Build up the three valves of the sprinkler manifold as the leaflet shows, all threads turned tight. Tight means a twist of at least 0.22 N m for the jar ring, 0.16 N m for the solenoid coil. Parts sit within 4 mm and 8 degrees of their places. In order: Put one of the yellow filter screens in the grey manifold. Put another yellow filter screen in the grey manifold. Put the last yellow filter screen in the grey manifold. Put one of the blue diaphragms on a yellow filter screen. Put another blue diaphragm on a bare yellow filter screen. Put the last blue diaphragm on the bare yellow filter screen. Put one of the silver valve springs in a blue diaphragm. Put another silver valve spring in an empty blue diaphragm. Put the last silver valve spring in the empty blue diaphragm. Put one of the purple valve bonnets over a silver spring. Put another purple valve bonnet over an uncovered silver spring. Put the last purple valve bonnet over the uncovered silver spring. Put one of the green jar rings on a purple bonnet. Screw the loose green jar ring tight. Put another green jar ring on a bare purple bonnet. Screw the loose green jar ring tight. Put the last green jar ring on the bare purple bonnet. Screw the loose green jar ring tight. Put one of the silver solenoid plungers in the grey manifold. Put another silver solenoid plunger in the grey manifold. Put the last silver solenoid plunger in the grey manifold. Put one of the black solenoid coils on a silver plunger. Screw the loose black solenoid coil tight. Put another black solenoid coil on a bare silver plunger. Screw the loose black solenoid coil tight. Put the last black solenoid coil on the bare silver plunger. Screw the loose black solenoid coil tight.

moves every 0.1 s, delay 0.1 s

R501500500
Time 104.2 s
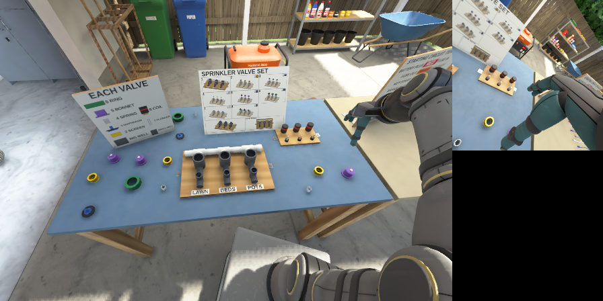C552 R590588339500600500528500596081t513490603i519589604m504590605e547545245 E516552

hold
Ri501500500
Rm501500500
R500500501i502500500m502500500
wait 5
B500504505
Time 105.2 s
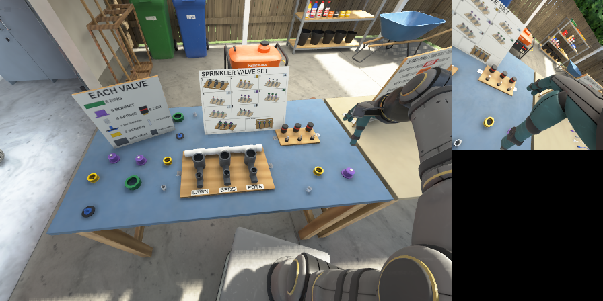C552 R590588339500600500528500596081t513490603i520589604m505590605e547545245 E516552

B500514517
B499528534
B497542550
B496552562
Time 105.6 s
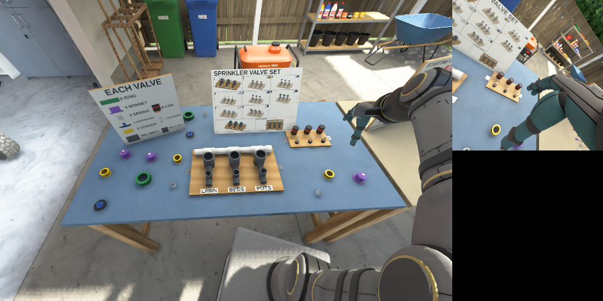C552 R590588339500600500527500596081t513490603i520589604m505590605e548545245 E516552

B495558570
B495561573
B495559571
B496554564
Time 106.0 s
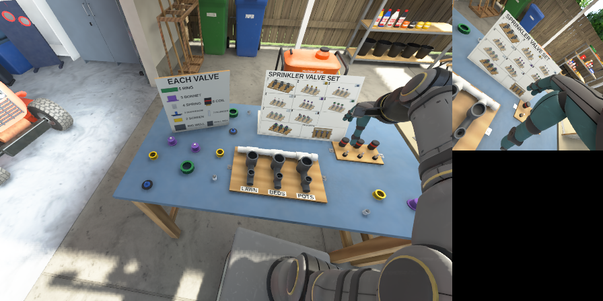C552 R590588339500600500527500596081t513490603i520589604m505590605e550545244 E516552

B497544553
B498532538
B499517521
hold
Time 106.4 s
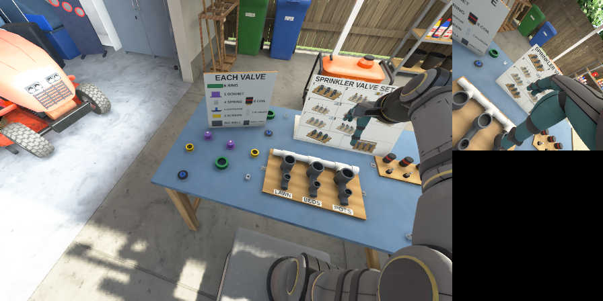C552 R590588339500600500528500596081t513490603i520589604m505590605e549545245 E516552

hold
hold
hold
hold
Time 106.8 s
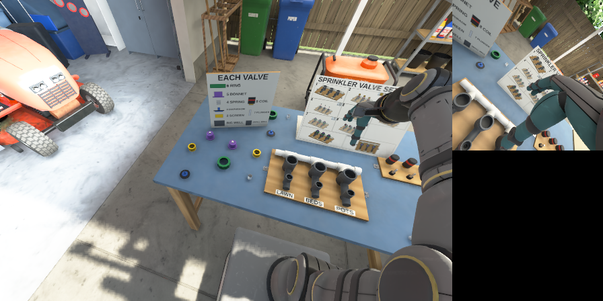C552 R590588339500600500528500596081t513490603i520589604m505590605e547545245 E516552

hold
E497500
E479499
E450497
E423495
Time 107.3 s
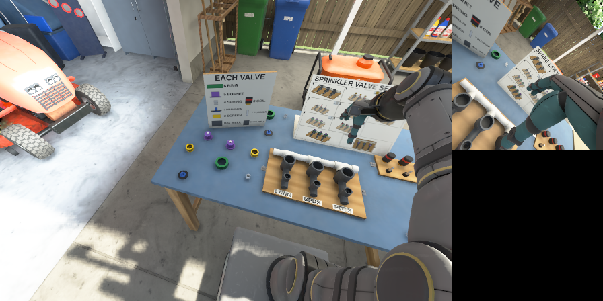C552 R586588342500600500524500597081t513490603i520589604m505590605e546545247 E514552

E410494
E421495
hold
hold
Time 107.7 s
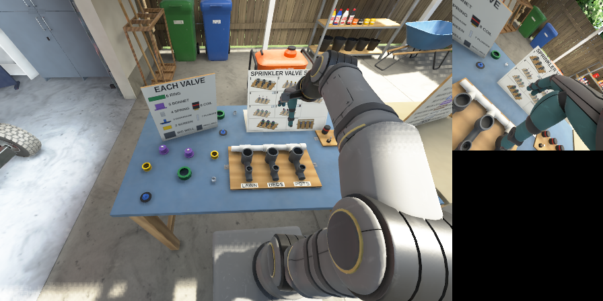C551 R545589364500600500491500600081t513490603i520589604m505590605e539546261 E495551

hold
hold
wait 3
R501501501
R504506502499499500500
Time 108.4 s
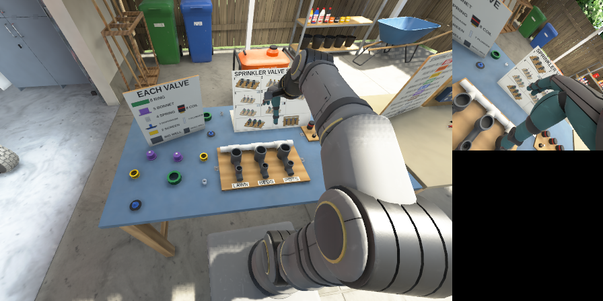C550 R538589366500600500485500599081t513490603i520589604m505590605e537546262 E492550

R512517505498497500500
R523533509497494500500
R536549511498493500500e499500525
R548561509498493500500e502501531
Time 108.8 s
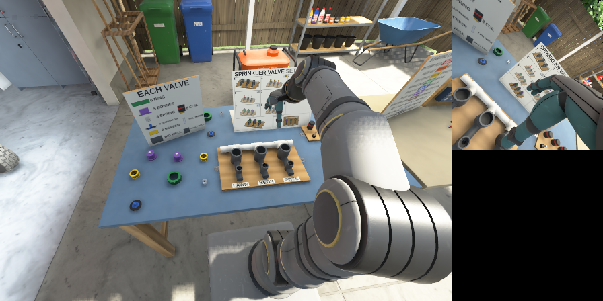C550 R542596367500600498481502598081t513490603i520589604m505590605e538545265 E492550

R557567505500495501500
R561567499501497501500
R559562494503499500500
R551551490503501499500e519505520
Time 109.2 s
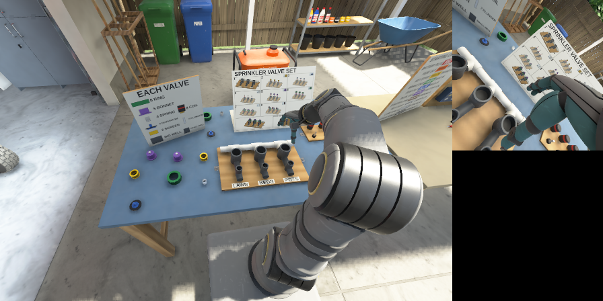C550 R561618369499600497475502597081t513490603i520589604m505590605e540546276 E492550

R537536491
R521520494
R508508498
hold
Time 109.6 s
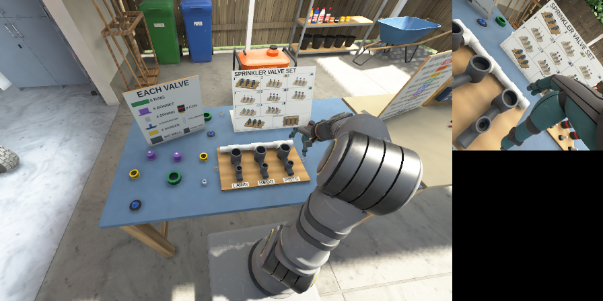C550 R573630366499600500476500597081t513490603i520589604m505590605e545548282 E492550

hold
R501499500500501500500i500499500
R507495500500503500500t500506501i500491501m500494500
R515492500500506500500t500511501i500486501m500488500
R529491500500510500500t500512501i500487500m500488500
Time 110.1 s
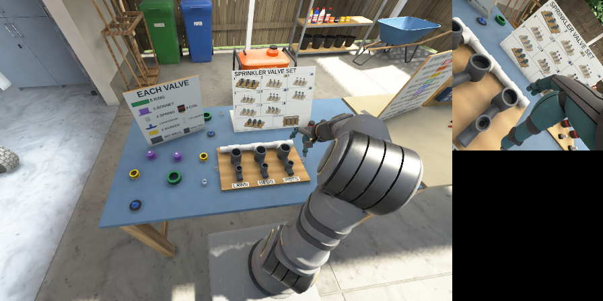C550 R574630366500600500477500597081t513491604i520586605m505588605e546548282 E492550

R540493501500514500500t500511500i500495500m500489500
R552496501500517500500t500504500i500497500m500495500
R560498501500519499500m500499500
R565499500500520499500t500509500i500494500m500496500
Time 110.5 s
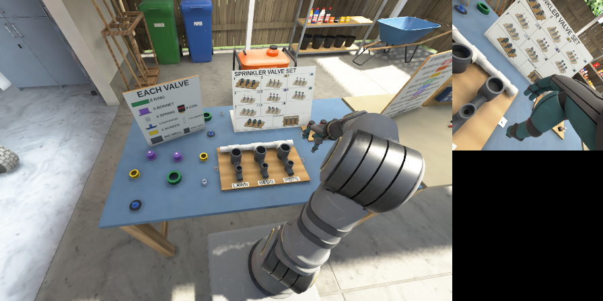C550 R588627366499600500494500600058t513504605i520574605m505574605e549549285 E492550

R566500501500521499500t500502500i500499500m500498500
R566503500500521500500t500508500i500496500m500495500
R565507501500521500500t500498500i500502500m500501500
R563514501501521499500m500501500
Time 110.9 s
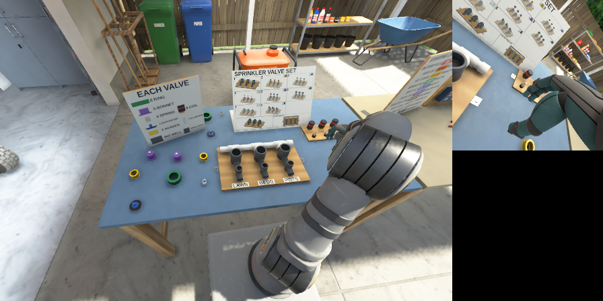C550 R611628366499600499519501598048t513510605i520570605m505571605e557553291 E492550

R561521501501522499500
R556531501501522499500
R550538501500521499500
R539542500500519499500
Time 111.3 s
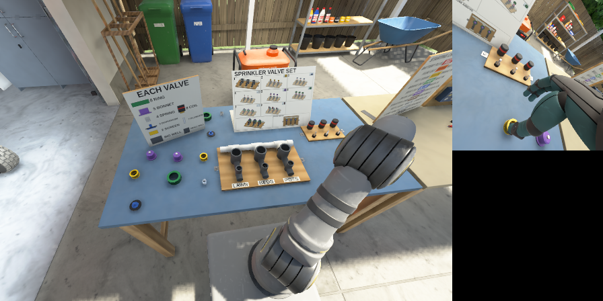C550 R629634366499600500540500592053t513507605i520572605m505572605e563559297 E492550

R527542500500516499500
R515536500500513499500
R507528501500510499500
R502517501
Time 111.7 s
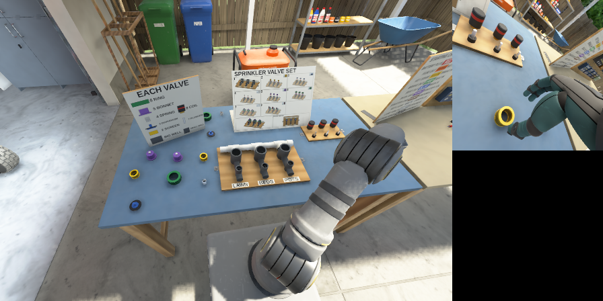C550 R641648366500600500558500582053t513507605i520572605m505572605e569567304 E492550

hold
hold
hold
hold
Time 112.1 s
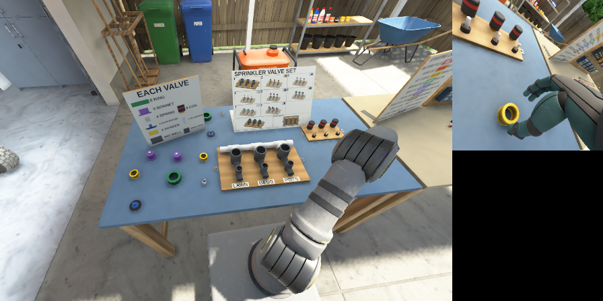C550 R641652366500600500562500579053t513507605i520572605m505572605e570569305 E492550

hold
hold
R499499501
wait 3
R499505500
R497511500t500502500i500497500m500497500
R497517500500500501500i500499500m500499500
R497518500t500507500i500497500m500497500
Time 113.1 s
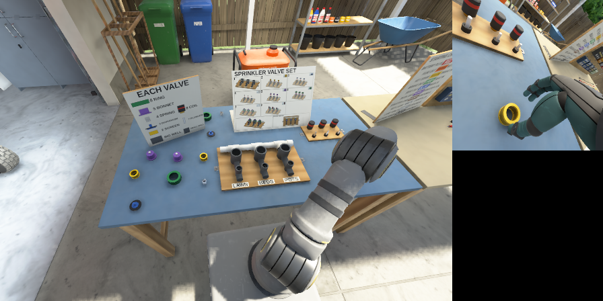C550 R641654366500600500562500579051t513507605i520571605m505571605e570570305 E492550

R499516499t500503500i500497500m500497500
R499513500t500503500
R500508500m500498500
Rt500504500i500495500m500495500
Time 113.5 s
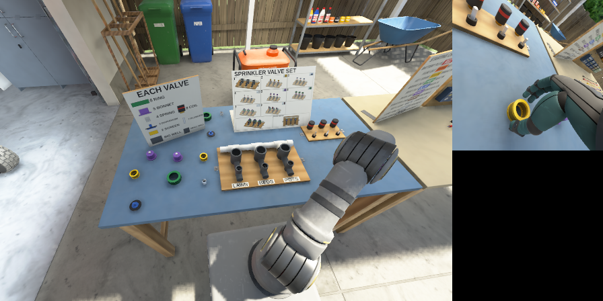C550 R640660366500600500562501579044t513512605i520568605m505568605e572572306 E492550

R500502500m500495500
Rt500504500i500495500m500495500
Rt500504500i500495500m500495500
Rt500504500i500495500m500495500
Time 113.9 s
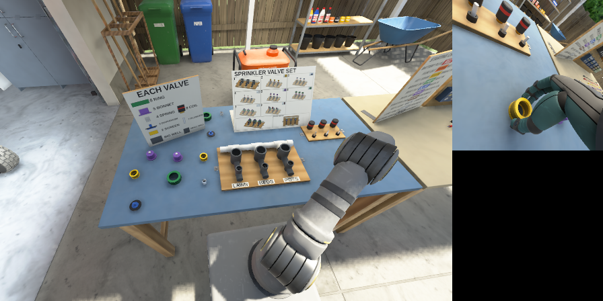C550 R640660366500600500562500579035t513515605i520563605m505563605e572572306 E492550

Rt500501500i500499500m500499500
Rt500508498i500497499m500497498
Rt501514497i499495499m500495498
Rt501517496i499493499m500493498
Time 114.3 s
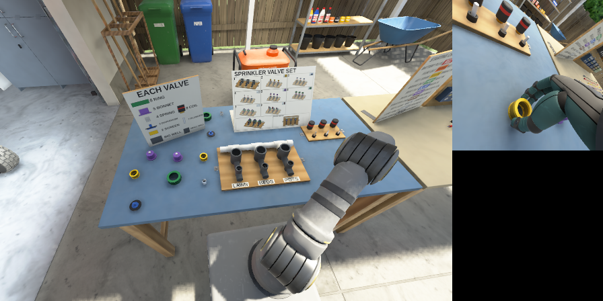C550 R640660366500600500562500579032t513517605i520561605m505561605e572572306 E492550

Rt501515496i499493498
R499498501t501516496i499490498m500491498
R499491501
R497481501500499500500
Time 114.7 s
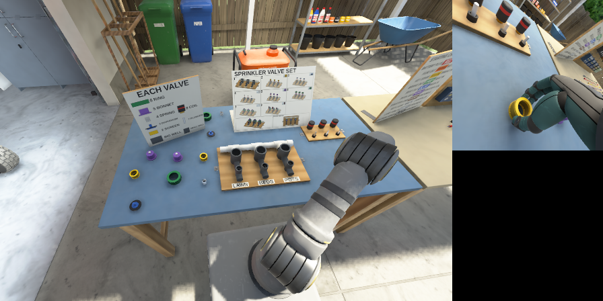C550 R640660366500600500562500579029t513519604i520561605m505560605e572572306 E492550

R492469501500497500500
R484461502500495499500
R472458504500493500500
R460460506500492500500
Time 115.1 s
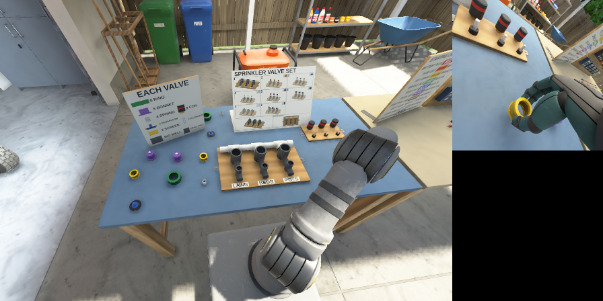C550 R638652366500600500560500580029t513519604i520560605m505560605e568567304 E492550

R450466508500492500500
R444473509500491500500
R440481509500491501500
R438487509500491501500
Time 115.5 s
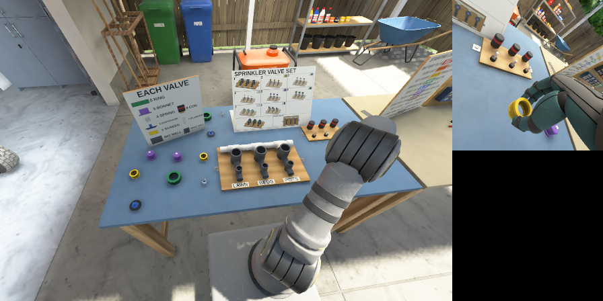C550 R623639369501600500552499586029t513519604i520560605m505560605e558558299 E492550

R437493509499492501500
R436497510499492500500
R437499510500492500500
R437500510500491500500
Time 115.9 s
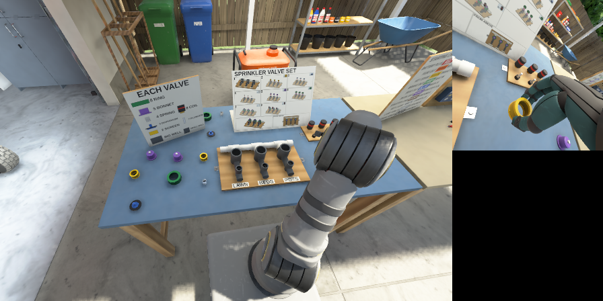C550 R601636372500600500543500590029t513519604i520560605m505560605e549552293 E492550

R438500509500491501500
R441501509500492501500
R448503508500493501500
R457506507499494500500
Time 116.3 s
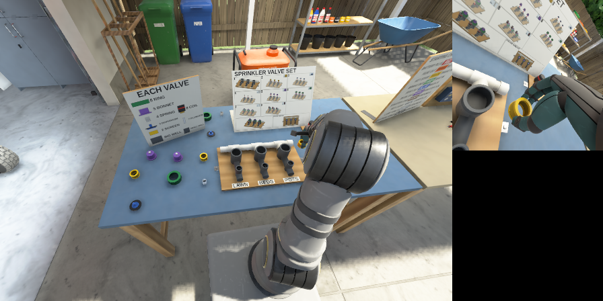C550 R580636375500600501533499594029t513519604i520560605m505560605e542549289 E492550

R471509504499496500500
R482511503500497500500
R492509501
hold
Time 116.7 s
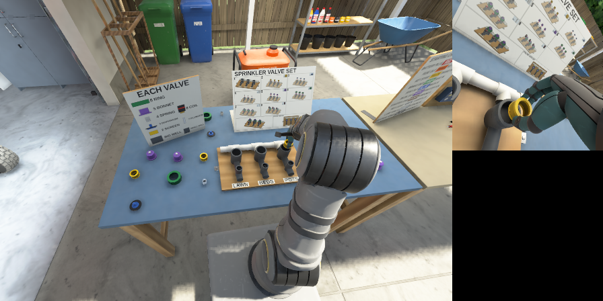C550 R568639376500600500528500596029t513519604i520560605m505560605e540549289 E492550

hold
hold
R501501500
hold
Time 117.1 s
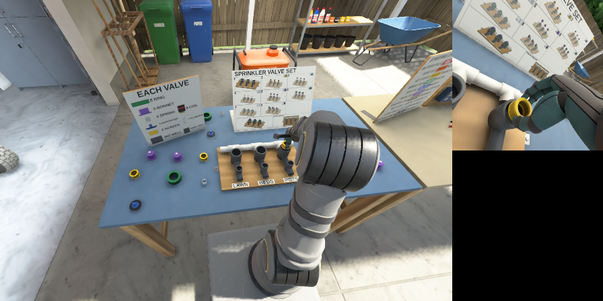C550 R567640376500600500527500596029t513519604i520560605m505560605e540549290 E492550

R500503500
R500503500
R501504501
R502504502
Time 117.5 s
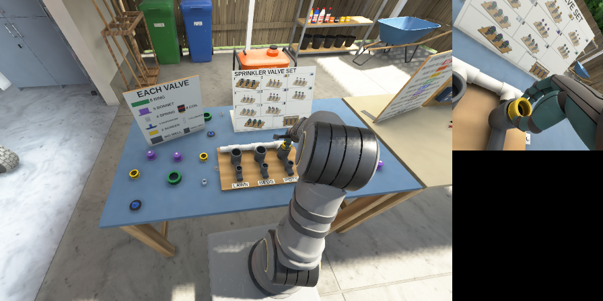C550 R567641376500600500527499596029t513519604i520560605m505560605e540550290 E492550

R501505501
R500505500
R500504500
R500503500
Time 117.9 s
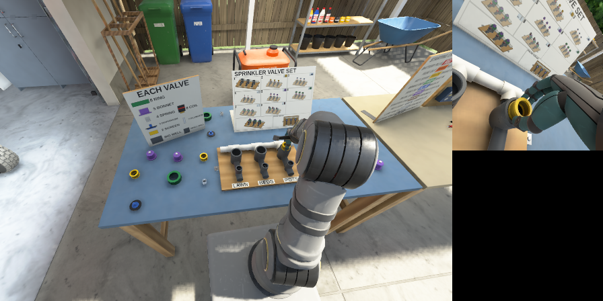C550 R567643377500600500527500596029t513519604i520560605m505560605e540550291 E492550

hold
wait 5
R501500500
hold
hold
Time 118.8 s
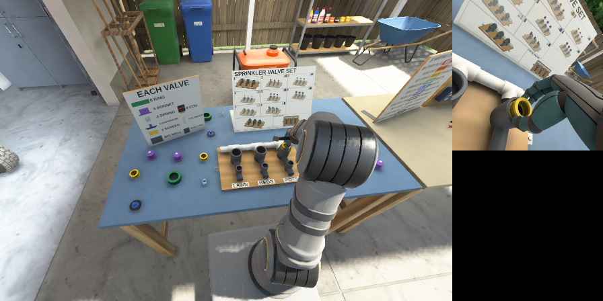C550 R567643377500600500527500596029t513519604i520560605m505560605e541550291 E492550

hold
Rt501512498i499493499m500494498
R500500501499501500500t500504499i500498499m500498499
Rt500499500i500501500m500501500
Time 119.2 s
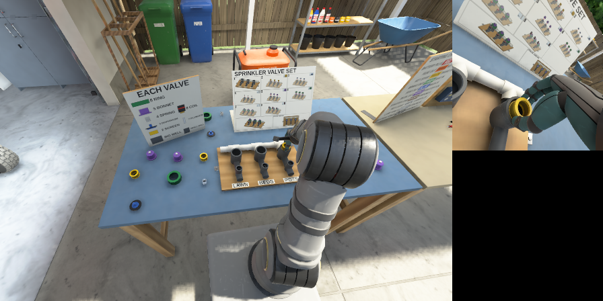C550 R568643376500600500527500596030t513518604i520560605m505560605e541550291 E492550

Rt500499500m500501500
R501500500t500499500i500502500m500502500
R501499500t500501500i500501500m500501500
R499493500500499500500t500497500i500503500m500503500
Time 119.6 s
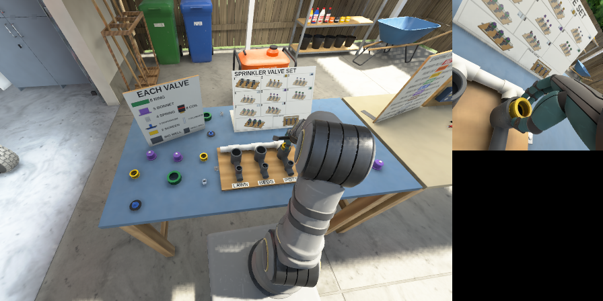C550 R568643376500600500528500596034t513516604i520563605m505562605e540550292 E492550

R496487500500497500500m500503500
R487484500500494500500t500492500i500508500m500508500
R476487500500491500500t500492500i500508500m500509500
R461492500500487500500
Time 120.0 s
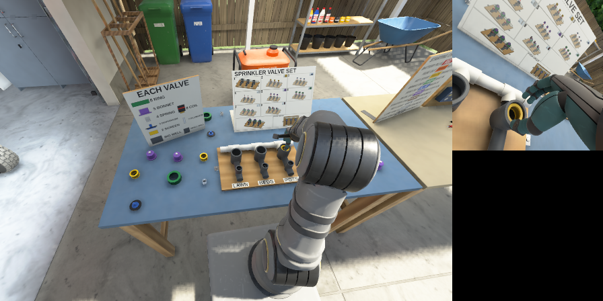C550 R564639376500600500523500597047t513510605i520570605m505569605e539549289 E492550

R449496500500484500500m500503500
R440498500500481501500
R435499500500479501500t500499500
R433499499500479501500
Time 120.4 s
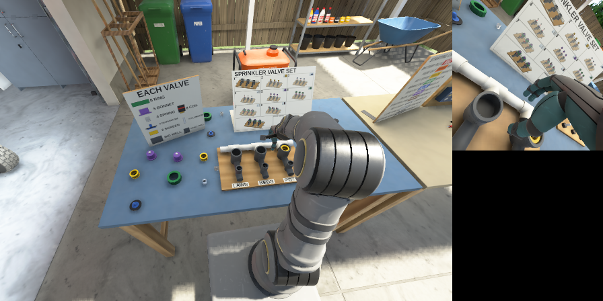C550 R548638376500600500505500600053t513507605i520572605m505572605e538548286 E492550

R432500499500479500500
R432500499500479500500
R433500500500479500500
R433499500500479501500
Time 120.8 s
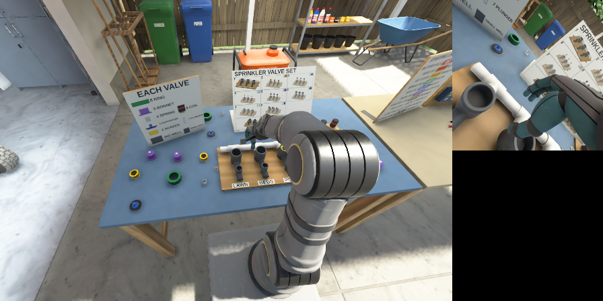C550 R525638376501600500480500598054t513506605i520572605m505572605e535548285 E492550

R433499500500478501500
R432500500500478501500
R433503499500479500500
R434509499500479500500
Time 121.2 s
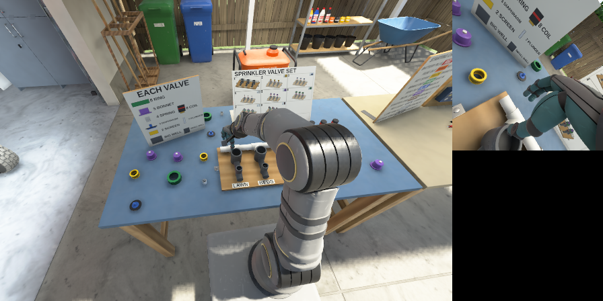C550 R498638376500600500453500588054t513506605i520572605m505572605e532550290 E492550

R438516499500480501500
R447524500500481501500
R459529500500483501500
R474529500500487501500e496516526
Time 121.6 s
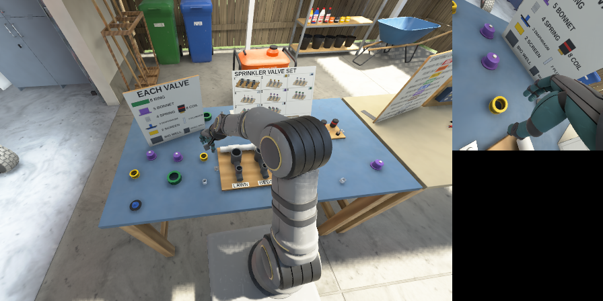C550 R481644375500600500436500577054t513506605i520572605m505572605e529553297 E492550

R486525500500490501500
R495515500
R499507501
hold
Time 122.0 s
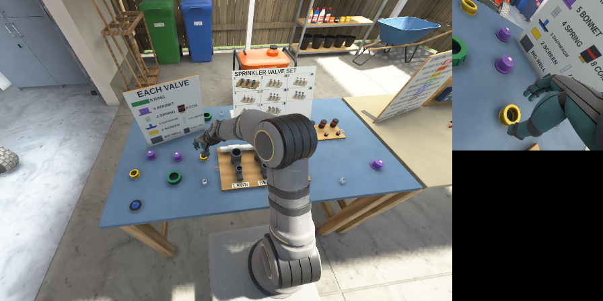C550 R475652375500600500427500569054t513506605i520572605m505572605e528558305 E492550

hold
hold
R501505500
R502510499t500503500i500497500m500497500
R502516499t500502500i500499500m500499500
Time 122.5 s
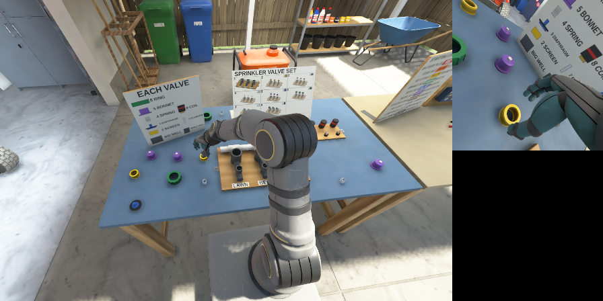C550 R475652375500600500427500569054t513506605i520572605m505572605e528558306 E492550

R502518500t500508500i500497500m500496499
R501516500t500503500i500497500m500497500
R501513500t500505500m500497500
R500508500t500501500
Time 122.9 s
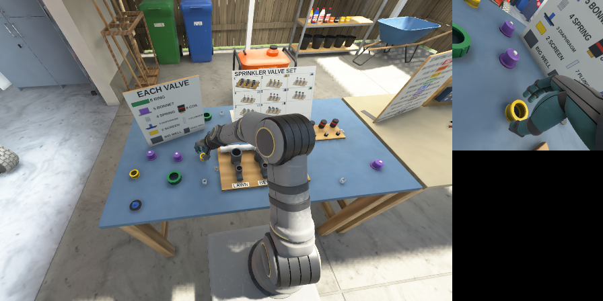C550 R476658375500600500427500569045t513512605i520569605m505569605e529561309 E492550

Rt500504500i500495500m500495500
Rt500504500m500495500
R501500500t500504500i500495500m500495500
Rt500504500i500495500m500495500
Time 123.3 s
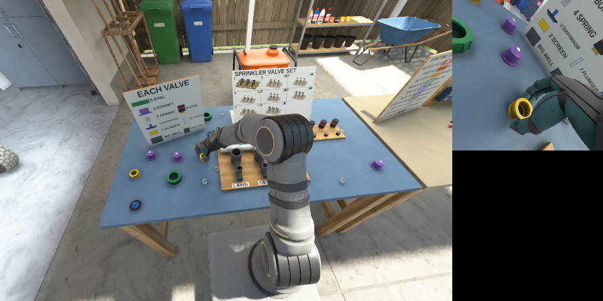C550 R476660375500600500427500569036t513515605i520564605m505563605e529562310 E492550

Rt500504500i500495500m500496500
Rt500505499i500498499m500498499
Rt500511498i499496499m500496499
Rt501517496i499494499m500494498
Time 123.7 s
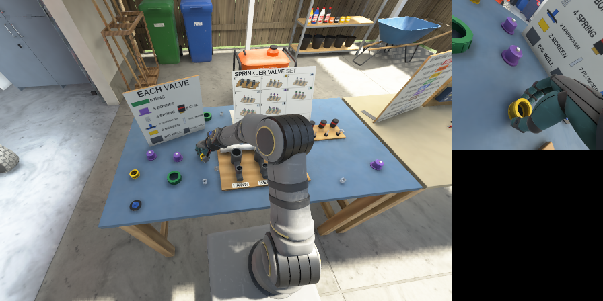C550 R476660375500600500427500569031t513517605i520561605m505561605e530562310 E492550

Rt501515496i499493499m500493498
Rt501516496i499491498m500491497
R500498501i499490498
R501491500500501500500
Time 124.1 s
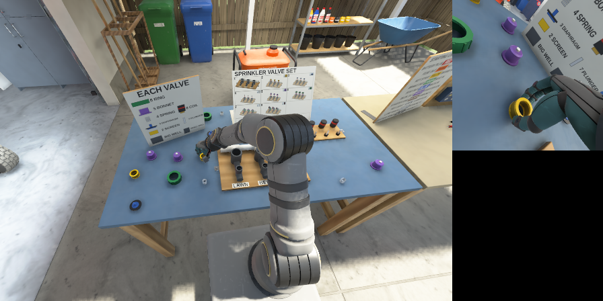C550 R476660375500600500427500569029t513519604i520561605m505561605e530562310 E492550

R502480500500503500500i499491498
R505468499500508500500
R510459499500513500500
R521453497500517500500
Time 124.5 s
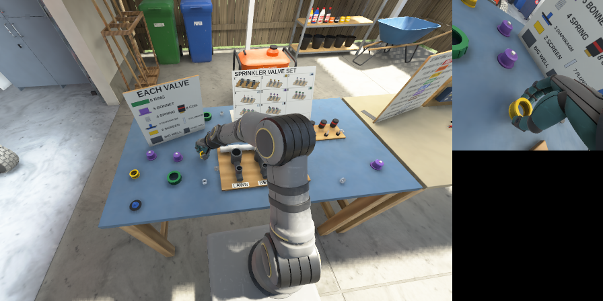C550 R476655375500600500430500571029t513519604i520560605m505561605e528559306 E492550

R532453496500519500500
R544461494500520500500
R552473493500520499500
R557486492499520499500
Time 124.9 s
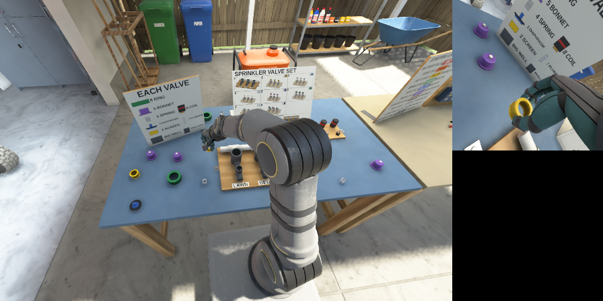C550 R485640374499600500446499584029t513519604i520560605m505561605e527551292 E492550

R558495492499519499500
R553502493499517500500
R545506494500515500500
R532510496500511500500
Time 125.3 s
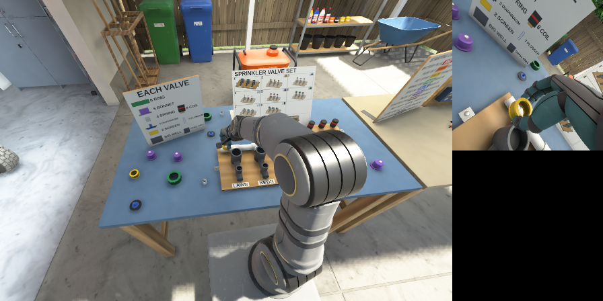C550 R506636371499600500469500595029t513519604i520560605m505561605e532547282 E492550

R520512497500507499500
R510509499
R504505500
hold
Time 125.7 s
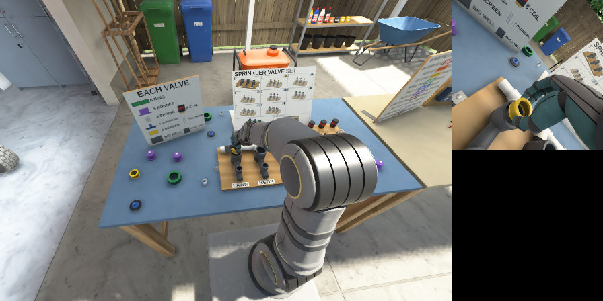C550 R513640370500600500477500597029t513519604i520560605m505561605e532547282 E492550

hold
hold
R500501500
R500502500499501500500
R500503500
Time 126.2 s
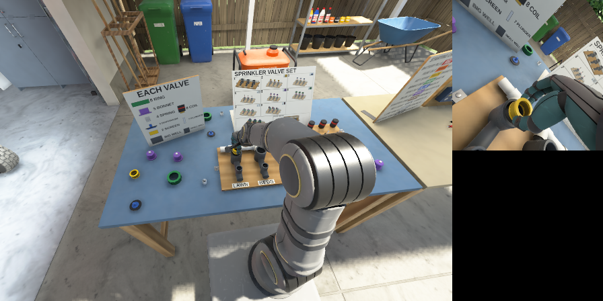C550 R513640370500600500477500597029t513519604i520560605m505561605e532547282 E492550

R500504501
R501504501500500500500
R501504502
R501505501
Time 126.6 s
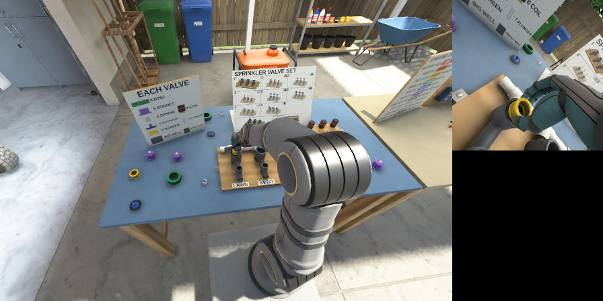C550 R513642370500600499478501598029t513519604i520560605m505561605e532547283 E492550

R500505501
R500504500
R500503500
Rt502516496
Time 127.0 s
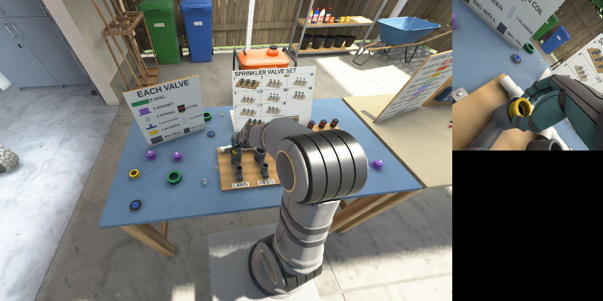C550 R513643370500600500478500597029t513519604i520560605m505561605e531548284 E492550

hold
hold
Rt501512498i499493499m500494499
Rt500504500i500498500m500498500
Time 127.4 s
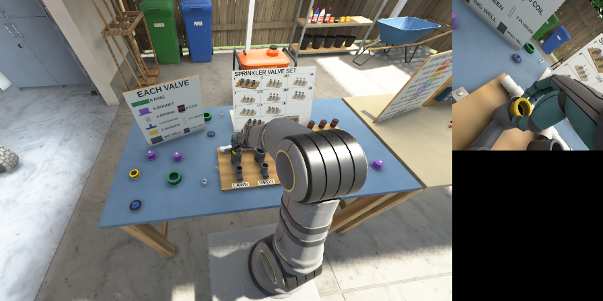C550 R513643370500600500478500597029t514519604i520560605m505560605e531548285 E492550

R501500501500501500500t499500500i500501500m500501500
Rt500499500m500502500
Rt500499500i500502500m500502500
R500499500t500501500i500499500m500499500
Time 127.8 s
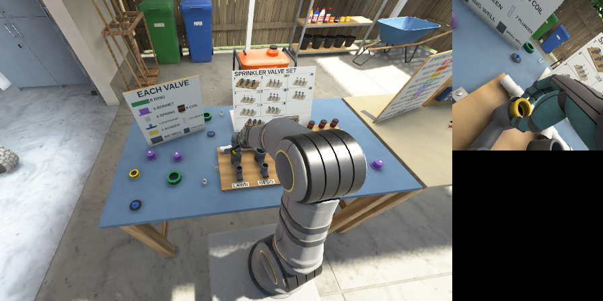C550 R513643370500600500478500598033t513517605i521562605m505562605e531548285 E492550

R499493500500499500500t500498500i500503500m500502500
R497487499500498500500i500502500
R489485498500496500500t500492500i500507500m500508500
R478487497500495500500t500491500i499509500m500509500
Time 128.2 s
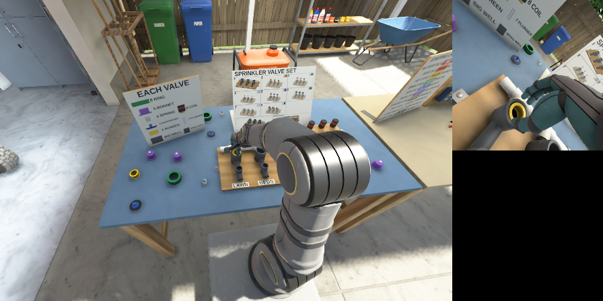C550 R511640370500600500477500597039t513514605i521565605m505565605e532547283 E492550

R463491495500493500500
R452495493500491500500
R443498491500489501500i500501500
R439499490500488501500
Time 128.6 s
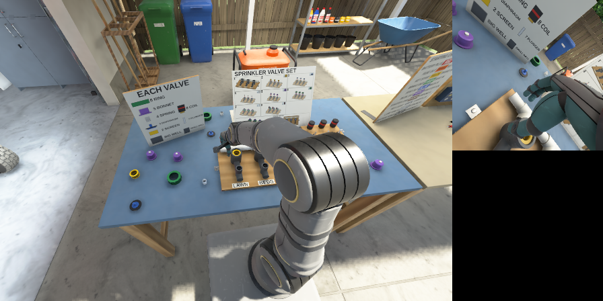C550 R497638367501600500467500594053t513507605i520572605m505572605e529547282 E492550

R436499490500488501500
R435499490500487500500
R435500490500487500500
R435500489500487500500
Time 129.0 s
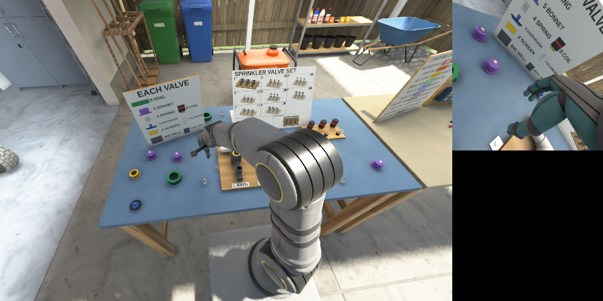C550 R475638364501600500453500588053t513507605i520572606m505572605e523549285 E492550

R436500489500488501500
R436500489500488501500
R436500490500488501500
R436499490500487501500
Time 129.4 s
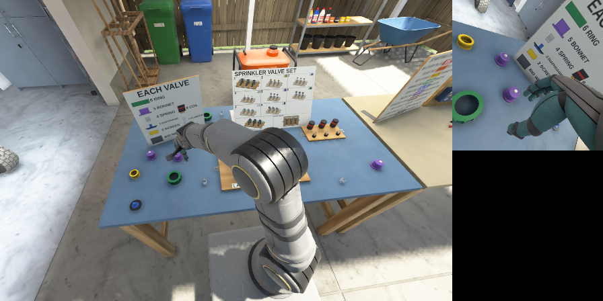C550 R455638361500600500442501582053t513507605i520572606m505572605e516552288 E492550

R436499490500487501500
R436500490500487501500
R436501490500488501500
R436504490500488501500
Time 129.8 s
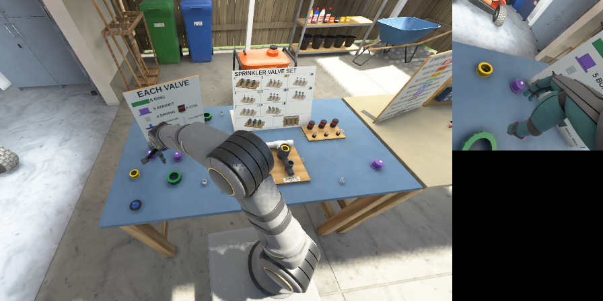C550 R433638357500600499431501572053t513507605i520572606m505572605e507558292 E492550

R438509490501488501500e465532510
R442517491501488501500
R451524492501489501500
R462528494500490501500
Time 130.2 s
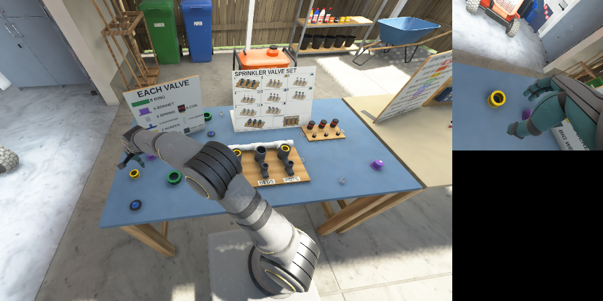C550 R411642353500600500421500561053t513507605i520572606m505572605e496568296 E492550

R477528497500492501500
R488524499500494501500
R496515500
R499507500
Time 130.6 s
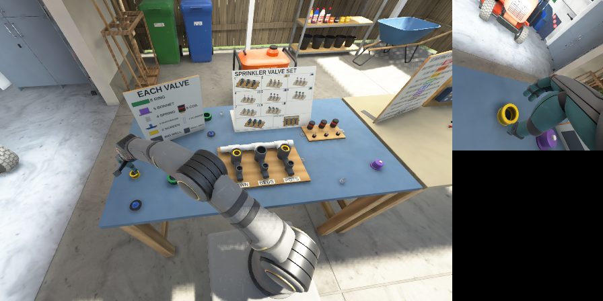C550 R403651352500600500416500554053t513507605i520572606m505572605e489579300 E492550

hold
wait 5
R502498501
hold
hold
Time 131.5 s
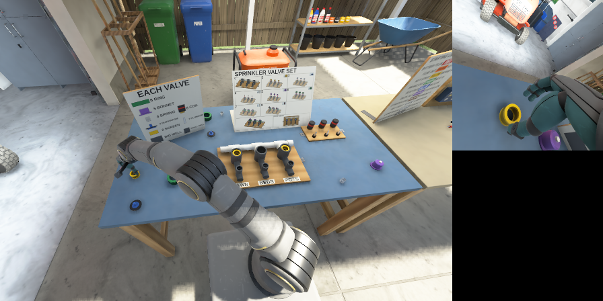C550 R402652352500600500416500554053t513507605i520572606m505572605e489580300 E492550

hold
R501505499
R501510499t500502500i500498500m500497500
R501516499t500504500i500496500m500495500
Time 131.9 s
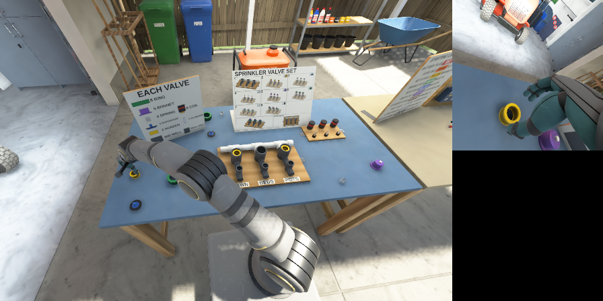C550 R403653352500600500416500554053t513507605i520572606m505572605e489580300 E492550

R501518500i500496500
R501517500t500501500i500499500m500499500
R501513500t500506499i500497499m500497499
R501508500t499503500i500495500m500495500
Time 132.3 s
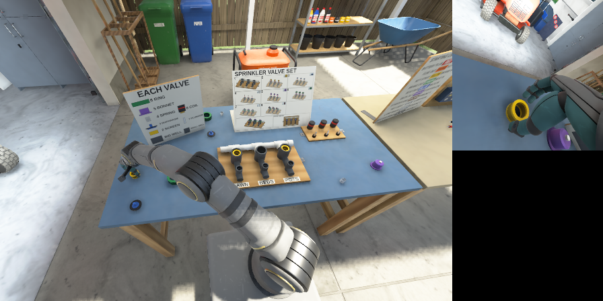C550 R403659352500600500416500554046t513510605i520569605m505568605e488582301 E492550

Rt499508500i500495500
Rt500504500i500495500m500496500
Rt500504500i500495500m500495500
Rt500504500i500495500
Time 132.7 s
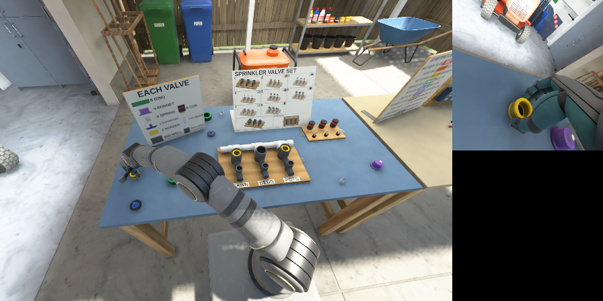C550 R403660352500600500416500554034t513517605i520563605m505563605e488583301 E492550

Rt500506499i500498500m500498500
Rt501512497i499497499m500496498
Rt501517496i499494499m500494498
Rt501515496i499493498
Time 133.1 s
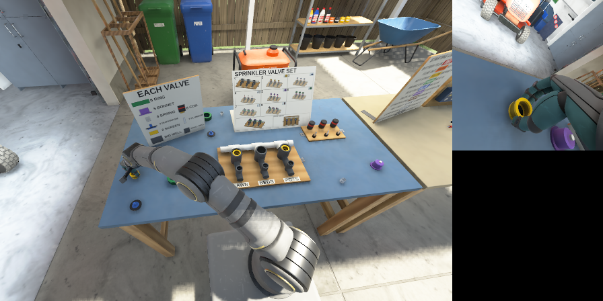C550 R403660352500600500416500554030t513519604i520561605m505562605e488583301 E492550

Rt501515496i499491498m500491497
hold
R501498500
R501490500500501500500
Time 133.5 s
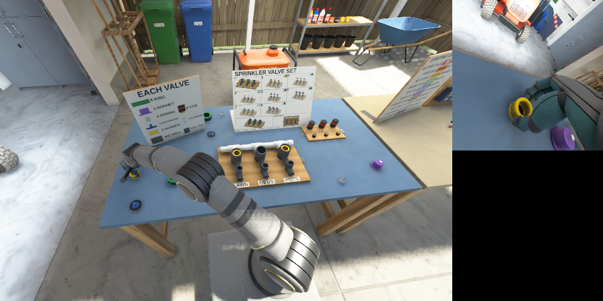C550 R403660352500600500416500554029t513519604i520561605m505561605e488583301 E492550

R503479500500502500500
R510467502500505500500
R520459503500509500500
R534456506500511499500
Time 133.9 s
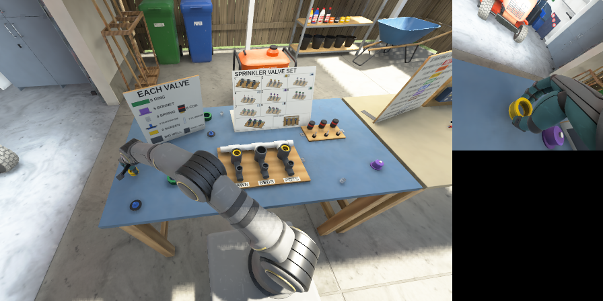C550 R404653352500600500417500556029t513519604i520561605m506561605e489580300 E492550

R546458507500513499500
R556465509500513499500
R561473509500514500500
R565483510500514500500
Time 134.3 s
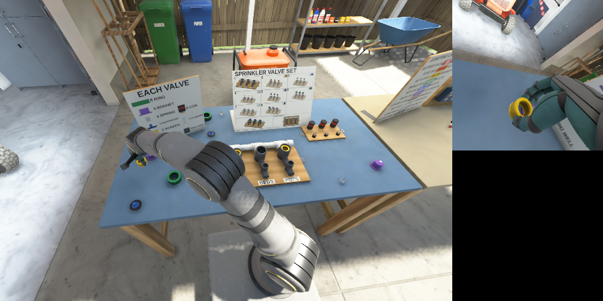C550 R420640354500600500427500568029t513519604i520561605m506561605e497566294 E492550

R567490510499514499500
R569495511499514499500
R569498511499514499500
R569500511500513499500
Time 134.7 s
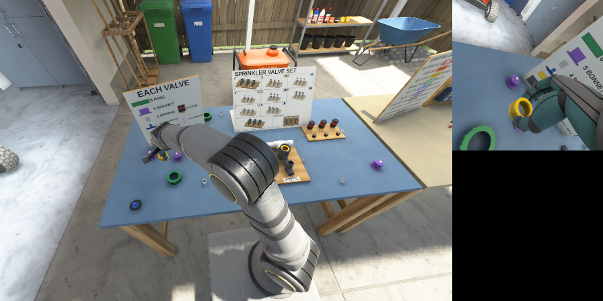C550 R445636358500600500441500581029t513519604i520561605m506561605e511554287 E492550

R569500511500513499500
R569500511500513499500
R568499511500514500500
R568500511500514500500
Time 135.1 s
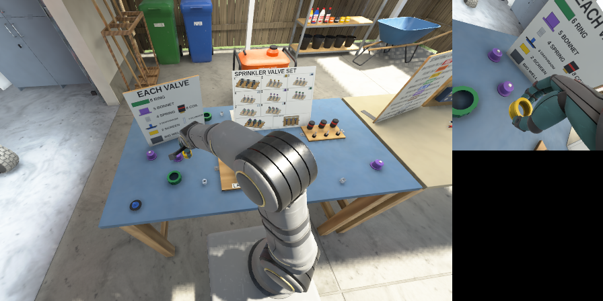C550 R465636361500600500452500588029t513519604i520561605m506561605e518550284 E492550

R568500510499514500500
R568500511499514499500
R568500511499514499500
R568500511500513499500
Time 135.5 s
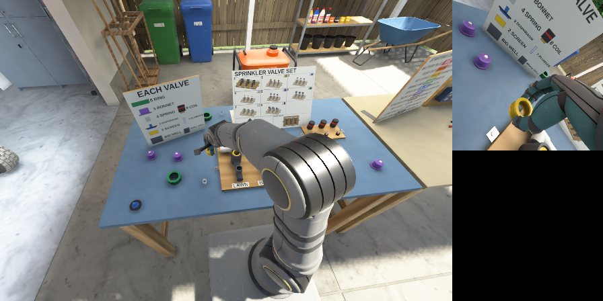C550 R488636365500600500468500595029t513519604i520561605m506561605e526548281 E492550

R568500511500513500500
R568499511500514500500
R567500511500514500500
R567500511500514499500
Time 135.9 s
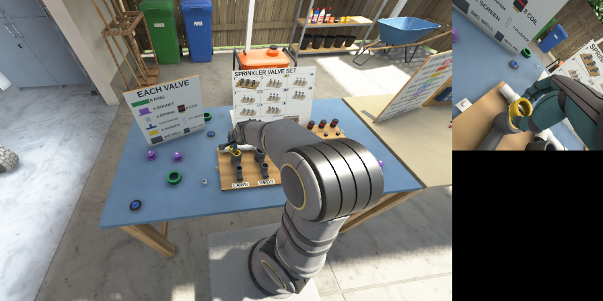C550 R512636368499600500483500599029t513519604i520561605m506561605e532547279 E492550

R565501510500513499500
R558503509500511499500
R548506508500510500500
R534510506500507500500
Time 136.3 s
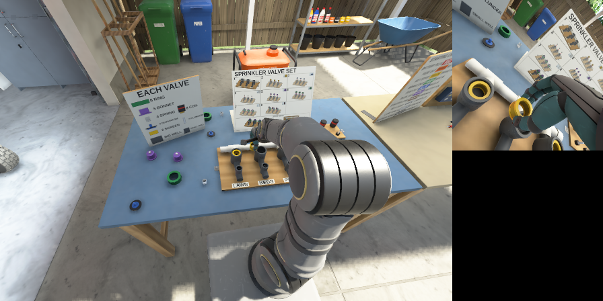C550 R533636371500600500498500600029t513519604i520561605m506561605e534547280 E492550

R521512504500505500500
R510509502
R504505501
hold
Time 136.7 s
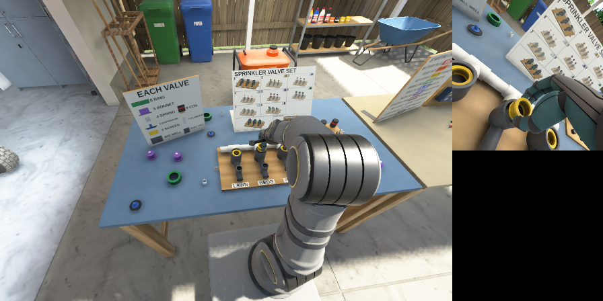C550 R540640373500600500504500600029t513519604i520561605m506561605e534547283 E492550

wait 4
R499500501
hold
hold
hold
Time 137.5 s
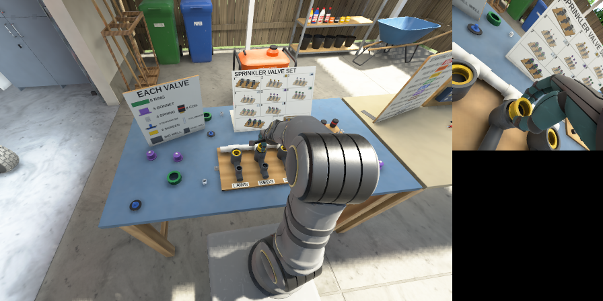C550 R540640373500600500504500600029t513519604i520561605m506561605e534547284 E492550

R501501500
R501502500
R501503500
R500504501
R501504501
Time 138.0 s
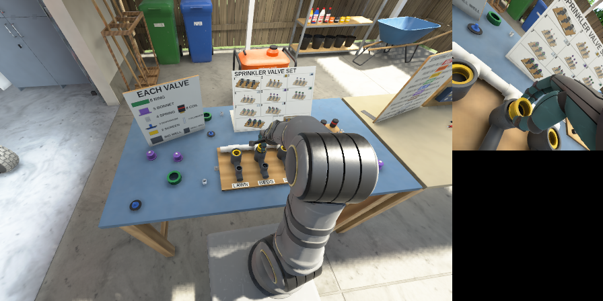C550 R540641373500600500504500600029t513519604i520561605m506561605e534547284 E492550

R501505502
R501505501
R500505500
R501504500
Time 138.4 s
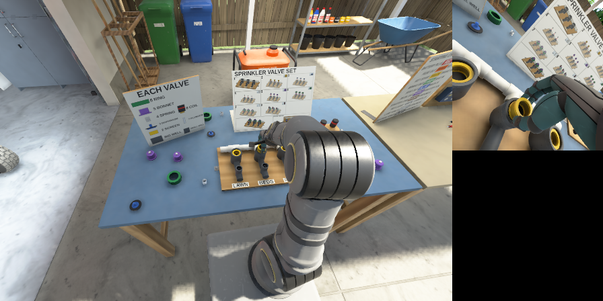C550 R540642373500600500504500600029t513519604i520561605m506561605e534548285 E492550

hold
hold
R500500500
R500500500
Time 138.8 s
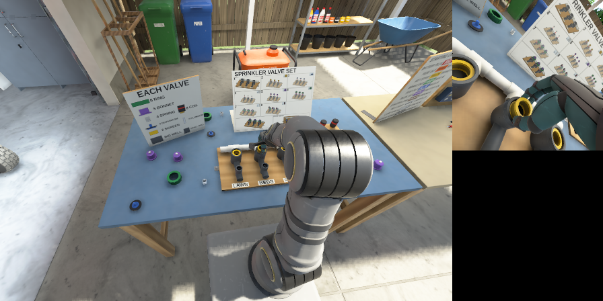C550 R540643373500600500504500600029t513519604i520561605m506561605e534548286 E492550

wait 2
Rt501508498i500496499m500496499
R500500501500501500500t500499500i500499500m500499500
Ri500501500m500501500
Rt500499500i500502500m500502500
Rt500499500i500503500m500503500
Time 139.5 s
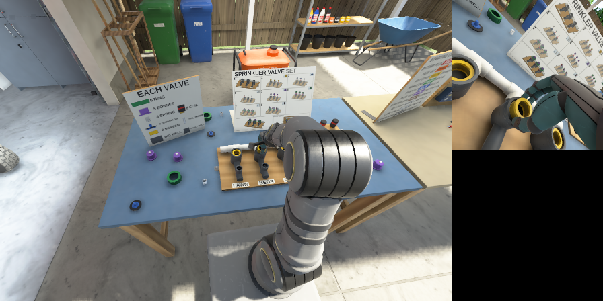C550 R540643373500600500504500600032t513517604i520561605m506562605e534548286 E492550

R500499500t500498500i500503500m500503500
R499493500500499500500t500497500i500503500m500503500
R497487500500498500500t500503500i500497500m500497500
R488484500500495500500i500495500m500495500
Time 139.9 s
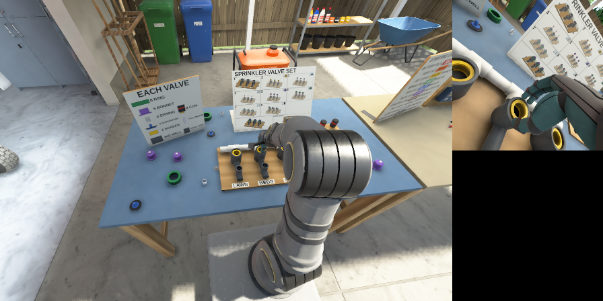C550 R540643373500600500504500600037t512515604i520565605m506565605e534548285 E492550

R476487499499492500500
R461492498500489500500i499499500m500499500
R449496496500486500500t501507499i499498500m500498500
R440498493500484500500t500501500i500499500m500499500
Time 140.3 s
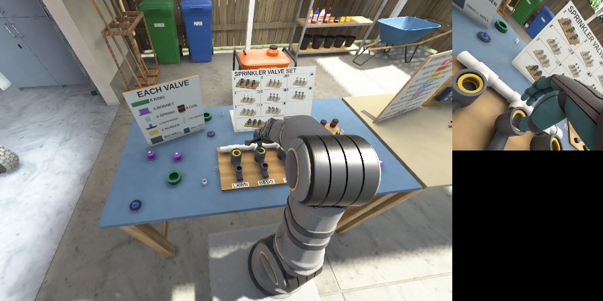C550 R533638373500600500496500600029t513519604i520560605m506561605e534547282 E492550

R436499491500483500500t500506499i500496499m500496499
R434499488500482500500t500497500i501500500m500499500
R434499486500482500500t500497501m500500501
R434499483500481501500i500502501
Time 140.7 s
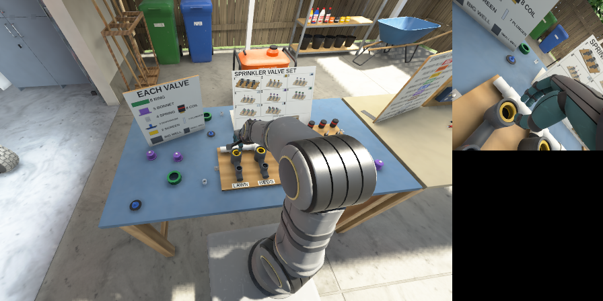C550 R512638370501600500477500597022t513523604i520558605m505558604e531547281 E492550

R435499481499482501500m500501500
R436500478499481501500
R437500476500482500500
R437500474500482501500
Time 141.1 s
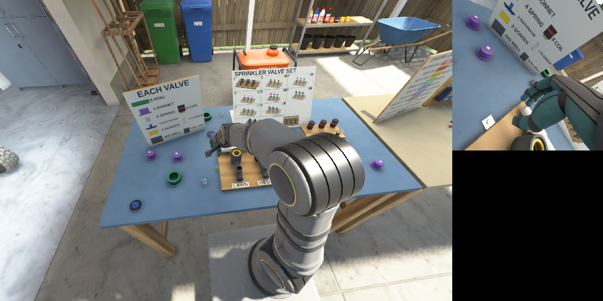C550 R489638364501600500456501590028t513519605i520560606m506559605e528547281 E492550

R438499472500482501500
R439499470500482501500
R440499469500481500500e483504500
R442499467500482500500
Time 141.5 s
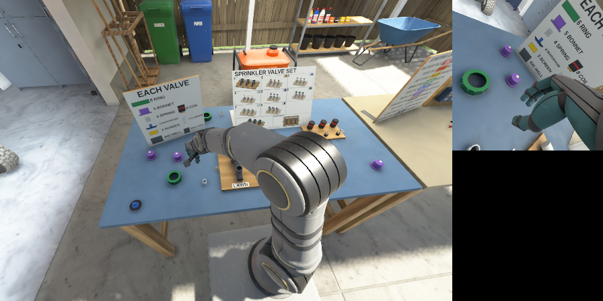C550 R468638354500600500438500578028t513519605i520560606m506560605e524548282 E492550

R443500465499482500500
R444499464500482501500
R444500462500482501500
R445500461500481501500
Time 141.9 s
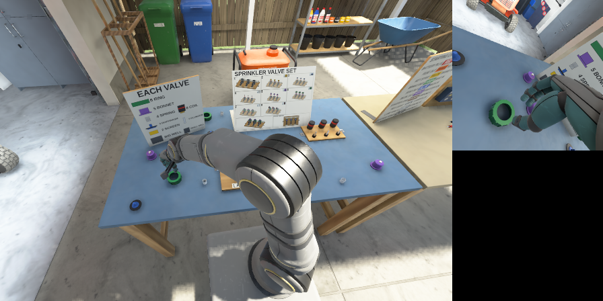C550 R448638343501600500422501563028t513519605i520560606m506560605e518550282 E492550

R446502460500482501500
R448507461500482501500
R451514462499482501500
R459522467499484500500
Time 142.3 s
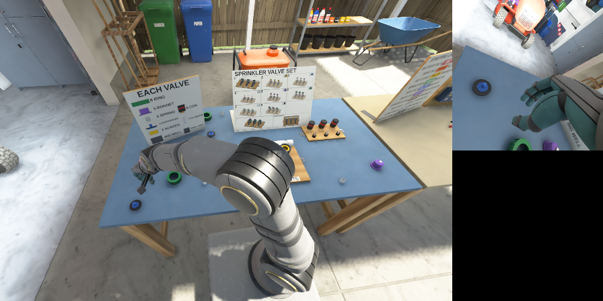C550 R429639329500600500411500545028t513519605i520560606m506560605e511553283 E492550

R468527474500486500500
R479527483500489501500
R489524491500491501500
R496515497
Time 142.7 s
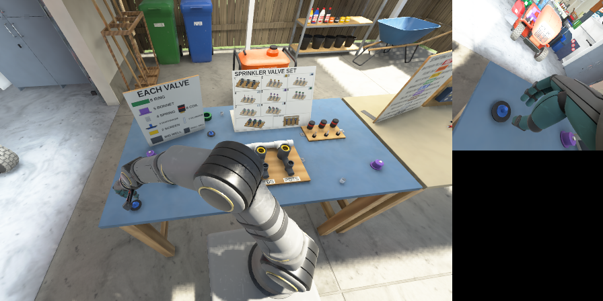C550 R416647319501600500404501528028t513519605i520560606m506560605e502558287 E492550

R499507499
hold
hold
hold
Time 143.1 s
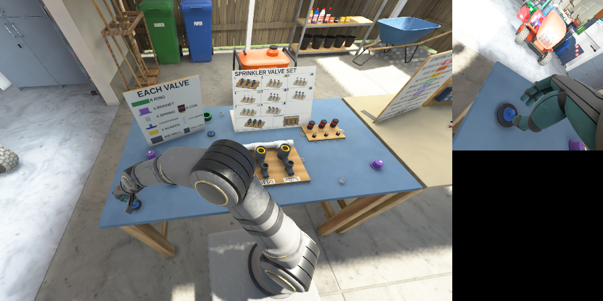C550 R415651318500600500403500524028t513519605i520560606m506560605e501560290 E492550

hold
hold
R502499501
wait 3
R501504500
R501510500t500504500i500496500m500498500
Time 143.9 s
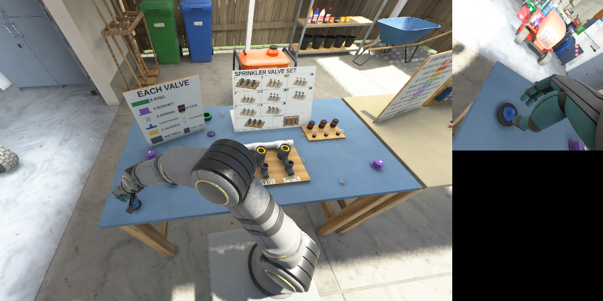C550 R415651318500600500403500524028t513519605i520560606m506560605e501560290 E492550

R500516500t500505500i500495500m500495500
R500517501t500502499i500498499m500498500
R501516501t500505498i500497499m500498499
R501512501t500502500i500497500m500498500
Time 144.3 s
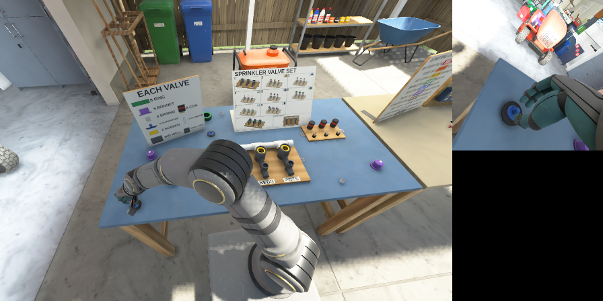C550 R415656318500600500403501524021t513523605i520556605m506556605e500562291 E492550

R501508500t500502500m500496500
Rt500502501i500496501
R501501500t500503500i500495500m500496500
Rt500504500i500494499m500496500
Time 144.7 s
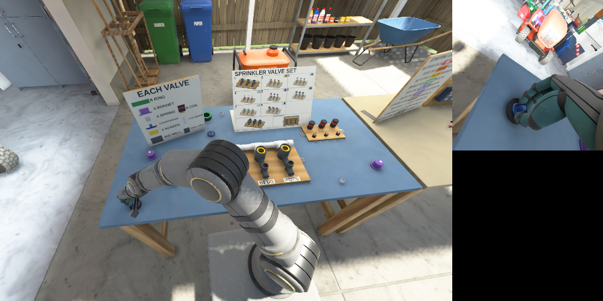C550 R415659318500600500403500524015t513526604i520553606m506553605e499564292 E492550

R501500501t500504500i500496499m500496500
Rt500504500m500496500
Rt500501500m500499500
Rt500506498i499497499m500498499
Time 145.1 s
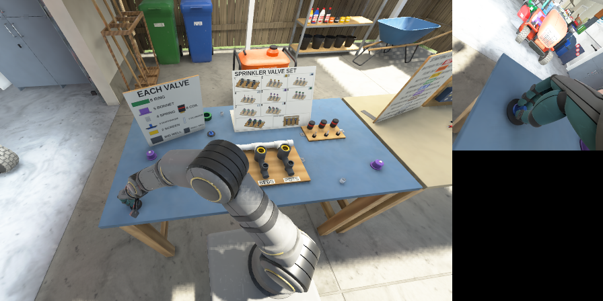C550 R415659318500600500403500524006t513530605i520547605m506548605e499564293 E492550

Rt501511496i499494499m499496498
Rt501512495i499494498m499495497
Rt501511496i499494498m500494497
R501498500m500493497
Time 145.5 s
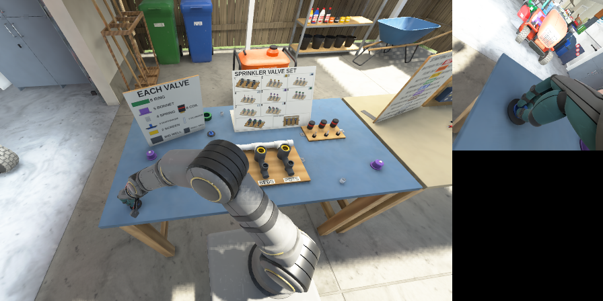C550 R415659318500600500403500524001t513533603i520545605m505548605e499564293 E492550

R501490501500501500500t500509497
R503480501500503500500
R508467505500507501500
R516460509499511501500
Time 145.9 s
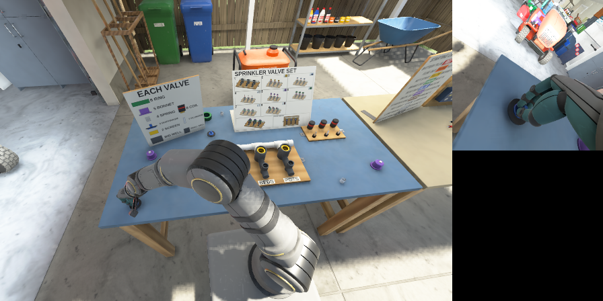C550 R415655318500600500403500526001t513533603i520544604m505548605e500561290 E492550

R527457517499514501500
R537459523499516500500
R545465528499516500500
R551473531499517500500
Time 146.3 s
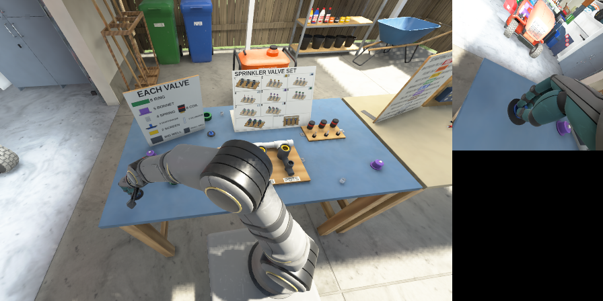C550 R424641324499600499409499541001t513533603i520544604m505548605e510553283 E492550

R555482533499517500500
R557489534499517500500
R558494534500517500500
R558497534500517500500
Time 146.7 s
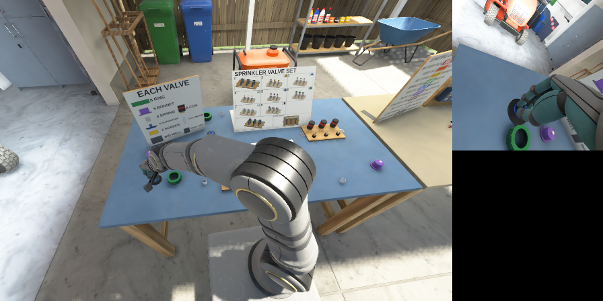C550 R440635333498600498418499557001t513533603i520544604m505548605e518549280 E492550

R559499533500517500500
R559500533499517501500
R559500532499517501500
R559500532499517501500
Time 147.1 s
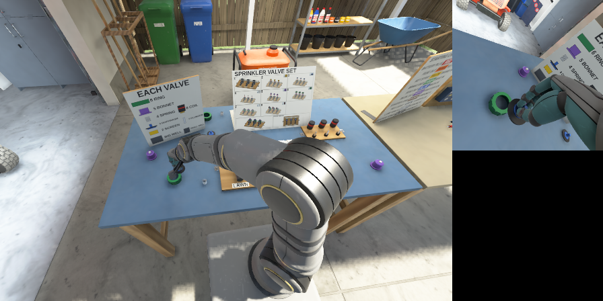C550 R460635344497600499431499572001t513533603i520544604m505548605e526547278 E492550

R559500531500517500500
R560500530500517500500
R561500529500517500500
R561500528500517501500
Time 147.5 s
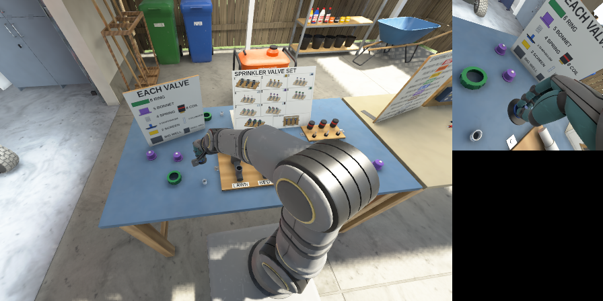C550 R480635355495600499447499585001t513533603i520544604m505548605e530546277 E492550

R560500528500517501500
R558501526500517501500
R551504522500515500500
R543506518500512500500
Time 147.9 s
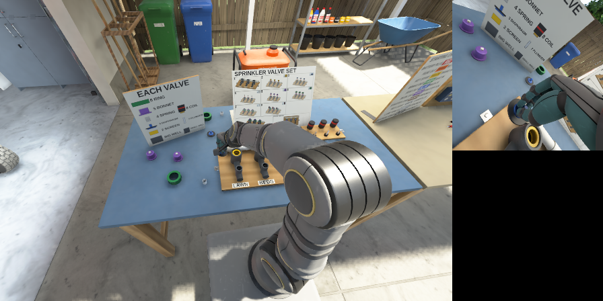C550 R502635365494600500467498594001t513533603i520544604m505548605e533546278 E492550

R530510513500508500500
R519512508500506500500
R509509504
hold
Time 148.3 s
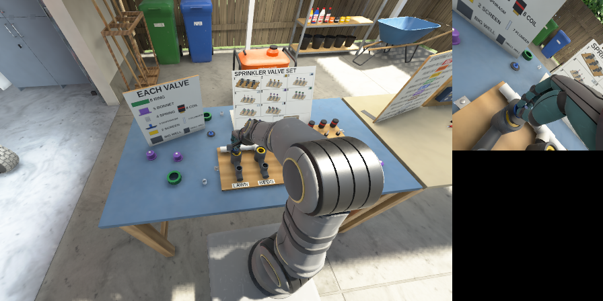C550 R512638369493600500476498597001t513533603i520544604m505548605e533547281 E492550

R501501501t499509497
hold
hold
R500501500
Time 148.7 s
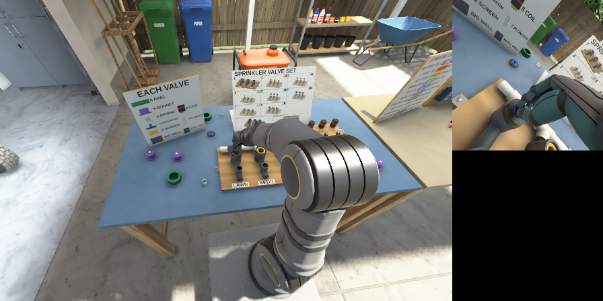C550 R513639369494600500478498597001t513533604i520544604m505548605e532547281 E492550

R500502499
R500503500
R500504500
R500504502
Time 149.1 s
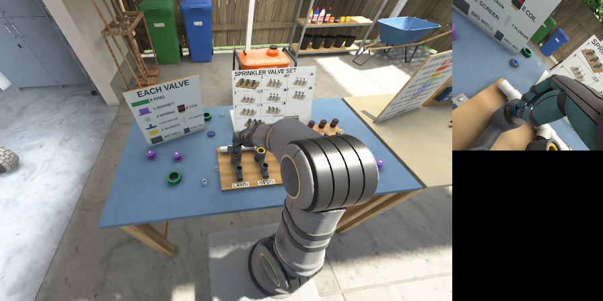C550 R513640369494600500478498597001t513533604i520544604m505548605e532547282 E492550

R501504502
R501504502
hold
R500502500
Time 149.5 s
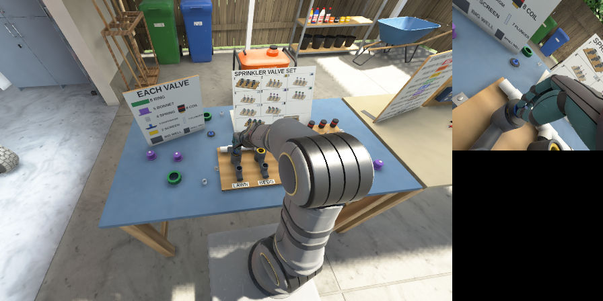C550 R513641370494600500478498597001t513533604i520544604m505548605e532547283 E492550

hold
hold
hold
hold
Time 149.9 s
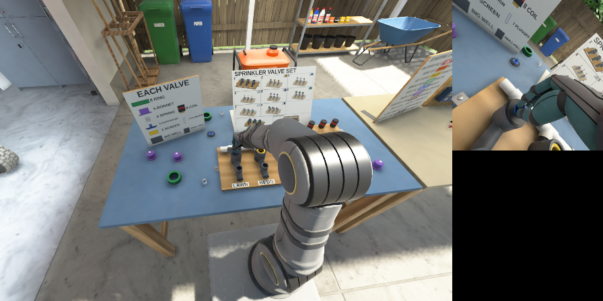C550 R513642370494600500478498597001t513533604i520544604m505548605e532547283 E492550

hold
R500501500
hold
hold
hold
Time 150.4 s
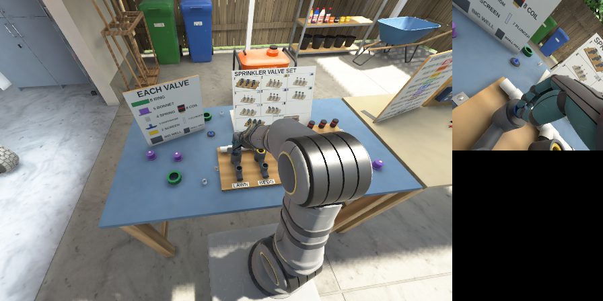C550 R513642369494600501478498597001t513533604i520544604m505548605e532547283 E492550

Rt500507498i499497499m500494498
R500500500500501500500t500502499i500499499m500498499
Rt500499500i500501500m500501500
Rt500499500i500502500m500502500
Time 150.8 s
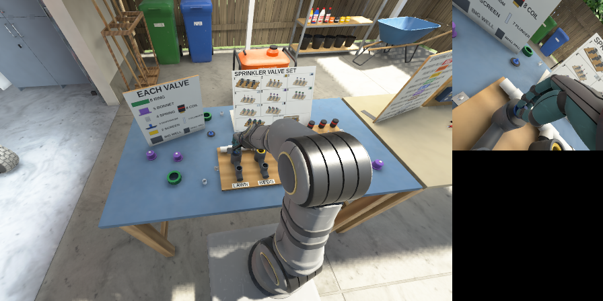C550 R513642369494600501478498598002t513532604i520544604m505548605e532547283 E492550

Rt500499500i500502500m500502500
R500499501t500501500i499500500m500500499
R500493502500499500500t500497500i500503500m500503500
R498488504500498500500t500493500i501510500m500507500
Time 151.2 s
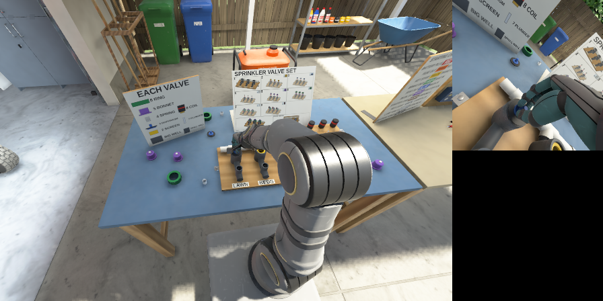C550 R512642369494600501478498598005t513531604i520546604m505550604e532547283 E492550

R493486512500497500500t500492500i500511500m500508500
R487488521500496499500t500497501i500505501m500502501e488504511
R479492532500495499500t500494501i500506501m500504501
R472495541500494498500t500495500
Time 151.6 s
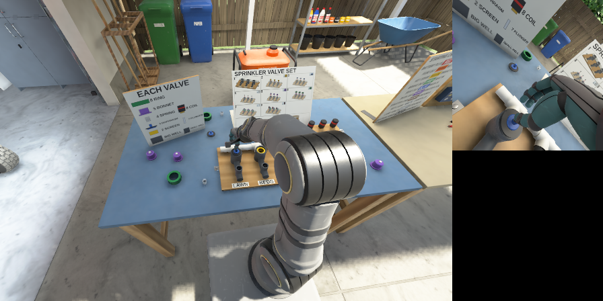C550 R510637374494600500475498597020t513524605i520556605m505557605e531548284 E492550

R468498548500493498500
R465500552500492498500
R464502553500491499500
R464505553501491499500
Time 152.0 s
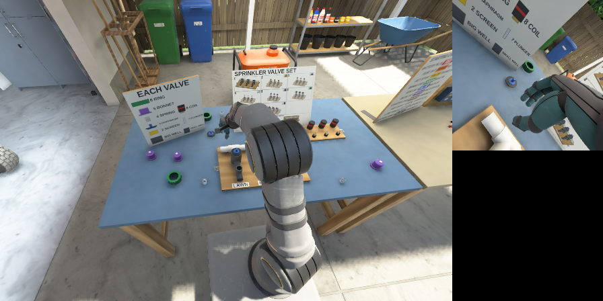C550 R499637390497600499467500594028t512519604i520560605m505560606e522553295 E492550

R465512552501492499500
R467519549501492499500
R472526541501493499500
R479529532501493499500
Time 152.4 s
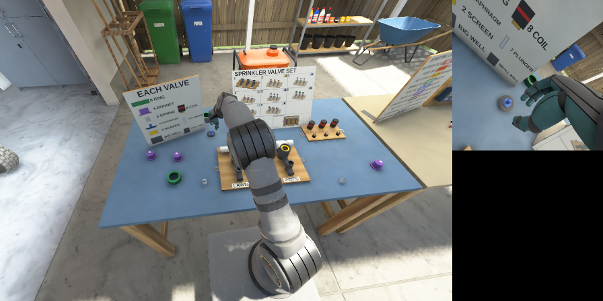C550 R487641407499600499457501590028t512519604i520560605m505560606e514567311 E492550

R487528520501495500500
R494524512501496500500
R498515505
R500507502
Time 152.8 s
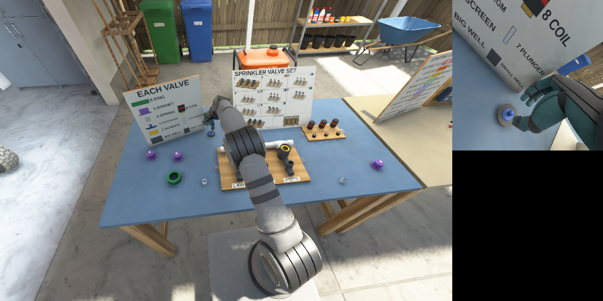C550 R482650414500600499452501588028t512519604i520560605m505560606e512579319 E492550

hold
hold
hold
R501505500
R501510500t500503500i500497500m500496500
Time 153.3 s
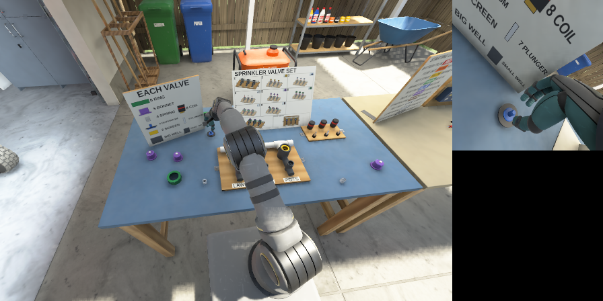C550 R482651414500600499451500587028t512519604i520560605m505560606e513580320 E492550

R501516500t500502500i500499500m500498499
R501517500t501506499i499497499m500496499
R501515500t500503500i500497500m500497500
R501512500t500503500i500498500m500498500
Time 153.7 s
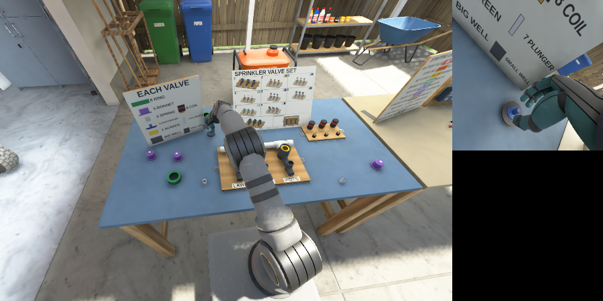C550 R482656414500600499451501587023t513522604i520558605m505557605e513582321 E492550

R501507500t500499500
R501503500t500503500i500496500m500495500
R501501500
Ri500495500m500495500
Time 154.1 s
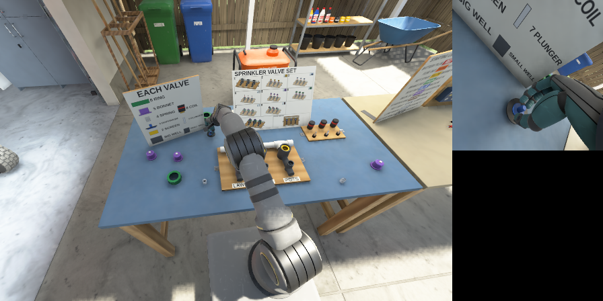C550 R482659414500600499451500587016t513525604i520554605m505553605e513583322 E492550

Rt500503500i500495500m500495500
Rt500503500i500495500
Rt500503500i500496500
Rt500503500
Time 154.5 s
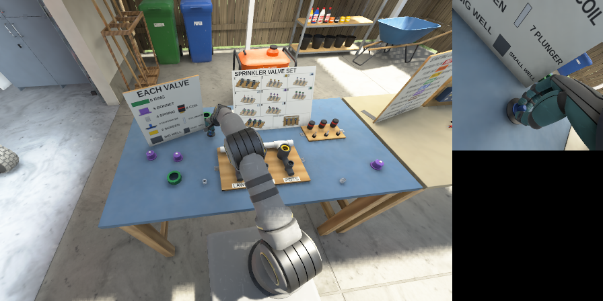C550 R482659414500600499451500587008t513528604i520549605m505548605e513583322 E492550

Rt500501500i500499500
Rt500504499i499497499m500497499
Rt500506498i499496498m500496498
R501498500t500504499i499497499m500498499
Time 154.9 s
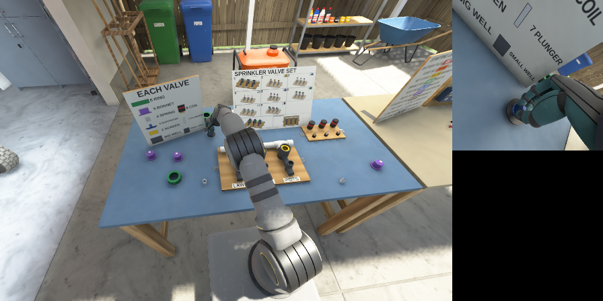C550 R482659414500600499451500587005t513529604i520547605m505546605e513583322 E492550

R501489499501501500500t501505498m500498499
R503478498501503500500t501506498i499497499m500497499
R509465494500506500500t501507498e496477484
R517458488500508501500t501508497i499495498m500496498e497469478
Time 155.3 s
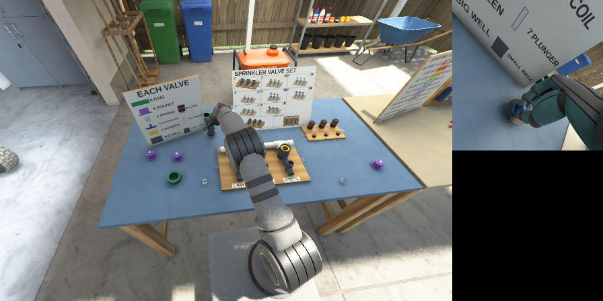C550 R483655414500600500453500588003t513530604i520546605m506546605e513579320 E492550

R529455480500511501500e502460471
R539458472500512501500t501509497i499494498m499495498
R548466466499513500500t501510497
R553474463499513500500t501511497m499494498
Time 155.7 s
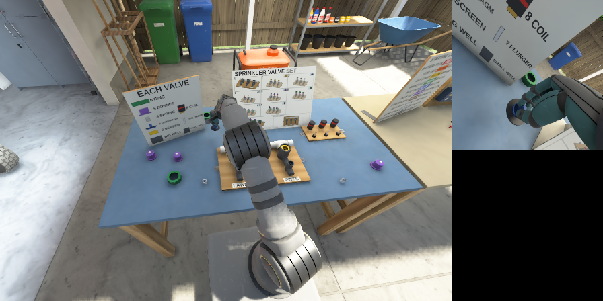C550 R490642409499600501463499593003t513531603i520546605m506545605e513569312 E492550

R556484461499513500500i499494498
R557491460500513501500t501511496i498493497
R558496460500513500500i498492497
R558499459499513500500
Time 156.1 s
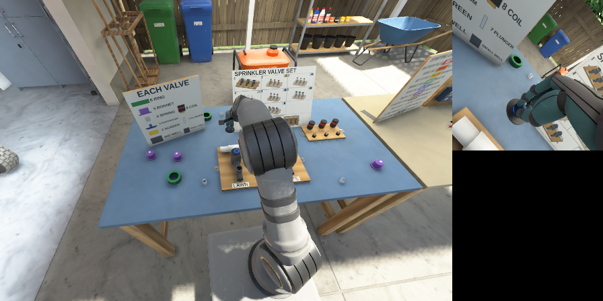C550 R509635396498600501478498597000t513532604i520546605m505543605e520556299 E492550

R557500460499513500500
R556501461499513500500
R550503465500511500500
R542506471499510500500
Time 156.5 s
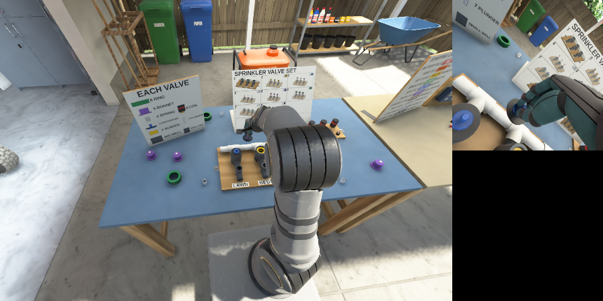C550 R530635380498600502495498600000t513532603i520546605m505543605e531548285 E492550

R530510480499507500500
R519513488499505500500
R510510495
hold
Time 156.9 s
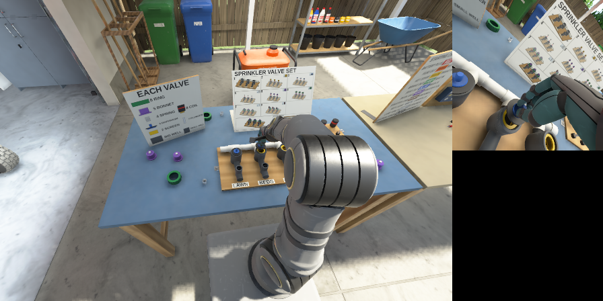C550 R539637374497600502503498600000t513532603i520546605m505543605e533547283 E492550

hold
hold
hold
R499501499505500500500
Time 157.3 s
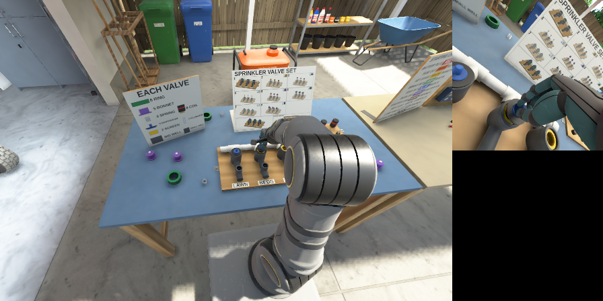C550 R540639373498600501503499600000t513532603i520546605m505543605e533547283 E492550

R498503498508500499500
R499504497507500499500
R501504498
R501504500501500500500
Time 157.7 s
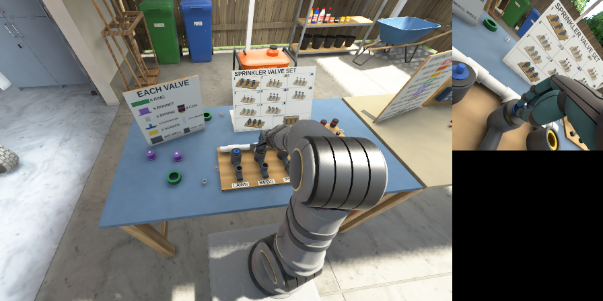C550 R540640373498600508503492600000t513532603i520546605m505543605e535547282 E492550

R502504501
R501504501
R501503501
R500502500
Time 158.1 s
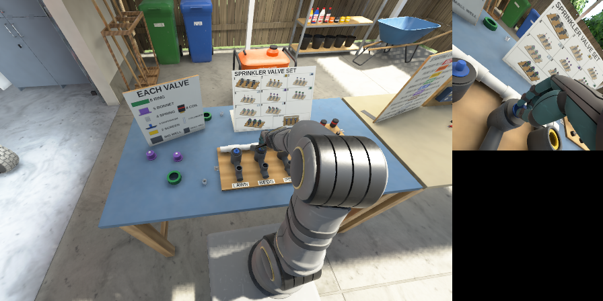C550 R540641373498600509503491600000t513532603i520546605m505543605e536547282 E492550

hold
hold
hold
Rt501510497i498493498
R500500501500501500500t500506498i499497499m500499499
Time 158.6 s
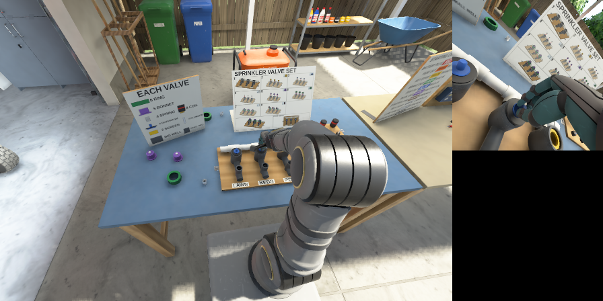C550 R540642373498600509503491600000t513532603i520546605m505543605e536547283 E492550

Rt500498500i500503499m501506500
Rt499493501i501508500m501510501
Rt499492501i500507500m501510501
R500498500t500496500i499503500m500505500
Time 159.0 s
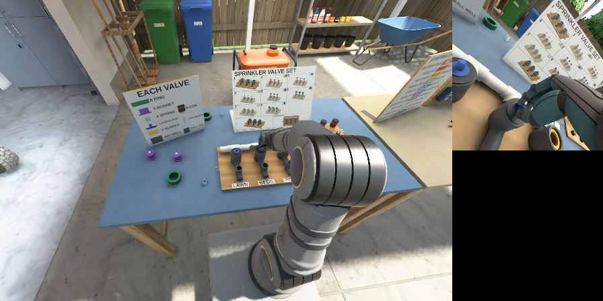C550 R540642373498600509504491600007t513530604i521550605m505549605e536547283 E492550

R500490500500499500500t500495500i499504500m500505500
R500481500t500499500i500501500m500501500
R500471501t500494500i500506500m500505500
R500465500
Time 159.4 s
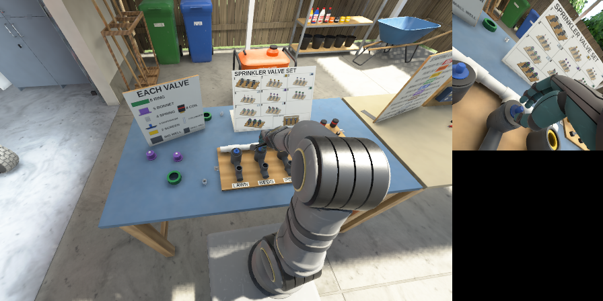C550 R540639373498600509503491600019t512524604i520555605m506556605e536547281 E492550

R501459500
R502449501i500501500
R502441501e517499473
R502434501e516500475
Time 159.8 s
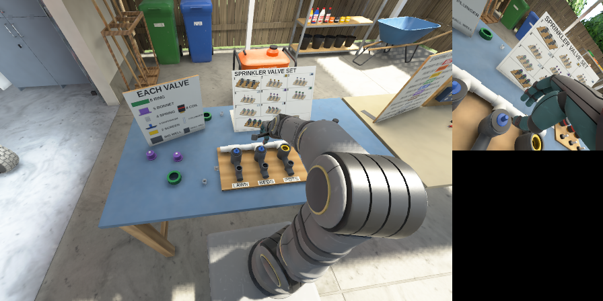C550 R540625373498600509503491600028t512519604i520560605m506559605e539546273 E492550

R501433500
R501432500
R500432500
R500432501
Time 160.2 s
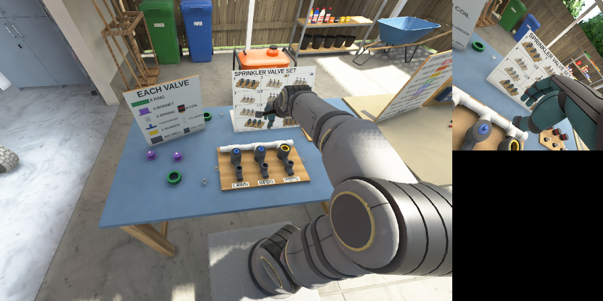C550 R540603373498600509503491600028t512519604i520559605m506559605e544546265 E492550

R500433501
R500433501
R500435501
R500441501
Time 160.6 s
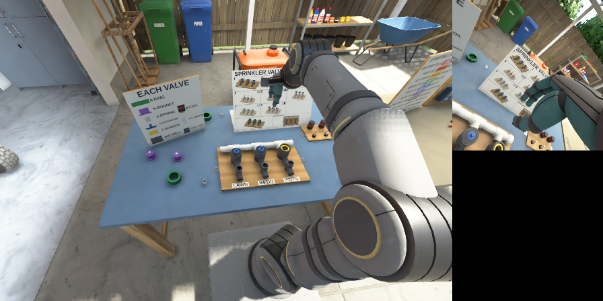C550 R540579373498600509504491600028t512519604i520559605m506559605e543546265 E492550

R500450501
R500461501
R500472501
R500484501
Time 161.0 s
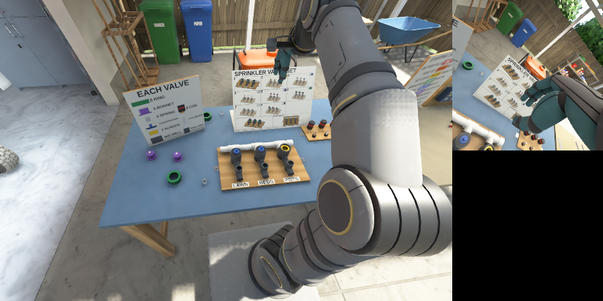C550 R540561373498600509504491600028t512519604i520559605m506559605e540546270 E492550

hold
hold
hold
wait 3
B498503498
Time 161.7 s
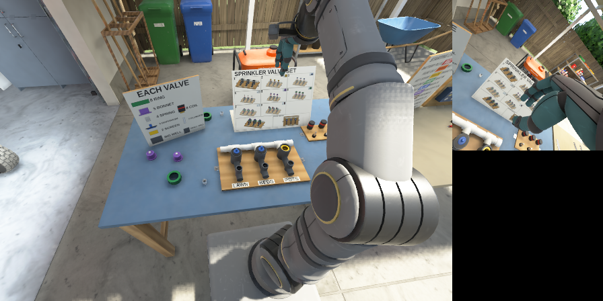C550 R540557373498600509503491600028t512519604i520559605m506559605e539546272 E492550

B496508495
B493514491
B490519488
R500500500 B487524484
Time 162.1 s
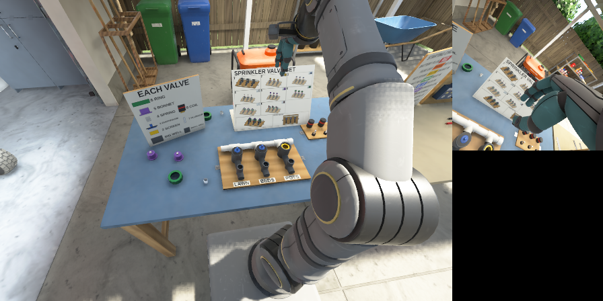C550 R540557373498600509503491600028t512519604i520559605m506559605e540546272 E492550

B484529481
B482535478
B480539475
B478544472
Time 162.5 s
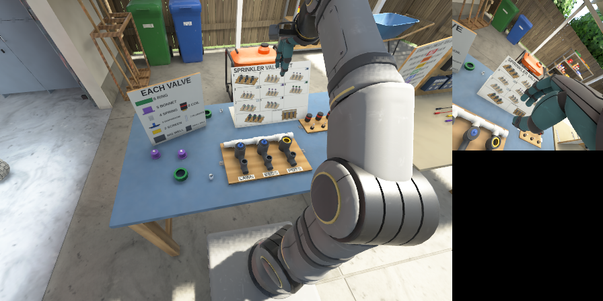C550 R540557373498600509503491600028t512519604i520559605m506559605e541546273 E492550

B476548469
B474552467
B472555464
B470558462
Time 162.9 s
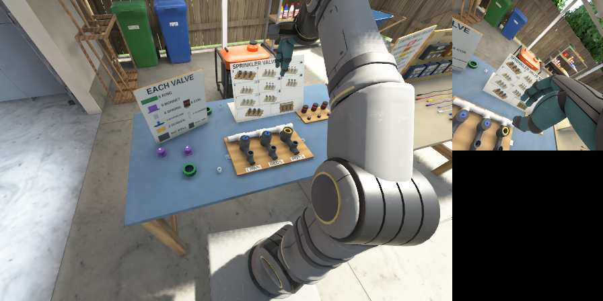C550 R540557373498600509503491600028t512519604i520559605m506559605e541546274 E492550

B469561460
B468564459
B467567458
B467568457
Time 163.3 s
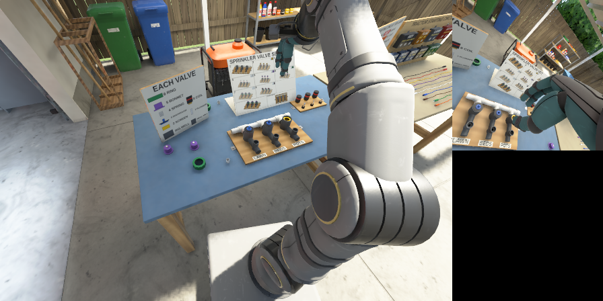C550 R540557373498600509503491600028t512519604i520559605m506559605e539546272 E492550

B466569455
B466570455
B465571455
B465571455
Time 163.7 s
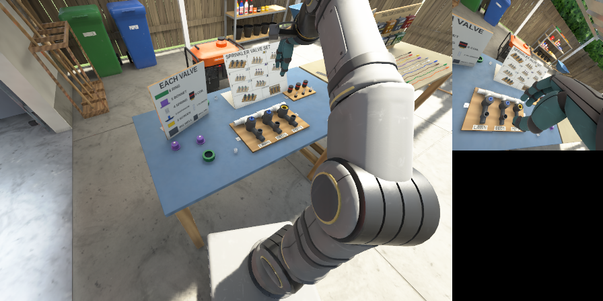C550 R540557373498600509503491600028t512519604i520559605m506559605e542546274 E492550

B465571454
B466570455
B467568456
B467566458
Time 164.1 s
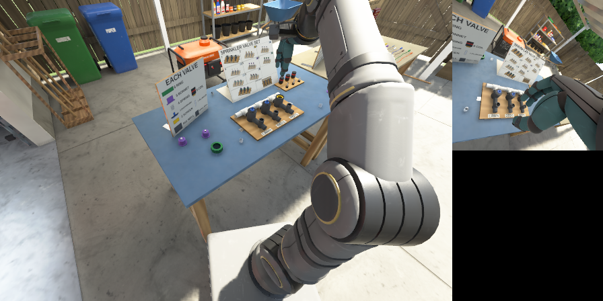C550 R540557373498600509503491600028t512519604i520559605m506559605e542546274 E492550

B468564459
B469562460
B471559462
B472555464
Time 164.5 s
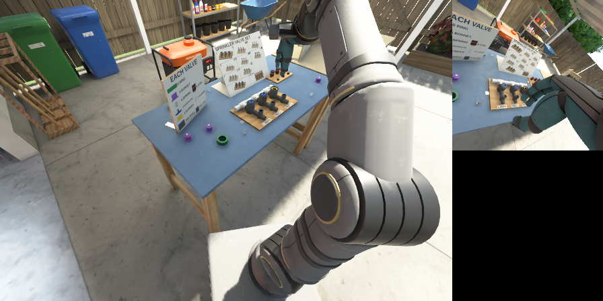C550 R540557373498600509503491600028t512519604i520559605m506559605e542546274 E492550

B474552467
B475548469
B478544472
B480539474
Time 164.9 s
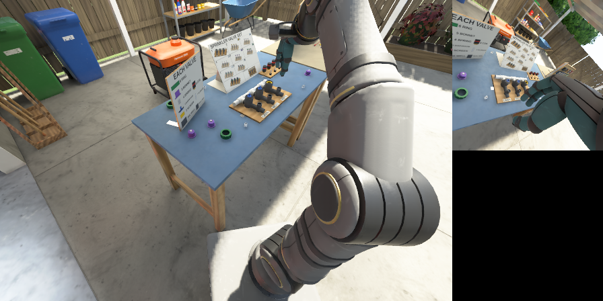C550 R540557373499600509503491600028t512519604i520559605m506559605e541546273 E492550

B482534477
B484529481
B487525484
B490520487
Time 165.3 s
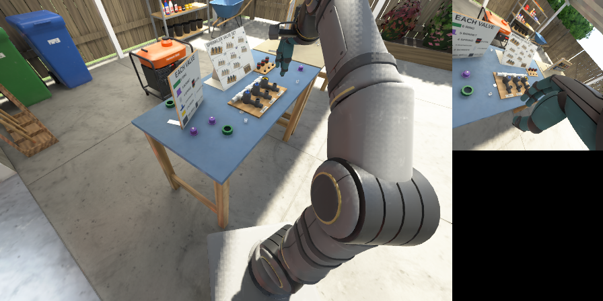C550 R540557373498600509503491600028t512519604i520559605m506559605e541546273 E492550

B493514491
B496508495
B498504498
B500504498
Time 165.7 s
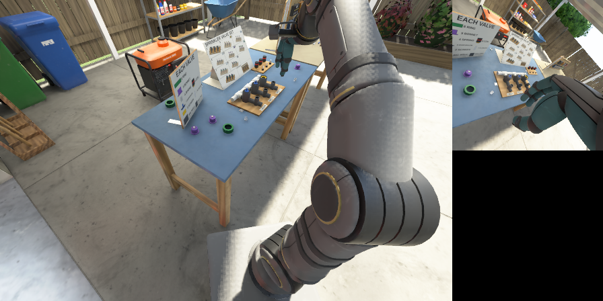C550 R540557373498600509504491600028t512519604i520559605m506559605e539546272 E492550

B502507496
B504513493
B506519490
B507524488
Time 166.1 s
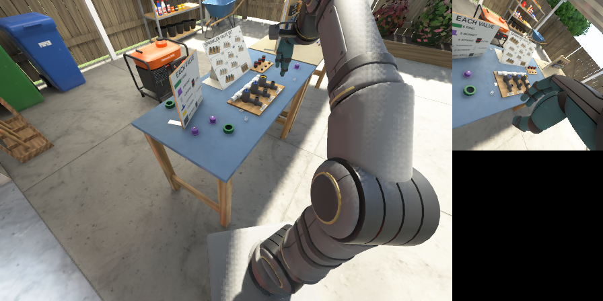C550 R540557373498600509503491600028t512519604i520559605m506559605e540546272 E492550

B508529485
B510534482
B512539479
B513544477
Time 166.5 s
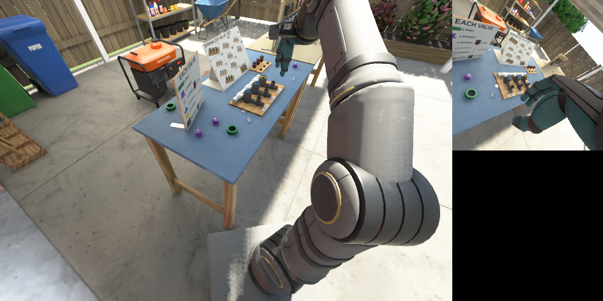C550 R540557373498600509503491600028t512519604i520559605m506559605e541546272 E492550

B514548475
B516552473
B517556471
B518560469
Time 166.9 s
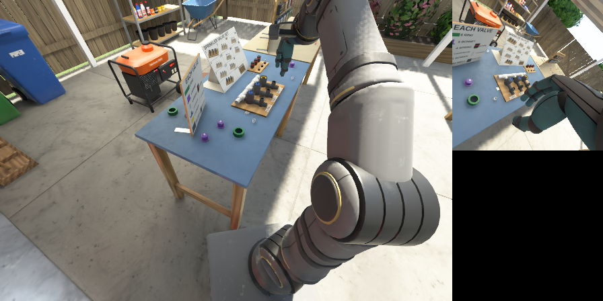C550 R540557373498600509503491600028t512519604i520559605m506559605e542546272 E492550

B519563467
B521565465
B522568464
B522570463
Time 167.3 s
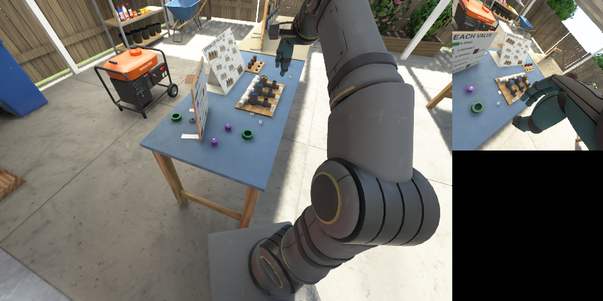C550 R540557373498600509503491600028t512519604i520559605m506559605e543546271 E492550

B522572462
B523574461
B524575461
B524576460
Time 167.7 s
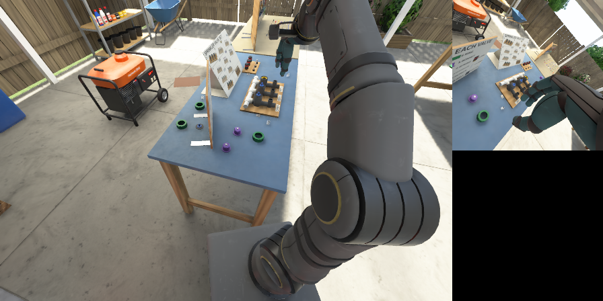C550 R540557373498600509503491600028t512519604i520559605m506559605e543546271 E492550

B524576460
B524575460
R500500501 B523574461
B523574461
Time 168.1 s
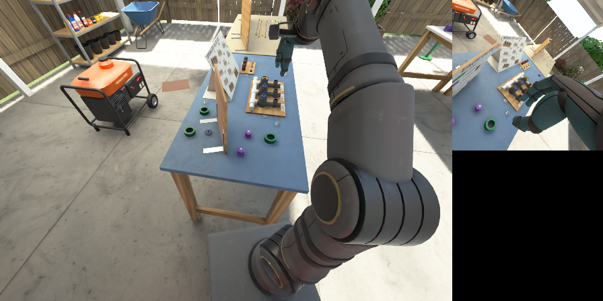C550 R540557373498600509503491600028t512519604i520559605m506559605e543546271 E492550

B523573462
B523571462
B522569463
B520567465
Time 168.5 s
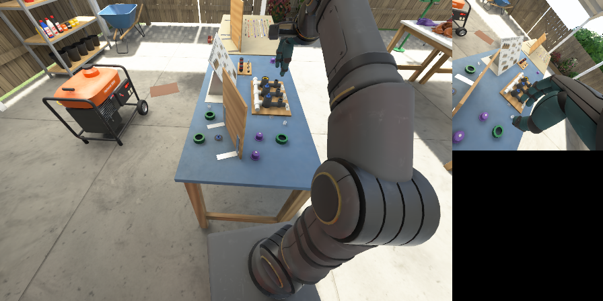C550 R540557373498600509503491600028t512519604i520559605m506559605e543546271 E492550

B519564467
B519561468
B518557470
B516553472
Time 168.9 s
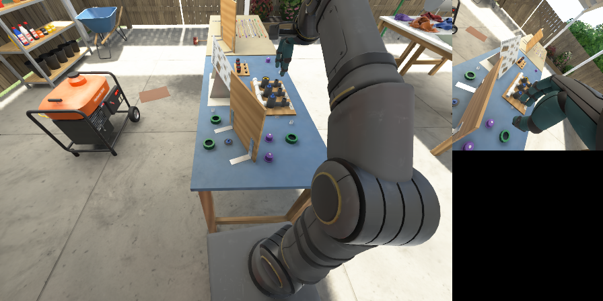C550 R540557373499600509503491600028t512519604i520559605m506559605e540546272 E492550

B515549474
B514546476
B512541478
B510536481
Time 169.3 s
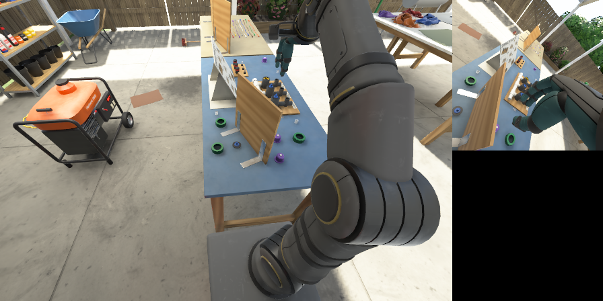C550 R540557373498600509503491600028t512519604i520559605m506559605e542546271 E492550

B509531484
B508526487
B506521489
B504515492
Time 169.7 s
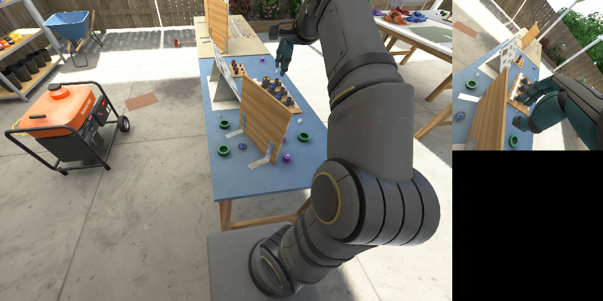C550 R540557373499600509503491600028t512519604i520559605m506559605e540546271 E492550

B503510495
hold
hold
hold
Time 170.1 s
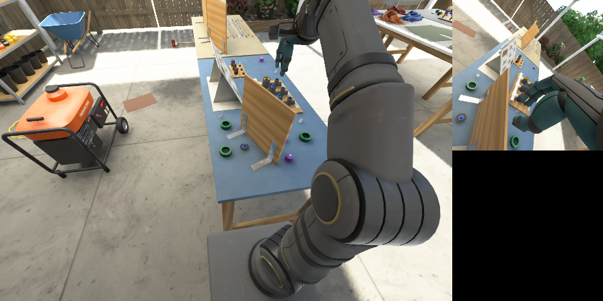C550 R540557373499600509503491600028t512519604i520559605m506559605e540546272 E492550

hold
hold
R495496507500499500500
R490492513
R482491523499498500500
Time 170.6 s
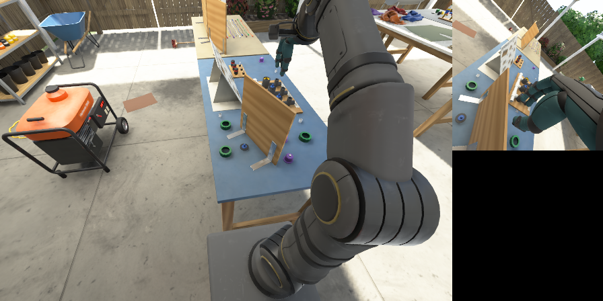C550 R540556373498600509503491600028t512519604i520559605m506559605e539546272 E492550

R477495529499497500500
R477505529499497500500
R481517525499497500500
R486532519499497500500
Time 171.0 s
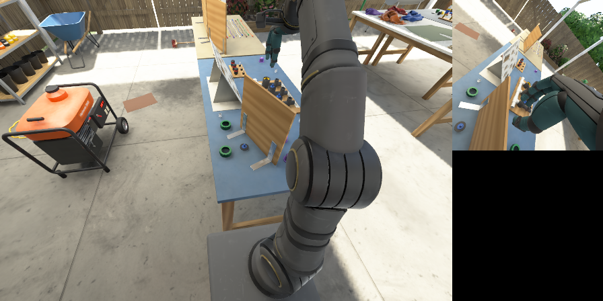C550 R533555381498600508500492600028t512519604i520559605m506559605e533547283 E492550

R489545515499496500500
R491557512499495500500
R492563510499495500500
R494567508499495499500
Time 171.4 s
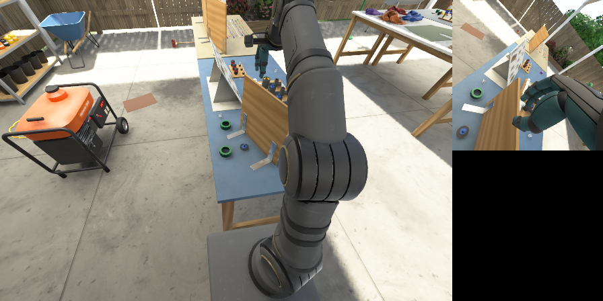C550 R528568387498600506496494600028t512519604i520559605m506559605e532548284 E492550

R494568507499495499500
R496568506499495499500
R497568505498495500500
R498568505498495500500
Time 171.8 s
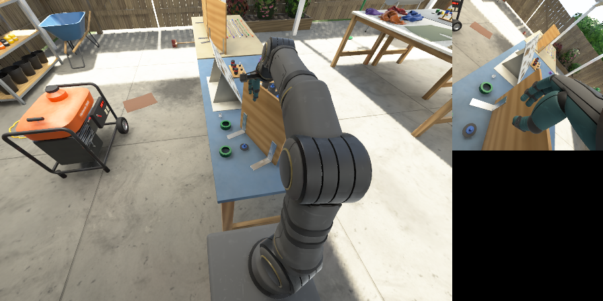C550 R526594390499600504489495599028t512519604i520559605m506559605e532548284 E492550

R498568504498496500500
R498568503499495500500
R499568503499495499500
R500568502499495499500
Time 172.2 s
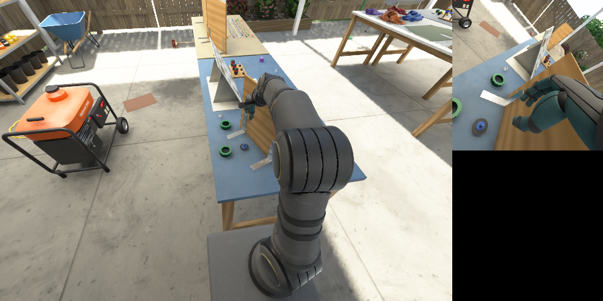C550 R525615391499600502484498599028t512519604i520559605m506559605e530549289 E492550

R500566502499496499500
R500560501499496500500
R500552501499496500500
R500542500
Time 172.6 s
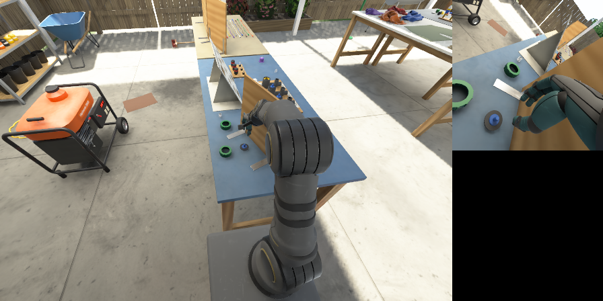C550 R525638392500600501479499598028t512519604i520559605m506559605e530553298 E492550

R500532500499498500500
R500519500
R500509500500499500500
hold
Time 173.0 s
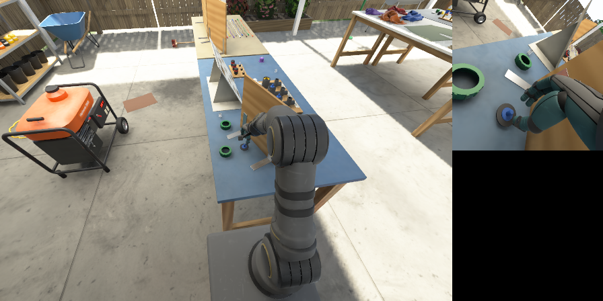C550 R525651391500600499476501597028t512519604i520559605m506559605e532557304 E492550

hold
hold
R500504501e497502503
R500510501t500502500i500497500m500497500
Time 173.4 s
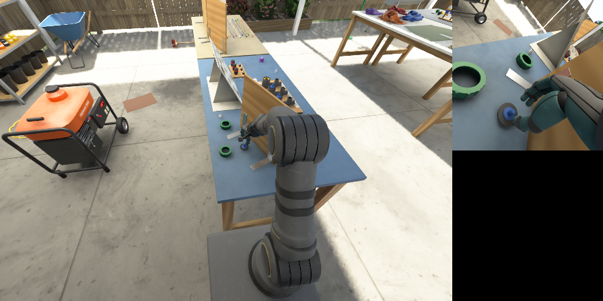C550 R524651392500600500475500597028t512519604i520559605m506559605e533557305 E492550

R500515501t500505500i500495500m500495500
R501518501
R501515500i500498500m500499500
R500513500t500500501i500498500m500498500
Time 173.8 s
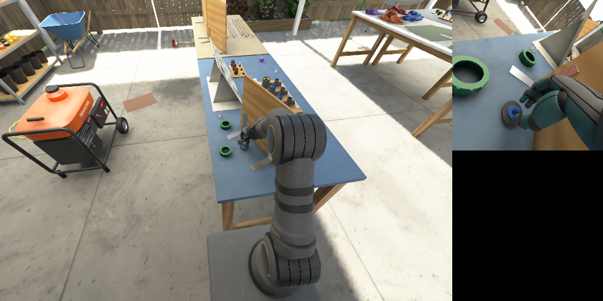C550 R524656392500600500475500597019t513523604i520555605m506555605e533559307 E492550

R500508500t500503500i500495500m500495500
Rt500504500i500495500
Rt500505500i500495500m500495500
Rt500505500i500495500m500495500
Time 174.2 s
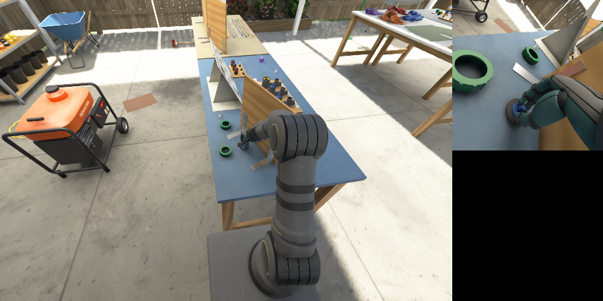C550 R524659392500600500475500597012t513526604i520550605m506551605e535560309 E492550

Rt500505500
Rt500502499i500498499m500499499
Rt501507498i499496499m500497499
Rt501512496i498494498m499495497
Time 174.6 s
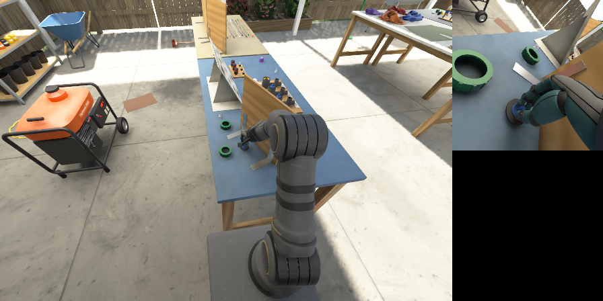C550 R524659392500600500475500597005t513530604i520547605m506547605e535560309 E492550

Rt501513495m499494497
Rt501512496i499493497m499494497
Ri499493497
R501498500
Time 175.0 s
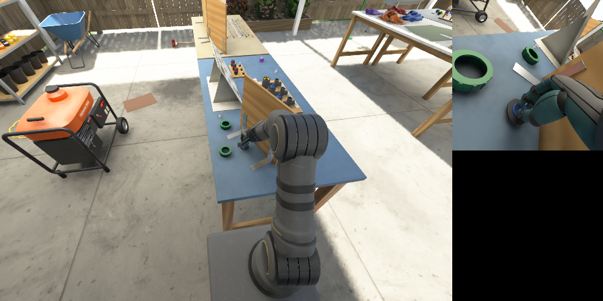C550 R524659392500600500475500597001t513532604i520545605m505546604e535560309 E492550

R501490500
R500478500
R500462500
R500450500
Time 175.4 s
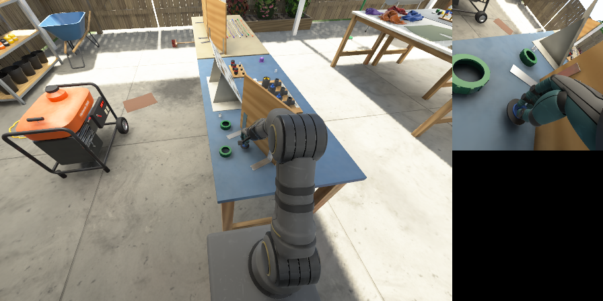C550 R524655392500600500475500597001t513532604i520545605m505546604e534559307 E492550

R500439500
R500434500
R500430501
R501429501
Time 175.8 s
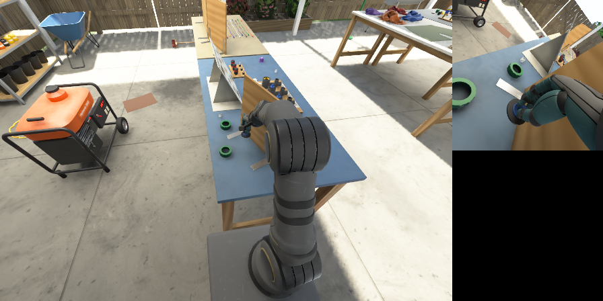C550 R524634392500600500475500597001t513532604i520545605m505546604e530553298 E492550

R501429501
R501429500
R500429500
R500429500
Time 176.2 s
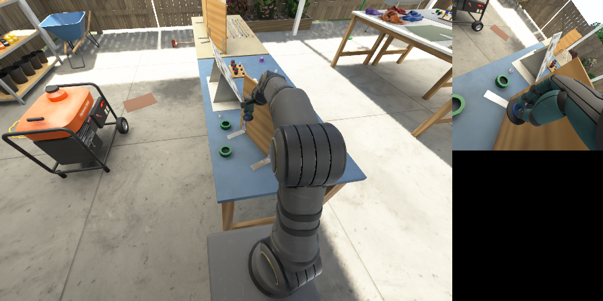C550 R524610392500600500475500597000t513533604i520546605m505546604e530550291 E492550

R500429500
R501431500
R501436500
R501444501
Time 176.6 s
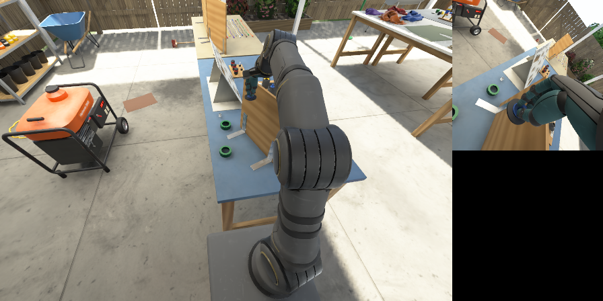C550 R524585392500600500475500597000t513533604i520546605m505545604e531549289 E492550

R500455501
R500467501
R500481500
hold
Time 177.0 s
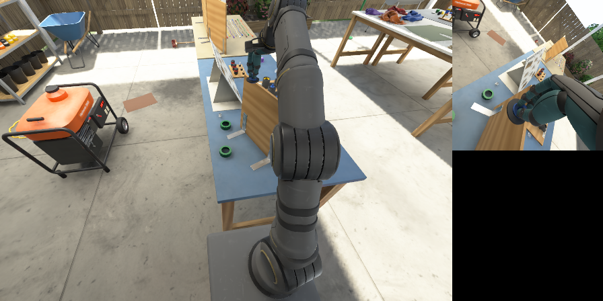C550 R524570392500600500475500597000t513533604i520546605m504545604e530552295 E492550

hold
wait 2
B499497501
B498493504
R502499500 B496487508
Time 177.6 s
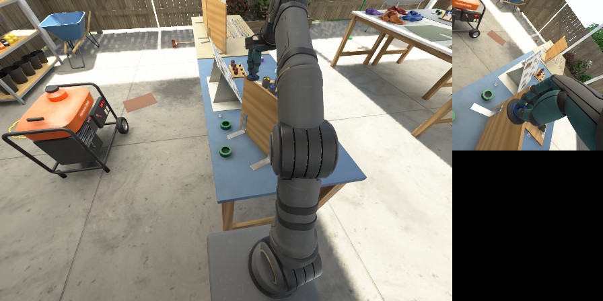C550 R524569392500600500475500597000t513533604i520546605m504545604e531552295 E492550

B494481512
B491475515
B490470518
B488465520
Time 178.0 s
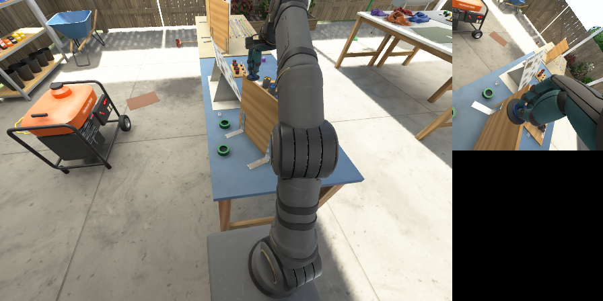C550 R524569392500600500475500597000t513533604i520546605m504545604e531552295 E492550

R501500501 B487459523
B485454527
B485450530
B483446532
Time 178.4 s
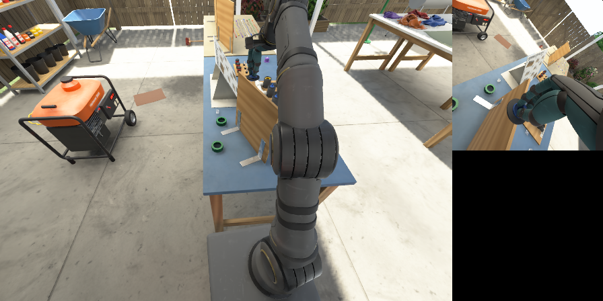C550 R524569392500600500475500597000t513533604i520546605m504545604e533552294 E492550

B482442534
B481438536
B480435538
B479432539
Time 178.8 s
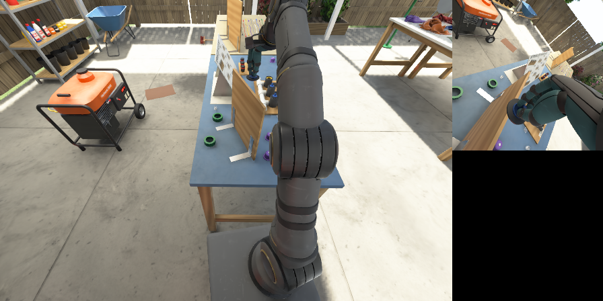C550 R524569392500600500475500597000t513533604i520546605m504545604e531552295 E492550

B479430541
B479428542
B478426543
B477425544
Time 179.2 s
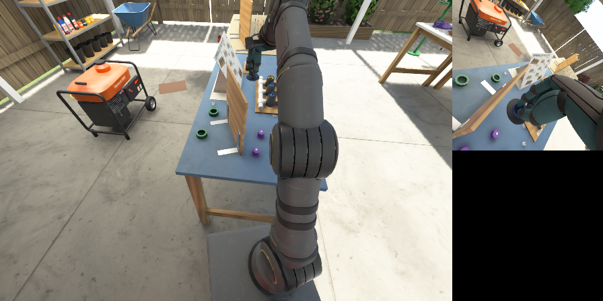C550 R524569392500600500475500597000t513533604i520546605m504545604e531552295 E492550

B477425544
B477425544
B478425544
B478425544
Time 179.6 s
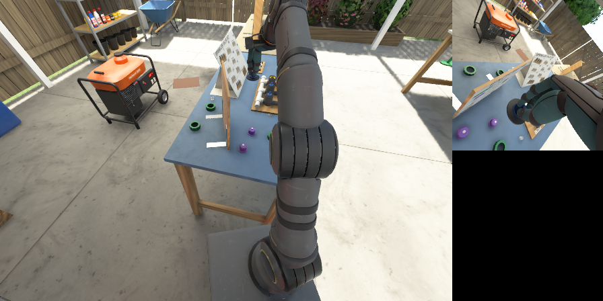C550 R524569392500600500475500597000t513533604i520546605m504545604e530552295 E492550

B478427543
B478428542
B479431540
B480433539
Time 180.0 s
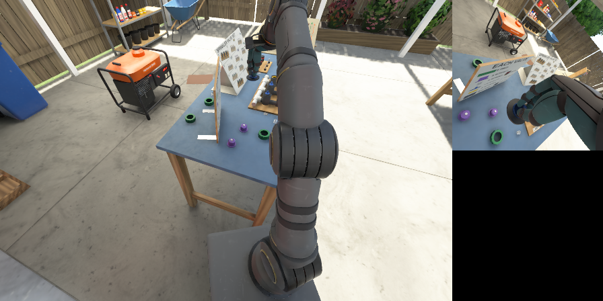C550 R524569392500600500475500597000t513533604i520546605m504545604e530552295 E492550

B481436537
B481439536
B482443533
B483447531
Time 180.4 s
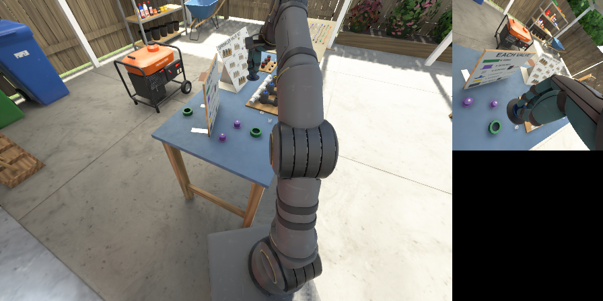C550 R524569392500600500475500597000t513533604i520546605m504545604e533552294 E492550

B485452529
B486457526
B488461523
B489466520
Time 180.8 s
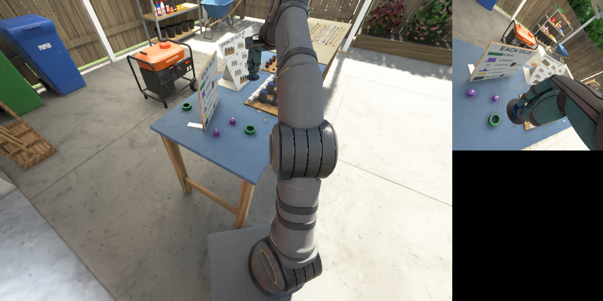C550 R524569392500600500475500597000t513533604i520546605m504545604e532552294 E492550

B491471517
B492477513
B494483510
B496489507
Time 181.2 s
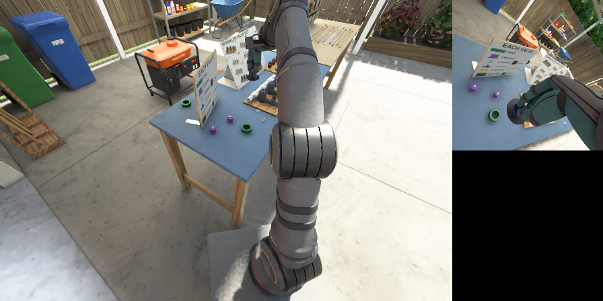C550 R524569392500600500475500597000t513533604i520546605m504545604e530552295 E492550

hold
B500497502
B502494503
B505487507
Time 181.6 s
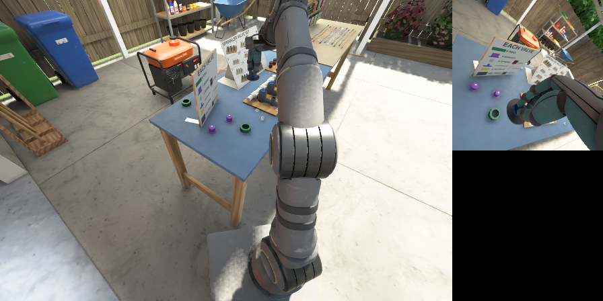C550 R524569392500600500475500597000t513533604i520546605m504545604e530552295 E492550

B507481511
B509476515
B511470518
B514464522
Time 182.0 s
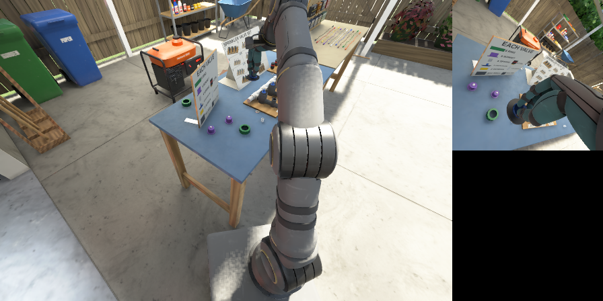C550 R524569392500600500475500597000t513533604i520546605m504545604e531552295 E492550

B516459525
B518454528
B520450531
B522445534
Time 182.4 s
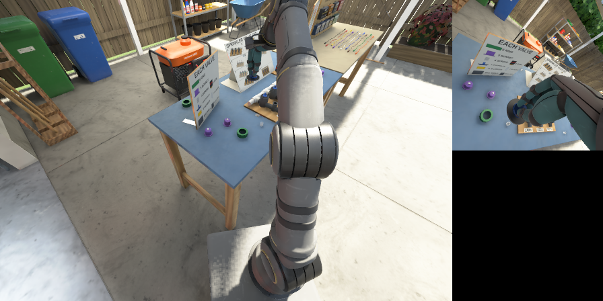C550 R524569392500600500475500597000t513533604i520546605m504545604e531552295 E492550

B523442536
B524438538
B526435539
B527432541
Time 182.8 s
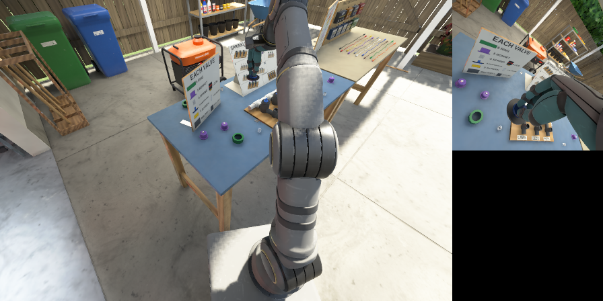C550 R524569392500600500475500597000t513533604i520546605m504545604e531552295 E492550

B528431543
B528429544
B529428544
B529427544
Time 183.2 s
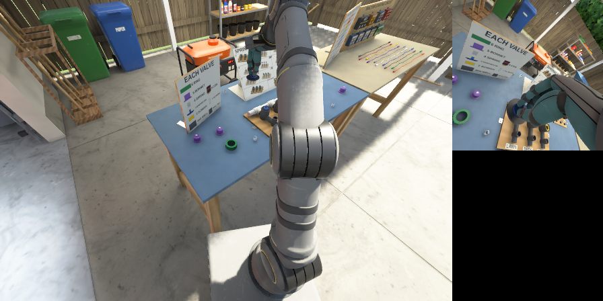C550 R524569392500600500475500597000t513533604i520546605m504545604e530552295 E492550

B530427545
B530428545
B529429544
B528430542
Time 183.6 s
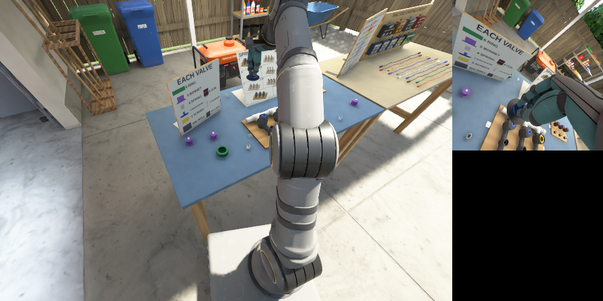C550 R524569392500600500475500597000t513533604i520546605m504545604e533552297 E492550

B527432541
B526435540
B525438539
B524441536
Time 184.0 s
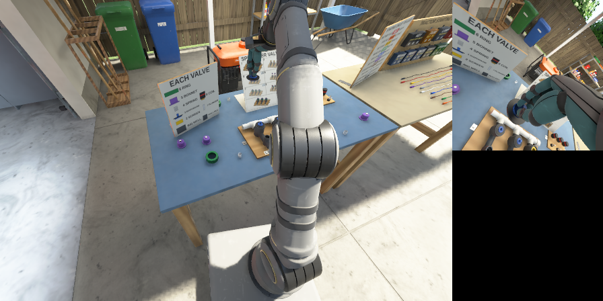C550 R524569392500600500475500597000t513533604i520546605m504545604e530552295 E492550

B522445534
B520449531
B518453529
B516458526
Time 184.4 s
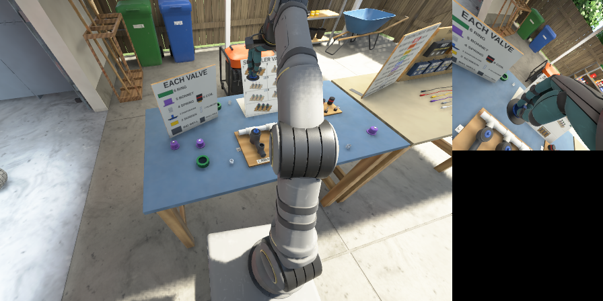C550 R524569392500600500475500597000t513533604i520546605m504545604e530552295 E492550

B514463522
B511469519
B509475515
B507481512
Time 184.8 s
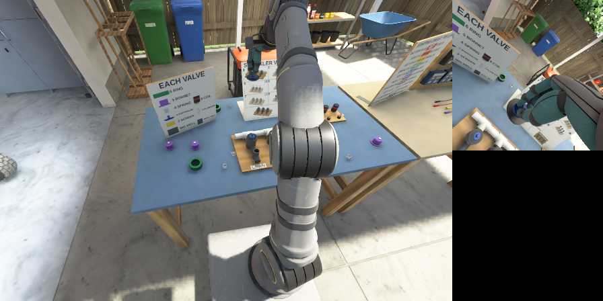C550 R524569392500600500475500597000t513533604i520546605m504545604e530552295 E492550

B505486508
B503492505
hold
hold
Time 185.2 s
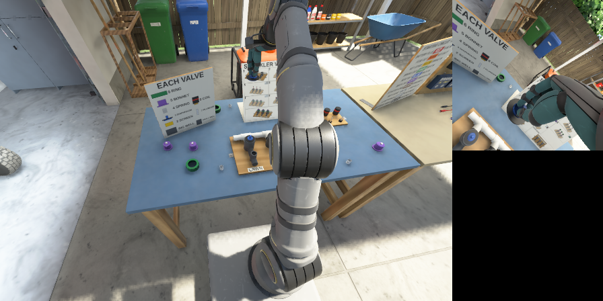C550 R524569392500600500475500597000t513533604i520546605m504545604e530552295 E492550

hold
hold
hold
R507496501500501500500
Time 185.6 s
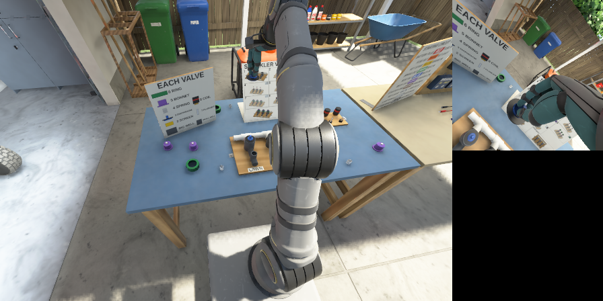C550 R524569392500600500475500597000t513533604i520546605m504545604e530552295 E492550

R516492502500503500500
R530490503500505500500
R541493504500506501500
R552496506501508501500
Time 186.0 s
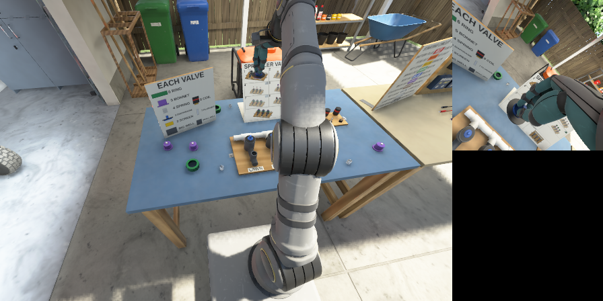C550 R530567392500600500479500598000t513533604i520546605m504545604e531552296 E492550

R560498506501509501500
R564501507501510500500
R564504507501510500500
R560516506501510500500
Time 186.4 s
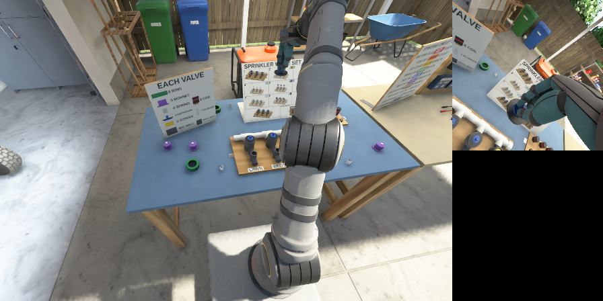C550 R550567395499600501489499599000t513533604i520546605m504545604e536554300 E492550

R554527506501509500500
R546540504500509501500
R540549504500510500500
R533556503501510500500
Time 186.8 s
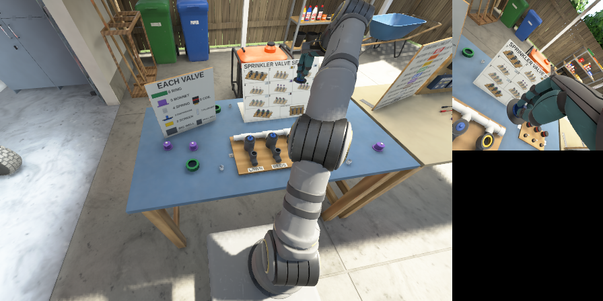C550 R568576396498600502500498600000t513533604i520546605m504545604e541556302 E492550

R528559503501510500500
R523561502501510500500
R519562502501510500500
R515563501501510500500
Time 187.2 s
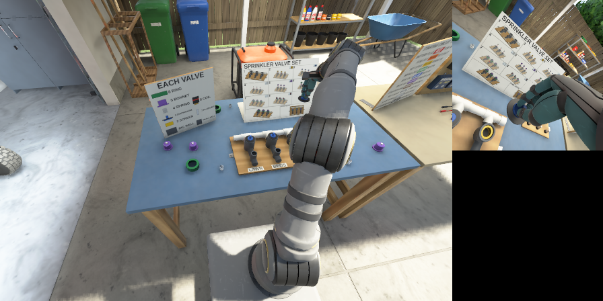C550 R578597397498600503512498599000t512533604i520546605m504545604e541555301 E492550

R513564501501510500500
R510564501501510500500e497507511
R508563501501510500500
R505557500501509500500
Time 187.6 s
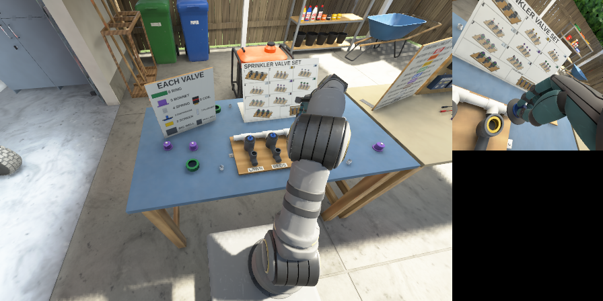C550 R583622398498600504526496597000t512533604i520546605m504545604e541557304 E492550

R503549500501508500500
R502539500500506500500
R501530500500504500500
R501518500
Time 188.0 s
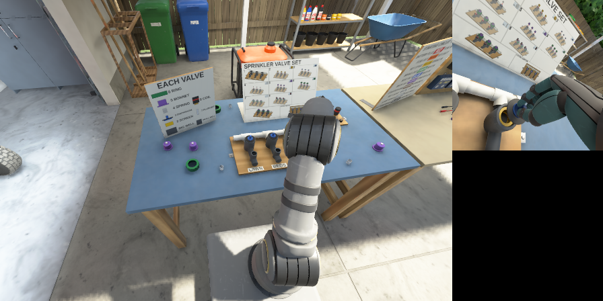C550 R583636398498600505533496594000t512533604i520546605m504545604e541559308 E492550

hold
hold
hold
R498501499
R497502499
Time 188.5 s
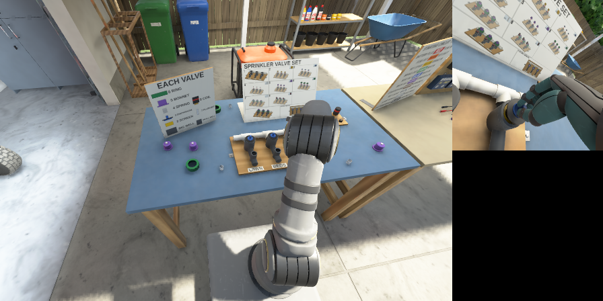C550 R584639398498600505534496594000t512533604i520546605m504545604e542560309 E492550

R497503499
R499503500
R501503500
R502503501
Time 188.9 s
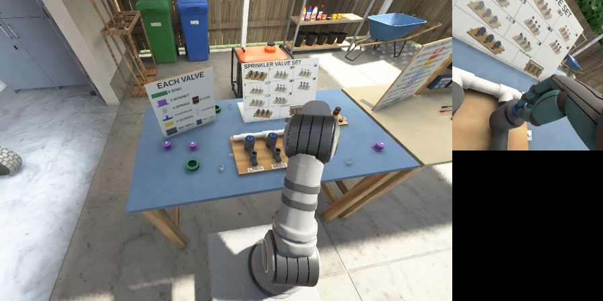C550 R583640397498600505534496594000t512533604i520546605m504545604e542560309 E492550

R501503501
R500503501
hold
hold
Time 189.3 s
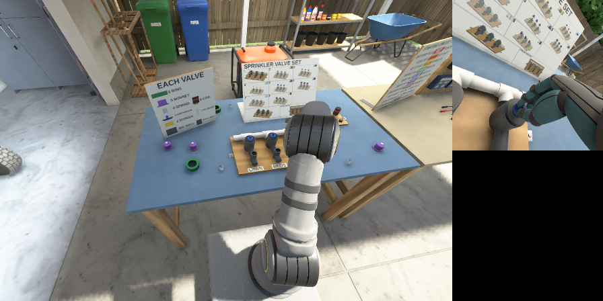C550 R583641398498600505534496594000t512533604i520546605m504545604e542561309 E492550

hold
R500500500500501500500i498494498
Rt501506498i499497499m500499499
Rt501498500i500503500m501504501
Rt500492501i501507500m501508501
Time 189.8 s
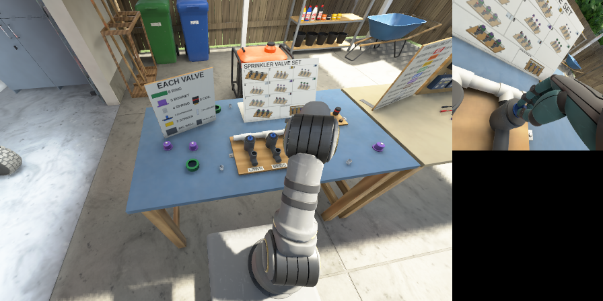C550 R583641398498600505534496594000t513533604i520546605m504545604e542561309 E492550

Rt500491501i500507500m501508501
R500499500t500496500i499504500m500504500
R502494499t500495500i499505500m500504500
R505488497
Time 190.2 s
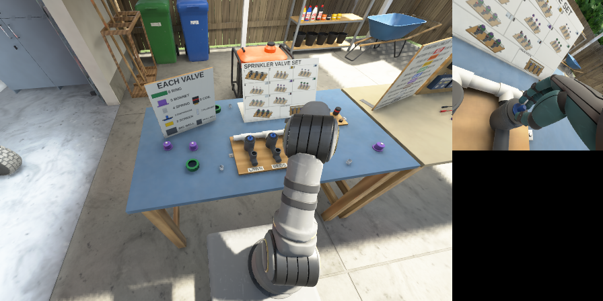C550 R583641398499600505535496594016t513526604i520553605m505554605e542561309 E492550

R514486493i500502500
R524488489499501500500t500497500i500502500m500502500
R536492483499502500500t500493500i500507500m500507500
R546496478499504500500
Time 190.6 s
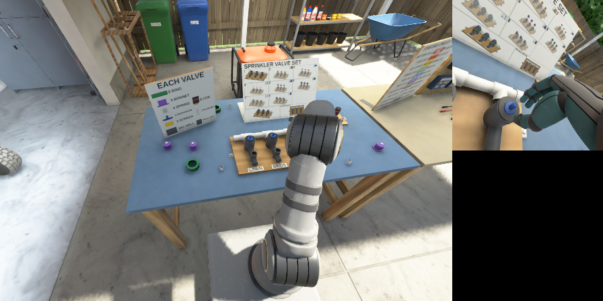C550 R588637395499600505535496594023t513522604i520557605m505557605e544559307 E492550

R553498474499504499500
R557499472499504499500i500501500
R559500472498504499500
R559501472498504500500
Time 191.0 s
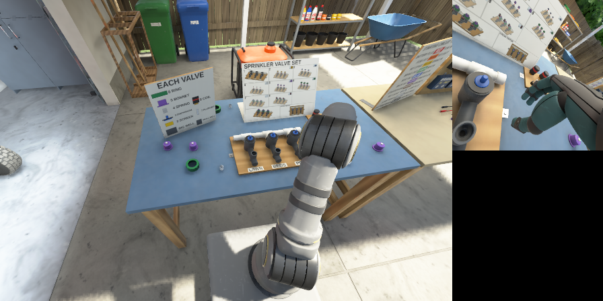C550 R606636386499600503539497592034t512516604i520563605m505563605e552560306 E492550

R559503472498504500500
R558506472499504500500e526513503
R556514473499504499500
R552521475499505499500
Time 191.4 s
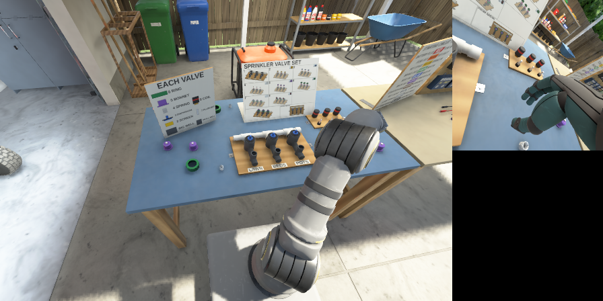C550 R624637378499600501543499590035t512516604i520563605m505563605e559563306 E492550

R543528479499504499500
R533531484499504500500
R520530490
R511525495
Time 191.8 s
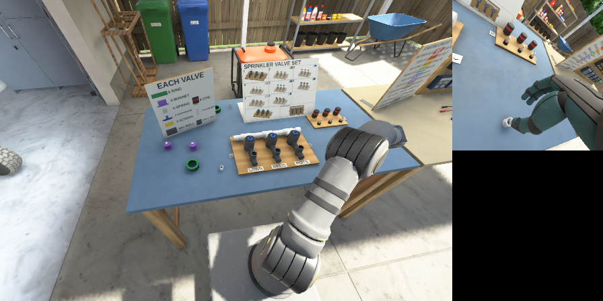C550 R641647369500600500548500588035t512516604i520563605m505563605e570572308 E492550

R504515498500501499500
R501507500
hold
hold
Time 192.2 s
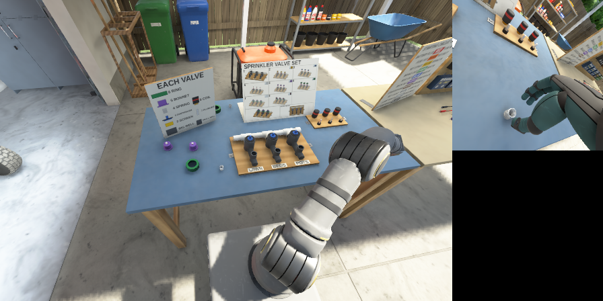C550 R643652369500600500549500587035t512516604i520563605m505563605e571573308 E492550

hold
R499505500
R499510500t500503500i500497500m500497500
R499516500t500502500i500499500m500499500
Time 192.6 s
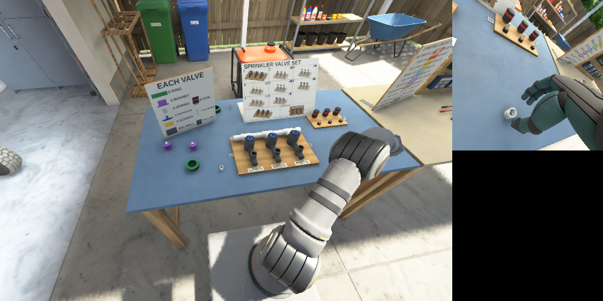C550 R643653369500600500549500587034t512516604i520563605m505563605e571573308 E492550

R500518500t501509499i500496499m500496499
R500516500t500501500i500499500m500499500
R500513500t500505499i500497499m500497499
R499508501t500500501i500500501m500499501
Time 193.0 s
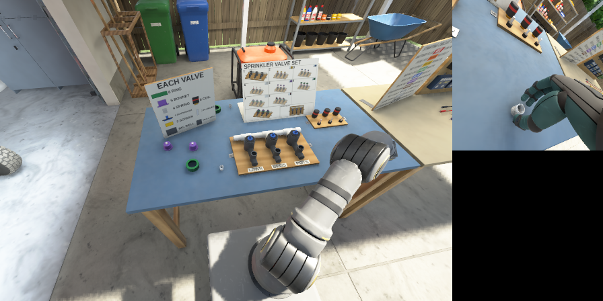C550 R642660368500600500549500587026t513521604i520559605m505560605e573576309 E492550

R500504500t500505501i500494501m500493501
Rt500506501i500492501m500492501
Rt500508498i500495499m500495498
Rt500502499i500497499m500497499
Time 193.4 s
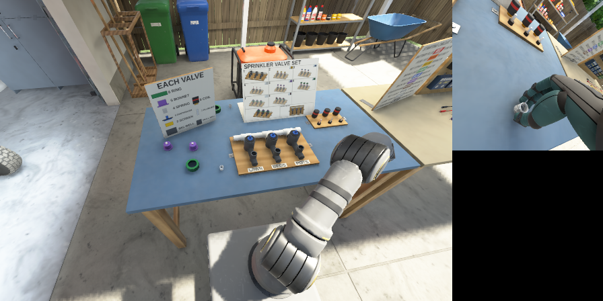C550 R643661368500600500549500587015t513526605i520553606m505553606e574576309 E492550

Rt500502499i500497499m500498499
Rt501509498i499492499m500495499
Rt502517494i498490497m499492497
Rt502520493i498490497m499491497
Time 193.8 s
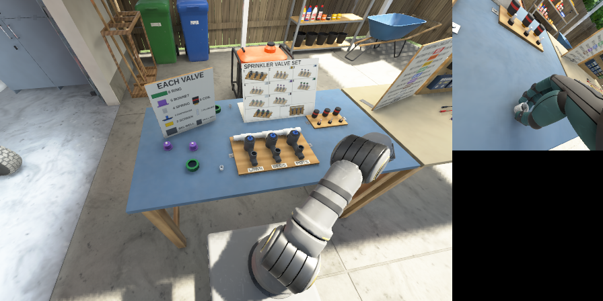C550 R642661368500600500549500587010t513528604i520551606m505550604e574576309 E492550

Ri498490496
Rm500492496
R499498501t501517493
R499490501
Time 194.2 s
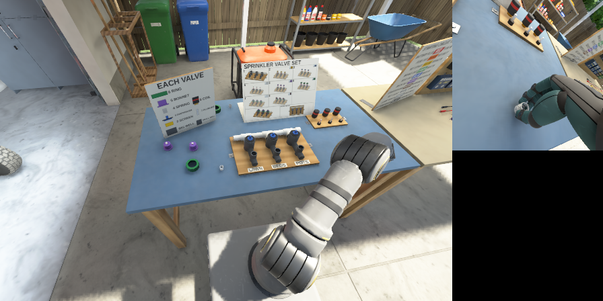C550 R642661368500600500549500587008t513530604i520551605m504549605e574576309 E492550

R498479501500499500500
R493466502500497500500
R485457504500495500500
R472453508501494500500
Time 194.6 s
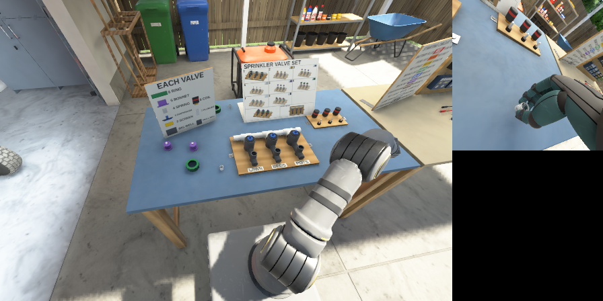C550 R641653369500600500547500588008t513530604i520551605m505550605e572574308 E492550

R461453511501494501500
R451458514500494501500
R444465516500493501500
R440474517500493500500
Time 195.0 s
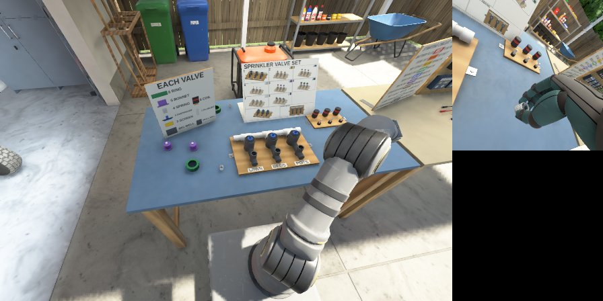C550 R628638373500600501541499591008t513530604i520551605m505550605e563564305 E492550

R437481518500493500500
R436489519500493500500
R435494519500493501500
R435498519501493501500
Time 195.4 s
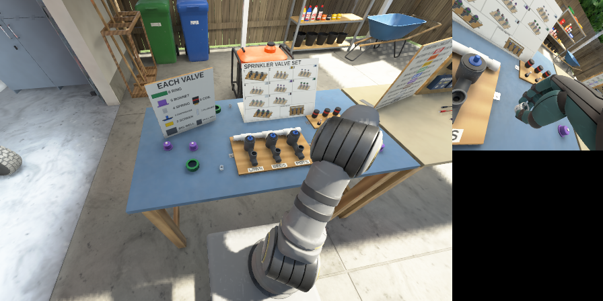C550 R606632379500600501533499594008t513530604i520551605m505550605e552556300 E492550

R434499518500493501500
R434500518500493501500
R435500519500494500500
R436500519501494500500
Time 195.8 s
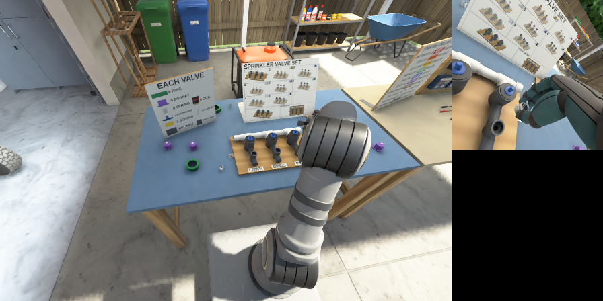C550 R584631385499600502525498597008t513530604i520551605m505550605e544553297 E492550

R438500518501494501500
R445502516501494501500t500516494i498489496m500491496
R454505513500495501500e483503504
R468509509500496500500
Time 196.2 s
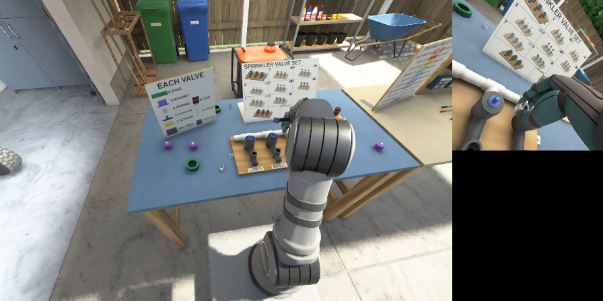C550 R563632391499600503518497598008t513530604i520551605m505550605e538552297 E492550

R480511506
R491509503
hold
hold
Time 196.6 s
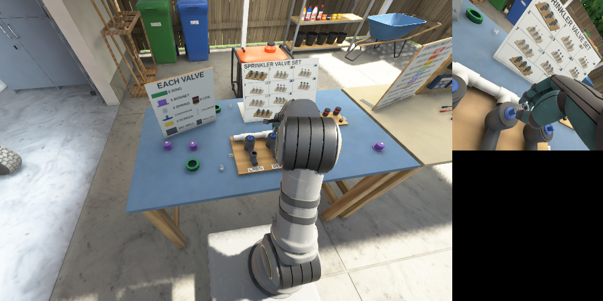C550 R556635393499600503516498599008t513530604i520551605m505550605e534553299 E492550

R501500500
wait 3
R500501500
R499502500
R499503500
R500504500
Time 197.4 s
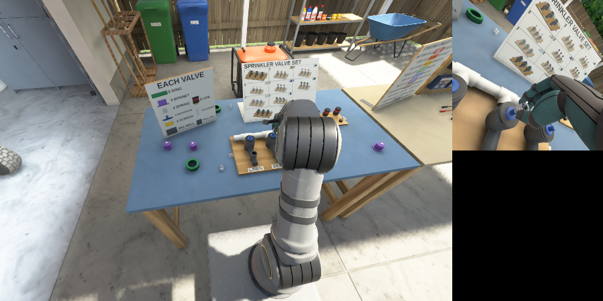C550 R556635393499600503516497599008t513530604i520551605m505550605e534553299 E492550

R501504500
R502505501
R501506501
R500508500
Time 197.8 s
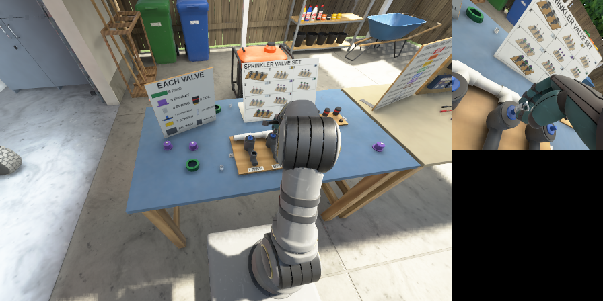C550 R556637393499600503516497599008t513530604i520551605m505550605e534554300 E492550

R500508500
R500508500
hold
R500503500
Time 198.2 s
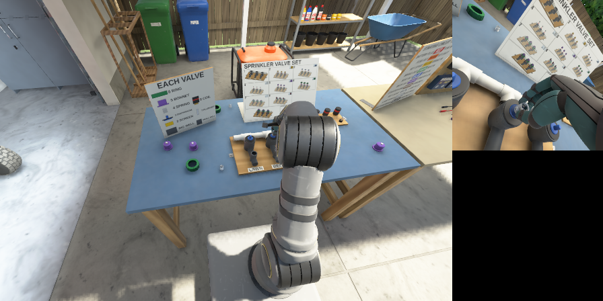C550 R556640393499600503516497599008t513530604i520551605m505550605e535554301 E492550

Rm500490495
hold
hold
Rt500508497i499495498m500495497
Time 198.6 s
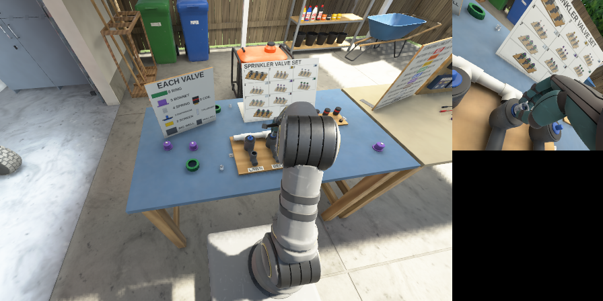C550 R556640393499600503516498599008t513529604i520551605m505549605e535555301 E492550

Rt500501500i500500501m499500500
Rt500499500i500501500m500501500
Rt500499500i500502500m500502500
Rt500499500i500502499m500502500
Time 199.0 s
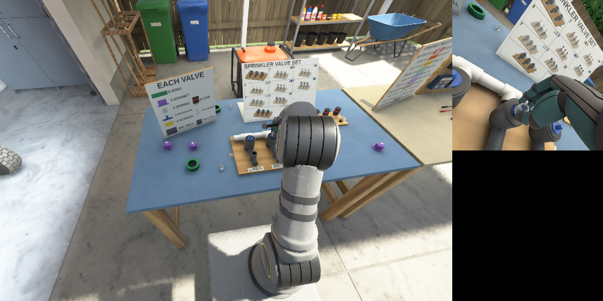C550 R556640393499600503516497599012t512527604i520552606m504551605e535555301 E492550

R500498500t500501500i500499500m500499500
R499491499500498500500t500495500i500505500m500505500
R496484498500494500500t500494500i500506500m501507500
R487479493500488500500t500494500i500505500
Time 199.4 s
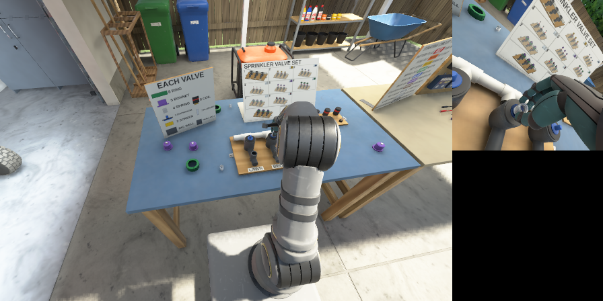C550 R556638393499600503513497599020t512524604i520557605m504555605e535554300 E492550

R475480487500482500500t500498500i500501500m501502501
R461485479499475500500t500494500i500505500m500505500
R451490474499470500500m500505500
R445495471499466500500
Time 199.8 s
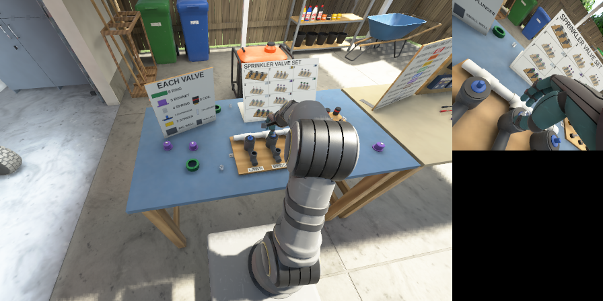C550 R547633388499600502492498600029t512519604i520561605m505560605e537551294 E492550

R442498469499465500500i500501500
R441500469499464500500
R440503469499464500500
R441507469499464500500
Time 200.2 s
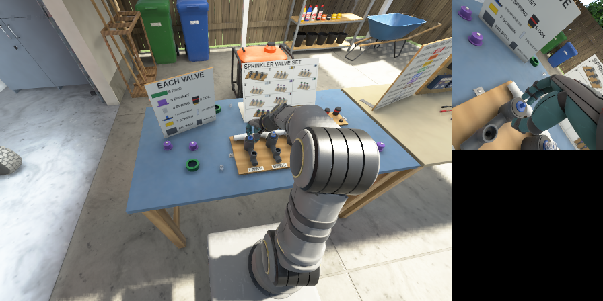C550 R527632377499600501453499588035t512516604i520563605m505563605e537548287 E492550

R442513469499464500500
R445521471499464500500
R449530473499465500500
R459536478500468500500
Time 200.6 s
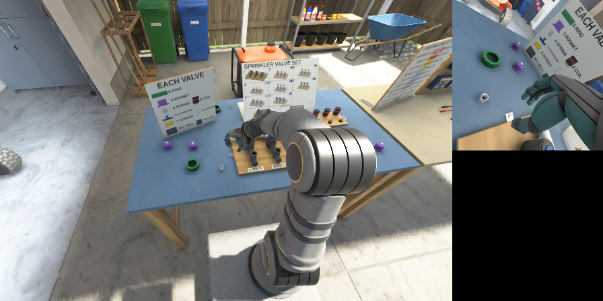C550 R507637367500600500420500561035t512516604i520563605m505563605e536548287 E492550

R470538484500472500500
R482534490500478500500
R491527495500483500500
R497516498
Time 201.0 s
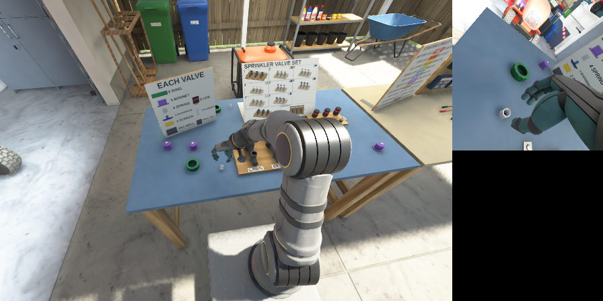C550 R497649361500600500405500532035t512516604i520563605m505563605e534552296 E492550

hold
hold
hold
hold
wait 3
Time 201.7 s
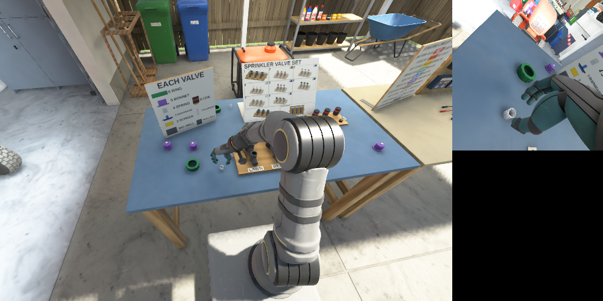C550 R497652361500600500404500527035t512516604i520563605m505563605e534554299 E492550

hold
R501505500
R501511500t500503500i500497500m500498500
R501517500t500505500i500495500m500495500
R501518500500499500500
R501516500t501505500m500498500
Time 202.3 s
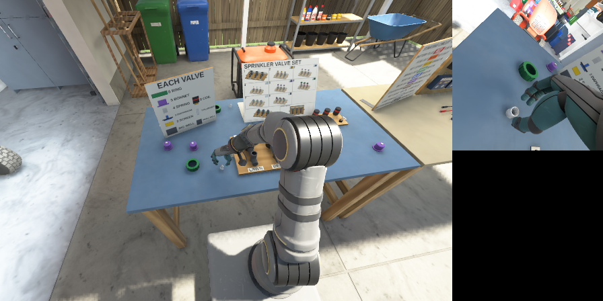C550 R497656361500600500404500527028t512519604i520559605m505560605e535555302 E492550

R501513500t500501500i500498500m500499500
R501508501t500504500i500495500m500493500
R501505501t500504500i500495500m500490500
Ri500494500m500495500
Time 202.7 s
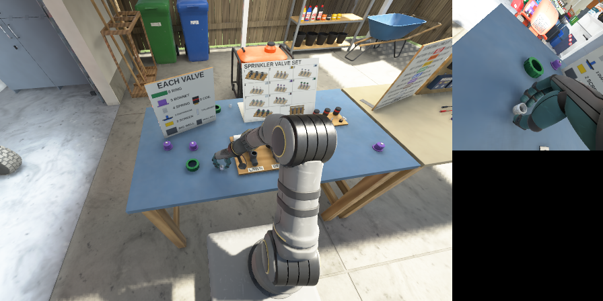C550 R497660361500600500403500526022t513522604i520556606m505557605e535557304 E492550

R500500500t500504500i500495500m500496500
Rt500504500
Rt500500499m500499500
Rt501506498i499496498m500498498
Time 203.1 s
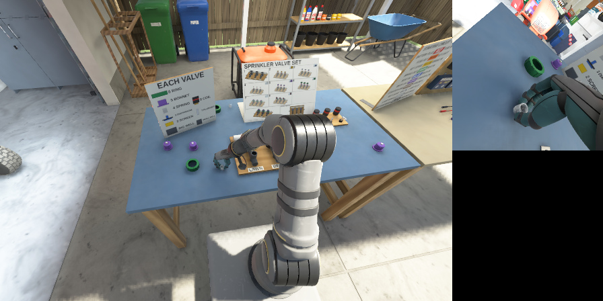C550 R497661361500600500403500526012t513526605i520551606m505550605e535557305 E492550

Rt502513496i498493497m500495497
Rt502518494i498491497m500493497
hold
Ri499490497m499493497
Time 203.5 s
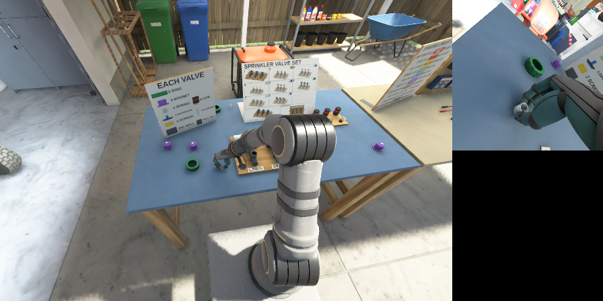C550 R497661361500600500403500526010t513528604i520550605m505549604e535557305 E492550

R501498500500501500500t501511496i499492497m499494497
R501491500500503500500
R501482501500507500500m500495498
R503470502500514501500
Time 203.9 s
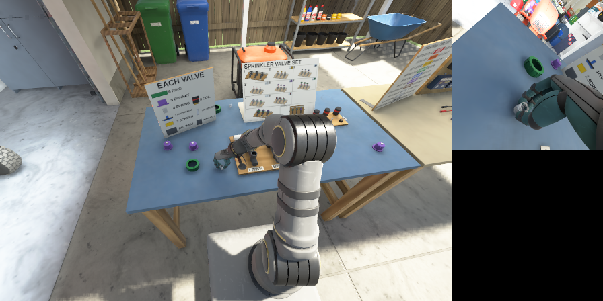C550 R497660361500600500404500527009t512528604i521550605m504548604e535556304 E492550

R506460505500521501500
R512452510501528501500
R518449515501533500500t502513496i498492497
R526452522501536500500t502515495i498491497m500494498
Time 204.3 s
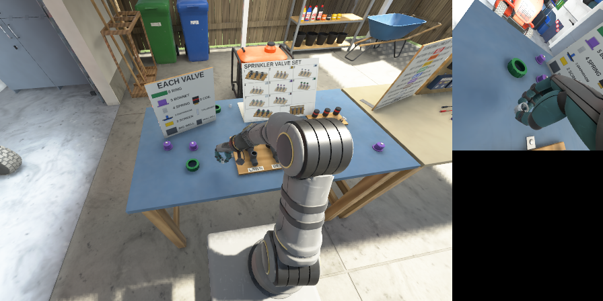C550 R499648362499600501412499547009t512528604i521550605m505548604e535551294 E492550

R532459528501537500500t502516494i497490496m500494497
R538471534502536500500
R542483537502536500500t502514495
R544492539502535500500t502516494
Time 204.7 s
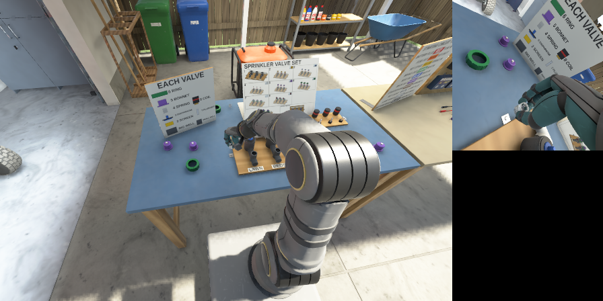C550 R509633371500600502440498580008t512529603i520550605m505548604e535547284 E492550

R544498538502534500500t502517494i498489496m500493497
R538503533501530500500
R532506527501525499500
R522510519501518499500
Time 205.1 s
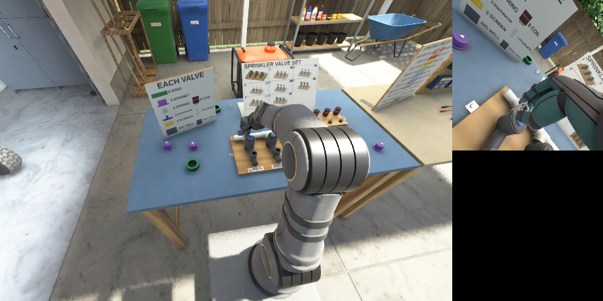C550 R523631384501600504476497597008t512529604i520550605m505548605e534549288 E492550

R513512512501512499500
R506510506501507499500
Rt502511497i499491497m500496498
hold
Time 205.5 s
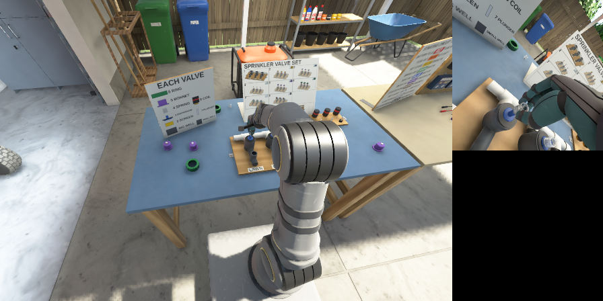C550 R529635389503600504493496600008t512529604i520550605m505548605e531551293 E492550

hold
Ri498492497
hold
R500501499
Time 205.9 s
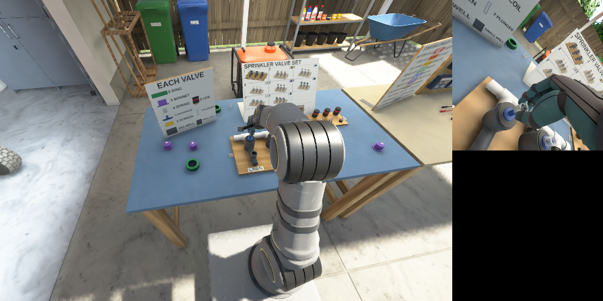C550 R529635389503600505494496600009t512528604i520550605m505548605e531551293 E492550

R500502498
R500503498
R500503500
R501504501
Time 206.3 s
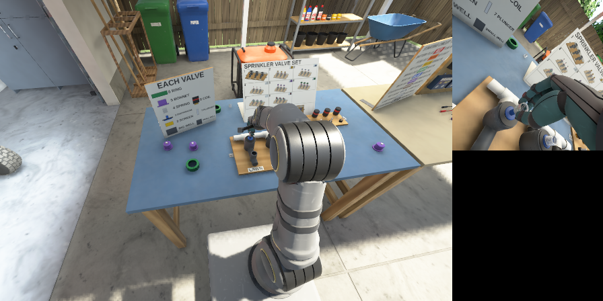C550 R529636389503600505494496600009t512528604i520550605m505548604e531551293 E492550

R501505502
R501506501
R500508500
R500508500
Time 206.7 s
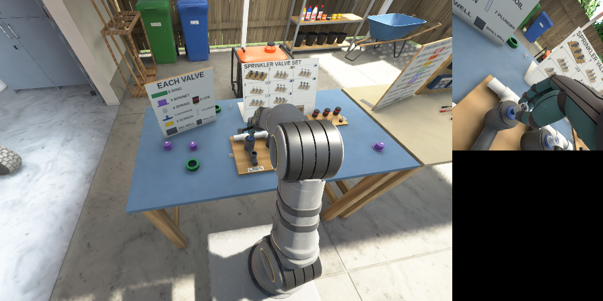C550 R529637389503600505494496600009t512528604i520550605m505548604e531551294 E492550

R501508500
R501505500
hold
hold
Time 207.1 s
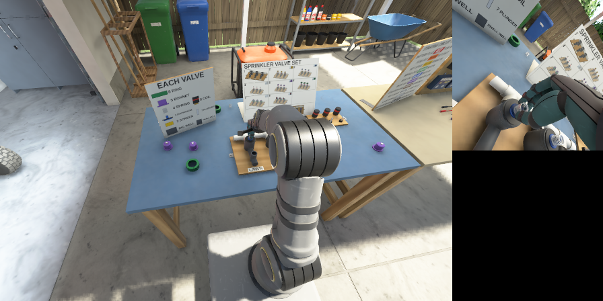C550 R530640389503600505494496600009t512528604i520550605m505548604e531552295 E492550

R500500500
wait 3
Rt501506498i499496498m500498499
R500500501500501501500t500501500i500499500m500499500
Rt500499500i500501500m500501500
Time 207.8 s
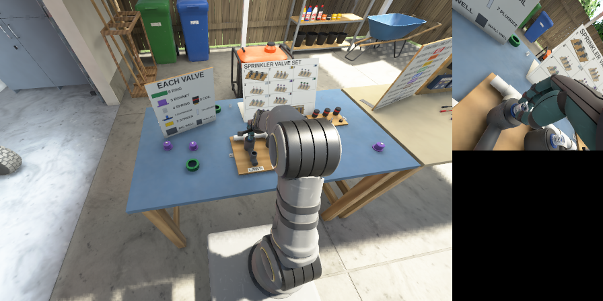C550 R529640389503600505494496600010t513527604i520550605m505548605e531552295 E492550

Rt500498500i500501500m500502500
Rt500498500i500502500m500503500
R501499500t500501500i500499500m500500499
R501493500t500496500i500505500m500505500
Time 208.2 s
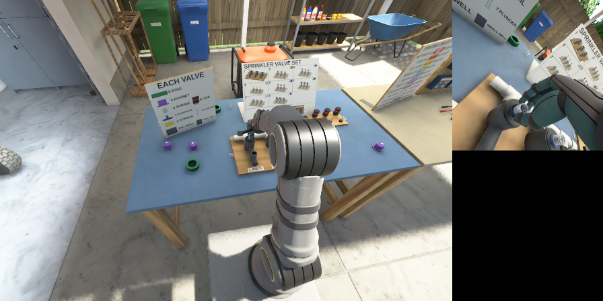C550 R529640389502600505495496600014t512525604i520552605m505551605e531552295 E492550

R501487500499499500500t500495500i500507500m500507501
R500480500m501507501
R500478500t500499500i500501500m501502500
R501479500t501495500i500505500m501506500
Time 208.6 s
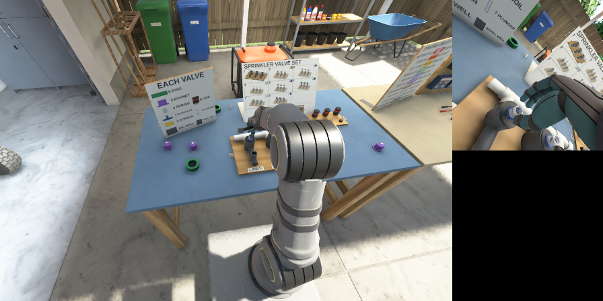C550 R529636389502600504494496600025t512521604i520558605m505557605e531551294 E492550

R501483500
R501489500
Rt500498500
hold
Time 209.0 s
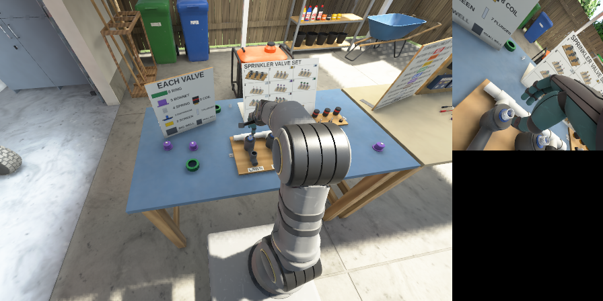C550 R530630389502600504494496600034t513517604i520562606m506562605e531550291 E492550

hold
hold
B503498500
B513492500
B527484500
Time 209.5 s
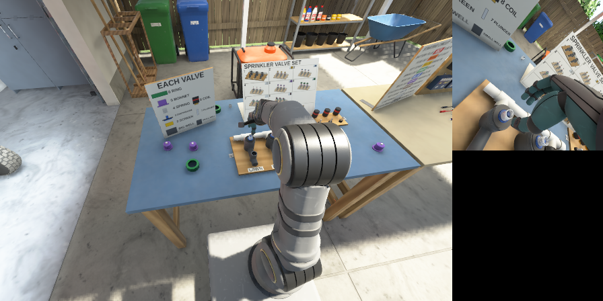C550 R530630389502600504494496600034t513516604i520563606m506563605e531550291 E492550

R502502504500500500500 B540476501
B547471501
B550470500
B547472500
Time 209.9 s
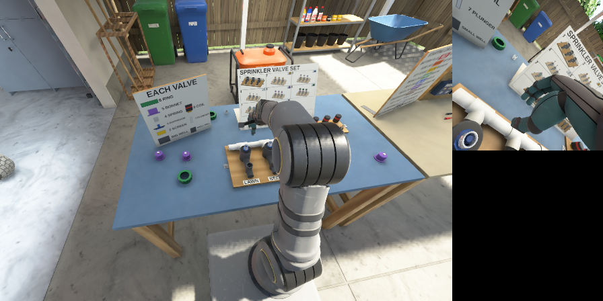C550 R530630389503600504494496600034t513516604i520563606m506563605e530550288 E492550

B539477500
B526484501
B512492500
hold
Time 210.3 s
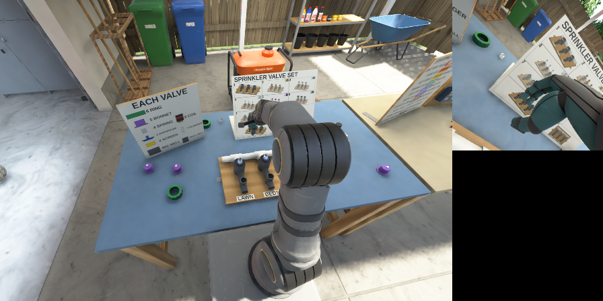C551 R529631388502600504494496600034t513516604i520563606m506563605e530550289 E492550

hold
hold
hold
R496493503500501501500
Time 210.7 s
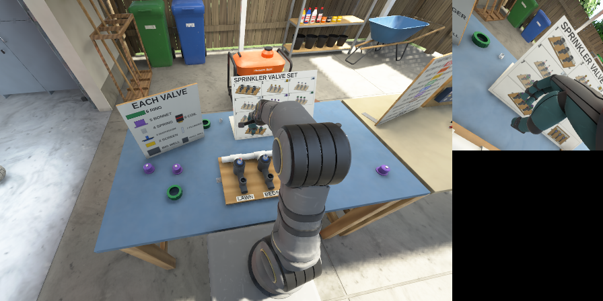C550 R529630389503600504494496600034t513516604i520563606m506563605e531550291 E492550

R489486506501501501500
R477483514502502502500
R467485521502502503500
R458490530503503504500
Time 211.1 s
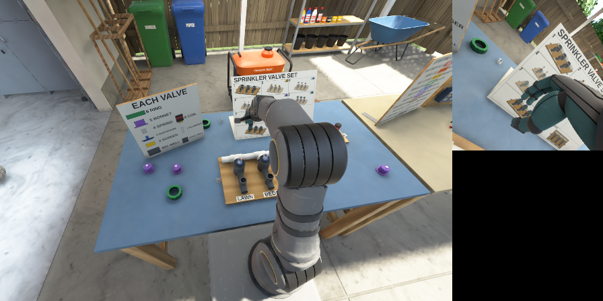C550 R525626392501600505496495600034t513516604i520563606m506563605e530550291 E492550

R455495537503503504500
R456499544504504504500
R459501550504504504500
R465505554505504504500
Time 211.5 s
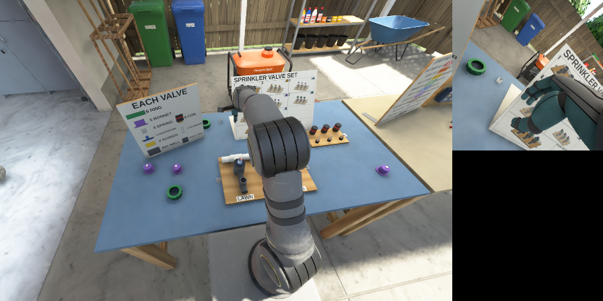C550 R510624405497600509500491600034t513516604i520563606m506563605e523555299 E492550

R471510557505503504500
R479519557505503505500
R485528555504503505500
R490538550505503505500
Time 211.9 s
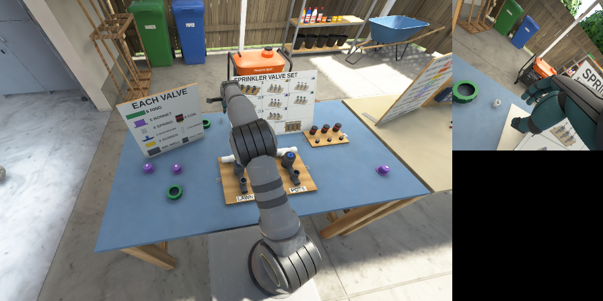C550 R499628424493599513504487599034t513516604i520563606m506563605e516569313 E492550

R492545543505503504500
R495548532505503504500
R497546521504503503500
R500538512503502503500
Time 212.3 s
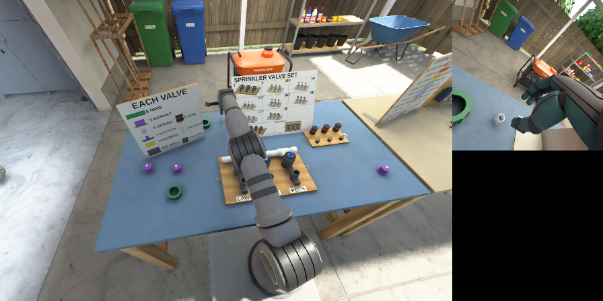C550 R496645438489598518509483598034t513516605i520563606m506563605e516594327 E492550

R501528507503501502500
R501517503
hold
hold
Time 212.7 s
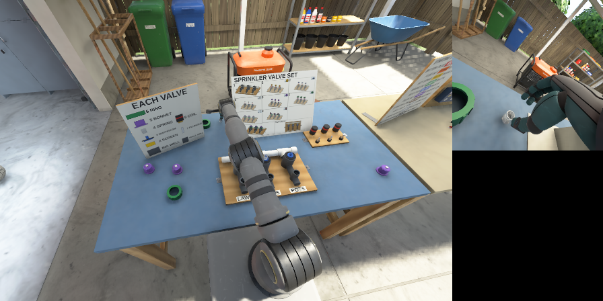C550 R496653440487597521510481598034t513516605i520563606m506563605e516599329 E492550

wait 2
R500504500
R500509500t500503500i500497500m500497500
R499515499i499498500m500499500
R498517499t500510498i499495499m499496499
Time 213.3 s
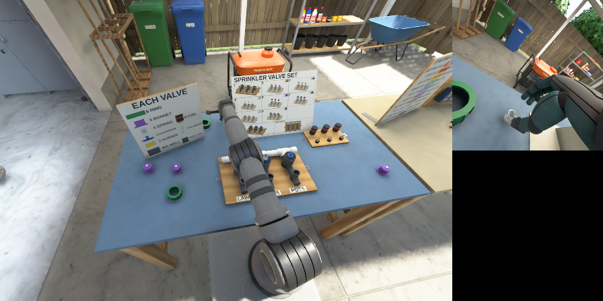C550 R496654440487597521510480597033t513517605i520562605m506562605e516600329 E492550

R498515500t500501500i500499500m500499500
R498512500t500505499i500496499m500497499
R499507500t500499501i500499501m500499501
R500504500t500505500i500494500m500494500
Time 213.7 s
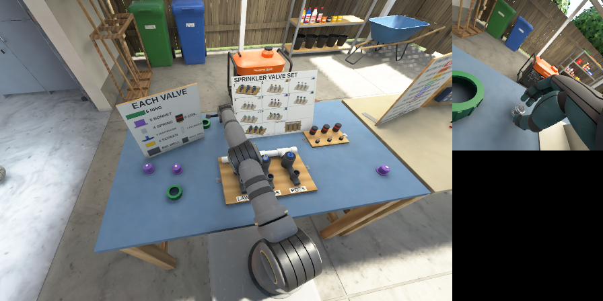C550 R495659440487597521510480597025t513522604i520559605m505559605e516603329 E492550

Rt500502500i500496500m500491500
Rt500503500i500494500m500495500
Rt500503500i500495500m500495500
hold
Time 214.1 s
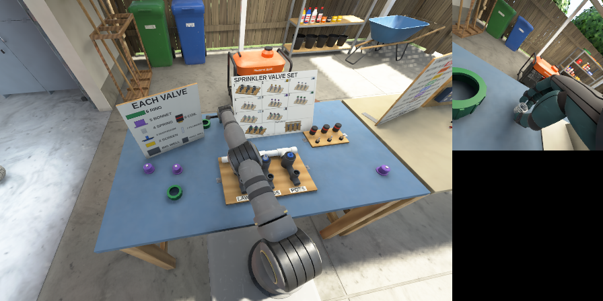C550 R495661440487597521510480597015t513525604i520553605m505552605e516604329 E492550

Rt500501499i500498499m500499499
Rt501509497i499495498m500497498
Rt501517494i499492497m499493497
Rt502519494i498491497m499492497
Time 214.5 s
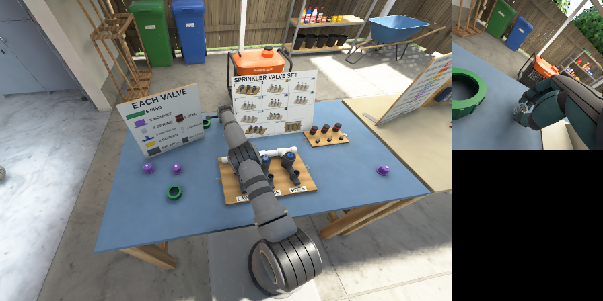C550 R495661440487597521510480597012t513526604i520551605m505550604e516604329 E492550

Ri498490497
R500498500i498489496m500493497
R500490500t502513495i498488496m500495498
R501479499t502510496i498489496m500498499
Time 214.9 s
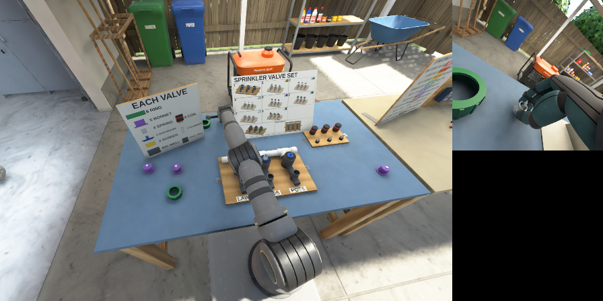C550 R495661440487597521510480597007t513530603i520552606m505547604e516604329 E492550

R502464497t502510497
R503454493
R504446485500499499500
R507443475500498499500
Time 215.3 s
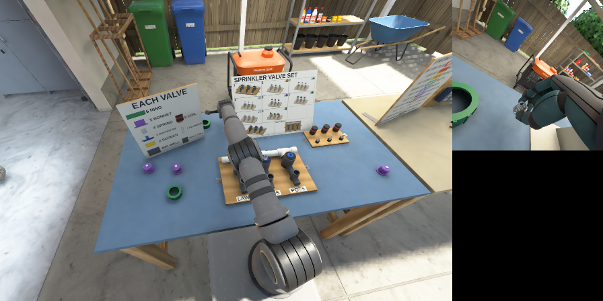C550 R495651439487597521510480597008t512529604i520551605m505546604e515596328 E492550

R510445465499497499500t502513496i498489497
R514450457499497499500t503515494i498488496m500497499
R518458450t503517493i497487495m500496499
R523464446499498499500i497486495
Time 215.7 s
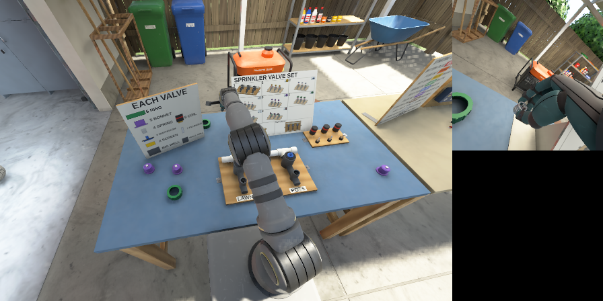C550 R498632429488597521508480598007t512529604i521551606m505546604e516575318 E492550

R528471445499498499500
R533477445499497499500t503516494
R539484447t503514495i496487495
R544489449499498499500t503513496i496488496m501498499
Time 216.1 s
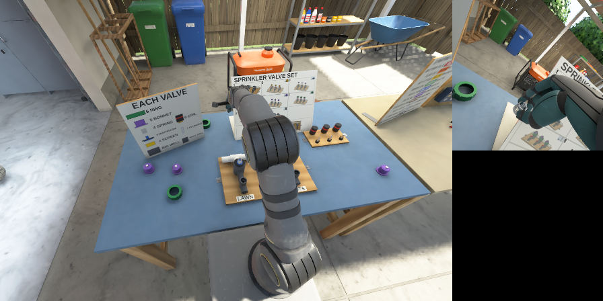C550 R506621411488597521505480598006t512530603i522551606m505546604e522557301 E492550

R549494453499498498500t503511497i497489496m501499500
R552497456499497498500t503510497i498489496m501500500
R556499460t502509497i498490496m500501500
R558499463499498499500t501507498i498491497m500502501
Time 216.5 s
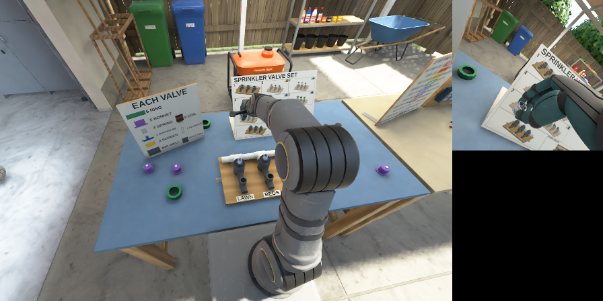C550 R524618392489597520501480598007t514529604i520552606m505546604e535547283 E492550

R560500465499498499500t501506498m500503501
R560501466499497499500t501509497i498488496m500501500
R560503466t501510497m500499500
R559506467500497499500t502513496i498488496m500497499
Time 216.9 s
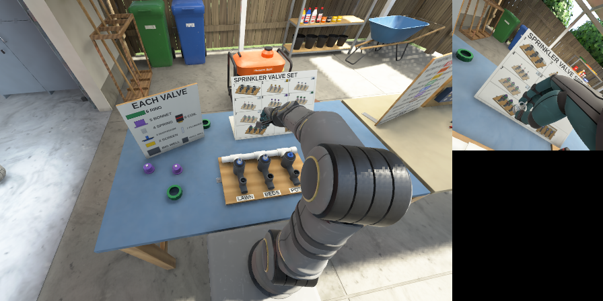C550 R541618381489597520499480598009t513528604i520551606m505547605e538546276 E492550

R557513468500497499500t502515495i498487496
R553521470m500497499
R544529475499498499500t502513495i498488496m500498499
R534534481499498498500t503511497i498489496m500499500
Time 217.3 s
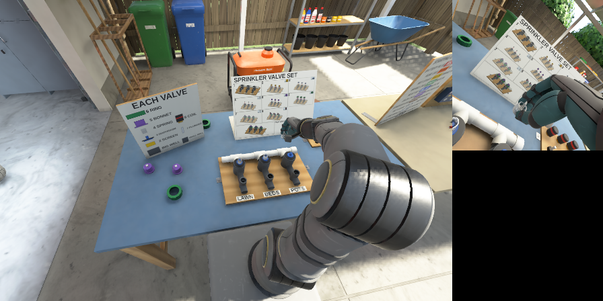C550 R561622370489597520496480598008t512529604i520551606m505547605e540546273 E492550

R521533488t503509497i498490496m501500500
R511527494t502508498i498491497
R504517498t502507498i499492497m500501500
Rt501504499i499494498
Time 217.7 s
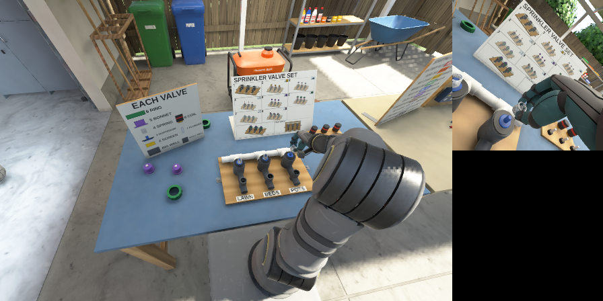C550 R570634364490598519493481598009t513528604i520551606m506547605e543547279 E492550

hold
hold
Rt502507498i499493498
hold
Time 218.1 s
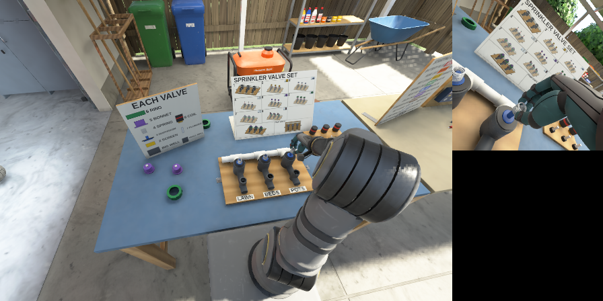C550 R570635364491598519494481598010t513527604i520551606m505547605e543547280 E492550

Rt502508498i498492498
R500501501m500499500
R500502501i498492497
R499504501t502507498
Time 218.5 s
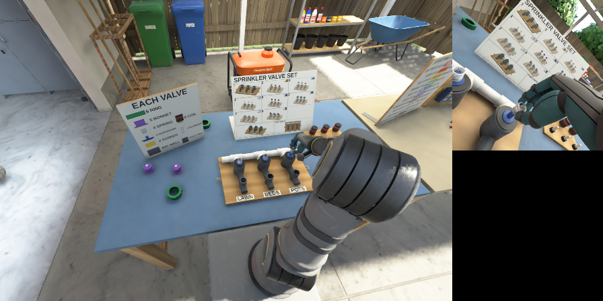C550 R570635364491598519494481598009t513528604i520551606m505548605e543547280 E492550

R500504501t502506499i499493498m500501501
R500505501i499494498
R501505502t502506498m500501500
R500506502t502505499
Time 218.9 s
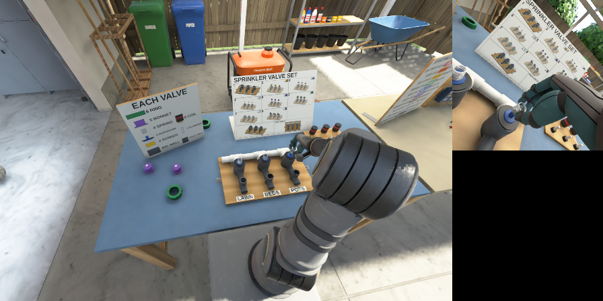C550 R570636364491598519493481598010t513527605i521550606m505548606e543547281 E492550

R500507501
R500508500i499495499
R500508500
R500506500
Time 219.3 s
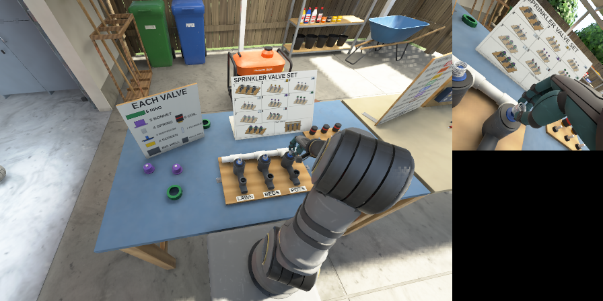C550 R570639365491598519494481598010t513527605i521550606m505548605e544548283 E492550

R500504501
Rt501504499
Rt500503499i499496498
hold
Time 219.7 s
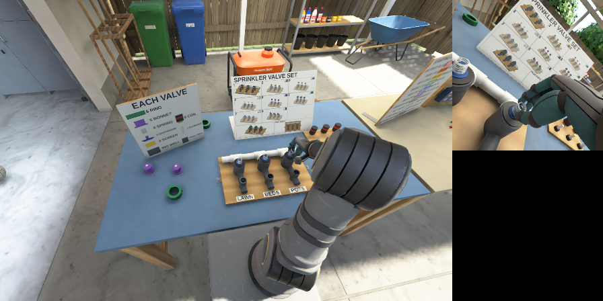C550 R570640365491598519494481598010t513527605i521551606m505548605e544548284 E492550

Rt500502499i499496499
Rt500501500i499498500
Rt501500500i500500501
Rt500499500i500501500m500501500
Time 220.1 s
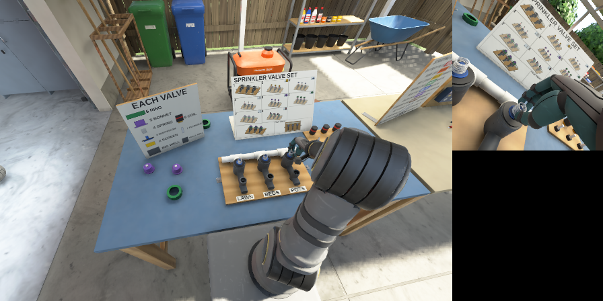C550 R570640365491598519494481598011t513526605i521551606m505548605e544548284 E492550

Rt500499500i500501500m500502500
R500500500t500498500i500502499m500503500
Rt500497500i500503499m500504500
R501496500t500496500i500506500m500506500
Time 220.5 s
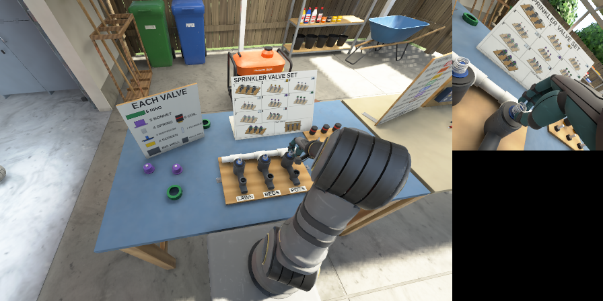C550 R570640365491598519494481598014t513525605i521552606m505550605e544548284 E492550

R503490500t500495500i500507500m500508500
R510486500500502500500m500506500
R520486499499504500500t500498500i499502499
R534490499498507499500t500498500i499502500m500503500
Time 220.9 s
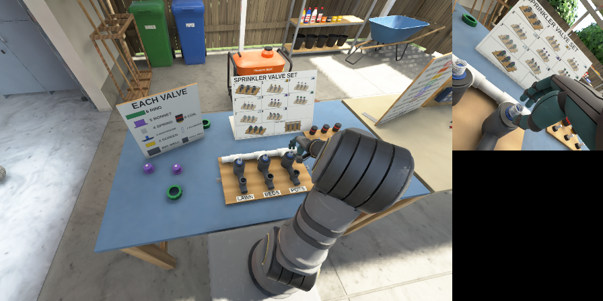C550 R572637364491598519495481598027t513520605i521560606m505559605e544547282 E492550

R546494497497510499500t500492500i499507500m500508500
R557497497497512499500t500488500i500512500m500512500
R563499496497513499500e512508521
R567500496497513499500
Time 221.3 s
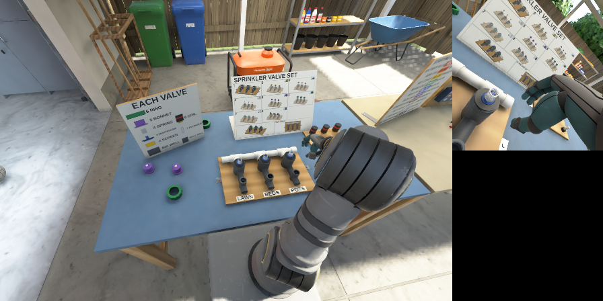C550 R585635364493598517504483599041t513513605i520566606m505566605e546548284 E492550

R567500496496513498500
R567500495496513498500
R567500495496514498500
R567500496497514499500
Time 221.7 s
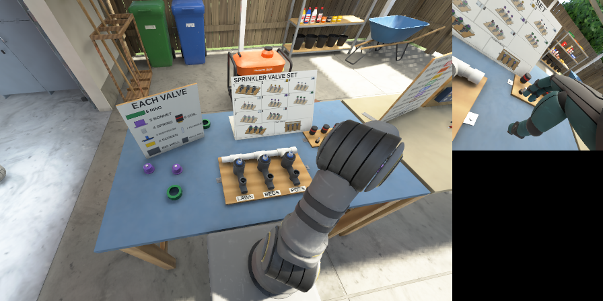C550 R608635362497599513519488597052t513508605i520572605m505571605e551552293 E492550

R568500496497514499500
R567500496497513499500
R567500496496514499500
R567501496496514500500
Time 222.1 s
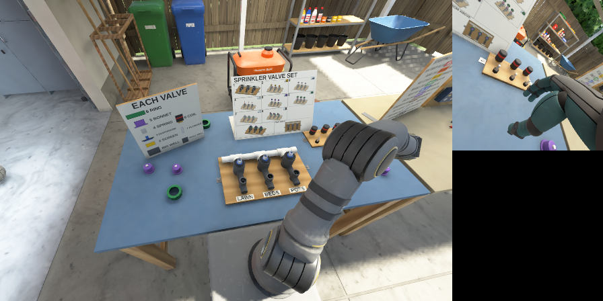C550 R632635360499600509534492594052t513507605i520572605m505571605e560560301 E492550

R568503496497514500500
R567508496497513499500
R564515496497513499500
R556524497497513500500
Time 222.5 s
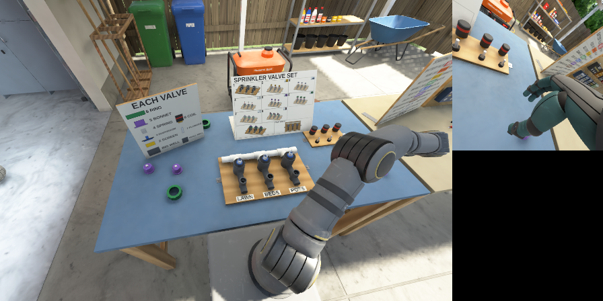C550 R658637358500600504550497586052t513507605i520572605m505571605e577578307 E492550

R546531498498512500500
R532533499498510500500
R519529500499507499500
R509521501499505499500
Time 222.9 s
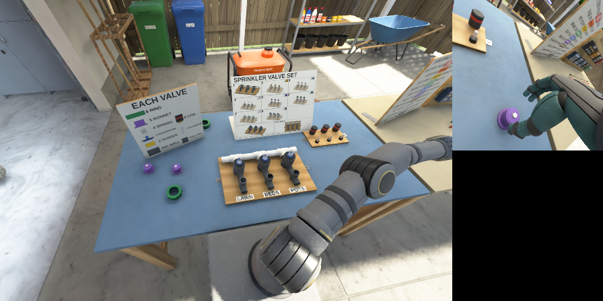C550 R673647357499600500562501579052t513507605i520572605m505571605e587595305 E492550

hold
R501504500
hold
hold
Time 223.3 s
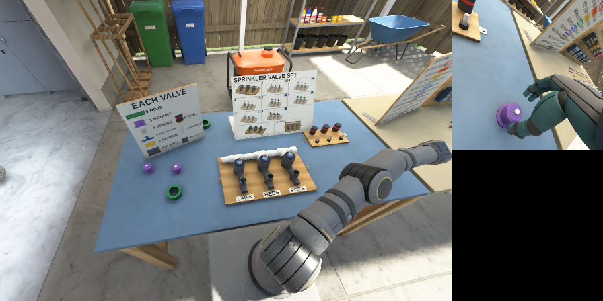C550 R674651357500600499564501577052t513507605i520572605m505571605e588597305 E492550

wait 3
R499500501
hold
hold
R499504500
R500509500t500502500i500497500m500497500
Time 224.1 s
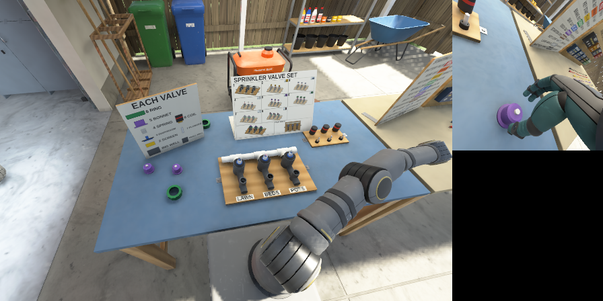C550 R674651357500600499564500577052t513507605i520572605m505571605e587597306 E492550

R500515500t500504500i500495500m500496500
R500517500m500496500
R499515500i500499500m500498500
R499512500t500507499i500497499m500496499
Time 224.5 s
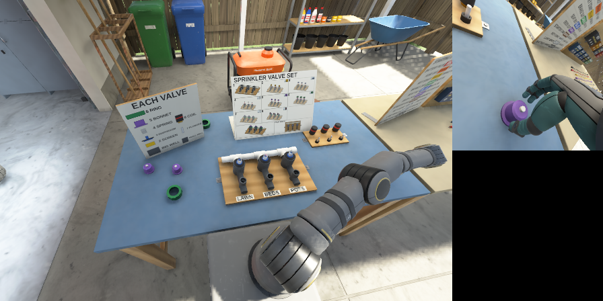C550 R674656357500600499564500577045t513511605i520567605m505568605e588598306 E492550

R500508501t500504500i500495500m500495500
Rt500508500i500490500m500494500
Rt500504500i500496500
R499500500t500504500i500495500m500495500
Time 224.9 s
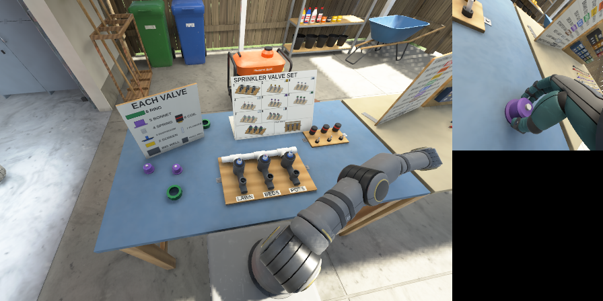C550 R674659357500600499564500577032t513517605i520560605m505562605e588600306 E492550

Rt500500499i500499500m501500500
Rt500506498i499496499m500498499
Rt501513497i499494499m500495498
Rt501517496i499493498m499493498
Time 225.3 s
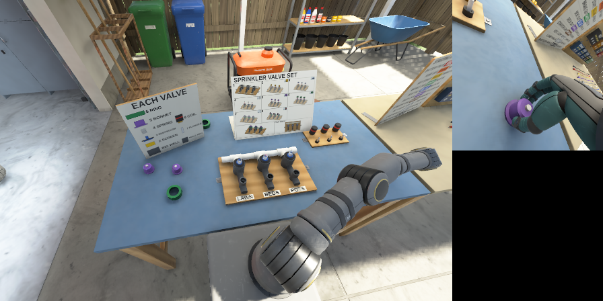C550 R674659357500600499564500577029t513518604i520559605m506560605e588600306 E492550

Rt501515497
Rt501515497i499492498m500493498
hold
R500498500
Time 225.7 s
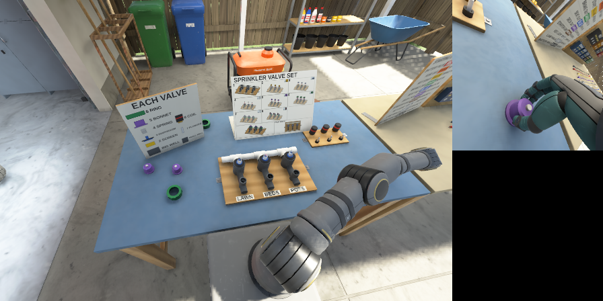C550 R674659357500600499564500577027t513520604i520559605m505560605e588600306 E492550

R499489500501499500500
R497477501
R491463501500497500500e490477504
R483454502500496500500e484467507
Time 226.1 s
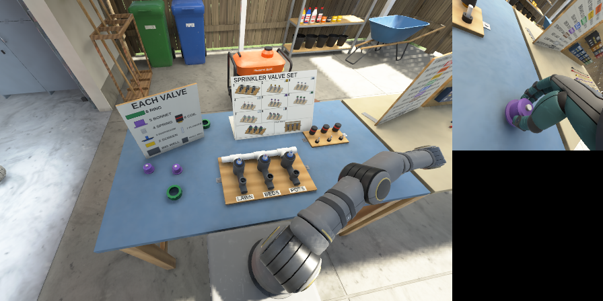C550 R674655357500600500563500577027t513520604i520559605m506560605e588598306 E492550

R471448502500495500500e472454510
R460448503500494500500
R448453504499494500500
R441461504499494501500
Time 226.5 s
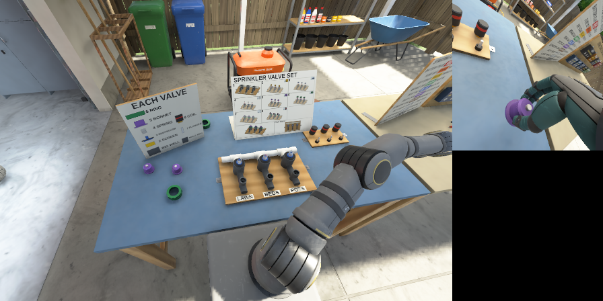C550 R664638358501600501559499581027t513520604i520559605m506560605e579584308 E492550

R435470505499494501500
R432477505499494501500
R430485505499493501500
R429491505499493501500
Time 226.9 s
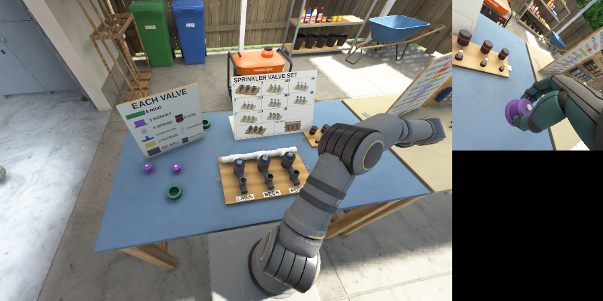C550 R639627360500600500552499585027t513520604i520559605m506560605e558562305 E492550

R429496505499493501500
R428499506499494500500
R428500506500494501500e466478468
R428500506500494501500
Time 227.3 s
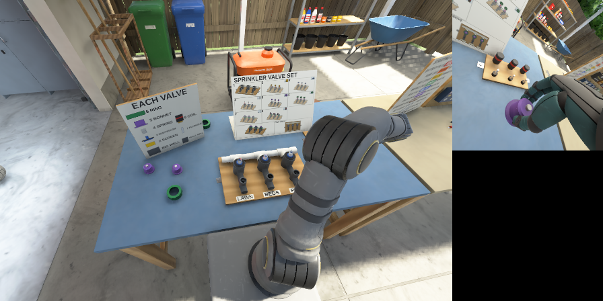C550 R618626361500600500546500589027t513520604i520559605m506560605e547554298 E492550

R429500505499493501500
R429500505499493500500
R430500505499493500500
R431500506500494501500
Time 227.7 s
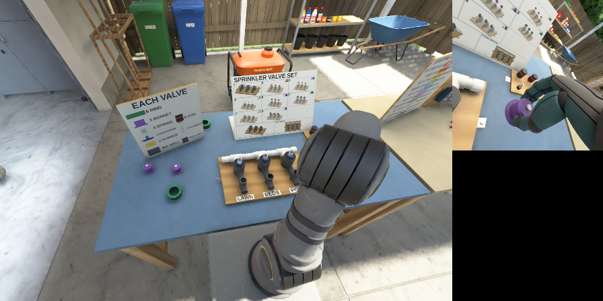C550 R593626363500600500539500592027t513520604i520559605m506560605e539548285 E492550

R439502505500495501500
R448505505500496501500
R464509503500497500500
R477511502500497500500
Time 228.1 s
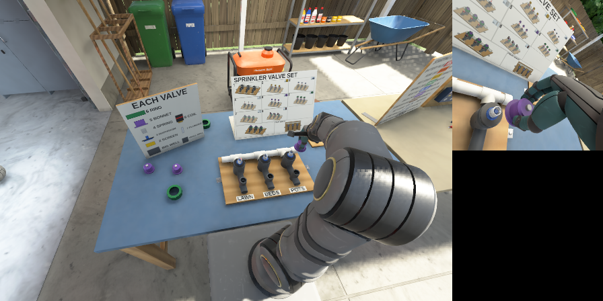C550 R573627364500600500534500594027t513520604i520559605m506560605e541546274 E492550

R489509501
hold
hold
hold
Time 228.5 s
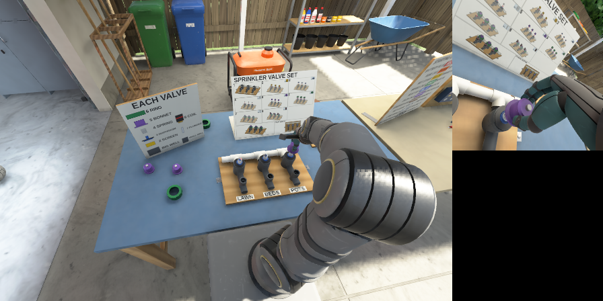C550 R569630365500600500532500595027t513520604i520559605m506560605e540546274 E492550

hold
hold
hold
R501500501
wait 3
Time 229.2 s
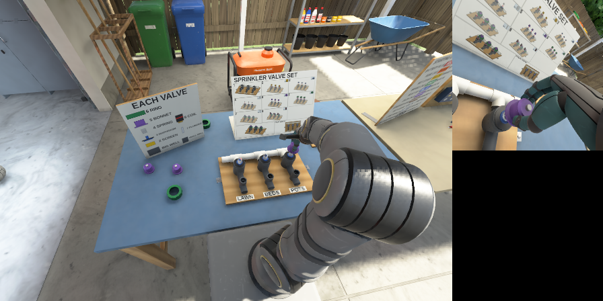C550 R569630365500600500532500595027t513520604i520559605m506560605e540546274 E492550

R500505500
R501511501
R501515501
R501515501
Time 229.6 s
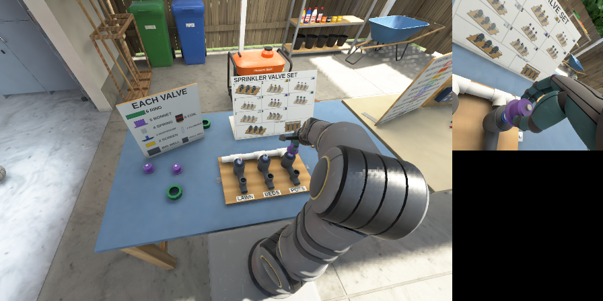C550 R569632365500600500532500595027t513520604i520559605m506560605e540546275 E492550

R500515500
R500516500
R500514500
R501511500
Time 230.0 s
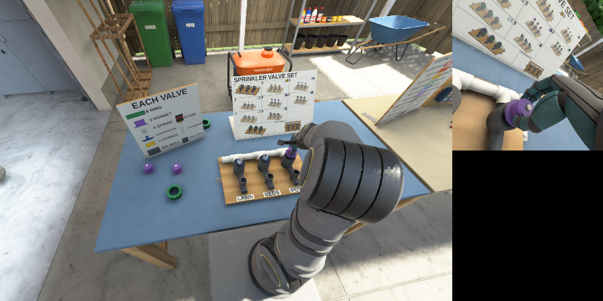C550 R569637365500600500532500595027t513520604i520559605m506560605e537546279 E492550

R501507500
hold
hold
hold
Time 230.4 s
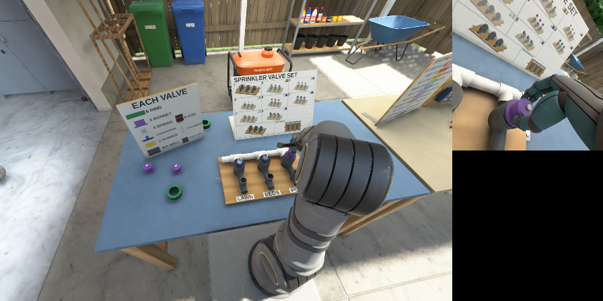C550 R569640365500600500532500595027t513520604i520559605m506560605e537547281 E492550

R500500501499501500500t502511497i500494499m499494498
Rt501504500i500498500m500498500
Rt500499500i500501500m500501500
R500500500
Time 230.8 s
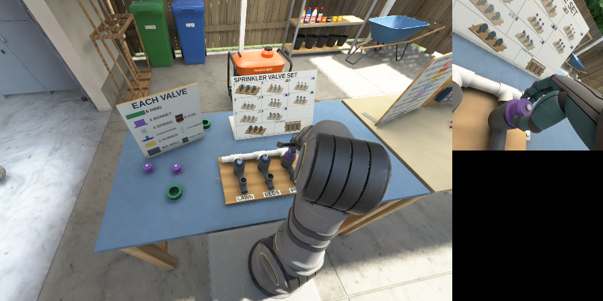C550 R569640365500600500533500595029t513519605i520559605m505560605e537547282 E492550

Rt500499500i500502500m500502500
R500498500t500501500i499500500m501500500
R500491501t500497500i500503500m500503500
R499483501500499500500t500493500i500507500m500507500
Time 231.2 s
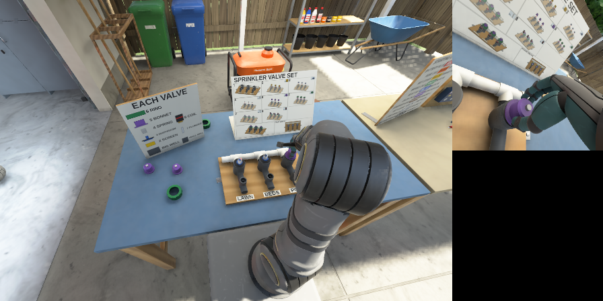C550 R569639365500600499533501595032t513518605i520561605m506562605e537547281 E492550

R494480502500498500500
R487483503500496500500t500498500i500502500m500501500
R474488506500493500500t500495500i500505500m500504500
R462492509500491500500
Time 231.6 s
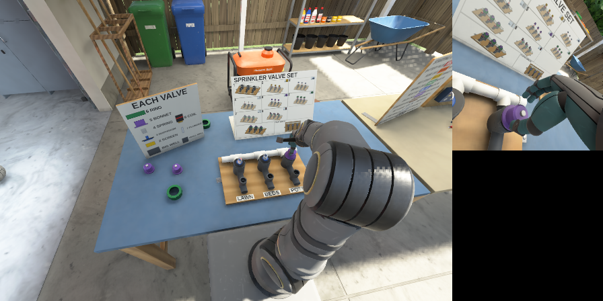C550 R566633365500600500530500595043t513512605i520567605m506568605e538546277 E492550

R449495511500488500500
R441498511500487501500t500498500
R435499510500486501500
R433500508500485501500
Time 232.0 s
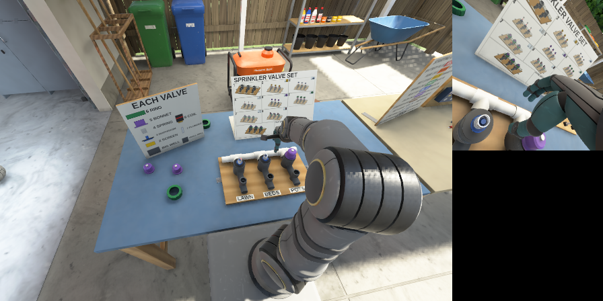C550 R549632369500600500516500599051t513508605i520571605m506571605e538546275 E492550

R433500507500485500500
R433500505500485500500
R433499503500485500500
R433499502500485501500
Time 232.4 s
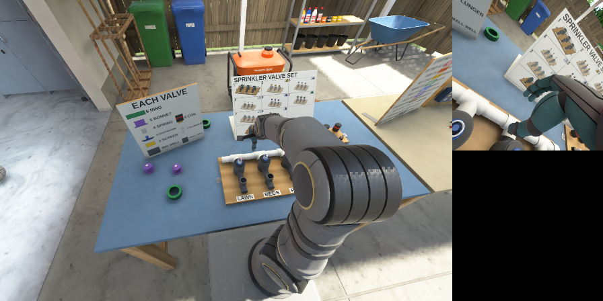C550 R526632371500600500499500600052t513507605i520571605m506571605e535546277 E492550

R433499500500485501500
R433500499500485501500
R432500497500485501500
R433500496500486501500
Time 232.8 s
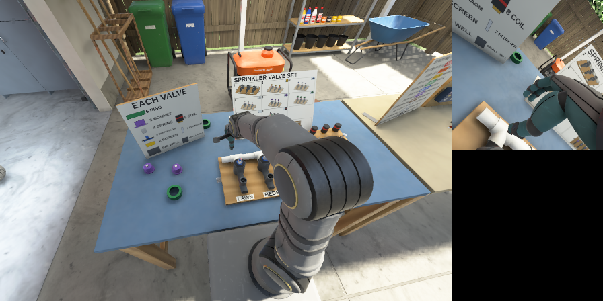C550 R503632371500600499481501598052t513507605i520571605m506571605e530547280 E492550

R433500494500485501500
R434499493501485500500e476506507
R434499492501485500500e475507507
R433499491500485501500e474509507
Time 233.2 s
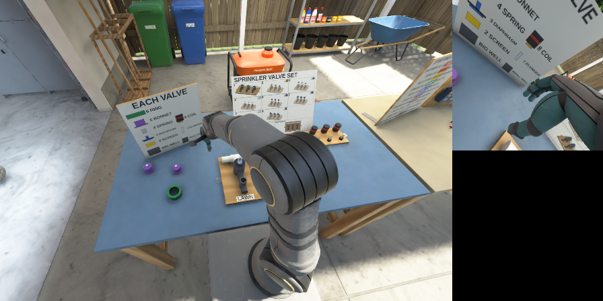C550 R479632369500600500464500593052t513507605i520571605m506571605e523549283 E492550

R434500491500485501500e476511509
R434500490500485501500
R434500489500485501500
R434500489500486501500
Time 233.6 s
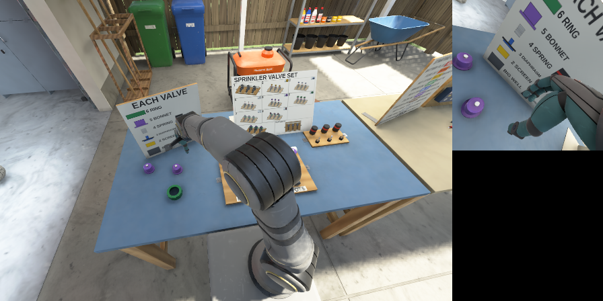C550 R456632366500600500448500585052t513507605i520571605m506571605e514552285 E492550

R435504489500486501500
R436510489500485501500
R439519489500485501500
R444526490500486501500
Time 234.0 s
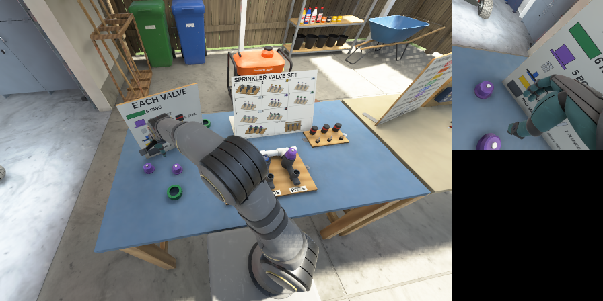C550 R434634362500600499434501575052t513507605i520571605m506571605e504558290 E492550

R454533492500487501500
R466535495501488501500
R480533498501491501500
R490527499501493501500
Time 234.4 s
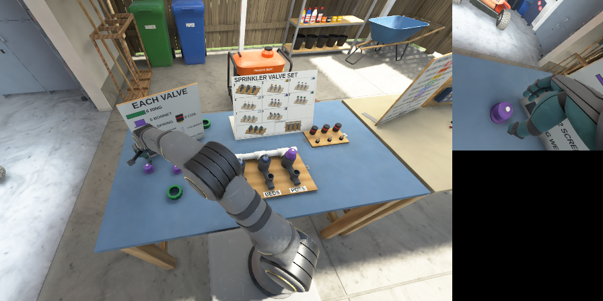C550 R418645359500600500423501564052t513507605i520571605m506572605e496568296 E492550

R496516500
R500507500
hold
hold
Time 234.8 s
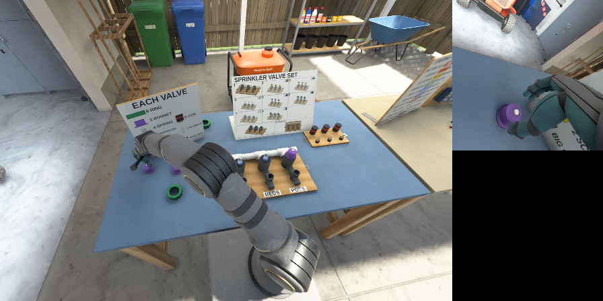C550 R416650359500600500420500560052t513507605i520571605m506571605e494572299 E492550

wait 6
R501505501
R501511501t500503500i500497500m500497500
R501516501499500500500t500502500i500499500m500499500
R501518501t500508500i500496500m500497500
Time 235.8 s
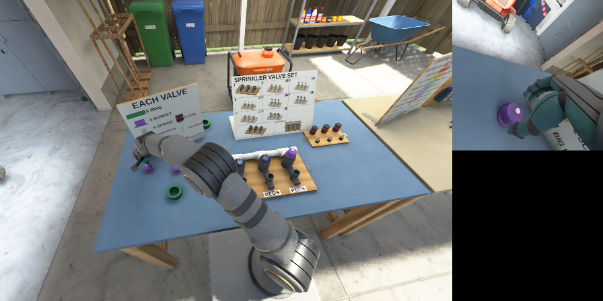C550 R416652359500600500420500560051t513508605i520571605m506571605e494573299 E492550

R501516501t500500499i500499500m500499500
R501513501t500505500i500497500m500497500
R501507501t500501500
R501504500t500507500i500492500m500493500
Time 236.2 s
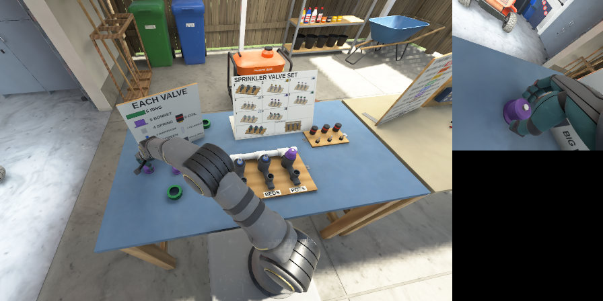C550 R416658359500600499420500560043t513513604i520567605m506568605e493575301 E492550

R501502500t500504500i500490500m500489500
Rt500504500i500495500m500495500
Rt500503500i500496500m500495500
Ri500499500m500499500
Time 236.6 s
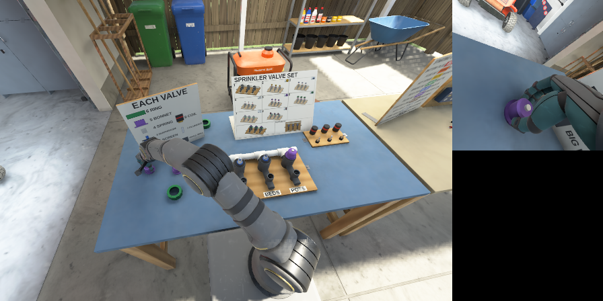C550 R416659359500600499420500560030t513517605i520559605m506560605e492576301 E492550

Rt500509498i499496499m500496499
Rt501516496i499493498m499493497
Ri499493498
Rt501516496i499491498m500491497
hold
R501497500
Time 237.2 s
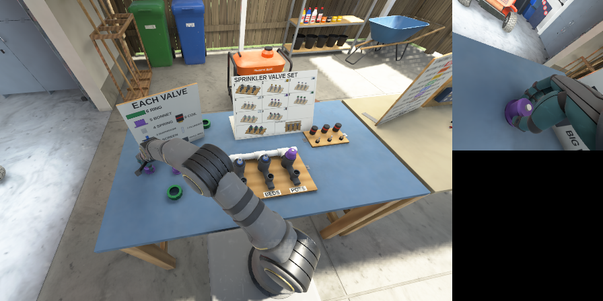C550 R416659359500600499420500560027t513519604i520558605m505559605e492576301 E492550

R501489500500501500500
R503478500500502500500
R508466500500505500500
R515456500500507500500
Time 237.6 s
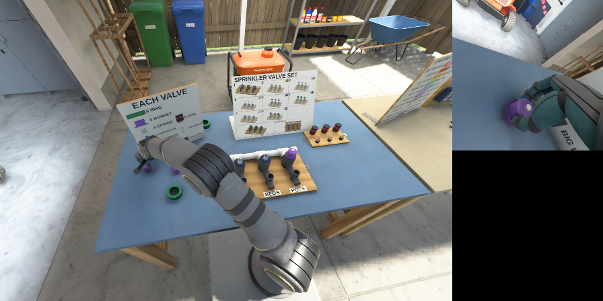C550 R417655359500600499421500562027t513519604i520558605m506559605e493574300 E492550

R526451500500510500500
R537450500500511500500
R548455499500512499500
R555460499500512499500
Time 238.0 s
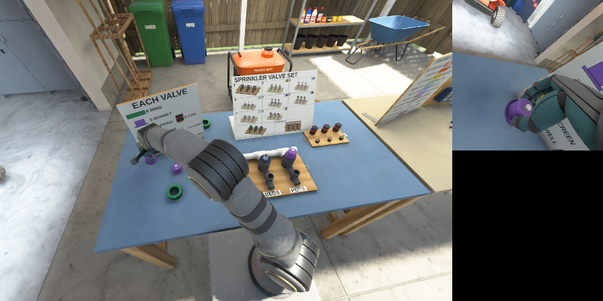C550 R426639359499600500429500570027t513519604i520558605m506559605e498564293 E492550

R560468498500512499500
R564475498499511500500
R566483498499511500500
R568489499499512499500
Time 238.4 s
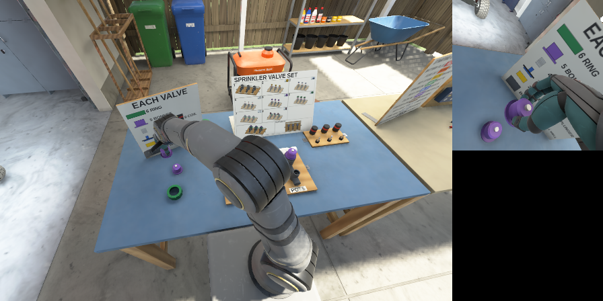C550 R446628358499600500439499579027t513519604i520558605m506559605e511553285 E492550

R569494499500512499500
R569498499500512499500
R570500498500511499500
R569500498499511499500
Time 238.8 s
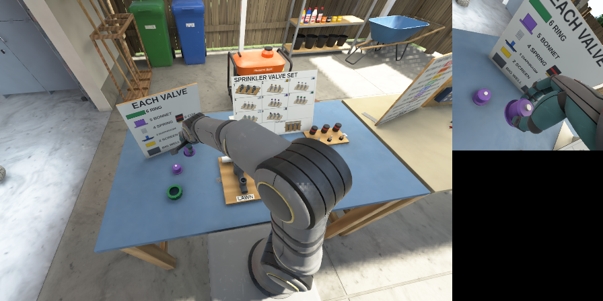C550 R469626357499600500451499587027t513519604i520558605m506559605e524547278 E492550

R569500498499512499500
R569500499499512499500
R568500499500512499500
R566500499500511499500e532501482
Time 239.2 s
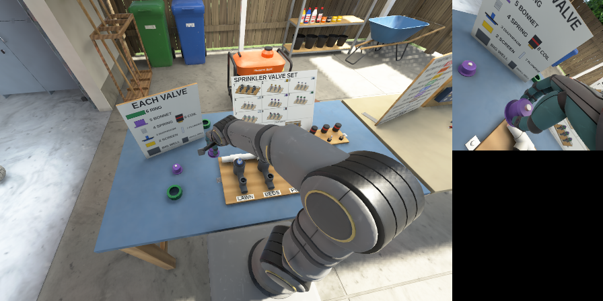C550 R492626357499600500463500593027t513519604i520558605m506559605e537546272 E492550

R558503499500510499500
R548506499500508499500
R534510500500506500500
R521512500500504500500
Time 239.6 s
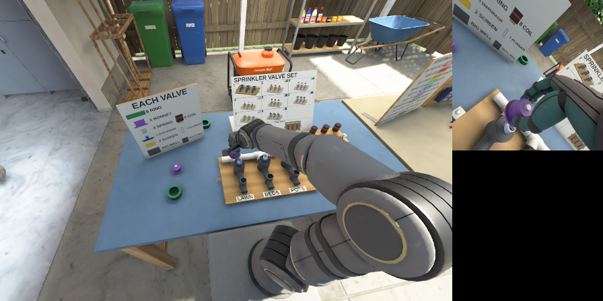C550 R511627356500600500474500597027t513519604i520558605m506559605e546546266 E492550

R510509500
R504505500499501499500
hold
hold
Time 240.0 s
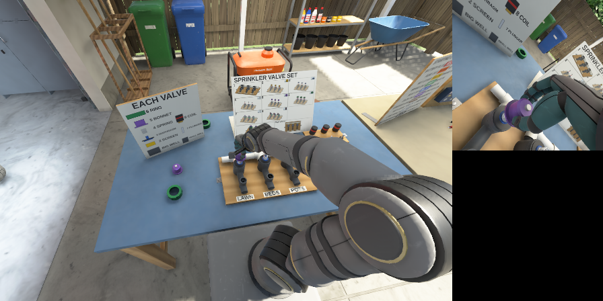C550 R515630356500600500476500597027t513519604i520558605m506559605e547546266 E492550

hold
hold
hold
R500500502
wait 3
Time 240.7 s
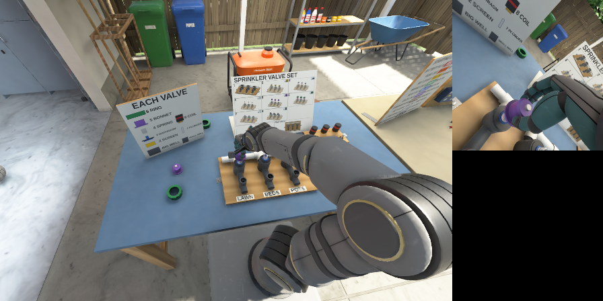C550 R515630356500600499476501597027t513519604i520558605m506559605e547546266 E492550

hold
R500505499
R500510499
R500514499
R500514500
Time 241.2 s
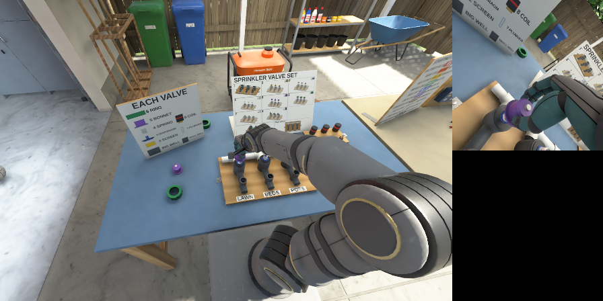C550 R515632356500600499476501597027t513519604i520558605m506559605e546546267 E492550

R500515500
R500516500
R501514501
R501511501501501500500
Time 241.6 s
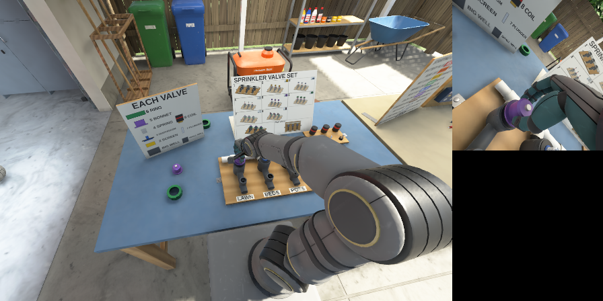C550 R515637356500600499476501597027t513519604i520558605m506559605e543546269 E492550

hold
hold
hold
hold
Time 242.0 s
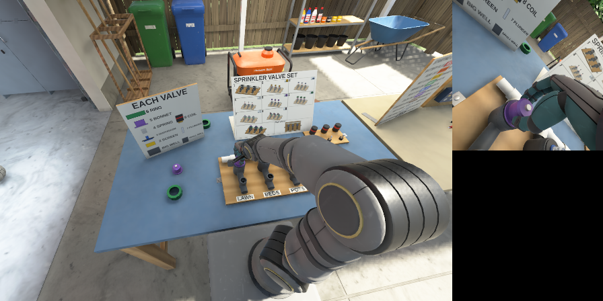C550 R515640356500600500477500597027t513519604i520558605m506559605e541546271 E492550

R500500501t501508498i500496499m499496499
Rt499500500i500499500m500499500
Rt500499500i500501500m500501500
Rt500499500i500502500m500502500
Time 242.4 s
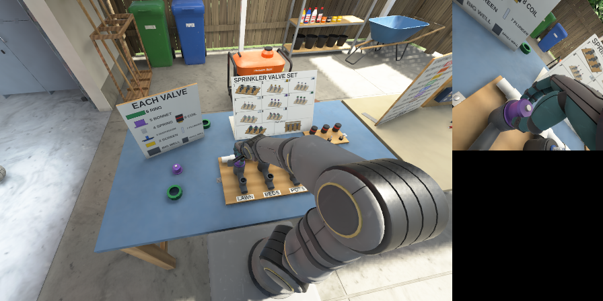C550 R515640356500600500477500597031t513516604i520559605m506560605e541546271 E492550

Rt500499500i500503500m500503500
R501499500t500501500i499500500m501500500
R501492500t500495500i500506500m500505500
R500484500i500507500m500506500
R495481501500499500500t500495500i500507500
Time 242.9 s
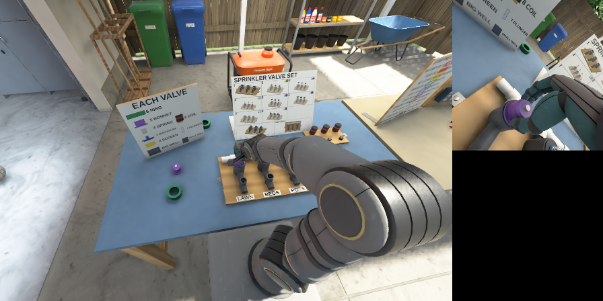C550 R515638356500600500477500597039t513513604i520564605m506565605e543546269 E492550

R488483501500498501500
R477487502499497500500
R466491502499497500500t500498500i500502500m500502500
R453495502500496500500t500496500i500504500m500504500
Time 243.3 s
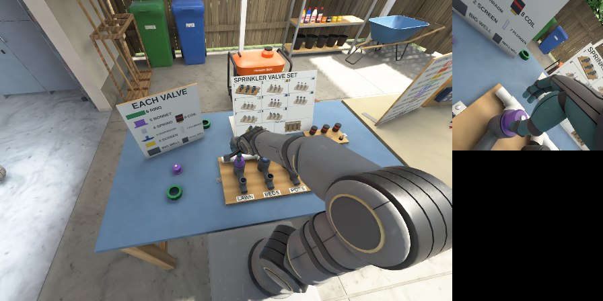C550 R508632356500600500475500597045t512511604i520568605m506568605e542546269 E492550

R444498502500495500500
R439499503500494501500
R437500503500494501500
R436501503500494501500
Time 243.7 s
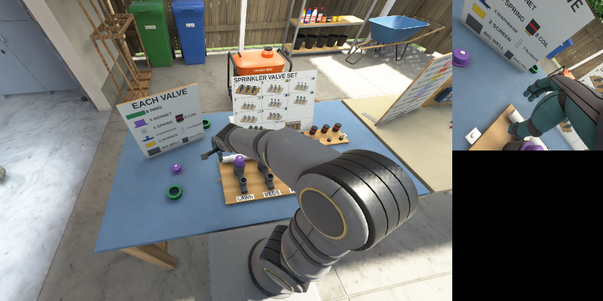C550 R488632357500600500469501595052t512507604i520572605m506571605e533546274 E492550

R436502503500494500500
R437506503500494500500
R438511503500494501500
R441520502501494501500
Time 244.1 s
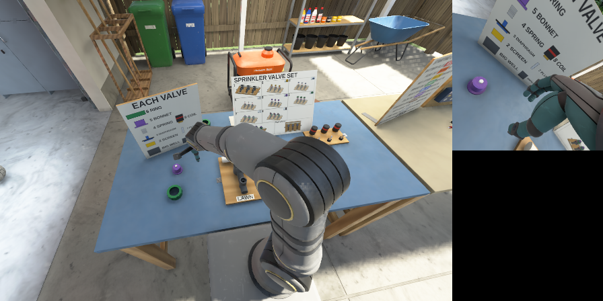C550 R469633358501600499463501593052t512507604i520572605m506571605e524548279 E492550

R446527502501494501500
R457533502501495501500e461520513
R469535502500496501500e466520511
R482531501500497501500
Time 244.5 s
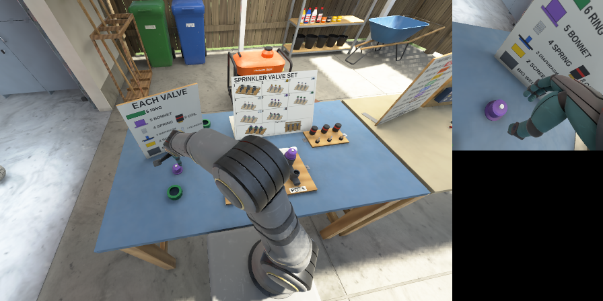C550 R451643358500600500457500590052t512507604i520572605m506571605e510553285 E492550

R491525501500497500500
R498515501
hold
hold
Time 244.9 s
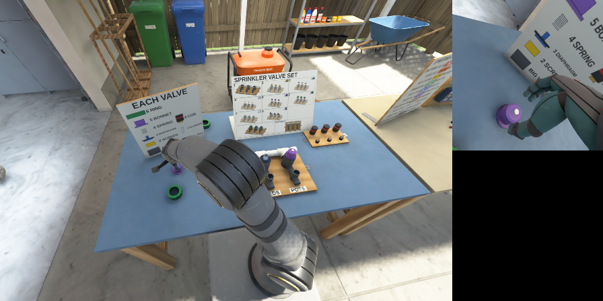C550 R447651358500600500454501589052t512507604i520572605m506571605e503558288 E492550

R501500500
hold
R501501500
R501505501
R502510501t500504500i500497500m499497500
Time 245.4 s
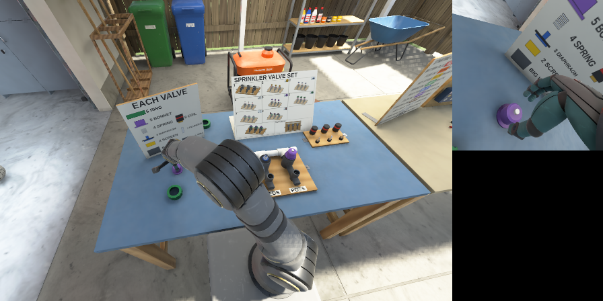C550 R447651358500600500454500589052t512507604i520572605m506571605e503558288 E492550

R501515501t500503500i500499500m499499500
R501517500t501508500i500496500m500496500
R501515500t500501500i500499500m500499500
R501512500t500505500i500497500m500497500
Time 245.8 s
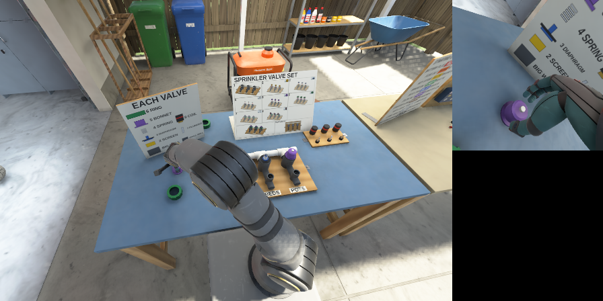C550 R447656358500600500454501589044t513512604i520569605m505568605e501560288 E492550

R501508501t500501500
Rt500507500i500493500m500493500
Rt500504500i500489500m500490500
Rt500504500i500495500m500495500
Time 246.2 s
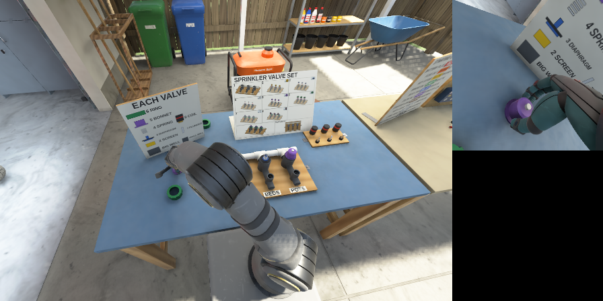C550 R447659358500600500454501589033t513517605i520562605m505562605e499562289 E492550

Rt500504500i500495500m500495500
Rt500504499i500499499m500499499
Rt501510498i500496499m500496498
R501500500t501516496i499493498m500493497
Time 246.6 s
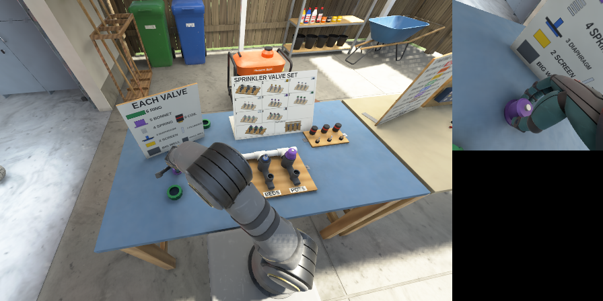C550 R447659358500600500454501589030t513518605i520559605m505560605e499562289 E492550

hold
Rt501515496i499492498m500492498
hold
hold
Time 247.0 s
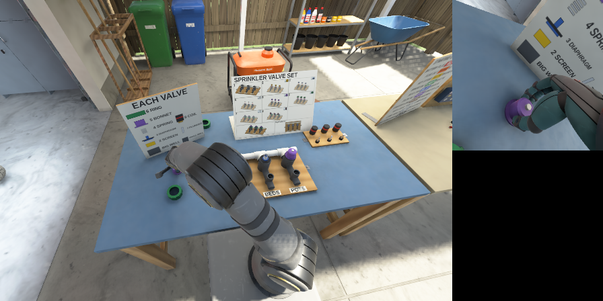C550 R448659358500600500454501589028t513519604i520559605m505560605e499562289 E492550

hold
R501499500
hold
hold
R502490500500501501500
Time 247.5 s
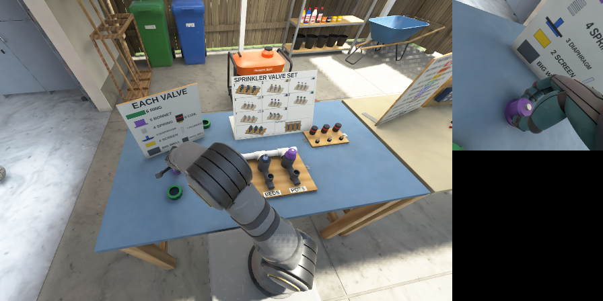C550 R448659358500600500454501589028t513519604i520559605m506560605e499562289 E492550

R503479501500502501500
R507466501500504501500
R513458501500505500500
R524452501500507500500
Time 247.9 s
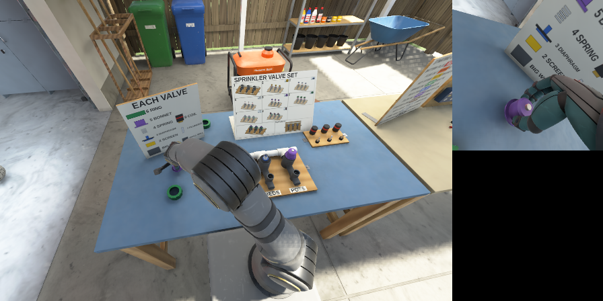C550 R449652358499600500457500590028t513519604i520559605m506560605e502559287 E492550

R535451501500508500500
R546455501500509500500
R553461501500510499500
R559469502500510499500
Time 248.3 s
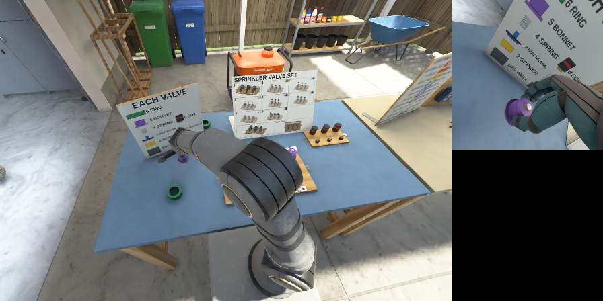C550 R461636359499600500466499594028t513519604i520559605m506560605e513551282 E492550

R561475502499510499500
R564482502499509500500
R566487502499509499500
R567493501500509499500
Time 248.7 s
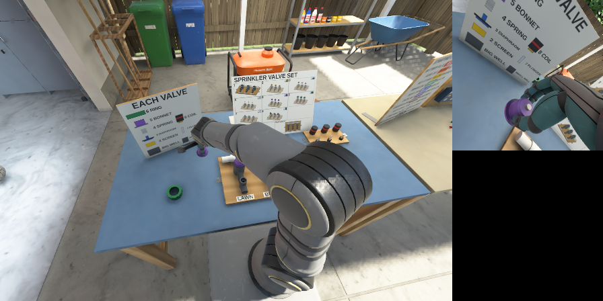C550 R481627359499600500476500597028t513519604i520559605m506560605e528546276 E492550

R567497502500509499500
R566499502500509500500
R566500502500510500500
R566500502500510500500
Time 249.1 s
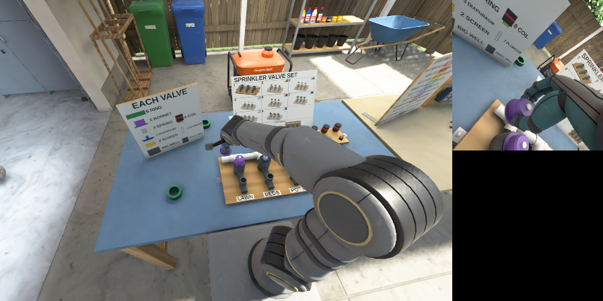C550 R504626359499600500487500599028t513519604i520559605m506560605e541546271 E492550

R566500502499510499500
R565500502499509499500
R562501502499509499500e518504489
R555503501500508500500
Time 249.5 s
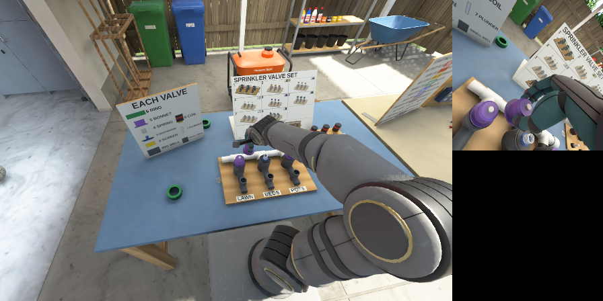C550 R526626360499600500498500600028t513519604i520559605m506560605e548547266 E492550

R546506501500506500500
R532510501500504499500
R520511501500503499500
R509509501
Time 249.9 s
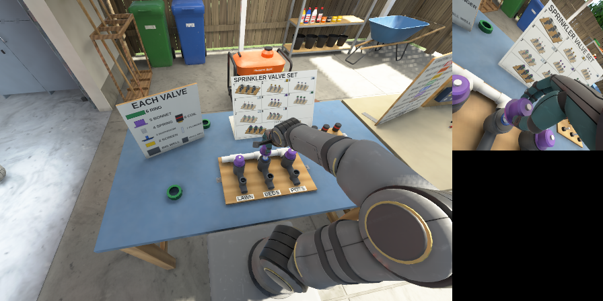C550 R541628360499600500505500600028t513519604i520559605m506560605e553548264 E492550

hold
hold
hold
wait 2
R500500501
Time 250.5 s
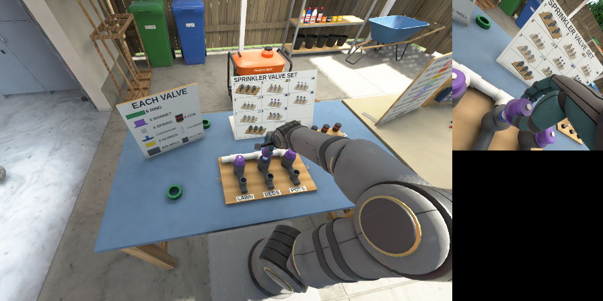C550 R543630360500600500506500600028t513519604i520559605m506560605e551547265 E492550

hold
R499501502
hold
R500500501
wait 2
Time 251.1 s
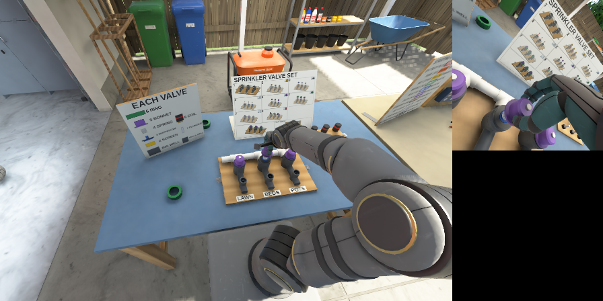C550 R542630360500600500506500600028t513519604i520559605m506560605e551547265 E492550

R500505500
R500509500
R500513500
R500514500
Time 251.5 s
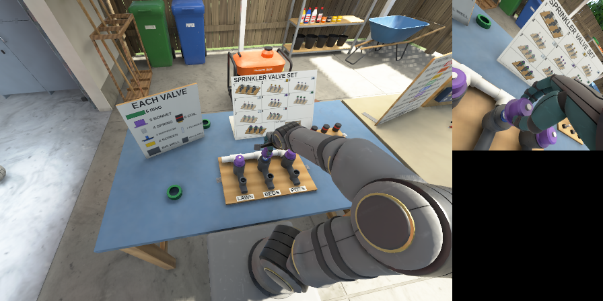C550 R542632360500600500506500600028t513519604i520559605m506560605e550547266 E492550

R500515500
R500516500
R500514501
R501511501
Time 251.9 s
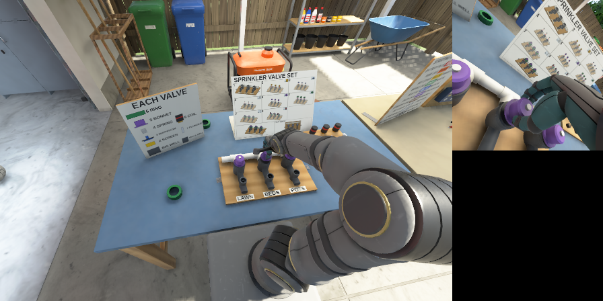C550 R542637360500600500506500600028t513519604i520559605m506560605e547546269 E492550

hold
hold
hold
R500500501500501500500t501511498i499494499m500493498
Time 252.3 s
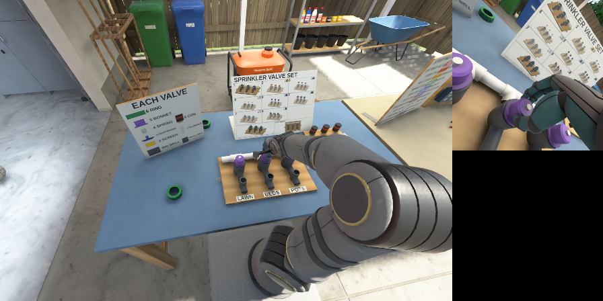C550 R542639360500600500506500600028t513519604i520559605m506560605e546546271 E492550

Rt500504500i500498500m500498500
Rt500499500i500501500m500501500
R500500500t500499500
Rt500499500i500502500m500502500
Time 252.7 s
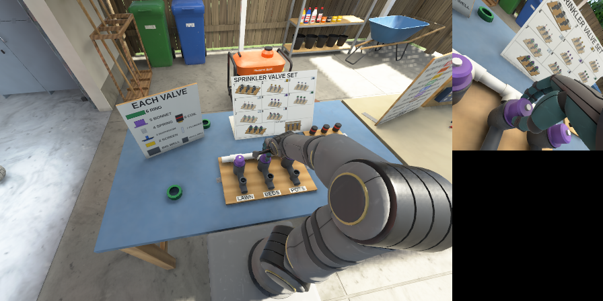C550 R542639360500600500507500600030t513518605i520559605m506560605e545546271 E492550

R500499500t500501500i500499500m500499500
R500490501t500498500i500503500m500503500
R500478501t500494500i500507500m500507500
R501463501t500493500
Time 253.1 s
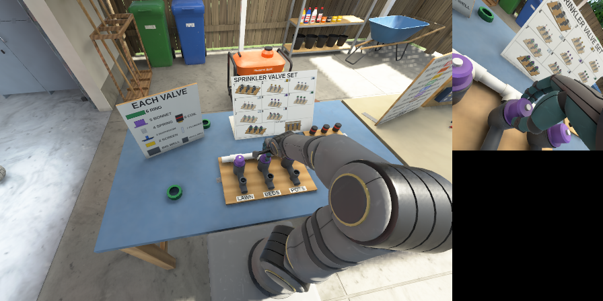C550 R542639360500600500507500600032t513517605i520561605m506562605e545546270 E492550

R501451500t500498500i500501500m500501500
R501440500t500495500i500504500m500504500e530509473
R500434500t500491500i500510500m500509500
R500431501t500485500i500515500m500515500
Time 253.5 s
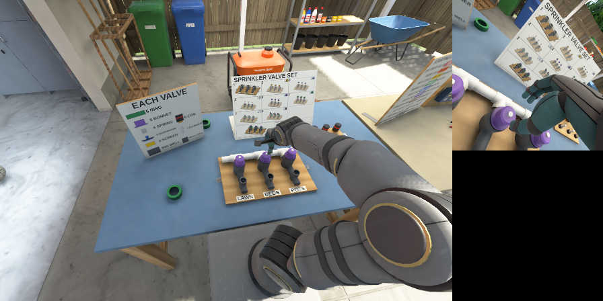C550 R542621360500600500507500600046t513510605i520568605m506569605e556549260 E492550

R500430501t500487500i500513500m500513500
R500430501
R500431501e505502501
R500436501
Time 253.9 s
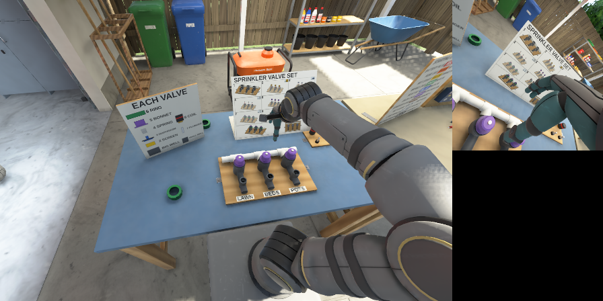C550 R542597360500600500507500600075t513496605i520583605m506583606e559551257 E492550

R500443501
R500456501
R500467501
R500481501500499500500
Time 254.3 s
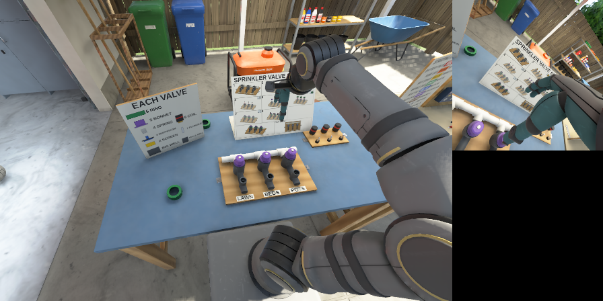C550 R542579360500600500507500600076t513495605i520583605m506584606e559550259 E492550

hold
hold
hold
hold
B498502499
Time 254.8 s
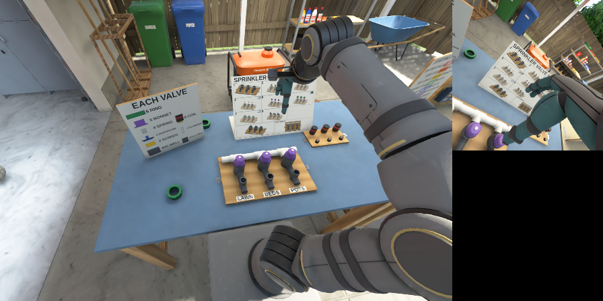C550 R542575360500600500506500600076t513495605i520583605m506584606e558550260 E492550

B496506496
B492511493
B489516490
B485521487
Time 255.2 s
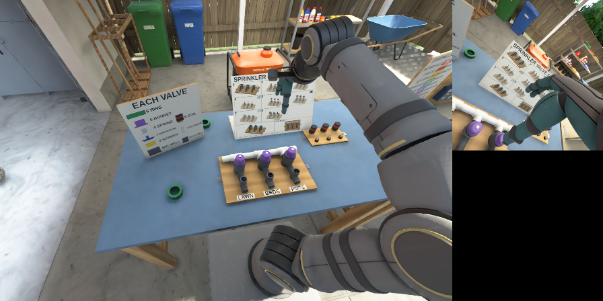C550 R542575360500600500506500600076t513495605i520583605m506584606e558550260 E492550

B482525484
B479530481
B476534478
B473538475
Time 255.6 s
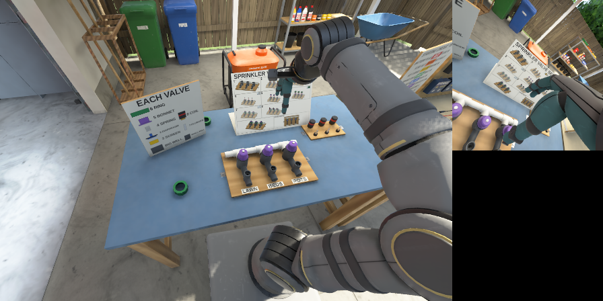C550 R542575360500600500506500600076t513495605i520583605m506584606e557550260 E492550

B470542473
B468546471
B466549469
B464552467
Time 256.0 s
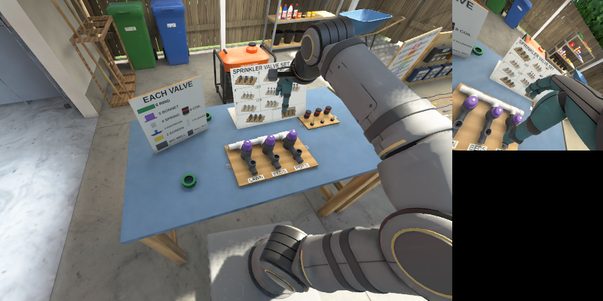C550 R542575360500600500506500600076t513495605i520583605m506584606e558550260 E492550

B462555465
B461558464
B459560463
B458562461
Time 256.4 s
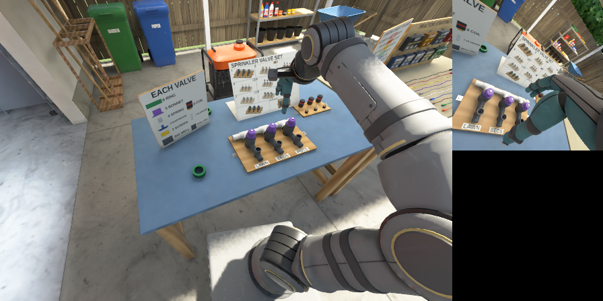C550 R542575360500600500506500600076t513495605i520583605m506584606e558550260 E492550

B457563460
B457564460
R500500501 B456565459
B456566459
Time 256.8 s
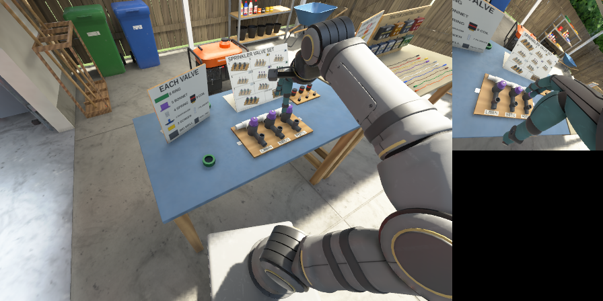C550 R542575360500600500506500600076t513495605i520583605m506584606e558550260 E492550

B455566459
B456565459
B456564459
B457563460
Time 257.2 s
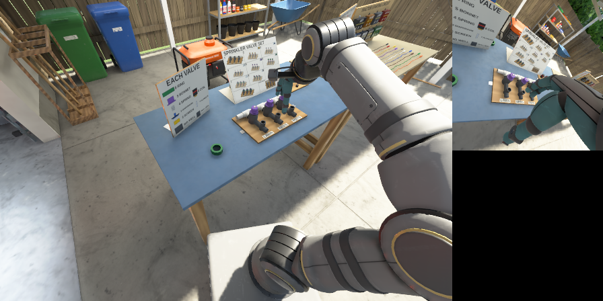C550 R542575360500600500506500600076t513495605i520583605m506584606e558550260 E492550

B458561462
B460559463
B461557464
B462555465
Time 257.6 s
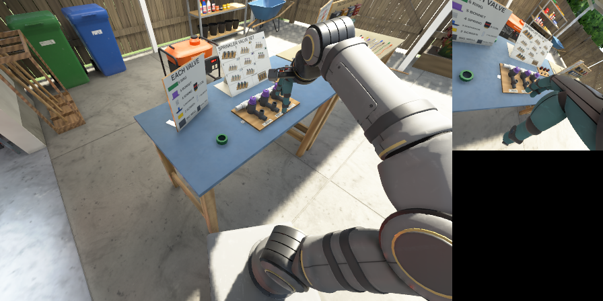C550 R542575360500600500506500600076t513495605i520583605m506584606e558550260 E492550

B464552467
B466549469
B469545471
B471542474
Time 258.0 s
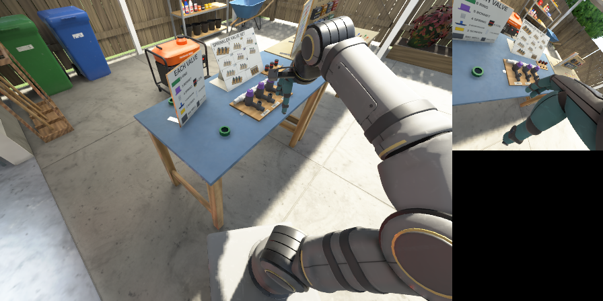C550 R542575360500600500507500600076t513495605i520583605m506584606e558550260 E492550

B474538476
B476534479
B479529481
B483524484
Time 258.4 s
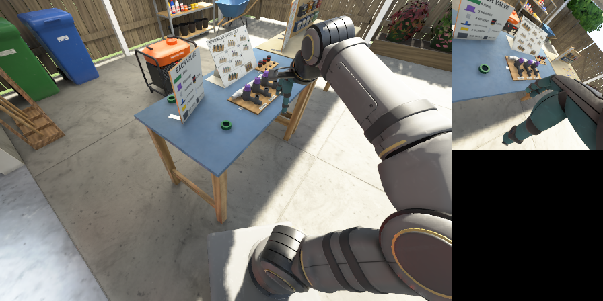C550 R542574360500600500507500600076t513495605i520583605m506584606e558550260 E492550

B486520487
B489515491
B492511494
B496506496
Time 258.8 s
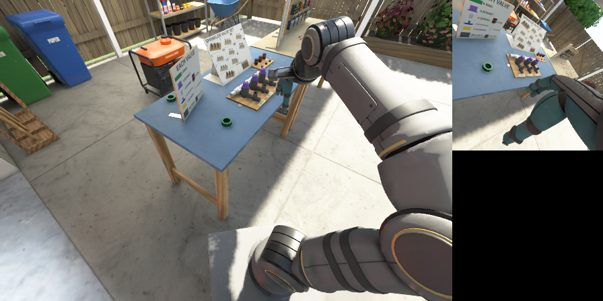C550 R542575360500600500507500600076t513495605i520583605m506584606e558550260 E492550

B499503498
B502504497
B504510494
B507516490
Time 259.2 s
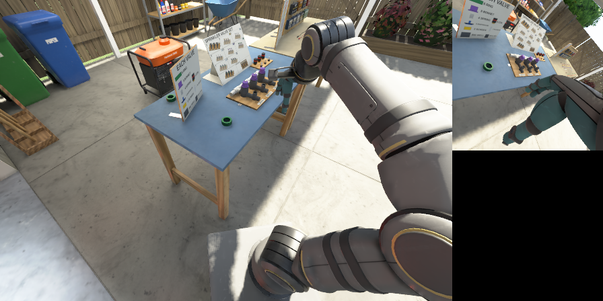C550 R542575360500600500507500600076t513495605i520583605m506584606e557550260 E492550

B509522486
B511527483
B513533480
B516538477
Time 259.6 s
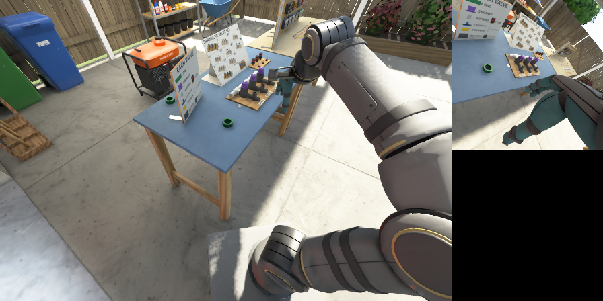C550 R542575360500600500506500600076t513495605i520583605m506584606e558550260 E492550

B518543473
B519547470
B521551468
B523555466
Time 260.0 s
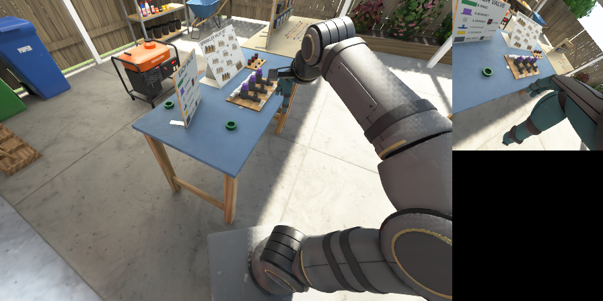C550 R542575360500600500506500600076t513495605i520583605m506584606e558550260 E492550

B525559463
B527562461
B528565459
B529567458
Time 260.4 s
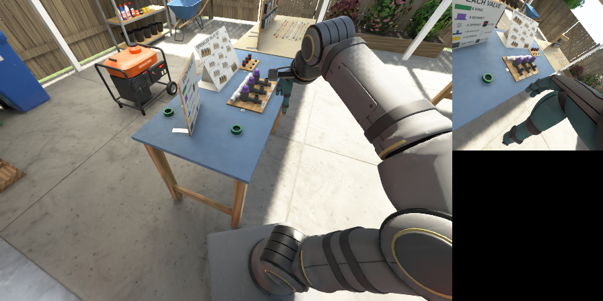C550 R542575360500600500506500600076t513495605i520583605m506584606e554550261 E492550

B529569456
B530570456
B531571455
B532572455
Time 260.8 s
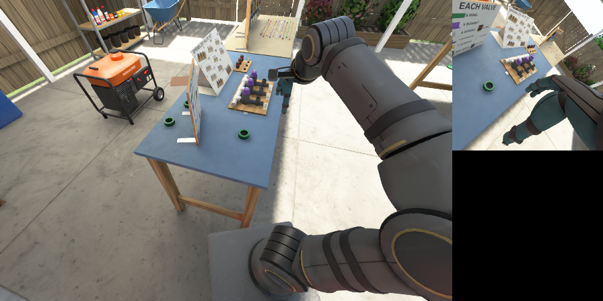C550 R542575360500600500506500600076t513495605i520583605m506584606e558550260 E492550

B531573454
B531572455
B531571455
B530570456
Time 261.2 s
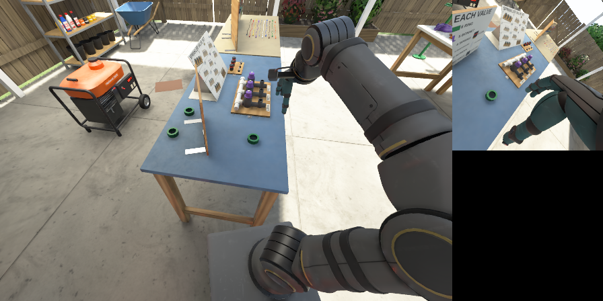C550 R542575360500600500506500600076t513495605i520583605m506584606e558550260 E492550

B529568457
B528566458
B528564460
B526561462
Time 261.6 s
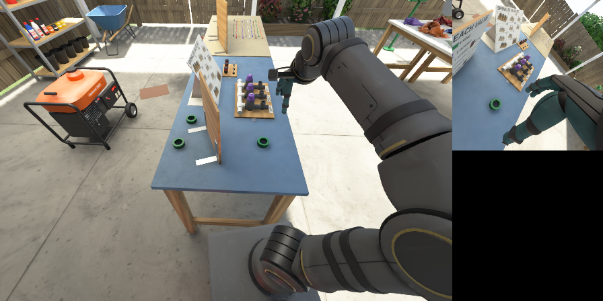C550 R542575360500600500506500600076t513495605i520583605m506584606e558550260 E492550

B524558464
B523554466
B521550468
B519545471
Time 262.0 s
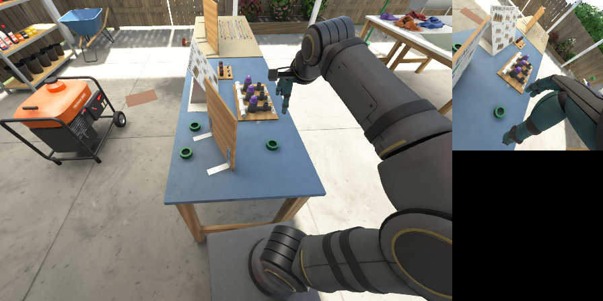C550 R542575360500600500507500600076t513495605i520583605m506584606e558550260 E492550

B517541474
B515536478
B512531481
B510526484
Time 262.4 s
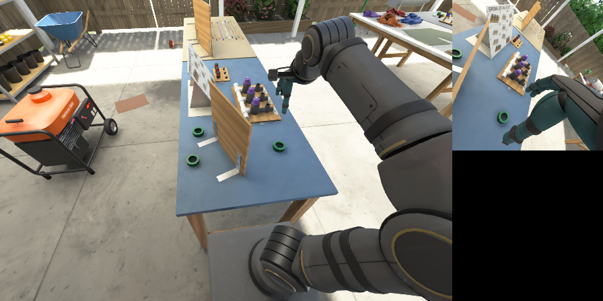C550 R543575360500600500507500600076t513495605i520583605m506584606e558550260 E492550

B508520487
B506514491
B504508495
hold
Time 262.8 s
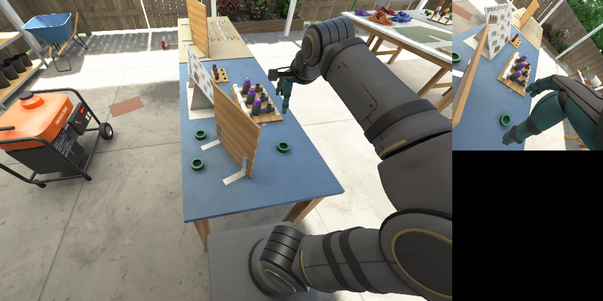C550 R543575360500600500507500600076t513495605i520583605m506584606e558549260 E492550

hold
hold
hold
hold
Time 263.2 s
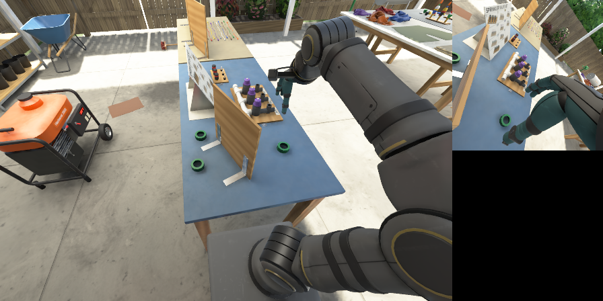C550 R542575360500600500507500600076t513495605i520583605m506584606e558550260 E492550

R497492503500499500500
R492483507
R480477514500498500500
R469478522500497500500
R458483530500496500500
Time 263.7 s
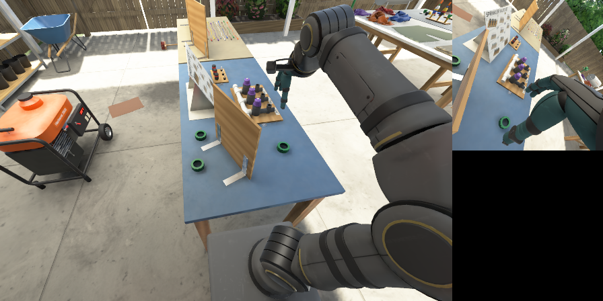C550 R540570362500600500505500600076t513495605i520583605m506584606e555548263 E492550

R451489535500496500500
R446494538500496500500
R444497538501496500500
R444499539501495500500
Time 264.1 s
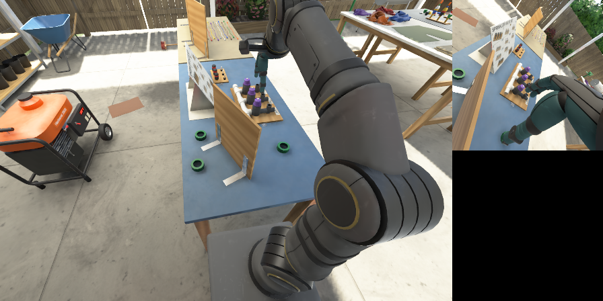C550 R522565374500600499500501600076t513495605i520583605m506584606e532546278 E492550

R445501539501495500500
R446507539500495500500
R447515538500495500500
R451526536500495501500
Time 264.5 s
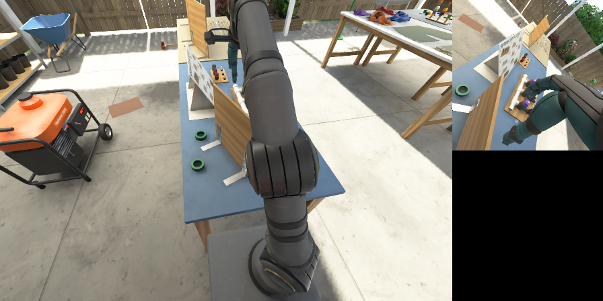C550 R505565386501600500495500600076t513495605i520583605m506584606e519552290 E492550

R455535533501495501500
R460543529501496501500
R464549525501496501500
R468553522500496501500
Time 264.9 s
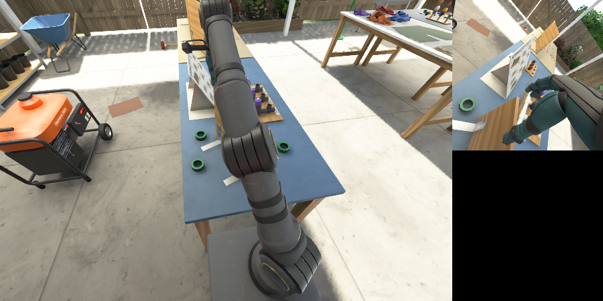C550 R489576397501600500490500599076t513495605i520583605m506584606e512561302 E492550

R473557520500495501500
R477559517500495500500
R480561515501495500500
R482563512501496500500e485515504
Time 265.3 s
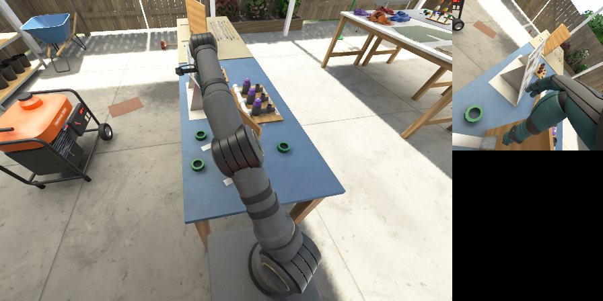C550 R478596404500600499484501599076t513495605i520583605m506584606e507567306 E492550

R485564511501496501500e486516505
R488565509500496500500e487517506
R490565508500495500500
R492565506500495500500
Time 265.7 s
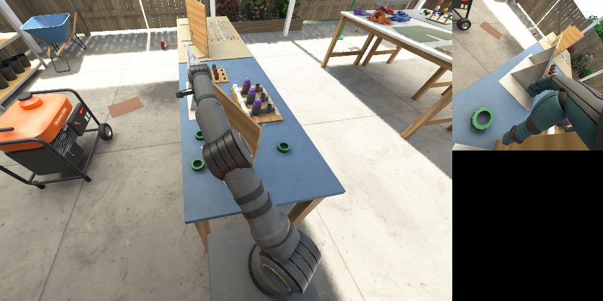C550 R472617408500600500479500598076t513495605i520583605m506584606e502572308 E492550

R494564505500496501500
R496558503501496501500
R498550502
R500540501500497500500
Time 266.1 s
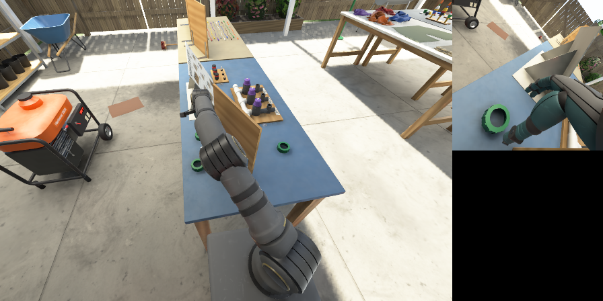C550 R470640410500600500474500597076t513495605i520583605m506584606e500578311 E492550

R500531501500498500500
R500518501
hold
R501501500
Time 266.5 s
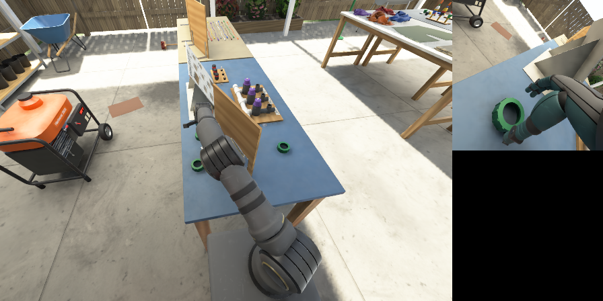C550 R469652410500600500471500596076t513495605i520583605m506584606e500582314 E492550

hold
hold
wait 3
R501498499
hold
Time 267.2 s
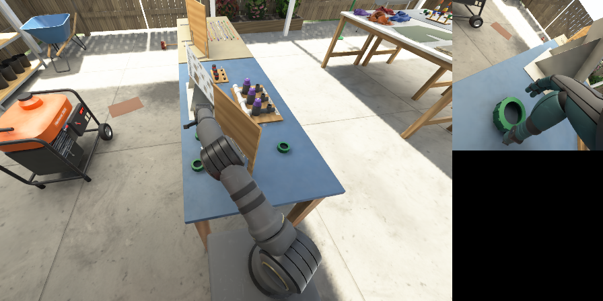C550 R469652410500600500471500596076t513495605i520583605m506584606e500583314 E492550

hold
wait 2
R501505500
R500511499t500502500i500497500m500498500
R500517499i500498501m500499500
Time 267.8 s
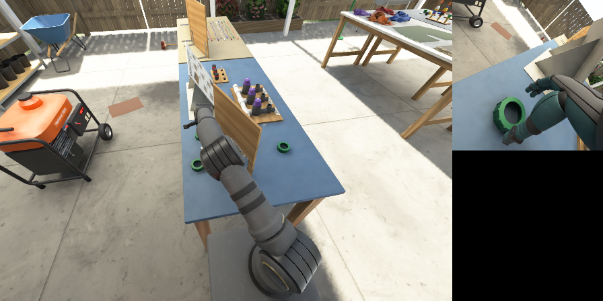C550 R469652410500600500471500596076t513495605i520583605m506584606e500582314 E492550

R500518499t500511502i499495501m500495500
R501516500t500503500i500498500m500497500
R501513500t500506501i500497500m500497500
R501508500t500496499i500502499
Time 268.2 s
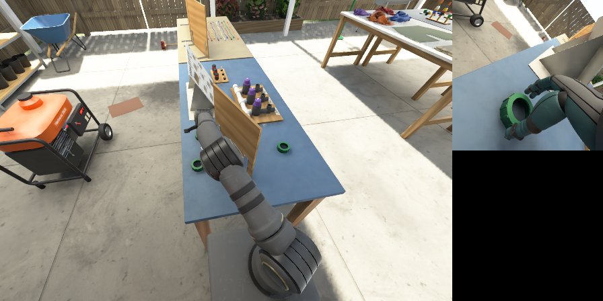C550 R469658410500600500471500596065t513502606i520579606m506580606e499584315 E492550

Rt500501499i500496500m500493500
Rt500506499i500491500m500489500
R501500500t500509500i500490500m500495500
Rt500500499i500497500m500495500
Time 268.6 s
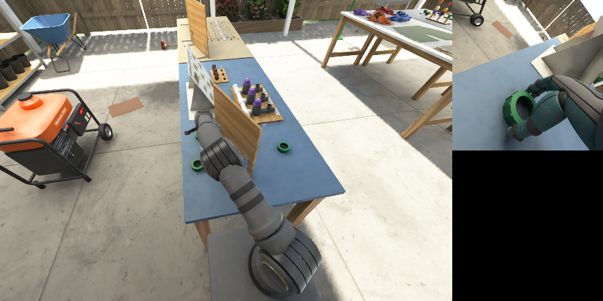C550 R469660410500600500471500596056t513504605i520573606m506572606e499585315 E492550

Rt500505500i500501500m500496499
Rt501516499i499496500m500492498
Rt501528497i499489499m499488497
Rt501528496i499488499m499487497
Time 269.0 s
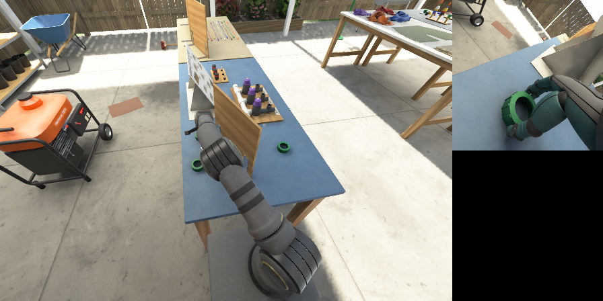C550 R469661410500600500471500596055t513505605i520572606m506571605e499585315 E492550

Rt501528496i499486499m500484497
Rt501528495
R501498500
R501489500
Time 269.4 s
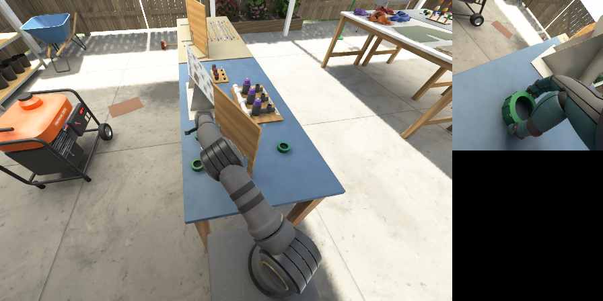C550 R469661410500600500471500596052t513507605i520571606m506571605e499585315 E492550

R501477500
R501463500
R501452500
R501442499
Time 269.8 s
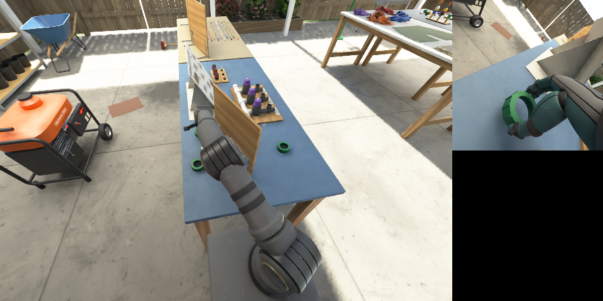C550 R469653410500600500471500596052t513507605i520571606m506571605e500583314 E492550

R501435499e503482490
R502431498e504484491
R502431498
R502431497
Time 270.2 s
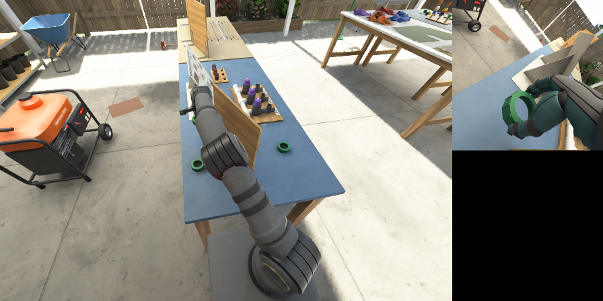C550 R469631409500600500471500596052t513507605i520571606m506571605e501576310 E492550

R503431497
R503431495
R504431493
R508433486
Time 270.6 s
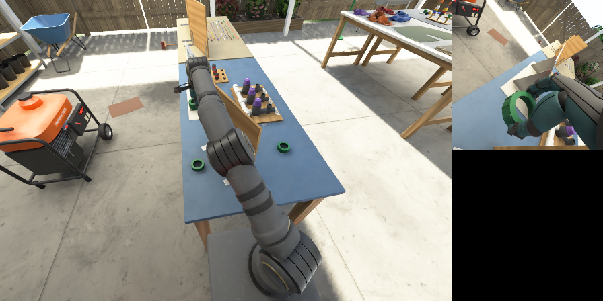C550 R470607408500600500471500596052t513507605i520571606m506571605e504573310 E492550

R512436479
R515439472
R516441469
R516448469
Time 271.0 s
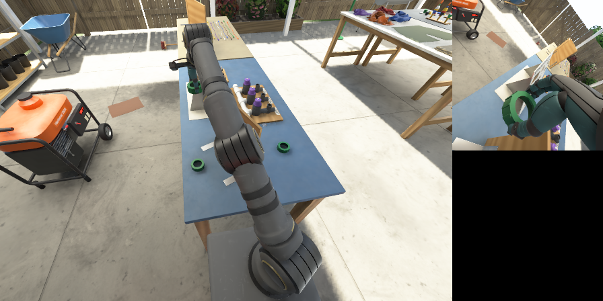C550 R473585401500600500472500596052t513507605i520571606m506571605e509569309 E492550

R514455471
R512466477
R509476484t503528495
R504491494
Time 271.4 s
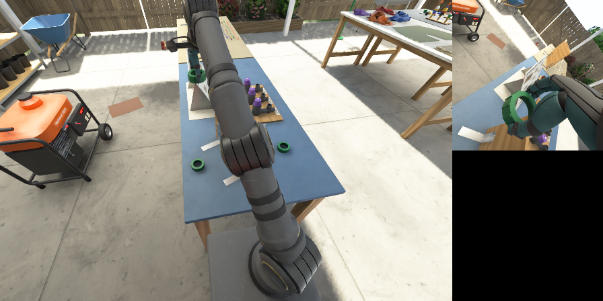C550 R478570392500600500471500596052t513507605i520571606m506571605e512562304 E492550

R500503503
R498508506
hold
hold
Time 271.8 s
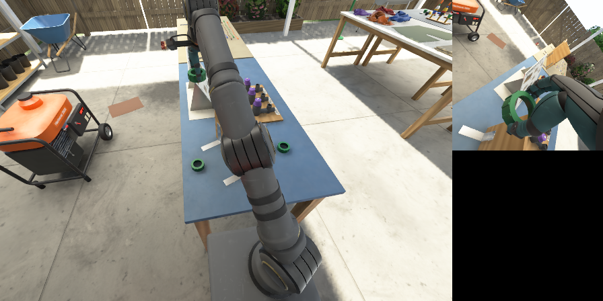C550 R478570392500600500472500596052t514507605i520572606m506571605e512562303 E492550

hold
hold
B499497502
B497492506
B494485511
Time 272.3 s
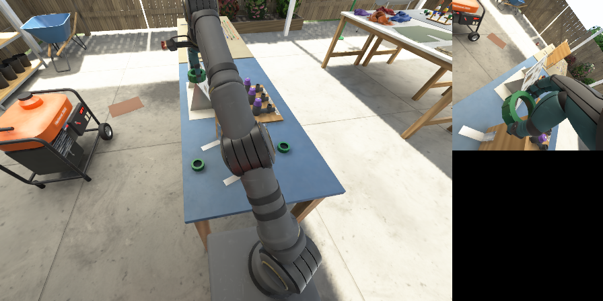C550 R478570392500600500471500596052t514507605i520572606m506571605e512562303 E492550

B491478516
Rt500528495 B488472521
B486466526
B484461530
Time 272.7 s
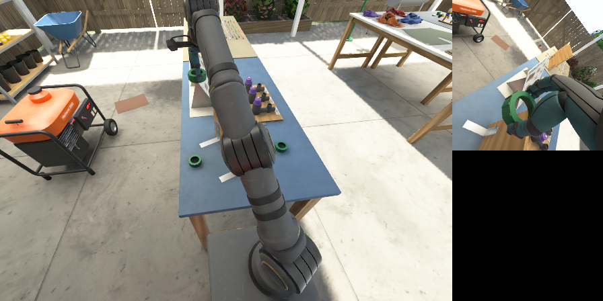C550 R478570392500600500472500596052t513507605i520572606m506571605e511562304 E492550

B483455534
B481450538
B479445541
B477441544
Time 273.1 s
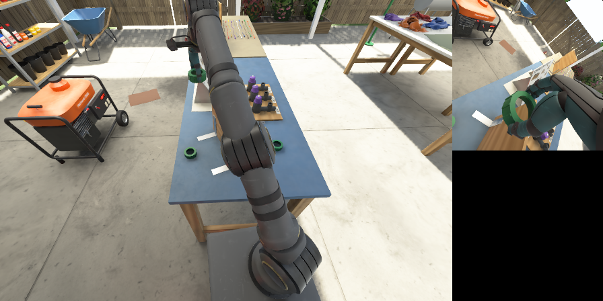C550 R478570392500600500472500596052t513507605i520572606m506571605e510562305 E492550

B476437547
B475434549
B475432551
B474430553
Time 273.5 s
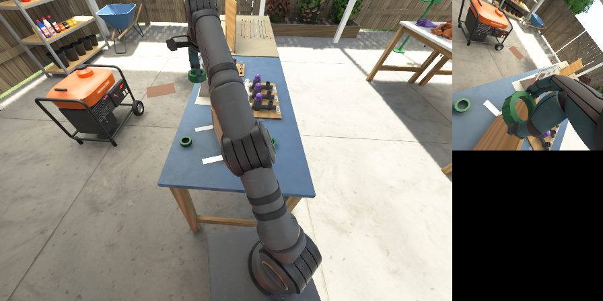C550 R478570392500600500472500596052t513507605i520572606m506571605e509562305 E492550

B473428554
B473427554
B473427554
B473428554
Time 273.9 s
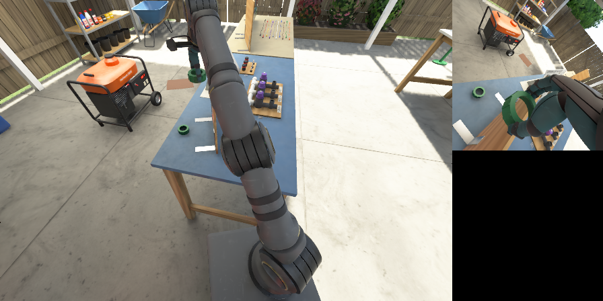C550 R478570392500600500472500596052t513507605i520572606m506571605e509562305 E492550

B473429554
B474430553
B475432551
B476435548
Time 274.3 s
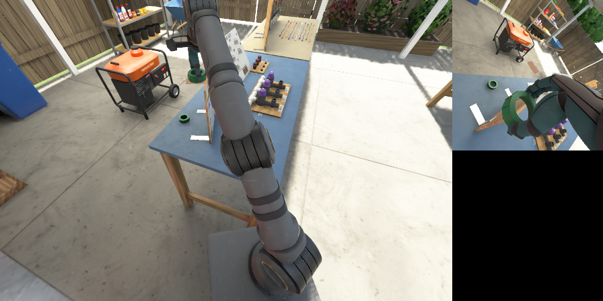C550 R478570392500600500471500596052t513507605i520572606m506571605e509562305 E492550

B477439545
B478443543
B480448540
B482452536
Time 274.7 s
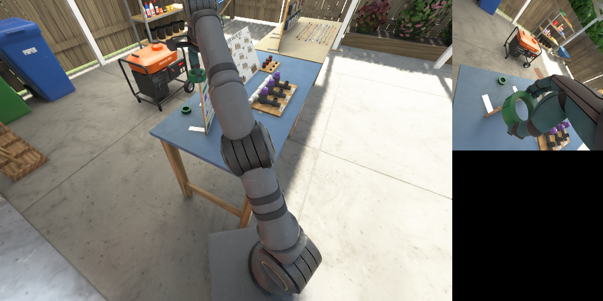C550 R478570392500600500471500596052t513507605i520572606m506571605e510562305 E492550

B483457532
B485463528
B487469524
B490475519
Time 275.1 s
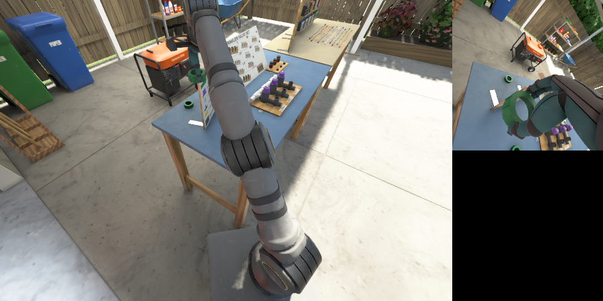C550 R478570392500600500471500596052t513507605i520572606m506571605e510562305 E492550

B492481514
Rt503528495 B495488509
B498494505
B500497503
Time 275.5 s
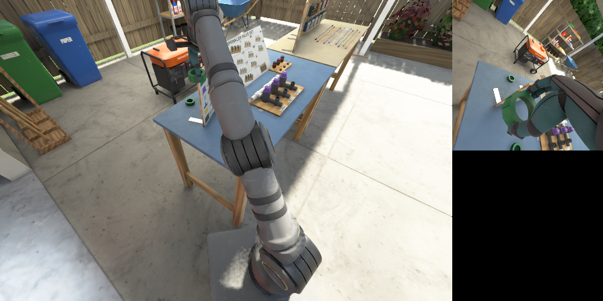C550 R478570392500600500471500596052t513507605i520572606m506571605e511562304 E492550

B502494503
B505489506
B507482510
B509477513
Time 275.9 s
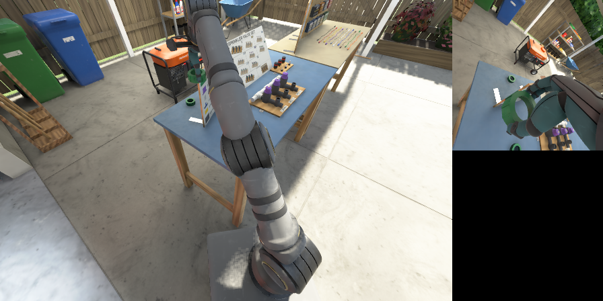C550 R478570392500600500471500596052t514507605i520572606m506571605e511562303 E492550

B511472516
B514467519
Rt500528495 B516462522
B517457525
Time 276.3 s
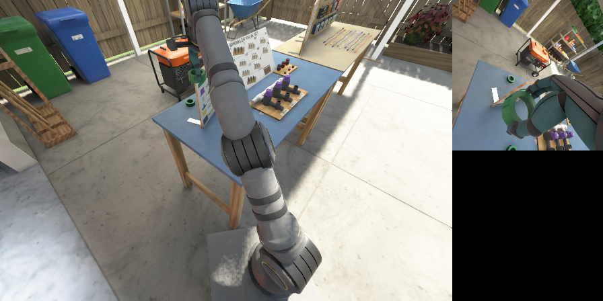C550 R478570392500600500471500596052t514507605i520572606m506571605e512562304 E492550

B519453527
B521449530
B523445532
B525442534
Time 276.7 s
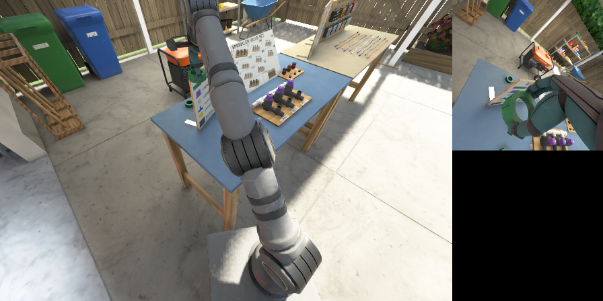C550 R478570392500600500472500596052t513507605i520572606m506571605e512562304 E492550

B526439536
B527436538
B528433539
B529431540
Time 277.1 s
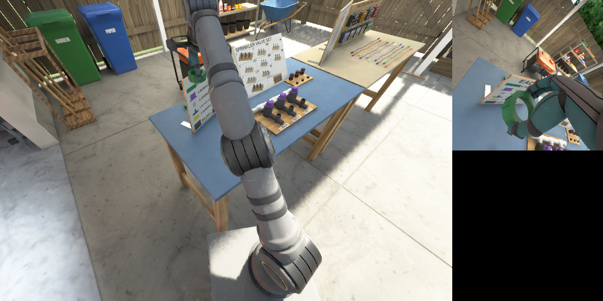C550 R478570392500600500471500596052t513507605i520572606m506571605e509562302 E492550

B530430541
B531429542
B531428542
B531427542
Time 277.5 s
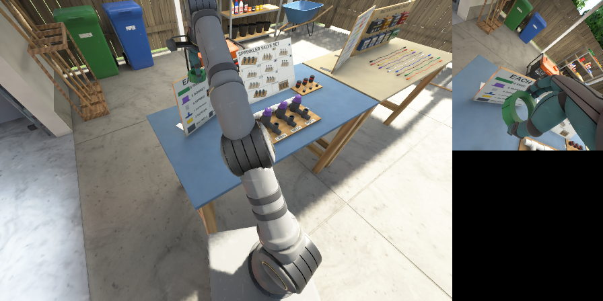C550 R478570392500600500471500596052t513507605i520572606m506571605e512562304 E492550

B531427542
B531428542
B531429542
B530430541
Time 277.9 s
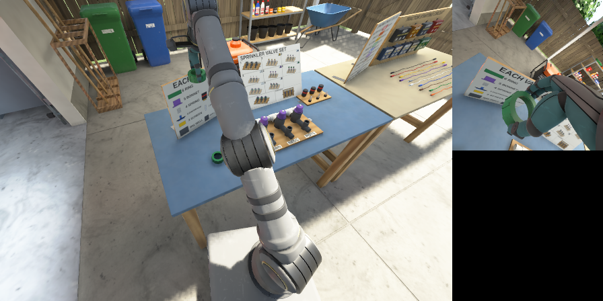C550 R478570392500600500471500596052t513507605i520572606m506571605e509562302 E492550

B529432540
B528434539
B527436537
B525439535
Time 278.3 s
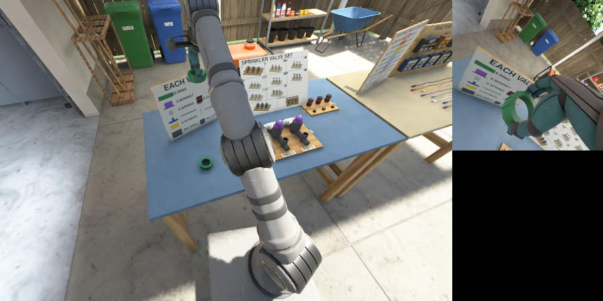C550 R478570392500600500471500596052t513507605i520572606m506571605e509562302 E492550

B524443533
B523446532
B521450530
B519454527
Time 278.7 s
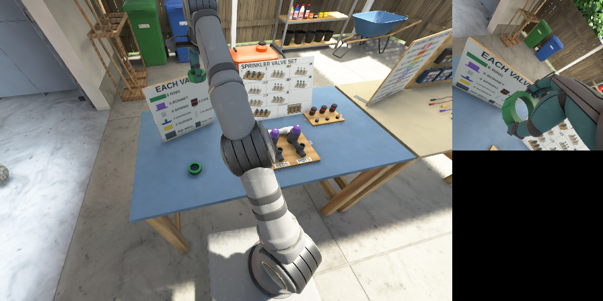C550 R478570392500600500471500596052t513507605i520572606m506571605e510562302 E492550

B517459524
B515463521
B513468518
B510473516
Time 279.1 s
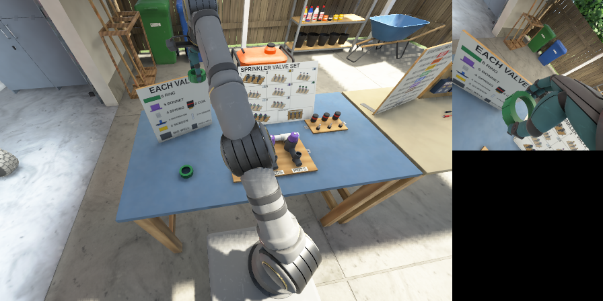C550 R478570392500600500471500596052t513507605i520572606m506571605e510562303 E492550

B508479513
B506484509
B505489506
hold
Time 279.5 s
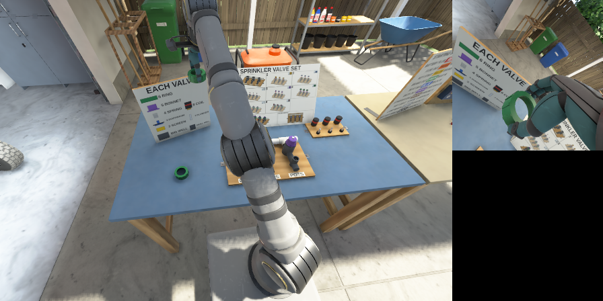C550 R478570392500600500471500596052t513507605i520572606m506571605e512562303 E492550

hold
hold
hold
hold
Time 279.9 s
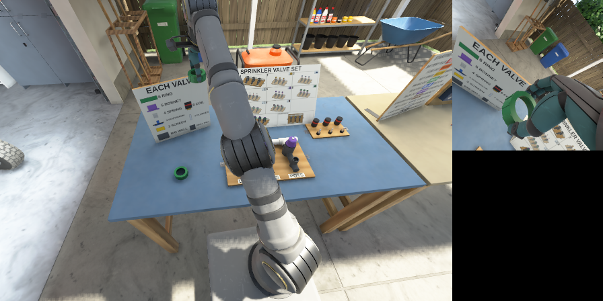C550 R478570392500600500471500596052t513507605i520572606m506571605e512562304 E492550

R509495499500498500500
R518491497500495500500
R532490494500492500500t502528495
R543493492500490500500
R553496490500488500500
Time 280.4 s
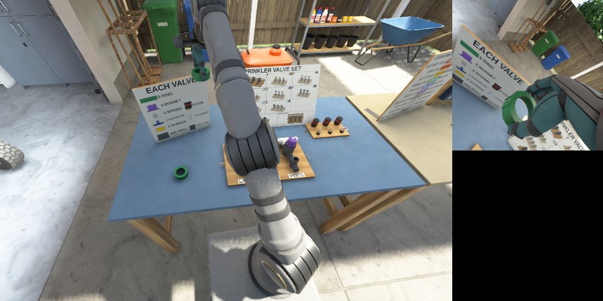C550 R483568391500600500467500594052t513507605i520572606m506571605e514560302 E492550

R561498488500486500500
R565499487500485500500
R567501487499485500500
R566507487499485500500
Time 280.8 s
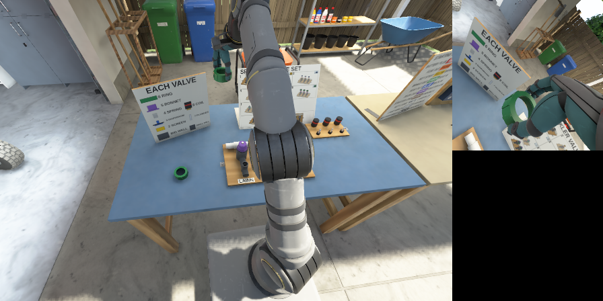C550 R505567387500600501451499587052t513507605i520572606m506571605e526551293 E492550

R563515488499485500500
R558527489500484500500
R552537490500484500500
R545547492500485500500
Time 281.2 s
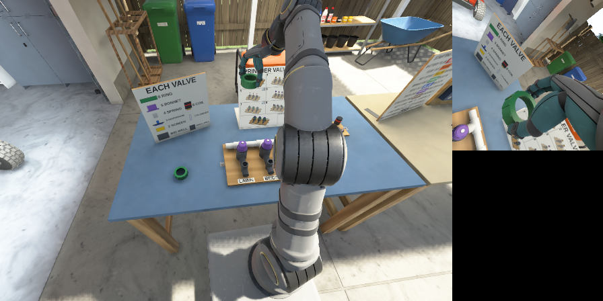C550 R523572383500600500437500578052t513507605i520572606m506571605e532550291 E492550

R539553493500485499500
R533557494500485499500
R528560495500484499500
R523562496500485500500e501508519
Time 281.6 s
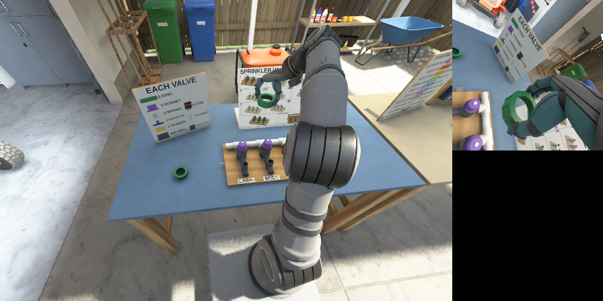C550 R538589380500600500424500565052t513507605i520572606m506571605e535550291 E492550

R518564497500485500500e501511523
R514565498500485500500
R511564498500485499500
R507559499500486499500
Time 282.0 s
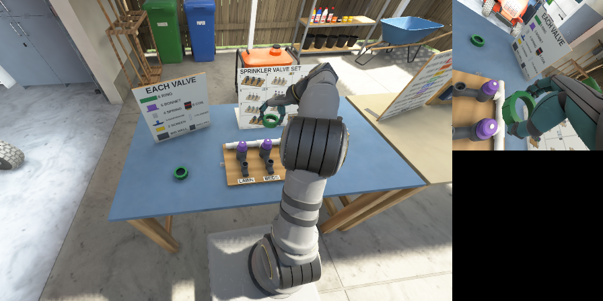C550 R544611379499600500414499550052t513507605i520572606m506571605e536553298 E492550

R504552499500488499500
R502541500500492500500
R501530500
R500517500
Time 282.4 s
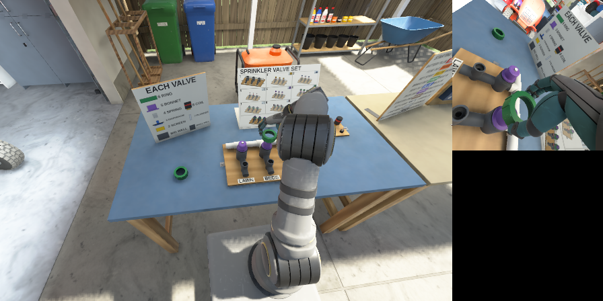C550 R546630378500600500407500537052t513507605i520572606m506571605e537558306 E492550

hold
R500502500
hold
hold
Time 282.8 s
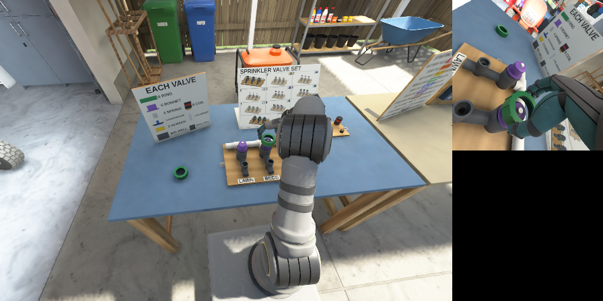C550 R546634378500600500407500536052t513507605i520572606m506571605e538559308 E492550

hold
R500502500
R501506501
R501511501
R501514501
R500515500
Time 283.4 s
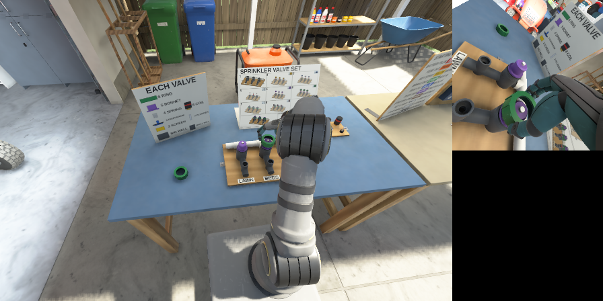C550 R546637378500600500407500536052t513507605i520572606m506571605e538560309 E492550

R500513499
R500510500
R500506500
R500504501
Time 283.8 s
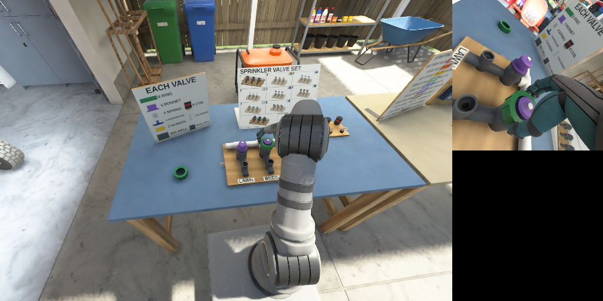C550 R546641378500600500407500536052t513507605i520572606m506571605e538561310 E492550

R500503500
hold
hold
R500500500499521500500t503533493i499484498m499483496
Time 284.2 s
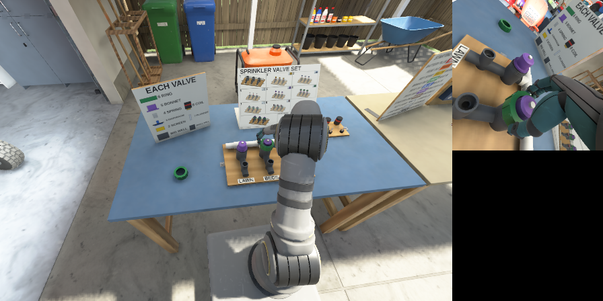C550 R546642378500600500407500536052t513507605i520571606m506571605e538561310 E492550

R501500500499542500500t503536492i499483498m499481496e488481475
R501500500500558500500t503536491i498482497
R501500500500562499500i498483498
R501500500500564499500t503533493i498485498m500483497
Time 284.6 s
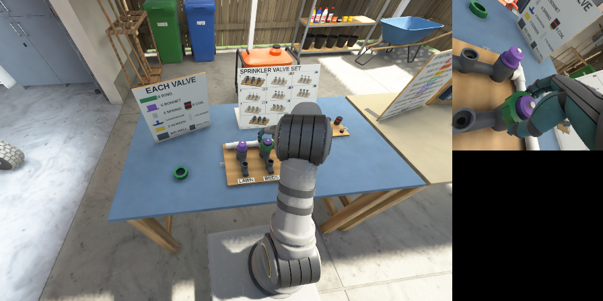C550 R547642379500600500433500574052t513507605i520571605m505570605e534554301 E492550

R502500499499563500500t503528495i499487499m500485497
R502501499500560500500t502523497i499490499m500488498
R501502499500555500500t501518498i499492499m500490498e457502489
R501503499500554499500t500515499i499493500m500491499
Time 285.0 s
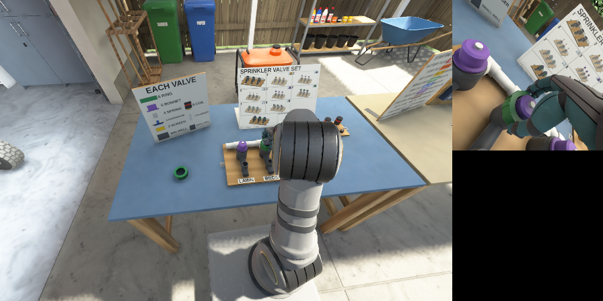C550 R547642378500600499492501600052t514507605i520572605m505571605e530551292 E492550

R501502500499556499500t500513499
R501499501500559498500t500517498i499489499m500488498
R500498501500561498500t500527496i499485499m499484497
R500498501501563498500t501536492i498481498m499481496
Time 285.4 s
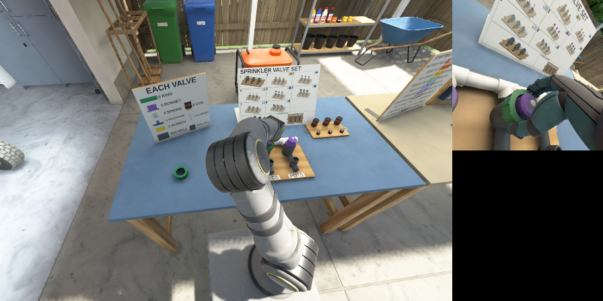C550 R547643378498600498555502584053t514507604i520572605m506571605e502561294 E492550

R500499500500564498500i498482498
R500499500500564498500t503535492i498484498m500483496
R501499500499564499500t504534493i499485498m500484496
R501499499499564499500t504531494i499486499m500485497
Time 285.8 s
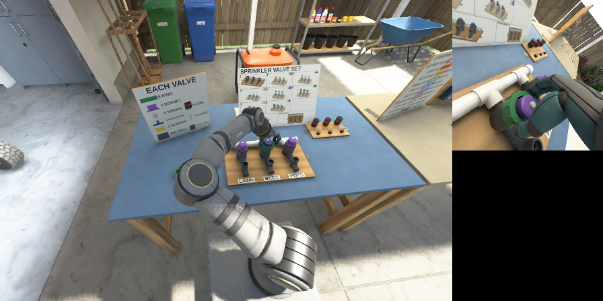C550 R547643378499600500597501524052t512506604i520571605m505570606e485589301 E492550

R501499499499564499500t504526496i499489499m500487497e532527546
R501499499499555499500t504521498i499491500m500490498
R501499499499535499500t503518498i499493499m500491498
R502499499499516500500t503516499i499493500m500492499
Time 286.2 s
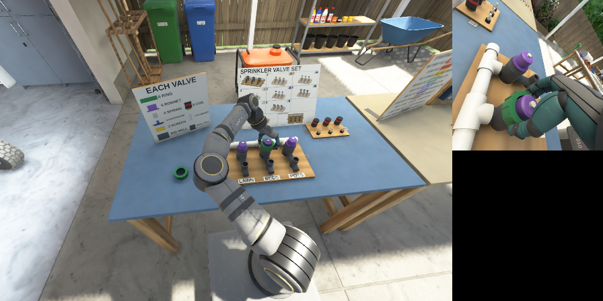C550 R547643378500600501585500447052t512506605i520571606m505570606e495599317 E492550

Rt503519498i499492499m500491498
Rt503528496i498487499m500486497
Rt504535492i498484498m500483495
R502499500499499500500t502520498i499492499m500491498
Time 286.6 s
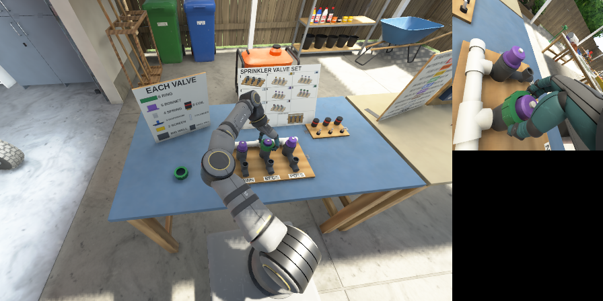C550 R547643378500600500581500441052t512506604i520571605m505570606e496599318 E492550

R502499500499496500500t500502500i501500500m500499500
R502499500499484500500t500499500i500501500m500501500
R501499501500464500500t500499500i500502500m500502500
R501499501500445500500t500499500i500503500m500503500
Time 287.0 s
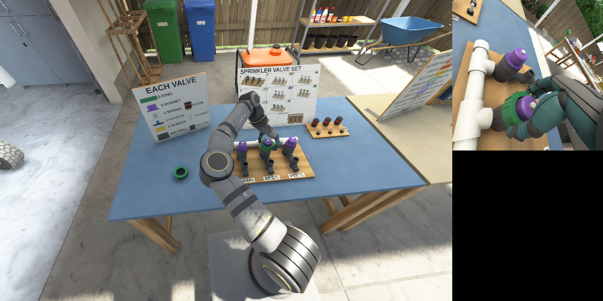C550 R547643378500600500586500449056t513503604i520572605m505571606e495599317 E492550

R500499501500434500500t500498500i500503500m500503500e468476454
R500499500500431499500t500496500i500505500m500507500
R500500501500430499500t500498500m501506500
R500500500500432499500m501503499
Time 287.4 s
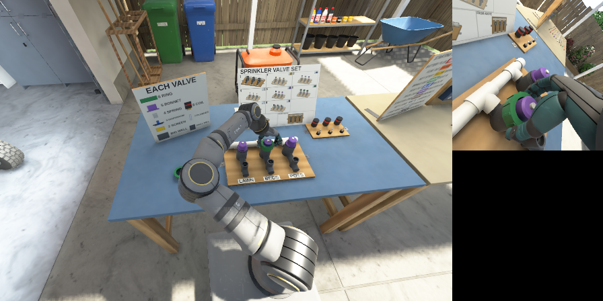C550 R547642378499600500598501522064t513500604i520576605m505577606e485591303 E492550

R501501500500434499500
R501502500500437500500
R501502500500442500500
R500499500501446501500e599445491
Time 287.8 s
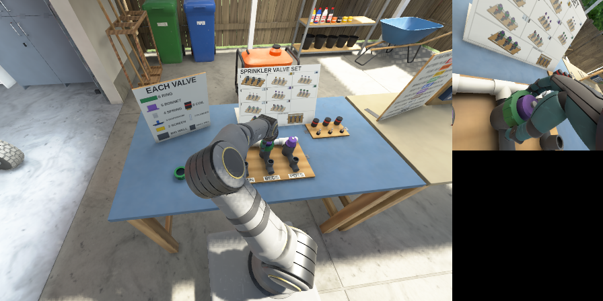C550 R547644378500600498547502588066t513500604i520578605m506578605e506559294 E492550

R499496501501448501500
R499494502502446501500
R500494502502443501500
R500495502502438501500
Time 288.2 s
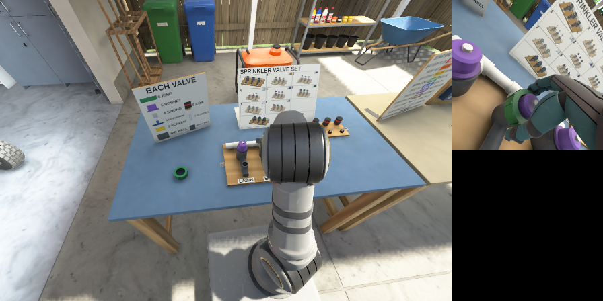C550 R546643378501600498494502600066t513500604i520578605m506578605e527551293 E492550

R499497502501434501500e516517534
R500499501500432501500
R500500500500431502500
R501501499499430502500
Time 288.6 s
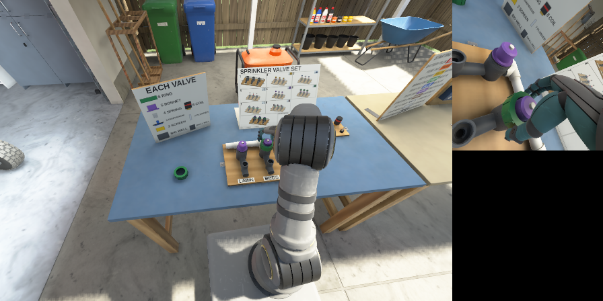C550 R546642379502600500426501567066t513500604i520578605m506578605e534555302 E492550

R501501499499430502500
R501501499499430501500e512542541
R501500499499434501500t500504500i500497500m500497500
R500500499499452500500t500506500i500495500m500495500
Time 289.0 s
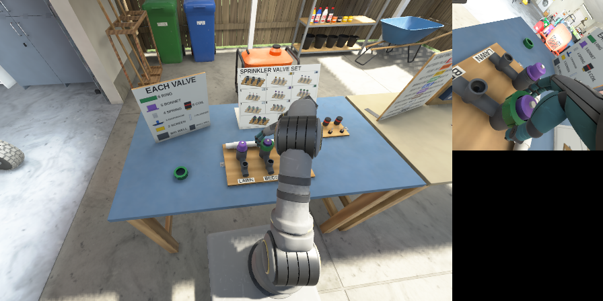C550 R546642378500600501400500490066t513500604i520578605m506578605e540567316 E492550

R500500499499473500500t500506500i500495500m500495500
R500500499499494500500t500506500i500495500m500495500
R500500500499510500500t500501500i500495500m500495500
R500500500500531500500t501514500i500494500m500494500
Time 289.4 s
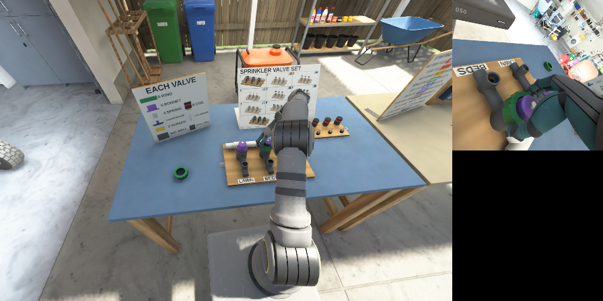C550 R546643378500600500407500462056t512505604i520572605m506573605e541575322 E492550

R501500500500551500500t502529496i499488499m499488498
R501500500500564500500t503541490i498482498m499482496e490462467
R500500500500568500500t503539490i498481498
R500500501500569500500t503539489i498479497m500480495
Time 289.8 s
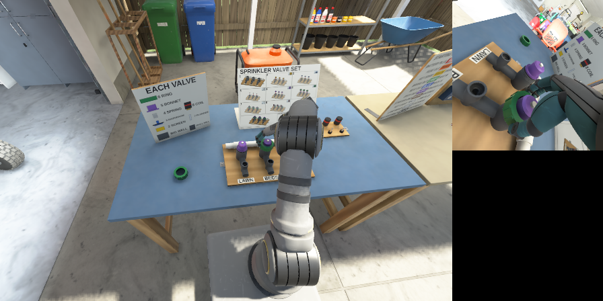C550 R546643378500600500401500517052t512508605i520572605m505572605e540566316 E492550

R500500501500569500500i498480497
R500500501500569500500t503534492i498483498m500483496
R500500500500568500500t502528495i498486499m499487498
R501500500500564499500t502521497i499490499m499490498e482484467
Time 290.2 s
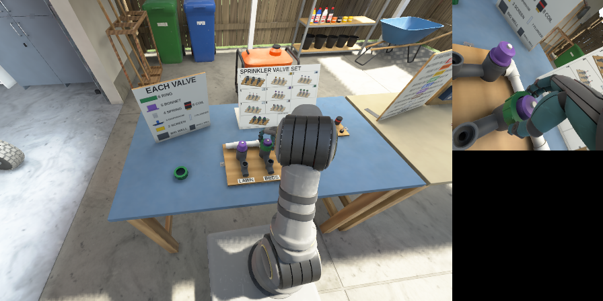C550 R546643378500600499446501584052t512507605i520571605m506572605e535555301 E492550

R501501500500559499500t502516499i499492500m500492499
R501502500500554499500t502510499i499494500m500494499
R500502500500551499500t501511499i499493500m500492499
R500501501500549499500t501518498i498489499m500489498
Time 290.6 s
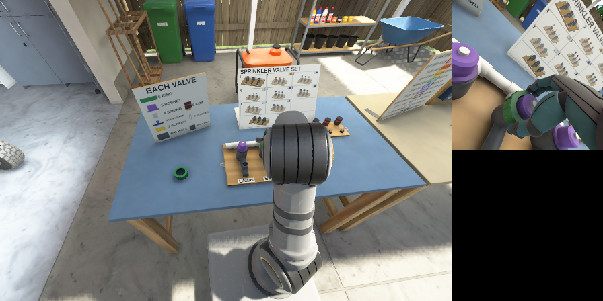C550 R547643378499600499513501599054t514507604i521573605m506573605e527551292 E492550

R499500501500552499500t501529494i498483498m500484497e404549506
R500499501500557498500t502538490i498478497m499480496e406569510
R500499501500563498500m499480496
R500499501499567498500t502537490i498480497m499481496
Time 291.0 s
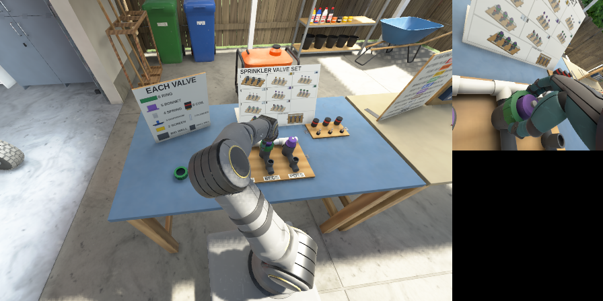C550 R547643378498600500570502572052t513508604i521572605m505572605e499564294 E492550

R500499501499569498500t502534492i498483498m500483497
R500500501499569498500t502528495i498486499m500486498
R501500500499569499500t502521497i498489499m500490498
R501500500499570499500t503515499i498492500m500492499
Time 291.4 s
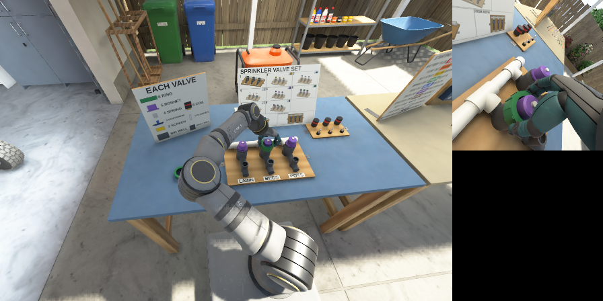C550 R547643378499600500600501499052t512508604i520572605m506572605e486589303 E492550

R501500499499557500500t503511499i499494500m500494499
R501500499499535500500m500493499
R500500499499515500500t502517499i499490500m500491499
R500499500t502528496i498485499m500486498
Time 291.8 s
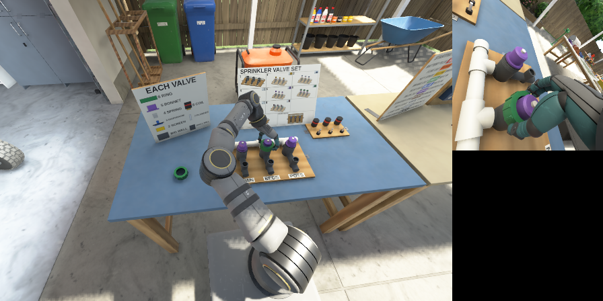C550 R546643378500600500582500442054t513506604i520572605m505572605e496597317 E492550

Rt503539490i498480497m499481496
Rt503540489i498479497m499480495
hold
R501500500500498500500t501521497i499489499m500490498
R501500500500495500500t500499500i500500501m501500500
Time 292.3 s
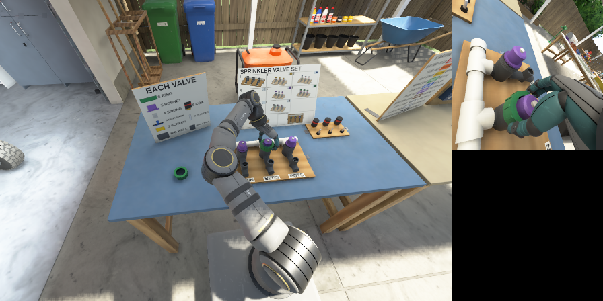C550 R546643378500600500581500441052t514508605i520572605m505572605e497597318 E492550

R500500500500482500500t500499500i500501500m501501500e486498488
R500500500500462500500t500499500i500502500m500502500
R500499500500444500500t500499500i500502500m500502500e466484459
R500499500500434500500t500498500i500502500m500502500
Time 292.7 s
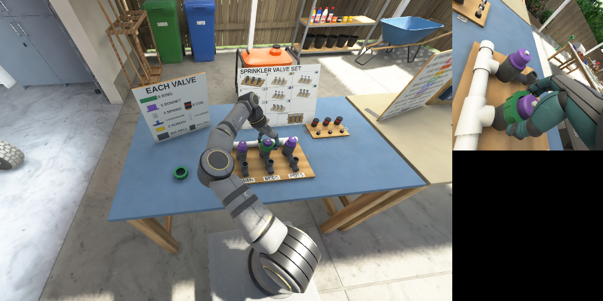C550 R546643378500600500590500457057t514505605i520574606m505574605e493596314 E492550

R501499500500431500500t499495500i500505500m500505500
R501499499501431500500t499496500i500503500m500504500
R501500499501432499500m500502500
R501501499501434499500
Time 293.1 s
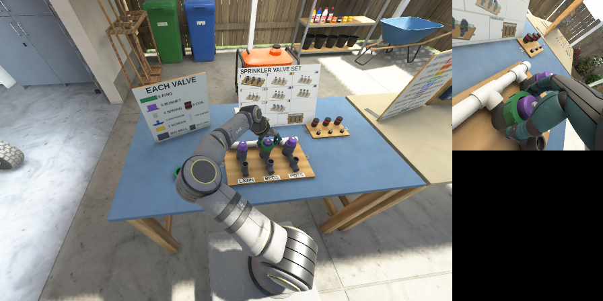C550 R547643378499600499594501534065t513501605i520578606m505578605e487583299 E492550

R501502499500438500500
R501500500500446500500e591436489
R501498500501453500500
R500497501501458500500e576473494
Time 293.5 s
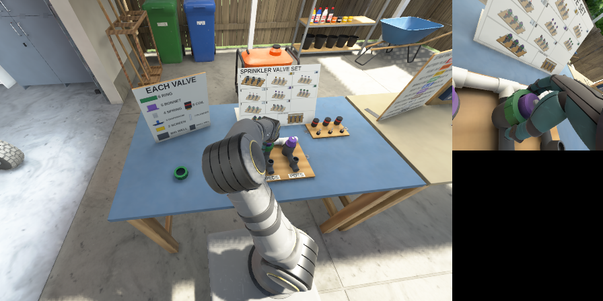C550 R546644378500600498546502589066t513500605i520578606m505579605e509557293 E492550

R501496501501457501500
R501495502501455501500
R501495502501452502500e530502511
R500496502501445502500e519509521
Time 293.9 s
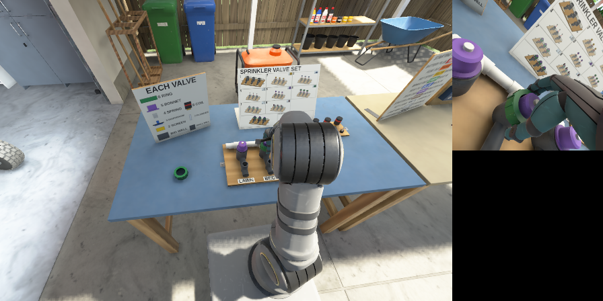C550 R547644378501600498497502600066t513500605i520578606m505579605e532550292 E492550

R499499502501438502500
R500500502501432502500
R501500501500431502500
R501500500499430501500
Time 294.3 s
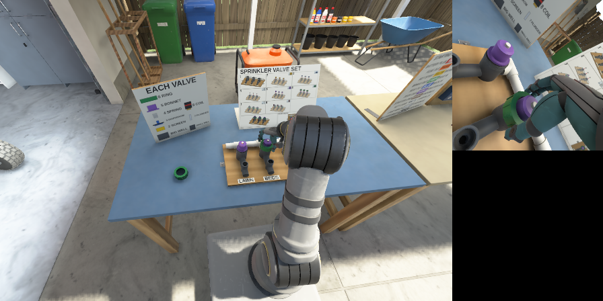C550 R546643378501600500433501575066t513500605i520578606m505579605e538554301 E492550

R501500499499431501500
R501501499499431501500
R501501499499435501500t500502500i500499500m500497500e506542536
R501501499499451501500t500508500i500494500m500492500
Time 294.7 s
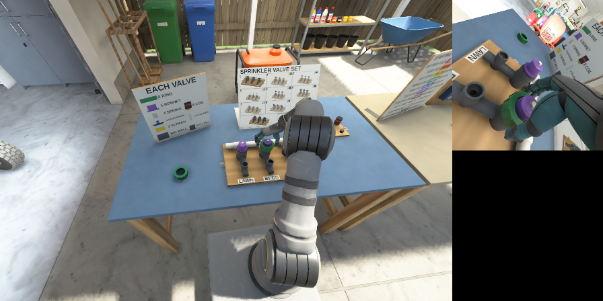C550 R546643378501600500400501501066t513500605i520578606m505579605e544566315 E492550

R500500500499472500500t500502500i500501500m500499500
R500500500500494500500t500510500i500496500m500496500
R500499500500510500500t501524497i499489499m500489498
R500500500500532500500t502537492i499481498m500482496
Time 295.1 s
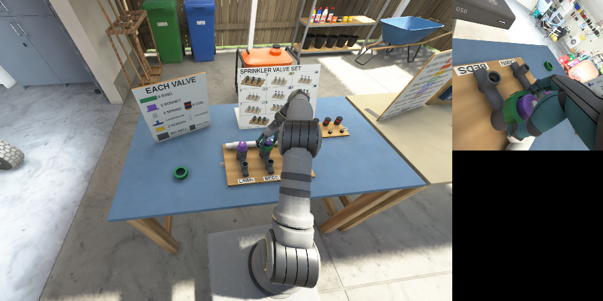C550 R547643378500600500408500460056t513506605i520575606m505574605e544574321 E492550

R500499500500550500500t503537491i499483499m500482496
R500499500500564500500t504539489i498480498m500480496
R500499500500568500500
R499499500500569500500t504538489
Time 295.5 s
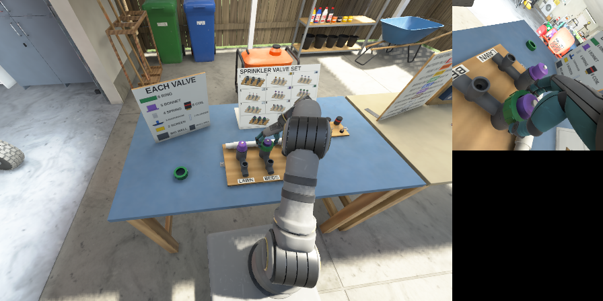C550 R546643378500600500401500517052t513508605i521572606m506572605e542562311 E492550

R499499500500569500500t503534491i498484498m499483496e481468458
R499499500500569500500t503528494i498487498m499486497
R500499500500568500500t502521497i499491499m500490498
R500499500500561500500t502516499i499494500m500493499
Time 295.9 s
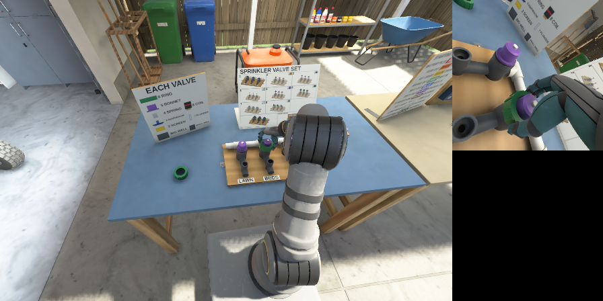C550 R546643378500600499437501578052t513507605i520572605m505571605e538554301 E492550

R500500499500553500500t502512499i500496500m500495499
R500500500500547499500t502510499i499496500
R500500500500545499500t502515499i499493500m500492499
R499500501500544499500t502524496i499487499m500486498
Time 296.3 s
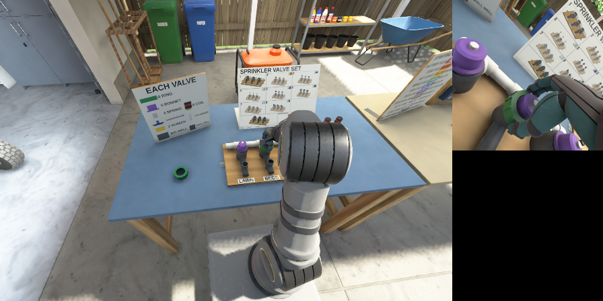C550 R547644378499600499507502600054t513508604i520574605m505573605e528550291 E492550

R500500501500543499500t503536491i499480498m500480496e428523504
R500500501500549498500t503538489i498479497m500479495
R500499502500557498500i498479498
R499498502500565498500t503536491i498481498m499481496
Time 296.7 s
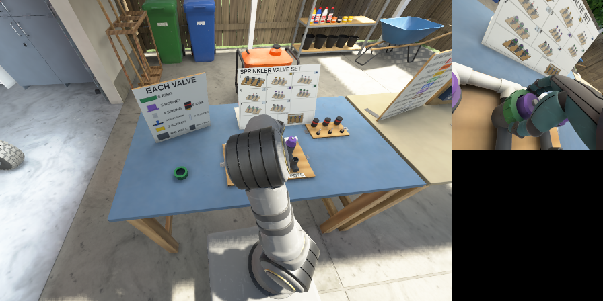C550 R547644378498600499558502582052t513508604i521573605m506572605e501562294 E492550

R499498502500568498500t502531493i498484499m499484497
R500499502500569498500t502524496i498488499m500488498
R500499501499569498500t503518498i499491500m500491499
R501499501499570499500t503513499i499494500m500493500
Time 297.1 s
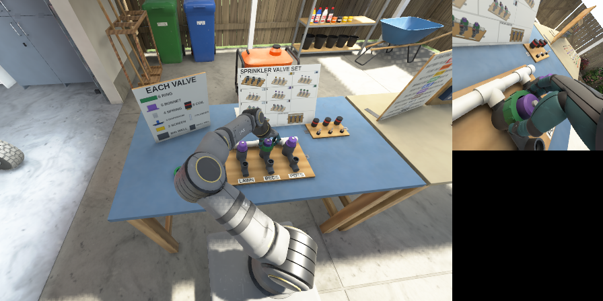C550 R547644378498600500597501526052t512508605i520572605m505572605e487582300 E492550

R501499501499569499500t503510499i499495500m500494499
R501499500499553499500t503513499i499494500m500493499
R501499500498531499500t504522497i499489499m500488498
Rt505534492i499483498m500483496
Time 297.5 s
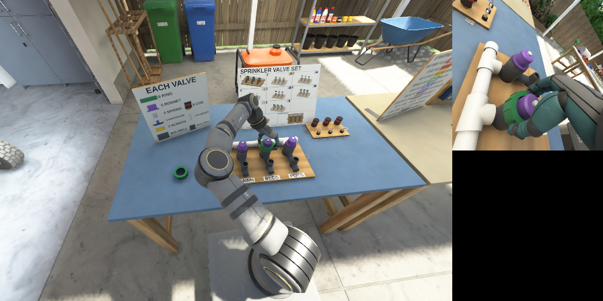C550 R547644378500600501584500445053t512507604i520573605m504572605e496595317 E492550

Rt505540488i499480497m500479495
Rm500480495
Rt504535491i499483498m501483496
R501499500500498500500t502516498i499492500m500492499
R501499500500494500500t500499500i499500500m499500500
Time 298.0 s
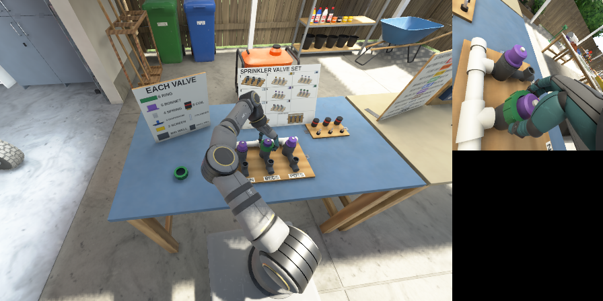C550 R547644378500600500580500441052t513508604i520572605m505572605e497595318 E492550

R501499500500478500500t500499500i500501500m500501500
R500499501499457500500t500499500i500502500m500502500e473489471
R500499500499440500500t500499500i500502500m501502500
R500499500500433499500t500497500i500504500m500503500
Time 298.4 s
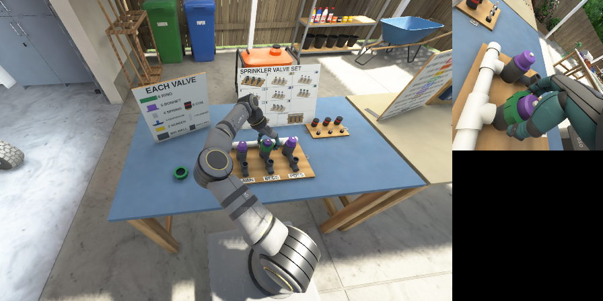C550 R547644378499600500595501468057t513505604i520574605m504574605e493593313 E492550

R501499499500431499500t500494500i500505500m501506500
R501500499500430499500t500496500i500503500m501505500
R501500499500430499500m501502500
R501502499500431500500m501499500
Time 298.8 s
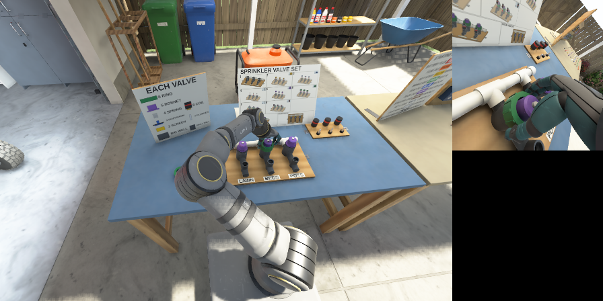C550 R547644378499600499588501547067t513500604i520579605m505579605e489579299 E492550

R500501499500437500500
R500500500501446500500m500499500
R500497501502453500500e582468492
R500495502502456500500
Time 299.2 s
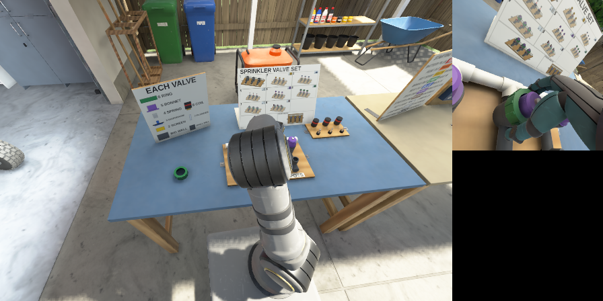C550 R546645378499600498536502593066t513500604i519579605m505578605e515554293 E492550

R501494502501456500500
R501495502501455500500
R500496502501451501500
R499498502501444501500
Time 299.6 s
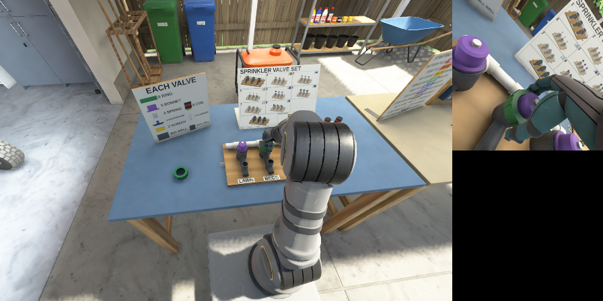C550 R547644378501600499478501598066t513500604i519579605m505578605e536551293 E492550

R500498502501436501500
R501499502500432501500
R501499501500430502500
R501500500499430502500e515535544
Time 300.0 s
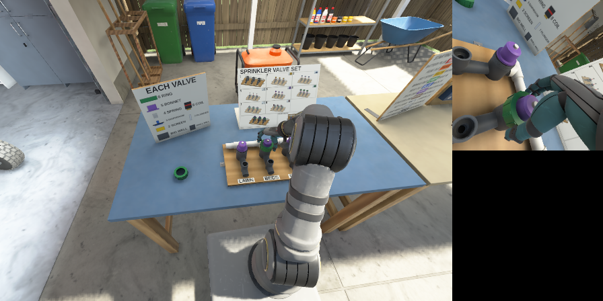C550 R546644378501600500422501563066t513500604i519579605m505578605e541555301 E492550

R501500499499430501500
R501500499499430501500
R501500500499438501500t500505500i501495500m500496500
R501500500499457501500t500506500m500495500
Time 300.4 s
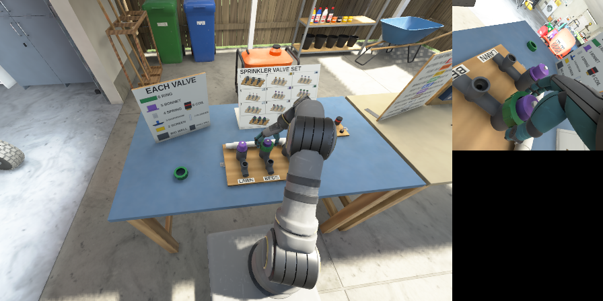C550 R546644378500600500401500485066t513500604i520579605m505578605e546567315 E492550

R500500500500479500500i500495500m500495500
R500500499500498500500t500505500i500495500m500495500
R500500500500516500500t500501500i500495500m500495500
R500500500500538500500t500511500i500495500
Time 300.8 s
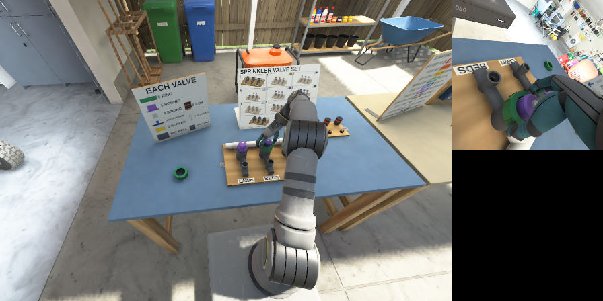C550 R546644378500600500408500461056t513505604i520573605m505573605e547574321 E492550

R501500500500556500500t502526497i499489500m500489498
R501499500500566500500t503540491i498483498m499483496e489461464
R501499500500569500500t503539490i498482498m499482496
R500499500500569500500t504540489i498480497m500480495
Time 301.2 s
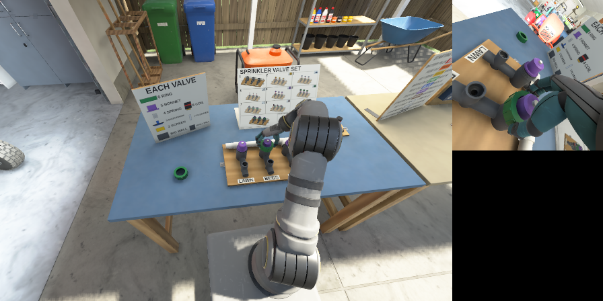C550 R546644378500600500403500523052t513507605i521571605m505572605e546564313 E492550

R500499500500569500500t504539489
R500500500500569500500t503536491i498482498m500482496
R500500500500565500500t503530494i498485499m499485497
R500500500500556499500t502522497i498489499m499489498
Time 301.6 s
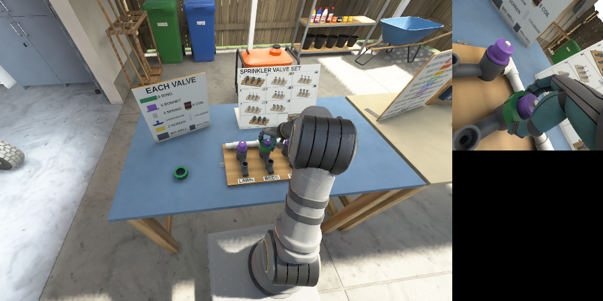C550 R546644378500600499460500592052t512507605i521571605m505572605e538552296 E492550

R500500500500548499500t502516499i498492500m500492499
R500500500500542499500t502511499i499494500m500494499
R500501500500541500500i499493500m500493499
R500501501500541499500t502517498i499489499m500489498
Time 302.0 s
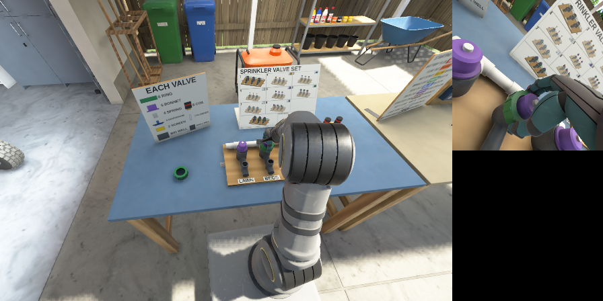C550 R547644378499600499508501600053t513508605i520573605m505573605e533550291 E492550

R500501501500541499500t502528495i498483498m500483497e430520505
R500500501499547498500t503538490i498478497m500479495
R500499501499556498500t503538489
R500498501499564498500
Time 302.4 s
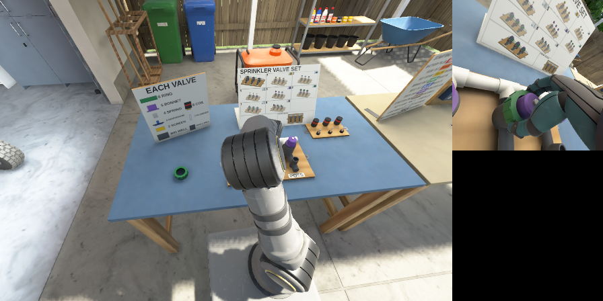C550 R547644378498600499564502577052t514508605i521572605m506572605e504560294 E492550

R499499501500567498500t502537490i497480497m499481496
R500499502500568498500t501532493i497483498m499484497
R500499501499569498500t501524496i498487499m500488498
R500500501498570499500t501518498i499491500m500491499
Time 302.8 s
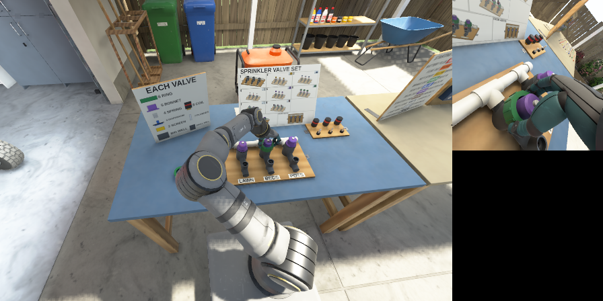C550 R547644378499600501600501507052t513507605i520572605m505572605e488585303 E492550

R501500500498569499500t502513499i499493500m500493499
R501500500498555499500t502510500i499494500m500494500
R501499499498533499500t502512499i499493500m500493499
R500499499499513500500t503522497i499489499m500489498
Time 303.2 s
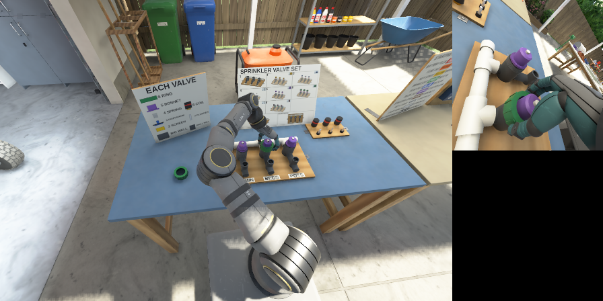C550 R547644378500600500584500446054t512506605i520572605m505573605e495593315 E492550

Rt504534492i498482498m500483496
Rt504540489i498480497m500480495
Rt503538490m500481495
R501499500500498500500t501518498i499491500m500491499
R501499500500495500500t500499500i500501500m500500501
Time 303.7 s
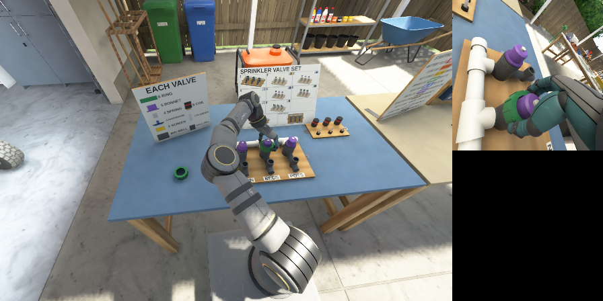C550 R546644378500600500581500441052t514508605i520572605m505572605e498594317 E492550

R501499500500481500500t500499500m500501500
R500499500500460500500t499499500i500502500m500502500e475487472
R500500500500442500500t499499500i500502500m500502500
R500499500500433500500t499497500i500503500m500503500
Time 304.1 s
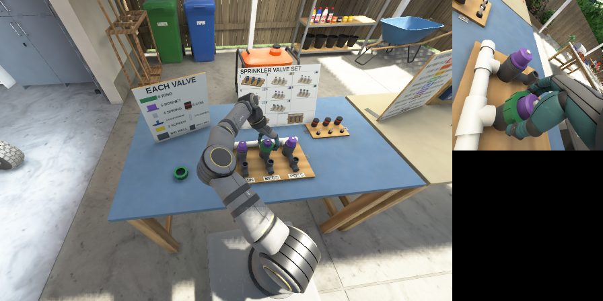C550 R547644378500600500591500458057t514505605i520574605m505574606e494592314 E492550

R500499500500431500500t500495500i500504500m500505500
R501500499500430499500t500496500m501503500
R501501499500430499500
R501502498500431500500t499500500
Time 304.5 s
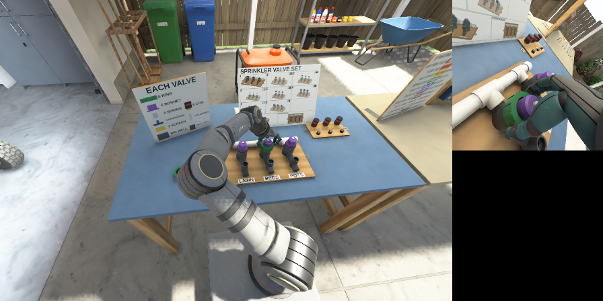C550 R547644378499600499589501545066t513500605i520578605m505578606e493571296 E492550

R501501499500437500500
R500499500501447500500e588450490
R500497501502455500500e578469493
R500496501501460501500e564482495
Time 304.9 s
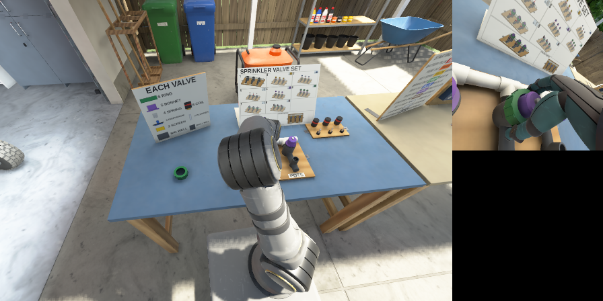C550 R546645378500600498544502590066t513500605i520578605m506578606e515554293 E492550

R501496501501460501500e552492498
R501496502501458501500
R500496502502456501500
R500497502501449501500
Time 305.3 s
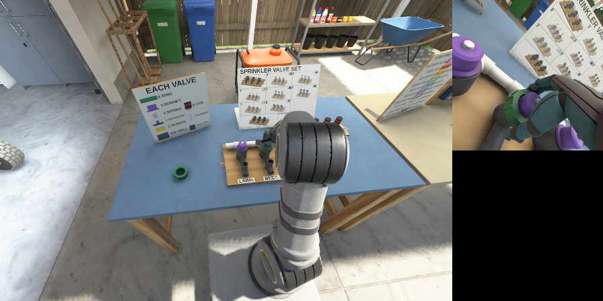C550 R547645378501600498497502600066t513500605i520578605m506578606e533550292 E492550

R500498502501441501500
R500499502500434501500
R500500501500431502500
R501500500500430502500
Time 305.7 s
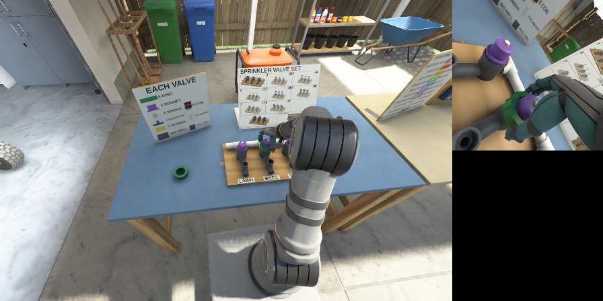C550 R546644378502600500437501577066t513500605i520578605m506578606e541554300 E492550

R501500499499430501500
R501500500499430501500
R501500500499432501500t500501500i500499500m500499500
R501500500499448501500t500506500i500493500m500493500
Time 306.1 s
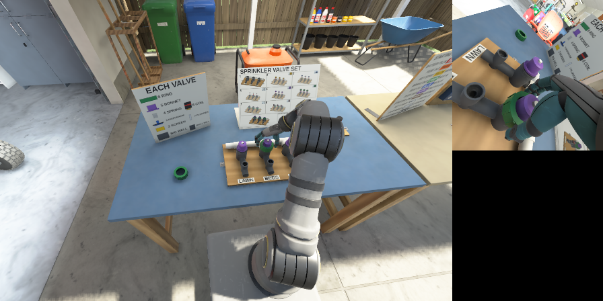C550 R546644378501600500400501494066t513500605i520578605m506578606e547569317 E492550

R501500500500468500500t500503500i500499500m500499499
R500500499500490500500t501513500i499494500m500494499
R500500500500506500500t501526497i499488500m499488498
R500500500500526500500t503538491i499480498m499481496
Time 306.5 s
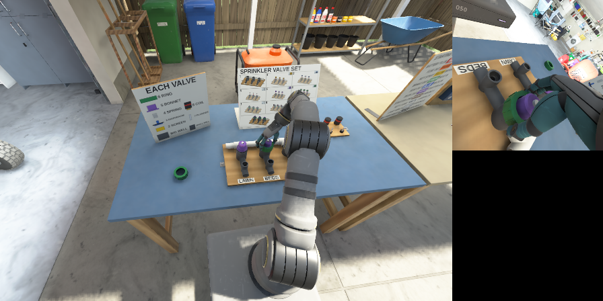C550 R547644378500600500409500458057t513506605i520575605m506575605e548574320 E492550

R500500500500545500500
R500500500500558500500t504538489i498479497m500481496
R500500500500564500500e489463465
R500500500500565500500t504537490i498480497
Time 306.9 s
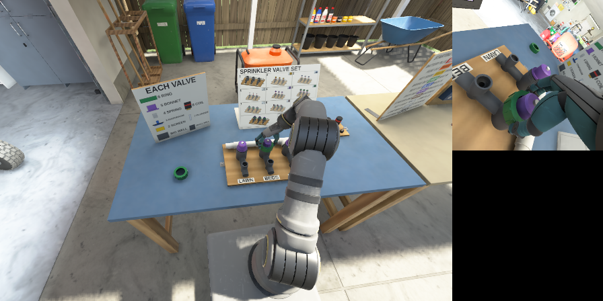C550 R546644378500600500400500500052t512508605i521572605m505572605e547566314 E492550

R500499500500565500500t503532492i498483498m499484497
R500499500500564500500t503526495i498487499m499488498
R500500500500564500500t502519498i499491500m500492499
R500500500500561500500t502514499i499494500m500495500
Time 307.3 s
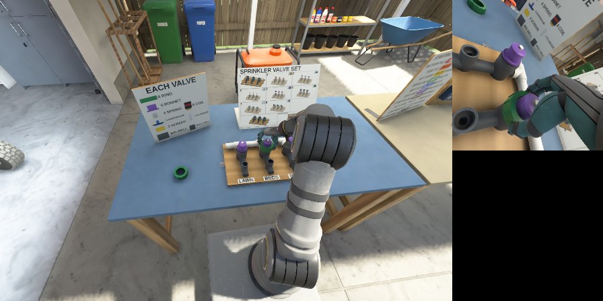C550 R546644378500600500428500570052t512507604i520572605m505571605e542555302 E492550

R500500499500557500500t502511500i499495500m500496500
R500500499500552500500t502512500
R500501500500546499500t502519498i499490500m500491499
R500501501500541499500t503530494i499483498m500484497
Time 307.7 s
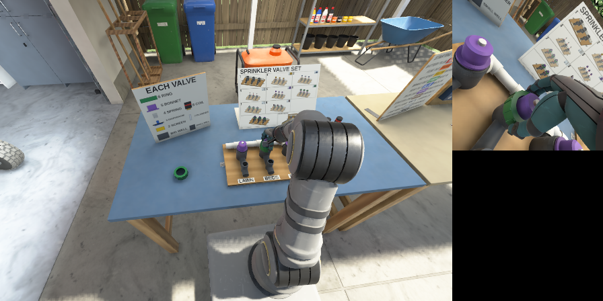C550 R547644378499600499491501600054t512507605i520574605m505573605e536550292 E492550

R500501501500540499500t504537490i498478497m500480495e441511503
R500501501499546499500i498478497m500480495
R500500501499554498500t504538489i498478497m499480496e408542509
R500499502500560498500t503536490i498479497m499481496
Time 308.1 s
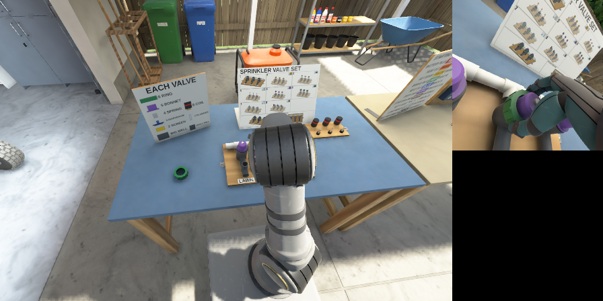C550 R547645378498600499540501591052t513509605i520573605m506572605e519553293 E492550

R500499502500563498500t502532492i498482498m500484497
R500499502500564498500t502526495i498485499m500487498
R500499501499565498500t504519497i498490499m500491499
R501500500499565499500t508514499i498493500m499493500
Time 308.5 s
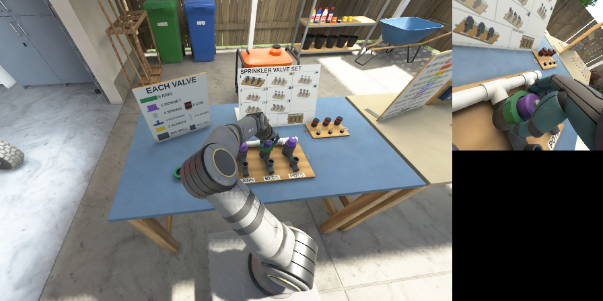C550 R547645378499600500594501533052t507507604i521571605m506572605e490579300 E492550

R500500499499563499500t511510500i498495500m499494500
R500500500499546499500t513509501i498496500m499495500
R500500501499526500500t512511500i498494500m499495499
Rt511521498i498490499m499490498
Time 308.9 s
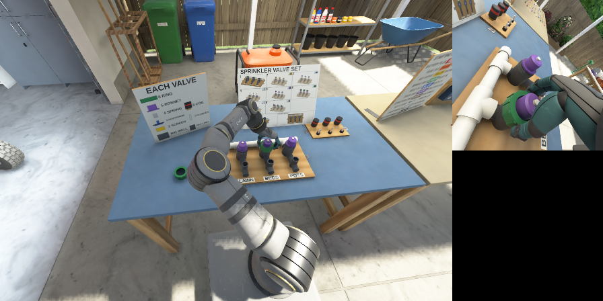C550 R547645378500600500596500472054t508506604i521572605m506573606e492589310 E492550

Rt508533493i498484498m499483496
Rt507540489i497480497m499480495
Rt506532493i497484499m499484497
Rt502512499i499494500m500494499
R501500500500501500500t500499500i500501500m501501500
Rt500498500i500501500m500501500
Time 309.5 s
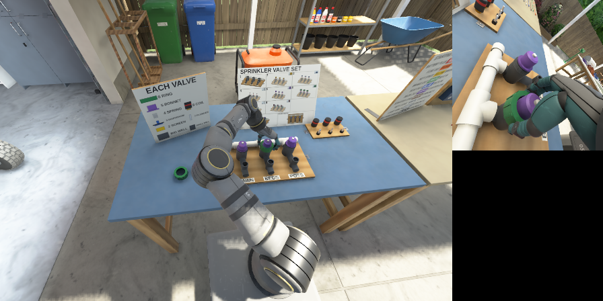C550 R546645378500600500594500465053t512507604i522572605m505573605e493589312 E492550

Rt500498500i499502500m500502500
Rt501498500i499502500m500502500
R500498500i500502500m500502500
R500491500t501493500i500507500m500507500
R500481500i499506500m500506500
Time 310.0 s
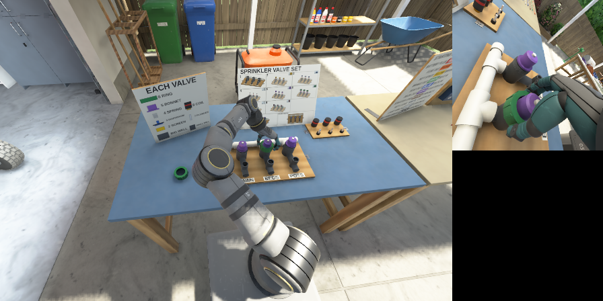C550 R546644378500600500593500464063t513502605i521577605m505577605e493589312 E492550

R500472500500498500500t500495500m500504500
R499467500500496500500e500489494
R491469498500490500500
R480474496500484500500t500498500i500502500m500502500
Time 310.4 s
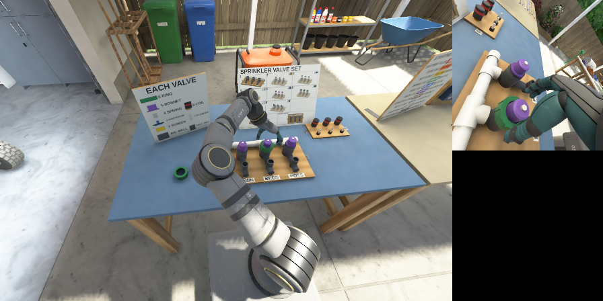C550 R546635378500600500594500467072t513497604i520581605m505581605e494586311 E492550

R464482492500476500500i500503500
R452488490500470500500m500502500
R443493488499465500500
R438497487499462500500
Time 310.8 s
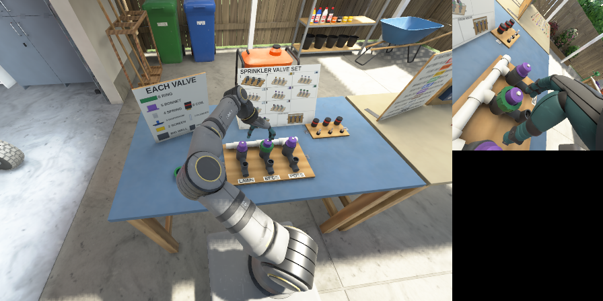C550 R534629376500600500600500495076t513495604i520584605m505583605e488581300 E492550

R436499486499461500500
R436500485500461500500e492486447
R436499484500461500500e497487450
R437499483500461501500
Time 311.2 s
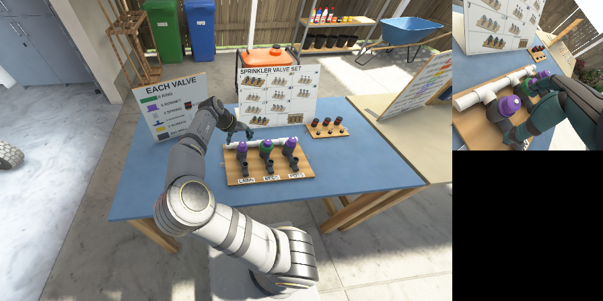C550 R511629371501600500591500541076t513495604i520584605m505583605e483575282 E492550

R437500482500461501500
R437500482500462501500
R437503481500462500500
R438505481499461500500
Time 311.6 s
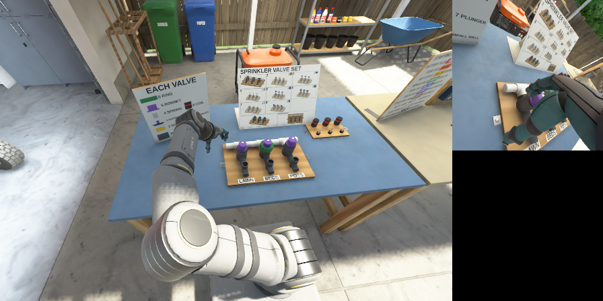C550 R489629365500600500563500577076t513495604i520584605m505583605e485570267 E492550

R440511481500461500500
R442517481500461501500
R445527482500462501500
R450534483499462501500
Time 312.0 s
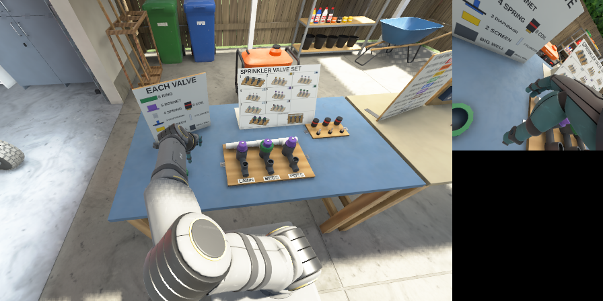C550 R466634357501600500516500599076t513495604i520584605m505583605e491564261 E492550

R460539487499465501500
R472540490500469501500
R484535495500475501500
R492528498500481501500
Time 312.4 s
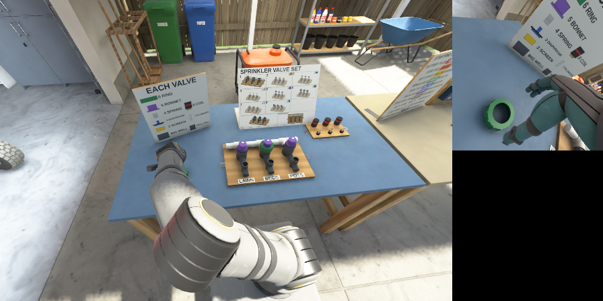C550 R454646353501600500481500598076t513495604i520584605m505583605e493562265 E492550

R498517500
R500508501500495501500
R501502500
hold
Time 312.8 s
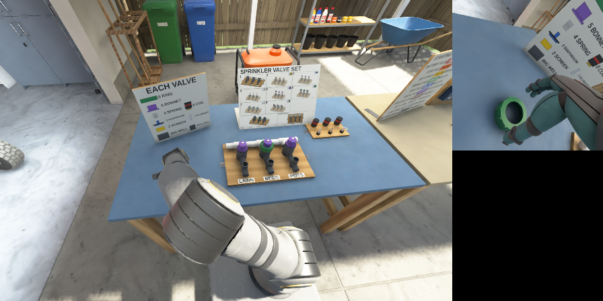C550 R453652353501600500468500595076t513495604i520584605m505583605e495561272 E492550

hold
R501505501
R502510501t500503500i500497500m500497500
R502516501t500504501i500498501m500498500
R502518501t500513501i500494501m500494500
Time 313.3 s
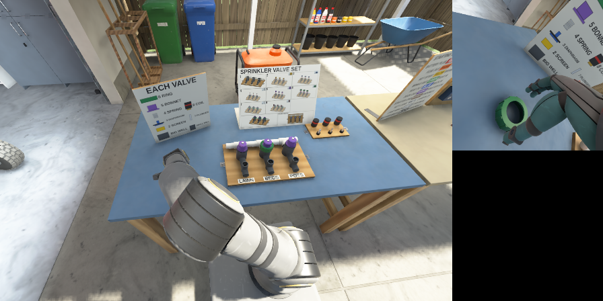C550 R453654353500600500468500595075t513496604i520583605m505583605e494561273 E492550

R501516501t500501500i500499500m500499500
R501512501t500507500i500496500m500496500
R501507500t500497499i500502499m500498500
R501504501t500503499i500496499m500492500
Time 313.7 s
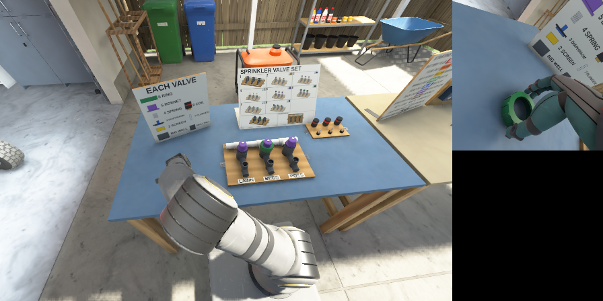C550 R453659353500600500468500595064t513503605i520579606m505579605e492563275 E492550

Rt500507499i500491499m500495500
Rt500504500i500490500m500495500
Rt500499500i500494500m500499500
Rt500510500m500495499
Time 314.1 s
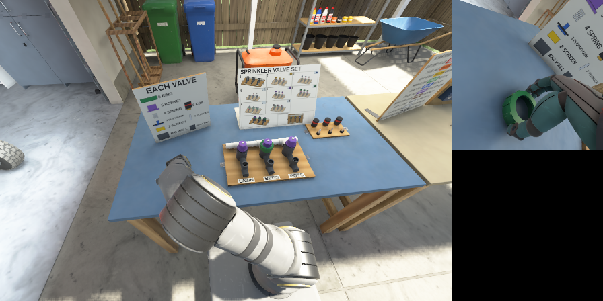C550 R453660353500600500468500595055t513505604i520573605m505573605e492563275 E492550

Rt501523498i499492500m500491499
Rt502531495i499488500m500487498
Ri499487499
Ri499485498m500485497
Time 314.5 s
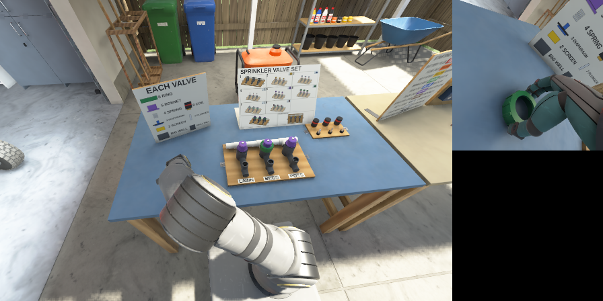C550 R453660353500600500468500595052t513508605i520573606m505572605e492563275 E492550

hold
R501498500i498485499
R501490500499498500500
R502480501500496501500
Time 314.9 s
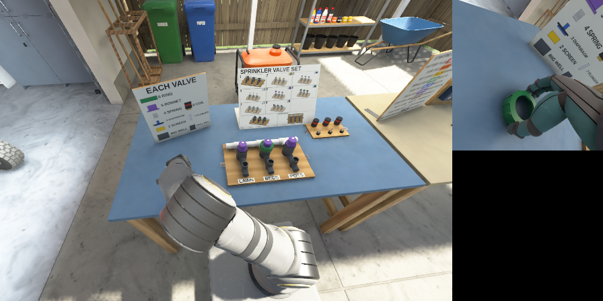C550 R453660353500600500468500595052t513508605i520572605m506572605e492563275 E492550

R506468502500491501500
R510460504500486500500
R518454507499482500500
R527452510499479500500
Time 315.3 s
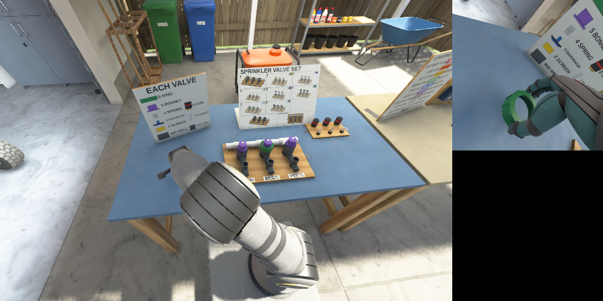C550 R455650353500600500457500590052t513508605i520572605m505572605e500557277 E492550

R537453513500478500500
R543457515500477500500
R549465517500477500500
R552473519500477500500
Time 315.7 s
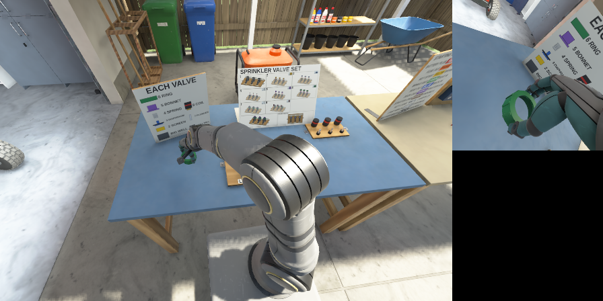C550 R469633358500600500433501574052t513508605i520572605m505572605e523548282 E492550

R555482520500477501500
R556489520500476501500e508502511
R558495520500476500500e502505517
R558498521500477500500
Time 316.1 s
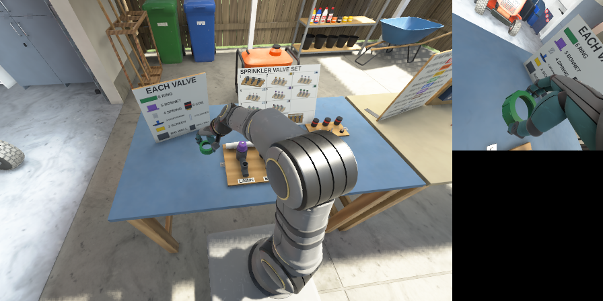C550 R486628364500600500417500556052t513508605i520572605m505572605e528548283 E492550

R559499521500477500500
R558500520500477500500
R555502519500479500500
R549504516500481500500
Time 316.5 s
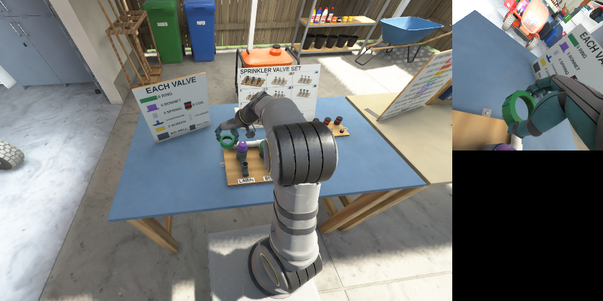C550 R508628371500600500404500528052t513508605i520572605m505572605e528552295 E492550

R539507513500485500500t503528494
R528510509500488500500
R516515506500493500500
R507517503
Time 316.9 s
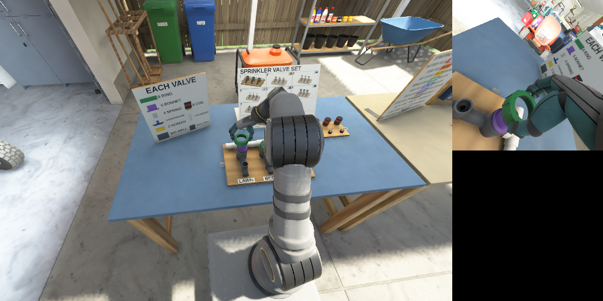C550 R519631375499600500401499512052t514508604i520573605m505572605e530557304 E492550

R502513501500499499500
hold
Rt501527495i499486499m499487498
hold
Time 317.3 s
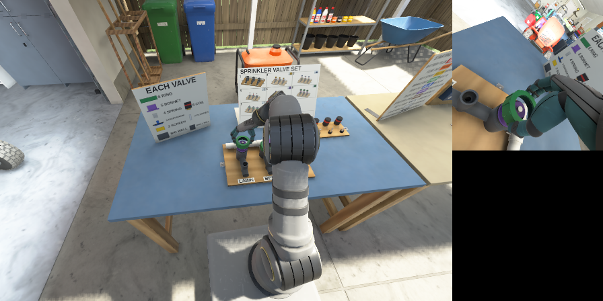C550 R519634375500600500401500511052t514508604i520573605m505572605e530558305 E492550

Rt501526496m500487498
R500500500t501525496i499487499m500488498
R501503500
R501506500t501525496m500488498
R501511500
R501514500
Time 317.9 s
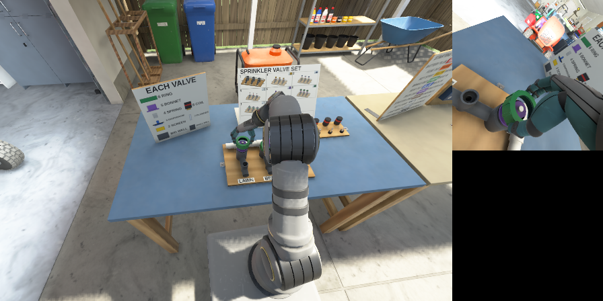C550 R519636375500600500401500511052t514508605i520572605m505572605e530558306 E492550

R501515500
R501513500
R500509500
R500506501
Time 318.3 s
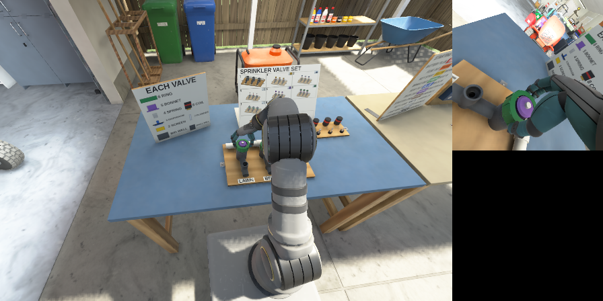C550 R520640375500600500401500512052t514508605i520572605m505572605e530559307 E492550

R500504501t500526496i499486499
R500503500
hold
Rt501528495m500487498
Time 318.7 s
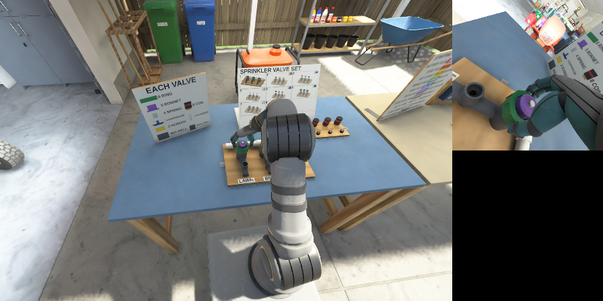C550 R519642375500600500401500512052t513508605i520572605m505572605e530560308 E492550

Ri498485499
hold
Rm500486498
R501501500500503500500i499486499
R501501501500521500500t502526496m501487498
R501500501500541500500i499487499m501488498e495482473
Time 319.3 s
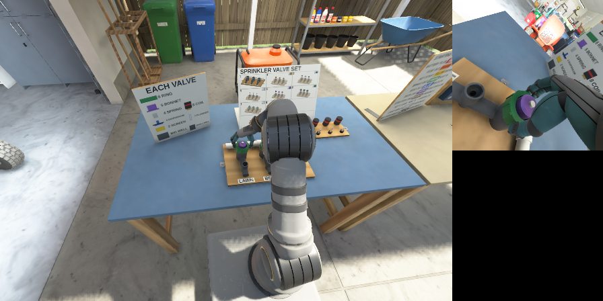C550 R519642375500600500402500517052t512508605i520572605m505572605e530559307 E492550

R501500500500557500500t502525496
R501500500500562500500t501524496i498488499
R501500499500564500500m499489498
R502501499499562500500
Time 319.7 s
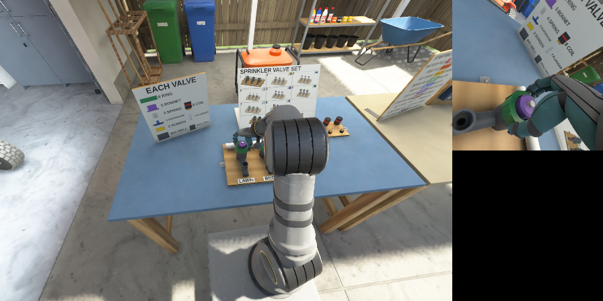C550 R519642375500600500429500570052t512507605i520572605m506572605e529553297 E492550

R502501499500556500500
R502501500500549500500
R501502500500544499500
R501502500499546499500
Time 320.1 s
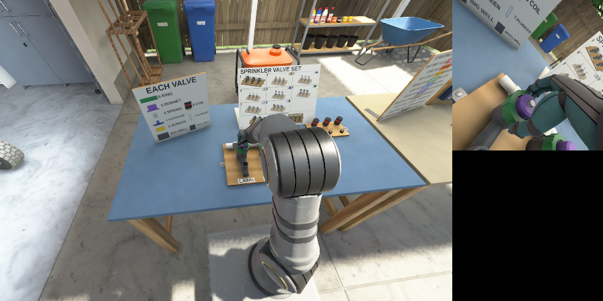C550 R520642375499600499487501599052t513508604i520573605m505572605e526549287 E492550

R501501500500550499500e412534485
R501500500500555498500t502522496
R501500501500559498500t502522497
R501500501500562498500
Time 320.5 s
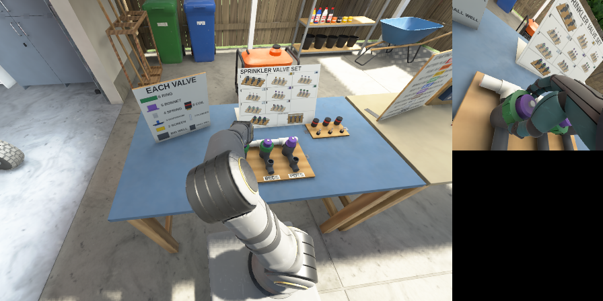C550 R520642375499600499545501589052t514508604i520573605m505572605e501558282 E492550

R500500501500564499500t500523497
R500500500499564499500t500523497i499489500m500490499
R501501500499564499500
R501501499498564499500t503525496i499488499m500489498
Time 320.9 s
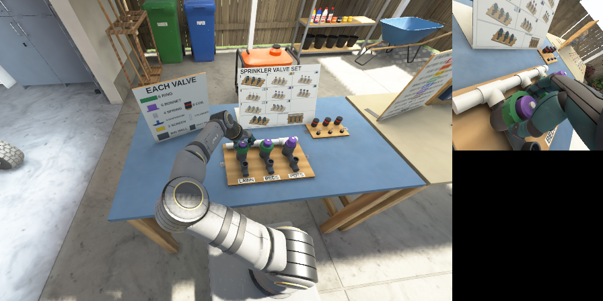C550 R520642375499600501594501535053t512507604i520572605m505572605e480582285 E492550

R501501499498564499500t504527496i499487499m500487498
R501501499498551500500t504529495i499486499
R501501499498531500500
hold
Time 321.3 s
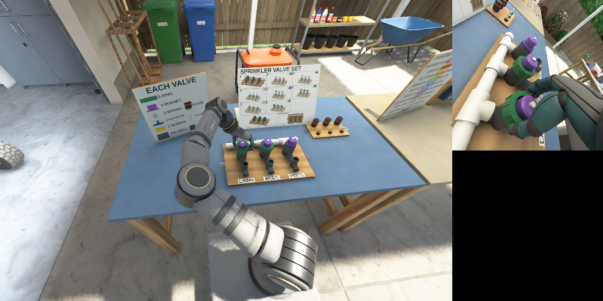C550 R519642375500600501595500468052t512507604i520572605m505571605e483593301 E492550

hold
hold
Rt503526496i498488499m500489498
R502500500500497500500t501513499i499494500m500495499
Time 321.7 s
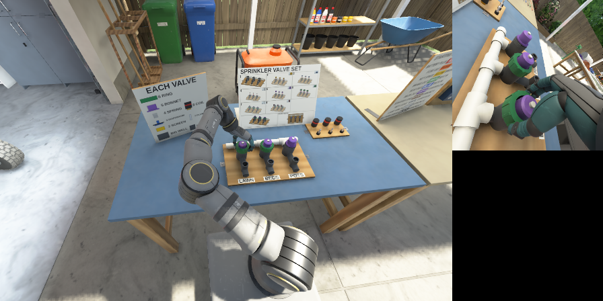C550 R519642375500600500593500463052t513507605i520572605m505571605e485594304 E492550

R502500500500491500500t499500500i501500500m500500501
R502500500500472500500t500499500i500501500m500501500e487494477
R501500500500452501500t500499500i500502500m500502500
R501500500500438500500t500499500i500502500m500502500
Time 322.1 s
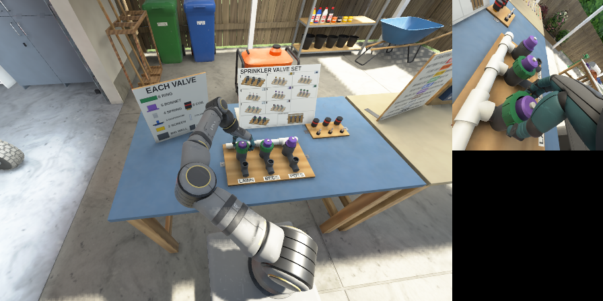C550 R520643375500600500598500480056t513504604i520573605m505572606e483593301 E492550

R501499500500432500500t499498500i500503500m500503500e494464449
R502500500501431499500t499495500i500506500m500506500
R502500500501431500500t500496500i500505500m500504500
R502500500501432500500t500498500i500501500
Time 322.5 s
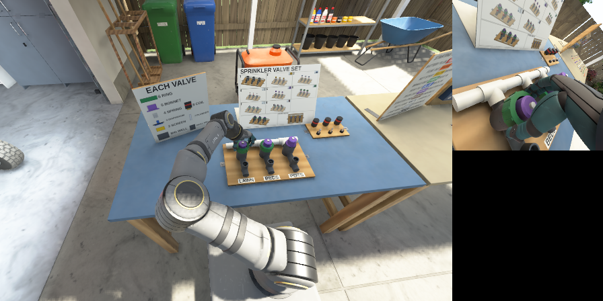C550 R520642375499600499583501556065t513501605i520578606m505577606e481582285 E492550

R502501500500434500500
R501501500501441500500t500501500
R500500501501449500500
R500497501501455501500e579471513
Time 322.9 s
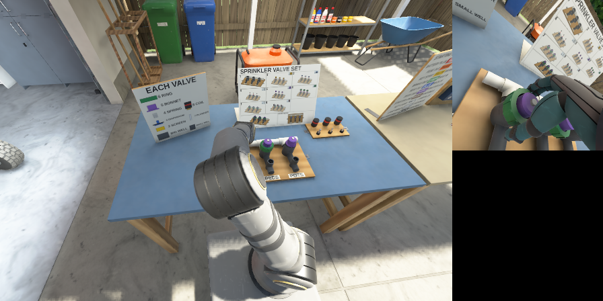C550 R520644375500600498522502597066t513500604i520578606m505578606e503556283 E492550

R500495502501458501500
R501495502501457501500
R500495502502456501500
R500496502501451501500
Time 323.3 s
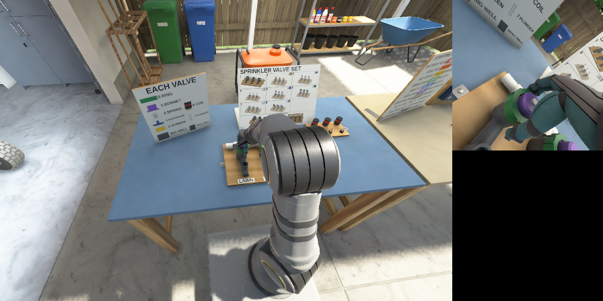C550 R520643375501600498472502596066t513500604i520578606m505578606e526549288 E492550

R499497502501443502500
R500499502500436502500
R500500501500432502500
R501500501500431501500
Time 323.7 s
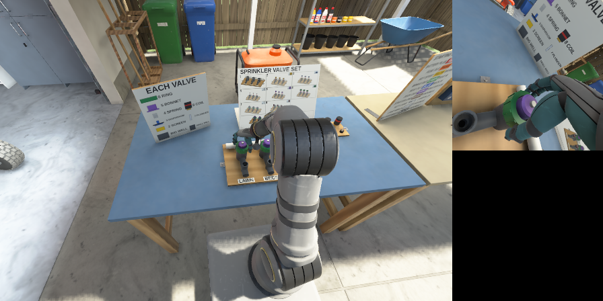C550 R519643375501600500413501549065t513500604i520578606m505578606e532554300 E492550

R501500500499431501500e501534547
R501500500499431501500
R501500499499431501500
R501500499499440500500t500505500i500496500m500496500
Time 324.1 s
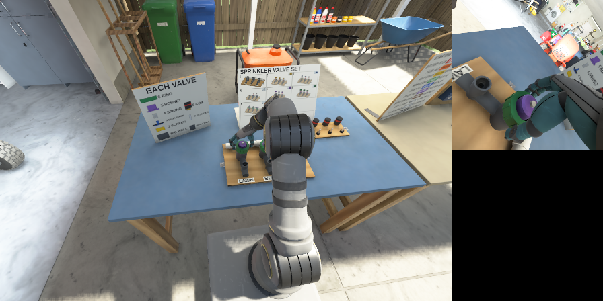C550 R519643375500600500405500469065t513500604i520578606m505578606e532566315 E492550

R501500500499459500500i500491500m500490500
R501500500499481500500t500505500i500496500m500496500
R501500500500500500500t500505500i500501500m500500499
R501500500500519500500t500501500i499500500m500499499
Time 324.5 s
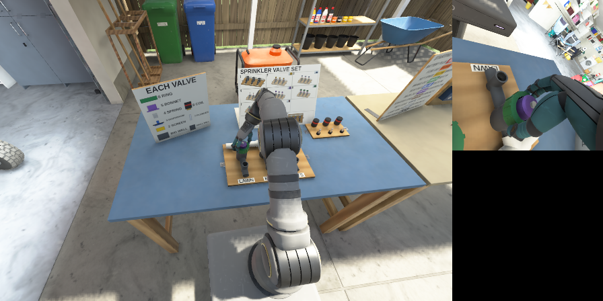C550 R520643375500600500422500437056t513505604i520573606m505574606e532572320 E492550

R501500500500540500500t500513500i499492500m500492499
R500500500500557500500t502527496i499484499m500484497e501468470
R501499500500566500500t504538490i498479497m500480495
R501499500500569500500
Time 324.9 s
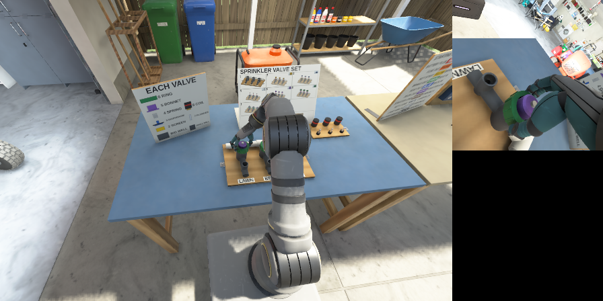C550 R519643375500600500402500479053t512507605i521572606m505572605e532566315 E492550

R501499500500570500500t504538490i498479497m500480496
R501499500500570500500
R501499500500569500500t503533493i498482498m499483497
R501499499500565500500t503526495i498486498m499486497
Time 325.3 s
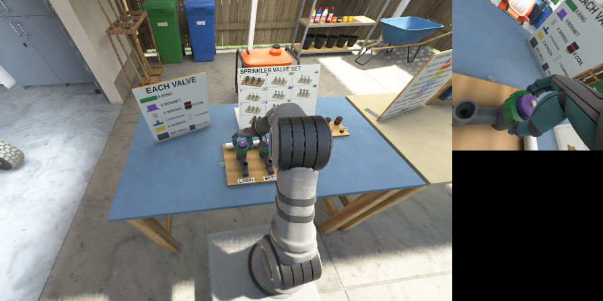C550 R519643375500600499425500566052t512508605i521572605m505572605e531552296 E492550

R501500499500556500500t503519497i498490499m500490498
R502500499500547500500t502513499i499492500m500493499
R501500500500542500500t502510499i499493500
R500500500500540499500t501513499i499490500m500490499
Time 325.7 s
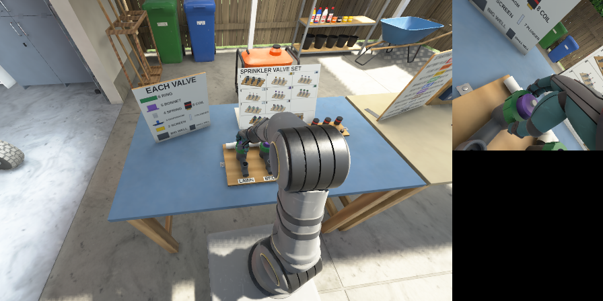C550 R520643375499600499472501596053t513508604i521574605m505573605e530549289 E492550

R500501500500539499500t501521497i498485499m500486498
R500500500500539499500t502532493i498480497m500481496
R501500500500545499500t502536491i498478497m500479495e419533487
R501499501500554498500
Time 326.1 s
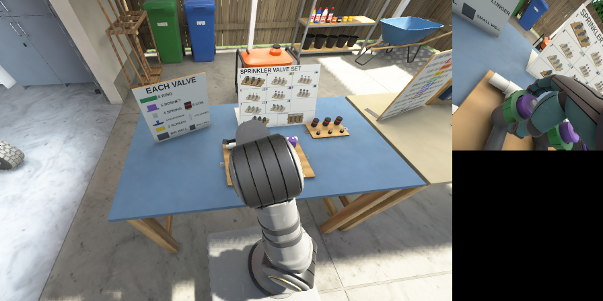C550 R520643375498600499519501598052t514508604i520572605m505572605e515551285 E492550

R500498501500563498500t502534492i498480498m499482496
R500498501500567498500t502531493i498483498m499484497
R500499501500569499500t501526496i498487499m499488498
R500499500499569499500t501521498i498490500m500491499
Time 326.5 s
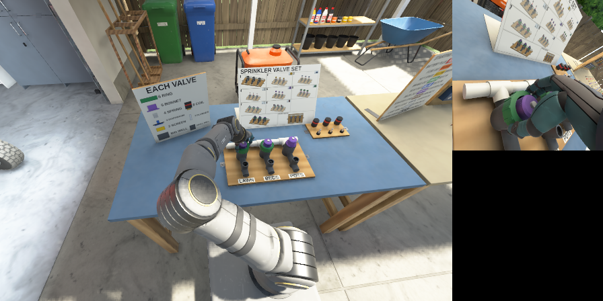C550 R520643375499600500580501560052t513507605i521571605m505571605e486572283 E492550

R501499500499569499500t501517498i499492499m500492499
R501500500499569499500t502514499i499493500m500493499
R501500500499557499500t502516499i499491500m500492499
R501499500499536500500t503526496i499486499m500487498
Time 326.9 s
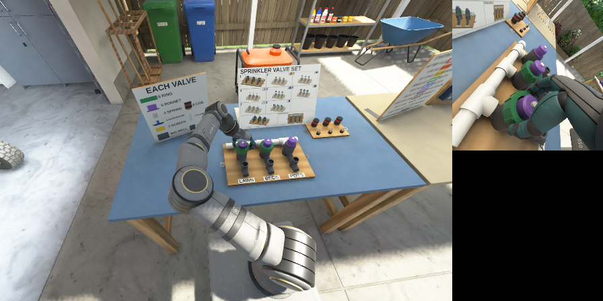C550 R520643375500600501597500475053t512506605i520572605m505572605e484591301 E492550

R501499500499515500500t504538491i498480498m500482496
Rt504539490i498480497m500481496
Rt505540489i498480497m500481495
hold
R501499500499498500500t502521497i499490499m500490498
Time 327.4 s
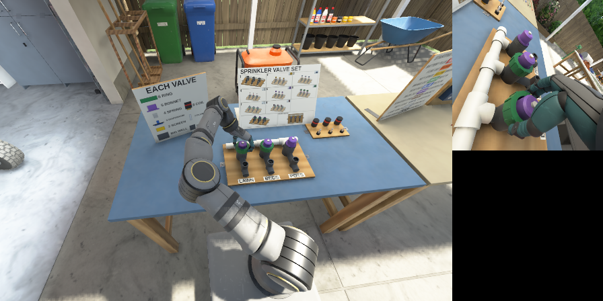C550 R520643375500600500593500463052t512507605i520571606m505571605e485593304 E492550

R501499500500496500500t500499500i500499500m500499500
R501499500500483501500i500501500m500501500
R501499500500462501500t499499500i500502500m500502500e485488468
R501499500500444500500t500499500i500502500m500502500
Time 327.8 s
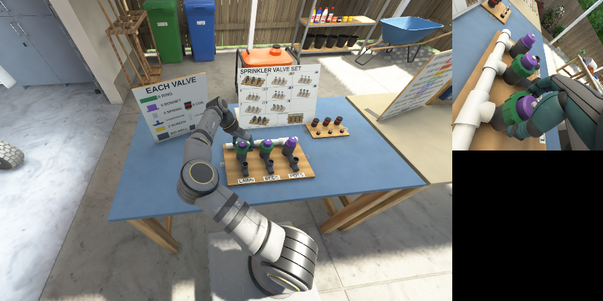C550 R520643375500600500596500473056t513504605i520573606m505572606e485592303 E492550

R501499500500434500500t500498500i500502500m500502500
R501499500501431500500t500495500i500505500m500506500
R501500500501430500500t500497500m501505500
R501500499501430499500i500502500m501503500
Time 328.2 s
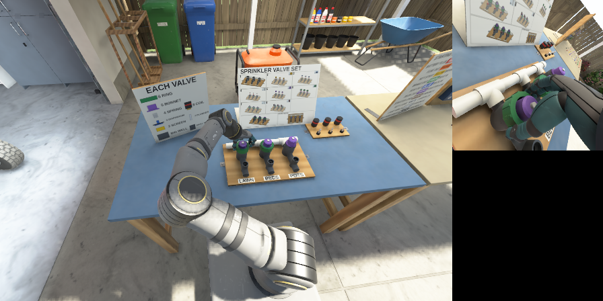C550 R520643375499600499588502547064t513501605i520577606m505577606e481581288 E492550

R502502499500431499500
R501501499500437500500
R501500500501447501500
R500498501502456501500e579468511
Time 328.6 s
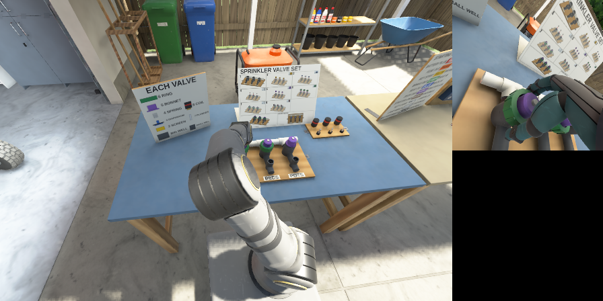C550 R520644374500600498522502598066t512500605i520578606m505578606e509554284 E492550

R500496501502461501500
R501496501501462501500e549491510
R501495502501461501500
R500496502501460501500
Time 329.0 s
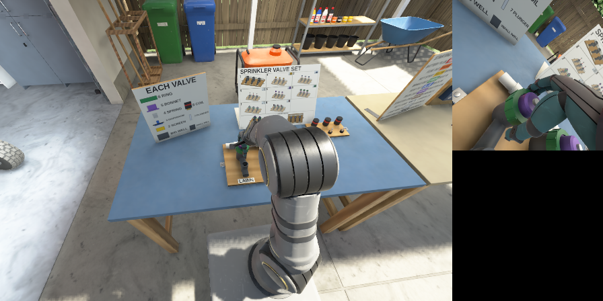C550 R520644374501600499482501598066t512500605i520578606m505578606e525549287 E492550

R500497502501456501500
R500498502500447501500
R500499502500438501500
R501500501499433501500
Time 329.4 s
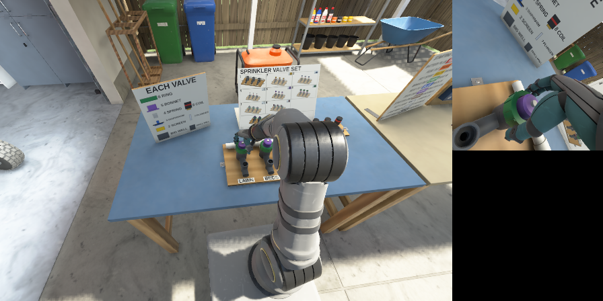C550 R519643375501600500433501574066t512500605i520578606m505578606e532551293 E492550

R501500500499431502500
R501501500499431501500
R502501500499431501500
R502501500499431500500
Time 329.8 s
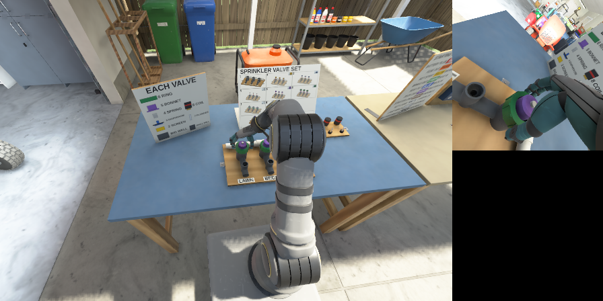C550 R519643375500600501400500501066t512500605i520578606m505578606e534559307 E492550

R502500499499438500500t500504500i500497500m500496500e495537534
R501500499499457500500t500510500i500491500m500490500
Rt500507500i499498500m500497499
R500500500500499500500t501518499i499493500m500492499
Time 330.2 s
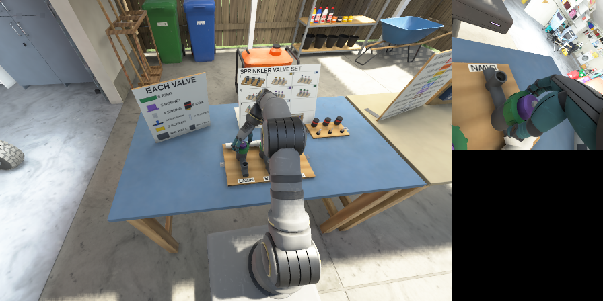C550 R520643375500600500421500439056t513505605i520573606m505573606e533571319 E492550

R501500500500516500500t502531495i499487499m500486497
R500500500500538500500t502536492i499482498m500483496
R500500500500555500500t503537490i498480497m499480495
R500499500500566500500t503538489i498480497m499479495
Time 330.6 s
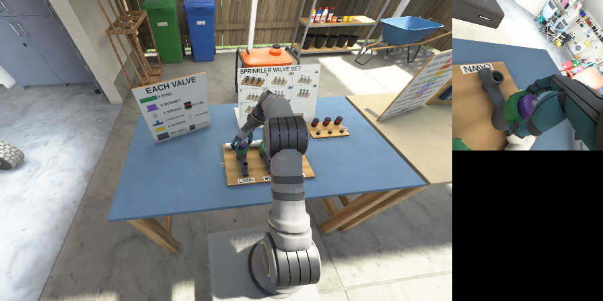C550 R519643375500600500405500468052t513508605i521572605m506573605e534566315 E492550

R500499501500569500500
R500499501500569500500t502535491i498482498m500481496e494467456
R501500501500569500500t502531493i498485498m500484497
R501500501500569500500t501524496i498488499m499488498
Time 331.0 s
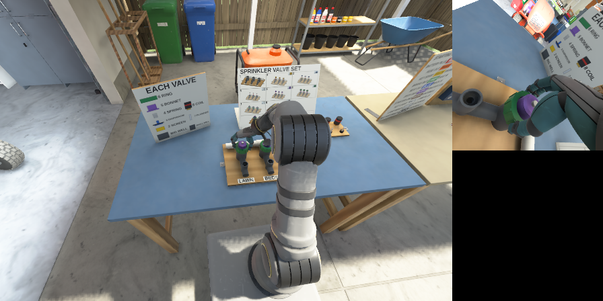C550 R519643375500600499408501539052t513508605i521571605m506572605e534557304 E492550

R502500501500565500500t501517498i499492500m499491499
R502500500500556500500t500512499i499495500m500494500
R502500500500546500500t500510499i499495500m500494500
R502500500500541500500t500514499i499492500m500491499
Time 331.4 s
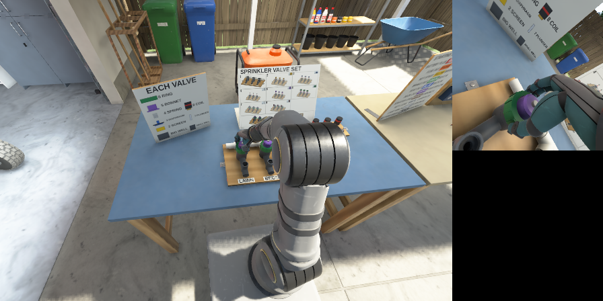C550 R519643375500600499464501593053t513508604i521573605m506574605e531549289 E492550

R502501501500539499500t501524496i498486499m499485497
R501501501500538499500t502536491i498479497m499479495
R501501501500538499500t502537490i498479497m499479495e442514489
R502500501500540499500t501537490
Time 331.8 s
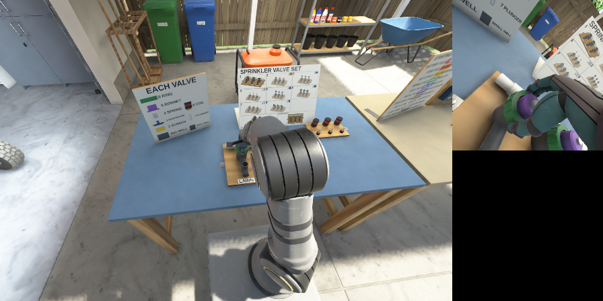C550 R519644375499600499509501600052t514508605i521572605m505573605e518551286 E492550

R503500501500550498500t501535491i498481498m500481496
R502499501500559498500t500531493i498484498m500484497
R502499501500566498500t499525495i498487499m500487498
R501499501500569498500t499520497i498490500m499490499
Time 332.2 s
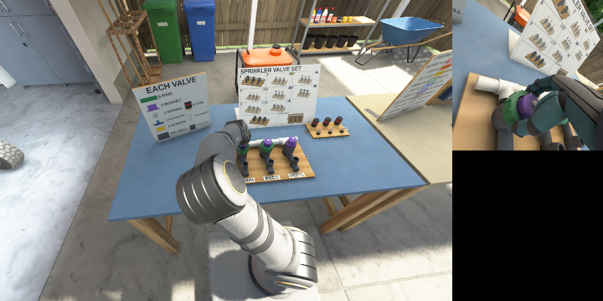C550 R520643375498600499559501580052t514508605i521572605m506572605e497561283 E492550

R502500500499570498500t499516498i498493500m499492499
R502500500499570499500t499514499i499494500m500493500
R502500499499570499500
R502500499499564499500t501521498i499491500m500490499
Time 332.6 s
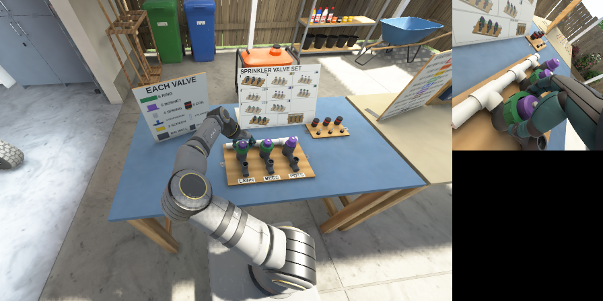C550 R520643375499600501599501511053t512506604i521572606m506572605e482584290 E492550

R501500498498544499500t503531494i498486499m499485497
R501500498498522500500t504539490i498482498m499481496
Rt504539489i498482497m499480495
Rt503540489i498481497
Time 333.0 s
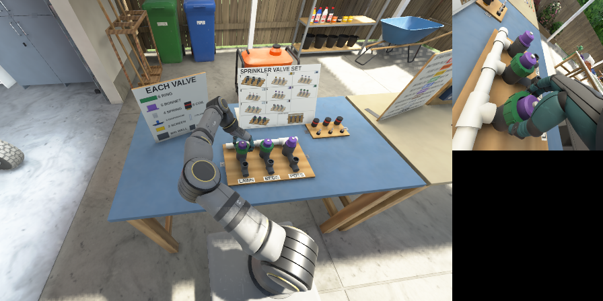C550 R519643375500600501593500463052t512507605i521571606m506572605e486591304 E492550

Rt503538489i497482497m499481495
Rt501526496i498488499m500487498
R501500499499497500500t500508500i500497500m500496500
R501500499499490500500t500499500i501500500m500501500
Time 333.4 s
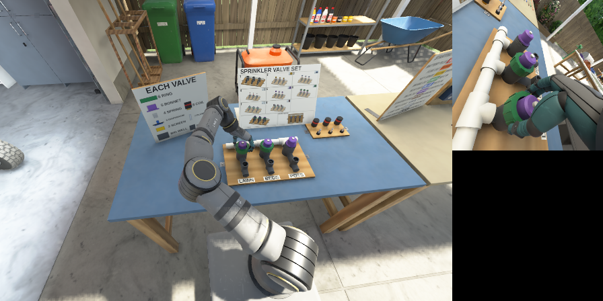C550 R520643375500600500593500463052t513507605i521571606m505572605e486591304 E492550

R501500499499470500500t500499500i500501500m500502500e487492475
R501500500500450500500t499499500i500502500m500502500
R501499500500436500500t499499500i500503500m500503500
R501499499500431500500t499494500i500506500m500506500
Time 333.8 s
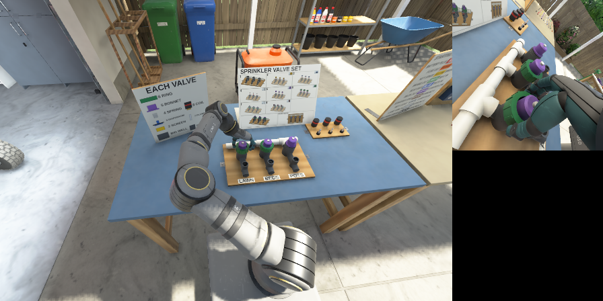C550 R520644375499600500600501500058t513504605i521573606m505574606e483589298 E492550

R501499499500430499500t500495500
R501500499500430499500t500497500i499503500m500502500
R502501499500431499500t500501500
R501502499500433500500
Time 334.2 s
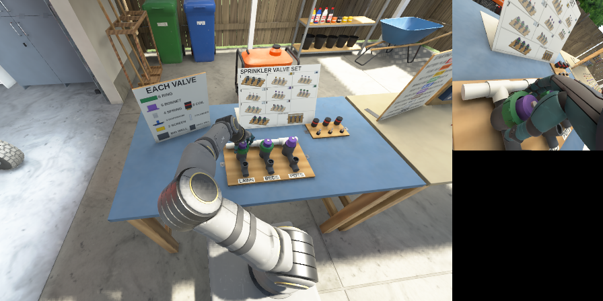C550 R520644375500600499561501579067t513499605i521579606m505579606e492566283 E492550

R501500500501443500500
R500498501502454501500e580464511
R500497502501462501500
R500497501501465501500e554489510
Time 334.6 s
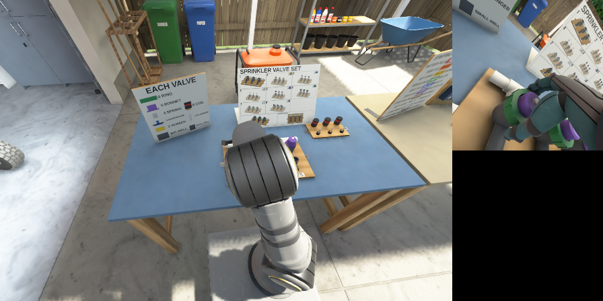C550 R519645375500600499510501599066t513500605i520579606m505579606e514552285 E492550

R501496502501465500500
R501496501501463501500
R500496502501462501500
R500497502500456501500
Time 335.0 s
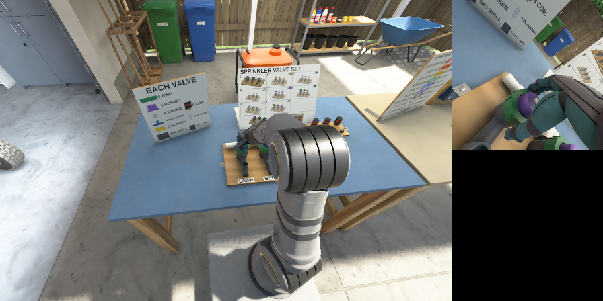C550 R520644375501600499463501593066t513500605i520579606m505579606e531549290 E492550

R499498502500447501500
R500500501500437501500
R501500501500432502500
R502500500500431501500
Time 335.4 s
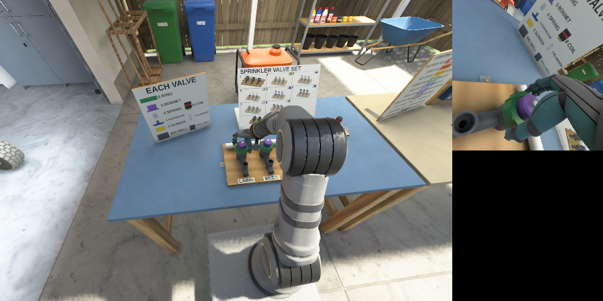C550 R519643375501600500418501557066t513500605i520579606m505579606e534552296 E492550

R501500500499431501500
R501501499499431500500e500537544
R501501500499431500500
R501501500499440500500t500504500i500496500m500495500
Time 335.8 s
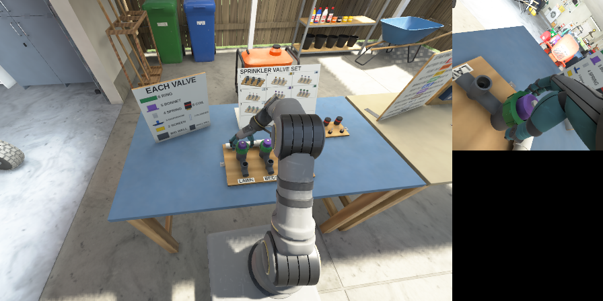C550 R519643375500600500405500469066t513500605i520579606m505579606e536566315 E492550

R501500500499459500500t500510500i500491500m500490500
Rt500507500i500497500m500497499
R501500499500500500500t501520499i499492500m500492499
R501500499500519500500t502532494i499485499m500485497
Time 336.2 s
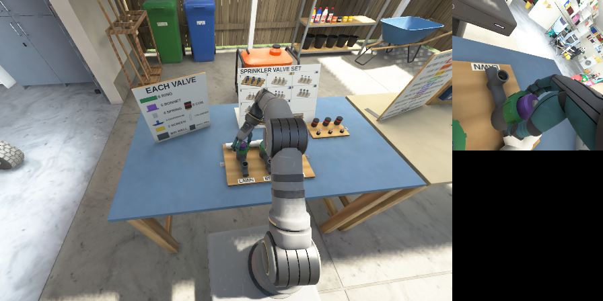C550 R519643375500600500422500437056t513506605i520574606m505574605e535572320 E492550

R501500499500540500500t502536491i499482498m500482496
R500499500500557500500t504538490i498480497m500480495
R500499500500566500500i498480497e499463462
R500499500500570500500m499480495
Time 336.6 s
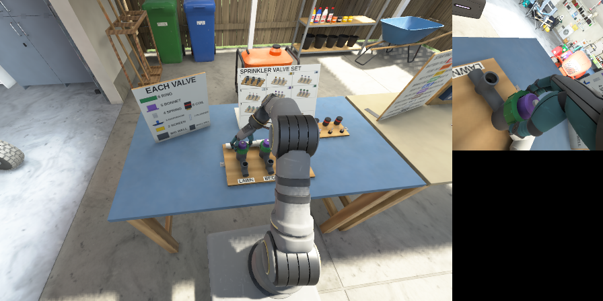C550 R519644375500600500401500489052t512508605i521572605m506572605e536562312 E492550

R501499500500570500500t504535491i498482498m499482496
R501500500500570500500t503529494i498486499m500486498
R501500500500569500500t502523496i498489499m500489498
R501500500500564500500t502519498i499491500m500491499
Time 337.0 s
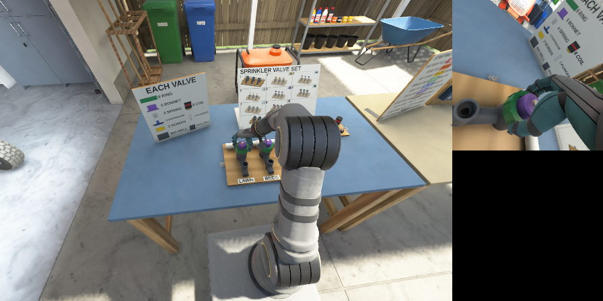C550 R519644375500600500419500558052t513507605i520572605m505572605e535554300 E492550

R501500500500553500500t501517498i499492500m500492499
R501500500500543500500t501516499
R501500500500537500500t501520497i499489499m500489498
R501501500500536500500t502531494i498483499m500483497
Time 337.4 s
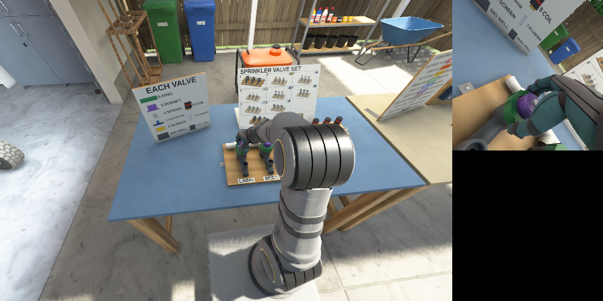C550 R519644375500600499469501595053t513507605i520573606m505573605e532549290 E492550

R501501500500536499500t503537490i498480497m499480495
R501501500500536499500t503538489i498478497m499479495e446510490
R501500501500536499500t503537490i498479497
R502500501499544499500t503535491i498480497m500480496
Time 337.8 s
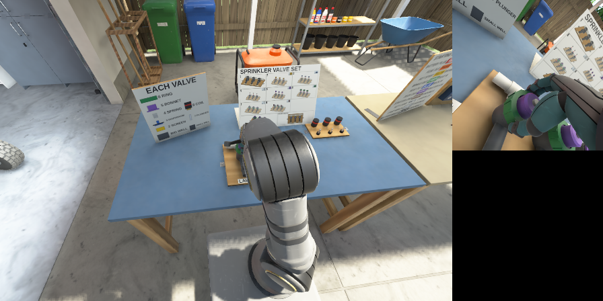C550 R519644375498600500517501599052t513508605i521573605m505572605e515551285 E492550

R501499501499554498500t502530493i498483498m500483497
R501499501499564498500t501524496i498487499m500487498
R500499501500568498500t499518498i498491500m500491499
R500499501500569498500t499514499i499493500m500493500
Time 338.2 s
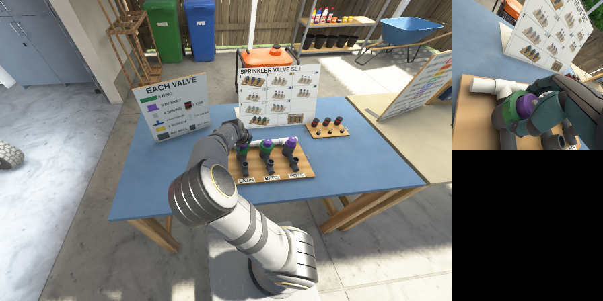C550 R520644375499600499569502573053t515507605i520572605m505571605e493564283 E492550

R501500501500569499500t499512499i499494500m500495500
R501500500499569499500t500517499i499493500m500492499
R501500500499569499500t502528495i499487499m500487497
R501500499498553499500t504540489i498480497m500480495
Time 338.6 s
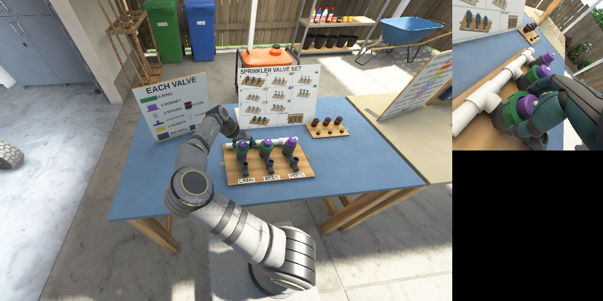C550 R520644375499600501600501499053t512506605i520572605m505572606e482585293 E492550

R501500499498531500500t505540489
hold
Rt505538490
Rt503532493i498484498m499485497
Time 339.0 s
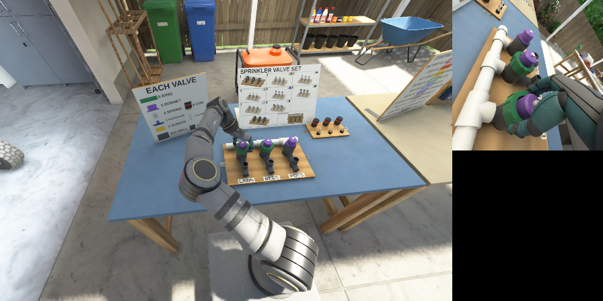C550 R519644375500600500593500463052t513507605i521571605m506571605e486591304 E492550

Rt502523496i498489499m499489498
R502499500500498500500t501511499i499495500m500495499
R502499500500495500500t500501500i501500500m501500500
R501499500500479500500t499500500i501501500m501501500
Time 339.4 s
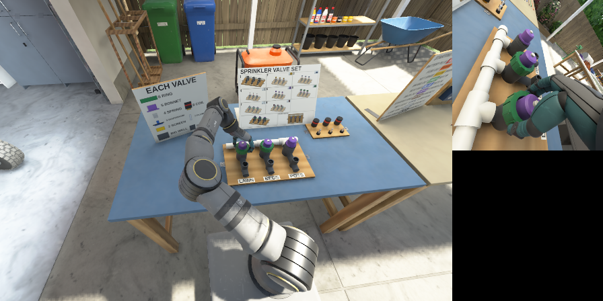C550 R520644375500600500593500464054t514506605i520572605m505571605e486591304 E492550

R501499501500458500500t499500500i500502500m501502500e485485465
R500499500500440500500t499500500i500503500m500503500
R501499500501433500500t500497500i500504500m500504500
R501500499501431500500t500492500i500507500m500507500
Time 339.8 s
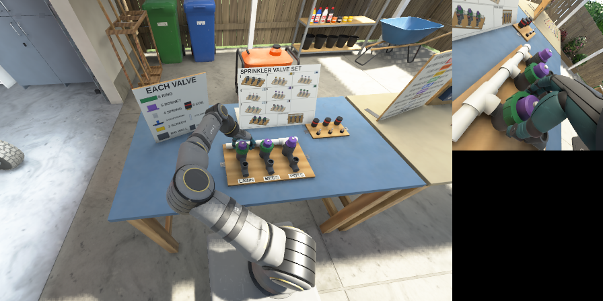C550 R520644375499600499598501522060t513503604i521575605m506575605e482583291 E492550

R501500499501431500500t500495500i499504500m500504500
R501501499500430500500t500499500i499501500m500501500
R501502499500431500500
R501501500501439500500i500499500
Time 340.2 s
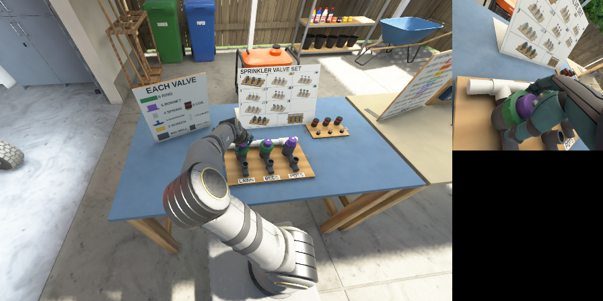C550 R520644375499600498559502581068t513499605i520579605m506579606e490567283 E492550

R500499501502452500500t499501500
R500497501502462501500e567476509
R500497501501467501500
R501497501500467501500
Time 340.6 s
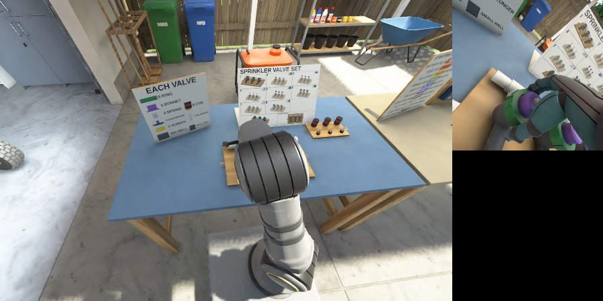C550 R520645375500600499505501600066t513500605i520578605m506578606e517551286 E492550

R501496501500466501500e538497509
R500496502501463501500
R499497502501461501500
R499498502501454501500
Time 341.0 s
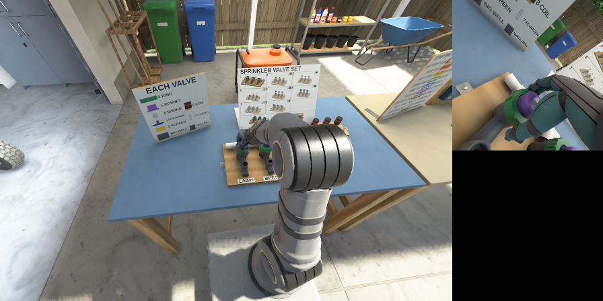C550 R520645375501600499465501594066t512500605i520578605m506578606e531549289 E492550

R500498502500444501500
R500499501500436501500
R501500501500432501500
R501501500499431501500
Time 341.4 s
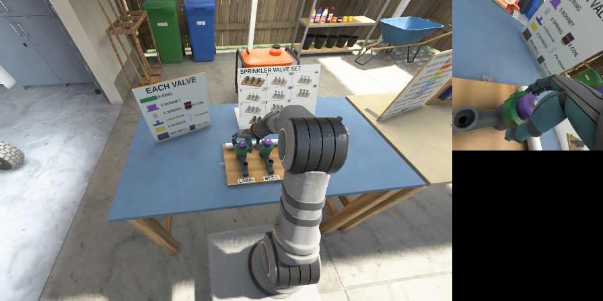C550 R519644375501600500410500544066t512500605i520578605m506578606e536555301 E492550

R501501499499430501500
R502501499499430500500
R502500500499431500500m500499500
R501500500499446500500t500506500i500494500m500494500
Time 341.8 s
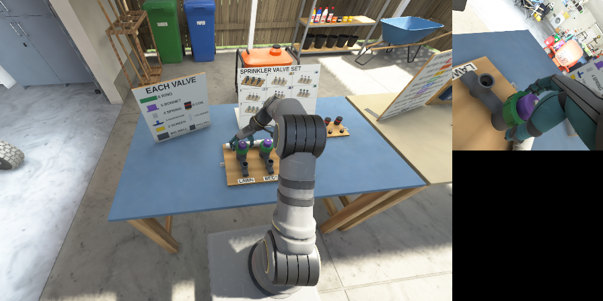C550 R519644375500600500404500472066t512500605i520578605m506578606e538563312 E492550

R501500500499466500500i500498500m500500499
R501500499500488500500t501512500i500495500m500495499
R500500500500504500500t501525497i499488499m500487498
R500500500500524500500t503536491i499480498m499480496
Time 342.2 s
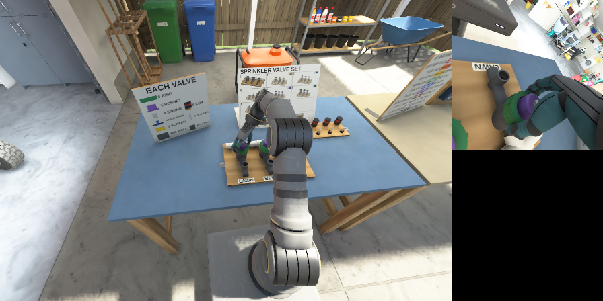C550 R520644375500600500422500438055t513507605i520574605m506574605e537572320 E492550

R500500500500543500500t503536491
R500500500500557500500t503538489i498479497m499479495
R500500500500563500500m500479496e498465463
R500500501500565500500t502534491i498481498m500481496
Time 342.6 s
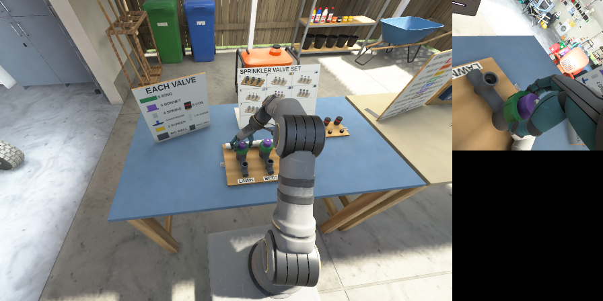C550 R519644375500600500402500483052t513509605i521572605m505573605e538565314 E492550

R500500501500565500500t501528494i498485499m500484498
R501500501500565500500t501522497i498489500m499488499
R501500501500564500500t500516498i499493499m499492499
R502500501500560500500t500512499i499495499m499494499
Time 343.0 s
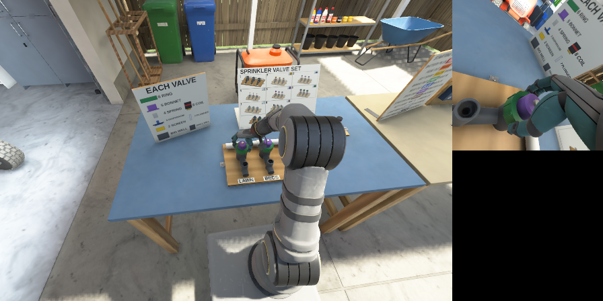C550 R519644375500600500418500557052t513507605i520572606m506572605e536554301 E492550

R502500500500554500500
R502501500499548499500t500517498i499492500m500491499
R502501500500543499500t501525496i498487499m500486498
R502501501500538500500t502534492i498481498m499481496
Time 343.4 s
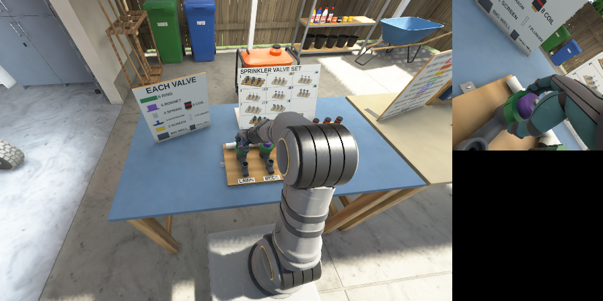C550 R519644375500600499468501595053t513508604i521573605m506574605e533549290 E492550

R501501501500534500500t501534491i498480498m499480496
R502501501500534500500t501534492e449509491
R502501501499542499500t501532493i498482499m500482497e430520489
R502501501499552498500t500527495i498485499m500484498
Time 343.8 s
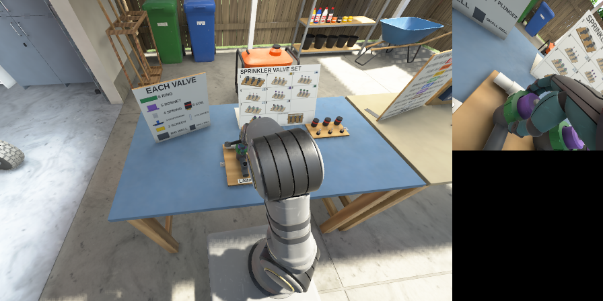C550 R519645375498600499510501599052t514508605i521572605m506573605e521550287 E492550

R502500501499560498500t499522496i498488499m500488498e410551490
R502499501500563497500t499518498i498490500m499490499
R502500500500565498500t499516498i498491500m499491499
R502500500499565498500t499516499i499492500
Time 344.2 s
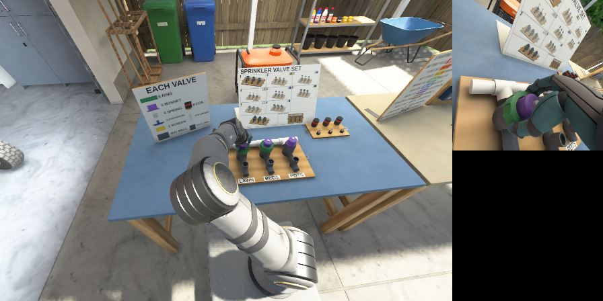C550 R520644375498600500571501570053t513507605i521571605m506572605e494564283 E492550

R502500499499565499500t502521497i498491499m499490498
R502500498499563499500t506530495i498487499m499485498
R501500499499546499500t511539490i497482497m499482496
R501500500498526499500t514538490
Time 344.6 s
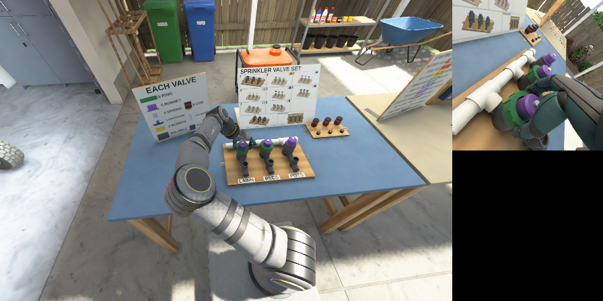C550 R520644375500600501600500503051t503508604i522571605m506572605e483582293 E492550

Rt518534493i496484498m498483496
Rt521528495i495486498m499485497
Rt523520498i494490499m499489498
Rt514514500i496493500m499493499
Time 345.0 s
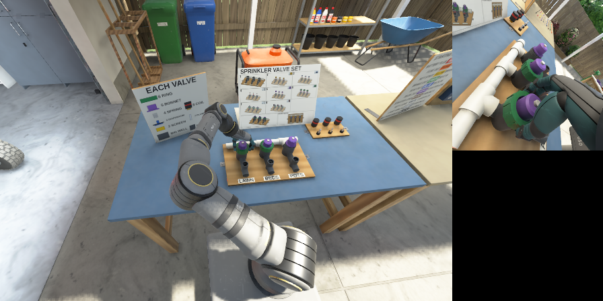C550 R520644375501600500600499491050t501509603i523571605m506571605e484586298 E492550

R501500501500503501500t506505501i499497500m500498500
Rt497500499i502499500m500501500
Rt498500499i502500500m500502500
Rt499499500i502501500m500503500
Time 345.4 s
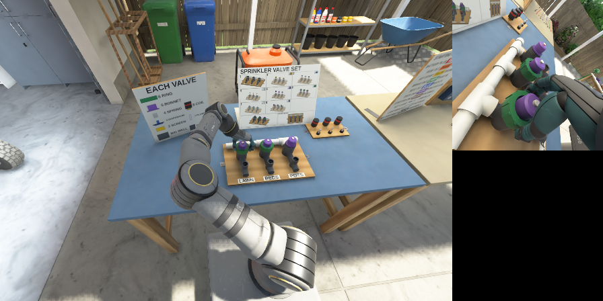C550 R520644375500600500599500489053t500507603i523572605m506572605e484586298 E492550

Rt500499500i501502500m500503500
R501498500t502495500i500505500m500505500
R501490500t508489501i498510500m500510500
R501479500500499500500t510491501i498508500
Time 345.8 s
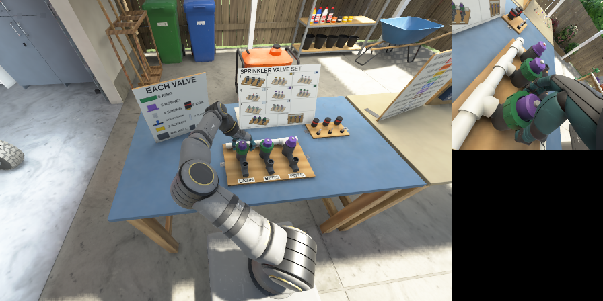C550 R520644375500600500599500488060t501504603i523576605m506577605e484586298 E492550

R501464500500495500500t509495501i498503500m500504500
R501452500500490500500t506498501i498501500m500502500
R501442500500479500500t503498501i499502500
R501435500500467500500i499502500
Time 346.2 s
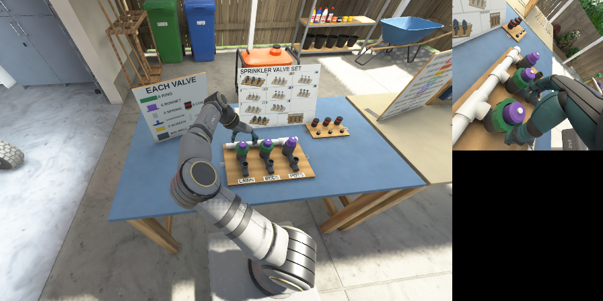C550 R520632375500600500600500495075t511496604i521582605m506583605e486581296 E492550

R501431500500458500500t501500500
R501430499500455500500e525455461
R502430500500454500500e532457464
R501430500500454500500
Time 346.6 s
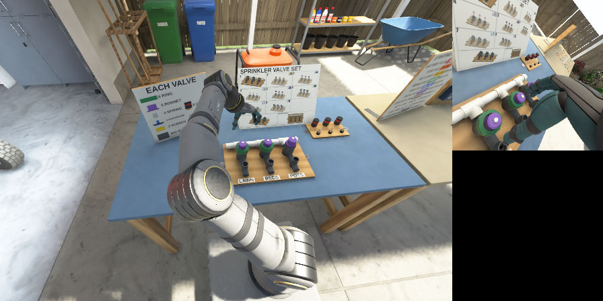C550 R519605375499600500587501549076t512495605i520584605m506584605e494563282 E492550

R502430499500454500500
R502430499500454500500
R503431499500455500500
R502432499500455500500
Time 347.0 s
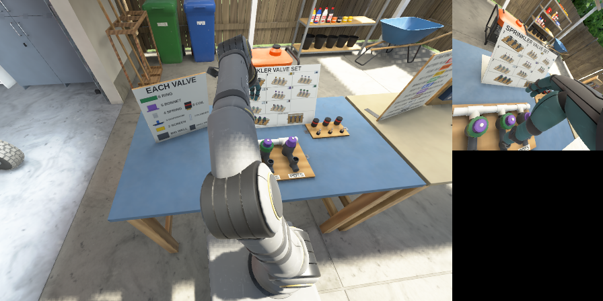C550 R519584375500600500555500584076t512495605i520584605m506584605e507553275 E492550

R502438498500459500500
R502445498500463500500
R503457496500470500500
R503468494500477500500
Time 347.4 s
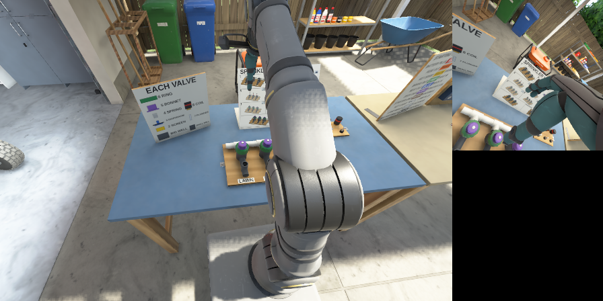C550 R520563374500600500510500600076t512495605i520584605m506584605e525547275 E492550

R502486491500482501500
R502502491500485501500
R502508494500489501500
R502506497
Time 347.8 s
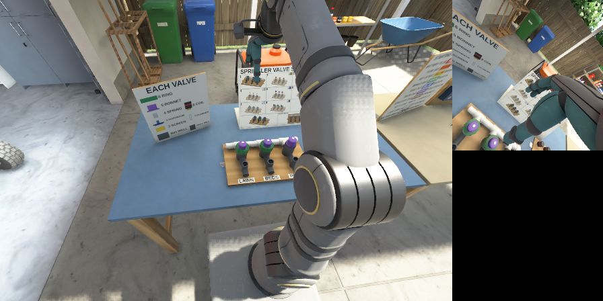C550 R520559371500600500487500599076t512495605i520584605m506584605e535546276 E492550

hold
hold
hold
hold
hold
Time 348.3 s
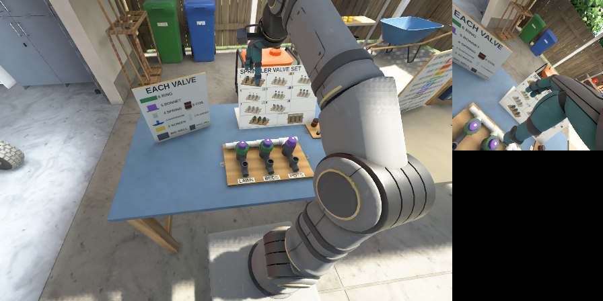C550 R520560370500600500484500599076t512495605i520584605m506584605e542546276 E492550

R500500501
hold
R500501501
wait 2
R501500501
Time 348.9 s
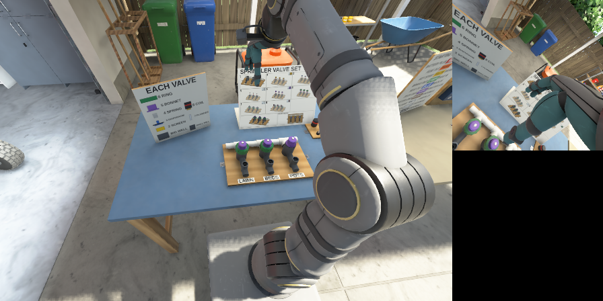C550 R520560370500600500484500599076t512495605i520584605m506584605e542546276 E492550

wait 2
B498504498
B496509495
B494515491
B492520488
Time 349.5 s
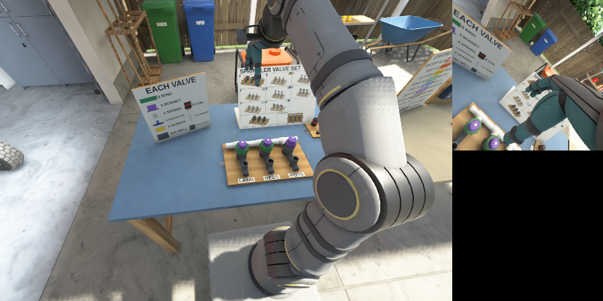C550 R520560370499600500484500599076t512495605i520584605m506584605e542546275 E492550

B490525485
B488529483
B486534480
B484539477
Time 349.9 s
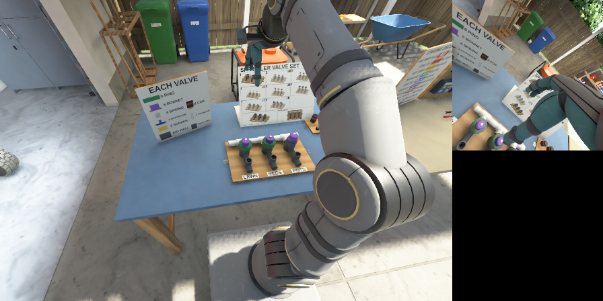C550 R520560370499600500484500599076t512495605i520584605m506584605e542546276 E492550

B483544474
B481548471
B480552469
B478556467
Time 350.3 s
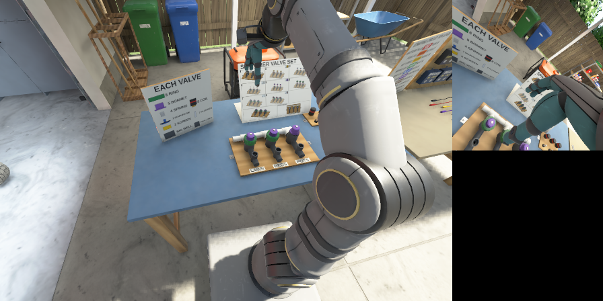C550 R520560370499600500484500599076t512495605i520584605m506584605e542546275 E492550

B477560465
B476563463
B475565462
B474567460
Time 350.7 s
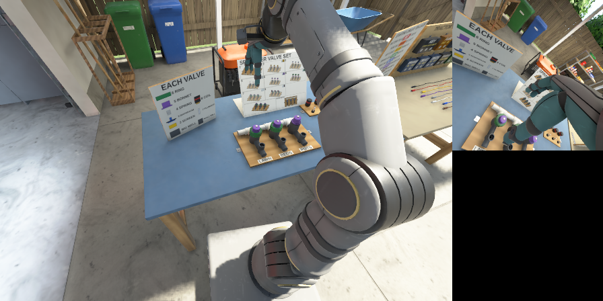C550 R520560370499600500484500599076t512495605i520584605m506584605e542546276 E492550

B473569459
B473572458
B472573457
B472574456
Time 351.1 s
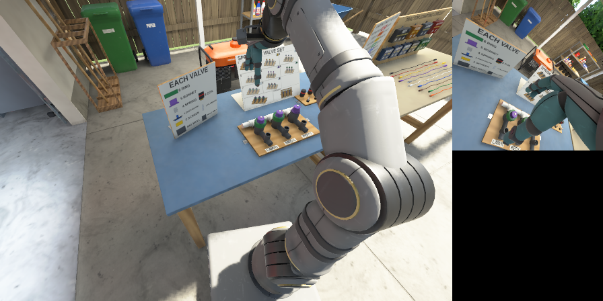C550 R520560370499600500484500599076t512495605i520584605m506584605e542546276 E492550

B472574456
B472574457
B472574457
B472573457
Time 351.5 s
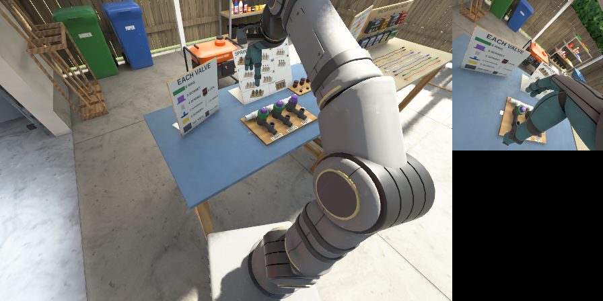C550 R520560370500600500484500599076t512495605i520584605m506584605e542546276 E492550

B473572457
B473571458
B474569459
B474567461
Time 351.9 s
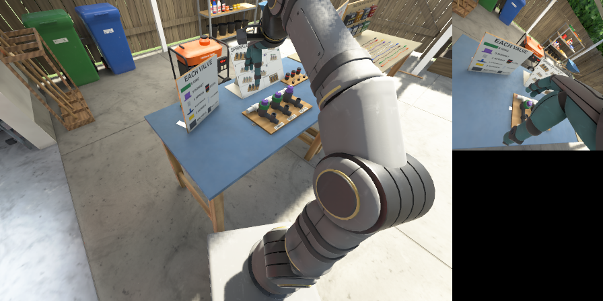C550 R520560370500600500484500599076t512495605i520584605m506584605e539546274 E492550

B475564462
B476561464
B478558466
B479555468
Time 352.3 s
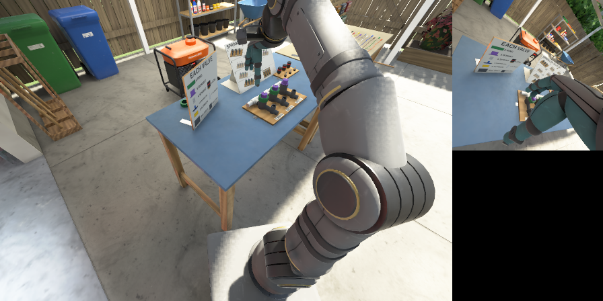C550 R520560370500600500484500599076t512495605i520584605m506584605e542546276 E492550

B480551470
B481547472
B483542475
B485538478
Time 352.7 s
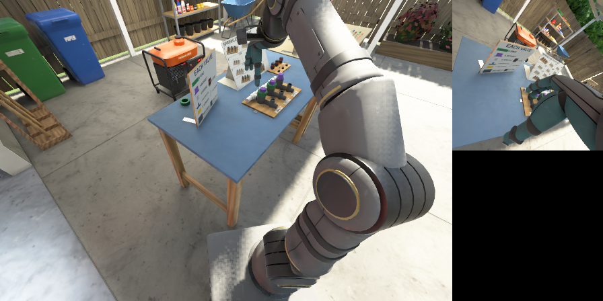C550 R520560370500600500484500599076t512495605i520584605m506584605e541546275 E492550

B487533480
B489528483
B491523486
B493518490
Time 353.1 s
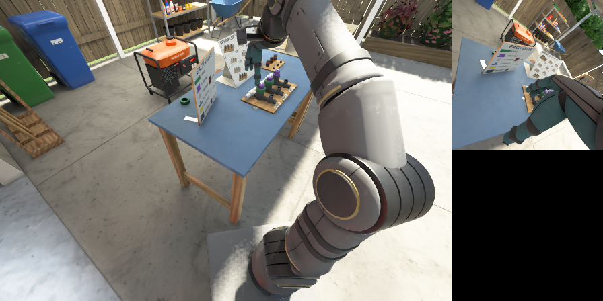C550 R520560370500600500484500599076t512495605i520584605m506584605e543546276 E492550

B494513492
B497507495
B499503498
B502505497
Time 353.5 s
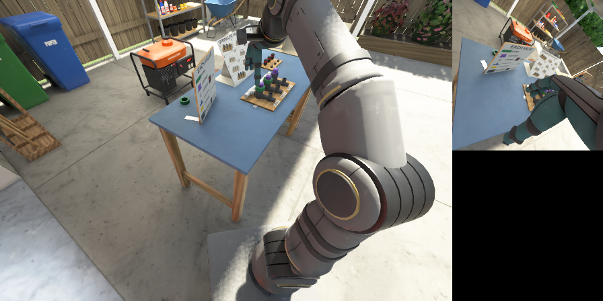C550 R520560370500600500484500599076t512495605i520584605m506584605e543546276 E492550

B505511492
B509518485
B512525480
B515532475
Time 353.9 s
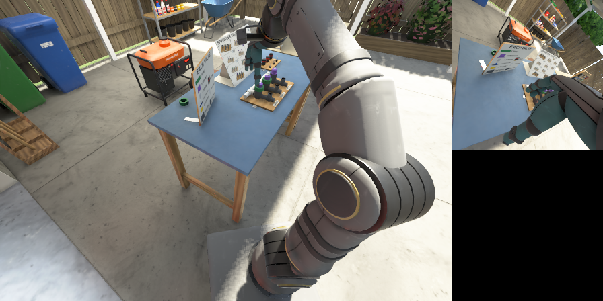C550 R520560370499600500484500599076t512495605i520584605m506584605e541546276 E492550

B518538470
B522543465
B525549461
B527553458
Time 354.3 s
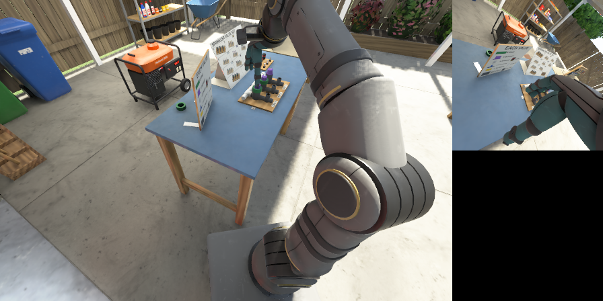C550 R520560370499600500484500599076t512495605i520584605m506584605e539546277 E492550

B528557455
B530561451
B533564449
B534566447
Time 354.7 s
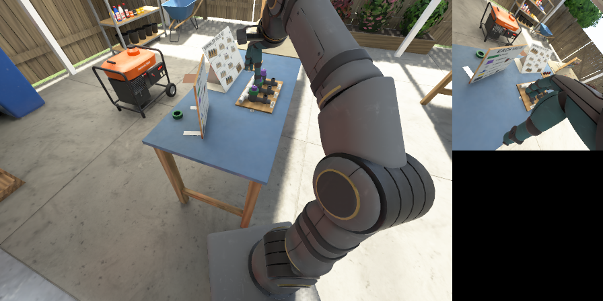C550 R520560370499600500484500599076t512495605i520584605m506584605e542546276 E492550

B535567446
B535568445
B535569445
B535568445
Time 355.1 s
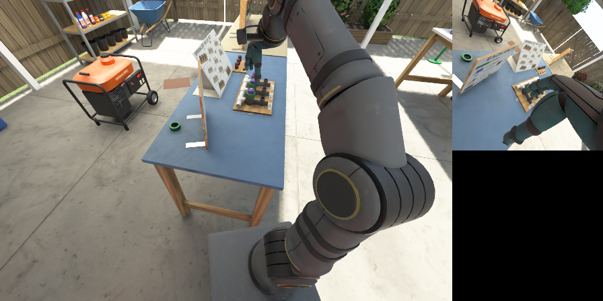C550 R520560370500600500484500599076t512495605i520584605m506584605e542546276 E492550

B534567446
B533565448
B532562451
B530558453
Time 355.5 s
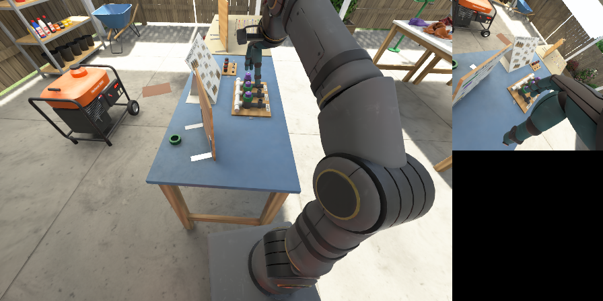C550 R520560370500600500484500599076t512495605i520584605m506584605e542546276 E492550

B528555456
B525551460
B522545464
B519539468
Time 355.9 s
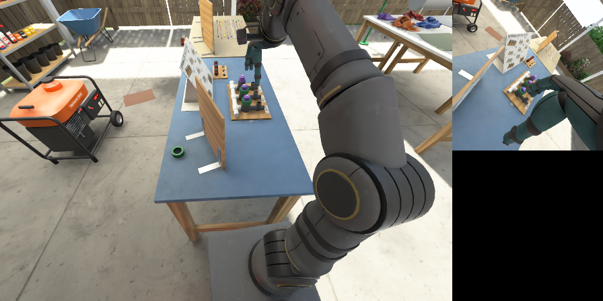C550 R520560370500600500484500599076t512495605i520584605m506584605e543546276 E492550

B517534473
B514528478
B510521483
B506514489
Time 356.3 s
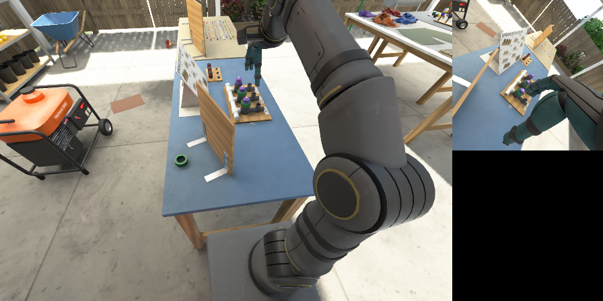C550 R521560370500600500484500599076t512495605i520584605m506584605e543546275 E492550

B503507495
hold
hold
hold
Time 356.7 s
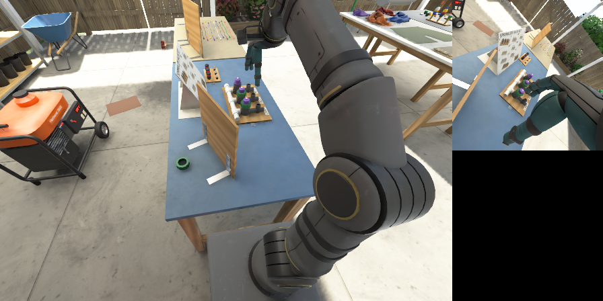C550 R521560370500600500484500599076t512495605i520584605m506584605e543546276 E492550

hold
R493496500500499500500
R485491499
R470490498500497500500
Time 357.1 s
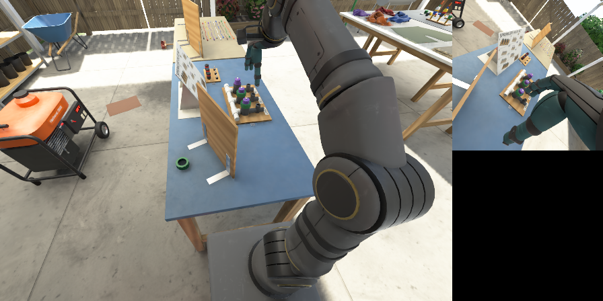C550 R520560370500600500484500599076t512495605i520584605m506584605e542546276 E492550

R457492498500496500500
R446496497500495500500
R439499497500495500500
R435500496500495500500
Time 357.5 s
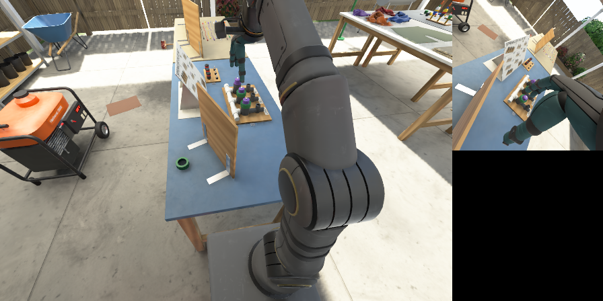C550 R507557369500600500480500598076t512495605i520584605m506584605e528546276 E492550

R434503496500495500500
R436511496500494500500
R441522496500494500500
R449536497500494501500
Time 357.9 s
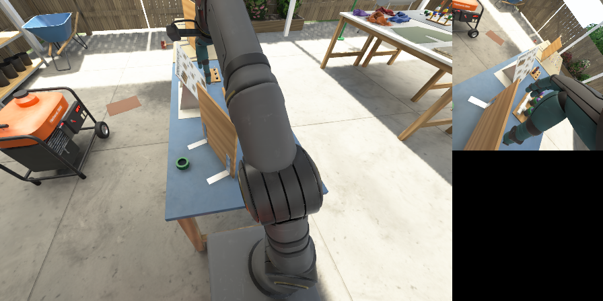C550 R485558368500600500474500597076t512495605i520584605m506584605e517549279 E492550

R456546497500495501500
R463554498500494501500
R469558498500494500500
R474561499500494500500
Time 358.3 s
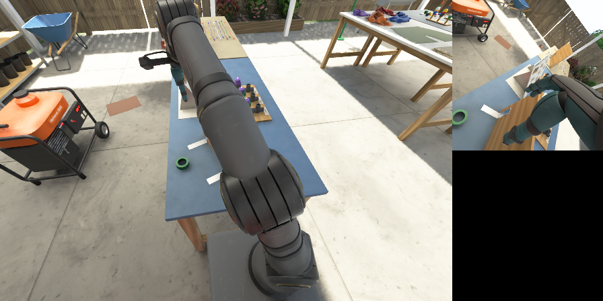C550 R468572367500600500468500595076t512495605i520584605m506584605e512551277 E492550

R478563499500495500500
R481564499500495501500
R484565499500494501500e488505498
R486566499500494501500
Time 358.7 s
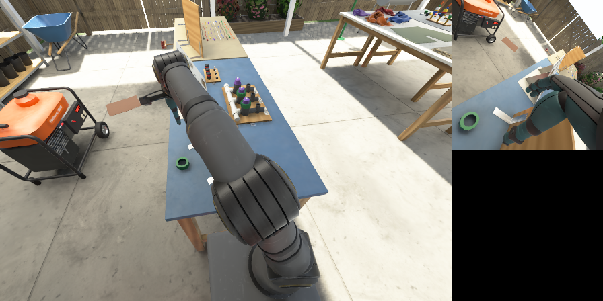C550 R459594366500600500462501592076t512495605i520584605m506584605e510551275 E492550

R488566499500494500500
R491566500501495500500
R493566500501495500500
R494566500500495501500
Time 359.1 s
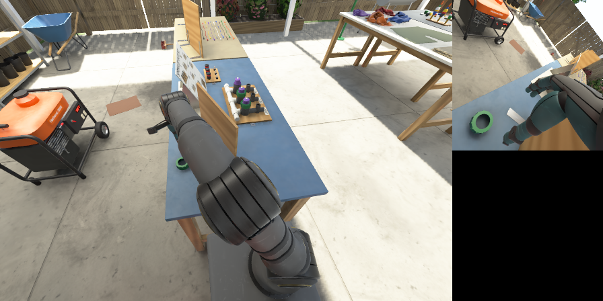C550 R454617366500600500455500589076t512495605i520584605m506584605e505554276 E492550

R496565500500495501500
R498558501500495501500
R499550500500496500500
R500540500500497500500
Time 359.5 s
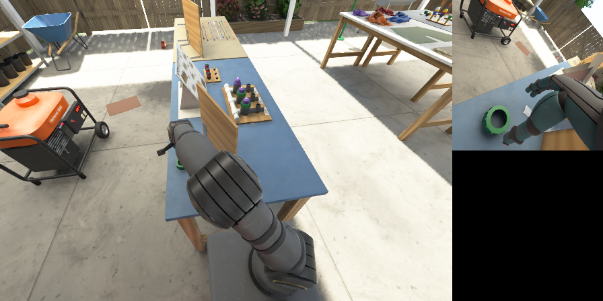C550 R452639365500600500450500587076t512495605i520584605m506584605e501558282 E492550

R500531500500497500500
R501519500
R501509500
hold
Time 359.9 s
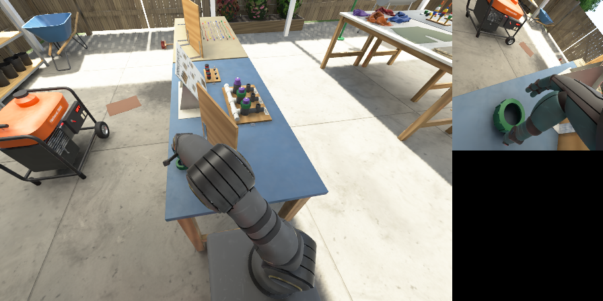C550 R452651365500600500447500585076t512495605i520584605m506584605e500560288 E492550

hold
R501499501
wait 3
R501499501
hold
hold
R501504501
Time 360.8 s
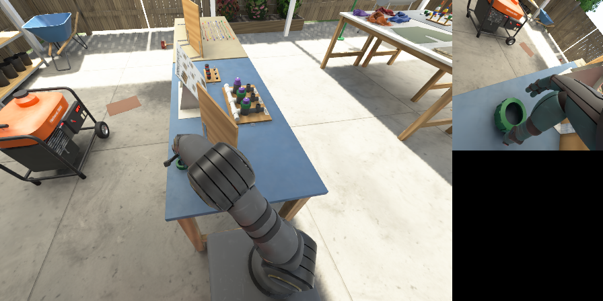C550 R452652365500600500447500585076t512495605i520584605m506584605e500561288 E492550

R502510501t500503500i500498500m500497500
R502516501i500499500m500498500
R502518500t501512501i500495501m500494500
R501516500t500502500i500497500m500497500
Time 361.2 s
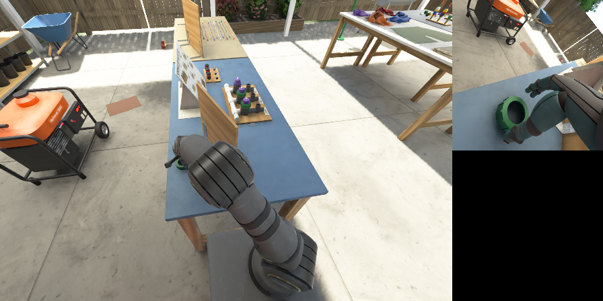C550 R452655366500600500447500585072t512498605i520582606m506582605e500561290 E492550

R501513500t500507500i500496500m500496500
R501508500t500498499i500501499
R501504500t500504499i500496499m500493500
Ri500491500m500495500
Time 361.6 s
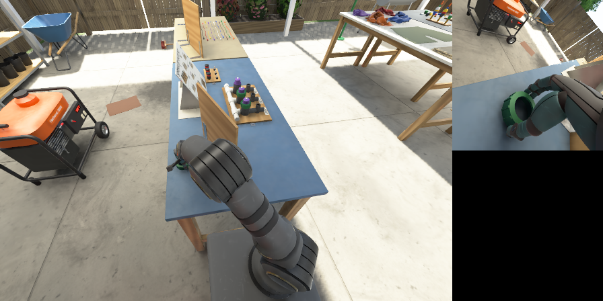C550 R453660366500600500447500585062t513503605i520579605m506577605e499563293 E492550

Rt500505500i500494500m500495500
Rt500500501i500494500m499500500
Rt500511500i500496500m500496500
Rt501522498i499492500m500491499
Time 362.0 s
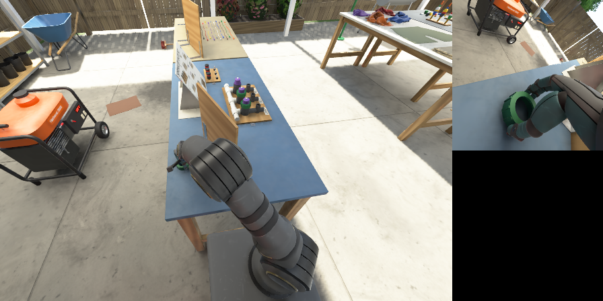C550 R453660365500600500447500584056t513505604i520573605m505573605e500563293 E492550

Rt502531494i499487499m500487497
hold
Ri499484498m500485497
Ri498484499
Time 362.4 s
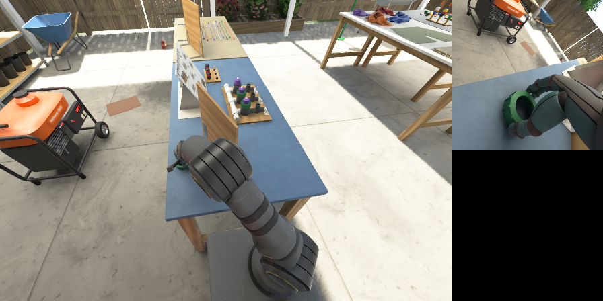C550 R453660365500600500447500585052t513508605i520573605m505573605e500563293 E492550

R501498501
R501489501
R500478501
R500463500
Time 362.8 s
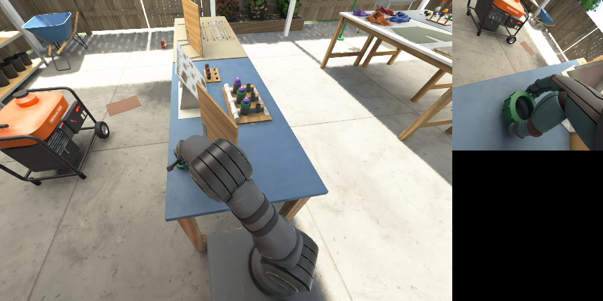C550 R453658366500600500447500585052t513508604i520573605m505572605e500563293 E492550

R501452500e504487475
R501441500e507486473
R501436500e510486475
R501437500e511487480
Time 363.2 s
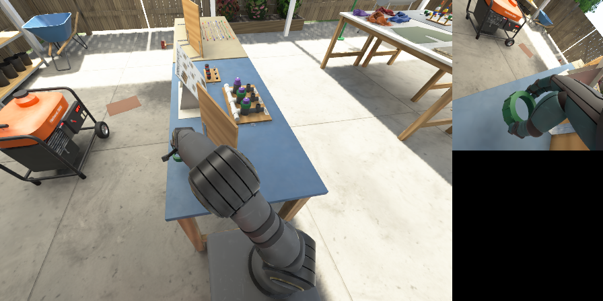C550 R452642366500600500446500584052t513508604i520573605m505572605e501559285 E492550

R502444501e511489485
R501456501
R501467501
R501481500
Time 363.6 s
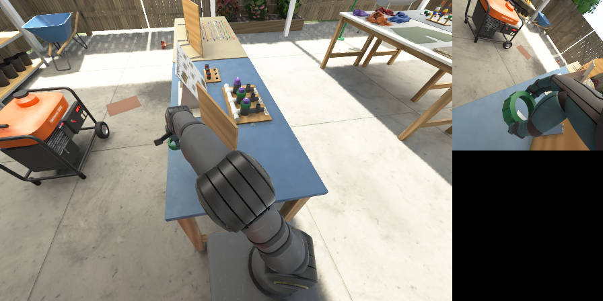C550 R453623366500600500447500585052t513508604i520573605m505572605e505554279 E492550

hold
hold
hold
Rt503528495m499486498
R501499501
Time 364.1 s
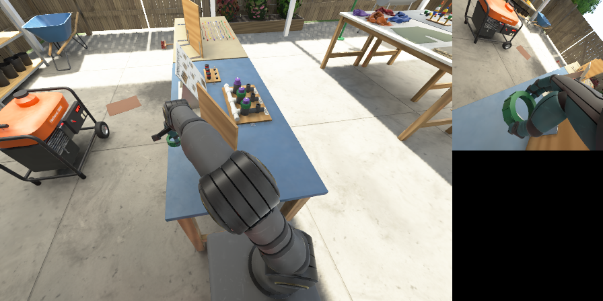C550 R453620365500600500447500585052t513508604i520573605m505572605e506554279 E492550

B499499501
B498495504
B495488510
B492480516
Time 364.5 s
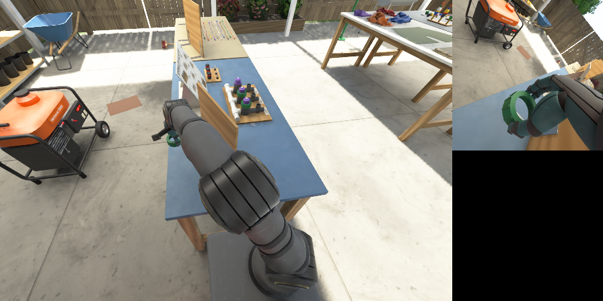C550 R453620366500600500447500585052t513508605i520573605m504572605e507554278 E492550

R502499500 B488473521
Rt502527495i499486499m501487498 B486467526
B484462531
B482456536
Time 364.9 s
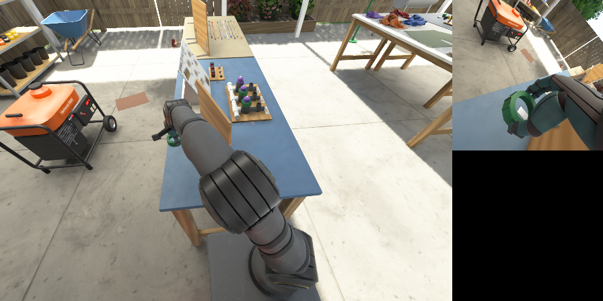C550 R453620366500600500447500585052t513508605i520573605m505572605e505554280 E492550

B480450540
B478445544
B476441547
B475437550
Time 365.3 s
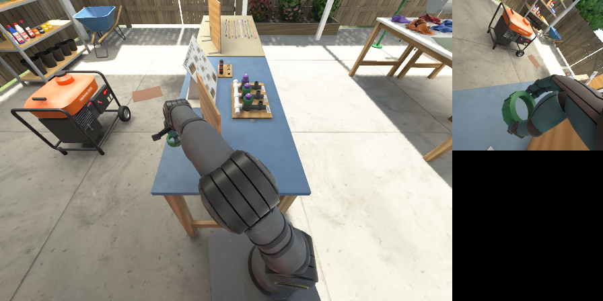C550 R453620366500600500447500585052t513508605i520573605m505572605e503554280 E492550

B474434553
B473432555
B472430556
B472428557
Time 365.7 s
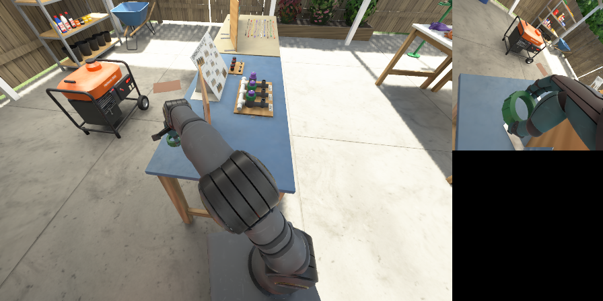C550 R453620366500600500447500585052t513508605i520573605m505572605e506554279 E492550

B472428557
B472428557
Rt501526495 B472429556
B473431555
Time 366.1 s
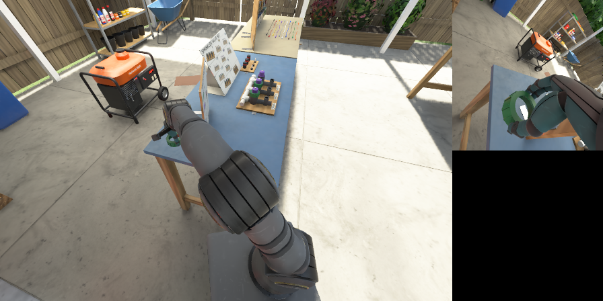C550 R453620366500600500447500585052t513508605i520573605m505572605e506554279 E492550

B474434553
B475437551
B476440548
B478444545
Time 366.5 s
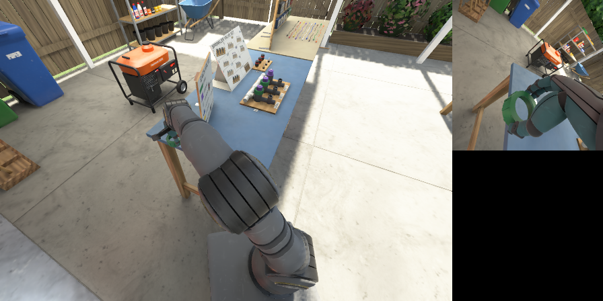C550 R452620366500600500447500585052t513508605i520573605m505572605e506554279 E492550

B480449541
B482455536
B484461532
B486466527
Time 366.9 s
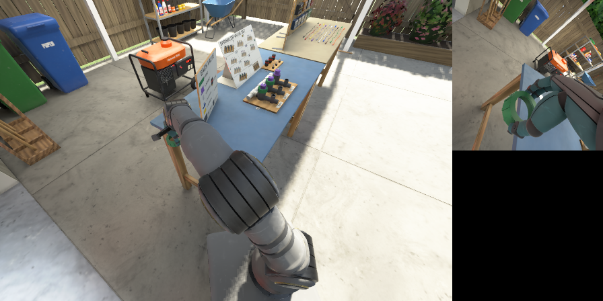C550 R452620366500600500447500585052t513508605i520573605m505572605e504554280 E492550

B488472522
B491479517
B494487511
B497494506
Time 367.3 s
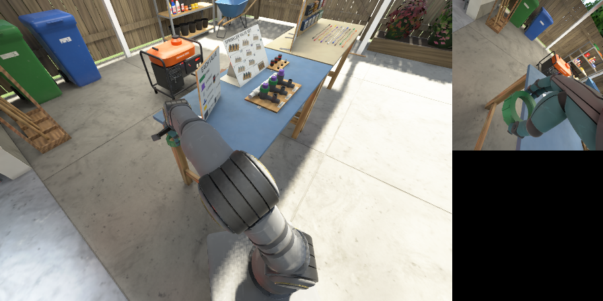C550 R452620366500600500447500585052t513508605i520573605m505572605e505554279 E492550

B499497502
B502496502
B504492503
B506487505
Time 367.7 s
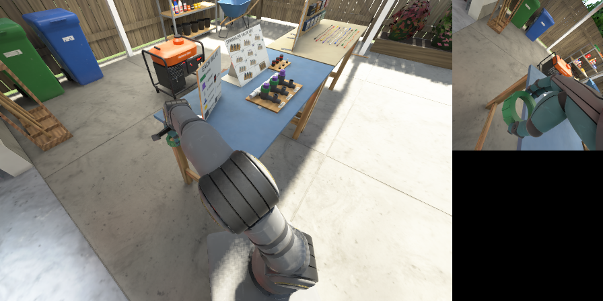C550 R453620366500600500447500585052t513508605i520573605m505572605e506554279 E492550

B508482507
B510478509
B511475511
B513471513
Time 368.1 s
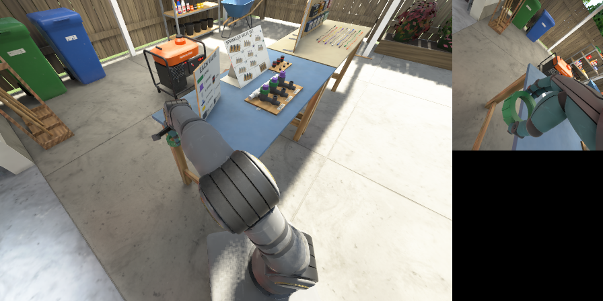C550 R453620366500600500447500585052t513508605i520573605m505572605e505554278 E492550

B515467515
B517463516
B518459517
B520455519
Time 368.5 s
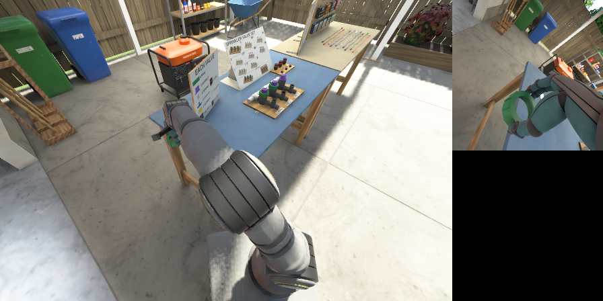C550 R453620366500600500447500585052t513508605i520573605m505572605e506554279 E492550

B522452521
B523449522
B525446523
B526444525
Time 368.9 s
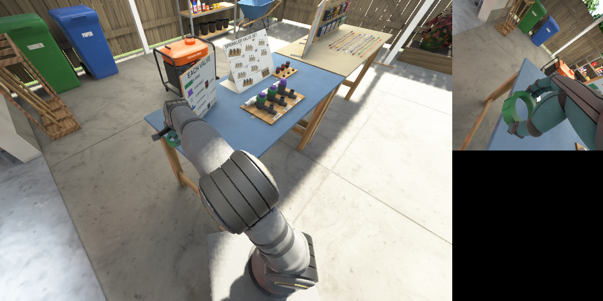C550 R453620366500600500447500585052t513508605i520573605m505572605e504554277 E492550

B527441526
B528438527
B530436528
B531435528
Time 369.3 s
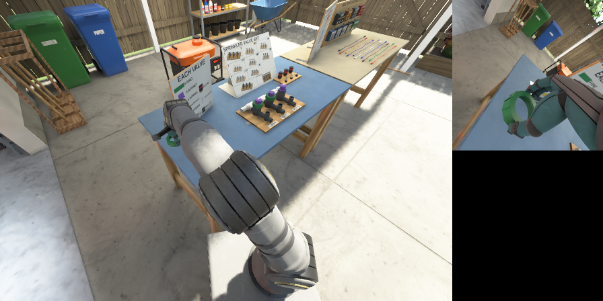C550 R453620366500600500447500585052t513508605i520573605m505572605e503554277 E492550

B531433529
B532431530
B533429531
B533428531
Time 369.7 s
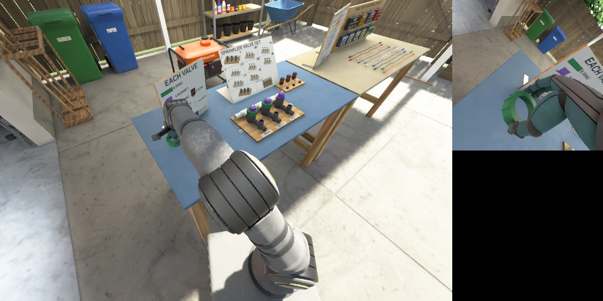C550 R453620366500600500447500585052t513508605i520573605m505572605e503554277 E492550

B534428531
B534428532
B534427532
B534427532
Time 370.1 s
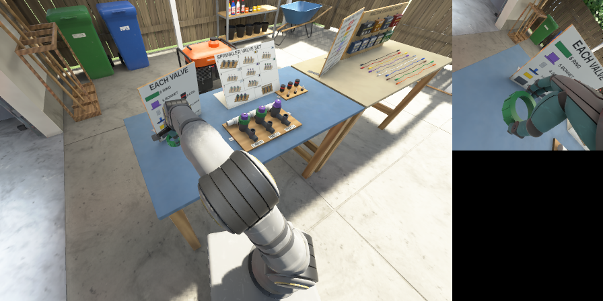C550 R453620366500600500447500585052t513508605i520573605m505572605e503554277 E492550

B534427531
B534428531
B533428531
B533429531
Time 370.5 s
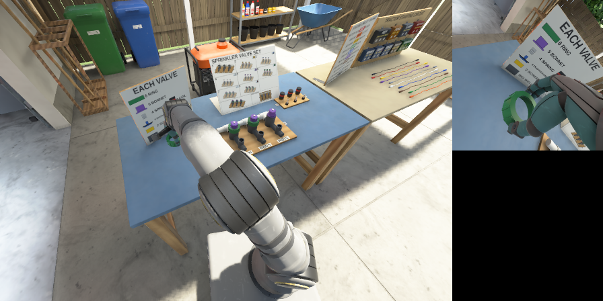C550 R452620366500600500447500585052t513508605i520573605m505572605e506554279 E492550

B532431531
B532432530
B531434529
B530435528
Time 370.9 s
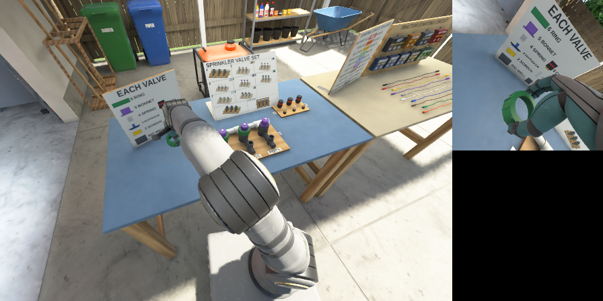C550 R453620366500600500447500585052t513508605i520573605m505572605e503554277 E492550

B529438527
B528440526
B527443525
B525445524
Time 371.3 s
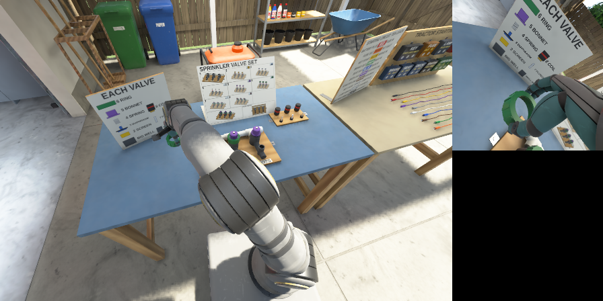C550 R452620366500600500447500585052t513508605i520573605m505572605e506554279 E492550

B523448522
B522451521
B521455520
B519458518
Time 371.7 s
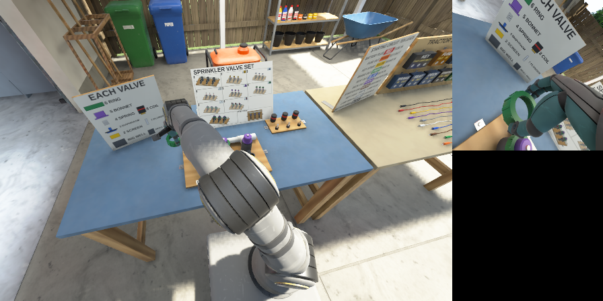C550 R452620366500600500447500585052t513508605i520573605m505572605e504554278 E492550

B517461516
B516465515
B514469514
B512473512
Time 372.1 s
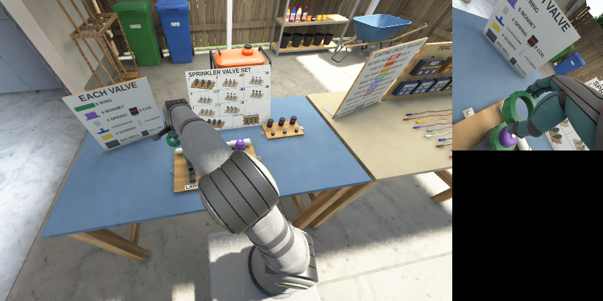C550 R452620366500600500447500585052t513508605i520573605m505572605e506554278 E492550

B510477510
B508481508
B506486506
B505490504
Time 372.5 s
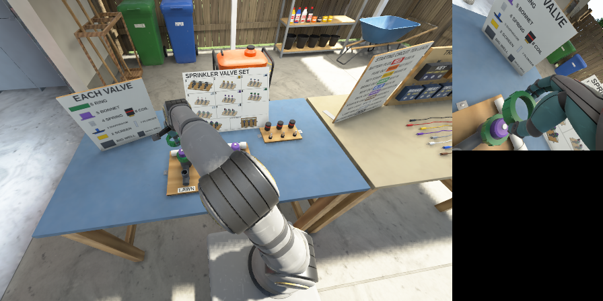C550 R452620366500600500447500585052t513508605i520573605m505572605e505554278 E492550

B503494503
hold
hold
hold
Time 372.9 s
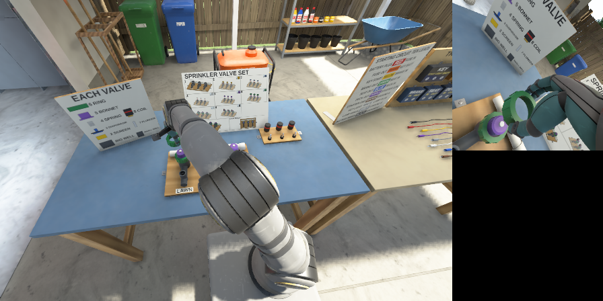C550 R452620366500600500447500585052t513508605i520573605m505572605e506554279 E492550

hold
hold
R508495501500497500500
R516491502500494500500
R530490504500489500500
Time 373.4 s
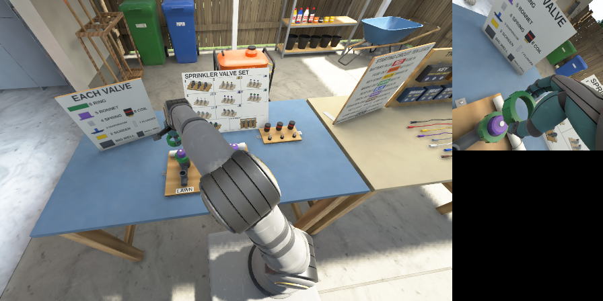C550 R454620366500600500445500584052t513508605i520573605m505572605e506554279 E492550

R540492505500486500500
R551495506500482500500
R559498506499480500500
R563499507499478500500
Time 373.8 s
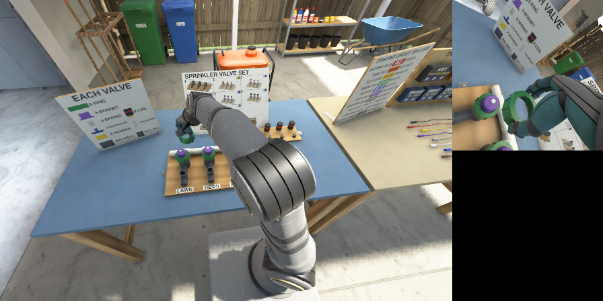C550 R470617367500600500429500571052t513508605i520573605m505572605e519549281 E492550

R564500507500477500500
R564502507500477500500
R564506507500477500500
R561514507500478500500e499507523
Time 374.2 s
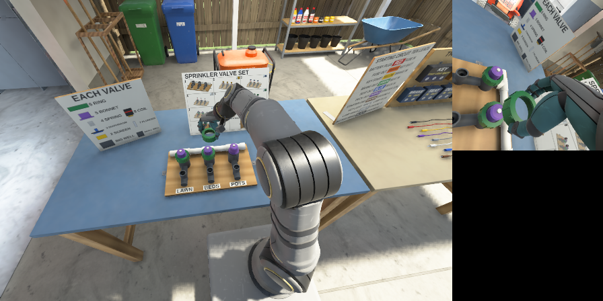C550 R489618369500600500415500552052t513508605i520573605m505572605e524549284 E492550

R556522506500478500500e495511529
R544531505500480500500
R532535504500483500500
R518533502500488500500
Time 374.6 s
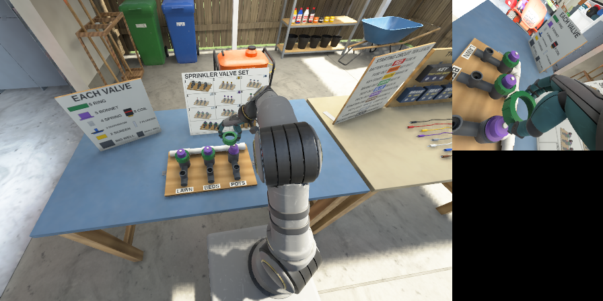C550 R507626371500600500404500529052t513508605i520573605m505572605e524551292 E492550

R508527501
R502516500
hold
hold
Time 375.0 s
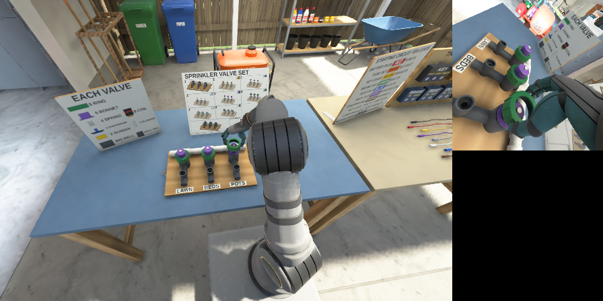C550 R510634371500600500402500522052t513508605i520573605m505572605e523555299 E492550

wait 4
R500500500
hold
hold
R501503500
R502507500
R502512500
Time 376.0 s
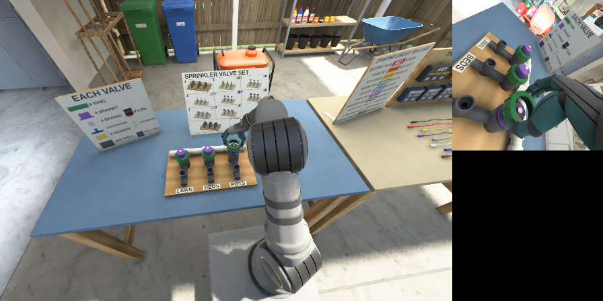C550 R510635371500600500402500522052t513508605i520573605m505572605e522555299 E492550

R501515500
R501515499
R501513499
R501509500
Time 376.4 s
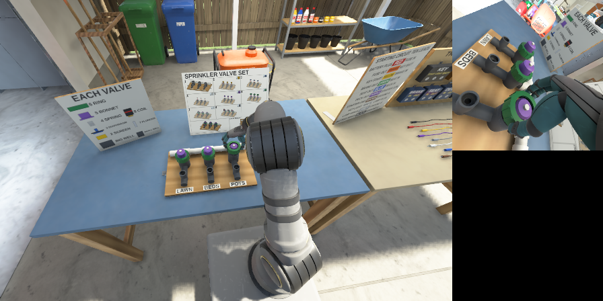C550 R510639371500600500402500522052t513508605i520573605m505572605e522556301 E492550

R500506501
R500504501
R500503500t501525496i499486499m500487498
Ri499487499m500488498
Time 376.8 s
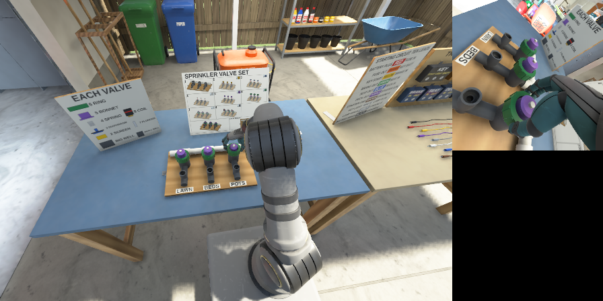C550 R510642371500600500402500522052t513508604i520573605m505572605e522557302 E492550

Rt501524496
Rt501525496
Rt502526495i499486499m500487498
Rt502527495
R501501500499503499500
R501501500499522499500t502525496i499487499m500488498
R501501500500544499500t502524496i499488499
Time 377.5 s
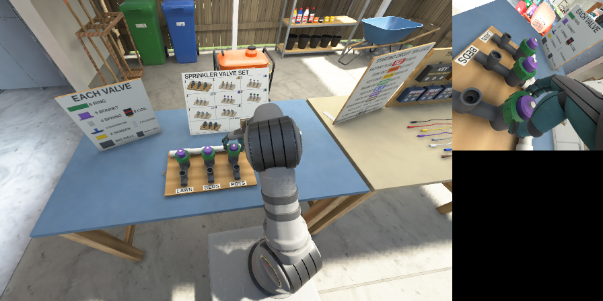C550 R510642371500600500403500524052t512508604i521572605m505572605e522557302 E492550

R501501500500560500500t502523496m500489498e503479459
R501501500500565500500t502522497
R501501500500561500500t502521497i498489499m499490498
R502502499500556499500m499490499
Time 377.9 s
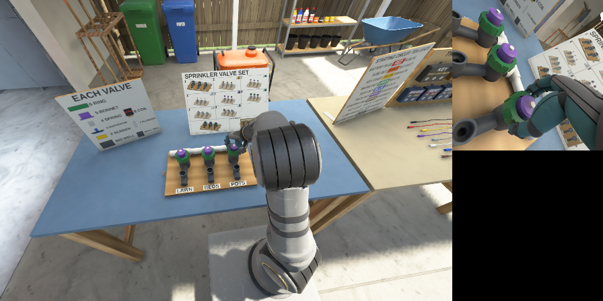C550 R510642371500600499439501579053t512508604i521572605m506572605e523551291 E492550

R502503499500551500500e469502477
R502503500500550500500t502522497i499487500m500489499
R501501500500551500500t502523496i498486499m500487498e414535474
R500500501500555499500t501524496i498485499e406553473
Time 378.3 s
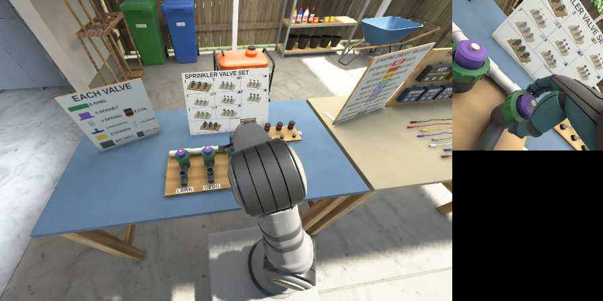C550 R510643371499600499496501600052t513508604i521574605m505573605e515551282 E492550

R500499501501560498500t501525496m500487498e410571479
R501500501500565498500
R501500500500567498500t502525496m500488498
R502500500500568499500t502523496i498487499m500489498
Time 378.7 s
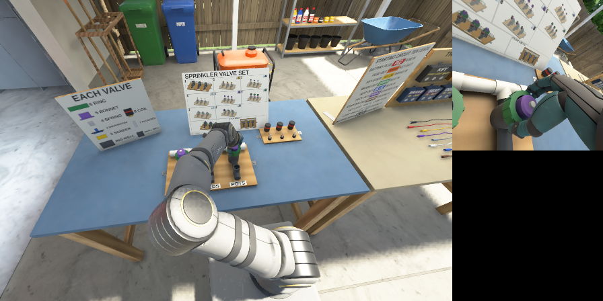C550 R510642371499600499562501578052t513508604i521573605m505572605e485571275 E492550

R502500500500568499500t502522497i498488500m500490499
R502501500500568499500i498489500
R502501499499568499500t501521497e510531557
R502501499499555499500t502522497
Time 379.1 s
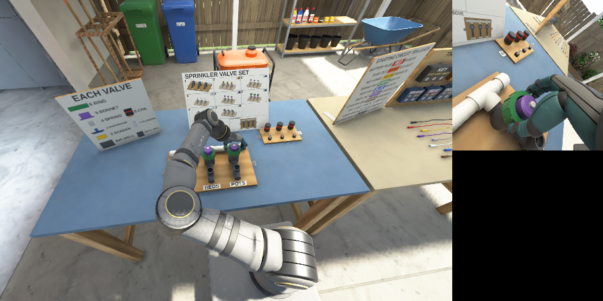C550 R510643371499600501600501510053t513507604i520572605m505572606e477592285 E492550

R502500499499533499500t502525496i499488499m501489498
R502500499t502526496i499488499
hold
Rt502525496m500490498
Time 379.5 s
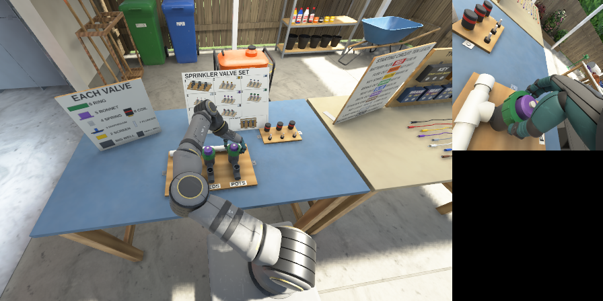C550 R510642371501600501596500472052t513507604i521572605m505571606e480596297 E492550

Rt502523496i498489499m500491498
R502500499499498500500t501511499i499495500m500495499
R502500499499496500500t500501500i500501500m500501500
R502500500499481500500t500499500
R502500501499460501500i500502500m500502500
R501500501499442501500t499499500i500502500m500503500e487481451
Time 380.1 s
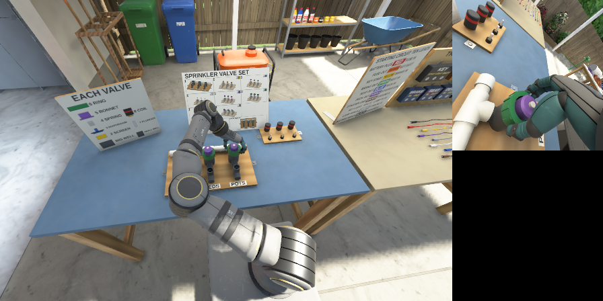C550 R510642371500600500597500478056t514504604i521573605m505572606e479596296 E492550

R501499500500433500500t499498500i500504500m500504500
R501499500501431499500t499495500i500506500m500505500
R501499500501430499500t500496500i500503500
R501500500501432499500t500498500
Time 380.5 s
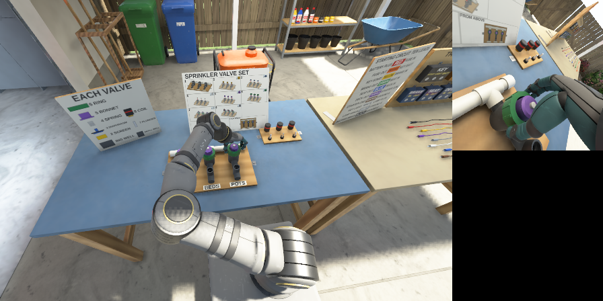C550 R510643371499600499588501548063t513501604i521577605m505576606e477587280 E492550

R501501500500435500500i499500500e563419498
R501501500500441500500t500501500
R501500500500450500500
R500499501501458500500
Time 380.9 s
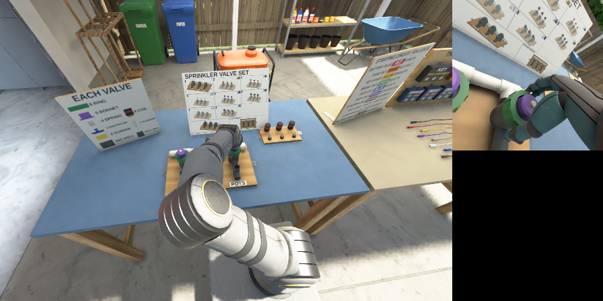C550 R510643371500600498529501596067t513499604i520578605m505578605e495561277 E492550

R500498501501463501500
R500497501501463501500
R501496501500461501500
R500496501501458501500
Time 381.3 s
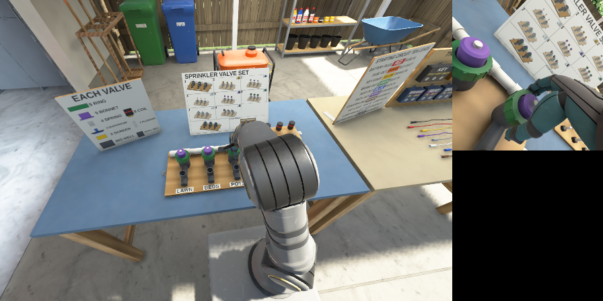C550 R510644371501600499476501597066t513500604i520578605m505578605e525549285 E492550

R499497501500454501500e509505519
R499499501500446501500
R499500501500438501500
R500500501500433501500
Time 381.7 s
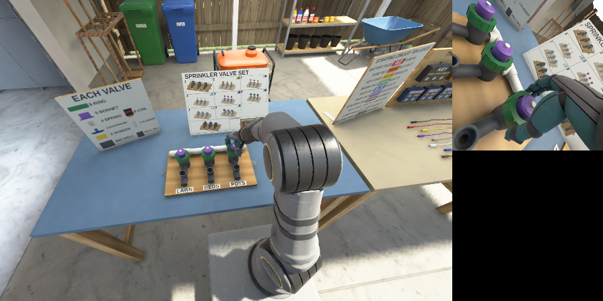C550 R510643371501600500434501575066t513500604i520578605m505578605e527550290 E492550

R501501500499431501500
R501501499498431501500
R501502499498431500500
R501501499498431500500e493539542
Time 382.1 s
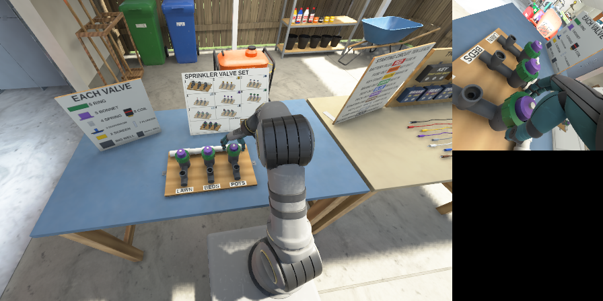C550 R510642371501600501400501494066t513500604i520578605m505578605e526561309 E492550

R502501499499437500500t500506500i500496500m500496500
R501501499499455500500t500507500i500491500m500495500
R501501500499476500500t500506500i500496500m500495500
R501500500499497500500t500502500i500496500m500495500
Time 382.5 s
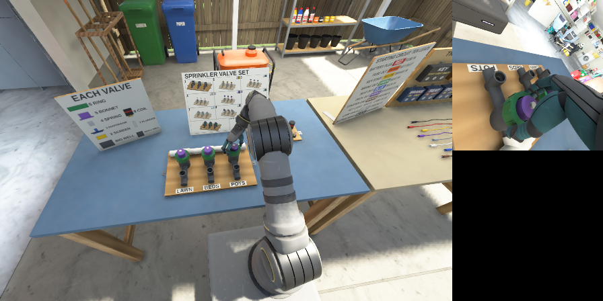C550 R510642371500600500426500433057t513505604i520573605m505574605e524570317 E492550

R500500500500514500500t499501500i500501500m500495500
R500500500500536500500t500511500i500495500m500496499
R500500500500554500500t501526497i499488499m500489498
R501499500500565500500t503539491i499481498m499483496e503466464
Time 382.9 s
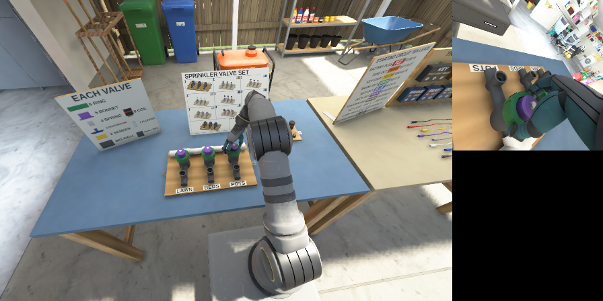C550 R510643371500600500418500443055t512505604i520573605m505572605e525568316 E492550

R501499500500569500500t504540490m499482496
R500499500500569500500t504540489i498480497m499480495
R501499500500569500500t504538489m500481495
R501500500500569500500t504535492i498483498m500483496
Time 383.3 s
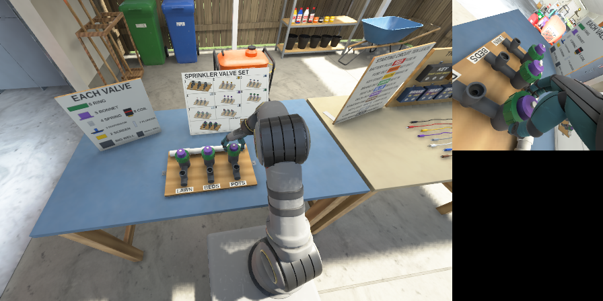C550 R510643371501600500402501518052t512507604i520571605m505572605e526557303 E492550

R501500500501566500500t503528495i499486499m500486498
R501500500501557500500t502521497i499489499m500490498
R501500500500548500500t502516499i499492500m500492499
R501500500500543500500t502511499i499494500m500494499
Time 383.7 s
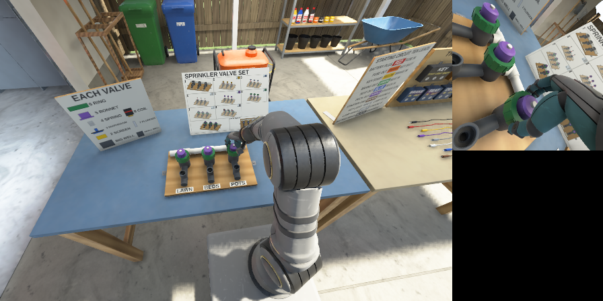C550 R510643371500600499443501582052t513508605i520572605m505573605e528549289 E492550

R500501500500540499500i499492500m500492499
R500501500501539499500t501518498i498488499m499488498
R500500501500539499500t502529495i498482498m499483497
R501500501500542499500t503538490i498477497m499478495e420531479
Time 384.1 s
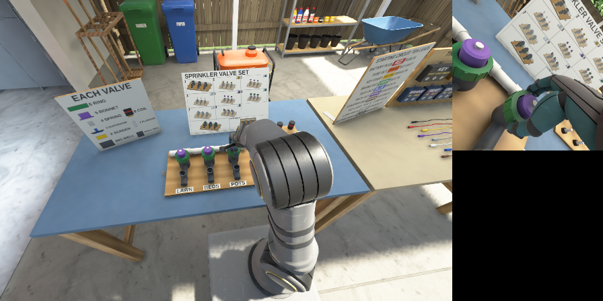C550 R510643371499600499490501599053t514508604i520573605m505573605e520549283 E492550

R501499501500551498500
R500499501500559498500t502536490i498479497m500480496e409571483
R500499500500565498500t501535491i498481497m500482496
R500499500500568498500t500532493i498483498m500485497
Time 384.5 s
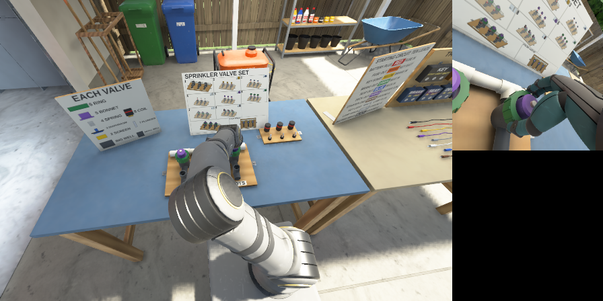C550 R510643371499600499554502584052t515508605i520572605m505572605e485571276 E492550

R500499500500569498500t500526495i499486499m500487498
R501500500500569499500t499520497i499490499m500490498
R501500500500569499500t499514499i499492500m500493499
R501500500500562499500t500511499i499494500m500494499
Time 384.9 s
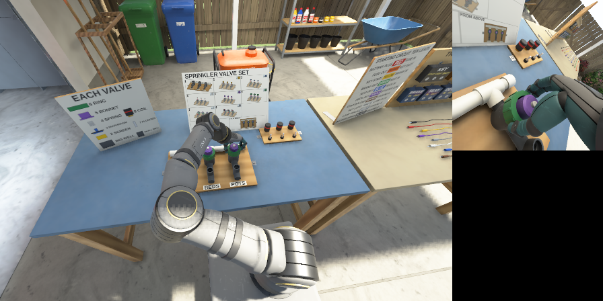C550 R510643371499600500596501528053t514508605i520572605m505572605e478587284 E492550

R501500499499542499500t500512499i499493500m500493499
R501499499t501520497i499489499m500490498
Rt503532494i498483498m500484497
Rt503540489i498479497m499480495
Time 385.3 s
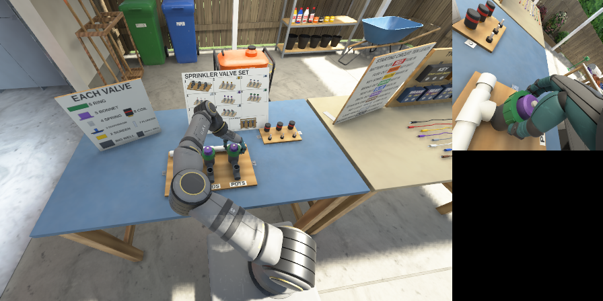C550 R510643371501600500596499472053t513507604i520572605m505572605e481594297 E492550

hold
Rt502527496i498486499m500487498
R501499499500497500500t500506500i500497500m501497500
R501499499500488500500t500499500i500501500m501501500e494499488
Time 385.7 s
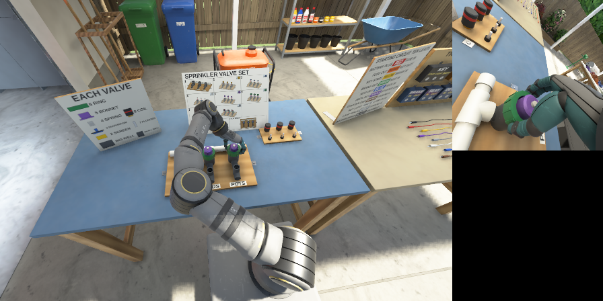C550 R510643371500600500596499471053t514507605i520572605m505572605e481594298 E492550

R501499500500468501500t500499500i500502500m500502500
R501499500500448501500t499499500i500502500m500502500
R501499500500436500500t499498500i500502500m500502500
R501499500501431500500t499495500i500505500m500505500e503461449
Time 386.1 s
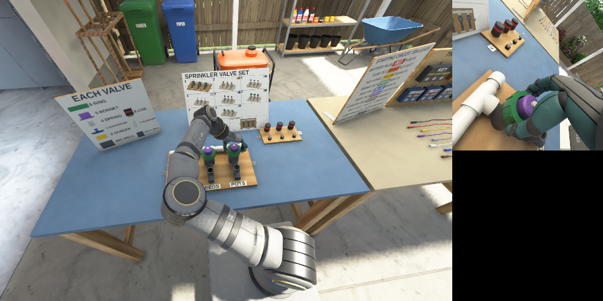C550 R510643371499600499598501521058t514504605i521575605m506575605e478588286 E492550

R501500500501430499500t499496500i500504500
R501500500501430499500m500502500
R502500499501432499500
R502501499500435500500
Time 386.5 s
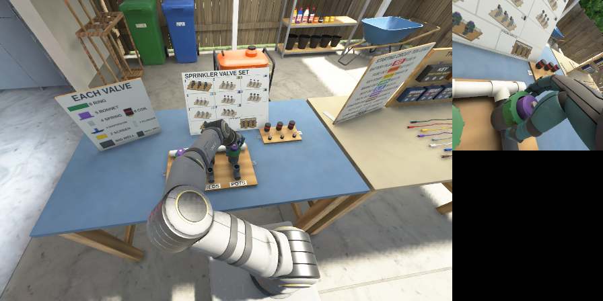C550 R510643371500600499560501580066t513500605i521578605m506578605e483574276 E492550

R501501499500445500500
R500500501501454501500
R500498501501461501500e572475519
R501496501501463501500
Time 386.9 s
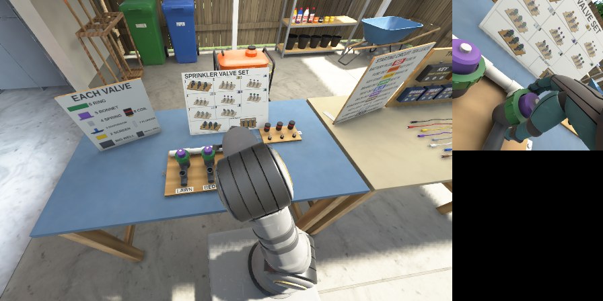C550 R510644371501600498500502600066t513500605i521578605m506578606e511552281 E492550

R501496501501463501500
R500496501501462501500
R499496502501460501500
R499498501500453501500
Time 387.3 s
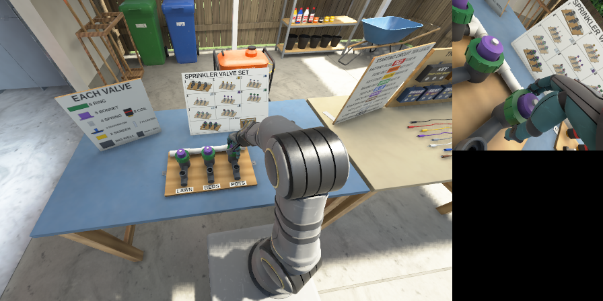C550 R510644371501600499457501590066t513500605i521578605m506578606e528549286 E492550

R500499501500444501500
R500500501499436501500e499518540
R501500501499432501500
R501501500499430501500
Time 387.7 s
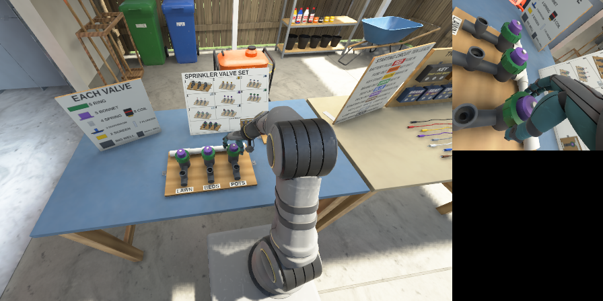C550 R510643371501600500410501544066t513500605i521578605m506578606e530552295 E492550

R501501500499430501500
R501501500499431501500
R501501500499432500500i499499500m500499500e492538539
R502500499499446500500t500506500i499495500m500495500
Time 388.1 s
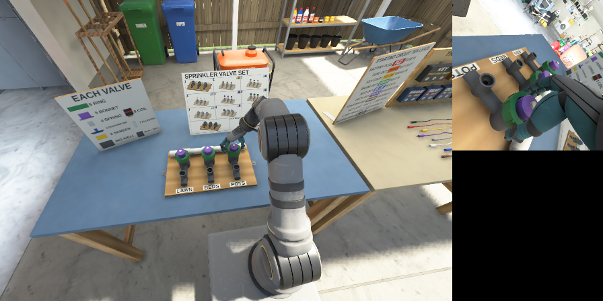C550 R510643371500600501407500464066t513500605i520578605m506578606e529562311 E492550

R501500499499465500500t500510500i500495500
R501500500499488500500t500505500i500495500m500495500
R500500500500504500500t500498500i500495500m500495500
R500500500500525500500t499501500i500499500m500499500
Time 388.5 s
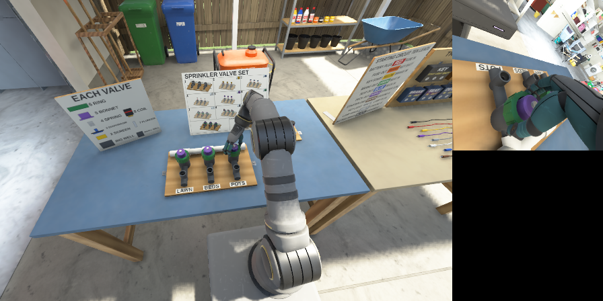C550 R510643371500600500428500431056t513505605i520573605m506574606e527570318 E492550

R500500500500546500500t500518499i499493500m500493499
R501499500500561500500t502533494i499487499m499487497
R501499500500568500500t504540490i499482498m499482496
R500499500500569500500i498481498e500467456
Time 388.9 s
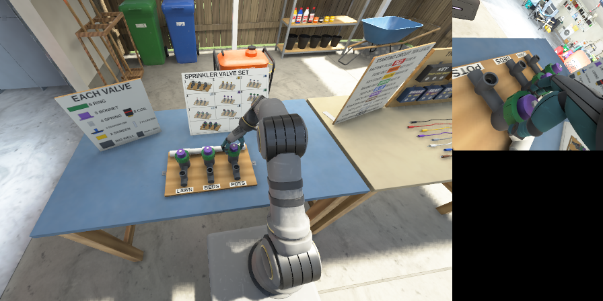C550 R510644371500600500403500477053t512507605i520572605m505572605e529564312 E492550

R500499500500569500500t504539489i498479497m500480495
R500499500500569500500t504538489i498480497
R500499500500569500500t503534492i498482498m499483496
R501499500500561500500t503527495i498486499m499486497
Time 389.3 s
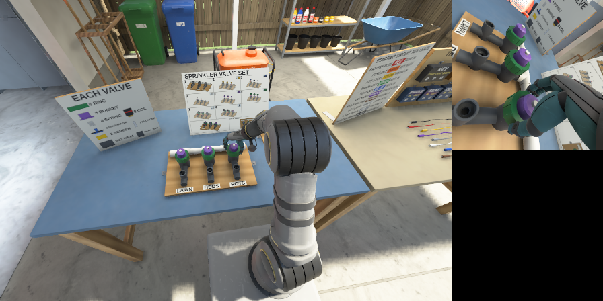C550 R510643371500600500417500556052t512508605i521571605m506572605e529553297 E492550

R501499500500550500500t503520497i498490499m500490498
R501500500500541499500t502514499i499492500m500492499
R501500500500536499500t501509499i499494500m500494499
R500500500500535499500t501512499i499491500m500492499
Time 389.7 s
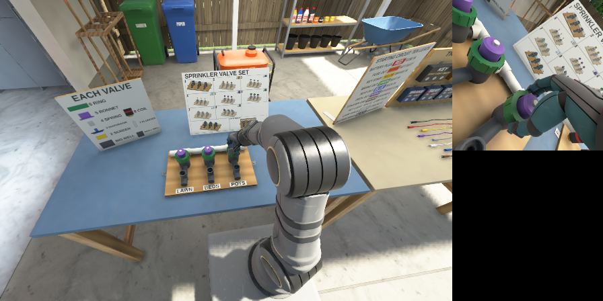C550 R510644371500600499464501593053t514508605i520573605m505573605e529549287 E492550

R500500500500535500500t501520497i499487499m500488498
R500500500500536499500t502531494i498481498m500482497
R500500500500538499500t503537490i498478497m499479495e432522481
R501499501500547498500t503538490
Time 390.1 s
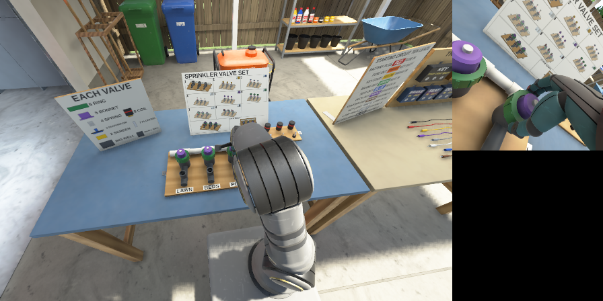C550 R510644371499600499506501600052t514508605i520573605m506573605e517550282 E492550

R501499501500557498500t503536490i498479497
R500498501500565498500t501533492i498481498m500482496
R500499501500568498500t500528494i498485498m500486497
R500499500500569499500t499523496i499488499m500489498
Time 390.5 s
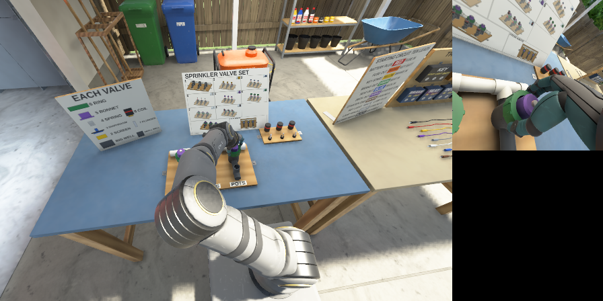C550 R510644371499600499567501575052t515508605i520572605m505572605e489567277 E492550

R501499500500569499500t499517498i499491500m500491499
R501499500500569499500t500514499i499493500m500493499
R501499500499566499500t500512499i499494500m500494499
R501499499499547499500t501515499i499492500m500493499
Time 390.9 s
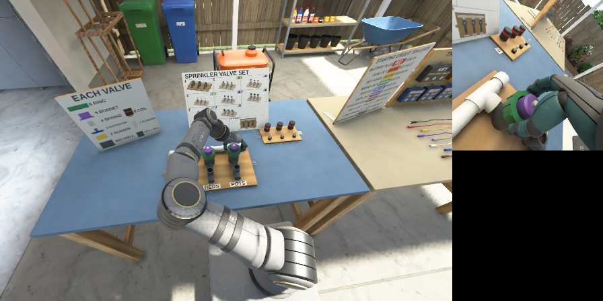C550 R510644371500600500600500502053t513506605i520572605m505572605e479587287 E492550

Rt502524497i499488499m500488498
Rt503536492i498482498m500483496
Rt503539489i498480497m500481495
Rt502540489i498479497m499480495
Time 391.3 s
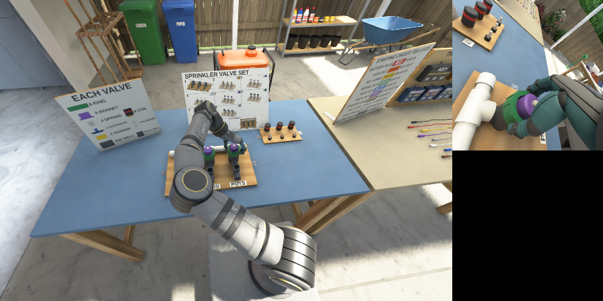C550 R510644371501600500596499471052t514507605i521571605m505572605e482592298 E492550

Rt501531494i498484498m499485497
R501499500500497500500t500510500i499495500m500495500
R501499500500491500500t500499500i500501500m500501500
R501499500500472501500t500499500i500501500
R501499500500452501500t500499500i500502500m500502500e489481458
R501499500500437501500t499498500i500502500m501502500
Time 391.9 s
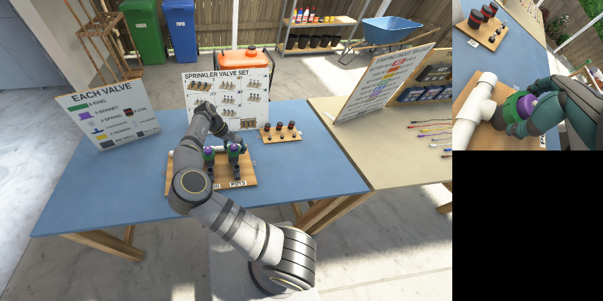C550 R510644371500600500599500489057t514505605i520573605m505573605e480589291 E492550

R501499500501431500500t499495500i500505500m501505500
R501499500501430499500m500505500
R501500499501430499500t499498500m499503500
R501501499500430499500
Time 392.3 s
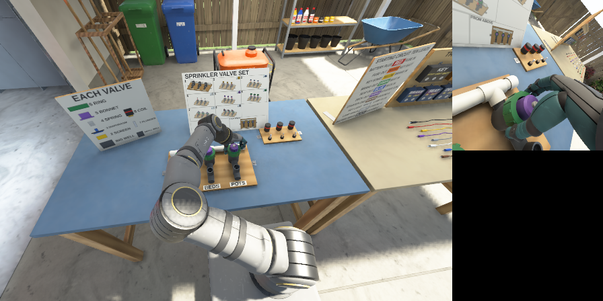C550 R510644372499600499584501555065t513501605i520578605m506578605e481578279 E492550

R502502499500432500500
R501500500501443500500
R500498501501455501500
R499497501501464501500e564479515
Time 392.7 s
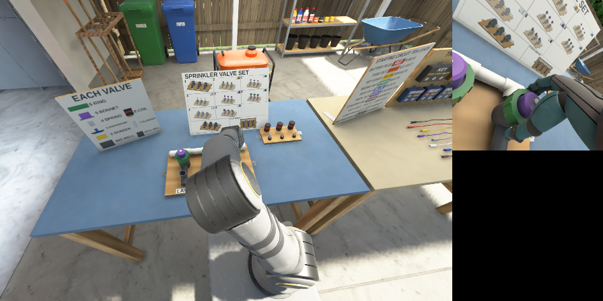C550 R510645371500600499514501599066t513500605i520579605m505579605e511552281 E492550

R500497501501467501500
R501497500501467501500e542494512
R501497501501465501500
R500497501500464501500
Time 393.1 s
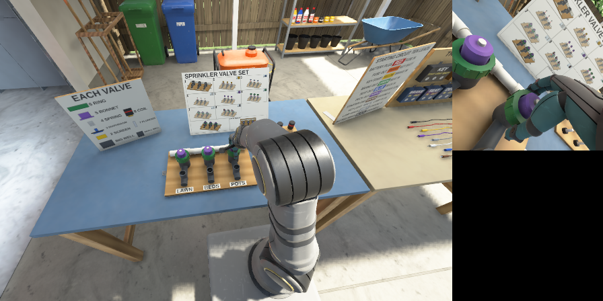C550 R510644371501600499474501597066t513500605i520579605m505579605e527549286 E492550

R499498502500461501500
R500498501500453501500
R500499501500443501500
R500500501500435501500
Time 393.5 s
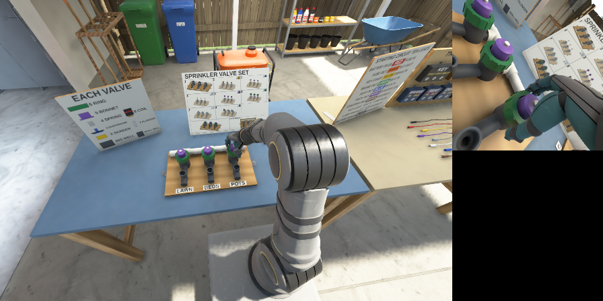C550 R510644371501600499437501578066t513500605i520579605m505579605e530550290 E492550

R500500501500431501500
R501501500500430501500
R502501499499430500500
R502501499499431500500
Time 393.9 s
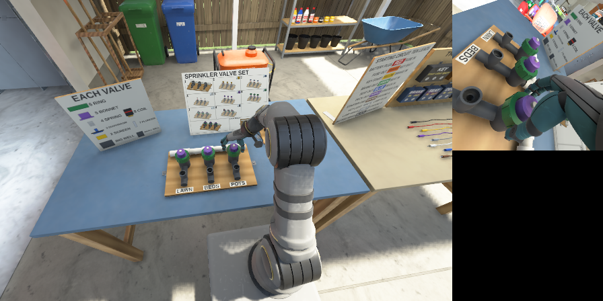C550 R509643371500600501401500511066t513500605i520579605m505579605e531557304 E492550

R502501500499433500500t500501500i500498500m500498500
R501500500499450500500t500506500i500492500m500492500
R501500500499470500500t500510500i500495500m500495500
R500500499500492499500t500503500i500495500m500495500
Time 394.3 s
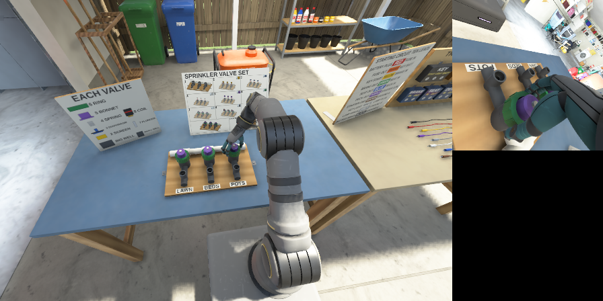C550 R510644371500600500422500438062t513502605i520576605m505576605e530569317 E492550

R501500500500508500500t500502500
R500500500500529500500t500517499i499490500m500490499
R501500500500549500500t502533495i498484499m500485497
R501500500500563500500t503538491i498481497m500482495
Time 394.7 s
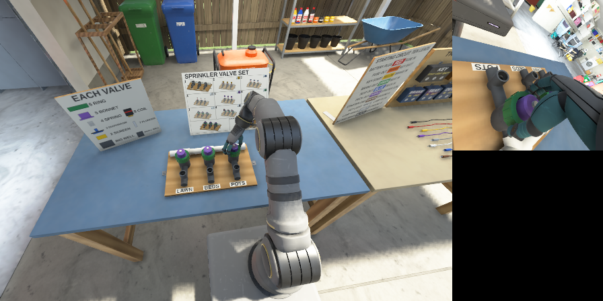C550 R510644371500600500416500445053t512506605i520571605m505571606e531566315 E492550

R501500500500568500500t504539490i498480497m500481495e501465459
R501499500500569500500
R501499500500569500500
R501500500500570500500t505538490
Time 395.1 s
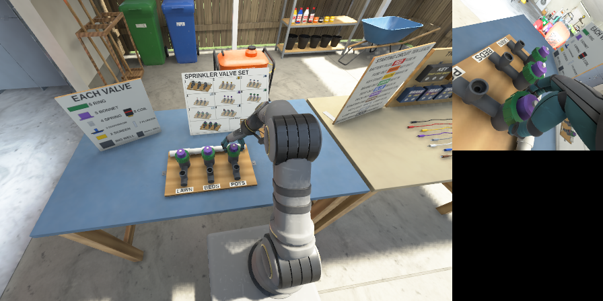C550 R510644371500600500401500511052t512507605i521571605m505571605e531557305 E492550

R501500500500568500500t504534492i498482498m499483496
R501500499500559500500t503527495i498486498m500486497
R501500499500547500500t503519498i498490499m500490498
R501500499500538499500t502514499i499492500m500492499
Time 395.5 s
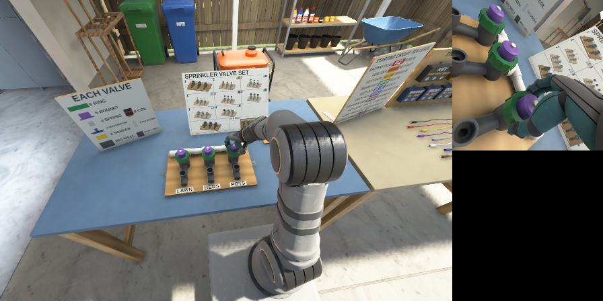C550 R510644371500600499439501579052t512507605i521572605m505571605e531550291 E492550

R501500499500534499500t502510499i499493500m500493499
R500501500500533500500t501511499i499491500m500492499
R500501500500533500500t501519498i498486499m500487498
R500500500500533500500t502532494i498480498m500481496
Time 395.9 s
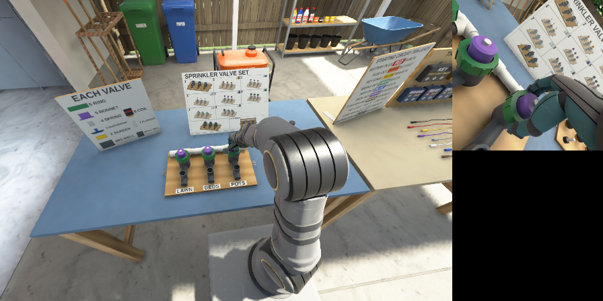C550 R510644371500600499478501598053t514507605i521573605m505573605e526549285 E492550

R500500500500533499500t503537491i498478497m500479495e442516483
R500500500500541498500i498478497
R500499500500553498500
R500499500500563498500t502536491m499481496
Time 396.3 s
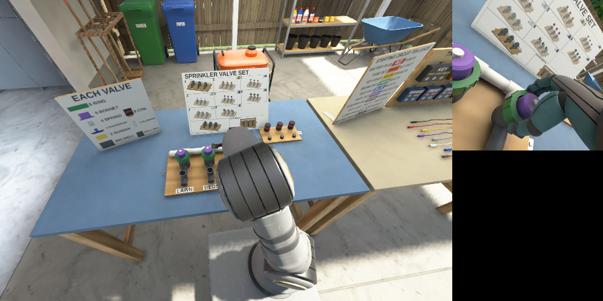C550 R510644371499600499519501598052t514508605i521572605m505571605e508553280 E492550

R499499501501568499500t501532493i498481498m499483497e430571501
R499499501501569499500t501527495i498485498m500486497
R500500500500569499500t501522497i498488499m500489498
R500500500500569499500t501517498i498490499m500491498
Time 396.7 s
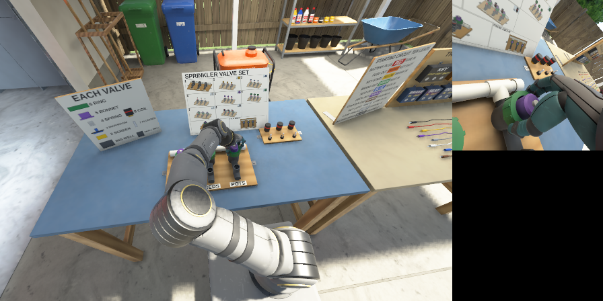C550 R510644371499600500582501557052t513507605i521571605m505571605e482576279 E492550

R500500500499569500500t501515499i499491500m500492499
R501500500499555500500
R501499500499532500500t502522497i499487499m500488498
Rt503535492i498481497m500482496
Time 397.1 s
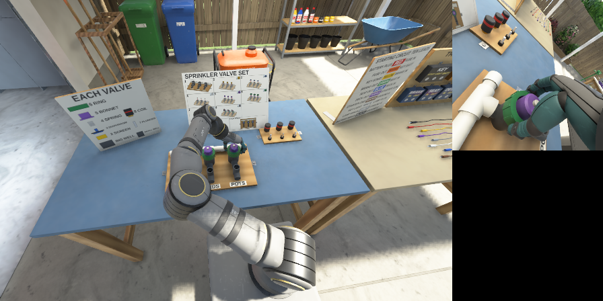C550 R510644371500600500598500482053t513506605i521572605m505572605e481589295 E492550

Rt504538490i498480497m500481495
Rt504539490i498479497m500480495
R501499500500500500500t503536491i498480497m500481495
R501499500500499500500t501518498i499490499m500491498
R501499500500496500500t500499500i499500500m499500500
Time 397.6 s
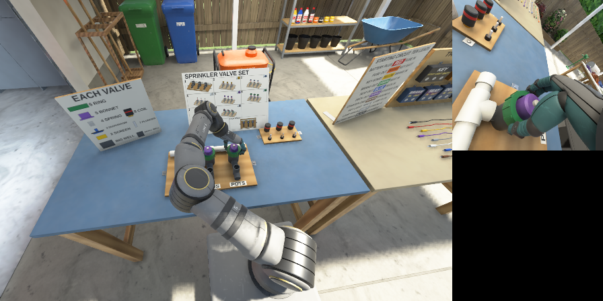C550 R510644371500600500596500472052t513507605i521571605m505571605e482590298 E492550

R501499500500481500500t500499500i500501500m500501500e493495483
R500499501500460501500t500499500i500502500m500502500
R500499500500442501500t499499500i500502500m500502500
R500499500500433500500t499498500i500503500m500503500
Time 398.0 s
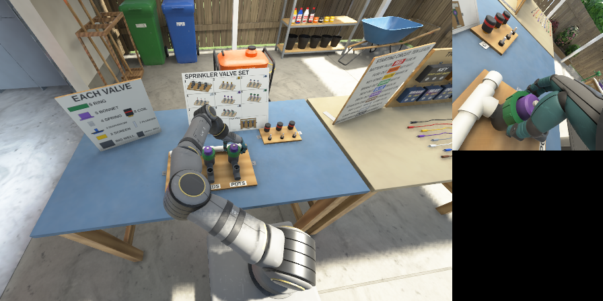C550 R510644371500600500600500499057t513504605i521574605m505574605e480589293 E492550

R501500500501430499500t500496500i500505500m500506500
R501500500501430499500t500497500m501505500
R501501499500430500500i499502500m500502500
R502502499500431500500
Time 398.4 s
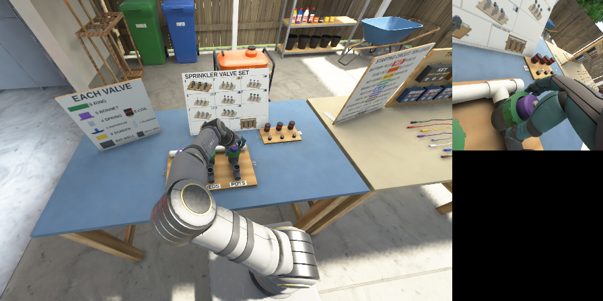C550 R510644371500600499561501579066t513500605i521578605m505579605e489567277 E492550

R501501499500439500500
R500499500501452501500
R499497501501463501500e565476515
R500497501501469501500
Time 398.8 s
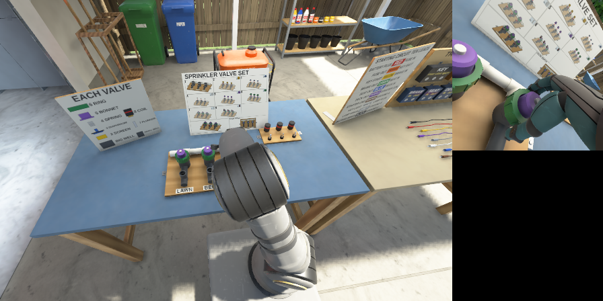C550 R510645371501600499503501600066t513500605i520578605m505578605e515551283 E492550

R501498501501471501500e545492512
R501497501500469501500
R501497501500467500500
R500497502500464500500
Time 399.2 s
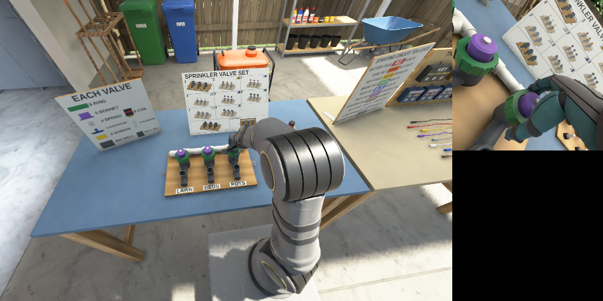C550 R510645371501600499472501596066t513500605i520578605m505578605e526549286 E492550

R500498501501462501500
R500499501500452501500
R500500501500442501500
R501500501500434501500
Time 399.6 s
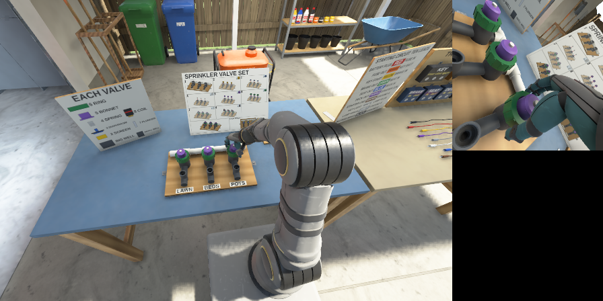C550 R510644371501600500430501571066t513500605i520578605m505578605e532550291 E492550

R501501501500431501500
R502501500499430501500
R501501499499430500500
R502501499499431499500e493537542
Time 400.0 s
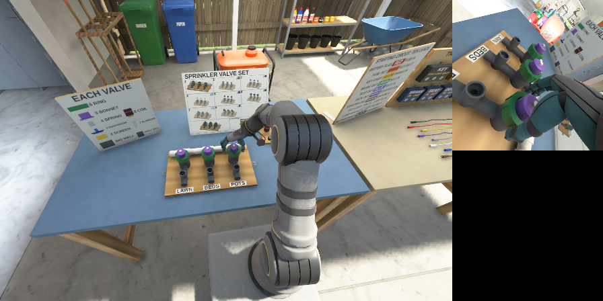C550 R509644371500600501400500498066t513500605i520578605m505578605e534557305 E492550

R502501500499434499500t500502500i500497500m501497500
R501501500499451499500t500508500i500492500m501495500
R501501500499472500500t500505500i500495500m500495500
R501500499500494500500t500504500i500495500m500495500
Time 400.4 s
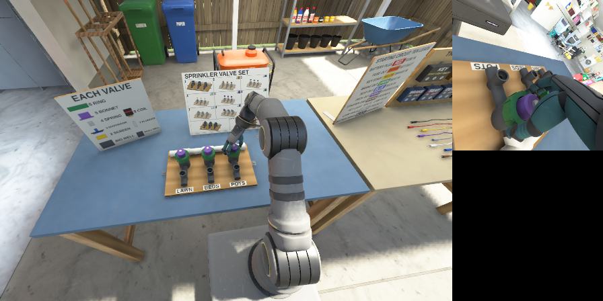C550 R510644371500600500427500432057t513505605i520573605m506574605e532570318 E492550

R501500500500510500500t500499500i500501500m500495500
R500500500500531499500t500507500i500497500m500497499
R501500500500550499500t501523497i499490499m500491498
R501500500500563500500t503537492i499482498m499484496
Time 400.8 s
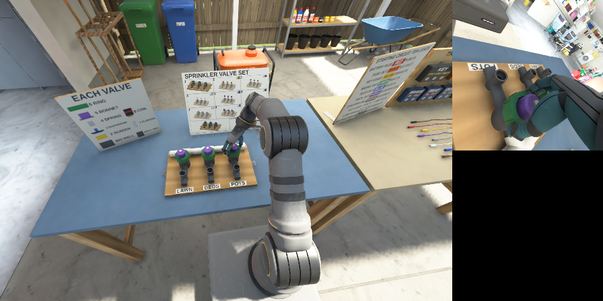C550 R510644371500600500416500446055t512505605i520573605m506573605e533568317 E492550

R501499500500567500500t504538491i499481498m499482496
R501499500500568500500t505539489i498478497m499480495
R500499500500568500500
R500499500500568500500t504535492i498481498m500483497
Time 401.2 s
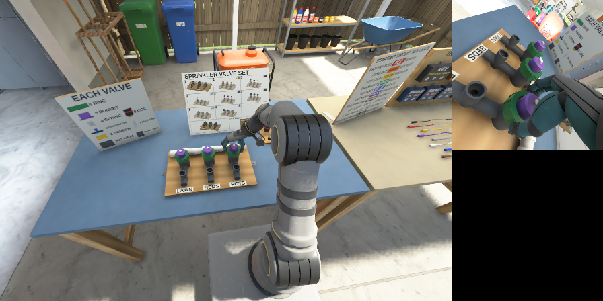C550 R510644371501600500402501522052t512508605i520572605m505572605e534557305 E492550

R501499499500566500500t504529494i499484498m500486497
R501499499501557500500t503522496i499488499m500489498
R501500499501546500500t503517498i499491499m500492499
R501500499500538500500t503512499i499492500m500493499
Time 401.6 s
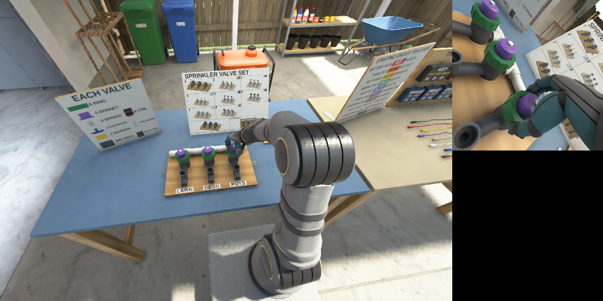C550 R510644371500600499443501582053t512507604i520572605m505572605e533550291 E492550

R500500499500534500500t502510500i499492500m500493500
R500500500500532500500t502514499i499489500m500491499
R499500500500531500500t502522497i498485499m499487498
R500500500500530499500t503533493i498480498m499481496
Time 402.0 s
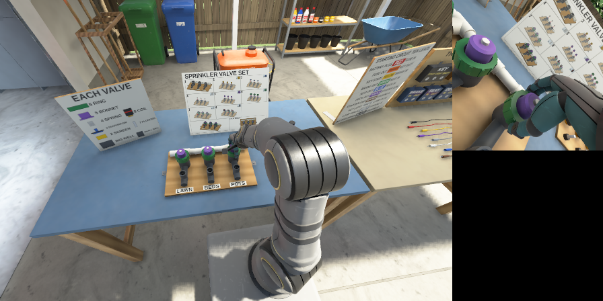C550 R510645371499600499481501598053t513508605i520573605m506573605e528549286 E492550

R500500500500530499500t504538490i498477497m499479495e451511486
R500500500500537498500
R501500500500549498500t504537490
R500499500500560498500t503534491i498480497m500482496e416552485
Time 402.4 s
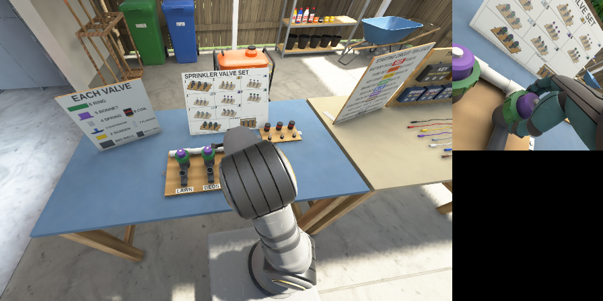C550 R510645371499600499521501598052t514508605i520573605m505572605e512552282 E492550

R499499501501566498500t501529494i498483498m500485497
R499499501500568499500t500523496i499486499m500488498
R500499501500568499500t500518498i499489500m500491499
R500499500500568499500t501515499i499491500m500493500
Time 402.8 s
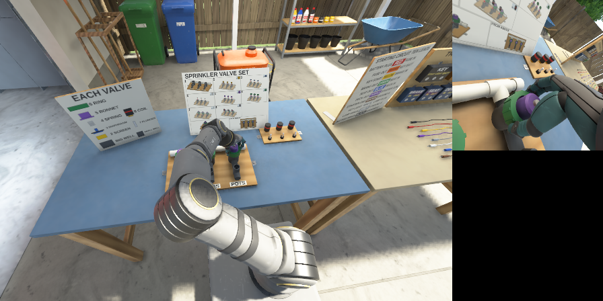C550 R510645371499600500588501547053t511507604i520572605m505572605e484575282 E492550

R501500500499568499500t503512499i499493499m500494499
R500500499499556499500t507515499i498492499m500493499
R500500500499535500500t510522498i498488499m499489498
Rt513534493i497482498m499483496
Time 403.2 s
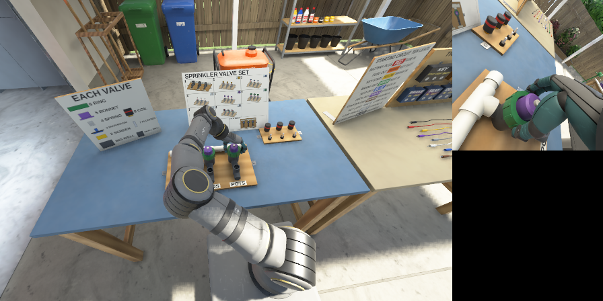C550 R510645371500600500599500486053t505507604i521571605m506572605e482585293 E492550

Rt515536492i496480498m499482496
Rt517535492
Rt518531494i495483498m499484497
Rt510516499i497491499m500492499
Rt499500500i500499500m501500500
Rt500499500i500501500m500501500
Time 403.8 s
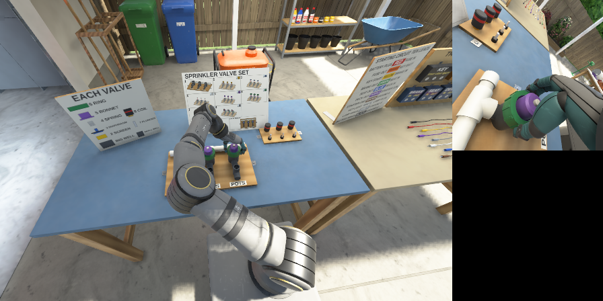C550 R510645371500600500598500480052t504508604i522572605m506572605e483587296 E492550

R501499500500502500500t500499500i500501500m500501500
Rt501499500i500502500m500502500
Rt501498500i500502500m500502500
R501494500t505492500i499507500m500507500
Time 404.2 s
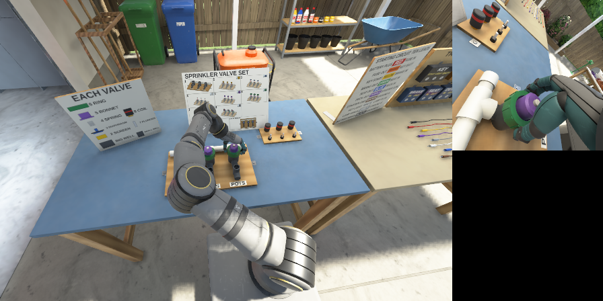C550 R510645371500600500598500478056t503506604i523574605m506574605e483587296 E492550

R501485501t507493501i498505500m500505500
R501475501499499500500t507496501m500503500
R502471501499498500500
R507473503500495500500t503501500i499500500
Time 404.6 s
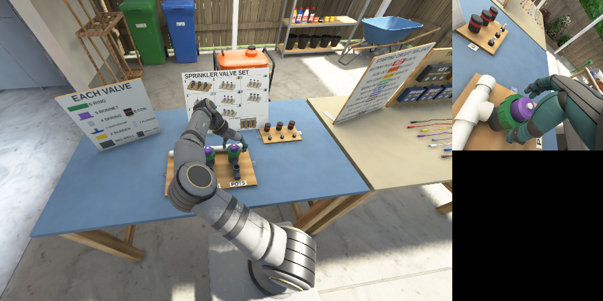C550 R510638371500600500598500479068t510499604i521579605m506579606e484584296 E492550

R516479508500490500500
R528486515500484500500t502504500i500494500m499495500e505491500
R541493523500477500500t501510500i500489500m499489500
R551496528500472500500t501512500i500488500m500488500
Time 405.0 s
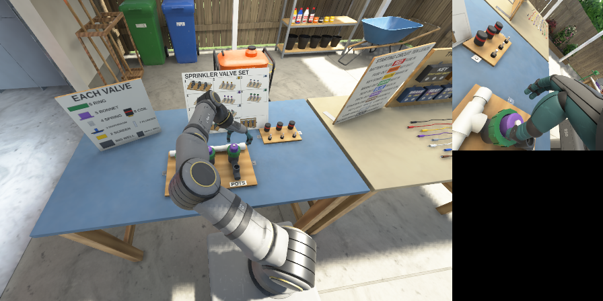C550 R516632374500600500600500491062t512502604i520576605m505577606e485581296 E492550

R558498532500467500500t500512500i500488500m500488500
R562499534500465500500t500511500i500489500m500489500
R563500535501464500500t500509500i500495500m500494500
R564501535501464500500t500503500i500496500m500496500
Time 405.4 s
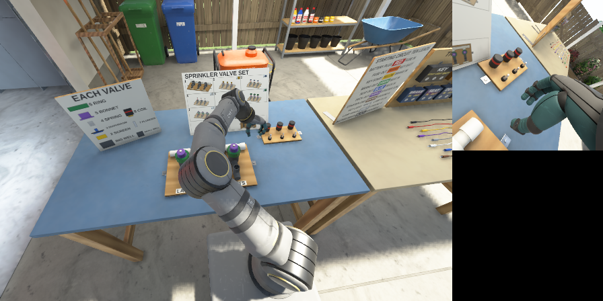C550 R535632385500600499596501529033t513516605i520561605m505562606e491575299 E492550

R564501535501464500500t500503500
R563505534501464500500t500507498i499495499m500495498
R562511534501465500500t500501500i500499500m500499500
R556519531502466500500
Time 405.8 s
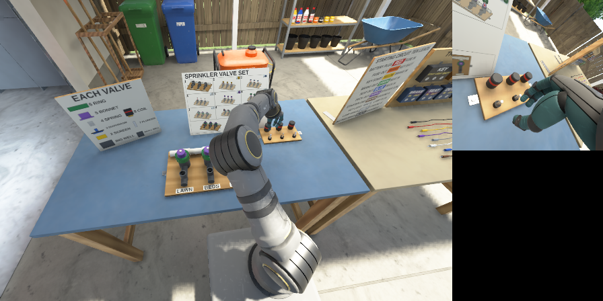C550 R559634398500600498571501570022t513522604i520557605m505557605e512567309 E492550

R548526526502469500500
R535528519502474501500i500501500
R522527512502480501500
R510520506501487501500
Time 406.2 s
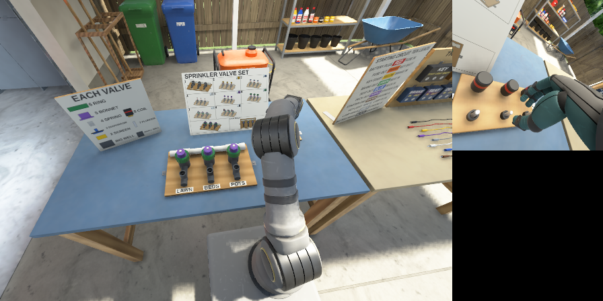C550 R572643406500600499545501589026t513520605i520558605m505558606e531567316 E492550

R504512503501493500500
hold
hold
R500500500
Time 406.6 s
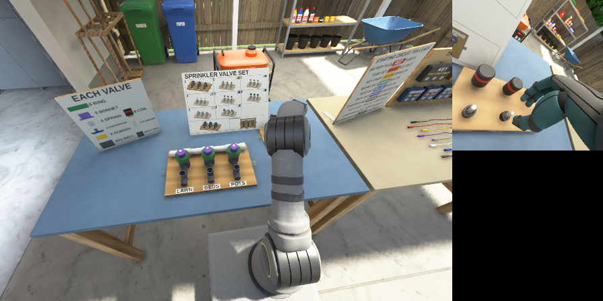C550 R573646406501600500540500592026t513520605i520559605m505558606e535568317 E492550

hold
hold
hold
R499501500
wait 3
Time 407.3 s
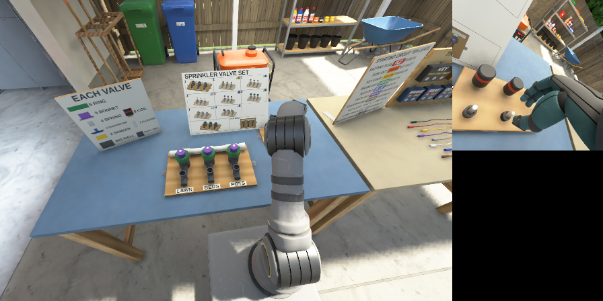C550 R573647406500600500540500592026t513520605i520559605m505558606e534568317 E492550

hold
R501504499
R501510499t500503500i500497500m500497500
R502515499i500499500m500498500
R501517499t500507499i500497500m500496499
R501515499t500501500i500499500m500499500
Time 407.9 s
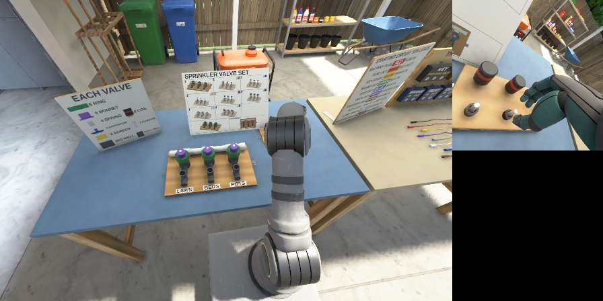C550 R573649406500600500540500592023t513522605i520557605m505557606e535568317 E492550

R500512500t500504499i500497499m500497499
R501508500t500501500i500498500m500498500
Rt500503500i500496500m500495500
hold
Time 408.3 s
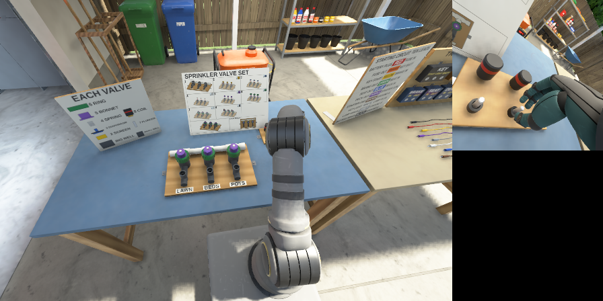C550 R573654406500600500540500592016t513526604i520554605m505553605e536570319 E492550

R500500500t500503500i500495500m500495500
Rt500503500i500495500m500496500
Rt500503500i500495500m500497500
Rt500503500
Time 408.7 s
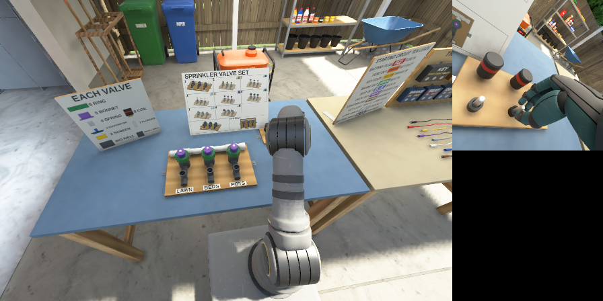C550 R573654406500600500540500592007t513529604i520549605m505548605e536570319 E492550

Rm500498499
Rt500506498i499497498m500496498
Rt500504499i499498499m500497499
Rt500502499
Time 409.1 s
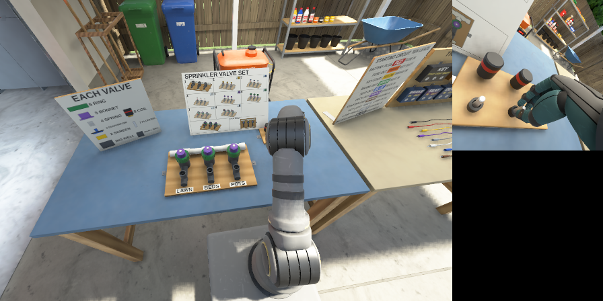C550 R573654406500600500540500592003t513531604i520546605m505545604e536570319 E492550

R500499500t501502499i500498500
R500493500t501503499i500497499
R500487500500499500500
R498479498500496500500
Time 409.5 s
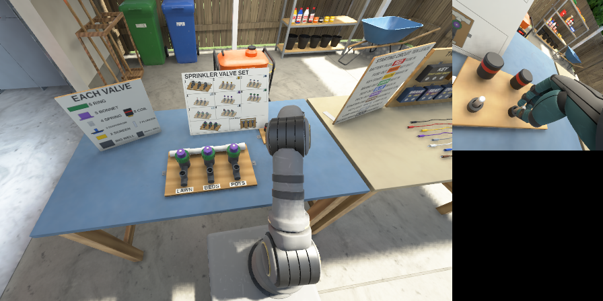C550 R573654406500600500540500592002t513532604i520546605m505544604e536570318 E492550

R495474495500492501500
R487468488500488501500t500504499
R478466481500484500500
R468469472500481500500m500498499
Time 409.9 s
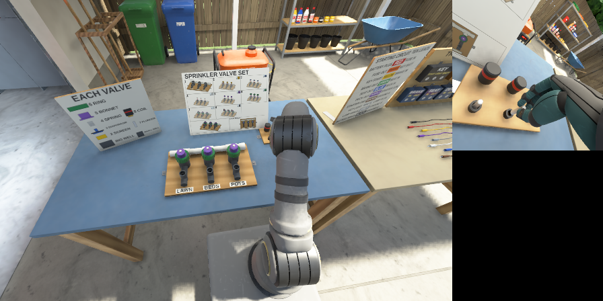C550 R571646404500600500533500595001t513532604i520546605m505544604e537565314 E492550

R461475465500479500500t501504499e500470460
R456484460499478500500t501505498i499497499
R454491458499477500500
R453496458499477500500i499496499
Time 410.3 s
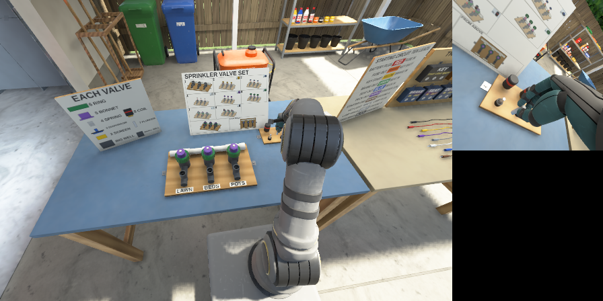C550 R559637394500600500510499600000t513532604i520546605m505544604e537554301 E492550

R453499458499477501500
R452500458499477501500t501504499
R452500458499478501500
R452500457499478501500
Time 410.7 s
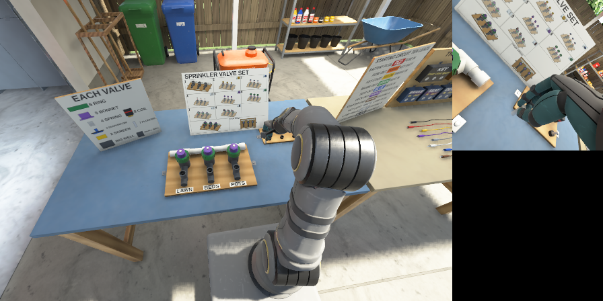C550 R541636377500600500479500598000t513533603i520546605m505543604e538548285 E492550

R453500457499478501500
R453501458499478500500
R455501461499478500500
R460503465499480501500
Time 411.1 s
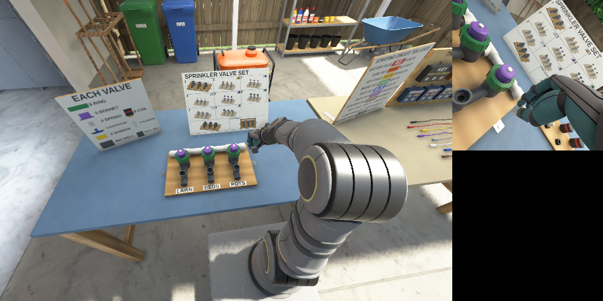C550 R525636363501600500455500589000t513533603i520546605m505543604e536546274 E492550

R468506471500484501500
R477510480500488501500
R486512488500492500500
R494509495499496500500
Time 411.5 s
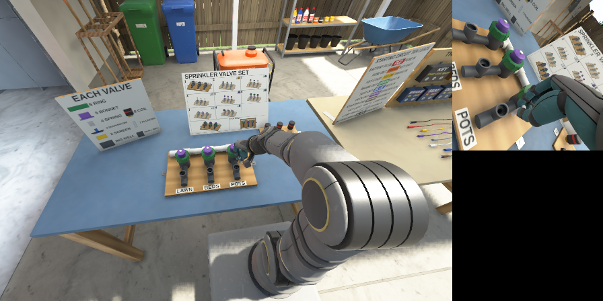C550 R515637354500600501440500580000t513533603i520546605m505543604e536545271 E492550

hold
R500501500
hold
hold
R499500502
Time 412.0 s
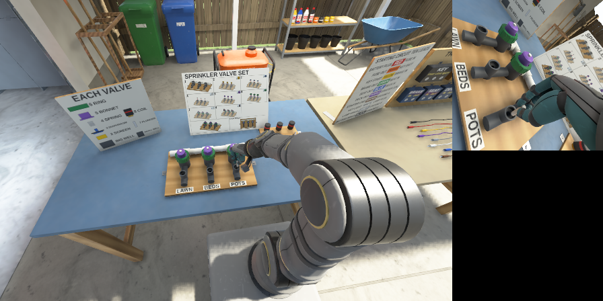C550 R513640352500600500437500578000t513533603i520546605m505543604e536546272 E492550

R497500503
R497501503
R499503502
R500505501
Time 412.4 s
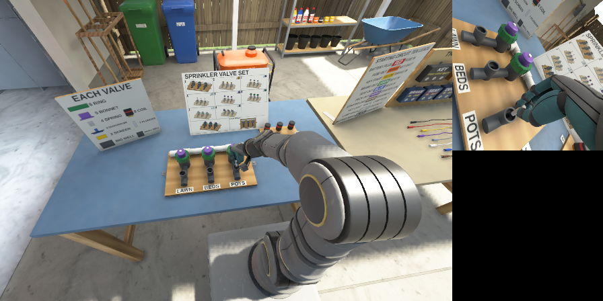C550 R512640353500600500437500578000t513533603i520546605m505543604e536546272 E492550

R501506501
R500508501
R501510501
R501511500
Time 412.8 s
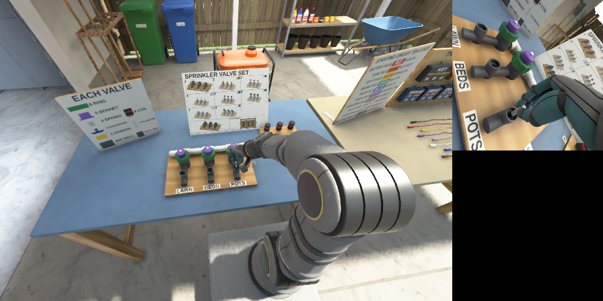C550 R512643353500600500437500578000t513533603i520546605m505543604e536546275 E492550

R501511500
R500509500
R500507501
hold
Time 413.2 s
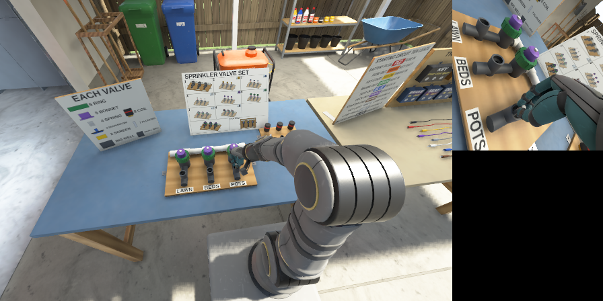C550 R512646353500600500437500578000t513533603i520546605m505543604e536546277 E492550

hold
hold
hold
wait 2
R501499501t502504499i498495498
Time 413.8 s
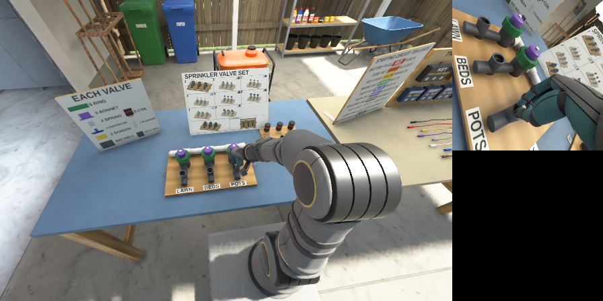C550 R512647353500600500437500578000t513533603i520546605m505543604e535546278 E492550

hold
hold
hold
Rt501504499i500496499
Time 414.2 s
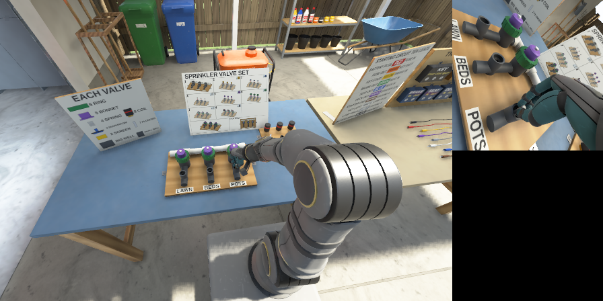C550 R512646353500600500437500578000t513532604i519546605m505543604e536546278 E492550

Rt500501500i500499500
Rt500499500i500501500m500501500
Rt500499500i499501500m500502500
Rt500498500i499502500m500503500
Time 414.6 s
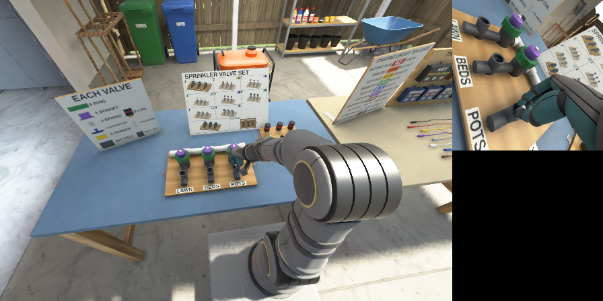C550 R512646353500600500437500578002t513531604i520547606m505543604e536546278 E492550

R500499501t500501500i500499500m500500501
R501493501500501500500t500498499i500502499m500503500
R504487503500502500500t500493500i500507499m500509500
R511485508500505500500t500491501m500510501
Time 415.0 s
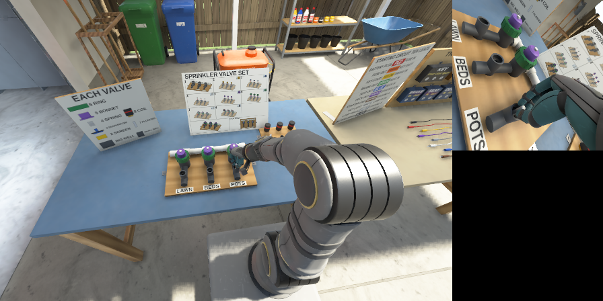C550 R512645353500600500438500578005t513530604i520549605m505546604e536546277 E492550

R521487515500509500500t500496501i500503500m500505501
R532492523500514500500t500494501i500505501m500506501
R541495530500518500500t500497500
R548498535500520500500t500497500
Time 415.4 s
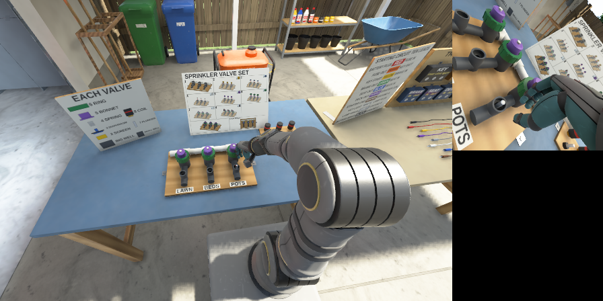C550 R520641359500600500447500585022t513522605i519556605m505556605e536546276 E492550

R552500538500522500500m500502500
R554500539500523500500
R554500539500523500500
R553500539500523500500
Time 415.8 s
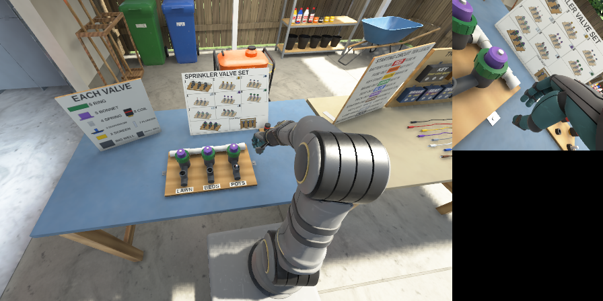C550 R537641371500600499471501596026t513520605i519558606m505559605e538547284 E492550

R554500539501523499500
R554500539501523499500
R554500539501523499500
R553500539500523500500
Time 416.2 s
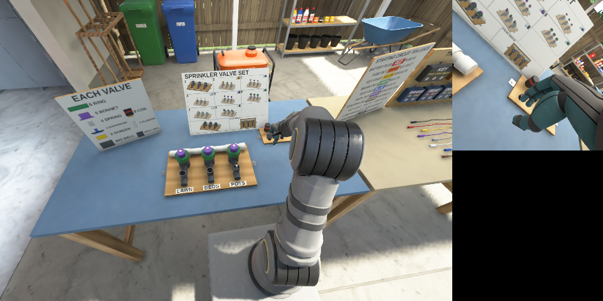C550 R556641385500600499498501600026t513520605i519558606m505559605e539551295 E492550

R553500540500523500500
R553500539501523499500
R552501539501523499500
R547504535501521499500
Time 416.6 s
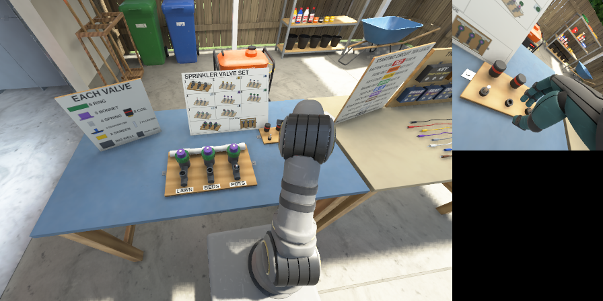C550 R574641398499600499525501597026t513520605i519558606m505559605e539559308 E492550

R540508530501519499500
R529513522501514499500
R519514515501511500500
R510511508
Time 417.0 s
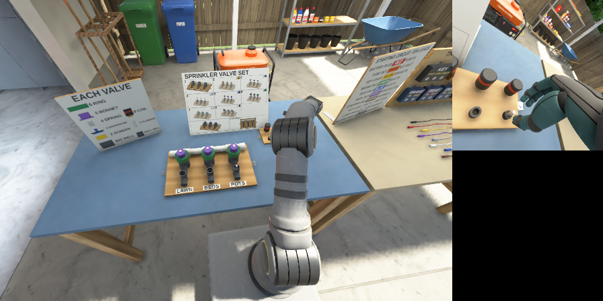C550 R587644408500600499545501589026t513520605i519558606m505559605e539571319 E492550

hold
hold
R499500500500500499500
hold
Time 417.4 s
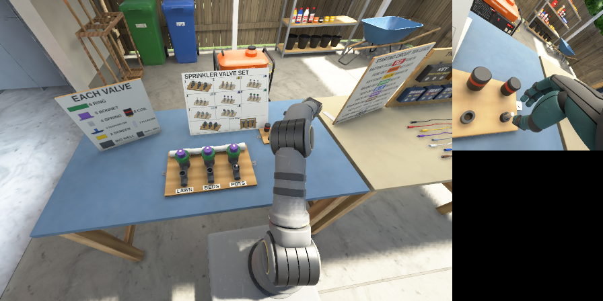C550 R589646409499600500548500588026t513520605i519558606m505559605e540574322 E492550

hold
R500505499
R501510498t500504500i501496500m500497500e498504502
R501516497i500498500m500499500
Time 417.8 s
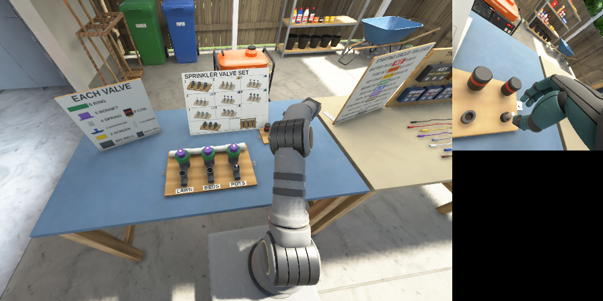C550 R589647409500600500548500588026t513520605i519558606m505559605e539574322 E492550

R501517498t500507498i500496499m500497499
R500516499t499500500i500499500m500499500
R500513500t500503500i500497500m500498500
R500508500t500499501i500499500
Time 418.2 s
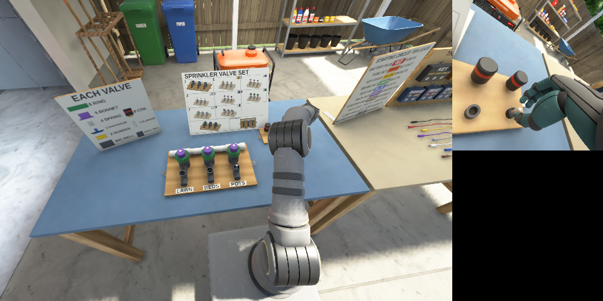C550 R589653408500600500548500588018t513525604i520554605m505556605e539576323 E492550

R501504500t500503500i500495500m500496500
Rt500504500i500495500m500496500
Ri500495500m500496500
Rt500504500i500496500m500496500
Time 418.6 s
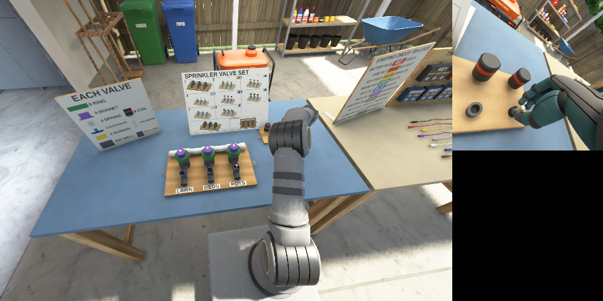C550 R589654408500600500548500588011t513528604i520550606m505552605e540577323 E492550

Rt500503500m500496500
Rt500501500m500499500
Rt500505498i499496498m500498499
Rt500504499i499497499m500499500
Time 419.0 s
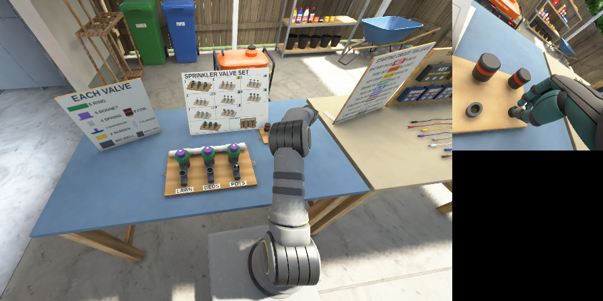C550 R589654408500600500548500588005t513531604i520547606m505549605e540577323 E492550

hold
Rm500499500
R500499500t501504499i500498499m500498499
R500493500
R500487500i500497500m500497499
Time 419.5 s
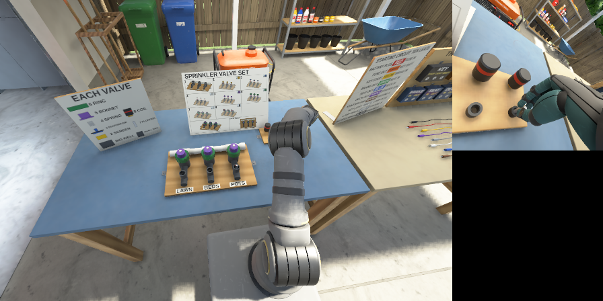C550 R589654408500600500548500588002t513533604i519545605m505548605e540577323 E492550

R500482500t500504499
R500480500
R500478500
R499475499500498500500t500503499
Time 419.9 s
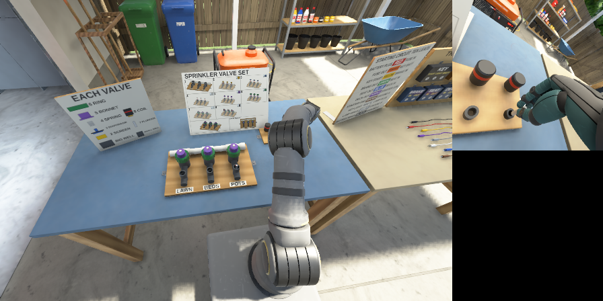C550 R589648408500600500548500588000t513533604i520544606m505548605e539574322 E492550

R495469496500496500500m500498499
R488462493500493500500i500499499
R477457487500491501500t500502500m500499500
R466455481499489500500t500501500
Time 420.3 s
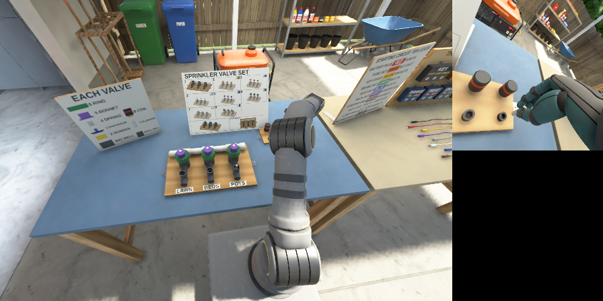C550 R588639407500600500545500589000t513533604i520544605m506548605e538570319 E492550

R457460475499488500500t500502499
R450466471499488500500t500502499i500500501
R446476469500488501500t500501499
R443483467499488501500t500501500
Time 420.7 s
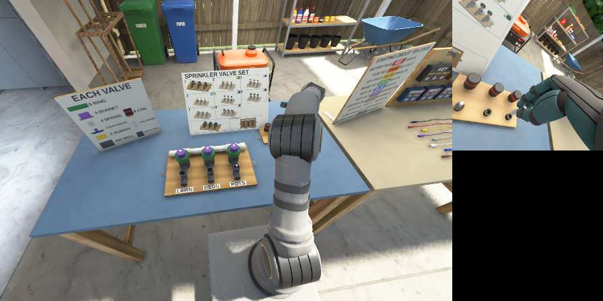C550 R574625400501600500532500595001t513532604i520544605m506548605e534559307 E492550

R441490466499487501500i499499499
R440495466499487500500t500501500
R441498466499488500500
R440500466499488500500
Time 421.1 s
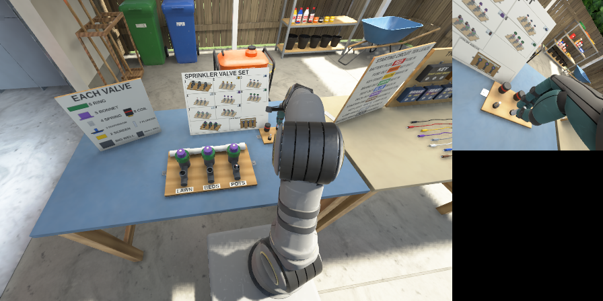C550 R552620387500600500516500599002t513532604i520544605m506548605e532548287 E492550

R440500466499488501500
R440500466500487501500
R440500466499487501500t500501500
R441500466499487500500
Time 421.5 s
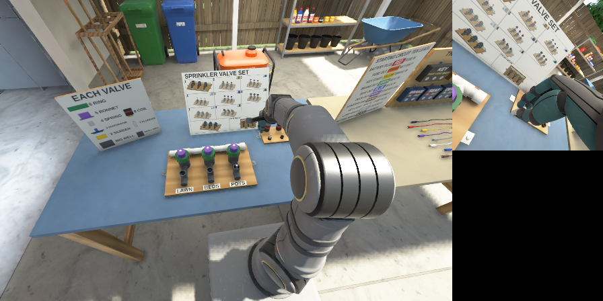C550 R532620375500600500502500600002t513532604i520544605m506548605e537546275 E492550

R441500466499488500500
R441500466500488500500
R441504466500488501500
R442509467500488501500
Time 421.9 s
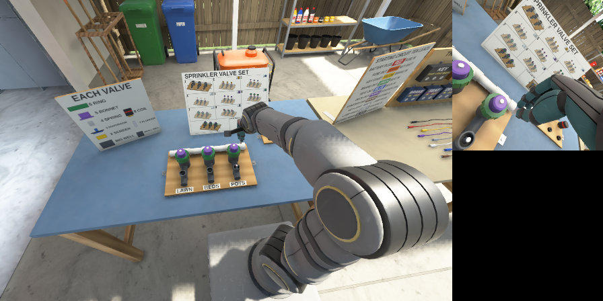C550 R514621365500600500489500599002t513531605i520544605m506548605e541546269 E492550

R444518469499488501500m500500499
R448526471499488500500
R458534476499489500500
R469537482500490500500
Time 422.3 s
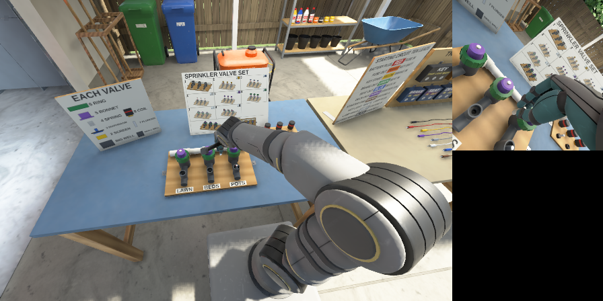C550 R492627353500600500473500596002t513532605i520544605m506548605e538545269 E492550

R482534489500492501500m500499500
R491528494500494501500i501500500
R497517498
hold
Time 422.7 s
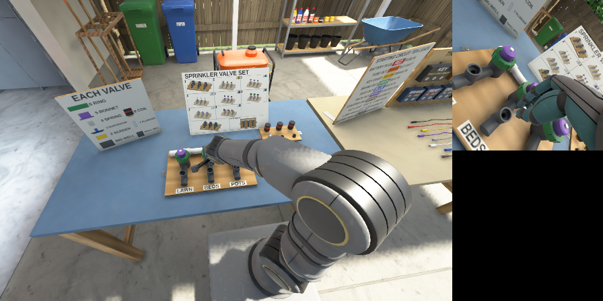C550 R486637349500600500465500594002t513532605i520544605m506548605e534546272 E492550

hold
Ri499500500
hold
R501500501
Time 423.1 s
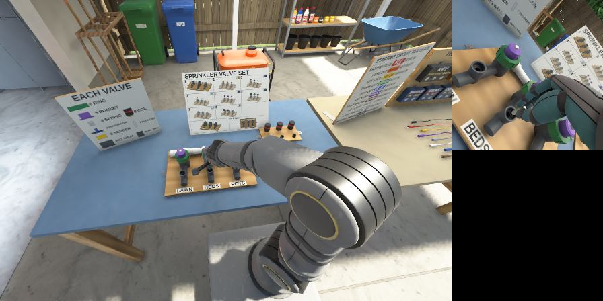C550 R485639349500600500464500593002t513532605i520544605m506548605e533546273 E492550

R501501502
R501503502
R500505502
R500507501
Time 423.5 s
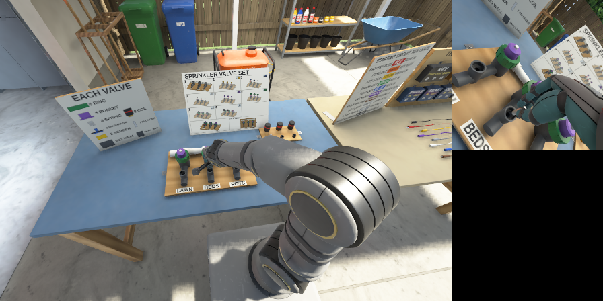C550 R485640349500600500464500593002t513532605i520545605m506548605e533546274 E492550

R500509501
R501510501
R501510501
R501511501
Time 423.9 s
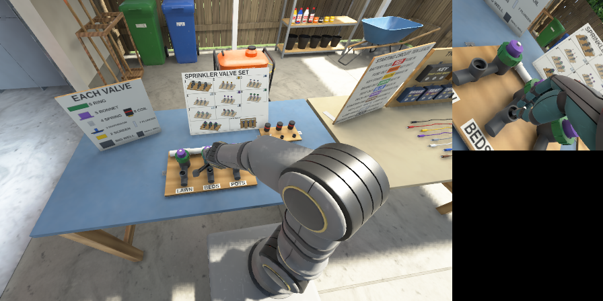C550 R485643349500600500464500593002t513532605i520545605m506548605e531546275 E492550

R501509500
R500507500
hold
hold
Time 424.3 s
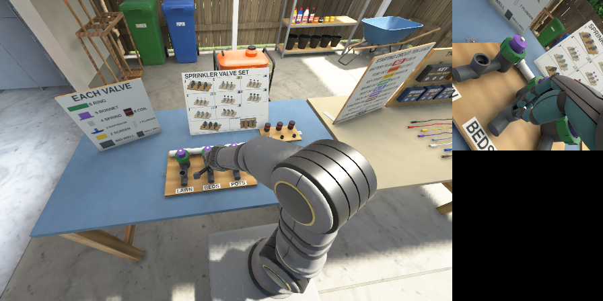C550 R485646349500600500464500593002t513532605i520545605m506548605e529546277 E492550

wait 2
Rm500499500
R501500501500501500500t500501500m500499500
Rt500499500i500501500m500501500
Rt500498500i500502500m500502500
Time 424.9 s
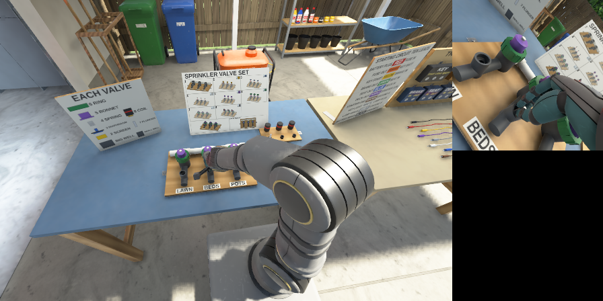C550 R485646349500600500464500593002t513532605i520545605m506548605e529547277 E492550

Rt500497500i500503500m500503500
R501498501t500499500i499500500m500500499
R501490501t500494500i500505500m500505500
R501480501t500496500m500503500
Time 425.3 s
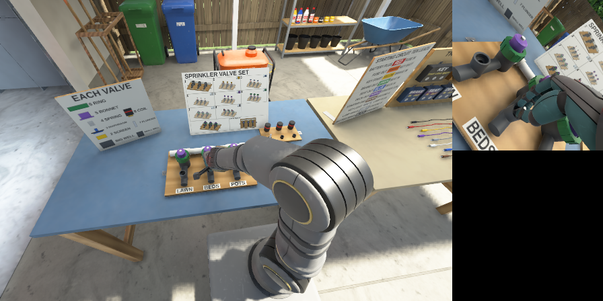C550 R485646349500600500465500594006t513530605i519547605m506550605e529547277 E492550

R503470502500502500500t500492500i501509500m500508500
R507463504499504500500t500493500i500509500m500507500
R516462512499509500500i500507500m500504500
R527464521499512500500
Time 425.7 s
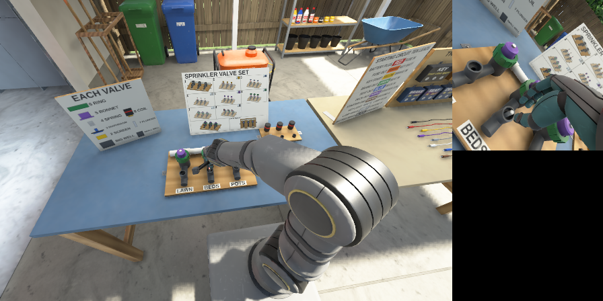C550 R486638350500600500467500594021t512523605i520555605m506557605e533546273 E492550

R539472531500515500500
R547480536500516500500
R551488539500517500500
R552494540500518499500
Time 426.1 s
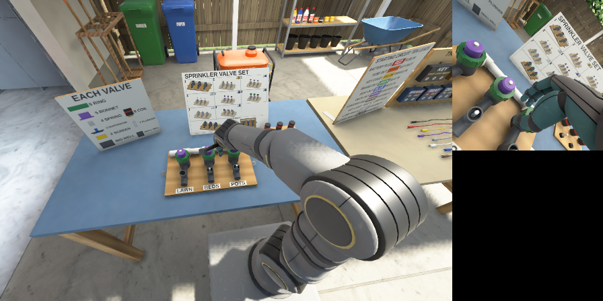C550 R497627359500600500482500598026t512520605i520559605m506558605e537545271 E492550

R553498541500518499500
R553500541500518499500
R553501540501517500500
R553501540501517500500e484507529
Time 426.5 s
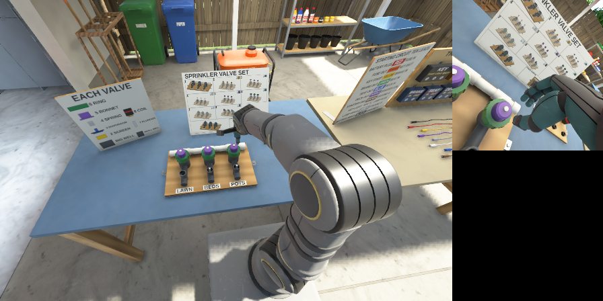C550 R515626372500600499503501600026t512520605i520559605m506558605e534546277 E492550

R553501540501517500500
R552502540501517499500
R552507540501517499500
R551513539501517499500
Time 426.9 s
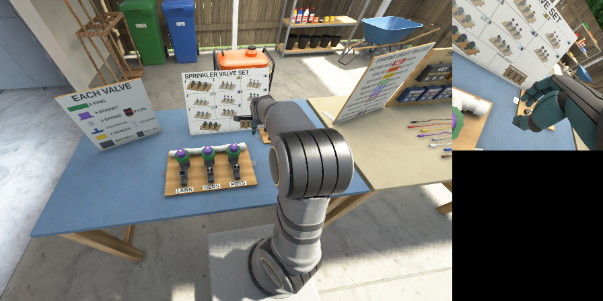C550 R533626386500600499523501597026t512520605i520559605m506558605e529549288 E492550

R548522537500517500500
R544530534500517500500
R536536527500516500500
R526537520501513499500
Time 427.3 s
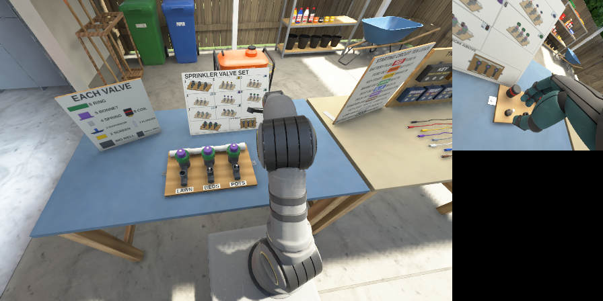C550 R551634400500600499545501589026t512520605i520559605m506558605e526559306 E492550

R516533512501510499500
R508527506501508500500
R503516503
hold
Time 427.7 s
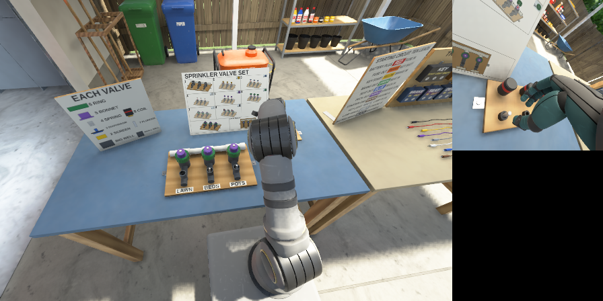C550 R557644404500600499555501584026t512520605i520559605m506558605e525565312 E492550

R500502500
hold
hold
R500505500
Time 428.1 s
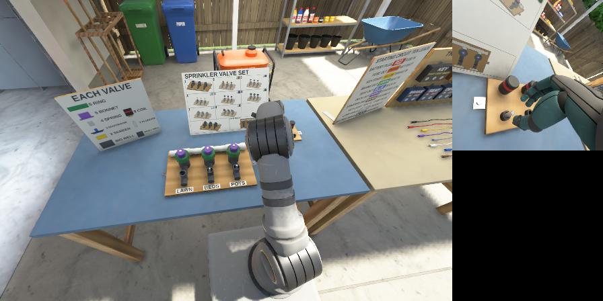C550 R557646404500600500556501583026t512520605i520559605m506558605e524566313 E492550

R500510500t500504500i500497500m500498500
R500515499i500499500m500499500
R500517499t501508498i500497499m500497499
R500516499t500501500i500499500m500499500
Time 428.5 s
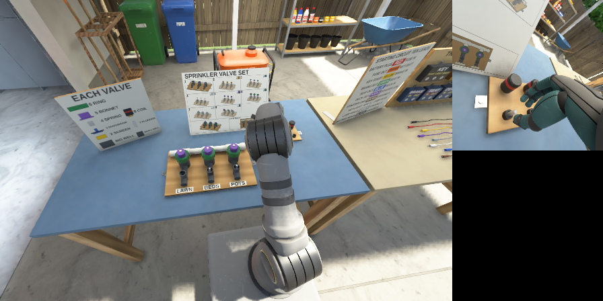C550 R557649404500600500556500583022t513523605i520557605m506557605e524567314 E492550

R501513500t500503499i500498500m500499500
R501508500t500499501i500500501m500499501
R501504500t500503500i500496500m500496500
Ri500495500m500495500
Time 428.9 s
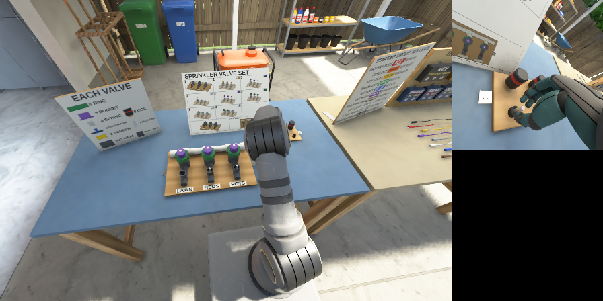C550 R557654404500600499556501583017t513526604i520556605m506556605e524568316 E492550

Rt500504500i500494500m500495500
Ri500495500m500495500
Rt500503500i500495500m500495500
Rt500501500i500498500m500499500
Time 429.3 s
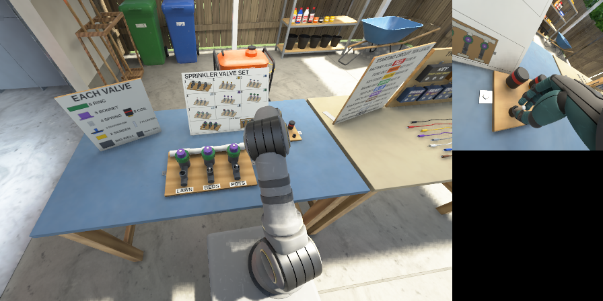C550 R557654404500600500556501583007t513530604i520549606m506549605e524569316 E492550

Rt500505499i500497499m500498499
Rt500499500i500499500
Rt500503499i500497499m500498499
Rt500504499m500498500
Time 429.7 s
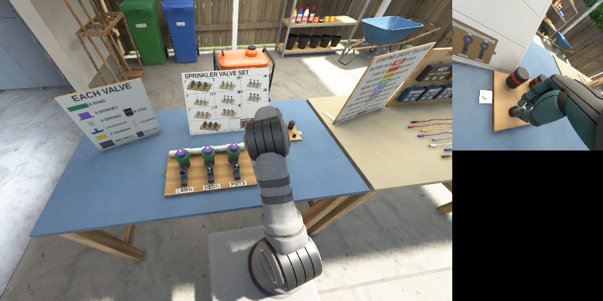C550 R557654404500600500556501583004t513531604i520547605m506547605e524569316 E492550

R500499500m499498500
R500494500i499498499m499497499
R500487500t501504499
R500482500i499497500
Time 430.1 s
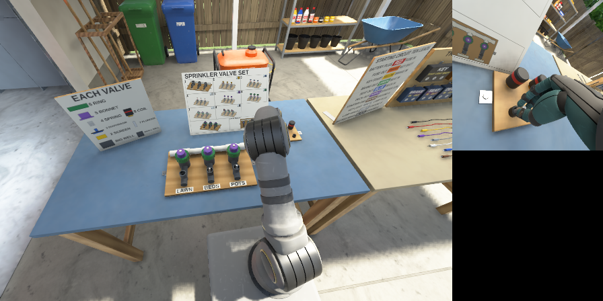C550 R557654404500600500556501583001t513532604i520545605m505546605e524568316 E492550

R500481500
R500480500500499500500i499497499
R499477500500498500500t500505498i499496498m500497499
R496470498500494500500t500505499
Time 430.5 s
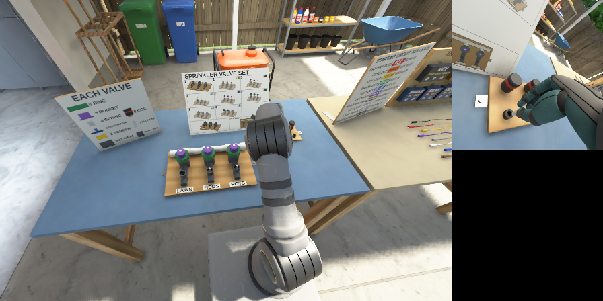C550 R557648404500600500556500583000t513532604i520545606m505545604e524566313 E492550

R491463495500491500500
R481458488500488500500
R471456482500486500500
R460460476500484500500t500503499i500498500m500499500
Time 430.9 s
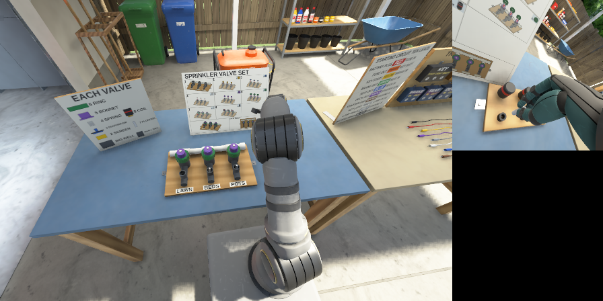C550 R554636402500600500549500587000t513533604i519544605m505545604e526560307 E492550

R453465472499483500500
R448474469499483500500t500502499i500499500
R446481467499483500500t500501499m500499499
R444489467500483500500m501500500
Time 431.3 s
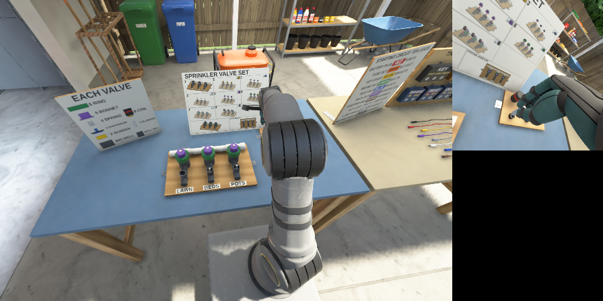C550 R539623393500600500531500595000t513532604i520545606m505545605e527551293 E492550

R443494466500483500500t500501500
R442498466499483500500m500499500
R443499466499483501500t500503499i499498499
R443500466499483501500i500499499
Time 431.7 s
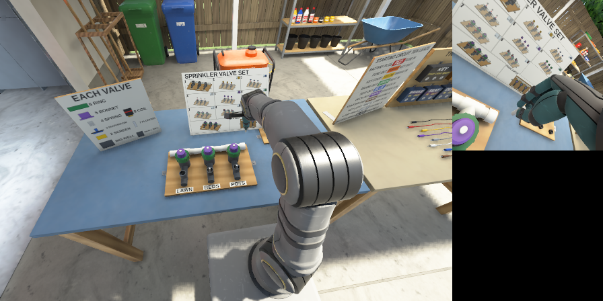C550 R517621380501600500508500600002t513531604i520545605m505546605e531547280 E492550

R443500466499483501500t500502499
R443500466499483500500
R443500466499483500500t500504499i499497499m500497499
R443500466500483500500t501507498i499496499m500496498
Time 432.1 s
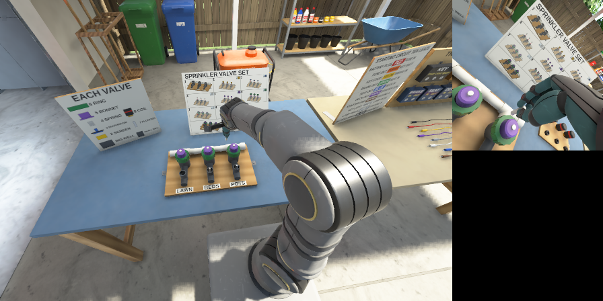C550 R500621370500600500491500600001t513532604i520545605m505546605e533546276 E492550

R443501466500483501500
R444504466500483501500
R445510467499483501500t500505499i499497499m500498499
R447519468499483500500t500503499i499498499
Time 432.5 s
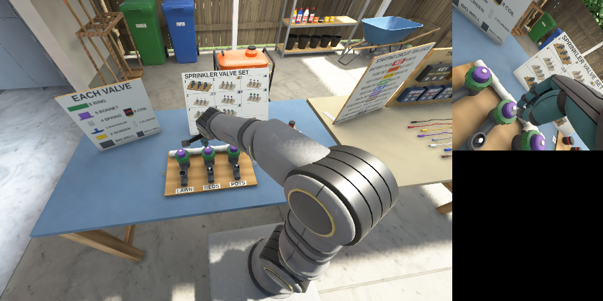C550 R480621358500600500471500596000t513533604i520544605m505545605e532546274 E492550

R451527471499484500500t500502500m500499500
R460533477500485500500t500501500i500499500
R471536483500487501500
R483533490500490501500m500500499
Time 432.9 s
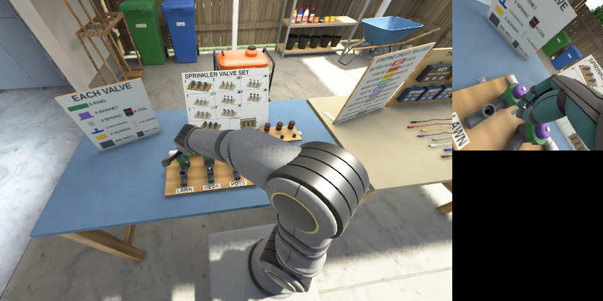C550 R463629348501600500453501588000t513532604i520545605m505545605e527547276 E492550

R493527495500493501500t500501500
R498516498
hold
Rm500499500
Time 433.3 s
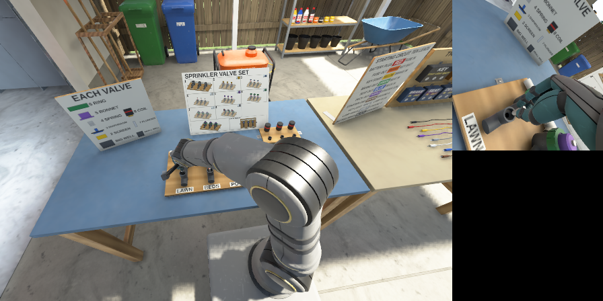C550 R458639345500600500444500583001t513531605i521544606m505545605e521548279 E492550

Ri499499500
Rt500501499
hold
R500501502i500499499
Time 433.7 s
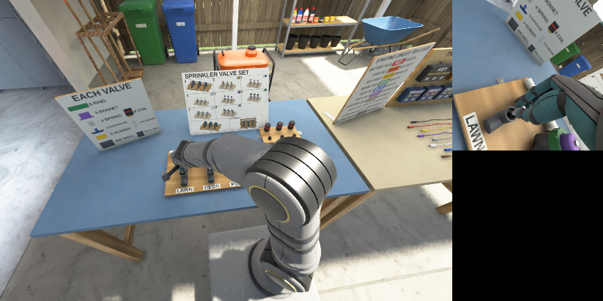C550 R458640345500600500444500583001t513531605i520545606m505545605e521548279 E492550

R500502503
R500504503t500501500
R501506502
R501508501t500502500
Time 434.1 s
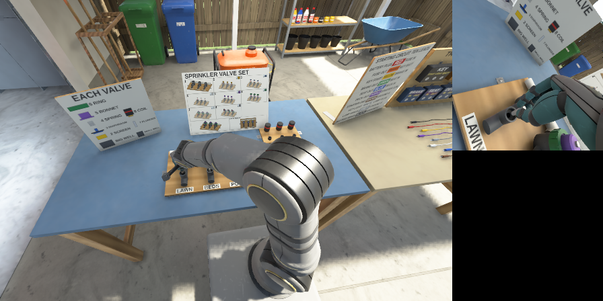C550 R458640345500600500444500583001t513531604i520545605m505545605e521548280 E492550

R501509500
R501510500
R501511500
R501509501
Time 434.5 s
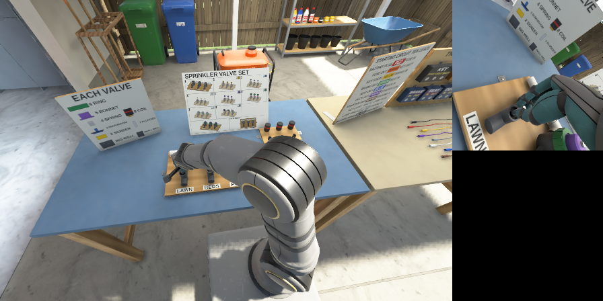C550 R458643345500600500444500583001t513532605i520545605m505545605e519549281 E492550

R501506501t500501500
R501503501
hold
hold
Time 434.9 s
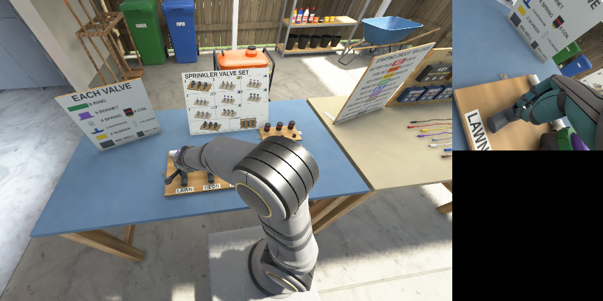C550 R458646345500600500444500583001t513531605i520545605m505545605e517550281 E492550

Rt500501499
hold
hold
Rt500499500i500502500m500502500
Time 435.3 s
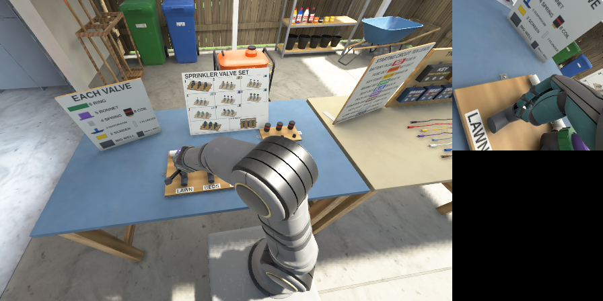C550 R458646345500600500444500583001t513531604i520545605m505545605e517550281 E492550

Rt500496500i500506500m500506500
Rt500494500i500508500m500508500
hold
hold
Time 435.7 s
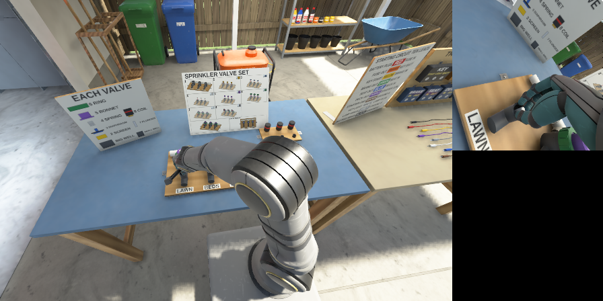C550 R458646345500600500444500583012t513527604i520551605m505551605e517550281 E492550

R501498500t500498500i500503500m500502500
R501490500t500497500i500503500m500503500
R501480501
R503468503500501500500t500492500i500507500m500507500
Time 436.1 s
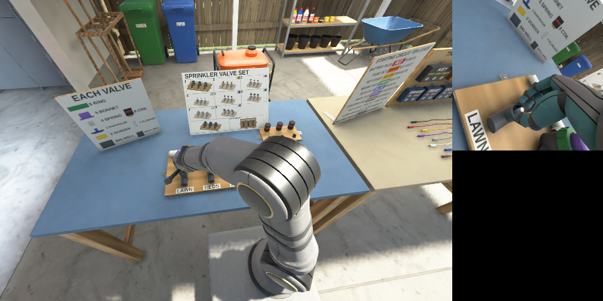C550 R458645345500600500444500583019t513524604i520555605m505555605e518550281 E492550

R508461507500502500500t500488500i500512500m500512500
R520459515500505500500t500487500i500512500m500512500
R532463524499506500500
R543472532499508500500
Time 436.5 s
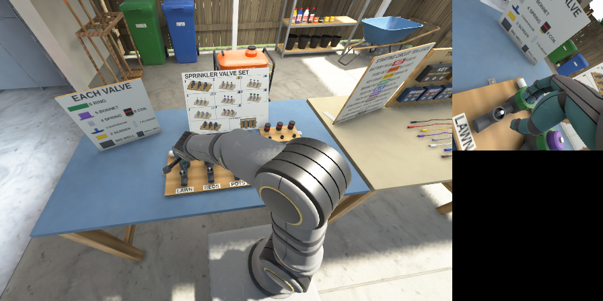C550 R462632348500600500447500585043t513512604i520567605m505567605e524547278 E492550

R550481538500508500500
R554490541500508500500
R556495542500508500500
R556499542500508499500
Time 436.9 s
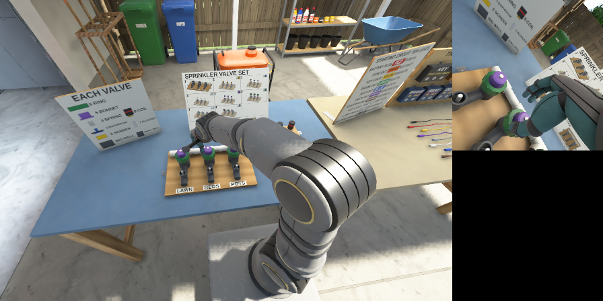C550 R478625361500600500455500589047t513509604i520569605m505569605e529546277 E492550

R556500542500508499500
R555500542500508500500
R556500542500508500500
R556500542501509500500
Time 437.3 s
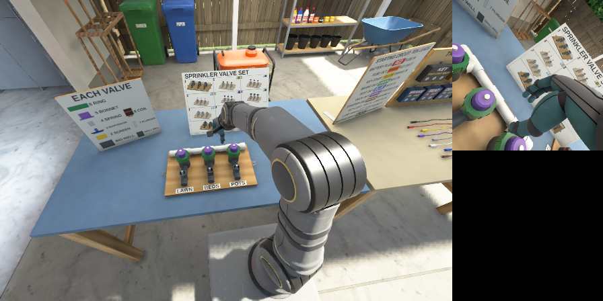C550 R497625375500600499464501593047t513509604i520569605m505569605e530547282 E492550

R556500542501509499500
R555500542501509500500
R555500542500508500500e500512531
R555500541500508500500
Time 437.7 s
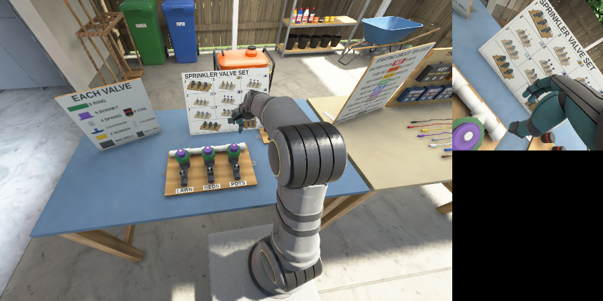C550 R516625390500600500474500597047t513509604i520569605m505569605e530550291 E492550

R555501541500508500500
R555504541501508500500
R555508541501508500500
R552516539501508500500
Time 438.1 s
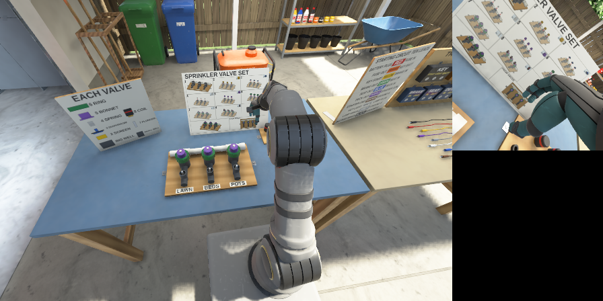C550 R535626404500600499483501599047t513509604i520569605m505569605e531556303 E492550

R549524536501508500500
R540532530501508499500
R531535523501507499500
R519533515501506499500
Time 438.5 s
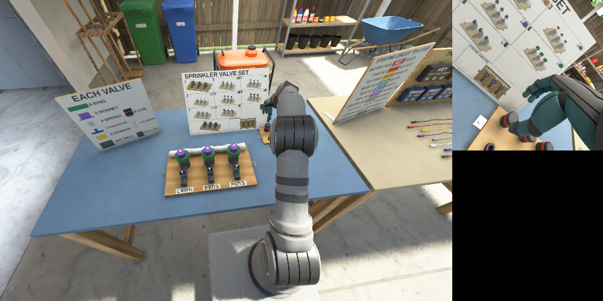C550 R551635416500600499492501600047t513509604i520569605m505569605e537566315 E492550

R511528508500504500500
R504517503
hold
R500502500
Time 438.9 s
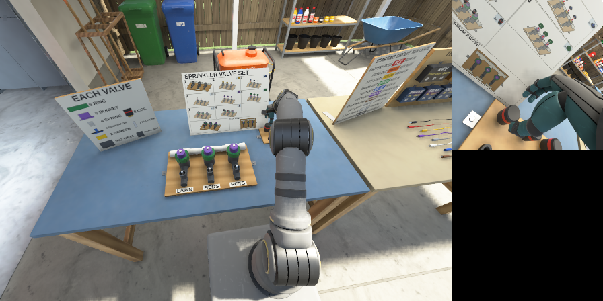C550 R555644418500600499497501600047t513509604i520569605m505569605e539573321 E492550

R500500500
hold
R500500500
R500505499
R500510499t500504500i499497500m500498500
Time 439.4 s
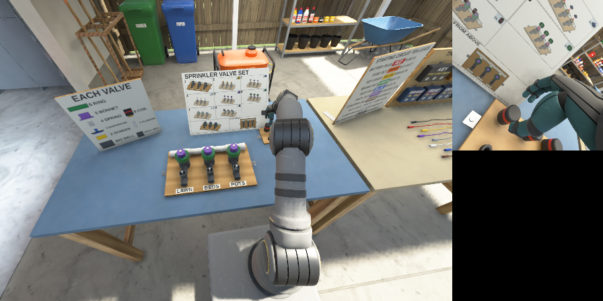C550 R555644419500600499497501600047t513509604i520569605m505569605e539573321 E492550

R501515499t500505500i499498500m500499500
R501517499t501513499i499494500m500495500
R501516499t500501500i500499500m500499500
R500512500t500508499i500495499m500495499
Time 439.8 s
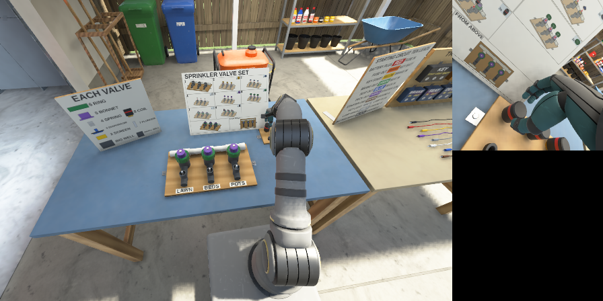C550 R555649418500600499497501600036t513517604i519565605m505566605e539574322 E492550

R500508500t499500500i501498500m500498500
Rt500506500i500493500m500493500
R500502500t500502501i500491501m500490501
Rt500503500i500496500m500493500
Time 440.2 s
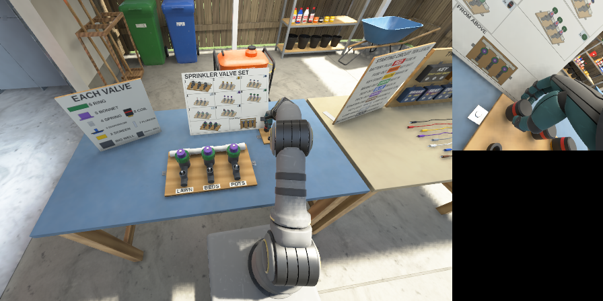C550 R555652418500600499497501600028t513520604i520560605m505561605e540575322 E492550

Rt500501500m500500499
Rt501512497i499496498m500498498
Rt502522493i499491497m500492497
Rt503526490i498487496m500489496
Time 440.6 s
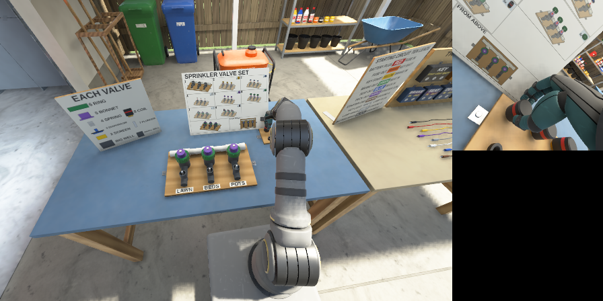C550 R555652418500600499497501600024t513521604i520558605m505558605e540575322 E492550

Rt503524491
Rt502524491i498486496m499488496
hold
R500498500
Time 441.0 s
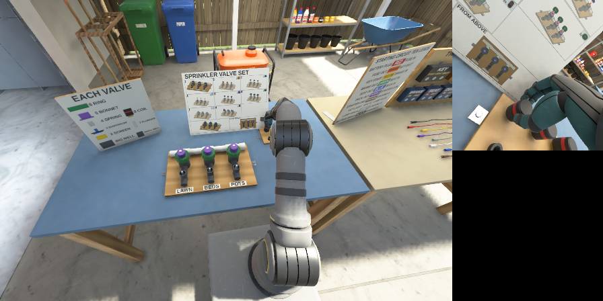C550 R555652418500600499497501600023t513523604i520557605m505558605e540575322 E492550

R500493500
R500487500
R500481500
R500478500501499500500
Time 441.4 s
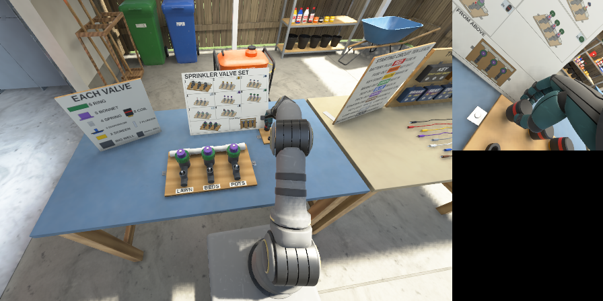C550 R555649418500600499497501600022t513523604i520557605m505558605e539575322 E492550

R498472498501494500500
R495467495500488500500
R486459489500481500500
R477455483500476500500
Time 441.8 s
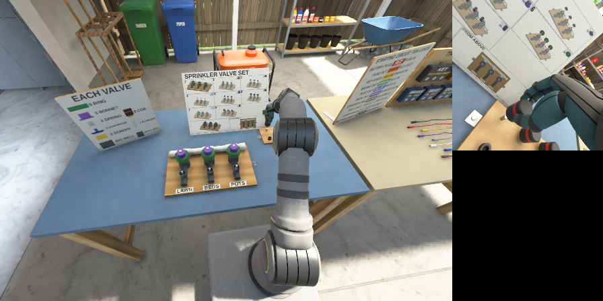C550 R554640417500600500488500599022t512523604i520557605m505558605e540571319 E492550

R466455474500473500500
R459460468500471500500
R452469463499470501500
R448477461499469501500
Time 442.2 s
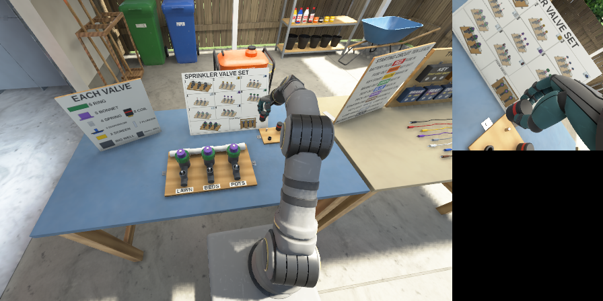C550 R542625409501600501458500591022t512523604i520557605m505558605e541563312 E492550

R446485459499470501500
R445492458499470500500
R445496458499470500500
R444499458499469500500
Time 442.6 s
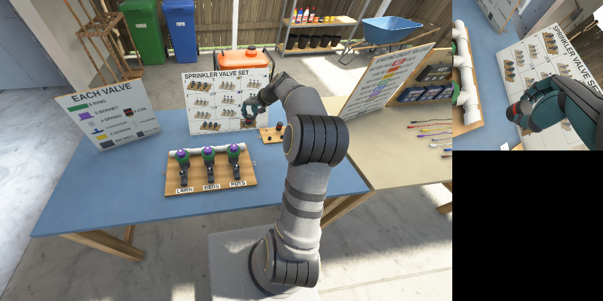C550 R524620395501600500429500570022t512523604i520557605m505558605e540556303 E492550

R444500458499469501500
R444500458499470501500
R444500458499470501500
R445500458499470500500
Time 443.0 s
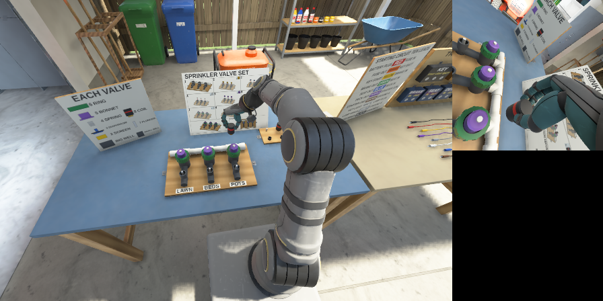C550 R505620380500600500409500541022t512523604i520557605m505558605e537553298 E492550

R445500457499469500500
R445500458500470500500
R445500458500470501500e485500498
R445500459500470501500
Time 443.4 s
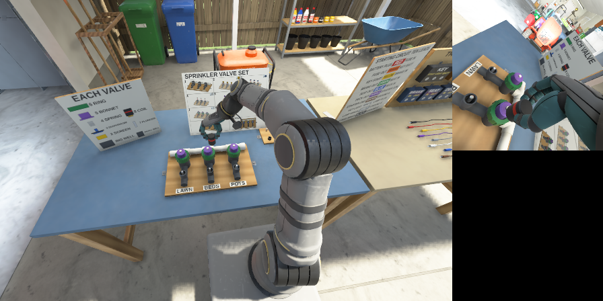C550 R483620364500600500400500501022t512523604i520557605m505558605e533552295 E492550

R445502459499470500500
R447506460499471500500
R453514464499473500500
R462520470500476501500
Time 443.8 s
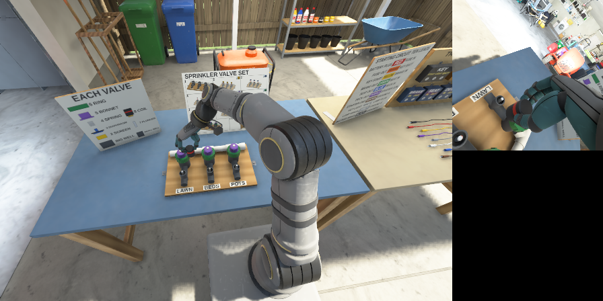C550 R467621352501600500404500470022t512523604i520557605m505558605e528553297 E492550

R475524481500482501500
R487522490500488501500t504524491
R495515496500494500500
hold
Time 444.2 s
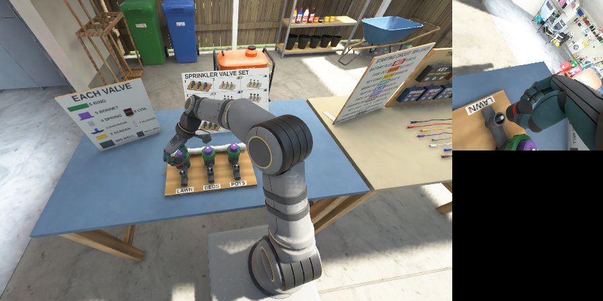C550 R458629345500600500413500451022t513523604i520557605m505558605e524556301 E492550

hold
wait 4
R502499501
hold
hold
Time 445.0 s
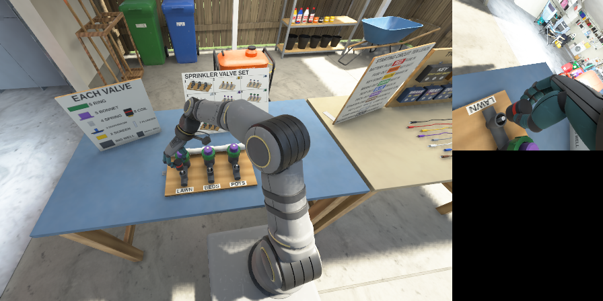C550 R458630345500600500413500450022t513523604i520557605m505557605e524557302 E492550

hold
hold
R501504500
R502509501
R502513501
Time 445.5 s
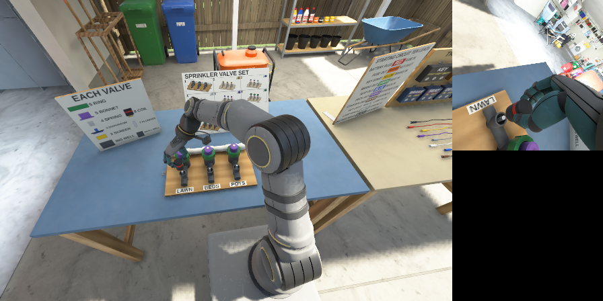C550 R458631345500600500413500450022t513523604i520557605m505557605e524557303 E492550

R502513502
R501511501
R501509500
R500508500
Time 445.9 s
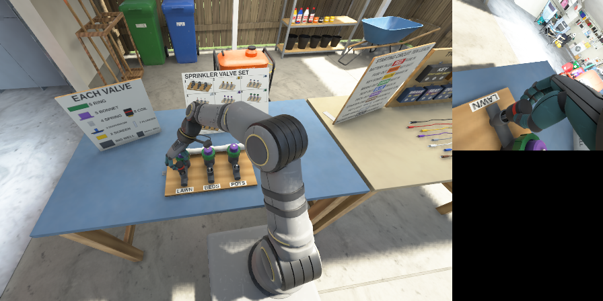C550 R458635345500600500413500450022t513523604i520557605m505557605e523558304 E492550

R500508500t502524491
R500508500
R501507500
R501505500
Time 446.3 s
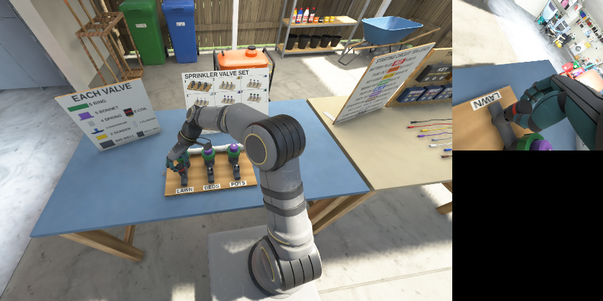C550 R458638345500600500413500450022t513523604i520557605m505557605e523559305 E492550

R501503501
R501502500
hold
hold
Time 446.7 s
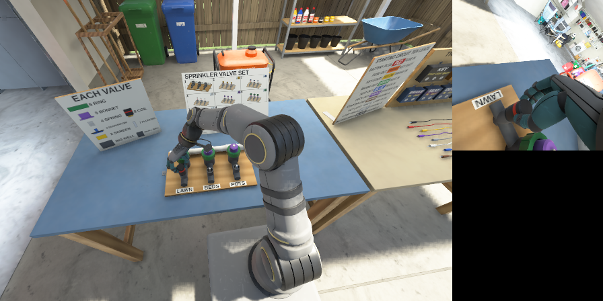C550 R458640345500600500413500450022t513523604i520557605m505557605e523559305 E492550

R500500500500521500500t503528488i498484495m500486495
R500500500500542500500t504532485i498482494m500484493
R500500500500559500500t504533484
R501500500500562500500t504534484
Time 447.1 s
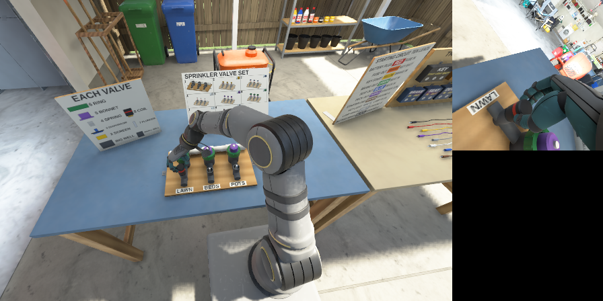C550 R458640345500600500401500486022t512522604i521556605m505557605e525554298 E492550

R501500501500559500500
R501500501500554500500
R501501501500549500500
R501501501500542500500
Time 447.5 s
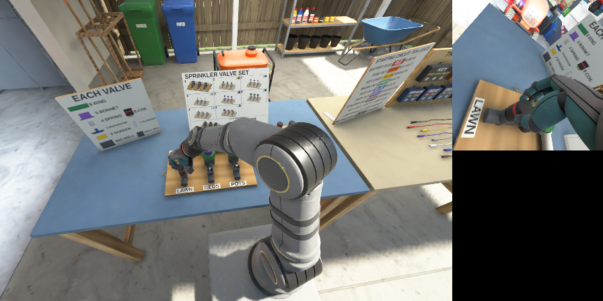C550 R458640345501600500413501550022t511523604i521556605m506558605e525549286 E492550

R501501501500537500500
R501501501500534500500
R501501501500535500500
R501501501500538500500t507533484i496482493
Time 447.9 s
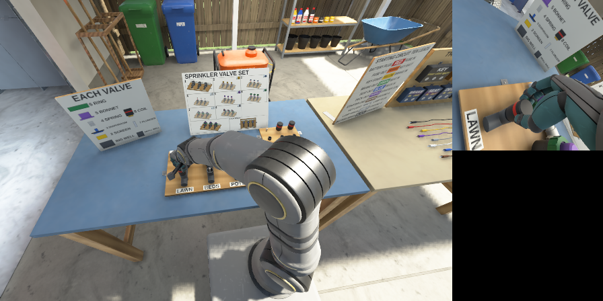C550 R458640345500600499442501582022t511523604i521556605m506558605e519548278 E492550

R501500502501541499500
R502500502501547499500
R502500502501555499500e456519476
R502500502501561499500
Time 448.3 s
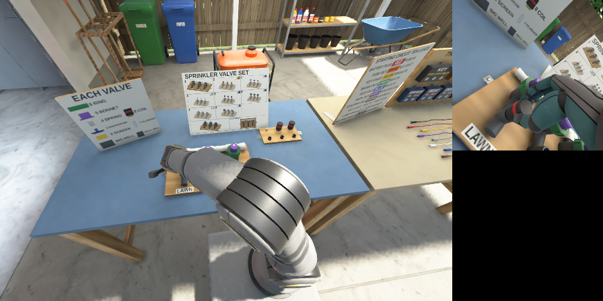C550 R458640345499600499483501599022t513523604i520557605m505557605e512550273 E492550

R502500502500564499500
R502500502500564499500
R502500501500564499500
R502500501500564499500
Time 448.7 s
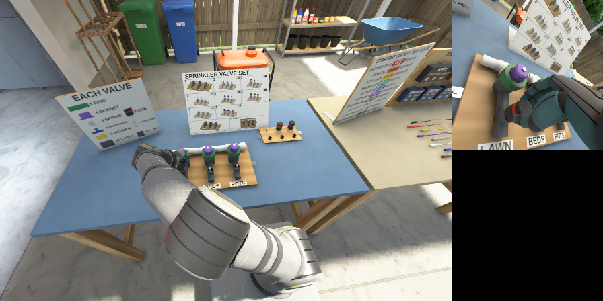C550 R458639346499600500563500578022t514522604i520556605m505557604e492563269 E492550

R502500501499564499500
R502500501499551499500
R502500500499530499500
hold
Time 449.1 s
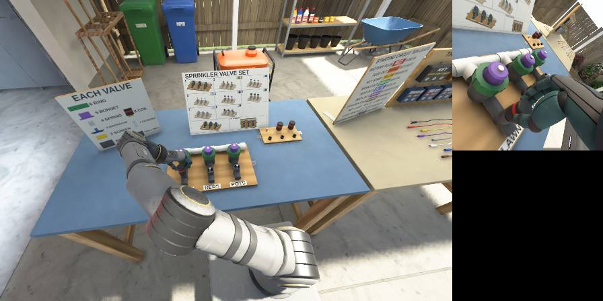C550 R458640346500600500595500530022t514522604i520556605m505557604e484573276 E492550

R503500500
hold
Rt504533485i498483494m500486494
R502500501499499500500t501517495i499492498m500493498
R502500501499496500500t499500500i499500500m499500500
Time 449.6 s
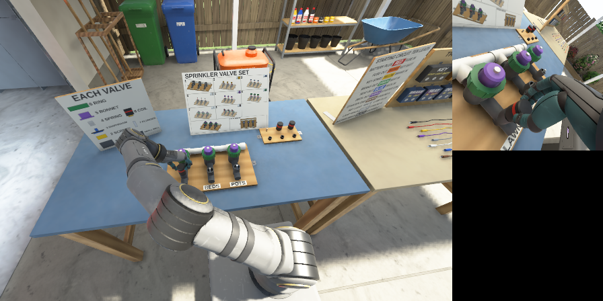C550 R458640345500600500597500525022t514522604i520556605m506557604e483575278 E492550

R502500501499481500500t500499500i500501500m499501500
R501500501500460500500t500499500i500502500m500502500
R501500501500442500500t500500499i500502500m501503500
R500499500500433500500t499498499i500503500m500503500
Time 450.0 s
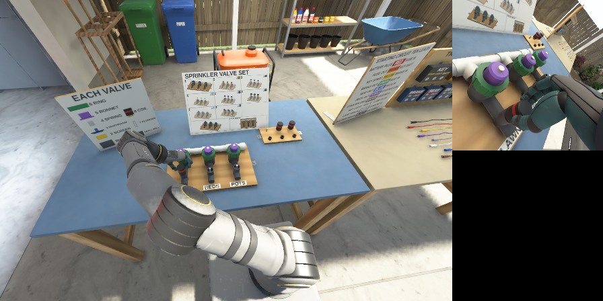C550 R458640346500600500590500543027t514519604i520558605m505558605e485571275 E492550

R500499500500430500500t499493500i500507500m500507500
R500500499500430500500t498493500i500505500m500505500
R500501499500430500500t499496500
R499501498500430500500t499500500i500501500
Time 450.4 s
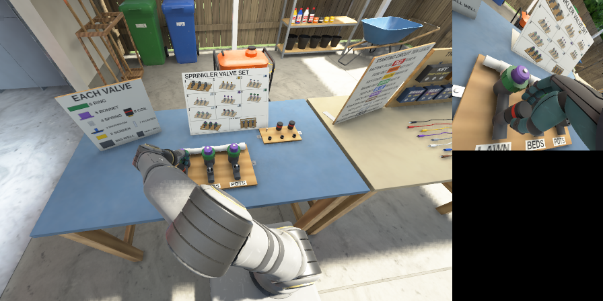C550 R458640346500600499533501595038t514513604i520564605m505564605e499557268 E492550

R500500499500438501500
R500499500500450501500
R501498501501460501500
R501498501501466501500
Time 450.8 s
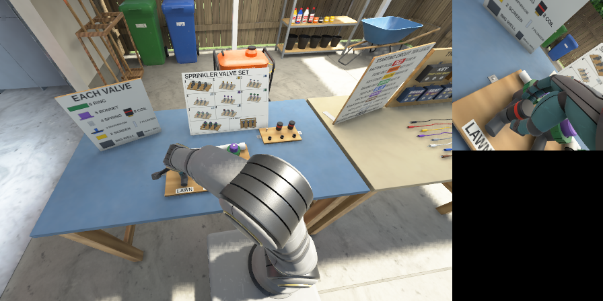C550 R458640345501600499460501591040t513513604i520565605m505565605e515550275 E492550

R501498501500467501500
R501498501500467500500
R501498501500465501500
R500498500500464501500
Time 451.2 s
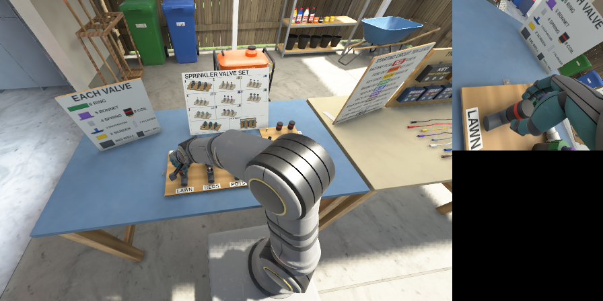C550 R458640345501600500427501568039t513513604i520565605m505565605e522549282 E492550

R500498500499459501500
R500498500499449501500
R500498501499439501500
R501498501499433502500e496524546
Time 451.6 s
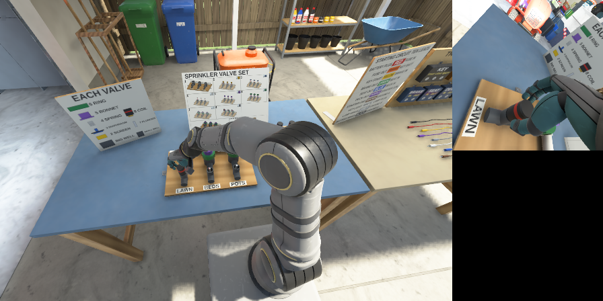C550 R458640345502600500404502527039t513513604i520565605m505565605e526550291 E492550

R502499501499430501500
R503500501499430501500
R503501501499430500500
R503501501499431500500
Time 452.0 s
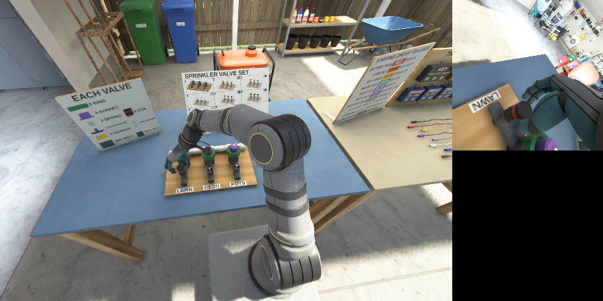C550 R458639345499600501420500440039t513513604i520565605m505565605e523563310 E492550

R503500501500440499500t500505500i500495500m500496500
R502500501500459499500t500511500i500490500m500490500
R502500501500481499500t500512500i500489500m500489500
R501500500500500499500t500503500i500499500m500499500
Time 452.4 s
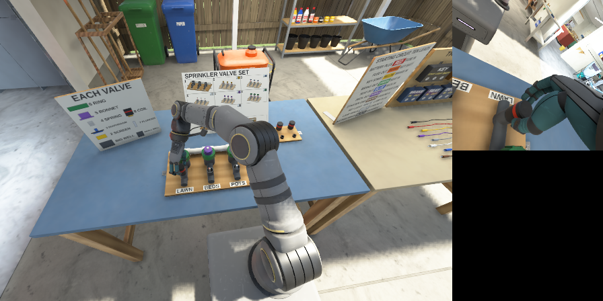C550 R459640345499600500472500404027t513519604i520558605m505559605e515573317 E492550

R501500500500518499500t501513497i499497499m500497498
R500500499500540500500t503526490i498490496m500490495
R500500499500557500500t504534485i498485495m499485494
R500499498500566500500t504532486i498485495m499486494
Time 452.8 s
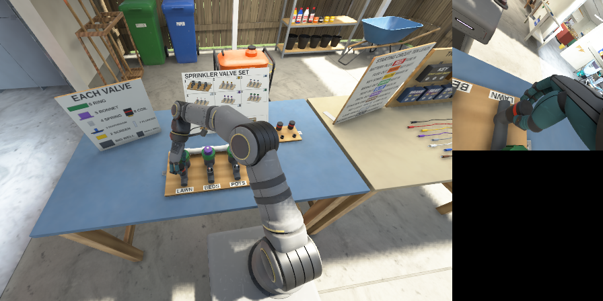C550 R458640345500600500456500410023t513522604i520557605m505558604e518570315 E492550

R499499499499569500500t504534484i498483494m499483493
R499499499499569500500
R499499499500570500500
R499499499500570500500
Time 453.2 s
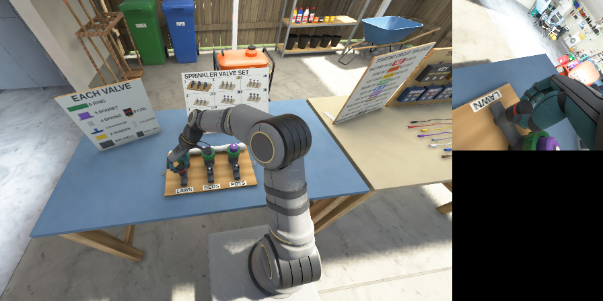C550 R458640345500600500405500468022t513522604i519556605m504557604e526557303 E492550

R500499500501564500500
R500499500500553500500
R500500500501542500500
R500500500500535501500
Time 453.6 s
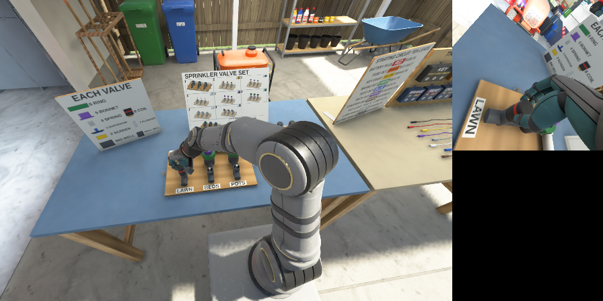C550 R458640345501600500410501543022t512523604i520556605m504557604e526550288 E492550

R500500500500533501500
R499500500500532500500
R499500500500533500500
R500499501500533499500
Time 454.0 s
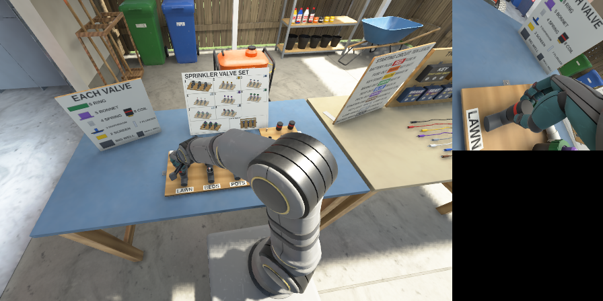C550 R458640345500600499434501575022t512523604i520556605m504557604e522548281 E492550

R500499501501535499500e473505478
R500499502501545499500
R500499502501557499500
R500499502501566499500
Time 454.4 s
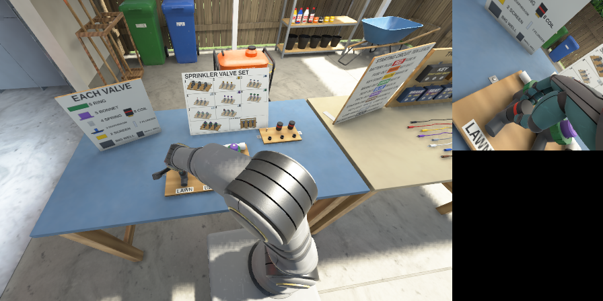C550 R458640345500600499471501596022t512523604i520556605m504557605e513550274 E492550

R501499502501569499500
R501499502501569499500
R501499502501569499500
R502499502500570499500
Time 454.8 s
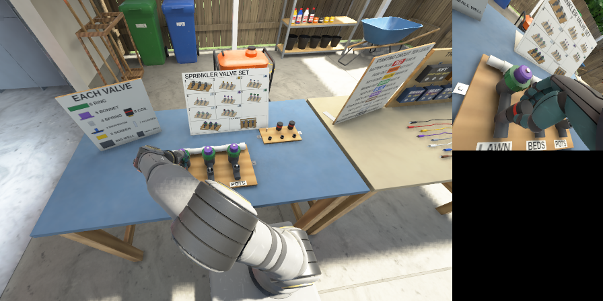C550 R458640346500600499548501588022t512522604i520556605m504557604e496559270 E492550

R502499501500566499500
R502499501500546500500
R501499500500524499500
R501499500
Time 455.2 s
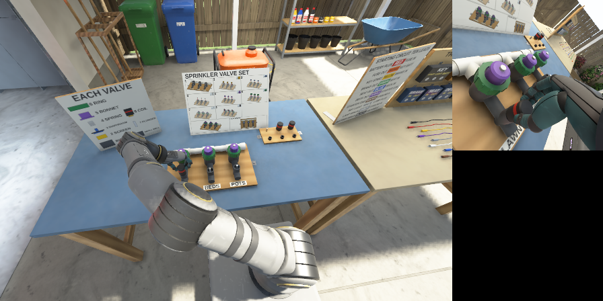C550 R458640346500600500595500531022t512522604i520556605m504557604e484573278 E492550

hold
hold
R501499500500497500500t503526490i498487496m500487495
R501499500500491500500t501509498i499495499m500495499
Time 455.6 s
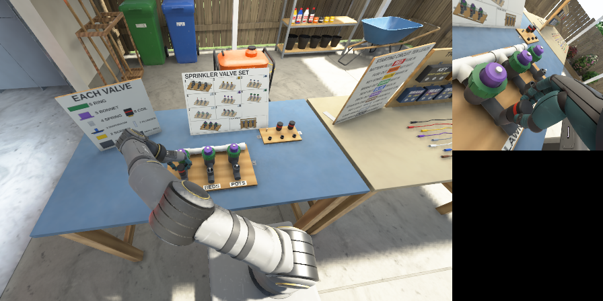C550 R458640346500600500597500525022t512522604i520556605m504557604e483575279 E492550

R501499500500472501500t500499500i500501500m500501500
R501499500500453501500i500501500
R500499500500438500500t499499500i500502500m500502500
R500499499500432500500t499499500i500502500m500502500
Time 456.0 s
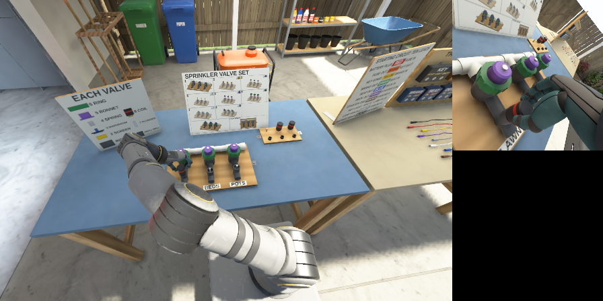C550 R458640346500600500587500549026t513520604i519558605m504558605e487569275 E492550

R500500499500430500500t499494499i500505500m500506500
R501500499500430500500t500492499i500506500m501507500
R500500498500430500500t500494500m501504500
R500500498500433500500t500498500
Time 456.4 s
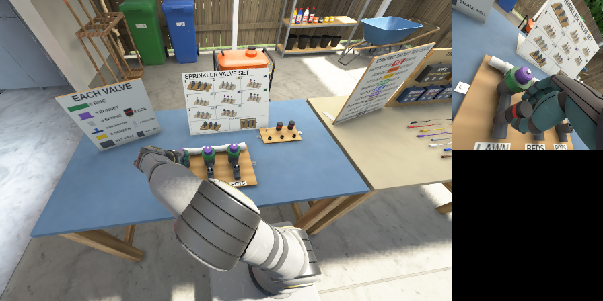C550 R458640346500600499524501597036t512515604i519562605m504564605e501556270 E492550

R501499499500443501500i501501500
R502499500500455501500t500501500
R502498501500464501500
R501498501500468501500
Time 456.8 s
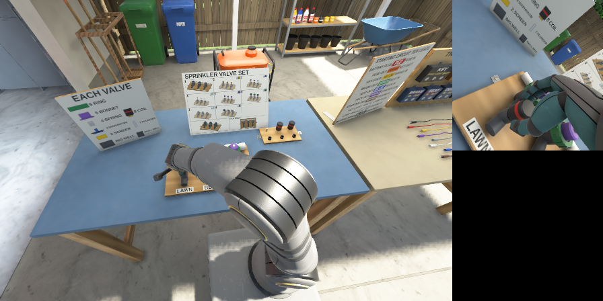C550 R458641345501600499455501589040t512513604i520565605m505565605e516549276 E492550

R502498502500469501500
R501498502500468501500
R501499501500466501500
R500499501499465501500
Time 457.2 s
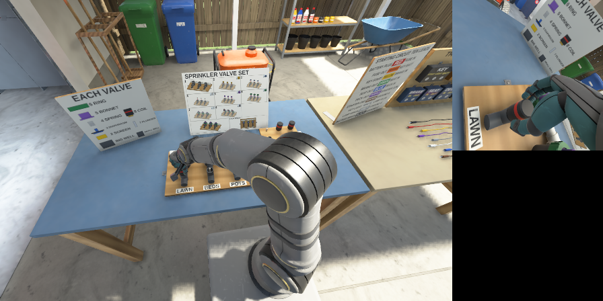C550 R458640345501600500425501566040t512513604i520565605m505565605e523549283 E492550

R500498501499458501500
R500498501499447501500
R501499501499437502500
R501499501499432502500e497526547
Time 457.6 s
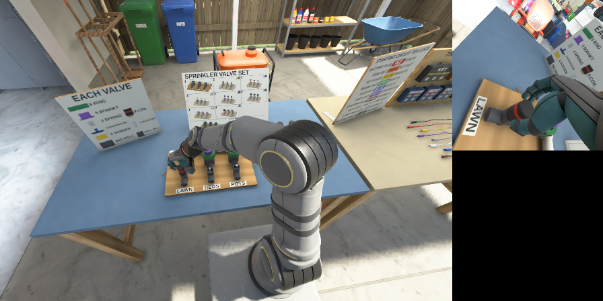C550 R458640345502600500403501523040t512513604i520565605m505565605e527551292 E492550

R502500501499431501500
R502500501499430500500
R503501502500430500500
R503501502500431500500
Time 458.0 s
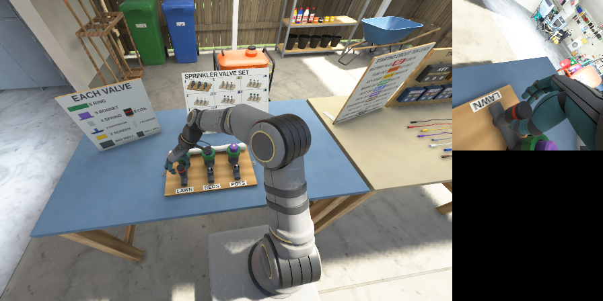C550 R458640345500600500416500445040t512513604i520565605m505565605e525560308 E492550

R503501502500444499500t500506500i500494500m500494500
R502500501500463498500t500512500i500488500m500489500
R502500500500486498500m500489500
R502500500500502499500t500503500i499498500m500499500
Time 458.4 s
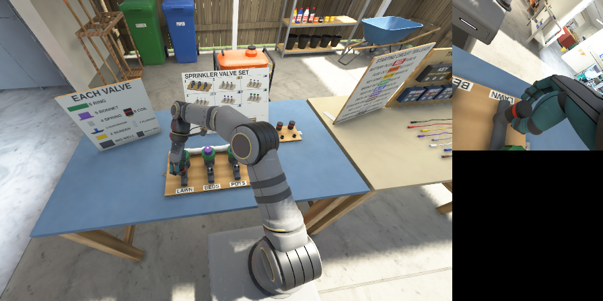C550 R458640345499600500470500405029t512518604i520559605m505560605e517573317 E492550

R501500500500523500500t502516495i498494498m500494497
R501500500500543500500t504530488i498488495m499487494
R500500499500560500500t505534485i498484494m499484493
R500499499499567500500t504534485i498482494m499482493
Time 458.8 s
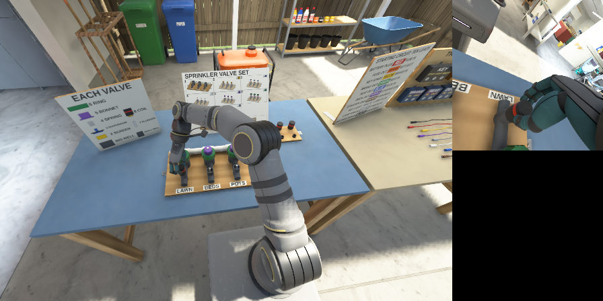C550 R458640345500600500453500412023t512522604i520556605m505557605e520570316 E492550

R500499499499569500500m500483493
R499499499500569500500t504534484
R500499500500569500500
R500500500500569500500
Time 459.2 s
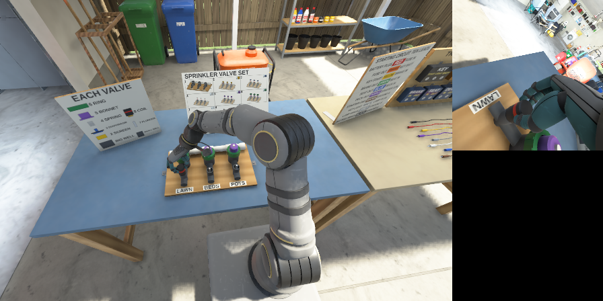C550 R458640345500600500404500472022t512522604i521555605m505556605e527557303 E492550

R500500500500562500500
R500500500500550500500
R500500500501539500500
R500500500500534500500
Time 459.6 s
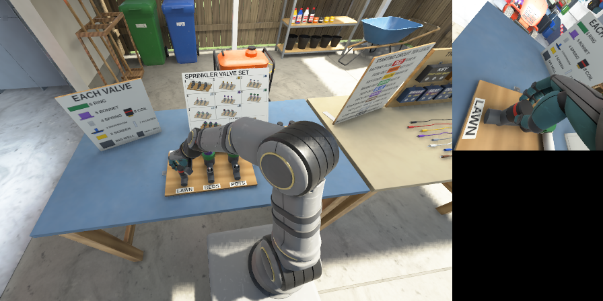C550 R458640345501600499411501545021t511522604i521555605m505557605e526550288 E492550

R500500500500532500500
R500500500500532500500
R500500501500531500500t507534484
R500500501500532499500
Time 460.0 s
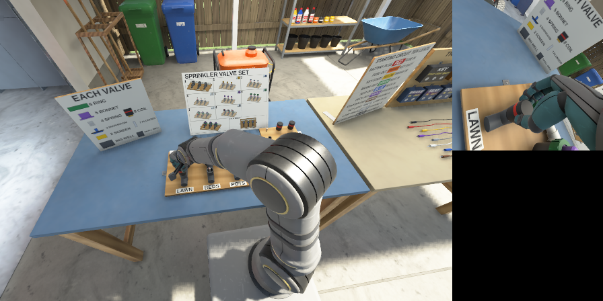C550 R458640345500600499435501576021t511523604i521555605m505557605e521548281 E492550

R500500501501534499500
R500500501501545499500e466510477
R500499502501556499500
R500499502501565499500
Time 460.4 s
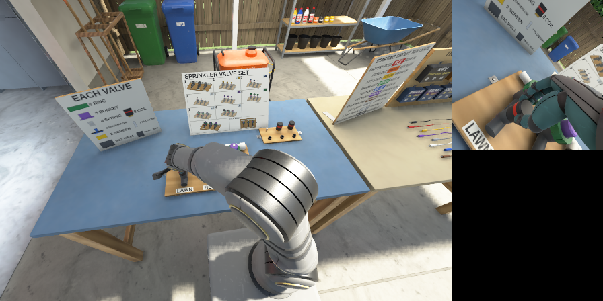C550 R458640345499600499471501596021t512523604i521555605m505557605e513550274 E492550

R501499502501569498500
R501499502501570499500
R501499502500570499500
R501499502500569499500
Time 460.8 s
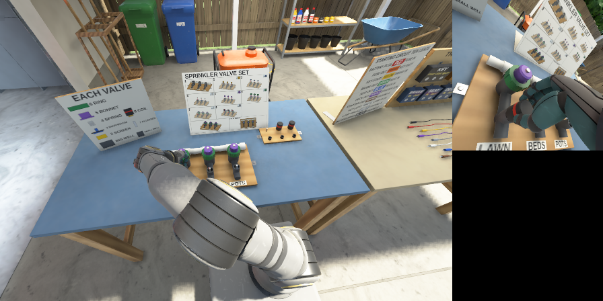C550 R458640346499600500557500582022t512522604i521555605m505557605e493562271 E492550

R501500501499565499500
R501500501499546499500
Rt506533485
hold
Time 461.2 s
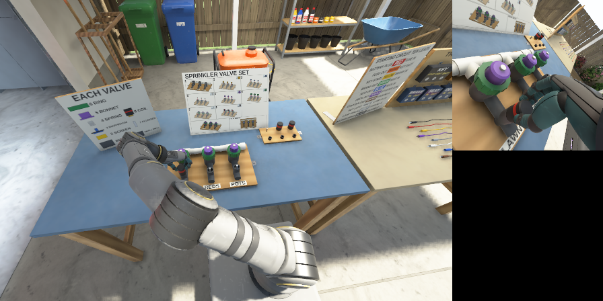C550 R458640346500600500595500531021t512522604i521555605m505557605e485573278 E492550

hold
hold
R501499500500498500500t503518495i498491498m500491497
R501499500500492500500t499500500i500499500m500499500
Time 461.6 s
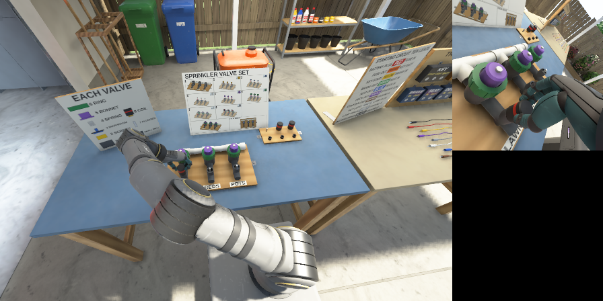C550 R458640346500600500597500525022t513522604i521555605m505557605e484574280 E492550

R501499500500473500500t500499500i500501500m500501500
R500500501500452500500t500499500i500501500m500502500
R500499500500437500500t500499500i500502500m500502500
R500499499500432500500t499498500i500503500m500503500
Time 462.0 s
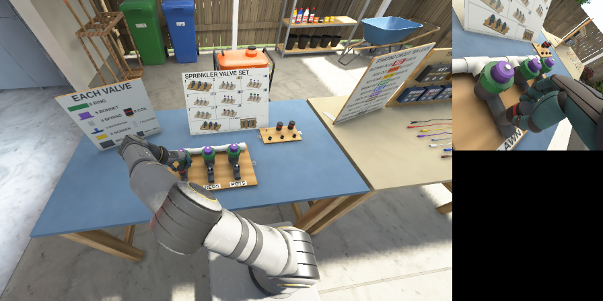C550 R458640346500600500576500565027t513519605i521557606m505559605e490565273 E492550

R500499498500430500500t499492500i500508500m500508500
R500500498500430500500i499507500m500506500
R500501498500430500500t500496500m501503500
R501501498500433501500
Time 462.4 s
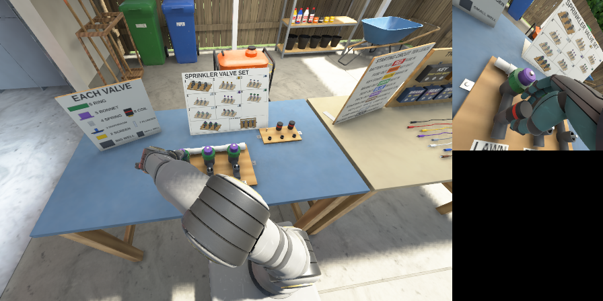C550 R458640346500600499514501599040t512512605i521564606m505565605e502555270 E492550

R501500499500443501500t500501500
R502498500500455501500
R502498501500464501500t500501500
R502498501500468501500
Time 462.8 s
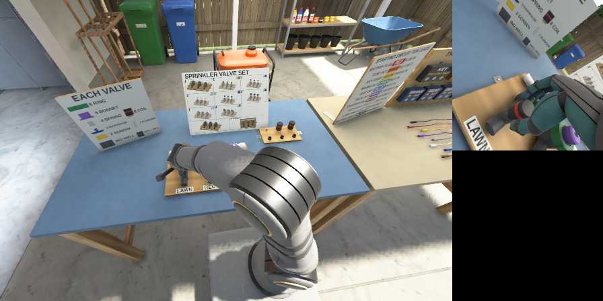C550 R458641345501600499451501587040t512513605i521565606m506565605e516549276 E492550

R502499502500469501500
R501499501500468501500
R501499501500467501500
R500498501500466501500
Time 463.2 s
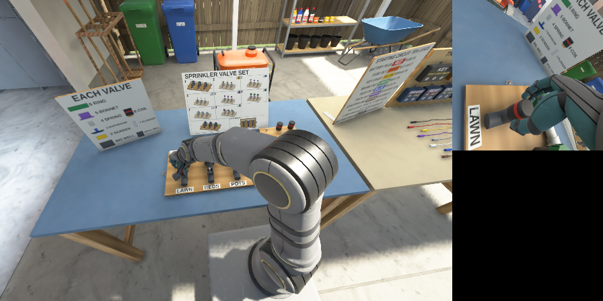C550 R458641345501600500422501563040t513513605i521565606m506565605e523549283 E492550

R500498501499460501500
R500498501499448501500
R501499501499438501500
R501499501499432501500e499526548
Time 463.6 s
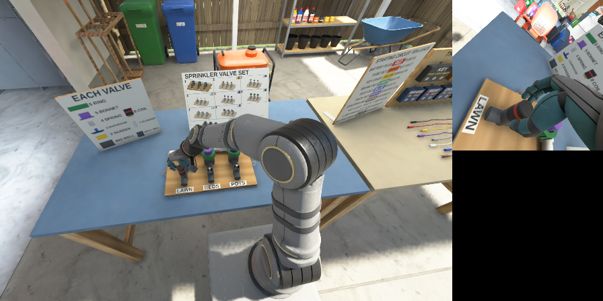C550 R458640345501600500401501516040t513513605i521565606m506565605e528551292 E492550

R502500501499430501500
R503500501499430500500
R503501502500430500500
R503501502500431500500
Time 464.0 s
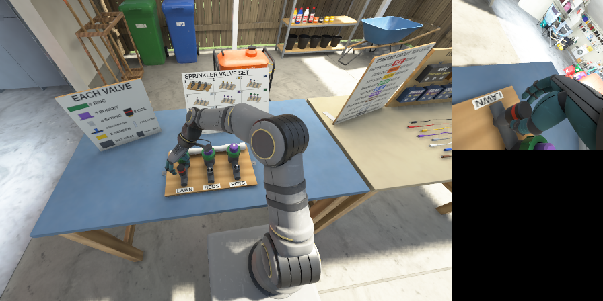C550 R458640345500600500421500439040t513513605i521565606m506565605e526561308 E492550

R502501501500442499500t500506500i499494500m500494500
R502501501500461499500t500512500i499488500m500488500
R502501500500483498500t500510500i500491500m500491500
R502500500500501499500t501510498i500494499m500495499
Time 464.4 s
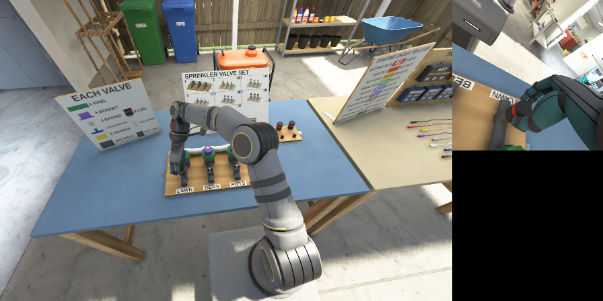C550 R458640345499600500472500404026t513520605i520558606m506558606e518574318 E492550

R501500500500520499500t502522492i499490496m499491495
R501500500500541500500t504534484i498484493m499485492
R500500499500558500500t504534484i497484494m499483492
R500499499500567500500t504535484i497483494m499482492
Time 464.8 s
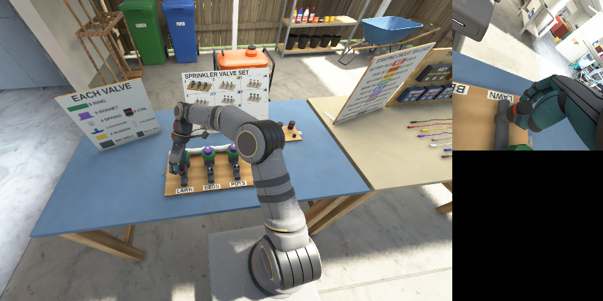C550 R458641345500600500447500415022t513522604i521555605m505557605e520571317 E492550

R500499499499569500500
R499499500499569500500
R500499500500569500500m500483493
R500499500501569500500
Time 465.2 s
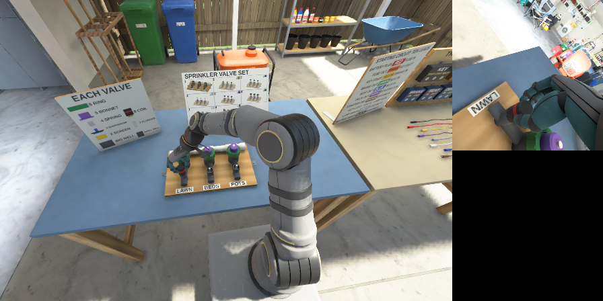C550 R458641345500600499402500480022t512522604i520554605m504557605e528557304 E492550

R500499501501562500500
R500500501500550500500
R500500501500539500500
R500500501500533500500
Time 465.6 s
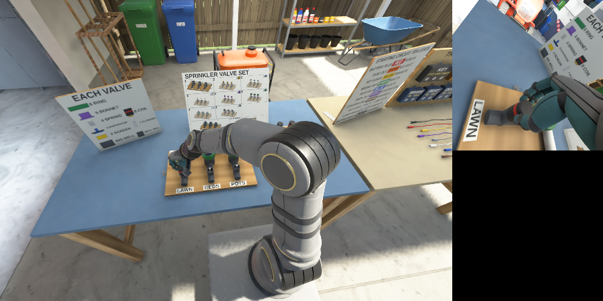C550 R458641345501600499413501549022t512522604i521555605m505557605e527550289 E492550

R500500501501531500500
R500500501500531500500
R500500501500531500500
R501500501500532500500
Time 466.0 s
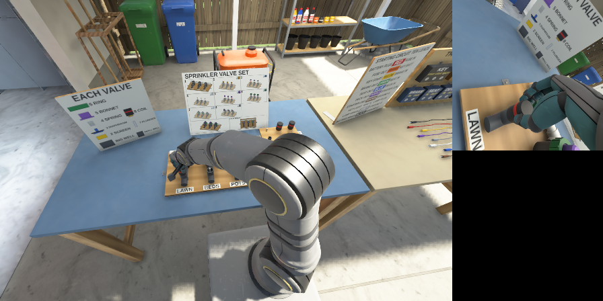C550 R458641345500600499437501577022t512522604i521555605m505557605e522549281 E492550

R501499501501532500500
R501499501501541499500e470508478
R501499502500553499500
R501499502501564499500
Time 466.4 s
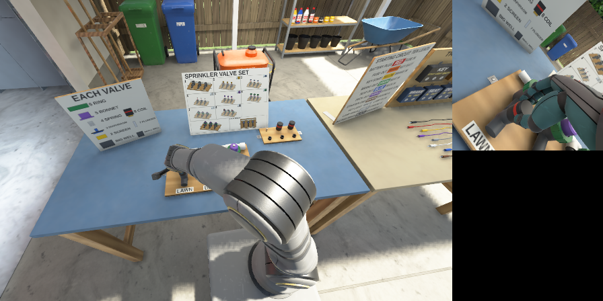C550 R458641345500600499483501598022t512522604i521555605m505557605e511551273 E492550

R501499502501569499500
R501499502501570499500
R502499502500569500500
R502499502500569500500
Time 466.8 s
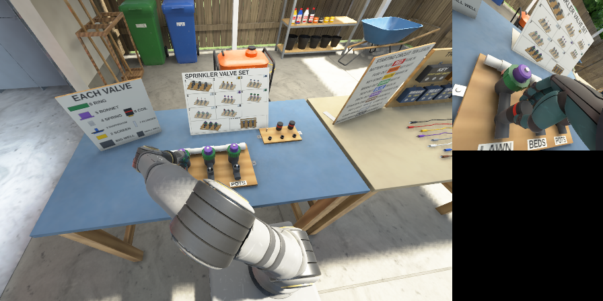C550 R458640346500600500552500586022t512522604i521555605m505557605e498558270 E492550

R502500501500568500500
R502500500499552499500
R502500500499530500500
hold
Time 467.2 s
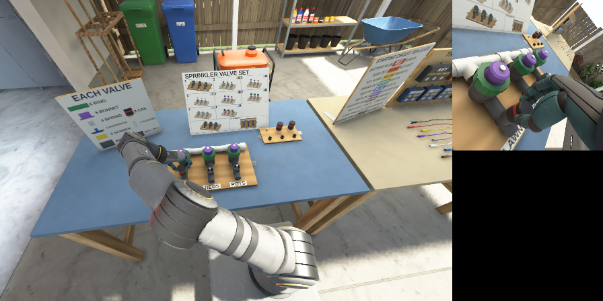C550 R458641346500600500596500527022t512522604i521555605m505557605e484573279 E492550

hold
R501499500t506534484
Rt505531487i497485495m500484493
R501499500499498500500t502515496i498493498m500493498
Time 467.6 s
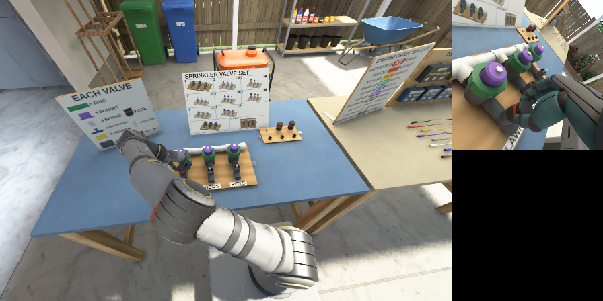C550 R458641346500600500597500524022t513522604i521555605m505557605e484574280 E492550

R501499500500495500500t499500500i501500500m499500500
R501499501500479500500t499499500i500501500m499501500
R500499500500458500500t499499500i500501500m500502500
R500499500500440500500t499499500i500502500m500502500
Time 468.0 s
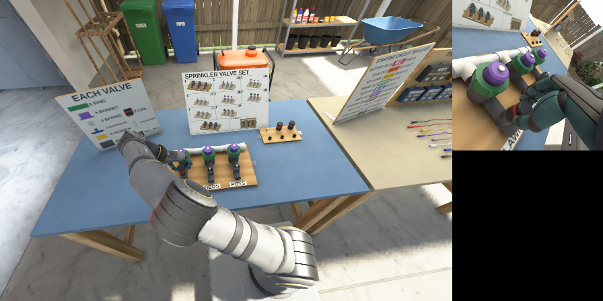C550 R458641346500600500593500537026t513519605i521556605m504558605e485573279 E492550

R500499499500432500500t499497500i500504500m500504500
R501500499500430500500t500492499i500508500m500507500
R500500498500430500500m501505500
R500501498500430500500t500497500i499504500
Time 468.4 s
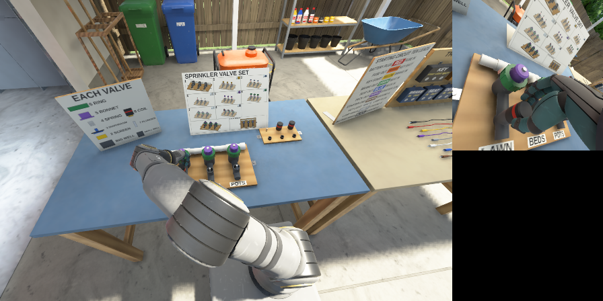C550 R458640346500600500540500592037t512514604i521562605m505564605e496559271 E492550

R500501497499431501500
R501500499500440501500t500501500
R501498500500452501500t500501500
R501498501501463501500
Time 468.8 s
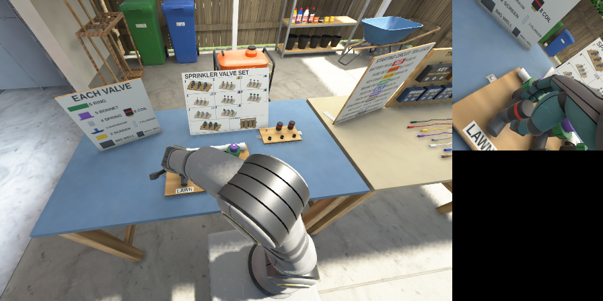C550 R457641345501600499459501591040t512513604i520565605m505565605e515549276 E492550

R502498501500468501500
R502499501500469501500
R502499501500469501500
R501499501500468501500
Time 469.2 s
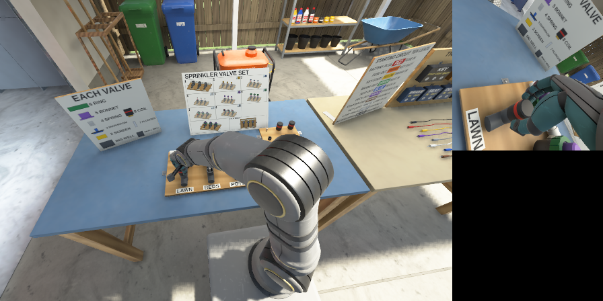C550 R458641345501600500431501572040t512513604i520565605m505565605e521549281 E492550

R500498501500467501500
R500498501499464501500
R500498500499454501500
R501499500499443501500e507516539
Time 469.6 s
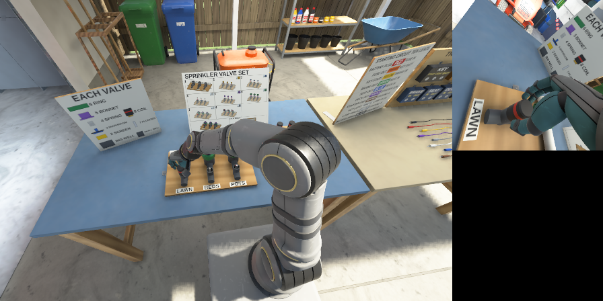C550 R458641345501600500408501540040t512513604i520565605m505565605e527550289 E492550

R501499501499435501500
R502499501499431501500
R502500502499431501500
R503501502500430500500
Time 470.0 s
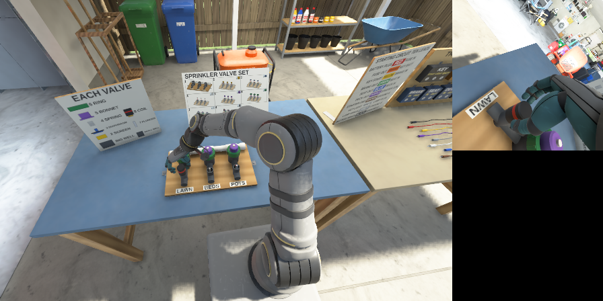C550 R458640345500600500406500466040t512513604i520565605m505565605e528556303 E492550

R503501502500431500500
R503501501500434499500t500503500i500497500m500497500
R502501501500451499500t500508500i500492500m500491500
R502501501500472499500t500512500i500489500m500488500
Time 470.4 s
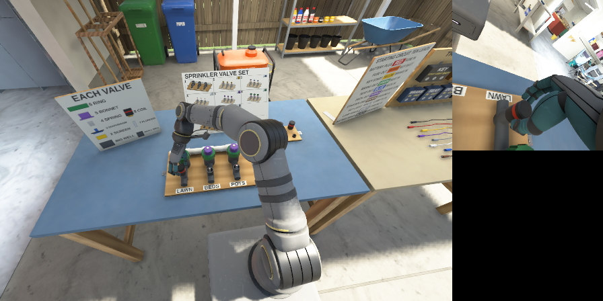C550 R458640345499600500460500409037t512514604i520563605m505564605e522570317 E492550

R501501500500493499500t500503500i500498500m500498500
R501500500500509499500t501512497i499495498m500495497
R501500500500530499500t503525491i498489496m499488494
R501499499500549500500t504533485i498484494m499484492
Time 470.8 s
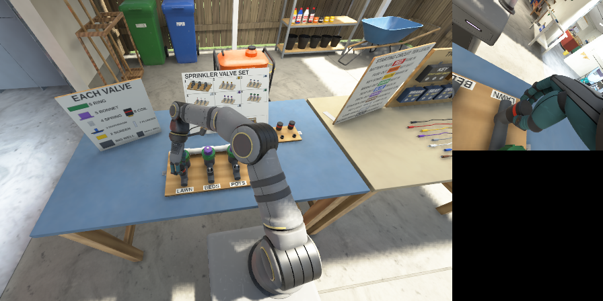C550 R458641345500600500467500405024t512521604i520557605m506558605e518574319 E492550

R500499499500562500500
R500499499500566500500t503527489i499486496m500485495
R500499499500567500500m500486495
R500499499500567500500t504530487i498485495m499484494
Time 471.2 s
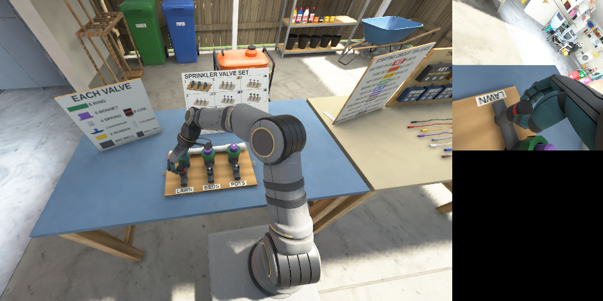C550 R458641345500600500409500458022t512522604i521556605m506557605e528559307 E492550

R500499500500567500500t505534484i497484494m499483493
R500499500500565500500
R500499500500556500500
R500499500500545500500
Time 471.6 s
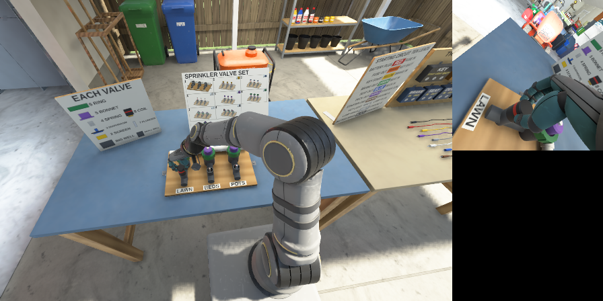C550 R458641345501600500406501533022t512523604i520556605m505557605e528551292 E492550

R500500501500537500500
R500500501500534500500
R500500500501532500500
R500500500500532500500t504530487i498485495m499484493
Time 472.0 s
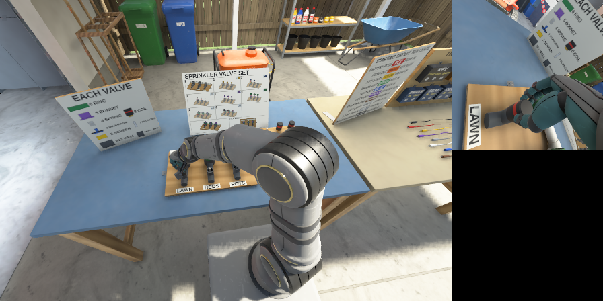C550 R458641345501600499425501566022t512523604i520556605m505557605e525549285 E492550

R500499501500531500500t504532486i497484495m499483493
R500499501500532500500t505533484i497483494
R500500501500541499500
R500500502500553499500e461512476
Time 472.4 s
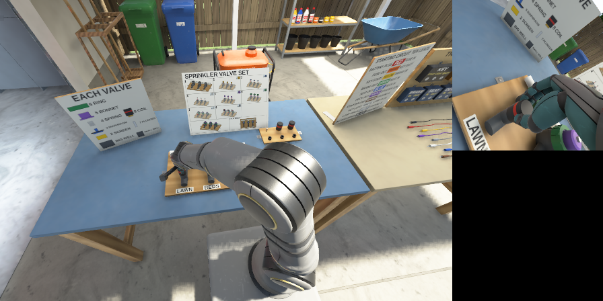C550 R458641345500600499454501589022t512523604i520556605m505557605e518549278 E492550

R500499503501562499500
R501499503502566499500
R501499503501567499500
R502499502500568499500
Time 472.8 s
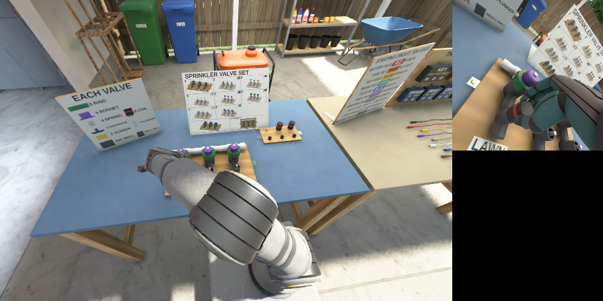C550 R458641346499600500523500597022t509522604i520555605m505557605e504554271 E492550

R503499502499568499500
R504499501499567499500t513534484i498486495m499482492
R504499499499550499500
R504500498499529499500t518534485i498490496
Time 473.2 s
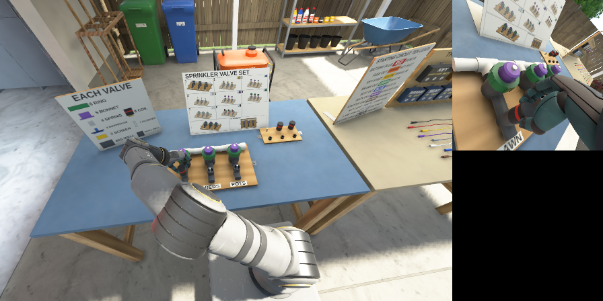C550 R458641346500600501585500553019t501523602i521551604m506558605e489567273 E492550

R504499497t521532486
Rt523530487i497493497m498482492
Rt524529488i497494497
R504499497498502500500t520525492i497495498m498485494
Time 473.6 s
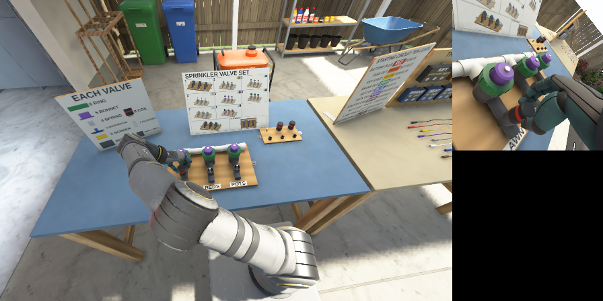C550 R458641346500600501592499540018t500524602i521549604m507558605e486571277 E492550

Rt510511498i499498499m499493498
Rt498500500i500498500m500501500
R502500498499503500500t498500499i500499499
R501500498499502500500t498500499i500500499m500502500
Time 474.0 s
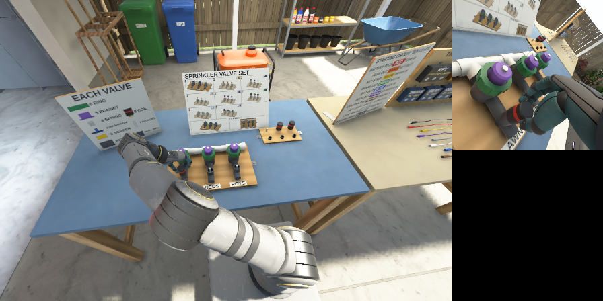C550 R458641346500600501592500539023t500521603i522552604m506559605e485571277 E492550

Rt500499499i500501499m500503500
R501500499i500501500
R501496499t505492501i499509501m500508500
R501489500t509490502i499514501m500508500
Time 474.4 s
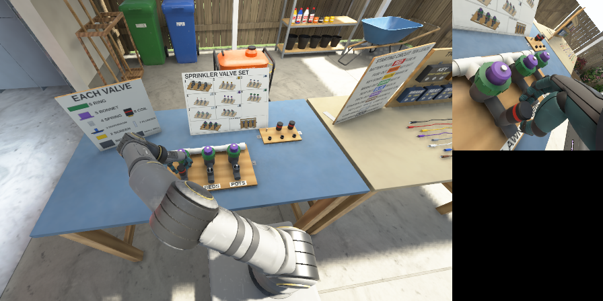C550 R458641346500600501593500538026t500520602i522555604m506562605e485571277 E492550

R501482500499499500500t509492502i498513501m499505500
R501478500t507499501i499504500m499498499
R501478500t505497501i499503500m499501500
R501481500
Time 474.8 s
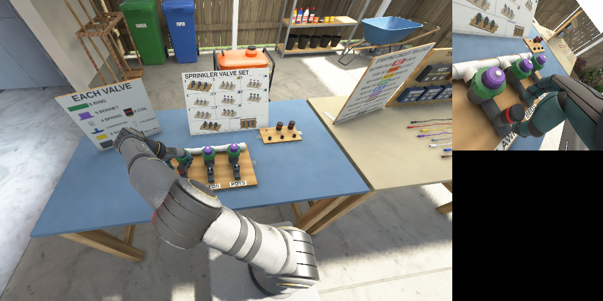C550 R458635346500600500592500539043t510512604i520567605m505567605e486570277 E492550

R501488501
R501494501
hold
hold
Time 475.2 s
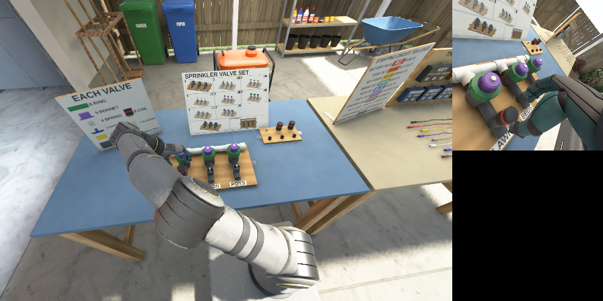C550 R458631346500600500592500539048t512509605i520569605m505569606e488568277 E492550

hold
B499497500
B494488500
B488474500
B481460499
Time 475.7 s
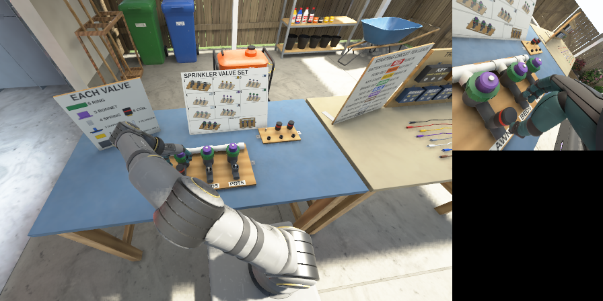C550 R459631346501600499592500539048t512509605i520569605m505569606e487568277 E492550

B477452499
B476451499
B479456500
B485467500
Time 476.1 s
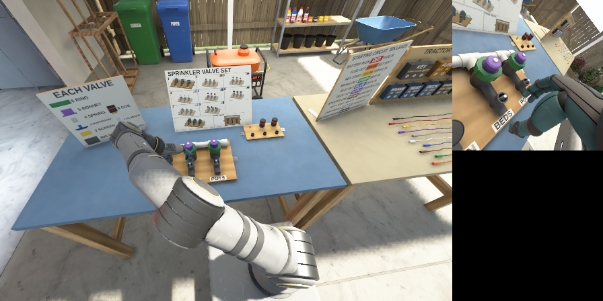C550 R458631346500600500592500539048t512509605i520569605m505569606e485568278 E492550

B492482500
hold
hold
hold
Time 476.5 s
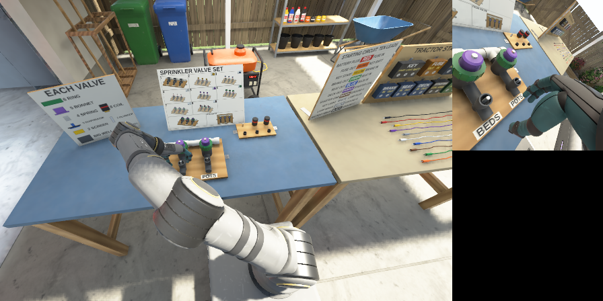C550 R458631346500600500592500539048t512509605i520569605m505569606e487568277 E492550

hold
R507495506500497500500
R513491513500493500500
R524490524500488500500
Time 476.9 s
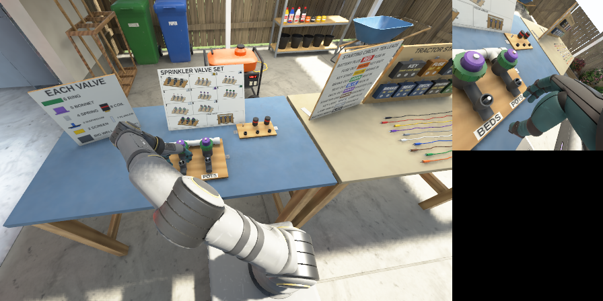C550 R460630348500600500591500541048t512509605i520569605m505569606e489567278 E492550

R534492533500485501500
R542496542500481501500
R547498547500479500500
R550499550501477500500
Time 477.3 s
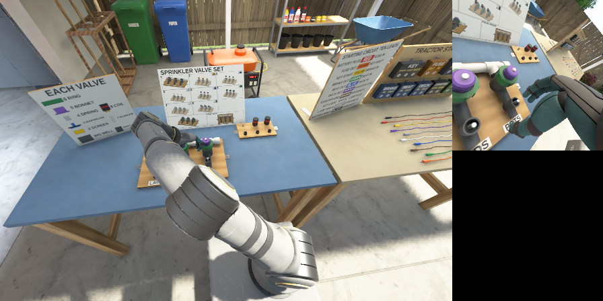C550 R470628358500600499582501557048t512509605i520569605m505569606e493563279 E492550

R551500551501476500500
R551500551501476500500
R551500551500476500500
R552499551501476500500
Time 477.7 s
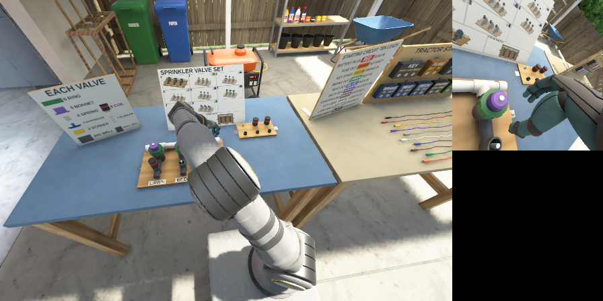C550 R487628375500600499564501577048t512509605i520569605m505569606e501558284 E492550

R552499551501476501500
R552499551501477501500
R551499552501477501500
R551499552501477500500
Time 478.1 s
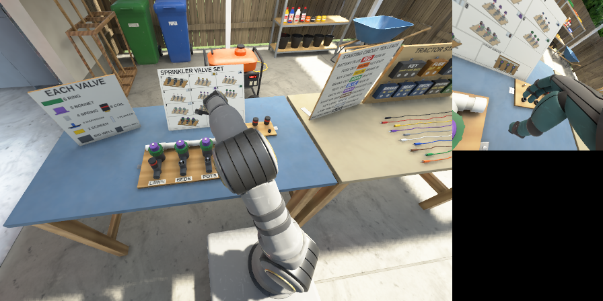C550 R504628393500600499540501592048t512509605i520569605m505569606e509557293 E492550

R551500552501476500500
R551501551501476500500
R551503551501476501500
R550510551501476501500
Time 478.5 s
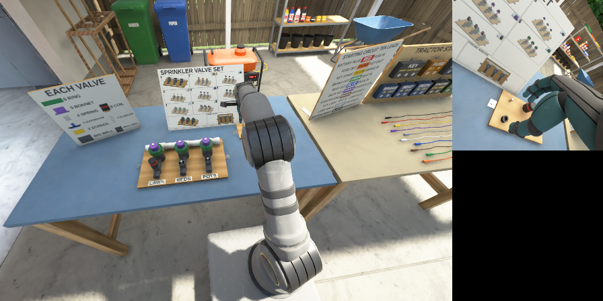C550 R521628410501600499513501599048t512509605i520569605m505569606e521561306 E492550

R548518548500477501500
R541527541501478501500
R533532532501481502500
R522531521501485502500
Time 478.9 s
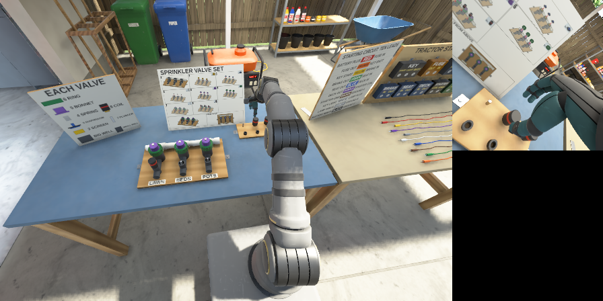C550 R536635425501600499486501599048t512509605i520569605m505569606e536574321 E492550

R513527512501489501500
R505517505501493501500
R502509502
hold
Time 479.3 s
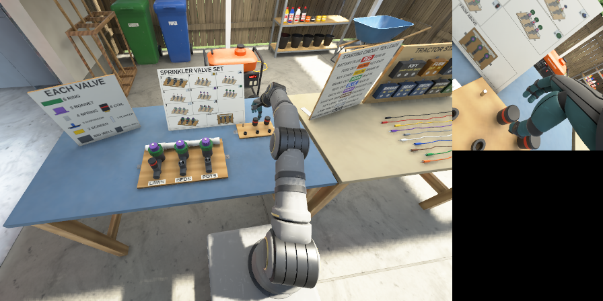C550 R541643430500600500473500596048t512509605i520569605m505569606e543586328 E492550

R500500500
hold
hold
R500504499
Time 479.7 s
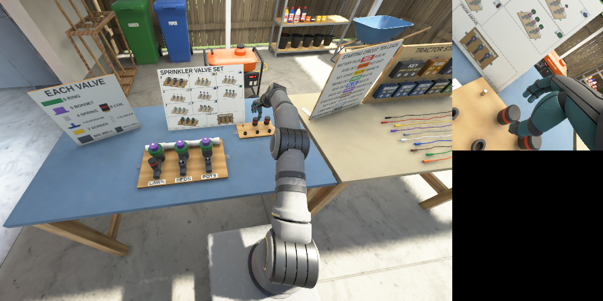C550 R541644430500600500473500596048t512509605i520569605m505569606e544587328 E492550

R500510499t501503500i500497500m500497500
R501515499t501504499i500498500m500498499
R501518499t501513499i499494500m500494499
R501516499t500501500i500499500m500499500
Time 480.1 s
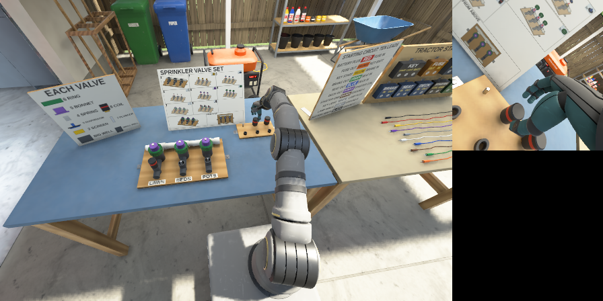C550 R541647430500600500473500596042t513512604i520567605m505567605e544587328 E492550

R500512499t500508500i500495500m500495500
R500508500t499500500i500498500m500499500
Rt500506500i500493500m500493500
R500502500t500503500i500491500m500490500
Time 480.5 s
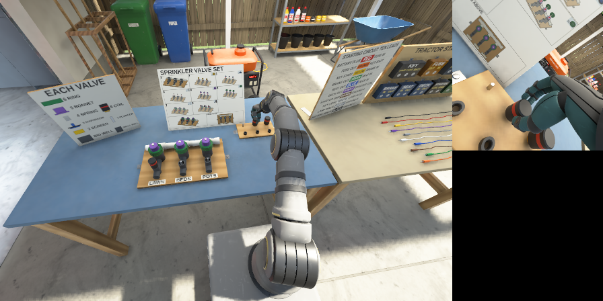C550 R541651429500600500473500596032t513518604i520562605m505563605e544588328 E492550

Rt500503500i500495500m500496500
Ri500499500
Rt501512497i499496499m500496498
Rt502522493i499491497m500491496
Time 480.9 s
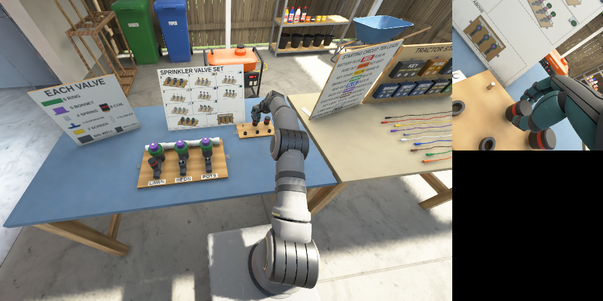C550 R541652429500600500473500596026t513520604i520558606m505558605e544589329 E492550

Rt503525491i499488496m500488495
hold
Rt502524491i498487496m500487495
hold
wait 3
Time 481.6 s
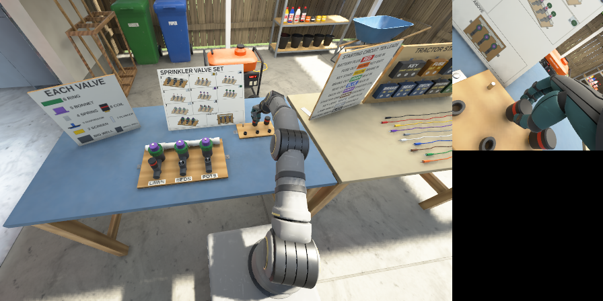C550 R541652429500600500473500596023t513523604i520557605m506558605e544589329 E492550

R500499499
hold
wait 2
R500493500
R500486500
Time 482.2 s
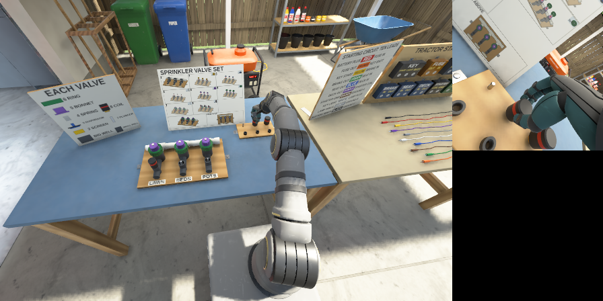C550 R541652429500600500473500596023t513523604i520557605m506558605e544588328 E492550

R500480500
R499478499500499500500
R498474497500495500500
R495469494500490500500
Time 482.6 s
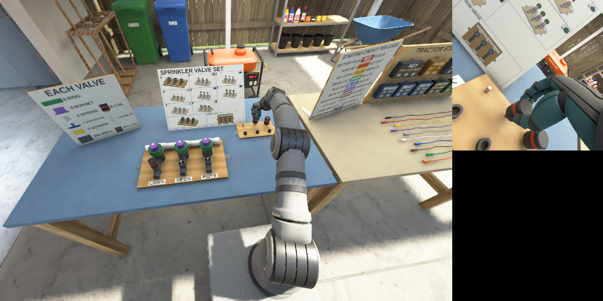C550 R540645429500600500472500596023t513523604i520557605m506558605e544586327 E492550

R488464486500485500500
R480462477500481500500
R473465467499478500500
R468471461499476500500
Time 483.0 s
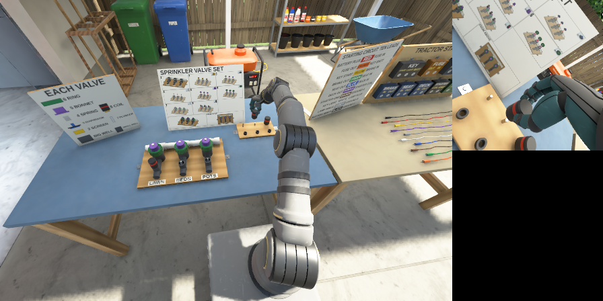C550 R536634424500600500456500590023t513523604i520557605m506558605e545577323 E492550

R464479457499476500500
R462486454500476500500
R460492453500476500500
R460496453499475500500
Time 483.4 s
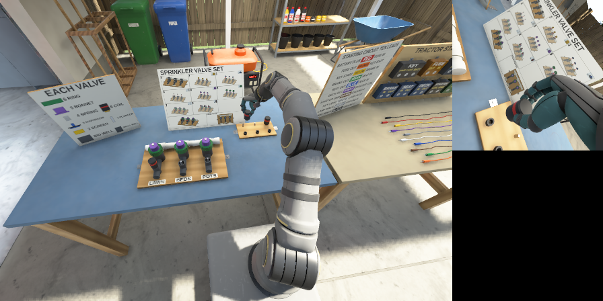C550 R525627411500600500435500576023t513523604i520557605m506558605e545568316 E492550

R459498453499475500500
R460500453499475501500
R460500452499476501500
R461500452499476501500t503524491m499488496
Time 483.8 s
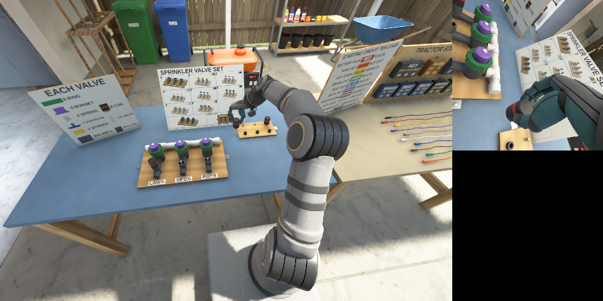C550 R511626395500600500416500554023t513523604i520557605m506558605e545560308 E492550

R460500453499476500500
R460500453499476500500
R460500454499476500500
R462500455499477500500
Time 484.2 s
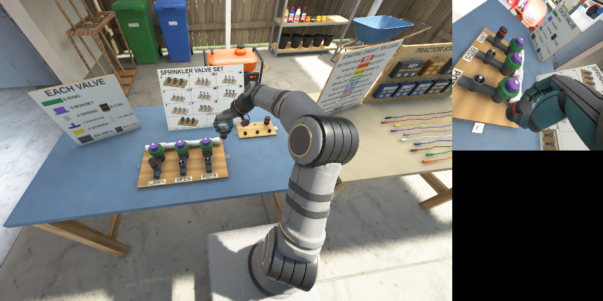C550 R497626379500600500404500528023t513523604i520557605m505557605e543556303 E492550

R466502459500479500500
R471505465499482500500
R479509476499486501500
R487512485499491501500
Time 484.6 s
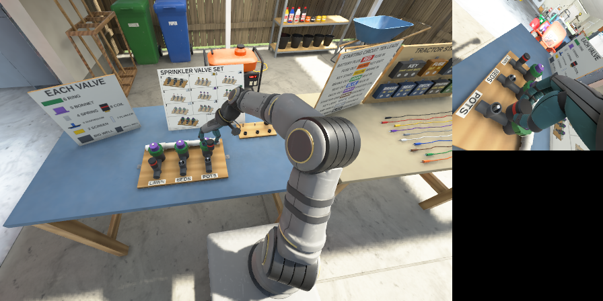C550 R485627365501600500400501503023t514523604i520557605m505557605e540554299 E492550

R494509493500495501500
R498504497500498500500
hold
hold
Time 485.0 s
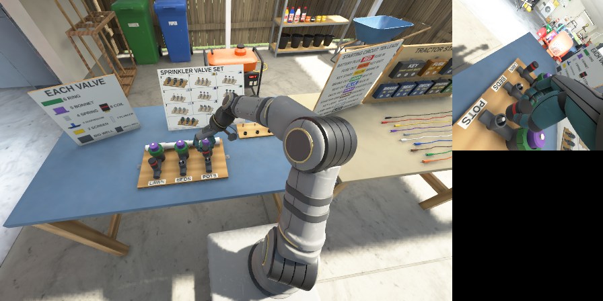C550 R482630361500600500400500494023t514523604i520557605m505557605e540554300 E492550

hold
hold
R501500501
hold
R501500501
R501500501
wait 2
R502499502
R503500503
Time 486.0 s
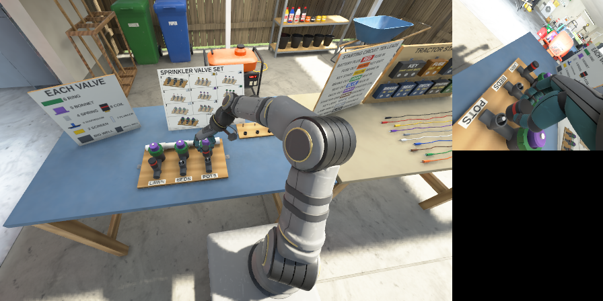C550 R482630361500600500400500494023t514523604i520557605m505557605e540554301 E492550

R503505503
R502510502
R501513500
R501513500
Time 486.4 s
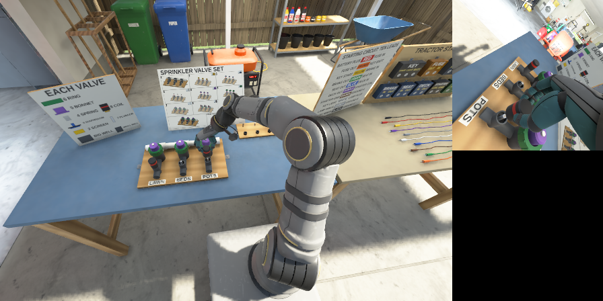C550 R482632362500600499400500494023t514523604i520557605m505557605e540555302 E492550

R501511500
R501510500
R500508500
R500508500
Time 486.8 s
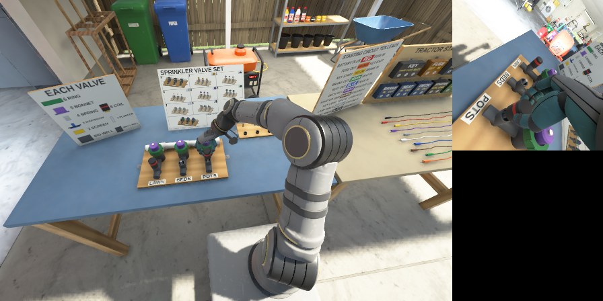C550 R483636362500600499400500494023t514523604i520557605m505557605e540556303 E492550

R500507501
R501507501
R501505500
R501504500
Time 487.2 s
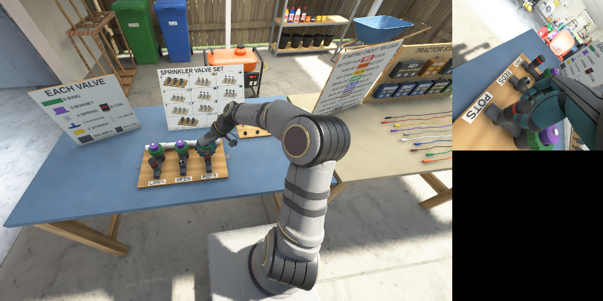C550 R483639362500600499400500494023t514523604i520557605m505557605e541557305 E492550

hold
hold
R500500501500522500500t502528488i498485495m499486494
R500500501500545500500t503532485i498482494m499484493
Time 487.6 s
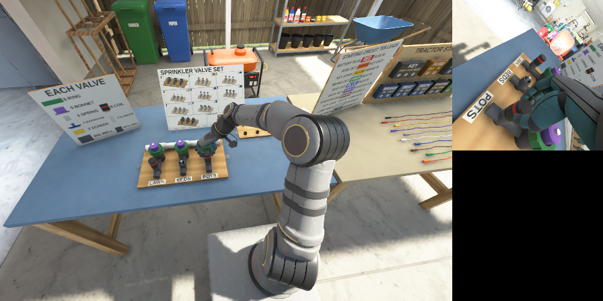C550 R482640362500600500400500494022t514523604i520558605m505558605e541557305 E492550

R501500500500562500500t503533485m499484493
R501500500500564499500t503533484
R502500501500554499500
R501500501501543500500
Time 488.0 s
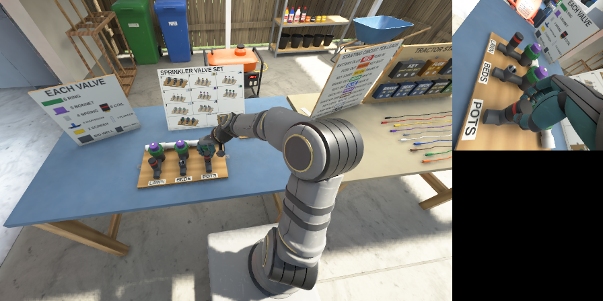C550 R482640362500600499414501551022t513523604i521557605m504557604e536550293 E492550

R502500501501535500500
R501500501500532500500
R501500501500531500500
R501500501500532501500
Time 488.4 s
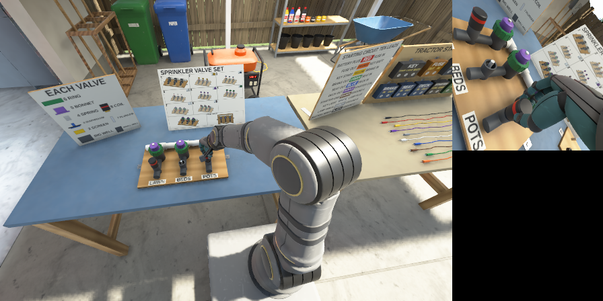C550 R483640362501600500447501585021t513524604i521557605m503557604e530548285 E492550

R501500502500533500500
R501500502500534500500
R501500502500539500500
R502500502501550500500
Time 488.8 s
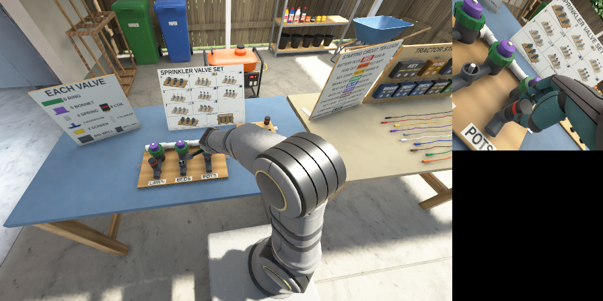C550 R482640362500600499487501599021t513523604i522557605m503557604e522548281 E492550

R502500503501560500500e461513505
R502500503500566499500
R502500502500568499500
R502500502500568500500
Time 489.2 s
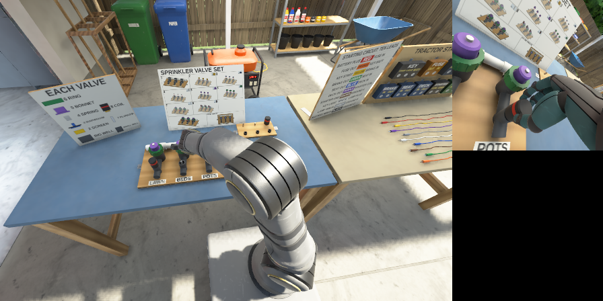C550 R483640362500600500544500590021t513522604i521556605m503555604e512552283 E492550

R502500501500568500500
R503500501499568500500
R503500501499558500500
R503500501499537500500
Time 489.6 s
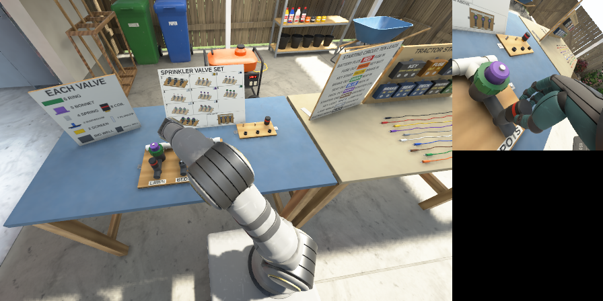C550 R483640362500600501595500530021t512522604i521555605m503555604e499563290 E492550

hold
R503500500
hold
hold
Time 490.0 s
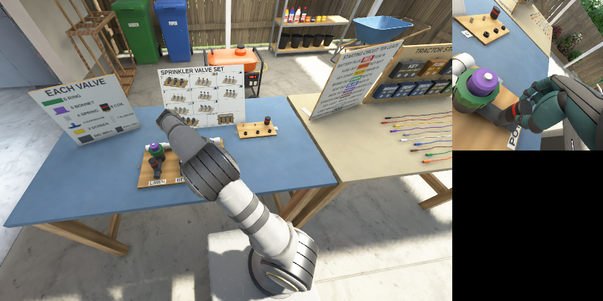C550 R483640362501600501600499498021t511522604i521555605m503555604e495569296 E492550

R503500500499497501500t503521493i497491497m501492497
R503500501499491501500t500502500i500499500m500499500
R502500501499473501500t500499500i500501500m500501500
R502500501499453500500i501502500m500502500
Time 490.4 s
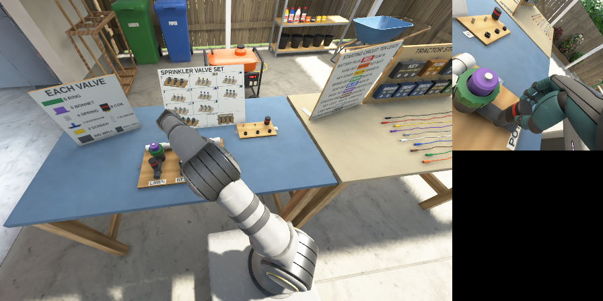C550 R483640362500600501600500502023t511520604i521555605m503556605e496568295 E492550

R500501500499438500500t500500499i500503500m500503500
R500501500499431500500t499500499i500503500m500503500
R500501499499430500500t499495499i500508500m500508500
R499500499499429500500t500495500i499507500m501506500
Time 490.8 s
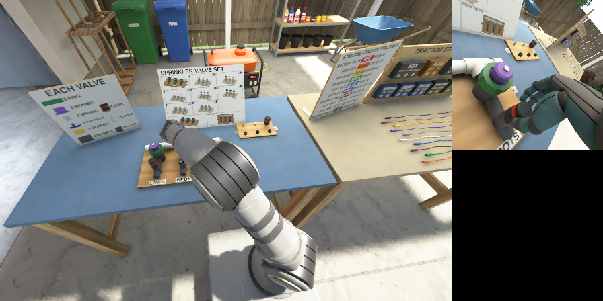C550 R483640363500600500580499559030t512516604i521558605m503559605e503558287 E492550

R499500498499430501500
R498501498499432501500t501499501m502501501
R499500498500442501500t501501500
R500499499500454501500
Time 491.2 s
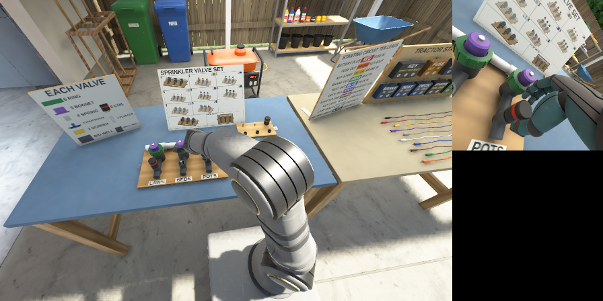C550 R482640362501600499502501600041t512512604i520565605m505565605e520549282 E492550

R500499500500463501500t500501500
R501499501500467501500
R501499501500468501500
R501499501501468501500
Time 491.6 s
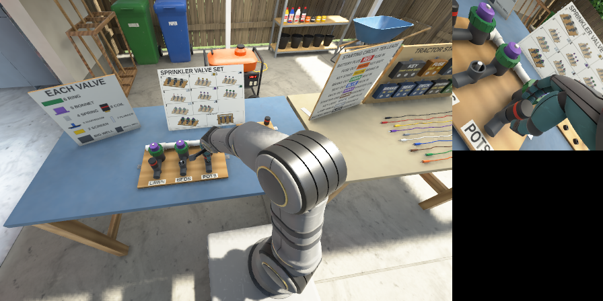C550 R482640362501600499462501592040t513513604i520565605m506565606e526548283 E492550

R500498501500468501500
R499498501500467501500
R499498501500461501500
R499499500500450502500
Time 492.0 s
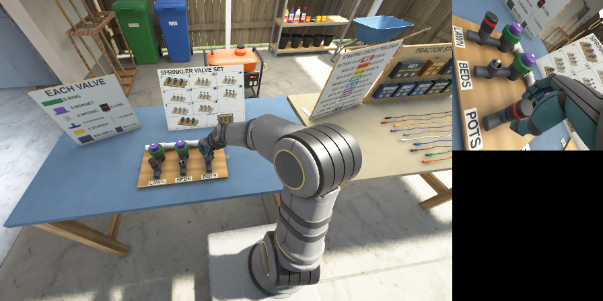C550 R482640362501600500430501572040t513513604i520565605m506565606e533549288 E492550

R500499500500439502500
R501499500500433502500
R502499500500431501500
R503500500499430500500
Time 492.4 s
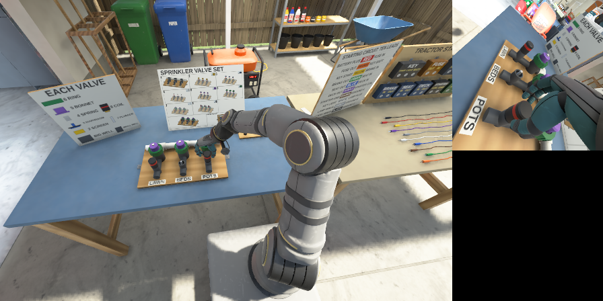C550 R482640361500600500401500514040t513513604i520565605m506565606e540554300 E492550

R503501501499430499500
R503502501500431499500
R503501501500440499500t500505500i500495500m500494499
R502501500500459499500t500511500i500490500m500489499
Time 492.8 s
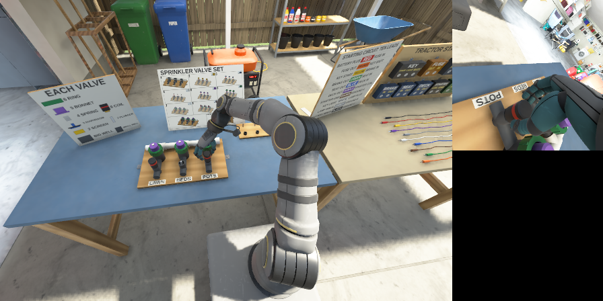C550 R482640361499600500422500437040t513513604i520565605m506565606e539568317 E492550

R502501500499481499500t500511500i500489500m500489500
R501501500500499499500t500509500i500496500m500498500
R501500500500518499500t500504499m500498499
R501500500500539499500t502518494i499493498m499491496e515474479
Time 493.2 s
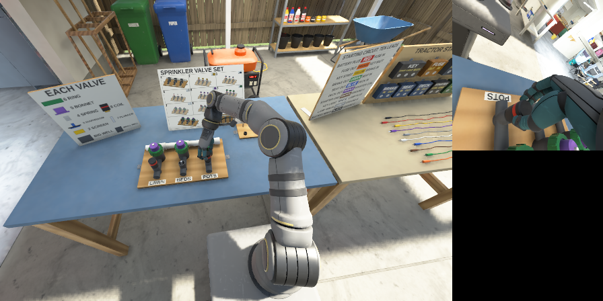C550 R482640362499600500447500415025t513520605i520557605m506558606e535573321 E492550

R500500499500557500500t504530487i498485495m499484493
R500500499500566500500t505534484i497483494m499482492
R500500499500569500500t505535484i497482494m499481492
R499500500499570500500
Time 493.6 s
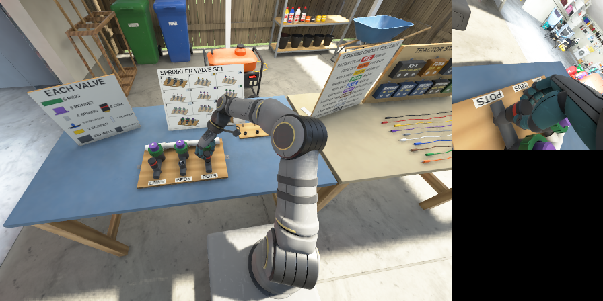C550 R482640361500600500407500464022t512522604i520556605m505557605e540560309 E492550

R499500500500570500500m500482492
R500500501500570500500
R500500501500564500500
R500500500500552500500
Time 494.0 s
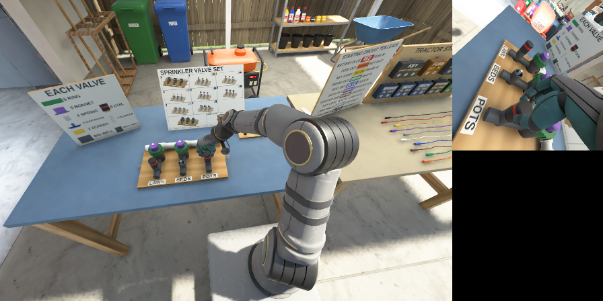C550 R482640362501600500410501544022t513522604i520555605m504556605e536550293 E492550

R500500500500540500500
R500500500500533500500
R500500500500531500500
R500500500500532500500
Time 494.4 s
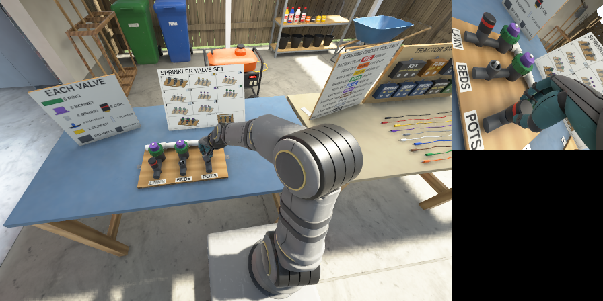C550 R482640362500600499439501579022t513522604i520555605m504556605e531548286 E492550

R500500500500532500500
R500500501500532499500
R500500501500532499500
R500500501500541499500
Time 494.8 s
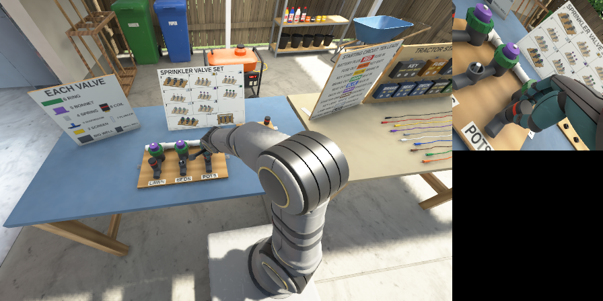C550 R482640362499600499472501596021t513522604i520556605m504556605e524548282 E492550

R500500502501553499500t503534484
R500500502501564499500
R501500502501568498500e451522510
R501500502500569499500
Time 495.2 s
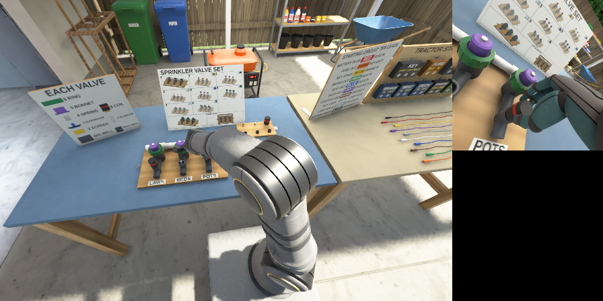C550 R482640362499600499538501592022t512522604i520555605m504556605e511552283 E492550

R501500502500569499500
R502500501500570499500t505533485i497484494m501483493
R502500501499569499500
R501500501499553499500
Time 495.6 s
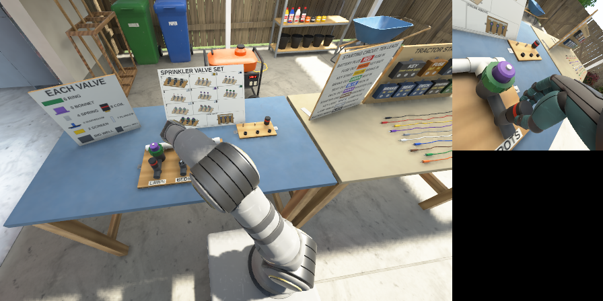C550 R482640363499600500590501544022t510521604i520555605m505556605e500561288 E492550

R501500501499530499500t506532486i498486494m499484493
Rt507531487i498486495
hold
Rt507527490i498489496m498486494
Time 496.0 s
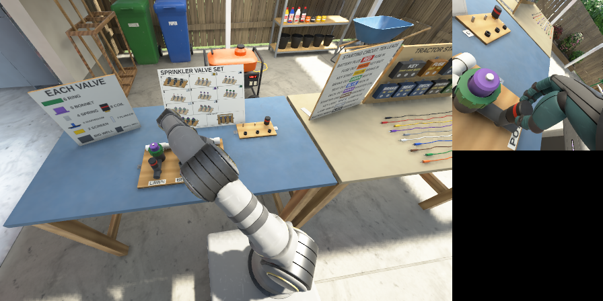C550 R482640362500600500600500499022t510521604i520554605m507557605e494569296 E492550

R500500501500500500500t506522493i498491497m498489496
R500500501500498500500t502510498i499496499m500495499
R501500501500495500500t499500500i500499500m501500500
R500500501500479500500t499499500i500501500m501501500
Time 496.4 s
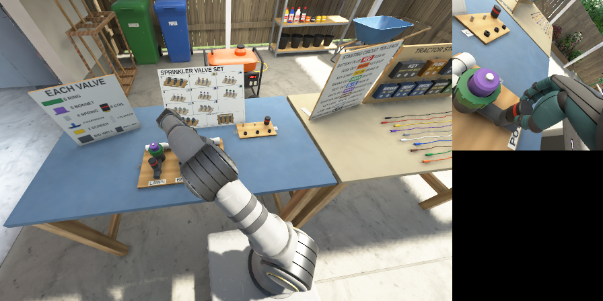C550 R482640362500600500600500499023t511521604i520555605m505557606e494570296 E492550

R500500501500458501500t499499500i500501500m501501500
R500499500500441501500t500499500i500502500m501502500
R500499499500433500500t500497500i500504500m501503500
R500499498500431500500t501492499i500508500m500508499
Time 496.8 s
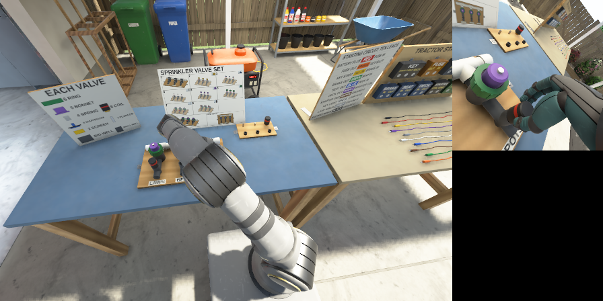C550 R482640363500600500593500537028t510518605i520557605m507559606e498563290 E492550

R500500498500430500500t502493499m499506499
R500500498500430500500t502496500m499503500
R500500498500431501500t501500500m499500500
R500499498500440501500t501502500
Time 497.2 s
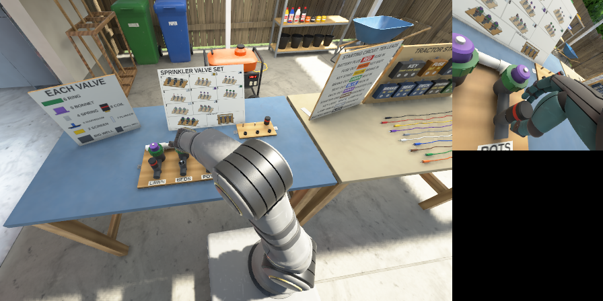C550 R482640362500600499536501593042t512511604i520564605m506566605e512552282 E492550

R501499499501452501500t501502500
R502499500501463501500
R502499501500468501500
R502499501500469500500
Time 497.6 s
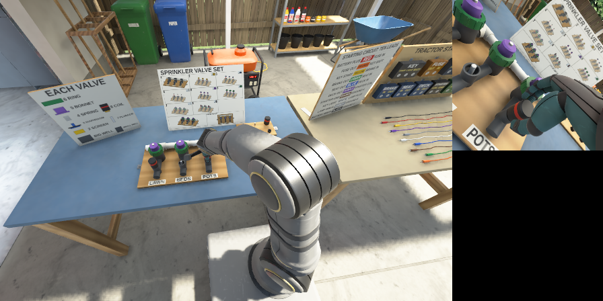C550 R482641361500600499474501596040t513513604i520565605m506565605e523548282 E492550

R501499501500469500500
R501499501500468500500
R500499501500467501500
R500499501500464501500
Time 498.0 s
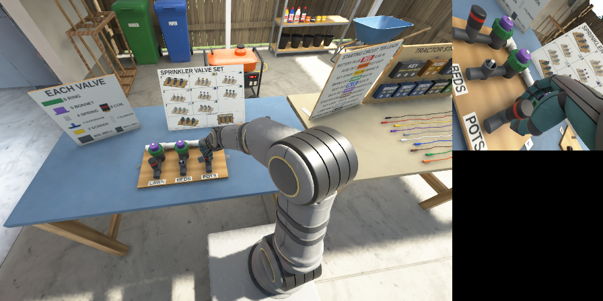C550 R482641361501600500441501581040t513513604i520565605m506565605e530548286 E492550

R500499501500454501500
R501499500500443501500
R501499501499434501500
R502499501499431501500
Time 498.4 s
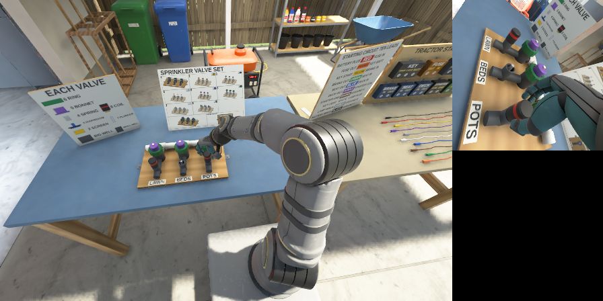C550 R482640361501600500409501542040t513513604i520565605m506565605e537551295 E492550

R503500501499430501500
R504501501500431500500
R503502500500431500500
R503502501500434499500t500502500i500497500m500497500
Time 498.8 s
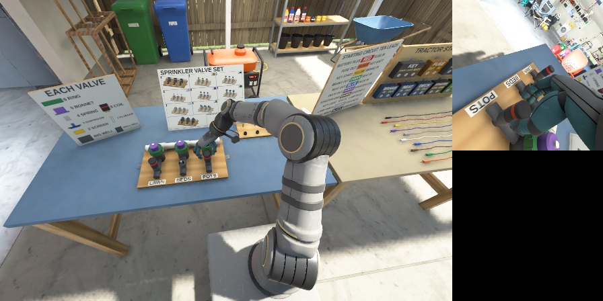C550 R482640361499600501412499453040t513513604i520565605m506565605e539566315 E492550

R502502501499450499500t500508500i500492500m500492500
R502502500499471498500t500511500i500488500m500488500
R502501499500493498500t500510500i500495500m500495500
R502501500500510499500t500501500i499499500m500499499
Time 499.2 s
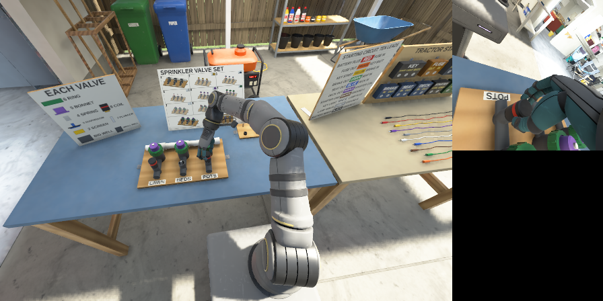C550 R482640362499600499448499415027t513519604i520558605m506559606e534574322 E492550

R501501500500531499500t501514496i498494498m499493497
R500501500500550499500t503527490i498486496m499486494e517467473
R500500499500563499500t504533485i498483493m499482492
R500499499500568500500i498483494m500484493
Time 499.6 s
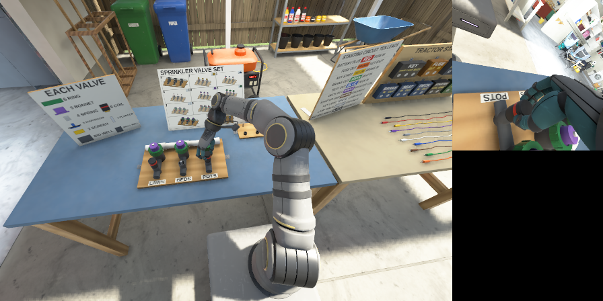C550 R482640361500600500427500432023t513522604i520557605m505557605e537569318 E492550

R500499500500570500500t504534484i497482493m500482492
R499499500500570500500i497482494
R499500501500569500500
R500500501500567500500
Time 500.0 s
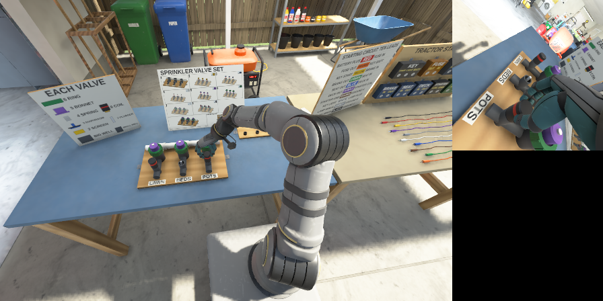C550 R482640361500600499400501507022t512522604i521555605m506557605e540555302 E492550

R500500501500556500500
R500500501501544500500
R500500501501535500500
R500500501500532500500
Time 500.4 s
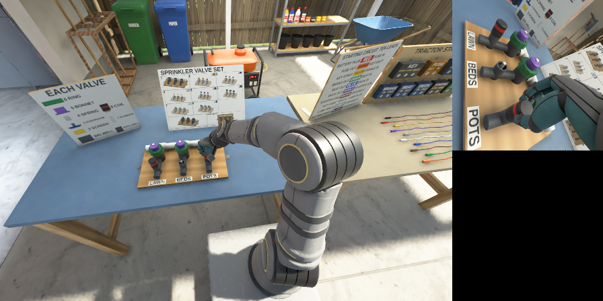C550 R482641362500600499429501570022t512522604i521555605m506557605e533549289 E492550

R500500501500531500500
R500500501500531500500t506534484
R500500501500532500500
R500500501500533500500
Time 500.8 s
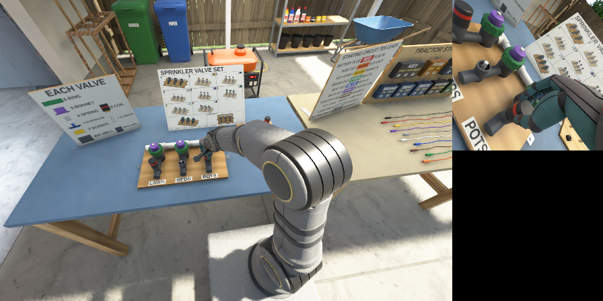C550 R482641362500600499459501591022t512522604i521555605m506557605e526548283 E492550

R500500502500538499500
R500500502500549499500
R501500503500560499500
R501499503501567499500t507534483
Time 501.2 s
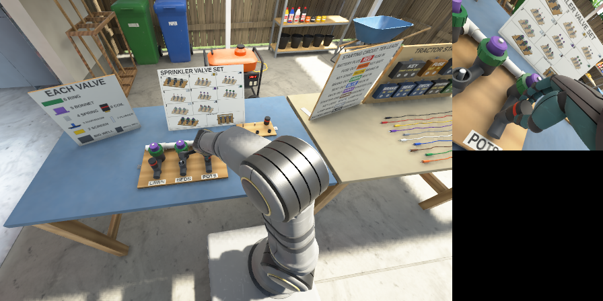C550 R482641362499600499502501600022t512522604i521555605m506557605e518549281 E492550

R501500502501569499500
R501500502500570499500
R501500501500570500500t507535484i496484494m498484494
R501500501499570500500
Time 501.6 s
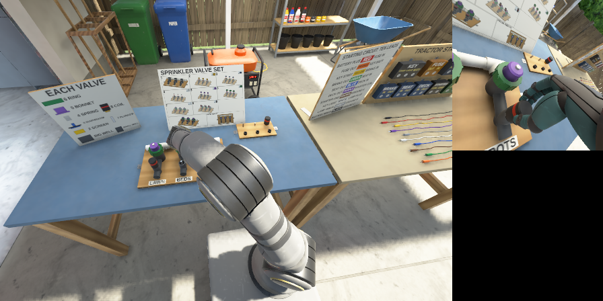C550 R482640362500600500573500568022t512521604i521554605m506556605e503557284 E492550

R501500501499561500500
R501500501498540500500
hold
Rt504533485
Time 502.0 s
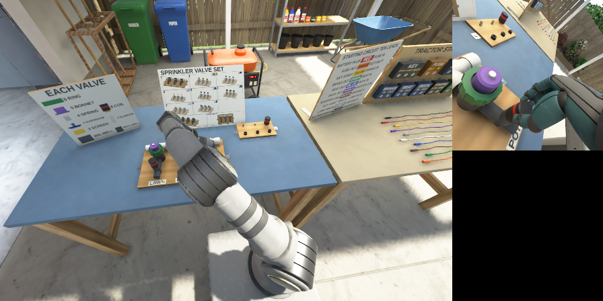C550 R483640362500600501600500503022t514521604i519555605m503555605e493569294 E492550

hold
hold
R500500501500497500500t502521493i500490497m501491497
R500500501500491500500t500504500i500498500m500498500
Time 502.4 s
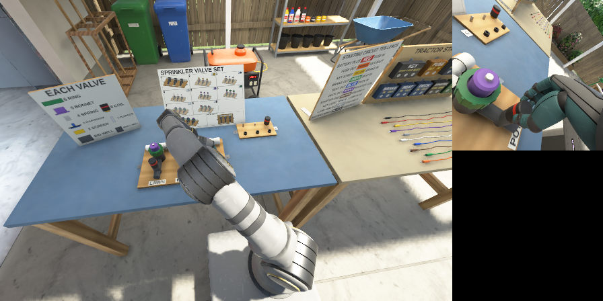C550 R482641362500600500600500498022t514521604i519555605m503555605e493570295 E492550

R500500501499472501500t500499500i500501500m500501500
R500500501499452501500t500499500i499502500m500501500
R500500500499438500500t500499499m500501499
R500500498500432500500t500498500i500503500m500502500
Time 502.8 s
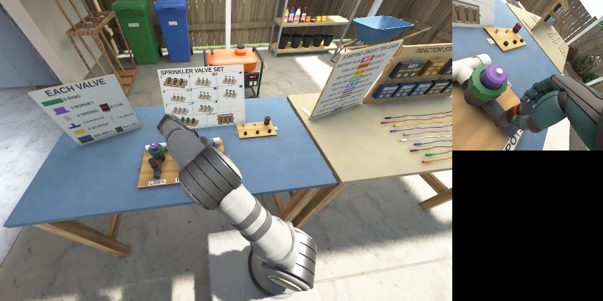C550 R482640363500600500590500543027t514518604i519557606m503557606e498562288 E492550

R500500498499431500500t499494500i500507500m500507500
R500500498499430500500t498493500i501507500m501507500
R499500498499430500500t498495500m502505500
R500501497500432500500t499499500
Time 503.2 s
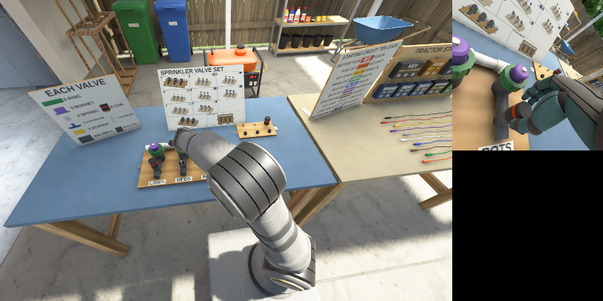C550 R482640363500600499540500592039t513513604i519564606m503564605e508553282 E492550

R501500498500443501500t500501500m502501500
R501499499500455501500t500502500
R501499501500464501500
R501499501500468501500
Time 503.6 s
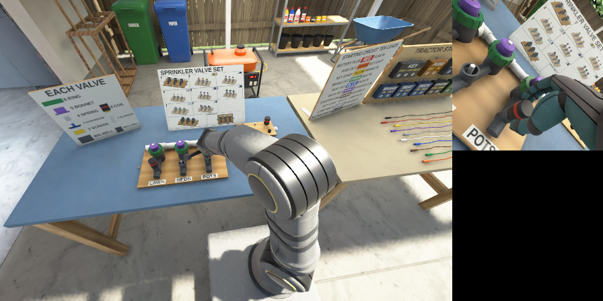C550 R482641361500600499475501597040t513513604i520565606m505565605e522549281 E492550

R502500501500469500500
R502499501500469500500
R501499501500467501500
R500499501500467502500
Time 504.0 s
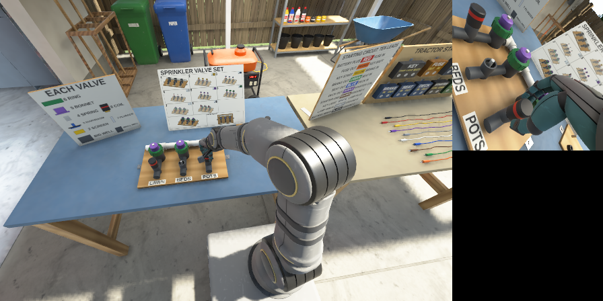C550 R482641361502600499438501578039t513513604i520565606m506565605e531548287 E492550

R499498501500461502500
R499498500500450501500
R500498501500439501500
R501499501500432501500
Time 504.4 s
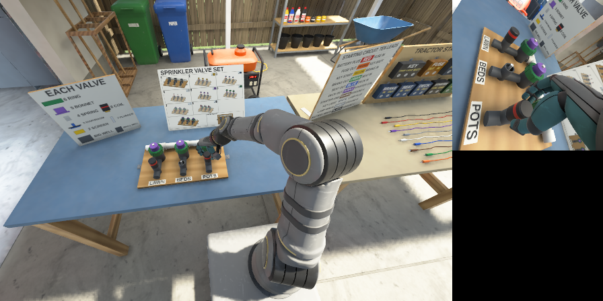C550 R482640361501600500406501535039t513513604i520565606m506565605e538552296 E492550

R503500501499430501500
R503501500499430500500
R503501501499431500500
R503501501500431500500
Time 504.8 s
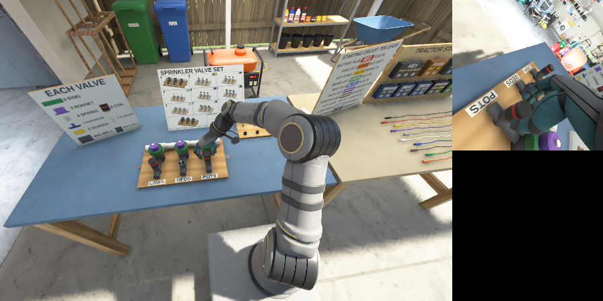C550 R482640361500600500407500464039t513514604i520565606m506565605e540560309 E492550

R502501501500440499500t500505500i500495500m500494500
R502502500500459499500t500511500i500489500m500489500
Rt500509500i500491500m500491500
R501501500500499499500t500508499i500496499m500496499
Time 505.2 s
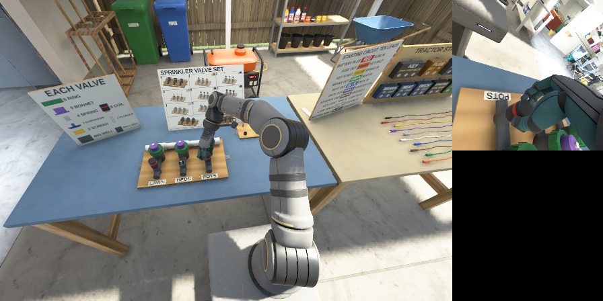C550 R482640362499600500447499415026t513520605i520558606m506559606e535573321 E492550

R502500500500518499500t502520494i499491497m499492496
R501500500500539499500t503532486i498485494m499486493
R501499499499557500500t504533485i498484494m499484493
R500499499499566500500t505534484i498481493m500482492
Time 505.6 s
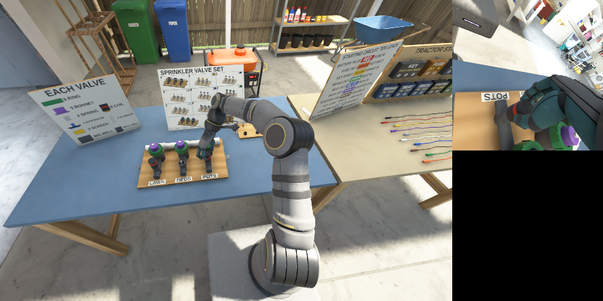C550 R482641361500600500422500438022t513523604i520557605m505557605e538568317 E492550

R499499499500569500500
R499499500500569500500
R499499500500570500500i496483494
R500500500500570500500
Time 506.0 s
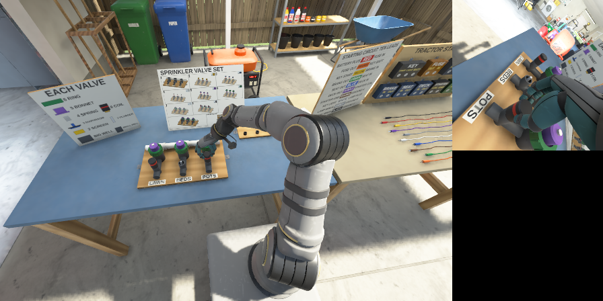C550 R482641362500600500400500505022t512522604i522555605m507557605e541557305 E492550

R500500500500564500500
R500500501500551500500
R500500501500539500500
R500500501500533500500
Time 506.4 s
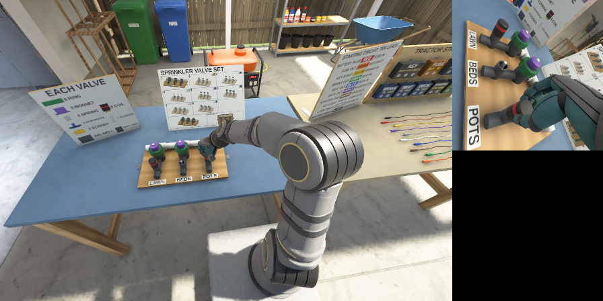C550 R482641362500600499432501573022t512522604i520556605m507557605e533549289 E492550

R500500501500531500500
R500500501500531500500t505532486i497484495m498483494
R499500501500531500500t506535483i497482493m498482492
R500500501500531500500
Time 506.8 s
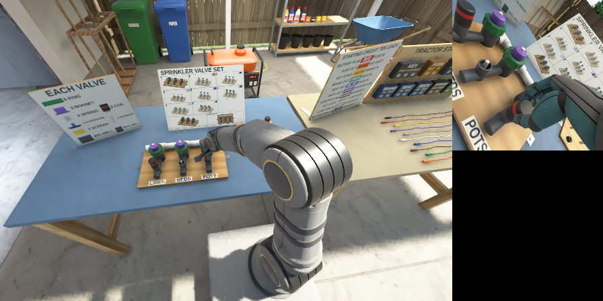C550 R482641362500600499458501591022t512523604i520556605m507558605e527548284 E492550

R500500502501532500500
R500500502501539500500m498482492
R500499502501551499500
R500499503500562499500
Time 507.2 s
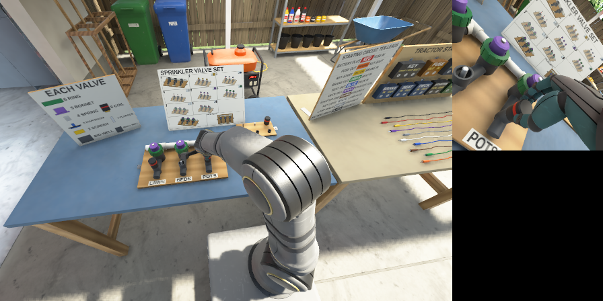C550 R482641362500600499506501600022t513522604i520556605m506557605e517550281 E492550

R501499503500568499500
R501499503500570500500
R501500502500570500500
R502500502500570500500
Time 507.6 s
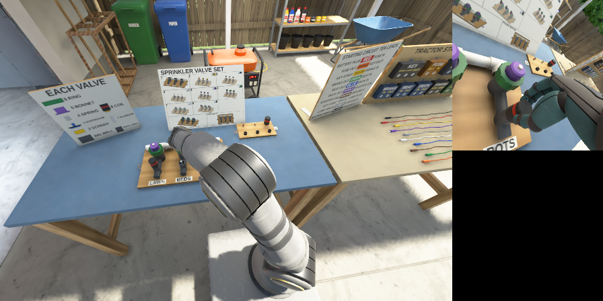C550 R482641362500600500569500572022t513521605i519555605m506556605e506555283 E492550

R502500502500569500500
R502500501499557500500
R501500501499535500500
hold
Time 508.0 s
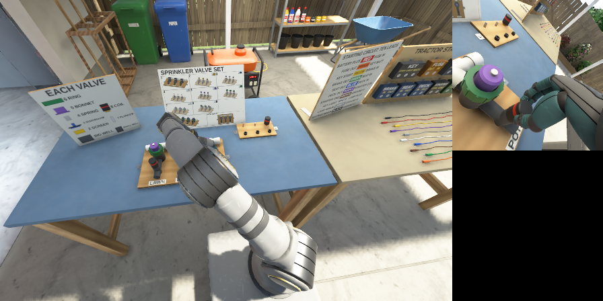C550 R483641362500600501600500505022t512522604i519555605m506557605e494568292 E492550

R501500501499504500500
Rt508536482i498483494m499483493
hold
R501499501499499500500t504520494i499491498m499491497
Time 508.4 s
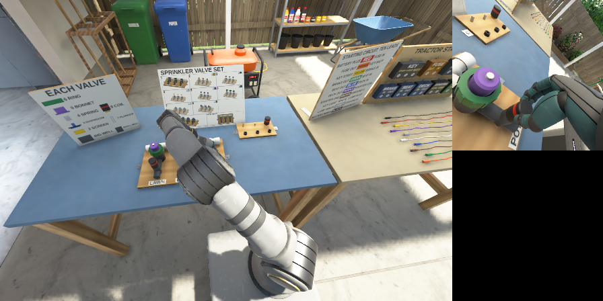C550 R482641362500600501600500498022t512522604i520555605m506557605e493570295 E492550

R501499502499496500500t499500500i500499500m500499500
R501500502499483500500t499499500i499500500m500501500
R501500501499462501500t500499500i500501500
R500500500499444501500t501499499i500502499m500502499
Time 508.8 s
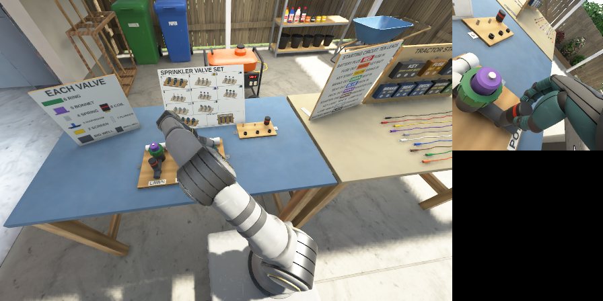C550 R482641363500600500599500516026t511519605i519556605m506559606e494567292 E492550

R500500498499434500500t500498499i500503499m500502499
R500500498500431500500t500492499i500509500m500508500
R500500498500430500500t500493500i500507501m500506501
R499500498500430501500t500496500
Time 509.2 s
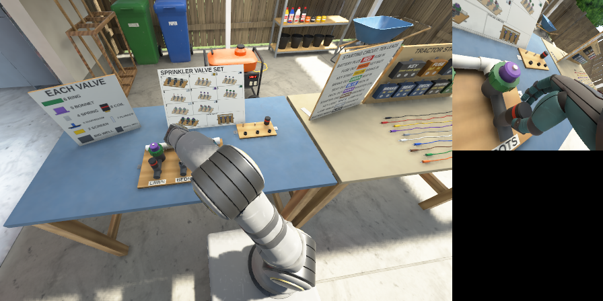C550 R482641363500600500566500575037t512514604i520562605m506563605e502558284 E492550

R499501497499430500500t500500501
R500501498499438500500t500502501
R501500499500450500500t500502500
R502499500500461501500
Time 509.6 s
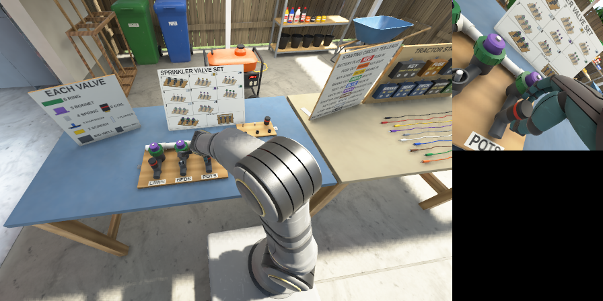C550 R482641362501600499486501599040t512513605i520565606m506565606e520549281 E492550

R502499500500467501500
R502499501500469501500
R501499501500469501500
R501499501500469501500
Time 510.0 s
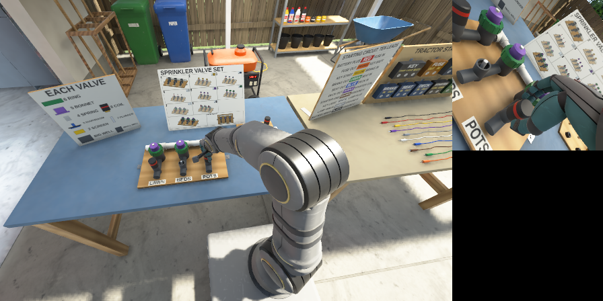C550 R482641361501600499454501589039t512513604i520565606m506565606e526548284 E492550

R500498501500468501500
R500498501500468501500
R499498501499459501500e519509524
R500499500499447501500
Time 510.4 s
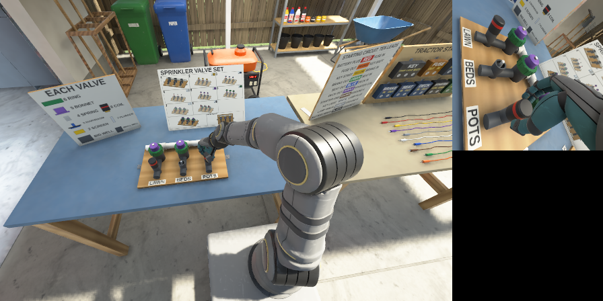C550 R482641362501600500421501561040t512513604i520565606m506565606e535550291 E492550

R501499500499436501500
R502499501500432502500
R503500501500430501500
R503501501500430501500
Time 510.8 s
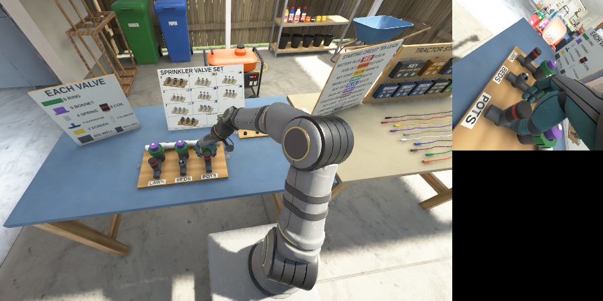C550 R482640361500600501401500488040t512513604i520565606m506565606e540558306 E492550

R503501501499430500500
R502501501499432499500t500501500i500499500m500498500
R502501501499446499500t500506500i500493500m500492500
R502501501500465499500t500512500i500488500m500488500
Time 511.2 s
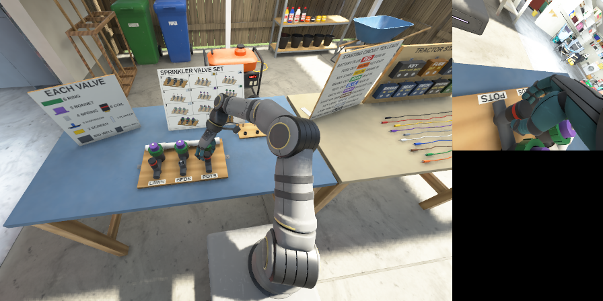C550 R482640362499600500433499426038t512514604i520564606m506564606e538569318 E492550

R501501500500487499500t500511500i500492500m500494499
R501501500500504499500t500504500i500499499m500499499
R501501500500525499500t501507498i499494498m499493497
R500500500500545499500t502521493i498486496m499486495
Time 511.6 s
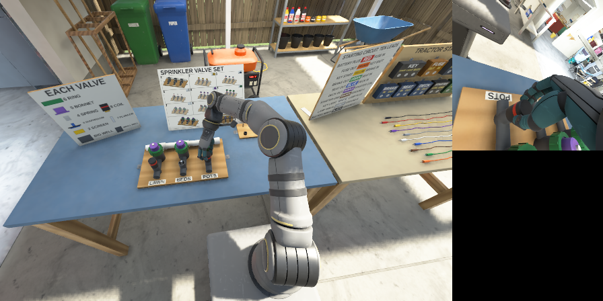C550 R483641362500600500445499416026t512521605i520558605m506559606e534574322 E492550

R500499499500561500500t504533485i498480494m499480492
R500499500500568500500t504534484i498481493m499480492e513457456
R500499500500570500500t504535483i497481493
R500500501500570500500
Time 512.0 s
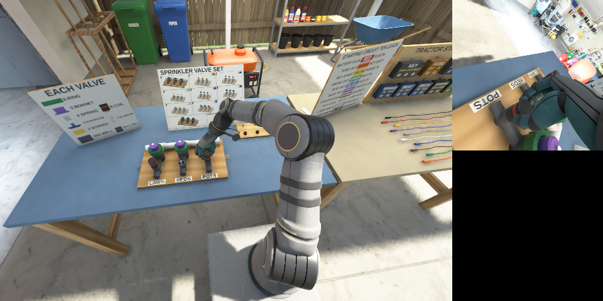C550 R482641361500600500402500480021t513522604i521555605m504556605e540559308 E492550

R500500501500570500500
R500500501500569500500t504535484
R501500501500560500500
R501500501500547500500t504533485i497483494m501483492
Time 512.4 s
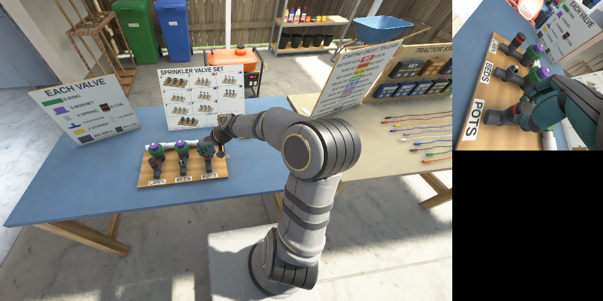C550 R482641362500600499418501557021t513522604i520555605m504556605e535550292 E492550

R501500501500537500500t503531486i497484494m501483493
R501500501500532499500t503530487m500483493
R501500501500530499500m498484493
R501500501500530500500
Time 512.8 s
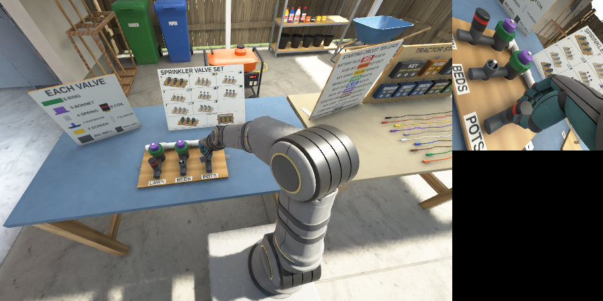C550 R482641362500600499445501583022t513522604i520555605m506557606e530548286 E492550

R501500501500530500500
R501500501500531500500
R501500502500532499500t503532486i498483494m501482493
R502500502500541499500
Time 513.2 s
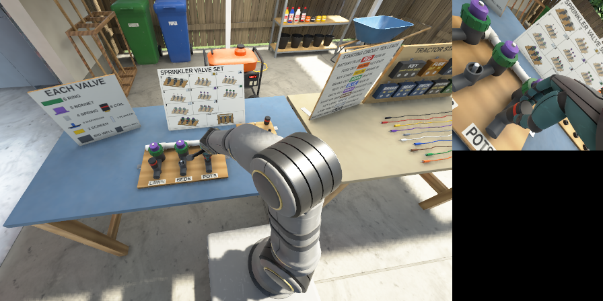C550 R482641362499600499477501597022t513522604i519555605m504557605e523548282 E492550

R502500502500553499500
R502500502501564499500
R502500502501569499500t503531487m498483493
R502500502501570500500t503530487i498484494m498484493
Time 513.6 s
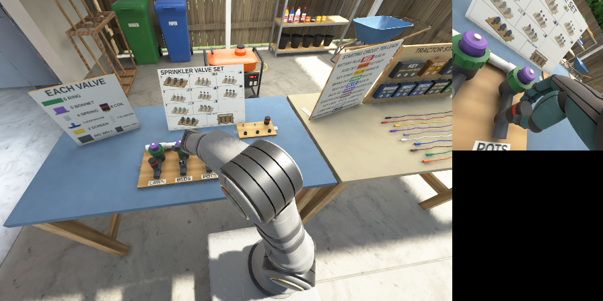C550 R482641362500600500538500592022t513521604i519555605m506556606e513551281 E492550

R502500502500569500500t503530488i499485495e453536520
R503500501500569500500
R503500500499569500500
R502500499499553500500t511528490i497490497m500485494
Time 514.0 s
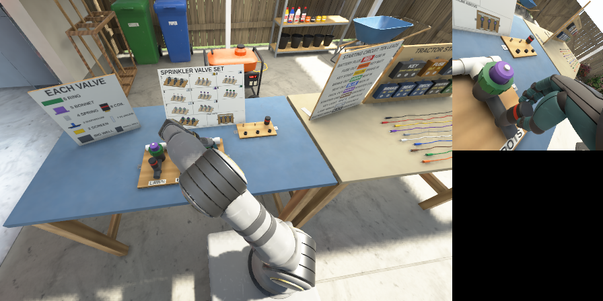C550 R482641363500600501594499535020t504521603i521552605m505556606e497562286 E492550

R502500499499531501500t514527491i497492497m500486494
R501499498499512501500t516525492i497493497
Rt518523493i497494498m499487495
Rt520522494
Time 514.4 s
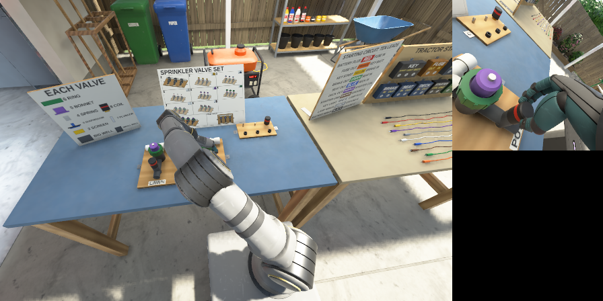C550 R482641363501600501600499499020t501522603i521551605m507557606e492571294 E492550

Rt515520495i498494498m498488496
R501500499t508509499i499497499m499494498
R501500499499502501500t499500500i500499500m500499500
Rt499499500i500500499m501501500
Rt500499500i500501500m500502500
Rt500498500i500502500m500502500
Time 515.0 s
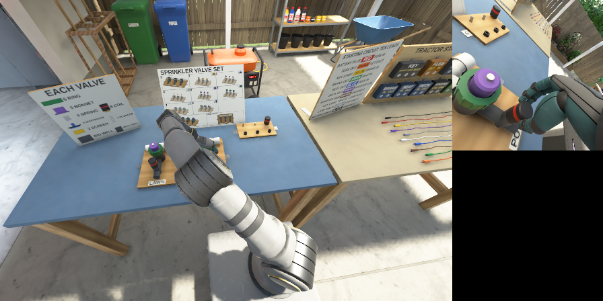C550 R483641362501600500600499498023t501520603i522553605m507558606e492571294 E492550

Rt500499500i499500500
R501493501500499501500t503494500i500507500m500506500
R501485501500498501500t507491500i499514499m499509499
R506478505500494500500t509493501i498513500m499506499
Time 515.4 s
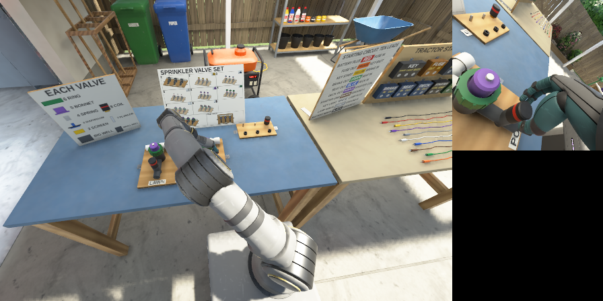C550 R482640362500600500600500498032t503517603i522559605m507563606e492571294 E492550

R514477512500489500500t507500501i499502500m499499499
R525480522500482500500t505498501i499502501m499502500
R535486532500477500500t503497500i500502500
R542491539500473500500t502497500
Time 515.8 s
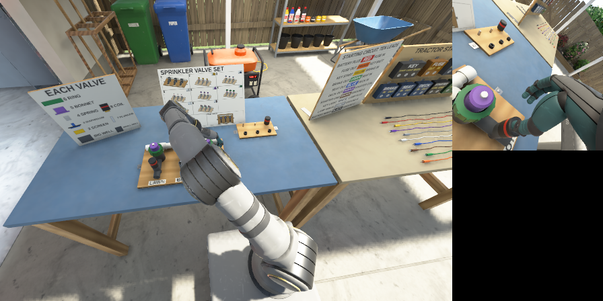C550 R488633367500600500599500512043t511512604i520567606m505567605e495567293 E492550

R546496543500471500500
R549498545500470500500
R550500545500469500500
R550500545501469500500
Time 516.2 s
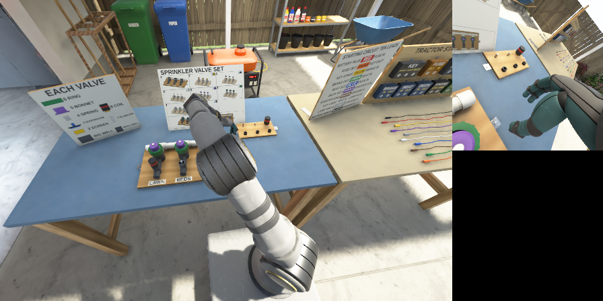C550 R503631382500600499590500545047t513510604i520569605m505569605e502563295 E492550

R550500546501468500500
R550499546501469500500
R550500546501469500500
R549500546501469501500
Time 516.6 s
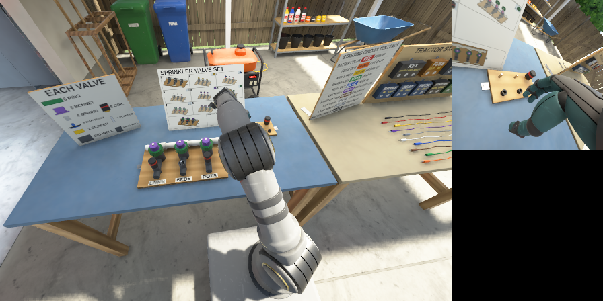C550 R519631397500600499567501574047t513510604i520569605m505569605e511561301 E492550

R549500546501469501500
R550500546501469501500
R550500547501469501500
R549504546501469501500
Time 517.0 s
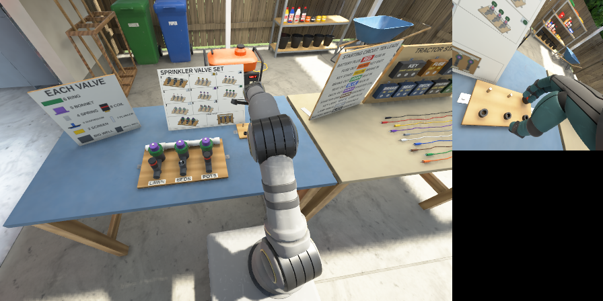C550 R538632415501600499532501595047t513510604i520569605m505569605e529565314 E492550

R548510545501469501500
R543517539501471501500
R537523533501474501500
R527526522501479501500
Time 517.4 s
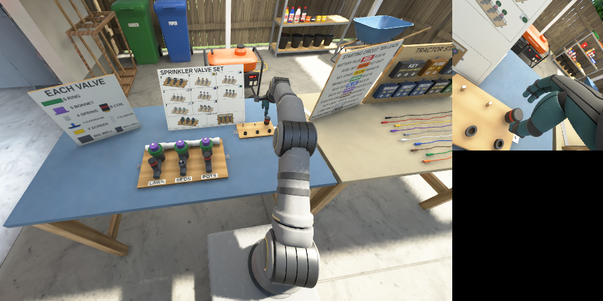C550 R552636428501600499497501600047t513510604i520569605m505569605e545582326 E492550

R517526513501484501500
R508518506501490501500
hold
hold
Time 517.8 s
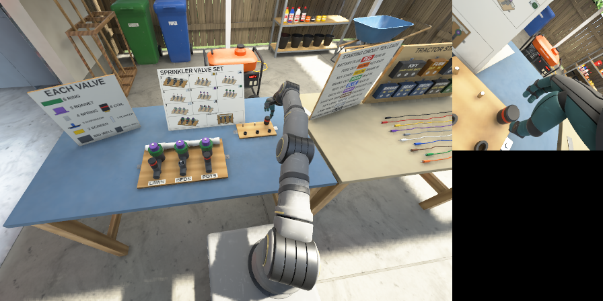C550 R557643432500600499482501598047t513510604i520569605m505569605e550596330 E492550

R500501500
R500500500
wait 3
R499499500
hold
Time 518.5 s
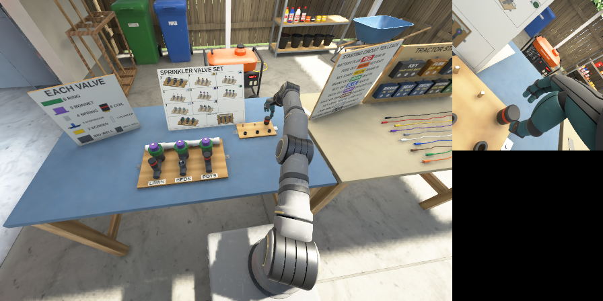C550 R557643432500600500482500598047t513510604i520569605m505569605e550597330 E492550

hold
hold
R501505499
R501511498t500504500i500497500m500497500
R501516498i500498500m500498499
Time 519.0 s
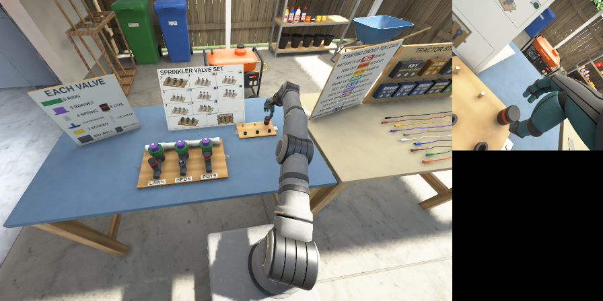C550 R556644432500600500482501598047t513510604i520569605m505569605e550596330 E492550

R501518499t501513499i499494500m500494499
R501516500t500502500i500499500m500499500
R500513500t500508499i500495500m500495500
R500508500t499499500i500498500m500499500
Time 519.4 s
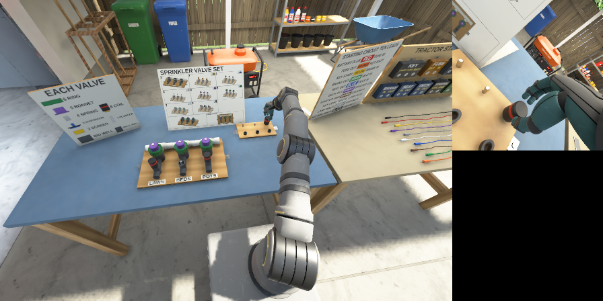C550 R557650432500600499482501598035t513518604i520565605m505565605e551596330 E492550

R500504500t500505500i500493500m500493500
Rt500502501i500490500m500496500
Ri500495500m500496500
R500500499t500502500i500499500m500499500
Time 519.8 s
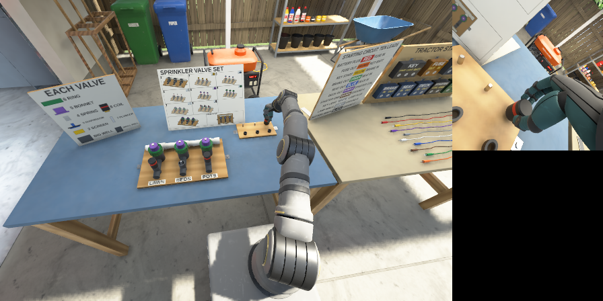C550 R557652432500600500482500598027t513520605i520558606m505559605e551597330 E492550

Rt501514496i499496498m500495498
Rt502523492i499490497m500490496
Rt503525491i498488497m500488496
Rt501516495i499491498m500492497
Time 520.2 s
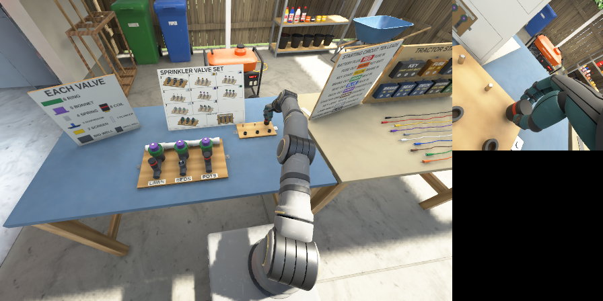C550 R557652431500600500482501598024t513523604i520558605m505558605e551596330 E492550

Rt501515496
hold
R500498500t501515495
R500493500
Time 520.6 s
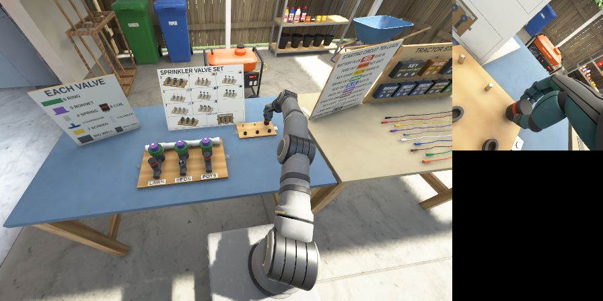C550 R557652431500600500482500598023t513522604i520558605m505558605e551596330 E492550

R500486500
R500481500
R500477499500498500500
R498471496500495500500t501518494i498491497m500492497
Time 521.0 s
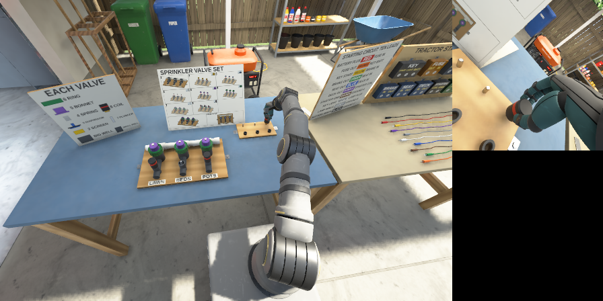C550 R557648431500600500482501598023t513522604i520558605m505558605e551595329 E492550

R493465492500490500500t502521493i498489497m500490497
R484458487500485501500t502523491i498488496m500489496
R474453483500480501500
R464454475500478500500t502523492
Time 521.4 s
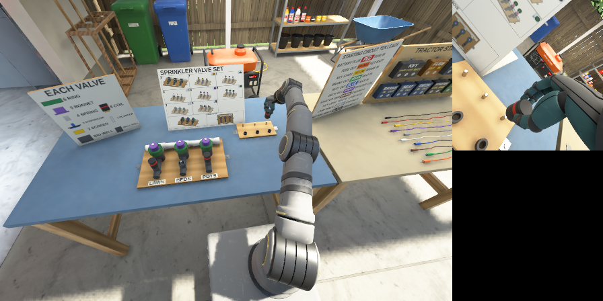C550 R553635429500600500470500595023t513523604i520558605m505558605e551588327 E492550

R456460468500476500500
R450470462500476500500
R446478460500476501500
R443486459499476500500
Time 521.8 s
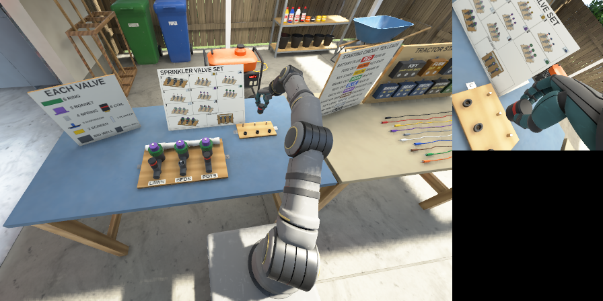C550 R541623420500600500448500585023t513523604i520558605m505558605e550576321 E492550

R442492458499476500500
R442497457499475500500
R442499457499475501500
R442500457499476501500
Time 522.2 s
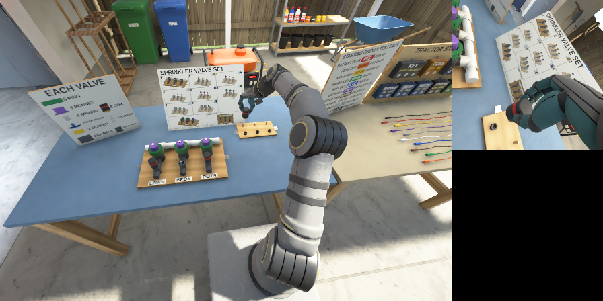C550 R521620406501600500426500567023t513523604i520558605m505558605e548565313 E492550

R442500458500476501500
R442500458500476500500
R443499458500476500500
R442499458499476500500
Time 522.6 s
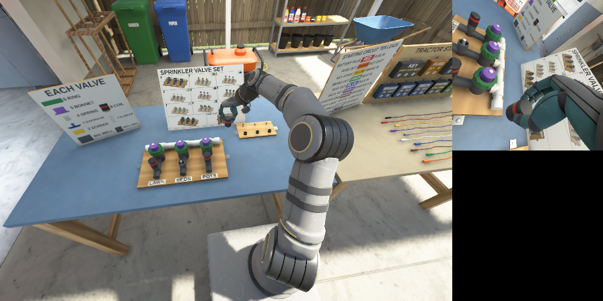C550 R499620390500600501409500540023t513523604i520558605m505558605e544559307 E492550

R443500458499476501500t502520493i499490497m500491496
R443500458499476501500t501517494i499491498m500492497
R443500458500476500500t501516495
R443502458500476500500t501515495i499492498m499493498
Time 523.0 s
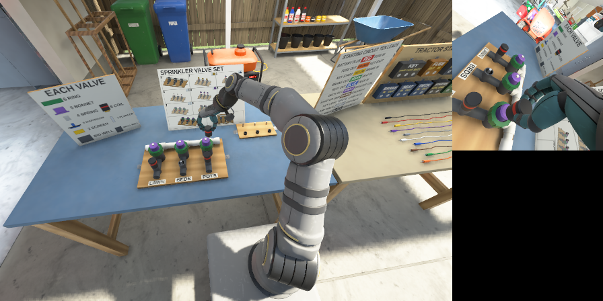C550 R479620375500600500401500513023t513523604i520558605m505558604e539558306 E492550

R445505459500476500500
R451513464499478501500
R460520470499481501500
R473524480500486500500
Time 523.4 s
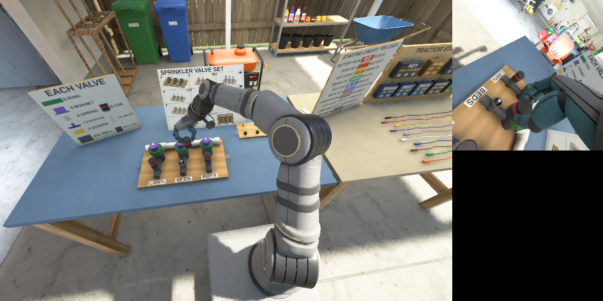C550 R462622363500600500401500488023t513523604i520558605m505558605e535559308 E492550

R485523489500490500500
R494515496
R499507499
hold
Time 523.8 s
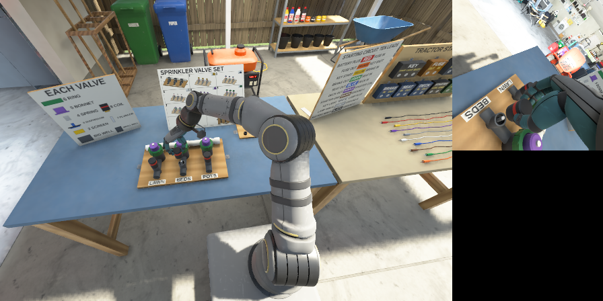C550 R455629357500600500403500474023t513523604i520558605m504558605e532563312 E492550

hold
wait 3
R502500501
hold
hold
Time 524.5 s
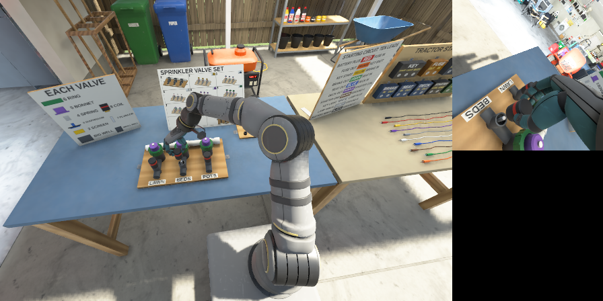C550 R455630357500600500403500474023t513523604i520558605m504558605e532563312 E492550

R501499500
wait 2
R501504501
R502509502
R502513502
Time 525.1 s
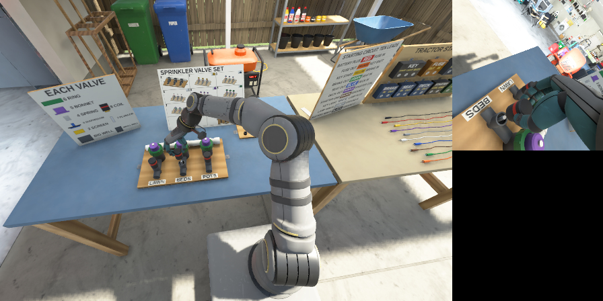C550 R455631358500600500403500474023t513523604i520558605m504558605e532563313 E492550

R501513501
R500511500
R500509500
R500508500
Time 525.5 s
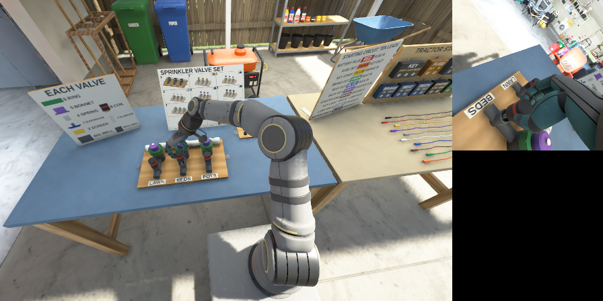C550 R455636358500600500403500474023t513523604i520558605m504558605e532565314 E492550

R501508500
R501508500
R501507500
R501505501
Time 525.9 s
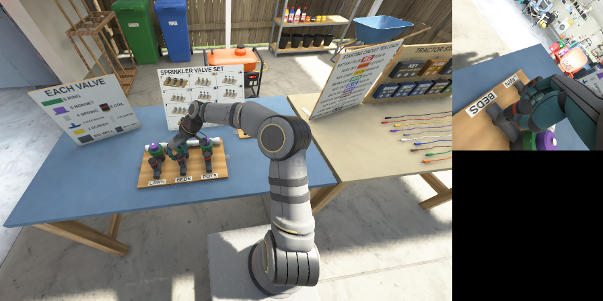C550 R455639358500600500403500474023t513523604i520558605m504558605e532566315 E492550

R500503500
hold
R501500500t500516495i498491497m501492497
Rt500515496i498492498
hold
Rm500493498
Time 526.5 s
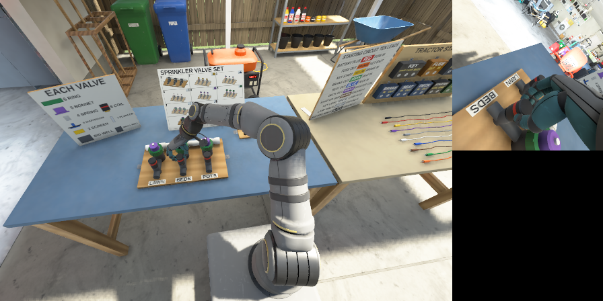C550 R455640358500600500403500474024t513522604i519558605m505558605e532566315 E492550

R501500500500503500500t501518494i499490497m500491497
R500499500500522500500t501522493i499488497m500490497
R500499500500543500500t502522492m500489496
R501500500500560500500
R501501500500565499500t503524491i498488497m499489496
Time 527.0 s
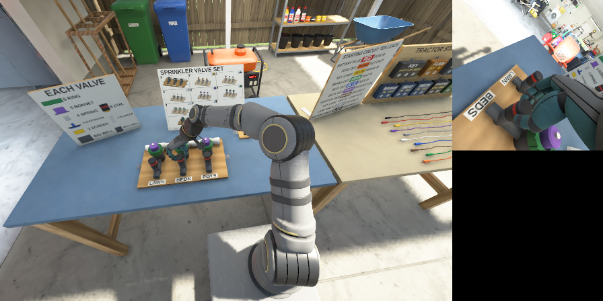C550 R455640358500600500400500504023t512522604i520557605m506558605e531559307 E492550

R501500500501559500500t503528489i498486496m499487495
R501500500501551500500t504530487i498484495m499485494
R501500500501545501500t504531485i497483494m499484493e468491463
R501500500500543500500i497483494
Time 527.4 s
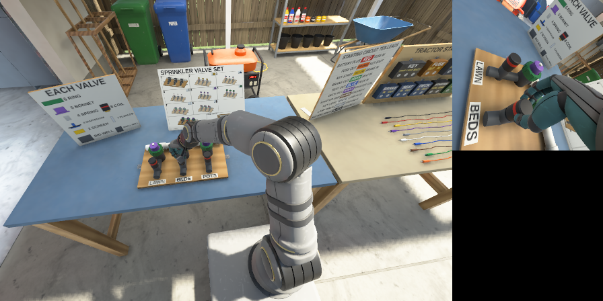C550 R455640358500600500425501566022t512523604i521557605m505558605e521552292 E492550

R501500501500543500500t504531486
R501499501500544499500
R501499502501549499500
R501499502501557499500e460516484
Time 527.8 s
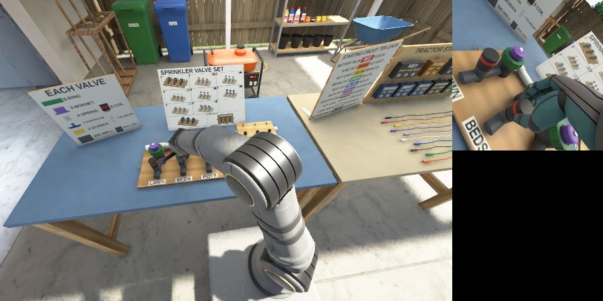C550 R455640358499600499461501592022t512524604i520558605m504558604e513552284 E492550

R501499502501564499500
R501499502501568499500
R502499502501568499500
R502499502500568499500
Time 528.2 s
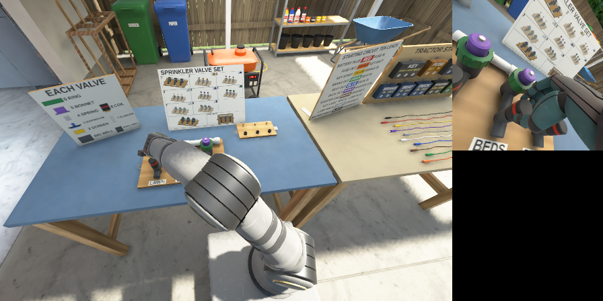C550 R455640358499600499531501595022t513523604i520557605m504557604e499559281 E492550

R502499501500568499500
R502499501499567499500
R502500500499551499500
R503499500499529499500
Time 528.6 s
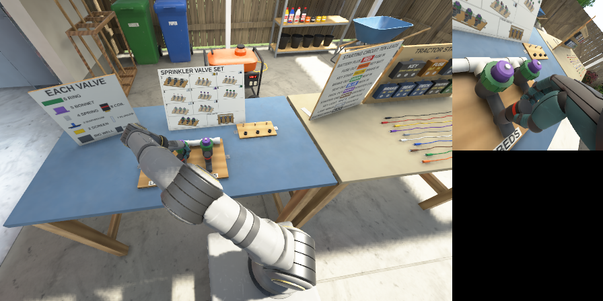C550 R455640358499600500594500535022t513523604i520557605m504557604e485579292 E492550

R503499500
hold
hold
R503499500500497500500t503529488i498485495m500487495
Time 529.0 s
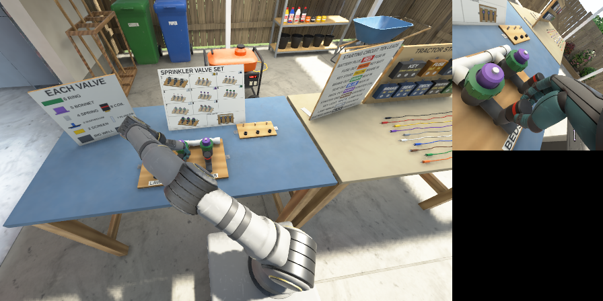C550 R455640358500600500598500519022t513523604i520557605m504557604e484582294 E492550

R502499500500491500500t501514496i499493498m500494498
R502499501500472500500t500499500i500501500m500501500
R502499501499452500500
R501499501499437500500t500499500i500502500m500502500
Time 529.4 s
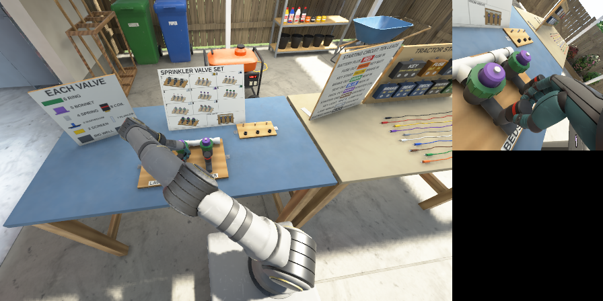C550 R455640358500600501596500529024t513521604i520557605m504557604e485579292 E492550

R501500500500432500500t499500499i500503500m500502500
R500500499500430500500t499498499i500504500m500504500
R500500499500430500500t498494499i500506500m500506500
R500500499500429500500t498494500i500504500
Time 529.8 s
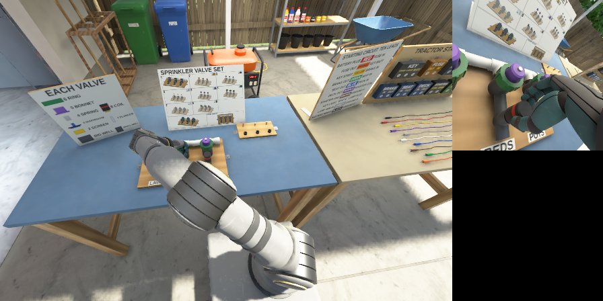C550 R455640359500600500540501592032t514517604i520561605m504561604e498559281 E492550

R500500499500431500500t499496501m501503501
R500500499500438501500t500499501
R500499500501447501500i500501500
R501498500501453501500t500501500
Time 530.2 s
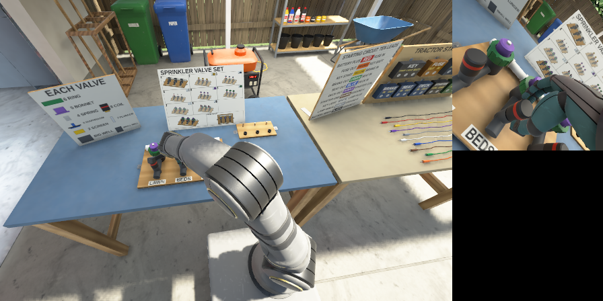C550 R455640358501600499471502596040t512512604i520564605m505565605e509553283 E492550

R501498501501455501500t500501500
R501498501500455501500e537505536
R500497501500455501500
R499497500500449501500
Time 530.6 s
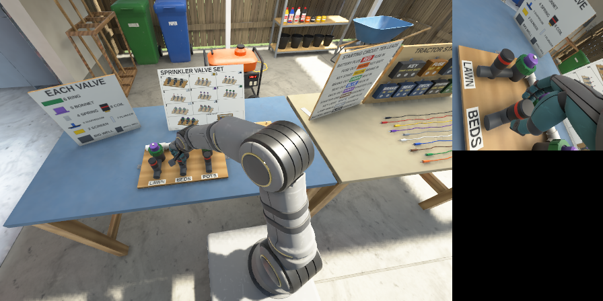C550 R455641357502600500422502562040t512513604i520565605m505565605e524553297 E492550

R500497501500441502500
R501496502499434502500
R502496502499431503500
R502497502499430502500
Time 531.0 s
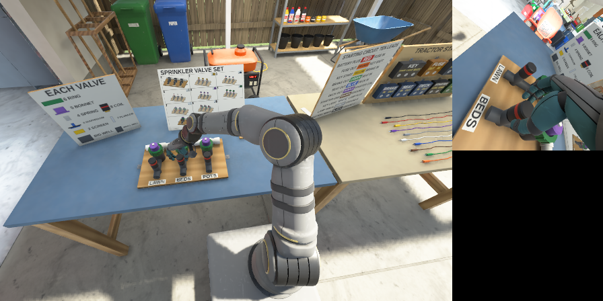C550 R455640357502600500400502508040t513513604i520565605m505565605e532560309 E492550

R502499502499430501500
R502500502499430501500
R502500501499431500500t500501500i500499501m500499500
R503501501499445500500t500507500i500494501m500493500
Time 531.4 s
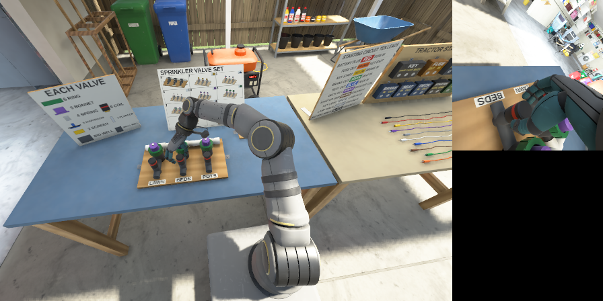C550 R455639357500600501426501432040t513513604i520565605m505565605e526578323 E492550

R503500500500465500500t500512500i500488500m500488500
R503500500500487500500t500507500i500493500m500494500
R502499500500503500500t501510497i499495498m500496498
R501499500500524500500t502524492i499491497m499490495
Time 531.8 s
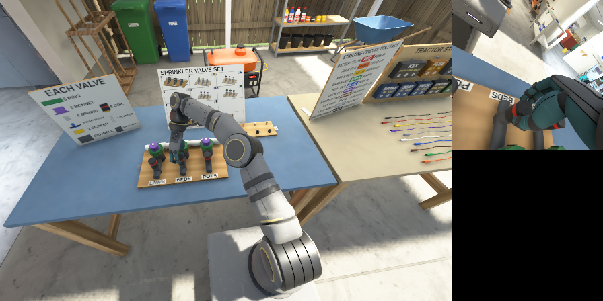C550 R455640358500600500468500405026t512519605i520557606m505558606e513590325 E492550

R500499500500545500500t504535484i498484494m499484492
R500498499500561500500t504533485
R500498498499568501500t504534484i497482494m500482493
R499498498499569501500
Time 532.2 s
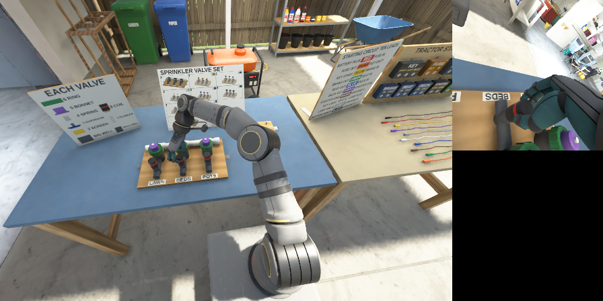C550 R455640358501600501432501427022t513522604i520556605m505557604e525580324 E492550

R499498499500569501500
R499499499500569500500
R499500499500569500500
R500500500500563500500
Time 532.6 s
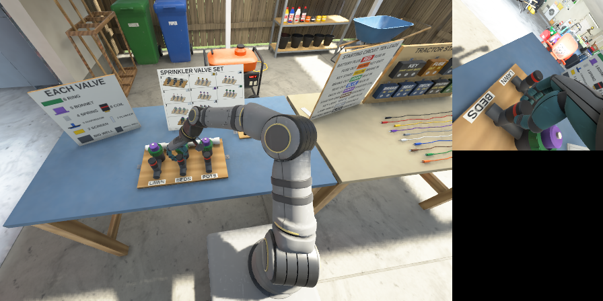C550 R455640357501600500401501511022t511522604i519555605m506557605e531559307 E492550

R500499500501554500500
R500499500501547500500t507535484i498484494
R500499500501543500500e466493464
R500499500500543500500
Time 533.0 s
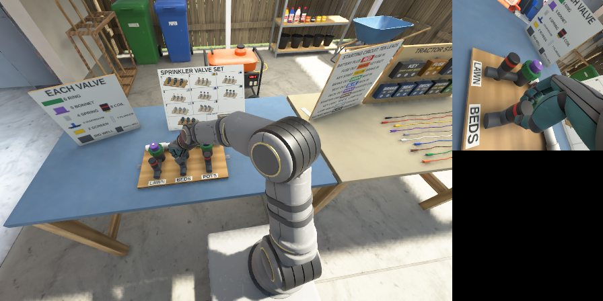C550 R455640358500600499424501564022t510522604i520556605m506557605e523553295 E492550

R499499501500543500500
R499499501500546499500
R500499501501554498500
R500499502501562498500t508534484i498483494m498482492
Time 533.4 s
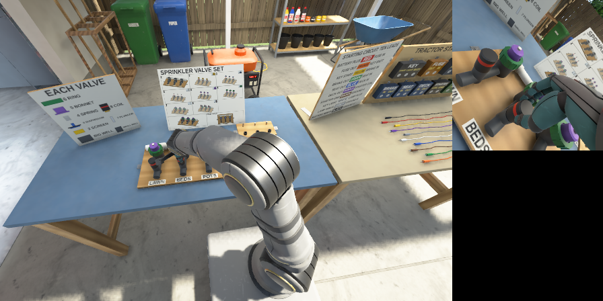C550 R455640358499600498465501594022t511522604i520556605m506557605e512553285 E492550

R500499502502568498500
R500499502501569498500
R500499502501569498500
R500499501500569499500
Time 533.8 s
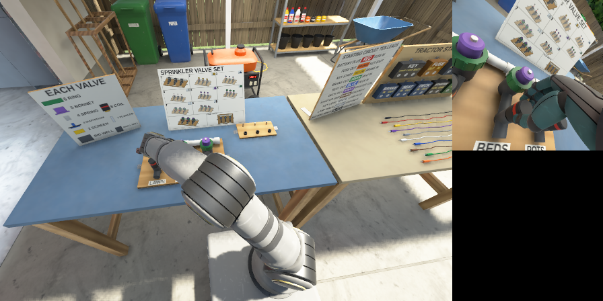C550 R455640358499600499540501592021t514522604i521555605m504556605e497560282 E492550

R501499501500569499500
R501499500500560499500
R501499500500539498500
Rt504534483
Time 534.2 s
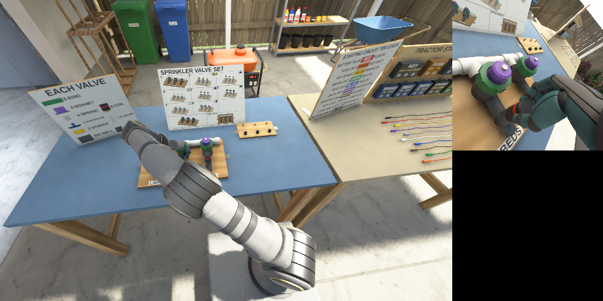C550 R455640359499600500594501534021t514522604i521555605m503556605e486577292 E492550

hold
hold
Rt503533485i497485495m501485493
R501498500499499500500t501520493i498491497m501491496
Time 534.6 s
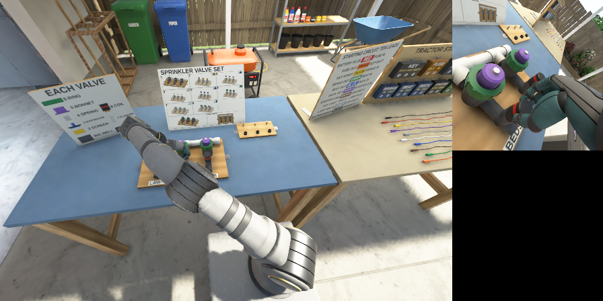C550 R455640358500600500598500519021t514522604i521555605m503556605e484582295 E492550

R501498500500496500500t500504499i500498499m500498499
R500499501500486500500t500499500i501500500m500501500
R500499501500466500500t500499500i500501500
R500499500500447500500t500499500i500502500m500502500
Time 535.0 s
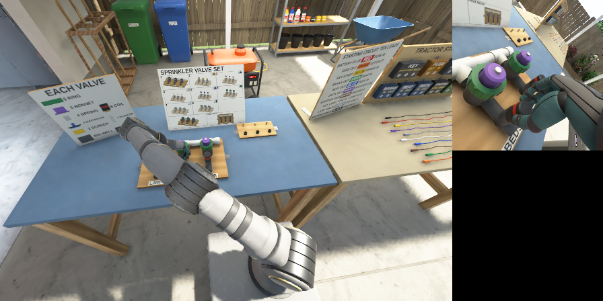C550 R455640359500600500596500528025t514520604i521556605m503558605e485581294 E492550

R500499499500436500500t500498500i500503500m500502500
R500499498500432500500t499493500i500507500m500507500
R500499498500430500500t499492500i499507500m501507500
R500500498500430500500t499495500m502504500
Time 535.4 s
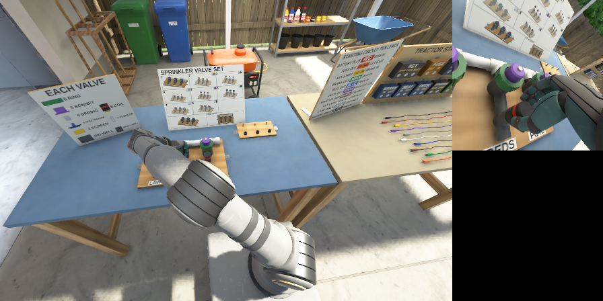C550 R455640359500600500544500590037t514514604i521563605m503564605e496562282 E492550

R500500497500430501500t499499500
R501500498500434501500
R501499499500442501500
R502499500500450501500t500501500
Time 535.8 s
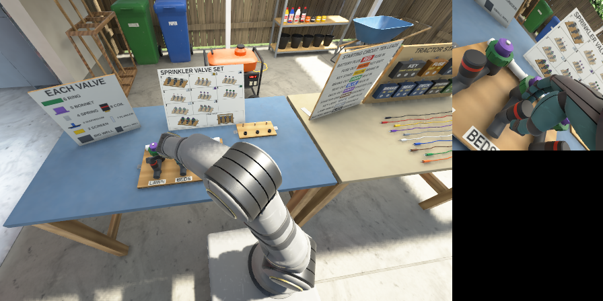C550 R454640358500600499474501597040t513513604i520565605m505565605e507554282 E492550

R502498501500455501500
R502498501500456501500e536501533
R501498501500456501500
R500499501500454501500
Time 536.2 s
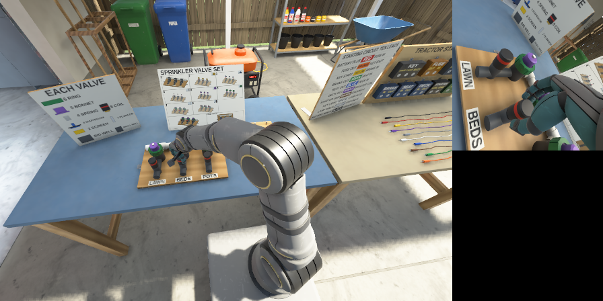C550 R455640357501600500428501569039t513513604i520565605m505565605e520552291 E492550

R500498501499447501500
R501497501499439502500
R501496502499433502500e520540553
R502497502498431502500e504547550
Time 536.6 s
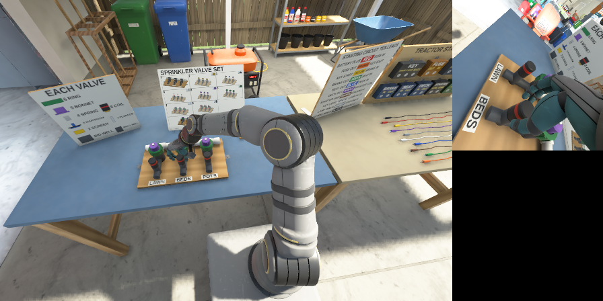C550 R455640357502600501401502512039t513513604i520565605m505565605e531558306 E492550

R502498502498430501500
R502500502498430501500
R502500502499430501500
R503501501499434500500t500503500i500498500m500497500
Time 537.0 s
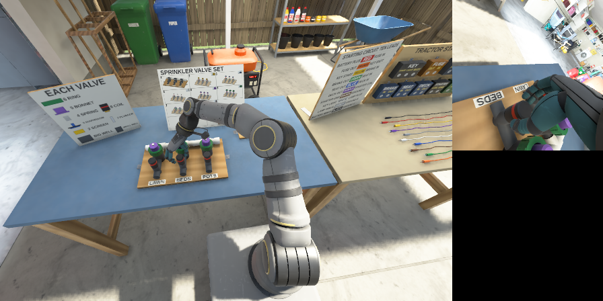C550 R455640358500600501424501435039t513513604i520565605m505565605e529574321 E492550

R503501500499451499500t500508500i500492500m500491500
R503501499499472499500t500512500i500489500m500488500
R502500499499493499500t500504500i500499500m500498500
R502500500499509500500t501515496i499495498m500494497
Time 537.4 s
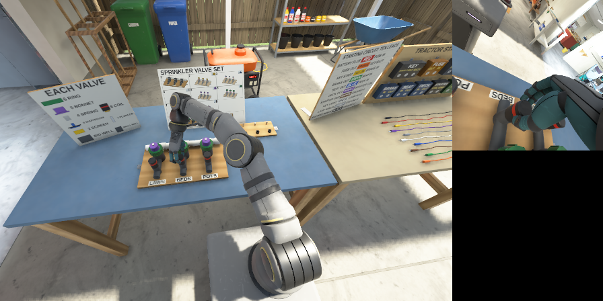C550 R455640358499600500468500405025t513520605i520557605m505557606e514590325 E492550

R501500500500531500500t503528489i498489496m500488494
R501499499500550500500t504534484i498484495m499483492
R501498498500564500500
R500498498499569500500t504533485i498483495m499482493
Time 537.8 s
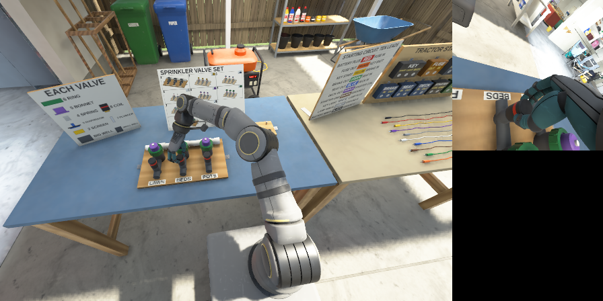C550 R455640358500600501435501424022t513523604i520557604m505557605e521583325 E492550

R499498498499570501500
R499499499499570501500t504534484
R499499499500569500500
R500500499500568500500
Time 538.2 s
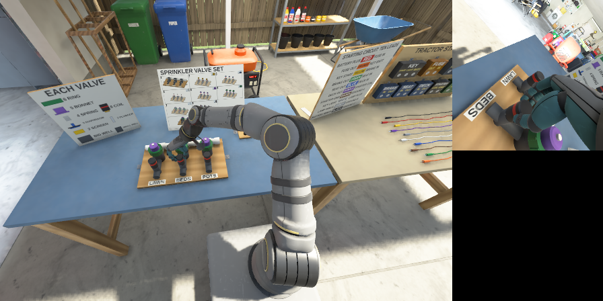C550 R455640357500600500400500496022t513522604i520556605m504556605e533565314 E492550

R500500500500561500500
R500500500500553501500
R500499500500546501500
R499499500500544500500e465494464
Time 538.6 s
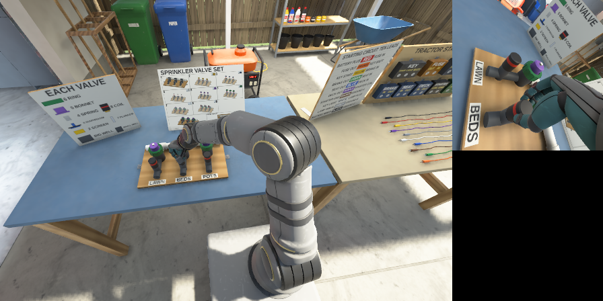C550 R455640358500600499422501562022t513522604i520556605m504556605e525554297 E492550

R499499500500543500500
R499499501501544500500
R499499501501549499500
R499499501501557499500
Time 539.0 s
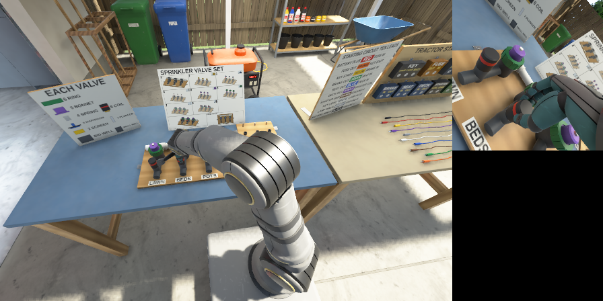C550 R455640358499600499462501593022t513522604i520556605m504557605e514552286 E492550

R500499502501565499500
R500499502501569499500
R500499502501570499500
R500499502501570499500
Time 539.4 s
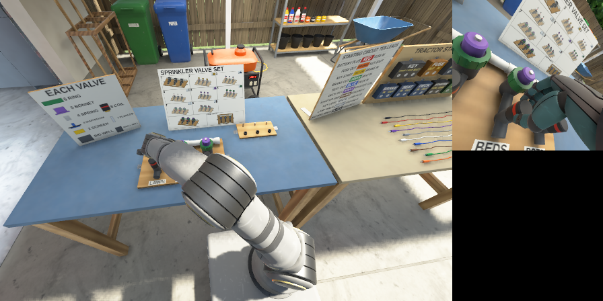C550 R455640358499600499536501593022t513522604i520556605m504556605e499559281 E492550

R501499502500569499500
R501499502500569499500
R501499501499555499500
R501499500500533499500
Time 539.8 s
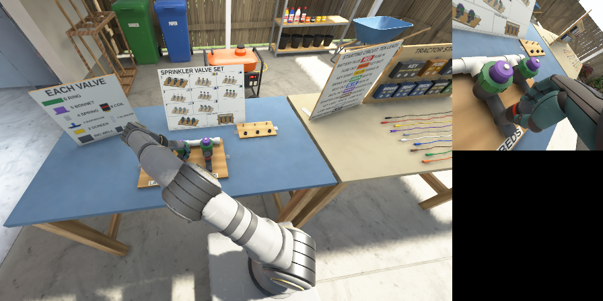C550 R455640359500600500593500537022t512522604i520556605m504556605e486575289 E492550

hold
R501499500500503500500
hold
Rt504533485m500484492
R501499500500498500500t501517495i499493498m501492497
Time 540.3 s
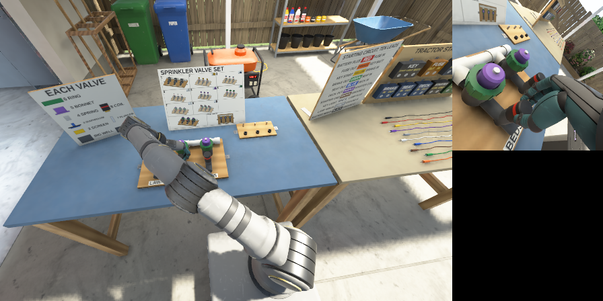C550 R455640358500600500598500519022t512522604i520556605m504556605e484583295 E492550

R501499501500495500500t500499500i500501500m501500500
R500499501500481500500m500501500
R500499501500460500500t500499500i500501500m499501500
R500499500500442500500t500499500i500502500m499502500
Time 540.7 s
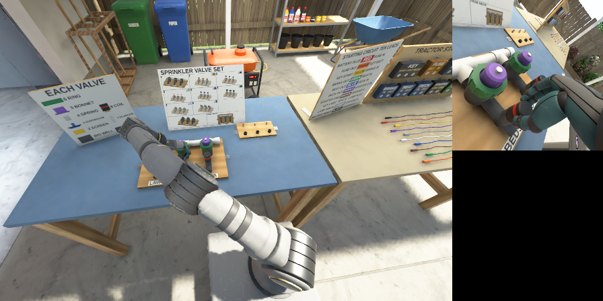C550 R455640359500600500595500531026t512519604i520557605m504558606e484581293 E492550

R500499498500433500500t500498500i500504500m500503500
R500499498500431500500t500492499i500508500m501508499
R500499498500430500500i500506500m501506499
R500500498500430500500t500496500m501503500
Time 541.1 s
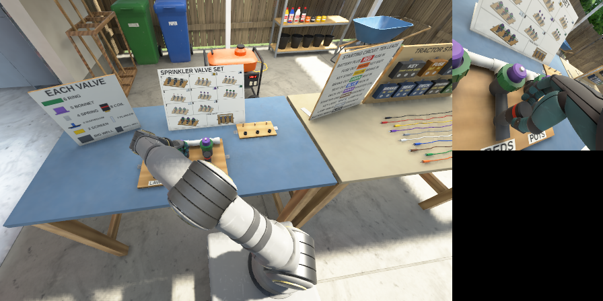C550 R455640359500600500547500588037t513514604i520563605m504564605e493564283 E492550

R501500498500430501500t500500501
R501500498500436501500
R501499499500445501500
R501498500500453501500t500501500
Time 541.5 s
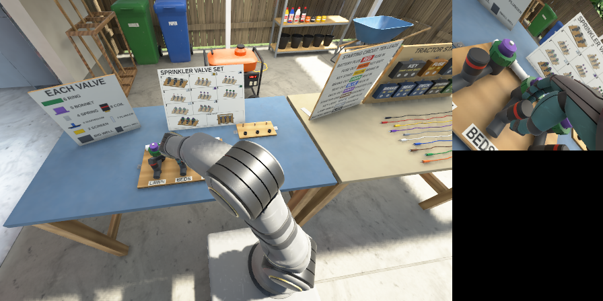C550 R455641358501600499469501595040t513513605i520565605m505565605e508554283 E492550

R502498501500457501500
R502498501500457501500e535502532
R502498501500456501500
R500499501500453501500
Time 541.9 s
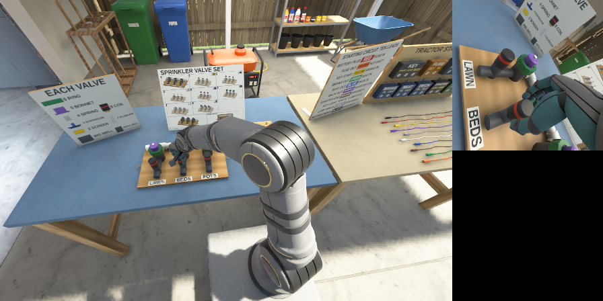C550 R455641357502600500421501562039t513513605i520565605m505565605e523553295 E492550

R500498501499446502500
R500497502499438502500
R501496502498432502500
R502497502499431502500
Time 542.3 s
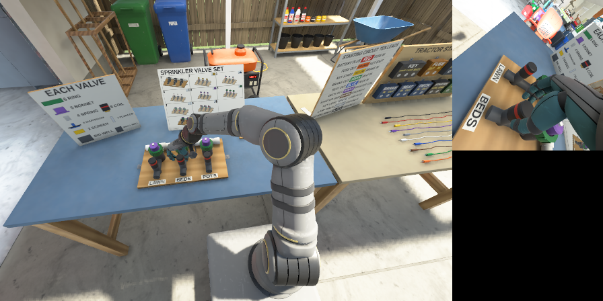C550 R455641357502600501400502508039t513513605i520565605m505565605e531558306 E492550

R503498502498431501500
R503499502499431501500
R502500502499430500500
R502501501499436500500t500504500i500497500m500496500
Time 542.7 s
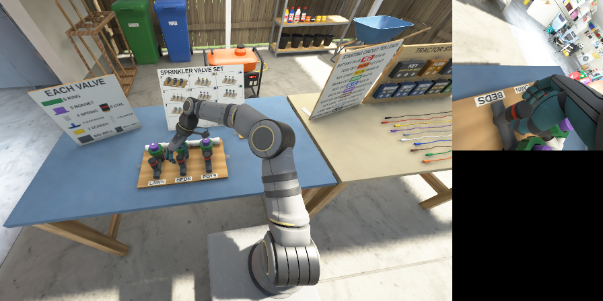C550 R455640358499600501434501425039t513513605i520565605m505565605e525580324 E492550

R503501500499455499500t500510500i500491500m500490500
R503501499499477499500t500512500i500489500m500488500
R503500500499497499500t500506499i500498500m500498499
R502500500499513499500t502517494i499494498m500493496
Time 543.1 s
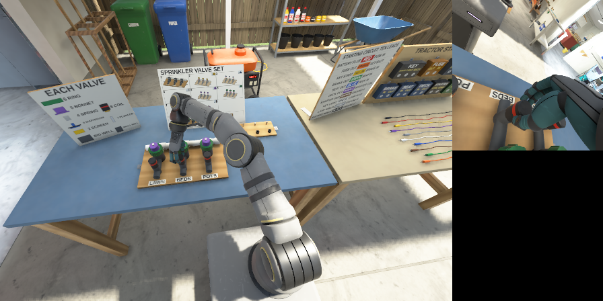C550 R455640358499600501468500405025t513520605i520557605m505557606e514590325 E492550

R501499500499535500500t503530488i499488496m500487494
R500499499500553500500t504534484i498484494m500483492
R500498498500565500500i498485495
R500498498500569500500t504534484i497483494m499481492
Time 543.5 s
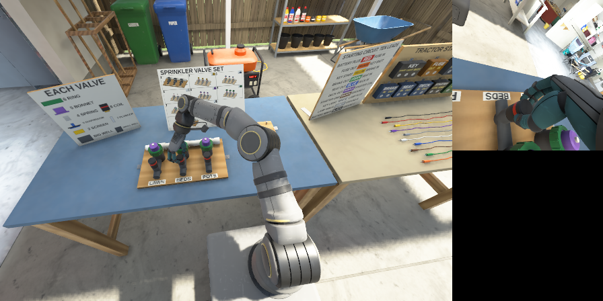C550 R455640358500600500432501427022t513523604i520557605m506558604e522582325 E492550

R500498499499570501500m499482493
R499499499500569501500i498484495
R499499499500569500500
R499500500500567500500
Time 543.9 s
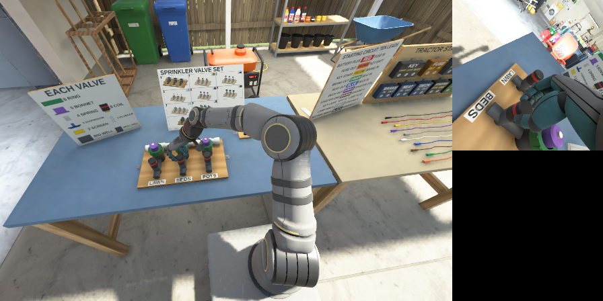C550 R455641358501600500400501500022t512522604i521556605m506557605e533564313 E492550

R500500500500559500500
R500499500501551501500t508535483
R500499500501545501500
R499499500500543500500e464495464
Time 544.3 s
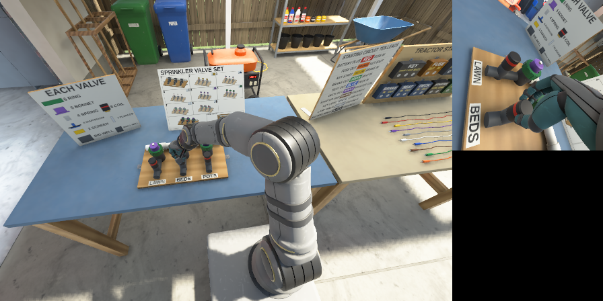C550 R455641358501600499423501564022t511523604i522556605m506558605e524553297 E492550

R499499501500543500500
R499499501500544499500
R499499501501550499500
R499499502501559499500
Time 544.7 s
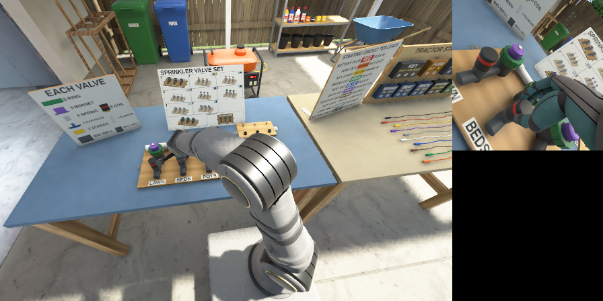C550 R455641358499600498465501594022t512523604i522556605m506558605e512552285 E492550

R499499502501566499500
R500498503501569498500
R500498503501569498500
R500499503501569498500
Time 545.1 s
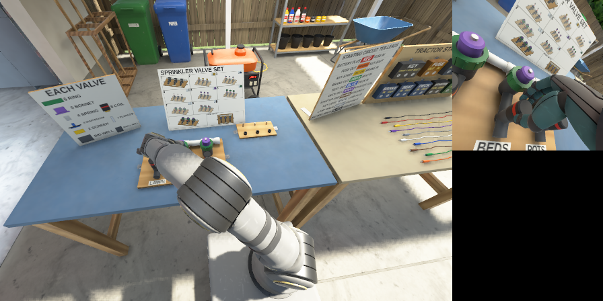C550 R455641358499600499540501592022t512522604i522555605m506557605e498560281 E492550

R501499502500569499500t507535483i496485494m498482492
R501499502500568499500
R501499501500550499500
R501499501500528499500
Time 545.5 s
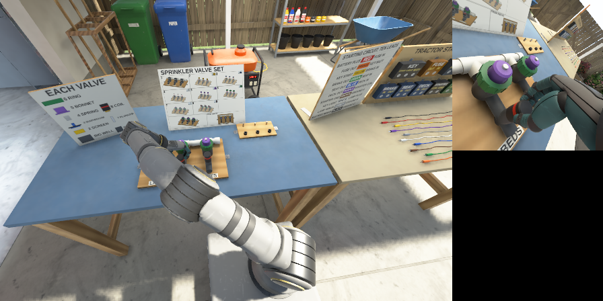C550 R455641359499600500594501534022t513522604i520556605m504557605e485576289 E492550

hold
hold
hold
R501499501500497499500t505531487i498486496m500485494
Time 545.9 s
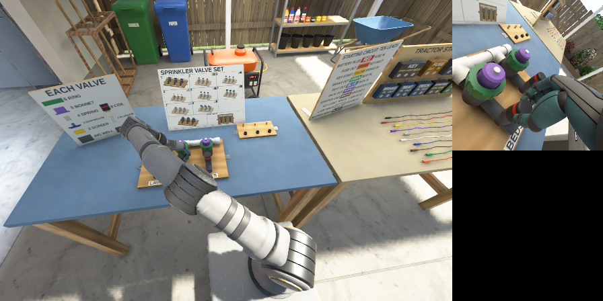C550 R455641359499600500598501519022t514522604i520556605m504556605e484583294 E492550

R501499501500491499500t502514496i499494498m500494498
R501498501500472499500t500499500i500501500m501500500
R500498501500452500500t500499500i500501500m501501500
R500498499500437500500t500499500i500502500m500502500
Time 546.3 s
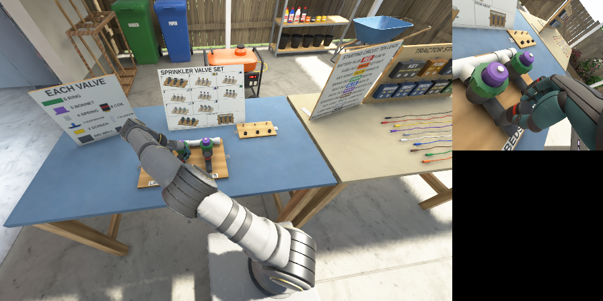C550 R455641359500600500593500536025t514519605i520556605m504557605e484580292 E492550

R500499498500431499500t499500499i500503500m500502500
R500499497500430499500t499497499i500505500m500505500
R500500498500429499500t498493499i500508500m501507500
R500500498500429500500t498493500i500505501m501505500
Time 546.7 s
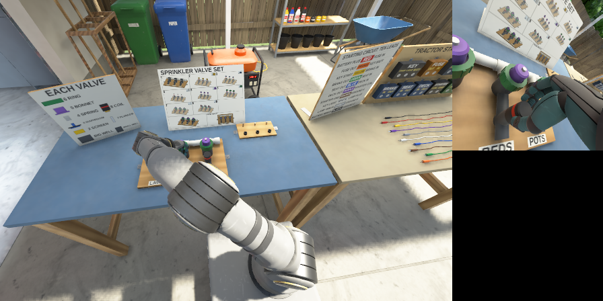C550 R455640359500600500540501592032t514517604i520561605m504561605e493563281 E492550

R500500498500431500500t499497500
R500499498501439501500
R500498499501447501500t500502500
R501498500501453501500
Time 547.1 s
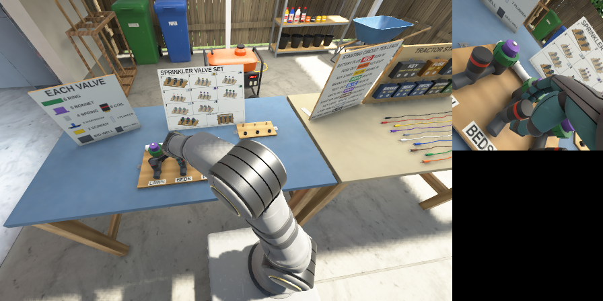C550 R455641357500600499464501593040t513512604i520565606m505565605e509553283 E492550

R501498501501455500500e537500533
R501498502500455500500
R500498501500455501500
R500498501499449501500e535518545
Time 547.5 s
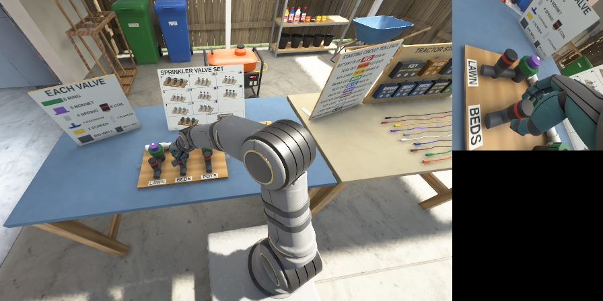C550 R455641357502600500422501563039t513513604i520564606m505565605e521552293 E492550

R500497501499440502500
R500497502499433502500
R501497502499430502500
R502498502499430502500
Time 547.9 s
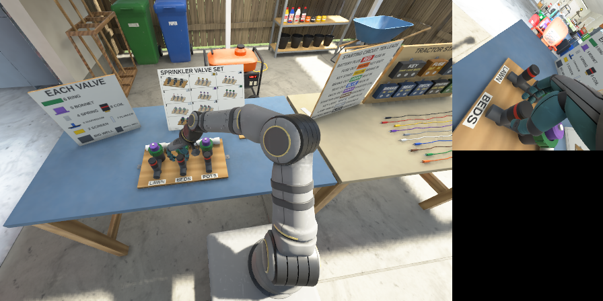C550 R455641357501600500400501498039t513514604i520564606m505565605e532560309 E492550

R502499502499430501500
R502500502499430501500
R502501502500431500500i500498499m500499500
R503501500499445500500t500506500i500492499m500493500
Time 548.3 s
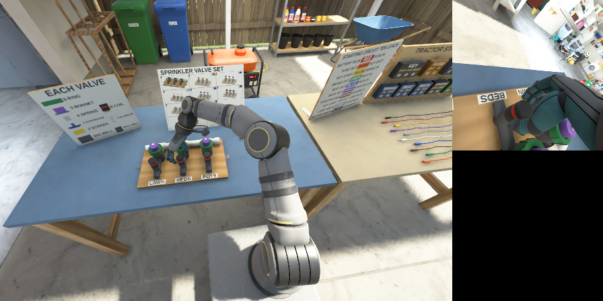C550 R455640358499600501434500425039t513514604i520564606m505565605e527578323 E492550

R503501500499464499500t500511500i500489500m500488500
R503500499499487499500t500511500
R502500500500503499500t500503500i501500500m500499500
R501500500500524500500t501510497i499496498m500495497
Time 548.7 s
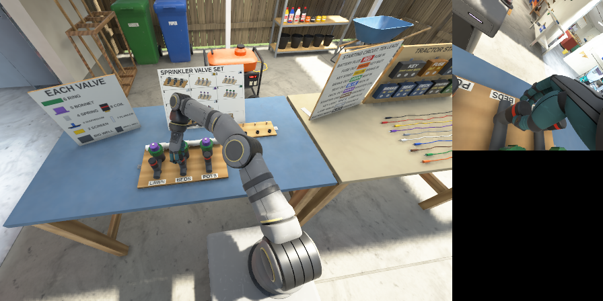C550 R455640358500600500467500405025t513520605i520556606m505557606e513591325 E492550

R501500500500545500500t502524492i498489496m500489495
R501499500500561500500t504533485i498483494m500483492
R501499499499568500500i498483494
R500499499499570501500t504533485i497481494m499481492
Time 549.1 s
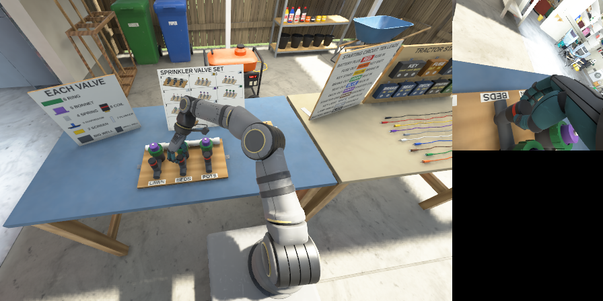C550 R455641358500600501425501434022t513522604i520556605m506557605e525580324 E492550

R500499499499570501500
R500499499500570500500
R500501500500569500500
R501501500500564500500t505534484
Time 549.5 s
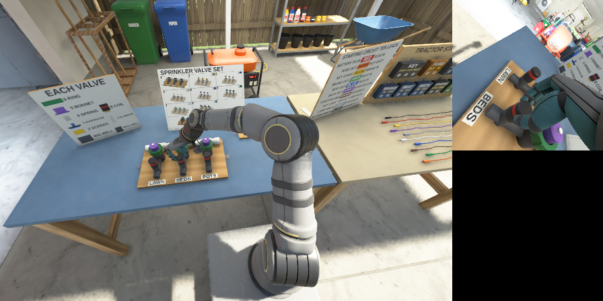C550 R455641358501600500402501520022t512521604i519555605m505556605e531559307 E492550

R501500500500555500500
R501500501500548500500
R500500500500544500500e465493462
R500500500500544501500
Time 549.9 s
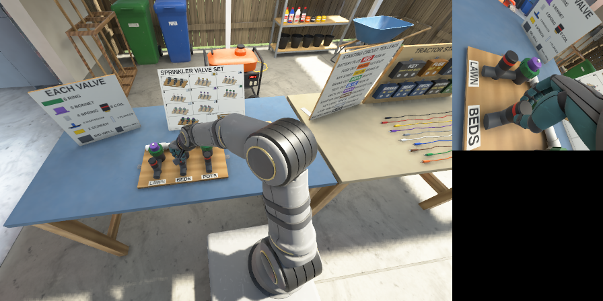C550 R455641358501600499427501569022t513522604i519556605m505556605e523553295 E492550

R500500501500544500500
R500500501500547500500
R500500501501555499500
R501499502501563499500e456520485
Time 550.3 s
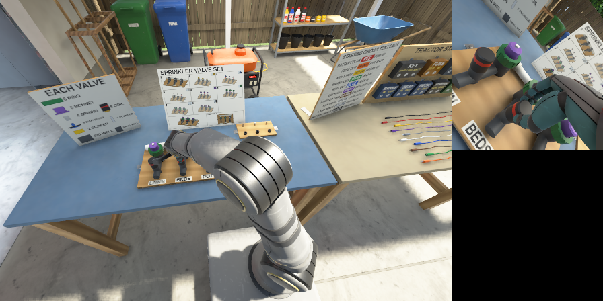C550 R455640358499600498480501598022t513522604i519556606m505556605e507554282 E492550

R501499502501568499500
R501499502501570499500
R501499502501570499500
R502499501500570499500t509533486i498485494m499483493
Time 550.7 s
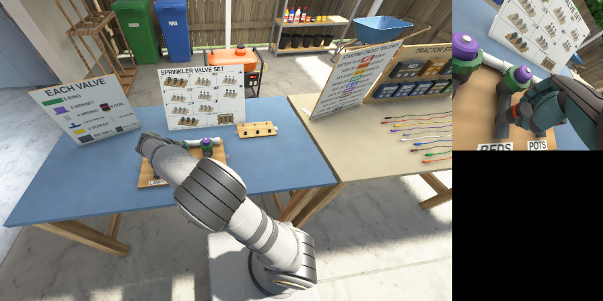C550 R455641359499600500549501587022t508521604i519554605m506556605e496561281 E492550

R503499500500570499500t513531488i499487495
R503500499499561499500t516529489i499489496m498484493
R504500497499540499500t517528490i498492497
R503499497499519500500t520526491i497494497m499484493
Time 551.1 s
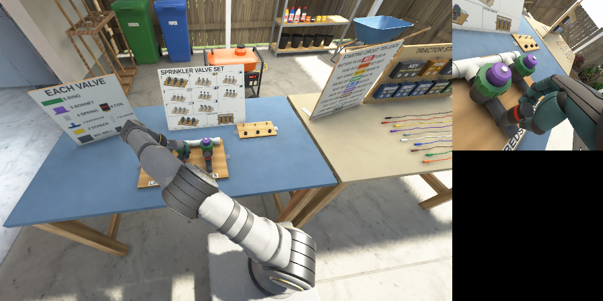C550 R455641359500600501596500529019t502523603i521551604m505557606e485579291 E492550

Rt521524492i497492497m500485494
Rt522524492m500486494
Rt521526490i497487496m499486494
R500500502t512517496i498492498m499492497
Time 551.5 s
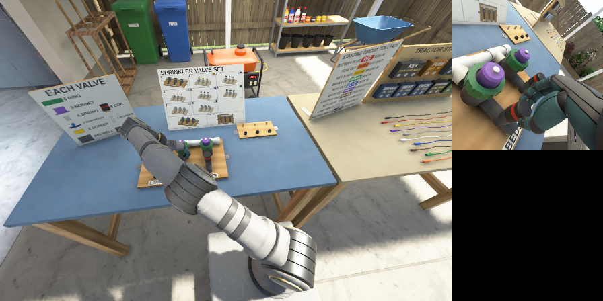C550 R455641358500600500598500520020t505522603i522554605m505556605e484583295 E492550

Rt501503500i499498500m500499500
R500500503500501501500t499499500i499500500m501501500
R500500502t500499500i500501500m501502500
R500500501500501500500t501498500i500502500m501502500
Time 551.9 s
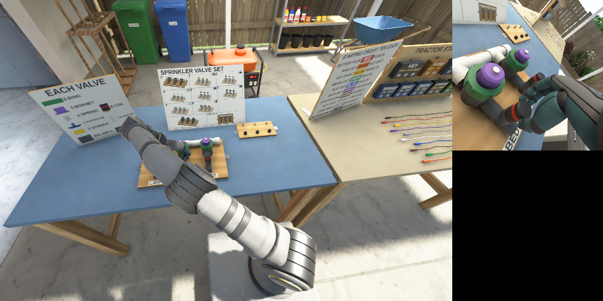C550 R455641359500600500598500519023t502521603i522555606m505557606e484583295 E492550

Rt501498500i500503500m500503500
R501496501500500500500t502495500i500505500m500504500
R501488501500498500500t505491501i499509500m500509500
R501479500500492500500t507492501i499508500m500507500
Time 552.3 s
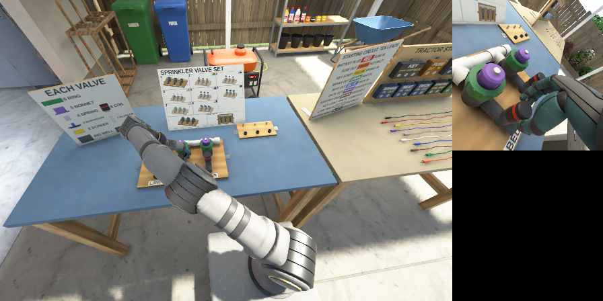C550 R455639359500600500598500519034t505516603i521561606m505563606e484583295 E492550

R501470499500482500500t506495501
R502463499500472500500t504499501i499502500
R503456498500464500500t503495500i499506500m500505500
R505453496500460500500t502490500i500512500m500511500
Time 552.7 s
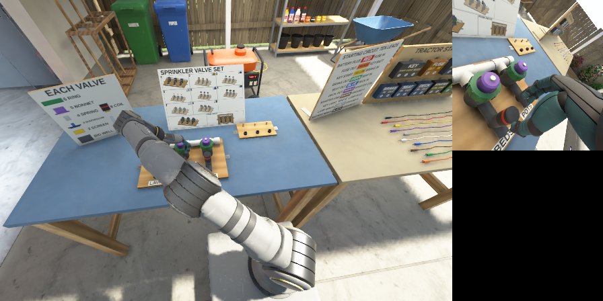C550 R455628358500600500589500545046t511510605i520568606m505568606e488572288 E492550

R506453494500459500500t501485500i500515500m500515500
R508458492500462500500t501483499i500514500m500517500
R510467491500467500500i499509499m500512499
R512477488500472500500i500507498
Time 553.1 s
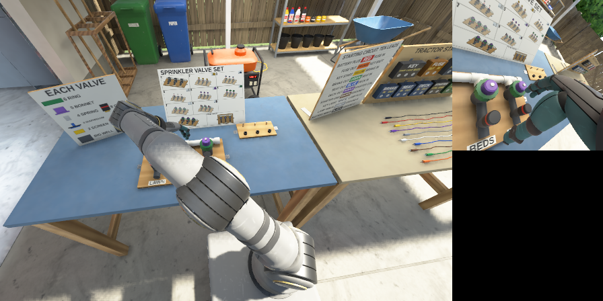C550 R457613356500600500560500580081t513492604i520585605m505587606e501557279 E492550

R515489485500475500500t500498499i500504499
R516499484500477500500m500501500
R514506486500480500500
R510509490500485500500
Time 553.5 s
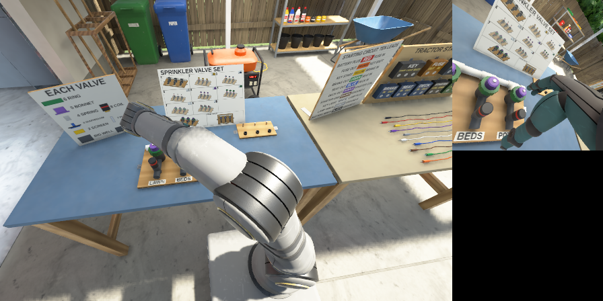C550 R462611351500600500537500593081t513490603i520590604m505590605e511551276 E492550

hold
hold
hold
hold
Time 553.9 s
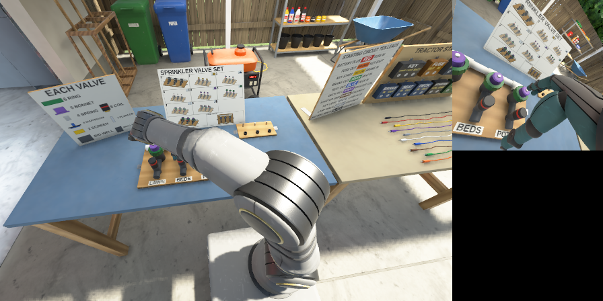C550 R463613349500600500528500596081t513490603i520589604m505590605e518548274 E492550

hold
hold
hold
hold
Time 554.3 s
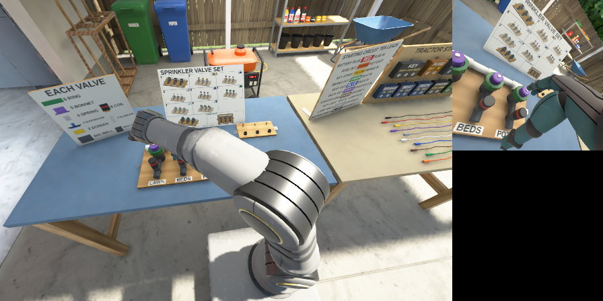C550 R463613349500600500528500596081t513490603i520589604m505590605e518548274 E492550

hold
hold
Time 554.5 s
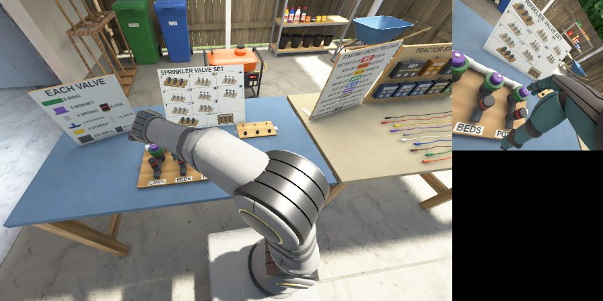C550 R463613349500600500528500596081t513490603i520589604m505590605e518548274 E492550

hold
hold
hold
hold
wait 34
done
